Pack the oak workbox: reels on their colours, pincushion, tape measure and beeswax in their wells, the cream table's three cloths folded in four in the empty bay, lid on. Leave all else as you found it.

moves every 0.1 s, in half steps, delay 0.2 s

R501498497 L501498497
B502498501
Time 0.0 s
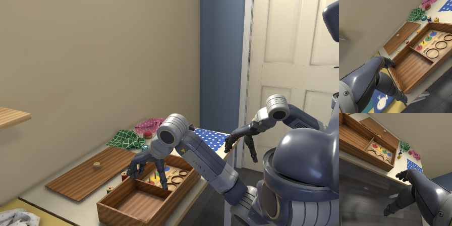C521 R566638485500600500426500567096t515488623i521606624m504606625r487607622l472604602e650628483 L485632440500600500574500433096t515512623i521394624m504394625r487393622l472396602e555633405

B506493502
B511486505
B517479507
B524472510
B529466512
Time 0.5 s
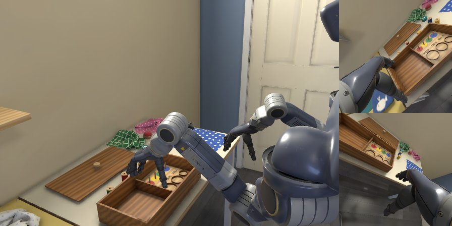C521 R565637490500600500425500567096t515488623i521606624m504606625r487607622l472604602e650628487 L485631443500600500575500434096t515512623i521394624m504394625r487393622l472396602e555633409

B533462513
L502500499 B536458514
B540454516
B542450518
B544448518
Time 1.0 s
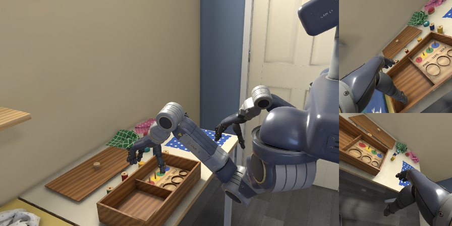C521 R560638515500600500422500563096t515488623i521606624m504606625r487607622l472604602e645628514 L482632465500600500578500437096t515512623i521394624m504394625r487393622l472396602e554633431

B545447518
B545448518
B544449519
B543450518
B541452516
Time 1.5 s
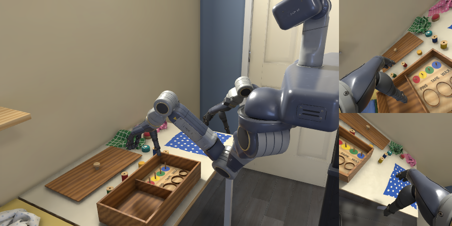C521 R551638549500600500418500557096t515488623i521606624m504606625r487607622l472604602e636628553 L477632494500600500582500443096t515512623i521394624m504394625r487393622l472396602e551633464

B537456515
B533461514
B529466512
B524472510
B519478508
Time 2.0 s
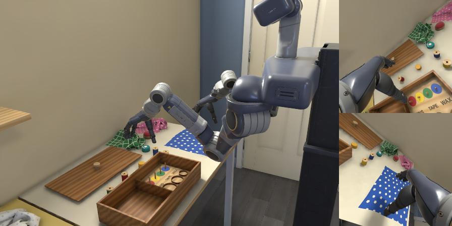C521 R542638577500600499415500552096t515488623i521606624m504606625r487607622l472604602e626628587 L471632517500600499585500448096t515512623i521394624m504394625r487393622l472396602e547633493

B513485505
B507491503
hold
hold
hold
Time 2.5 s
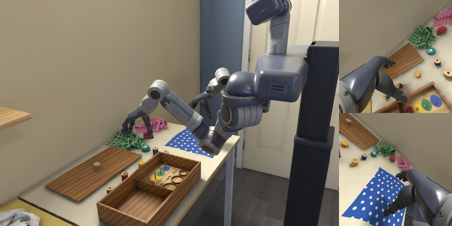C521 R538638587500600500414500550096t515488623i521606624m504606625r487607622l472604602e621628602 L468632526500600500586500450096t515512623i521394624m504394625r487393622l472396602e544634506

hold
hold
hold
hold
hold
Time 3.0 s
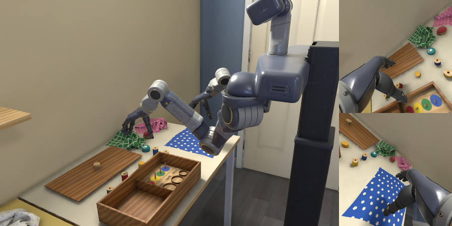C521 R538638587500600500414500550096t515488623i521606624m504606625r487607622l472604602e621628602 L468632526500600500586500450096t515512623i521394624m504394625r487393622l472396602e544633506

hold
Lr500501500
Li501500500m501500500r500518501l500505503
Li502500500r500547490l503533506
Li502500500m502500500r502561461l507560489
Lr503541450l507555459
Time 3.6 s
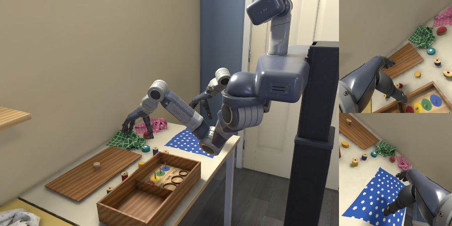C521 R538638587500600500414500550096t515488623i521606624m504606625r487607622l472604602e621628602 L468632526500600500586500450096t515512623i521394624m504394625r487399622l472397603e544633506

Lr502515460l502526455
Ll501504474
Ll500499491
Lt500497501i500506501m500503500r500500498l501500496
L497504495501502502500t500489501i500515501m500512500
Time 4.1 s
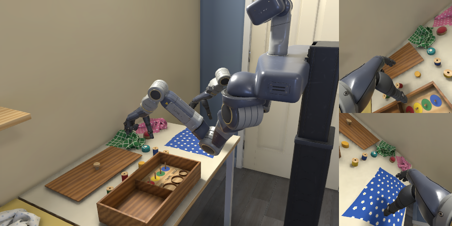C521 R538638587500600500414500550096t515488623i521606624m504606625r487607622l472604602e621628602 L468632526500600500586500450096t515512623i523394624m506394625r490460568l478461564e544633506

L491510489501504502500t500488501i501514500m500512500
L485516483504508502500t500488500i501511500m500512500
L481522479504512502500t500489500i500512500m500512500
L476528475505514504500t500487500i500506500m500512500
L474532471506514506500t500494500i500505500m500505500
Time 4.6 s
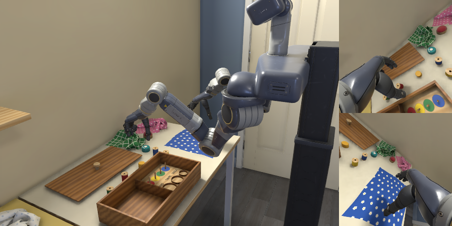C521 R538638587500600500414500550096t515488623i521606624m504606625r487607622l472604602e621628602 L466634524499600501585501447075t515499624i524411625m506407625r490460566l479461560e543635504

L471532470506516506500t500496500i500503500m500505500
L471532470503516505500i500501500m500502500
L471534470504516507500t501485498i499507499m500508498r500500498l500499498
L473534469506516506500t500498500i500502500m500502500r500500499l500499500
L474534471506516506500i500499500
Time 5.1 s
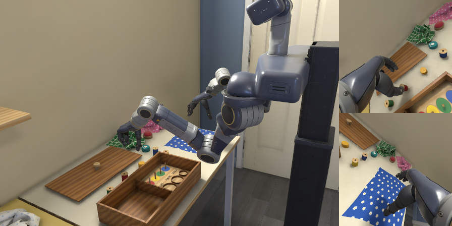C521 R538638587500600500414500550096t515488623i521606624m504606625r487607622l472604602e621628602 L459642517495600505576507435053t515488624i524420625m506419625r490460566l479461560e540639498

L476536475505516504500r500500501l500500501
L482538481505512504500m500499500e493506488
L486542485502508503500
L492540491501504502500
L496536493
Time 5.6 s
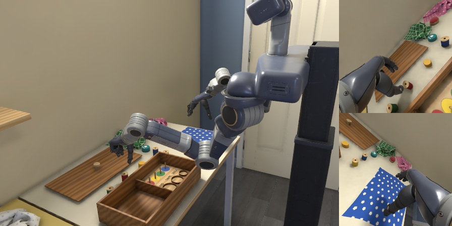C521 R538638587500600500414500550096t515488623i521606624m504606625r487607622l472604602e621628602 L452652511492599510566513426050t515486624i524421625m506421625r490460566l479461560e537642493

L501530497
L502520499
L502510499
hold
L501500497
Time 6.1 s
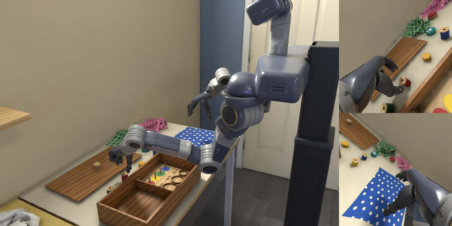C521 R538638587500600500414500550096t515488623i521606624m504606625r487607622l472604602e621628602 L451662510491599511564514424050t515486624i524421625m506421625r490460566l479461560e539645490

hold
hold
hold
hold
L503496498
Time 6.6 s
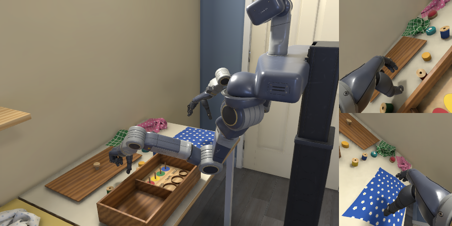C521 R538638587500600500414500550096t515488623i521606624m504606625r487607622l472604602e621628602 L450662510491599511564514425050t515486624i524421625m506421625r490460566l479461560e539645490

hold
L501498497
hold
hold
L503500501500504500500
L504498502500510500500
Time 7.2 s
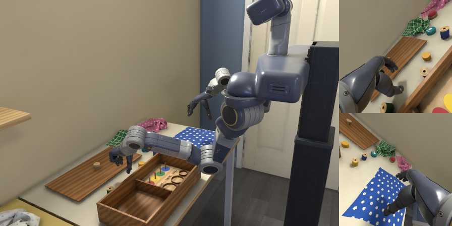C521 R538638587500600500414500550096t515488623i521606624m504606625r487607622l472604602e621628602 L451662509491599511564514425050t515486624i524421625m506421625r490460566l479461560e539645490

L506496503500516500500
L507496505500522500500
L510494506500528500500
L511494507500530500500
L511494507500530500500
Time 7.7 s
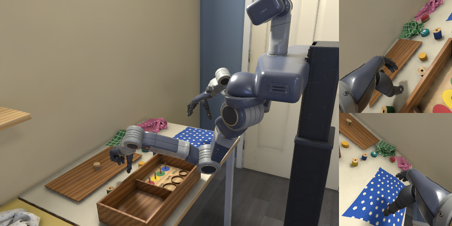C521 R538638587500600500414500550096t515488623i521606624m504606625r487607622l472604602e621628602 L452661511492599511555514418050t515486624i524421625m506421625r490460566l479461560e537644489

L509494508502532499500
L509494508502532499500
L511494507500532500500e476484507
L512494509500530500500
L512494509500530500500
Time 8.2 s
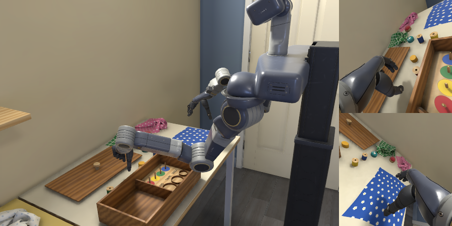C521 R538638587500600500414500551096t515488623i521606624m504606625r487607622l472604602e621628602 L454660513496599513529514405050t515486624i524421625m506421625r490460566l479461560e530642489

L511496507500532500500
L514496508500532500500
L517498509502530499500
L518502508502530499500
L520504507500532500500
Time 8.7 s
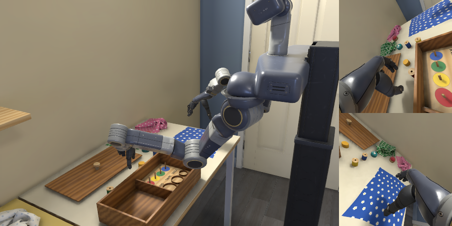C521 R538638587500600500414500550096t515488623i521606624m504606625r487607622l472604602e621628602 L458659516500599514499514401050t515486624i524421625m506421625r490460566l479461560e524638490

L523504508500532500500
L523504508500532500500
L523504508500530500500
L520502507500528500500e488504479
L517502506500524500500e484514461
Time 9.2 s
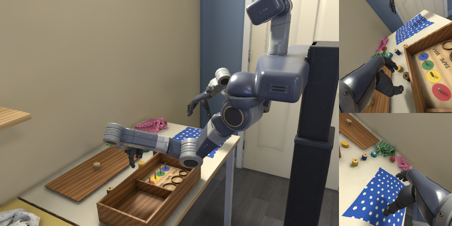C521 R538638587500600500414500550096t515488623i521606624m504606625r487607622l472604602e621628602 L463660519504599513470514406050t515486624i524421625m506421625r490460566l479461560e521637489

L514504504502518499500e485512462
L511504503502512499500e490506476
Le495502487
L503500498500502500500
L502498499
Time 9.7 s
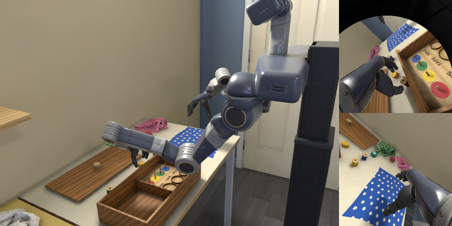C521 R538638587500600500414500550096t515488623i521606624m504606625r487607622l472604602e621628602 L467661521507599512452514414050t515486624i524421625m506421625r490460566l479461560e518639482

hold
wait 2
L501502497
L501508497
L501518497
L503524498
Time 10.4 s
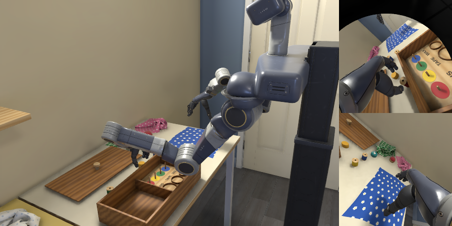C521 R538638587500600500414500551096t515488623i521606624m504606625r487607622l472604602e621628602 L468661521507599512451514414050t515486624i524421625m506421625r490460566l479461560e517639481

L503526498
L501526497
L501526497
L501524497
L502518499
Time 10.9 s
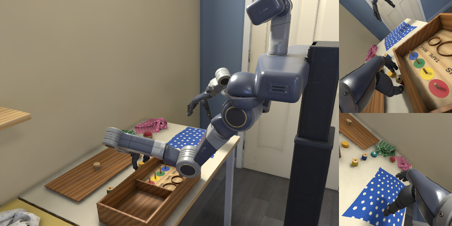C521 R538638587500600500414500550096t515488623i521606624m504606625r487607622l472604602e621628602 L468668521507599512451514414050t515486624i524421625m506421625r490460566l479461560e519641480

L502510499
L502504499
hold
hold
hold
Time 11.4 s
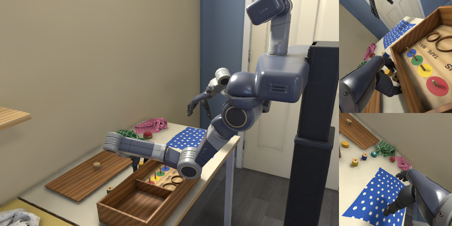C521 R538638587500600500414500550096t515488623i521606624m504606625r487607622l472604602e621628602 L468672521507599512451514414050t515486624i524421625m506421625r490460566l479461560e520642479

Lt500494500i500505500m500505500
hold
Lt500495500i500505500m500505500
Lt500496500i500504500m500505500
Lt500496500i500504500m500505500
Lt500496500i500504500m500505500
Lt500496500i500504500m500505500
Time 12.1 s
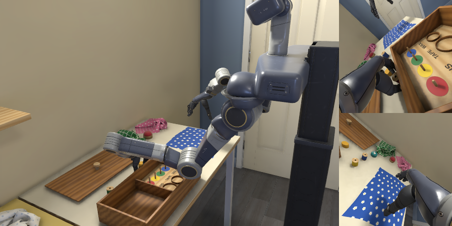C521 R538638587500600500414500550096t515488623i521606624m504606625r487607622l472604602e621628602 L468672521507599512451514414037t515480625i524427625m506427625r490460566l479461560e520642479

Lt500495500i500504500m500505500
Lt500495500i500504500m500505500
Lt500495500i500504500m500505500
Lt499500500i500504500m501500500
Lt500497499i500501500m500501499
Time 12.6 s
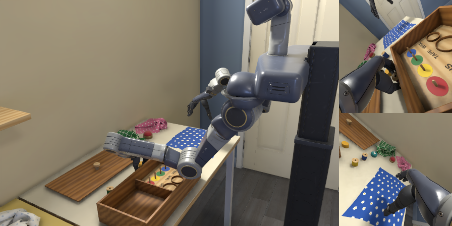C521 R538638587500600500414500551096t515488623i521606624m504606625r487607622l472604602e621628602 L468672521507599512451514414025t516474625i524433625m506435625r490460566l479461560e520642479

Lt500491498i500502499m500504498r500500499l500500499
Lt501487497i499503499m499506498r500500497l501500497
Li499504499
Lm500506498r500500497l501500497
Lr500500497
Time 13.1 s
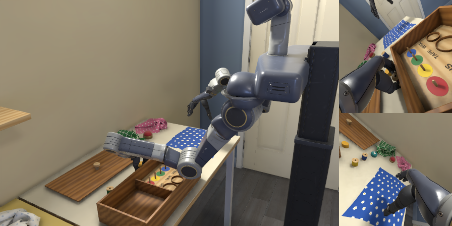C521 R538638587500600500414500550096t515488623i521606624m504606625r487607622l472604602e621628602 L468672521507599512451514414022t515472625i524435625m506435625r490460565l479461559e520642479

Lr500500497l500500498
hold
Lr500500497l500499498
hold
Lr500499497l500499498
hold
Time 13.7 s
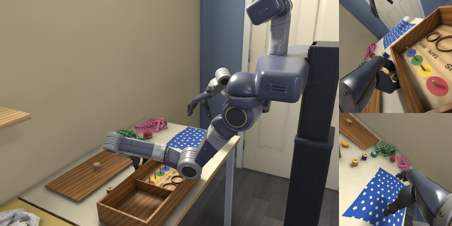C521 R538638587500600500414500550096t515488623i521606624m504606625r487607622l472604602e621628602 L468672521507599512451514414022t515472625i523435625m506435625r490460559l479460554e520642479

hold
L501492497r499499499l500499498
L501482497
L502468499
L502460499r500498499
L500452500
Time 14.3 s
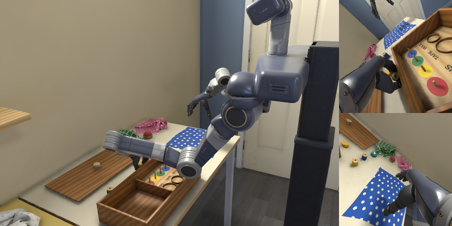C521 R538638587500600500414500550096t515488623i521606624m504606625r487607622l472604602e621628602 L468670520507599512451514414022t515472625i523435625m506435625r490458556l478458551e519641479

L499446498500498500500e484488500
L499448498500490500500e488496491
L500452496502482499500e494502490
L501456495502476499500e502504496
L502460492500472500500
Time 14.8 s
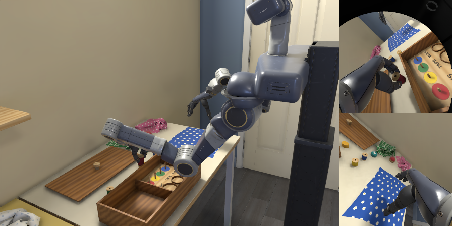C521 R538638587500600500414500550096t515488623i521606624m504606625r487607622l472604602e621628602 L467656521506599512455514412022t515472625i523435625m506435625r490457555l478458550e517639479

L504468491500470500500
L505474488500470500500
L507484484500470500500t501488497i500505499m499507498
L510494481500470500500t501490497
L510498478500470500500m500506498
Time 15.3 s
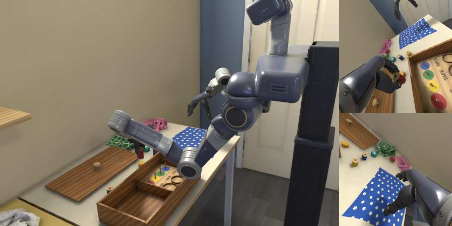C521 R538638587500600500414500550096t515488623i521606624m504606625r487607622l472604602e621628602 L468647518502599514481514403022t516472625i524435625m506435625r490457555l478458550e519641479

L510500478500470500500t501488497m500507498
L511500480500470500500t500489498i499504499m500506498
L511500480500472500500t501488497
L511500480500472500500t500489498
L511500480500470500500
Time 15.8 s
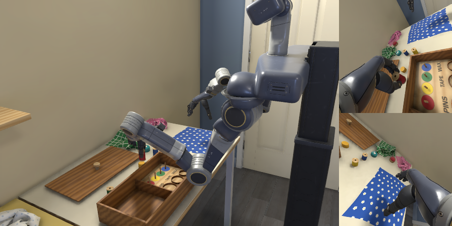C521 R538638587500600500414500550096t515488623i521606624m504606625r487607622l472604602e621628602 L470647513498599514509514401021t516472625i524435625m506436626r490457555l478458550e528647476

L510498478500470500500t500489497
L510498478500470500500
L511500480500470500500
L511500480500470500500
L511498480500470500500
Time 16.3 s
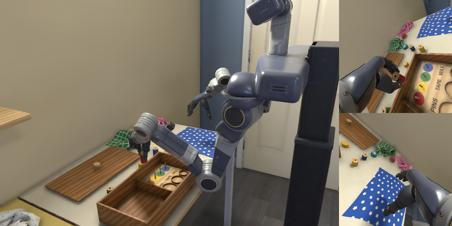C521 R538638587500600500414500550096t515488623i521606624m504606625r487607622l472604602e621628602 L473647508495599513536514408021t516472625i524435625m506436626r490457555l478458550e536651472

L511498480500470500500
L511500480500470500500
L510500478500470500500
L510500478500470500500
L511500480500470500500
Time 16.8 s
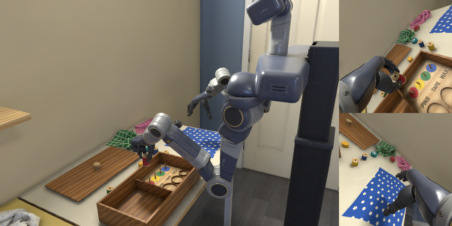C521 R538638587500600500414500550096t515488623i521606624m504606625r487607622l472604602e621628602 L475647502491599511561514422021t516472625i524435625m506436626r490457555l478458550e545655467

L511506482500470500500
L510514485500472500500
L509524488500476500500
L508530493501478502500
L507528496499484503500
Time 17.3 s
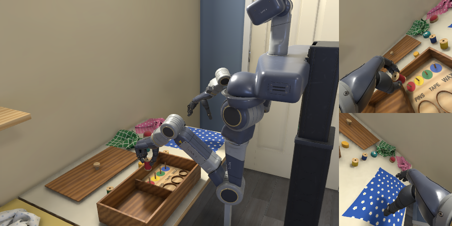C521 R538638587500600500414500550096t515488623i521606624m504606625r487607622l472604602e621628602 L478650498489599508580514442021t516472625i524435625m506436626r490457555l478458550e553657461

L505522497498490501500
L502512496500494500500
hold
hold
hold
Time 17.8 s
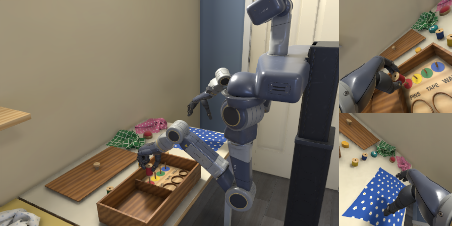C521 R538638587500600500414500550096t515488623i521606624m504606625r487607622l472604602e621628602 L479655497487599507586515451021t516472625i524435625m506436626r490457555l478458550e560657453

hold
L499500498
L499502498
L500504496
L500506496
L501508497
L502510499
L502510499
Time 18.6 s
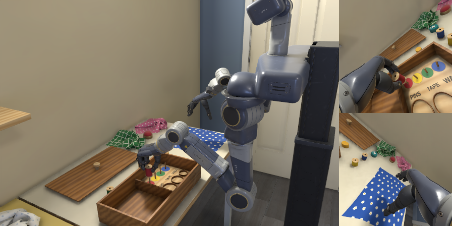C521 R538638587500600500414500550096t515488623i521606624m504606625r487607622l472604602e621628602 L478656496487599507586515451021t516472625i524435625m506436626r490457555l478458550e561657452

L502510499
L502510499
L501510497
L499508498
L502508499
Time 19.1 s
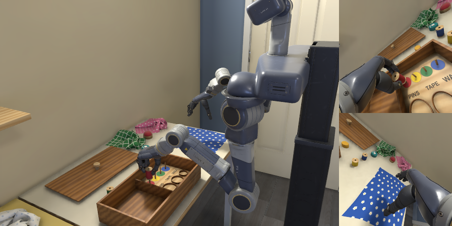C521 R538638587500600500414500550096t515488623i521606624m504606625r487607622l472604602e621628602 L478659496487599507586515451021t516472625i524435625m506436626r490457555l478458550e563657450

L502510499
L502510499
L502510499
L501510497
L501508497
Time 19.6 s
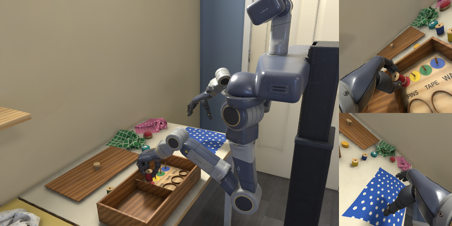C521 R538638587500600500414500550096t515488623i521606624m504606625r487607622l472604602e621628602 L478662496487599507586515451021t516472625i524435625m506436626r490457555l478458550e564657448

L502508499
L502508499
L502506499
L502504499
hold
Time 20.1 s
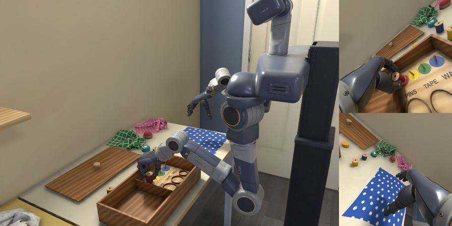C521 R538638587500600500414500550096t515488623i521606624m504606625r487607622l472604602e621628602 L478665496487599507586515451021t516472625i524435625m506436626r490457555l478458550e565656447

hold
L499500498
hold
hold
Lt500495499i499502499m500503499
Lt500499500i500500501m500501500
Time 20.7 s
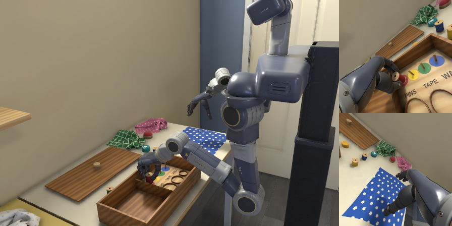C521 R538638587500600500414500550096t515488623i521606624m504606625r487607622l472604602e621628602 L478666496487599507586515451021t516472625i524435625m506436626r490457555l478458550e565656446

Lt500501500i500498500m500498500
Lt500502500i500497500m500497500
Lt500503500i500497500m500497500
Li500498500
Lt500501500m500498500r500502504l500501503
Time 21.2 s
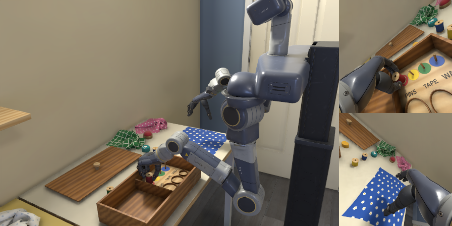C521 R538638587500600500414500551096t515488623i521606624m504606625r487607622l472604602e621628602 L478665496487599507586515451026t516474625i524433625m506434626r490457555l478458550e565656446

hold
Lr500502507l501502506
Lt499499500r500500504l501501503
L502496499r500500504
L503492498l500500502
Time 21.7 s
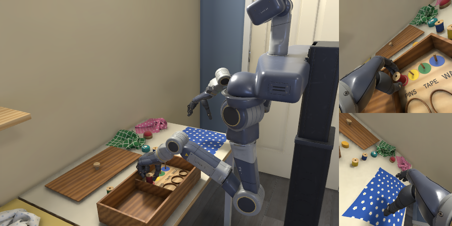C521 R538638587500600500414500550096t515488623i521606624m504606625r487607622l472604602e621628602 L478665496487599507586515451030t516476625i524431625m506431626r490459560l478460554e565656446

L503484498r500500502
L502476499r500500502
L501470497l500500502
L502470496r500501501
L502474496
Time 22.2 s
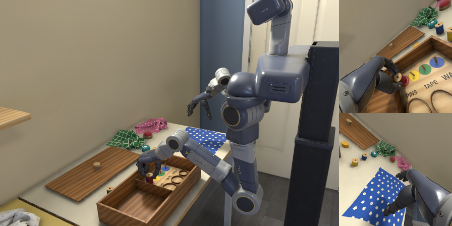C521 R538638587500600500414500550096t515488623i521606624m504606625r487607622l472604602e621628602 L478662496487599507586515451029t515475625i524431625m506431626r490459565l478460558e564657448

L502482499
L502490499
hold
L501498497
hold
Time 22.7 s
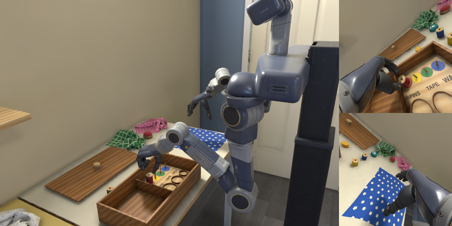C521 R538638587500600500414500551096t515488623i521606624m504606625r487607622l472604602e621628602 L479657496487599507586515451029t515475625i524431625m506431626r490460566l478460559e561657451

hold
L495492496501504497500t500507500i500493500m500493500
L490484494501510497500t500509500i500492500m500492500
L481482490500516500500
L474484487500522500500i500497500
L466488485499526498500
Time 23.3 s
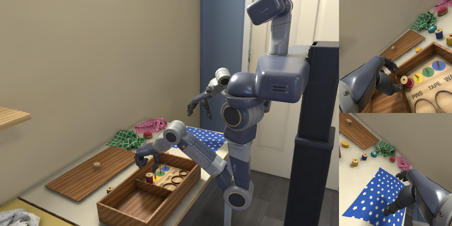C521 R538638587500600500414500550096t515488623i521606624m504606625r487607622l472604602e621628602 L477654496488599508584514447043t515482625i524424626m506424626r490460566l478460559e559657454

L459492485500528500500
L454496485500530500500e439486547
L453498483500532500500e435482543
L456498484500532500500
L455498482500530500500
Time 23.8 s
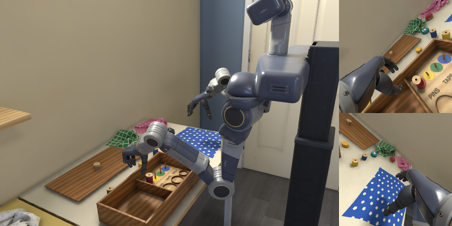C521 R538638587500600500414500551096t515488623i521606624m504606625r487607622l472604602e621628602 L466652492491599510567513427046t515484625i524423626m506423626r490460566l478460559e545655466

L456500484500530500500
L456500484501530502500
L454498485501530502500
L454500485500530500500
L457508486500530500500
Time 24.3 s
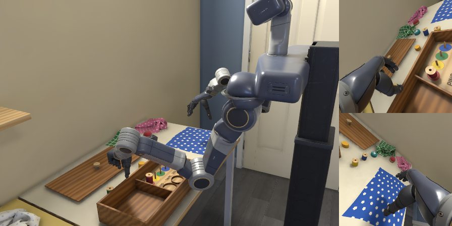C521 R538638587500600500414500551096t515488623i521606624m504606625r487607622l472604602e621628602 L454652488494599512543514411046t515484625i524423626m506423626r490460566l478460559e527648471

L461518488500530500500
L465528492500528500500
L471532494501524502500
L479528496501516502500
L486520496498512501500
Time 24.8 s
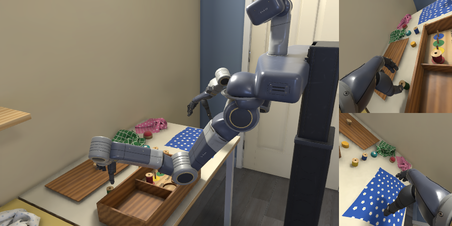C521 R538638587500600500414500550096t515488623i521606624m504606625r487607622l472604602e621628602 L443657485499599514517514402046t515484625i524423626m506423626r490460566l478460559e512640468

hold
hold
hold
L502504499
L500510500
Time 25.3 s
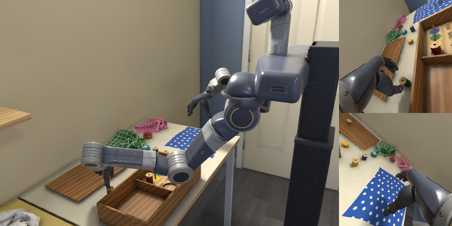C521 R538638587500600500414500550096t515488623i521606624m504606625r487607622l472604602e621628602 L440661485499599513509513401046t515484625i524423626m506423626r490460566l478460559e509638466

L502516499
L503522498501500502500
L501526497
L501526497
L502526499
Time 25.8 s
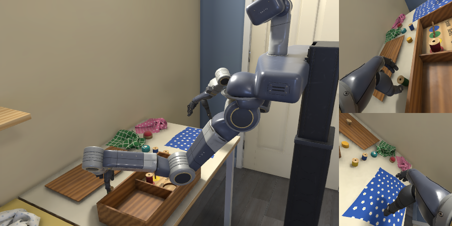C521 R538638587500600500414500550096t515488623i521606624m504606625r487607622l472604602e621628602 L440665485499599513509513401046t515484625i524423626m506423626r490460566l478460559e510639466

L502526499
L502518499
L502510499
L502504499
hold
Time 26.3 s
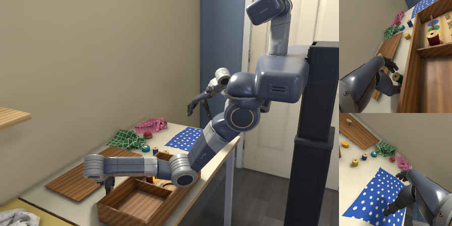C521 R538638587500600500414500550096t515488623i521606624m504606625r487607622l472604602e621628602 L440672484499599513509514401046t515484625i524423626m506423626r490460566l478460559e511640465

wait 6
Lt500493500i500505500m500506500
hold
Lt500494500i500506500m500506500
Lt500494500i500506500m500506500
Lt500495500i500506500m500506500
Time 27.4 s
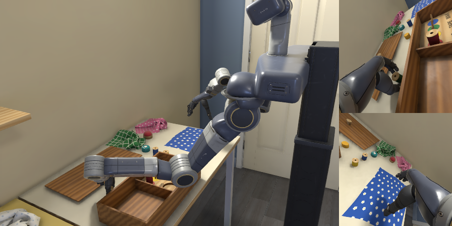C521 R538638587500600500414500550096t515488623i521606624m504606625r487607622l472604602e621628602 L440672484499599513509514401035t515478625i524427626m506428626r490460566l478460559e512641465

Lt500495500i500506500m500507500
Lt500494500i500506500m500507500
Lt500499500i500506500m500501499
Lt500495498i500502499m500503498
Lt501488496i499503498m500506497r500500498l501500498
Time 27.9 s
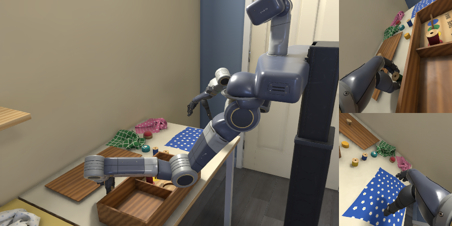C521 R538638587500600500414500551096t515488623i521606624m504606625r487607622l472604602e621628602 L440672484498599514509514401023t515473625i524435626m506436627r490460566l478460559e512640465

Lt502484495i499504498m500507497r500500497
Lt501488497m500506498r500500497l501500497
L503498501m500507498r500500497
Lt500490498r500500497l501500498
Lr500500497l500500498
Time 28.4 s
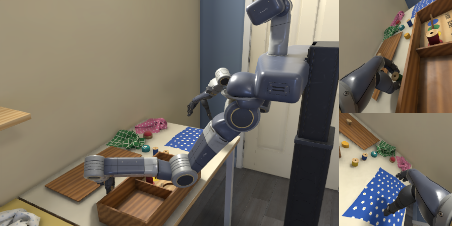C521 R538638587500600500414500550096t515488623i521606624m504606625r487607622l472604602e621628602 L440672484499599513509514401021t515472624i524436625m506436626r490460563l479460557e512641465

hold
Lt501488497r500499497l500500498
hold
Lr500499498l500499498
hold
Lr500499498l500499498
hold
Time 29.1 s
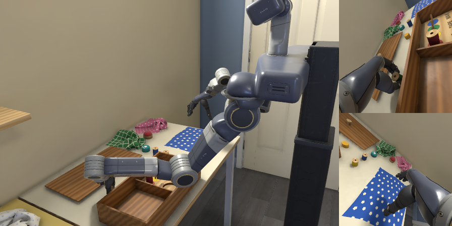C521 R538638587500600500414500550096t515488623i521606624m504606625r487607622l472604602e621628602 L440672485499599513509514401021t515472625i524436625m506436626r490459557l478459552e512641465

hold
L502490499r499498499l500499500
L502480499
L500466500
L500456500
L500448500
L504446502502498499500
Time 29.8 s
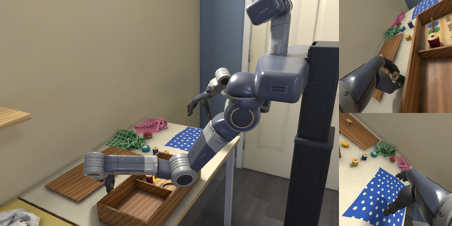C521 R538638587500600500414500550096t515488623i521606624m504606625r487607622l472604602e621628602 L440668485498599513509514401021t515472625i524436625m506436626r490457556l478458551e511640466

L513446506503492501500e499494519
L522448510500484500500
L532452516500480500500
L536458518500478500500t501486496i499505499m500507497
L541470523502476499500t501485496i499506499m500508497
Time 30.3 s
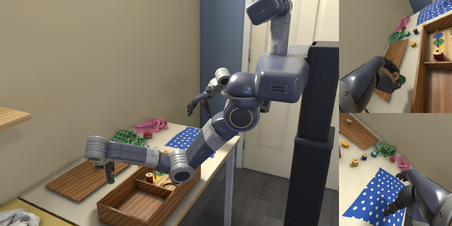C521 R538638587500600500414500550096t515488623i521606624m504606625r487607622l472604602e621628602 L442654486497599514516514402021t515472625i524436625m506436626r490457556l478458551e510638469

L545480525502474499500t501484496
L548490527500474500500i499506498
L549496529500474500500
L550500531500474500500
L552500530500474500500
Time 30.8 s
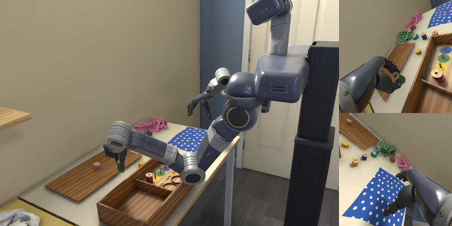C521 R538638587500600500414500550096t515488623i521606624m504606625r487607622l472604602e621628602 L453647493494599513538515409021t515472625i524436625m507436626r490457556l478458551e522645474

L553500532502474499500
L550500531502474499500
L550500531499474498500
L552500530500474500500
L552500530500472500500
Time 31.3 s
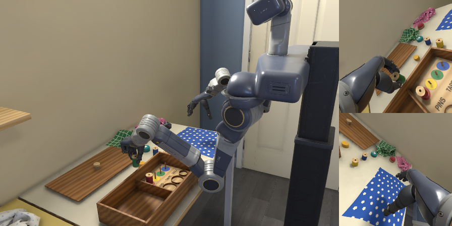C521 R538638587500600500414500550096t515488623i521606624m504606625r487607622l472604602e621628602 L466647501491599512560515421021t515472625i524436625m507436626r490457556l478458551e539652472

L550500531500472500500
L550500531500474500500
L550502531500474500500
L546508527502476499500
L540516521502480499500
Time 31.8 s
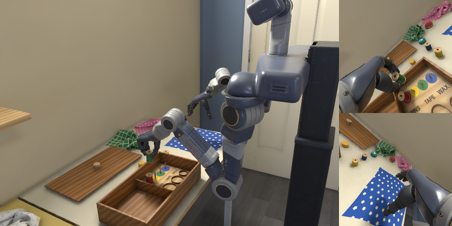C521 R538638587500600500414500550096t515488623i521606624m504606625r487607622l472604602e621628602 L480647510488599508578515439021t515472625i524436625m507436626r490457556l478458551e552656465

L527526510500488500500
L513532502
L506530499
L503524498
L502512496
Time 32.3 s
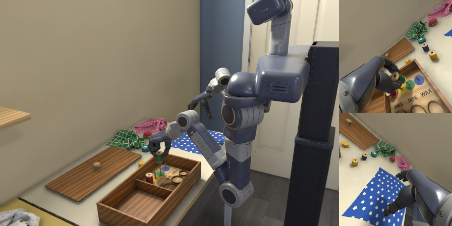C521 R538638587500600500414500550096t515488623i521606624m504606625r487607622l472604602e621628602 L488653515487599507586515451021t515472625i524436625m507436626r490457556l478458551e558657456

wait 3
L502500499
hold
L501502497
hold
L501504497
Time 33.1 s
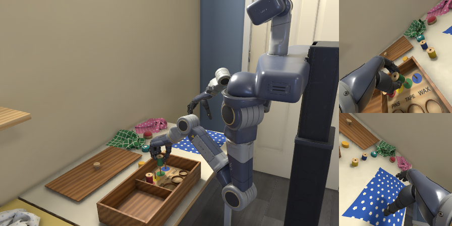C521 R538638587500600500414500550096t515488623i521606624m504606625r487607622l472604602e621628602 L489656515487599507586515451021t515472625i524436625m507436626r490457556l478458551e559657453

L501508497
L501510497
L501510497
L502510499
L502510499
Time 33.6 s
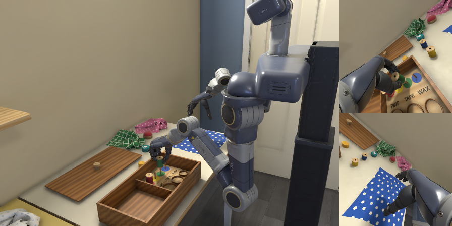C521 R538638587500600500414500550096t515488623i521606624m504606625r487607622l472604602e621628602 L489658515487599507586515451021t515472625i524436625m507436626r490457556l478458551e560657451

L501510497
L501512497
L501512497
L502510499
L502510499
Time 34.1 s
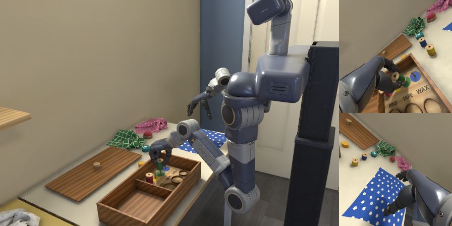C521 R538638587500600500414500551096t515488623i521606624m504606625r487607622l472604602e621628602 L489661515487599507586515451021t515472625i524436625m507436626r490457556l478458551e561657449

L501510497
L501510497
L501510497
L502508499
L502506499
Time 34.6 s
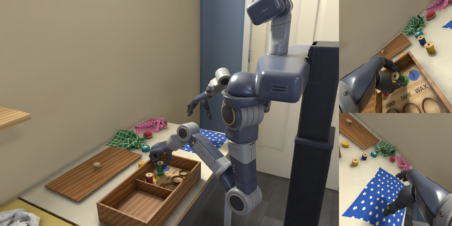C521 R538638587500600500414500550096t515488623i521606624m504606625r487607622l472604602e621628602 L489664515487599507586515451021t515472625i524436625m507436626r490457556l478458551e562657447

L502504499
hold
L501500497
hold
hold
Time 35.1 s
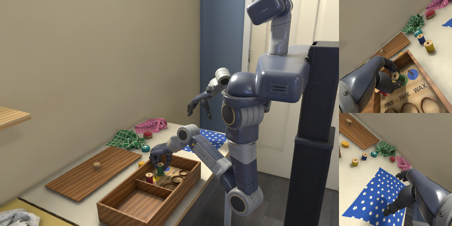C521 R538638587500600500414500550096t515488623i521606624m504606625r487607622l472604602e621628602 L489666515487599507586515451021t515472625i524436625m507436626r490457556l478458551e562657446

hold
hold
L501500497
L500500496
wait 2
Lt500489497i499505499m499507497
Lt500496499i500502500m500502499
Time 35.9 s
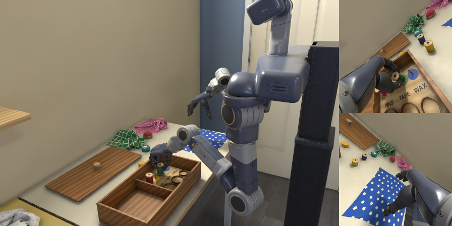C521 R538638587500600500414500551096t515488623i521606624m504606625r487607622l472604602e621628602 L489666515487599507586515451021t516472625i524436625m507436626r490457556l478458551e562657446

Lt500501500i500499500m500499500
Lt500502500i500498500m500498500
Lt500503500i500497500m500497500
Lt500503500i500497500m500497500
Lm500497500
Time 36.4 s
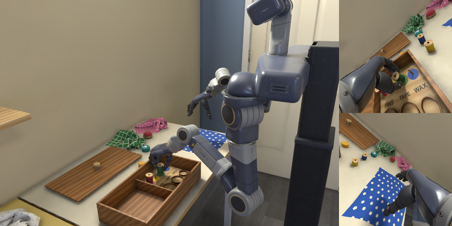C521 R538638587500600500414500550096t515488623i521606624m504606625r487607622l472604602e621628602 L489666514487599507586515451025t516474625i524433626m507434626r490457556l478458551e562657446

Lt500501500r500502504l501502502
Lt499500500i499500500l500501503
Lm500500499r500502507l501502505
L502498499m500501499l500501504
L502494499r500500503l500500502
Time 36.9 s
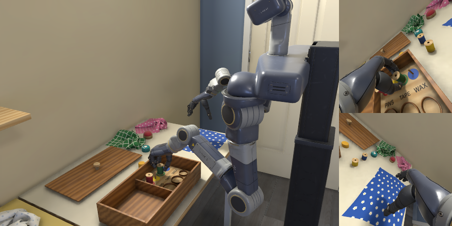C521 R538638587500600500414500550096t515488623i521606624m504606625r487607622l472604602e621628602 L489666514487599507586515451030t515476625i524431626m507430626r490459559l478459554e562657446

L502488499r500500502l500500502
L502480499t500499500r500500502l501501502
L501472497r500500502l501501502
L502468496
L503468498r500500501l500500501
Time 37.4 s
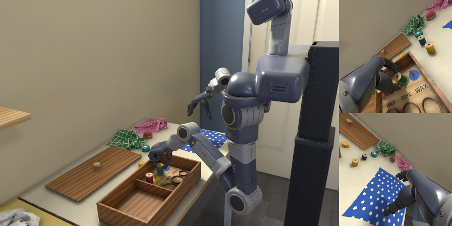C521 R538638587500600500414500550096t515488623i521606624m504606625r487607622l472604602e621628602 L489663514487599507586515451029t515475625i524431626m507431625r490460565l478461558e562657447

L502476499
L501486497
L501494497
hold
hold
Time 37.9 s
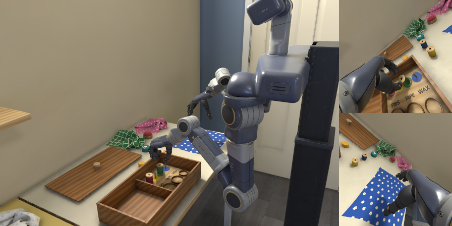C521 R538638587500600500414500551096t515488623i521606624m504606625r487607622l472604602e621628602 L489657514487599507586515451029t515475625i524431626m507431625r490460566l478461559e560657452

L500492504t500504500i500496500m500496500
L500484512502502499500t500509500i500492500m500492500
L498480524501506497500
L495482535499510498500
L494486545500512500500
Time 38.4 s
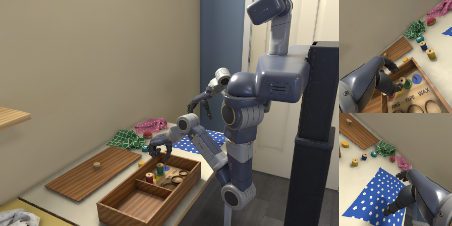C521 R538638587500600500414500550096t515488623i521606624m504606625r487607622l472604602e621628602 L489655516488599508585514450040t515481625i524425626m507425625r490460566l478461559e559657454

L493494555500514500500
L492498562500516500500
L492498562500516500500e486490547
L491498561501516502500
L494498561503516501500
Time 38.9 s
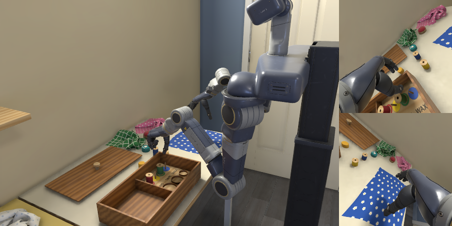C521 R538638587500600500414500551096t515488623i521606624m504606625r487607622l472604602e621628602 L487652531490599508578513439046t515484625i524423626m507423625r490460566l478461559e553656466

L491498561502516499500
L491498561500516500500
L491500561501516502500
L491502561501514502500
L493510555501514502500
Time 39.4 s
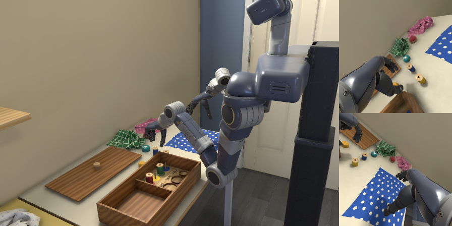C521 R538638587500600500414500551096t515488623i521606624m504606625r487607622l472604602e621628602 L484652549491599510568513428046t515484625i524423626m507423625r490460566l478461559e548652478

L492518551503512501500
L493528539502510499500
L494532529502508499500
L495528519
L495518512501502502500
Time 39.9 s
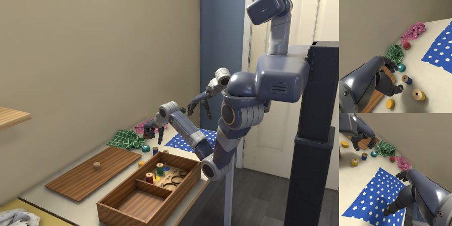C521 R538638587500600500414500551096t515488623i521606624m504606625r487607622l472604602e621628602 L482658563492599511559513421046t515484625i524423626m507423625r490460566l478461559e544649485

L499508505
hold
hold
hold
L501502497
L500508496
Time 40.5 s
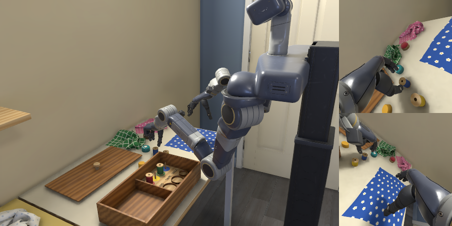C521 R538638587500600500414500550096t515488623i521606624m504606625r487607622l472604602e621628602 L481661565492599511558514420046t515484625i524423626m507423625r490460566l478461559e544648485

L500516496
L500522496
L500526496500502500500
L501526497
L502526496
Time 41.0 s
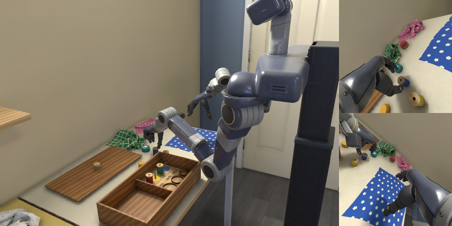C521 R538638587500600500414500551096t515488623i521606624m504606625r487607622l472604602e621628602 L481665565492599511558514420046t515484625i524423626m507423625r490460566l478461559e544649484

L502524496
L502518496
L501512497
hold
hold
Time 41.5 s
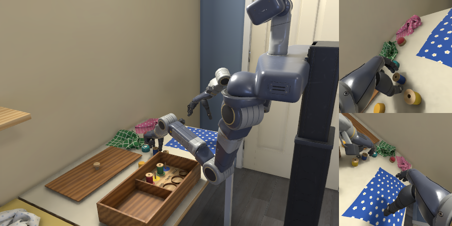C521 R538638587500600500414500550096t515488623i521606624m504606625r487607622l472604602e621628602 L481671565492599511557514419046t515484625i524423626m507423625r490460566l478461559e545651481

hold
Lt500493500i500505500m500505500
hold
Lt500494500i500506500m500505500
Lt500495500i500506500m500505500
Lt500495500i500506500m500505500
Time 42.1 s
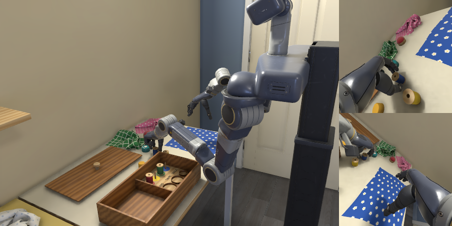C521 R538638587500600500414500550096t515488623i521606624m504606625r487607622l472604602e621628602 L481672565492599511557514419037t515479625i524427626m507427625r490460566l478461559e546651481

Lt500495500i500506500m500505500
Lt500495500i500506500m500505500
Lt500499500i500501500m500505500
Lt500496499i500503499m500501499
Lt501490497i499505498m500502498r500500498l501500499
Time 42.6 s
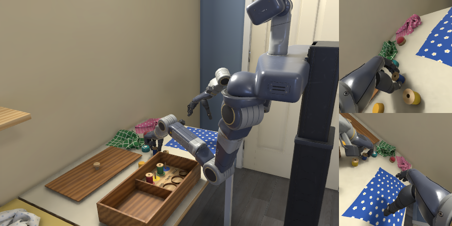C521 R538638587500600500414500550096t515488623i521606624m504606625r487607622l472604602e621628602 L481672565492599511557514419024t515473625i524435626m507434625r490460566l478461559e546651481

Lt501485496i499507498m499504498r500500497l501500497
Lm499505498r500500497
Li499507498m500506498r500500497l501500497
Lr500500497
Lr500500497l501499498
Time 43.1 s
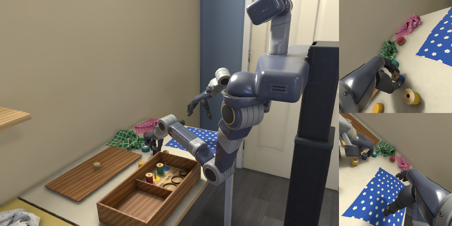C521 R538638587500600500414500550096t515488623i521606624m504606625r487607622l472604602e621628602 L481672565492599511557514419021t515471624i524436625m506434625r490460563l479461557e546651481

Lr500500497l500500498
hold
Lr500499497l500500498
hold
hold
L499490498r500499499l500499499
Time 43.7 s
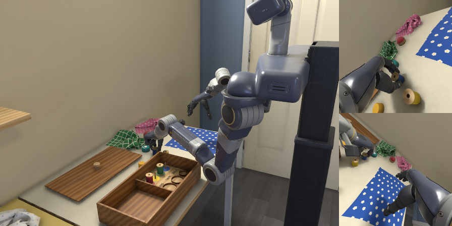C521 R538638587500600500414500550096t515488623i521606624m504606625r487607622l472604602e621628602 L481672565492599511557514419020t515471624i524437625m507434625r490460558l479461553e546651481

L499480498
L499468498
L501458497r499499499l500499499
L501448497
L500444496
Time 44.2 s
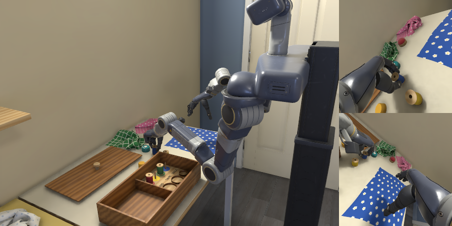C521 R538638587500600500414500550096t515488623i521606624m504606625r487607622l472604602e621628602 L481668565492599511557514419020t515471624i524437625m507434625r490458557l478460551e545650482

L503444489502496499500
L507448480500492500500
L512450472500490500500e506498510
L513454467500488500500e510500506
L513468458500486500500t503487496r500499500l500499500
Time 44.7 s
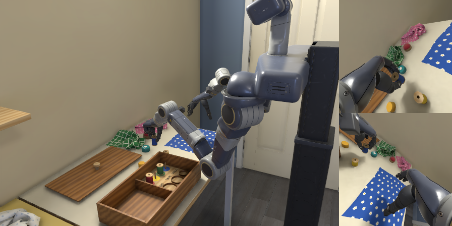C521 R538638587500600500414500550096t515488623i521606624m504606625r487607622l472604602e621628602 L481654563492599511560514421020t515471624i524437625m507434625r490458556l478459551e543648486

L516482452500486500500t503486496i499507498m499507498
L515494447500484500500
L516498444500484500500t501486496
L518500443500484500500
L517500442500484500500
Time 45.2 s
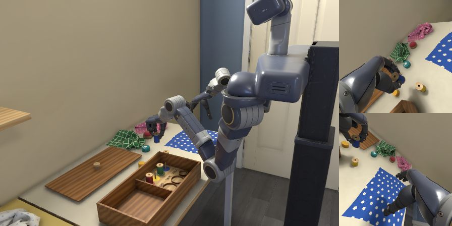C521 R538638587500600500414500550096t515488623i521606624m504606625r487607622l472604602e621628602 L485647552490599511570515430020t516471624i524437625m506435625r490457556l478458551e547650483

L517502442499484498500
L517500442499484498500
L518500443500484500500
L516502444500484500500
L515508450497486499500
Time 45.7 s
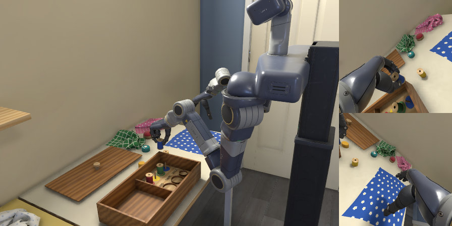C521 R538638587500600500414500550096t515488623i521606624m504606625r487607622l472604602e621628602 L490647536489599509579515441020t516471624i524437625m506435625r490457556l478458551e551654473

L513516458497488499500
L512526472500492500500
L508534486
L506530494
L502522496
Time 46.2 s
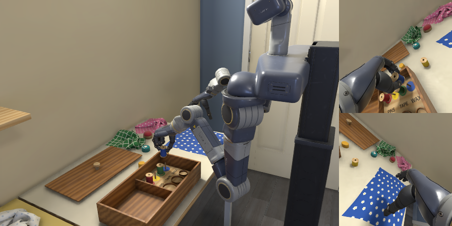C521 R538638587500600500414500550096t515488623i521606624m504606625r487607622l472604602e621628602 L493651525487599507586515451020t516471624i524437625m506435625r490457556l478458551e556657461

L501512497
hold
hold
Lt500486496
L502498499
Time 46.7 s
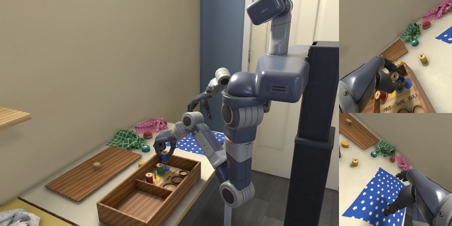C521 R538638587500600500414500551096t515488623i521606624m504606625r487607622l472604602e621628602 L494656524488599507586515451020t516471624i524437625m506435625r490457556l478458551e558657456

hold
L504500500
L504504500
L503508498
L502510499
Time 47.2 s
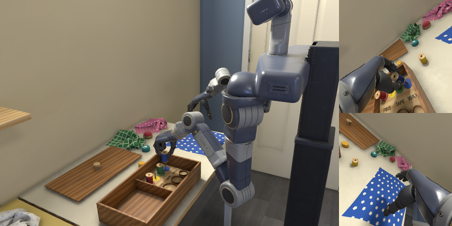C521 R538638587500600500414500550096t515488623i521606624m504606625r487607622l472604602e621628602 L494656524488599507586515451020t515471624i524437625m506435625r490457556l478458551e558657456

L502510499
L501510497
L501510497
L501510497
L502510499
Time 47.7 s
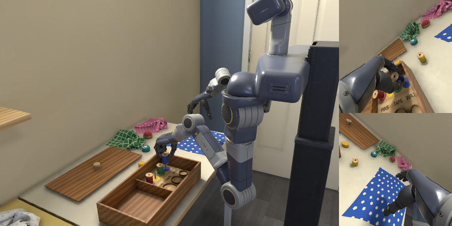C521 R538638587500600500414500550096t515488623i521606624m504606625r487607622l472604602e621628602 L494659524488599507586514451020t515471624i524437625m506435625r490457556l478458551e558657454

L502510499
L501510497
L501510497
L501510497
L502510499
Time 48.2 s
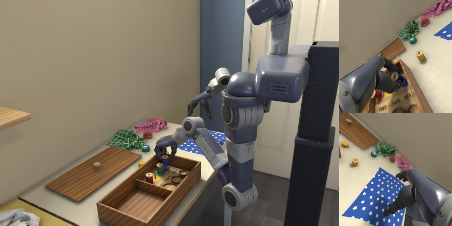C521 R538638587500600500414500550096t515488623i521606624m504606625r487607622l472604602e621628602 L494662524487599507586515451020t515471624i524437625m506435625r490457556l478458551e559657452

L502510499
L501508497
L501506497
L501504497
hold
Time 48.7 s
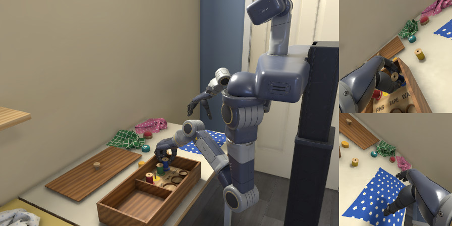C521 R538638587500600500414500550096t515488623i521606624m504606625r487607622l472604602e621628602 L495665524487599507586515451020t515471624i524437625m506435625r490457556l478458551e560657450

hold
hold
Lt500493498i499504499m500504498
Lt500501500i500501500m500501500
Lt500501500i500498500m500499500
Lt500502500i500497500m500497500
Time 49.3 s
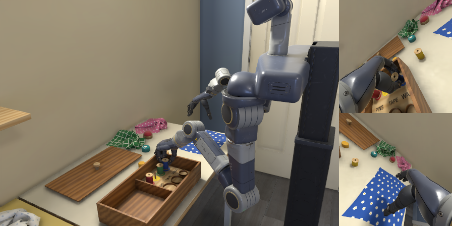C521 R538638587500600500414500550096t515488623i521606624m504606625r487607622l472604602e621628602 L494665524487599507586515451021t515471624i524436625m506434625r490457556l478458551e560657449

Lt500502500i500497500m500497500
hold
L500500500i500498500m501500500r500502502l501501502
Lt500501500r500502504l500501503
Lr500503504l500501504
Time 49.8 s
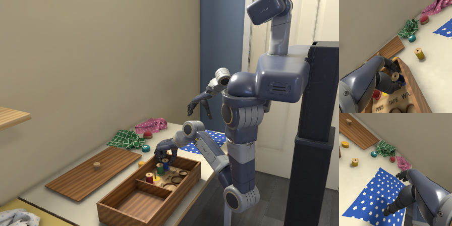C521 R538638587500600500414500550096t515488623i521606624m504606625r487607622l472604602e621628602 L495665524488599507586514451027t515474624i524433625m506431625r490457556l478458551e560657449

Lr500501505
L501496497m499500500r500500504
L502492496r500499503l501500502
L502484496r500500502
L502476499r500500502l500500502
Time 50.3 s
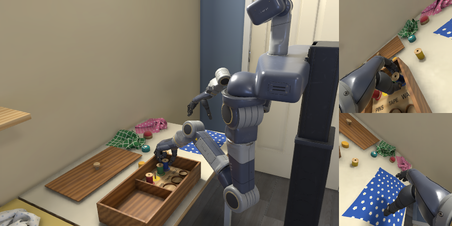C521 R538638587500600500414500550096t515488623i521606624m504606625r487607622l472604602e621628602 L494665524488599507586515451028t515475624i524432625m506431625r490460563l478459555e560657450

L502472499
L503470498r500500501
L502474496l501501501
L501480497
L501490497
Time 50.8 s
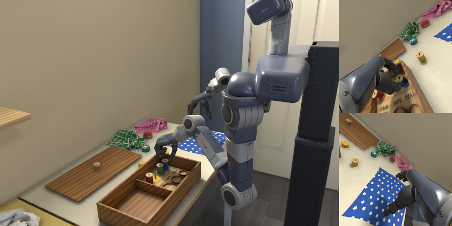C521 R538638587500600500414500551096t515488623i521606624m504606625r487607622l472604602e621628602 L495659524487599508586515451028t515475624i524432625m506431625r490459565l478459558e559657453

Ll500501501
L502498499
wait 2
L501500497
L501498497t500504500i500496500m500496500
L500492500500502500500t500509500i500491500m500491500
L499484505500504500500
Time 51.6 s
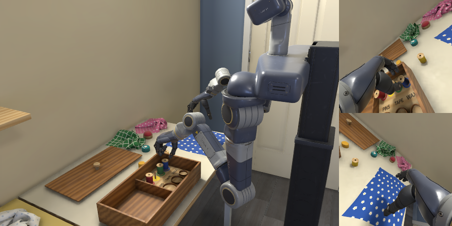C521 R538638587500600500414500550096t515488623i521606624m504606625r487607622l472604602e621628602 L495657524488599507586515451029t515475624i524431625m506431625r490460566l478461559e558657455

L498480517499508498500
L498482529499510498500
L499490542500510500500
L501494550500512500500
L502498555500512500500
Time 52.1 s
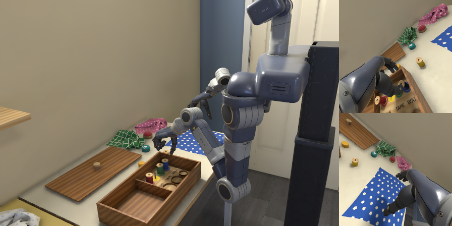C521 R538638587500600500414500551096t515488623i521606624m504606625r487607622l472604602e621628602 L494653529489599508583513446046t515483624i524423625m506422625r490460566l478461559e556657461

L500500556500512500500
L501500557501512502500
L502500555501512502500
L501508550500512500500e498492529
L500516544502510499500e500494521
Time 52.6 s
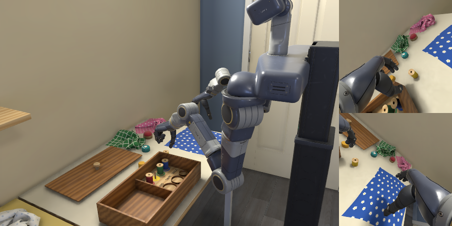C521 R538638587500600500414500551096t515488623i521606624m504606625r487607622l472604602e621628602 L494653545489599508576513437046t515484624i524423625m506422625r490460566l478461559e552655472

L500526532503508501500e501500506
L500530521501506502500
L500528512500504500500
L500520504
L500510500
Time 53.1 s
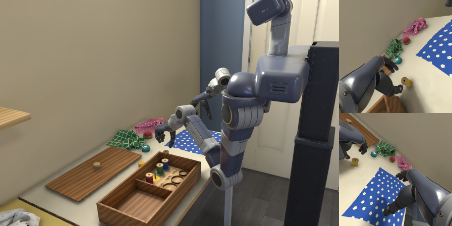C521 R538638587500600500414500551096t515488623i521606624m504606625r487607622l472604602e621628602 L494659555490599509571513431046t515484624i524423625m506422625r490460566l478461559e552654476

hold
L501500497
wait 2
L501502497
L501508497
L501516497501502502500
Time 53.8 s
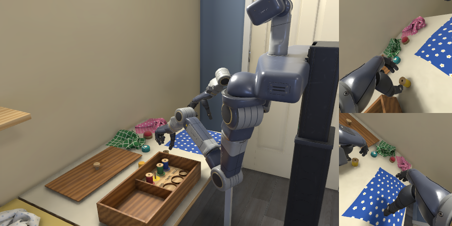C521 R538638587500600500414500550096t515488623i521606624m504606625r487607622l472604602e621628602 L494661556490599509571513431046t515484624i524423625m506422625r490460566l478461559e552654475

L501522497
L501526495502500499500
L502526496
L501526497
L501526497
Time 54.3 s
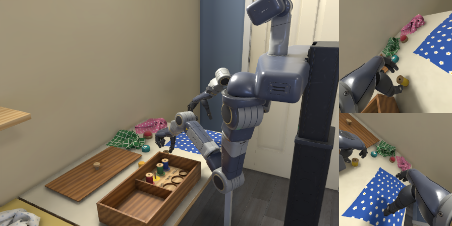C521 R538638587500600500414500551096t515488623i521606624m504606625r487607622l472604602e621628602 L494666555490599510570514430046t515484624i524423625m506422625r490460566l478461559e553655472

L501518497
L501510497
L501504497
hold
hold
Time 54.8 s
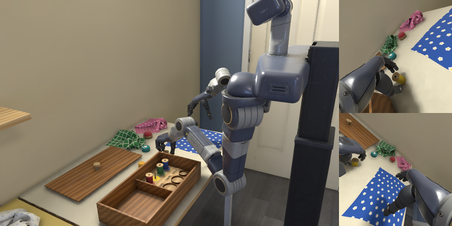C521 R538638587500600500414500550096t515488623i521606624m504606625r487607622l472604602e621628602 L494672555490599510570514430046t515484624i524423625m506422625r490460566l478461559e554655469

Lt500495500i500504500m500504500
Lt500494500i500505500m500505500
Lt500494500i500505500m500505500
Lt500496500i500505500m500505500
Lt500496500i500505500m500505500
Lt500496500i500505500m501505500
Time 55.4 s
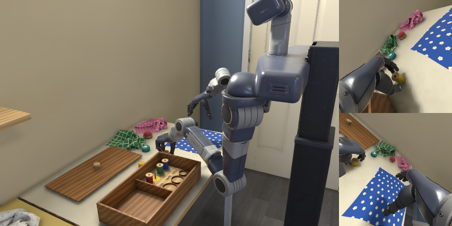C521 R538638587500600500414500551096t515488623i521606624m504606625r487607622l472604602e621628602 L494672555490599510570514430036t515478624i524427625m506427625r490460566l478461559e554655469

Lt500496500i500505500m501505500
Lt500496500i500505500m500505500
Lt500499500i500506500m500505500
Lt500497499i499502499m500501499
Lt501491498i499503499m500503498r500500499l501500499
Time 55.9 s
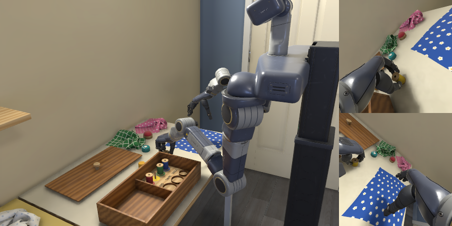C521 R538638587500600500414500551096t515488623i521606624m504606625r487607622l472604602e621628602 L494672555490599510570514430024t515473625i524435626m507434626r490460566l478461559e554655469

Lt501485496i499504498m499505497r500500497l501499497
Lt501487497
Li499506498m500506498r500500497l501499497
Lr500500497
Ll500500498
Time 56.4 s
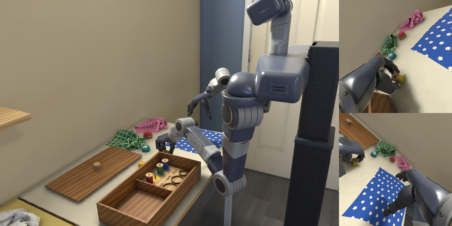C521 R538638587500600500414500550096t515488623i521606624m504606625r487607622l472604602e621628602 L494672555490599510570514430021t515472624i524436625m506435625r490460563l479460557e554655469

Lr500500497l500500498
hold
Lt500488497r500499497l500499498
hold
hold
L501490497r500499499l500499499
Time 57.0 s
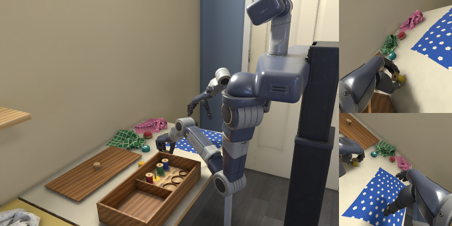C521 R538638587500600500414500550096t515488623i521606624m504606625r487607622l472604602e621628602 L494672555490599510570514430021t515472624i524436625m506435625r490459558l478459552e554655469

L501480497
L500468500
L500458500i499505499r500499499
L499448498
L499444494
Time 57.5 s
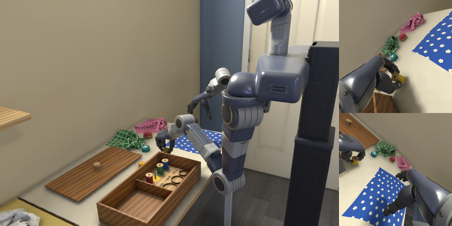C521 R538638587500600500414500550096t515488623i521606624m504606625r487607622l472604602e621628602 L494667555490599510570514430021t515472624i524436625m506435625r490458557l478458551e553655471

L498444485501498502500
L496448477500496500500
L495452468500494500500
L494456462498492501500
L493468456498492501500
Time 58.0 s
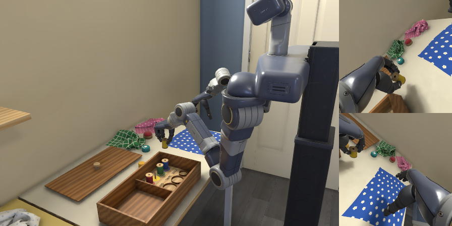C521 R538638587500600500414500551096t515488623i521606624m504606625r487607622l472604602e621628602 L493653552490599510572514432021t515472624i524436625m506435625r490457556l478458551e551653476

L490482450500492500500
L488492444500492500500
L486498441500492500500
L485500439500492500500
L486500441499492498500
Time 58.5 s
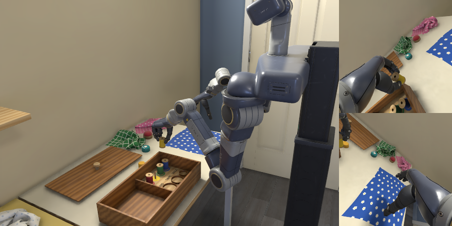C521 R538638587500600500414500550096t515488623i521606624m504606625r487607622l472604602e621628602 L491647539488599509577515437021t515472624i524436625m506435625r490457556l478458551e551654475

L486500441499492498500
L486500441500492500500
L487500443500490500500
L486500441500490500500
L486500441500492500500
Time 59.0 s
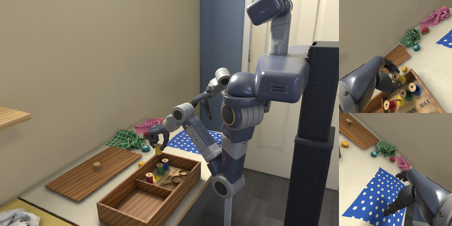C521 R538638587500600500414500550096t515488623i521606624m504606625r487607622l472604602e621628602 L487647523488599508581514443021t515472624i524436625m506435625r490457556l478458551e552656467

L487500443500492500500
L490506448498492501500
L493516456498494501500
L497526471500496500500
L501532486
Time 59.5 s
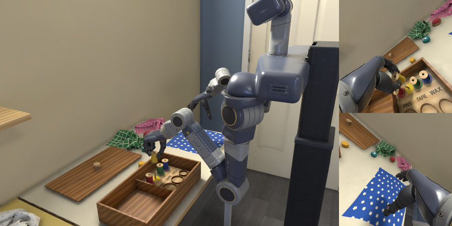C521 R538638587500600500414500550096t515488623i521606624m504606625r487607622l472604602e621628602 L484648509487599507585514450021t515472624i524436625m506435625r490457556l478458551e555657461

L503530494
L503524498
L503512498
hold
hold
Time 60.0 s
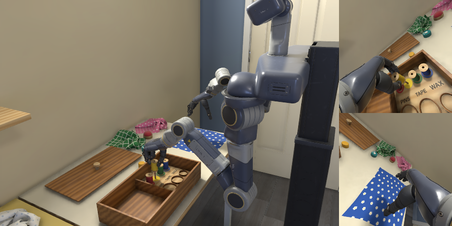C521 R538638587500600500414500550096t515488623i521606624m504606625r487607622l472604602e621628602 L484656506488599507586514451021t515472624i524436625m506435625r490457556l478458551e560657452

hold
L500500500
L500502500
L500504500
L502506499
L502508499
L502510499
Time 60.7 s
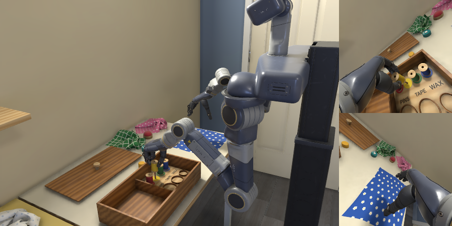C521 R538638587500600500414500550096t515488623i521606624m504606625r487607622l472604602e621628602 L484657506487599507586514451021t515472624i524436625m506435625r490457556l478458551e560657452

L502510499
L502510499
L502512499
L501512497
L501510497
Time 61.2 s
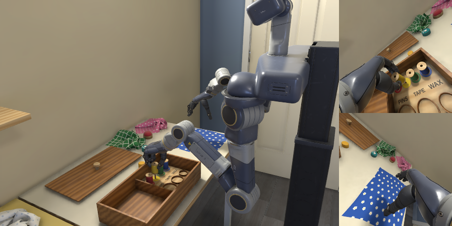C521 R538638587500600500414500550096t515488623i521606624m504606625r487607622l472604602e621628602 L484659506487599507586514451021t515472624i524436625m506435625r490457556l478458551e562657450

L501510497
L502510499
L500510500
L500510500
L501510497
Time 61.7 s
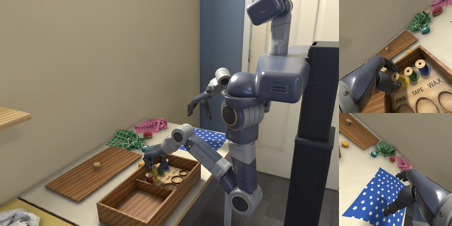C521 R538638587500600500414500550096t515488623i521606624m504606625r487607622l472604602e621628602 L484662506487599507586514451021t515472624i524436625m506435625r490457556l478458551e563657447

L501508497
L501508497
L502506499
hold
hold
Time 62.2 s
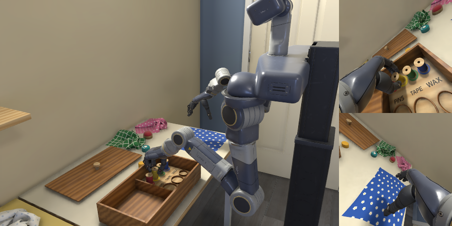C521 R538638587500600500414500551096t515488623i521606624m504606625r487607622l472604602e621628602 L484665506487599507586514451021t515472624i524436625m506435625r490457556l478458551e564657446

hold
L501500497t500493498i500503499m500503499
Lt499500500i500501500m500501500
Lt500502500i500498500m500499500
Lt500502500i500497500m500497500
Lt500502500i500497500
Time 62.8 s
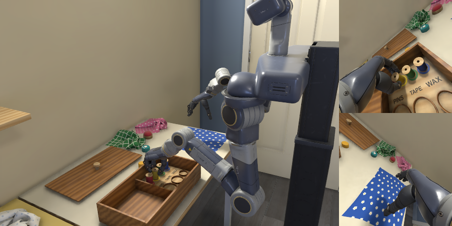C521 R538638587500600500414500551096t515488623i521606624m504606625r487607622l472604602e621628602 L484666506487599507586514451023t514473624i524436625m506435625r490457556l478458551e564657445

hold
Li500498500r500501502l501502502
Lt501500500r500502506l500501503
L502496499l500502505
L502492499l500501504
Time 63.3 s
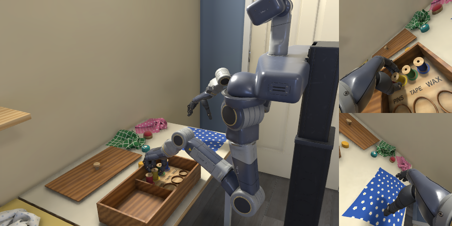C521 R538638587500600500414500550096t515488623i521606624m504606625r487607622l472604602e621628602 L484666506487599507586514451028t514475624i524432625m506432625r490458558l478459552e564657445

L502484499r500500502
L502476496r500500502l500500502
L502470496r500500502
L502468499r500500502l501500502
L502472499r500500502
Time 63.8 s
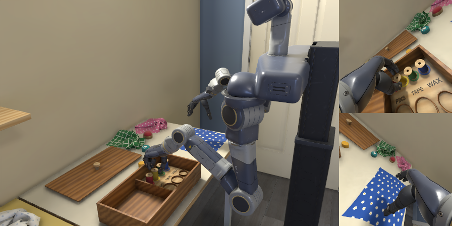C521 R538638587500600500414500550096t515488623i521606624m504606625r487607622l472604602e621628602 L484662506487599507586514451028t515475624i524432625m506432625r490459563l478460558e563657447

L501480497
L502490496
hold
hold
hold
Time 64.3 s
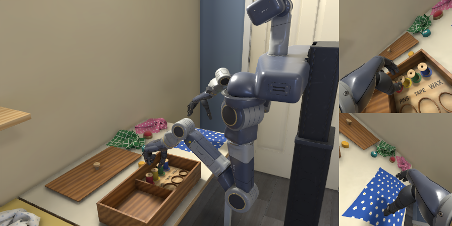C521 R538638587500600500414500550096t515488623i521606624m504606625r487607622l472604602e621628602 L484657506487599507586514451028t515475624i524432625m506432625r490459566l479461559e561657451

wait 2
Rr500499500
Ri501500500m501500500r500480501l501492504
Ri502500500m502500500r501448487l503463506
Ri502500500r502439457l507440486
Rr502461448l506449460
Rr502489463l506477456
Rr501499489l501497473
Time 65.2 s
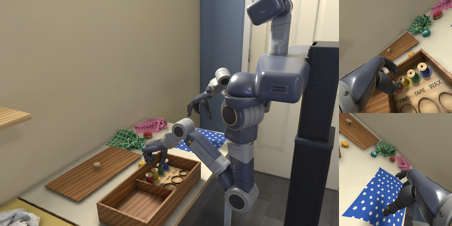C521 R538638587500600500414500551096t515488623i523605624m506606625r489552604l473561606e621628602 L484657506487599507586514451028t515475624i524432625m506432625r490459566l479461559e561657451

Rr500500498l500500492
R499500498t500504501i500493501m500496500r500500497l500500496 L501498497t500504500i500495500m500495500
R492502502t500512501i500485501m500488500l500500498 L500490496t500509500i500490500m500490500
R482504506t500511501m500488500 L499482494
R470506513500498500500t500505500i501496500m500490500 L496474489
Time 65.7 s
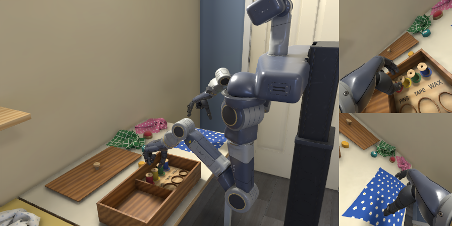C521 R538638587500600500414500551096t515489623i523603625m506605625r490540568l479539561e621628602 L484657506487599507586514451031t515476624i524430625m506430625r490459566l479461559e561657451

R459508517t500505500i501499500 L493468481
R449510520500496500500t500506501i500496500m500498500 L486466471t500501500
R441512523t500520500i499489500m500493499r500500498l500500498 L481472463
R440514524501498502500t500506500i500498500m500496500r500500499l500500499e467486510 L477478456
R441514523501496502500t500496499i500504500m501501500r500500501l500500501 L472484452
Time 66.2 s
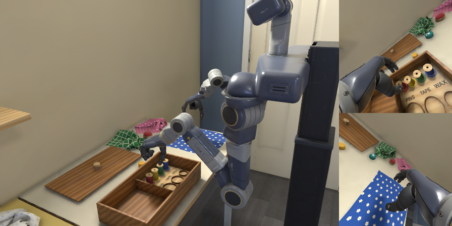C521 R528640591501600499413501549074t515502625i524590625m506591625r490540566l479539560e615627603 L482650502487599507586515451047t515484624i524422625m506422625r490459566l479461559e557657457

R442514524r500500501l500500501 L471486450502500499500e477496532
R441514525501498502500t500494500 L471488450
R441512525501496502500m500501500 L472488452
R440512524 L470488448
R441512523501498502500e460484503 L470488448
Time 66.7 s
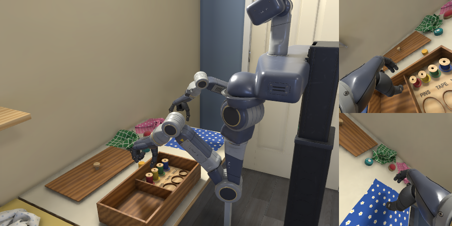C521 R512644598501600500411501546071t515504624i524590626m507590625r490540566l479539560e604624606 L475645489488599508586514451048t515484624i524422625m506422625r490459566l479461559e551656464

R442512524501498502500e460482503 L471488450
R442514524501496502500e459484501 L471488450
R441514525501496502500e455484498 L471486450
R442514524 L471486450
R443516526501498502500 L471488450
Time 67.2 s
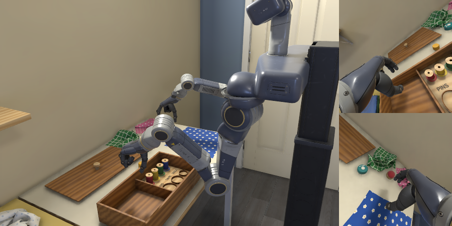C521 R495648605501600500410501543072t515503625i524590626m507590625r490540566l479539560e593620606 L466642476488599508586514451048t515484624i524422625m506422625r490459566l479461559e540653470

R446522527501496502500 L471488450
R451528526501496502500 L471488450
R453532527501496502500 L471488450
R453534527501496502500 L472486452
R459532524501496502500 L475488457
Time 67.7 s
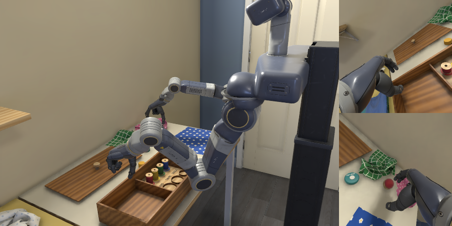C521 R479654612501600500409501541072t515503625i524590626m507590625r490540566l479539560e581616604 L458639462488599508586514451048t515484624i524422625m506422625r490459566l479461559e527648471

R465528520501496502500 L478490462
R475520517 L483492471
R484512512 L491494480
R492504507 L497496490
hold
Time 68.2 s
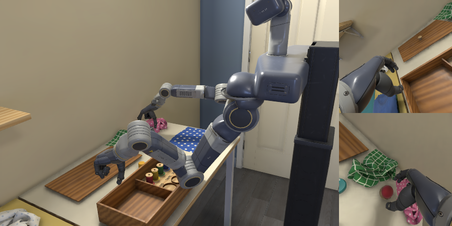C521 R468663618500600500407501537072t515503625i524590626m507590625r490540566l479539560e570614599 L451636451488599508586514451048t515484624i524422625m506422625r490459566l479461559e516643467

hold
hold
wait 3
R503498498500498500500 L503498501
hold
R504498500500500500500
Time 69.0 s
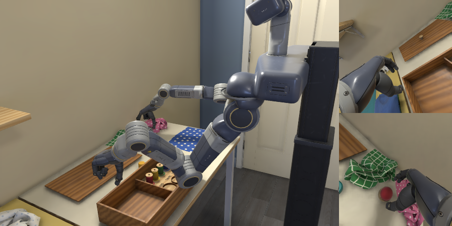C521 R467663619500600500407500537072t515503625i524590626m507590625r490540566l479539560e569613598 L450636450488599508586514451048t515484624i524422625m506422625r490459566l479461559e515643467

hold
hold
R502504499
R502510499e495496499
R502520499
R503526501
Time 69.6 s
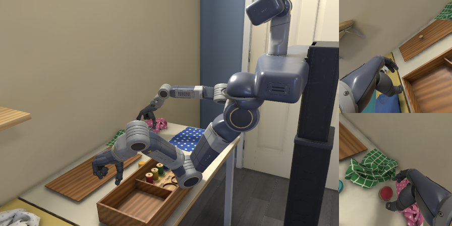C521 R467664619500600500407500537072t515503625i524590626m507590625r490540566l479539560e569614598 L450636450488599508586514451048t515484624i524422625m506422625r490459566l479461559e515643467

R503532498
R502532499
R502532499
R502528499
R502522499
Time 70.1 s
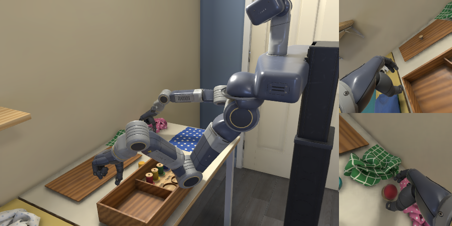C521 R467672619500600500407500537072t515503625i524590626m507590625r490540566l479539560e569616596 L450636450488599508586514451048t515484624i524422625m506422625r490459566l479461559e515643467

R502514499
hold
hold
hold
hold
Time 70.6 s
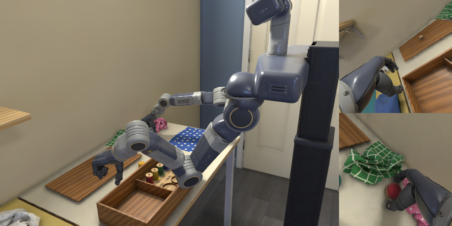C521 R467677619500600500407500537072t515503625i524590626m507590625r490540566l479539560e568617595 L450636450488599508586514451048t515484624i524422625m506422625r490459566l479461559e515643467

Rt500503500i500496500m500496500
Rt500504500m500495500
Ri500496500m500495500
Rt500504500i500496500m500495500
Ri500496500m500495500
Rt500504500i500495500m500495500
Rt500504500i500495500m500495500
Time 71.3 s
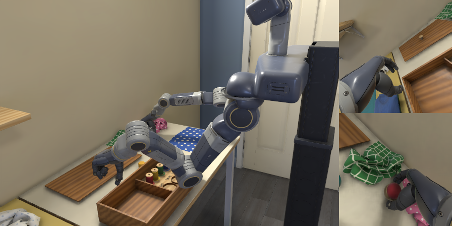C521 R467677619500600500407500537062t515507625i523585626m507584625r490540566l479539560e568617595 L450636450488599508586514451048t515484624i524422625m506422625r490459566l479461559e515643467

Rt500504500i500495500m500495500
Rt500504500i500495500m500495500
Rt500499500i500495500m499500500
Rt500501500i500499500m500499500
Rt500508499i500498499m500497499r500500499l500500499
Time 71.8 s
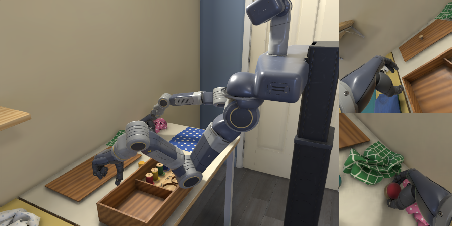C521 R467677619500600500407500537051t515512625i523578626m506577625r490540566l479539560e568617595 L450636450488599508586514451048t515484624i524422625m506422625r490459566l479461559e515643467

Rt501516498i500495499m500493498r500500497l501500497
Rt501519498i499492499m500492498
Rt501517498r500500497l501501497
R503498498t501518498i499490499m500490498r500500497
Rr500500497l500500498
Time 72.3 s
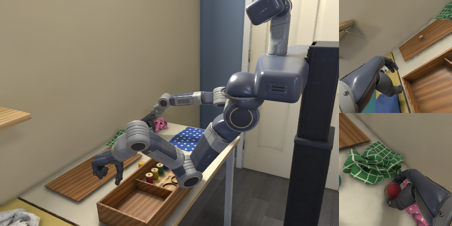C521 R467677619500600500407500537048t515514624i524577625m506576625r490540564l479539557e568617595 L450636450488599508586514451048t515484624i524422625m506422625r490459566l479461559e515643467

Rt501518497r500500497l500500498
hold
Rr500501497l500501498
hold
hold
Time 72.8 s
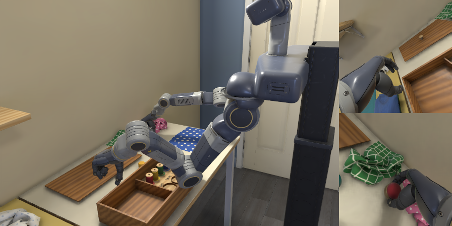C521 R467677619500600500407500537047t515514624i524576626m506576625r491540559l479540554e568617595 L450636450488599508586514451048t515484624i524422625m506422625r490459566l479461559e515643467

R502488496r499501499l500501499
R503476494
R507460492
R507450489r500501499l500501499
R508442482e507482517
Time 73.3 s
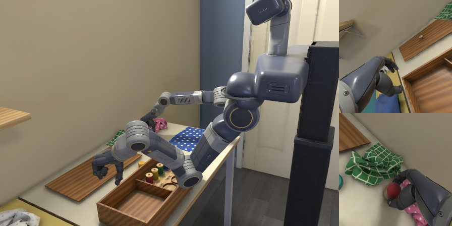C521 R467674618500600500407500537047t515514624i524576626m506576625r490541557l478541552e569617595 L450636450488599508586514451048t515484624i524422625m506422625r490459566l479461559e515643467

R508442470
R512456456499498498500
R515470443499494498500
R515480434500492500500
R514484429498492501500
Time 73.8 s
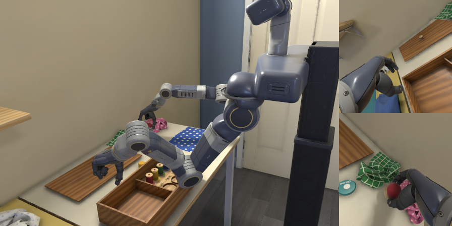C521 R469660610500600500407500536047t515514624i524576626m506576625r490542556l478542551e572614599 L450636450488599508586514451048t515484624i524422625m506422625r490459566l479461559e515643467

R516486428500494500500
R516484428500494500500e502504499
R516484428499492498500e497500499
R515484431499492498500e495502496
R514484429500492500500e493504492
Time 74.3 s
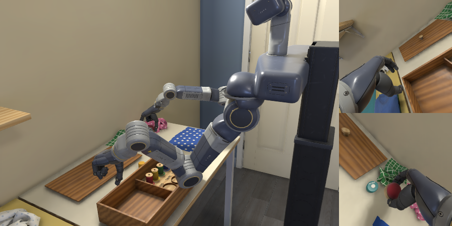C521 R473656591500600500404500530047t515514624i524576626m506576625r490542556l478542551e575617599 L450636450488599508586514451048t515484624i524422625m506422625r490459566l479461559e515643467

R516484428500494500500e492502493
R516486428499494498500
R514484429500492500500
R514484429500492500500t502518497r500501500
R517486430500494500500
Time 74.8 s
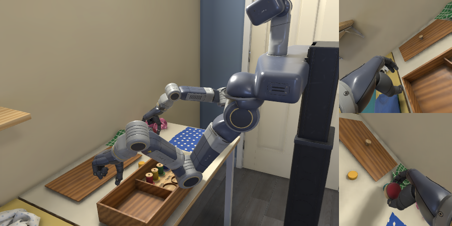C521 R477652572500600500403500523047t515514624i524576626m506576625r490542556l478542551e573618598 L450636450488599508586514451048t515484624i524422625m506422625r490459566l479461559e515643467

R517486430500494500500
R516488428497492499500e480496486
R519492429e479496484
R519496429500494500500e478500483
R520498431e478504478
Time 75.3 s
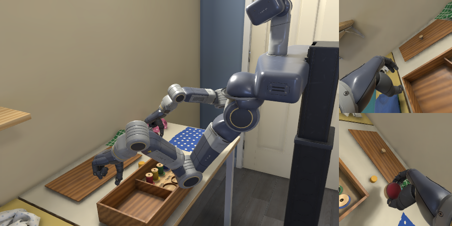C521 R481649552500600499401500517047t516514624i524576626m506575625r490543556l478542551e569619594 L450636450488599508586514451048t515484624i524422625m506422625r490459566l479461559e515643467

R522500430500496500500e477502476
R521500428500494500500
R522500430
R522500430500496500500
R522500430500496500500
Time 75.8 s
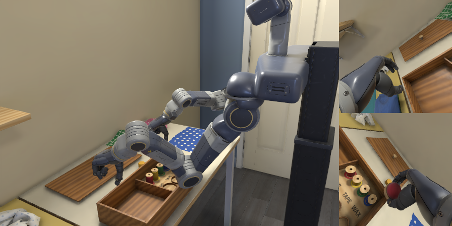C521 R486649533500600500401500512047t516514624i524576626m506575625r490543556l478542551e563619588 L450636450488599508586514451048t515484624i524422625m506422625r490459566l479461559e515643467

R522500430499496498500
R522500430498494501500
R520500431e473494465
R522500430500496500500
R522500430500496500500
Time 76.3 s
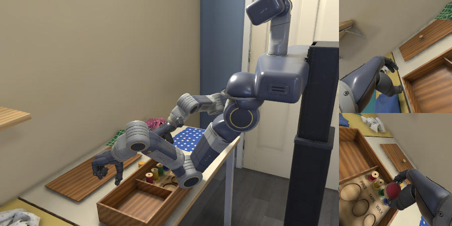C521 R491649514500600500400500508047t516514624i524576626m506575625r490543556l478542551e556620579 L450636450488599508586514451048t515484624i524422625m506422625r490459566l479461559e515643467

R520500431500494500500 L503498501
R519502433
R519508438500496500500
R517524451
R513542467498498501500e502512480
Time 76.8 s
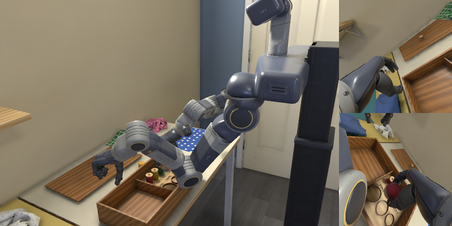C521 R496650495500600500400500504047t516514624i524576626m506575625r490543556l478542551e549619567 L450636450488599508586514451048t515484624i524422625m506422625r490459566l479461559e515643467

R508550482e509516492
R505550493e511518496
R507542496
R504528500
R503512498
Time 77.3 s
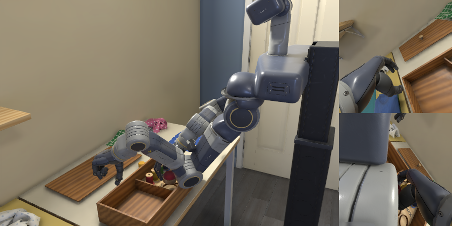C521 R499662488500600500400500503047t516514624i524576626m506575625r490543556l478542551e550622561 L450636450488599508586514451048t515484624i524422625m506422625r490459566l479461559e516643467

R503502501
hold
hold
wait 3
L500494500498500501500
L496488498498500504500
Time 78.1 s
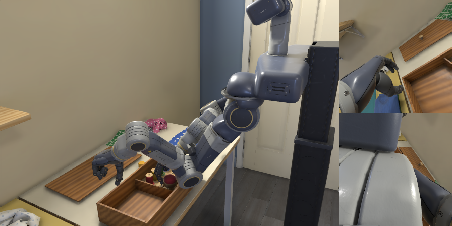C521 R499665487500600499400500503047t516514624i524576626m506575625r490543556l478542551e551624561 L450636450488599508586514451048t515484624i524422625m506422625r490459566l479461559e516643467

L492482493497498506500e494500485
L491476492498498508500e496504472
L488472491499498510500e496504465
L485468490497498511500e496502461
L486468492494498510500e496502454
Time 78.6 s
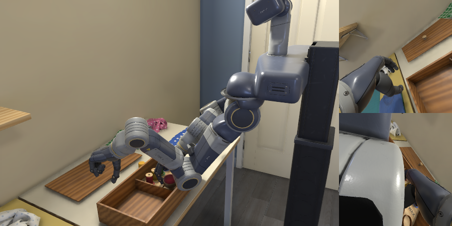C521 R499665487500600499400500503047t516514624i524576626m506575625r490543556l478542551e551624561 L448632449483598505586517452048t515484624i524422625m506422625r490459566l479461559e514643464

L489468493494498510500e500504449
L490472494497500511500e503504445
L494478497498500508500e508504442
L497484499499500505500e511502440
L499492503499502503500e515502438
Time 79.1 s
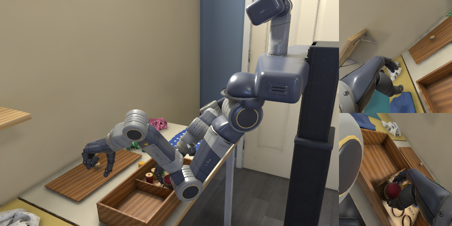C521 R499665487500600499400500503047t516514624i524576626m506575625r490543556l478542551e551624561 L443624446474597501585523452048t515484624i524422625m506422625r490459566l479461559e514643451

L503502505e520502440
L508510507501502497500e524500442
L512516509501502495500e526500445
L516522507504502491500e526500450
L518528508506502490500e528500456
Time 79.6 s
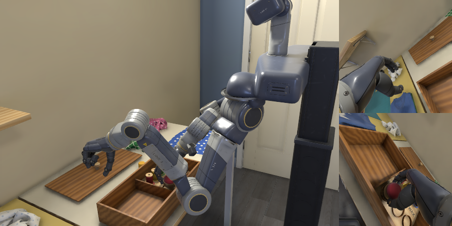C521 R499665487500600499400500503047t516514624i524576626m506575625r490543556l478542551e551624561 L443625447475597501584522451048t515484624i524422625m506422625r490459566l479461559e519644435

L518528508506502490500e528500461
L518528508506500490500e527498466
L517524506504500491500e523498473
L517522506505500493500e520500479
L515516505503500494500e516500484
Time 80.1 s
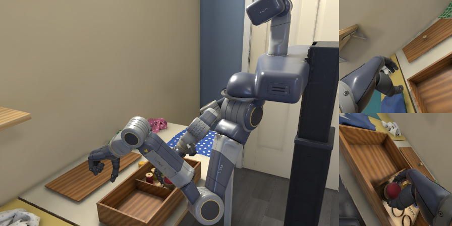C521 R499665487500600499400500503047t516514624i524576626m506575625r490543556l478542551e551624561 L448633449484599505585516451048t515484624i524422625m506422625r490459566l479461559e526644423

L511510503502500496500e510498490
L505504501502500499500
hold
hold
hold
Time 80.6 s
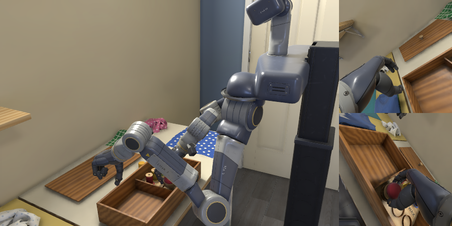C521 R499665487500600499400500503047t516514624i524576626m506575625r490543556l478542551e551624561 L450636450488599508586514451048t515484624i524422625m506422625r490459566l479461559e530644419

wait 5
R501500502
R501504502
R501506502
R501506502
R502506503
R502508503
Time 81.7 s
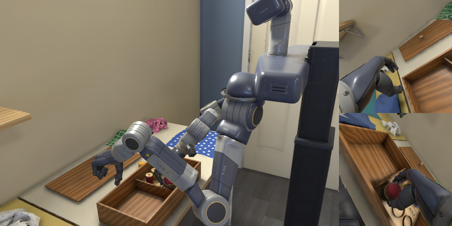C521 R498666488500600499400500503047t516514624i524576626m506575625r490543556l478542551e551625561 L450636450488599508586514451048t515484624i524422625m506422625r490459566l479461559e530644419

R501510502
R503510501t500518498i498490498
R503508501
R503506501
R503506501
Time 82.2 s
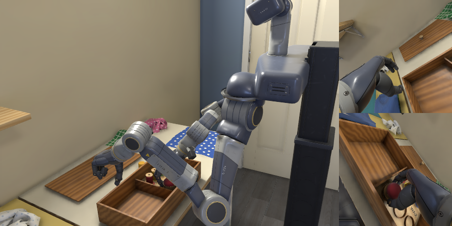C521 R498668488500600499400500503047t515513624i523576625m506575625r490543556l478542551e552626562 L450636450488599508586514451048t515484624i524422625m506422625r490459566l479461559e530644419

R502506499
hold
R503502501
hold
L504496502
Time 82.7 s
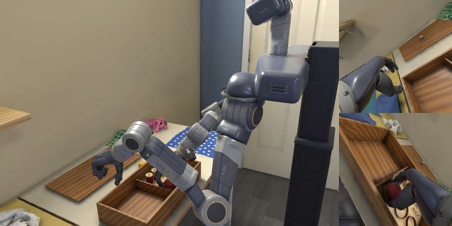C521 R498670488500600499400500503047t515513625i523575625m506575625r490543556l478542551e552627561 L450636450488599508586514451048t515484624i524422625m506422625r490459566l479461559e530644419

hold
L503498501
Rt501511499i500495499m500495499
Rt500501500i500499500m500499500
Rt500499500i500501500m500501500
Rt500498500i500503500m500503500
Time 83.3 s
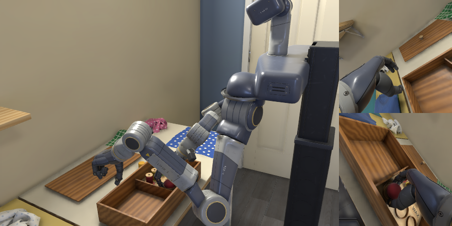C521 R498670488500600499400500503048t515513625i523576625m506575625r490543556l478542551e553627562 L450636450488599508586514451048t515484624i524422625m506422625r490459566l479461559e530644419

Rt500497500i500504500m500504500
hold
Rt500500499i500503500m500503500r500499502l500499502
Rt500502500r500497504l500499503
Rm500502500r500498506l501498505
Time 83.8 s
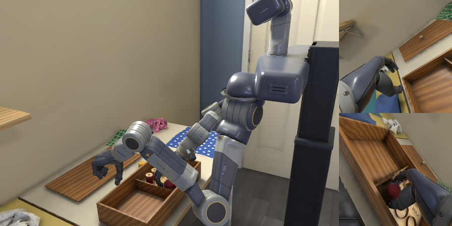C521 R498670488500600499400500503056t515509625i524580625m506579625r490543556l478542551e553627562 L450636450488599508586514451048t515484624i524422625m506422625r490459566l479461559e530644419

Rt500502500r500499503l500499503
R503496501r500500502l501498503
R503492501r500500502l501499503
R503482501
R502472499r500500502
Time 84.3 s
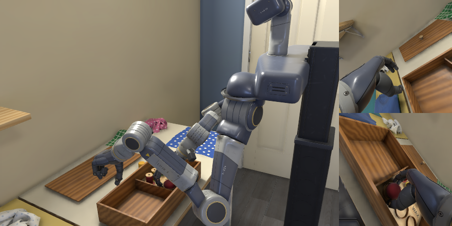C521 R498670488500600499400500503055t515512624i524582625m506582625r490540562l478540556e553627562 L450636450488599508586514451048t515484624i524422625m506422625r490459566l479461559e530644419

R502466499r500500502l500500501e486482499
R503464501r500500502l500500501
R503464501
R503462501
R503468501
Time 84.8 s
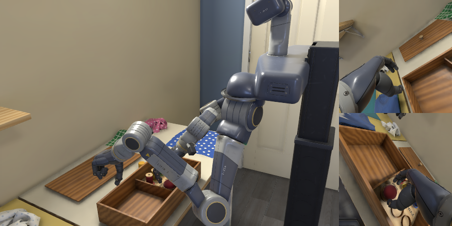C521 R498663488500600499400500503055t515512624i524582625m506582625r490540565l479539559e550624562 L450636450488599508586514451048t515484624i524422625m506422625r490459566l479461559e530644419

R501478502
R503486501
R503494501
hold
hold
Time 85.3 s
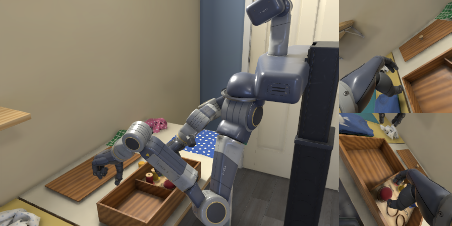C521 R498656488500600499400500503055t515512624i524582625m506582625r490540566l479539559e549621561 L450636450488599508586514451048t515484624i524422625m506422625r490459566l479461559e530644419

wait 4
R504498502
hold
hold
hold
R500490504t500498500i500502500m500501500
R498482513
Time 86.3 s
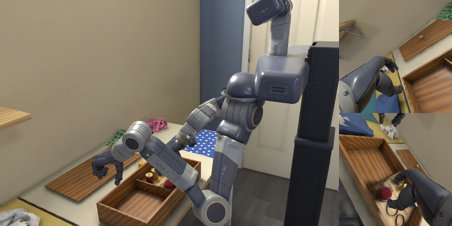C521 R498656488500600499400500503055t515512624i524582625m506582625r490540566l479539559e549621562 L450636450488599508586514451048t515484624i524422625m506422625r490459566l479461559e530644419

R496478525502498499500i500501500m500501500
R492480537503494501500
R486486552501490502500e513490546
R482494561500488500500
R481498567500486500500
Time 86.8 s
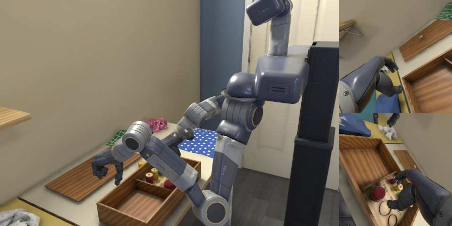C521 R496652495500600501400500500058t515510624i524583625m506583625r490540566l479539559e549620565 L450636450488599508586514451048t515484624i524422625m506422625r490459566l479461559e530644419

R481500567500486500500
R482500568500486500500
R480500569500486500500
R480500569498486501500e531494545
R479500568498486501500
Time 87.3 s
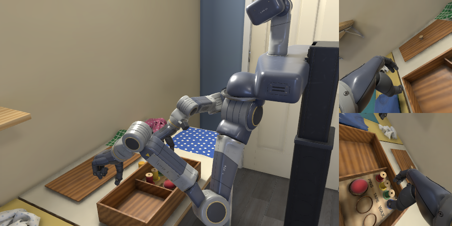C521 R491652513500600501401500487058t515510624i524583625m506583625r490540566l479539559e556620580 L450636450488599508586514451048t515484624i524422625m506422625r490459566l479461559e530644419

R482500568500486500500
R482500568500486500500
R479500568500486500500
R479500568500488500500
R480498569500488500500
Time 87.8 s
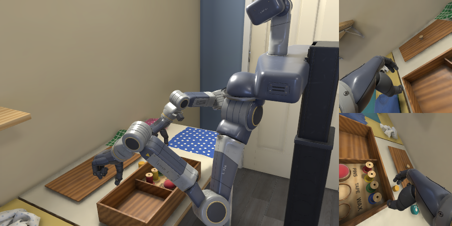C521 R484652531500600500404500474058t515510624i524583625m506583625r490540566l479539559e565619590 L450636450488599508586514451048t515484624i524422625m506422625r490459566l479461559e530643419

R482500568500486500500e515486521
R482500568500486500500
R479502568501486502500
R479506568499486503500
R482514564500486500500
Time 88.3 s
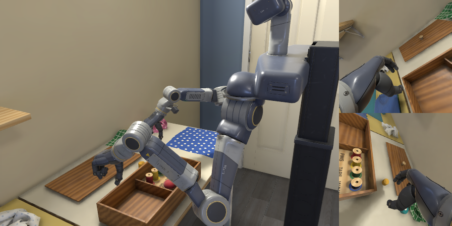C521 R478652550501600500408501462058t515510624i524583625m506583625r490540566l479539559e569616596 L450636450488599508586514451048t515484624i524422625m506422625r490459566l479461559e530643419

R481522562500488500500
R481528559500488500500
R481530559500488500500
R480528558501488502500
R482526552501488502500
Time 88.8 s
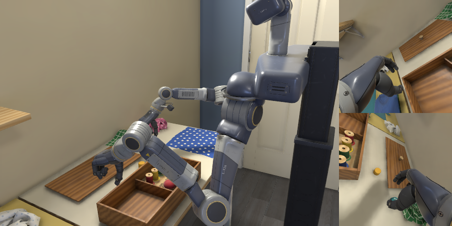C521 R472658567501600500413501450058t515510624i524583625m506583625r490540566l479539559e569616597 L450636450488599508586514451048t515484624i524422625m506422625r490459566l479461559e530643419

R485522546501490502500
R489516537501492502500
R493510525
R498506513500498500500
hold
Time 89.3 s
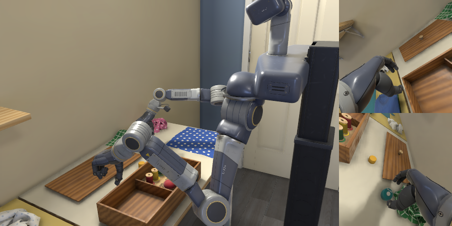C521 R467664579500600500418500443058t515510624i524583625m506583625r490540566l479539559e564614593 L450636450488599508586514451048t515484624i524422625m506422625r490459566l479461559e530643419

hold
hold
R504502500
R504508500
R503516501
R502524499
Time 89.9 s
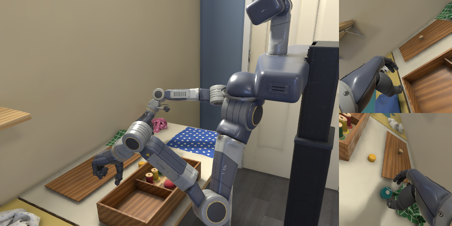C521 R467665580500600500418500442058t515510624i524583625m506583625r490540566l479539559e563614593 L450636450488599508586514451048t515484624i524422625m506422625r490459566l479461559e530643419

R503526498
R504526500e498504497
R504526500
R503526501
R502520499
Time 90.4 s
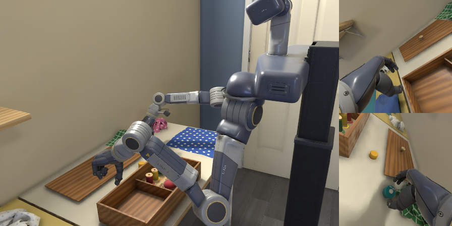C521 R467672580500600500418500442058t515510624i524583625m506583625r490540566l479539559e563616591 L450636450488599508586514451048t515484624i524422625m506422625r490459566l479461559e530644419

R503510501
R503502501
hold
hold
hold
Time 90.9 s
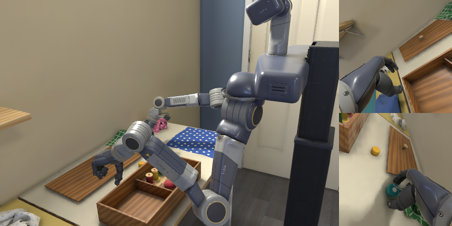C521 R467676580500600500418500442058t515510624i524583625m506583625r490540566l479539559e563617590 L450636450488599508586514451048t515484624i524422625m506422625r490459566l479461559e530644419

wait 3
R503498498t500506500i500495500m500495500
hold
R503498501i500495500m500495500
Rt500504500i500495500m500495500
Rt500504500i500495500m500495500
Rt500504500i500495500m500495500
Rt500499500i500495500m500495500
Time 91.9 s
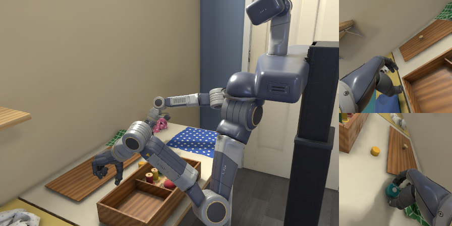C521 R467676580500600500418500442044t515517624i524576625m506575625r490540566l479539559e563617590 L450636450488599508586514451048t515484624i524422625m506422625r490459566l479461559e530644419

Rt500502500i500499500m500499500
Rt500509499i500498500m500498499r500500499l500500499
Rt501516497i499496499m500496498r500500497l500500497
Ri499494499m500494498l501500497
Rt501515497i499491498m500492498r500500497
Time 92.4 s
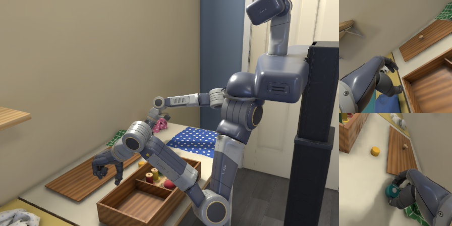C521 R467676580500600500418500442040t515518624i524574626m506573625r490540565l479539559e563617590 L450636450488599508586514451048t515484624i524422625m506422625r490459566l479461559e530644419

Rt501514498m500491498r500500497l501501498
Rl500500498
Rm500492498r500500497l500500498
Rm500493498l500500498
Rt501516497i499493499r500501497l500501498
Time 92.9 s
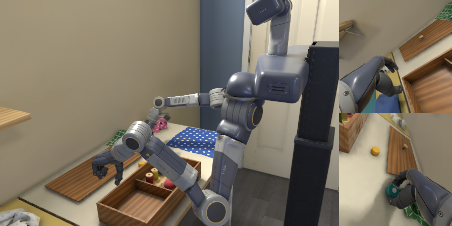C521 R467676580500600500418500442039t515519624i524573625m506572625r490540560l479539555e563617590 L450636450488599508586514451048t515484624i524422625m506422625r490459566l479461559e530644419

hold
hold
R503488498r499501499l500501499
R505474497
R507460496
R508450493r500501499l500501499
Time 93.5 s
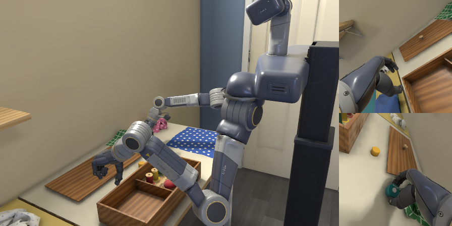C521 R467676580500600500418500442039t515519624i524573625m506572625r490541557l479541552e563617590 L450636450488599508586514451048t515484624i524422625m506422625r490459566l479461559e530644419

R511446482500504500500
R517448469500508500500
R522454455500512500500e521496520
R525462444500516500500e520496518
R527466438500516500500
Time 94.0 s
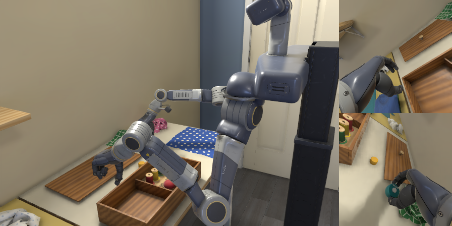C521 R469663576500600501417500445039t515519624i524573625m506572625r490542556l478542551e567615595 L450636450488599508586514451048t515484624i524422625m506422625r490459566l479461559e530644419

R528468437497516499500
R528470437497518499500
R528470440500518500500
R529474439500516500500
R532482435499516498500e494498497
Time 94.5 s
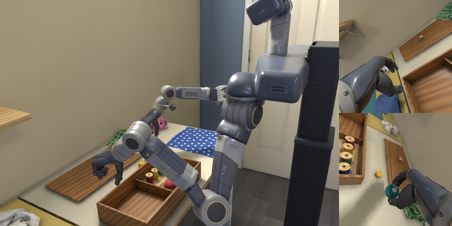C521 R476654560500600500409500458039t515519624i524573625m506572625r490542556l478542551e571616598 L450636450488599508586514451048t515484624i524422625m506422625r490459566l479461559e530644419

R534492434499518498500e492502493
R535496436500518500500e491508489
R537500437500516500500e489512485
R537500437500516500500e484510481
R536500435500518500500
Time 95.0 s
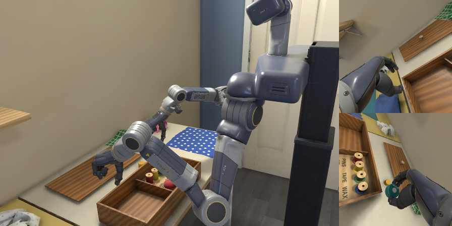C521 R484650542500600500404500474039t515519624i524573625m506572625r490542556l478542551e570616597 L450636450488599508586514451048t515484624i524422625m506422625r490459566l479461559e530644419

R536500435500518500500
R536500435499518498500
R537502437499518498500
R539502436500518500500
R538500434500516500500e466502457
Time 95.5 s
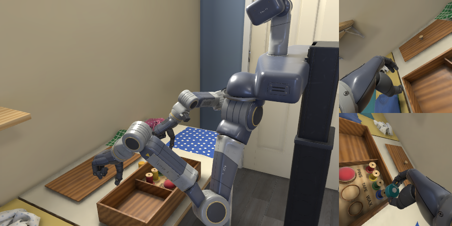C521 R494650525500600500401500490039t515519624i524573625m506572625r490542556l478542551e564620590 L450636450488599508586514451048t515484624i524422625m506422625r490459566l479461559e530644419

R536502435500516500500e464500454
R533506441500516500500e469504451
R528522453500512500500
R522538466500508500500
R515548482
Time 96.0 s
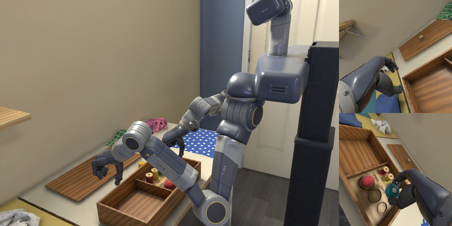C521 R503651507500600500400500506039t515519624i524573625m506572625r490542556l478542551e556622577 L450636450488599508586514451048t515484624i524422625m506422625r490459566l479461559e530644419

R508550491
R507540496
R505528497e505506501
Rt502516497r500501500
R503502501
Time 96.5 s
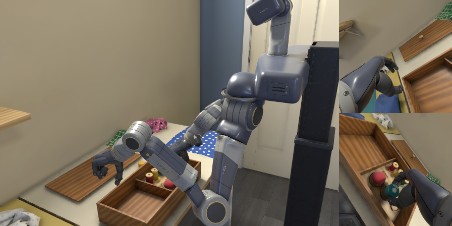C521 R507663502500600500400500509039t515519624i524573625m506572625r490542556l478542551e558627573 L450636450488599508586514451048t515484624i524422625m506422625r490459566l479461559e530644419

hold
R503500501
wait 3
R501500502
hold
hold
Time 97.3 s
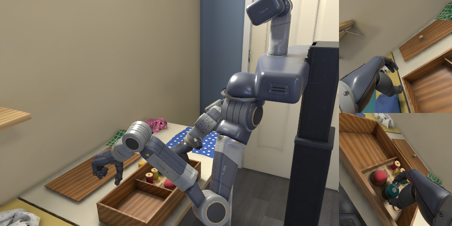C521 R507665502500600500400500509039t516519624i524573625m506572625r490543556l478542551e558627573 L450636450488599508586514451048t515484624i524422625m506422625r490459566l479461559e530644419

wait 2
R503500501
R503502501
R501504502
R501506502
R504508502
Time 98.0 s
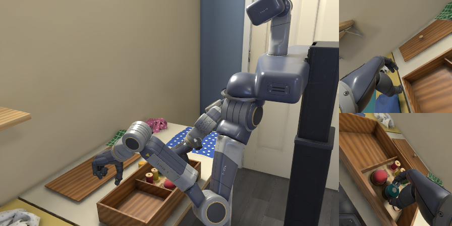C521 R507666502500600500400500509039t516519624i524573625m506572625r490543556l478542551e558628573 L450636450488599508586514451048t515484624i524422625m506422625r490459566l479461559e530644419

R503510501
R503508501
R503508501
R503508501
R503506501
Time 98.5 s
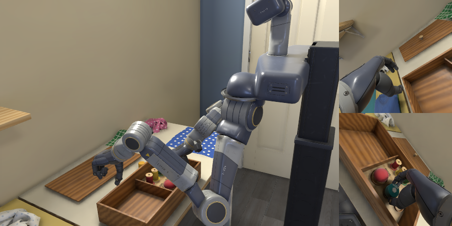C521 R506668502500600500400500509039t516519624i524573625m506572625r490543556l478542551e559629573 L450636450488599508586514451048t515484624i524422625m506422625r490459566l479461559e530644419

hold
R501502502
hold
hold
hold
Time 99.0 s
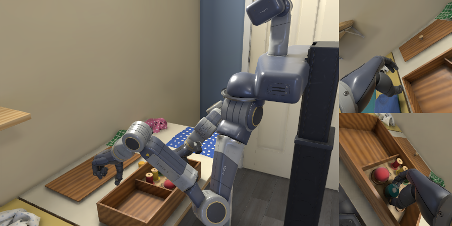C521 R506670502500600500400500509039t516519624i524573625m506572625r490543556l478542551e560629573 L450636450488599508586514451048t515484624i524422625m506422625r490459566l479461559e530644419

Rt500508499i500496499m500497499
Rt501500500i500499500m500499500
Rt500498500i500502500m500501500
Rt500498500i500503500m500503500
Rt500497500i500504500m500504500
hold
Rt500499500m500503500r500500503l500500502
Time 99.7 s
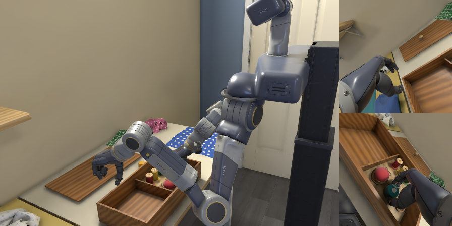C521 R506670502500600500400500509043t516516625i524575625m506574625r490543556l478542551e560629573 L450636450488599508586514451048t515484624i524422625m506422625r490459566l479461559e530644419

Rt499501500r500500504l501498505
Rr500496505l501497505
Rr500498505l501498504
R503496501r500500503l500500503
R503490501r500501503l500500502
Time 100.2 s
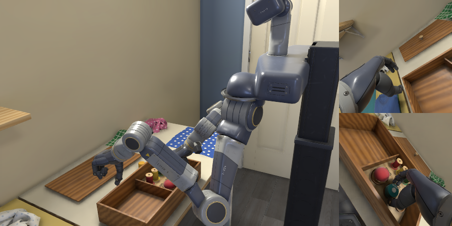C521 R506670502500600500400500509048t515515625i524578626m506578626r490542560l479540555e560629573 L450636450488599508586514451048t515484624i524422625m506422625r490459566l479461559e530644419

R503482501r500500502l500500502
R502472499
R502466499r500499501
R503464501r500499501
R504466500e486482499
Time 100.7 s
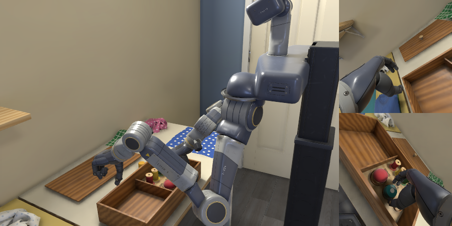C521 R506666502500600500400500509048t515516625i524578626m506578626r490541565l478539559e559628573 L450636450488599508586514451048t515484624i524422625m506422625r490459566l479461559e530644419

R503464501
R503470501
R503478501
R503488501
hold
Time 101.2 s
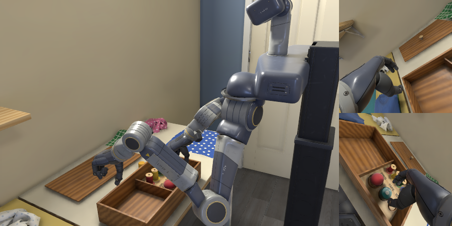C521 R506657502500600500400500509048t515516625i524578626m506578626r490540566l479539559e556625573 L450636450488599508586514451048t515484624i524422625m506422625r490459566l479461559e530644419

hold
R504492502t500502500i500499500m500499500 L502498511499504498500
R507484508t500501500 L501500522499508498500
R511480515 L499502538496514498500
R515478521501502502500 L496502549495520496500
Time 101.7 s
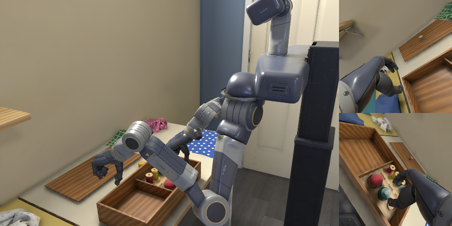C521 R507655502500600500400500509047t515516625i524578626m506578626r490540566l479539559e555624573 L450636451488599508586514450048t515484624i524422625m506422625r490459566l479461559e529643419

R521478527 L495504559495524496500
R524482533e514496529 L494506566495526496500
R527490538 L496506569495528496500
R530494543 L499506570495528496500
R532498544 L505508569498522497500
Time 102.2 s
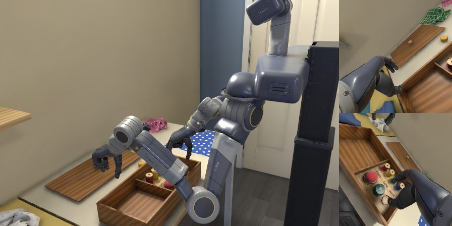C521 R511650508499600500401499510046t515516625i524577626m506577626r490540566l479539559e558623578 L448638465494600505575508434048t515484624i524422625m506422625r490459566l479461559e522640420

R531498542 L511508567499514498500
R531498542e538504538 L516510567497510499500e484496516
R531498542e541500539 L519512568497510499500
R530498543 L520512567500508500500
R531498545499498498500 L520512567500508500500
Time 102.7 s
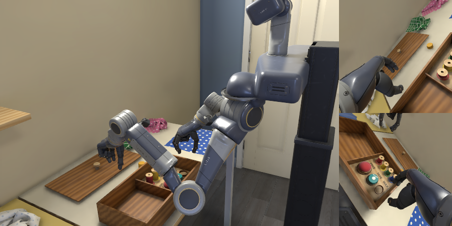C521 R518649520499600500401499510046t515516625i524577626m506577626r490540566l479539559e568625588 L450640483498600503562504421048t515484624i524422625m506422625r490459566l479461559e514637425

R532498544 L522514566500508500500
R531498542 L520514567500508500500
R531500542 L520512567499508498500
R530500543e558494531 L520512567497510499500
R530498543 L520514567498510501500
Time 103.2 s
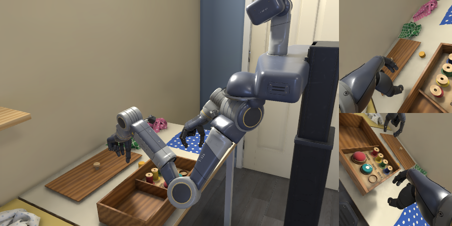C521 R526649532500600499400500509046t515516625i524577626m506577626r490540566l479539559e582627597 L454644502499600502555503417048t515484624i524422625m506422625r490459566l479461559e511638432

R530498543 L520514567500508500500
R530498543 L521512564500508500500
R531498542 L521512564500508500500e482488529
R531498542 L520516562499508498500
R530498543 L518522559499508498500
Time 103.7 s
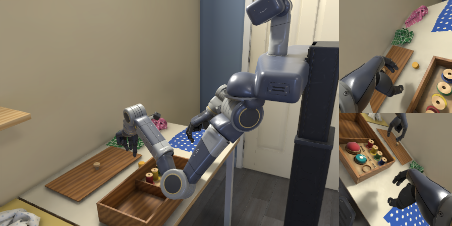C521 R534649544500600500400500509046t515516625i524577626m506577626r490540566l479539559e600625604 L459648520500600501548501412048t515484624i524422625m506422625r490459566l479461559e507636440

R530498543e576478511 L518534552500506500500
R529498541502498499500 L517542541
R527498535 L515546530
R523498531 L511544523
R519500524 L510534517
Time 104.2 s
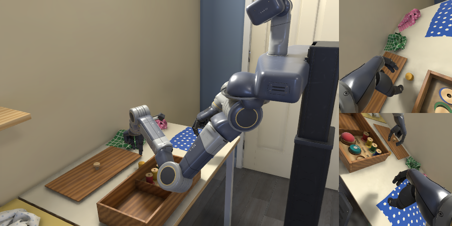C521 R541649556500600500400500509046t515516625i524577626m506577626r490540566l479539559e621621607 L464656535501600499543499410048t515484624i524422625m506422625r490459566l479461559e505636448

R512500516 L506524510
R507498508 L503512505
hold
hold
R501500497
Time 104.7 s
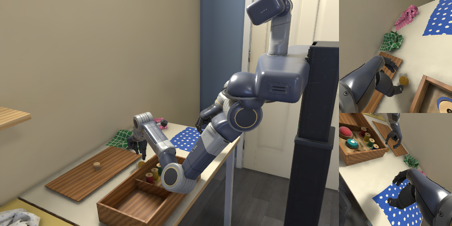C521 R545649562500600500400500508046t515516625i524577626m506577626r490540566l479539559e632618606 L466665540500600500543500410048t515484624i524422625m506422625r490459566l479461559e508638450

hold
hold
R501500497
L501498497
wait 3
L501504497
L501508497
L501516497
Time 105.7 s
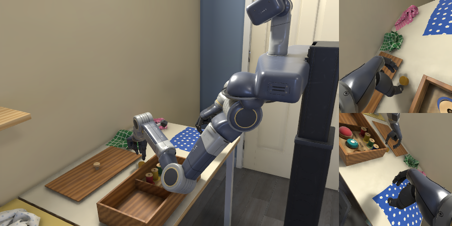C521 R545649562500600500400500508046t515516625i524577626m506577626r490540566l479539559e632618606 L466665540500600500543500410048t515484624i524422625m506422625r490459566l479461559e508639450

L501522497
L501526497
L502526499
L501526497
L501524497
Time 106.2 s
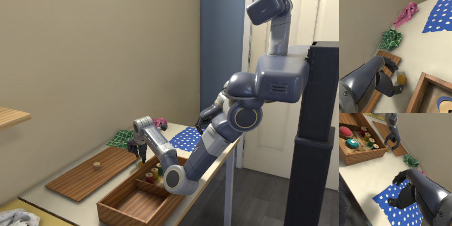C521 R545649562500600500400500508046t515516625i524577626m506577626r490540566l479539559e632618606 L465670539500600500543500410048t515484624i524422625m506422625r490459566l479461559e510640449

L501518497501500502500
L502512499
hold
hold
hold
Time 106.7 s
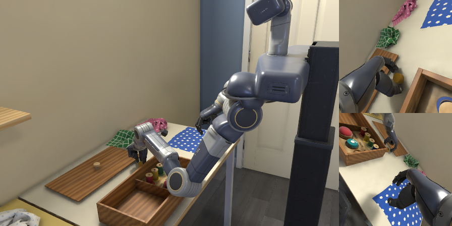C521 R545649562500600500400500508046t515516625i524577626m506577626r490540566l479539559e632618606 L465676539500600500543500410048t515484624i524422625m506422625r490459566l479461559e512642449

Lt500495500i500505500m500505500
hold
Lt500495500i500505500m500505500
Lt500496500i500505500m500505500
Lt500496500i500505500m500505500
Lt500496500i500505500m500505500
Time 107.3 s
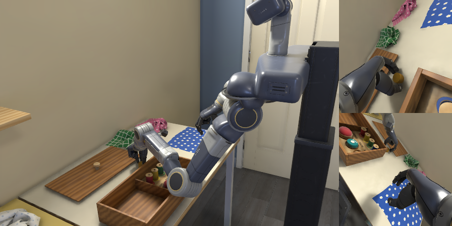C521 R545649562500600500400500508046t515516625i524577626m506577626r490540566l479539559e632618606 L465676539500600500543500410037t515479624i524427625m506427625r490459566l479461559e512642449

Lt500496500i500505500m500505500
Lt500496500i500505500m500505500
Lt500501500i499505500m500499500
Lt500495499i499501499m500501499
Lt501490498i499502499m500503499r500500498l500500498
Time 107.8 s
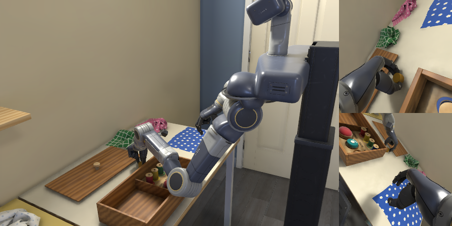C521 R545649562500600500400500508046t515516625i524577626m506577626r490540566l479539559e632618606 L465676539500600500543500410027t515476625i524434626m506434626r490459566l479461559e512642449

Lm500504499r500500497
Li500504499m500505499l501500497
Lt500492498i499505499r500500497
Lr500500497l500500498
Ll500500498
Lt501491498i500504499r500500497l500500498
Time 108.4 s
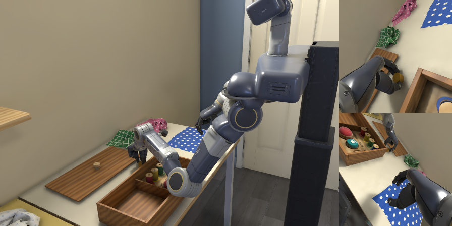C521 R545649562500600500400500508046t515516625i524577626m506577626r490540566l479539559e632618606 L465676539500600500543500410026t515475624i524434625m507433625r490460562l479460556e512642449

Ll500499498
Lr500499497l500499498
Lt501490498l500499498
Lm499505498r499499498
Li499505499r499499499l500499499
hold
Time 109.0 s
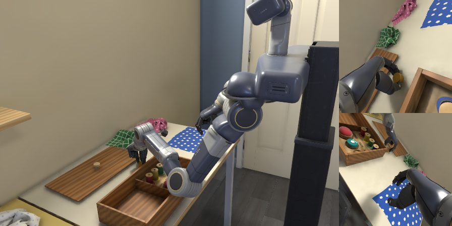C521 R545649562500600500400500508046t515516625i524577626m506577626r490540566l479539559e632618606 L465676539500600500543500410026t515475624i524434625m507434626r491459557l479459552e512642449

L501494497t501489498m500505498r500498499
L501484497e489490497
L502470499
L502458499
L502448499
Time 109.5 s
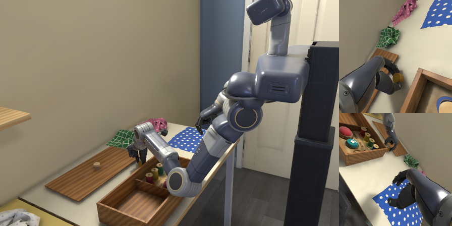C521 R545649562500600500400500508046t515516625i524577626m506577626r490540566l479539559e632618606 L465674539500600500543500410025t515475624i524434626m506434625r490457556l478458551e512641449

L502438499
L507436496
L516440491500496500500
L526448485500490500500
L538456478499486498500
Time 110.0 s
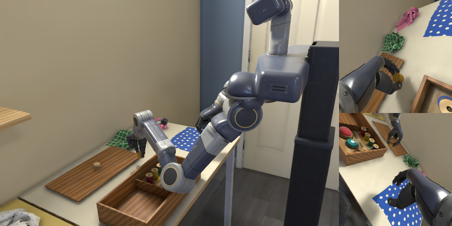C521 R545649562500600500400500508046t515516625i524577626m506577626r490540566l479539559e632618606 L466660539499600500543500410025t515475624i524434626m506434625r490457556l478458551e507637449

L548466472499484498500t500489497e507508489
L552476470500484500500t500488497i499506498m500506498e515514486
R501498497 L554488469500484500500e525520488
L557498467499484498500e532524488
L559502466499484498500
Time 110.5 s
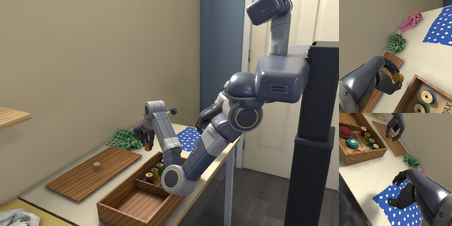C521 R545649562500600500400500508046t515516625i524577626m506577626r490540566l479539559e632618606 L476649533500600500554501416025t515474624i524435625m506434625r490457556l478458551e509639447

L560504468500484500500
L560504468498484501500
L559502466497484499500
L559502466499486498500
L559504466500486500500
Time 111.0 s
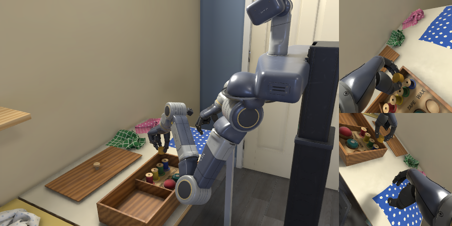C521 R545649561500600500400500508046t515516625i524577626m506577626r490540566l479539559e631618606 L492650525499600500567501425025t514474624i524435625m506434625r490457556l478458551e520647444

L560506468498484501500e557522495
L558508469497484499500e562520496
L544516472499488498500e581522499
L528522484500494500500e584520502
L516520495501498502500e520500475
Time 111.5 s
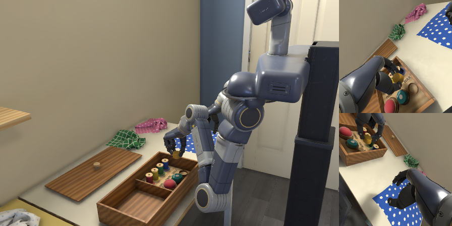C521 R545649561500600500400500508046t515516625i524577626m506577626r490540566l479539559e631618606 L508651516500600500577500436025t514474624i524435625m506434625r490457556l478458551e537654443

L513528495500498500500e458480439
L507546489t502488498i499505499
L507548492
L507536496
L506522499
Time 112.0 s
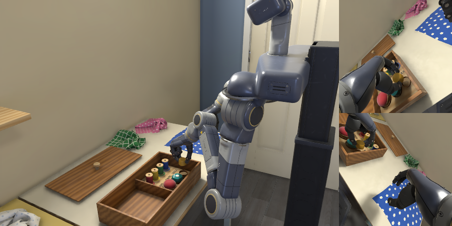C521 R545649561500600500400500508046t515516625i524577626m506577626r490540566l479539559e631618606 L512659514499600500579501439025t515474624i524435625m506434625r490457556l478458551e541652433

L504510500
hold
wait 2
L502500499
L502502499
L501504497
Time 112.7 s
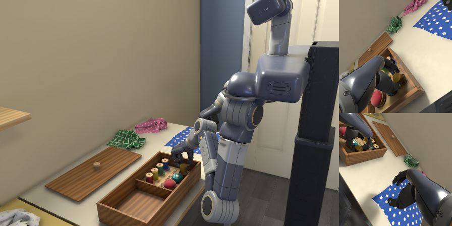C521 R545649561500600500400500508046t515516625i524577626m506577626r490540566l479539559e631618606 L513665513500600500579500439025t515474625i524434625m506434625r490457556l478458551e538650427

L501506497
L501506497
L502508499
L502510499
L500508500
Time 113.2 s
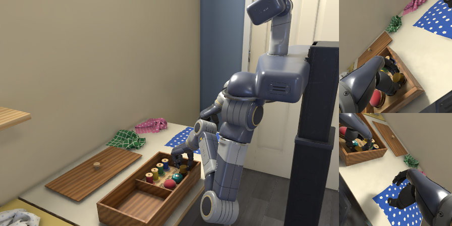C521 R545649561500600500400500508046t515516625i524577626m506577626r490540566l479539559e631618606 L513666513500600500579500439025t515474625i524434625m506434625r490457556l478458551e537649426

L499508498
L501508497
Lt500489497
L502502499
hold
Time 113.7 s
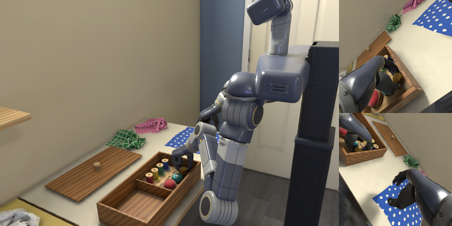C521 R545649561500600500400500508046t515516625i524577626m506577626r490540566l479539559e631618606 L513669513500600500579500439025t515474625i524434625m506434625r490457556l478458551e536648424

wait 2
Lt500493498i500503499m500504499
Lt500499500i500501500m500501500
Lt500501500i500499500m500499500
Lt500502500i500497500m500497500
Lt500503500i500496500m500496500
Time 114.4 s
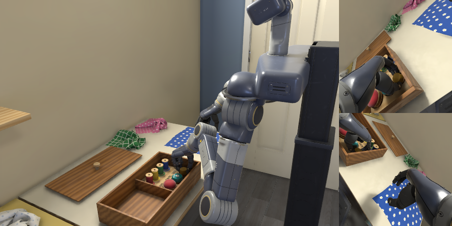C521 R545649561500600500400500508046t515516625i524577626m506577626r490540566l479539559e631618606 L513669513500600500579500439026t515475624i524434625m506433625r490457556l478458551e536648424

Lt500503500i500496500
Lt500502500i500497500m500498500r500502504l500502502
Lr500501503l501503503
Lt501499500r500502506l501502505
Lr500500504
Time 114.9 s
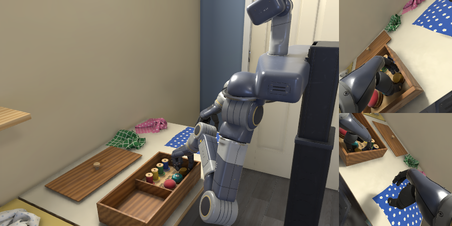C521 R545649561500600500400500508046t515516625i524577626m506577626r490540566l479539559e631618606 L513669513500600500579500439035t514479624i524429626m506429626r490457557l478459552e536648424

L502498499r500500504l500500503
L502490499r500500502
L502480499r500500502l500500502
L499466498
L500454500r500500502l500500502e525524543
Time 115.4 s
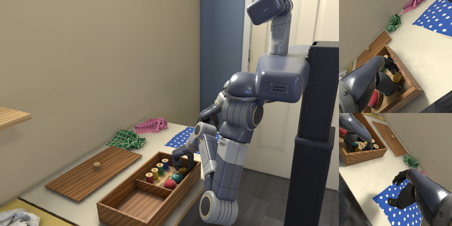C521 R545649561500600500400500508046t515516625i524577626m506577626r490540566l479539559e631618606 L513668513500600500579500439034t515478624i524428626m506429626r490459563l479461557e536648424

L502450499r500501501
L502452499r500501501
L501456497
L502460496e499508547
L502470496e470498524
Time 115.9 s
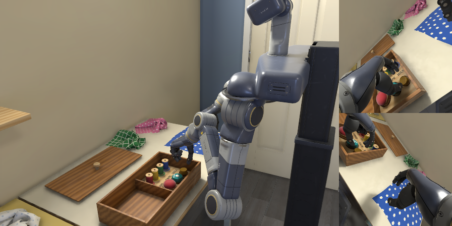C521 R545649561500600500400500508046t515516625i524577626m506577626r490540566l479539559e631618606 L513657513500600500579500439034t515478624i524428626m506429626r490459566l478461560e543654436

L499480498e466494513
L499490498500500500500e481496507
Le492498502
hold
hold
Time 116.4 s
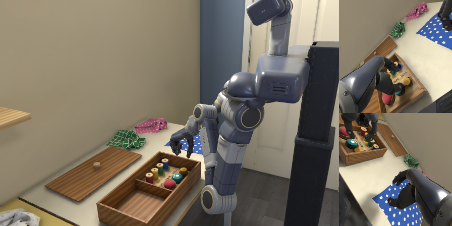C521 R545649561500600500400500508046t515516625i524577626m506577626r490540566l479539559e631618606 L513650513500600500579500439034t515478624i524428626m506429626r490460566l478461560e539654443

B500499500
B500491500
B500479501
B500465501
B500453502
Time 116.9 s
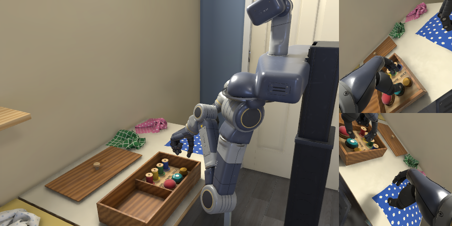C521 R546648563501600501400501508046t515516625i524577626m506577626r490540566l479539559e632618607 L514650514500600500579500439034t515478624i524428626m506429626r490460566l478461560e540654444

B501445502
B501442502
B500443502
B500448502
B501456501
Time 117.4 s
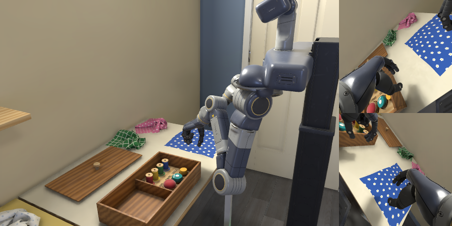C521 R560649587500600500400500508046t515516625i524577626m506577626r490540566l479539559e644618630 L528650539500600500579500439034t515478624i524428626m506429626r490460566l478461560e553654466

B501468501
B500481501
hold
hold
hold
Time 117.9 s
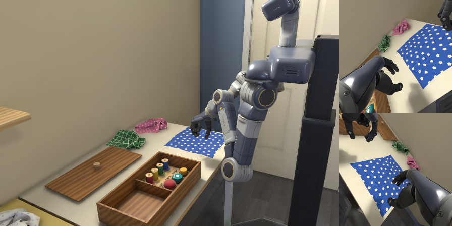C521 R568649603500600500400500507046t515516625i524577626m506577626r490540566l479539559e653618648 L537650555500600500580500440034t515478624i524428626m506429626r490460566l478461560e563654484

hold
hold
hold
hold
hold
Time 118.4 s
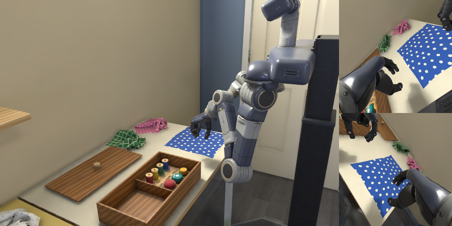C521 R568649602500600500400500507046t515516625i524577626m506577626r490540566l479539559e653618648 L537650554500600500580500440034t515478624i524428626m506429626r490460566l478461560e563654484

R498504504500502500500 L498504504t500502500i500498500m500498500
R494508513500506500500t500501500m500499500 L495508512t500505500i500495500m500495500
R487514521500510500500 L491514524500498500500
R484520528500514500500 L488518530
R480526533500516500500 L484522537500496500500
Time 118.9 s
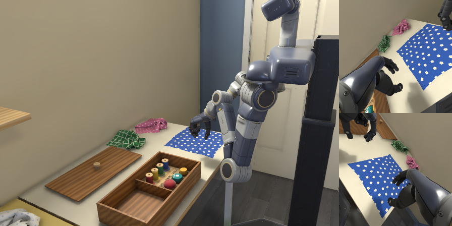C521 R567650604500600500401500510045t515517625i524577626m506577625r490540566l479539559e654618648 L536651556500600500580500440041t515481624i524425626m506425626r490460566l478461560e563654484

R478528538501516502500 L482526541
R477528541501518502500 L481526543501496502500
R477528541500518500500 L481526543503496501500
R475528540500518500500 L481526543503496501500
R475528540501518502500 L481528543
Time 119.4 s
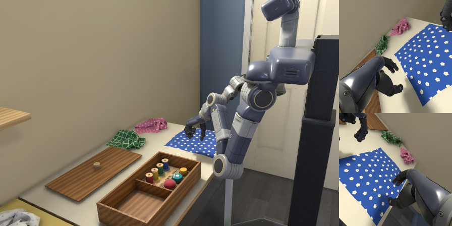C521 R561657615500600500403500526045t515517625i524577626m506576625r490540566l479539559e654622645 L531658567500600499582500443044t515483624i524423626m506424626r490460566l478461560e556653488

R477530536501518502500 L483528542500496500500
R479532535502518499500e486512496 L484530537
R482536529500516500500e488512495 L488534530503498501500
R487538521501512502500 L490538522503498501500
R495540512 L495540512e505502497
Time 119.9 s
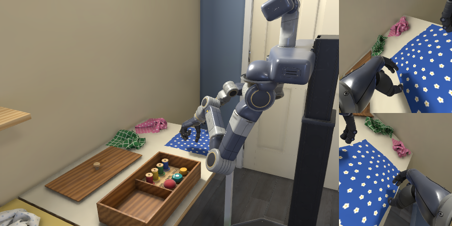C521 R554666626501600500409501541045t515517625i524577626m506576625r490540566l479539559e651626644 L526666578500600499584499445044t515483624i524423626m506424626r490460566l478461560e549650493

R498538504 L499536505
R500530500 L500530500
R501520497 L501522497
R502510499 L501510497
hold
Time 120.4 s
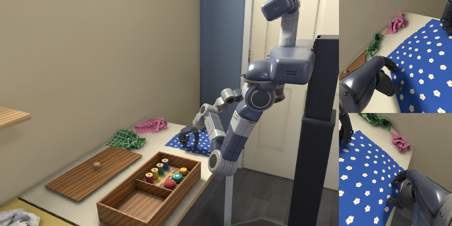C521 R553676628500600500411500545045t515517625i524577626m506576625r490540566l479539559e652629641 L524676581500600500584500446044t515483624i524423626m506424626r490460566l478461560e551651493

hold
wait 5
L501500497
R500502500 L501502497
R500504500 L502502499
R501506497 L502502499
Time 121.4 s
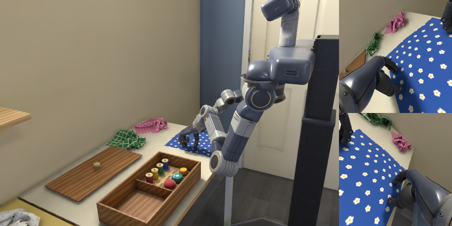C521 R553677628500600500411500545045t515517625i524577626m506576625r490540566l479539559e652630640 L524677581500600500584500446044t515483624i524423626m506424626r490460566l478461560e553652492

R501506497
R502506499 L501502497
R502508499
L499502498
R502506499 L500502500
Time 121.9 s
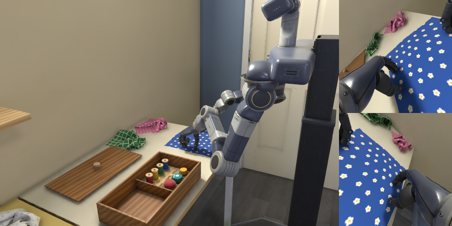C521 R553678628500600500410500545044t515517624i524577626m506576625r490540566l479539559e652630640 L525678581500600500584500446044t515483624i524423626m506424626r490460566l478461560e553652492

L500504500
Ri499499500
hold
Lt500499500
hold
Lm500499500
Rt500505500i500495500m500495500 Lt500494500i500505500m500505500
hold
Ri500495500m500495500 Li500505500m500505500
Rt500505500i500495500m500495500 Lt500495500i500505500m500505500
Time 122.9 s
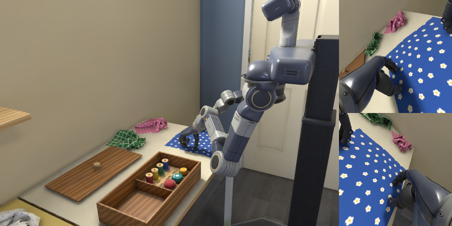C521 R553678628500600500410500545041t515518625i523574626m506574625r490540566l479539559e652630640 L524678581500600501584500446040t515481624i524426626m506427625r490460566l478461560e553652492

Rt500505500i500495500m500495500 Li500505500m500505500
R500504500t500506500i500494500m500495500 Lt500495500i500506500m500505500
Rt500506500i500494500m500495500 Lt500495500i500506500m500505500
Rt500506500i500494500m500495500 Lt500494500i500506500m500505500
R502506499t500507500i500494500m500495500 Lt500494500i500506500m500505500
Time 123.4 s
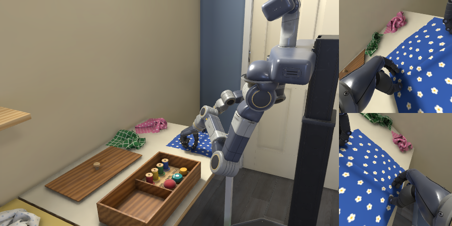C521 R553678628500600500410500545029t515522625i523566626m506566625r490540566l479539559e652630640 L524678581500600501584500446027t515477625i524434626m506435625r490460566l478461560e553652492

Rt501507500i500494500m500495500 Lt500494500i499506500m500505500
Rt501508500i500494500m500495500 Lt500494500i499506500m500505500
Rt501509499i500493499m500495500 Lt500493500i500507500m500505500
Rt501509499i500493499m500495500 Lt501493500i500507500m500505500
Rt500509499i500494500m500495500 Lt501492499i500507499m500505500
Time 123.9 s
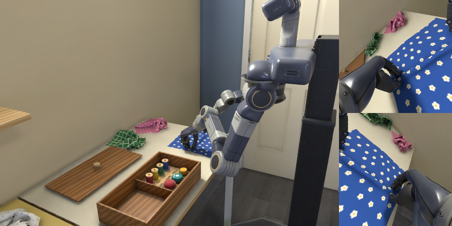C521 R553678628500600500410500545014t515528625i524557626m506558625r490540566l479539559e652630640 L525678581500600501584500446012t514470625i524443626m506443625r490460566l478461560e553652492

Ri500495500m500494500 L501504497t500492499i500507498m500505500
Rt500507500i500495499m500494500 Lt500493499m500505499
Rt500507500m500494500 Lt500494500m500505500
Rt501510497i499495498m499496498 Lt500494500
R502506499t502525490i496489495m498488493r500501498l500500498 L500504500t500492500
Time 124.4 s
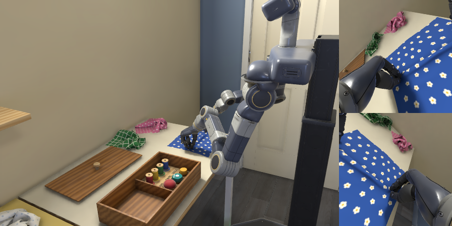C521 R553678628500600500410500545000t515535626i524549625m507551626r490540566l479539559e652630640 L525678581500600501584500446000t515462625i524452625m506450625r490460566l478461560e553652492

Rt504537482i494483492m498482489r500500497
R502506499t505540480i493483491m497481488r500500497l501500497 Lt501483494i497505498m499508496r500500499l501500499
Rm496482489r500500497 Lt503469487i495513495m498514492r500500497l501500497
R501508502i494482491r500500497l501501498 L501504497t505461479i493518491m497518488
Rr500500497l500501498 Lt505464481r500500497l501500497
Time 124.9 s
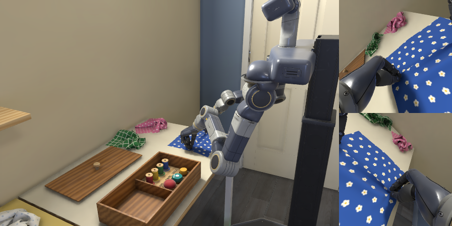C521 R553678628500600500410500545000t514537625i524548625m506549626r490540563l479539556e652630640 L524678581500600501584500446000t515456625i524451625m506452626r490460565l479461559e553652492

Rm497482489r500500497l500500498 Lt504465481r500500497l501499497
R503506501l500500498 L500504500r500500497
Rr500501498l500501498 Lr500500497l500500498
Rl500501498 L502506499r500500497l500500498
Rr499501498 Ll500500498
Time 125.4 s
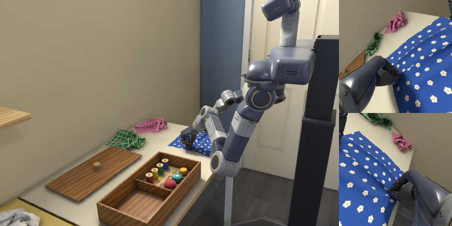C521 R553678628500600500410500545000t514537625i524547625m506549626r490540559l479540553e652630640 L524678581500600501584500446000t516453624i525452625m506454625r490460560l479460554e553652492

R501508502l500501499 L501504497r499499498l500499498
Rr500501499
Rr500502499 Lr500499499l500499499
L500506500r500499499l500499499
R501506502
Lr500498499
hold
L501504497
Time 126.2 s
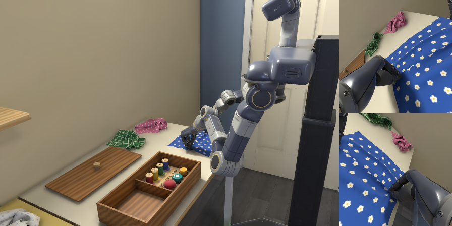C521 R552678628500600500410500545000t514537625i524547625m506549626r490543556l478542551e652630640 L524678581500600501584500446000t516453624i525452625m506454625r490457556l478459551e553652492

R503508501
hold
L502506499
R501506502
hold
hold
L501504497
hold
hold
R503508501
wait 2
R501504502 L502500499
R501498502 L502496499
R503492501 L500488500
R502484499 L501480497
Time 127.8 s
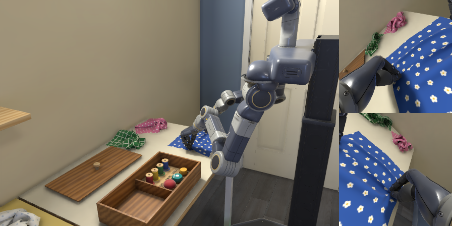C521 R552678628500600500410500545000t514537625i524547625m506549626r490543556l478542551e652630640 L525678581500600500584500446000t516453624i525452625m506454625r490457556l478459551e553652492

R502476499 L502476496
R502472496 L502474499
R501472497 L499474498
R501474497 L500472500t499504500i499497500m500496500r500501502l500500502
R500472500 L502472499r500502505l501501504
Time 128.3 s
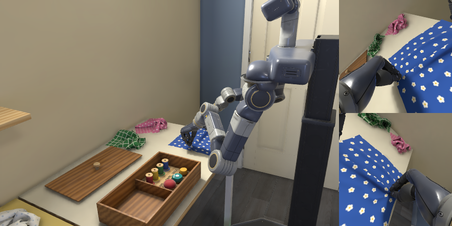C521 R553673628500600500411500545000t514537625i523546624m506549626r490543556l478542551e651629641 L525673581500600500584500446000t516453624i525452625m506454625r490457556l478459551e551651493

R502474499 L501474497i499499500r500502506l501502506
R501476497 L501476497t501484493i497509497m499506496r500500501l500500501
R501478497 L501478497r500500497l500499498
R502484499 L501484497t501494497i498505498m500501499r500500497
R502490499 L502490499t500501499i499501499m500498501r499499497l500499498
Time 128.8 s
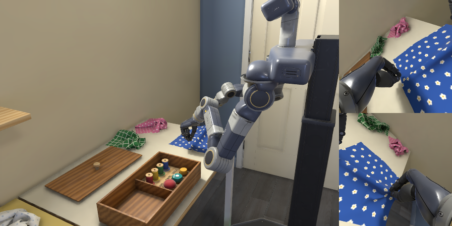C521 R553666628500600500411500545000t514537625i523546624m506549626r490543556l478542551e650628643 L525666581500600500584500446000t516454624i525449626m506452624r490459561l479460555e547649495

Lr499499500l501500500
R501496497 Lr500500501l500501501
Lr500501502
Ll500500501
Li500502500r500500501l501500501
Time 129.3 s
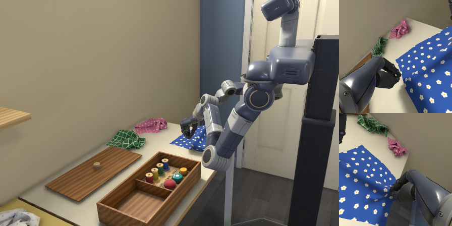C521 R553664628500600500411500545000t514538625i524546624m506549626r490543556l478542551e649627643 L525664581500600500584500446000t516455623i524448625m505451624r490458558l479459553e546648496

Lm499499501r500500501
hold
hold
hold
hold
hold
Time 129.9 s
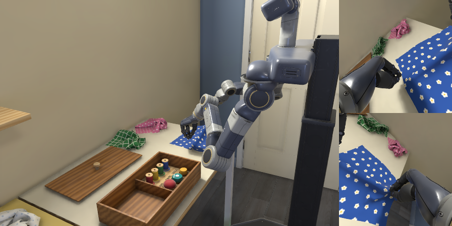C521 R553664628500600500411500545000t514538625i524546624m506549626r490543556l478542551e649627643 L525664581500600500584500446000t516455623i525449626m504451625r490459560l479460554e546648496

hold
hold
hold
Lt500499499
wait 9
Lm501499500
hold
hold
hold
hold
hold
hold
Lt501499500
hold
hold
hold
Lt500499499m499499500
Lt500503500i501496501m499497501
Lt500515503i502483503m500488504r500503508l501500502
Lt499537504i501463502m499469506r499500533l502505520
Lt500545501i498456498m499453501r497465558l499490545
Lt500537498i495466496m499457497r498433549l494453548
Li496482496m500475496r498438522l490436525
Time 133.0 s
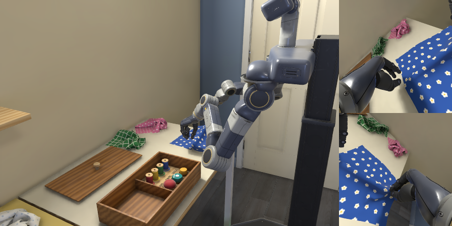C521 R553664628500600500411500545000t514538625i524546624m506549626r490543556l478542551e649627643 L525664581500600500584500446025t516473626i527429629m504435629r490463574l480463561e546648496

Lt500511497i497492497r500474503l494451501
Li499497499m500498499r500490498l499481495
Lt500497500i499503501m500502499r500499499l501506502
L502502499t499485501i499515501m500511499r500508499l501507503
L504504502t499483501i499515501m500511499r500511499l500506503
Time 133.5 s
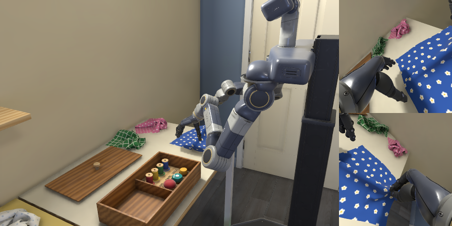C521 R553664628500600500411500545000t514538625i524546624m506549626r490543556l478542551e649627643 L524664581500600500584500446096t516511623i522394624m504393626r487398623l472400604e546648496

L507508505500502500500t500486501i500510500m500512500r500511500l500506502
L508512507500504500500t500493500i500504500m500512500r500511500
L509518508500506500500t500496500i500505500m500505500r500505500
L510520510500506500500m500505500r500504500l500501500e499500498
L508522509500504500500t500498500i500499500m500501500r500502500
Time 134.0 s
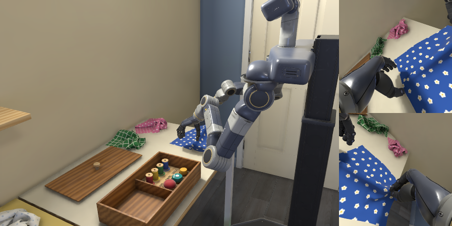C521 R553664628500600500411500545000t514538625i524546624m506549626r490543556l478542551e649627643 L526666583500600500583500445067t515492625i521411626m504410625r487411622l472412609e546649497

L507522508501504502500t500489500i500504500m500504500
L508522507501504502500t500498500i500501500m500501500
L506522506t500503500i500502500m500501500
L505522504
L503520501
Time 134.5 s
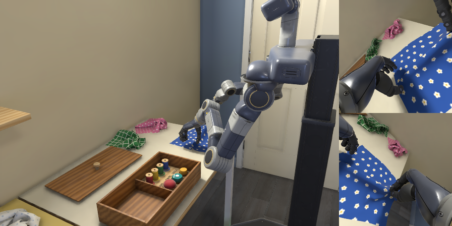C521 R553664628500600500411500545000t514538625i524546624m506549626r490543556l478542551e649627643 L528672586500600500581500441054t515485624i521416626m504415625r488415622l472413609e548649496

L502516499
L502510499
L501506497
hold
hold
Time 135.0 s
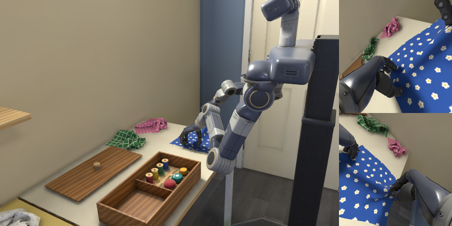C521 R553664628500600500411500545000t514538625i524546624m506549626r490543556l478542551e649627643 L528677587500600500581501441060t515490624i521416626m504415625r488415622l472413609e550651495

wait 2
L502502499
hold
L501502497
L501502497
hold
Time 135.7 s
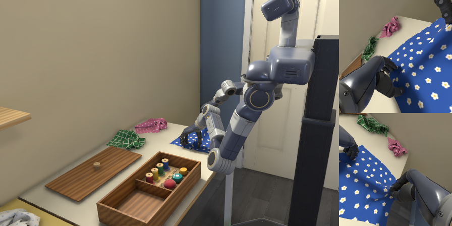C521 R553664628500600500411500545000t514538625i524546624m506549626r490543556l478542551e649627643 L528678586500600500581500441060t515490624i521416626m504415625r488415622l472413609e551651495

L501502497
hold
Lt500501500
Lm500501500
hold
Lt500495500i500504500m500505500r500505500l500505500
hold
Li500505500m500505500r500505500l500504500
L500504500t500496500i500505500m500505500r500505500l500504500
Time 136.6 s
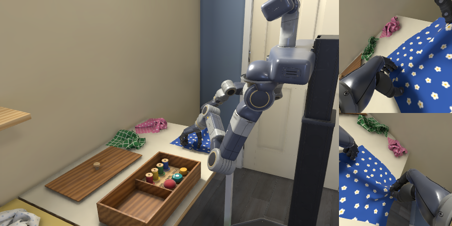C521 R553664628500600500411500545000t514538625i524546624m506549626r490543556l478542551e649627643 L528678586500600500581501441058t515490624i521416626m504417625r488416622l472415609e551651495

Lt500496500i500505500m500505500r500505500l500504500
Li500505500m500505500r500505500l500504500
L501502497t500495500i500505500m500505500r500505500l500504500
Li500506500m500505500r500505500l500504500
Lt500495500i500506500m500505500r500505500l500504500
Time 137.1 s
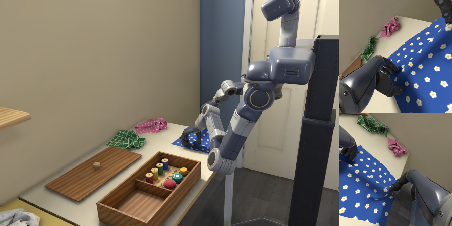C521 R553664628500600500411500545000t514538625i524546624m506549626r490543556l478542551e649627643 L528678587500600500581501441047t515486624i521423626m504425625r488425622l472422609e551651495

L501504497t500495500i500506500m500505500r500505500l500505500
Lt500495500i500506500m500505500r500505500l500505500
Lt500495500i500506500m500505500r500505500l500505500
Lt500494500i500506500m500505500r500505500l500505500
Lt500494500i500506500m500505500r500505500l500506500
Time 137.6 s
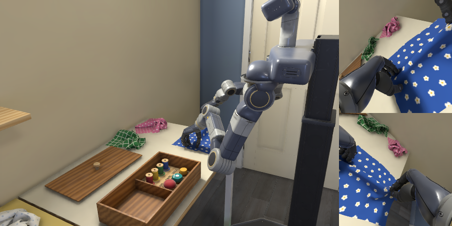C521 R553664628500600500411500545000t514538625i524546624m506549626r490543556l478542551e649627643 L528678586500600501581501441033t515480624i521432626m504433625r488433622l472430609e551651495

L501502497t500494500i500507500m500505500r500505500l501506500
Lt501494500i500507500m500505500r500505500l501506500
L502504499t500494500i500507500m500505500r500506500l500506500
Lt500494500i500507499m500505500r500506500l500506500
Lt500494500i500508499m500505500r500506500l500506500
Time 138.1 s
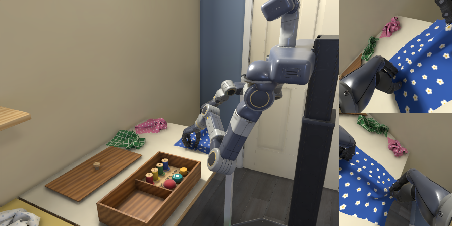C521 R553664628500600500411500545000t514538625i524546624m506549626r490543556l478542551e649627643 L528678586500600500581501441016t515473625i521442626m504441625r488441622l473439609e551651495

Lt500493500i500507499m500505500r500506500l500506500
Lt501492500i500505499m500505500r500506500l500506500
Lt501492499i500503499m500505500
L501504497i500501500
Lt502477492i499511495m501505497
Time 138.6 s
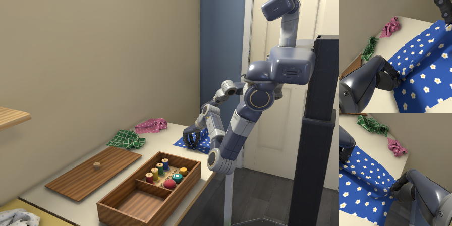C521 R553664628500600500411500545000t514538625i524546624m506549626r490543556l478542551e649627643 L528678586500600500581500441001t514466625i521451625m504449626r487451622l472449610e551651495

Lt505463482i498520490m501509494
L499502498t506456474i496525487m501511493
L499502498
Lt507458475
L501504497
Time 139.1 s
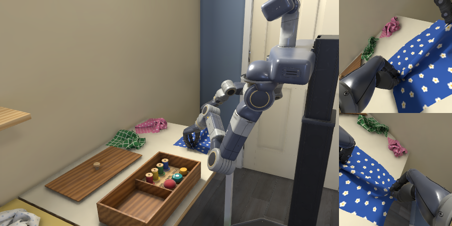C521 R553664628500600500411500545000t514538625i524546624m506549626r490543556l478542551e649627643 L528678586500600500581500441000t514461624i521450626m504452625r488453622l472451610e551651495

hold
hold
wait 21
R500494500 L501498497
R500490500 L500492496
R499484498e493488511 L499482494500500500500
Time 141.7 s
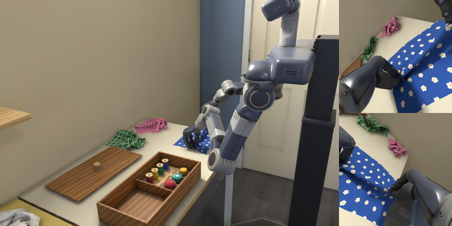C521 R553664628500600500411500545000t514538625i523546624m506549626r490543556l478542551e649627643 L528678586500600500581501441000t515461624i522450626m505451625r488453622l472451610e551651495

R498478497 L499472494
R496474498 L499466494500498500500
R495474499 L498464492
R492474498 L495462491500498500500
R491472496 L495462491
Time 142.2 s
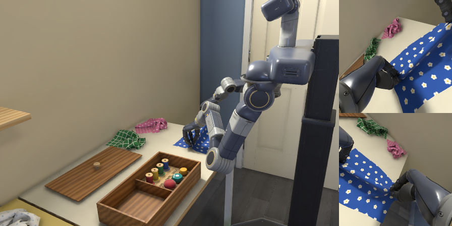C521 R552659628500600500411500545000t514538625i523546624m506549626r490543556l478542551e647625646 L528673585500600500581500441000t515460624i522450626m505451625r488453622l472451610e549650496

R490472494 L495462491
R490474494 L495462491499498498500
R488474495 L495462491
R486474496 L493464492
R484476496 L490464494e475484508
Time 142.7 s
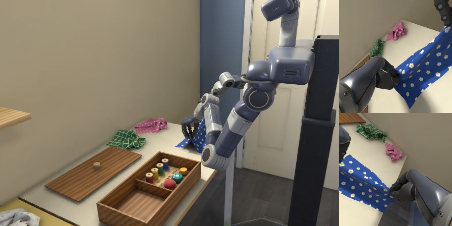C521 R549652628500600500411500545000t514538625i523546624m506549626r490543556l478542551e642622648 L526663584500600500582500442000t515460624i522450626m505451625r488453622l472451610e545648498

R482478497 L487466494e475482508
R481482495 L483466491e477484509
R481484495 L484466493e479484508
R479484496 L483468494
R477486497 L480470493
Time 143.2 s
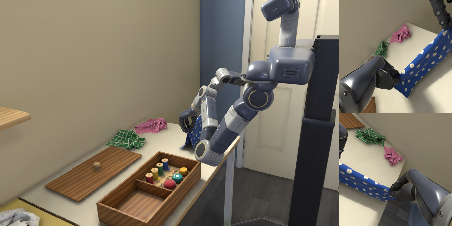C521 R545646627500600500411500545000t514538625i523546624m506549626r490543556l478542551e635619651 L523653582500600500582499443000t515460624i522450626m505451625r488453622l472451610e539644501

R476488498 L478474494
R475490496 L474478494
R473492497 L472482495500498500500
R473492497 L469484495
R473492497e472484504 L467486496
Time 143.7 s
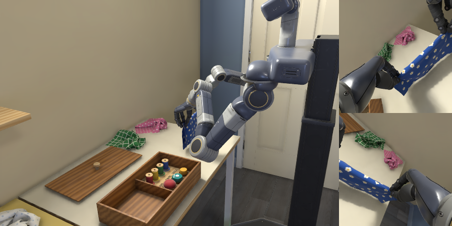C521 R538643627500600500411500545000t514538625i523546624m506549626r490543556l478542551e627617652 L517646581501600500582499443000t515460624i522450626m505451625r488453622l472451610e534640502

R473492497500498500500 L464490498
R473492497 L464490498
R474490499 L463490496501498502500
R474492499 L465490495
R473492497 L466490497
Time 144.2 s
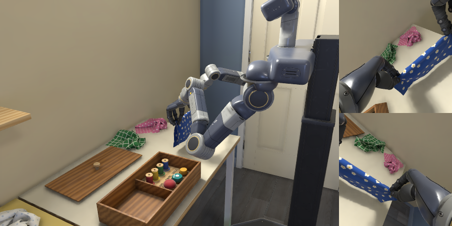C521 R530641626500600500410500544000t514538625i523546624m506549626r490543556l478542551e619613652 L508643580501600499582499443000t515460624i522450626m505451625r488453622l472451610e530637502

R474492499 L464490498
R476492498 L465492495
R477492497 L467490496
R481494499 L472492495500498500500
R487496501 L479494496
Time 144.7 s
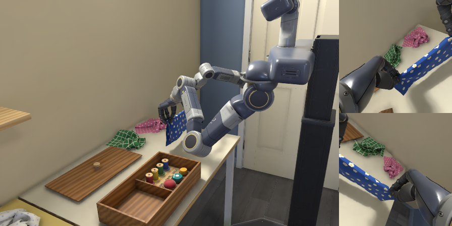C521 R522640626500600500410500544000t514538625i524546624m506549626r490543556l478542551e612611651 L498640580500600500583499444000t515460624i522450626m505451625r488453622l472451610e528634502

R491496501 L486494496
hold
R501498502
L500500496
hold
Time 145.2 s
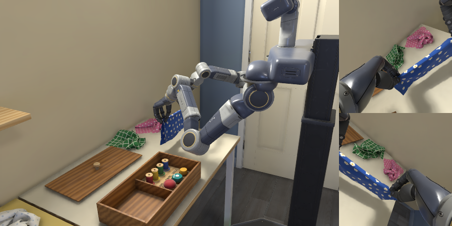C521 R518639625500600500410500544000t514538625i524546624m506549626r490543556l478542551e608610650 L493639580501600500583499444000t515460624i522450626m505451625r488453622l472451610e526632502

hold
hold
hold
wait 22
R505504501500498500500 L502504496e497498495
R505510501 L502508496
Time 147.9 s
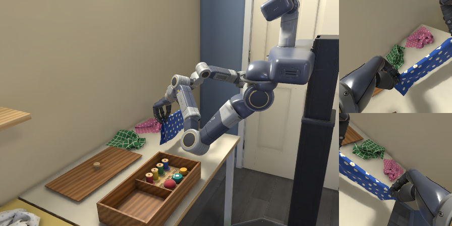C521 R518638625500600500410500544000t515538625i524546624m506549626r490543556l478542551e608610650 L492639580500600500583499444000t515460624i522450626m505451625r488453622l472451610e526632502

R508516498 L505514497
R510522497 L509520495
R513526495e512510500 L512524493501500502500
R515526494501500502500 L516524491
R518524492 L519524489
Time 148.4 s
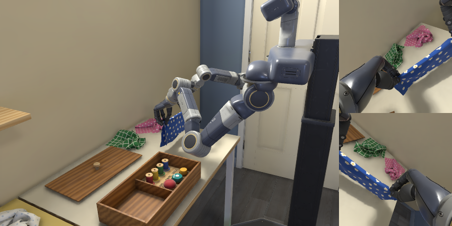C521 R519643625500600500410500543000t514538625i524546624m506549626r490543556l478542551e610612650 L493643580500600500583500444000t515460624i522450626m505451625r488453622l472451610e527634501

R521524488 L522522487
R522522487 L522522487
R525522488 L522522487
R523522489 L521522485
R522522487 L521520485
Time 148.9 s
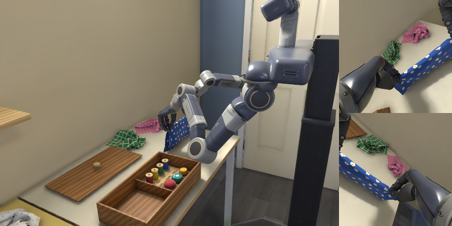C521 R524649622499600500410499543000t514538625i524546624m506549626r490543556l478542551e614616649 L499649577500600500583500444000t515460624i522450626m505451625r488453622l472451610e532639497

R522520487 L522520487
R522520487 L521522485
R522522487e517508497 L521522485
R522522487 L521520488
R522520487 L521520488
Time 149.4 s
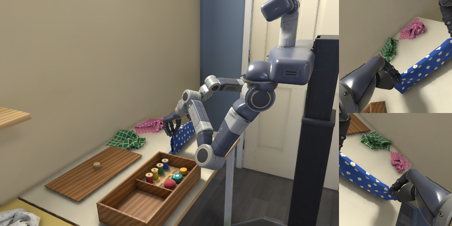C521 R530655619499600500410499543000t514538625i524546624m506549626r490543556l478542551e620621648 L504656574500600500583500444000t515460624i522450626m505451625r488453622l472451610e539645494

R521522488 L522522487
R522522487 L521522485
R522520487 L522522487e526512485
R521520488 L520520486
R522522487 L520520486
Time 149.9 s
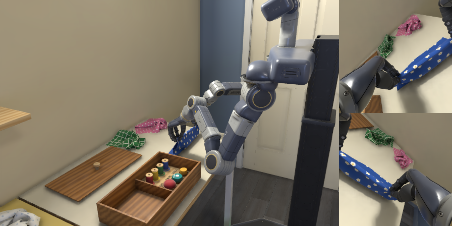C521 R535662616499600500410499543000t514538625i524546624m506549626r490543556l478542551e625625646 L510662571500600500583500444000t515460624i522450626m505451625r488453622l472451610e548649490

R523522489 L522520487
R523520489 L522520487
R522520487 L521520485
R522520487 L523520484
R524520486e514502496 L523520484
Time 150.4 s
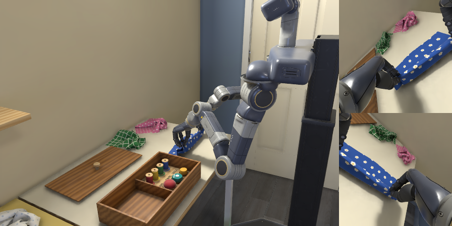C521 R541668613499600500410499543000t514538625i524546624m506549626r490543556l478542551e631629644 L516667568500600500583500444000t515460624i522450626m505451625r488453622l472451610e558653487

R524518486e515502498 L521520485
R522518487 L521518485
R523520489 L521518485
R522518487 L521516488
R519514489 L519514489
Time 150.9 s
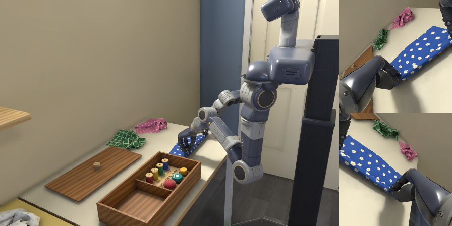C521 R547673609499600500410499543000t515538625i524546624m506549626r490543556l478542551e636631643 L522673564500600500583500444000t515460624i522450626m505451625r488453622l472451610e575657487

R514510492 L513510490
R510508494 L509508492e548492519
hold
hold
L500500496500498500500
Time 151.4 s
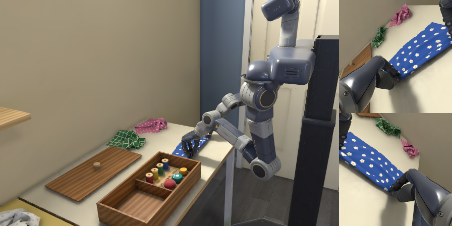C521 R551676607499600500410499543000t515538625i524546624m506549626r490543556l478542551e640632641 L525676562500600500583500444000t515460624i522450626m505451625r488453622l472451610e594656493

hold
hold
Rt505537481i494485492 Lt506460477i496525487
Rt503524489i498495497m499493494r500499502l501499501 Lt504474487i497513494m499502497r499492501l498493501
Rt501497498i501515502m500514499r500499504l501499503 Lt501502498i499490500m499487500r499480501l498482502
Rt500478500i502528502m500527500r500497507l501498507 Lt501523500i501475500m500475501r499469501l500471500
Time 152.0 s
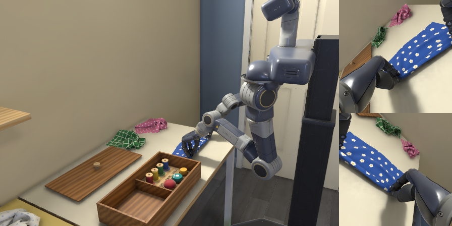C521 R551676607499600500410500543000t515538625i524546624m506549626r490543556l478542551e640632641 L525676562500600500583500445000t515460624i522450626m505451625r487452622l472450610e595656494

Rt500472500i500526500m500525500r500498507 Lt501529502i502476500m500473501r501480500
Rt500479501i499519499m500517500l500499504 Lt500523501i501481499r501491498l502488498
Rt500493500 Lt500508500r501496498l501495499
Rm500502500r500500502l500499501 Li500497500r500496499
hold
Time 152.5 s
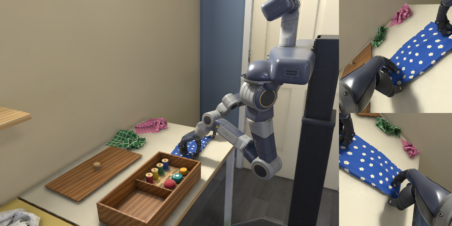C521 R551677607500600500410500543049t515514624i524578625m506579625r490540565l479540559e640632641 L525676562500600500584500445049t515486624i521422625m504421625r487424622l472420610e595656494

hold
Li500501500
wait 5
L502498499
R503494498 L502494499
R503488498 L503490498
R503482498 L502482496
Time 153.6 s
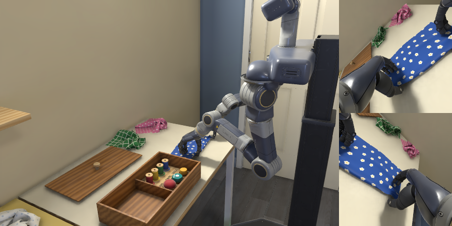C521 R551676607499600500410500543050t515514625i524580625m506580625r490540566l479539559e640632641 L525676562500600500584500445050t515486624i521421626m504420625r487420622l472418610e595656494

R504476495 L504476495
R507472496502498499500 L505472493500502500500
R510468497502496499500 L507470492500506500500
R511468498500492500500 L508468491500510500500
R511468498500486500500 L507468489500514500500
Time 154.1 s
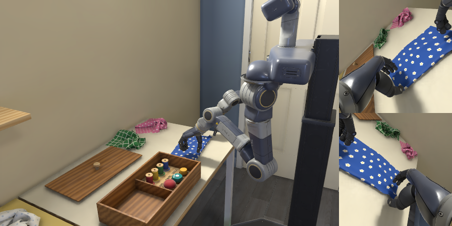C521 R552671607500600501409500542050t515514625i524580625m506579625r490540566l479539559e640631642 L526670561500600500583500444050t515486624i521421626m504420625r487420622l472418610e590657492

R512468500500484500500 L505468488500514500500
R513468499499486498500 L504470486502514499500
R512472497499488498500 L505474488502514499500
R511476498500488500500e506476515 L505476488500512500500
R509482499500490500500 L504482491500508500500
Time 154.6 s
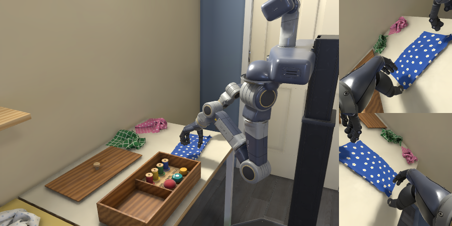C521 R555662607500600500405500531050t515514625i524580625m506579625r490540566l479539559e642626646 L528662558500600501575501434050t515486624i521421626m504420625r487420622l472418610e583657489

R505486501500494500500 L503488494500506500500
L502494496
hold
hold
hold
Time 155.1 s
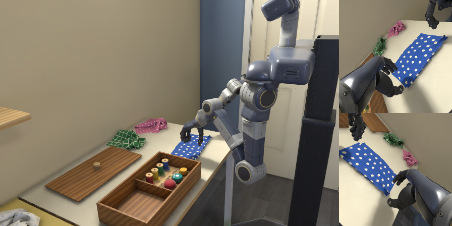C521 R557659607500600500403500525050t515514625i524580625m506579625r490540566l479539559e644622648 L528659557500600500571500430050t515486624i521421626m504420625r487420622l472418610e578657488

hold
Rt500499500i500501500
Rt500494501i499508502m500504501r500499505l500500501
R501498497t500484501i498513502m499513502r499501524l501498514
Rt500478499i497520499m498521501r497527549l499510538
Rt500481497i498517497m498521499r497557548l494542546 L501498497
Rr499556526l492564525
Rr500537504l493551502
Rr500518498l499522494
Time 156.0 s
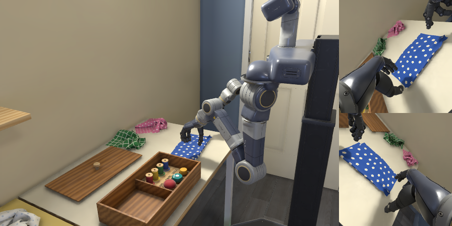C521 R557659607500600500403500525094t515492624i521602625m505600627r488566618l477551601e643622648 L528659557500600500571500430050t515486624i521421626m504420625r487420622l472418610e578657488

Rl501506498
R501500497502498499500t500512502i500490501m500494500r500494499l501488505 L500500500500502500500t500507500i500493500m500494500r500493500l501493500
R501500497502494499500t500518502i500484501m500488500r500489500l500495503 L497500502500506500500
R500498496500488500500i500487500m500489500r500489500l500496502 L494500506500510500500m500495500
R498498492500482500500t500509500i500496500m500489500r500489500l501495502 L490498510500516500500e448492482
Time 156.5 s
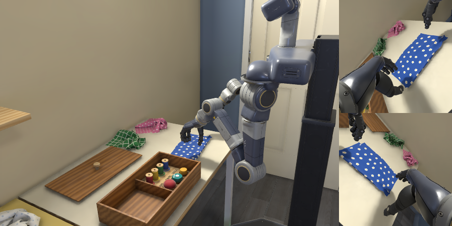C521 R557659607501600500403501525096t515491623i521602625m504604626r487603622l472598605e643622648 L528659557500600500571500429053t515487624i521419626m504419625r487418622l472416610e577657487

R497498490501476502500i500496500m500495500r500496500l501498501 L486500515500522500500
R496500489499472503500m500495500r500496500l500497501 L482500517500526500500
R496500489498470501500t500503500i500498500m500500499r500497500l500498501 L482500520500528500500l500499500
R496498489500470500500t501513499i500495500m500497499 L482498520500528500500
R496498489500470500500t500501500i500498500m500499500r500499500 L483498522502528499500
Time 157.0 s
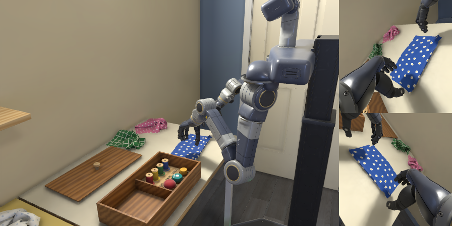C521 R556659605500600501400500506066t515507625i521587625m504590626r487589622l473591608e645618650 L525659561500600500558500418064t515493624i521414626m504414625r487413622l473411609e564655483

R496498489500468500500t500496500i500501500m500498501 L480500521502528499500
R496498489500468500500i500502500 L480500521500528500500
R496500489500468500500m500499500e488466516 L482498520500528500500
R495500487498468501500e485466514 L482498520501528502500
R496498489498470501500t500499500 L482500520503528501500
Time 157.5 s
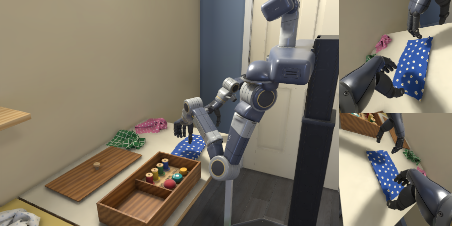C521 R554659602500600501403500476063t515509625i521586625m504587626r487587622l473588609e643610654 L519659567500600499534499406064t515493624i521414626m504414625r487413622l473412609e550649482

R496498489500470500500 L482500520502526499500
R495498487500470500500 L482498520500526500500
R492500486500468500500 L485500522500528500500
R490504483498468501500 L492504523500528500500
R487508478498470501500 L502508527500526500500
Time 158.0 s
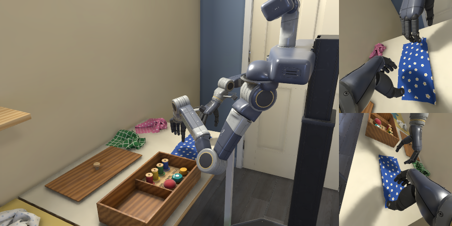C521 R553659599500600500414500449064t515508625i521586625m504586625r487587622l473588609e639603657 L514659573500600499508499400064t515493624i521414626m504414625r487413622l473412609e539643484

R483510471501472502500 L510512529503524501500
R480514465501474502500e444504495 L515514530503522501500
R479516464500474500500 L516514532500522500500
R477516465500472500500 L516516532500524500500e478482526
R476514463500472500500 L518516531500524500500
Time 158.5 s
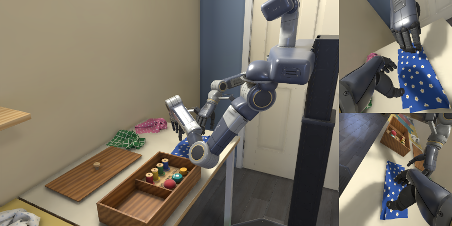C521 R548661593499600500431500427064t515508625i521586625m504586625r487587622l473588609e628603657 L514661581500600500484500401064t515493624i521414626m504414625r487413622l473412609e532639489

R477516465500474500500 L518516531500524500500
R478518466500474500500 L516520528502522499500
R483522471500476500500 L512524521503518501500
R489528481500486500500 L509530511
R494534490 L506532506500502500500
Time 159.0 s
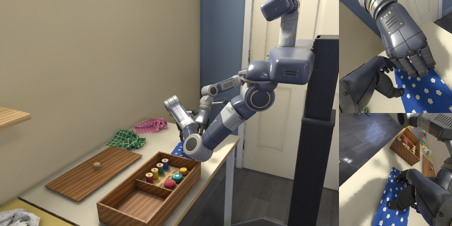C521 R541666583500600500452500412064t515508625i521586625m504586625r487587622l473588609e613607653 L518666590500600499462500407064t515493624i521414626m504414625r487413622l473412609e528635497

R499534494501498502500e496514493 L504532502
R501530497e499512494 L502528499
R502524499e501514495 L501522497
R502516499e501508497 L501514497
hold
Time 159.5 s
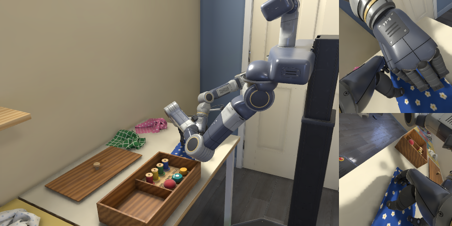C521 R540675581500600500459500409064t515508625i521586625m504586625r487587622l473588609e609611650 L519675592500600500458500409064t515493624i521414626m504414625r487413622l473412609e530637498

hold
L502498499
R502502499 L502500499
R502506499 L502502499
R502506499 L502502499
R502506499 L502502499
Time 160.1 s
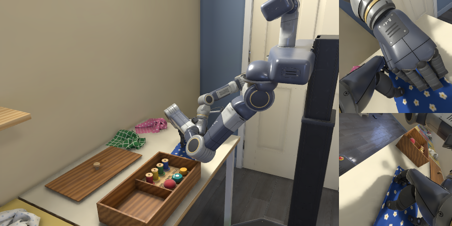C521 R540677581500600500459500409064t515508625i521586625m504586625r487587622l473588609e609612650 L519677592500600500458500409064t515493624i521414626m504414625r487413621l473412609e531638498

R502508499 L502502499
R502510499 L502502499
R502512499 L502504499
hold
hold
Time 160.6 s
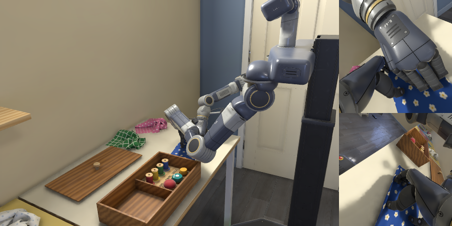C521 R540678581499600500459500409064t515507624i521586625m504586625r487587622l473588609e610613650 L519678592500600500458500409064t515493624i521414626m504414625r487413622l473412609e531638498

Rt500501500i500501500
R503510501 L501504497
Rm499501501
R503508501t500502500 Lm501499500
hold
Rm500501501 L502504499
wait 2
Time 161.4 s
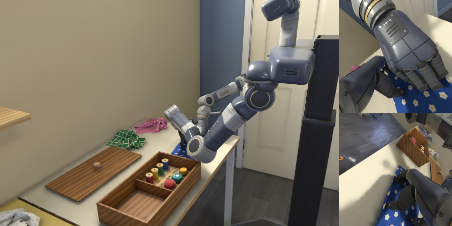C521 R540678581499600500459500409064t515507624i521586625m504586625r487587622l473588609e610613650 L519678592500600500459500409064t515493624i521414626m504414625r487413622l473412609e531638498

Rt500504500i501498500m500498501r500498500 Lt500497501i500502500m500502501r500503500l499500500
Rt500506500i500495500m500495500r500495500l500497500 Lt500494500i500504499m500505500r500505500l500503500
Ri500495500l500497500 L501506497t500495500i500505500r500505500l500502500
R502510499t500506500i500495500m500495500r500495500l500499499 Li500505500m500505500r500505500l500500499
Ri500495500m500495500r500495500 Lt500495500i500505500m500505500r500505500l499497498
Ri500495500r500495500l499503498 Li500505500r500505500l499497498
Rt500505500i500495500m500496500r500495500l499508498 Lt500495500i500505500m499505500r500505500l499492498
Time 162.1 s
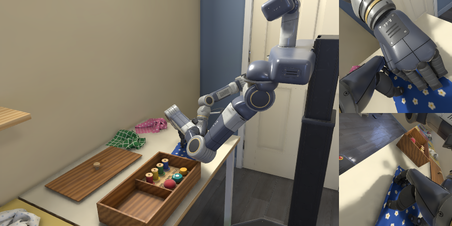C521 R540678580499600500459500409057t515510624i521581625m504582625r488581622l474582611e610613649 L519678592500600500459500409056t515490624i521419625m505419625r487420622l474418611e531638498

Rt500506500i500495500m500496500r500495500 L500504500t500495500i500505500m499504500r500505500
Ri500495500m500496500r500494500 Lt500495500i500505500m500504500r500505500
Rm500496500r500494500 L501506497t500495500i500505500m500504500r500505500
R501508502t501505500i500495500m500496500r500494500 Lt500495500i500505500m500504500r500505500
Rt501505500m500496500r500494500 Lt500495500i500505500m500504500r500505500
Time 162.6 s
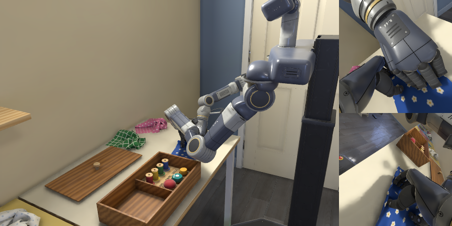C521 R540678580499600500459500409048t514513624i521577625m504576625r488572622l473590609e609613649 L519678592500600500458500409045t515486624i521426625m504426625r487428622l473410609e531638498

R503510501t501505500i500495500m500496500r500494500 Lt500495500i500505500m500504500r500505500
Rt500505500i500495500m500496500r500494500 Lt500495500i500505500m500504500r500505500
R503508501t500505500m500496500r500494500 L502504499t500495500i500505500m500504500r500505500
Rt500505500i500495500m500496500r500494500 Lt501495500i500505500m500504500r500505500
Rt500505500i500495500m500496500r500494500 L502506499t501495500i500505500m500504501r500505500
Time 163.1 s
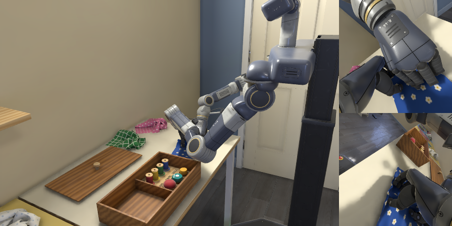C521 R539678581499600500459500409040t515516624i521572625m504569625r488562622l472590609e609613649 L519678591500600500459500409034t514481625i521432625m504432625r488436622l472410609e531638498

R503510501t500505500i500495500m500496500r500494500 Lt500494500i500505500m500504501r500505500
Rt501505500i500495500m500496500r500494499 Lt500494500i500505500m500505500r500505500
Rt501506500i500495500m500496500r500494499 Lt500494500i500505500m500506500r500505500
Ri500494500m500496501r500495500 Lt500494500i500506500m500505500r500505500
R503508501t500506500i500494500m500496501r500496500 Lt500494500i500506500m500505500r500505500
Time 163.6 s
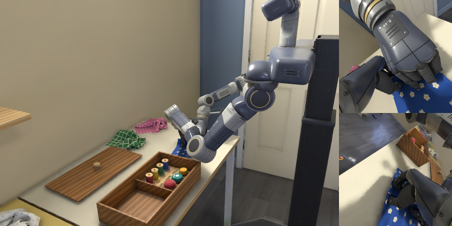C521 R539678581499600500459500409030t514520624i521566626m504563625r488553622l472590609e609613649 L519678592500600500458500409021t515475625i521440626m504440625r488444622l472410609e531638498

Rt500506500i500494500m500495500r500497500 Lt501493500i500506500m500506500r500505500
R503510501t500506500i500494500m500494500 Lt501493500i500506500m500506500r500505500
Rt500507500i500493500m500494500 Lt500493499i500507499m500506500
Rt501507500i500493500m500495500 L502506499t500492499i500506498m500506499
Rt501507499i500493499m500494499 Lt500493499
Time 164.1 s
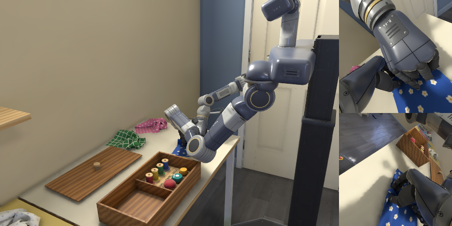C521 R539678581499600500459500409017t514525625i521558626m504555626r488547622l472590609e609613649 L519678592500600500459500409005t515468625i521448626m504449626r488452622l472410609e531638498

R503510501t501508499i500492498m500494499 Lt501486495i499507497m500503498
Rt501506498m500499499 Lt504470487i498516493m501507496l500501500
R503508498t502522493i499489496m500496498l500499500 Lt506459477i497523488m502511493l500502501
R503508498t504537484i498482491m501492495 L499504498t506459477i497524487l500502501
Rt506541479i498478488m501489494l500498501 Ll500502501
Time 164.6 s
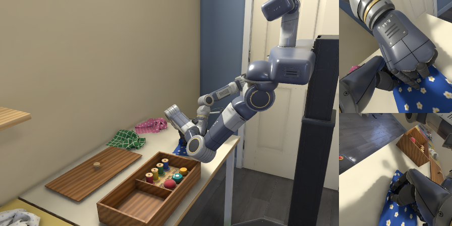C521 R539678581499600501459500409005t515530624i521550625m504550625r488547622l472590609e609613649 L519678592500600499458500409000t515464624i521451625m504454624r488453622l472411609e531638498

Rl500497501 Li497525487m502508496l500501500
Lt506460477
R503510498t507539479i497478488m501487493l500499500
Ri497477488 L499506498t506459477m501509495l500501500
hold
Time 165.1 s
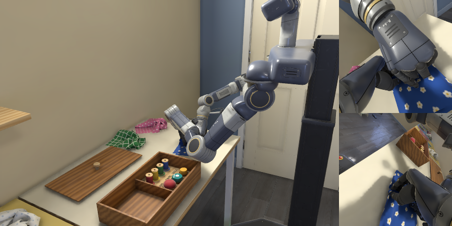C521 R539678581499600500459500409000t513535623i521549625m504551625r488547622l472586610e610613649 L519678592500600500458500409000t515463624i521451625m504456624r488453622l472413610e531638498

Rt507540478m502486493l500499500
Ll500501500
R506508499i497477488
hold
R506510499499500498500i497476487 Ll500501500
hold
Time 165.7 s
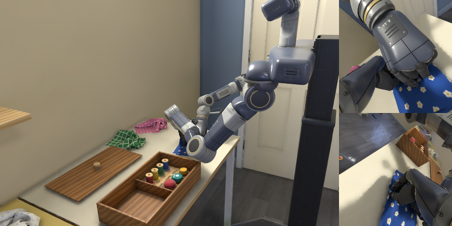C521 R539678581499600500459500409000t514535624i521549625m504550626r488547622l472585610e610613649 L519678592501600500458500409000t515462624i521450626m505455624r488453622l472415610e531638498

hold
Lm501510494
Ll500501500
hold
R505508497
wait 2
Rt507541478m501486493
R506510499 L499504498
hold
Ri497476487m502486493
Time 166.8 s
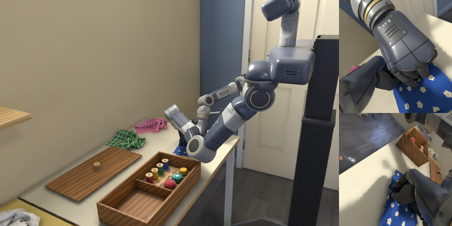C521 R539678581499600500459499409000t513535624i521549625m503550626r488547622l472585610e610613649 L519678592501600500458500409000t515462624i521450626m504456624r488453622l472417610e531638498

L499506498
R504508500
Rm501485492
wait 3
R503506498 L499502498
R503500498 L499498498
R503494498 L500490500
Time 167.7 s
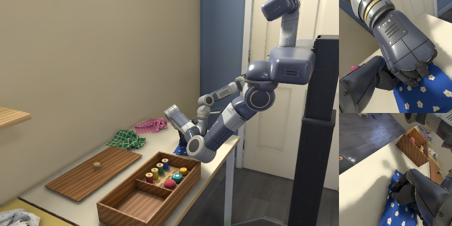C521 R539678581499600500459499409000t514535624i521549625m504550626r488547622l472585610e610613649 L519678592501600500458500409000t515462624i521450626m504456624r488453622l472417610e531638498

R503486498t507542477 L502482499
R503478498 L501474497
R503474498 L501472497
R503472498 L502472499
R502472499 L502474499
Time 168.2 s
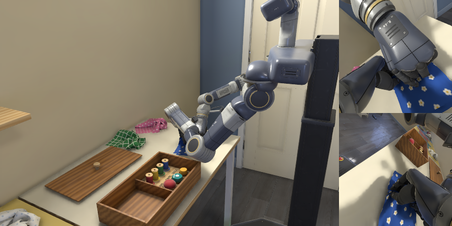C521 R540675581500600500459500409000t514535624i521549625m504550626r488547622l472585610e610612650 L519675591500600500459500409000t515462624i521449626m504456624r488453622l472417610e530637498

R502474499 L502474499
R502474499 L502474499
R502476499e494482506 L500476500
R502480499 L502478499
R501484497 L502484499
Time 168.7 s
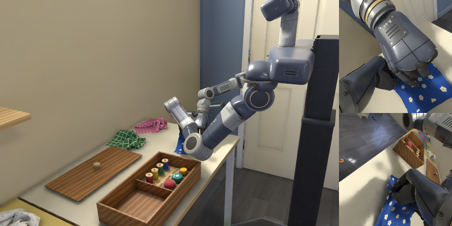C521 R540668581499600500459500409000t514535624i521549625m504550626r488547622l472585610e610609651 L519668592500600500458500409000t515462624i521449626m504456624r488453622l472417610e529635499

R501488497 L500488500
hold
R502498499 L501498497
hold
hold
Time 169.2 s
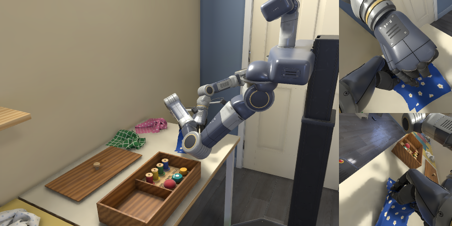C521 R539664581500600500459500409000t514535624i521549625m504550626r488547622l472585610e609606652 L519664592500600500458500409000t515462624i521449626m504456624r488453622l472417610e527634499

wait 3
R502500499
hold
hold
R503494498 L502492499
R503486498 L502484499
R502476499 L502476499
R502468499 L501470497
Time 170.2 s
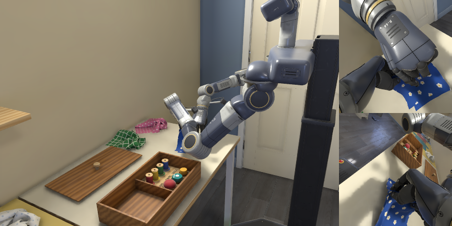C521 R540663581500600500459500409000t514535624i521549625m504550626r488547622l472585610e609606652 L519663592500600500458500409000t515461624i521449626m504456624r488453622l472417610e527634499

R501462497 L501462497
R501458497 L501458497e481478504
R501456497 L501458497
R502456496e493474504 L500458496
R502458492e490472503 L500458493
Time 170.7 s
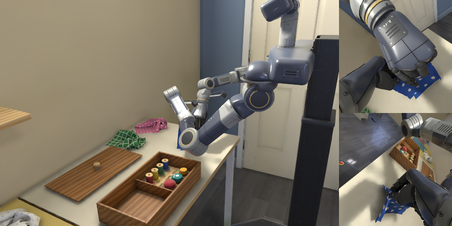C521 R540654581500600500459500409000t514535624i521549625m504550626r488547622l472585610e609602653 L519654591500600500458500409000t515461624i521449626m504456624r488453622l472417610e524631500

R500460488 L500458488
R499462482500502500500 L500462484500502500500
R498462480 L498462480
R498464476500502500500 L499464478500502500500
R498464473 L499464475
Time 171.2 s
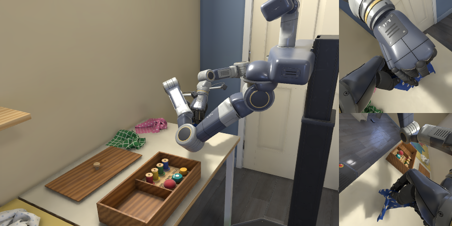C521 R539643578499600500458500409000t514535624i521549625m504550626r488547622l472585610e606596654 L519643589500600500458500409000t515461624i521449626m504456624r488453622l472417610e521626500

R498464473500504500500 L498464473500502500500
R498464473e477472492 L498464473500504500500
R497466471500502500500 L498466473
R496470470500502500500 L497470471500502500500
R495474468 L495474468500502500500
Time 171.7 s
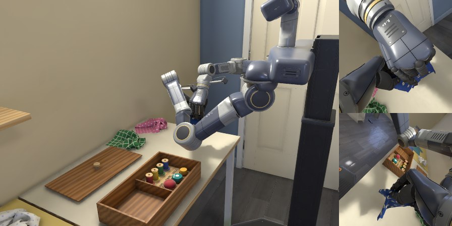C521 R538633571500600500456500410000t514535624i521549625m504550626r488547622l472585610e600590652 L518633582500600500456500410000t515461624i521449626m504456624r488453622l472417610e519623498

R494476466500502500500 L495476468
R494480462500504500500 L493480465498502501500
R493484460 L494484462498504501500
R493486460500502500500e467480480 L493486460
R493488460500502500500 L490488459500502500500
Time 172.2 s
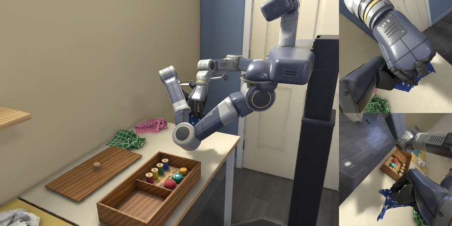C521 R536627562500600500454500411000t514535624i521549625m504550626r488547622l472585610e593585648 L516627573499600500454500411000t515461624i521449626m504456624r488453622l472417610e517622493

R495488459500502500500 L492488458500502500500e499494470
R494488457500502500500 L493488460500504500500e495484464
R492486458500504500500 L493486460e492478458
R493488460 L491486461500502500500e494476457
R495488464 L493488465500502500500e495476459
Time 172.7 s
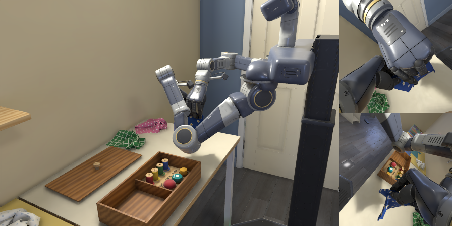C521 R534624551501600500452500412000t514535624i521549625m504550626r488548622l472585610e584580642 L514624562499600500452500412000t515461624i521449626m504456624r488453622l472417610e517620485

R495490468499502503500 L495490471e498484469
R498492476 L497492479
R501494486 L498494485500502500500
R500496493500500500500
R502498499
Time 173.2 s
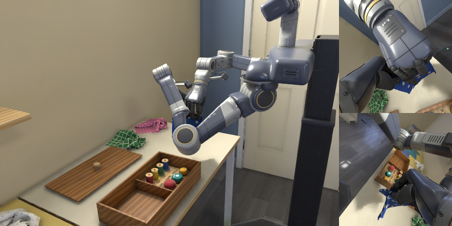C521 R532621542500600500451500413000t514535624i521549625m504550626r488548622l472585610e578577636 L512621554499600500451500413000t515461624i521449626m504456624r488453622l472417610e517616476

hold
hold
hold
L502498499
hold
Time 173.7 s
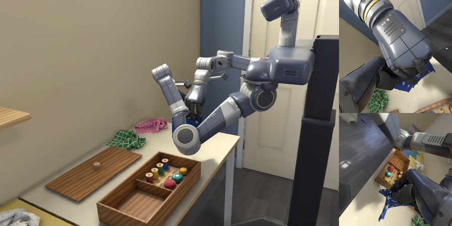C521 R532621542500600500451500413000t514535624i521549625m504550626r488548622l472585610e577576635 L512621553500600500450500413000t516461624i521449626m504456624r488453622l472417610e517616475

R505498501
hold
hold
hold
hold
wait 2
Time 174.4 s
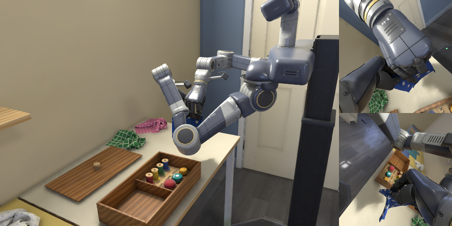C521 R532621542500600500451500413000t514535624i521549625m504550626r488548622l472585610e577576635 L512621553499600500450500413000t516461624i521449626m504456624r488453622l472417610e517616475

R503500501
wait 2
B500503500
B500511500
B500522500
L499500494 B500533500
B500542501
B500549501
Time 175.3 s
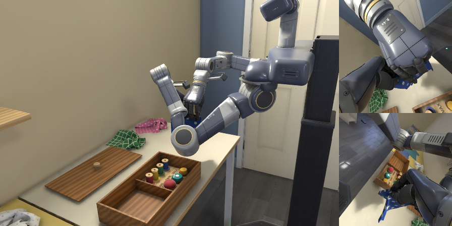C521 R529621538499600500450499413000t514535624i521549625m504550626r488548622l472585610e575577631 L509621549499600500450499413000t516461624i521449626m504456624r488453622l472417610e514616471

B500554501
Li496527486 B499559500
B499562501
L502498499500500500500 B500563501
B500561501
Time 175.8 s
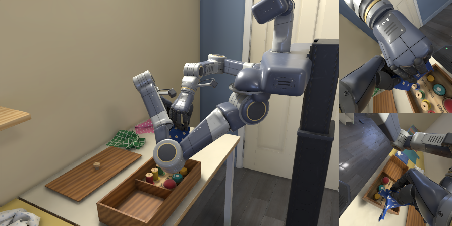C521 R515621511500600500451500413000t514535624i521549625m504550626r488548622l472585610e561577607 L494621522499600500450500413000t516461624i522449626m504456624r488453622l472417610e501616447

B500559501
L504500502 B500555501
B500548500
B499540500
B499532501
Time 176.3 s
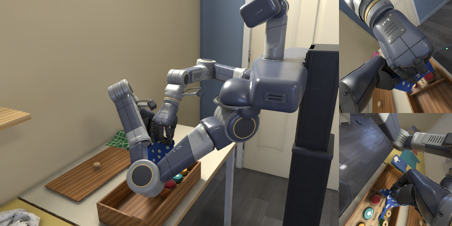C521 R498621482500600500451500413000t514535624i521549625m504550626r488548622l472585610e545577578 L478621493500600500451500413000t516461624i522449626m504456624r488453622l472417610e485616418

B500522500
B500512500
hold
hold
hold
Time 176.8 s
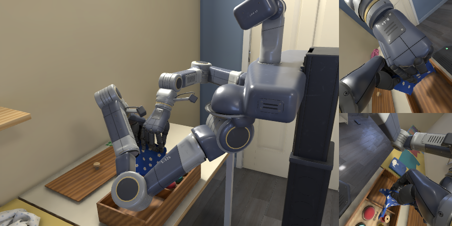C521 R492621471500600500451500413000t514535624i521549625m504550626r488548622l472585610e538577565 L472621482500600500451500413000t516461624i522449626m504456624r488453622l472417610e478616405

hold
hold
hold
hold
hold
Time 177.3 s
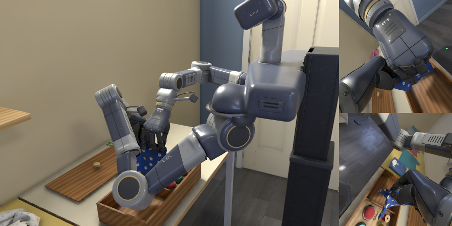C521 R493621471500600500451500413000t514535624i521549625m504550626r488548622l472585610e537577565 L472621482500600500451500413000t516461624i522449626m504456624r488453622l472417610e478616405

hold
hold
hold
hold
hold
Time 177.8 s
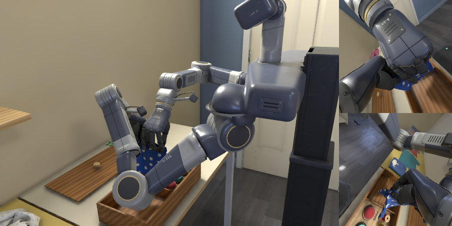C521 R493621471500600500451500413000t514535624i521549625m504550626r488548622l472585610e537577565 L472621482500600500451500413000t516461624i522449626m504456624r488453622l472417610e478616405

hold
hold
hold
hold
R503504501 L503504501
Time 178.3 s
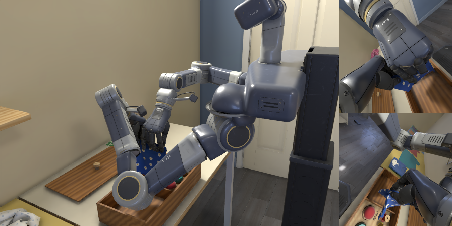C521 R493621471500600500451500413000t514535624i521549625m504550626r488548622l472585610e537577565 L472621482500600500451500413000t516461624i522449626m504456624r488453622l472417610e478616405

R504508502 L504508502
R504514502 L505514504
R505518504 L505518504
R505524504 L505524504
R506528506 L506526506
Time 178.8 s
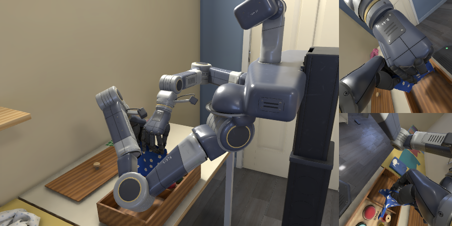C521 R493624472500600500451500413000t514535624i521549625m504550626r488548622l472585610e538578565 L473624483500600500451500413000t516461624i522449626m504456624r488453622l472417610e479617405

R506528506 L504528507
R506528506 L504528507
R505528504e503508505 L506528506
R505528504500502500500 L506528506
R505528504 L505528504
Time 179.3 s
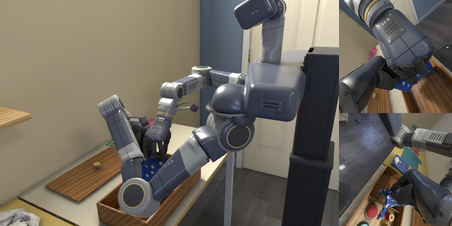C521 R493631473500600500451500413000t514535624i521549625m504550626r488548622l472585610e539582566 L473631484500600500451500413000t516461624i522449626m504456624r488453622l472417610e481622405

R504528502 L504528502
R504528502 L504528502
R503528501 L503528501
R502528499 L502528499e509508495
R501528497 L501528497
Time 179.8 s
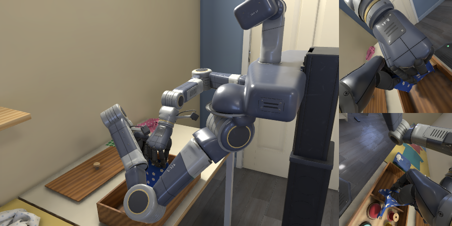C521 R494639474500600500450500413000t514535624i521549625m504550626r488548622l472585610e540586567 L474639485500600500451500413000t516461624i522449626m504456624r488453622l472417610e485627405

R500526496 L500526496500500500500
R499526494 L499526494
R497524490 L497522490
R494520485e487504486 L494520485
R493516481 L492518482
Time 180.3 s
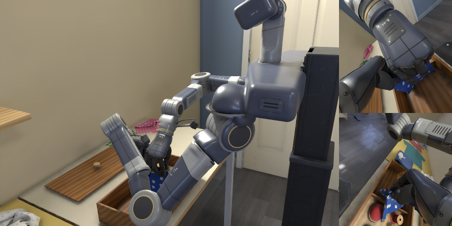C521 R493647473500600500450500413000t514535624i521549625m504550626r488548622l472585610e539590566 L473647484500600500451500413000t516461624i522449626m504456624r488453622l472417610e488630403

R491516480 L491516480
R490516478 L491516480
R491516480 L490516478
R492514479 L490514478
R491514480 L490514478
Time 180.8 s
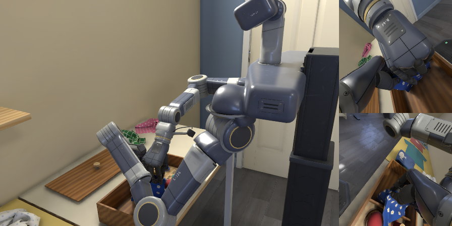C521 R490652467500600500451500413000t514535624i521549625m504550626r488548622l472585610e535592561 L470652479500600500451500413000t516461624i522449626m504456624r488453622l472417610e491633400

R491512480 L492512482
R494510482 L491510484
R496508489 L495508487
R498506492 L498506492
Le498492497
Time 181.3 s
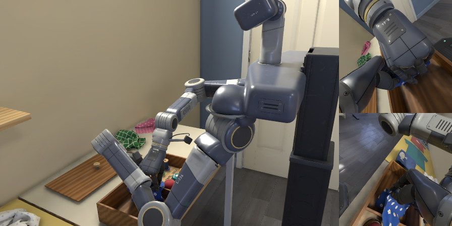C521 R487656462500600500450500413000t514535624i521549625m504550626r488548622l472585610e532595556 L467656474500600500451500413000t516461624i522449626m504456624r488453622l472417610e494634398

hold
R503498501
L503498501
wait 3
L504498502
hold
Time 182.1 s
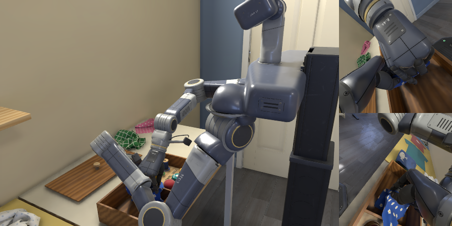C521 R487657461500600500450500413000t514535624i521549625m504550626r488548622l472585610e531595555 L467657473500600500451500413000t516461624i522449626m504456624r488453622l472417610e495634396

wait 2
R502500499 L502500499
R501502497 L501502497
R500504496 L500504496
R500504493 L499504494
R499504491 L498504492
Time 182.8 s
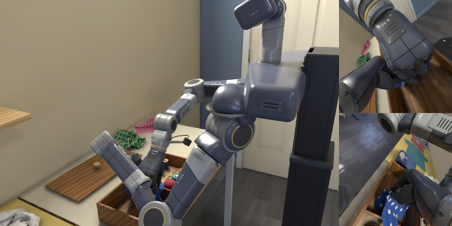C521 R486657461500600500450500413000t514535624i521549625m504550626r488548622l472585610e531595554 L467657473500600500451500413000t516461624i522449626m504456624r488453622l472417610e495634396

R498506492 L498504492
R498506492 L496504493
R498506492 L496506493
R498504492 L498506492
R499504494 L498504492
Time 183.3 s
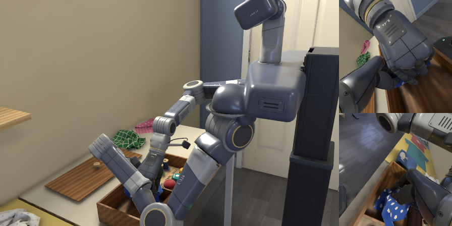C521 R485659459500600500450500413000t514535624i521549625m504550626r488548622l472585610e530597552 L466658471500600500451500413000t516461624i522449626m504456624r488453622l472417610e496634396

R499504494 L498504492
R498506492 L498504492
R498506492 L498506492
R498504492e495498491 L498506492
R500504493e495498491 L498504492
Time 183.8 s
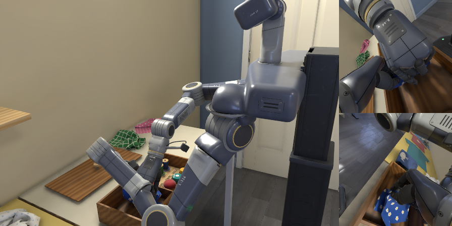C521 R484660457500600500450500413000t514535624i521549625m504550626r488548622l472585610e529598550 L464660468500600500451500413000t516461624i522449626m504456624r488453622l472417610e497635395

R499504494e498504492 L498504492
R498506492e497504490 L497504495
R498506492 L497506495
R499506491 L498506492
R498504492 L498504492
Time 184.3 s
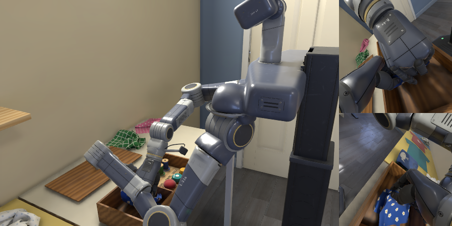C521 R483662455500600500450500413000t514535624i521549625m504550626r488548622l472585610e528598547 L463662466500600500451500413000t516461624i522449626m504456624r488453622l472417610e498635394

R498504492 L498504492
R499504491 L498504492
R498504492 L498504492
R499504494 L498504492
R499504494 L496506493
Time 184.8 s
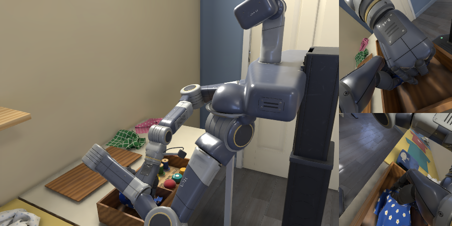C521 R481664452500600500450500413000t514535624i521549625m504550626r488548622l472585610e527599545 L462664464500600500451500413000t516461624i522449626m504456624r488453622l472417610e499635393

R498506492 L496504493
R498506492 L498504492500502500500
R499504491 L498504492
R499504491 L498504492
R498504492 L498504492
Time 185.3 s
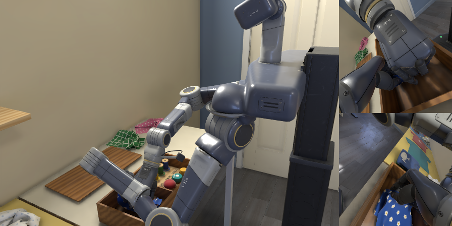C521 R480665450500600500450500413000t514535624i521549625m504550626r488548622l472585610e526600542 L460665461500600500450500413000t516461624i522449626m504456624r488453622l472417610e499635393

R498504492 L498504492
R498504492 L496504493
R498504492 L496504493
R498504492 L498504492
R499504491 L498504492
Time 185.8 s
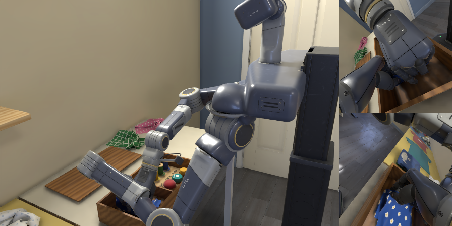C521 R479667448500600500450500413000t514535624i521549625m504550626r488548622l472585610e525601539 L459667459500600500450500413000t516461624i522449626m504456624r488453622l472417610e500635392

R498504492 L498504492
R498504492 L497504490
R498504492 L498504492
R498502492 L497504495
R499502494 L497502495
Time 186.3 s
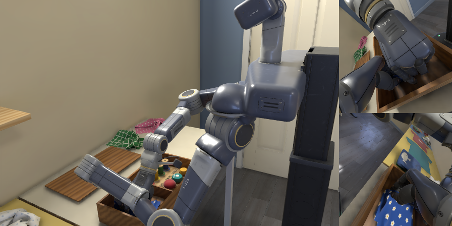C521 R477669445500600500450500413000t514535624i521549625m504550626r488548622l472585610e525602536 L458668457500600500450500413000t516461624i522449626m504456624r488453622l472417610e500635392

hold
hold
hold
R504498502t507538480i497478488m502487492r500501500l500498500 L504500502t504463479i496524487m501507495r500499500l500501500
R505500504t504523490i499493496m501497496r499508501l500493501 L504500502t502479490i498511494m500497498r499492501l500506500
R505500504t502502499i500510500m501512500r499518502l500488500 L505498504t500502499i499491500m500489500r500486501l500511500
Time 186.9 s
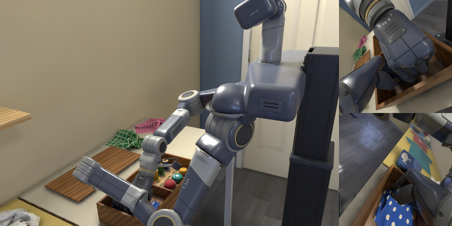C521 R477669444500600500450500413000t514535624i521549625m504550626r488548622l472585610e524603535 L457669455500600500450500413000t516461624i522449626m504456624r488453622l472417610e500635391

R505498504t501491501i500516500m500516500r500513500l500487499e499494503 Lt499513501i499485500m499485501r500486500l500512499
Rt501487502i499516500m501514500r501508499 L505498504498498501500t498516502i498486499m500483502
R502498503m501507500r501505499 Lt499511501i499492499m500488501r500493499
R505498504t500497500i500503500m501503500 L504500502t500503500i500499499m500494500
Ri500499500 L504500502i500501500m500499500
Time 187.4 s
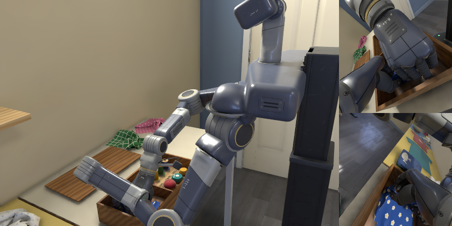C521 R477669445500600500450500413019t515530624i521564625m503564625r487563622l472570609e524602536 L457669456500600500451500413018t515470624i521435626m504439625r487438622l472430609e500635392

R504500502 L505498504
R503498505i500499500
R505488504 L504492502
R503476501m500499500 L503484501
R503464501 L503474501
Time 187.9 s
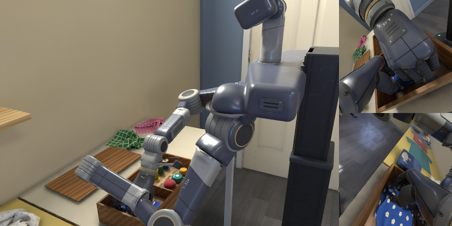C521 R478669446500600500450500413025t515527624i521566625m504567625r488567622l472569609e525602537 L458669457500600499451499413024t515473624i521434625m504434625r487433621l472431609e500636392

R504452502 L503468501e487486494
R508444509500502500500e497468515 L503462498
R512440516500508500500e501460525 L502458496
R518444527500514500500e507460535 L500456496500498500500
R524450537500520500500 L496456493500494500500
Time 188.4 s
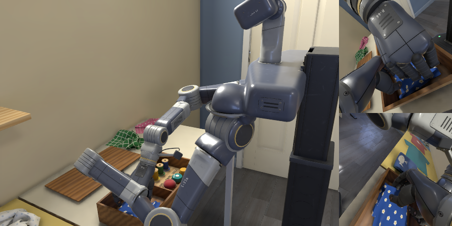C521 R478659446500600500450500413024t515527624i521566625m504566625r488567622l472569609e524597539 L458663457500600499451499413024t515473624i521434625m504434625r487433621l472431609e498633391

R526456545500524500500 L493458488500488500500
R527464551500524500500 L491462484500484500500
R528472556499522498500 L489464481500482500500
R525478559499520498500e530482552 L488466479500480500500
R526482561502520499500e532478551 L488468479500478500500
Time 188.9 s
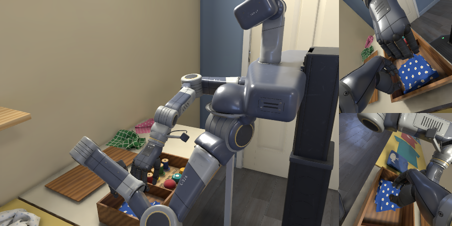C521 R484646457499600500435499424024t515527624i521566625m504566625r488567622l472569609e528587551 L456651454500600500458499409024t515473624i521434625m504434625r487433621l472431609e496630389

R527484563502520499500e533484545 L490470478500476500500
R527482563500520500500e537484548 L489472477500472500500
R527482563500520500500 L488474475500470500500
R527484563502520499500 L488476475500472500500
R526484561502520499500 L489476477498472501500
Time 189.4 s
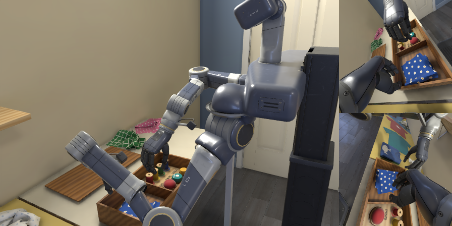C521 R490641474500600499421499439024t515527624i521566625m504566625r488567622l472569609e537583564 L452643448500600500479500402024t515473624i521434625m504434625r487433621l472431609e497628385

R523484556500518500500 L490478478498474501500
R521486548500516500500e538486529 L492480482500478500500e505492485
R517490537502512499500 L495486487500484500500
R512494525502508499500 L497490490500488500500
R507496512500504500500 L498494497
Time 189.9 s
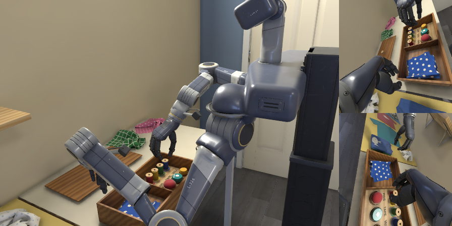C521 R496637489499600499411499454024t515527624i521566625m504566625r488567622l472569609e549580575 L448637442500600499504499400024t515473624i521434625m504434625r487433621l472431609e500627381

hold
hold
hold
hold
B500494500
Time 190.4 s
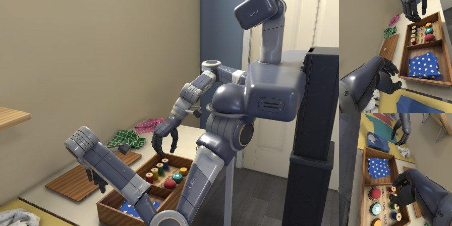C521 R497636493500600500410500457024t515527624i521566625m504566625r488567622l472569609e551579577 L447636440500600500510499400024t515473624i521434625m504434625r487433621l472431609e500627381

B501482500
B501470500
B502459500
B502450500
B502442500
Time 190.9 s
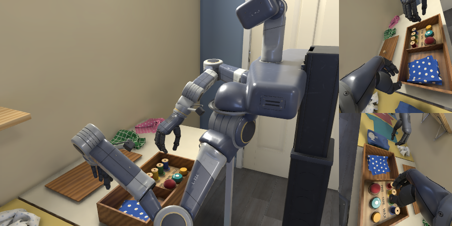C521 R501636500500600500410500457024t515527624i521566625m504566625r488567622l472569609e555579584 L451636448501600500509500400024t515473624i521434625m504434625r487433621l472431609e503627387

B502438500
B503436500
B503437499
B502439499
B502444500
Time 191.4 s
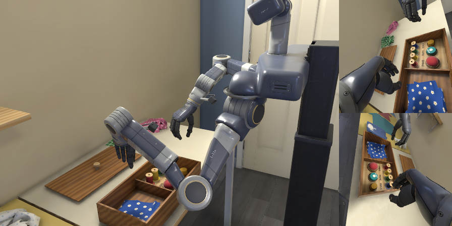C521 R516636530500600500410500457024t515527624i521566625m504566625r488567622l472569609e569579611 L467636478500600500509499400024t515473624i521434625m504434625r487433621l472431609e517627415

L502498496 B502452500
B501462500
B501473500
B501485500
hold
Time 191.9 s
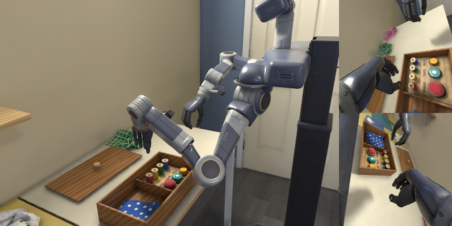C521 R529636554500600500410499457024t515527624i521566625m504566625r488567622l472569609e582579637 L479636502500600499509499400024t515473624i521434625m504434625r487433621l472431609e530627440

hold
hold
hold
hold
R500500512500502500500t500496500i500504500m500504500r500504500l500503500 L503498512500496500500t500504500i500496500m500496500r500496500l501496500
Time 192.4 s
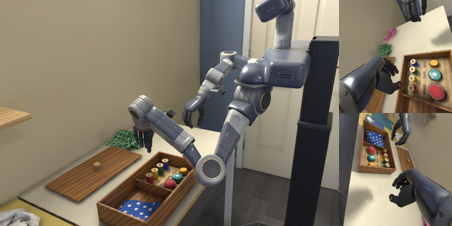C521 R529636555500600500410500457024t515527624i521566625m504566625r488567622l472569609e583579640 L479636503501600500509500400024t515473624i521434625m504434625r487433621l472431609e532627443

R492502518500506500500t500488500i500512500m500512500r500511500l501511500 L498502520500494500500t500512500i500487500m500487500r500488500l501490500
R484504528500510500500t500486500i500515500m500515500r500512500l500514500 L494506529500490500500t500515500i500485500m500485500r500487500l501488500
R477506541500512500500r500510499 L493506539500486500500i500490500m500490500r500490500
R474508550500516500500t500495500 L491506549501482502500t500505500r500495500l500495500
R472508556500518500500i500501500e521502513 L490508554499478503500l499497500
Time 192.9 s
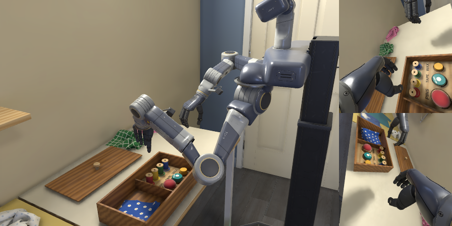C521 R526637560500600500407500462050t515515624i521579625m504579625r488578622l472582609e585580641 L478637508501600500515500401050t515485624i521420625m504420625r487421622l473420609e531627445

R470508557500518500500e518500511 L489508557498478501500e484502523
R468506556501518502500e517504509 L489508557500480500500l500499500e485498525
R468508556501518502500e514504508 L488508555501480502500e486500527
R468510556500518500500e511506507 L488512555501478502500e484504528
R467508554500518500500e506506503 L486512555501482502500e482500529
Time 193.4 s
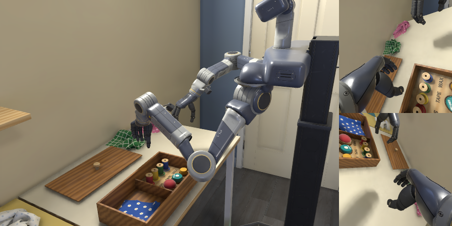C521 R517639575500600500403500478055t515512624i521582625m504582625r488582621l472584609e590581644 L474640523501600499534499406055t515488624i521418625m504418625r487418622l472416609e527628451

R466512552500518500500e503508501 L482514552501488502500e479498531
R462516550501516502500e496512498 L479516552501490502500e479496531
R459516545501514502500e490512494 L478516550500492500500
R457518541500514500500e487512494 L478516550500492500500
R456520540500514500500e482516489 L478518550501492502500
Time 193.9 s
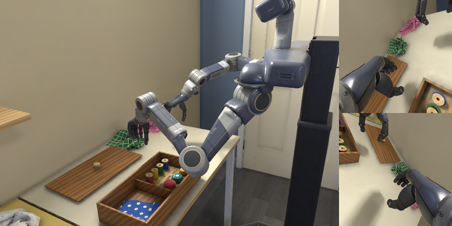C521 R507643589500600500400500494055t515512624i521582625m504582625r488582621l472584609e591583645 L469644538500600500547500412055t515488624i521418625m504418625r487418622l473416609e522628459

R453520539501514502500e479518487 L478518550501492502500
R453520539501514502500e479512487 L480518549501492502500
R456522540500512500500e478518485 L478518550501492502500
R456518540501512502500e480514486 L477516548501492502500
R460518535501512502500e477510484 L479516544500494500500
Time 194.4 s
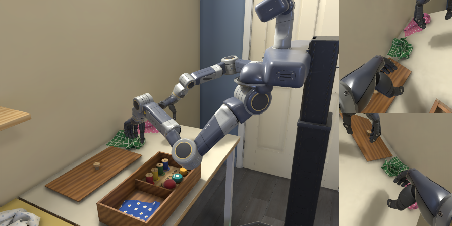C521 R494649600500600500400500507055t515512624i521582625m504582625r488582621l472584609e587586642 L462649551500600500553499415055t515488624i521418625m504418625r487418622l473416609e516626468

R466516529501510502500 L485512539500494500500
R475512524501508502500 L488508528
R484506516501506502500 L492506518501496502500
R492502507 L498502508
hold
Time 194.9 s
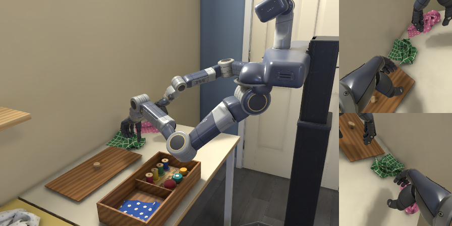C521 R484653609500600500401500516055t515512624i521582625m504582625r488582621l472584609e581589638 L457653562501600499557499418055t515488624i521418625m504418625r487418622l473416609e512624477

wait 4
R502498499
L502500499
hold
R502498499
L502498499
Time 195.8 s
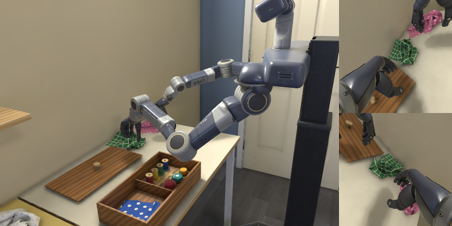C521 R483654609500600500401500517055t515512624i521582625m504582625r488582621l472584609e581590638 L456653562500600500558500419055t515488624i521418625m504418625r487418622l473416609e512624478

R502498499
R505498501t500497500i500502500m500502500r500503500l501503500 L502498503t500496500i500502500m500501500r500503500l500503500
R512498505 L503500510500502500500t501483498i500508499m500504499
R519498510t500498500i500502500 L507502519500504500500t500494500i500503500m500502500
R526498513 L509504527500506500500t500503500m500501500
R533498518 L510506533500508500500
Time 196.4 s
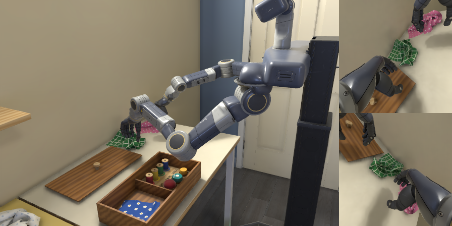C521 R484653610499600500401499516059t515510624i521583625m504584625r488585621l473587609e581590638 L457654564500600500557500418041t515478623i521423625m504421625r487420622l473418609e512624479

R537496520 L510508541501508502500i500499500
R540496521e535494521 L510508545501508502500
R540496521499500498500e534492519 L512508544500508500500
R540496521e536496518 L512508544500508500500
R540496521e535498517 L509508543501510502500
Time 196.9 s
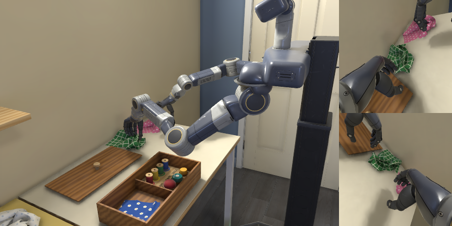C521 R493653615499600500401499517060t515509624i521584625m504584625r488585621l473587609e590589643 L459656574500600500551500414049t515485624i521422625m504421625r487421622l472419609e511622486

R540496521e537500516 L509508543501510502500
R542498520e536498514 L512508544500508500500
R542498520e541496515 L512508544500508500500
R540496521e540494514 L511508542501508502500
R540496521 L510512541501508502500
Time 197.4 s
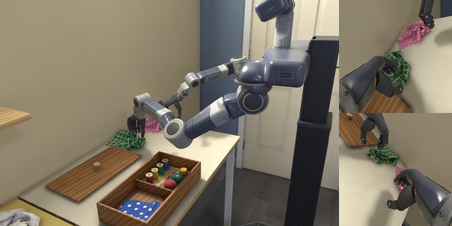C521 R504652621500600500401500517060t515509624i521584625m504584625r488585621l473587609e600588648 L461659587500600499544499410049t515485624i521422625m504421625r487421622l472419609e510619495

R540496521 L507516540502508499500
R540498521 L507522535
R540496521 L504528530501502502500
R540496521 L502534524
R540496521e540494505 L504538519
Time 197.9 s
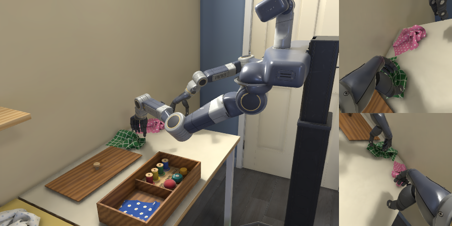C521 R515652627500600500401500517060t515509624i521584625m504584625r488585621l473587609e612587652 L463664598500600500538500407049t515485624i521422625m504421625r487421622l472419609e511617506

R538496517e537490504 L503538512
R532496516 L502536503
R526498513 L502528499
R519498510 L501520497
R514498504 L501512497
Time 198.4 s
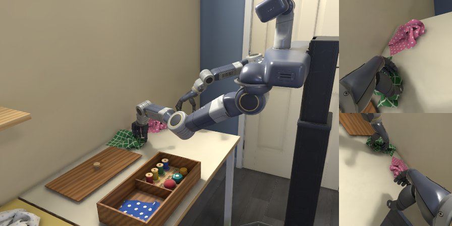C521 R524651633500600500401500517060t515509624i521584625m504584625r488585621l473587609e623586653 L463674602500600500538500407049t515485624i521422625m504421625r487421622l472419609e514618512

hold
L503500498
hold
hold
L501498497
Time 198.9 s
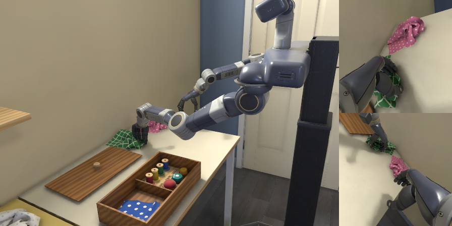C521 R526651634500600500401500517060t515509624i521584625m504584625r488585621l473587609e627586653 L463677602500600500538500407049t515485624i521422625m504421625r487421622l472419609e514619513

R501498497
hold
R500498496
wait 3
L502500496
hold
L501502497
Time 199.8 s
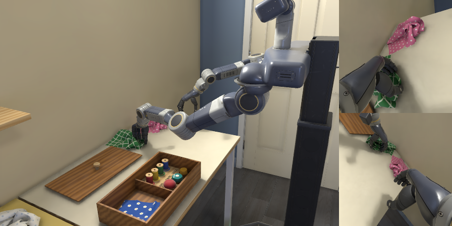C521 R526651634500600500401500517060t515509624i521584625m504584625r488585621l473587609e626586653 L463677602500600500538500407049t515485624i521422625m504421625r487421622l472419609e514619513

L501502497
hold
L502500496
L502502496
hold
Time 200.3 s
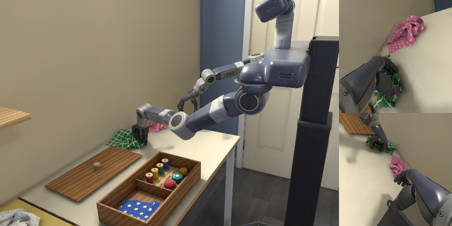C521 R526651634500600500401500517060t515509624i521584625m504584625r488585621l473587609e626586653 L463677602500600500538500407049t515485624i521422625m504421625r487421622l472419609e515619513

L502500499
hold
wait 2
Lt500495500i500505500m500504500r500505500l500506500
L502500496
L502502496i500504500m500504500r500505500l500506500
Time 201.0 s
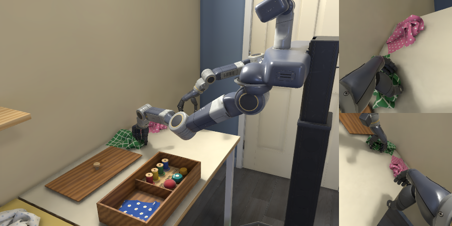C521 R526651634500600500401500517060t515509624i521584625m504584625r488585621l473587609e626586653 L463678602500600500538500407049t515485624i521422625m504421625r487421622l472419609e515619514

Lt500496500i500504500m500504500r500505500l500506500
L501504497i500504500m500504500r500505500l500505500
Li500504500m500504500r500505500l500505500
Lt500496500i500504500m500504500r500505500l500505500
Lt500495500i500504500m500504500r500505500l500505500
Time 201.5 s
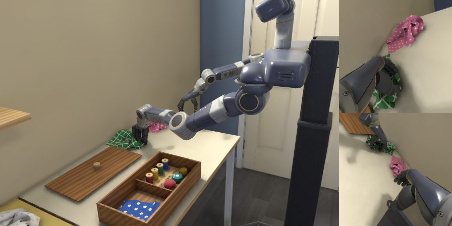C521 R526651634500600500401500517060t515509624i521584625m504584625r488585621l473587609e626586653 L463678602500600500538500407038t515481624i521428625m504428625r487429622l472429609e515619514

Li500504500m500504500r500505500l500505500
Lt500494500i500504500m500504500r500505500l500505500
Li500504500m500504500r500505500l500505500
Lt500494500i500504500m500504500r500505500l500505500
Lt500493499i500504500m500504500r500506500l500505500
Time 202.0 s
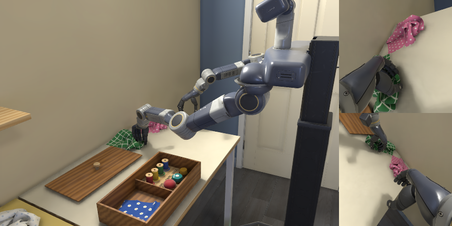C521 R526651634500600500401500517060t515509624i521584625m504584625r488585621l473587609e626586653 L463678602500600500538500407030t515479625i521434625m504434625r487437622l472437609e515619514

Lt500492499i500505500m500504500r500506500l501505500
Li500505500m500504500r500506500l501505500
L502504496t500494500i500505500m500504500r500506500l500505500
Lt500496500i500505500m500504500r500506500l500505500
Lt500496500i500506499m500504500r500506499l500505500
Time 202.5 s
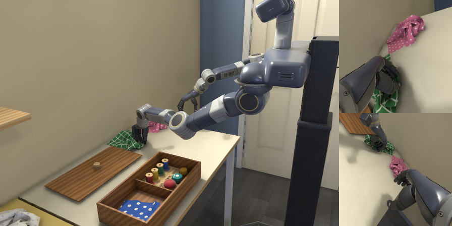C521 R526651634500600500401500517060t515509624i521584625m504584625r488585621l473587609e626586653 L462678602500600500538500407016t515471624i521441625m504440625r487445622l473445609e515619514

Lt500495500i500506499m500504500
Lt500495500i500506500m500505500
Lt499495500m500505500
Lt499494500i500506499m500505500
L501506497t499493500m500505500
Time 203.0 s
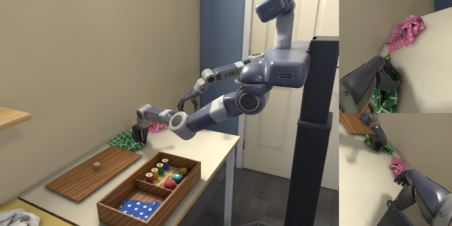C521 R526651634500600500401500517060t515509624i521584625m504584625r488585621l473587609e626586653 L463678602500600500538500407004t516466624i521448626m504447625r487453621l472451609e515619514

Lt500492499
Lt500491499
L502506496t501478492i499510496m501505497
Lt503463483i498518492m501510495
Lt506453472i497525487m501513492
L501504497
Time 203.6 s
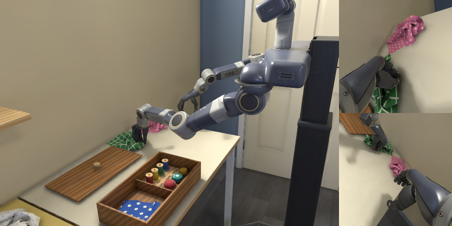C521 R526651634500600500401500517060t515509624i521584625m504584625r488585621l473587609e626586653 L463678602500600500538500407000t516464626i521450626m504452626r487453621l472451609e515619514

hold
hold
Li497526486
Lt504456474
L502504496
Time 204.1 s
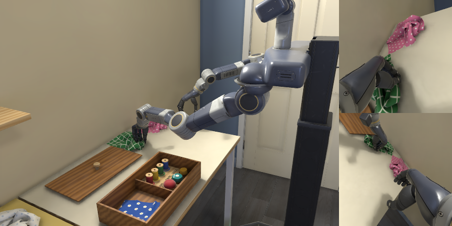C521 R526651634500600500401500517060t515509624i521584625m504584625r488585621l473587609e626586653 L462678602500600500538500407000t518461625i521449626m505456624r487453621l472451609e515619514

Lm501508495
hold
hold
hold
hold
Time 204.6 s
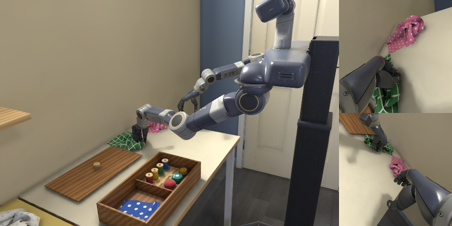C521 R526651634500600500401500517060t515509624i521584625m504584625r488585621l473587609e626586653 L462678602499600500538501407000t518457624i522445627m504458623r487453621l472451609e515619514

hold
hold
hold
L502504496
hold
hold
hold
Lt503462476i495532484
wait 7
L504498495
L506494494
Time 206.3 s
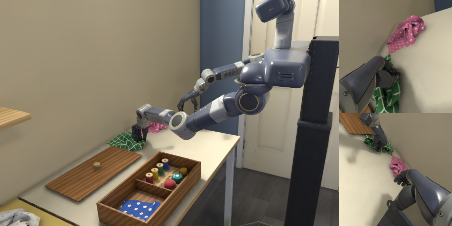C521 R526651634500600500401500517060t515509624i521584625m504584625r488585621l473587609e626586653 L462678602499600501538501407000t518453623i523443628m504458623r487453621l472451609e515619514

L508488493
L509482492
L512478493
L515478494
L520482491
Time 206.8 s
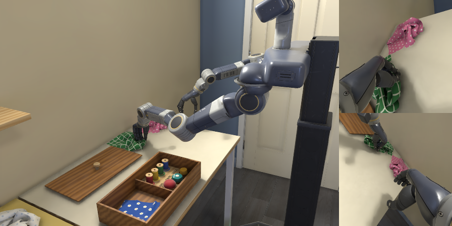C521 R526651634500600500401500517060t515509624i521584625m504584625r488585621l473587609e626586653 L464675601500600500538500407000t518453623i523443628m504458623r487453621l472451609e514620511

L522486487
L524490486
L525490488
L527490487
L525490488
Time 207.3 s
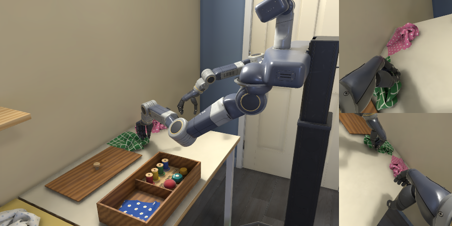C521 R526651634500600500401500517060t515509624i521584625m504584625r488585621l473587609e626586653 L469671599499600500538500407000t518453623i523443628m504458623r487453621l472451609e514623506

L523492489
L519494489
L514494492
L510496494
L507498496
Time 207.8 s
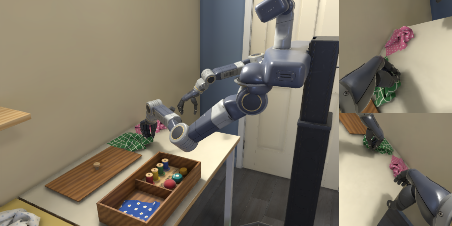C521 R526651634500600500401500517060t515509624i521584625m504584625r488585621l473587609e626586653 L475669597499600500538500407000t518453623i523443628m504458623r487453621l472451609e515626501

hold
hold
R504498500 L507498496
R505498501 L515500494
R508496502 L524500493e501504490
R511496503 L530500492
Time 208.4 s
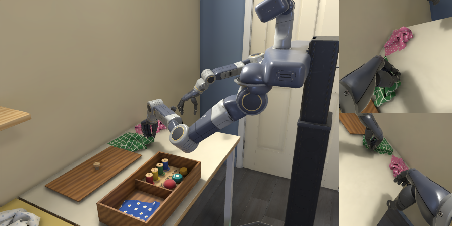C521 R526651634500600500401500517060t515509624i521584625m504584625r488585621l473587609e627586653 L477669596500600500538500407000t518453623i523443628m504458623r487453621l472451609e515627500

R513494506 L536500491
R514494508 L541502488
R516494507 L544502488499500498500
R516496507 L544502488
R514496508 L541502488
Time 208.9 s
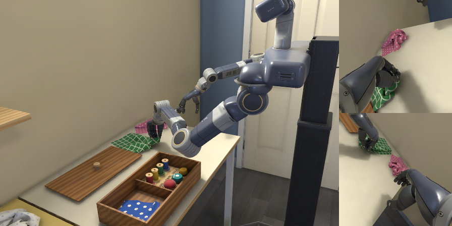C521 R529650636500600500401500517060t515509624i521584625m504584625r488585621l473587609e630585653 L485670594499600500538500407000t518453623i523443628m504458623r487453621l472451609e517630496

R513494506 L542502489
R516494507 L542502489
R516494507 L542502489500498500500
R516494507 L544502488e512512489
R514496508 L544502488
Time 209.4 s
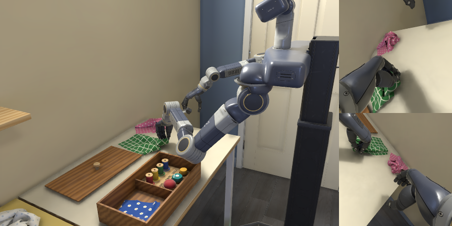C521 R533649639500600500401500517060t515509624i521584625m504584625r488585621l473587609e635585653 L497671592500600500538500407000t518453623i523443628m504458623r487453621l472451609e521635492

R513496506 L542504489
R515494505 L542504489500498500500
R516494507 L542504489
R516496507e515492498 L542502489499498498500
R514496508 L542502489
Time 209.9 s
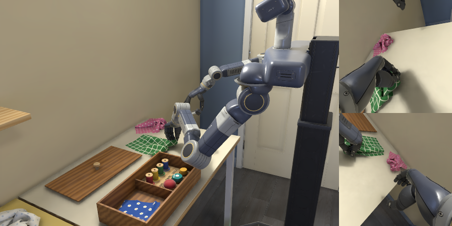C521 R537648641500600500401500517060t515509624i521584625m504584625r488585621l473587609e639584652 L508672589500600500539500408000t518453623i523443628m504458623r487453621l472451609e526640490

R514494508500502500500 L544504488500498500500
R514494508 L542504489
R516494507 L542502489500498500500e516512495
R515494505 L542502489500496500500e514512496
R515496505 L541502490e517512497
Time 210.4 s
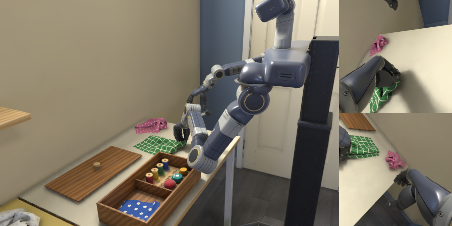C521 R540647644500600500402500517060t515509624i521584625m504584625r488585621l473587609e643583651 L520673587500600500541500409000t518453623i523443628m504458623r487453621l472451609e532644488

R513496506 L538504490e517510497
R512496505 L533502490
R509496504 L525502492500498500500
R505496501 L518502494
L510500497
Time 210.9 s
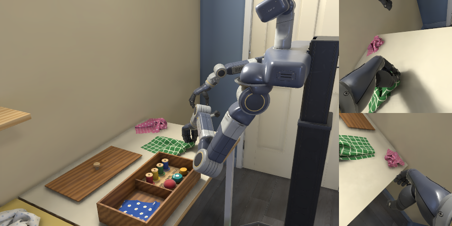C521 R544646646500600500402500517060t515509624i521584625m504584625r488585621l473587609e647583650 L530674585500600500542500409000t518453623i523443628m504458623r487453621l472451609e537647487

hold
hold
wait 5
L501500497t502470481i495529487m501502498r500497501l499497501
Lt499494495i498505497m500487502r499487502l497486502
Lt497525502i499485499m499465505r498471501l498474502
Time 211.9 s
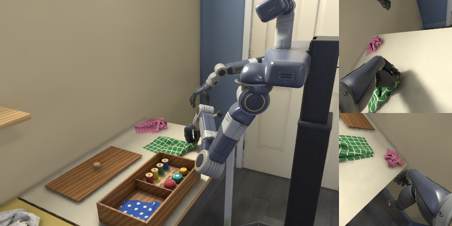C521 R545646647500600500402500517060t515509624i521584625m504584625r488585621l473587609e648583650 L532674584500600500543500410000t518453623i523443628m504458623r487453621l472451609e538648487

Lt496537502i499478498m499463503r500473500l500473500
Lt497537502i498479498m500472500r501484499
Lt499517500i498488499r502490499l502491498
Lt500504500m500497500l502494498
Li500499500
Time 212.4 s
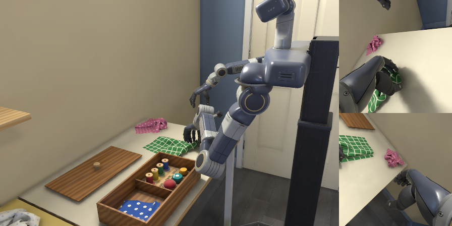C521 R545646647500600500402500517060t515509624i521584625m504584625r488585621l473587609e648583650 L532674584500600500543500410048t515484624i522422626m504421626r487423622l471421611e538648486

hold
Lm500501500
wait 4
L501494497
L501486497
L501474497
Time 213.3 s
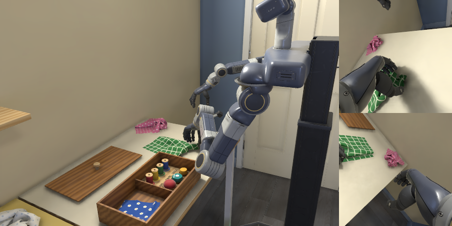C521 R545646647500600500402500517060t515509624i521584625m504584625r488585621l473587609e648583650 L532674584500600500543500410055t515488624i521418625m504418625r488417622l472415609e538648486

L501462497
L496454498
L492452498
L480460498500498500500
L465474500500492500500
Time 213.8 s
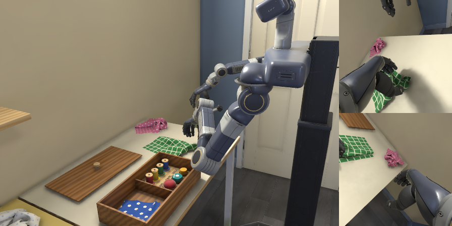C521 R545646647500600500402500517060t515509624i521584625m504584625r488585621l473587609e648583650 L532665584500600500543500410055t515488624i521418625m504418625r488417622l472415609e535646489

L451488499500488500500e479484503
L445496497500486500500
L441498497500486500500
L440498500500486500500
L440498500501486502500
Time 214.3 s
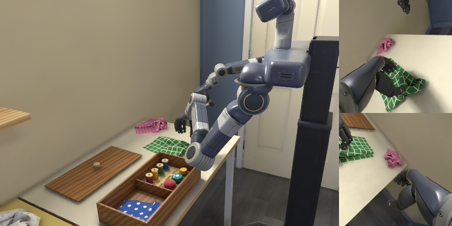C521 R545646647500600500402500517060t515509624i521584625m504584625r488585621l473587609e648583650 L520660584500600500551500414055t515488624i521418625m504418625r488417622l472415609e529642491

L442498499501488502500
L441498497501488502500
L441498497500486500500
L439498498500486500500e481484504
L442498499501488502500e481482504
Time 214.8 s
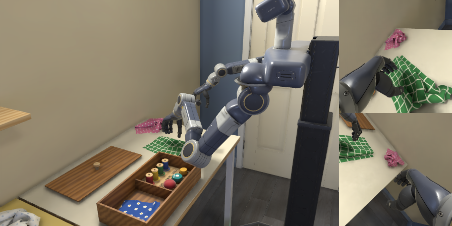C521 R545646647500600500402500517060t515509624i521584625m504584625r488585621l473587609e648583650 L503660585500600500562500421055t515488624i521418625m504418625r488417622l472415609e526639491

L441500497501486502500e484484505
L442504499501486502500
L443510501501488502500
L446518503500488500500
L451522503500488500500
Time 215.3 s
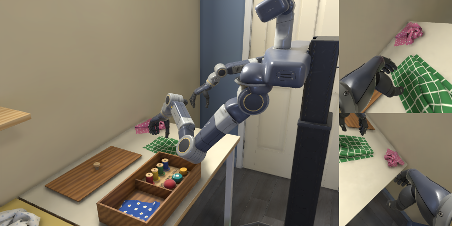C521 R545646647500600500402500517060t515509624i521584625m504584625r488585621l473587609e648583650 L487661585500600500571500430055t515488624i521418625m504418625r488417622l472415609e521635493

L458522504501490502500
L467518503503492501500
L478514501503492501500
L486508499
hold
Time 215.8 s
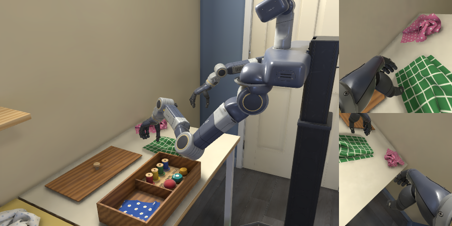C521 R545646647500600500402500517060t515509624i521584625m504584625r488585621l473587609e648583650 L475667586500600500577500437055t515488624i521418625m504418625r488417622l472415609e520633496

hold
hold
L501504497
L503508498
L503514498
L503520498
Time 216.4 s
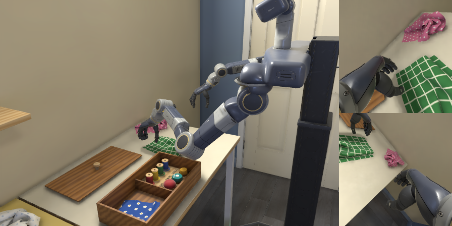C521 R545646647500600500402500517060t515509624i521584625m504584625r488585621l473587609e648583650 L474668586500600500578501438055t515488624i521418625m504418625r488417622l472415609e520633497

L503524498
L504524500
L504524500498500501500
L503522498
L503516498
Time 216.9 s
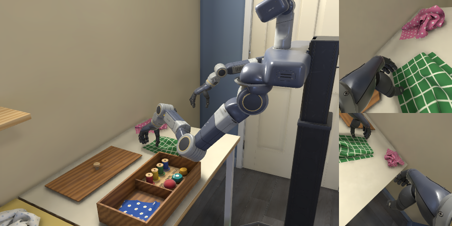C521 R545646647500600500402500517060t515509624i521584625m504584625r488585621l473587609e648583650 L475674587500600500578500438055t515488624i521418625m504418625r488417622l472415609e522635496

L503510498
hold
hold
hold
hold
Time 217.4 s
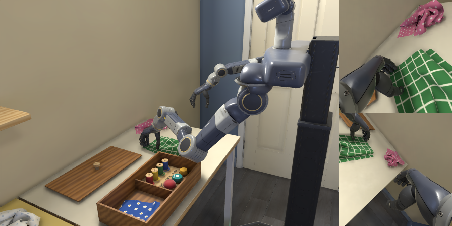C521 R545646647500600500402500517060t515509624i521584625m504584625r488585621l473587609e648583650 L475678587499600499578500438055t515488624i521418625m504418625r488417622l472415609e523636497

L501500497
L501502497
hold
L501500497
L501502497
hold
L501502497
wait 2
Lt500495500i500505500m500505500r500505500l500506500
hold
Lt500495500i500505500m500505500r500505500l500506500
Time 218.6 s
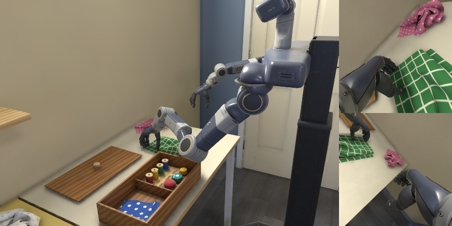C521 R545646647500600500402500517060t515509624i521584625m504584625r488585621l473587609e648583650 L475678587499600500578500438055t515489624i521418625m504418625r488417622l472415609e523636497

Lt500495500i500505500m500505500r500505500l500506500
Li500505500m500505500r500505500l500506500
Lt500496500i500505500m500505500r500505500l500506500
Lt500495500i500505500m500505500r500506500l500506500
Lt500495500i500505500m500505500r500506500l500505500
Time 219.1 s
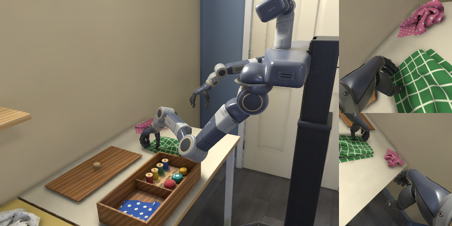C521 R545646647500600500402500517060t515509624i521584625m504584625r488585621l473587609e648583650 L475678587499600500578500438042t515483625i521426625m504427625r488426622l472426609e523636497

Lt500495500i500505500m500505500r500506500l500505500
Lt500494500i500505500m500505500r500506500l500505500
Lt500494500i500505500m500505500r500506500l500505500
Lt500493500i500505500m500505500r500506500l500505500
Lt500493500i500506500m500505500r500506500l500505500
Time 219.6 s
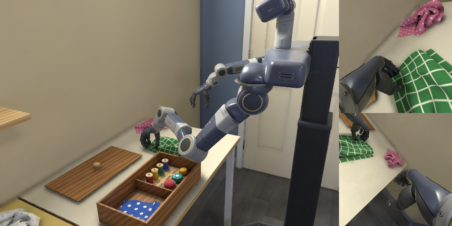C521 R545646647500600500402500517060t515509624i521584625m504584625r488585621l473587609e648583650 L475678587499600500578500438030t515479625i521433625m504435625r488435622l472434609e523636497

Lt501492499i500506500m500505500r500506500l500505500
Lt501492499i500506500m500505500r500506500l501505500
L499502498t500492500i500506500m500505500r500506500l501505500
Lt500495500i500506500m500505500r500506499l500505500
L502502496t500495500i500506500m500505500r500506499l500504500
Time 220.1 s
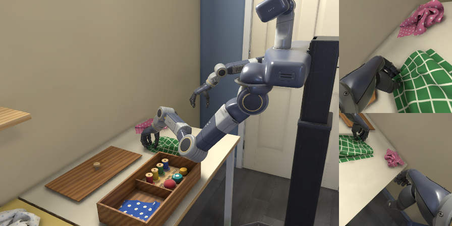C521 R545646647500600500402500517060t515509624i521584625m504584625r488585621l473587609e648583650 L475678587499600500578500438012t515470624i521442626m504443625r488445622l472443609e523636497

Lt500493500i500507499m500506500l500505500
Li500507499m500506500
Lt500492499r500501500
L501504497t501487496i499508497m501504498
R501500497 Lt503471487i498516493m501508495
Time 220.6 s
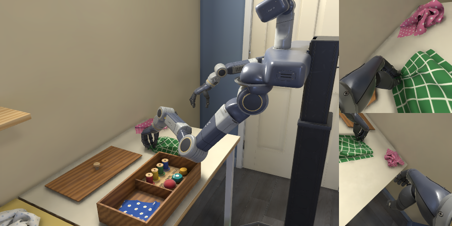C521 R545646647500600500402500517060t515509624i521584625m504584625r488585621l473587609e648583650 L475678587499600500578500438000t515464626i521449626m504450626r488452621l472450609e523636497

Lt506458476i497524488m501512492
Lt506455473i497526486m501513492
Lt506456474
hold
hold
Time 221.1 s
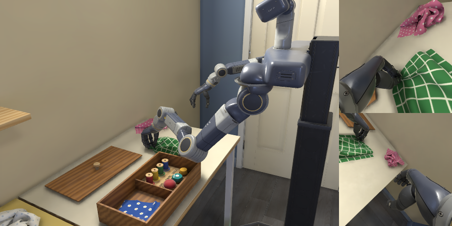C521 R545646647500600500402500517060t515509624i521584625m504584625r488585621l473587609e648583650 L475678587499600500578500438000t515462625i521449626m505451626r488453621l472451609e523636497

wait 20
R498500497t500504500i500498500m500499500r500498500l500497500 L500500496
R493502492t501513499i500494500m500497500 L499496494
R489504488500502500500t500505500i500497500m500498500 L498490492
R485504483500504500500t500497500i500501500 L497482490
R483506480500506500500i500502500 L495478487
R481508479501506502500e469500506 L495476484
R479508480501506502500 L495480484
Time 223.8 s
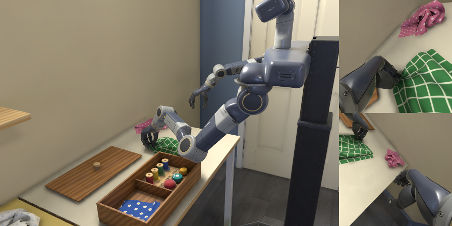C521 R542647645500600499402500519051t515516624i521581625m504582625r488583621l473584609e645583651 L475676586499600499578500438000t515461625i521449626m505451626r488453621l472451609e523636496

R478506478500506500500 L494484482
R478508478500506500500 L493490476
R479508480500506500500 L492492475
R479510480500506500500 L492494475
R479508480500506500500 L492496475
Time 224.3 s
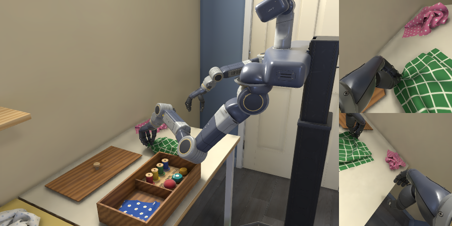C521 R536650640500600500403500525055t515512624i521582625m504582625r488583621l473584609e638585652 L473671581499600500578500438000t515461625i521449626m505451626r488453621l472451609e522636493

R479508480500506500500 L491496473
R478508478503506501500 L491496473
R478508478503506501500 L492496475
R481508479500506500500e465510500 L494496474
R479508480500504500500e465506500 L493496472
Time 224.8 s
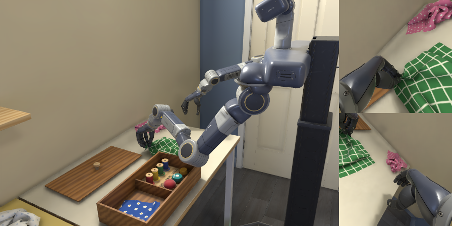C521 R530652635500600500405500530055t515512624i521582625m504582625r488583621l473584609e629588653 L470670574499600500578500438000t515461625i521449626m505451626r488453621l472451609e523637489

R479508480500504500500e467510499 L492494475
R482508481500506500500e468512498 L491496477
R484506484e473510497 L493496481
R490504487501504502500e480506498 L495496484
R492502491 L497496488
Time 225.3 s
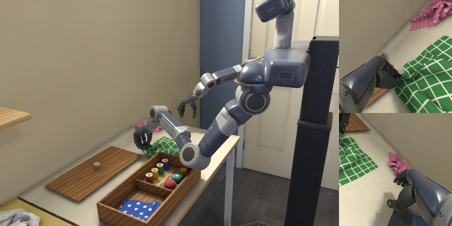C521 R524655630500600500406500535055t515512624i521582625m504582625r488583621l473584609e621591652 L468669568499600500578500438000t515461625i521449626m505451626r488453621l472451609e524639485

hold
hold
L502500499
hold
hold
hold
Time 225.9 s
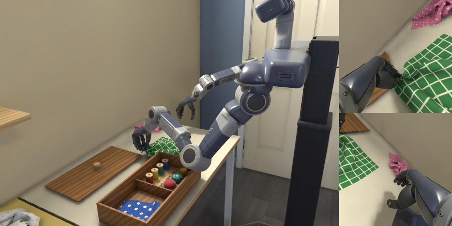C521 R522656628499600500407499537055t515512624i521582625m504582625r488583621l473584609e618592652 L467669566499600500578500438000t515461625i521449626m505451626r488453621l472451609e525639483

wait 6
R498500497
R491504492500502500500
R482506485
R477508481500502500500
R471510478500504500500
R467512475500504500500
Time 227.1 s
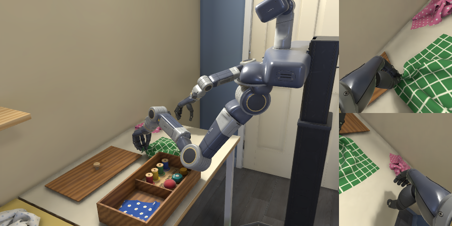C521 R520657626499600500407499537055t515512624i521582625m504582625r488583621l473584609e615593652 L467669566499600500578500438000t515461625i521449626m505451626r488453621l472451609e525639483

R466512473500504500500
R466512473500504500500e449508484
R466512473500506500500e448506482
R467512475
R467512475500504500500
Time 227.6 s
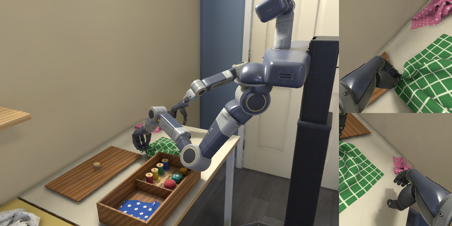C521 R510661619500600500409500541055t515512624i521582625m504582625r488583621l473584609e604596648 L467669566499600500578500438000t515461625i521449626m505451626r488453621l472451609e525639483

R467512475500504500500
R466512473500504500500
R467514475501504502500
R471518478501504502500e461506476
R476524479e465510476
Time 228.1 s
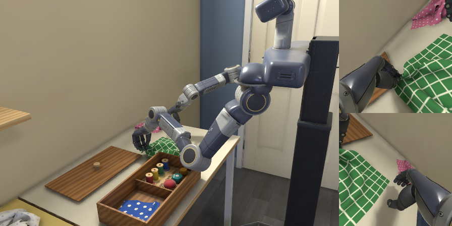C521 R501664613500600500411501545055t515512624i521582625m504582625r488583621l473584609e592599643 L467669566499600500578500438000t515461625i521449626m505451626r488453621l472451609e525639483

R481530483500502500500e474516478
R486536487
R491534492
R493530492
R495522496
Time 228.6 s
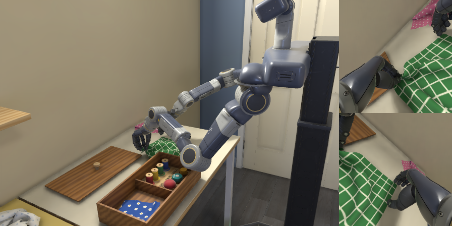C521 R494673608501600500412501547055t515512624i521582625m504582625r488583621l473584609e584603637 L467669565499600500578500438000t515461625i521449626m505451626r488453621l472451609e525639483

R497516495
hold
R502502499
hold
hold
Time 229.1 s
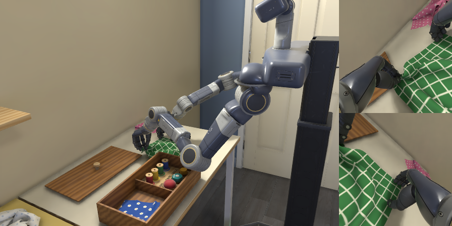C521 R493678607500600500412500547055t515512624i521582625m504582625r488583621l473584609e583606635 L467669565499600500578500438000t515461625i521449626m505451626r488453621l472451609e525639483

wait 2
R502500499
R502502499
R502506499
R502508499
R503510498
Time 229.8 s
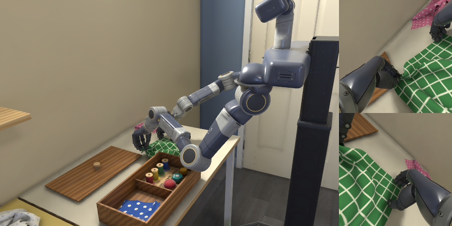C521 R493678607500600500412500547055t515512624i521582625m504581625r488583621l473584609e583607635 L467669565499600500578500438000t515461625i521449626m505451626r488453621l472451609e525639483

hold
hold
Rm500501501
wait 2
Rt500506500i500495500m500496500r500495500l500495500
R503508498
Ri500495500m500495500r500495500l500495500
Rt500505500i500495500m500496500r500495500l500495500
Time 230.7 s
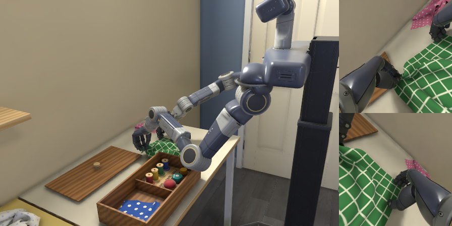C521 R493678607500600500412500547054t515512624i521581625m504581625r488582621l473582609e583607634 L467669565499600500578500438000t515461625i521449626m505451626r488453621l472451609e525639483

Ri500495500m500496500l500495500
R504508500t500504500i500495500m500496500r500495500l500495500
Rt501505500i500495500m500496500r500496500l500495500
Ri500495500m500496500r500496500l500495500
R504506500t500505500i500495500m500496500r500496500l500495500
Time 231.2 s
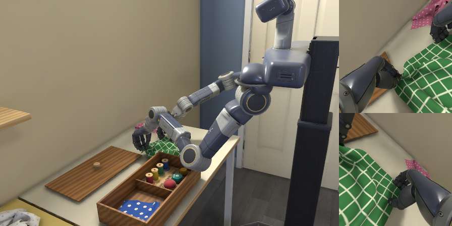C521 R493678607500600500412500547043t514516624i521575625m504574625r488574621l473574609e583607634 L467669565499600500578500438000t515461625i521449626m505451626r488453621l472451609e525639483

Rt500505500i500495500m500496500r500496500l500495500
R504508500t500505500i500495500m500496500r500496500l500495500
Rt500505500i500495500m500496500r500496500l500495500
Rt500505500i500495500m500496501r500496500l500495500
Rt500505500i500494500m500496501r500496500l500495500
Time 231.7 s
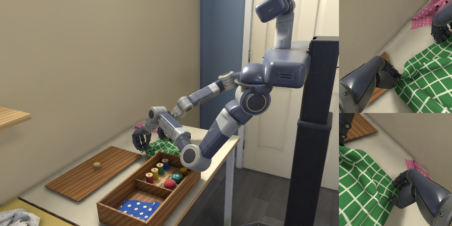C521 R493678607500600500412500547032t515521624i521570626m504567625r488567621l472565609e583607635 L467669565499600500578500438000t515461625i521449626m505451626r488453621l472451609e525639483

Rt500506500i500494500m500495500r500496500l500495500
Rt500506500i500494500m500495500r500496500l500495500
R503506501t500506500i500494500m500495500r500496500l500495500
Rt501507500i500494500m500495500r500496500l500495500
Rt501507500i500494500m500495500r500496500l500494500
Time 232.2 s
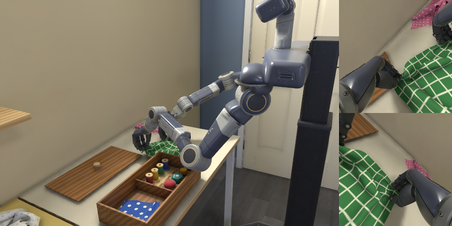C521 R493678607500600500412500547019t514526625i521561626m504560625r488561621l472557609e583607635 L467669565499600500578500438000t515461625i521449626m505451626r488453621l472451609e525639483

Rt500507500i500494500m500495500r500496500l501495500
Rt500508499i500493499m500494499r500496500
Rt500508499i500493498m500494499r500496500
R503508501t500508500m500495500r500496500
Rt501512497i500495499m500498499r500494500
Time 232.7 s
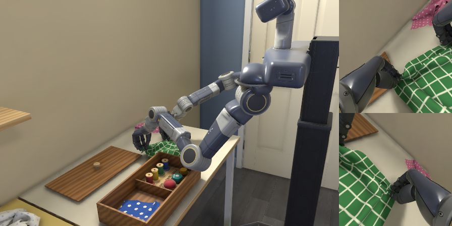C521 R493678607500600500412500547003t515534625i521552626m504552625r488554621l473549609e583607635 L467669565499600500578500438000t515461625i521449626m505451626r488453621l472451609e525639483

Rt504529488i499486494m501493496
R503508501t506543477i497477489m501488493
Rt506545474i495477488m501486493
Rt506534478
hold
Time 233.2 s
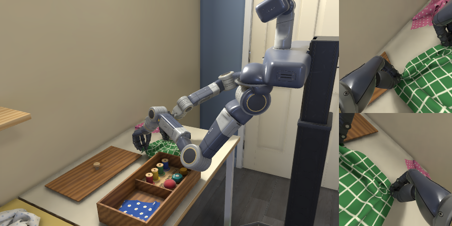C521 R493678607500600500412500547000t515546623i524546624m505547624r488547622l473549609e583607635 L467669565499600500578500438000t515461625i521449626m505451626r488453621l472451609e525639483

hold
hold
Rt507533479i496479488
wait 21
R503498501
R504496500
R505490501500498500500
R505482501m501488494
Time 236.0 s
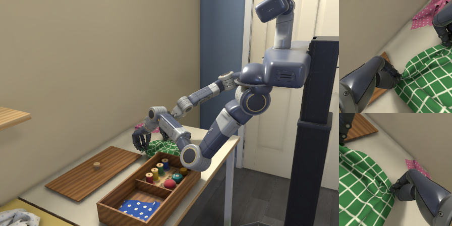C521 R493678607500600500412500547000t513548622i522545624m504547624r488547621l473549609e583607634 L467669565499600500578500438000t515461625i521449626m505451626r488453621l472451609e525639483

R503476501
R503476501
R503476501500498500500
R503478501
R503482501
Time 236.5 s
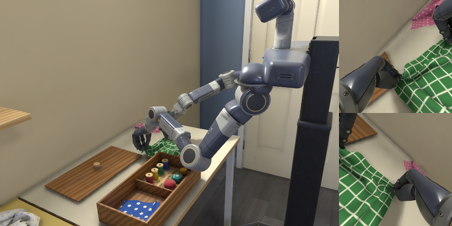C521 R494674607500600500411500546000t513548622i521545624m504547625r488547621l473549609e584605636 L467669566499600500578500438000t515461625i521449626m505451626r488453621l472451609e525639483

R503488501t502494503i500505502m500503501r500504500l500504500
R502494499t501493503
Rt501494502i500504502m500503501
Rt501496500i500501500
Rt501501499i500498500m499501500
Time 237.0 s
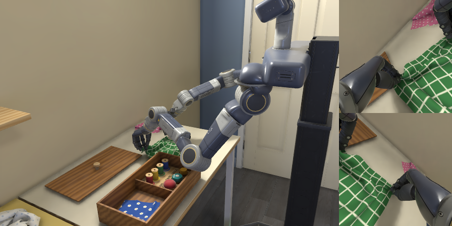C521 R494670608500600500411501545000t513546623i522549625m504549625r488550621l473552609e584604637 L467669566499600500578500438000t515461625i521449626m505451626r488453621l472451609e525639483

Rt500499499i500499500
Rt500498500
Rt500491501i501507502m499508502r499506501l498506501
R502498496t500475503i503522503m498519503r499517502l497518503
R504500495t500463502i502535502m498533503r500533500l498527502
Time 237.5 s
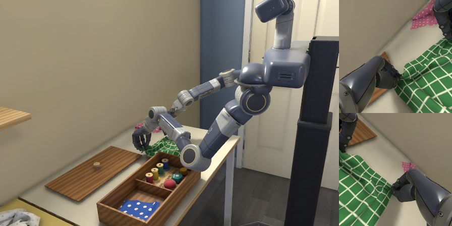C521 R494670608500600500411501545000t513546622i522550626m503549625r488551621l473553609e584604637 L467669566499600500578500438000t515461625i521449626m505451626r488453621l472451609e525639483

R504500495t500469500i501530499m500529499r501526499l501523499
R504500495t501482499i499520497m500518498r500514499l501515498
Rt501494500i498509497m501507498r500507499l503507498
R502498496t501499500i498503498m502502499
R502498496l501506498
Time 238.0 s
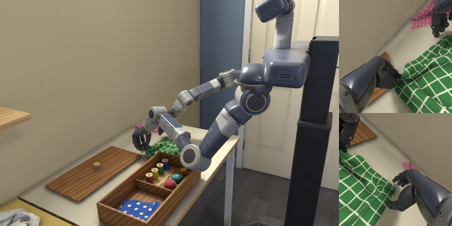C521 R494670607500600500411500545064t513507624i524585628m501586627r487583622l471582611e584604637 L467669566499600500578500438000t515461625i521449626m505451626r488453621l472451609e525639483

R504498495i499499499
R504500495503502501500t501501500e495494499
Ri499499500l499503499
R502500496
R504500495
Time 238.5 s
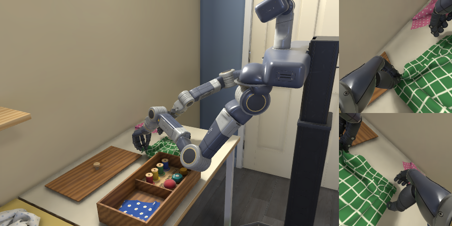C521 R495670606500600500411500546067t514506624i522588625m503588626r487588621l473587610e584604637 L467669566499600500578500438000t515461625i521449626m505451626r488453621l472451609e525639483

R504500495
R504498495
R504498495
R502502496
R502506499
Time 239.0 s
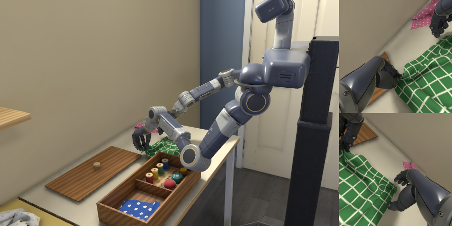C521 R495670605500600501411500546066t515506624i521587626m503588626r487588621l473587610e583603636 L467669566499600500578500438000t515461625i521449626m505451626r488453621l472451609e525639483

R502512499
R502520499
R502522499
R502522499
R502518499
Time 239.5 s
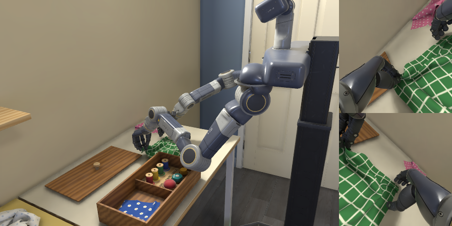C521 R495673605500600501411500546066t515506624i521587626m503588626r487588621l473587610e583605636 L467669566499600500578500438000t515461625i521449626m505451626r488453621l472451609e525639483

R502512499
hold
hold
hold
R503500501
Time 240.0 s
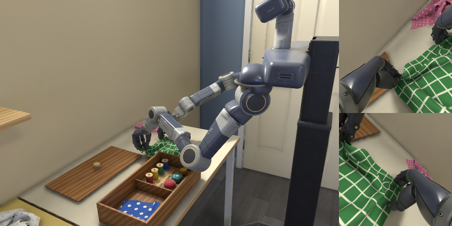C521 R495678605500600501411500546066t515506624i521587626m503588626r487588621l473587610e583608635 L467669566499600500578500438000t515461625i521449626m505451626r488453621l472451609e525639483

R502504499
R502508499
R502510499m501500500
R502510499m501500500
hold
hold
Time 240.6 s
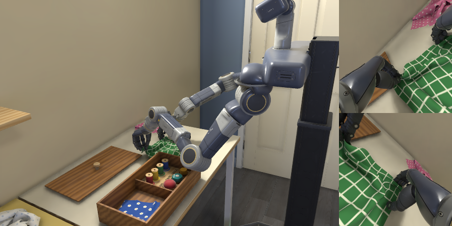C521 R495678605500600501411499546066t515506624i521587626m503587625r487588621l473587610e583608635 L467669565499600500578500438000t515461625i521449626m505451626r488453621l472451609e525639483

Rt500501501i500501500
hold
Rm501501501
R504510500
Rt501504500i500496500m500495501r500495500l499499499
Rt500504500m500495500l499499499
R503508498i500496500r500495500l499500499
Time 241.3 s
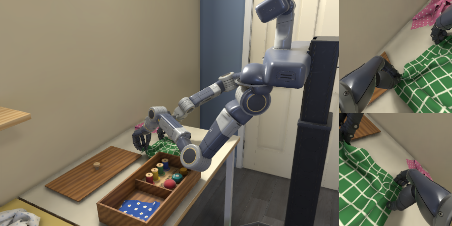C521 R495678605500600501411500546066t515506625i521587626m504587625r487588621l473587610e583608634 L467669565499600500578500438000t515461625i521449626m505451626r488453621l472451609e525639483

Rt500504500i500496500m500495500r500495500l499502498
Rt500505500m500495500r500495500
R504508500i500495500m500495500r500495500
Rt501505500m500495500r500495500l500497500
Rt501505500i500495500m500495500r500495500l500494500
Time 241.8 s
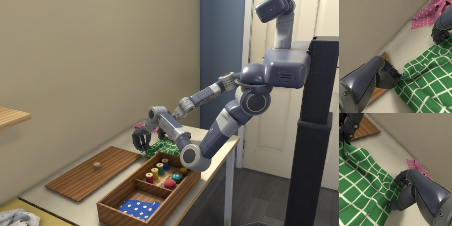C521 R495678605500600501411500546060t514507624i521583626m504580625r487579621l472584610e583608634 L467669565499600500578500438000t515461625i521449626m505451626r488453621l472451609e525639483

Rt501505500i500495500m500496500r500495500
Rt500506500m500496500r500495500l500495500
Rt500506500i500495500m500496500r500495500l500495500
Rt500506500i500495500m500496500r500495500l500494500
R504510500t500506500i500495500m500496500r500495500l500495500
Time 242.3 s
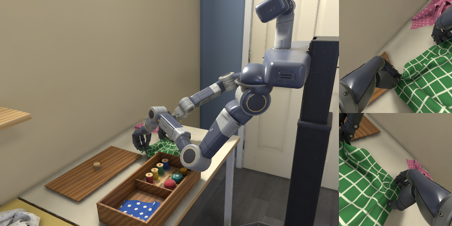C521 R495678605500600501411499546052t515510624i521580626m504573625r487571622l472578609e583608635 L467669565499600500578500438000t515461625i521449626m505451626r488453621l472451609e525639483

Rt501506500i500495500m500496500r500495500l500495500
Rt501506500i500494500m500496500r500495500l500495500
R504508500t501506500m500496500r500495500l500495500
Rt500507500i500494499m500496500r500495500l501495500
Rt500506500i500493499m500496500r500495500l501495500
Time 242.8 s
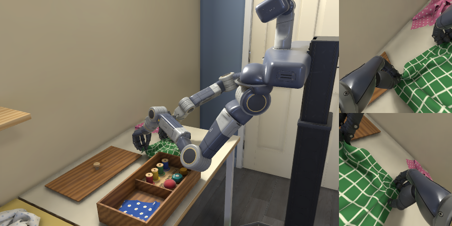C521 R495678605500600501411499546042t515515624i521577626m504567625r487563622l472569609e583608635 L467669565499600500578500438000t515461625i521449626m505451626r488453621l472451609e525639483

Rt500507500i500494500m500496500r500495500l500495500
Rt500507500i500496500m500496500r500495500l500495500
R501508502t500507500i500496500m500496500r500495500l500495500
Rt501508500i500495500m500495500r500495500l500495500
Rt501509499i500496500m500495500r500495500l500495500
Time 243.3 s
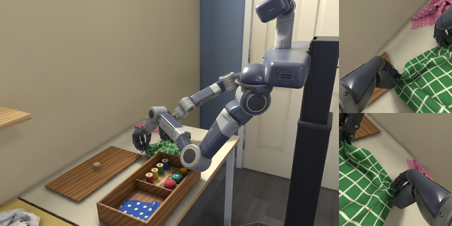C521 R495678604500600501411500546030t514520625i521569625m504560625r487555622l472561609e583608635 L467669565499600500578500438000t515461625i521449626m505451626r488453621l472451609e525639483

Rt501510499i500495500m500495500r500495500l500495500
R501508502t501510499i500495500m500495500l500495500
Rt500508500i500495500m500495500l500495500
Rt500506500i500495500m500495500l500496500
Rt500506500i500494500m500495500
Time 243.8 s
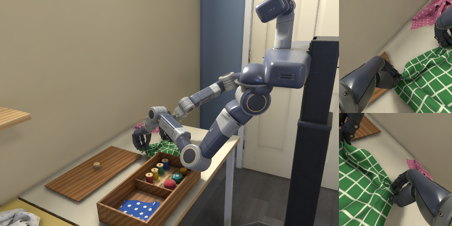C521 R495678605500600501411500546015t515528624i521562625m504553625r487548622l472553609e583608634 L467669565499600500578500438000t515461625i521449626m505451626r488453621l472451609e525639483

Rt500507500i500494500
R503510501t500508500i500494500
Rt500509499i500494499
Rt500504499i500493499
R503510501t501510497
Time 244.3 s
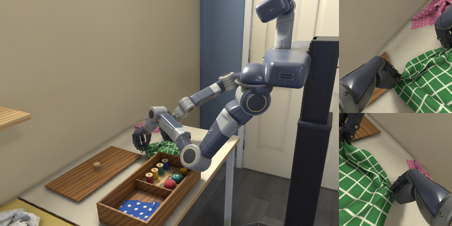C521 R495678604500600501411500546004t515533626i521554626m504548626r487547622l472549609e583608634 L467669565499600500578500438000t515461625i521449626m505451626r488453621l472451609e525639483

Rt503527490i499488495m500493496
Rt505541480i498482490m501489493
R503508501t506547474i498479488m502487492
hold
hold
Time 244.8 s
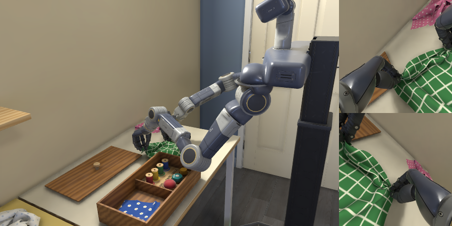C521 R495678604500600501411500546000t516536625i521551625m503548626r487547622l472549609e583608634 L467669565499600500578500438000t515461625i521449626m505451626r488453621l472451609e525639483

R504508502
hold
R503510501i498476488
hold
Ri498475488
Rt505544474
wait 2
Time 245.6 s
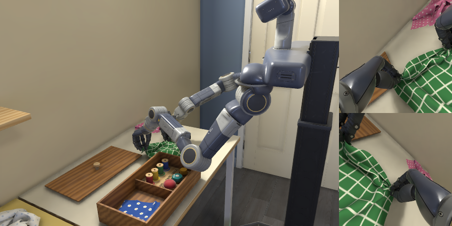C521 R495678604500600501411499546000t516538625i521552626m503548626r487547622l472549609e583608634 L467669565499600500578500438000t515461625i521449626m505451626r488453621l472451609e525639483

R504508502i498475487
hold
hold
hold
R504510500
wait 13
R506504503 L504494500
R507496505500498500500 L506486499
R509484504500496500500 L508478498501502497500
R510472506500494500500 L512472497
R513462506500492500500 L516466495
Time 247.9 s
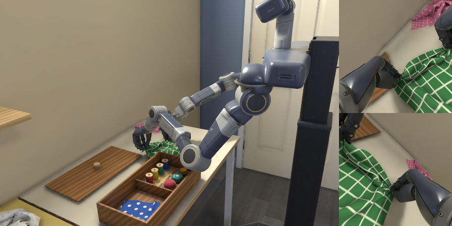C521 R496678605500600501411500545000t516539625i521552626m503547625r487547622l472549609e584608635 L468668565499600500578500438000t515461625i521449626m505451626r488453621l472451609e525639483

R515458505497492499500e513474518 L518462494
R515456505497492499500 L519462496500502500500
R516458504500490500500 L520464498
R519460505501492502500 L523466496501502502500
R523462503502496503500 L528468496504502502500
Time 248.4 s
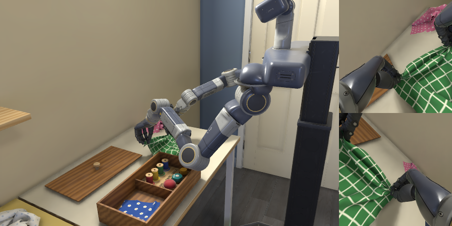C521 R499668606500600500408500539000t516539625i521552626m503547625r487547622l472549609e588603640 L471659565500600500577500436000t515461625i521449626m505451626r488453621l472451609e523638483

R526462501502498503500 L529470495505502504500
R528464500500498504500e522482515 L532472495503500505500
R528466500501498506500e525482515 L532472495503500505500
R530466499503498505500e528486516 L530472496505502504500
R530466499503498505500e527488514 L532472495505502504500
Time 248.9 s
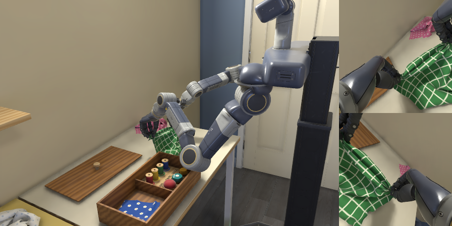C521 R504658607497600501406497535000t516539625i521552626m503547625r487547622l472549609e595598644 L478651564497600503576504436000t515461625i521449626m505451626r488453621l472451609e524639482

R531466501501498506500e525486511 L534472494503502505500
R530466499501498506500 L532472495503502505500
R530464499503498505500 L532472495505502504500
R530464499502498503500 L532472495504500502500e498496497
R530466499500498504500 L532472495502500503500e496496498
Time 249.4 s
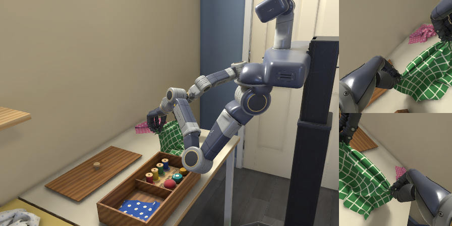C521 R512649608491600503406491533000t516539625i521552626m503547625r487547622l472549609e602595648 L486643563492599507575510435000t515461625i521449626m505451626r488453621l472451609e526640481

R531466498501498506500 L531472494503502505500e497498499
R531466498503498505500 L533474493505502504500
R530466496503498505500 L531474489505500504500
R531468494503498505500 L530474487505500504500
R533472490501498506500 L531476486503500505500
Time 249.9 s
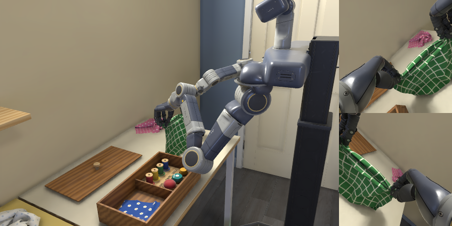C521 R520639608486599504406485531000t516539625i521552626m503547625r487547622l472549609e610591651 L495636562489599511574516434000t515461625i521449626m505451626r488453621l472451609e526640480

R532472488501500506500e521486504 L532476484503500505500
R533474485503500505500 L533476481505502504500
R533476481504500507500 L532476479505500504500
R535476480502500508500 L530478480505500504500
R535476480501500506500 L531478482503500505500
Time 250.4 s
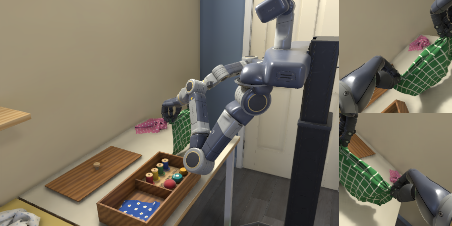C521 R528631605480598506407479530000t516539625i521552626m503547625r487547622l472549609e617588652 L503629559484598515573522435000t515461625i521449626m505451626r488453621l472451609e527641480

R535476480501500506500 L533478481503500505500
R535476480504500507500e508488502 L533476481506500506500
R535476480504500507500 L530478480505500504500
R535476480501500506500 L530478480503500505500
R529478483501500506500 L529480483503500505500e489492502
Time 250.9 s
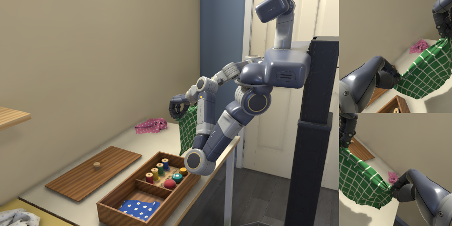C521 R537625600473596508409472530000t516539625i521552626m503547625r487547622l472549609e620587653 L511623554479596519572529437000t515461625i521449626m505451626r488453621l472451609e528642480

R526482485503500505500 L524482486502500503500
R521486488502500503500 L518486487502500503500
R513490490 L513490490
R509494495
hold
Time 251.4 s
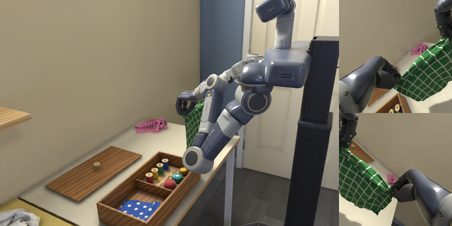C521 R544619596468594510410467529000t516539625i521552626m503547625r487547622l472549609e621585653 L518618550475594522571533438000t515461625i521449626m505451626r488453621l472451609e526640481

L502500499
hold
hold
hold
hold
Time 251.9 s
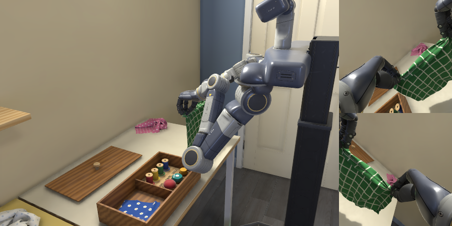C521 R545619596468594510410467529000t516539625i521552626m503547625r487547622l472549609e621585653 L518617550475594522570534437000t515461625i521449626m505451626r488453621l472451609e526640481

hold
hold
hold
hold
hold
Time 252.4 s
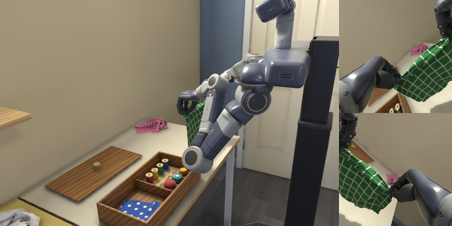C521 R545619596468594510410467529000t516539625i521552626m503547625r487547622l472549609e621585653 L518617550475594522570533437000t515461625i521449626m505451626r488453621l472451609e526640481

hold
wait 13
B497499500
B488494500
R503498498501500502500 B474488499
B463483498
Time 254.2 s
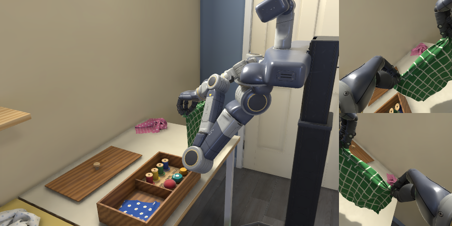C521 R545619596468594510410467529000t516539625i521552626m503547625r487547622l472549609e621585653 L519618550475594522571533437000t515461625i521449626m505451626r488453621l472451609e526640481

B459481498
B464483499
B477489500
hold
hold
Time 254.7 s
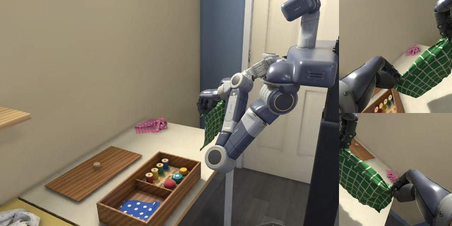C521 R569618594467594510411465529000t516539625i521552626m503547625r487547622l472549609e641585651 L542617548474594523570534437000t515461625i521449626m505451626r488453621l472451609e546640480

hold
hold
hold
hold
hold
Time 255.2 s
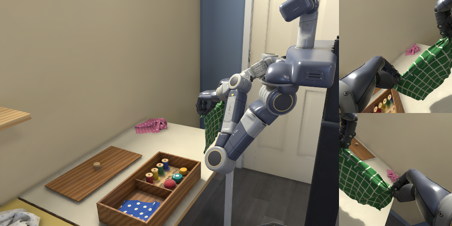C521 R566619594468594510411466529000t516539625i521552626m503547625r487547622l472549609e643585651 L540618548475594522570533437000t515461625i521449626m505451626r488453621l472451609e548640480

hold
hold
hold
R502504499 L502504499
R500510500500502500500 L500510500500498500500
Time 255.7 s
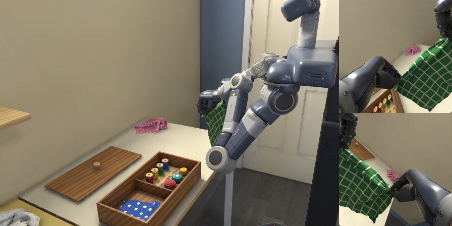C521 R567619594468594510411466530000t516539625i521552626m503547625r487547622l472549609e643585651 L540618548475594522570533437000t515461625i521449626m505451626r488453621l472451609e548640480

R495516503499504498500 L497516502499496498500
R492522502501504497500 L495522503499494498500
R490526503501504497500 L493528504499494498500
R490528506499506498500 L494532506499494498500
R488528507499504498500 L492532507499494498500
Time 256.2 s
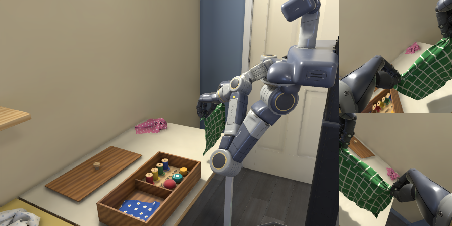C521 R566623595469595511411467532000t516539625i521552626m503547625r487547622l472549609e642587651 L540622549475595521573532439000t515461625i521449626m505451626r488453621l472451609e551642478

R485528506500504496500e491508501 L488530507
R482526508e493504500 L483526510497498499500e518510487
R479524512499500498500e500506500 L481524511496498498500e501506495
R478522513498500497500 L479524512498500497500e500504496
R478520513498500497500 L478522513498500497500
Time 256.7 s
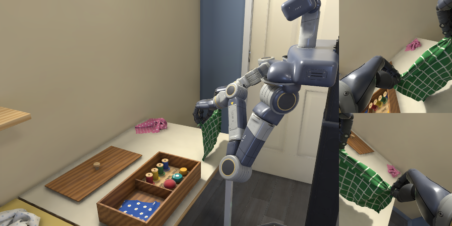C521 R561631597473595511411470535000t516539625i521552626m503547625r487547622l472549609e639591650 L536630552476595518575530441000t515461625i521449626m505451626r488453621l472451609e560647475

R477520511498500497500 L477520511
R478520513498500497500 L478520513499500498500
R478520513 L478522513498500497500
R478522513501500497500 L478522513498500497500
R478522510500500496500 L477522511498500497500
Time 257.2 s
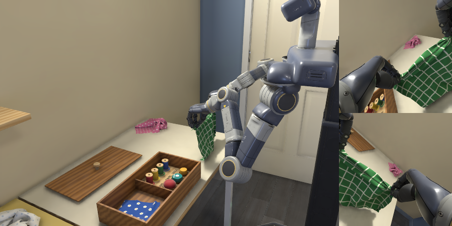C521 R555637601476597509410474536000t516539625i521552626m503547625r487547622l472549609e639593650 L529637555479597516576526441000t515461625i521449626m505451626r488453621l472451609e560648474

R478522510498500497500e490500499 L477522511498500497500
R479522512498500497500 L478522513
R478522513498500497500 L479522512499500498500
R479522512498500497500 L479522512496500498500
R479522512498500497500 L478522513496500498500
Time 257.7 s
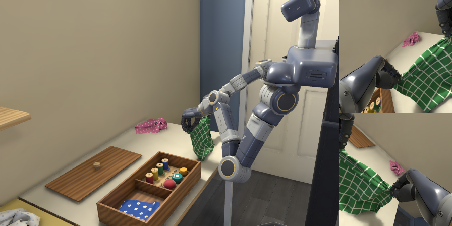C521 R548644605480598508409478536000t516539625i521552626m503547625r487547622l472549609e637594650 L523643559482597514577522440000t515461625i521449626m505451626r488453621l472451609e560647475

R478522513500500496500 L478524513498500497500
R478522513500500496500 L478524510498500497500
R478522510498500497500 L478522510498500497500
R478522510498500497500e486502496 L479522512498500497500e485490502
R479522512e484500496 L479522512498500497500
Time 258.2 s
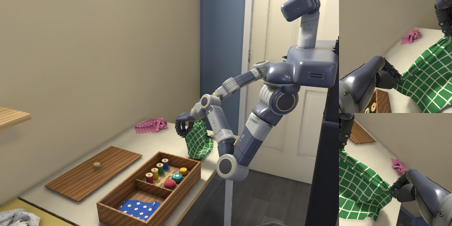C521 R542650609484599507408483536000t516539625i521552626m503547625r487547622l472549609e633596649 L516650563486598511578518440000t515461625i521449626m505451626r488453621l472451609e558646476

R479522512498500497500 L478524510498500497500
R479522512498500497500 L478522513498500497500
R478522513500500496500 L478522513496500498500
R478524513500500496500 L478522513496500498500
R479522512498500497500 L478522510498500497500
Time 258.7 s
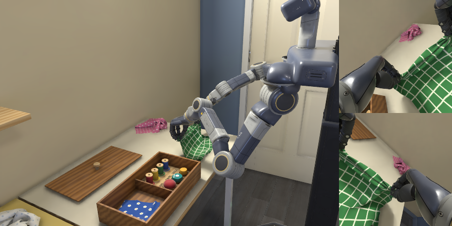C521 R536657612488599505408487536000t516539625i521552626m503547625r487547622l472549609e630597648 L510657566490599508578513439000t515461625i521449626m505451626r488453621l472451609e554644477

R479522512498500497500 L478522510498500497500
R479522512497500495500 L479524512498500497500
R478522513497500495500 L478524513498500497500
R478522513500500496500e477498492 L477522511498500497500
R478522513500500496500 L478522513498500497500
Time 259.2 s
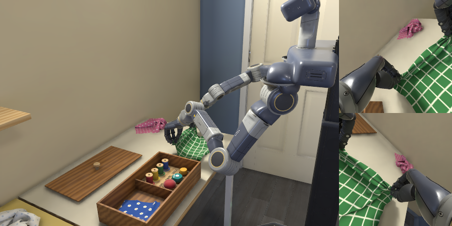C521 R530664616493600503407492537000t516539625i521552626m503547625r487547622l472549609e625599646 L504664570493600505579508439000t515461625i521449626m505451626r488453621l472451609e551642480

R478520513498500497500 L478522513496500498500
R478520513498500497500 L478520513496500498500
R478518513 L475518512498500497500
R476518514499500498500 L476518514
R475516512499500498500 L476518514499500498500
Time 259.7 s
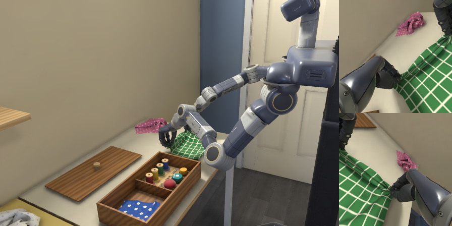C521 R523670619497600501407497537000t516539625i521552626m503547625r487547622l472549609e619600643 L497670574497600502579504439000t515461625i521449626m505451626r488453621l472451609e547639484

R474516515501500497500 L474516515
R476516514e473502486 L473514513499498498500
R478512513499500498500e476502486 L477514511
R481510511e479504487 L481512511
R486508508e482504489 L486508508500500500500
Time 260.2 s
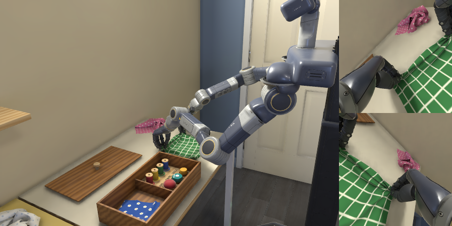C521 R516675623499600501407499536000t516539625i521552626m503547625r487547622l472549609e613601640 L490675578499600501579501439000t515461625i521449626m505451626r488453621l472451609e543636489

R491506505 L491504505
R497502502500500500500
L499500498500500500500
hold
L502500499
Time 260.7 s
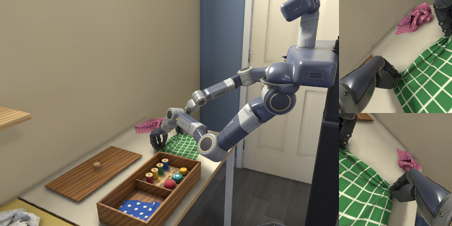C521 R513677625500600500407500537000t516539625i521552626m503547625r487547622l472549609e610602638 L487677580500600501579501439000t515461625i521449626m505451626r488453621l472451609e542634492

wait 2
R502500499t504538480i498480490m502493495r500504501l499503501 L501502497t505463479i497522489m500509494r499497501l499497501
R502504499t501509496i500505500m500514501r498521503l496516503 L501506497t502487493i499500498m499491499r499487502l496486503
R500506500t499473501i500527502m499534502r497536502l497536501 L499508498t500518500i500476501m499475501r499469502l499469501
R497504499t499457501i499537500m501542500r499539499l501535498 L498506501t500532501i499470500m500472501r500471500l502469499
R496500500t499457500i499534498m502533498r502525497l504526495 L497500502t500533501i499475499m501480500r501483498
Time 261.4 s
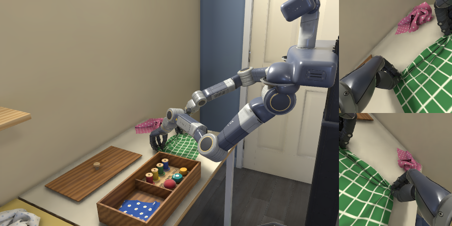C521 R513678625500600500407500537000t516542623i522557627m503556626r486561624l469560612e610602638 L486677580500600501579501439000t515459623i521446626m504445625r487444623l469441611e542634492

R497502502t500479498i499527495m502523496r503514497l503512496 L497500502t500517500i500480498m501487499r501490498l502491498
R496500500t500494499i500510498l502508497 L497498502t500504499i500490498
R496498500i501501500m500501500l501504498 L496498500i500498500
R496498500t500501500i501496501m499496501 L496498500i500503501
R496500500 L496498500
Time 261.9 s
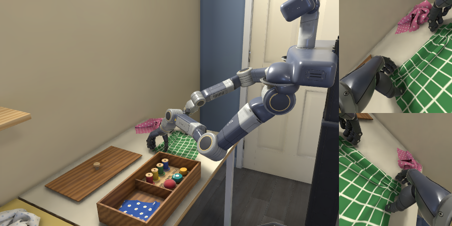C521 R511678626500600500407500537088t515497624i521599624m505601624r488596621l472595607e609603637 L485678580500600501579500439061t515491624i521412624m504417625r487416622l472413609e542633493

R496502500m500498501 L495498503
R496504500 L494498501
R496506500 L496500500
R496508500 L496502500
R496508500 L497504502
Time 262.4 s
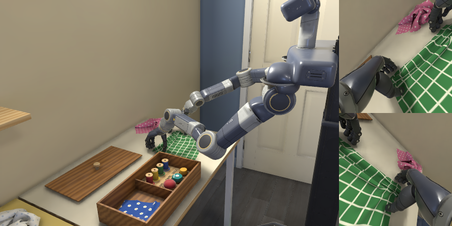C521 R509678626500600500407500537082t515498624i521596625m504593625r488596621l473593608e607603636 L483678581500600501579501439060t515490624i521415625m504416625r487416621l472413609e541632494

R496506500m500504501 L495504503
R495506503m500505501 L494504501
R495506503m500506501 L494504501
R497506502t501502500m500506501 L494504501t499499501m499499501
R497506502 L494504501
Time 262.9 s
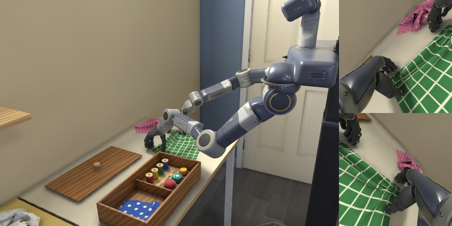C521 R508678627499600500407499537082t515497624i521596625m504593625r488596621l473593608e606603635 L482678581500600501579501439060t515492624i521416626m505417625r487416621l472413609e540631496

R496506500m500506500 L494504501m499498501
R496506500m500506500 L493504500t500497500m500498500
R494506501m500506500 L495502499t500497500m500497500
R495506503 L495502499t500497500
R497504502t500501501m500504501 L496502500
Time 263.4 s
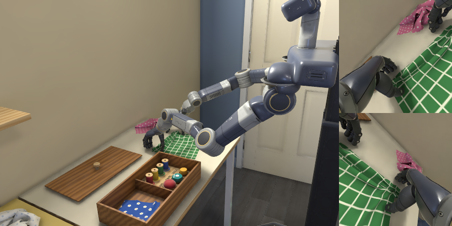C521 R506678627499600500407499537083t515498624i521596625m504596625r488596621l473593608e605604634 L480678582500600501579500439061t515492625i521416626m504416625r487416621l472413609e540630497

R497504502
R497504502
R497506502m500502500 Lt500498500
R496504500t500505501i500496501m499500500r500495500l499499501 Lm500500499
R496504500t500513501i499492501m500497500
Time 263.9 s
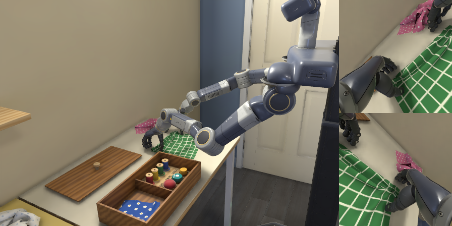C521 R504678628499600500407499537084t515498625i521596625m504597625r488596621l473593608e604604633 L479678582500600501579500439061t515491625i521416626m504415625r487416621l472413609e539630497

R497504502t501521501i499489501m500495500 Lm500501500
R497504502t501519500i500491500r500498500
R497506502t501511500i500496500m500497500r500497500l500498501
R498506501t500486498i500511499m500503500r500505500l500504498 Lt500498499
Rt500482498
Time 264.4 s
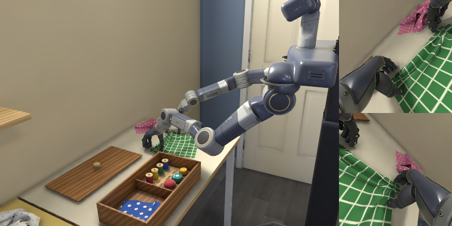C521 R503678629500600500407500537060t515513626i521584626m504592625r488590621l472592608e602604632 L479678582500600501579500439060t515491625i521416626m504415625r487416621l472413609e539630497

Rt500481498
Rt500492499 L502502499
Rt500501500m500504500
Rt500504501 Lt501500501
R502500499m500504501 L502498499t501501501
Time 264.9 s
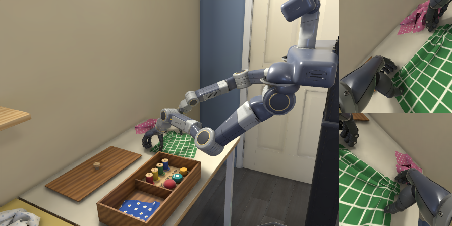C521 R502678629499600500407499537085t515494624i521595625m504593625r488596621l473593608e602604631 L479678582500600501579501439058t515489624i521416626m504416625r487416621l472413609e539630497

R502494499t500502500m500504501 L502492499
R502484499t500502500 L502482499
R502474499m500501500 L502468499t500501500
R504466500m500499500 L503460498
R506464499m500498500 L506460494
R510464497 L515464489500498500500
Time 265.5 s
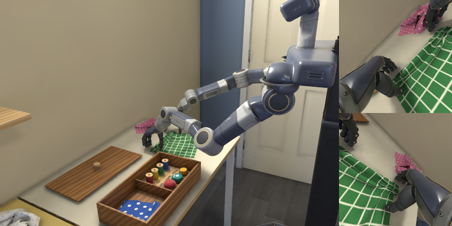C521 R502676629500600500407500537083t515498624i521595625m504597626r488596621l473593608e602603632 L479675582500600501579500439059t516490625i521416626m504416625r487416621l472413609e539629497

R512470493 L523472484500494500500
R521476492500498500500e513484514 L531480477498490501500
R529480490500496500500 L535486473497490499500
R535484489500496500500 L538488473499490498500
R537486488500496500500 L538488473500490500500
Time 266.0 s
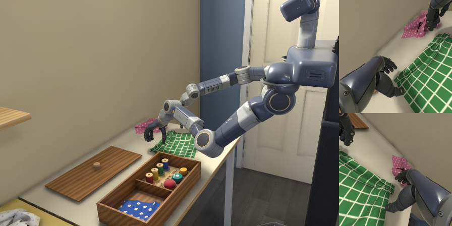C521 R505667628500600500407500536082t515498624i521595625m504596626r488596621l473593608e605598636 L483666579499600500582501443060t515491625i521416626m504416625r487416621l472413609e539630493

R537486488499496498500 L538488473500490500500e510514481
R535486489499496498500 L537488472499490498500
R533488490500496500500 L535490473497490499500
R531490489e519488512 L533490476497490499500
R526492489499498498500e514492508 L527492482499492498500
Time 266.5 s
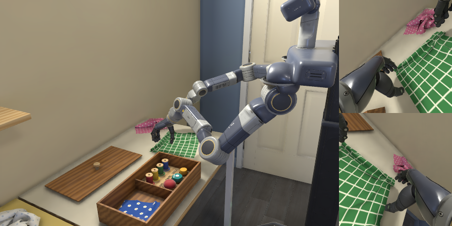C521 R514663625500600500405500533082t515498624i521595625m504596626r488596621l473593608e613596641 L493663572500600500587500451060t515491625i521416626m504416625r487416621l472413609e543635488

R519492493499498498500e510494506 L520494486
R511494496e504498502 L513496490500498500500
hold
hold
hold
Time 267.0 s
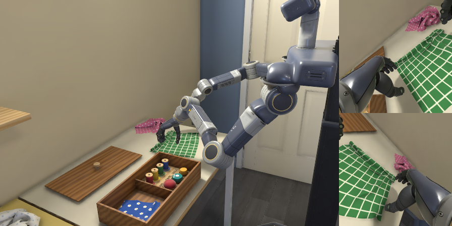C521 R520661623500600500405500531082t515498624i521595625m504596626r488596621l473593608e618595644 L500661567500600500590500456060t515491625i521416626m504416625r487416621l472413609e546638485

hold
hold
hold
L503500501
hold
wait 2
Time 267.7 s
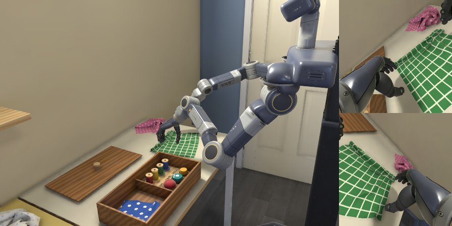C521 R520661623500600500405500531082t515498624i521595625m504596626r488596621l473593608e618595644 L500661568500600500590500456060t515491625i521416626m504416625r487416621l472413609e546638486

R500500500500498500500 L504500500500504500500
R497500502500496500500 L506500503500510500500
R494502501500494500500 L508502507500518500500
R490502503502492499500 L510504510500522500500
R489502504502490499500 L513506514500526500500
R488502507500490500500 L514508515500530500500
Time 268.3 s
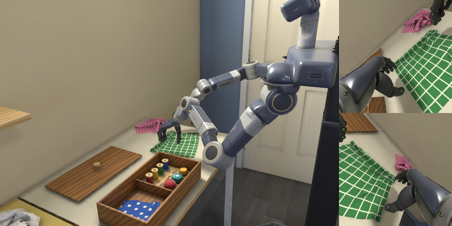C521 R519662624501600500404501527082t515498624i521595625m504596626r488596621l473593608e617595644 L501662569500600499585500448060t515491625i521416626m504416625r487416621l472413609e546638485

R488504507499490498500 L515508517500532500500
R488504507499488498500 L515506517502532499500
R487504505500488500500 L515506514503532501500e493492492
R487504505500490500500 L515506514501532502500
R487504505500490500500 L516508516500532500500
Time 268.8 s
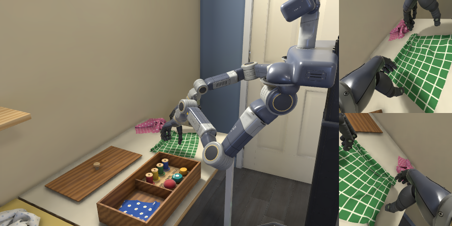C521 R515663626502600500402502517082t515498624i521595625m504596626r488596621l473593608e615596642 L504664574500600499567499426060t515491625i521416626m504416625r487416621l472413609e546638484

R488504507499488498500 L515508517502532499500
R488504507499488498500 L515508517500532500500
R488502507500490500500 L514506515500532500500
R488502507502490499500 L516506516502532499500
R490504506502490499500 L516506516502532499500
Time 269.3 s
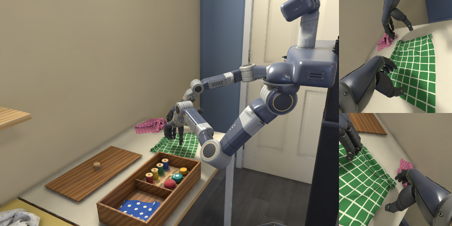C521 R511665628503600500400504507082t515498624i521595625m504596626r488596621l473593608e612598640 L508667579500600499541499409060t515491625i521416626m504416625r487416621l472413609e543636484

R490506503499488498500 L517508520500528500500
R490506503499488498500e483506487 L517506525500522500500
R493508504e482502489 L518506531500516500500
R495508503500496500500 L517506534503512501500
R498512501 L518506536503510501500
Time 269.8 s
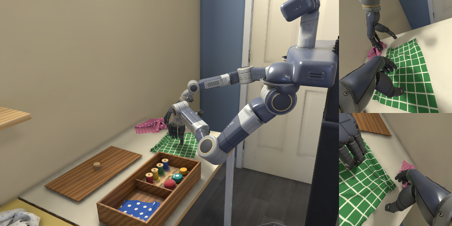C521 R508667630505600500400505496082t515498624i521595625m504596626r488596621l473593608e608600638 L512669585500600499517499401060t515491625i521416626m504416625r487416621l472413609e541633487

R500512500 L519504537503510501500
R500514500 L519504537500510500500
R502516499 L518506536500510500500
R502516496 L518506536503510501500
R502514499 L520506535503510501500e496486530
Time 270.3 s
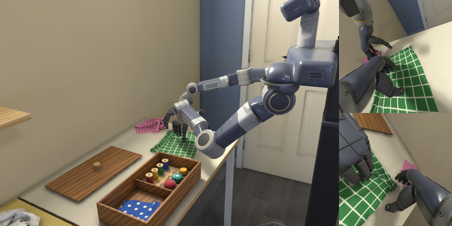C521 R507670631505600500400505495082t515498624i521595625m504596626r488596621l473593608e607602636 L517671595500600500506500400060t515491625i521416626m504416625r487416621l472413609e540631495

R502516499 L520508535500510500500
R502516499 L516510532500510500500
R502514496 L514516524
R502510499 L512520516
R502508499 L507518508
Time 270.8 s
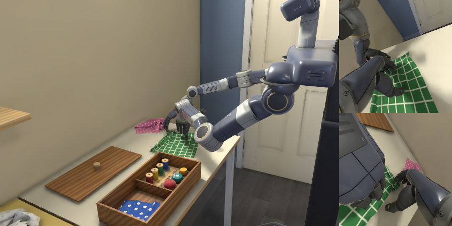C521 R507675631505600500400505495082t515498624i521595625m504596626r488596621l473593608e606604635 L521674605500600501497501400060t515491625i521416626m504416625r487416621l472413609e540628504

R502504496 L505512504
R502502496 L503508501
hold
hold
hold
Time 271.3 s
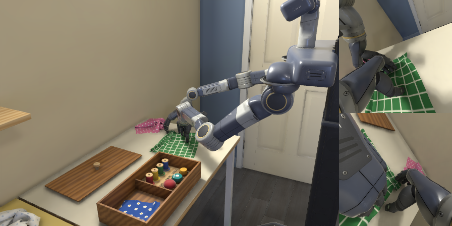C521 R507677631505600500400505495082t515498624i521595625m504596626r488596621l473593608e606606634 L522678607500600501497501400060t515491625i521416626m504416625r487416621l472413609e541629506

hold
R501502497 L501500497
R501506497
R503508498 L502502499
R503508498m500501500 L502502499
R503508498
hold
R503506498501500497500 L499502498
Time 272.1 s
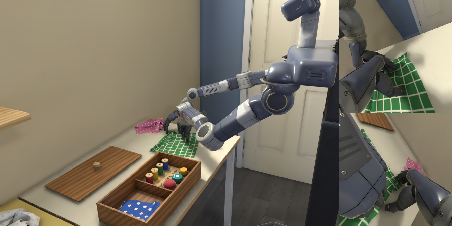C521 R507678630504600500400504495082t515498624i521595625m504595625r488596621l473593608e606606634 L523678607500600501497501400060t515491625i521416626m504416625r487416621l472413609e541629506

hold
Rm500502501 Lt499500500
L502502499
hold
L505502497
R504508500m501503501 L506504494502502499500
L509504492
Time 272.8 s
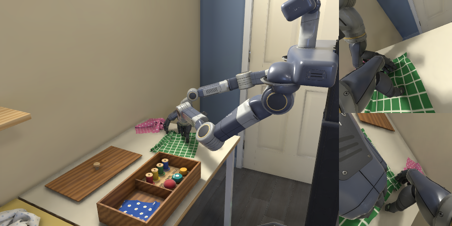C521 R507678630504600501400504495082t515498624i521595625m504594625r488596621l473593608e606606634 L523678607500600501497501400060t515491625i521416626m504416625r487416621l472413609e541629506

R505506497 L514504492500504500500
L517506490500504500500t502501500
R503508498m500503501 L516506488500504500500t503501500
L518506487t504501500
L519506489502504499500
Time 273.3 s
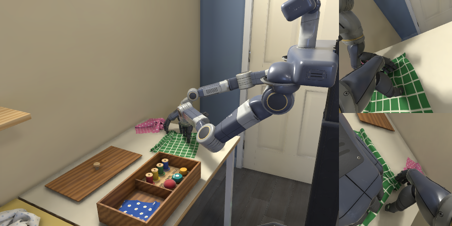C521 R507678631503600501400504496082t515498624i521595625m504595625r488596621l473593608e607606634 L525678606500600501495501400059t512490624i521416626m504416625r487416621l472413609e542630505

Rm499504501 L517506490t504501500
L517506490500504500500
L517506490t505501500
L519506489501504497500
L519506489501504497500
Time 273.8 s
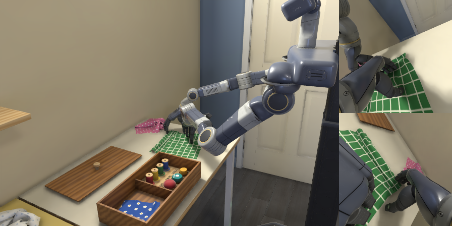C521 R507678631503600501400503495082t515498624i521595625m504595625r488596621l473593608e606607634 L529678604499600501491501400059t514490624i521416626m504415625r487416621l472413609e543632502

L517506490t503501501
L517506490500504500500
Rm500505501 L518506487t503501501
L519506489502504499500
L517506490
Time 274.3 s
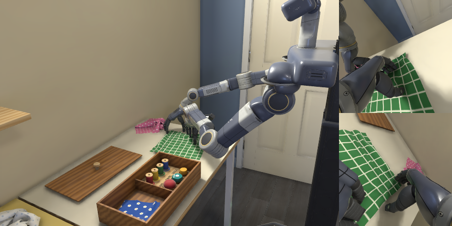C521 R507678630503600501400503495082t515498624i521595625m504595625r488596621l473593608e606607634 L533678602500600501488501401060t515491624i521416626m504415625r487416621l472413609e544634500

R503508498 L517506490499504498500t503501500
L516506488499504498500
L516506491
R503506498 L514506492502502499500
L509506492
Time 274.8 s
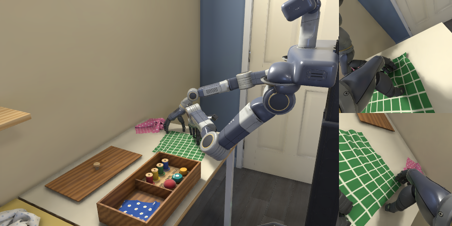C521 R507678631503600501400503495082t515498624i521595625m504595625r488596621l473593608e606607634 L538678599500600501484501401061t516491624i521416626m504415625r487416621l472413609e545635498

R503508498 L506506494t502500500
L505506497
hold
hold
hold
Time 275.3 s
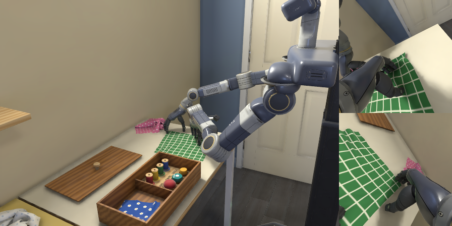C521 R507678631503600501400503495082t515498624i521595625m504596626r488596621l473593608e606606634 L539678598500600501483501401060t515491624i521416626m504415625r487416621l472413609e546636497

R503504498t500504500i500496500m500499500r500496500l500496501 L502498496t503501501i500499500m500499500r500498500l500499500
R503498498t500505500i500495500m500490500r500494500l500495501 L502492496
R503490498t500505500i500495500 L501480497t501501500r500499500
R503482498t499505500i500495500m500495500r500494500 L500470496t499500500
R504472500t499505500i500495500m500497500 L495466491500496500500t498500499
R506472499t500505500i500497500r500493500l499500499 L489470485500490500500
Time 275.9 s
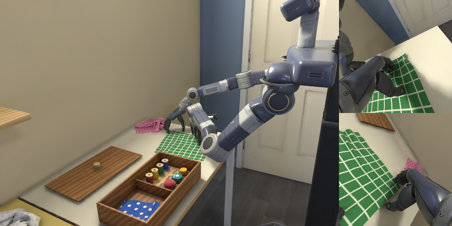C521 R507677630505600500400505495070t515504624i521590625m504587626r488590621l474585610e606606634 L539676598501600501483502401062t517492625i521415626m504415625r487414621l472412609e545636497

R511474498500504500500t501518499i500491500m500493499r500494500l499499499 L482478478500480500500
R513478499501506502500t500506500i500496500m500498499r500501500l499504499 L477488472500472500500
R521482500499506503500t500496500i500501500m500501500 L472492468500470500500
R525486499499508503500 L474494467500470500500
R528488500499510503500l499504499 L474494467500468500500
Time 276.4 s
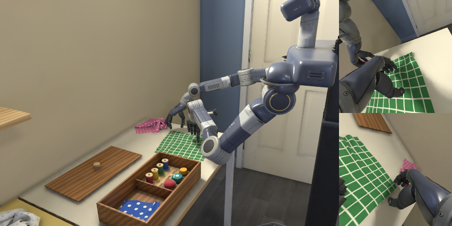C521 R509670631504600501400504498051t515516624i521581625m504583625r488584621l473583611e609603637 L535670593500600502500502400062t515492624i521415626m504415625r487414621l472412609e545637493

R528490500499510503500m500501500e523488516 L473494469498468501500e507508480
R526492497499508503500l499503499 L472494468498468501500
R523494489500508500500l500502499 L472496468499470498500
R520498483500510500500l500502499 L474496467499470498500
R518502480500512500500 L472494468498468501500
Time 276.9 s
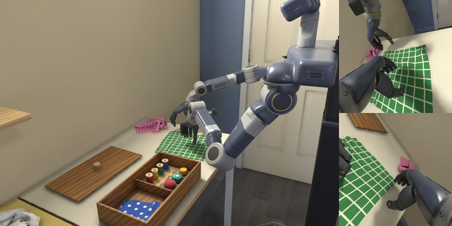C521 R516668631501600500400502507062t515509624i521585625m504585625r488586621l472588610e617600642 L527668584500600501530501405062t515492624i521415626m504415625r487414621l472412609e549640486

R518504476500512500500l500502499 L473494469498468501500
R518504476500510500500e504496502 L474494471500470500500
R518504476500510500500 L475500473500470500500
R518502476500512500500 L478502478498468501500
R518502476500512500500 L480504482498468501500
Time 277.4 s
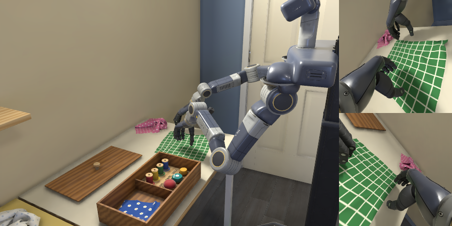C521 R521669625501600499401501517062t515508624i521585625m504585625r488586621l474585610e620599644 L519667576500600501556501417062t515492624i521415626m504415625r487414621l472412609e553643483

R518504476500510500500 L482508485500468500500
R516506477500510500500 L482510485500468500500e502502503
R515508478500510500500 L482508485500468500500
R512512481500508500500 L482508485500468500500
R509516488 L483510487500470500500
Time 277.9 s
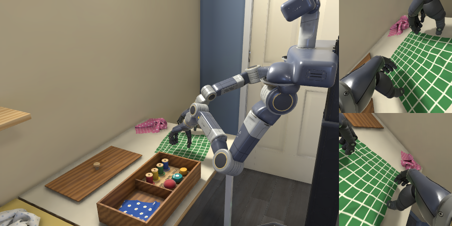C521 R525670619501600499404501527062t515508624i521585625m504585625r488586621l474585610e621601644 L514669571500600501579500438062t515492624i521415626m504415625r487414621l472412609e555645484

R505522493499502498500e493506495 L487516489498476501500
R502524496 L491522492498482501500
R502524499 L494526494
R502522499 L498528497
R502516499 L502522499
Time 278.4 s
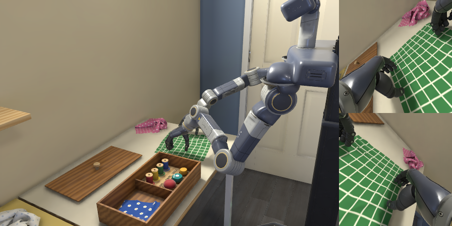C521 R527675617502600499405502530062t515508624i521585625m504585625r488586621l474585610e621604643 L510674569500600500591500458062t515492624i521415626m504415625r487414621l472412609e557646485

R502508499 L503516498
R502506499 L502508499
hold
L500502500500498500500
Ri501501500m500501501
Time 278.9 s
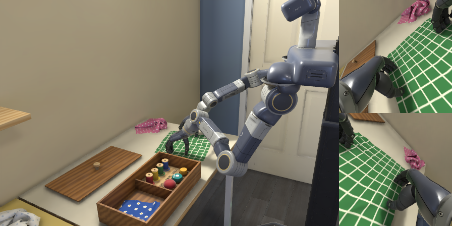C521 R526678617501600499405501530061t515508624i521585625m504585625r488586621l474585610e621606642 L510678569500600500591500458062t515492624i521415626m504415625r487414621l472412609e559648485

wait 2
R503506498 L501502497
R503508498i500501500 L501504497t500499501m501499501
Rm500502502
hold
L502506499
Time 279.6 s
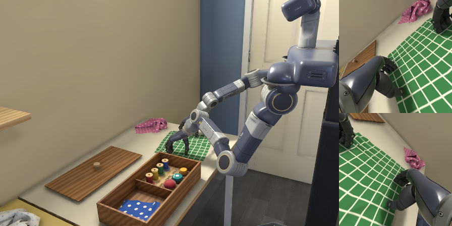C521 R526678617500600499405500530062t515508624i521585625m504585625r488586621l474585610e621606642 L509678569499600501591501458062t515492624i521415626m504415625r487414621l472412609e559648485

Lt499500500
hold
Rm500503501
Lm499499501
Lt499500499m499499500
Rt500504500i500495500m500497501r500496500l499502499 Lt499498499i500504500m500504500r500504500l500505500
Rt500505500m500495500r500495500l499501499 Lt500496500m500505500r500505500
R503510498t500505500i500495500r500495500l499501499 Lt500494500i500504500r500505500l500505500
Rt500504500i500495500m500495500r500495500l499503498 Li500505500m500505500r500505500l500505500
R503508498t500504500i500495500m500495501r500495500l499503498 Lt500495500i500505500m500505500r500505500l500505500
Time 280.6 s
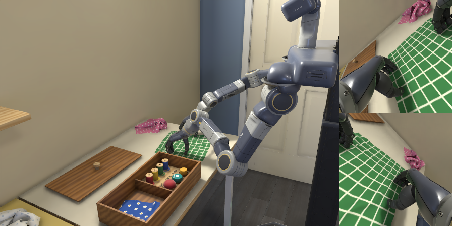C521 R526678617500600499405500530056t515512624i521582625m504583625r488582621l474583611e621606642 L509678569499600501591501458058t515491624i521418626m504418625r487418622l472417609e559648485

R503508498501500497500t500504500i500495500r500495500l499504498 Lt500495500i500505500m500505500r500505500l500505500
Rt500504500i500495500m500496500r500495500l499508498 Li500505500m500505500r500505500l500505500
Rt500504500i500495500m500495500r500495500 Lt500495500i500505500m500505500r500505500l500505500
Rt500504500i500495500r500495500 Lt500495500i500505500m500505500r500505500l500505500
Rt500505500m500496500r500495500 Lt500495500i500506500m500505500r500505500l500505500
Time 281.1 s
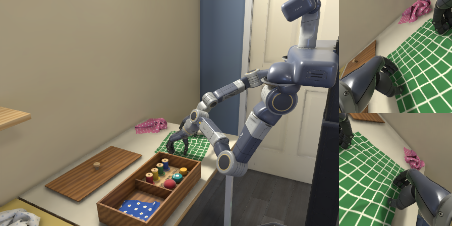C521 R526678617500600500405500530046t515516624i521577625m504577625r488574621l473587610e620606642 L509678569499600501591501458046t515486624i521424626m504425625r487426622l472425609e559648485

Ri500495500m500496500r500495500 Lt500495500i500506500m500505500r500505500l500505500
Rt500505500i500495500m500496500r500495500 Lt500495500i500506500m500505500r500505500l500505500
R504510500i500495500m500496500r500495500 Lt500494500i500506500m500505500r500505500l500505500
Rt500505500i500495500m500496500r500495500 Li500506500m500505500r500505500l500505500
Rt500505500i500494500m500496501r500495500 Lt501494500i500506500m500505500r500505500l501505500
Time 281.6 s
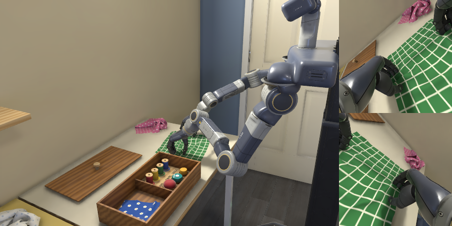C521 R526678617500600500405500530036t515521625i521573626m504570625r488566621l472590609e620606642 L509678569499600501591501458034t514482624i521431626m504433625r487434622l472433609e559648485

R504508500t500505500i500494500m500496501r500495500 Lt501493500i500507500m500505500r500505500l501505500
Rt500505500i500494500m500495500r500495500 Lt500493500i500507500m500505500r500505500l500505500
Rt500505500i500494500m500494500r500495500 L502506499t500493500i500507500m500505500r500505500l500505500
Rt500505500i500493500m500495500r500495500 Lt500493499i500507499m500505500r500505500l500505500
Rt500505500i500493500m500495500r500495500 Lt500492499i500507499m500505500r500505500l500505500
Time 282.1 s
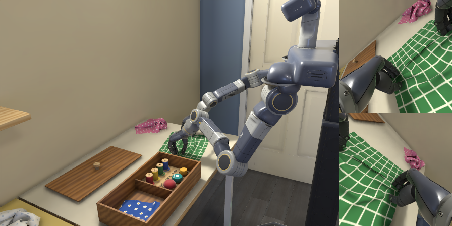C521 R526678617500600500405500530024t515527625i521568626m504563625r488558622l472590609e620606642 L509678569499600501591501458019t515475625i521441626m504441625r487442622l472442609e559648485

Rt500505500i500492499m500494500r500495500 Lt500493500i500506500m500505500r500505500l500505500
Rt500505500i500492499m500494500r500495500 Lt500493500i500505500m500505500r500505500l500505500
Rt500505500i500492500m500494500r500495500 Lt500492500i500506499m500505500r500505500
Rt500505500i500494500m500494500r500496500 Lt500491499m500505500
Rt500506499i500493499m500494499 L497506499t501489499
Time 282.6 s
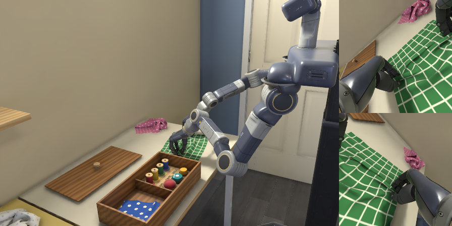C521 R527678617501600500405501530007t515534625i521557626m504554626r488550622l472590609e621606642 L510678568500600500591500458005t514469625i521450626m504449625r487450622l472450609e559647485

Rt500507499i500492498m500495499 Lt501489499
Rt500503499 L500506500t501487497i500503499m500503499
Rt501510497i499496499 Lt503470488i499513494m501507496
Rt503527489i498488495m501493496l500499500 L500506500t506456477i497522489m501512493
Rt505540479i497481490m501489494 Lt506452472i495523487m501513492
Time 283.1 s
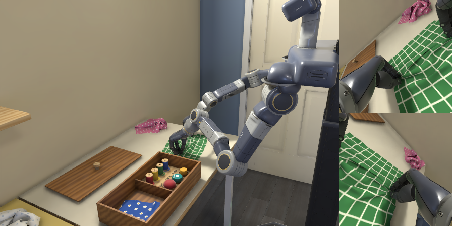C521 R527678617501600500405501530000t515535625i522550625m504549626r488547622l472590609e620606642 L510678569500600500591500458000t515466626i522451625m504452626r487453622l472451609e559647485

R503506501t506544475i497478488m501487493l500498501 Li493523488
Rl500497501 Li496524487
Li496524487
R502508499l500499500 L501506497i496524487
hold
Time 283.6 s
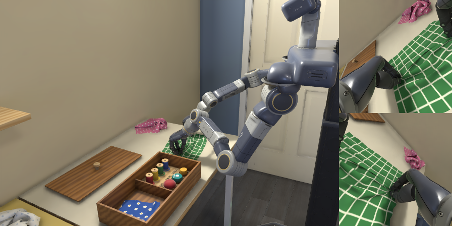C521 R527678617501600500405501530000t516537625i522550625m506549626r488547622l472587610e620606642 L510678569500600501591500458000t515465626i521451625m505452626r487453622l472451609e559647485

hold
Rl500499500
hold
hold
L501508497
R502506499
hold
R502508499
L501506497
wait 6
L499508498
R502506499
hold
R502508499 L501506497
hold
hold
R503504498 L501502497
R503496498 L501496497500502500500
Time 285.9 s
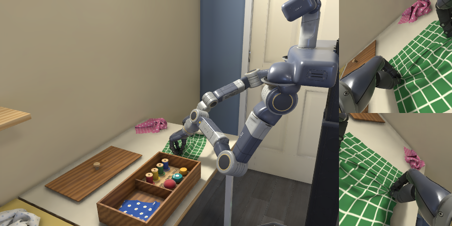C521 R527678617501600500405501530000t516538625i522550625m506549626r488547622l472585610e620606642 L510678569500600501591501458000t515464626i522451625m505452626r487453622l472451609e559648485

R505486497500502500500 L502488499
R508476498 L503478498500502500500
R510468497500502500500 L505470497500502500500
R509466495500502500500 L506468494500502500500
R508466493 L505468497500504500500
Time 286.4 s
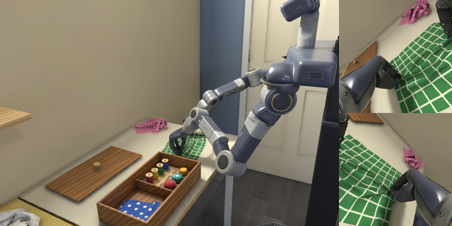C521 R527674617501600500405501531000t517540624i522551626m506549626r488547622l472585610e621605643 L510675568500600500590500457000t515464626i522451625m505452626r487453622l472451609e558647485

R507464496500502500500e501480506 L503468498
R509466495501502502500e501480506 L505470497497502499500
R512468493501502502500e504482507 L507470496499504498500
R514468492501502502500 L509470495500504500500
R517468490500504500500 L509470492
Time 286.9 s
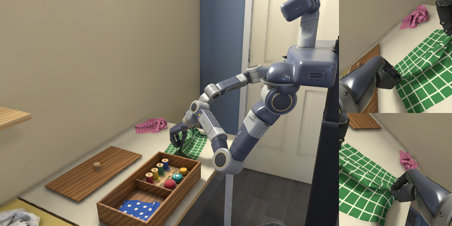C521 R530665615500600500406500533000t516541624i522552626m506549626r488547622l472585610e623601645 L511667568500600500589499455000t515464626i522451625m505452626r487453622l472451609e555645486

R519470489501504502500 L512472493501504502500
R521474488 L514474492501506502500
R523476489501502502500 L516474491501504502500
R525476488501504502500t505536477 L517474490501504502500
R524476486502504503500 L517476490502506503500
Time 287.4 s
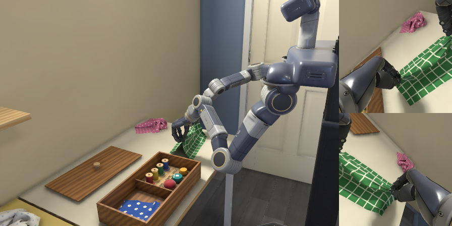C521 R534658613499600500406499535000t516543623i522553626m506549626r488547622l472585610e625598646 L514659566499600500587501451000t515464626i522451625m505452626r487453622l472451609e554645486

R526476485 L519476489e497496490
R526478485499502503500 L519478489501504502500
R526480485499502503500e512492505 L519478489501506502500
R528484484501502502500e509492504 L522480487501506502500
R530486485503502501500e508496502 L522482487501504502500
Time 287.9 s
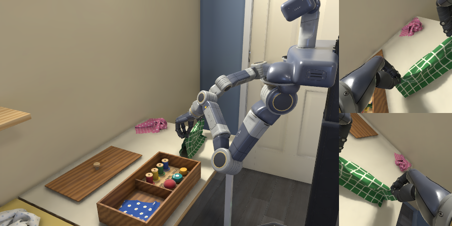C521 R541651609496600501408496538000t517544623i522553626m506549626r488547622l472585610e629596648 L518652564497600502585504448000t515464626i522451625m505452626r487453622l472451609e554644484

R529486483501502502500e508496502 L524484486501504502500
R529488483501502502500 L524486486502502503500
R531490482501502502500 L524486486502502503500
R531490482501502502500 L526488485
R528492484501502502500 L524490486501502502500
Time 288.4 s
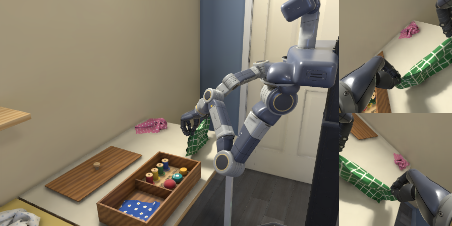C521 R548648605494600502409494540000t517544623i522553626m506549626r488547622l472585610e632595649 L524648561494600504583507445000t515464626i522451625m505452626r487453622l472451609e556646482

R524494486501502502500 L521492488501502502500
R519494489 L517494490
R514496492500502500500 L512496493500502500500
L506498494
R502498496
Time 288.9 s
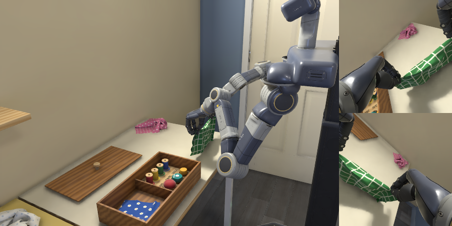C521 R555646602492600503409492541000t517544623i522553626m506549626r488547622l472585610e635596649 L530646558493600504582508444000t515464626i522451625m505452626r487453622l472451609e559648481

Re496492500
hold
hold
hold
hold
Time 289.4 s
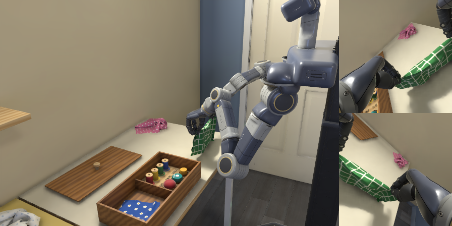C521 R555646601493600503410492542000t517544623i522553626m506549626r488547622l472585610e635595649 L530646557493600504582508443000t515464626i522451625m505452626r487453622l472451609e559648481

hold
hold
hold
hold
hold
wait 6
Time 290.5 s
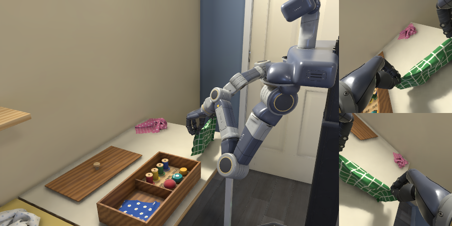C521 R555646602493600503410492542000t517544623i522553626m506549626r488547622l472585610e635595649 L530646557493600504582508443000t515464626i522451625m505452626r487453622l472451609e559648481

hold
hold
hold
hold
hold
hold
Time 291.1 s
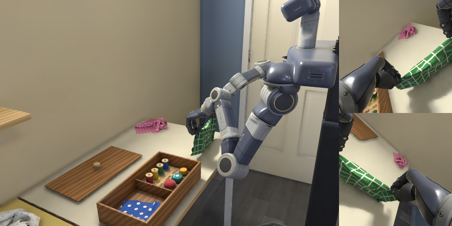C521 R555646602493600503410492542000t517544623i522553626m506549626r488547622l472585610e635595649 L530646557493600504582508443000t515464626i522451625m505452626r487453622l472451609e559648481

hold
hold
hold
hold
hold
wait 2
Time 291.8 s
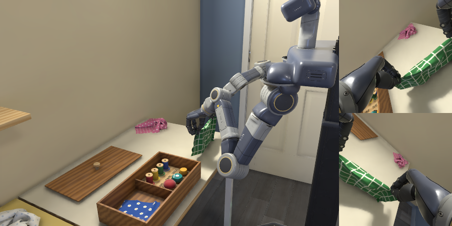C521 R555646602493600503410492542000t517544623i522553626m506549626r488547622l472585610e635595649 L530646557493600504582508443000t515464625i522451625m505452626r487453622l472451609e559648481

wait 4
R498504501 L498502501
R495508503 L495506503
R491510505 L490510503
R490514506 L486514504
R487518510 L484518505
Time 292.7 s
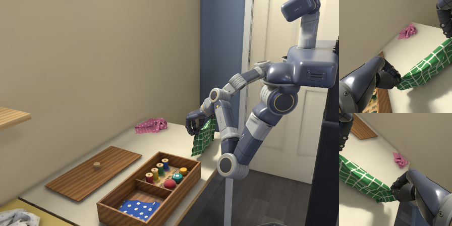C521 R554647602493600503410492542000t517544623i522553626m506549626r488547622l472585610e635596649 L529647558493600504582508443000t515464625i522451625m505452626r487453622l472451609e559648481

R484520512 L482520508
R482520513502500499500 L480522509
R481520511501500497500 L480520509
R481520511499500498500 L480520509499500498500
R481520511e492502498 L480520509
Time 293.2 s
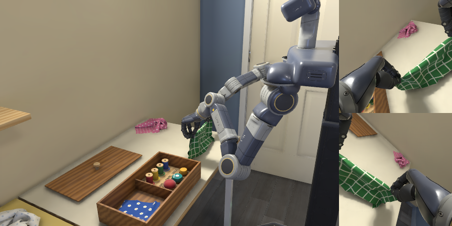C521 R550652606494600503409493542000t517544623i522553626m506549626r488547622l472585610e634598648 L524652560494600504582508443000t515464625i522451625m505452626r487453622l472451609e560649480

R481518511499500498500 L481518511
R481516511 L481518511501500497500
R480518509 L481518511
R478518510500500500500 L479518512
R479518512499500498500 L479518512500500500500e485490502
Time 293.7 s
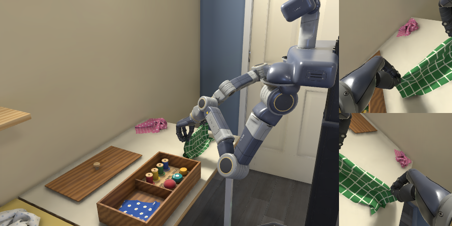C521 R544658609495600502409495542000t517544623i522553626m506549626r488547622l472585610e631599648 L518658563496600503582505443000t515464625i522451625m505452626r487453622l472451609e559648481

R479518512 L480518509499500498500e483488503
R481518511499500498500 L480518509499500498500
R481518511 L479518512
R479518512499500498500 L479518512499500498500
R478518510t504535478 L481518511
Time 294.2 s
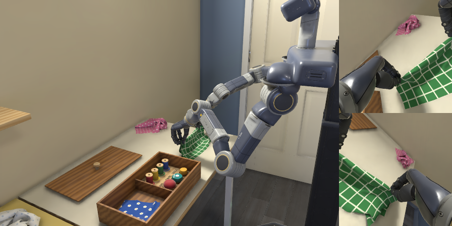C521 R538664612497600501409497542000t517544623i522553626m506549626r488547622l472585610e628601646 L512663567497600502582504443000t515464625i522451625m505452626r487453622l472451609e556646482

R478518510 L480518509
R481518511500500500500e483500494 L478518510500500500500
R481518511499500498500e480498493 L479518512499500498500
R479516512 L479518512
R479516512499500498500 L479516512
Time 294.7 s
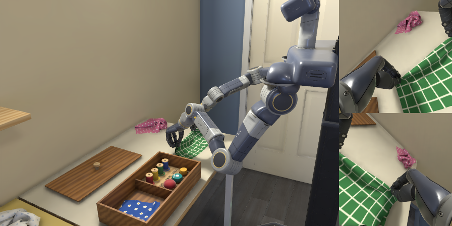C521 R532669615498600501409498541000t517544623i522553626m506549626r488547622l472585610e624603645 L506669570499600501582502443000t515464625i522451625m505452626r487453622l472451609e554644484

R479516512 L479516512500500500500
R479516512 L479516512
R479514512 L479514512
R481512511 L481512511500500500500
R483510510 L483510507
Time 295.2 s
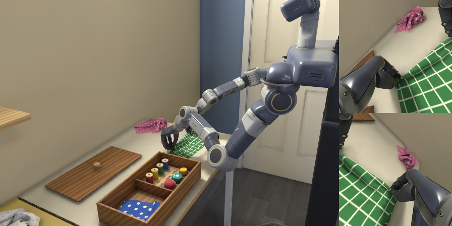C521 R526674619500600500409500541000t517544623i522553626m506549626r488547622l472585610e620604642 L500674574500600501582501443000t515464625i522451625m505452626r487453622l472451609e551642487

R488508507 L488506507
R493504504 L493504504
R496500500 L497502502
hold
hold
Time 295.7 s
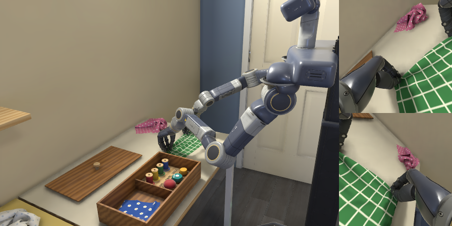C521 R522676621500600500409500541000t517544623i522553626m506549626r488547622l472585610e617606641 L496676576500600500582500443000t515464625i522451625m505452626r487453622l472451609e549640489

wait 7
R500498500 L499498498t506454474
R498498501t502523488i498486493m499496496r499508501 L497498499t504467483i498513493m500503496r499492501l498493502
R497498502t499492500i499513501m498513500r498521502l500501500 L497498502t501497497i499488501m499480502r499479502l497478503
R497498502t498467502i499524500m498530501r498535500l500502499 L497498502t500525500i499468501m499471501r498466500l499469501
R497498502t499462502i498526499m499533499r500526500 L497498502t500536501i500469500m500468500r500475499l502473498
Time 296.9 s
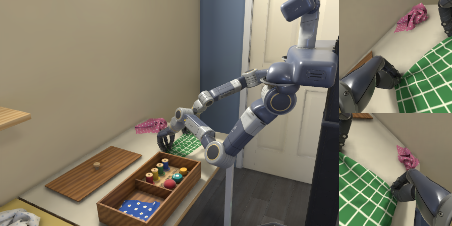C521 R521676622500600500409500541000t517544622i523554626m505551626r487552622l472585610e617606641 L495676576500600501582501443000t515461624i523448626m505450625r487448622l471446611e548640490

R497496502t499472501i499521499m500521499r501512499 L497498502t499529500i499477498m500482498r502488499
R497496502t500490499m500509498r501507499l501501500 L497498502t500511499i499492498m500491498r502493499l502492498
R497496502t500498500 L498496501
R497490502m500501500e490488499 L498488501m500499500
R497480502 L497480502t500499500
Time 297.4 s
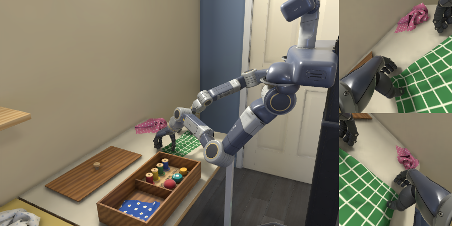C521 R520676622500600500409500541062t515508624i521585626m504585625r487584622l472588609e616605640 L494676577500600501582501443062t515492624i521415625m504415625r488417622l472413610e548639491

R500472500 L494472501
R505466501500498500500 L492466498500502500500
R514466504500488500500 L490466494500512500500
R523470503500478500500 L492470491500522500500
R531474501500474500500 L493474488500526500500e481486483
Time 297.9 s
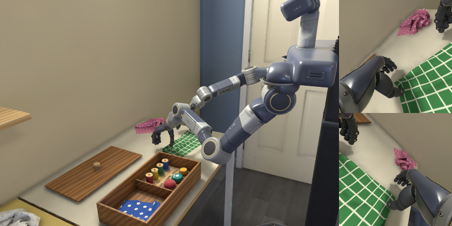C521 R520670623500600500408500540063t515508625i521585626m504586625r487586622l473588609e616602641 L492670577500600501581501441062t515492624i521415625m504415625r488414622l472412609e545637492

R535478500500474500500 L491478484500526500500e482486481
R536480502500474500500e538480517 L491480484500526500500
R538482501500474500500e537478516 L493480483500526500500
R537482499500474500500 L493482483500528500500
R537482499500474500500 L491482484500526500500
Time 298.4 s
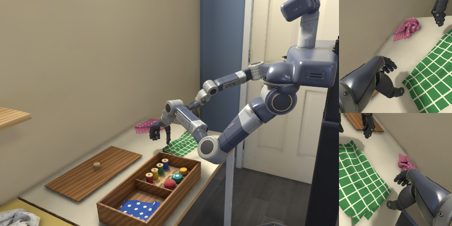C521 R528663624500600500401500517063t515508625i521585626m504586625r487586622l473588609e626597647 L490663574500600500565500424062t515492624i521415625m504415625r488414622l472412609e541634487

R533482501500476500500 L492482486500524500500
R531484501499478498500 L495484487500520500500
R522488499499484498500 L497490490500516500500
R515492498500490500500 L498492492500510500500
hold
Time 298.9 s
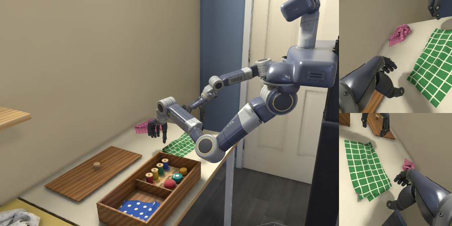C521 R537659625500600500400500494063t515508625i521585626m504586625r487586622l473588609e636593650 L487659571500600500546500411062t515492624i521415625m504415625r488414622l472412609e538630484

R503498498500498500500 L499498498500502500500
hold
L502498499
Rt500499500i500501500m500501500r500501500l500501500 L503498498t500501500i500499500m500499500r500499500l500499500
R496498498500496500500 L508498498500504500500
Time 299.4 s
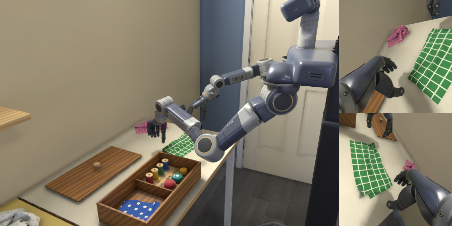C521 R538659625500600500400500491063t515508625i521585626m504586625r487586622l473588609e638593650 L487659570500600500543500410062t515492624i521415625m504415625r488414622l472412609e538630484

R491498496500492500500 L516498495500510500500r500499500
R483500494500486500500 L524500493500516500500
R476500491500480500500 L530500492500522500500
R471498489500476500500 L537498492500528500500
R469498490500474500500e459510489 L541498490500532500500
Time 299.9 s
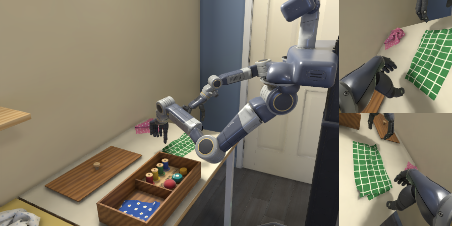C521 R535659624500600500401500483064t515507625i521586626m504586625r487587622l473589609e636594650 L491659569500600500534500406063t515492624i521414625m504414625r488414622l472411609e538630483

R466498490500472500500 L542498489502534499500
R466498490500472500500 L543498491501534497500
R466500490500472500500 L543500491499532498500
R468500489500472500500 L543500491500532500500
R471502482500476500500 L541500495500534500500e495496496
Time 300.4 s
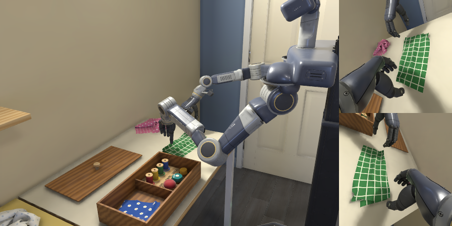C521 R526659621501600500409500459064t515507625i521586626m504586625r487587622l473589609e626597646 L502658567500600500504500400063t515492624i521414625m504414625r488413622l472411609e540632481

R474504476501478502500 L539500500500532500500
R478508471501480502500 L536504509499528498500
R479510468500482500500 L534508522499526498500
R481512467500484500500e459502477 L531510530500524500500
R479512468500484500500 L530512536500524500500
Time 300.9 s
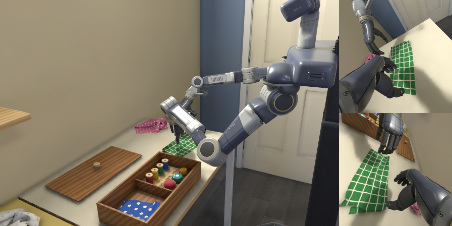C521 R518660616500600500420500440064t515507625i521586626m504586625r487587622l473589609e615601641 L512659568500600500475500403063t515492624i521414625m504414625r488413622l472411609e540632481

R479510468501482502500 L528512537500524500500
R483510466500482500500 L528512537500524500500
R483510466500484500500 L530512536502524499500
R482512469500484500500 L530512536502524499500
R484518472501486502500 L526514533500522500500
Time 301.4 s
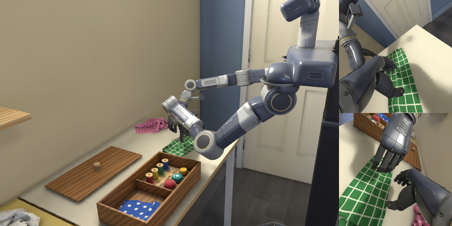C521 R512664607501600500431501427064t515507625i521586626m504586625r487587622l473589609e605603634 L519663578501600500454500411063t515492624i521414625m504414625r488413622l472411609e538629489

R490524478501490502500 L523518528501520502500
R495530487500494500500 L517528518501514502500
R499532494 L509536508
R501532497 L504538502
R502530499 L502534499
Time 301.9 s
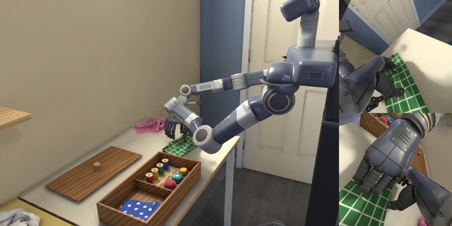C521 R509671601501600500439500421064t515507625i521586626m504586625r487587622l473589609e598606627 L525669586500600500439500421063t515492624i521414625m504414625r488413622l472411609e538628498

R502522499 L502528499
R503514501 L502518499
R503506498 L502508499
hold
R502498499
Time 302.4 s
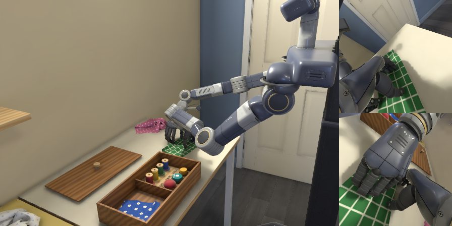C521 R509677601501600500439500421064t515507625i521586626m504586625r487587622l473589609e597609624 L525677586500600500439500421063t515492624i521414625m504414625r488413622l472411609e540630499

hold
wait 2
R503502498 L502502499
R503508498
R502510499 L503502498
R502510499 L502502499
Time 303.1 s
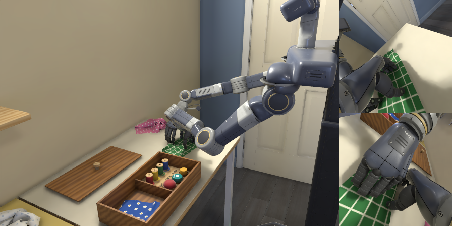C521 R509678601501600500439500421064t515507625i521586626m504586625r487587622l473589609e597610624 L525677586500600500439500421063t515492624i521414625m504414625r488413622l472411609e540630499

R504514500 L501504497
Rt500501500 L500504500
R503512501i500501499
hold
hold
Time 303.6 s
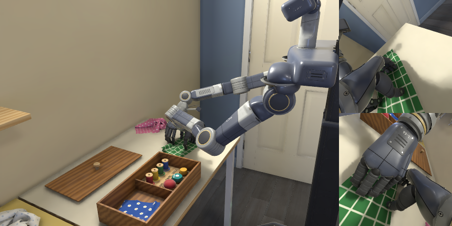C521 R508678601500600500439500421064t515507624i521586626m504586625r487587622l473589609e597610623 L525678586500600500439500421063t515492624i521414625m504414625r488413622l472411609e541631499

Ri500501500
Rt500502500m500502501
hold
Ri500500501 L499504498
R504510500t499503500 Lm500499501
Rm500502501 L501506497
hold
Lm499499501
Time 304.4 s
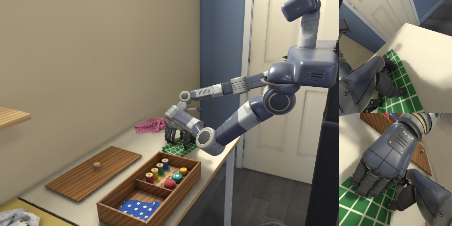C521 R508678601500600500439500421065t515507624i521587626m504586625r487587622l473589609e597610623 L525678586500600501439500421063t515492624i521414625m504414625r488413622l472411609e540631499

Rm500502501 Lt499501501
hold
Rt500506500i500497500m500497501r500496500l500495500 Lt500495500i500505500m500504500r500504500l500502500
Ri500496500m500495500 L499506498t500498500i500506501m500505500r500505500l500503500
Rm500495500r500495500l500495500 Li500506501m500505500r500505500l500503500
R505512501t500505500i500496500m500495500r500495500l500495500 Lt500496500i500505500m500505500r500505500l500504500
Ri500496500m500495500r500495500l500495500 Lt500497500i500505500m500505500r500505500l500504500
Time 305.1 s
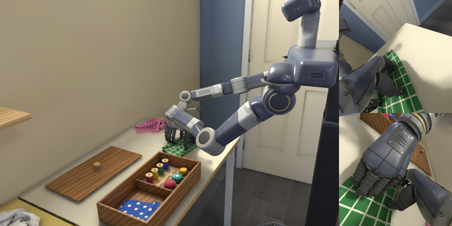C521 R508678601500600500439499421060t515510624i521585626m504584625r487584622l473584609e597610623 L525678586500600501439500421059t515491625i521418625m504416625r488417622l472414610e540631499

Rt500505500i500496500m500495500r500495500l500495500 Lt500496500i500505500m500505500r500505500l500503500
Rt500505500i500495500m500495500r500494500l500495500 Li500505500m500505500r500505500l500503500
Rm500495500r500494500l500495500 Lt500496500i500506500m500505500r500505500l500503500
R504510500t501505500i500495500m500495500r500494500l500495500 Lt500496500i500506500m500505500r500505500l500503500
Rt501505500i500495500m500495500r500494500l500495500 Lt500495500i500506500m500505500r500505500l500503500
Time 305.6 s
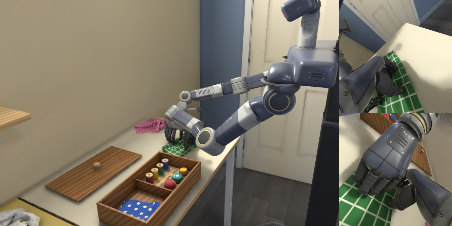C521 R508678601500600500439500421052t514513624i521582626m504578625r487576622l473576609e597610623 L525678586500600501439500421050t515489625i521424626m504423625r488424622l472419610e540631499

Rt500505500i500495500m500495500r500494500l500495500 Lt500495500i500506500m500505500r500505500l500504500
Rt500505500i500495500m500495500r500494500l500495500 Lt500494500i500506500m500505500r500505500
Rt500505500i500495500m500495500r500494500l500495500 Lt500494500i500506500m500505500r500505500l500504500
Rt500505500i500495500m500495500r500494500l500495500 Lt500493500i500507500m500505500r500505500l500504500
Rt500505500i500494500m500495500r500494500l500495500 L501506497t500493500i500507500m500505500r500505500l500504500
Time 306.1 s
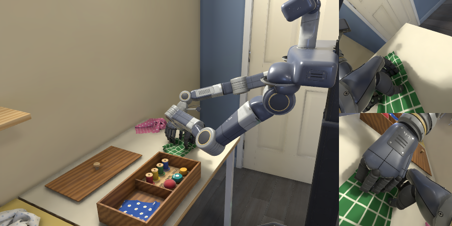C521 R508678601500600500439500421042t515517624i521577626m504570625r487566622l472568609e597610623 L525678586500600501439501421037t515484625i521431626m504431625r488433622l472425610e540631499

R505512501t501506500i500494500m500495500r500494500l500495500 Lt500493500i500507500m500505500r500505500l500505500
Rt501506500i500494500m500495500r500494499l500495500 Lt500493499i500507499m500505500r500505500l500505500
Rt500506500i500494500m500495500r500494499l500495500 L501506497t500493499i500508499m500505500r500506500l500506500
R505510501t500506500i500494500m500495500r500494500l500495500 Lt500494500i500507500m500505500r500506500l501506500
Rt500507500i500494500m500495500r500495500l500495500 Lt500495500i500505500m500505500r500506500l501506500
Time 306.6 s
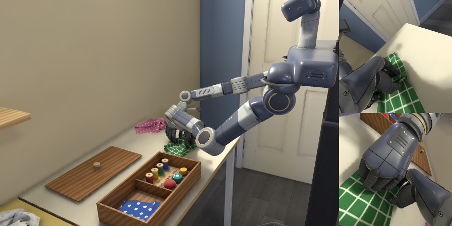C521 R508678601500600500439500421029t515522625i521571626m504562625r487556622l472560609e597610623 L525678586500600501439501421019t515474625i521441626m504439625r488441622l472432610e540631499

Rt500507500i500493500m500494500r501495500l500494500 L501506497t500495500i500506499m500505500r500506500l500506500
Rt500507500i500493500m500494500l500494500 Lt500494500i500506499m500505500r500506499l500506500
Rt500507500i500493500m500494500 Lt500494500i500505499m500505500r500505499l500506500
Rt500507500i500493500m500494500r500499500 Lt500493500m500505500l500506500
Rt500507499i500493499m500495499l501499500 Lt501496499i500501500m500501500l500507499
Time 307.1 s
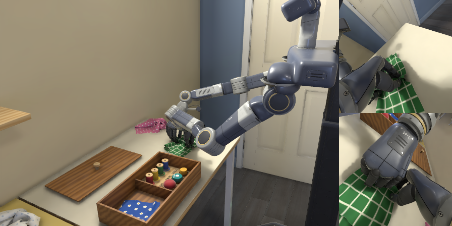C521 R508678601500600500439500421012t515531625i521562626m504554626r488548622l472551610e597610623 L525678586500600500439500421003t515467625i521450625m504447625r487450622l472442610e540631499

Rt500507499i500492499 Lt502479493i499510496m500505497
Ri500493499 Lt505464484i497519491m501509495
Rt501504499i500496499m500499499 Lt507455474i496524486m501512493
Rt502520493i499489495m500494497 Li496524487
Rt504535484i498482492m501489495
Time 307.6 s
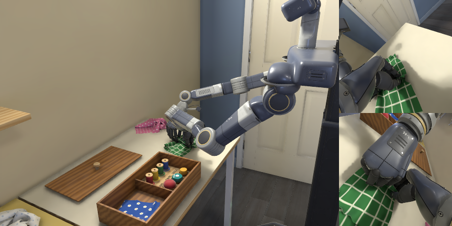C521 R508678601500600500439500421001t515536625i521554626m504549626r488547622l473549609e597610623 L525678586500600500439500421000t514465625i522452625m504451625r487453621l472450609e540631499

Rt506545475i498476488m502486493
R503510501
Rt506543475
Ri498476488 L502508499t506457475
Rt507544474i498475488
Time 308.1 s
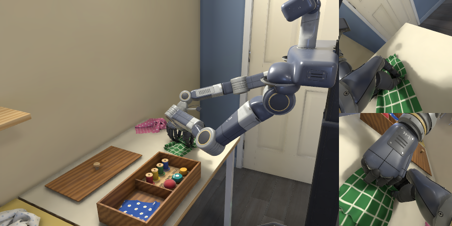C521 R509678601500600500439500421000t515538625i521553626m503549626r488547622l473549609e597610623 L525678586500600500439500421000t515464625i522451625m507450625r487452621l472451609e540631499

hold
L502506499
Ri498475487
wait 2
R504508502
hold
R504510502 L502508499
hold
L502506499
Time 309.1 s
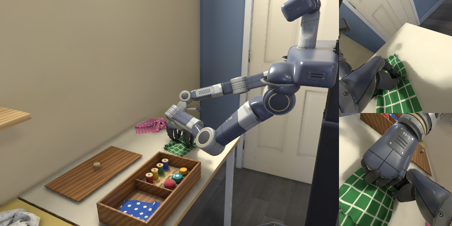C521 R508678601500600500439500421000t515538625i521552626m502549626r488547622l473549609e597610623 L525678586500600500439500421000t515464625i522450625m507450625r487452621l472451609e540631499

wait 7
R504512502 L502508499
hold
R504510502
L502506499
hold
hold
R504506502 L502502499
R504502502 L502498499
R504494502 L502490499
R504486500 L503482498
R504478500 L503476498
R503472498 L502474496
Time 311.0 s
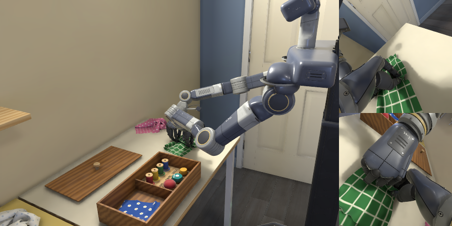C521 R508677601501600500439500421000t515539625i521552626m502550627r488547622l473549609e597610624 L525677586500600500439500421000t515464625i522450625m507450625r487452621l472451609e540630499

R502470499 L501472497
R502472499 L502472499
R502474499 L502474499
R502474499 L502474499
R502474499 L502476499
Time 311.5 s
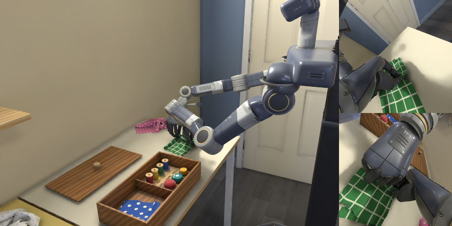C521 R509671601501600500439500421000t515540625i521553626m502549627r488547622l473549609e598607626 L525670586500600500439500421000t515464625i522450625m507450625r487452621l472451609e539629499

R503478501 L502478499
R502484499 L501484497
R502488499 L502488499
hold
hold
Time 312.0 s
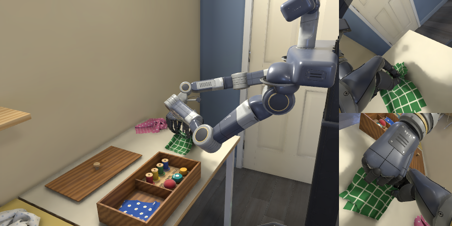C521 R509665601501600500439500421000t515540625i521553626m502549627r488547622l473549609e598605628 L525665586500600500439500421000t515463625i522450625m507450625r487452621l472451609e538627499

hold
hold
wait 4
R502492499 L501492497
R502484499e498488501 L501486497
R502474499e498482504 L503476498
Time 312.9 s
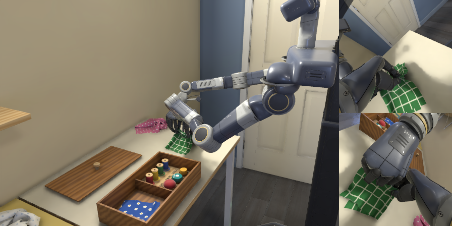C521 R509664601501600500439500421000t515540625i521553626m502549627r488547622l473549609e598605628 L525664586500600500439500421000t515463625i522450625m507450625r487452621l472451609e538627499

R503468498 L503470498
R503462498 L501464497
R502458499 L502460499
R502458496 L502460496
R503458494 L503460494e487482498
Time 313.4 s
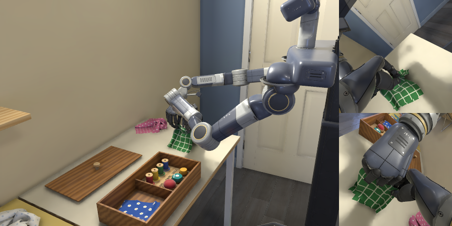C521 R509656601501600500439500421000t515540625i521553626m502549627r488547622l473549609e599601630 L525656586500600500439500421000t515463625i522450625m507450625r487452621l472451609e536625499

R506460490 L506460490
R504460484500498500500 L508462486500498500500
R507462480500496500500e498480501 L509464483
R508464477e496480500 L510466481499498498500
R509466476500496500500e498480501 L509466479499496498500
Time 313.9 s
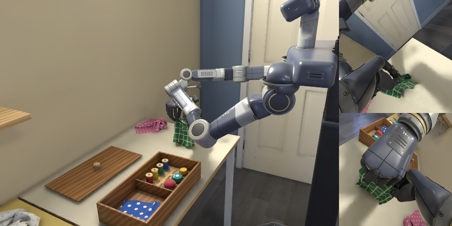C521 R509646599501600500439500420000t515540625i521553626m502549626r488547622l473549609e599596631 L526646584500600500440500420000t515463625i522450625m507450625r487452621l472451609e534622498

R508464474 L510466478
R508464474500498500500 L512466477500498500500
R509466472498496501500 L512466477500498500500
R511468471 L511468475500496500500
R511472471500496500500 L511470475
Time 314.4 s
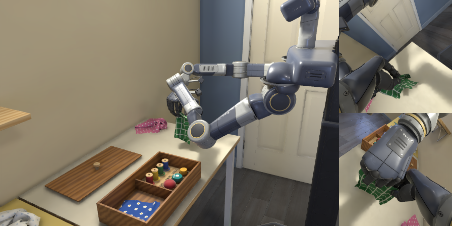C521 R511636592500600500442500419000t515540625i521553626m502549626r488547622l473549609e599591632 L528637578500600500442500419000t515463625i522450625m507450625r487453621l472451609e532620495

R510474469 L513474471500498500500
R512476465500496500500 L514476469500496500500
R513480462500496500500 L516480468500496500500
R515482461500496500500 L516482468500496500500
R513484462500496500500e495486496 L517484465499496498500
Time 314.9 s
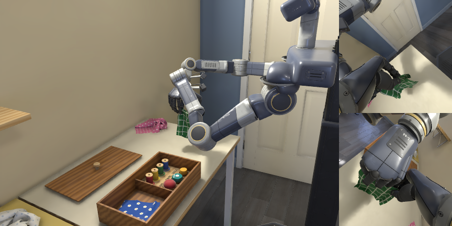C521 R514629584500600500445500417000t515540625i521553626m502549626r488547622l473549609e598588632 L531630571500600500445500417000t515463625i522450625m507450625r487453621l472451609e532621491

R513484462500496500500 L517484465499496498500e499502475
R515484461500496500500 L517484465500496500500
R515484461498496501500 L516484463
R515482461 L517484465500496500500e499494470
R513484462500496500500 L518484467e494484462
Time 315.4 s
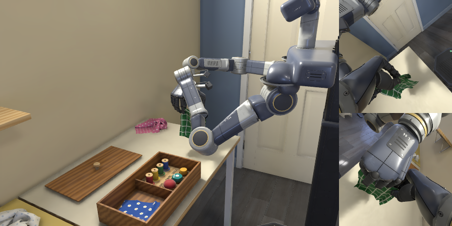C521 R517625573500600500448500415000t515540625i521553626m502549626r488547622l473549609e597585631 L535625561500600501448501415000t515463625i522450625m507450625r487453621l472451609e532622484

R512486465 L514484469500496500500e495488468
R512488470500498500500 L512488472e497490471
R509490479500498500500 L511490480e495486475
R507492484 L508492486e496486481
L505496493e498492492
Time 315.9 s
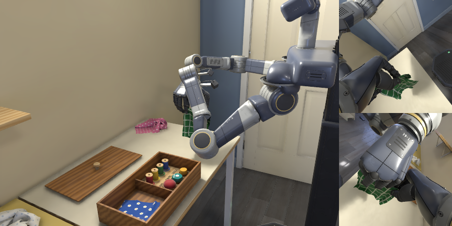C521 R520621564500600500450500413000t515540625i521553626m502549626r488547622l473549609e595583629 L539622553500600501450501413000t515463625i522450625m507450625r487453621l472451609e532620475

L503498498499498498500
hold
hold
hold
hold
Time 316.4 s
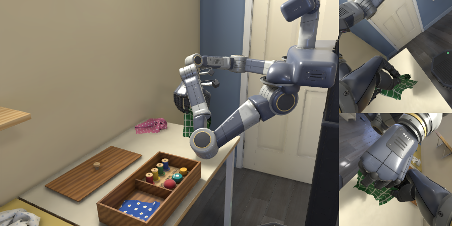C521 R520621563500600500450500413000t515540625i521553626m502549626r488547622l473549609e594582629 L539621552501600500451501413000t515463625i522450625m507450625r487453621l472451609e532619472

hold
hold
hold
hold
hold
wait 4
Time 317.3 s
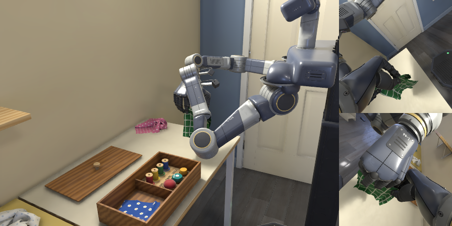C521 R520621563500600500450500413000t515540625i521553626m502549626r488547622l473549609e594582629 L539621552501600500451501413000t515463625i522450625m507450625r487453621l472451609e532619472

hold
hold
hold
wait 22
B500503500
B500510500
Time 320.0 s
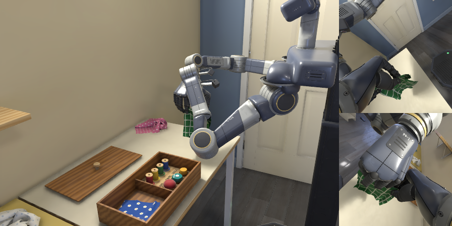C521 R520621563500600500450500413000t515540625i521553626m502549626r488547622l473549609e594582629 L539621552501600500451501413000t515463625i522450625m507450625r487453621l472451609e532619472

R502500499 B500519500
B501528500
B501537500
B501545499
L500500496 B501551499
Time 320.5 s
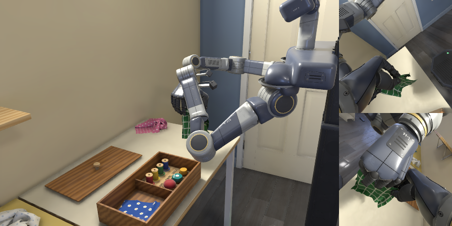C521 R516621555500600500450500413000t516540625i521553626m502549627r488547622l473549609e591582622 L535621544501600500451500413000t515463625i522450625m507450625r487453621l472451609e528618466

B501556499
R502498496 B501560500
B502564500
B502566500
B501566499
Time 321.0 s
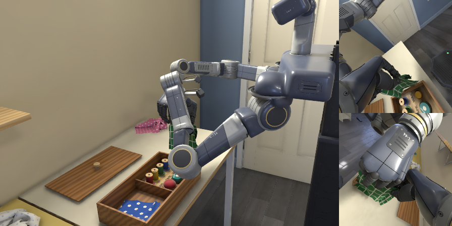C521 R500621530500600500450500413000t515540625i521553626m502549627r488547622l473549609e576582598 L520621518501600500451500413000t515463625i522450625m507450625r487453621l472451609e513619442

B501565499
B501563499
B501559499
B501554500
B502549500
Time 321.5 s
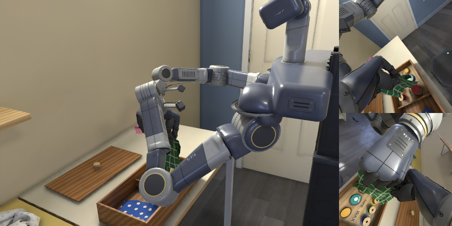C521 R482621499500600500450500413000t515540625i521553626m502549627r488547622l473549609e558582567 L501621488501600500450501413000t515463625i522450625m507450625r487453621l472451609e495619411

B501543499
B501535499
B501526500
B500517500
B500509500
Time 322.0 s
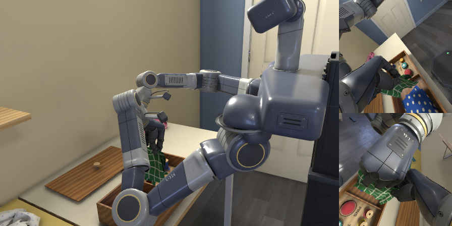C521 R470621479500600500450500414000t515540625i521553626m502549627r488547622l473549609e545582546 L489621467501600500450501413000t515463625i522450625m507450625r487453621l472451609e481619390

hold
hold
hold
hold
hold
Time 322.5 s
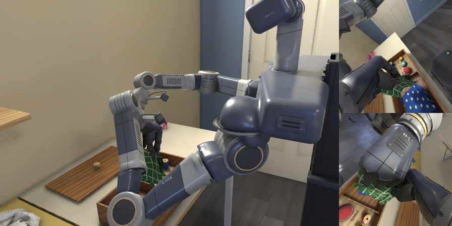C521 R468621477500600500450500414000t515540625i521553626m502549627r488547622l473549609e543582542 L487621465501600500450501413000t515463625i522450625m507450625r487453621l472451609e479618386

hold
hold
hold
hold
hold
R500500496 L500500496
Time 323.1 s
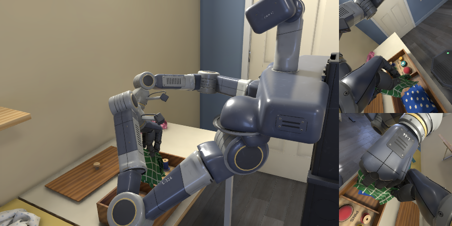C521 R468621476500600500450500414000t515540625i521553626m502549627r488547622l473549609e543582542 L487621465501600500450501413000t515463625i522450625m507450625r487453621l472451609e479619386

R497502490 L497502490
R495504484 L495504484
R493504481 L493504481
R491506477 L490506478
R489506474 L488506475e505496472
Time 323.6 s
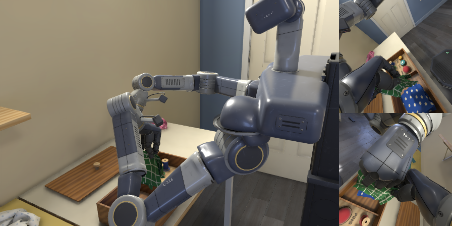C521 R467622474500600500450500413000t515540625i521553626m502549627r488547622l473549609e541582540 L486622463501600500450501413000t515463625i522450625m507450625r487453621l472451609e480619384

R488506472 L488506472e503486461
R487506470 L488506472e505490465
R487508473 L488508472
R488508475 L488508475498500501500
R489508474501498502500 L488508475
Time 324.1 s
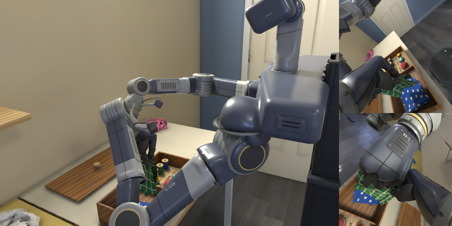C521 R463624467500600500450500413000t515540625i521553626m502549627r488547622l473549609e537583535 L482624455501600500450501413000t515463625i522450625m507450625r487453621l472451609e481619376

R489508474 L488508475e509498472
R491512477 L490512478501498502500e508488465
R492516479 L492516482e510496473
R494520485 L495522484e514510485
R496524489 L496526489
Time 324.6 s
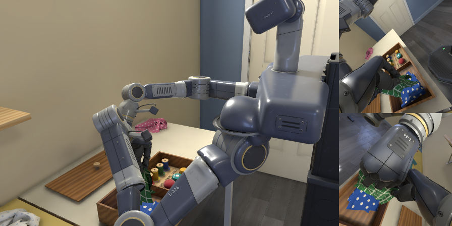C521 R459627460500600500451500413000t515540625i521553626m502549627r488547622l473549609e533584529 L478627449500600500451500413000t515463625i522450625m507450625r488453621l472451609e484619369

R497528490 L497528490
R496528489e492512486 L497528490
R496526489e492508486 L496526489
R495524487e495510487 L494524485
R494520482 L492520482
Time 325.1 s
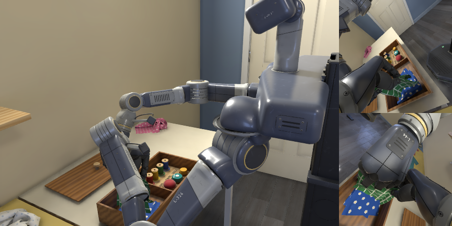C521 R457634456500600500451500413000t515540625i521553626m502549627r488547622l473549609e531587526 L476635445500600500451500413000t515463625i522450625m507450625r488453621l472451609e489623366

R492518479 L491516480
R490514478 L491514480
R490514478 L490514478
R493518483 L493518483
R496522489 L497522490
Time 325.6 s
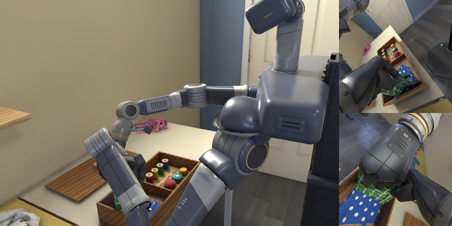C521 R454640451500600500451500413000t515540625i521553626m502549627r488547622l473549609e528590520 L473640440500600500451500413000t515463625i522450625m507450625r488453621l472451609e493626363

R500526496 L501526497
R504526502 L504528502
R508526509 L507526508
R511522515 L511520515e504504502
R514518520 L514518520
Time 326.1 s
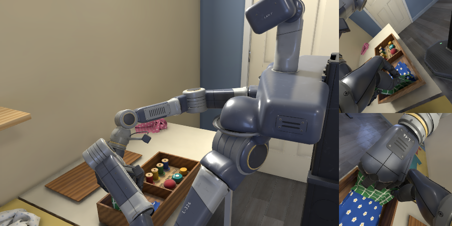C521 R453647449500600500451500413000t515540625i521553626m502549627r488547622l473549609e527594517 L472647438500600500451500413000t515463625i522450625m507450625r488453621l472451609e497629363

R515516521e511508519 L515516521
R516516523e512506521 L516516523
R517516525e512508521 L516516523
R517516525e515512521 L517516525
R519516524499500498500e514512520 L517514525
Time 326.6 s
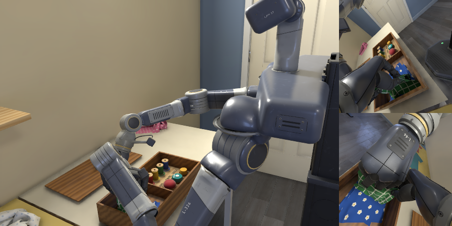C521 R456652455499600500451500413000t515540625i521553626m502549627r488547622l473549609e530596522 L475652444500600500451500413000t515463625i522450625m507450625r488453621l472451609e498631364

R517514525 L517514525
R516514523 L519514524
R515512521 L515512521
R514510520 L513510518
R511508515 L511508515
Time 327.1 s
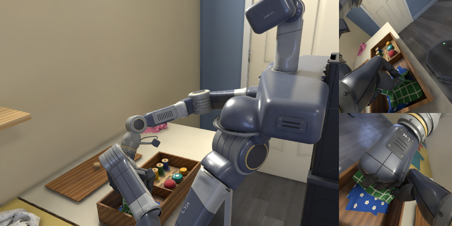C521 R460657461500600500450500413000t515540625i521553626m502549627r488547622l473549609e534599528 L479657450500600500451500413000t515463625i522450625m507450625r488453621l472451609e498634368

R508506509 L508506509
R505502504 L505502504
hold
R503498501 L503498501
hold
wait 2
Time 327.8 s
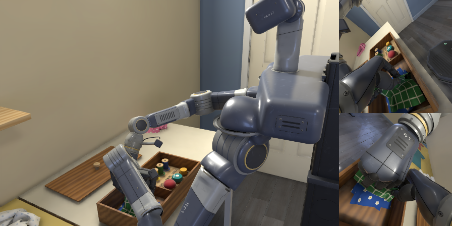C521 R462659464500600500451500413000t515540625i521553626m502549627r488547622l473549609e536601531 L481659453500600500451500413000t515463625i522450625m507450625r488453621l472451609e498635369

L503500501
R505500504 L504502502
R506502506 L506504506
R507504508 L507504508
R508506509 L508504509
R508506509 L508504509
R507504508 L507506508
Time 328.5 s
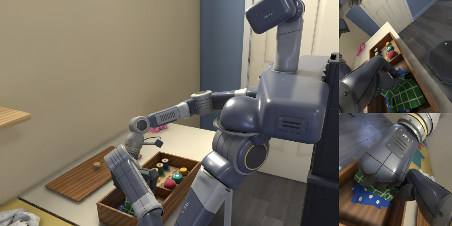C521 R462659465500600500451500413000t515540625i521553626m502549627r488547622l473549609e537601531 L481659454500600500451500413000t515463625i522450625m507450625r488453621l472451609e498636370

R507504508 L507506508
R508504509 L508504509
R508504509 L508504509
R508504509 L507504508
R508506507 L507506508
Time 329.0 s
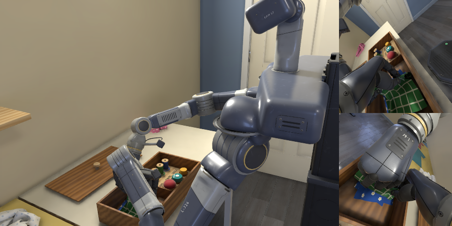C521 R464661467500600500450500413000t515540625i521553626m502549627r488547622l473549609e539603533 L483661456500600500451500413000t515463625i522450625m507450625r488453621l472451609e499636371

R507506508e506498506 L507506508
R508506509 L508504509
R508504509 L508504509500502500500
R507504508 L507506508
R507504508 L507506508
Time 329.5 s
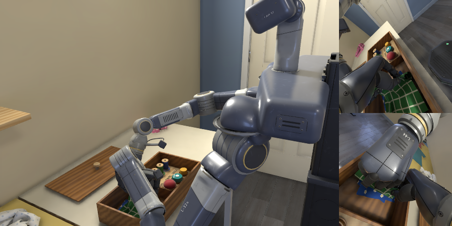C521 R465663470500600500451500413000t515540625i521553626m502549627r488547622l473549609e540603535 L484663459500600500451500413000t515463625i522450625m507450625r488453621l472451609e499637373

R508504509 L507504508
R508504509 L507504508
R508504509 L508504509
R507504508 L508504509
R507504508 L507504508
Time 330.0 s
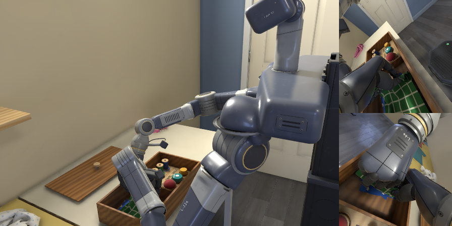C521 R466664472500600500450500413000t515540625i521553626m502549627r488547622l473549609e542604536 L485664461500600500450500413000t515463625i522450625m507450625r488453621l472451609e499638374

R508504509 L507504508
R508504509 L508504509
R508504509 L508504509
R508504509 L508504509
R508504509 L507504508
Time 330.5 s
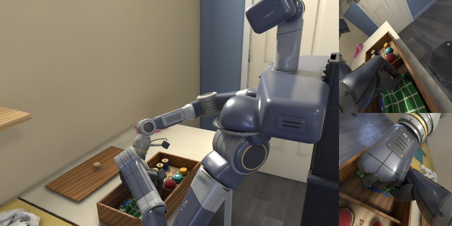C521 R468666474500600500451500413000t515540625i521553626m502549627r488547622l473549609e544605538 L487666463500600500450500413000t515463625i522450625m507450625r488453621l472451609e499638375

R507504508 L507504508
R507504508 L508504509
R508504509 L508504509
R508502509 L508504509e493496504
R508502509 L508504509
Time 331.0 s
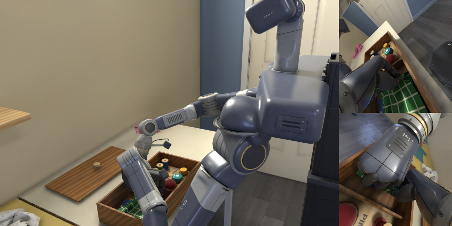C521 R469667477500600500451500413000t515540625i521553626m502549627r488547622l473549609e546607539 L488667466500600500450500413000t515463625i522450625m507450625r488453621l472451609e499639377

R507502508 L506502506
R506502506 L505502504
R504502502 L504500502
hold
hold
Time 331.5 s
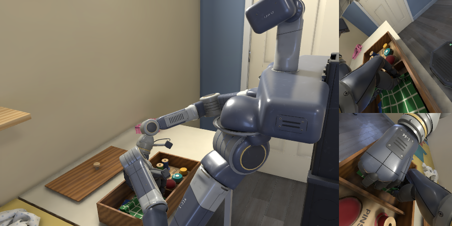C521 R470668479500600500451500413000t515540625i521553626m502549627r488547622l473549609e547607541 L489668468500600500450500413000t515463625i522450625m507450625r488453621l472451609e498639378

R503498501501500502500
hold
L503500501
hold
hold
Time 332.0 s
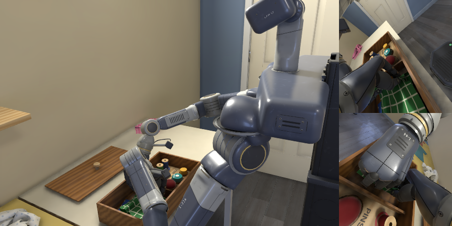C521 R470668479500600500451500413000t515540625i521553626m502549627r488547622l473549609e548608541 L490668468500600500450500413000t515463625i522450625m507450625r488453621l472451609e498639378

Rt505538478i498478489m503489493r500502500l499502500 L502498499t506461479i497522489m498511494r500499501l500499501
R502498499t502520490i499492495m502500496r499509501l498508501 Lt503478490i499507496m497501497r499491501l498493501
Rt500496499i500509500m501511499r499515501l499518501 L500496500t501501499i500489501m496489500r500486501l499485501
R502496499t500486500i500512499m501514500r499515501l501517500 Lt500510500i499484501m497487500r500484500l500485500
Rt500483501i500512499m502515500r501508499l501511499 Lt501513501i499483500m498486500r501489499
Rt500489501i500507500m501509500r501506499l501504499 L502498499i499491499m499492500r500494499l501494499
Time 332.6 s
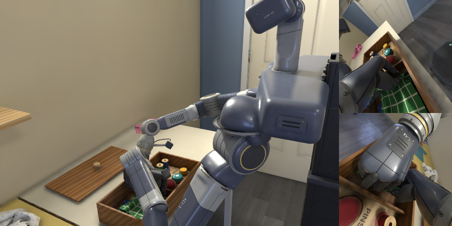C521 R470668479500600500451500413000t515542623i521556626m503554625r487556622l471558610e548607541 L489668468500600500450500413000t515461623i522447626m505446625r487444622l471443610e498639378

R503498498t500497500i500502500m501503500 L502498499500498500500t500503500i500498499m500497500
Lm500498501l501498500
R502496499i500499500m500499500 L503498501
L503496501i500501500m500498501
R502490499e497490502 L502488499
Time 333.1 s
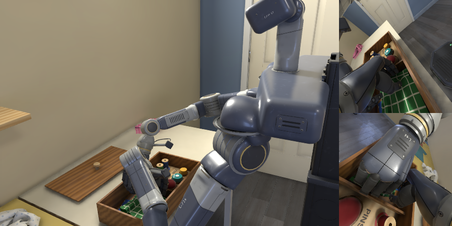C521 R470668479500600500451500413025t515527624i521567625m504567625r488567622l472569609e548607541 L489668468500600500451500413025t515473624i521433625m504434625r487433621l472431609e498639378

R503480501e499484505 L502480499
R503468501 L502468499
R502460499 L501456497m500501500
R502454503 L499450494
R504450507500502500500 L494448490
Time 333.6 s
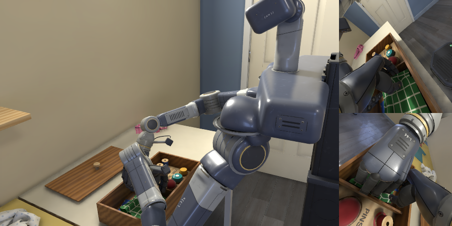C521 R470664479499600500451500413025t515527624i521566625m504567625r488567622l472569609e547604542 L489664468500600500451500413025t515473624i521434625m504433626r487433621l473431609e496637378

R507450517500508500500e507470517 L486450480500492500500
R510456524500512500500 L480454474500486500500
R512460532500516500500 L474460467500484500500
R513464539500520500500 L470464464500482500500
R513468543500522500500 L464470466498480501500e497484474
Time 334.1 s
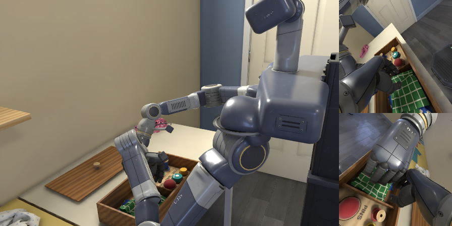C521 R471652482499600500446500416025t515527624i521566625m504567625r488567622l472569609e549598546 L486651464500600500456500410024t515473624i521434625m504434626r487433621l473431609e492633376

R514472545500522500500 L460474468498480501500e495482475
R515478547500524500500 L454478469500478500500
R516484548500526500500e537480525 L452482470500476500500
R517486550500528500500e539478524 L449486472500476500500
R517488553500530500500e537482520 L450486474500476500500
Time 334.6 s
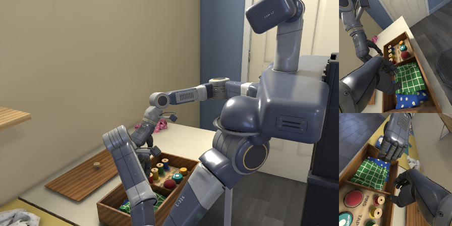C521 R475643494499600500430500429025t515527624i521566625m504567625r488567622l472569609e558593553 L475643455500600500473500404024t515473624i521434625m504434626r487433621l473431609e492630370

R517490553500530500500e535486517 L448486475500474500500
R518492552500528500500e534486515 L448488475498474501500
R517490550500528500500e533484513 L447488473498474501500
R516490551500528500500e532488511 L449486472500476500500
R515490547500526500500e526486508 L454486476501478502500
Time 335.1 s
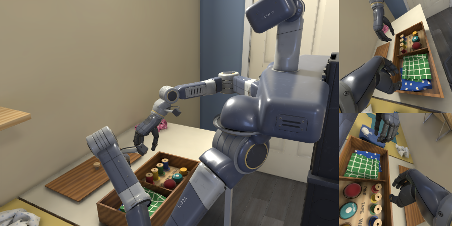C521 R479641508499600500413500450025t515527624i521566625m504567625r488567622l472569609e569587559 L461639447500600500497500400024t515473624i521434625m504434626r487433621l473431609e492627366

R514492540500522500500 L460490479501480502500
R510494529500518500500 L470492485500486500500
R508496521500512500500 L481494488500490500500
L492496493
R504498502
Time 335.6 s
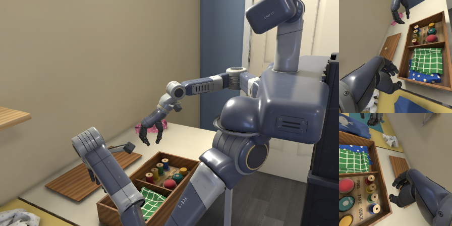C521 R482639520500600500404500471025t515527624i521566625m504567625r488567622l472569609e578584562 L449636441500600500516500401024t515473624i521434625m504434626r487433621l473431609e491625364

hold
hold
hold
B501495500
B503487500
B505477500
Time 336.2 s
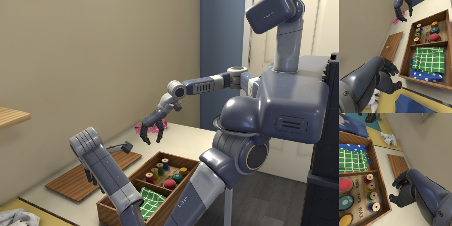C521 R482638521500600500404500473025t515527624i521566625m504567625r488567622l472569609e578584562 L447636440500600500518500402024t515473624i521434625m504434626r487433621l473431609e491624364

L505498509498500501500 B507468500
R504500507 B509460500
B511453500
L502498499 B512446501
B513441501
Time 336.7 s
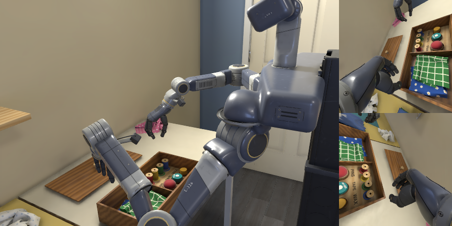C521 R487638537500600500404500473025t515527624i521566625m504567625r488567622l472569609e583584575 L452636457500600500518500402024t515473624i521434625m504434626r487433621l473431609e495624377

B514437500
B515435500
B515434500
B515434500
B515435500
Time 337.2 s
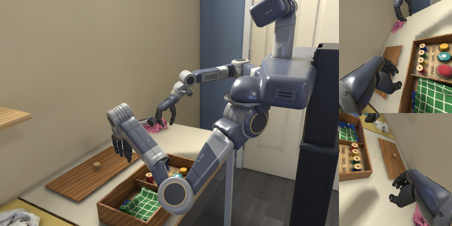C521 R497638570500600500404500473025t515527624i521566625m504567625r488567622l472569609e592584607 L463636489500600500518500402024t515473624i521434625m504434626r487433621l473431609e505624409

B514437501
B513442501
B512447500
B510454500
B508461500
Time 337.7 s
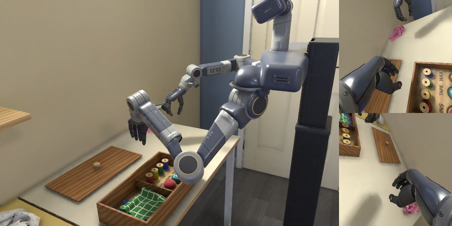C521 R507638603500600500404500473025t515527624i521566625m504567625r488567622l472569609e602584641 L473636522500600500519500402024t515473624i521434625m504434626r487433621l473431609e516624443

B507470500
B505478500
B503487500
hold
hold
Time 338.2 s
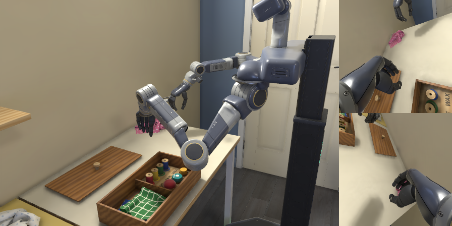C521 R513639621500600500404500473025t515527624i521566625m504567625r488567622l472569609e608584660 L478636540500600500519500402024t515473624i521434625m504434626r487433621l473431609e522624462

hold
hold
hold
R501502506500502500500t500497500i500504500m500504500r500504500l500504500 L502500511500498500500t500502500i500497500m500497500r500497500l500497500
R501504509500504500500t500488500i500512500m500512500r500512500l500512500 L502504520500496500500t500511500i500489500m500489500r500489500l500489500
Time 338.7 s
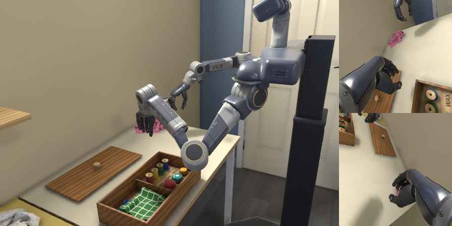C521 R513638620500600500404500473025t515527624i521566625m504567625r488567622l472569609e609584661 L478636539500600500519500402024t515473624i521434625m504434626r487433621l473431609e522624463

R500508512500508500500t500488500i500512500m500512500r500512500 L502508531500494500500t500517500i500483500m500483500r501487501l501486500
R499512519500512500500l500508500 L501510541500494500500r500486500
R500514523500514500500 L500512551500492500500l500494500
R499516526500514500500 L499514558500490500500l499496500
R497516527500514500500 L501514562501490502500i500499500r500499500
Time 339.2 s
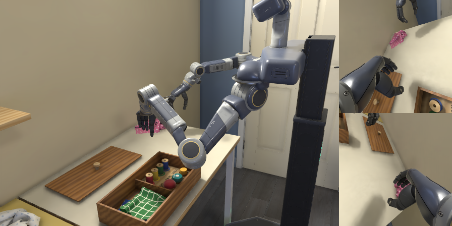C521 R512641624500600500402500480049t515515624i521579625m504579625r488580622l472582610e609585662 L478638547500600500523500403057t515489624i521417625m504417626r488417622l473417610e520625467

R496516525500514500500 L501514562501490502500
R496516525501516502500 L500516560500488500500
R497516527501516502500 L502516559500488500500e483494535
R497516527500514500500 L504516558501490502500
R498516524500514500500e497502499 L505516557501492502500
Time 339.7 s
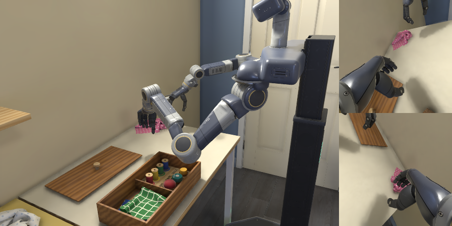C521 R511645631500600500400500494050t515514624i521579625m504579625r488580622l472582610e610586662 L477643564501600499533499406060t515491624i521416625m504416626r487415622l472413610e516625477

R498516524500516500500e497502499 L509518559501492502500
R497516527500516500500e497504499 L509520559501490502500
R496518525500514500500 L510520557500490500500
R496516525500514500500 L510518557500490500500
R496514525500516500500 L510518557501492502500
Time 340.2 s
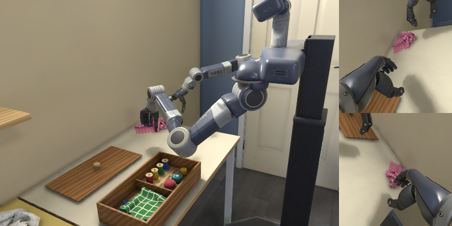C521 R510650639500600500400500508050t515514624i521579625m504579625r488580622l472582610e610588662 L478648581500600500541500409060t515491624i521416625m504416626r487415622l472413610e513624487

R498516524501516502500 L510518557501492502500
R499514522501514502500 L509518551500492500500
R499512519500512500500 L507514544501492502500
R499508514500508500500 L506510534501494502500
R499506510500506500500 L506506522e497492518
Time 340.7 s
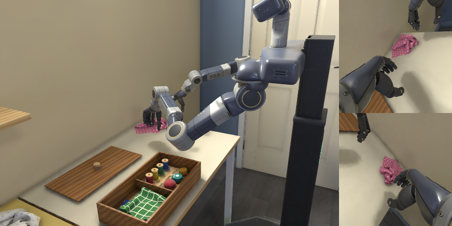C521 R508655646500600500402500522050t515514624i521579625m504579625r488580622l472582610e610590661 L480653596500600499548499413060t515491624i521416625m504416626r487415622l472413610e512624499

R500502504 L502502508502498499500
L503500501
hold
hold
hold
hold
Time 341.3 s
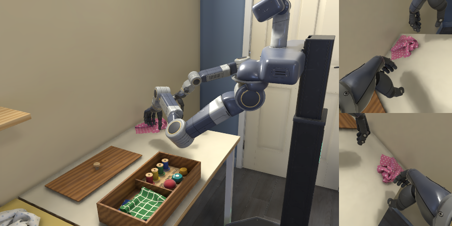C521 R508656648500600499403500525050t515514624i521579625m504579625r488580622l472582610e609591661 L481655600500600500551500414060t515491624i521416625m504416626r487415622l472413610e511623504

R500498496
hold
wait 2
B500500496
B500501484
B500501468
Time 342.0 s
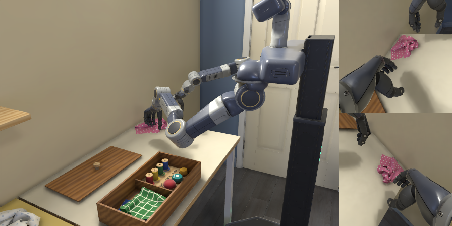C521 R508656648500600499403500525050t515514624i521579625m504579625r488580622l472582610e609591661 L481655600500600500551500414060t515491624i521416625m504416626r487415622l472413610e511623504

B501501453
B501501442
B501502435
B501502433
B501502436
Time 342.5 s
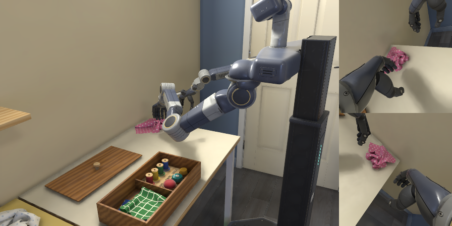C521 R527656664500600499409500540050t515514624i521579625m504579625r488580622l472582610e626591661 L493655621500600500536500407060t515491624i521416625m504416626r487415622l472413610e508623518

B500501443
B500501455
B500501470
B500500487
R498498497502500499500
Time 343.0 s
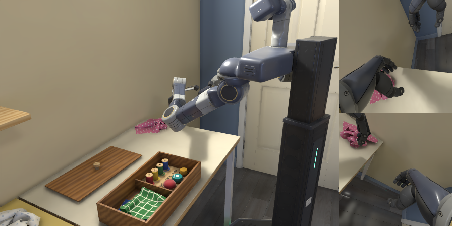C521 R556656679499600499419500559050t515514624i521579625m504579625r488580622l472582610e653591655 L514655645500600500516500401060t515491624i521416625m504416626r487415622l472413610e507623542

hold
hold
hold
L492498498500496500500t500502500i500498500m500498500r500498500l500498500
L479500496500490500500
L465500495500486500500
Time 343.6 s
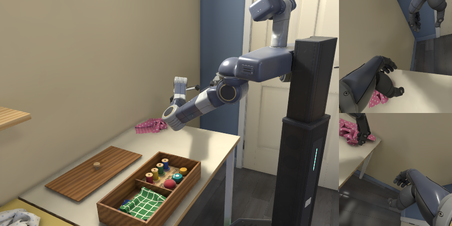C521 R557656680500600500420500560050t515514624i521579625m504579625r488580622l472582610e656591654 L515655646500600500515500401060t515491624i521416625m504416626r487415622l472413610e507623545

L455502494500482500500
L444502491500476500500
L437500491500472500500
L435500492501472502500
L436502493501472502500
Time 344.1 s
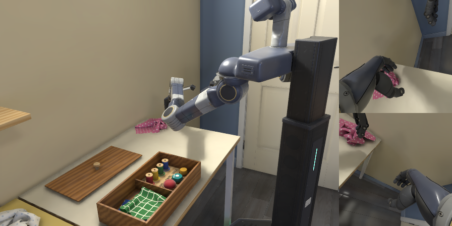C521 R557656680500600500420500560050t515514624i521579625m504579625r488580622l472582610e656591654 L504655645500600500529499404063t515492624i521414625m504414626r487413622l472411609e506623544

L435502492500472500500e492488502
L435500492500472500500e491484505
L435500492501472502500
L438502492501474502500
L438502492501474502500
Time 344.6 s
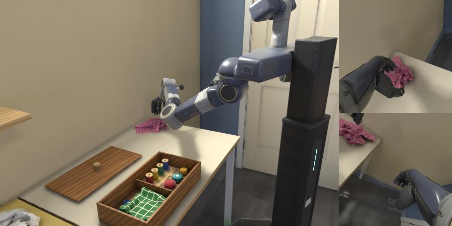C521 R557656680500600500420500560050t515514624i521579625m504579625r488580622l472582610e656591654 L486656643501600500554499416063t515492624i521414625m504414626r487413622l472411609e504621543

L436502493500472500500
L436502493500472500500
L438504492501474502500
L447514492501476502500
L457526493501482502500
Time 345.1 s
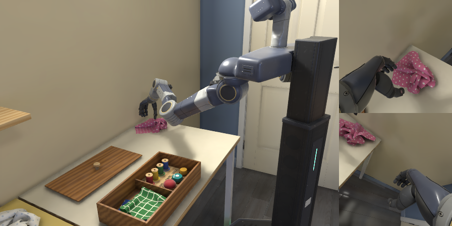C521 R557656680500600500420500560050t515514624i521579625m504579625r488580622l472582610e656591654 L468657641501600500574499432063t515492624i521414625m504414626r487413622l472411609e504617547

L470540496500490500500
L483552498
L492556498e510506510
L499550498
L501538497
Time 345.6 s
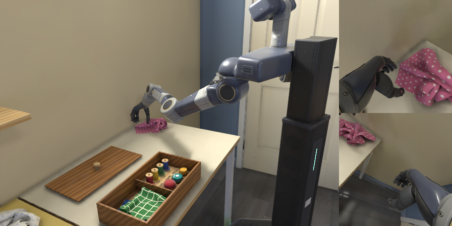C521 R557656680500600500420500560050t515514624i521579625m504579625r488580622l472582610e656591654 L458666640501600500582499443063t515492624i521414625m504414626r487413622l472411609e506617550

L501526497
L501510497
hold
hold
L502500499
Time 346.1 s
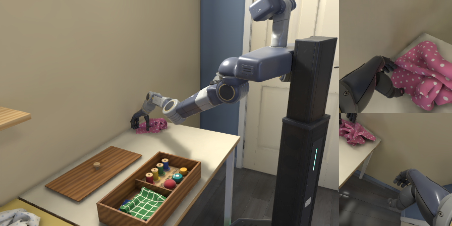C521 R557656680500600500420500560050t515514624i521579625m504579625r488580622l472582610e656591654 L457676640501600500582499443063t515492624i521414625m504414626r487413622l472411609e508618551

L503502501
L502506503501498502500
L502508503501496502500
L503506501
L502502499
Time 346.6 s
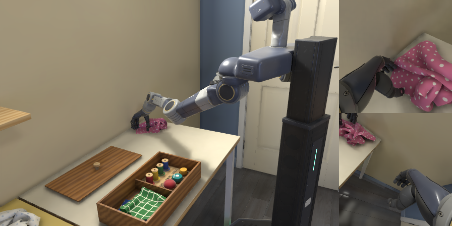C521 R557656680500600500420500560050t515514624i521579625m504579625r488580622l472582610e656591654 L457676641500600500582500443063t515492624i521414625m504414626r487413622l472411609e508618552

hold
hold
hold
L501502497
L501504497
L502504496
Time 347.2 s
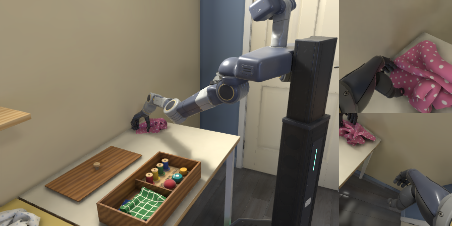C521 R557656680500600500420500560050t515514624i521579625m504579625r488580622l472582610e656591654 L457678641500600500583500444063t515492624i521414625m504414626r487413622l472411609e509618553

L502504496m500499500
L502506496
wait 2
Lt500494500i500505500m500505500r500505500l500503500
L502508496
Li500505500m500505500r500505500l500503499
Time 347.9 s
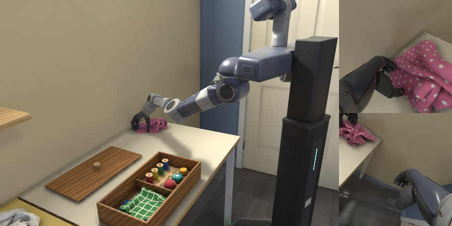C521 R557656680500600500420500560050t515514624i521579625m504579625r488580622l472582610e656591654 L457678642499600501583501444063t515492624i521414625m504414625r487413622l472412609e509618553

Lt500495500i500505500m500505500r500505500l500503500
Lt501495500i500505500m500505500r500505500l500504500
Lt501495500i500505500m500505500r500505500l500505500
Lt501495500i500505500m500505500r500505500
Lt500495500i500505500m500504500r500505500l500504500
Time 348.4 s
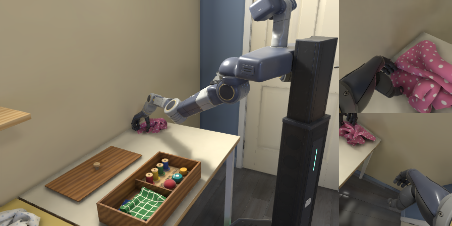C521 R557656680500600500420500560050t515514624i521579625m504579625r488580622l472582610e656591654 L457678642500600501583501444051t514488624i521422625m504422625r487422622l472418609e509618553

Lt500495500i500505500m500504500r500505500l500505500
Lt500495500i500505500m500504500r500505500l500505500
Lt501495500i500505500m500504500r500505500l500505500
Lt501495500i500505500m500504500r500505500l500505500
Lt501495500i500505500m500504500r500505500l500505500
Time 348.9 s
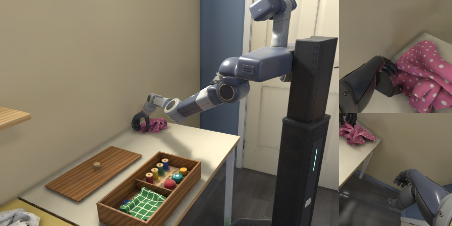C521 R557656680500600500420500560050t515514624i521579625m504579625r488580622l472582610e656591654 L457678642500600501583501444040t514484624i521428625m504429625r487430622l472426609e509618553

Lt500495500i500505500m500504500r500505500l500505500
Lt500495500i500505500m500504500r500505500l500505500
Lt500495500i500505500m500504500r500505500l500505500
Lt500494500i500505500m500504500r500505500l500506500
Lt500494500i500505500m500504500r500505500l501506500
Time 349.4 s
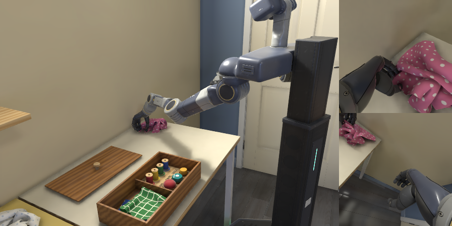C521 R557656680500600500420500560050t515514624i521579625m504579625r488580622l472582610e656591654 L457678642500600501583501444030t515480624i521435625m504435625r487438622l472434609e509618553

Lt501493500i500506500m500504500r500505500l501506500
L500510496t501493500i500506500m500504500r500506500l500506500
Lt501493500i500506500m500504501r500506500l500505500
Lt500492500i500506500m500504501r500506500l500506500
L501508495t500492500i500506500m500505500r500505500l500506500
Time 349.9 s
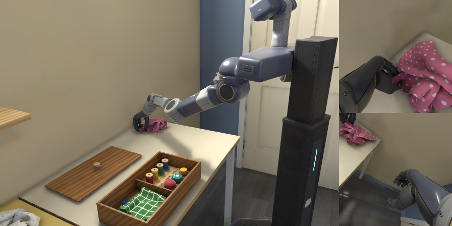C521 R557656680500600500420500560050t515514624i521579625m504579625r488580622l472582610e656591654 L457678642500600501583501444017t515474625i521443626m504442625r487447622l472444609e509618553

Lt500491499i500507498m500506499
Lt500490499m500506499
Lt501490499i500503499m500505500
Lt501492499m500504500
Lt501491499m500503500
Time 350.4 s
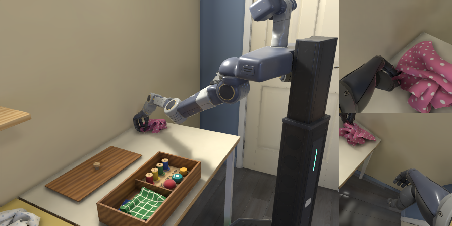C521 R557656680500600500420500560050t515514624i521579625m504579625r488580622l472582610e656591654 L458678642500600500583500444001t514466625i521451625m504450625r487453622l472450609e509618553

Lt501487497i499504499m500502499
Lt503471488i498513494m501506496
Lt506457477i497523489m501511494
Lt507455474i499525487m501512493
hold
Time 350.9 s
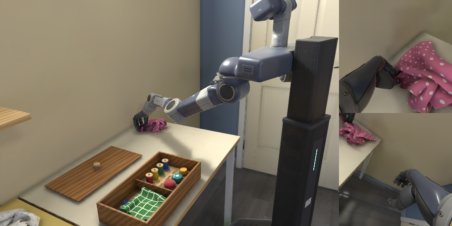C521 R557656680500600500420500560050t515514624i521579625m504579625r488580622l472582610e656591654 L458678642500600500583500444000t514462625i518449625m504452625r487453622l472451609e509618553

hold
Lm500512493
Lm500512493
hold
hold
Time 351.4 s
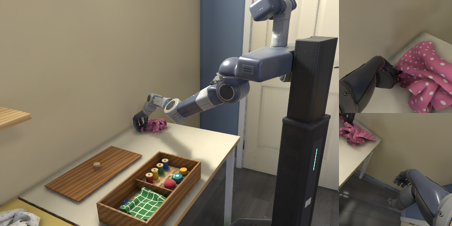C521 R557656680500600500420500560050t515514624i521579625m504579625r488580622l472582610e656591654 L457678642500600501583501444000t516460625i521449626m504454624r487453622l472451609e509618553

L501510497
hold
L501508495
hold
hold
hold
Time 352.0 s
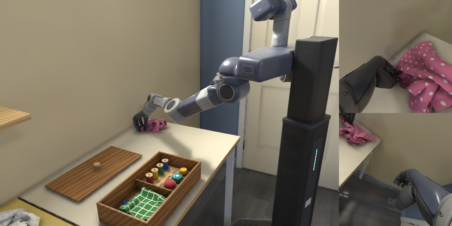C521 R557656680500600500420500560050t515514624i521579625m504579625r488580622l472582610e656591654 L457678642499600501583501444000t516460625i521449626m504455624r487453622l472451609e509618553

hold
hold
L501510495
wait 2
L501508495
hold
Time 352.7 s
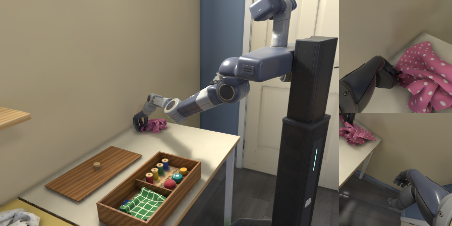C521 R557656680500600500420500560050t515514624i521579625m504579625r488580622l472582610e656591654 L457678642499600501583501444000t516459625i521449626m504455624r487453622l472451609e509618553

hold
L501510495
hold
hold
L501508495
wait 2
L500498493
L499496487497498499500
L497490479
L496482472
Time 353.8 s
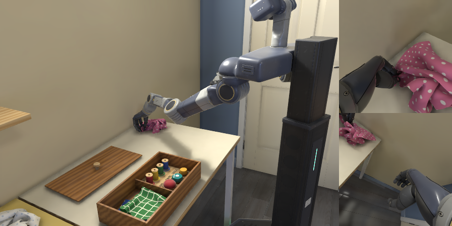C521 R557656680500600500420500560050t515514624i521579625m504579625r488580622l472582610e656591654 L457678641500600500583500445000t516459624i522449626m504455624r487453622l472451609e509618553

L494478466499500498500
L492478463
L490482459
L491486457
L492490454
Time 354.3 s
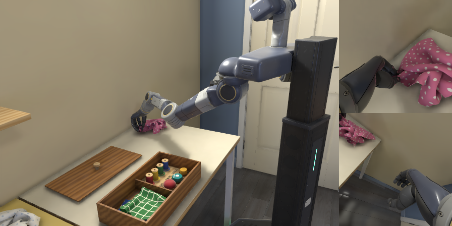C521 R557656680500600500420500560050t515514624i521579625m504579625r488580622l472582610e656591654 L455673633500600499584499445000t516459624i522449626m504455624r487453622l472451609e506621546

L492490454
L492490454
L492490454
L492492454
L494494455e495506464
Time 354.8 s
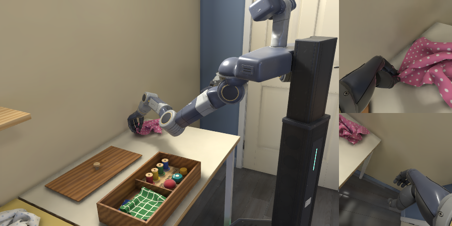C521 R557656680500600500420500560050t515514624i521579625m504579625r488580622l472582610e656591654 L453671621500600499584499445000t516459624i522448626m504455624r487453622l472451609e504625534

L496496454
L495496452
L495496452
L496496454
L496498454
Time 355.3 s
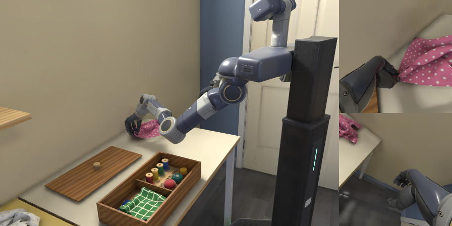C521 R557656680500600500420500560050t515514624i521579625m504579625r488580622l472582610e656591654 L451669609500600499584499445000t516459624i522448626m504455624r487453622l472451609e504628523

L496496454
L496496454
L496496454
L496498458
L498498464
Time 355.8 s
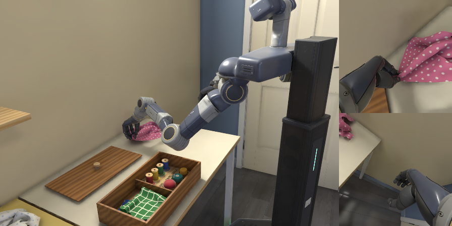C521 R557656680500600500420500560050t515514624i521579625m504579625r488580622l472582610e656591654 L450669596500600499584499445000t516459624i522448626m504455624r487453622l472451609e506632514

L500498472
L501498481
L500498488
hold
hold
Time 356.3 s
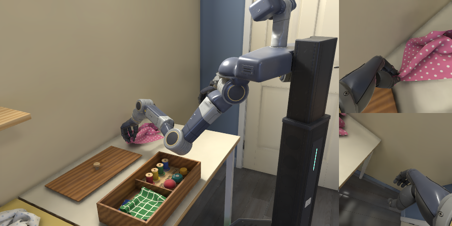C521 R557656680500600500420500560050t515514624i521579625m504579625r488580622l472582610e656591654 L449669589500600499584499445000t516459624i522448626m504455624r487453622l472451609e509634508

hold
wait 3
L503500501
L503500505e494494501 B500500502
L506498510500502500500 B500500504
L505498513 B500500507
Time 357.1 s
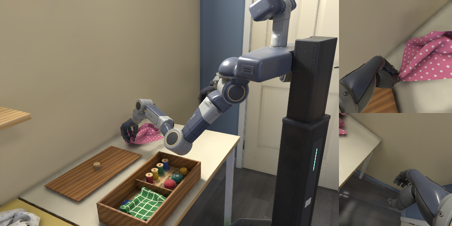C521 R557656680500600500420500560050t515514624i521579625m504579625r488580622l472582610e656591654 L449669589501600499584499445000t516459624i522448626m504455624r487453622l472451609e509634508

L508498518500504500500 B500500509
L509498523501506502500 B500500511
L512498528501506502500 B500500512
L514498531500506500500 B500500514
L516498535500506500500 B500500516
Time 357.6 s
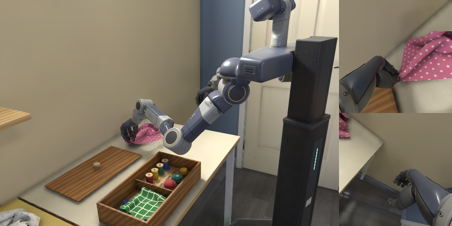C521 R552656678500600500418500557050t515514624i521579625m504579625r488580622l472582610e653591655 L449669589500600499583499445000t516459624i522448626m504455624r487453622l472451609e508633507

L516498539500506500500 B500500518
L517498541500506500500 B500499519
L519498545500508500500 B500499520
L520498546501510502500 B501500521
L519498549501510502500e489486529 B501500522
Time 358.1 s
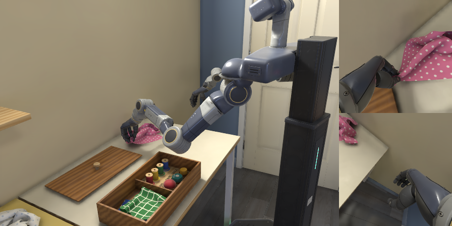C521 R543656673500600500414500551050t515514624i521579625m504579625r488580622l472582610e645591658 L449669589501600499584499445000t516459624i522448626m504455624r487453622l472451609e508631507

L519500549500508500500e489484532 B500500523
L521500552502508499500e491488536 B500500523
L523498551502510499500 B500500524
L521498552500510500500 B500500524
L521498552501510502500 B500500524
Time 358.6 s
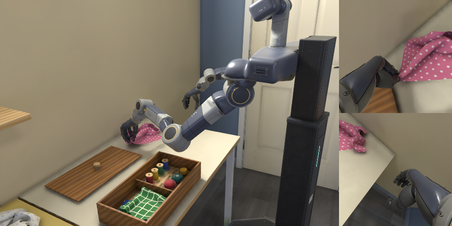C521 R531656667500600500410500544050t515514624i521579625m504579625r488580622l472582610e634591660 L449669589501600499584499445000t516459624i522448626m504455624r487453622l472451609e507629506

L520498551501508502500 B500499523
L521498548500508500500 B500499523
L521498548500508500500 B500500522
L520498546501508502500 B500500521
L516498544501508502500 B500500520
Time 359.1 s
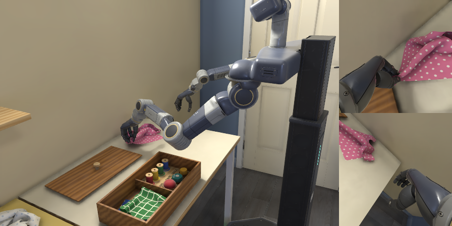C521 R520656659500600500407500536050t515514624i521579625m504579625r488580622l472582610e623591661 L449669588500600499584499445000t516459624i522448626m504455624r487453622l472451609e509626505

L516498539500508500500e492484530 B501500519
L517498537500508500500 B501500517
L513498534500506500500 B500500515
L513498530502504499500 B500500514
L512498525502504499500 B500500512
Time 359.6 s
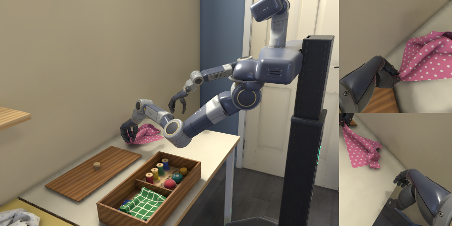C521 R511656652500600500404500529050t515514624i521579625m504579625r488580622l472582610e613591661 L449669588500600499584499445000t516459624i522448626m504455624r487453622l472451609e509624505

L510498522501504502500 B500500510
L507498517501504502500 B500500508
L506498510500502500500 B500500506
L506498506 B500500504
L504498502
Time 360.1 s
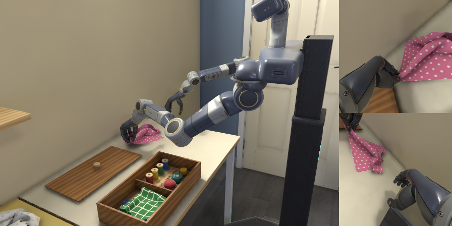C521 R506656647500600500403500525050t515514624i521579625m504579625r488580622l472582610e608591661 L448669588500600499584500445000t516459624i522448626m504455624r487453622l472451609e510623505

hold
hold
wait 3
R498500492500496500500t500496500i500504500m500504500r500504500l500503500
R492500486500490500500t500493500i500507500m500507500r500507500l500507500
R486502480500484500500
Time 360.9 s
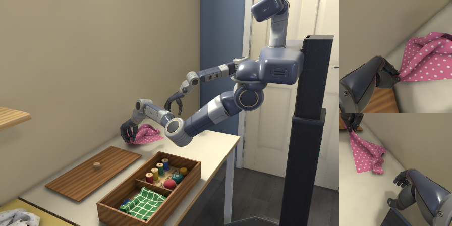C521 R506656647500600500403500524050t515514624i521580625m504580625r488580622l472582610e607591661 L448669588500600499584499446000t516459624i522448626m504455624r487453622l472451609e510622506

R483504475500480500500
R478504466500476500500
R474504464501474502500
R473504462501472502500e468506489
R473506462500470500500
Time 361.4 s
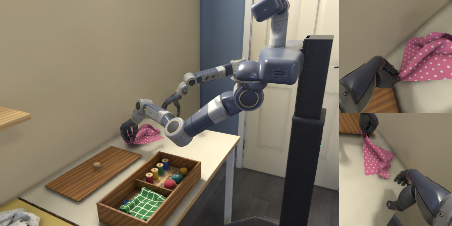C521 R501657640500600500400500506064t515508624i521586625m504586625r488587622l472589609e603593659 L448669588500600499584499446000t516459624i522448626m504455624r487453622l472451609e510622506

R473504462500470500500
R473504462500472500500 L502498499
R474506464500472500500
R476506463500472500500
R475506461501472502500
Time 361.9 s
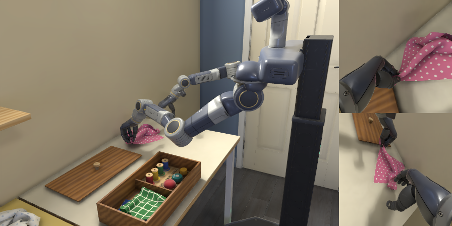C521 R493659630500600500402500479064t515508624i521586625m504586625r488587622l472589609e594596656 L448669588500600499584499446000t516459624i522448626m504455624r487453622l472451609e510622505

R473506462501472502500
R474512464500474500500e457514470
R474516464500478500500e456510468
R474522464500484500500
R475528466500488500500
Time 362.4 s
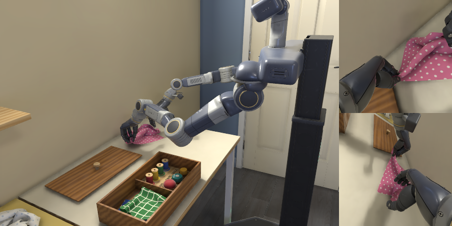C521 R485662620500600500411500455064t515508624i521586625m504586625r488587622l472589609e584601649 L448669588500600499584499446000t516459624i522448626m504455624r487453622l472451609e510622506

R478536471501492502500
R484540477499494503500
R490540487
R496538493500500500500
R501530497
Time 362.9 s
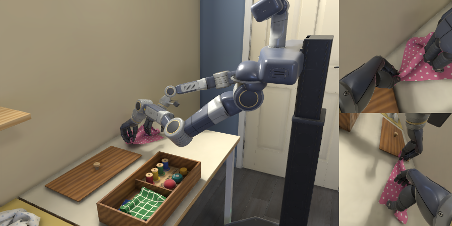C521 R479671613500600500416500446064t515508624i521586625m504586625r488587622l472589609e576606640 L448669588500600499584499446000t516459624i522448626m504455624r487453622l472451609e510622505

R502520499
R502508499
hold
hold
hold
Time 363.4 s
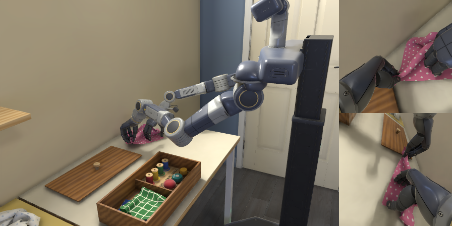C521 R479678612500600500415500447064t515508624i521586625m504586625r488587622l472589609e575610637 L448669588500600499584499446000t516459624i522448626m504455624r487453622l472451609e510622505

hold
hold
R504498500
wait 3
R502500499
R502504499
R502506499
R503508498
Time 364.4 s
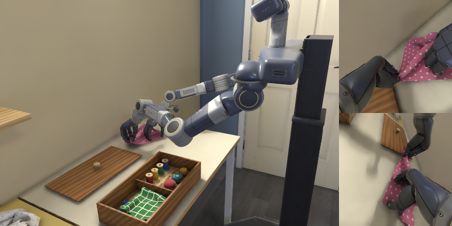C521 R479678612500600500415500447064t515508624i521586625m504586625r488587622l472589609e575610637 L448669588500600499584499446000t516459624i522448626m504455624r487453622l472451609e510622505

R504510500
R504512500t500500501
hold
Rm500502501
hold
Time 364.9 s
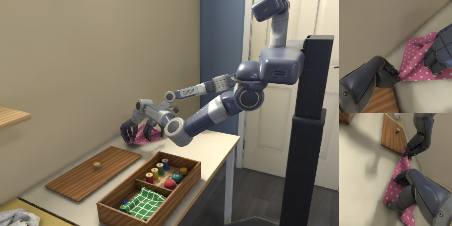C521 R478678612499600500415499447064t515507624i521586625m504585625r488587622l472589609e575611637 L449668588500600499584499446000t516459624i522448626m504455624r487453622l472451609e510622506

hold
Rt500504500i500495500m500496501r500495500l501496500
R505510501
Ri500495500m500495500r500495500l500496500
Rt500504500i500495500m500495500r500495500l500496500
Ri500495500m500495500r500495500l500496500
Rt500505500i500495500m500495500r500495500l500496500
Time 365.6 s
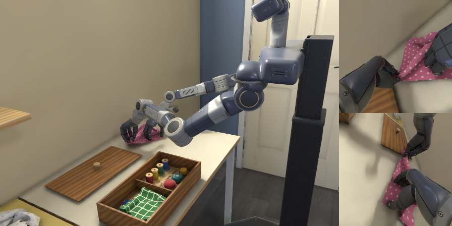C521 R478678612499600500415499447059t515508625i521581625m504582625r488582622l473585609e574611636 L449669588500600499584499446000t516459624i522448626m504455624r487453622l472451609e510622506

Ri500495500m500495500r500495500l500497500
Rt500505500i500495500m500495500r500495500l500496500
Rt500506500i500495500m500496500r500495500
R506512499i500495500m500496500r500495500l500497500
Rt500506500i500495500m500496500r500495500l500496500
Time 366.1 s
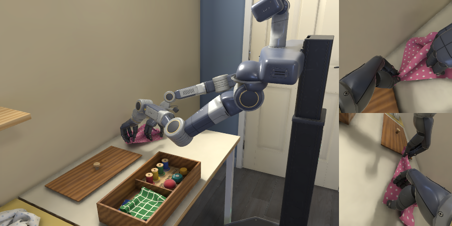C521 R478678612500600500415499447051t515510624i521577625m504575625r488574622l473578609e574611636 L449669588500600499584499446000t516459624i522448626m504455624r487453622l472451609e510622506

Rt500506500i500495500m500496500r500495500
R505512501t500506500i500494500m500496500r500495500l500496500
Rt500507500m500496500r500495500l500496500
Rt500507500i500493500m500496501r500495500l500496500
Rt500507500i500493499m500496500r500495500l500495500
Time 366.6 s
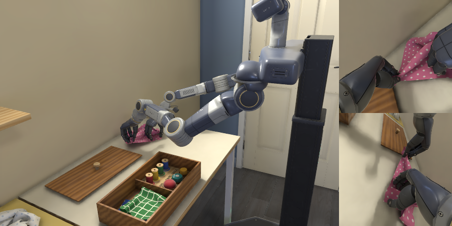C521 R478678612499600500415499447043t515514625i521574626m504569625r488566622l473572609e574611636 L449669588500600499584499446000t516459624i522448626m504455624r487453622l472451609e510622506

Rt500507500i500497499m500495500r500495500l500495500
R508512502t500507500m500494500r500495500l500495500
Rt500507500m500495500r500495500l500494500
Rt500508500m500495500r500495500l500494500
Rt500509499m500494499r500495500l500494500
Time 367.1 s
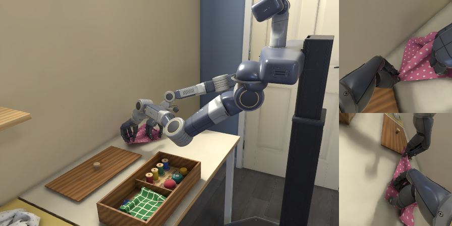C521 R478678612500600500415500447031t515520625i521570625m504562626r488558622l472565610e574610636 L449668588500600499584499446000t516459624i522448626m504455624r487453622l472451609e510622506

R504510500t500510499m500494499r500494500l500494500
Rt500510499m500495500r500494500l500494500
Rt500509499m500495500l500494500
Rt500508500m500495500l501494500
Rt501506500m499500500
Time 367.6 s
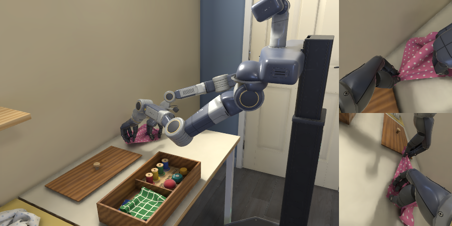C521 R479678612500600500415500447021t515527625i521570625m504555626r488549622l472555610e574610636 L449669588500600499584499446000t516459624i522448626m504455624r487453622l472451609e510622506

Rt501506500i500501500
Rt501507499
R504512500t500507499
Rt500507499
R504510500t500506500
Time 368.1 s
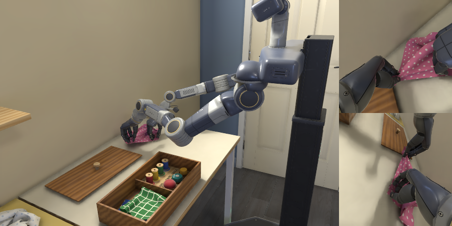C521 R479678612500600500415500447013t515535625i521571625m503555626r488547622l473549610e574610637 L449668588500600499584499446000t516459624i522448626m504455624r487453622l472451609e510622506

Rt500506500m501500500
Rt500506500
Rt500507499i500501500
R504510500t501511496i500496499m500496498r500510500l500510500
Rt503526487i499487497m500491496
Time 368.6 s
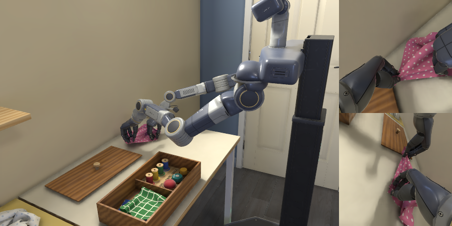C521 R479678612500600500415500447008t515540626i521571625m504556626r488547622l473549610e574610637 L449668588500600499584499446000t516459624i522448626m504455624r487453622l472451609e510622506

R504508500t505537477i499480494m501487494
Rt504534477i499483494m501487494
R504508500t504531479
R503508498
R501508497
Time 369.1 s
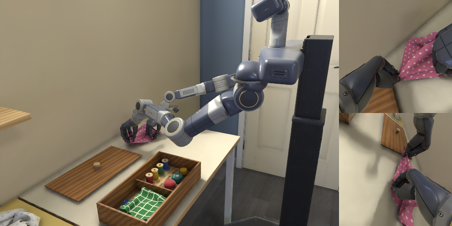C521 R478678612499600500415499447000t517552621i520564624m505555625r488557622l473559610e575611637 L448669588500600499584499446000t516459624i522448626m504455624r487453622l472451609e510622506

R498510497
R500510496
R500508496
R499508494
R499510494
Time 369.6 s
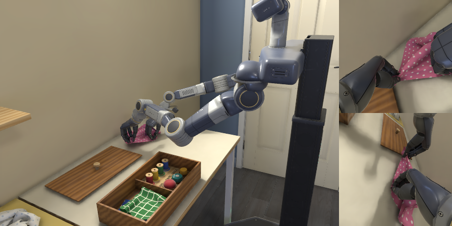C521 R478678612499600500415499447000t517552621i520564623m504554625r488557622l473559610e574611636 L449668588500600499584499446000t516459624i522448626m504455624r487453622l472451609e510622506

R500508496
R500508496
R499508494
R499510494
R499510494
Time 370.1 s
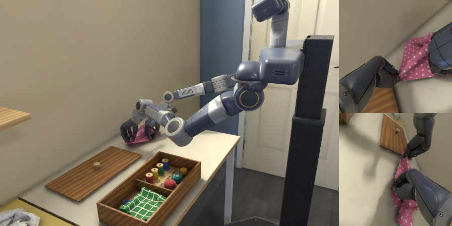C521 R476678611499600500415499447000t517552621i520564623m504554625r488557622l473559610e572610634 L449668588500600499584499446000t516459624i522448626m504455624r487453622l472451609e510622506

R499508494
R500510496
R500510496
R500510496
R499510494
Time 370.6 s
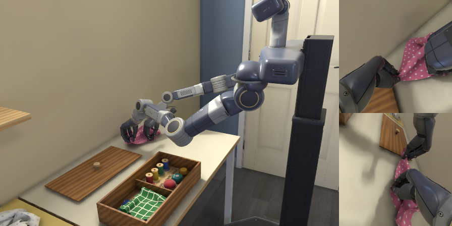C521 R475678610499600500415499447000t517552621i520564624m504554625r488557622l473559610e571610633 L449668588500600499584499446000t516459624i522448626m504455624r487453622l472451609e510622506

R499510494
R499510494
hold
R502512496
hold
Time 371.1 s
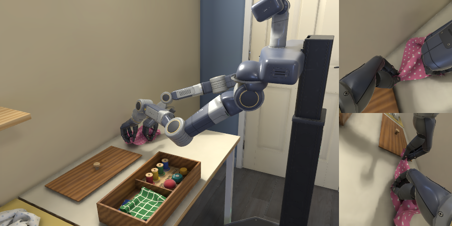C521 R474678609499600500415499447000t517552621i520564624m504554625r488557622l473559610e570610631 L449668588500600499584499446000t516459624i522448626m504455624r487453622l472451609e510622506

R505510497
hold
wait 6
R506502499 L504494500
R509494499 L507486500
R512480500500498500500 L510476501
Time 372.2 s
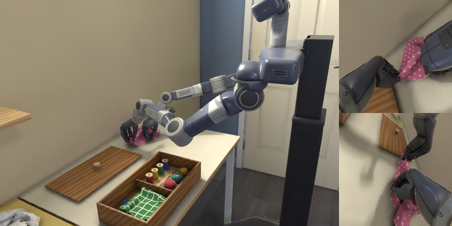C521 R473678609499600500415499447000t517552621i520564624m504554625r488557622l473559610e570610631 L449668588500600499584499446000t516459624i522448626m504455624r487453622l472451609e510622506

R513466502500496500500 L514468501500498500500
R514456501i500484495 L520462502
R517452502499498498500 L523458503501498502500
R515450503502496499500 L523458503501496502500
R516450504502496499500e507474519 L524460505501496502500
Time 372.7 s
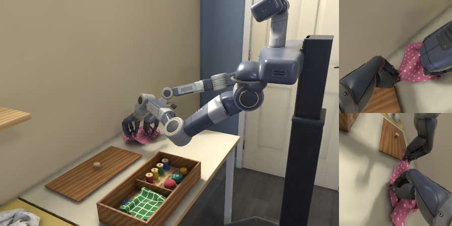C521 R476671609500600500416500445000t517553621i520565624m504554625r488557622l473559610e572608635 L452661588500600499585500447000t516459624i522448626m504455624r487453622l472451609e510621505

R517452506499496498500e508474518 L526462506501498502500
R518454508499494498500e509478516 L525462504502498503500
R519454510500492500500 L525460504502496503500
R521454509500490500500 L527460503502496503500
R522454510500492500500 L528462505502496503500
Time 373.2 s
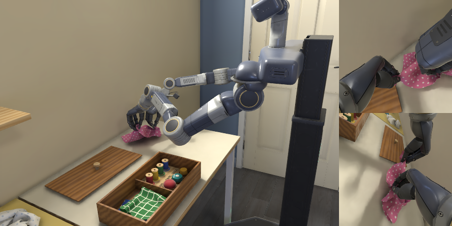C521 R480658611501600500419501441000t517553621i520565624m504554625r488557622l473559610e575601641 L458650590497600501586503449000t516458624i522448626m504455624r487453622l472451609e509620504

R522454510500492500500 L528462505e493486504
R522454510500492500500 L528462505501498502500e491484505
R522454510500492500500 L527462503502496503500e493486508
R522456510499492498500 L528460505502496503500
R521454513500492500500 L526460506502496503500i496527486
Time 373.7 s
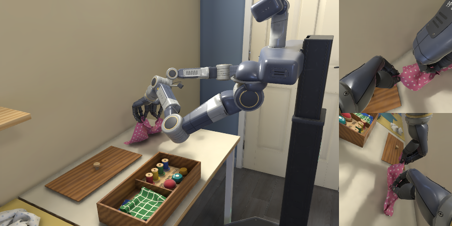C521 R486646614500600501424501435000t517553621i520565624m504554625r488557622l473559610e579597646 L465640591495600502588506453000t516459624i522448626m504455624r487453622l472451609e508618505

R520454511500490500500e508476509 L525462504
R519454510500490500500 L524460502502498503500
R518454508500492500500 L523458500502496503500
R518454508499492498500 L523458500502498503500
R516452507499492498500 L522458501503498505500
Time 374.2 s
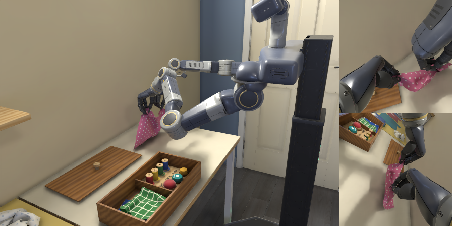C521 R491633617500600501430500429000t517553621i520565624m504554625r488557622l473559610e582591650 L471629592491600504589510456000t516459624i522448626m504455624r487453622l472451609e506615507

R514452508500492500500m501488494 L521458500503498505500
R514452508500492500500 L522458499502498503500e493478508
R513452506500492500500 L521458500502498503500
R512456505500492500500 L519462501500498504500
R511462503500494500500e495478499 L516468500500498504500
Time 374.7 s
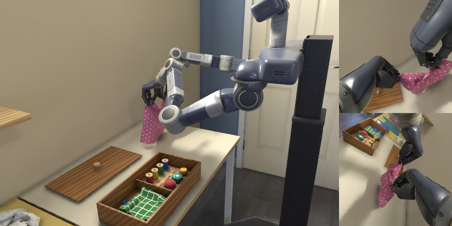C521 R494620620500600500435500424000t517553621i520565624m504554625r488557622l473559610e583586651 L477618593487599506590514458000t516459624i522448626m504455624r487453622l472451609e505610509

R508470502500496500500e495480496 L513476499e499492505
R506480503502496499500r500499500e495486496 L510482497501500502500e498494504
R504490500 L506490499501500502500e497498499
hold
hold
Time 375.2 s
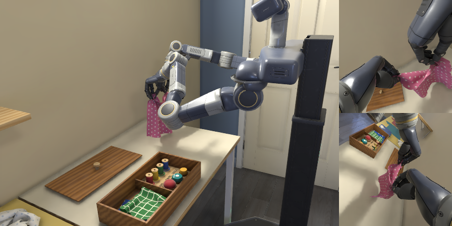C521 R496613621500600501439501421000t517553621i520565624m504553625r488556622l473559610e583581651 L480611593484599507589517459000t516459624i522448626m504455624r487453622l472451609e504607512

hold
hold
hold
R501500497
hold
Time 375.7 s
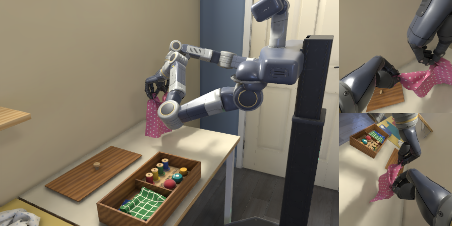C521 R496612621501600501439501420000t517553621i520565624m504553625r488556622l473559610e583580651 L480611593484598507589517459000t516459624i522448626m504455624r487453622l472451609e504606512

hold
R503500498
hold
hold
R502498499
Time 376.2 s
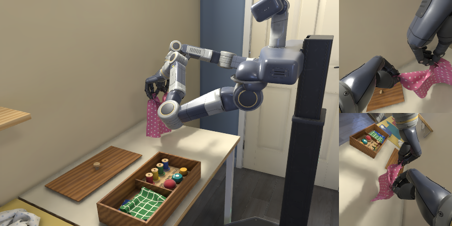C521 R496613621501600501439501420000t517553621i520565624m504553625r488556622l473559610e583581651 L480611593484598507589517459000t516459624i522448626m504455624r487453622l472451609e504606512

hold
hold
hold
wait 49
R502498499500498500500 L501498497500496500500
R503498501500496500500 L501498497500494500500
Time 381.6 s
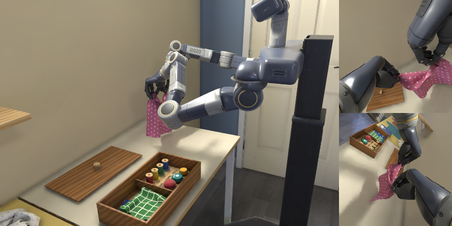C521 R496613621501600501439501420000t517553621i520565624m504553625r488556622l473559610e583581651 L480611593484598507589517459000t516459624i522448626m504455624r487453622l472451609e504606512

R504496502498494501500 L499498498502490499500
R503494505498492501500 L499496498502486499500
R503494505500488500500 L498496497499482498500
R503494505500486500500 L498496497499480498500
R503494505500488500500 L497496495500480500500
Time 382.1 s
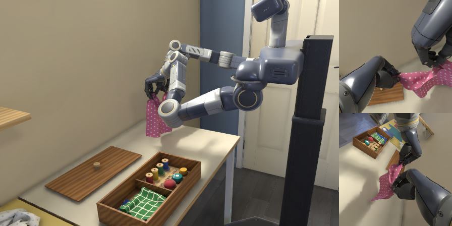C521 R496612622500600500444500417000t518553621i520565624m504553625r488556622l473559610e582581650 L479611593484599506593517467000t517458624i522448626m504455624r487453622l472451609e504606514

R503494505500488500500 L497496495500480500500
R504494507500486500500 L498496497499480498500
R504494507501486502500 L500496496499480498500
R503494505501490502500 L498496497499482498500
R505496504500492500500 L498496497500484500500
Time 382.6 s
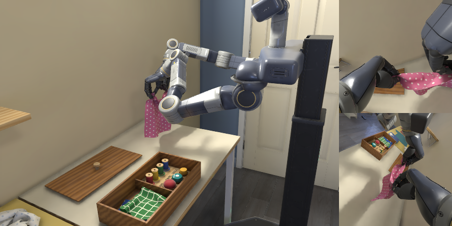C521 R497611624500600500455500411000t518553621i520565624m504553625r488556622l473559610e579580648 L478610592485599502598515485000t517458624i522448626m504455624r487453622l472451609e505603519

R504496502500492500500 L500496496500488500500
R503498501500494500500 L501498497500492500500
R502498499
Rl500499499 L501498497500498500500
Rt503530480 L501498497
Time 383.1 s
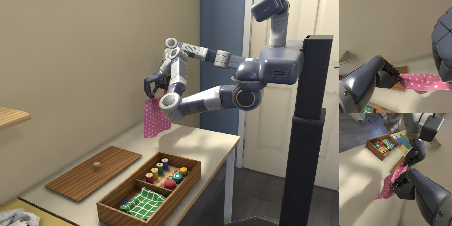C521 R497610626500600499461499408000t518553621i520565624m504552625r488556622l473559610e578579646 L478610591486599500599514497000t517458624i522448626m504455624r487453622l472451609e506602522

hold
Ri500483494
Rt504526482
Rt504522484i499479493
hold
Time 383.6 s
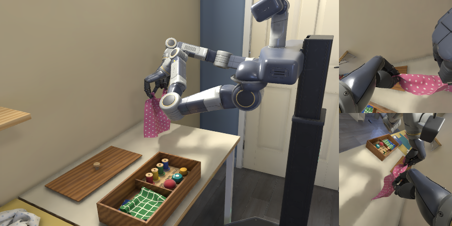C521 R497610626500600500461499408000t517561618i522568625m505544621r488556622l473558609e577579646 L477610591486599500599514497000t517458624i522448626m504455624r487453622l472451609e506601523

hold
hold
hold
hold
hold
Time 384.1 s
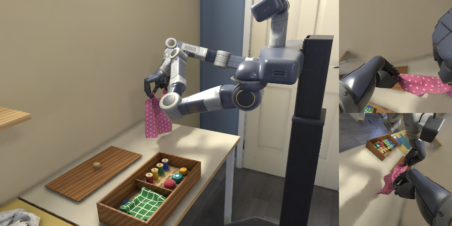C521 R497610626500600500461499408000t517561617i521568625m505544621r488556622l473558609e577579646 L477610591486599500599514497000t517458624i522448626m504455624r487453622l472451609e506601523

hold
hold
hold
hold
hold
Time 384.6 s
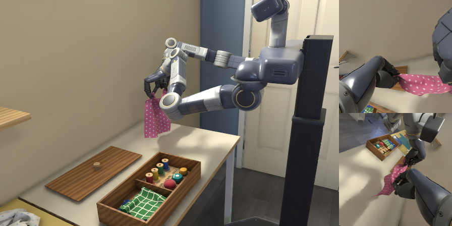C521 R497610626500600500461499408000t517561617i521568625m505544621r488556622l473558609e577579646 L477610591486599500599514497000t517458624i522448626m504455624r487453622l472451609e506601523

hold
hold
hold
hold
hold
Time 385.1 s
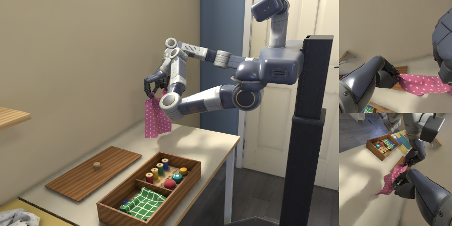C521 R497610626500600500461499408000t517561617i521568625m505544621r488556622l473558609e577579646 L477610591486599500599514497000t517458624i522448626m504455624r487453622l472451609e506601523

hold
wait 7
R508502493 L507504496502500499500
R513508490 L513508490
R521512488 L520512486501500497500e498508489
R526516485 L525516483
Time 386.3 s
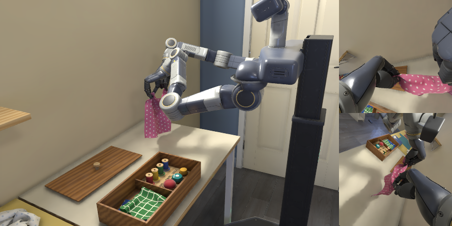C521 R497610625500600500461500408000t517561617i521568625m505544621r488556622l473558609e578579647 L478610591486599501599514497000t517458624i522448626m504455624r487453622l472451609e506602522

R533522481500502500500e529514522 L528522481498500497500
R534526478 L532526479500500496500
R535526477 L534526478500500496500e494508474
R535526477502502499500 L534528478e485488467
R534528478 L533528476501500497500e486486469
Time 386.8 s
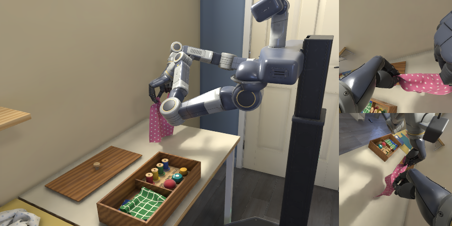C521 R504616621500600500460500408000t517561617i521568625m505544621r488556622l473558609e585584652 L485616587489599501599511497000t517458624i522448626m504455624r487453622l472451609e506607519

R533530481 L533530476500500496500e491492473
R533530481498502501500 L531530477e493496476
R533530481 L530530480e495498480
R533530481 L532530479500500496500e497500483
R533530481 L532530479e499504482
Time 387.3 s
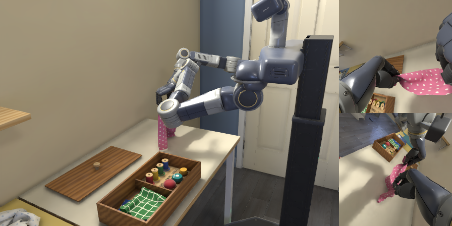C521 R513624616500600500459500409000t517561617i521568625m505544621r488556622l473558609e594590656 L493624581491600501600509497000t517458624i522448626m504455624r487453622l472451609e503605511

R532532479500502500500 L530530480e500508484
R532532479 L530532480501500497500e500510484
R531532482 L530532480500500496500e501512486
R530532480500502500500 L529532478e504514486
R531532482 L530532480499500498500e502510487
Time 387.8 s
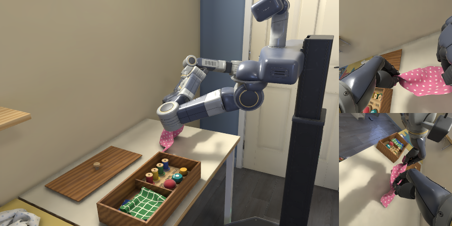C521 R522633611500600500458500409000t517561617i521568625m505544621r488556622l473558609e602596659 L501633576493600501600507497000t517458624i522448626m504455624r487453622l472451609e503606506

R530532480 L530532480499500498500e499504487
R531532482 L528532481500500496500e496494486
R531532482500502500500 L528534481e495490487
R529534483 L530534480e495488491
R528534481 L528532481499500498500e494486494
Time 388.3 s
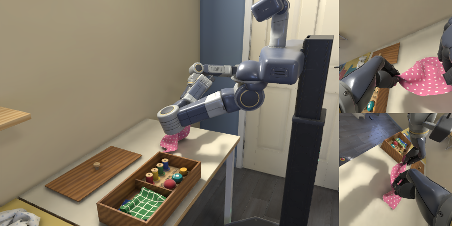C521 R530642607500600500457500410000t517561617i521568625m505544621r488556622l473558609e609602659 L509642571496600501600504497000t517458624i522448626m504455624r487453622l472451609e503607503

R528534481500502500500 L527534482e493484495
R528536484 L527536482501500497500e494482497
R528536484 L527534482500500496500e495482499
R528534481 L527534482e497486502
R529534483500502500500 L528536481e497488506
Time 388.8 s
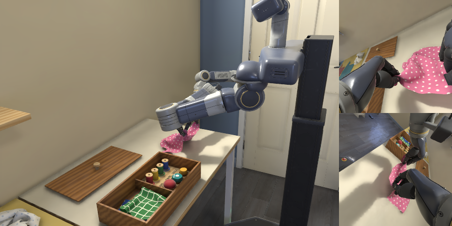C521 R537652602500600500455500410000t517561617i521568625m505544621r488556622l473558609e616607659 L517652567498600501600502497000t517458624i522448626m504455624r487453622l472451609e502604501

R528536484 L528536481499500498500e499498505
R528536484 L527536482e503516501
R528536484 L527536482e504522500
R527536482 L527536482
R527536482500502500500 L527536482
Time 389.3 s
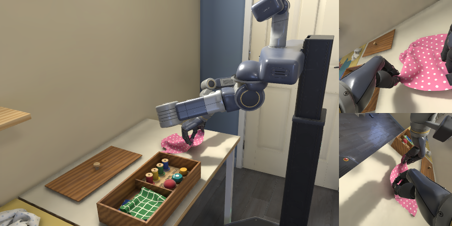C521 R545662598500600500455500411000t517561617i521568625m505544621r488556622l473558609e622613657 L524662562500600500600500497000t517458624i522448626m504455624r487453622l472451609e501603503

R527534482 L527536482
R528534484 L528534484
R526532485 L526530485
R522526487 L521526485
R517518490 L516520488
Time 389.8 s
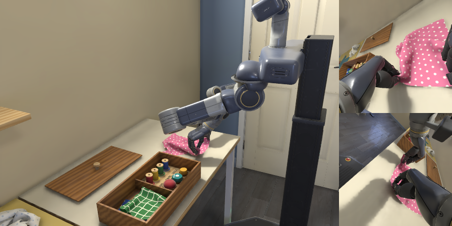C521 R552672594500600500454500411000t517561617i521568625m505544621r488556622l473558609e629618654 L531672558500600500600500497000t517458624i522448626m504455624r487453622l472451609e504610504

R513512490 L512514493
R509506495 L509506495
R503502498
hold
hold
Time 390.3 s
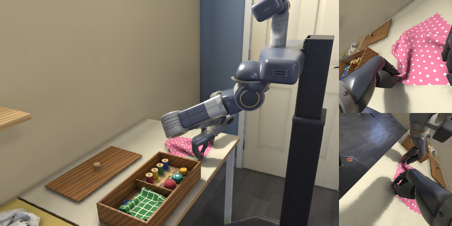C521 R556677591500600500454500411000t517561617i521568625m505544621r488556622l473558609e632620653 L535677555500600500600500497000t517458624i522448626m504455624r487453622l472451609e506614505

R500502500 L499504498
R500506500 L500508500
hold
hold
hold
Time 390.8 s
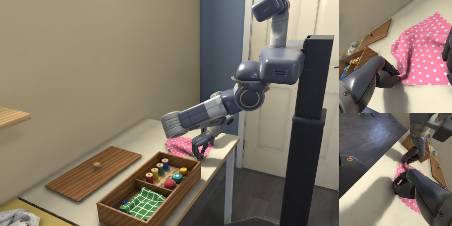C521 R556678592500600500454500411000t517561617i521568625m505544621r488556622l473558609e632621653 L535678556500600500600500497000t517458624i522448626m504455624r487453622l472451609e506614504

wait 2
R501502497
R502504499 L501502497
R502506499
R502506499
R502508499
L502504499
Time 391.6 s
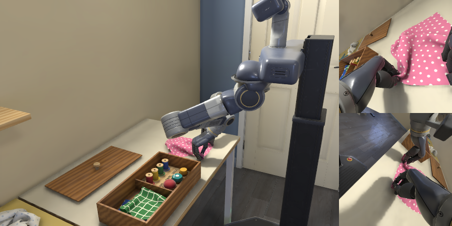C521 R556678591500600500454500411000t517561617i521568625m505544621r488556622l473558609e633621652 L535678555500600500600500497000t517458624i522448626m504455624r487453622l472451609e506614504

hold
R502506499
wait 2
R502500499500500500500
hold
R499500498
hold
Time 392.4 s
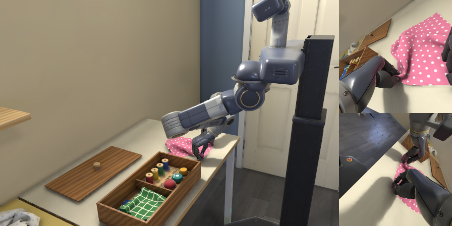C521 R556678591500600499454499411000t517561617i521568625m505544621r488556622l473558609e633621652 L535678555500600500600500497000t517458624i522448626m504455624r487453622l472451609e506614504

R502500499500500500500
hold
hold
hold
R502502499502500499500t503519486i499480493m500498499r500501500l500501501 L499504498t504461477i496526487m501509495r500499500
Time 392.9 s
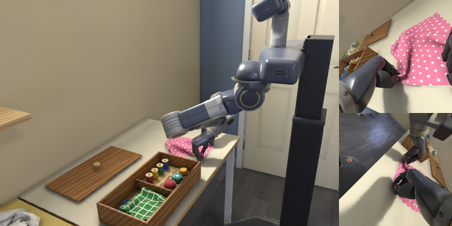C521 R556678591500600499454499411000t517561617i521568625m505544621r488556622l473558609e633621652 L535678555500600500600500497000t517458624i522448626m504455624r487453622l472451609e506614504

R503506501t501502497i499490497m499510503r499509501l499507502 L498504497502498499500t502479489i498511495m500496500r499490501l497490502
Rt499468507i500507500m499527505r500520501l499520502 L498504497500496500500t499513501i499484501m499478503r498472502l499479503
R504506502t499453508i500517501m499538505r500523500l500526500 L497504495499494498500t498535501i500471500m500461501r499464501l500468500
R503506505t499447506i500520501m500528503l500517499 L495504496499492498500t499539500i499469499m500466500r501477499l502475498
R503506505504500500500i500519500m501518500r500512499l501510498 L493504495500490500500t499524499i499469497m501479498r502490498l501484497
R504508507t499474498i500506499m501514498r500508499l501506499 L493504495500490500500i498477496m500492499r501494498l501491498
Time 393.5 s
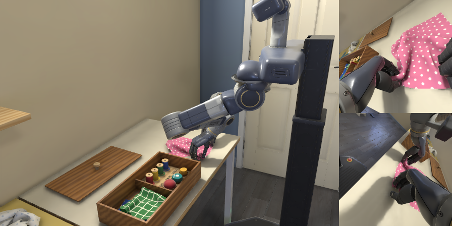C521 R556678592500600499454499411031t516531624i521579626m504574626r487578623l472582611e633621652 L535678555500600501600500500035t515479626i522431626m504425626r486421624l471423612e506614504

R506508506t499484498i500499500m500513499 L494502497500492500500t500501500i499485497m500498500
R505506504t499498500m500510500 L495500496500492500500i500499501l501498500
R505504504t500505501i500495501 L494500494500492500500t500499500i501508503m500498501
R505504504t500507501i500493501 L494502494499492498500i501509502
R505506504t501507501i500494501m500501501r500497500l500497500 L495502496499490498500
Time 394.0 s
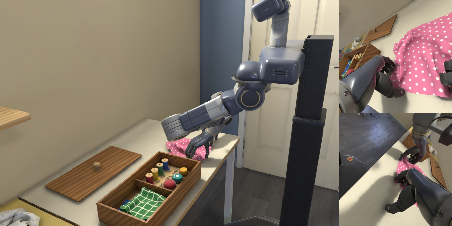C521 R557678593499600500454500411077t515500624i521592625m504592624r487588622l473590609e634621652 L533678554500600501600500509069t515494624i520405624m504414625r487413621l472410609e506616502

R504506507t501523499i500487500m500492500 L495502496500490500500i500502500
R504506507t503539494i500478499m500486500r500497500 L494502497500492500500m499498501
R504506507t504544489i499475497m500484499r500497500l500498500 L493502495500492500500m499497501
R504508507t502527491i499478496m500484498r500489500l500490500 L493502495500490500500
R504506507t498468505i500515501m500506501r500502500l500502500 L494502494500490500500
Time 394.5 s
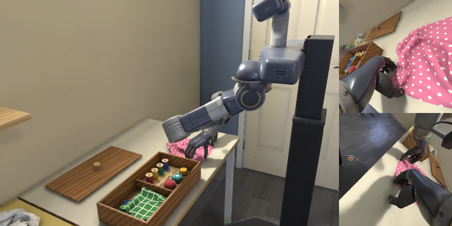C521 R557678594499600500454500411032t516532622i521576625m504582625r487584622l473586609e635620652 L531678553500600500599500516064t515493624i521413625m504415625r487412621l472411609e507617502

R505504504t497459509i501528502m500514502r500507500l501504500 L495502496502492499500
R505504504i501532501m499517502l501505500 L495502496501492497500m499496501
R505506504i501523499m499511501l500501500 L493502495499492498500e499498498
R504508507t500492499i501504499l499502500 L493502495500490500500
Rt500493500i500493501l499503500 L494502497500490500500
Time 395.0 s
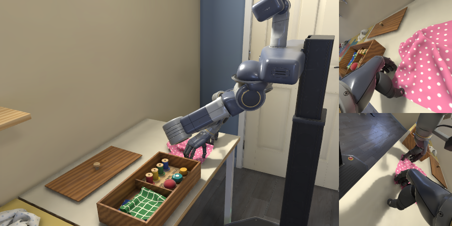C521 R558678595499600500454500411064t515512625i521593625m504588625r487587622l473587609e637620652 L529678553500600500597499525065t515493624i521413625m504414625r487412621l472411609e508619500

R503506505t500495499i500491501m500503501 L495502496500492500500
R503506505t500497500i500494501m500501501 L495502496502494499500m500497501
Rt500499500i500497500m500500501 L497502495502496499500
R504506502t500502500i500497500m500498501 L498502497499496498500
Rt500503500m500497501
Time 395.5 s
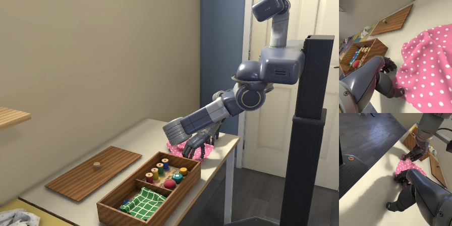C521 R559678596499600500454499411072t515504624i521589625m504592625r487587622l472589609e638620652 L528678552500600500595500531065t515493624i521413625m504413626r487412621l472411609e508619500

R502506503502500496500m500496501
Ri499499500m500495501
Rm500494501 Lm500497500
Rm500493501
R504502502i500501500m500493501
R505498504m500493500
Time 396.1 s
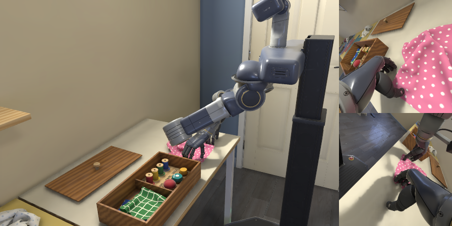C521 R559678596499600500454499411068t515506624i521586625m504591625r487587622l472588609e638620652 L528678552500600500594500533065t515493624i521413625m504413626r487412621l472411609e508619500

R503490505
R503480505
R504474507m500502500
R508474509m500503500
R509474511
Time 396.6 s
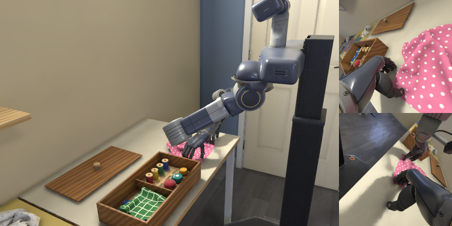C521 R559676597500600501454501411064t515506624i521587625m504584626r487587622l472588609e638618653 L528678552500600499594500533065t515493624i521413625m504413625r487412621l472411609e508619500

R508474514
R508478514
R509482511
R507486508
R506490506
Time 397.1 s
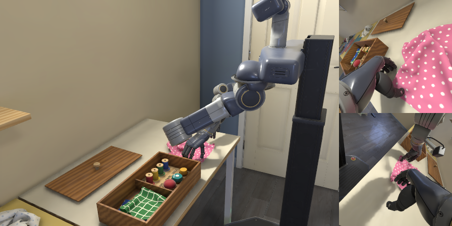C521 R561669601500600501454501411065t515506624i521587625m504586626r487587622l472588609e641615654 L528678552500600499594500533065t515493624i521413625m504413625r487412621l472411609e508619500

hold
Lm500498500
Lm500498501
Lm500499501
hold
hold
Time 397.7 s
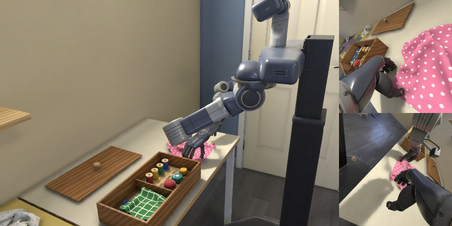C521 R562667603501600501454501411065t515506624i521587625m504586626r487587622l472588609e643614654 L528678552500600499594500533065t515493624i521413625m504413625r487412621l472411609e508619500

R496500498500504500500
R492500498500508500500
R488502495500512500500e494500501
R483504494501516502500e494502501
R479508491501520502500e492510498
R479510491498522501500e494514494
R482514492498522501500
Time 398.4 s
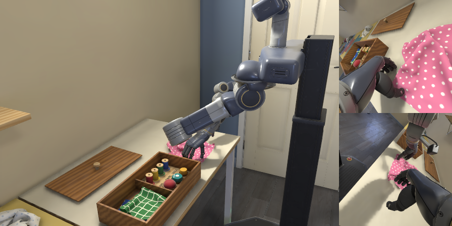C521 R560668602500600501446501416065t515506624i521587625m504586626r487587622l472588609e642614654 L528678552500600499594500533065t515493624i521413625m504413625r487412621l472411609e508619500

R485516495500520500500
R488518495501512502500
R490522494 Lm500499500
R495524496
R499522498
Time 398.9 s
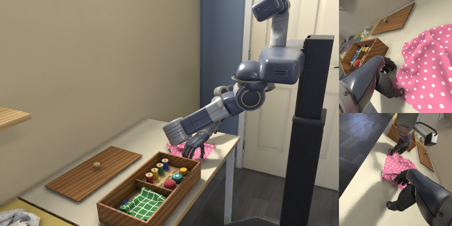C521 R555672601500600500432500427065t515506624i521587625m504586626r487587622l472588609e641618653 L528678552500600499594500533065t515493624i521413625m504413626r487412621l472411609e508619500

R502518499
R502512499
hold
hold
R499500498
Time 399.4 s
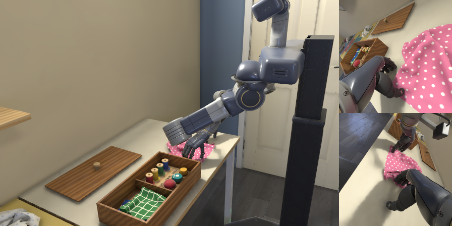C521 R554677601500600500432500427065t515506624i521587625m504586626r487587622l472588609e641621651 L528678552500600499594500533065t515493624i521413625m504413625r487412621l472411609e508619500

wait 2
R502502499
R502504499
R501506497
R502506499
R502508499m500501500
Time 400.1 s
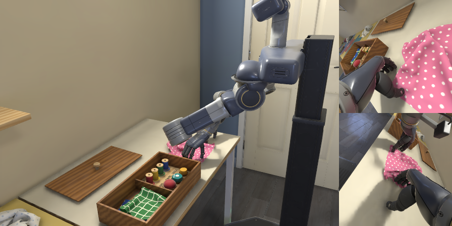C521 R554678601499600500432500427065t515506624i521587625m504586625r487587622l472588609e641621651 L528678552500600499594500533065t515493624i521413625m504413625r487412621l472411609e508619500

hold
Rm500502500
Rm500502501
Rt500501501i501500500
Rm500502501
R503508501
R504506502
R506506506t500501500m501503501 Lm499500501
R506506510
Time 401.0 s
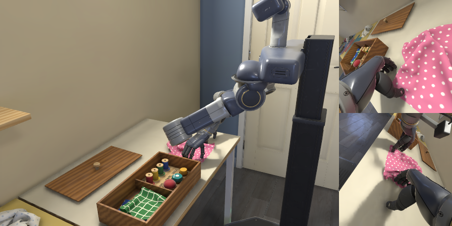C521 R554678600499600500432500427065t515507625i521587625m504586625r487587622l472588609e640621651 L528678552500600500594500533065t515493624i521413625m504413625r487412621l472411609e508619500

R508506514
R508506518t500498499
R509506520m499498500
R509508520t499497499m499497500 L502502499502500499500
R510506522m499496500
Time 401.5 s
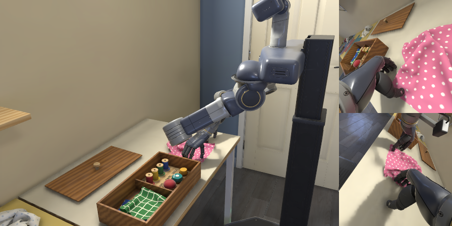C521 R555678603499600500432499427065t516509625i521587625m505590626r487587622l472588609e643620651 L527678552500600500594500533065t515493624i521413625m504413626r487412621l472411609e508619500

R510506522t499498500m499496500 Lm500499500
R509506520m500496501
R509506520t500499501m500496501
R510506522
R509506520
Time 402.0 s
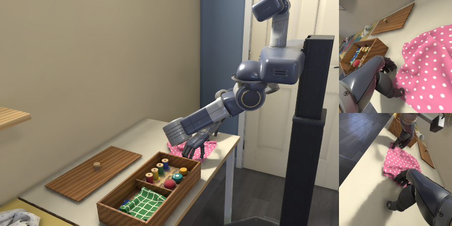C521 R556678608499600500432499427065t515507624i521587625m504588625r487587622l472588609e646619651 L527678552500600500594500533065t515493624i521413625m504413625r487412621l472411609e508619500

R508508518m500497500
R506506515m500498500
R507506512t499497500
hold
Rt498497499
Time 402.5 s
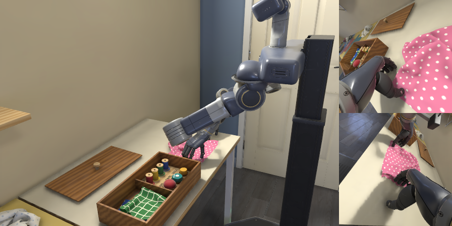C521 R558678612499600500432499427063t516508625i521587625m504586625r487587622l472588609e648618650 L527678552500600500594500533065t515493624i521413625m504413625r487412621l472411609e508619500

Lm501499500
Rt499497500m499500500
Rt500500501
Rt501501500 L499494498500504500500m500500501
Rt501501500m500500501 L498486501500506500500
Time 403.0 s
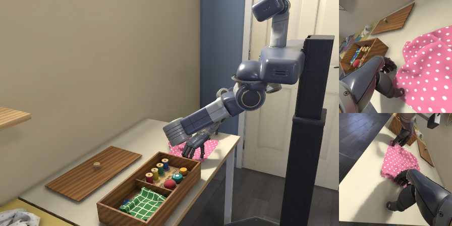C521 R558678612499600500432499427066t514505624i521587625m504586625r487587622l472588609e649618650 L528678552500600500594500533065t515493624i521413625m504413625r487412621l472411609e508619500

Rt501501500 L497474502500508500500e488480500
Rt501502500m501500501 L497466502500510500500e481464504
L492466502500514500500m500500499e481460499
Rm500501501 L489468504500518500500e484464493
L486476504500524500500e484464484
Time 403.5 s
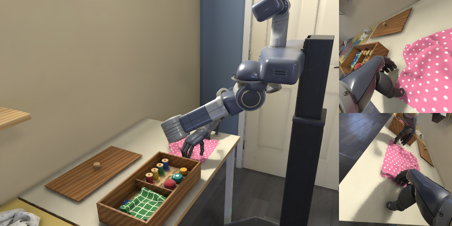C521 R558678612499600500432499427066t515506624i521587625m504586625r487587622l472588609e649618650 L527673552500600500596500527065t515493624i521413625m504413626r487412621l472411609e506615500

L486484504500530500500e485462479
L483492503500532500500e487462473
Rm500501500 L481498504500532500500e489464469
L481500504502532499500e493462467
L481500504502530499500
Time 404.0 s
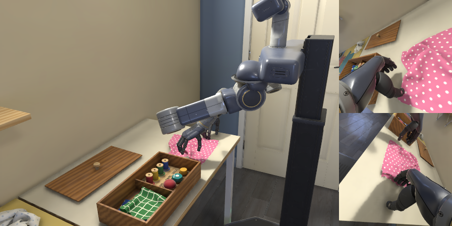C521 R558678612499600500432499427065t515507624i521587625m504586625r487587622l472588609e649618650 L523668553500600499600500504065t515493624i521413625m504413625r487412621l472411609e502605495

L481500504501530502500
L481498504501532502500
L480498505500532500500
L481500504500532500500e499460466
L481500504502532499500
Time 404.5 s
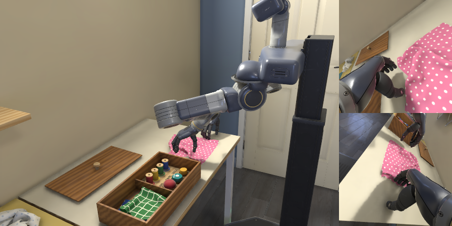C521 R558678613499600500432499427065t515507624i521587625m504587625r487587622l472588609e649618650 L517668555500600500597500474065t515493624i521413625m504413625r487412621l472411609e500595486

Rm500501501 L481498504502532499500
L480498505500530500500
L480500505500530500500e503464477
L481500504500530500500e504460479
Rm500502501 L481498504503532501500e507462480
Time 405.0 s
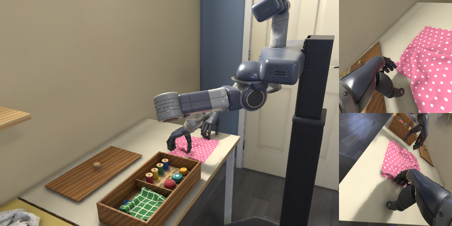C521 R558678612499600500432499427065t515507624i521587625m504587625r487587622l472588609e649618650 L512668556500600499584499446065t515493624i521413625m504413625r487412621l472411609e501585478

L481498504503532501500e507464484
L481500504500530500500e505466493
L484504505500530500500e502466496
L484508505500530500500e502472503
L488516503500522500500e499490503
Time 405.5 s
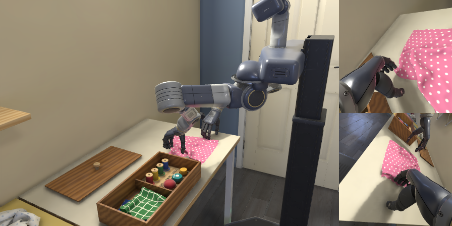C521 R558678613499600500432499427065t515507624i521587625m504587625r487587622l472588609e649618650 L506668558500600500565500424065t515493624i521413625m504413625r487412621l472411609e502575474

L491526501502512499500e498512504
L496532500502506499500e497528502
L500532500500502500500
L500526500
L500518500
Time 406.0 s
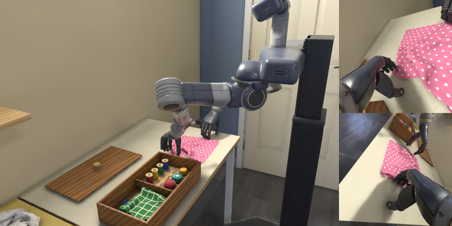C521 R558678613499600500432499427065t515507624i521587625m504587625r487587622l472588609e649618650 L503674558501600500550500414065t515493624i521413625m504413625r487412621l472411609e502575475

L502510499
hold
Rt499500500
Rm500503501
hold
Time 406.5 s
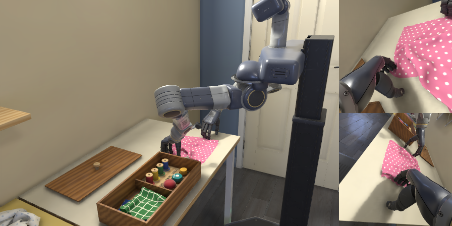C521 R558678613499600500432499427065t515507624i521587625m504587625r487587622l472588609e649618650 L503678559500600500550500414065t515493624i521413625m504413625r487412621l472411609e502580474

L500502500
hold
L502502499
Rm501503501 L501504497m500500501
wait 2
Rt500500501
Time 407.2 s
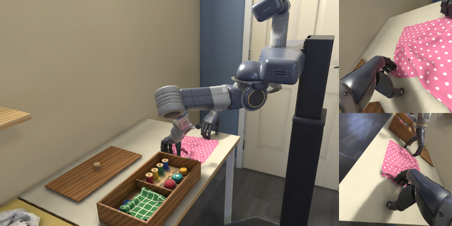C521 R558678613499600500432499427065t515507624i521587625m504587625r487587622l472588609e649618650 L503678559500600500550500414065t515493624i521413625m504413625r487412621l472411609e502580474

Rm500503501
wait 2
Lm499500501
Rt500499499m500502500 L497504499
L494504501
Rm499502500 L489504504
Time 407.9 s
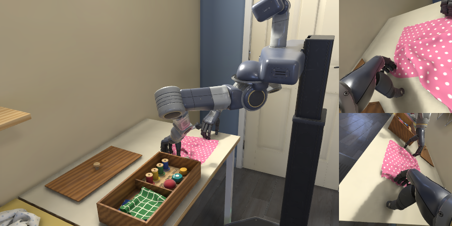C521 R558678612499600500432499427065t515507625i521587625m504587626r487587622l472588609e649618650 L503678559500600500550500413065t515493624i521413625m504413625r487412621l472411609e502581474

L484506505m500498501
L481506507
Rt501499500m500501501 L479504508m500496501
L476504510m499495501
L477506509
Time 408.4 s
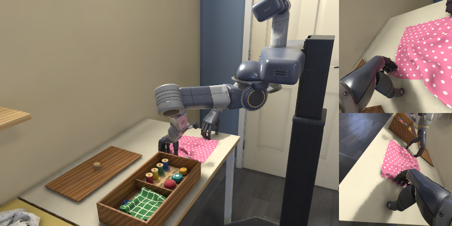C521 R559678612499600500432499427066t514507624i521587625m504588625r487587622l472588609e649618650 L500678561500600500550500413064t515493624i521413625m504416625r487412621l472411609e501579476

Rm500501501 L477506509m499495501
Rt501500500 L476504507m500494502
R501506502501500497500 L476504510
L477506509
L477506509
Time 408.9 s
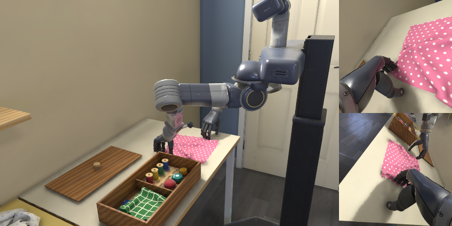C521 R558678612499600500432499427066t515506624i521587625m504587625r487587622l472588609e649618650 L493678563500600500550500413065t515493624i521413625m504414625r487412621l472411609e500577481

L476504507
L477504509
L477504509
Rm500500501 L479504508
Rt500501500 L482504506
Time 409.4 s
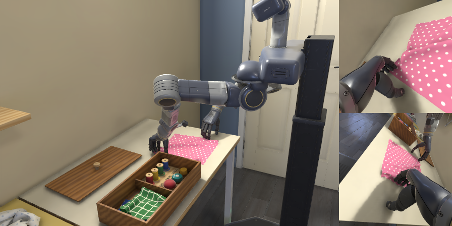C521 R558678613499600500432499427066t515506624i521587625m504587625r487587622l472588609e649618650 L487678566500600500550501413065t515493624i521413625m504413626r487412621l472411609e500574486

L486504504m499497500
Rm499500501 L490504503
Rt499501501
hold
Lm499499500
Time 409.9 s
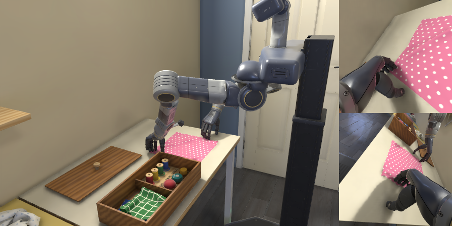C521 R558678612499600499432499427066t515507624i521587625m504587625r487587622l472588609e649618650 L484678568500600500550500413066t515493624i521413625m504412625r487412621l472411609e500571490

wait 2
R501506502t499500499
R501502502502502499500 L501500497m500500501
R500496500502504499500 L501496497
R497486499502508499500t501500500 L503490498500496500500m501501500
R496478498502510499500 L506484499500496500500
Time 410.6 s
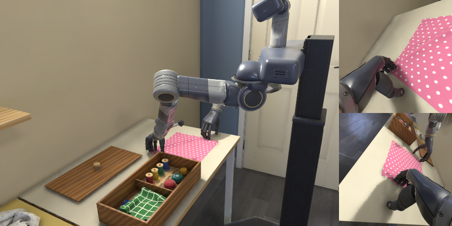C521 R558678613499600500431500427065t514507624i521587625m504587626r487587622l472588609e649618650 L484678568500600500550500413066t515493624i521413625m503411626r487412621l472411609e500571491

R494476497502512499500m501500499 L507482496500496500500
R489478497500514500500 L508480498500496500500m500501500
R486482499500520500500 L511484498500496500500e501496495
R485486497500526500500 L511486498500496500500e501504486
R482488497500530500500 L514490496499494498500e500508488
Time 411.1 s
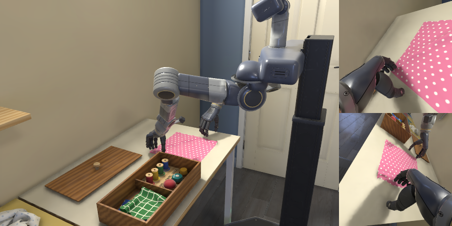C521 R556673612500600501424501435065t515507624i521587625m504587625r487587622l472588609e648617651 L485674568500600500553500415065t515493624i521413625m504413625r487412621l472411609e500568489

R482492497500530500500 L514490496500492500500
R480496498500530500500 L517490497500488500500
R478498499500532500500 L517492497500486500500
R478500499500532500500 L520494498500486500500
R477500497500532500500 L520496498500486500500
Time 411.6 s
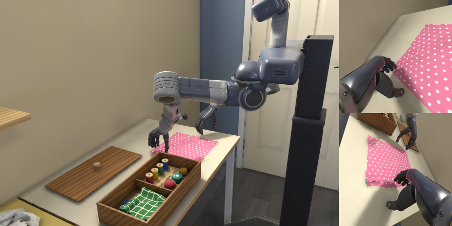C521 R551671612501600500409501459065t515507624i521587625m504587625r487587622l472588609e647620650 L489671567501600500560499420065t515493624i521413625m504413625r487412621l472411609e500571485

R477500497501532502500 L521498497500486500500
R477498497501532502500 L522500499500488500500
R478498499500530500500e472528484 L522500499500488500500
R478500499502530499500e469526486 L522500499500486500500
R478500499502532499500 L521500497500486500500
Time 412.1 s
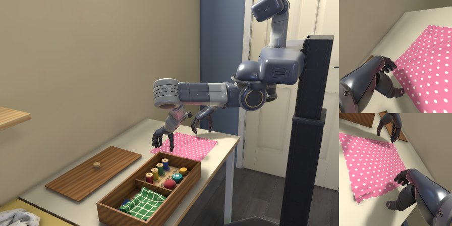C521 R544670612501600500401501489065t515507624i521587625m504587625r487587622l472588609e642629645 L494670567501600500570499428065t515493624i521413625m504413625r487412621l472411609e500576483

R477500497500532500500 L521502497498486501500
R477500497500530500500 L520504498498486501500
R478500499501530502500 L518506499500488500500
R480502498501532502500 L514506496500488500500e498516508
R480504498500532500500 L514508496500490500500e498512513
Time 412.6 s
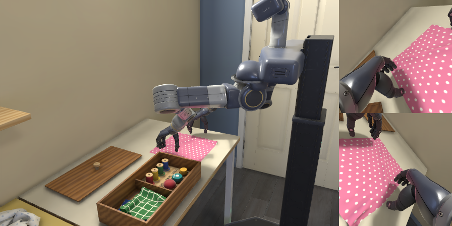C521 R538671611501600499402501518065t515507624i521587625m504587625r487587622l472588609e634637639 L499671567500600499579499438065t515493624i521413625m504413625r487412621l472411609e500581484

R483506498500530500500 L514510496500494500500
R486510499502528499500 L512510497
R488514500502516499500 L511512498
R490518499 L508516498
R494520501 L503518498
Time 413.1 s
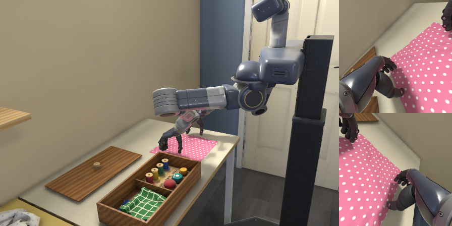C521 R532673611501600499410501544065t515507624i521587625m504587625r487587622l472588609e625643633 L502674566501600500582499443065t515493624i521413625m504413625r487412621l472411609e499585486

R497522499 L503516498
R500518500 L503512498
R500512500 L502508499
Re499496503
R502504499500502500500
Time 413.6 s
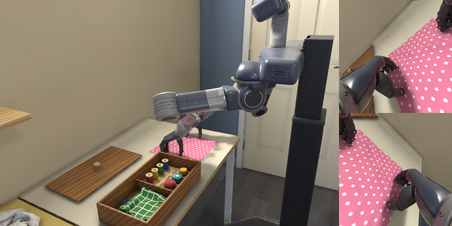C521 R531678612501600500410501544065t515507624i521587625m504587625r487587622l472588609e625645631 L503678566501600500582499443065t515493624i521413625m504413625r487412621l472411609e499589486

hold
Ri499500500m499500501
Rm499501501
R503504501 L502502499
R503506501 L502504499
R503508501
L502506499
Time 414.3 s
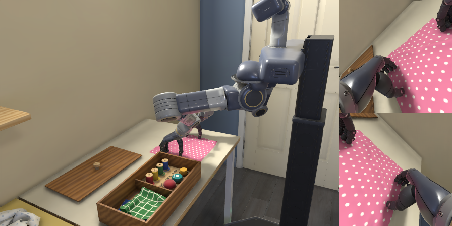C521 R531678612500600500411500545065t515507624i521587625m504586625r487587622l472588609e625644631 L503678566500600500582500443065t515493624i521413625m504414625r487412621l472411609e499589487

hold
Lm500499501
hold
Rt499500500m499502501
Lm500498501
Rm500502502
R503508501t500504500i500496500m500497501r500496500l500498500 Lt500495500i500505500m500504501r500505500l500503500
Rt500505500i500495500m500495500r500495500 Lt500494500i500506500
Rt500505500i500495500m500495500r500495500l500499499 Li500506500m500505500r500505500l500504500
Rt500505500i500495500m500495500r500495500 L503506498t500495500i500506500m500505500r500505500l500504500
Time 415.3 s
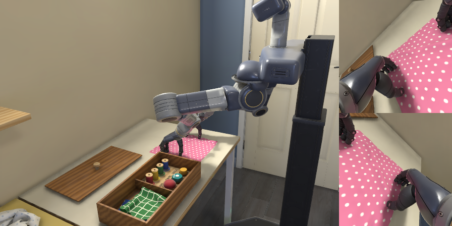C521 R530678612500600500411500545062t515508624i521585625m504585625r487585622l473585610e625644631 L503678566500600500582500443061t515491624i521416625m504414625r487415621l473413610e499589487

Rt500505500i500495500m500495500r500495500 Lt500495500i500505500m500505500r500505500l500504500
Rt500505500i500495500r500495500l499503498 Li500505500m500505500r500505500l500504500
R503510498t500505500i500495500m500496500r500495500l499508498 Lt500496500i500505500r500505500l500504500
Rt500505500m500496500r500495500 Lt500496500m500504500r500505500l500504500
R503508498i501495500m500496500r500495500 Lt500496500i500504500m500504500r500505500l500504500
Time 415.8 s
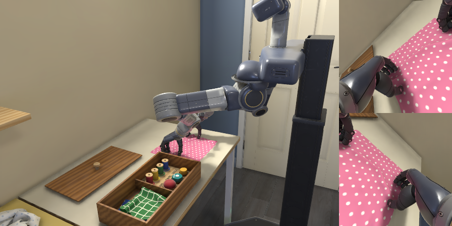C521 R531678612500600500411500545053t515512624i520580625m504579625r487577622l473583611e625644631 L503678566500600500582500443049t515486624i521423625m504421625r487423621l472420609e499589487

Rt500505500m500496500r500495500 Lt501495500i500504500m500504500r500505500l500504500
Rt500505500i500495500m500496500r500495500 Lm500504500r500505500l500504500
Ri500495500m500496500r500495500 Lt500495500i500504500m500504500r500505500l500504500
Rt500505500i500495500m500496500r500495500 Lt500495500i500504500m500504500r500505500l500504500
Ri500495500m500496500r500495500 Lm500504500r500505500l500505500
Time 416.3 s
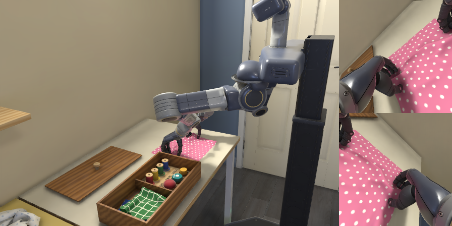C521 R531678612500600500411500545044t514516624i521577625m504572625r487569622l472591609e625645631 L503678566500600500582500443040t515482624i521427625m504427625r487431621l472426609e499589487

Rt501505500i500495500m500496500r500495500 Lt500495500i500504500m500504500r500505500l500505500
Ri500495500m500496501r500495500 Lt500495500m500504500r500505500l500505500
R502510499t501505500i500495500m500496501r500495500 Lt500495500i500504500m500504500r500505500l500506500
Rt500505500i500495500m500495500r500495500 Lt501494500m500504501r500505500l500506500
Rt500505500i500494500m500495500r500495500 L499504498t501494500i500504501m500504501r500505500l500506500
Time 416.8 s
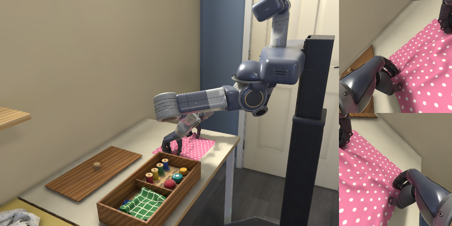C521 R531678612500600500411500545034t515520624i521573626m504566625r488561622l472591609e625645631 L503678566501600500582499443030t514478624i521432625m504433625r487439622l472434609e499589487

Rt500505500i500494500m500495500r500494500 Lt501493500i500504500m500505500r500505500l500506500
R504508500t500505500i500494500m500495500r500494500 L502506499t500494500i500505500m500505500r500505500l500506500
Rt500506500i500494500m500495500r500494500 Lt500494500i500505500m500505500r500505500l501506500
R503508498t500506500i500494500m500495500r500494500 Lt500494500i500505500m500505500r500505500l501506500
Rt500506500i500493500m500495500 Lt500493500i500505500m500505500r500505500l500506500
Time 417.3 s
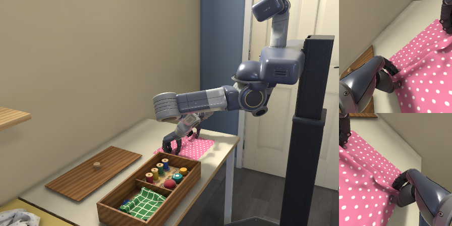C521 R531678612500600500411500545021t515526625i521566626m504558625r488552622l472591609e625644631 L503678566501600500582499443016t515471625i521438625m504441625r487447622l472444610e499589487

Rt500505500i500493500m500494500 Lt500493500i500505500m500505500
Rt500506500i500493500m500494500 Lt500492499i500505500m500505500
R502510499t500506500i500493500m500494500 L497506499t500491499i500506500m500505500
Rt500506499i500493499 Lt501492500i500506500m500506500
Rt500506499i500492498 Lt501497500i500506499
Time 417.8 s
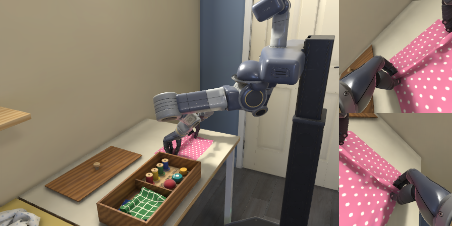C521 R531678612500600500411500545004t515534625i521556626m504549626r488547622l472591609e625644631 L503678566501600500582499443001t514463625i521446626m504448626r487453622l472451610e499589487

R503508498i500494498 Lt501487496i500507498m500504498
Rt502516494i499491496m500495497l500499500 Lt503469487i499515493m501508495
Rt504531485i498483492m501491494 Lt506455477i498522489m501512493
Rt506541476i497477488m502487493l500497501 L501506497t507453472i495524487m501514492
R502508499m502488493l500497501 Lt507454473i494523488
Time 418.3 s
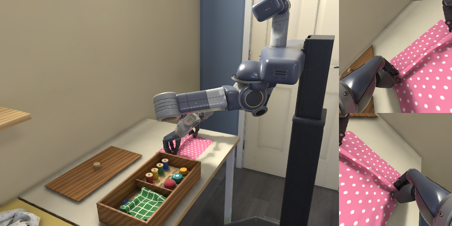C521 R531678612501600500411501545000t515538624i521551625m504547625r488547622l472589609e624644631 L503678566501600500582499443000t515461626i524450626m504450626r487453622l472451610e499589487

Li496525487
Ri497477488l500499500
hold
R502510499
Rt506539477l500499500
R502508499 L501508497
Ri497476488
hold
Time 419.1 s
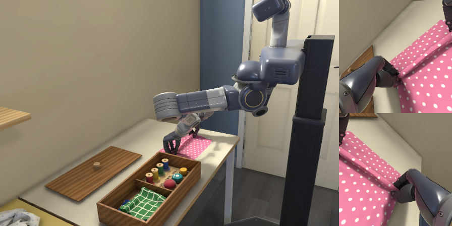C521 R531678612500600500411500545000t515539624i521551625m503546625r488547622l472585610e625645631 L503678566500600500582500443000t513460625i522449626m504450626r487453622l472451610e499589487

L501506497
Rt506540477
hold
L501508497
hold
L501506497
R502508499
hold
L501508497
hold
hold
L501506497
hold
hold
L501508497
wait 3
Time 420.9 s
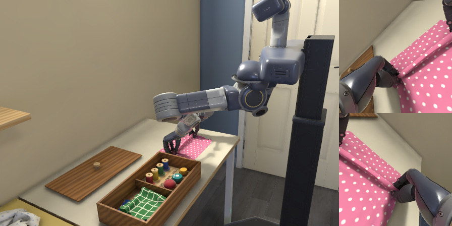C521 R531678612500600500411500545000t515539624i522551626m503546625r488547622l472585610e625645631 L503678566500600500582500443000t513460625i522449626m504450626r487453622l472451610e499589486

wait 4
L501506497
R500504500 L499502498
R498496501 L497494499
R495484503500498500500 L494482501500498500500
R493472504 L492472502
R491464505 L493464504
R489460509 L491460505501498502500e497466502
R487460510 L488460507
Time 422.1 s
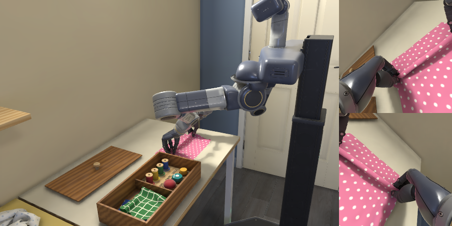C521 R529675612501600500410501545000t515540624i522551626m503546625r488547622l472585610e623644632 L502675567501600500583499444000t514460625i522449626m504450626r487453622l472451610e499587486

R486460508 L486460508
R484460509 L484462509
R484460509 L483462510
R484462509e473476521 L483462510
R483462510e473476521 L484462509
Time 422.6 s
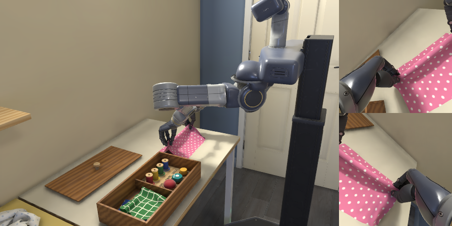C521 R525664615501600500410501544000t515540624i522551626m503546625r488547622l472585610e615640636 L498664569500600500583500445000t514460625i522449626m504449626r487453622l472451610e499578486

R484462512e472478516 L484462509
R483464510e474478515 L483464510
R481464511e473476513 L481464511
R481464511e473478513 L481466511
R483468510e477480511 L483468510
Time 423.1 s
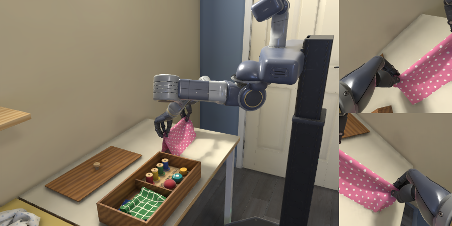C521 R520654618501600500410501544000t515540624i522551626m503546625r488547622l472585610e608633641 L493654572500600500583500445000t514460625i522449626m504449626r487453622l472451610e500571486

R484472509e482484508 L484472509
R490478506e485486506 L488478507
R493486504501500502500e491490505 L493486504
R497492502
L500496500
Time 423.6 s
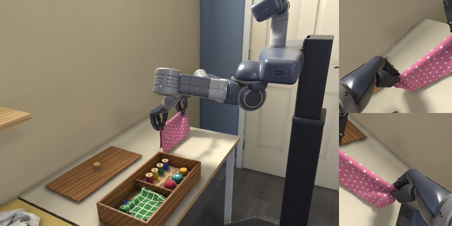C521 R515646620501600500410501544000t515540624i522551626m503546625r488547622l472585610e601628643 L488646574500600500583500445000t514460625i522449626m504449626r487453622l472451610e501566486

hold
hold
hold
hold
hold
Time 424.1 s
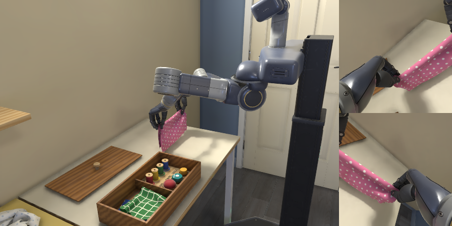C521 R515645621500600500410500544000t515540624i522551626m503546625r488547622l472585610e601627644 L487645575500600500583500445000t514460625i522449626m504449626r487453622l472451610e501565486

hold
hold
hold
hold
hold
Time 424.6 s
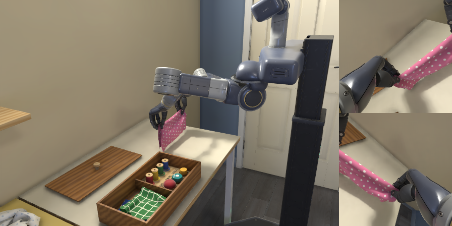C521 R515645621500600500410500544000t515540624i522551626m503546625r488547622l472585610e601627644 L487645575500600500583500445000t514460625i522449626m504449626r487453622l472451610e501566486

hold
hold
hold
hold
hold
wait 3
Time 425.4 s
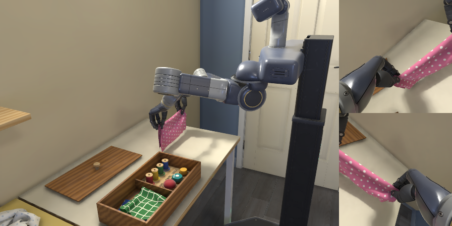C521 R515645621500600500410500544000t515540624i522551626m503546625r488547622l472585610e601627644 L487645575500600500583500445000t514460625i522449626m504449626r487453622l472451610e501566486

hold
hold
hold
hold
hold
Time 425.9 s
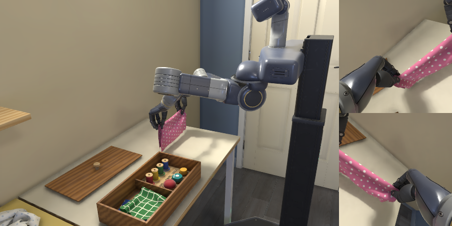C521 R515645621500600500410500544000t515540624i522551626m503546625r488547622l472585610e601627644 L487645575500600500583500445000t514460625i522449626m504449626r487453622l472451610e501566486

hold
hold
hold
hold
hold
hold
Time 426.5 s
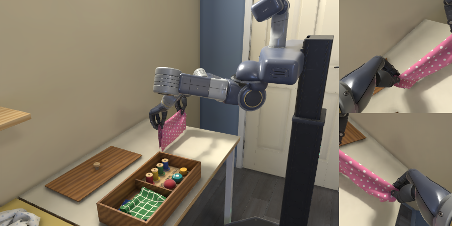C521 R515645621500600500410500544000t515540624i522551626m503546625r488547622l472585610e601627644 L487645575500600500583500445000t514460625i522449626m504449626r487453622l472451610e501566486

hold
hold
hold
R508502498 L507502496
R513504495 L512504493
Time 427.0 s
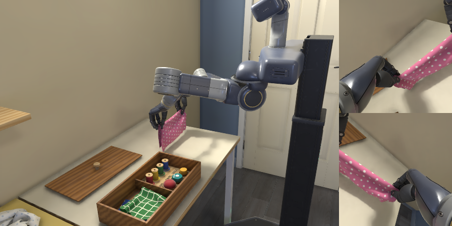C521 R515645621500600500410500544000t515540624i522551626m503546625r488547622l472585610e601627644 L487645575500600500583500445000t514460625i522449626m504449626r487453622l472451610e501566486

R517508490 L516508488e501498497
R522512487 L521512485
R527516487 L528516484
R529518486 L528520484
R529522483 L528522484
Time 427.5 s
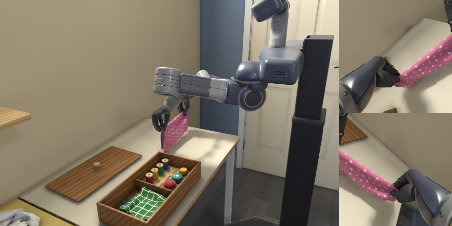C521 R519648619500600500410500544000t515540624i522551626m503546625r488547622l472585610e604630643 L491647572500600500583500445000t514460625i522449626m504449626r487453622l472451610e501566485

R529524483 L529524483
R528524484 L528524484e497514499
R526524485 L528526484e498514504
R527526487 L528526484
R528526484e529516490 L526526485
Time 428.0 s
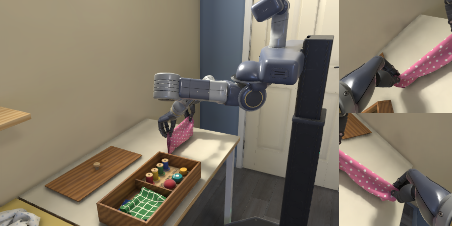C521 R526654614500600500410500545000t515540624i522551626m503546625r488547622l472585610e611636640 L499654568500600500583500445000t514460625i522449626m504449626r487453622l472451610e501570484

R528526484 L526526485
R526524485 L526526485
R527526487 L528526484
R527526487 L528526484
R527526487 L528526484
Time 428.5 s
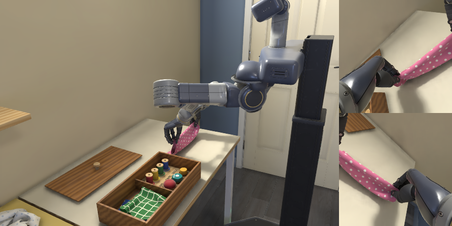C521 R533661611500600500410500544000t515540624i522551626m503546625r488547622l472585610e619641636 L506661564500600500583500445000t514460625i522449626m504449626r487453622l472451610e500576484

R526526485 L526526485e498520504
R528524484 L526524485
R528524484 L528524484
R528524484 L528526484
R528524484 L528524484
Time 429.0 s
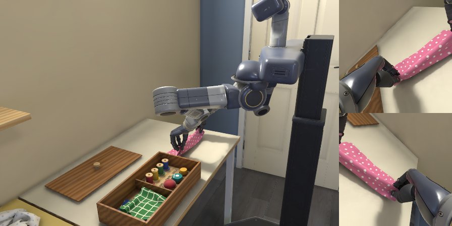C521 R540669607500600500410500544000t515540624i522551626m503546625r488547622l472585610e628644631 L513669560500600500583500445000t514460625i522449626m504449626r487453622l472451610e500583484

R528524484 L528522484
R529522486 L529522483e500520504
R527518487 L528518484e499516503
R525514488 L524514486
R519510489 L519510489
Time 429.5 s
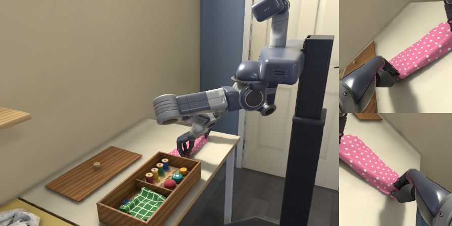C521 R547675603500600500410500544000t515540624i522551626m503546625r488547622l472585610e636644631 L520675556500600500583500445000t514460625i522449626m504449626r487453622l472451610e500590484

R514506492 L514506492
hold
hold
hold
hold
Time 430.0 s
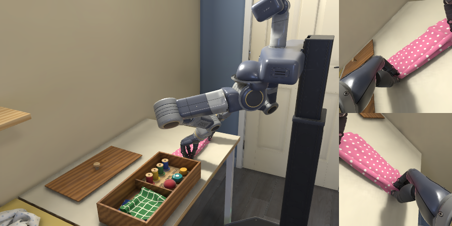C521 R551677601500600500410500544000t515540624i522551626m503546625r488547622l472585610e639642632 L524677554500600500583500445000t514459625i522449626m504449626r487453622l472451610e500594484

hold
R503498498t505533482i497480490m502494495r499503500l500499500 L502498499t506462479i497520491m501510494r500497501l499497500
R505496497500502500500t502510494i499503499m501510500r499511501l500497500 L503496498t503487493i499501498m500494498r500488501l498488501
R507492496t500484501i499518500m500522502r499522501l500496500 L507494496t501516500i499481500m499482500r498472502l499476501
R509490495t499475502i499521500m499523501r500525500l500499500 L509492495t501526500i500476499m499479499r499472501l501476500
R510490494t499473502i500521499m500516499r500515500 L510490494t501528501i499478499r501484499
R511490496t500487500i500510499m500511499r501509499l501498499 L513488495t500513499i499490499m500490499r502495498l502492498
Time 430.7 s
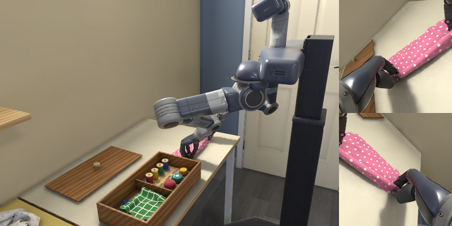C521 R551676600500600500411500545001t516541622i521558626m504557625r487559623l472582610e639642632 L524677554500600500583500445001t515458623i521444626m504441625r486439623l470438611e500594484

R512488493t500496500l500498499 L510488494m500495500
R512488493l500498500 L510488494t500499500
R510486494t500501500l500499500 L510486494
R509486495 L509486495
R507486496 L507486496
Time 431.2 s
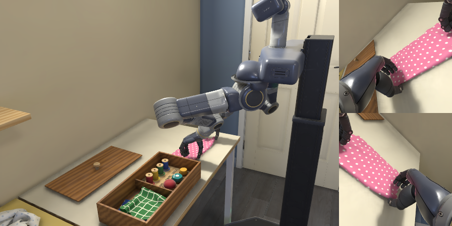C521 R554674599500600500411500545046t515516624i521577625m504577625r487577622l472580609e639642632 L527674552500600500583500445045t515484624i520423625m504423625r488423622l473421609e500593483

R505484497 L505484497e499486505
R505484497 L505484497
R505484497 L506484499
R503484498 L505484497
R503484498 L503484498
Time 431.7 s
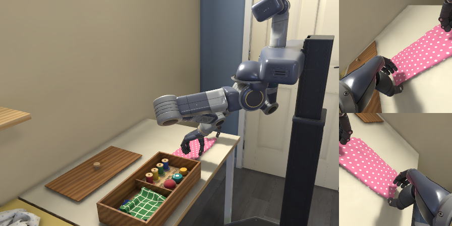C521 R555670598500600500411500545045t515517624i521577625m504577625r487577622l472579609e639642632 L528670552500600500583500445045t515483624i520423625m504423625r488423622l473421609e500591483

R503484498 L503484498
R503486498 L503486498
R502490496 L502490499
R503494498 L502494499
R502496499
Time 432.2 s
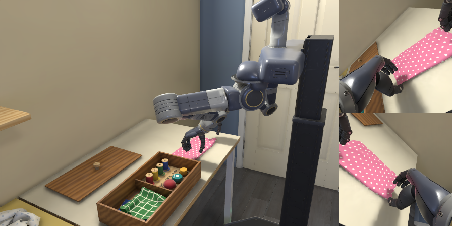C521 R556666598500600500411500545045t515517624i521577625m504577625r487577622l472579609e638643631 L529666551500600500583500445045t515483624i520423625m504423625r488423622l473421609e500589483

hold
hold
hold
Le504514491
Le513548467
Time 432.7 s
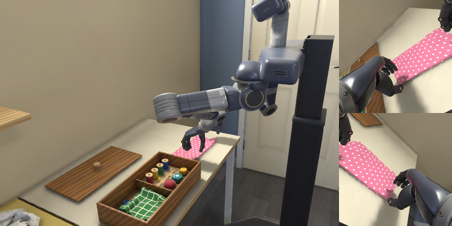C521 R556665597500600500411500545045t515517624i521577625m504577625r487577622l472579609e637644630 L529665551500600500583500445045t515483624i520423625m504423625r488423622l473421609e500588483

L502498499e523572452
Le532582451
Le540584454
Le546582459
Le552580465
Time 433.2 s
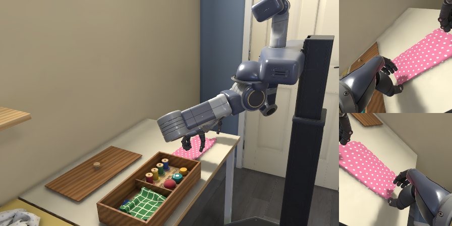C521 R556665597500600500411500545045t515517624i521577625m504577625r487577622l472579609e637644630 L529665551500600500583500445045t515483624i520423625m504423625r488423622l473420609e505602474

Le556578470
Le562574475
Le568572481
Le571568487
Le572564493
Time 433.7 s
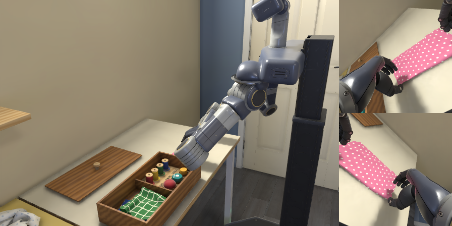C521 R556665597500600500411500545045t515517624i521577625m504577625r487577622l472579609e637644630 L529665551500600500583500445045t515483624i520423625m504423625r488423622l473420609e519623465

Le575560498
Le578556503
Le578550508
R500500500500498500500t500492500i500508500m500508500r500508500l500508500 L501498502500502500500t500508500i501493500m500492500r500492500l500492500e562536508
R498500501500492500500t500488500i500511500m500511500r500512500l500511500 L501500502500508500500t500512500i501489500m500488500r500488500l500490500e528512500
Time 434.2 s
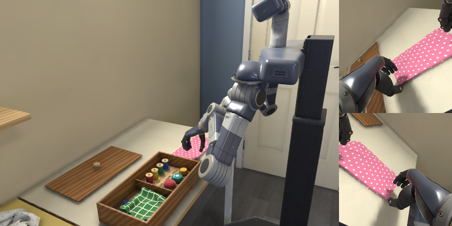C521 R556665597500600500411500545045t515517624i521577625m504577625r487577622l472579609e637644630 L529665551500600500583500445045t515483624i520423625m504423625r488423622l473420609e539641463

R494500501500488500500t500490500 L504500502500514500500
R489500502500482500500 L505500504500520500500
R488500503500476500500l500501500 L506500506501524502500l500499500
R486498504499472503500m500501500 L507500505501530502500l500499500
R483500503498468501500 L507500505500534500500
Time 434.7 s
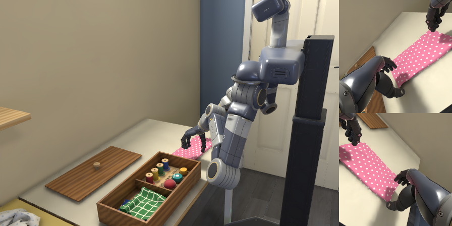C521 R554665598501600500406501535067t515505624i521588625m504588625r487589622l472590609e637642632 L529665552500600500576500435067t515495624i521412625m504411625r488411622l472410609e546644463

R483502503500468500500 L506500506500534500500
R481500504500468500500 L507500508502532499500
R481500504500468500500 L507500508502532499500
R483500503501468502500 L507500508500534500500
R483500503499468503500 L507500508500534500500
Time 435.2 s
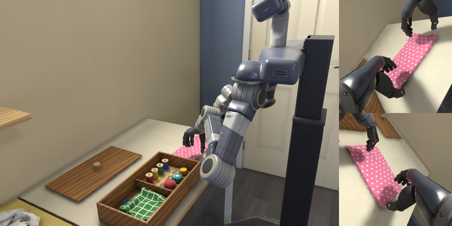C521 R549665599501600500400501505068t515505624i521588625m504588625r487589622l472590609e638636640 L531665554500600500552500415068t515495624i521412625m504411625r488411622l472409609e540637457

R483500503498470501500 L507500505500534500500
R484500505500470500500 L507500505500534500500
R483500503500468500500 L507500508500532500500
R481500504500468500500 L507500508500532500500
R481500504498468501500e477464527 L507500505502534499500
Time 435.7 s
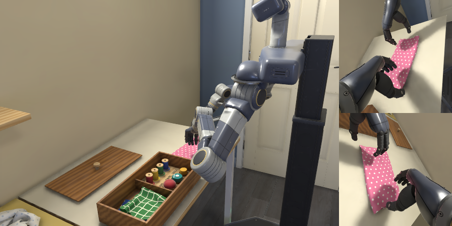C521 R544666600501600500403501476068t515505624i521588625m504588625r487589622l472590609e635628647 L532665556500600499522499403068t515495624i521412625m504411625r488411622l472409609e532629454

R483500503498468501500 L507500505502534499500
R484500505501470502500 L506500506500532500500
R484500505501470502500 L507500508500532500500
R483500503500468500500 L507500508500534500500
R483500503500468500500 L507500508500534500500
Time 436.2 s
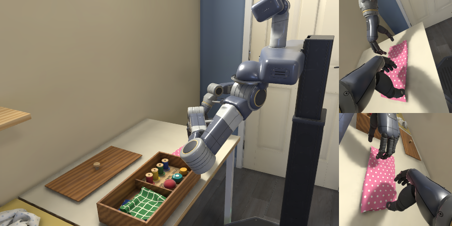C521 R539666601500600500415500448068t515505624i521588625m504588625r487589622l472590609e628620654 L534666558500600499491499400068t515495624i521412625m504411625r488411622l472409609e524621455

R483500503500468500500 L507500508502532499500
R482500501500468500500 L509500508502532499500
R484502496498470501500 L510502510501532502500
R485504490498472501500e464494498 L511504515500528500500
R484504488500480500500 L513506518500520500500
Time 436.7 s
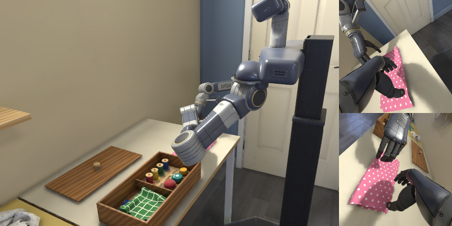C521 R533666602500600500434500425068t515505624i521588625m504588625r487589622l472590609e619616656 L536666561500600500460500408068t515495624i521412625m504411625r488411622l472409609e517616460

R485504486500490500500 L512506521500510500500
R486506480501496502500 L516506523500504500500
R487508473501498502500 L518506527500502500500
R488510472500498500500 L518508527500504500500
R488512475500498500500 L515512526
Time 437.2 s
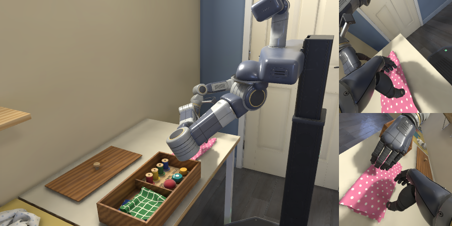C521 R529668598500600500445500417068t515505624i521588625m504588625r487589622l472590609e611615654 L539668567500600500448500414068t515495624i521412625m504411625r488411622l472409609e513616469

R489514477500498500500 L514514524501502502500
R491514477 L514514524
R493516481 L511516519500502500500
R497518488 L509518511e497504515
R500518493 L505518504
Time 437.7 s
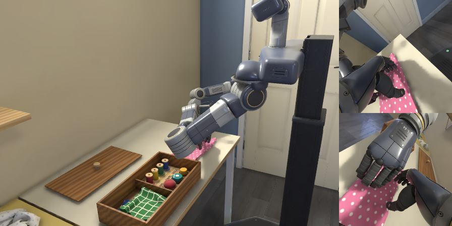C521 R526672591501600500446500416068t515505624i521588625m504588625r487589622l472590609e605617652 L542671574500600500446500416068t515495624i521412625m504411625r488411622l472409609e511619477

R501514497 L501516502
R502508499 L500510500
R502504499
hold
hold
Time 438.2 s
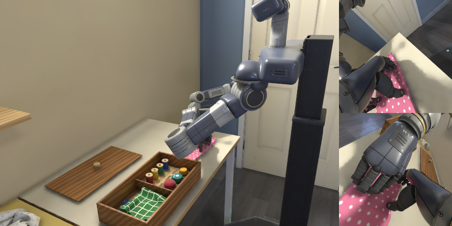C521 R525676590500600500446500416068t515505624i521588625m504588625r487589622l472590609e604620650 L543676575500600500446500416068t515495624i521412625m504411625r488411622l472409609e511620479

hold
L502502499
R502502499 L502504499
R502504499e497496502 L502506499
R502506499 L502508499
R502506499 L502506499
L502504499
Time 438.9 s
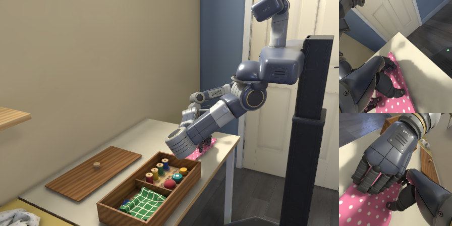C521 R525676590500600500446500416068t515505624i521588625m504588625r487589622l472590609e604620650 L543676575500600500446500416068t515495624i521412625m504411625r488411622l472409609e511621479

hold
R502500499
hold
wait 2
R502502499 L502502499
R502508499 L502504499
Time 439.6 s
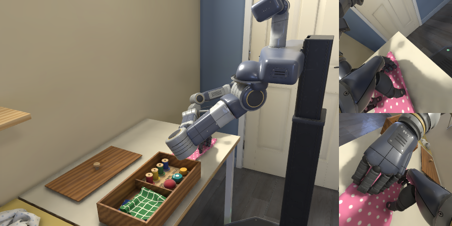C521 R525678590500600500446500416068t515505624i521588625m504588625r487589622l472590609e604620650 L543678575500600500446500416068t515495624i521412625m504411625r488411622l472409609e512621479

R502510499 L502504499
R502512499 L502504499
hold
L500506500
Rt500502500i500501500 Lm501500501
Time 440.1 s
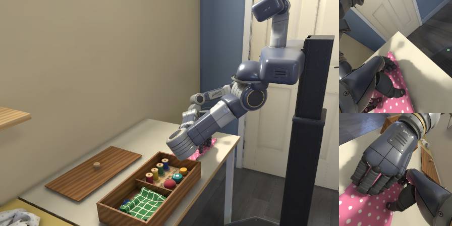C521 R525678590500600500446499416069t515504624i521588625m504587625r487589622l472590609e604620650 L543678575500600500446500416068t515495624i521412625m504412625r488411622l472409609e512622479

Rm500502501 Lt500499500
hold
Rt500503501
Rt500507500i500495500m500497501r500496500l500497500 Lt500495500i500506500m500504500r500503500l500505500
R503510501i500494500m500495500l500496500 L501506497t500494500m500505500r500504500
Rt500506500i500494500r500495500l500497500 Lt500494500i500506500r500504500l500505500
R503508501t500506500i500495500m500495500r500495500l500501499 Lt500494500i500506500m500505500r500504500l500506500
Ri500495501m500495501r500495500l499503498 Lt500494500m500505500r500505500l500506500
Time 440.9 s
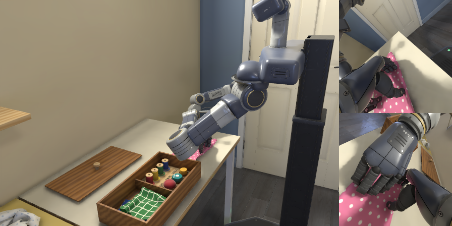C521 R525678590500600500446500416063t515507624i521584625m504585625r488585622l473584611e604620650 L543678575500600500446500416061t515493624i521417625m504416625r488414622l472415609e512622479

Rt500506500i500495500r500495500l499504498 Li500505500r500505500l500505500
Rt500506500i500495500m500496500r500495500l499508498 Lt500495500i500504500m500504500r500505500l500506500
R504510502t500506500i500495500m500495500r500495500 Lt500495500i500505500m500504500r500505500l500506500
Ri500495500r500495500 Lt500495500m500504500r500505500l500505500
Ri500495500m500496500r500495500 Lt500495500i500504500m500504500r500505500l500505500
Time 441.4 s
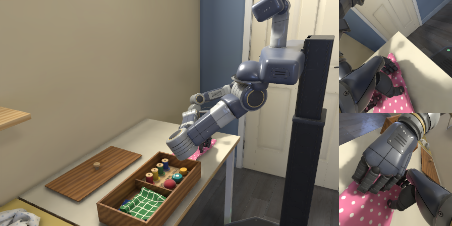C521 R525678590500600499446499416053t515511624i521578625m504579625r488577622l473586610e604621650 L543678575500600500446500416050t515488624i521423625m504421625r488421622l472424609e512622479

R503508501t500505500i500495500m500496500r500494500 Lt501495500i500504500m500504500r500506500l500505500
Ri500495500m500496500r500494500 Lt501495500m500504500r500506500l500505500
Rt500505500i500495500m500496500r500494500 L499508498t501495500i500504500m500504500r500506500l500505500
R503510501t500505500i500495500m500496500r500494500 Lt500495500m500504500r500506500l500505500
Ri500495500m500496500r500494500 L501506497t500495500i500503500m500504500r500506500l500505500
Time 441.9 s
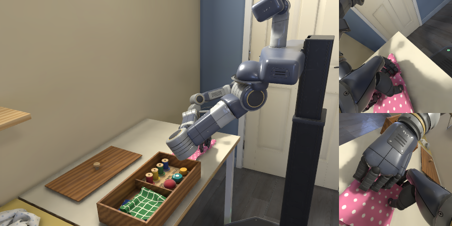C521 R525678590500600499446499416042t515516624i521573625m504572625r488568622l472590609e604620650 L543678575500600500446500416040t515483624i521427625m504428625r488430622l472432609e512622479

Rt501504500i500494500m500496500r500494500 Lt500495500i500504500m500504500r500506500l500505500
Rt501505500i500494500m500496500r500494500 Lt501495500m500504500r500506500l500505500
R504508502i500494499m500496500r500494500 Lt501494500i500503500m500504500r500506499l500505500
Rt500504500i500494499m500496500r500494500 Lt501494500i500503500m500504500r500506499l500505500
Rt500504500i500495500m500496500r500494499 Lt500494500i500503501m500504501r500505500l501505500
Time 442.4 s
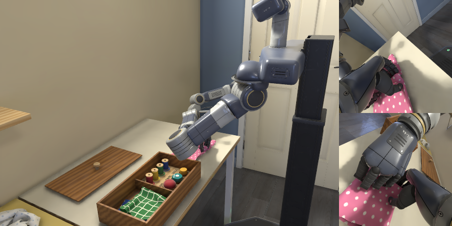C521 R525678589500600499446499416032t515520624i521567626m504566625r488559622l472590609e604621650 L543678575500600500446500416031t514479624i521432625m504434625r488440622l472441609e512622479

R503510501t500504500m500496500r500494499 Lt500494500i500503501m500504501r500504500l501505500
R502510499500498500500t500504500i500496500m500496500r500495500 Lt500494500i500505500m500505500r500505500l500505500
Rt500505500i500495500m500496500r500496500 Lt500494500i500506500m500505500r500505500l500505500
R503508501t500505500i500495500m500496500r500496500 L498506497t500494500i500506500m500505500r500505500
Rt500505500i500495500m500496500 Lt500494500i500506500m500505500r500504500
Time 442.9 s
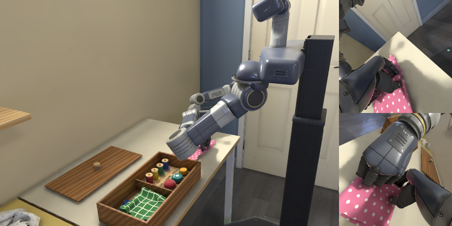C521 R525678590500600500446500416022t515523624i521560625m504560625r488550622l472590609e604620650 L543678575500600500446500416017t515471625i521437626m504441625r488448622l472449609e512622479

Rt500505500i500495500m500496500 Lt500494500i500506500m500506500
Rt500505500i500495500m500496500 Lt501493500i500506500m500506500
Rt500506500i500494500m500496500 Lt501493500i500507500m500506500
Rt500506500i500494499m500495500 Lt501492499i500508498m500506499
Rt500507500i500494498m500495500 Lt501496499i500508498m500502499
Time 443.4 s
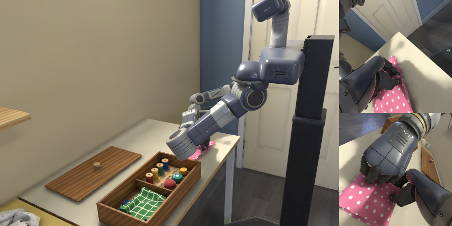C521 R525678590500600500447500415010t515528625i521554626m504553625r488547622l472590609e604620650 L543678575500600500446500416003t514464625i521444626m504448626r488453622l472451609e512622479

Rt500501500m500495500 Lt502479493i499511496m500506497
Rt502518495i499491497m500497498 Lt505463483i497518492m501511494
Rt504534486i498483492m500493495l500499500 Lt507453473i497524487m501514492
R502508499t506544477i497477488m501490494l500498501
Rm501490494 Li495522488m500515492
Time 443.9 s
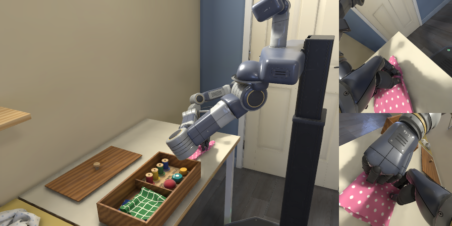C521 R525678590500600500447500415000t515533625i521548625m504548625r488547622l472590609e604620650 L543678575500600500446500416000t514462625i524450626m504448626r488452622l473451609e512622479

Ri497477487l500498501
Rt506542477i497476487m501489494l501499500 Li497524488
hold
R503508501l500501500 L501506497
Rm499488494
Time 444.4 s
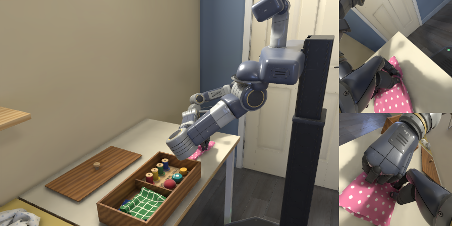C521 R525678590500600500447500415000t516534624i521548625m506548625r488546621l472586610e604620650 L543678575500600500446500416000t513461625i521449626m505448626r487452622l473451609e512622479

Rl500503499
R500510500
hold
R503508501 L501508497
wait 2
L501506497
hold
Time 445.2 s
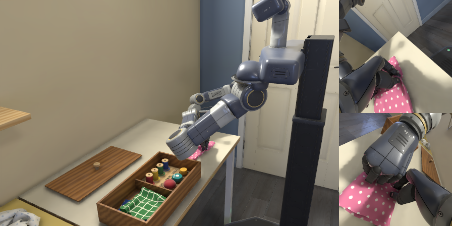C521 R525678590500600500447500415000t516534624i521548625m506548625r488546621l472586610e604620650 L543678575500600500446500416000t513461625i521449626m505448626r487452622l473451609e512622479

hold
R503510501
hold
hold
R501508502 L501508497
hold
hold
L501506497
hold
R503510501
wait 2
R502502499 L502500496
R502494499 L502492496
R501480497 L503478498
R499466494 L503466498
R499456491m500487493 L502458496
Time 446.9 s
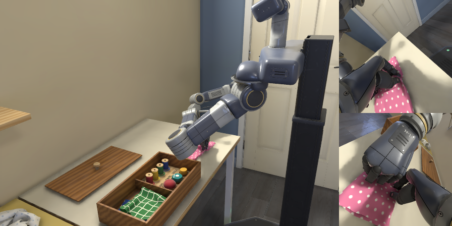C521 R525677589500600500447500415000t516534624i521548625m506548625r488546621l472587610e604620650 L543677575500600500446500416000t513461625i521449626m505448627r487452622l473451609e512621479

R498452489 L501454495
R496452486t505543477e482472508 L502452492
R495452484t505543476 L501452490
R496454481 L497454488500498500500
R495454480500498500500 L496454486e491474489
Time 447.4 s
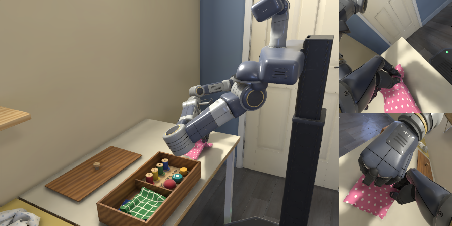C521 R524665587500600500447500415000t516535624i521548625m503548625r488546621l472587610e601615652 L543665574500600500446500416000t513461625i521449626m505448627r488453622l473451609e509617479

R495454480 L498454485500498500500e491472489
R495456480500498500500 L498454485500498500500
R497456479 L498456485
R494456478500498500500 L497456483500498500500
R493458476 L495458480
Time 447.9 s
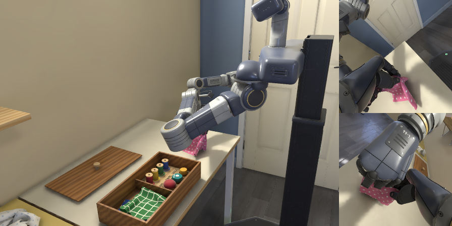C521 R523653582500600500448500415000t516535624i521548625m503548625r488546621l472587610e595609652 L542652570500600500448500415000t513461625i521449626m505448627r488453622l473451609e507611476

R492458475500498500500 L494460478
R490460471 L492462475500498500500
R487464470e466472490 L490464471
R486466469 L487466470e505478472
R487466466500498500500 L488466468
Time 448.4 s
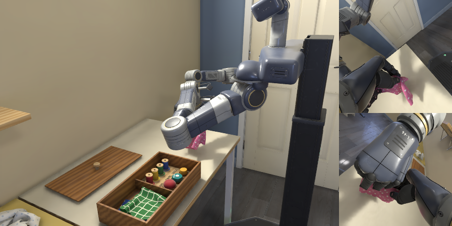C521 R520642575500600500449500414000t516535624i521548625m503548625r488546621l472587610e588603650 L540641564500600500449500414000t513461625i521449626m505448627r488453622l473451609e507606471

R489466465 L488466468
R487466466 L488468468
R487464466 L489468469498498501500
R488466468 L489466469
R490470471 L488470472
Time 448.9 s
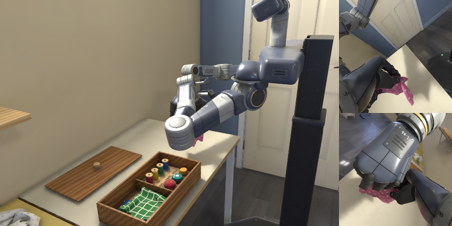C521 R516632566501600500450500413000t516535624i521548625m503548625r488546621l472587610e579597646 L536632555500600500449500414000t513461625i521449626m505448627r488453622l473451609e510602462

R492474475501498502500 L490474476
R493478481 L494480482
R496486486 L498486489
R500492496 L500494496
hold
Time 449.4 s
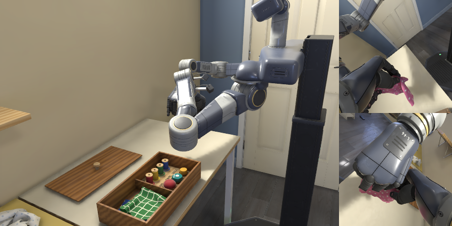C521 R513625559500600501451501413000t516535624i521548625m503548625r488546621l472587610e572592641 L533625549500600500450500414000t513461625i521449626m505448627r488453622l473451609e513600456

hold
R503500501
hold
hold
hold
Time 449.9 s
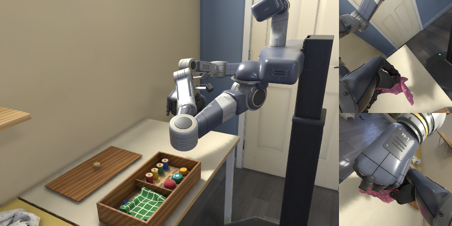C521 R513625558500600501451500413000t516535624i521548625m503548625r488546621l472587610e571591640 L533625548500600500450500414000t513461625i521449626m505448627r488453622l473451609e513599456

hold
R504500502
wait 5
B500501500
B500506500
B500515500
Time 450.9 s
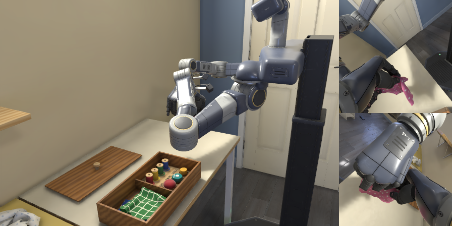C521 R513625558500600501451500413000t516535624i521548625m503548625r488546621l472587610e571591640 L533625548500600500450500414000t513461625i521449626m505448627r488453622l473451609e513599456

B499525499
R498500492 B499535499
B499543499
B499550499
B498556499
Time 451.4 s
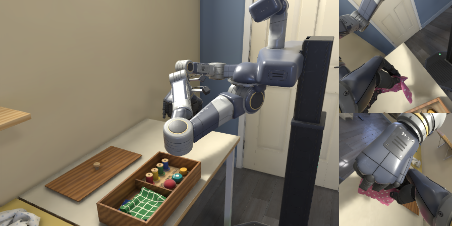C521 R507625548500600500450500413000t516535624i521548625m503548625r488546621l472587610e567591631 L528624538499600499450499414000t513461625i521449626m505448627r488453622l473451609e508599447

B498560499
B499562499
B499563499
B498562498
B498559498
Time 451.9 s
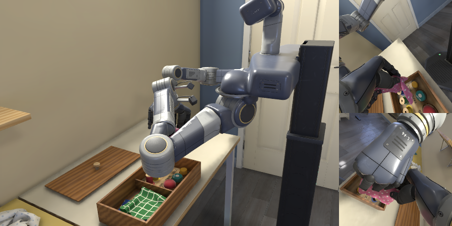C521 R492625520500600501450500413000t516535624i521548625m503548625r488546621l472587610e553591604 L512624510500600500449500414000t513461625i521449626m505448627r488453622l473451609e493599420

B499555499
B499550499
B499543499
B499535499
L505498504 B499525500
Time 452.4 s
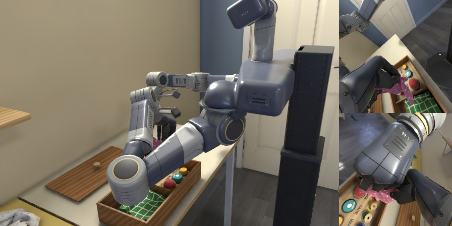C521 R478625494500600501450501414000t516535624i521548625m503548625r488546621l472587610e538591577 L498625483500600500449500414000t513461625i521449626m505448627r488453622l473451609e478599393

B499515500
hold
hold
hold
hold
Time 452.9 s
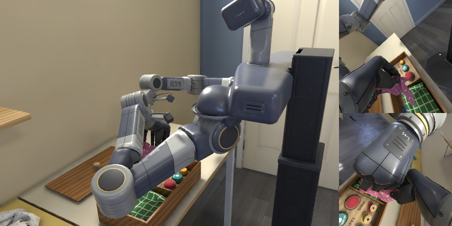C521 R473625485500600501450501414000t516535624i521548625m503548625r488546621l472587610e533592567 L494624475500600500449500414000t513461625i521449626m505448627r488453622l473451609e472599383

hold
hold
hold
hold
hold
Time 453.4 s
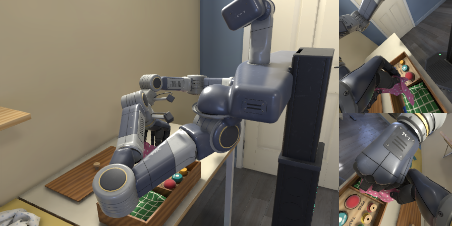C521 R473625485500600501450501414000t516535624i521548625m503548625r488546621l472587610e533591567 L494625475500600500449500414000t513461625i521449626m505448627r488453622l473451609e472599383

hold
hold
hold
hold
hold
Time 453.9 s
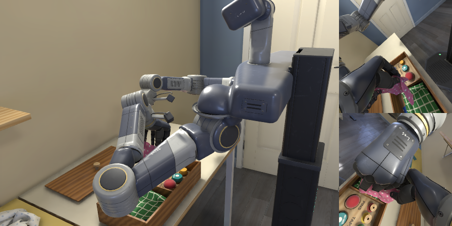C521 R473625486500600501450500414000t516535624i521548625m503548625r488546621l472587610e533591567 L494625476500600500449500414000t513461625i521449626m505448627r488453622l473451609e472599383

hold
R503500501503500498500 L503500501503500498500
R503502501507500496500 L503502501507500496500
R502504499510500494500 L502504499512500493500
R501506497516500491500 L501506497516500491500
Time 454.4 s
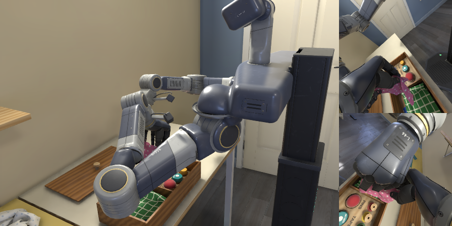C521 R473625486501600502450502414000t516535624i521548625m503548625r488546621l472587610e533591566 L494625476501600501449502414000t513461625i521449626m505448627r488453622l473451609e473600383

R501506497519500489500 L501508497519498489500
R502506496521500488500 L501508497521498488500
R502508496522500487500 L502510496522500487500
R501510497522498487500 L502510499522500487500
R502508499523498489500 L502510499522498487500e551550489
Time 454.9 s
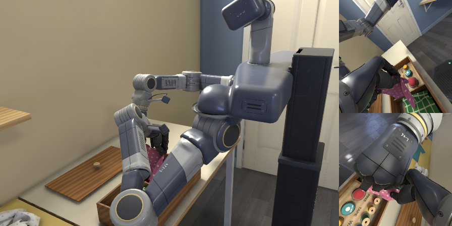C521 R474627486511598518451521416000t516535624i521548625m503548625r488546621l472587610e527585560 L494627476510598518450521416000t513461625i521449626m505448627r488453622l473451609e482612378

R502508499523500489500 L502510499522498487500
R501508497522500487500e478474457 L501510497522500487500
R502510496522500487500e479480456 L501510497521500488500
R501508497519500489500e480488458 L502510499519500489500
R502508499517500490500 L502508499517498490500
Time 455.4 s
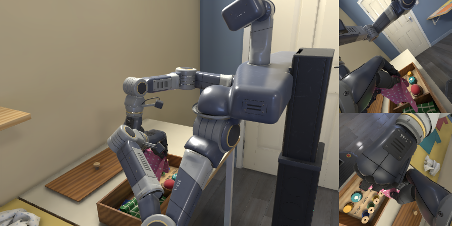C521 R474630486522589539455545422000t516535624i521548625m503548625r488546621l472587610e520579549 L494630476522589539455545423000t513460625i521449626m505448627r488453622l473451609e497627375

R503506501512498493500 L503506501511498491500
R504504500510498497500 L503504501509500495500
hold
R503498501502500499500
hold
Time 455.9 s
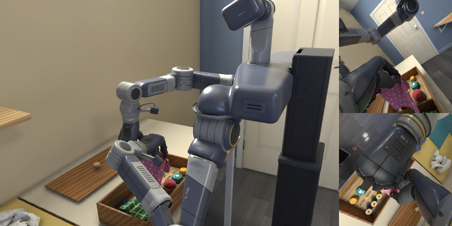C521 R474631486528582550460557429000t516535624i521549625m503547625r488546621l472587610e516577540 L494631476528582550460558429000t513460625i521449626m505448627r488453622l473451609e507636377

hold
hold
hold
R505500504 L505500504
R509500511 L508500509
R513500518 L515500517
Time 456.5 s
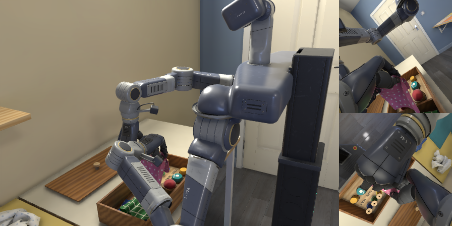C521 R474631486528582550460558429000t516535624i521549625m503547625r488546621l472587610e516577540 L494631476528582550459557429000t513460625i521449626m505448627r488453622l473451609e507636377

R516500523 L518498522
R519500528 L521498527
R521500532 L521500532e485498511
R523500531 L521500532e483498510
R523500531 L523500531
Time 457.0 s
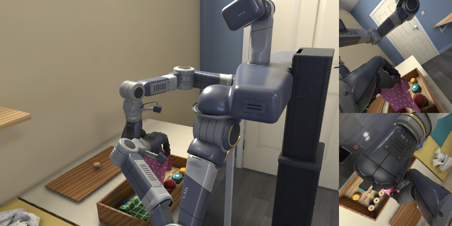C521 R477631491528582550460558429000t516535624i521549625m503547625r488546621l472587610e518577545 L497631481528582550459557429000t513460625i521449626m505448627r488453622l473451609e505637380

R520502530 L522502529500500500500
R518506527e515502526 L520506526
R515514521e516502523 L515512521
R511520515500502500500 L511520515e502510508
R506526506 L506526506
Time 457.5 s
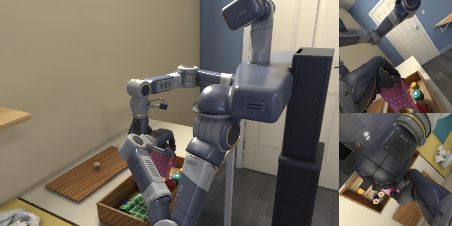C521 R481632499528582550460557429000t516535624i521549625m503547625r488546621l472587610e522578554 L502632489529582550459557429000t513460625i521449626m505448627r488453622l473451609e502637383

R503530501 L502532499
R502536496 L501536495
R499534494 L499534494
R497532490 L497532490
R495528487 L495530487
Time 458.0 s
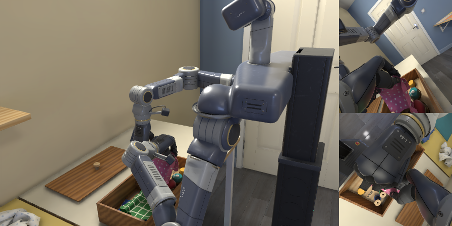C521 R483640500529582550459557429000t516535624i521549625m503547625r488546621l472587610e523581555 L503640490528582550459557429000t513460625i521449626m505448627r488453622l473451609e506640384

R492522482497500502500 L493522483497500499500
R490516478 L490514478497500502500
R488510475497500502500 L487510473495500503500
R487504470496498505500 L486506471495500503500e499486482
R485502470496500505500 L485502470497500502500e499486482
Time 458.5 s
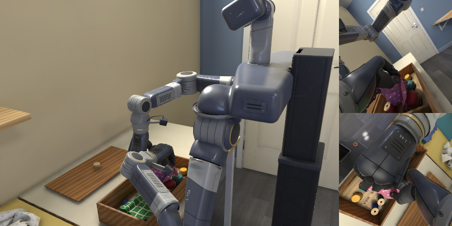C521 R480647496528583549459556428000t516535624i521549625m503547625r488546621l472587610e521586552 L500647486528582549459557428000t513460625i521449626m505448627r488453622l473451609e511641382

R485502470497500502500 L485502470497502502500e500488484
R487502473497500502500 L487502473497500502500
R489502477497500502500 L489502477497500502500
R493500483497500502500 L493502483497500502500
R496500489 L496500489
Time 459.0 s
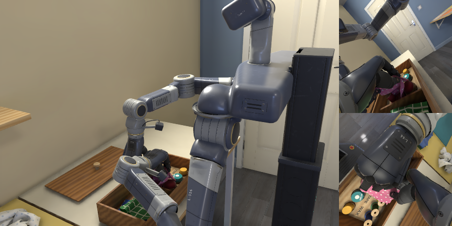C521 R475649488526585546458553426000t516535624i521549625m503547625r488546621l472587610e518587546 L496648478527585546458553426000t513460625i521449626m505448627r488453622l473451609e512638377

L499500494498500501500
hold
hold
R503498501
hold
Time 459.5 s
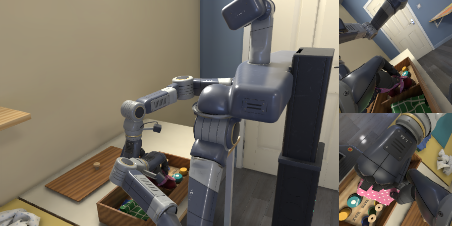C521 R474649485526586545457552426000t516535624i521549625m503547625r488546621l472587610e517588543 L494649475526586545458551425000t513460625i521449626m505448627r488453622l473451609e512637376

hold
R501500497498500501500 L501500497498500501500
R498502492497500502500 L498502492497500502500
R494504485495500503500 L495504487495500503500
R492506482491500505500 L492508482493500504500
R488508479491500508500e496506493 L489510477492500507500
R486510476491500508500e497506490 L488510475491500508500e492484486
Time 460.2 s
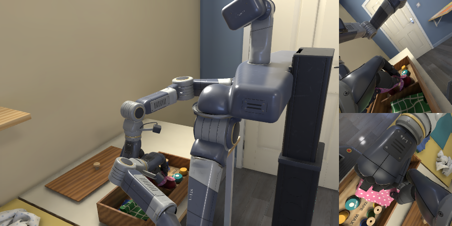C521 R473650483525587543457549424000t516535624i521549625m503547625r488546621l472587610e517589543 L493650473525587543457549424000t513460625i521449626m505448627r488453622l473451609e512636375

R487510473490500506500e498514489 L488510475490500506500
R489512474490500506500e500516493 L488512475490500506500
R489516477488500507500e500516496 L488514475488500507500
R489516477486500508500 L489516477486500508500
R489516477486500508500 L487516478486502508500
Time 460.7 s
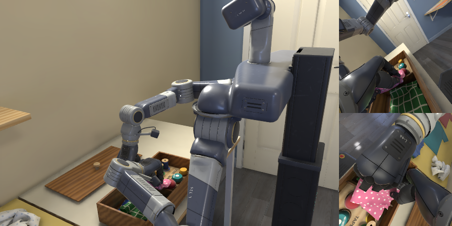C521 R469653476520592534454540420000t516535624i521549625m503548625r488546621l472587610e516591541 L489653466520592535455540420000t513460625i521449626m505448627r488453622l473451609e512632372

R490516478486500508500 L490516478486502508500
R490518478486500508500 L490518478486500508500i497524487
R490518478487500510500 L490518478486500508500
R490518478487500510500 L489518477486500508500
R491518480484500509500 L490520478486500508500
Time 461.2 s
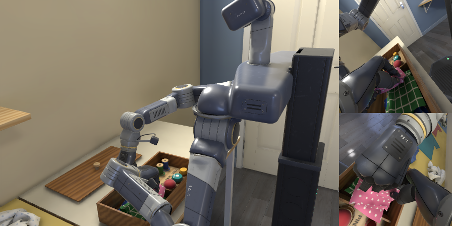C521 R464658469513597522452526416000t516535624i521549625m503548625r488546621l472587610e517597540 L485658459513596523452526416000t513460625i521449626m505448627r488453622l473451609e509629369

R491520480484500509500 L491522480485500511500
R491522480484500509500 L492522482485500511500
R492524482486500508500 L492520482486500508500
R493524483486500508500 L492522482486500508500e492484493
R493520483489500509500 L493522483490500506500
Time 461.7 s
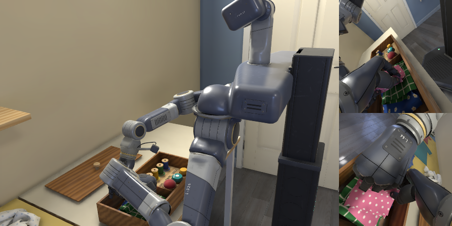C521 R461664462505599509451511414000t516535624i521549625m503548625r488546621l472587610e519605540 L481664453505599510450511414000t513460625i522449626m505447627r488453622l473451609e508626367

R495518487492500507500 L495518487493500504500
R497516490 L497514490495500503500
R499510494497500502500 L499510494
R501504497 L501504497
hold
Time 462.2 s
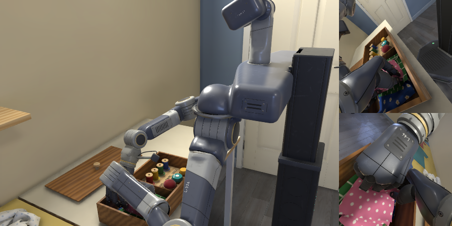C521 R458670458500600501450501413000t516535624i521549625m503548625r488546621l472587610e521610539 L479670448501600501450501413000t513460625i522449626m505447627r488453622l473451609e508624366

hold
hold
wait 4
R505488504e497488506 L505490504
R508478509 L507480508
R511466515 L510468513498500501500
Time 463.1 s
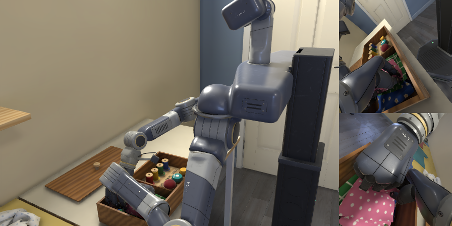C521 R458670458500600500450500413000t516535624i521549625m503548625r488546621l472587610e521611539 L479670448500600500450501413000t513460625i522449626m505447627r488453622l473451609e508624366

R512456516 L513456518
R514446520 L514446520499498503500
R515440521501500497500 L515440521
R515436521e501468525 L515438521500500500500e464476505
R514436520e502466524 L514438520
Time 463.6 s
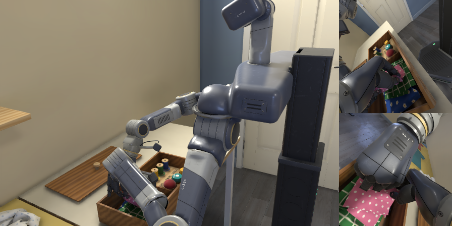C521 R460659462499600500450500413000t516535624i521549625m503548625r488546621l472587610e522606544 L481659452499600500451499413000t513460625i522449626m505447627r488453622l473451609e504622366

R514438520e504470523 L515438521
R515438521e507474524 L514438524
R514438524e507470524 L514438524
R515438526 L515440526
R516440528 L516442528
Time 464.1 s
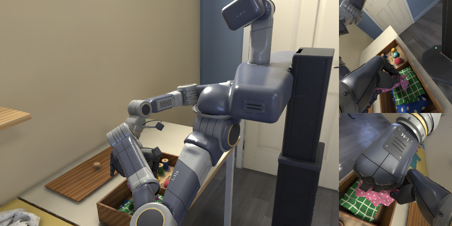C521 R464642468500600500450500413000t516535624i521549625m503548625r488546621l472587610e523598551 L484642458499600500451499413000t513460625i522449626m505447627r488453622l473451609e494615368

R517442529 L517442529
R518448536 L519450533
R520460539 L520460539e456468532
R524474546 L525474548e456470540
R528486553 L528486553e457478546
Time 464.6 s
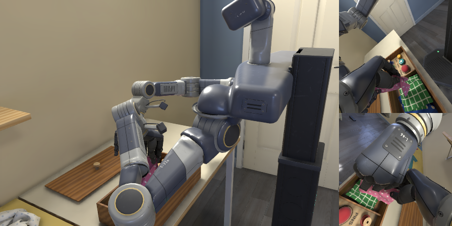C521 R468627476500600500450500413000t516535624i521549625m503548625r488546621l472587610e526591558 L488627466499600500451499413000t513460625i522449626m505447627r488453622l473451609e482607374

R530494559 L531494558e457484550
R531498561e543506542 L531498561e460486558
R532498560e545506541 L531500561e462486559
R531498558e547508537 L532500560e465486564
R530500559e547512533 L531498558e469486566
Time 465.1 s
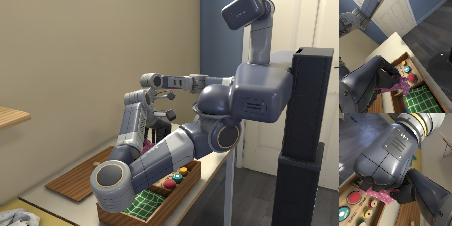C521 R475625491500600500450500413000t516535624i521549625m503548625r488546621l472587610e535592569 L495625481500600499451499413000t513460625i522449626m505447627r488453622l473451609e470600388

R531500561e549512532 L530498559e474484571
R531498561e549512529 L531500561e476486567
R531498558e550512526 L532500560e481486571
R531500558e549510525 L531498558e486488568
R530500559e550510522 L530498559e490488571
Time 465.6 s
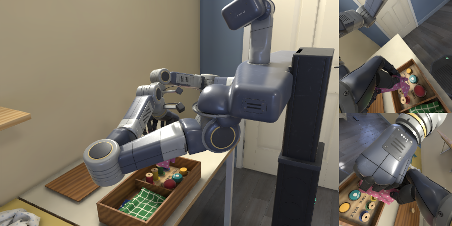C521 R483624508500600500450500413000t516535624i521549625m503548625r488546621l472587610e549594578 L503625498500600499451499413000t513460625i522449626m505447627r488453622l473451609e462595406

R530498559e549510517 L530500559e492488570
R530498559e548510516 L531500558e498490573
R530500559500500500500e547510514 L531498558e502490568
R530500559e548508511 L530498556e504490567
R531498558e544508509 L529500557e510492566
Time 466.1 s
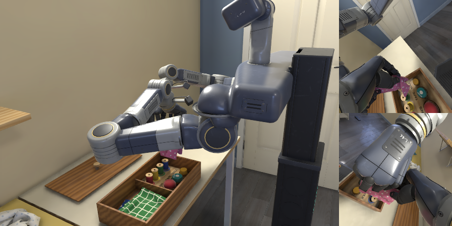C521 R490625524500600500450500413000t516535624i521549625m503548625r488546621l472587610e563597584 L511625515500600499451499413000t513460625i522449626m505447627r488453622l473451609e459591426

R529498557e543508507 L531500558e512492565
R529500557e541506506 L531498558e517492562
R529502557e540506505 L529500557e519494561
R528508553e536508502 L527508551e519500553
R528516548 L527516547e521508548
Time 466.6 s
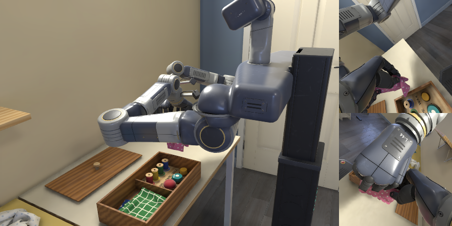C521 R498625541500600500450500413000t516535624i521549625m503548625r488546621l472587610e576599587 L519625531499600499451499413000t513460625i522449626m505447627r488453622l473451609e462588445

R524528541 L524530541e518512538
R521542536 L521542536
R518550531 L518548531
R519550528 L519550528
R518548527 L517548525
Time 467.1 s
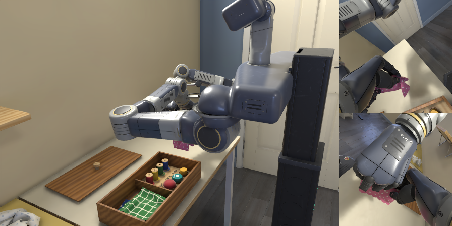C521 R505633554500600500450500413000t516535624i521549625m503548625r488546621l472587610e586604586 L525633544499600499451499413000t513460625i522449626m505447627r488453622l473451609e467590458

R516540523e518514492 L518540522
R512530516 L514530515
R508520509 L508520509
R504510502 L504510502
hold
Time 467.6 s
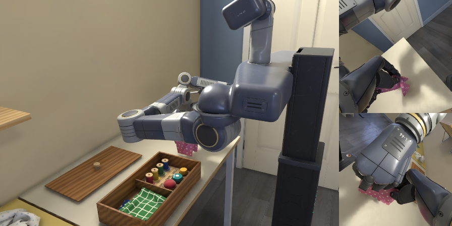C521 R509644560500600500450500413000t516535624i521549625m503548625r488546621l472587610e592610584 L529644551499600499451499413000t513460625i522449626m505447627r488453622l473451609e472596464

R501498497
hold
hold
hold
R500498496
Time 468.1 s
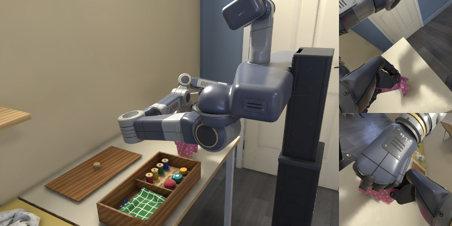C521 R509645561500600500450500413000t516535624i521549625m503548625r488546621l472587610e593611583 L529645551499600500451499413000t513460625i522449626m505447627r488453622l473451609e472597464

R499498494 L500496496
hold
hold
hold
hold
hold
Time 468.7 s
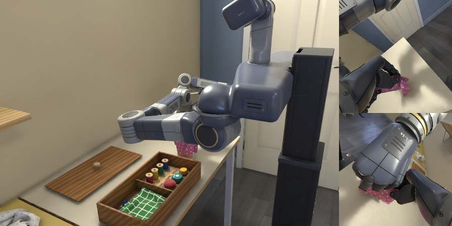C521 R509645560500600500450500413000t516535624i521549625m503548625r488546621l472587610e593611583 L529645551499600500451499413000t513460625i522449626m505447627r488453622l473451609e472597464

hold
R503502501 L502504499
R504508502 L504508502
R506514506 L506514506
R507516508 L507518508
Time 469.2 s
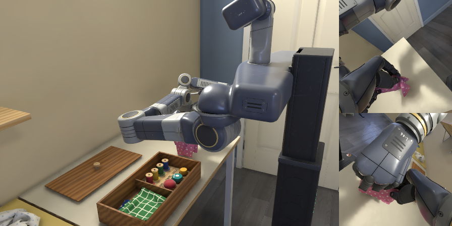C521 R509645561500600500450500413000t516535624i521549625m503548625r488546621l472587610e593611583 L529645551499600500451499413000t513460625i522449626m505447627r488453622l473451609e472597464

R509518511 L509520511
R512520516 L511520515502500499500
R514520520 L513520518e515506517
R514516520 L514516520
R515514521 L515512521
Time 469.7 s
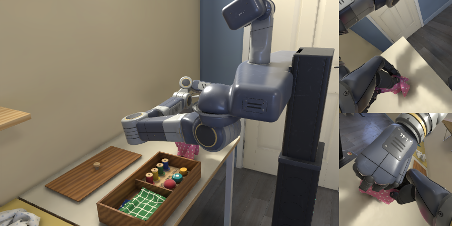C521 R511650564500600500450500413000t516535624i521549625m503548625r488546621l472587610e595614582 L531650554500600500451500413000t513460625i522449626m505447627r488453622l473451609e475600467

R516512523e509498499 L516512523
R516512523e509498499 L516512523
R514512524e508500498 L515512521
R514512520e506502499 L516512519
R512510516 L514510515
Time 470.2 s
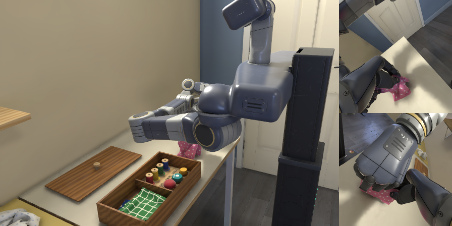C521 R515654571500600500450500413000t516535624i521549625m503548625r488546621l472587610e598614581 L535654561500600500451500413000t513460625i522449626m505447627r488453622l473451609e480601473

R509506511 L509506511
R507502508 L505504509
R504502502
hold
L501498497
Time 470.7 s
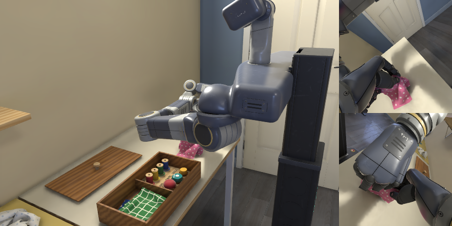C521 R517657576500600500450500413000t516535624i521549625m503548625r488546621l472587610e600615581 L537657566500600500451500413000t513460625i522449626m505447627r488453622l473451609e484602477

hold
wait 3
R499498494 L499498494
R497498490 L497500490
R494500485 L494502485
R491502480 L492502479
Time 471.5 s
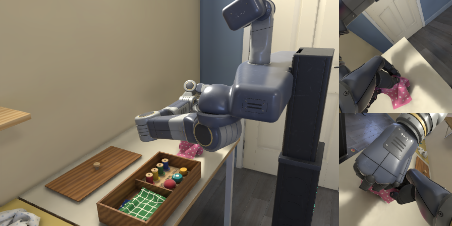C521 R517657575500600500450500413000t516535624i521549625m503548625r488546621l472587610e600615581 L537657566500600500451500413000t513460625i522449626m505447627r488453622l473451609e484602476

R489502477 L490502476500502500500
R488502475 L489502474e484498484
R488502475 L488502475
R489504477 L489502477
R490508478 L490508478
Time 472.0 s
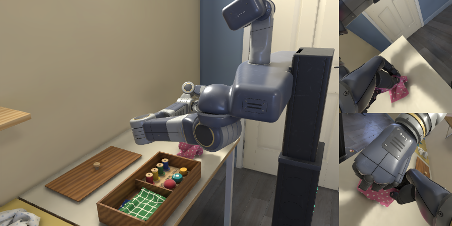C521 R514658570500600500450500413000t516535624i521549625m503548625r488546621l472587610e598616580 L535658560500600500450500413000t513460625i522449626m505447627r488453622l473451609e480603472

R491512480 L492512482
R494516485e495502499 L495518487
R497520490 L497520490
R501522497 L500522496
R500522500 L502524499
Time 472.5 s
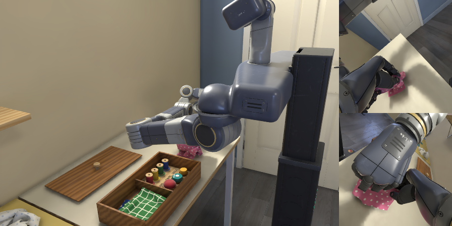C521 R512662566500600500450500413000t516535624i521549625m503548625r488546621l472587610e596618580 L532662556500600500450500413000t513460625i522449626m505447627r488453622l473451609e477605468

R502520503 L504522502
R505518504 L504518502500500500500
R505514504 L504512502
R503508501 L503508501
R502504499
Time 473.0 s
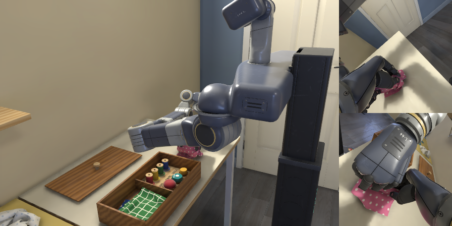C521 R512667567500600500450500413000t516535624i521549625m503548625r488546621l472587610e597620578 L532668557500600500450500413000t513460625i522449626m505447627r488453622l473451609e479608468

L502500499
hold
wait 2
R502498499
R503500501 L503500501
R506502506 L506502506
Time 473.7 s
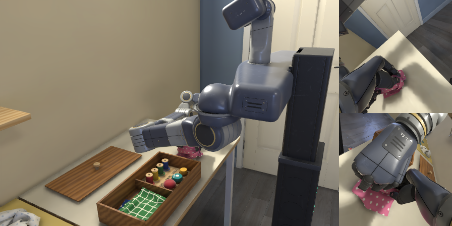C521 R512669567500600500450500413000t516535624i521549625m503548625r488546621l472587610e597621578 L533669557500600500450500413000t513460625i522449626m505447627r488453622l473451609e480609469

R508504509 L508504509
R509504511501500502500 L508506509
R508504509 L508506509
R508504509 L508504509
R508504509 L507504508
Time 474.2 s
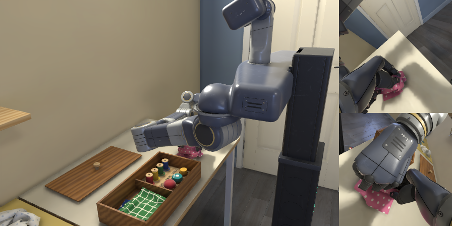C521 R514670569500600500450500413000t516535624i521549625m503548625r488546621l472587610e598621577 L534670559500600500450500413000t513460625i522449626m505447627r488453622l473451609e482609471

R507504508 L506502506
L504500502
R502500499
L502500499
L501500497500498500500
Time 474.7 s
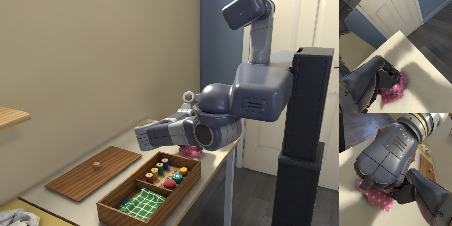C521 R515671572499600500450500413000t516535624i521549625m503548625r488546621l472587610e599622577 L535671562500600500450500413000t513460625i522449626m505447627r488453622l473451609e484610473

L501498497
L501498497
Rr500501500 Lt508457475i497524488
R502496499t503531485i498487493m501497496r499508502l500502499 Lt506470484i498514493m499507495r499493501l498493501
Rt500504497i500510500m501512499r497523502l500499500 L502496499t503500498i500488501m499488499r499482502l497479502
R500494500t498480500i499528501m500529500r497532501l501497500 L502494499501502502500t502526500i500473500m499476499r500465501l500471501e499494503
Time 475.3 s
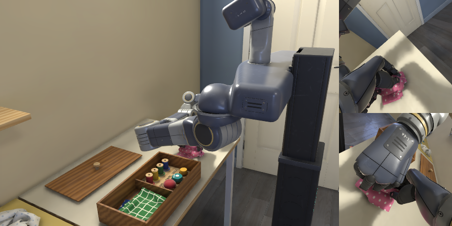C521 R515671572500600500450500413000t516535624i521549625m503548625r488547621l472587610e599622577 L535671562500600500451500413000t513460625i522449626m505447627r488453622l473451609e484610473

R500492500t498472501i497530500m501526501r498526500l500499499 L502492499t502533501i500471500r500475500l502475499e498490504
R501490497i498523499m501517500r501510499l500502498e495490507 L501490497t500527500i500481498m500484499r501489498l502486498
R502488496t500491500i499509499m500509500r502505498l500503498 L501488497t500510500i500493499m500492499r501496498l501493498
R501488497m500505500l500502498 L501490497i500499500
R502490499r501503499 L502490499t500499500
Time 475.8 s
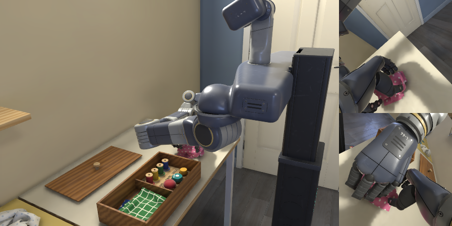C521 R515670572500600500451500413050t515513624i521579625m504577625r485580623l473582611e599621578 L536670562499600500450500413051t515487624i521419626m504423626r487421623l472418610e484608473

R502490499 L502488499
R501488497 L501488497
R501488497 L501490497
R501490497 L501490497
R501490497 L501488497
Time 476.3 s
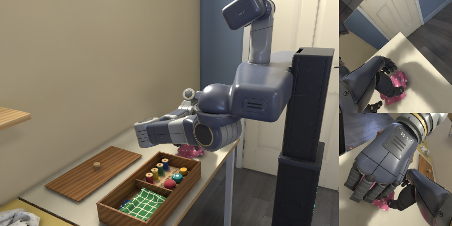C521 R515667572499600500450500413056t515512624i521582625m504582625r487583621l472584609e599619578 L536667563499600500450500413055t515488624i521418626m504418625r488418622l472415609e483607474

R501488497 L501488497
R501488497 L501490497
R501490497 L501490497
hold
R502496499 L501496497
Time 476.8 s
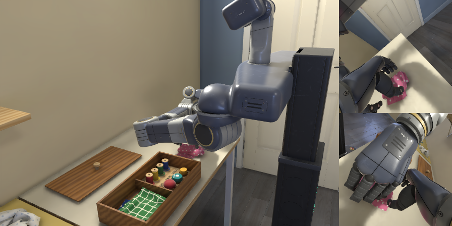C521 R515664572499600500450500413056t515512624i521582625m504582625r487583621l472584609e599619579 L536665562499600500450500413055t515488624i521418626m504418625r488418622l472415609e483606474

R502496499 L501496497
hold
hold
hold
R504498502 L498500492
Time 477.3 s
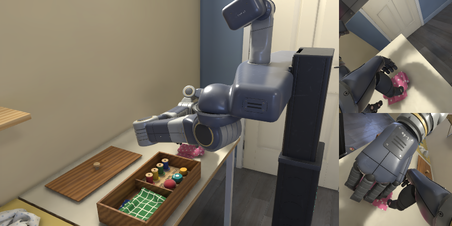C521 R516663573499600500450500413056t515512624i521582625m504582625r487583621l472584609e599618579 L536663563499600500450500413055t515488624i521418626m504418625r488418622l472415609e483605474

R509498511 L491498484
R515496521 L486498476
R519496528 L484498468
R523496535e506486506 L480496461e472498468
R526496540 L478496457e470496464
R527496542 L475496457e471498462
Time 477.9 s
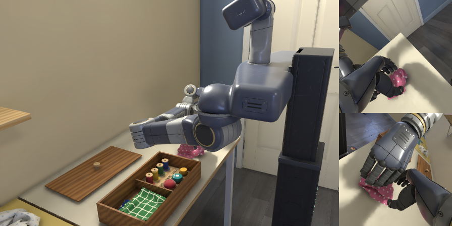C521 R518663577499600500450500413056t515512624i521582625m504582625r487583621l472584609e601618579 L533663558499600500450500413055t515488624i521418626m504418625r488418622l472415609e479606470

R527496542 L475498457
R526496536 L477496460
R523498531 L483498466
R516498523 L487498473
R512496516 L492498482
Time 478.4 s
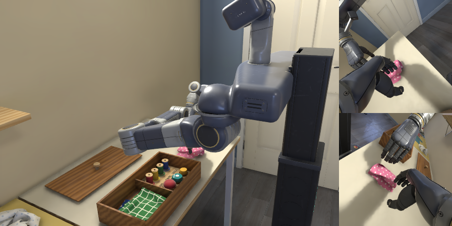C521 R525662589499600500450500413056t515512624i521582625m504582625r487583621l472584609e603615580 L526663547499600500450500413055t515488624i521418626m504418625r488418622l472415609e472606459

R506496506 L496498489
hold
L501498497
hold
L500498500
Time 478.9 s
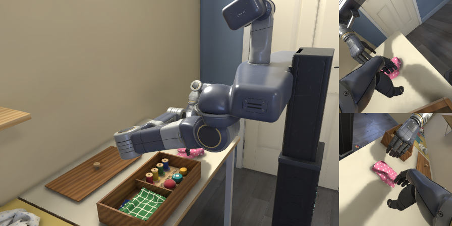C521 R528662593499600500450500413056t515512624i521582625m504582625r487583621l472584609e604614580 L524663543499600500450500413055t515488624i521418626m504418625r488418622l472415609e470607455

R502502496 L497500502
R504504495 L492502502
R506506494499500498500 L487504505
R508508493 L483506510
R509512492 L479510512502500499500
R510514490 L478512513e502502503
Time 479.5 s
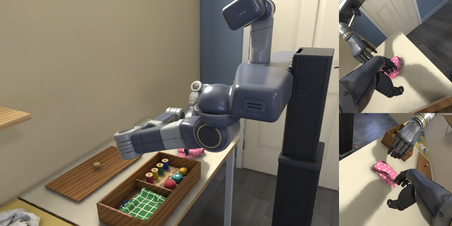C521 R528663592500600500451500413056t515512624i521582625m504582625r487583621l472584609e604615580 L522663544499600500450500413055t515488624i521418626m504418625r488418622l472415609e470607455

R510516490 L476510514
R510514490e507502496 L476510514500498500500
R508514491 L476510514
R508514491 L476510514
R507516492 L474510515
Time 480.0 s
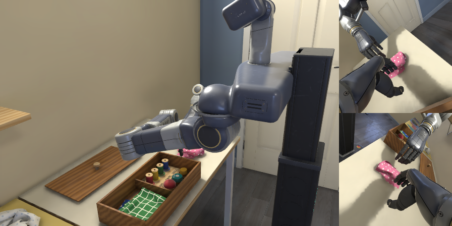C521 R531668591500600500451500413056t515512624i521582625m504582625r487583621l472584609e606617578 L516666549500600500451500413055t515488624i521418626m504418625r488418622l472415609e471608456

R504514491 L476510514
R502516492 L480514514
R499516491 L485516514
R499516491 L493520511
R497516490 L498524508
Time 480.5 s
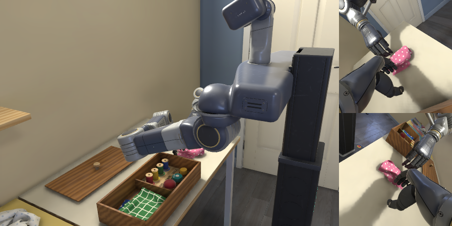C521 R532672589500600500451500413056t515512624i521582625m504582625r487583621l472584609e608619576 L509670553500600500451500413055t515488624i521418626m504418625r488418622l472415609e473610458

R498516492 L502524508
R498514492 L506520506
R499508494 L504516502
R500504496 L503510501
R500502496 L503504501
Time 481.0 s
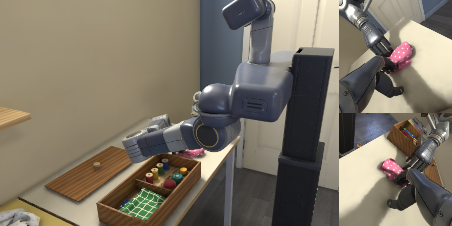C521 R531677587500600500450500413056t515512624i521582625m504582625r487583621l472584609e607621575 L509676556500600500451500413055t515488624i521418626m504418625r488418622l472415609e476613460

hold
hold
hold
R501500497 L501500497
R501504497
R502506499 L501502497
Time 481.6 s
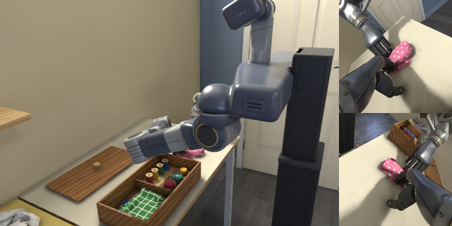C521 R531678587500600500450500413056t515512624i521582625m504582625r487583621l472584609e607622575 L509678557500600500451500413055t515488624i521418626m504418625r488418622l472415609e477614461

R502508499 L501502497
R502510499 L501502497
R500508500
L499504498
Ri501500501
R502508499 Li500501499
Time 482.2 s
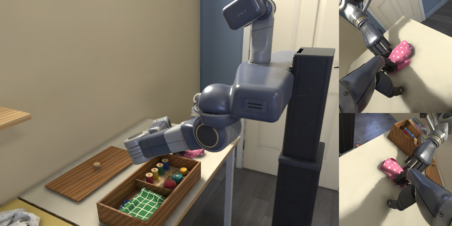C521 R531678587500600500450500413055t515512624i521582625m504582625r487583621l472584609e606622575 L509678557500600501451501413055t515488624i521418626m504418625r488418622l472415609e477614461

Lm501499500
Rm499500501
R503508501
R505508504 Li500500501m500499501
R508508509i500499500 L500502496
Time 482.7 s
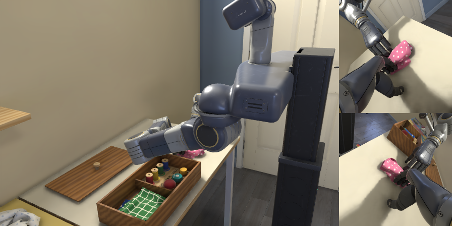C521 R531678587500600499450499413055t515512624i521582626m504582625r487583621l472584609e606622575 L509678557500600501451501413054t515488624i521419625m504418625r488418622l472415609e477615461

R512506516t499499500
R515506521i500499499 L500504496
R516506523 L499504494
R517506525t499498501 L498504492
R517506525 L498504492m500501500
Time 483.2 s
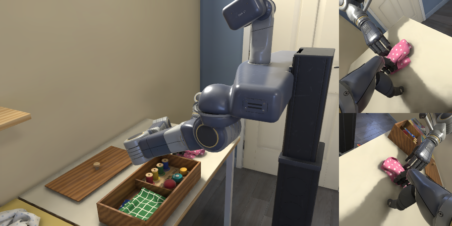C521 R533678590499600499451499413054t515513624i521581625m503583626r487583621l472584609e606622575 L509678557500600501451501413055t515488624i521418626m504417625r488418622l472415609e477615460

R517506525m501498500
R518506527t500496500 L499504494
R518506527t500495500 L499504494
R518506527 L498504492i501501499
R517506525t501495500m500499500 L498504492m500502500
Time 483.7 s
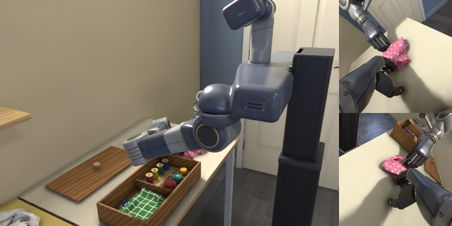C521 R537678597500600500450499413052t514514625i521581625m504582625r487583621l472584609e606620576 L508678556500600501451501413055t515488624i521418626m504417625r488418622l472415609e476615459

R517506525t501495500 L496504493
R517506525 L496504493
R518506527 Li499500501m500501501
R518506527 L498506492t500501501
R519506524
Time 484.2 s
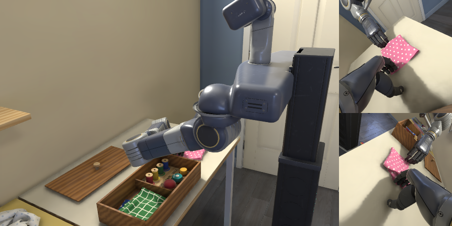C521 R541678604500600500450500413055t515512625i521581625m504582625r487583621l472584609e605618577 L508678555500600501451501413054t515487624i522419625m504418625r488418622l472415609e476615458

R519506524 L498506492t500501500
R517506525 L498506492
R517506525m499500500 L498506492
R517506525 L498506492
R517506525 L496506493
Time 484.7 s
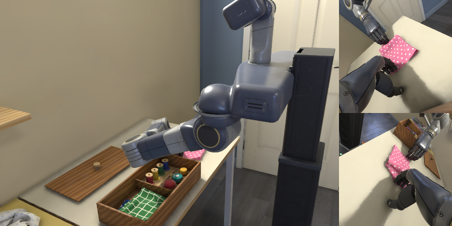C521 R544678611500600500451500413055t515511625i521581625m504582625r487583621l472584609e603616579 L507678554500600501451501413055t515488624i521419626m504418626r488418622l472415609e475615458

R517506525t499497499 L496506493m500501500
R517506525m500499501 L498506492
R515506521 L498508492
R514506515t500499500m501499501
R511506512t500502501m501498501 L499506494i500500499
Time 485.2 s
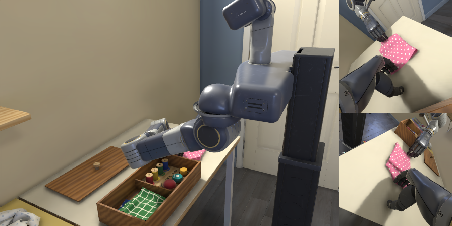C521 R548678618500600499450499413058t515509624i521582625m503583625r487583621l472584609e599614581 L507678553500600501451501413055t515488624i521418626m504418625r488418622l472415609e475615457

R507506508t500503501
R504506502502500496500 L497506495
Rt500501500 Lt501501500
Rm500497500 Li500500501
Lm499501500
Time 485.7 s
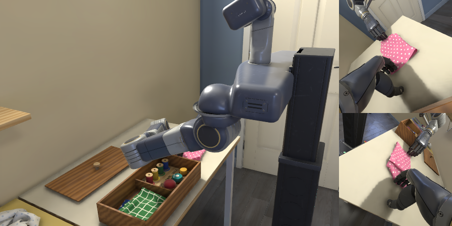C521 R550678620500600499451499413056t515511625i521582625m504583626r487583621l472584609e597613582 L507678553500600501451501413054t515488624i521418625m504418625r488418622l472415609e475616456

R502504499t500496500i500505501m500503501r500504500l501502500 L500504496t500506500i500496500m499496499r500495500l500496500
R502496499t500495500m500504501 L501498495t500507500i500495500m499495500
R502486499t500495500i500503500m500505501 L502490496t500507500i500495500m500495500
R500474496t500498500m500504500 L505480497t500502500i500496500
R497466490m500501499l500501500 L509472495t500499500i500499500m501500500
R490468483500498500500 L512470493i500501500
R481478476500496500500 L517474493
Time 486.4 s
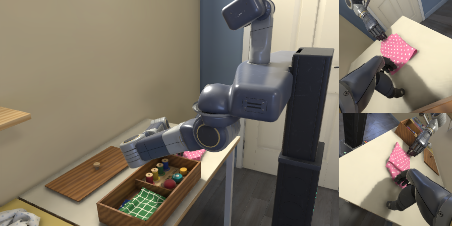C521 R549676620501600500451500413065t515507624i521586625m504587626r487586621l473586609e598612582 L507676553500600500451500413067t515495624i521413625m503413625r488413622l472411609e474615456

R476488470500496500500l499501500 L521482492500498500500t500499500
R472494463500496500500t500501500 L525490492500496500500
R471496462l500501500e502506496 L532494491500494500500e499492505
R471498462500496500500 L535496489e500492507
R471498462 L535496489500496500500
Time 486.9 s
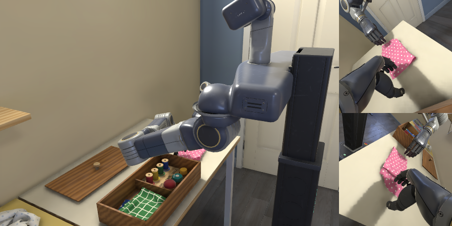C521 R544671614501600500453501412065t515507624i521586625m504586625r487586621l472588609e601613581 L512671551500600500452500412065t515493624i521414625m504413625r488413622l472411609e473612456

R469498463500496500500 L534496492500494500500
R470496464501496502500 L534496492
R469496463501496502500 L536498491498496501500
R471496462500496500500 L534498492498494501500
R471496462500496500500e489502502 L532498495
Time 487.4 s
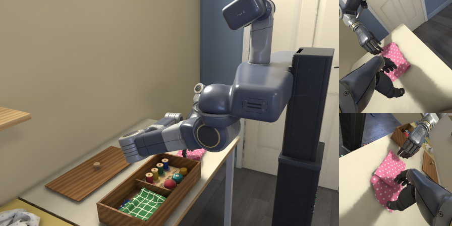C521 R536670604501600501456501410064t515507624i521586625m504586625r487586621l473589609e601615580 L521670549500600500456500410064t515493624i521414625m504413625r488413622l472411609e473611457

R471498462500496500500 L529498502500496500500
R473498462500496500500 L527500510
R477500460500496500500 L523502519500498500500e515494526
R478500457 L520502523500498500500
R479502456 L518500527
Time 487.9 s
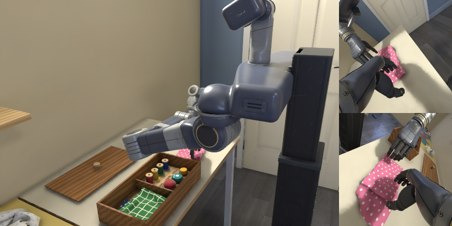C521 R528670594501600501460501408064t515507624i521586625m504586625r487586621l473589609e598617580 L529670550500600499460499408064t515493624i521414625m504413625r488413622l472411609e476612462

R481502455500498500500 L518500527502498499500
R481502455 L518502527
R481502455501498502500e494508497 L518504527500498500500
R481500455499498503500e495504499 L518504527
R483504459498498501500 L515508521501498502500
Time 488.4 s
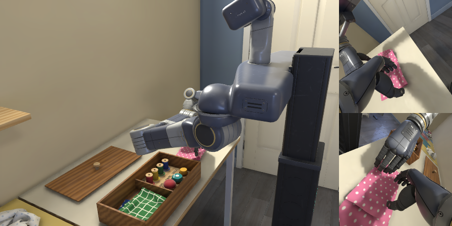C521 R522671583501600501462501408064t515507624i521586625m504586625r487586621l473589609e597621578 L534671558500600499462499408064t515493624i521414625m504413625r488413622l472411609e481611469

R484510465500498500500 L509514516
R488518472 L506520510
R494524482 L503520505
R499524491 L502520499
R502518496 L501516497
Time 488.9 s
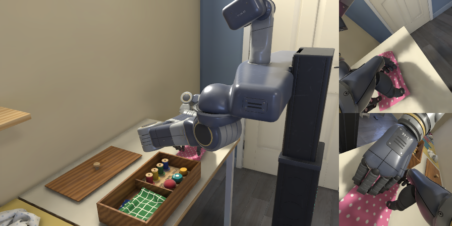C521 R517673573501600501463501407064t515507624i521586625m504586625r487586621l473589609e596623577 L537674564499600499463499407064t515493624i521414625m504413625r488413622l472411609e487612474

R502512499 L501510497
hold
hold
hold
R501500497 L501500497
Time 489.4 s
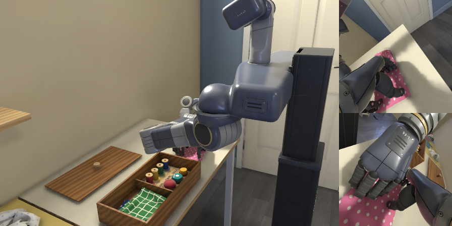C521 R517678573501600501463501407064t515507624i521586625m504586625r487586621l473589609e595625575 L538678564499600499463499407064t515493624i521414625m504413625r488413622l472411609e488613474

R501504497 L501502497
R501508497 L501504497
R501510497 L501506497
Ri500501500
R500508500m499501501 L501508497m500500501
hold
Ri500502500
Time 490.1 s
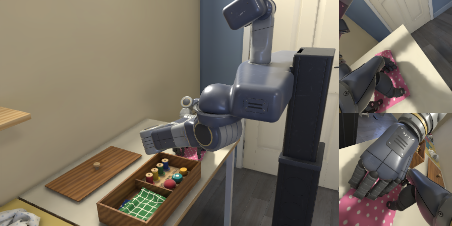C521 R517678572500600500463500407064t515507624i521585625m504586625r487586621l473589609e595626575 L538678564500600500463500407064t515493624i521414625m504414625r488413622l472411609e488614474

L500508496497500499500i501499500
Lm500499501
hold
Rt500505500i500495500m500495501r500495500l500495500 Lt500494500i500505500m500505500r500505500l500506500
Ri500494500
Rt500505500r500495500l500495500 Li500505500r500505500l500506500
R502508499t500505500i500495500m500495500r500495500l500495500 Lt500495500i500505500m500505500r500505500l500506500
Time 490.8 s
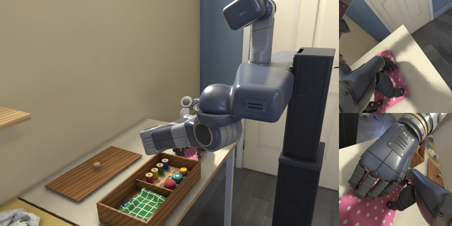C521 R517678572500600500463500407063t515507624i521585625m504585625r487585621l473587609e595626575 L538678564500600500463500407062t515492624i521415625m504415625r488414622l472413609e488614474

Ri500495500m500495500r500495500l500495500 Lt500495500i500505500r500505500l500506500
Rt500505500i500495500m500495500r500495500l500495500 Lt500495500i500505500m500504500r500505500l500506500
Rt500505500m500495500r500495500l500495500 Lt500495500i500505500m500504500r500505500l500506500
Rt500505500i500495500m500496500r500495500l500495500 Lt500495500i500505500m500504500r500505500l500506500
Rt500505500m500496500r500495500l500495500 Li500505500m500504500r500505500l500505500
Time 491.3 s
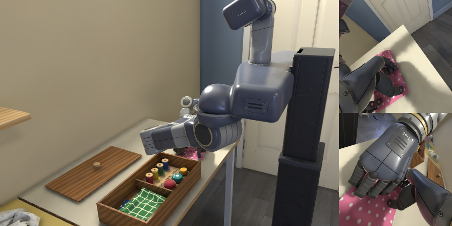C521 R517678572500600500463500407052t515512624i521579625m504579625r487577621l473578609e595626575 L538678564500600500463500407050t515486624i521421625m504422625r488423622l472424609e488614474

Rt500505500i500495500m500496500r500495500l500495500 Lt500495500i500505500m500504500r500505500l500505500
Rt500505500m500496500r500495500l500495500 Lt500495500i500505500m500504500r500505500l500505500
Rt500505500i500496500m500496500r500495500l500495500 Lt500495500i500505500m500504500r500505500l500505500
Rt500506500i500496500m500496500r500495500l500495500 Lt500495500i500505500m500504501r500505500l500505500
Ri500496500m500496500r500495500l500495500 L498506497t500495500i500505500m500504501r500505500l500505500
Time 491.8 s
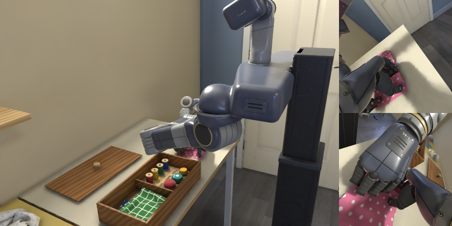C521 R517678572500600500463500407042t515517624i521575625m504572625r487568621l473570609e595626575 L538678564500600500463500407039t515481624i521426625m504428625r488431622l472433609e488614474

R502506499t501506500i500496501m500496501r500495500l500495500 L498508497t500495500i500505500m500505500r500505500l500505500
R502508499t501506499i500496500m500496500r500495500l500495500 Lt500495500i500505500m500505500r500505500l500505500
Rt500506500i500495500m500495500r500495500l500495500 Lt500494500i500505500m500505500r500505500l500505500
Rt500505500i500494500m500495500r500495500l500495500 L500508496t500494500i500505500m500505500r500505500l500505500
Rt500505500m500495500r500495500l500495500 Lt501494500i500505500m500505500r500505500l500505500
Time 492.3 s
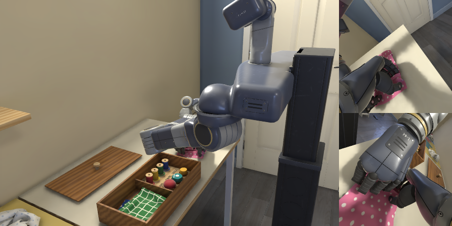C521 R517678572500600500463500407031t515523624i521571626m504567625r487560621l472561609e595626575 L538678564500600500463500407027t515476625i521433625m504435625r488439622l472441609e488614474

Rt500506500i500495500m500495500r500495500l500495500 Lt501494500i500505500m500505500r500505500l500505500
R501508502t500506500i500494500m500495500r500495500l500495500 Lt501494500i500506500m500505500r500505500l500505500
Rt500506500m500495500r500495500l500494500 Lt500493500i500506500m500505500r500505500
Rt500506500i500494500m500495500r500495500 L500508496t500493500i500506500m500505500r500505500
Rt500506500i500494500m500495500 Lt500493500i500506500m500505500r500504500
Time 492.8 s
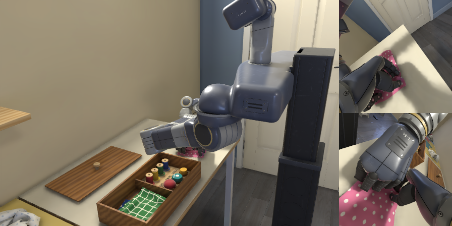C521 R517678572500600500463500407017t515530625i521564626m504559625r487552622l472553609e595626575 L538678564500600500463500407012t515468625i521440626m504443625r488447622l472449609e488614474

Rt500507500i500494500m500494500 Lt500492499i500507499m500505499
Rt500508499i500493499m500494499 L500508496t501491499i500507499m500506500
R502508499t500504499i501493499m500493499 Lt501494499i499505499m500502500
R502508499i501493499m500499499 L500508496t502478492i498511496m500506497
Ri500493499 L500508496t505462482i497520491m501510494
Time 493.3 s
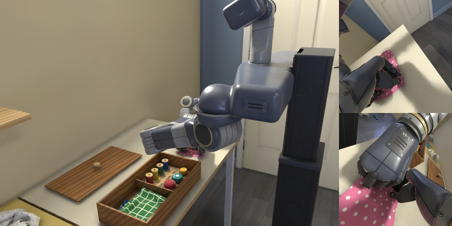C521 R517678572500600501463501407005t515535626i520557626m504553626r487547622l472549609e595625575 L538678564500600500463500407001t514463626i522447626m504448626r488452622l472451609e488614474

Ri500493499 Lt507452472i497526486m501514492
Rt502519493i499491496m500494497
Rt504535484i498483491m501489495 Li496525487
Rt506546474i497478487m501485493
hold
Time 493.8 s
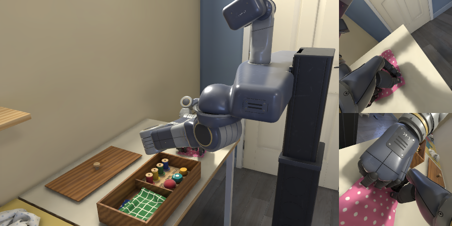C521 R517678572500600501463501407002t515535625i522551626m504552626r487547622l472549609e595625575 L537678564500600500463500407000t515462626i522448626m508448626r488452622l472451609e488614474

hold
Rt506543475 L502506496
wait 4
R502506496 L501508495
hold
hold
R501508497
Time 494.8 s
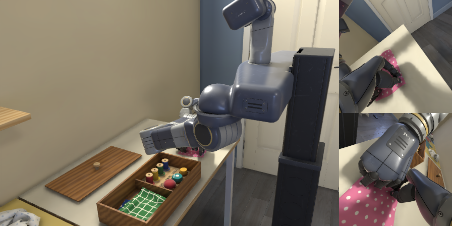C521 R517678573500600501463501407000t516538625i522553626m508552626r487547622l472549609e595625575 L537678564500600500463500407000t515461626i522448626m509448626r488452622l472451609e488614474

L502506496
hold
R502506499 L502508496
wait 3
R501508497
hold
L501506495
hold
L502508496
R502506496
hold
R502506499
hold
hold
R501498497 L502500496
R502488499 L502490496
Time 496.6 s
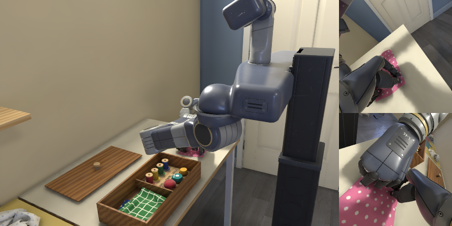C521 R517678573500600501463501407000t516538625i522553626m508552626r487547622l472549609e595626575 L537678564500600499463500407000t515461626i522448626m509448626r488452622l472451609e488614474

R502474499i497476488m497485492 L502476496
R502462496 L502462496
R503452498 L503454498
R504446500498500501500 L506450499
R506448503 L508448502
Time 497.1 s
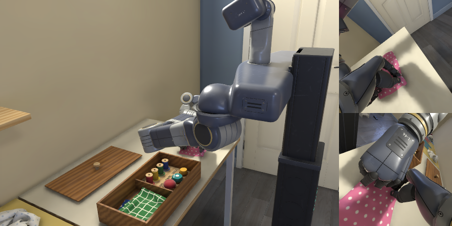C521 R518672573500600501463501407000t516539624i522553626m506553627r487547622l472549609e596624576 L538672564500600499463499407000t515461626i522448626m509448626r488452622l472451609e487612474

R508448507499502498500e504476514 L509448504500502500500e498470513
R512448509499504498500e508474514 L513448506502504499500e500470516
R515448510500506500500e511476512 L514450508500504500500
R516450512 L517450509500504500500
R514452513500504500500 L515450510500506500500
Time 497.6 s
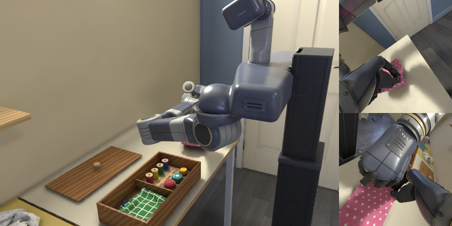C521 R520658575501600500461500408000t516539624i522553626m506553627r487547622l472549609e598619579 L540658566500600500461500408000t515461626i522448626m509448626r488452622l472451609e486605477

R515452514500506500500 L514452513500506500500
R517454518500506500500 L517454513500504500500
R521456520500504500500 L520456518500504500500
R520458523500504500500 L519458521500504500500
R522460526500504500500e510470510 L521460525500504500500
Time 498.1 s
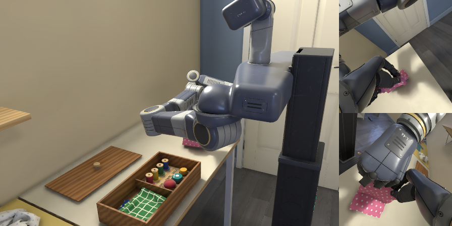C521 R524645580500600500457500410000t515539624i522553626m506553627r487547622l472549609e601614581 L544645570500600499457499410000t515461626i522448626m509448626r488452622l472451609e489599481

R523462528500504500500e516460512 L522462526503506501500
R524464530502506499500e519452512 L524462525503506501500
R523464528e514462508 L521462525500504500500
R521466525500504500500e508470507 L520464523500504500500
R518470522e510468506 L517470520
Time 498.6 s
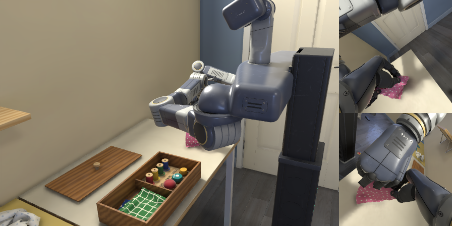C521 R530634588500600500453500412000t515539624i522553626m506553627r487547622l472549609e605605583 L550635577500600500453500412000t515461626i522448626m509448626r488452622l472451609e497593488

R514478515499502498500e507470505 L513478514500502500500
R509484508e505474504 L509484508
R505492504502502499500 L506492503
hold
hold
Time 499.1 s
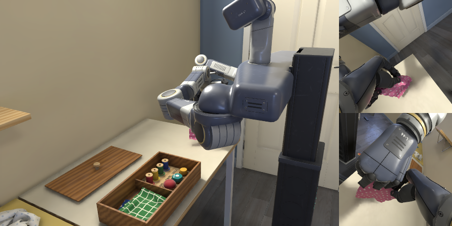C521 R534628593501600499451500413000t515539624i522553626m506553627r487547622l472549609e608597585 L554629582500600499451499413000t515461626i522448626m509448626r488452622l472451609e504588492

R500498496
hold
hold
L500500496
hold
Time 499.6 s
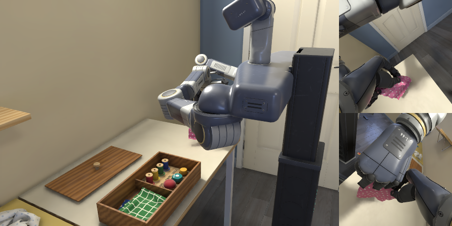C521 R534628593501600500451500413000t515539624i522553626m506553627r487547622l472549609e608596585 L554628583500600499451499413000t515461626i522448626m509448626r488452622l472451609e505588492

hold
hold
hold
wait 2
R503496501 L502496499503500498500
R506492506 L504492502507500496500
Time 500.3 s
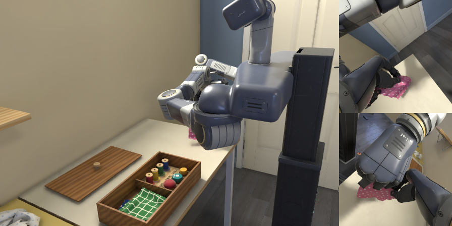C521 R534628593501600500451500413000t515539624i522553626m506553627r487547622l472549609e608596585 L554629582500600499451499413000t515461626i522448626m509448626r488452622l472451609e504588492

R509486511 L507488508512500493500
R511484515499500503500 L509484511516500491500
R513486518e504478502 L511484515517500490500i497526487
R516488523e506464503 L514486520520502491500
R516490528 L515492521518500492500
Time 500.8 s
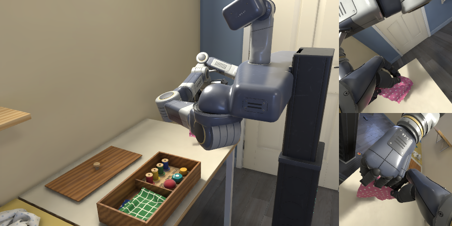C521 R536626596500600499451499413000t515539624i522553626m506553627r487547622l472549609e609595585 L555626586505599509451510413000t515461626i522448626m509448626r488452622l472451609e503590491

R516492528 L516494523514500492500
R518496527 L517496525512500493500e518506508
R518500527 L518500527512500493500e521506509
R516502528 L516502528512500493500e523508508
R516502528502500499500 L517502525512500493500
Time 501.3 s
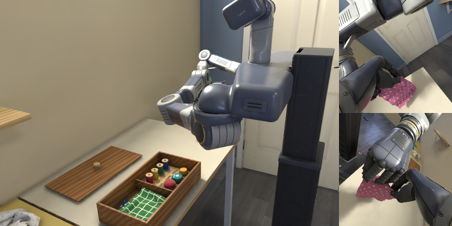C521 R540624605500600499450499413000t515539624i522553626m506553627r487547622l472549609e609590585 L559624593513597523452526416000t515461626i521448626m509448626r488452622l472451609e504593492

R516500523 L516502523510500494500
R514500520 L514502520509500495500
R511500515e495486503 L511502515507500496500
R508500509e497486502 L507500508
R505498504e497488502 L503500501
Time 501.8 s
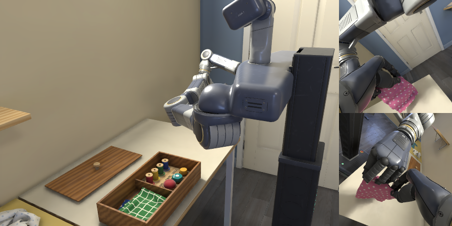C521 R544625612500600500451500413000t515539624i522553626m506553627r487547622l472549609e608589586 L564625601518593531454536419000t515461626i521448626m509448626r488452622l472451609e510595493

Re495494503 L503498498503500501500
hold
hold
R501498497 L500496496
hold
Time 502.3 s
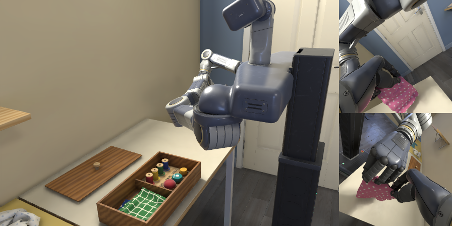C521 R545625613500600500451500413000t515539624i522553626m506553627r487547622l472549609e608586586 L564626602518593533454537420000t515461626i521448626m509448626r488452622l472451609e512596494

R500500496 L499500494
R498504492 L498504492
R495510487 L495510487497498499500
R490518483 L492516482
R487522478 L487520478497500502500
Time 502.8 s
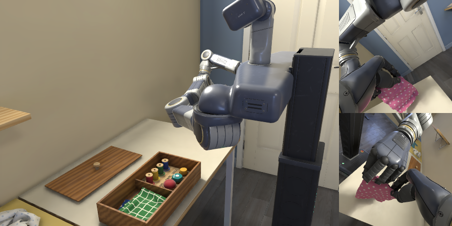C521 R544626612500600500451500413000t515539624i522553626m506553627r487547622l472549609e608587586 L564626602518593532454537420000t515461626i521448626m509448626r488452622l472451609e511597494

R484522472 L484522472495500503500
R481520467 L481520467493500504500
R479516464 L479518464491500505500
R478514462e501510497 L479514464490500506500e475496489
R478514462 L479514464490500506500e475492489
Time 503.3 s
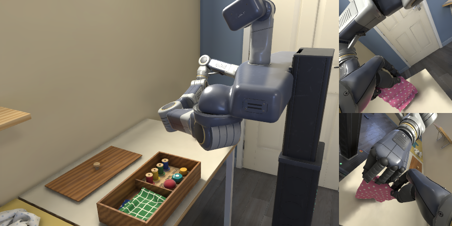C521 R540632606500600500451500413000t515539624i522553626m506553627r487547622l472549609e609591585 L559632595516595528454532417000t515461626i521448626m509448626r488452622l472451609e505600491

R479516464 L479514464491500505500
R480518465 L480518465491500505500
R480520465 L481520467491500505500
R481524467 L484524468493500504500
R482526469 L484526468495500503500
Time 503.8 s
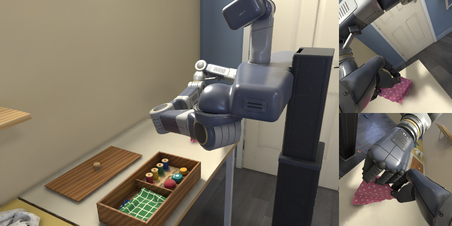C521 R534637597500600500451500413000t515539624i522553626m506553627r487547622l472549609e609595585 L553637586511597519452522415000t515461626i521448626m509448626r488452622l472451609e497600487

R482526469e495514499 L482528469495502503500
R481526467e495512499 L483528471493502504500
R482526469e496514498 L483528471493500504500
R482528469 L483526471495500503500
R482526469 L482526469495500503500
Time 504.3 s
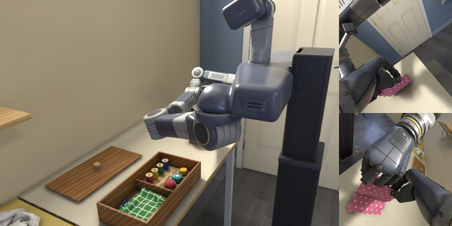C521 R528645589500600500451500413000t515539624i522553626m506553627r487547622l472549609e608600584 L548645578508599514451516414000t515461626i521448626m509448626r488452622l472451609e492603482

R482526469 L482526469493500504500
R482528469 L483528471493500504500
R482528469 L485528470495500503500e485506486
R483526471 L483528471495500503500
R483526471 L483526471495500503500
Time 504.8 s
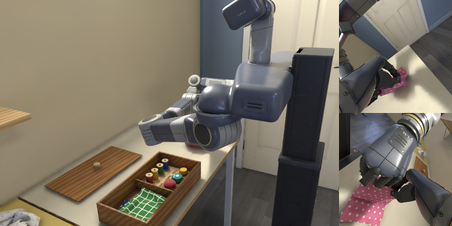C521 R523653581500600500451500413000t515539624i522553626m506553627r487547622l472549609e606605583 L543653570505600508451509413000t515461626i521448626m509448626r488452622l472451609e487606478

R482526469e487512498 L482528469
R482528469e487510498 L482528469497500502500
R482528469 L482528469495500503500
R482526469 L483526471495500503500
R483526471 L483528471497500502500
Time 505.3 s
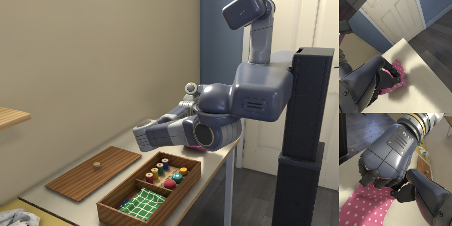C521 R518661573500600500451500413000t515539624i522553626m506553627r487547622l472549609e603609582 L538661562503600504451505413000t515461626i521448626m509448626r488452622l472451609e483609472

R482526469 L483528471497500502500
R482526469 L482524469497500502500
R482522469 L482522469
R483518471e484506500 L483518471498500501500
R485514474 L487514473
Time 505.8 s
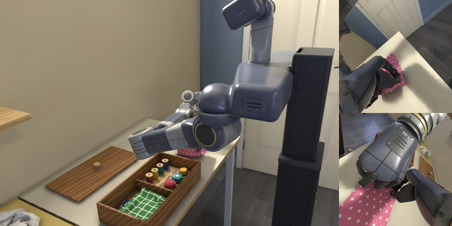C521 R513669565500600500451500413000t515539624i522553626m506553627r487547622l472549609e599614581 L533668554501600501451501413000t515461626i521448626m509448626r488452622l472451609e480613466

R491508480 L491510480
R494504485 L493506488e492498491
L496502493
hold
hold
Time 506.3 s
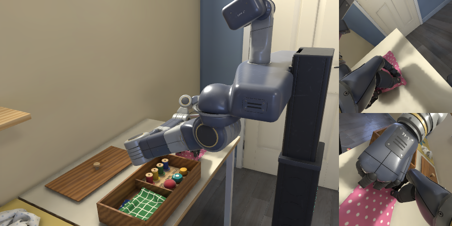C521 R510672560500600500451500413000t515539624i522553626m506553627r487547622l472549609e596615581 L530672550500600500451500413000t515461626i521448626m509448626r488452622l472451609e477615460

hold
R502500499 L502500499
R502504499 L502504499
R504508502 L503508501
R503512505 L504512502
R503514505 L505514504
R505514504 L505514504
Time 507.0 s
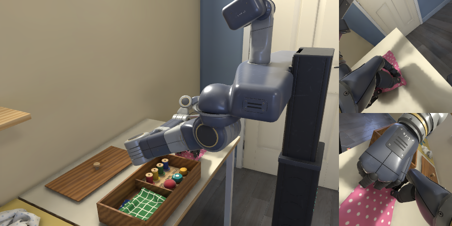C521 R510673561500600500451500413000t515539624i522553626m506553627r487547622l472549609e596616581 L530673550500600500451500413000t515461626i521448626m509448626r488452622l472451609e477615460

R505512504 L505514504
R505512504 L505512501
R504510502 L503508501
R501508502 L503506501
R500504500
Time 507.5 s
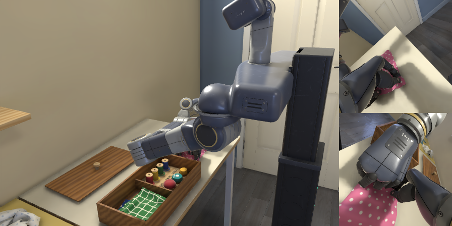C521 R511676562500600500451500413000t515539624i522553626m506553627r487547622l472549609e597618580 L531677552500600500451500413000t515461626i521448626m509448626r488452622l472451609e479617462

hold
hold
hold
L501502497
R502504499
L501502497
L501504497
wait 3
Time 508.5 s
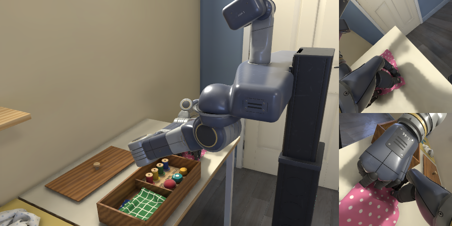C521 R511677563500600500451500413000t515539624i522553626m506553627r487547622l472549609e597618579 L531677552500600500451501413000t515461626i521448626m509448626r488452622l472451609e480618462

R499504498t505540477i497477488m499485492l500501500 Lt506455474i497525488m496514493
R498504497t503524488i498491495m498498496r499511502l497509502 L500502496t503473487i499510495m496504497r499490501l497490503
R499504494t500492500i499517501m498516500r499525502l498524503 L499502494t500507498i501485500m496484500r498472502l497476503
R498502492t500470501i500528500m499527500r500532501l500533500 L498502492t500530499i499470499m497472500r499464500l501467500
R497500490t500463501i500527500m500530499r501526498l503527498 L497500490t500536500i499468499m498470499r501476499l503475498
R496502489t500475500i500526498m500525498 L496500489t500525500i499480499m498475498r502490498l502486498
R496500489t500491499i500517497m500517497r501507498l502506498 L494500490t500509499m498482497r501495499l501493498
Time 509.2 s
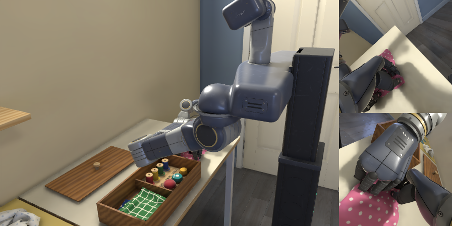C521 R511678562500600500450500413022t515531624i521567626m504567626r486571624l469573612e597619579 L531678551500600500451500413020t515469624i522433626m505434626r486426624l469427612e479618461

R496498489t500499500i500511497 L497500490t500501500i500499500m499492499l501497499
R497498490i500499500m500499500l500503499 L497498490m500502501
R497500490t500504500i500494502m500499502r500498500l499502499 L497498490m501506502
R497498490t500513499i500489502m500496502l499501499 L496498489t500497500i500501500m501501501r500502500l500502500
R496498489t501523498i500486501m500494501 L496500489t500491500i500504500m501500501r500503500l500503500
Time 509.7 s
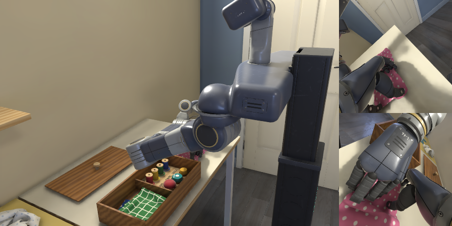C521 R510678560500600500451500413072t515507625i521594623m504594623r488587621l473586610e596619579 L529678549500600500451500413067t515493624i521414625m503408624r488413622l473411609e478619459

R496500489t502527496i500485500m500491500r500498500l500501499 L497500490t501485499i500507500m500501500
R497500490t501515497i500489499m500492499r500495500l500497499 L497498490i500507500m500503500r500503500l500502500
R497498490t500505499i500493499m500492500r500491500l499494498 L497498490t500494500i500505500m500505500r500505500l500504500
R497498490t499497501m500494500r500490500l499492498 L497500490i500504500m500505500r500506500l500506500
R497498490t499495502i500499500r500492500l499495499 L497500490m500504500r500506500l500506500
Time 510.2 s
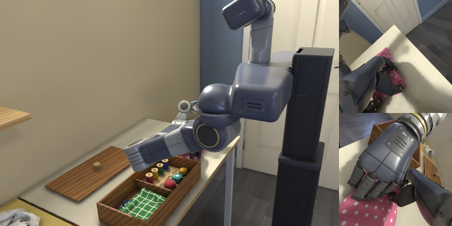C521 R509678558500600500451500413030t517534621i521574625m504583625r488583621l473583611e595619579 L528678547500600500451500413049t516480624i521420625m504412625r488417622l473415609e477619457

R497500490t499495502m500498500r500495500l500496500 L494498490i500502500m500504500r500505500l500505500
R496500489t499496501 L494498490r500504500
R496498489r500498500l500498500 L497500490i500501500l500503500
R497498490t500498501 L497500490i500501500m500502500r500502500
R497500490t500498501i500501501 L497500490
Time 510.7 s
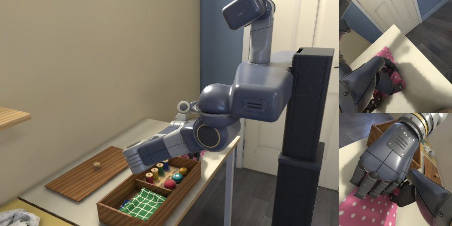C521 R507678556500600500451500413030t515529623i521571625m504577625r488571621l472573609e593620579 L527678545500600500451500413042t515478624i521424625m504418625r488425622l473423609e476619454

R497500490 L497500490i500501500r500502500l500501500
R497500490l500499500 L496498489m500501500
R497500490m500499501r500499500 L497498490l500501500
R497500490 L498500492i500501500m500501500
R498500492i500499500m500499500 L499500494
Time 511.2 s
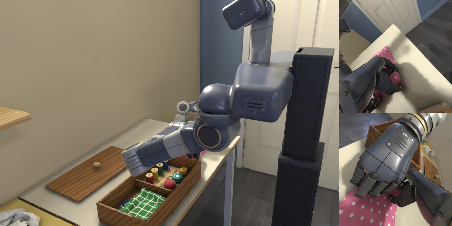C521 R506678554500600500451500413034t515526624i521572626m504577625r488570621l472572609e592620579 L526678543500600500451500413040t515478624i521426625m504420625r488428622l473425609e475620452

Rr500499500l500499500 L499500494l500501500
Lm500501500r500501500
hold
hold
R501492497r500501500e497492506 L501492497m500501500
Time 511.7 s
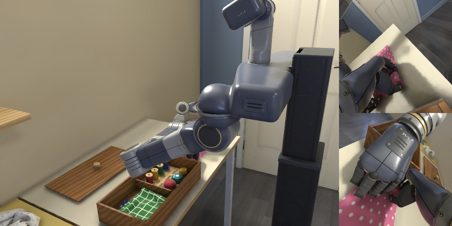C521 R506678553500600500451500413033t515526624i521571626m504576625r488568621l472571609e592620579 L525678542500600500451500413040t515478624i521427625m504420625r488429622l473427609e475620451

R501482497t500497500i500502500r500503500l501503500 L501482497t500502500i500499500m500502500r500498500l500498500e493486504
R499472498t500494500i500503500r500506500l501506500 L502470499t500503500i500498500m500503500r500496500l500496500
R501464502t500493500i500504500r500506500l500506500 L502464499t500503500m500503500r500495500l500496500
R508466509i500502500l500504500 L501466497
R513470518 L501470497
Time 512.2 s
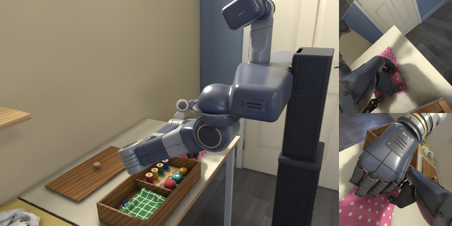C521 R506674553500600500451500413038t515522624i521574626m504576625r488573621l473575609e592618580 L525674542500600500451500413041t515480624i521425625m504423625r488426622l473424609e474618452

R519482528 L501482497
R524492537 L501492497
R527498542e520492502
R527498542e518488503
R528500544
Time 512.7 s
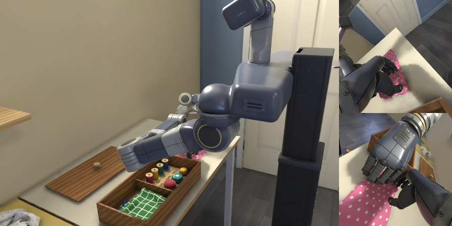C521 R510669560500600500450500413042t515518624i521575626m504576625r488575621l473578609e596616581 L525668542500600500451500413042t515481624i521425625m504424625r488424622l473423609e473616452

R527498542
R527500542
R527500542
R529498541 L500500500
R529498541e513490502 L498500501
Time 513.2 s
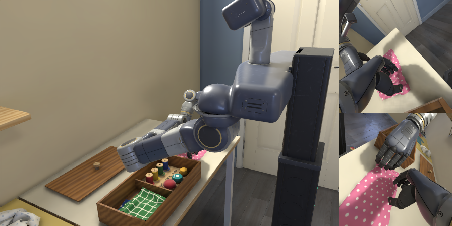C521 R517669573500600500450500413042t515518624i521575626m504576625r488575621l473578609e601614581 L525668542500600500451500413042t515481624i521425625m504424625r488424622l473423609e473616452

R533500536e514488501 L489498504
R538502533e518490499 L478498510
R539502531 L473498513
R539504531 L475498512
R541502531 L475498512
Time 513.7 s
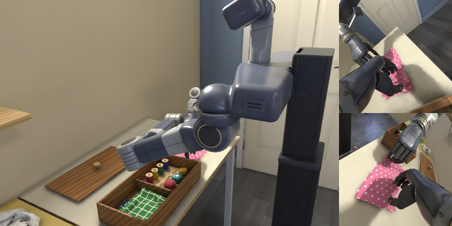C521 R526669584500600500451500413042t515518624i521575626m504576625r488575621l473578609e606612580 L522669544500600500451500413042t515481624i521425625m504424625r488424622l473422609e472615452

R540502530 L477500511
R537508527 L483500507
R532514523 L492498502
R522520515 L497498499
R513526506e497504499
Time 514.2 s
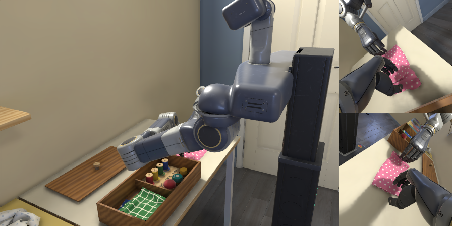C521 R537671592500600500450500413042t515518624i521575626m504576625r488575621l473578609e611612579 L516669547500600500451500413042t515481624i521425625m504424625r488424622l473422609e473615453

R505524501
R502518499
hold
hold
R502498499
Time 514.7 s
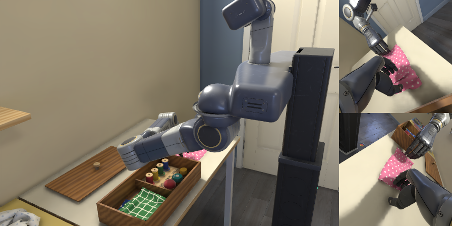C521 R539677594500600500451500413042t515518624i521575626m504576625r488575621l473578609e611614578 L516669547500600500451500413042t515481624i521425625m504424625r488424622l473422609e473615453

hold
hold
R501500497
R501502497
R501504497
R501504497
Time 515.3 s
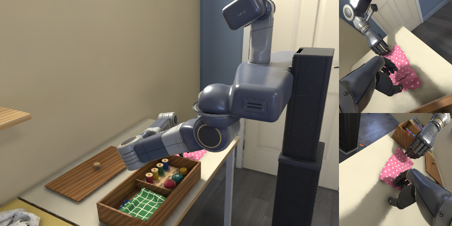C521 R539677594500600500451500413042t515518624i521575626m504576625r488575621l473578609e611614578 L516669547500600500451500413042t515481624i521425625m504424625r488424622l473422609e473615453

R501504497
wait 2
R500504500i500501500
R504504502
R508504509
R511504515
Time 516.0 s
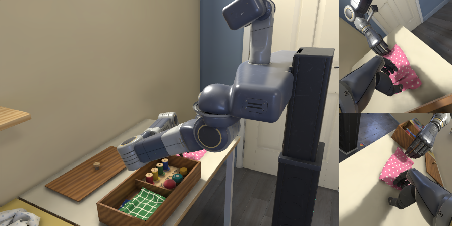C521 R539678594500600499451499413042t515519624i521575625m504575625r488575621l473578609e611614578 L516669547500600500451500413042t515481624i521425625m504424625r488424622l473422609e473615453

R513504518i501500500m500499501
R515504521i501499500
R516504523t500498500
R517504525
R516504523i500499500
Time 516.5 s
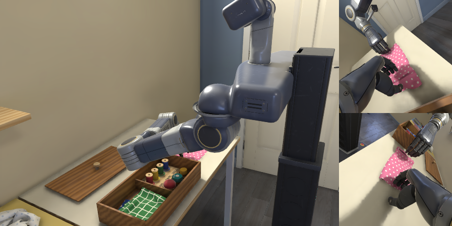C521 R541678598499600499451499413042t515519624i521576625m504576625r488575621l473578609e610614578 L516669547500600500451500413042t515481624i521425625m504424625r488424622l473422609e473615453

R514504520
R512504516
R510504513
R507504508i499499500
hold
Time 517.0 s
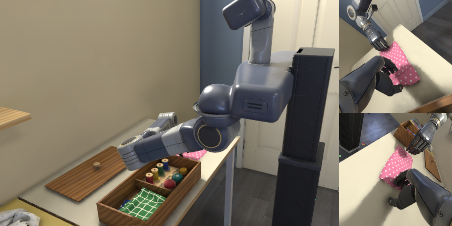C521 R545678604499600499451499413043t515518624i521575625m504576625r488575621l473578609e609613579 L516669547500600500451500413042t515481624i521425625m504424625r488424622l473422609e473615453

Rm499498500
Rt500500501
Rt500501500
hold
hold
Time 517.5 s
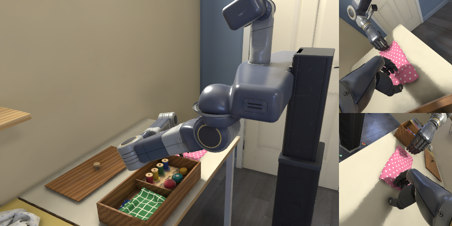C521 R545678605499600500451499413042t515518625i520575625m503575625r488575621l473578609e609613579 L516669547500600500451500413042t515481624i521425625m504424625r488424622l473422609e473615453

R503504501i501500500m501500500
R505504504
R507506508
R509506511
R512504516
R514504520t500498501m500500501
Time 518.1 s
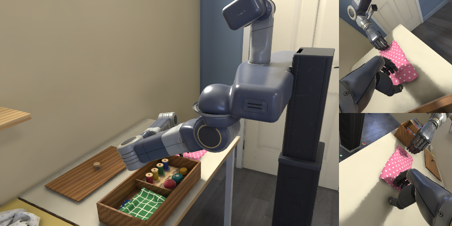C521 R546678606499600499451499413041t515520624i521576625m504575625r488575621l473578609e608613579 L516669547500600500451500413042t515481624i521425625m504424625r488424622l473422609e473615453

R514506520
R514506520
R515506521
R514506520t500496500
R512506516
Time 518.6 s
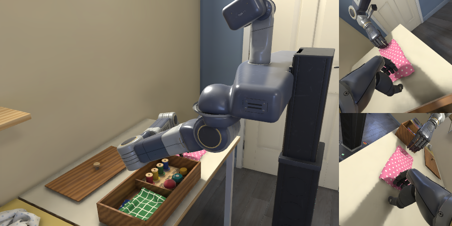C521 R549678611499600500451499413040t515521625i521575625m504576625r488575621l473578609e607612580 L516668547500600500451500413042t515481624i521425625m504424625r488424622l473422609e473615453

R510504513t499495500
R507504508i499499500
Rm499499500
R503504501t500499500
hold
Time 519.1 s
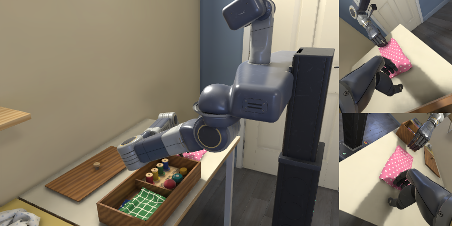C521 R551678615499600499451499413044t515516625i521575625m504576625r488575621l473578609e605611581 L516669547500600500451500413042t515481624i521425625m504424625r488424622l473422609e473615453

Rt501500500
Rt500495500i500505500m500505500r500505500l500505500 Lt500504500i500496500m500496500r500496500l500496500
R502498499t500486500i501515500m500514500r500512500l500510500 L505500501t500512500i500488500m500488500r500488500l500490500
R502490499t500485499i501516500m501516500 L511500503l500492500e501492509
R499478498t500493500i501512500m501513500 L519498505
R498468497t500501500i500501500m500502500r500502500 L525496507500498500500t500503500l500498500
R494466494i500497500m500497500l500501500 L530498508
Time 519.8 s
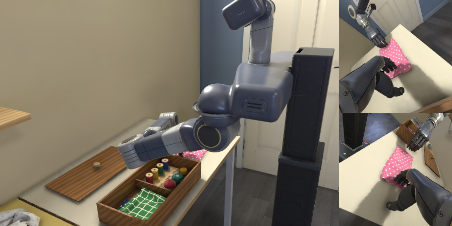C521 R551677615500600500451500413071t515504624i521590625m504590625r488587621l472587609e605611581 L517669548500600500451500413063t515492624i521414625m504413625r488413622l473413609e473614454

R486468492m500496500 L532500511501498502500l500498500
R477478488500498500500i500498500l500502500 L535500512
R469486483m500499500 L534498510500498500500
R465492479500498500500m500499500 L531498514
R464494477e485496506 L530500515500498500500
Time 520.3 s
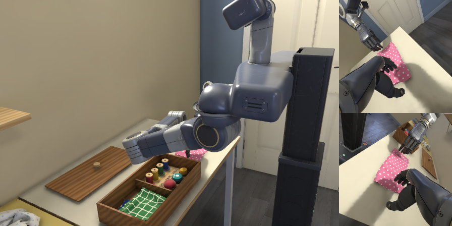C521 R547670614500600500451500413067t515506624i521588625m504588625r488587621l472590609e606608582 L526669551500600500452500412066t515494624i521413625m504413625r488412622l473412609e476614460

R464496477502498499500 L529500518
R465496476502498499500 L526500522503498501500
R466496473500498500500 L521500525
R470498471500498500500 L520502526e520488530
R475500466 L519502528500498500500e524488533
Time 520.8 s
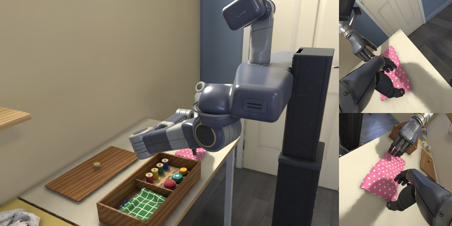C521 R537669608501600501453501412067t515506624i521588625m504587625r488587621l472590609e602608583 L533669557500600500454500411066t515494624i521413625m504413625r488412622l473412610e480613466

R481500463501498502500 L519502528
R482500462 L521502527
R481500460500498500500 L519500528
R481502460 L519500528
R481502460500498500500e497504499 L519502528502498499500
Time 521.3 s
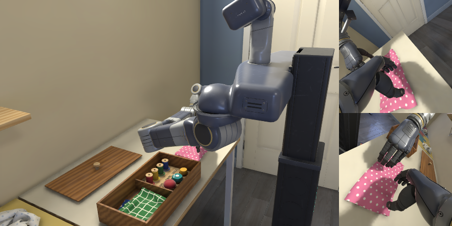C521 R530669599500600501454501411067t515506624i521587625m504587625r488587621l472590609e602610582 L538670565500600500455500411066t515494624i521413625m504413625r488412622l473412610e487612474

R481502460 L518504527
R482502462500498500500 L517506525501498502500
R485510467 L514512520
R488518472 L511516515
R493522481 L505522509
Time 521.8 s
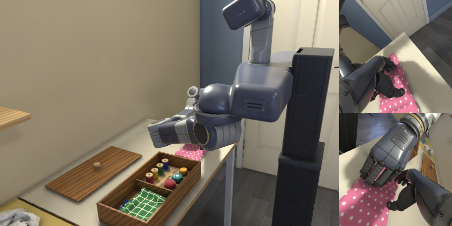C521 R525670589501600501456501410067t515506624i521587625m504587625r488587621l472590609e602612581 L543671573500600500456500410066t515494624i521413625m504413625r488412622l473412610e495611481

R498524489 L502522503
R500522493 L502518499
R500514496 L503512498
R501506497 L501506497
hold
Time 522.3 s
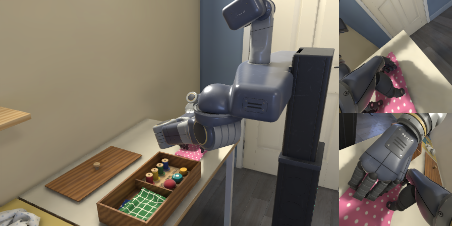C521 R524677586501600501456501410067t515506624i521587625m504587625r488587621l472590609e601616580 L544677576500600500456500410066t515494624i521413625m504413625r488412622l473412610e499613483

hold
hold
L501500497
R501502497 L501502497
R501506497 L501502497
R501508497 L501502497
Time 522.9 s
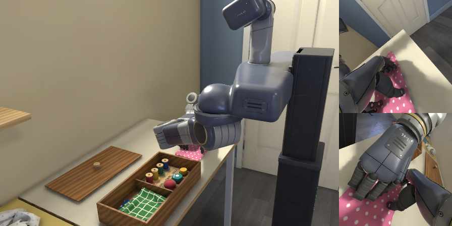C521 R524677586501600501456501410067t515506624i521587625m504587625r488587621l472590609e601617579 L544678576500600500456500410066t515494624i521413625m504413625r488412622l473412610e500614483

R502508499 L501504497
R502510499 L501506497
R502508499
Rm500501501
Rt501501500
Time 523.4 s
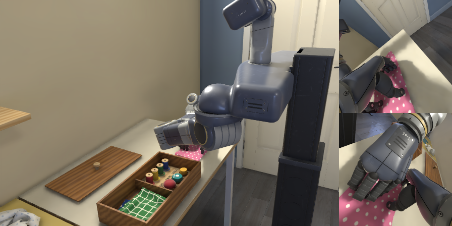C521 R524678585500600500456500410066t515506624i521587625m504587625r488587621l472590609e600618579 L544678576500600501456501410066t515494624i521413625m504413625r488412622l473412610e500614483

hold
Ri499501500 Lt500499500
Rt500505500i500496500m500496501r500495500l500496500 Lt500495500i500504500m500504501r500504500l500502500
Ri500495500m500495501 Li500505500m500505500l500502500
Rt500506500i500495500r500495500l500496500 Lt500495500i500505500m500505500r500504500l499501499
R502506499t500505500i500495500m500495500r500495500l500495500 Lt500495500i500505500m500505500r500505500l499498499
Rt500505500i500495500m500495500r500495500l500495500 Lt500495500i500505500m500505500r500505500l499497498
Rt500505500i500495500m500495500r500495500l500495500 L500508496t500495500i500505500m500505500r500505500l499497498
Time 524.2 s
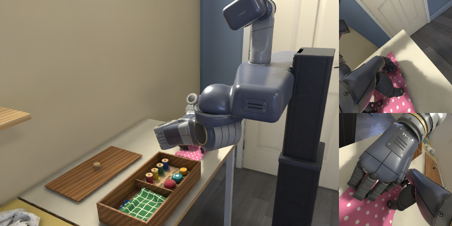C521 R524678585500600500456500410059t515510624i521583625m504584625r488582621l472585609e600618579 L544678576500600501456501410059t515491624i521417625m504417625r488416622l473417611e500614483

R503508501t500505500i500495500m500496500r500495500l500495500 Lt500495500i500505500m500505500r500505500l499492498
Ri500495500m500495500r500495500l500495500 Li500505500m500505500r500505500
Rt500505500i500495500r500495500l500495500 L500506496t501495500i500505500m500504500r500506500
R501506502i500495500m500496500r500495500l500495500 Lt501495500i500505500m500505500r500506500
Rt500505500i500495500m500496500r500495500l500495500 L499508498t501495500i500505500m500504500r500506500
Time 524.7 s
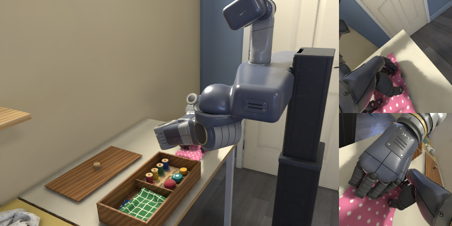C521 R524678585500600500456500410049t515514624i521579625m504577625r488574621l472576609e600618579 L544678576500600501456501410048t514486624i521422625m504425625r488425622l473411609e500614483

Rt500505500i500495500m500496500r500495500l500495500 Lt500495500i500505500m500504500r500506500
R502508499t500505500i500495500m500496500r500495500l500495500 Li500505500m500504500r500506500
Rt500505500i500495500m500496500r500495500l500495500 Lt500496500i500505500m500504500r500506500
Rt500505500i500495500m500496500r500495500l500495500 L500506496t500496500i500505500m500504500r500506500
Rt500505500i500495500m500496500r500495500l500494500 L500508496t500496500i500505500m500504500r500506499
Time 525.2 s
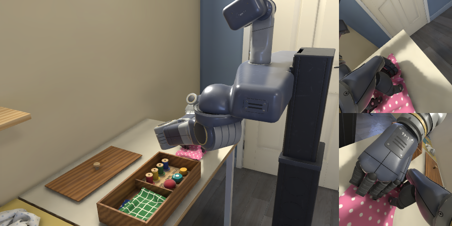C521 R524678585500600500456500410038t515520624i521574625m504571625r488566621l472568609e600617579 L544678576500600501456501410036t515481624i521428625m504431625r488435622l472410609e500614483

R503506501t501506500i500495500m500496500r500495500l501494500 Lt500495500i500505500m500504500r500506499
Rt501506500i500495500m500496500r500495500l501494500 Li500505500m500504500r500506500
Rt500506500i500495500m500496501r500495500l500494500 Lt501495500i500505500m500505500
R502508499t500506500i500495500m500496501r500495500l500495500 Lt501495500i500505500m500505500r500505500
Rt500506500i500495500m500495500r500495500l500495500 Lt501495500i500506500m500505500r500505500
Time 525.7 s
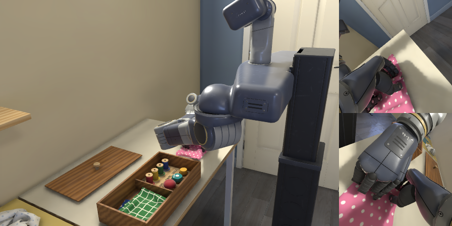C521 R524678585500600500456501410026t515526625i521568625m504565625r488557622l473558609e600617579 L544678576500600501456501410026t514477624i521435626m504438625r488444622l472410609e500614483

Rt500507500i500495500m500495500r500495500l500494500 Lt500495500i500506500m500505500r500505500
R502506499t500507500i500495500m500495500r500495500l500495500 Lt500495500i500506500m500505500r500505500
Rt500508499i500494500m500495500r500495500 Lt500495500i500506500m500505500
Rt500508499i500494500m500495500 L499508494t500494500i500506500m500505500
R501508497t500507500i500494500m500495500 Lt500494500i500507500m500505500
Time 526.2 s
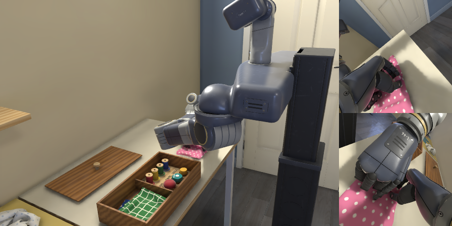C521 R524678586501600501456501410011t515533625i521560626m504557625r488550622l472550610e600617579 L544678576500600501456501410011t515471625i521443626m504445625r488452622l472410609e500614483

Rt500506500i500494500m500495500 L499508494t500493500i500507499m500505500
Rt500507500i500493500m500494500 Lt500492499i500507498m500501500
R503508501t500502499i500492498m500494499 Lt501488497i500507498m500503499
R503508501t501512496m500496498 Lt503471489i499515494m500508496l500501500
Rt503531488i498485494m501491495 Lt505459478i498522489m501513493l500502501
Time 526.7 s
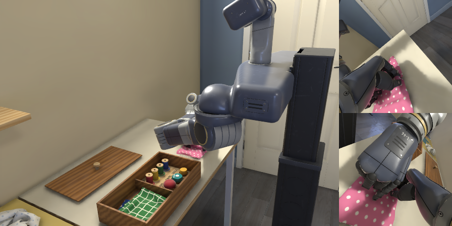C521 R524678585500600501456501410000t515538626i521554627m504552627r488547622l472549609e600617579 L544678576500600501456501410003t515467626i521450626m504449626r488453622l472410609e500614483

R503506501500500500500t505546477i497478489m501488493 Lt506456475i495523488m501514493l500502501
Rt507549472i498475487m501486492 Ll500502501
Lm501514493l500501500
L501508495i496524487
hold
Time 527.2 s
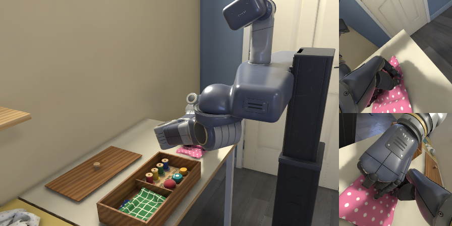C521 R524678585500600500456500410000t515539626i522553626m504551626r488547622l472549609e600617579 L544678576499600501456500410000t514464625i522451625m506450626r488453622l472413610e500614483

Rt506547473 Ll500501500
hold
hold
Ll500501500
R502508499
hold
Ll500501500
R502506499 L500510496
hold
L500508496
Ll500501500
R502508499
hold
hold
R503506498
hold
hold
R501508497
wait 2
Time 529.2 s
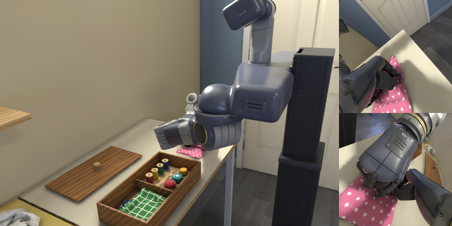C521 R524678585500600500456500410000t516539626i522553626m506552626r488547622l472549609e600618579 L544678576500600501456501410000t514464625i522451625m504450626r488453622l472417610e500614483

R502500499 L500500496
R502490496 L499490494
R501476495 L500476493499500498500
R500462493 L500462493
R501454490 L502452492499500498500t507457475
R500450488 L500448488
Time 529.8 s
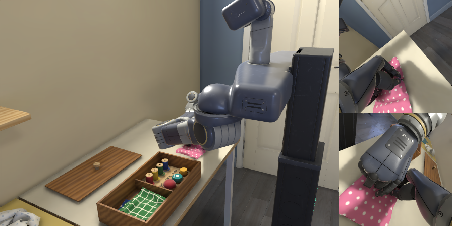C521 R524674585500600500456501410000t516539626i522553626m506552627r488547622l472549609e601617579 L544675575500600500456500410000t514464625i522451625m504450626r488453622l472417610e499613482

R498448485e503478510 L498448485
R496450481e503478510 L496450481
R497450479500502500500e502482508 L497450479500502500500
R496450477e501484506 L498452476e478476494
R496452477500502500500e501484506 L496452477498502501500
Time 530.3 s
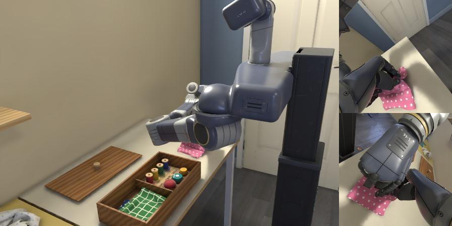C521 R523661582500600501456501410000t516539626i522553626m506552627r488547622l472549609e603612581 L543661572501600500456500410000t514464625i522451625m504450626r488453622l472417610e493609481

R496452477e500484507 L495452475498502501500
R495452475500502500500e497484506 L495452475500502500500
R494454474e497484506 L494452474500502500500
R492456470498502501500e497484506 L492454470
R491458468 L490458467500502500500
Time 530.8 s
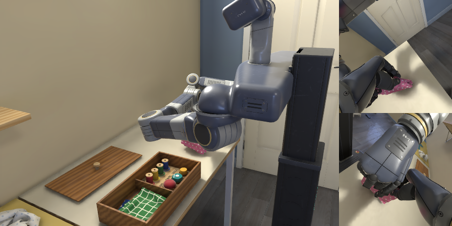C521 R522648576500600501454501411000t516539626i522553626m506552627r488547622l472549609e604608583 L542648566500600499454500411000t514464625i522451625m504450626r488453622l472417610e487603479

R490460467500502500500 L489460465
R487460466 L489462465499502498500
R486460464500502500500 L488462463499504498500
R488462463500502500500 L488462463
R488462463500502500500 L488462463
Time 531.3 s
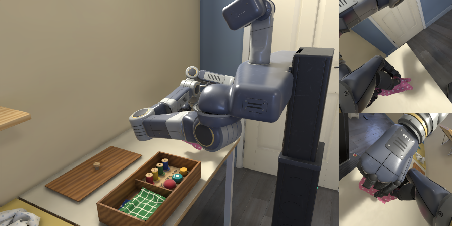C521 R519637568500600500453500412000t516539626i522553626m506552627r488547622l472549609e602603585 L539637558501600500453500412000t514464625i522451625m504450626r488453622l472417610e480599474

R488462463500502500500e484478509 L488462463498502501500e479480480
R490466467500502500500 L487466466e480478482
R490472471 L489470469
R492478479 L493478476500502500500
R495484484 L495484484
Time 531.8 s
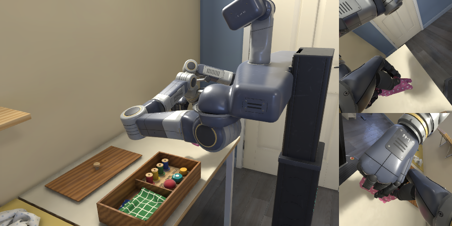C521 R516627559500600500451501413000t516539626i522553626m506552627r488547622l472549609e598598587 L535627548500600499451499413000t514464625i522451625m504450626r488453622l472417610e474595468

R499490491500502500500 L498492492
R501496495
hold
R501500497
hold
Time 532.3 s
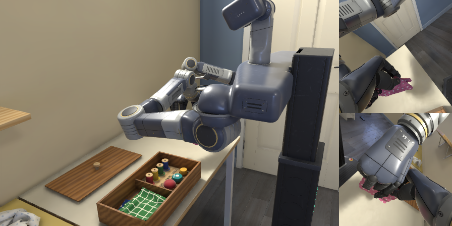C521 R515625556500600500450500413000t516539626i522553626m506552627r488547622l472549609e597597587 L534625546500600499451500413000t514464625i522451625m504450626r488453622l472417610e473594466

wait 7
R497498490 L497498490
R492498482 L493498481502500499500
R486498471502500499500 L486498471
R481500463e472490504 L481498463502500499500
R477500456503500498500e468488505 L477498456503500498500
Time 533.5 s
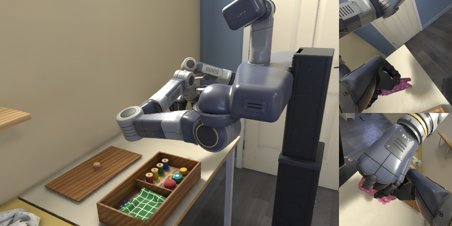C521 R513625554500600500450500413000t516539626i522553626m506552627r488547622l472549609e595597587 L533625544501600500450500413000t514464625i522451625m504450626r488453622l472417610e472594464

R475498450e461486504 L474500451503500498500
R473498449503500501500 L473500449503500498500
R473498449504500500500 L474498448
R473498449503500498500 L475498450502500499500e481510444
R474500448 L474500451503500498500
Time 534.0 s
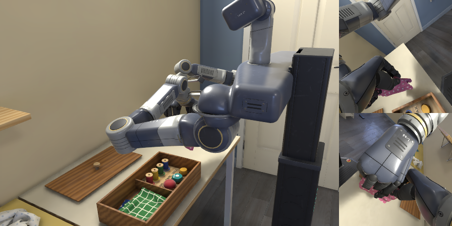C521 R506625542502600503451504413000t516539626i522553626m506552627r488547622l472549609e586594588 L526625532502600503451504413000t514463625i522451625m504450626r488453622l472417610e466598452

R474500451502500499500 L473500449
R474498451504500500500 L473498449502500499500
R473498449e447478492 L474498451503500498500
R474500448502500499500 L474500451
R474500451502500499500 L474500451502500499500
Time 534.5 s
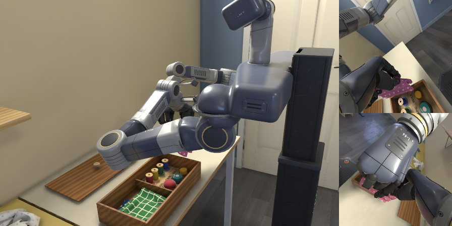C521 R499625529503600506451507413000t516539626i522553627m506552627r488547622l472549609e573591588 L519625519504600506451507413000t514463625i522451625m504450626r488453622l472417610e462603436

R474498451503500498500 L474500451502500499500e501512434
R474498451 L474500451503500498500
R474500451503500501500 L474498451
R474500451503500501500e446484476 L474498451502500499500
R474498451503500498500e449480476 L474500451504500500500
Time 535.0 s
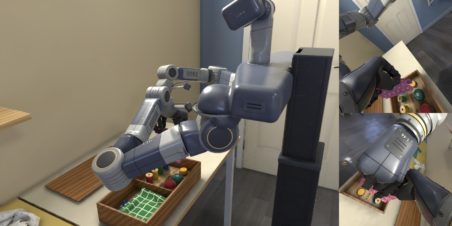C521 R491625515505600508451510413000t516539626i522553627m506552627r488547622l472549609e558587584 L511625505505599509451510413000t514463625i522451625m504450626r488453622l472417610e463608418

R475498450e450484474 L474500451
R475500450502500499500 L475500452502500499500
R475506452506500499500 L475506452502500496500
R476512454508500498500 L474512455507500496500
R477518456510500494500 L476520454510502494500e559544438
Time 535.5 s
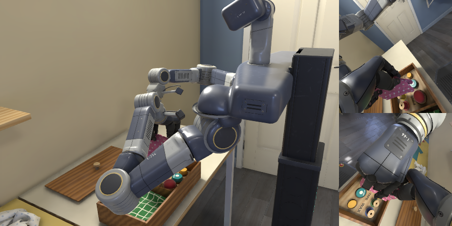C521 R484625502507599511451513414000t516539626i522553627m506552627r488547622l472549609e544582577 L504625492506599512451514414000t514463625i522451625m504450626r488453622l472417610e469613401

R478524457512500493500 L477526456512502493500
R478528457515500494500 L479528459514500492500
R480532461515500494500 L481532463514500492500
R484536468512500493500e460500451 L484536468510500494500
R488542475509500495500e471506462 L488542475509500495500
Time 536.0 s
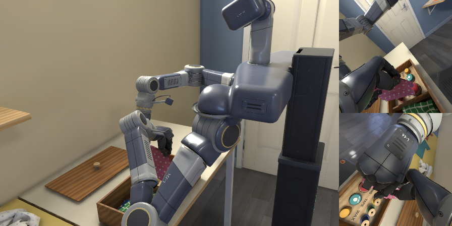C521 R477631491513596523453526416000t516540626i522553627m506552627r488547622l472549609e530580564 L497631481513596524452527416000t514463625i522451625m504450626r488453622l472417610e486627385

R491546480506500499500e478514471 L491546480505500497500
R493548483503500498500e485520479 L493548483503500498500
R494542485 L493542483
R494536485 L493536483
R495526487 L495526487
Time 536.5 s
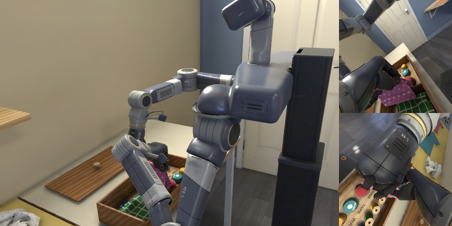C521 R474644484517594530454534418000t516540626i522553627m506552627r488547622l472549609e522582554 L494644474517594530454535418000t514463625i522451625m504450626r488453622l472417610e504637381

R498518489 L497518490e511496496
R500508496 L500508496
hold
hold
hold
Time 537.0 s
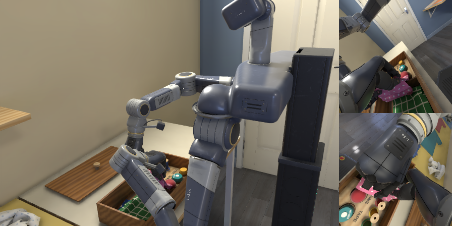C521 R472649482517594529454534418000t516540626i522553627m506552627r488547622l472549609e520586550 L492649472517594530454534418000t514463625i522451625m504450626r488453622l472417610e509638379

R503498501
hold
R504498502 L504498502
L503498505
R504500502
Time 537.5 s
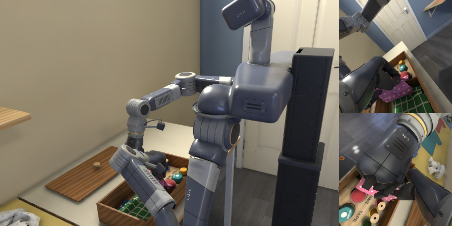C521 R472649482517594529454534418000t516540626i522553627m506552627r488547622l472549609e520586550 L492649472517594530454534418000t514463625i522451625m504450626r488453622l472417610e509638379

L503500501
hold
R503498501
hold
hold
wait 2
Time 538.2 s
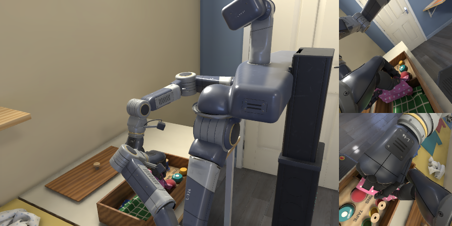C521 R472649482517594529454534418000t516540626i522553627m506552627r488547622l472549609e521586551 L492649472517594530454534418000t514463625i522451625m504450626r488453622l472417610e509639380

hold
hold
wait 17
R501500497 L501500497
R498502492499500503500 L498502492498500501500
R494502485498500504500 L494504485497500502500
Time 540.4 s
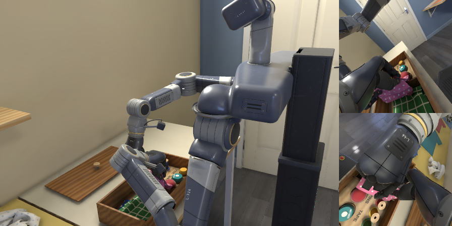C521 R472649482517594529454534418000t516540626i522553627m506552627r488547622l472549609e521586551 L492649472517594530454534418000t514463625i522451625m504450626r488453622l472417610e509639380

R491504480495500503500 L491506480495500503500
R489506477495500503500 L489506477495500503500
R488508475495500503500 L488508475493500504500
R489508474493500504500 L488508475493500504500
R489508477494502506500 L488510475493500504500
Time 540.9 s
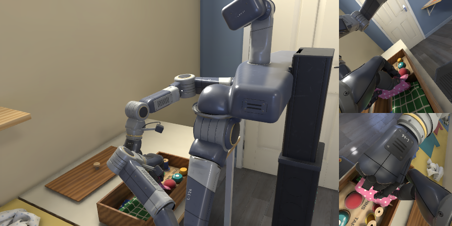C521 R470651478515595527453531417000t516540626i522553627m506552627r488547622l472549609e519588548 L489650468515595527453531417000t514463625i522451625m504450626r488453622l472417610e510637378

R489512477492500507500 L489514477493500504500
R489514477490500506500e497512490 L489516477491500505500
R490516478490500506500 L491516477490502506500
R491518480490500506500 L491518477490502506500
R491520480490500506500 L490520478490500506500
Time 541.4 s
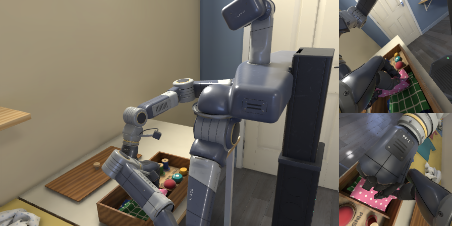C521 R466654470511597520452523415000t516540626i522553627m506552627r488547622l472549609e518591544 L485654460511597520452523415000t514463625i522451625m504450626r488453622l472417610e511635375

R490518478491500505500 L488518479490498506500
R491520480491500505500 L491518480491500505500e496488489
R491520480491500508500 L491522480491500505500
R492522482491500508500 L492522482490500506500
R493522483490500506500 L493522483490500506500
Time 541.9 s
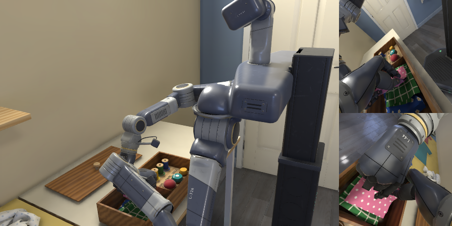C521 R462659464507599511451513414000t516540626i522553627m506552627r488547622l472549609e518597542 L482660454507599511451513414000t513463624i522451625m504450626r488453622l472417610e511633373

R494524485490500506500 L493524483490500506500
R494524485491500505500 L494526485491500505500
R496524489493500504500e501516490 L496524489493500504500m501515492
R498522489 L497520490
R499516494 L499516494
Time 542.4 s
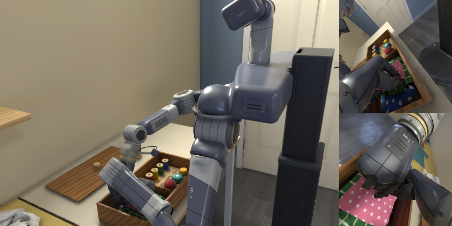C521 R459666459501600503451503413000t516540626i522553627m506552627r488547622l472549609e519604540 L479667449502600502451503413000t513463624i522451625m504450626r488453622l472417610e511632371

R500510496498500501500 L501512497498500501500
R502504499
hold
hold
hold
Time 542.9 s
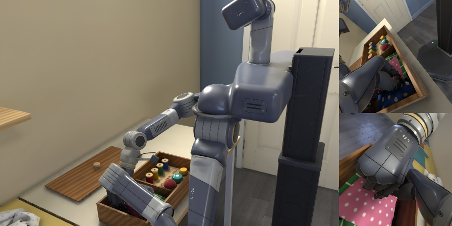C521 R458670457500600500451501413000t516540626i522553627m506552627r488547622l472549609e519606539 L478671447501600500451500413000t513463624i522451625m504450626r488453622l472417610e512632371

Rt505543476i497475488m499487493r500501500l500501500 L502498499501500502500t507460479i497522489m502513493r499499500l500501500
R501494502498502501500t502524488i498491496m499497496r499509501l499507501 L501496502t505477490i499506497m501502497r499492501l500506500
R501492502t500498497i499506498m500510498r500516501l499514501 L501492502499500503500t503501499i500490500m501489499r500486501l500510500
R503490501t499485499i500509498m501513500r500517500l500521500 L503490501t502511500i500483500m501486500r500483500l500511499
R503488501t499482500i500513498m500515500l501513499 L502488499t501515501i499482499m501485499
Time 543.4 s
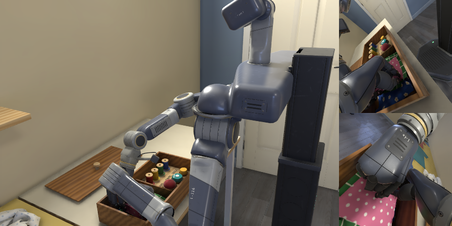C521 R458670457500600500450500413000t516542625i521556627m504552625r487552622l471554610e519606539 L478670447500600500451500413000t513461624i522449626m503448626r487448622l472421610e513632371

R503486501t499487501i500510500m500508500r500506499 L502486499i499489500m501491500r500493499
R502486499t500496500i500504500m500503500 L502486499t500504500i500498500m501497500
R501488497i500500501 L502488499
R501488497 L502488499
R502486499 L502486499
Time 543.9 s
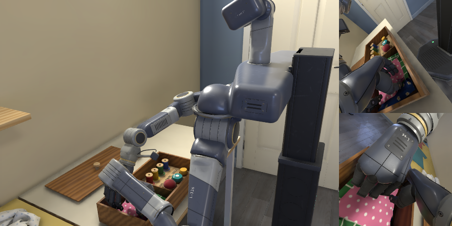C521 R458667457500600500450500413028t515525624i521568625m504568625r487567621l472569609e519605540 L478667447499600500451500413027t515474624i521432625m504432625r487433622l472430609e512631371

R501486497 L501486497
R501486497 L501486497
R501486497 L501488497
R501486497 L501488497
R501488497 L501486497
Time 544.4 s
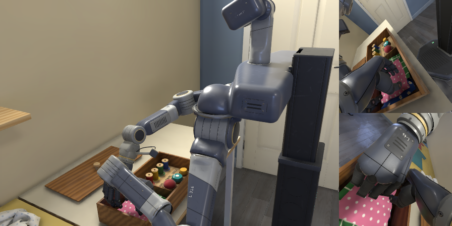C521 R458664456500600500450500413027t515526624i521568626m504567625r487568621l472569609e518603539 L477664446499600500451500413026t515474624i521433625m504433625r487432621l472430609e511630370

R502486499 L502486499
R502486499 L502488499
R501486497 L501488497
R501488497 L501488497
R502490499 L501490497
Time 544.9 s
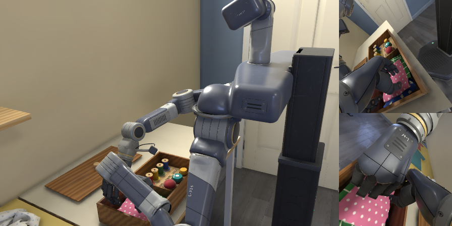C521 R457660456500600500450500413027t515526624i521568626m504567625r487568621l472569609e518602539 L477661445499600500451500413026t515474624i521433625m504433625r487432621l472430609e510629370

R502492499 L502492499
R502494499 L503494501
L503496501
hold
hold
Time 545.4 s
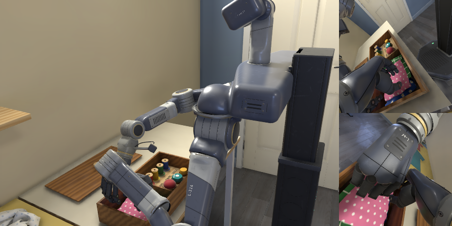C521 R457659455500600500450500413027t515526624i521568626m504567625r487568621l472569609e517601538 L477659445499600500451500413026t515474624i521433625m504433625r487432621l472430609e509628369

R504494502e499492503 L500494500
R505486504e499488505 L499488498
R507476508e498484508 L500478496
R509468511 L499468494
R507466512 L499464494e486480492
R507464512 L499466494e486478492
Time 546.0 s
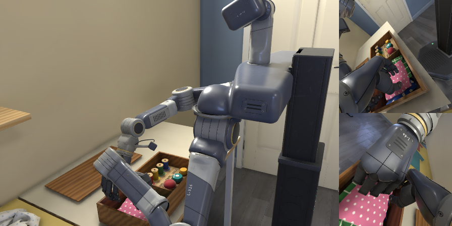C521 R457656456500600500450500413027t515526624i521568626m504567625r487568621l472569609e517598540 L476656444499600500451500413026t515474624i521433625m504433625r487432621l472430609e508627369

R509464511 L499466494
R509466511 L499468494
R506474510 L500476496
R506484506 L501484497
R504492502
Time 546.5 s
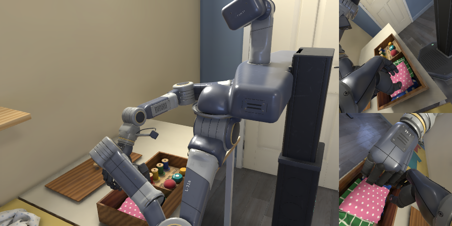C521 R459647459500600500450500413027t515526624i521568626m504567625r487568621l472569609e518594544 L475647442499600500451500413026t515474624i521433625m504433625r487432621l472430609e505623367

L502496499
hold
hold
R508496509 Lt500504500i500495500m500495500r500495500l501495500
R515494521 Lt500513500i500487500m500487500r500488500l501487500
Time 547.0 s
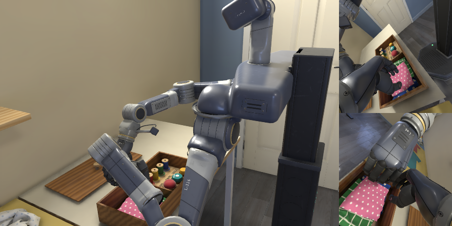C521 R459645460500600500450500413027t515526624i521568626m504567625r487568621l472569609e518593544 L475645442499600500451500413026t515474624i521433625m504433625r487432621l472430609e504622367

R520490535 Lt500513500i500487500m500487500r500487500l501489500
R526488545
R531484554500502500500e530494552 Ll500497500
R536484558e534488554
R538484561500502500500
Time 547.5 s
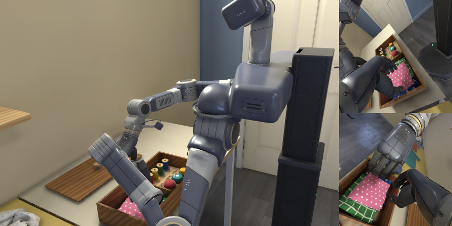C521 R463643468500600500450500414027t515526624i521568626m504567625r487568621l472570609e522593551 L475645442499600500451500413053t515487624i521419625m504419625r487419622l473418609e504622367

R537484564 L501498502
R537486564502504499500 L498496501500496500500
R538490561502504499500e546492547 L495492499500490500500
R538494561500506500500 L490486499500484500500
R539498563500506500500 L485484502500480500500
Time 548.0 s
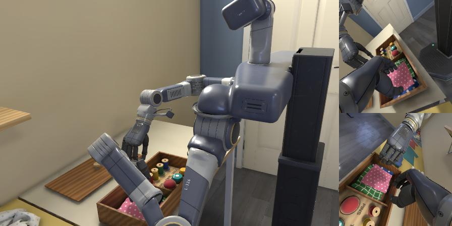C521 R473639485499600500447500415027t515526624i521568626m504567625r487568621l472570609e533592567 L474644442500600500453500412054t515488624i521419625m504418625r487418621l473416609e504622367

R539498563502506499500 L479486512500474500500
R539500563501506497500e559502538 L472488523500470500500e486494504
R537500564499506498500e562502536 L466492533500468500500e479492508
R537500564500506500500e565504532 L463496540500468500500e473496513
R539500563500508500500e567506528 L463500544501468502500e471498517
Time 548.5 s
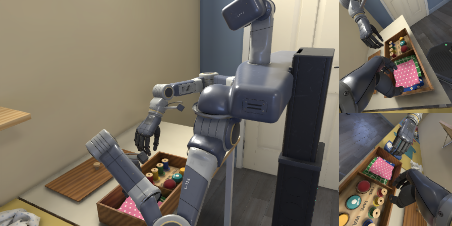C521 R483638502500600500442500418027t515526624i521568626m504567625r487568621l472570609e549592579 L468641445500600500474500403054t515488624i521419625m504418625r487418621l473416609e502621367

R539500563500508500500e566508522 L463500544501470502500
R541500562500506500500e569506520 L464500546501470502500
R541500562502506499500 L465500548501470502500
R542502561502508499500 L467502554500472500500
R541504559500508500500 L468506560500476500500
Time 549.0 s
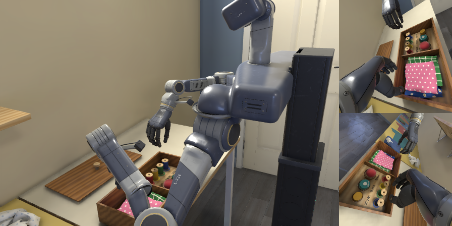C521 R493639519499600500437500422027t515526624i521568626m504567625r487568621l472570609e568594586 L457641457500600500504500400054t515488624i521419625m504418625r487418621l473416609e494620371

R543508558500506500500e571508503 L467510563501478502500
R543508558500506500500e569504499 L468510565501478502500
R545506557499506498500 L469510566501476502500
R543506558499508498500 L469510566501478502500
R543506558502508499500 L468510565499478503500
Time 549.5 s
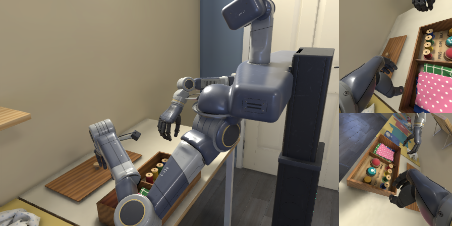C521 R504640536499600500432499427027t515526624i521568626m504567625r487568621l472570609e588596588 L447644474501600500526500403054t515488624i521419625m504418625r487418621l473416609e483618381

R543506558502508499500e562504487 L468510565501478502500e462488554
R543506558500506500500e561500485 L468510565501478502500
R544506555500506500500 L468510565500478500500
R539506551500506500500 L468510565500478500500
R532504544500506500500 L468512565501478502500
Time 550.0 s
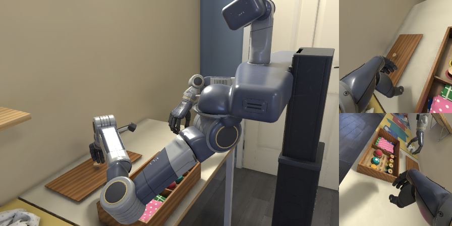C521 R515642552499600500427500432027t515526624i521568626m504567625r487568621l472570609e607599585 L438647493500600500546500411054t515488624i521419625m504418625r487418621l473416609e472616395

R526504533502504499500 L467514563501480502500
R518502522502504499500 L467518563501484502500
R509500508 L468520560501488502500e485488566
L468522560501488502500e488486567
R501498497 L468522560501488502500e492486570
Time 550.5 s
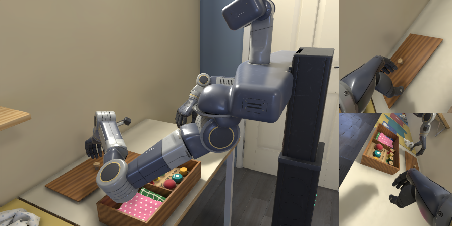C521 R522644562499600500424500435027t515526624i521568626m504567625r487568621l472570609e617601580 L429651511500600500561500421054t515488624i521419625m504418625r487418621l473416609e466614414

L468522560501488502500
L471518554501490502500
L476516546501492502500
L481512534501494502500
L487508521500496500500
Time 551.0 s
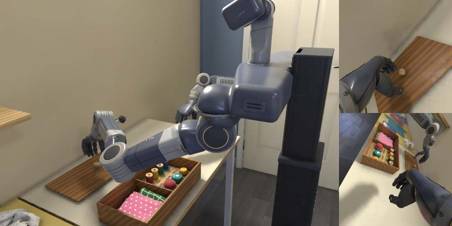C521 R522644562499600501424500435027t515526624i521568626m504567625r487568621l472570609e617601580 L420657527500600500569500428054t515488624i521419625m504418625r487418621l473416609e465611432

L493502508
L498500501501498502500
hold
hold
hold
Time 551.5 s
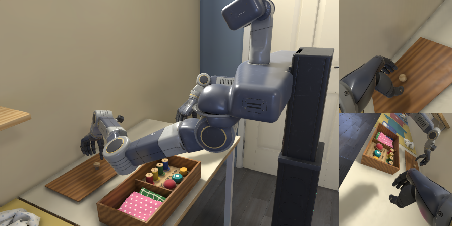C521 R522644562499600501424500435027t515526624i521568626m504567625r487568621l472570609e617601580 L417659532500600500571500430054t515488624i521419625m504418625r487418621l473416609e465609440

hold
R501500497
R500500496 L500498496
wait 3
L499502498
L498508501
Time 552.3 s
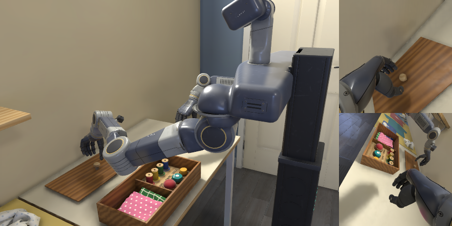C521 R522644562499600501424500435027t515526624i521568626m504567625r487568621l472570609e617601580 L417659531500600500571500430054t515488624i521419625m504418625r487418621l473416609e465610439

L498514504
L495516503
L493520504
L494524506
L498526504
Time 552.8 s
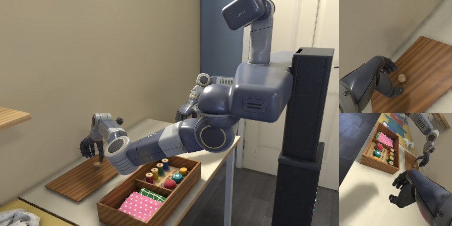C521 R522644562499600500424500435027t515526624i521568626m504567625r487568621l472570609e617601580 L416662532500600500571500430054t515488624i521419625m504418625r487418621l473416609e466610441

L498526501
L500526500
L501526497
L501524497
L501520497
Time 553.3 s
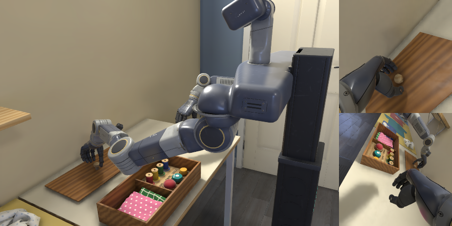C521 R522644562499600501424500435027t515526624i521568626m504567625r487568621l472570609e617601580 L415670534500600500571500430054t515488624i521419625m504418625r487418621l473416609e468613444

L501516497
L502510499
hold
hold
hold
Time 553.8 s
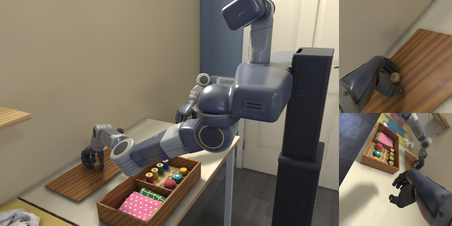C521 R522644562499600501424500435027t515526624i521568626m504567625r487568621l472570609e617601580 L415674534500600500571500430054t515488624i521419625m504418625r487418621l473416609e469615445

hold
Lt500495500i500504500m500504500r500504500l500505500
Lt500494500i500505500m500505500r500505500l500506500
Li500505500m500505500r500505500l500505500
Lt500496500i500505500m500505500r500505500l500505500
Lt500497500i500505500m500505500r500505500l500505500
Lt500497500i500505500m500505500r500505500l500505500
Lt500497500i500505500m500505500r500505500l500505500
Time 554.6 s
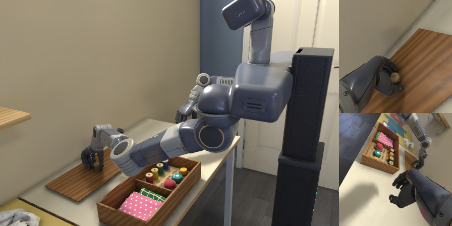C521 R522644562499600500424500435027t515526624i521568626m504567625r487568621l472570609e617601580 L415674534500600500571500430042t515482624i521425625m504425625r487424622l473423609e469615445

Lt500497500i500505500m500505500r500505500l500505500
Lt500497500i500505500m500505500r500505500l500505500
Lt500496500i500505500m500505500r500505500l500505500
Lt500496500i500505500m500505500r500505500l500505500
Lt500496500i500505500m500505500r500505500l500505500
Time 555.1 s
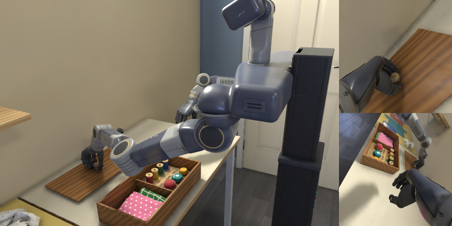C521 R522644562499600500424500435027t515526624i521568626m504567625r487568621l472570609e617601580 L415674534500600500571500430029t515477624i521433625m504433625r487433622l473431609e469615445

Lt500496500i500505500m500505500r500505500l500505500
Lt500496500i500505500m500505500r500505500l500505500
Lt500501500i500501500m500506500r500505500l500505500
Lt500501500m500503500r500505500l500505500
Lt501483496i499510497m500504498r500505500
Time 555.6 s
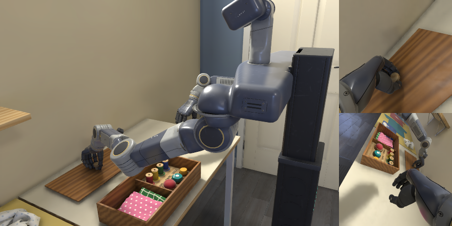C521 R522644562499600500424500435027t515526624i521568626m504567625r487568621l472570609e617601580 L415674534500600500571500430017t515472624i521439626m504441626r487441622l472440609e469615445

Lt503470490i499516494m500507496
L502498496t503470488i499517493m500508495
Lt503471488i499518493m501510495r500502500l500502500
L501496497t503473489i498518493m501511495
Lt503473489
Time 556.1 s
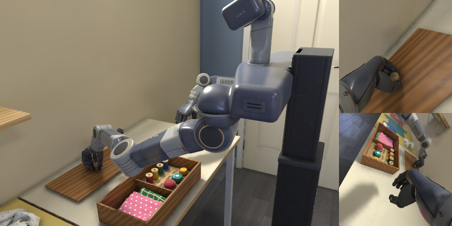C521 R522644562499600500424500435027t515526624i521568626m504567625r487568621l472570609e617601580 L415675534500600500571500430011t515468624i522442625m503442625r487447622l472445609e469615445

Lt503472488i497519492
Lt503470486i498520491m501513494
Lt504466484i498522490m501514494
Lt504464482i496523489m502514493
Lt505464482i497523489m502515493
hold
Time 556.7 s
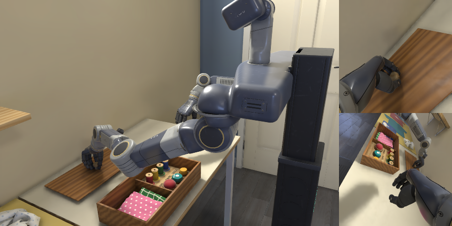C521 R522644562499600501424500435027t515526624i521568626m504567625r487568621l472570609e617601580 L415675534499600500571501430009t515467623i523442625m502442625r487449622l472446609e469615445

hold
L502496496
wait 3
L502494496
L502490496
L501484497499500498500
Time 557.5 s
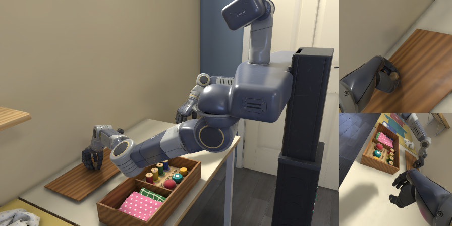C521 R522644562499600500424500435027t515526624i521568626m504567625r487568621l472570609e617601580 L415674534499600500571501430009t514466623i521442625m502442625r487449622l472446609e469615445

L502478499e493484504
L502476499
L501474497i498525489m503516492
L501474497
L502476499
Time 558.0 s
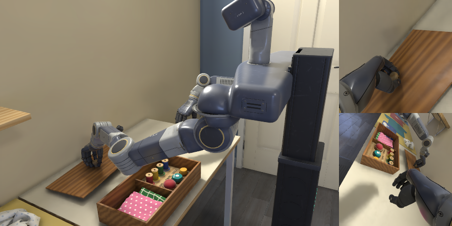C521 R522644562499600500424500435027t515526624i521568626m504567625r487568621l472570609e617601580 L415671534500600499571500429009t516466623i521441625m501442625r487449622l472446609e468613444

L502482499
L502488496t503466483
hold
hold
hold
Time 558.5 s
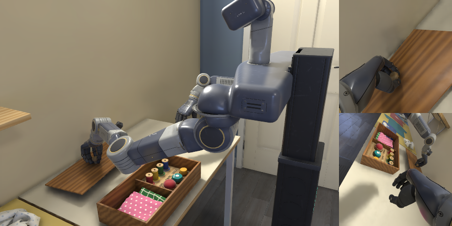C521 R522644562499600500424500435027t515526624i521568626m504567625r487568621l472570609e617601580 L415667534500600500571500430007t516465623i522442625m500444625r487449622l472446609e467611444

L504488495
L508480493
L511470491501502502500
L515464489500502504500t502466483i497525488m505515492
L517456485501502506500
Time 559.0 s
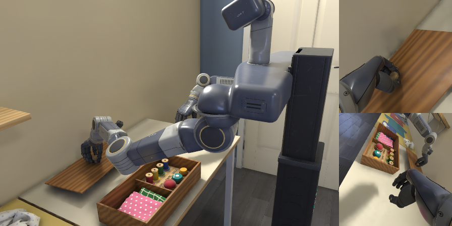C521 R522644562499600500424500435027t515526624i521568626m504567625r487568621l472570609e617601580 L416665533500600500571500429008t516465623i522442625m500444625r487449622l472446609e467611443

L520454483
L524456481500502504500m498517491e491490473
L529462478500504504500e492492470
L533470474502502503500e494500466
L537474472501500502500t504466484i497525488m499519490e497504467
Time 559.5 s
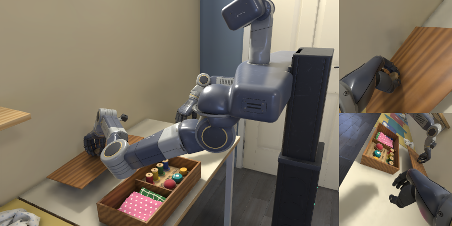C521 R522644562499600500424500435027t515526624i521568626m504567625r487568621l472570609e617601580 L421654529495600500569504428010t515466623i523442625m506439627r487449622l472446609e465610435

L538478471e500506468
L539480468500502500500m502520490e501506469
L541484467501502502500t506467484i498521490m505522488e501506467
L542484469
L542486469t503468484m501521488
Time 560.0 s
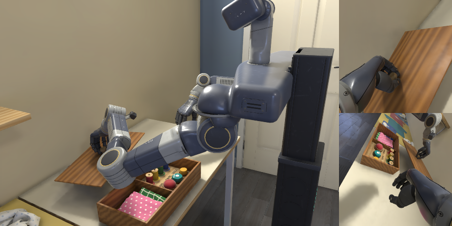C521 R522644562499600500424500435027t515526624i521568626m504567625r487568621l472570609e617601580 L431649522493600501568505427006t516464622i522446624m503439627r487449622l472446609e464611426

L541488467498502501500
L541492467i499519490m504522487r501501499
L542494469500500500500
L542494469e507508473
L543496466e507506473
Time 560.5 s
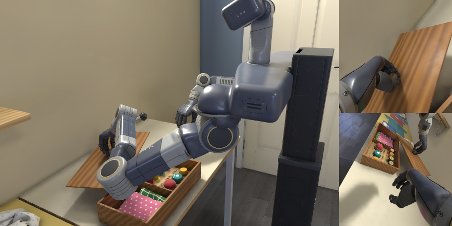C521 R522644562499600500424500435027t515526624i521568626m504567625r487568621l472570609e617601580 L442647514492600501568506427005t516464622i521446624m500441626r488448622l472446609e466614417

L543498466t501470485i498517492r500502499e508508474
L544498468e509510476
L542498469e510510478
L541496467e510510478
L543496466t499470485m503523487e510510478
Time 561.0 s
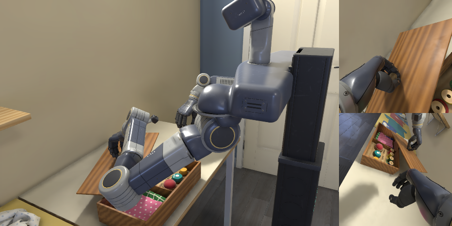C521 R522644562499600500424500435027t515526624i521568626m504567625r487568621l472570609e617601580 L454647505492600502568507427004t517463622i522448623m502440626r487448622l472446609e469617410

L544498468e511510480
L542498469e511508480
L542496469m501522487r500502499e511508480
L544498468e512510481
L543498466e512510481
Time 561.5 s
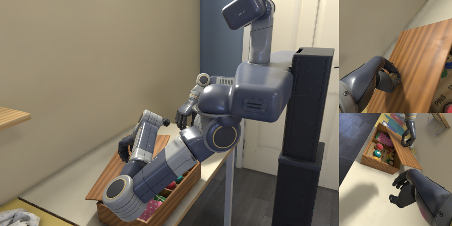C521 R522644562499600501424500435027t515526624i521568626m504567625r487568621l472570609e617601580 L465647497492600502568507427005t517464622i522449623m505439627r487448622l472446609e472620403

L541498467i498515493m502523487e512508481
L542498469e512508481
L542502469t500470486i499514493m503524486r501503499e515508482
L542504469i502513494r502505498e515510482
L539506472e512508481
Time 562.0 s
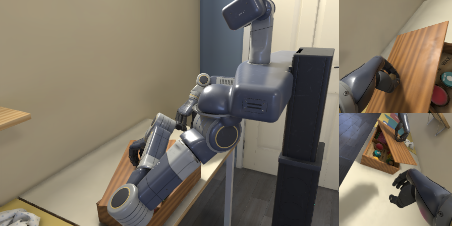C521 R522644562499600501424500435027t515526624i521568626m504567625r487568621l472570609e617601580 L476647489492600502568507427004t515463622i517448623m502440626r486447622l472446609e476623397

L533506476
L524506481t500471486r501507496
L518504487
L509500492t498472487i499509496
hold
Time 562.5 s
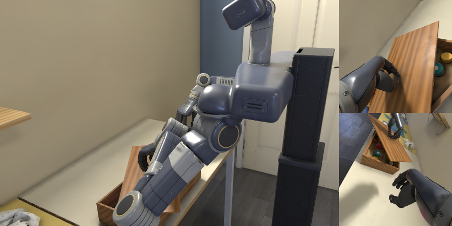C521 R522644562499600501424500435027t515526624i521568626m504567625r487568621l472570609e617601580 L485649483492600502568506427002t516462622i521451622m502439626r486447622l472446609e480625393

hold
hold
hold
hold
hold
L501500497t497473487i499508496m503524486r502507496
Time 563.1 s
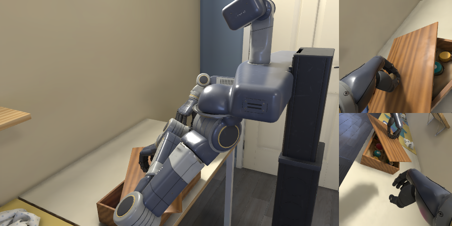C521 R522644562499600501424500435027t515526624i521568626m504567625r487568621l472570609e617601580 L485649482492600501568506427002t516462622i521451623m502439626r486447622l472446609e481626392

hold
hold
hold
L502494499498500501500
L502490499498500504500
L503486501498500504500t496473487i499507497r502508496
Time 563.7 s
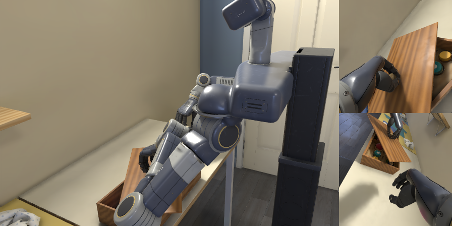C521 R522644562499600501424500435027t515526624i521568626m504567625r487568621l472570609e617601580 L485650482492600501568506427002t516462622i521451623m503439626r486447622l472446609e481626392

L503484501497500506500
L503488498499506505500
L503492498498512504500
L503496498498516501500
L503498498498516501500
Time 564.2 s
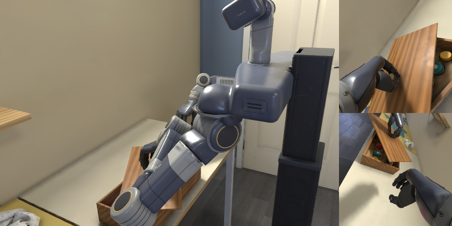C521 R522644562499600501424500435027t515526624i521568626m504567625r487568621l472570609e617601580 L485647482489599499566507425002t516462622i520451623m503439626r486447622l472446609e478625395

L501500497499516503500
L503500498501516502500i500506497m502524485
L503500498501516502500
L503498498501516502500
L502498499499516503500m501524486r503509495
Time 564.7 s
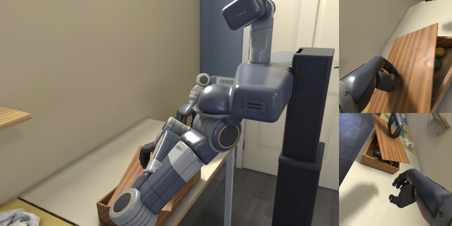C521 R522644562499600501424500435027t515526624i521568626m504567625r487568621l472570609e617601580 L485648482487599500554507416002t515462622i520451623m503439626r486447622l472446609e479622390

L503500498498518501500
L503500498500518500500e500480479
L503498498501516502500
L503498498499516503500i499505498
L504500500499516503500
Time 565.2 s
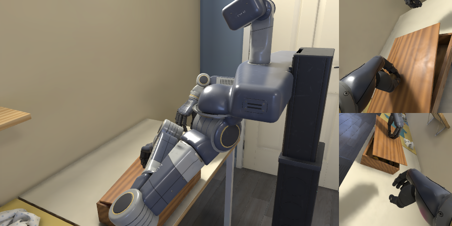C521 R522644562499600501424500435027t515526624i521568626m504567625r487568621l472570609e617601580 L486648482486599502540507409002t515462622i521451623m505439626r487447622l472446609e480618384

L502500499501514502500
L502498499500512500500
L503498498500510500500i500505498r502511494
L502498499501508502500
hold
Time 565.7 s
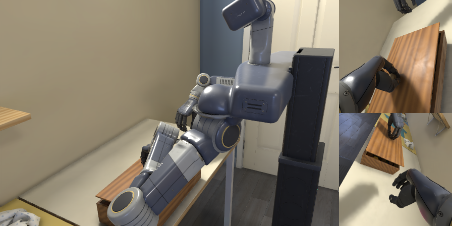C521 R522644562499600501424500435027t515526624i521568626m504567625r487568621l472570609e617601580 L486649483485599503527507404002t515462622i520450623m505439626r487446622l472446609e480614381

hold
hold
hold
Lm500525485r503511494
hold
hold
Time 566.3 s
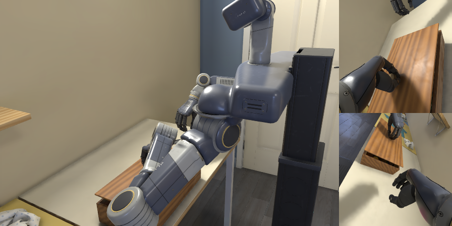C521 R522644562499600501424500435027t515526624i521568626m504567625r487568621l472570609e617601580 L486649483485599504524508403002t515462622i521450623m505439626r486447622l472446609e480614380

L503498498
L503500498
L503504498
L502508499499500498500
L501508497
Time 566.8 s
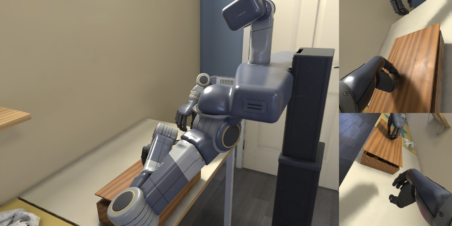C521 R522644562499600501424500435027t515526624i521568626m504567625r487568621l472570609e617601580 L487649483485599504524508403002t515462622i521450623m506439626r487447622l472446609e481614380

L503508498
L503508498
L503508498
L503504498
L503502498
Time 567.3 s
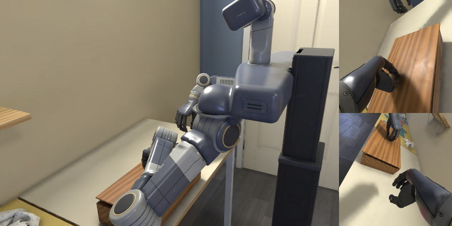C521 R522644562499600501424500435027t515526624i521568626m504567625r487568621l472570609e617601580 L487653483486599504524507403002t515462622i521450623m506439626r487447622l472446609e482615380

hold
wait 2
L501498497500498500500t497473487i500504498m499525484r502512493
L499498498
L499498498502498499500
L499500498503498501500
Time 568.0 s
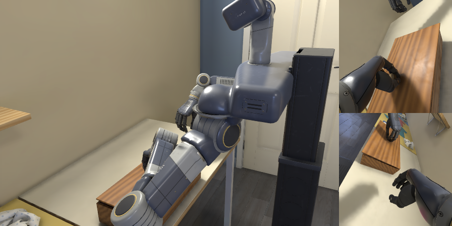C521 R522644562499600501424500435027t515526624i521568626m504567625r487568621l472570609e617601580 L487654482486599504524507403002t515462622i521451623m506439626r486447622l472446609e483616379

hold
L502498499500498500500
L502498499
hold
hold
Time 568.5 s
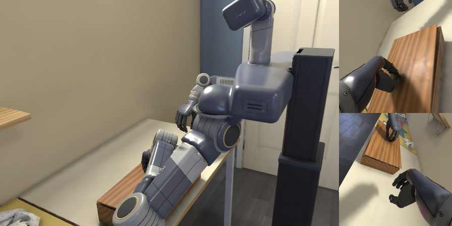C521 R522644562499600501424500435027t515526624i521568626m504567625r487568621l472570609e617601580 L487654482486599504526508404002t515462622i521451623m505440626r486448621l472446609e484617379

L501496497501502502500m500526484r504511494
L502496499501504502500
L503498498500504500500
L502498499500504500500
L501500497e498490497
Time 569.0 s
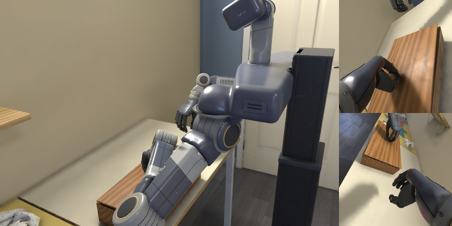C521 R522644562499600501424500435027t515526624i521568626m504567625r487568621l472570609e617601580 L487654483486599505524508403002t516462622i521451623m505440626r487448621l472446609e484617378

L501504497500502500500e498492497
L502504499e499498498
L502502499e502502499
Le500500500
hold
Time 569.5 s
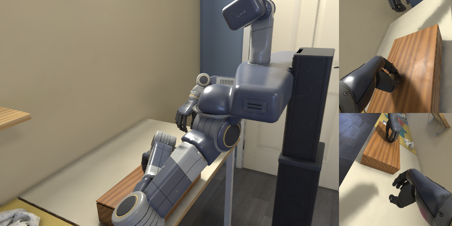C521 R522644562499600501424500435027t515526624i521568626m504567625r487568621l472570609e617601580 L486656483487599505522508403002t516462622i521451623m505440626r487448621l472446609e484615378

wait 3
L503500498
L502502499
L502504499
hold
L501506497
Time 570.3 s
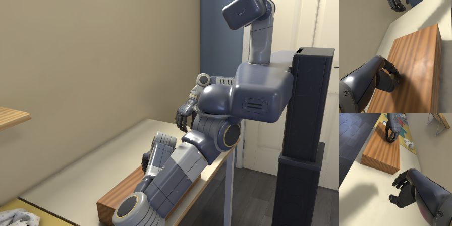C521 R522644562499600501424500435027t515526624i521568626m504567625r487568621l472570609e617601580 L487656482487599505522508403002t516462622i521451623m505440626r487448621l472446609e484616378

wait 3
L502508499
hold
L502506499
hold
hold
Lt498486495i499502499m500514493r501506497
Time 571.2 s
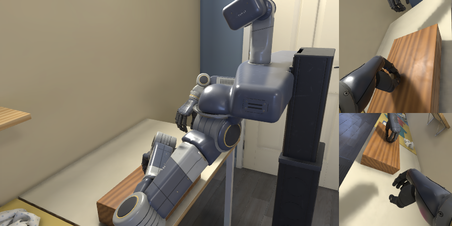C521 R522644562499600501424500435027t515526624i521568626m504567625r487568621l472570609e616601580 L487656482487599505522508403002t516462622i521450623m505439626r487447621l472446609e484616378

L501504497t500499500i500500501m500501500r500501500
L499502498t500502500i500499500m500499500r500499500l500498500
L500502500t500503500i500498500m500498500r500497500l500497500
Lt499504500i500496499m500497499r500496500l500495500
Lt499510501i501487501m500493499r500491499l500492500
Lt499522502i500479501m500486499r500477499l500481500
Lt499529502i500476502m500485500r501477499l499481501
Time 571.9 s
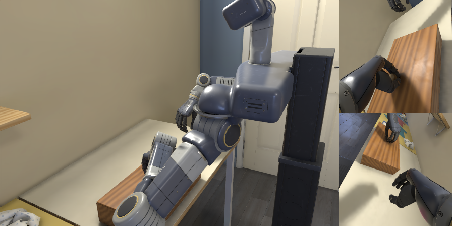C521 R522644562499600501424500435027t515526624i521568626m504567625r487568621l472570609e617601580 L487656483487599505522508403007t516464622i521447623m505436626r486443622l472443609e484616378

Lt499529501r501485500l499485500
Lt499525500m499496500l501491499
Lt500520500
Lt502514500
Lt502516499i500493500m500494500r500494500l500495500
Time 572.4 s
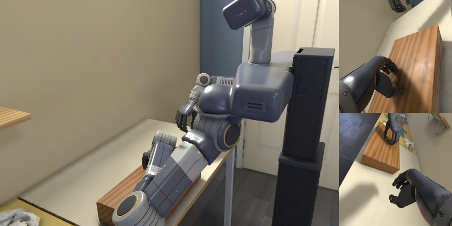C521 R522644562499600501424500435027t515526624i521568626m504567625r487568621l472570609e617601580 L487656483487599505522508403055t514489623i521420625m504419626r487419621l471420609e483615378

L500502493t502524497i500485500m500485500r500486500l500486498
L500494493t503526495i499485500m500483500r500483500l500485496
L501478497t501512498i499489500
L501464497t499492503i500495500l500496498
L500458496t499486505
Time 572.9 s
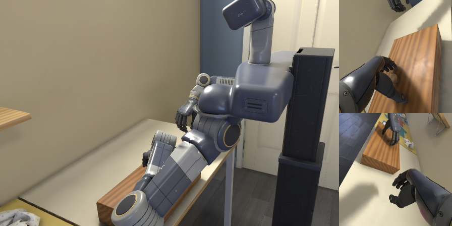C521 R522644562499600500424500435027t515526624i521568626m504567625r487568621l472570609e617601580 L487655483487599504522507403096t516517621i521406626m504406626r487405622l472404607e483615378

L499456491t499488503
L498458485502500499500
L493460476503496498500t500498500
L489464469505494497500
L488468463505496497500
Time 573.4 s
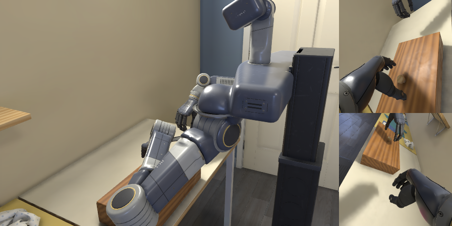C521 R522644562499600501424500435027t515526624i521568626m504567625r487568621l472570609e617601580 L486645481487599505523508403089t515506624i521401625m504401625r487400622l472402606e481610377

L486470460505496497500
L486470460507494496500e551474452
L486470460507494496500
L486470460505496497500
L486470460504496495500
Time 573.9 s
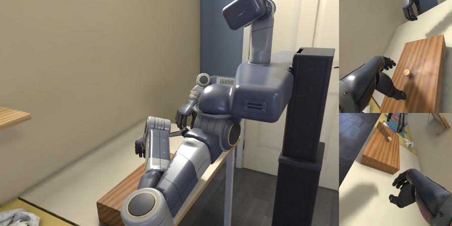C521 R522644562499600501424500435027t515526624i521568626m504567625r487568621l472570609e617601580 L483636471490599510528513405089t515506624i521401625m504401625r487400622l472402606e492604364

L486470460504494495500
L487472461505494497500
L490476467505496497500
L492482475
L494488482501498497500
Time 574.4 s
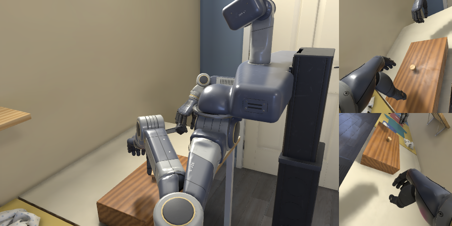C521 R522644562499600501424500435027t515526624i521568626m504567625r487568621l472570609e616601580 L479627461492599515533516407089t515506624i521401625m504401625r487400622l472402606e507601355

L497494490
L500498496
hold
hold
R503496498t500493501i500507500m500508501r500508500l500508500
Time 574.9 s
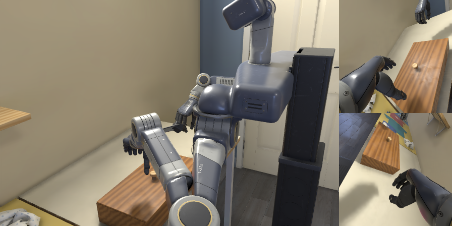C521 R522644562499600501424500435027t515526624i521568626m504567625r487568621l472570609e616601580 L477625457494599516534517408089t515506624i521401625m504401625r487400622l472402606e512601354

R506494499t500484501i500516500m500516501r500513501l500517500
R508490498t500478500i500522500m500522500r500521500l499522498
R511486496t500476500i500523500m500524500r501518501l500521495
R514484496i500516499m500516499r500517499
R515482498r500511499e511486498
R517482497e512484497
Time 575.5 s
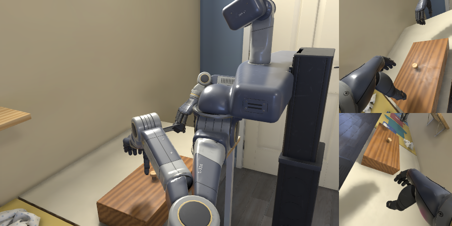C521 R524642561499600501424500435074t515503625i521592626m504592626r487589622l471594607e618600580 L477625457494599516534517408089t515506624i521401625m504401625r487400622l472402606e512601354

R516482495r500502500
R514482496
R514482496
R514482496
R512486497
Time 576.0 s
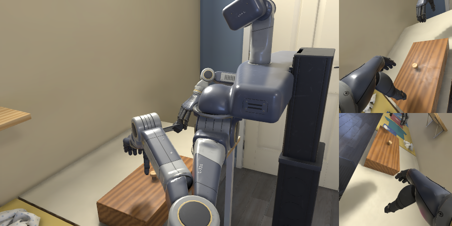C521 R527637561499600501424500435090t515494625i521600625m504599625r487600622l472600605e621597579 L477625457494599516534517408089t515506624i521401625m504401625r487400622l472402606e512601354

R510490497
R507492496
hold
R502498499
hold
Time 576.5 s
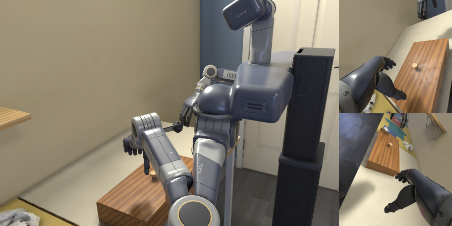C521 R530634560499600501424500435090t515494625i521600625m504599625r487600622l472600605e623596578 L477625457494599516534517408089t515506624i521401625m504401625r487400622l472402606e512601354

hold
B497500500
B487500500
B473500500
B460500500
B450500500
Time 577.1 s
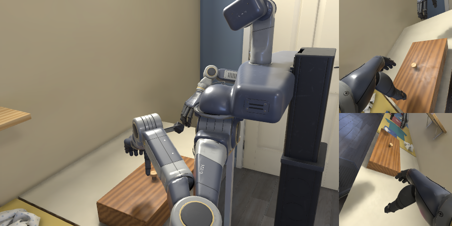C521 R532634559500600500424500435090t515494625i521600625m504599625r487600622l472600605e625596577 L479625456494599516534517408089t515505624i521401625m504401625r487400622l472402606e514601353

B443500500
B440500500
B441500500
B444500500
B451500500
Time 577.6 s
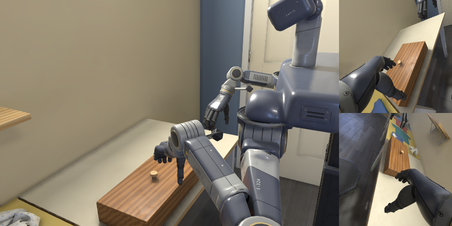C521 R559633543499600501424500435090t515494625i521600625m504599625r487600622l472600605e649596563 L506624440494598516534517408089t515505624i521401625m504401625r487400622l472402606e538601339

B461500500
B473500499
B487500499
hold
hold
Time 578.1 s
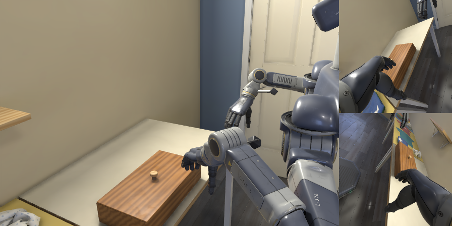C521 R578633532499600501424500435090t515494625i521600625m504599625r487600622l472600605e670596551 L525624429493598516534518408089t515505624i521401625m504401625r487400622l472402606e558601327

hold
hold
hold
hold
hold
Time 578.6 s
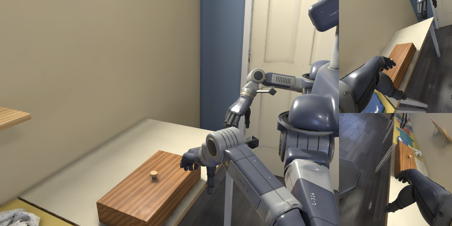C521 R577634533499600501424500435090t515494625i521600625m504599625r487600622l472600605e670596551 L524625430494599516534517408089t515505624i521401625m504401625r487400622l472402606e558601327

hold
hold
hold
hold
hold
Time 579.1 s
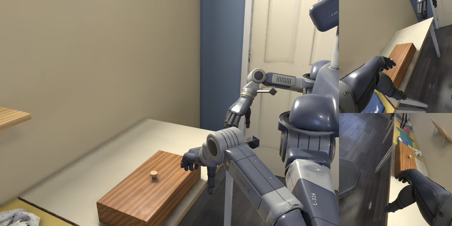C521 R577634533500600501424500435090t515494625i521600625m504599625r487600622l472600605e670596551 L524625430494599516534517408089t515505624i521401625m504401625r487400622l472402606e558601327

hold
hold
hold
hold
hold
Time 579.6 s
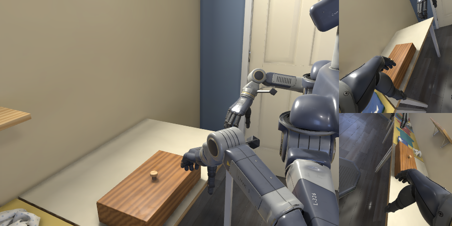C521 R577634533499600501424500435090t515494625i521600625m504599625r487600622l472600605e671596551 L524625430494599516534517408089t515505624i521401625m504401625r487400622l472402606e559601327

hold
hold
hold
hold
hold
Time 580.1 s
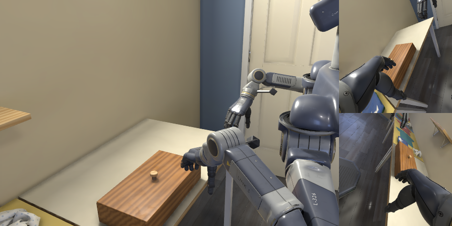C521 R577634533499600501424500435090t515494625i521600625m504599625r487600622l472600605e671596551 L524625430494599516534517408089t515505624i521401625m504401625r487400622l472402606e559601327

done
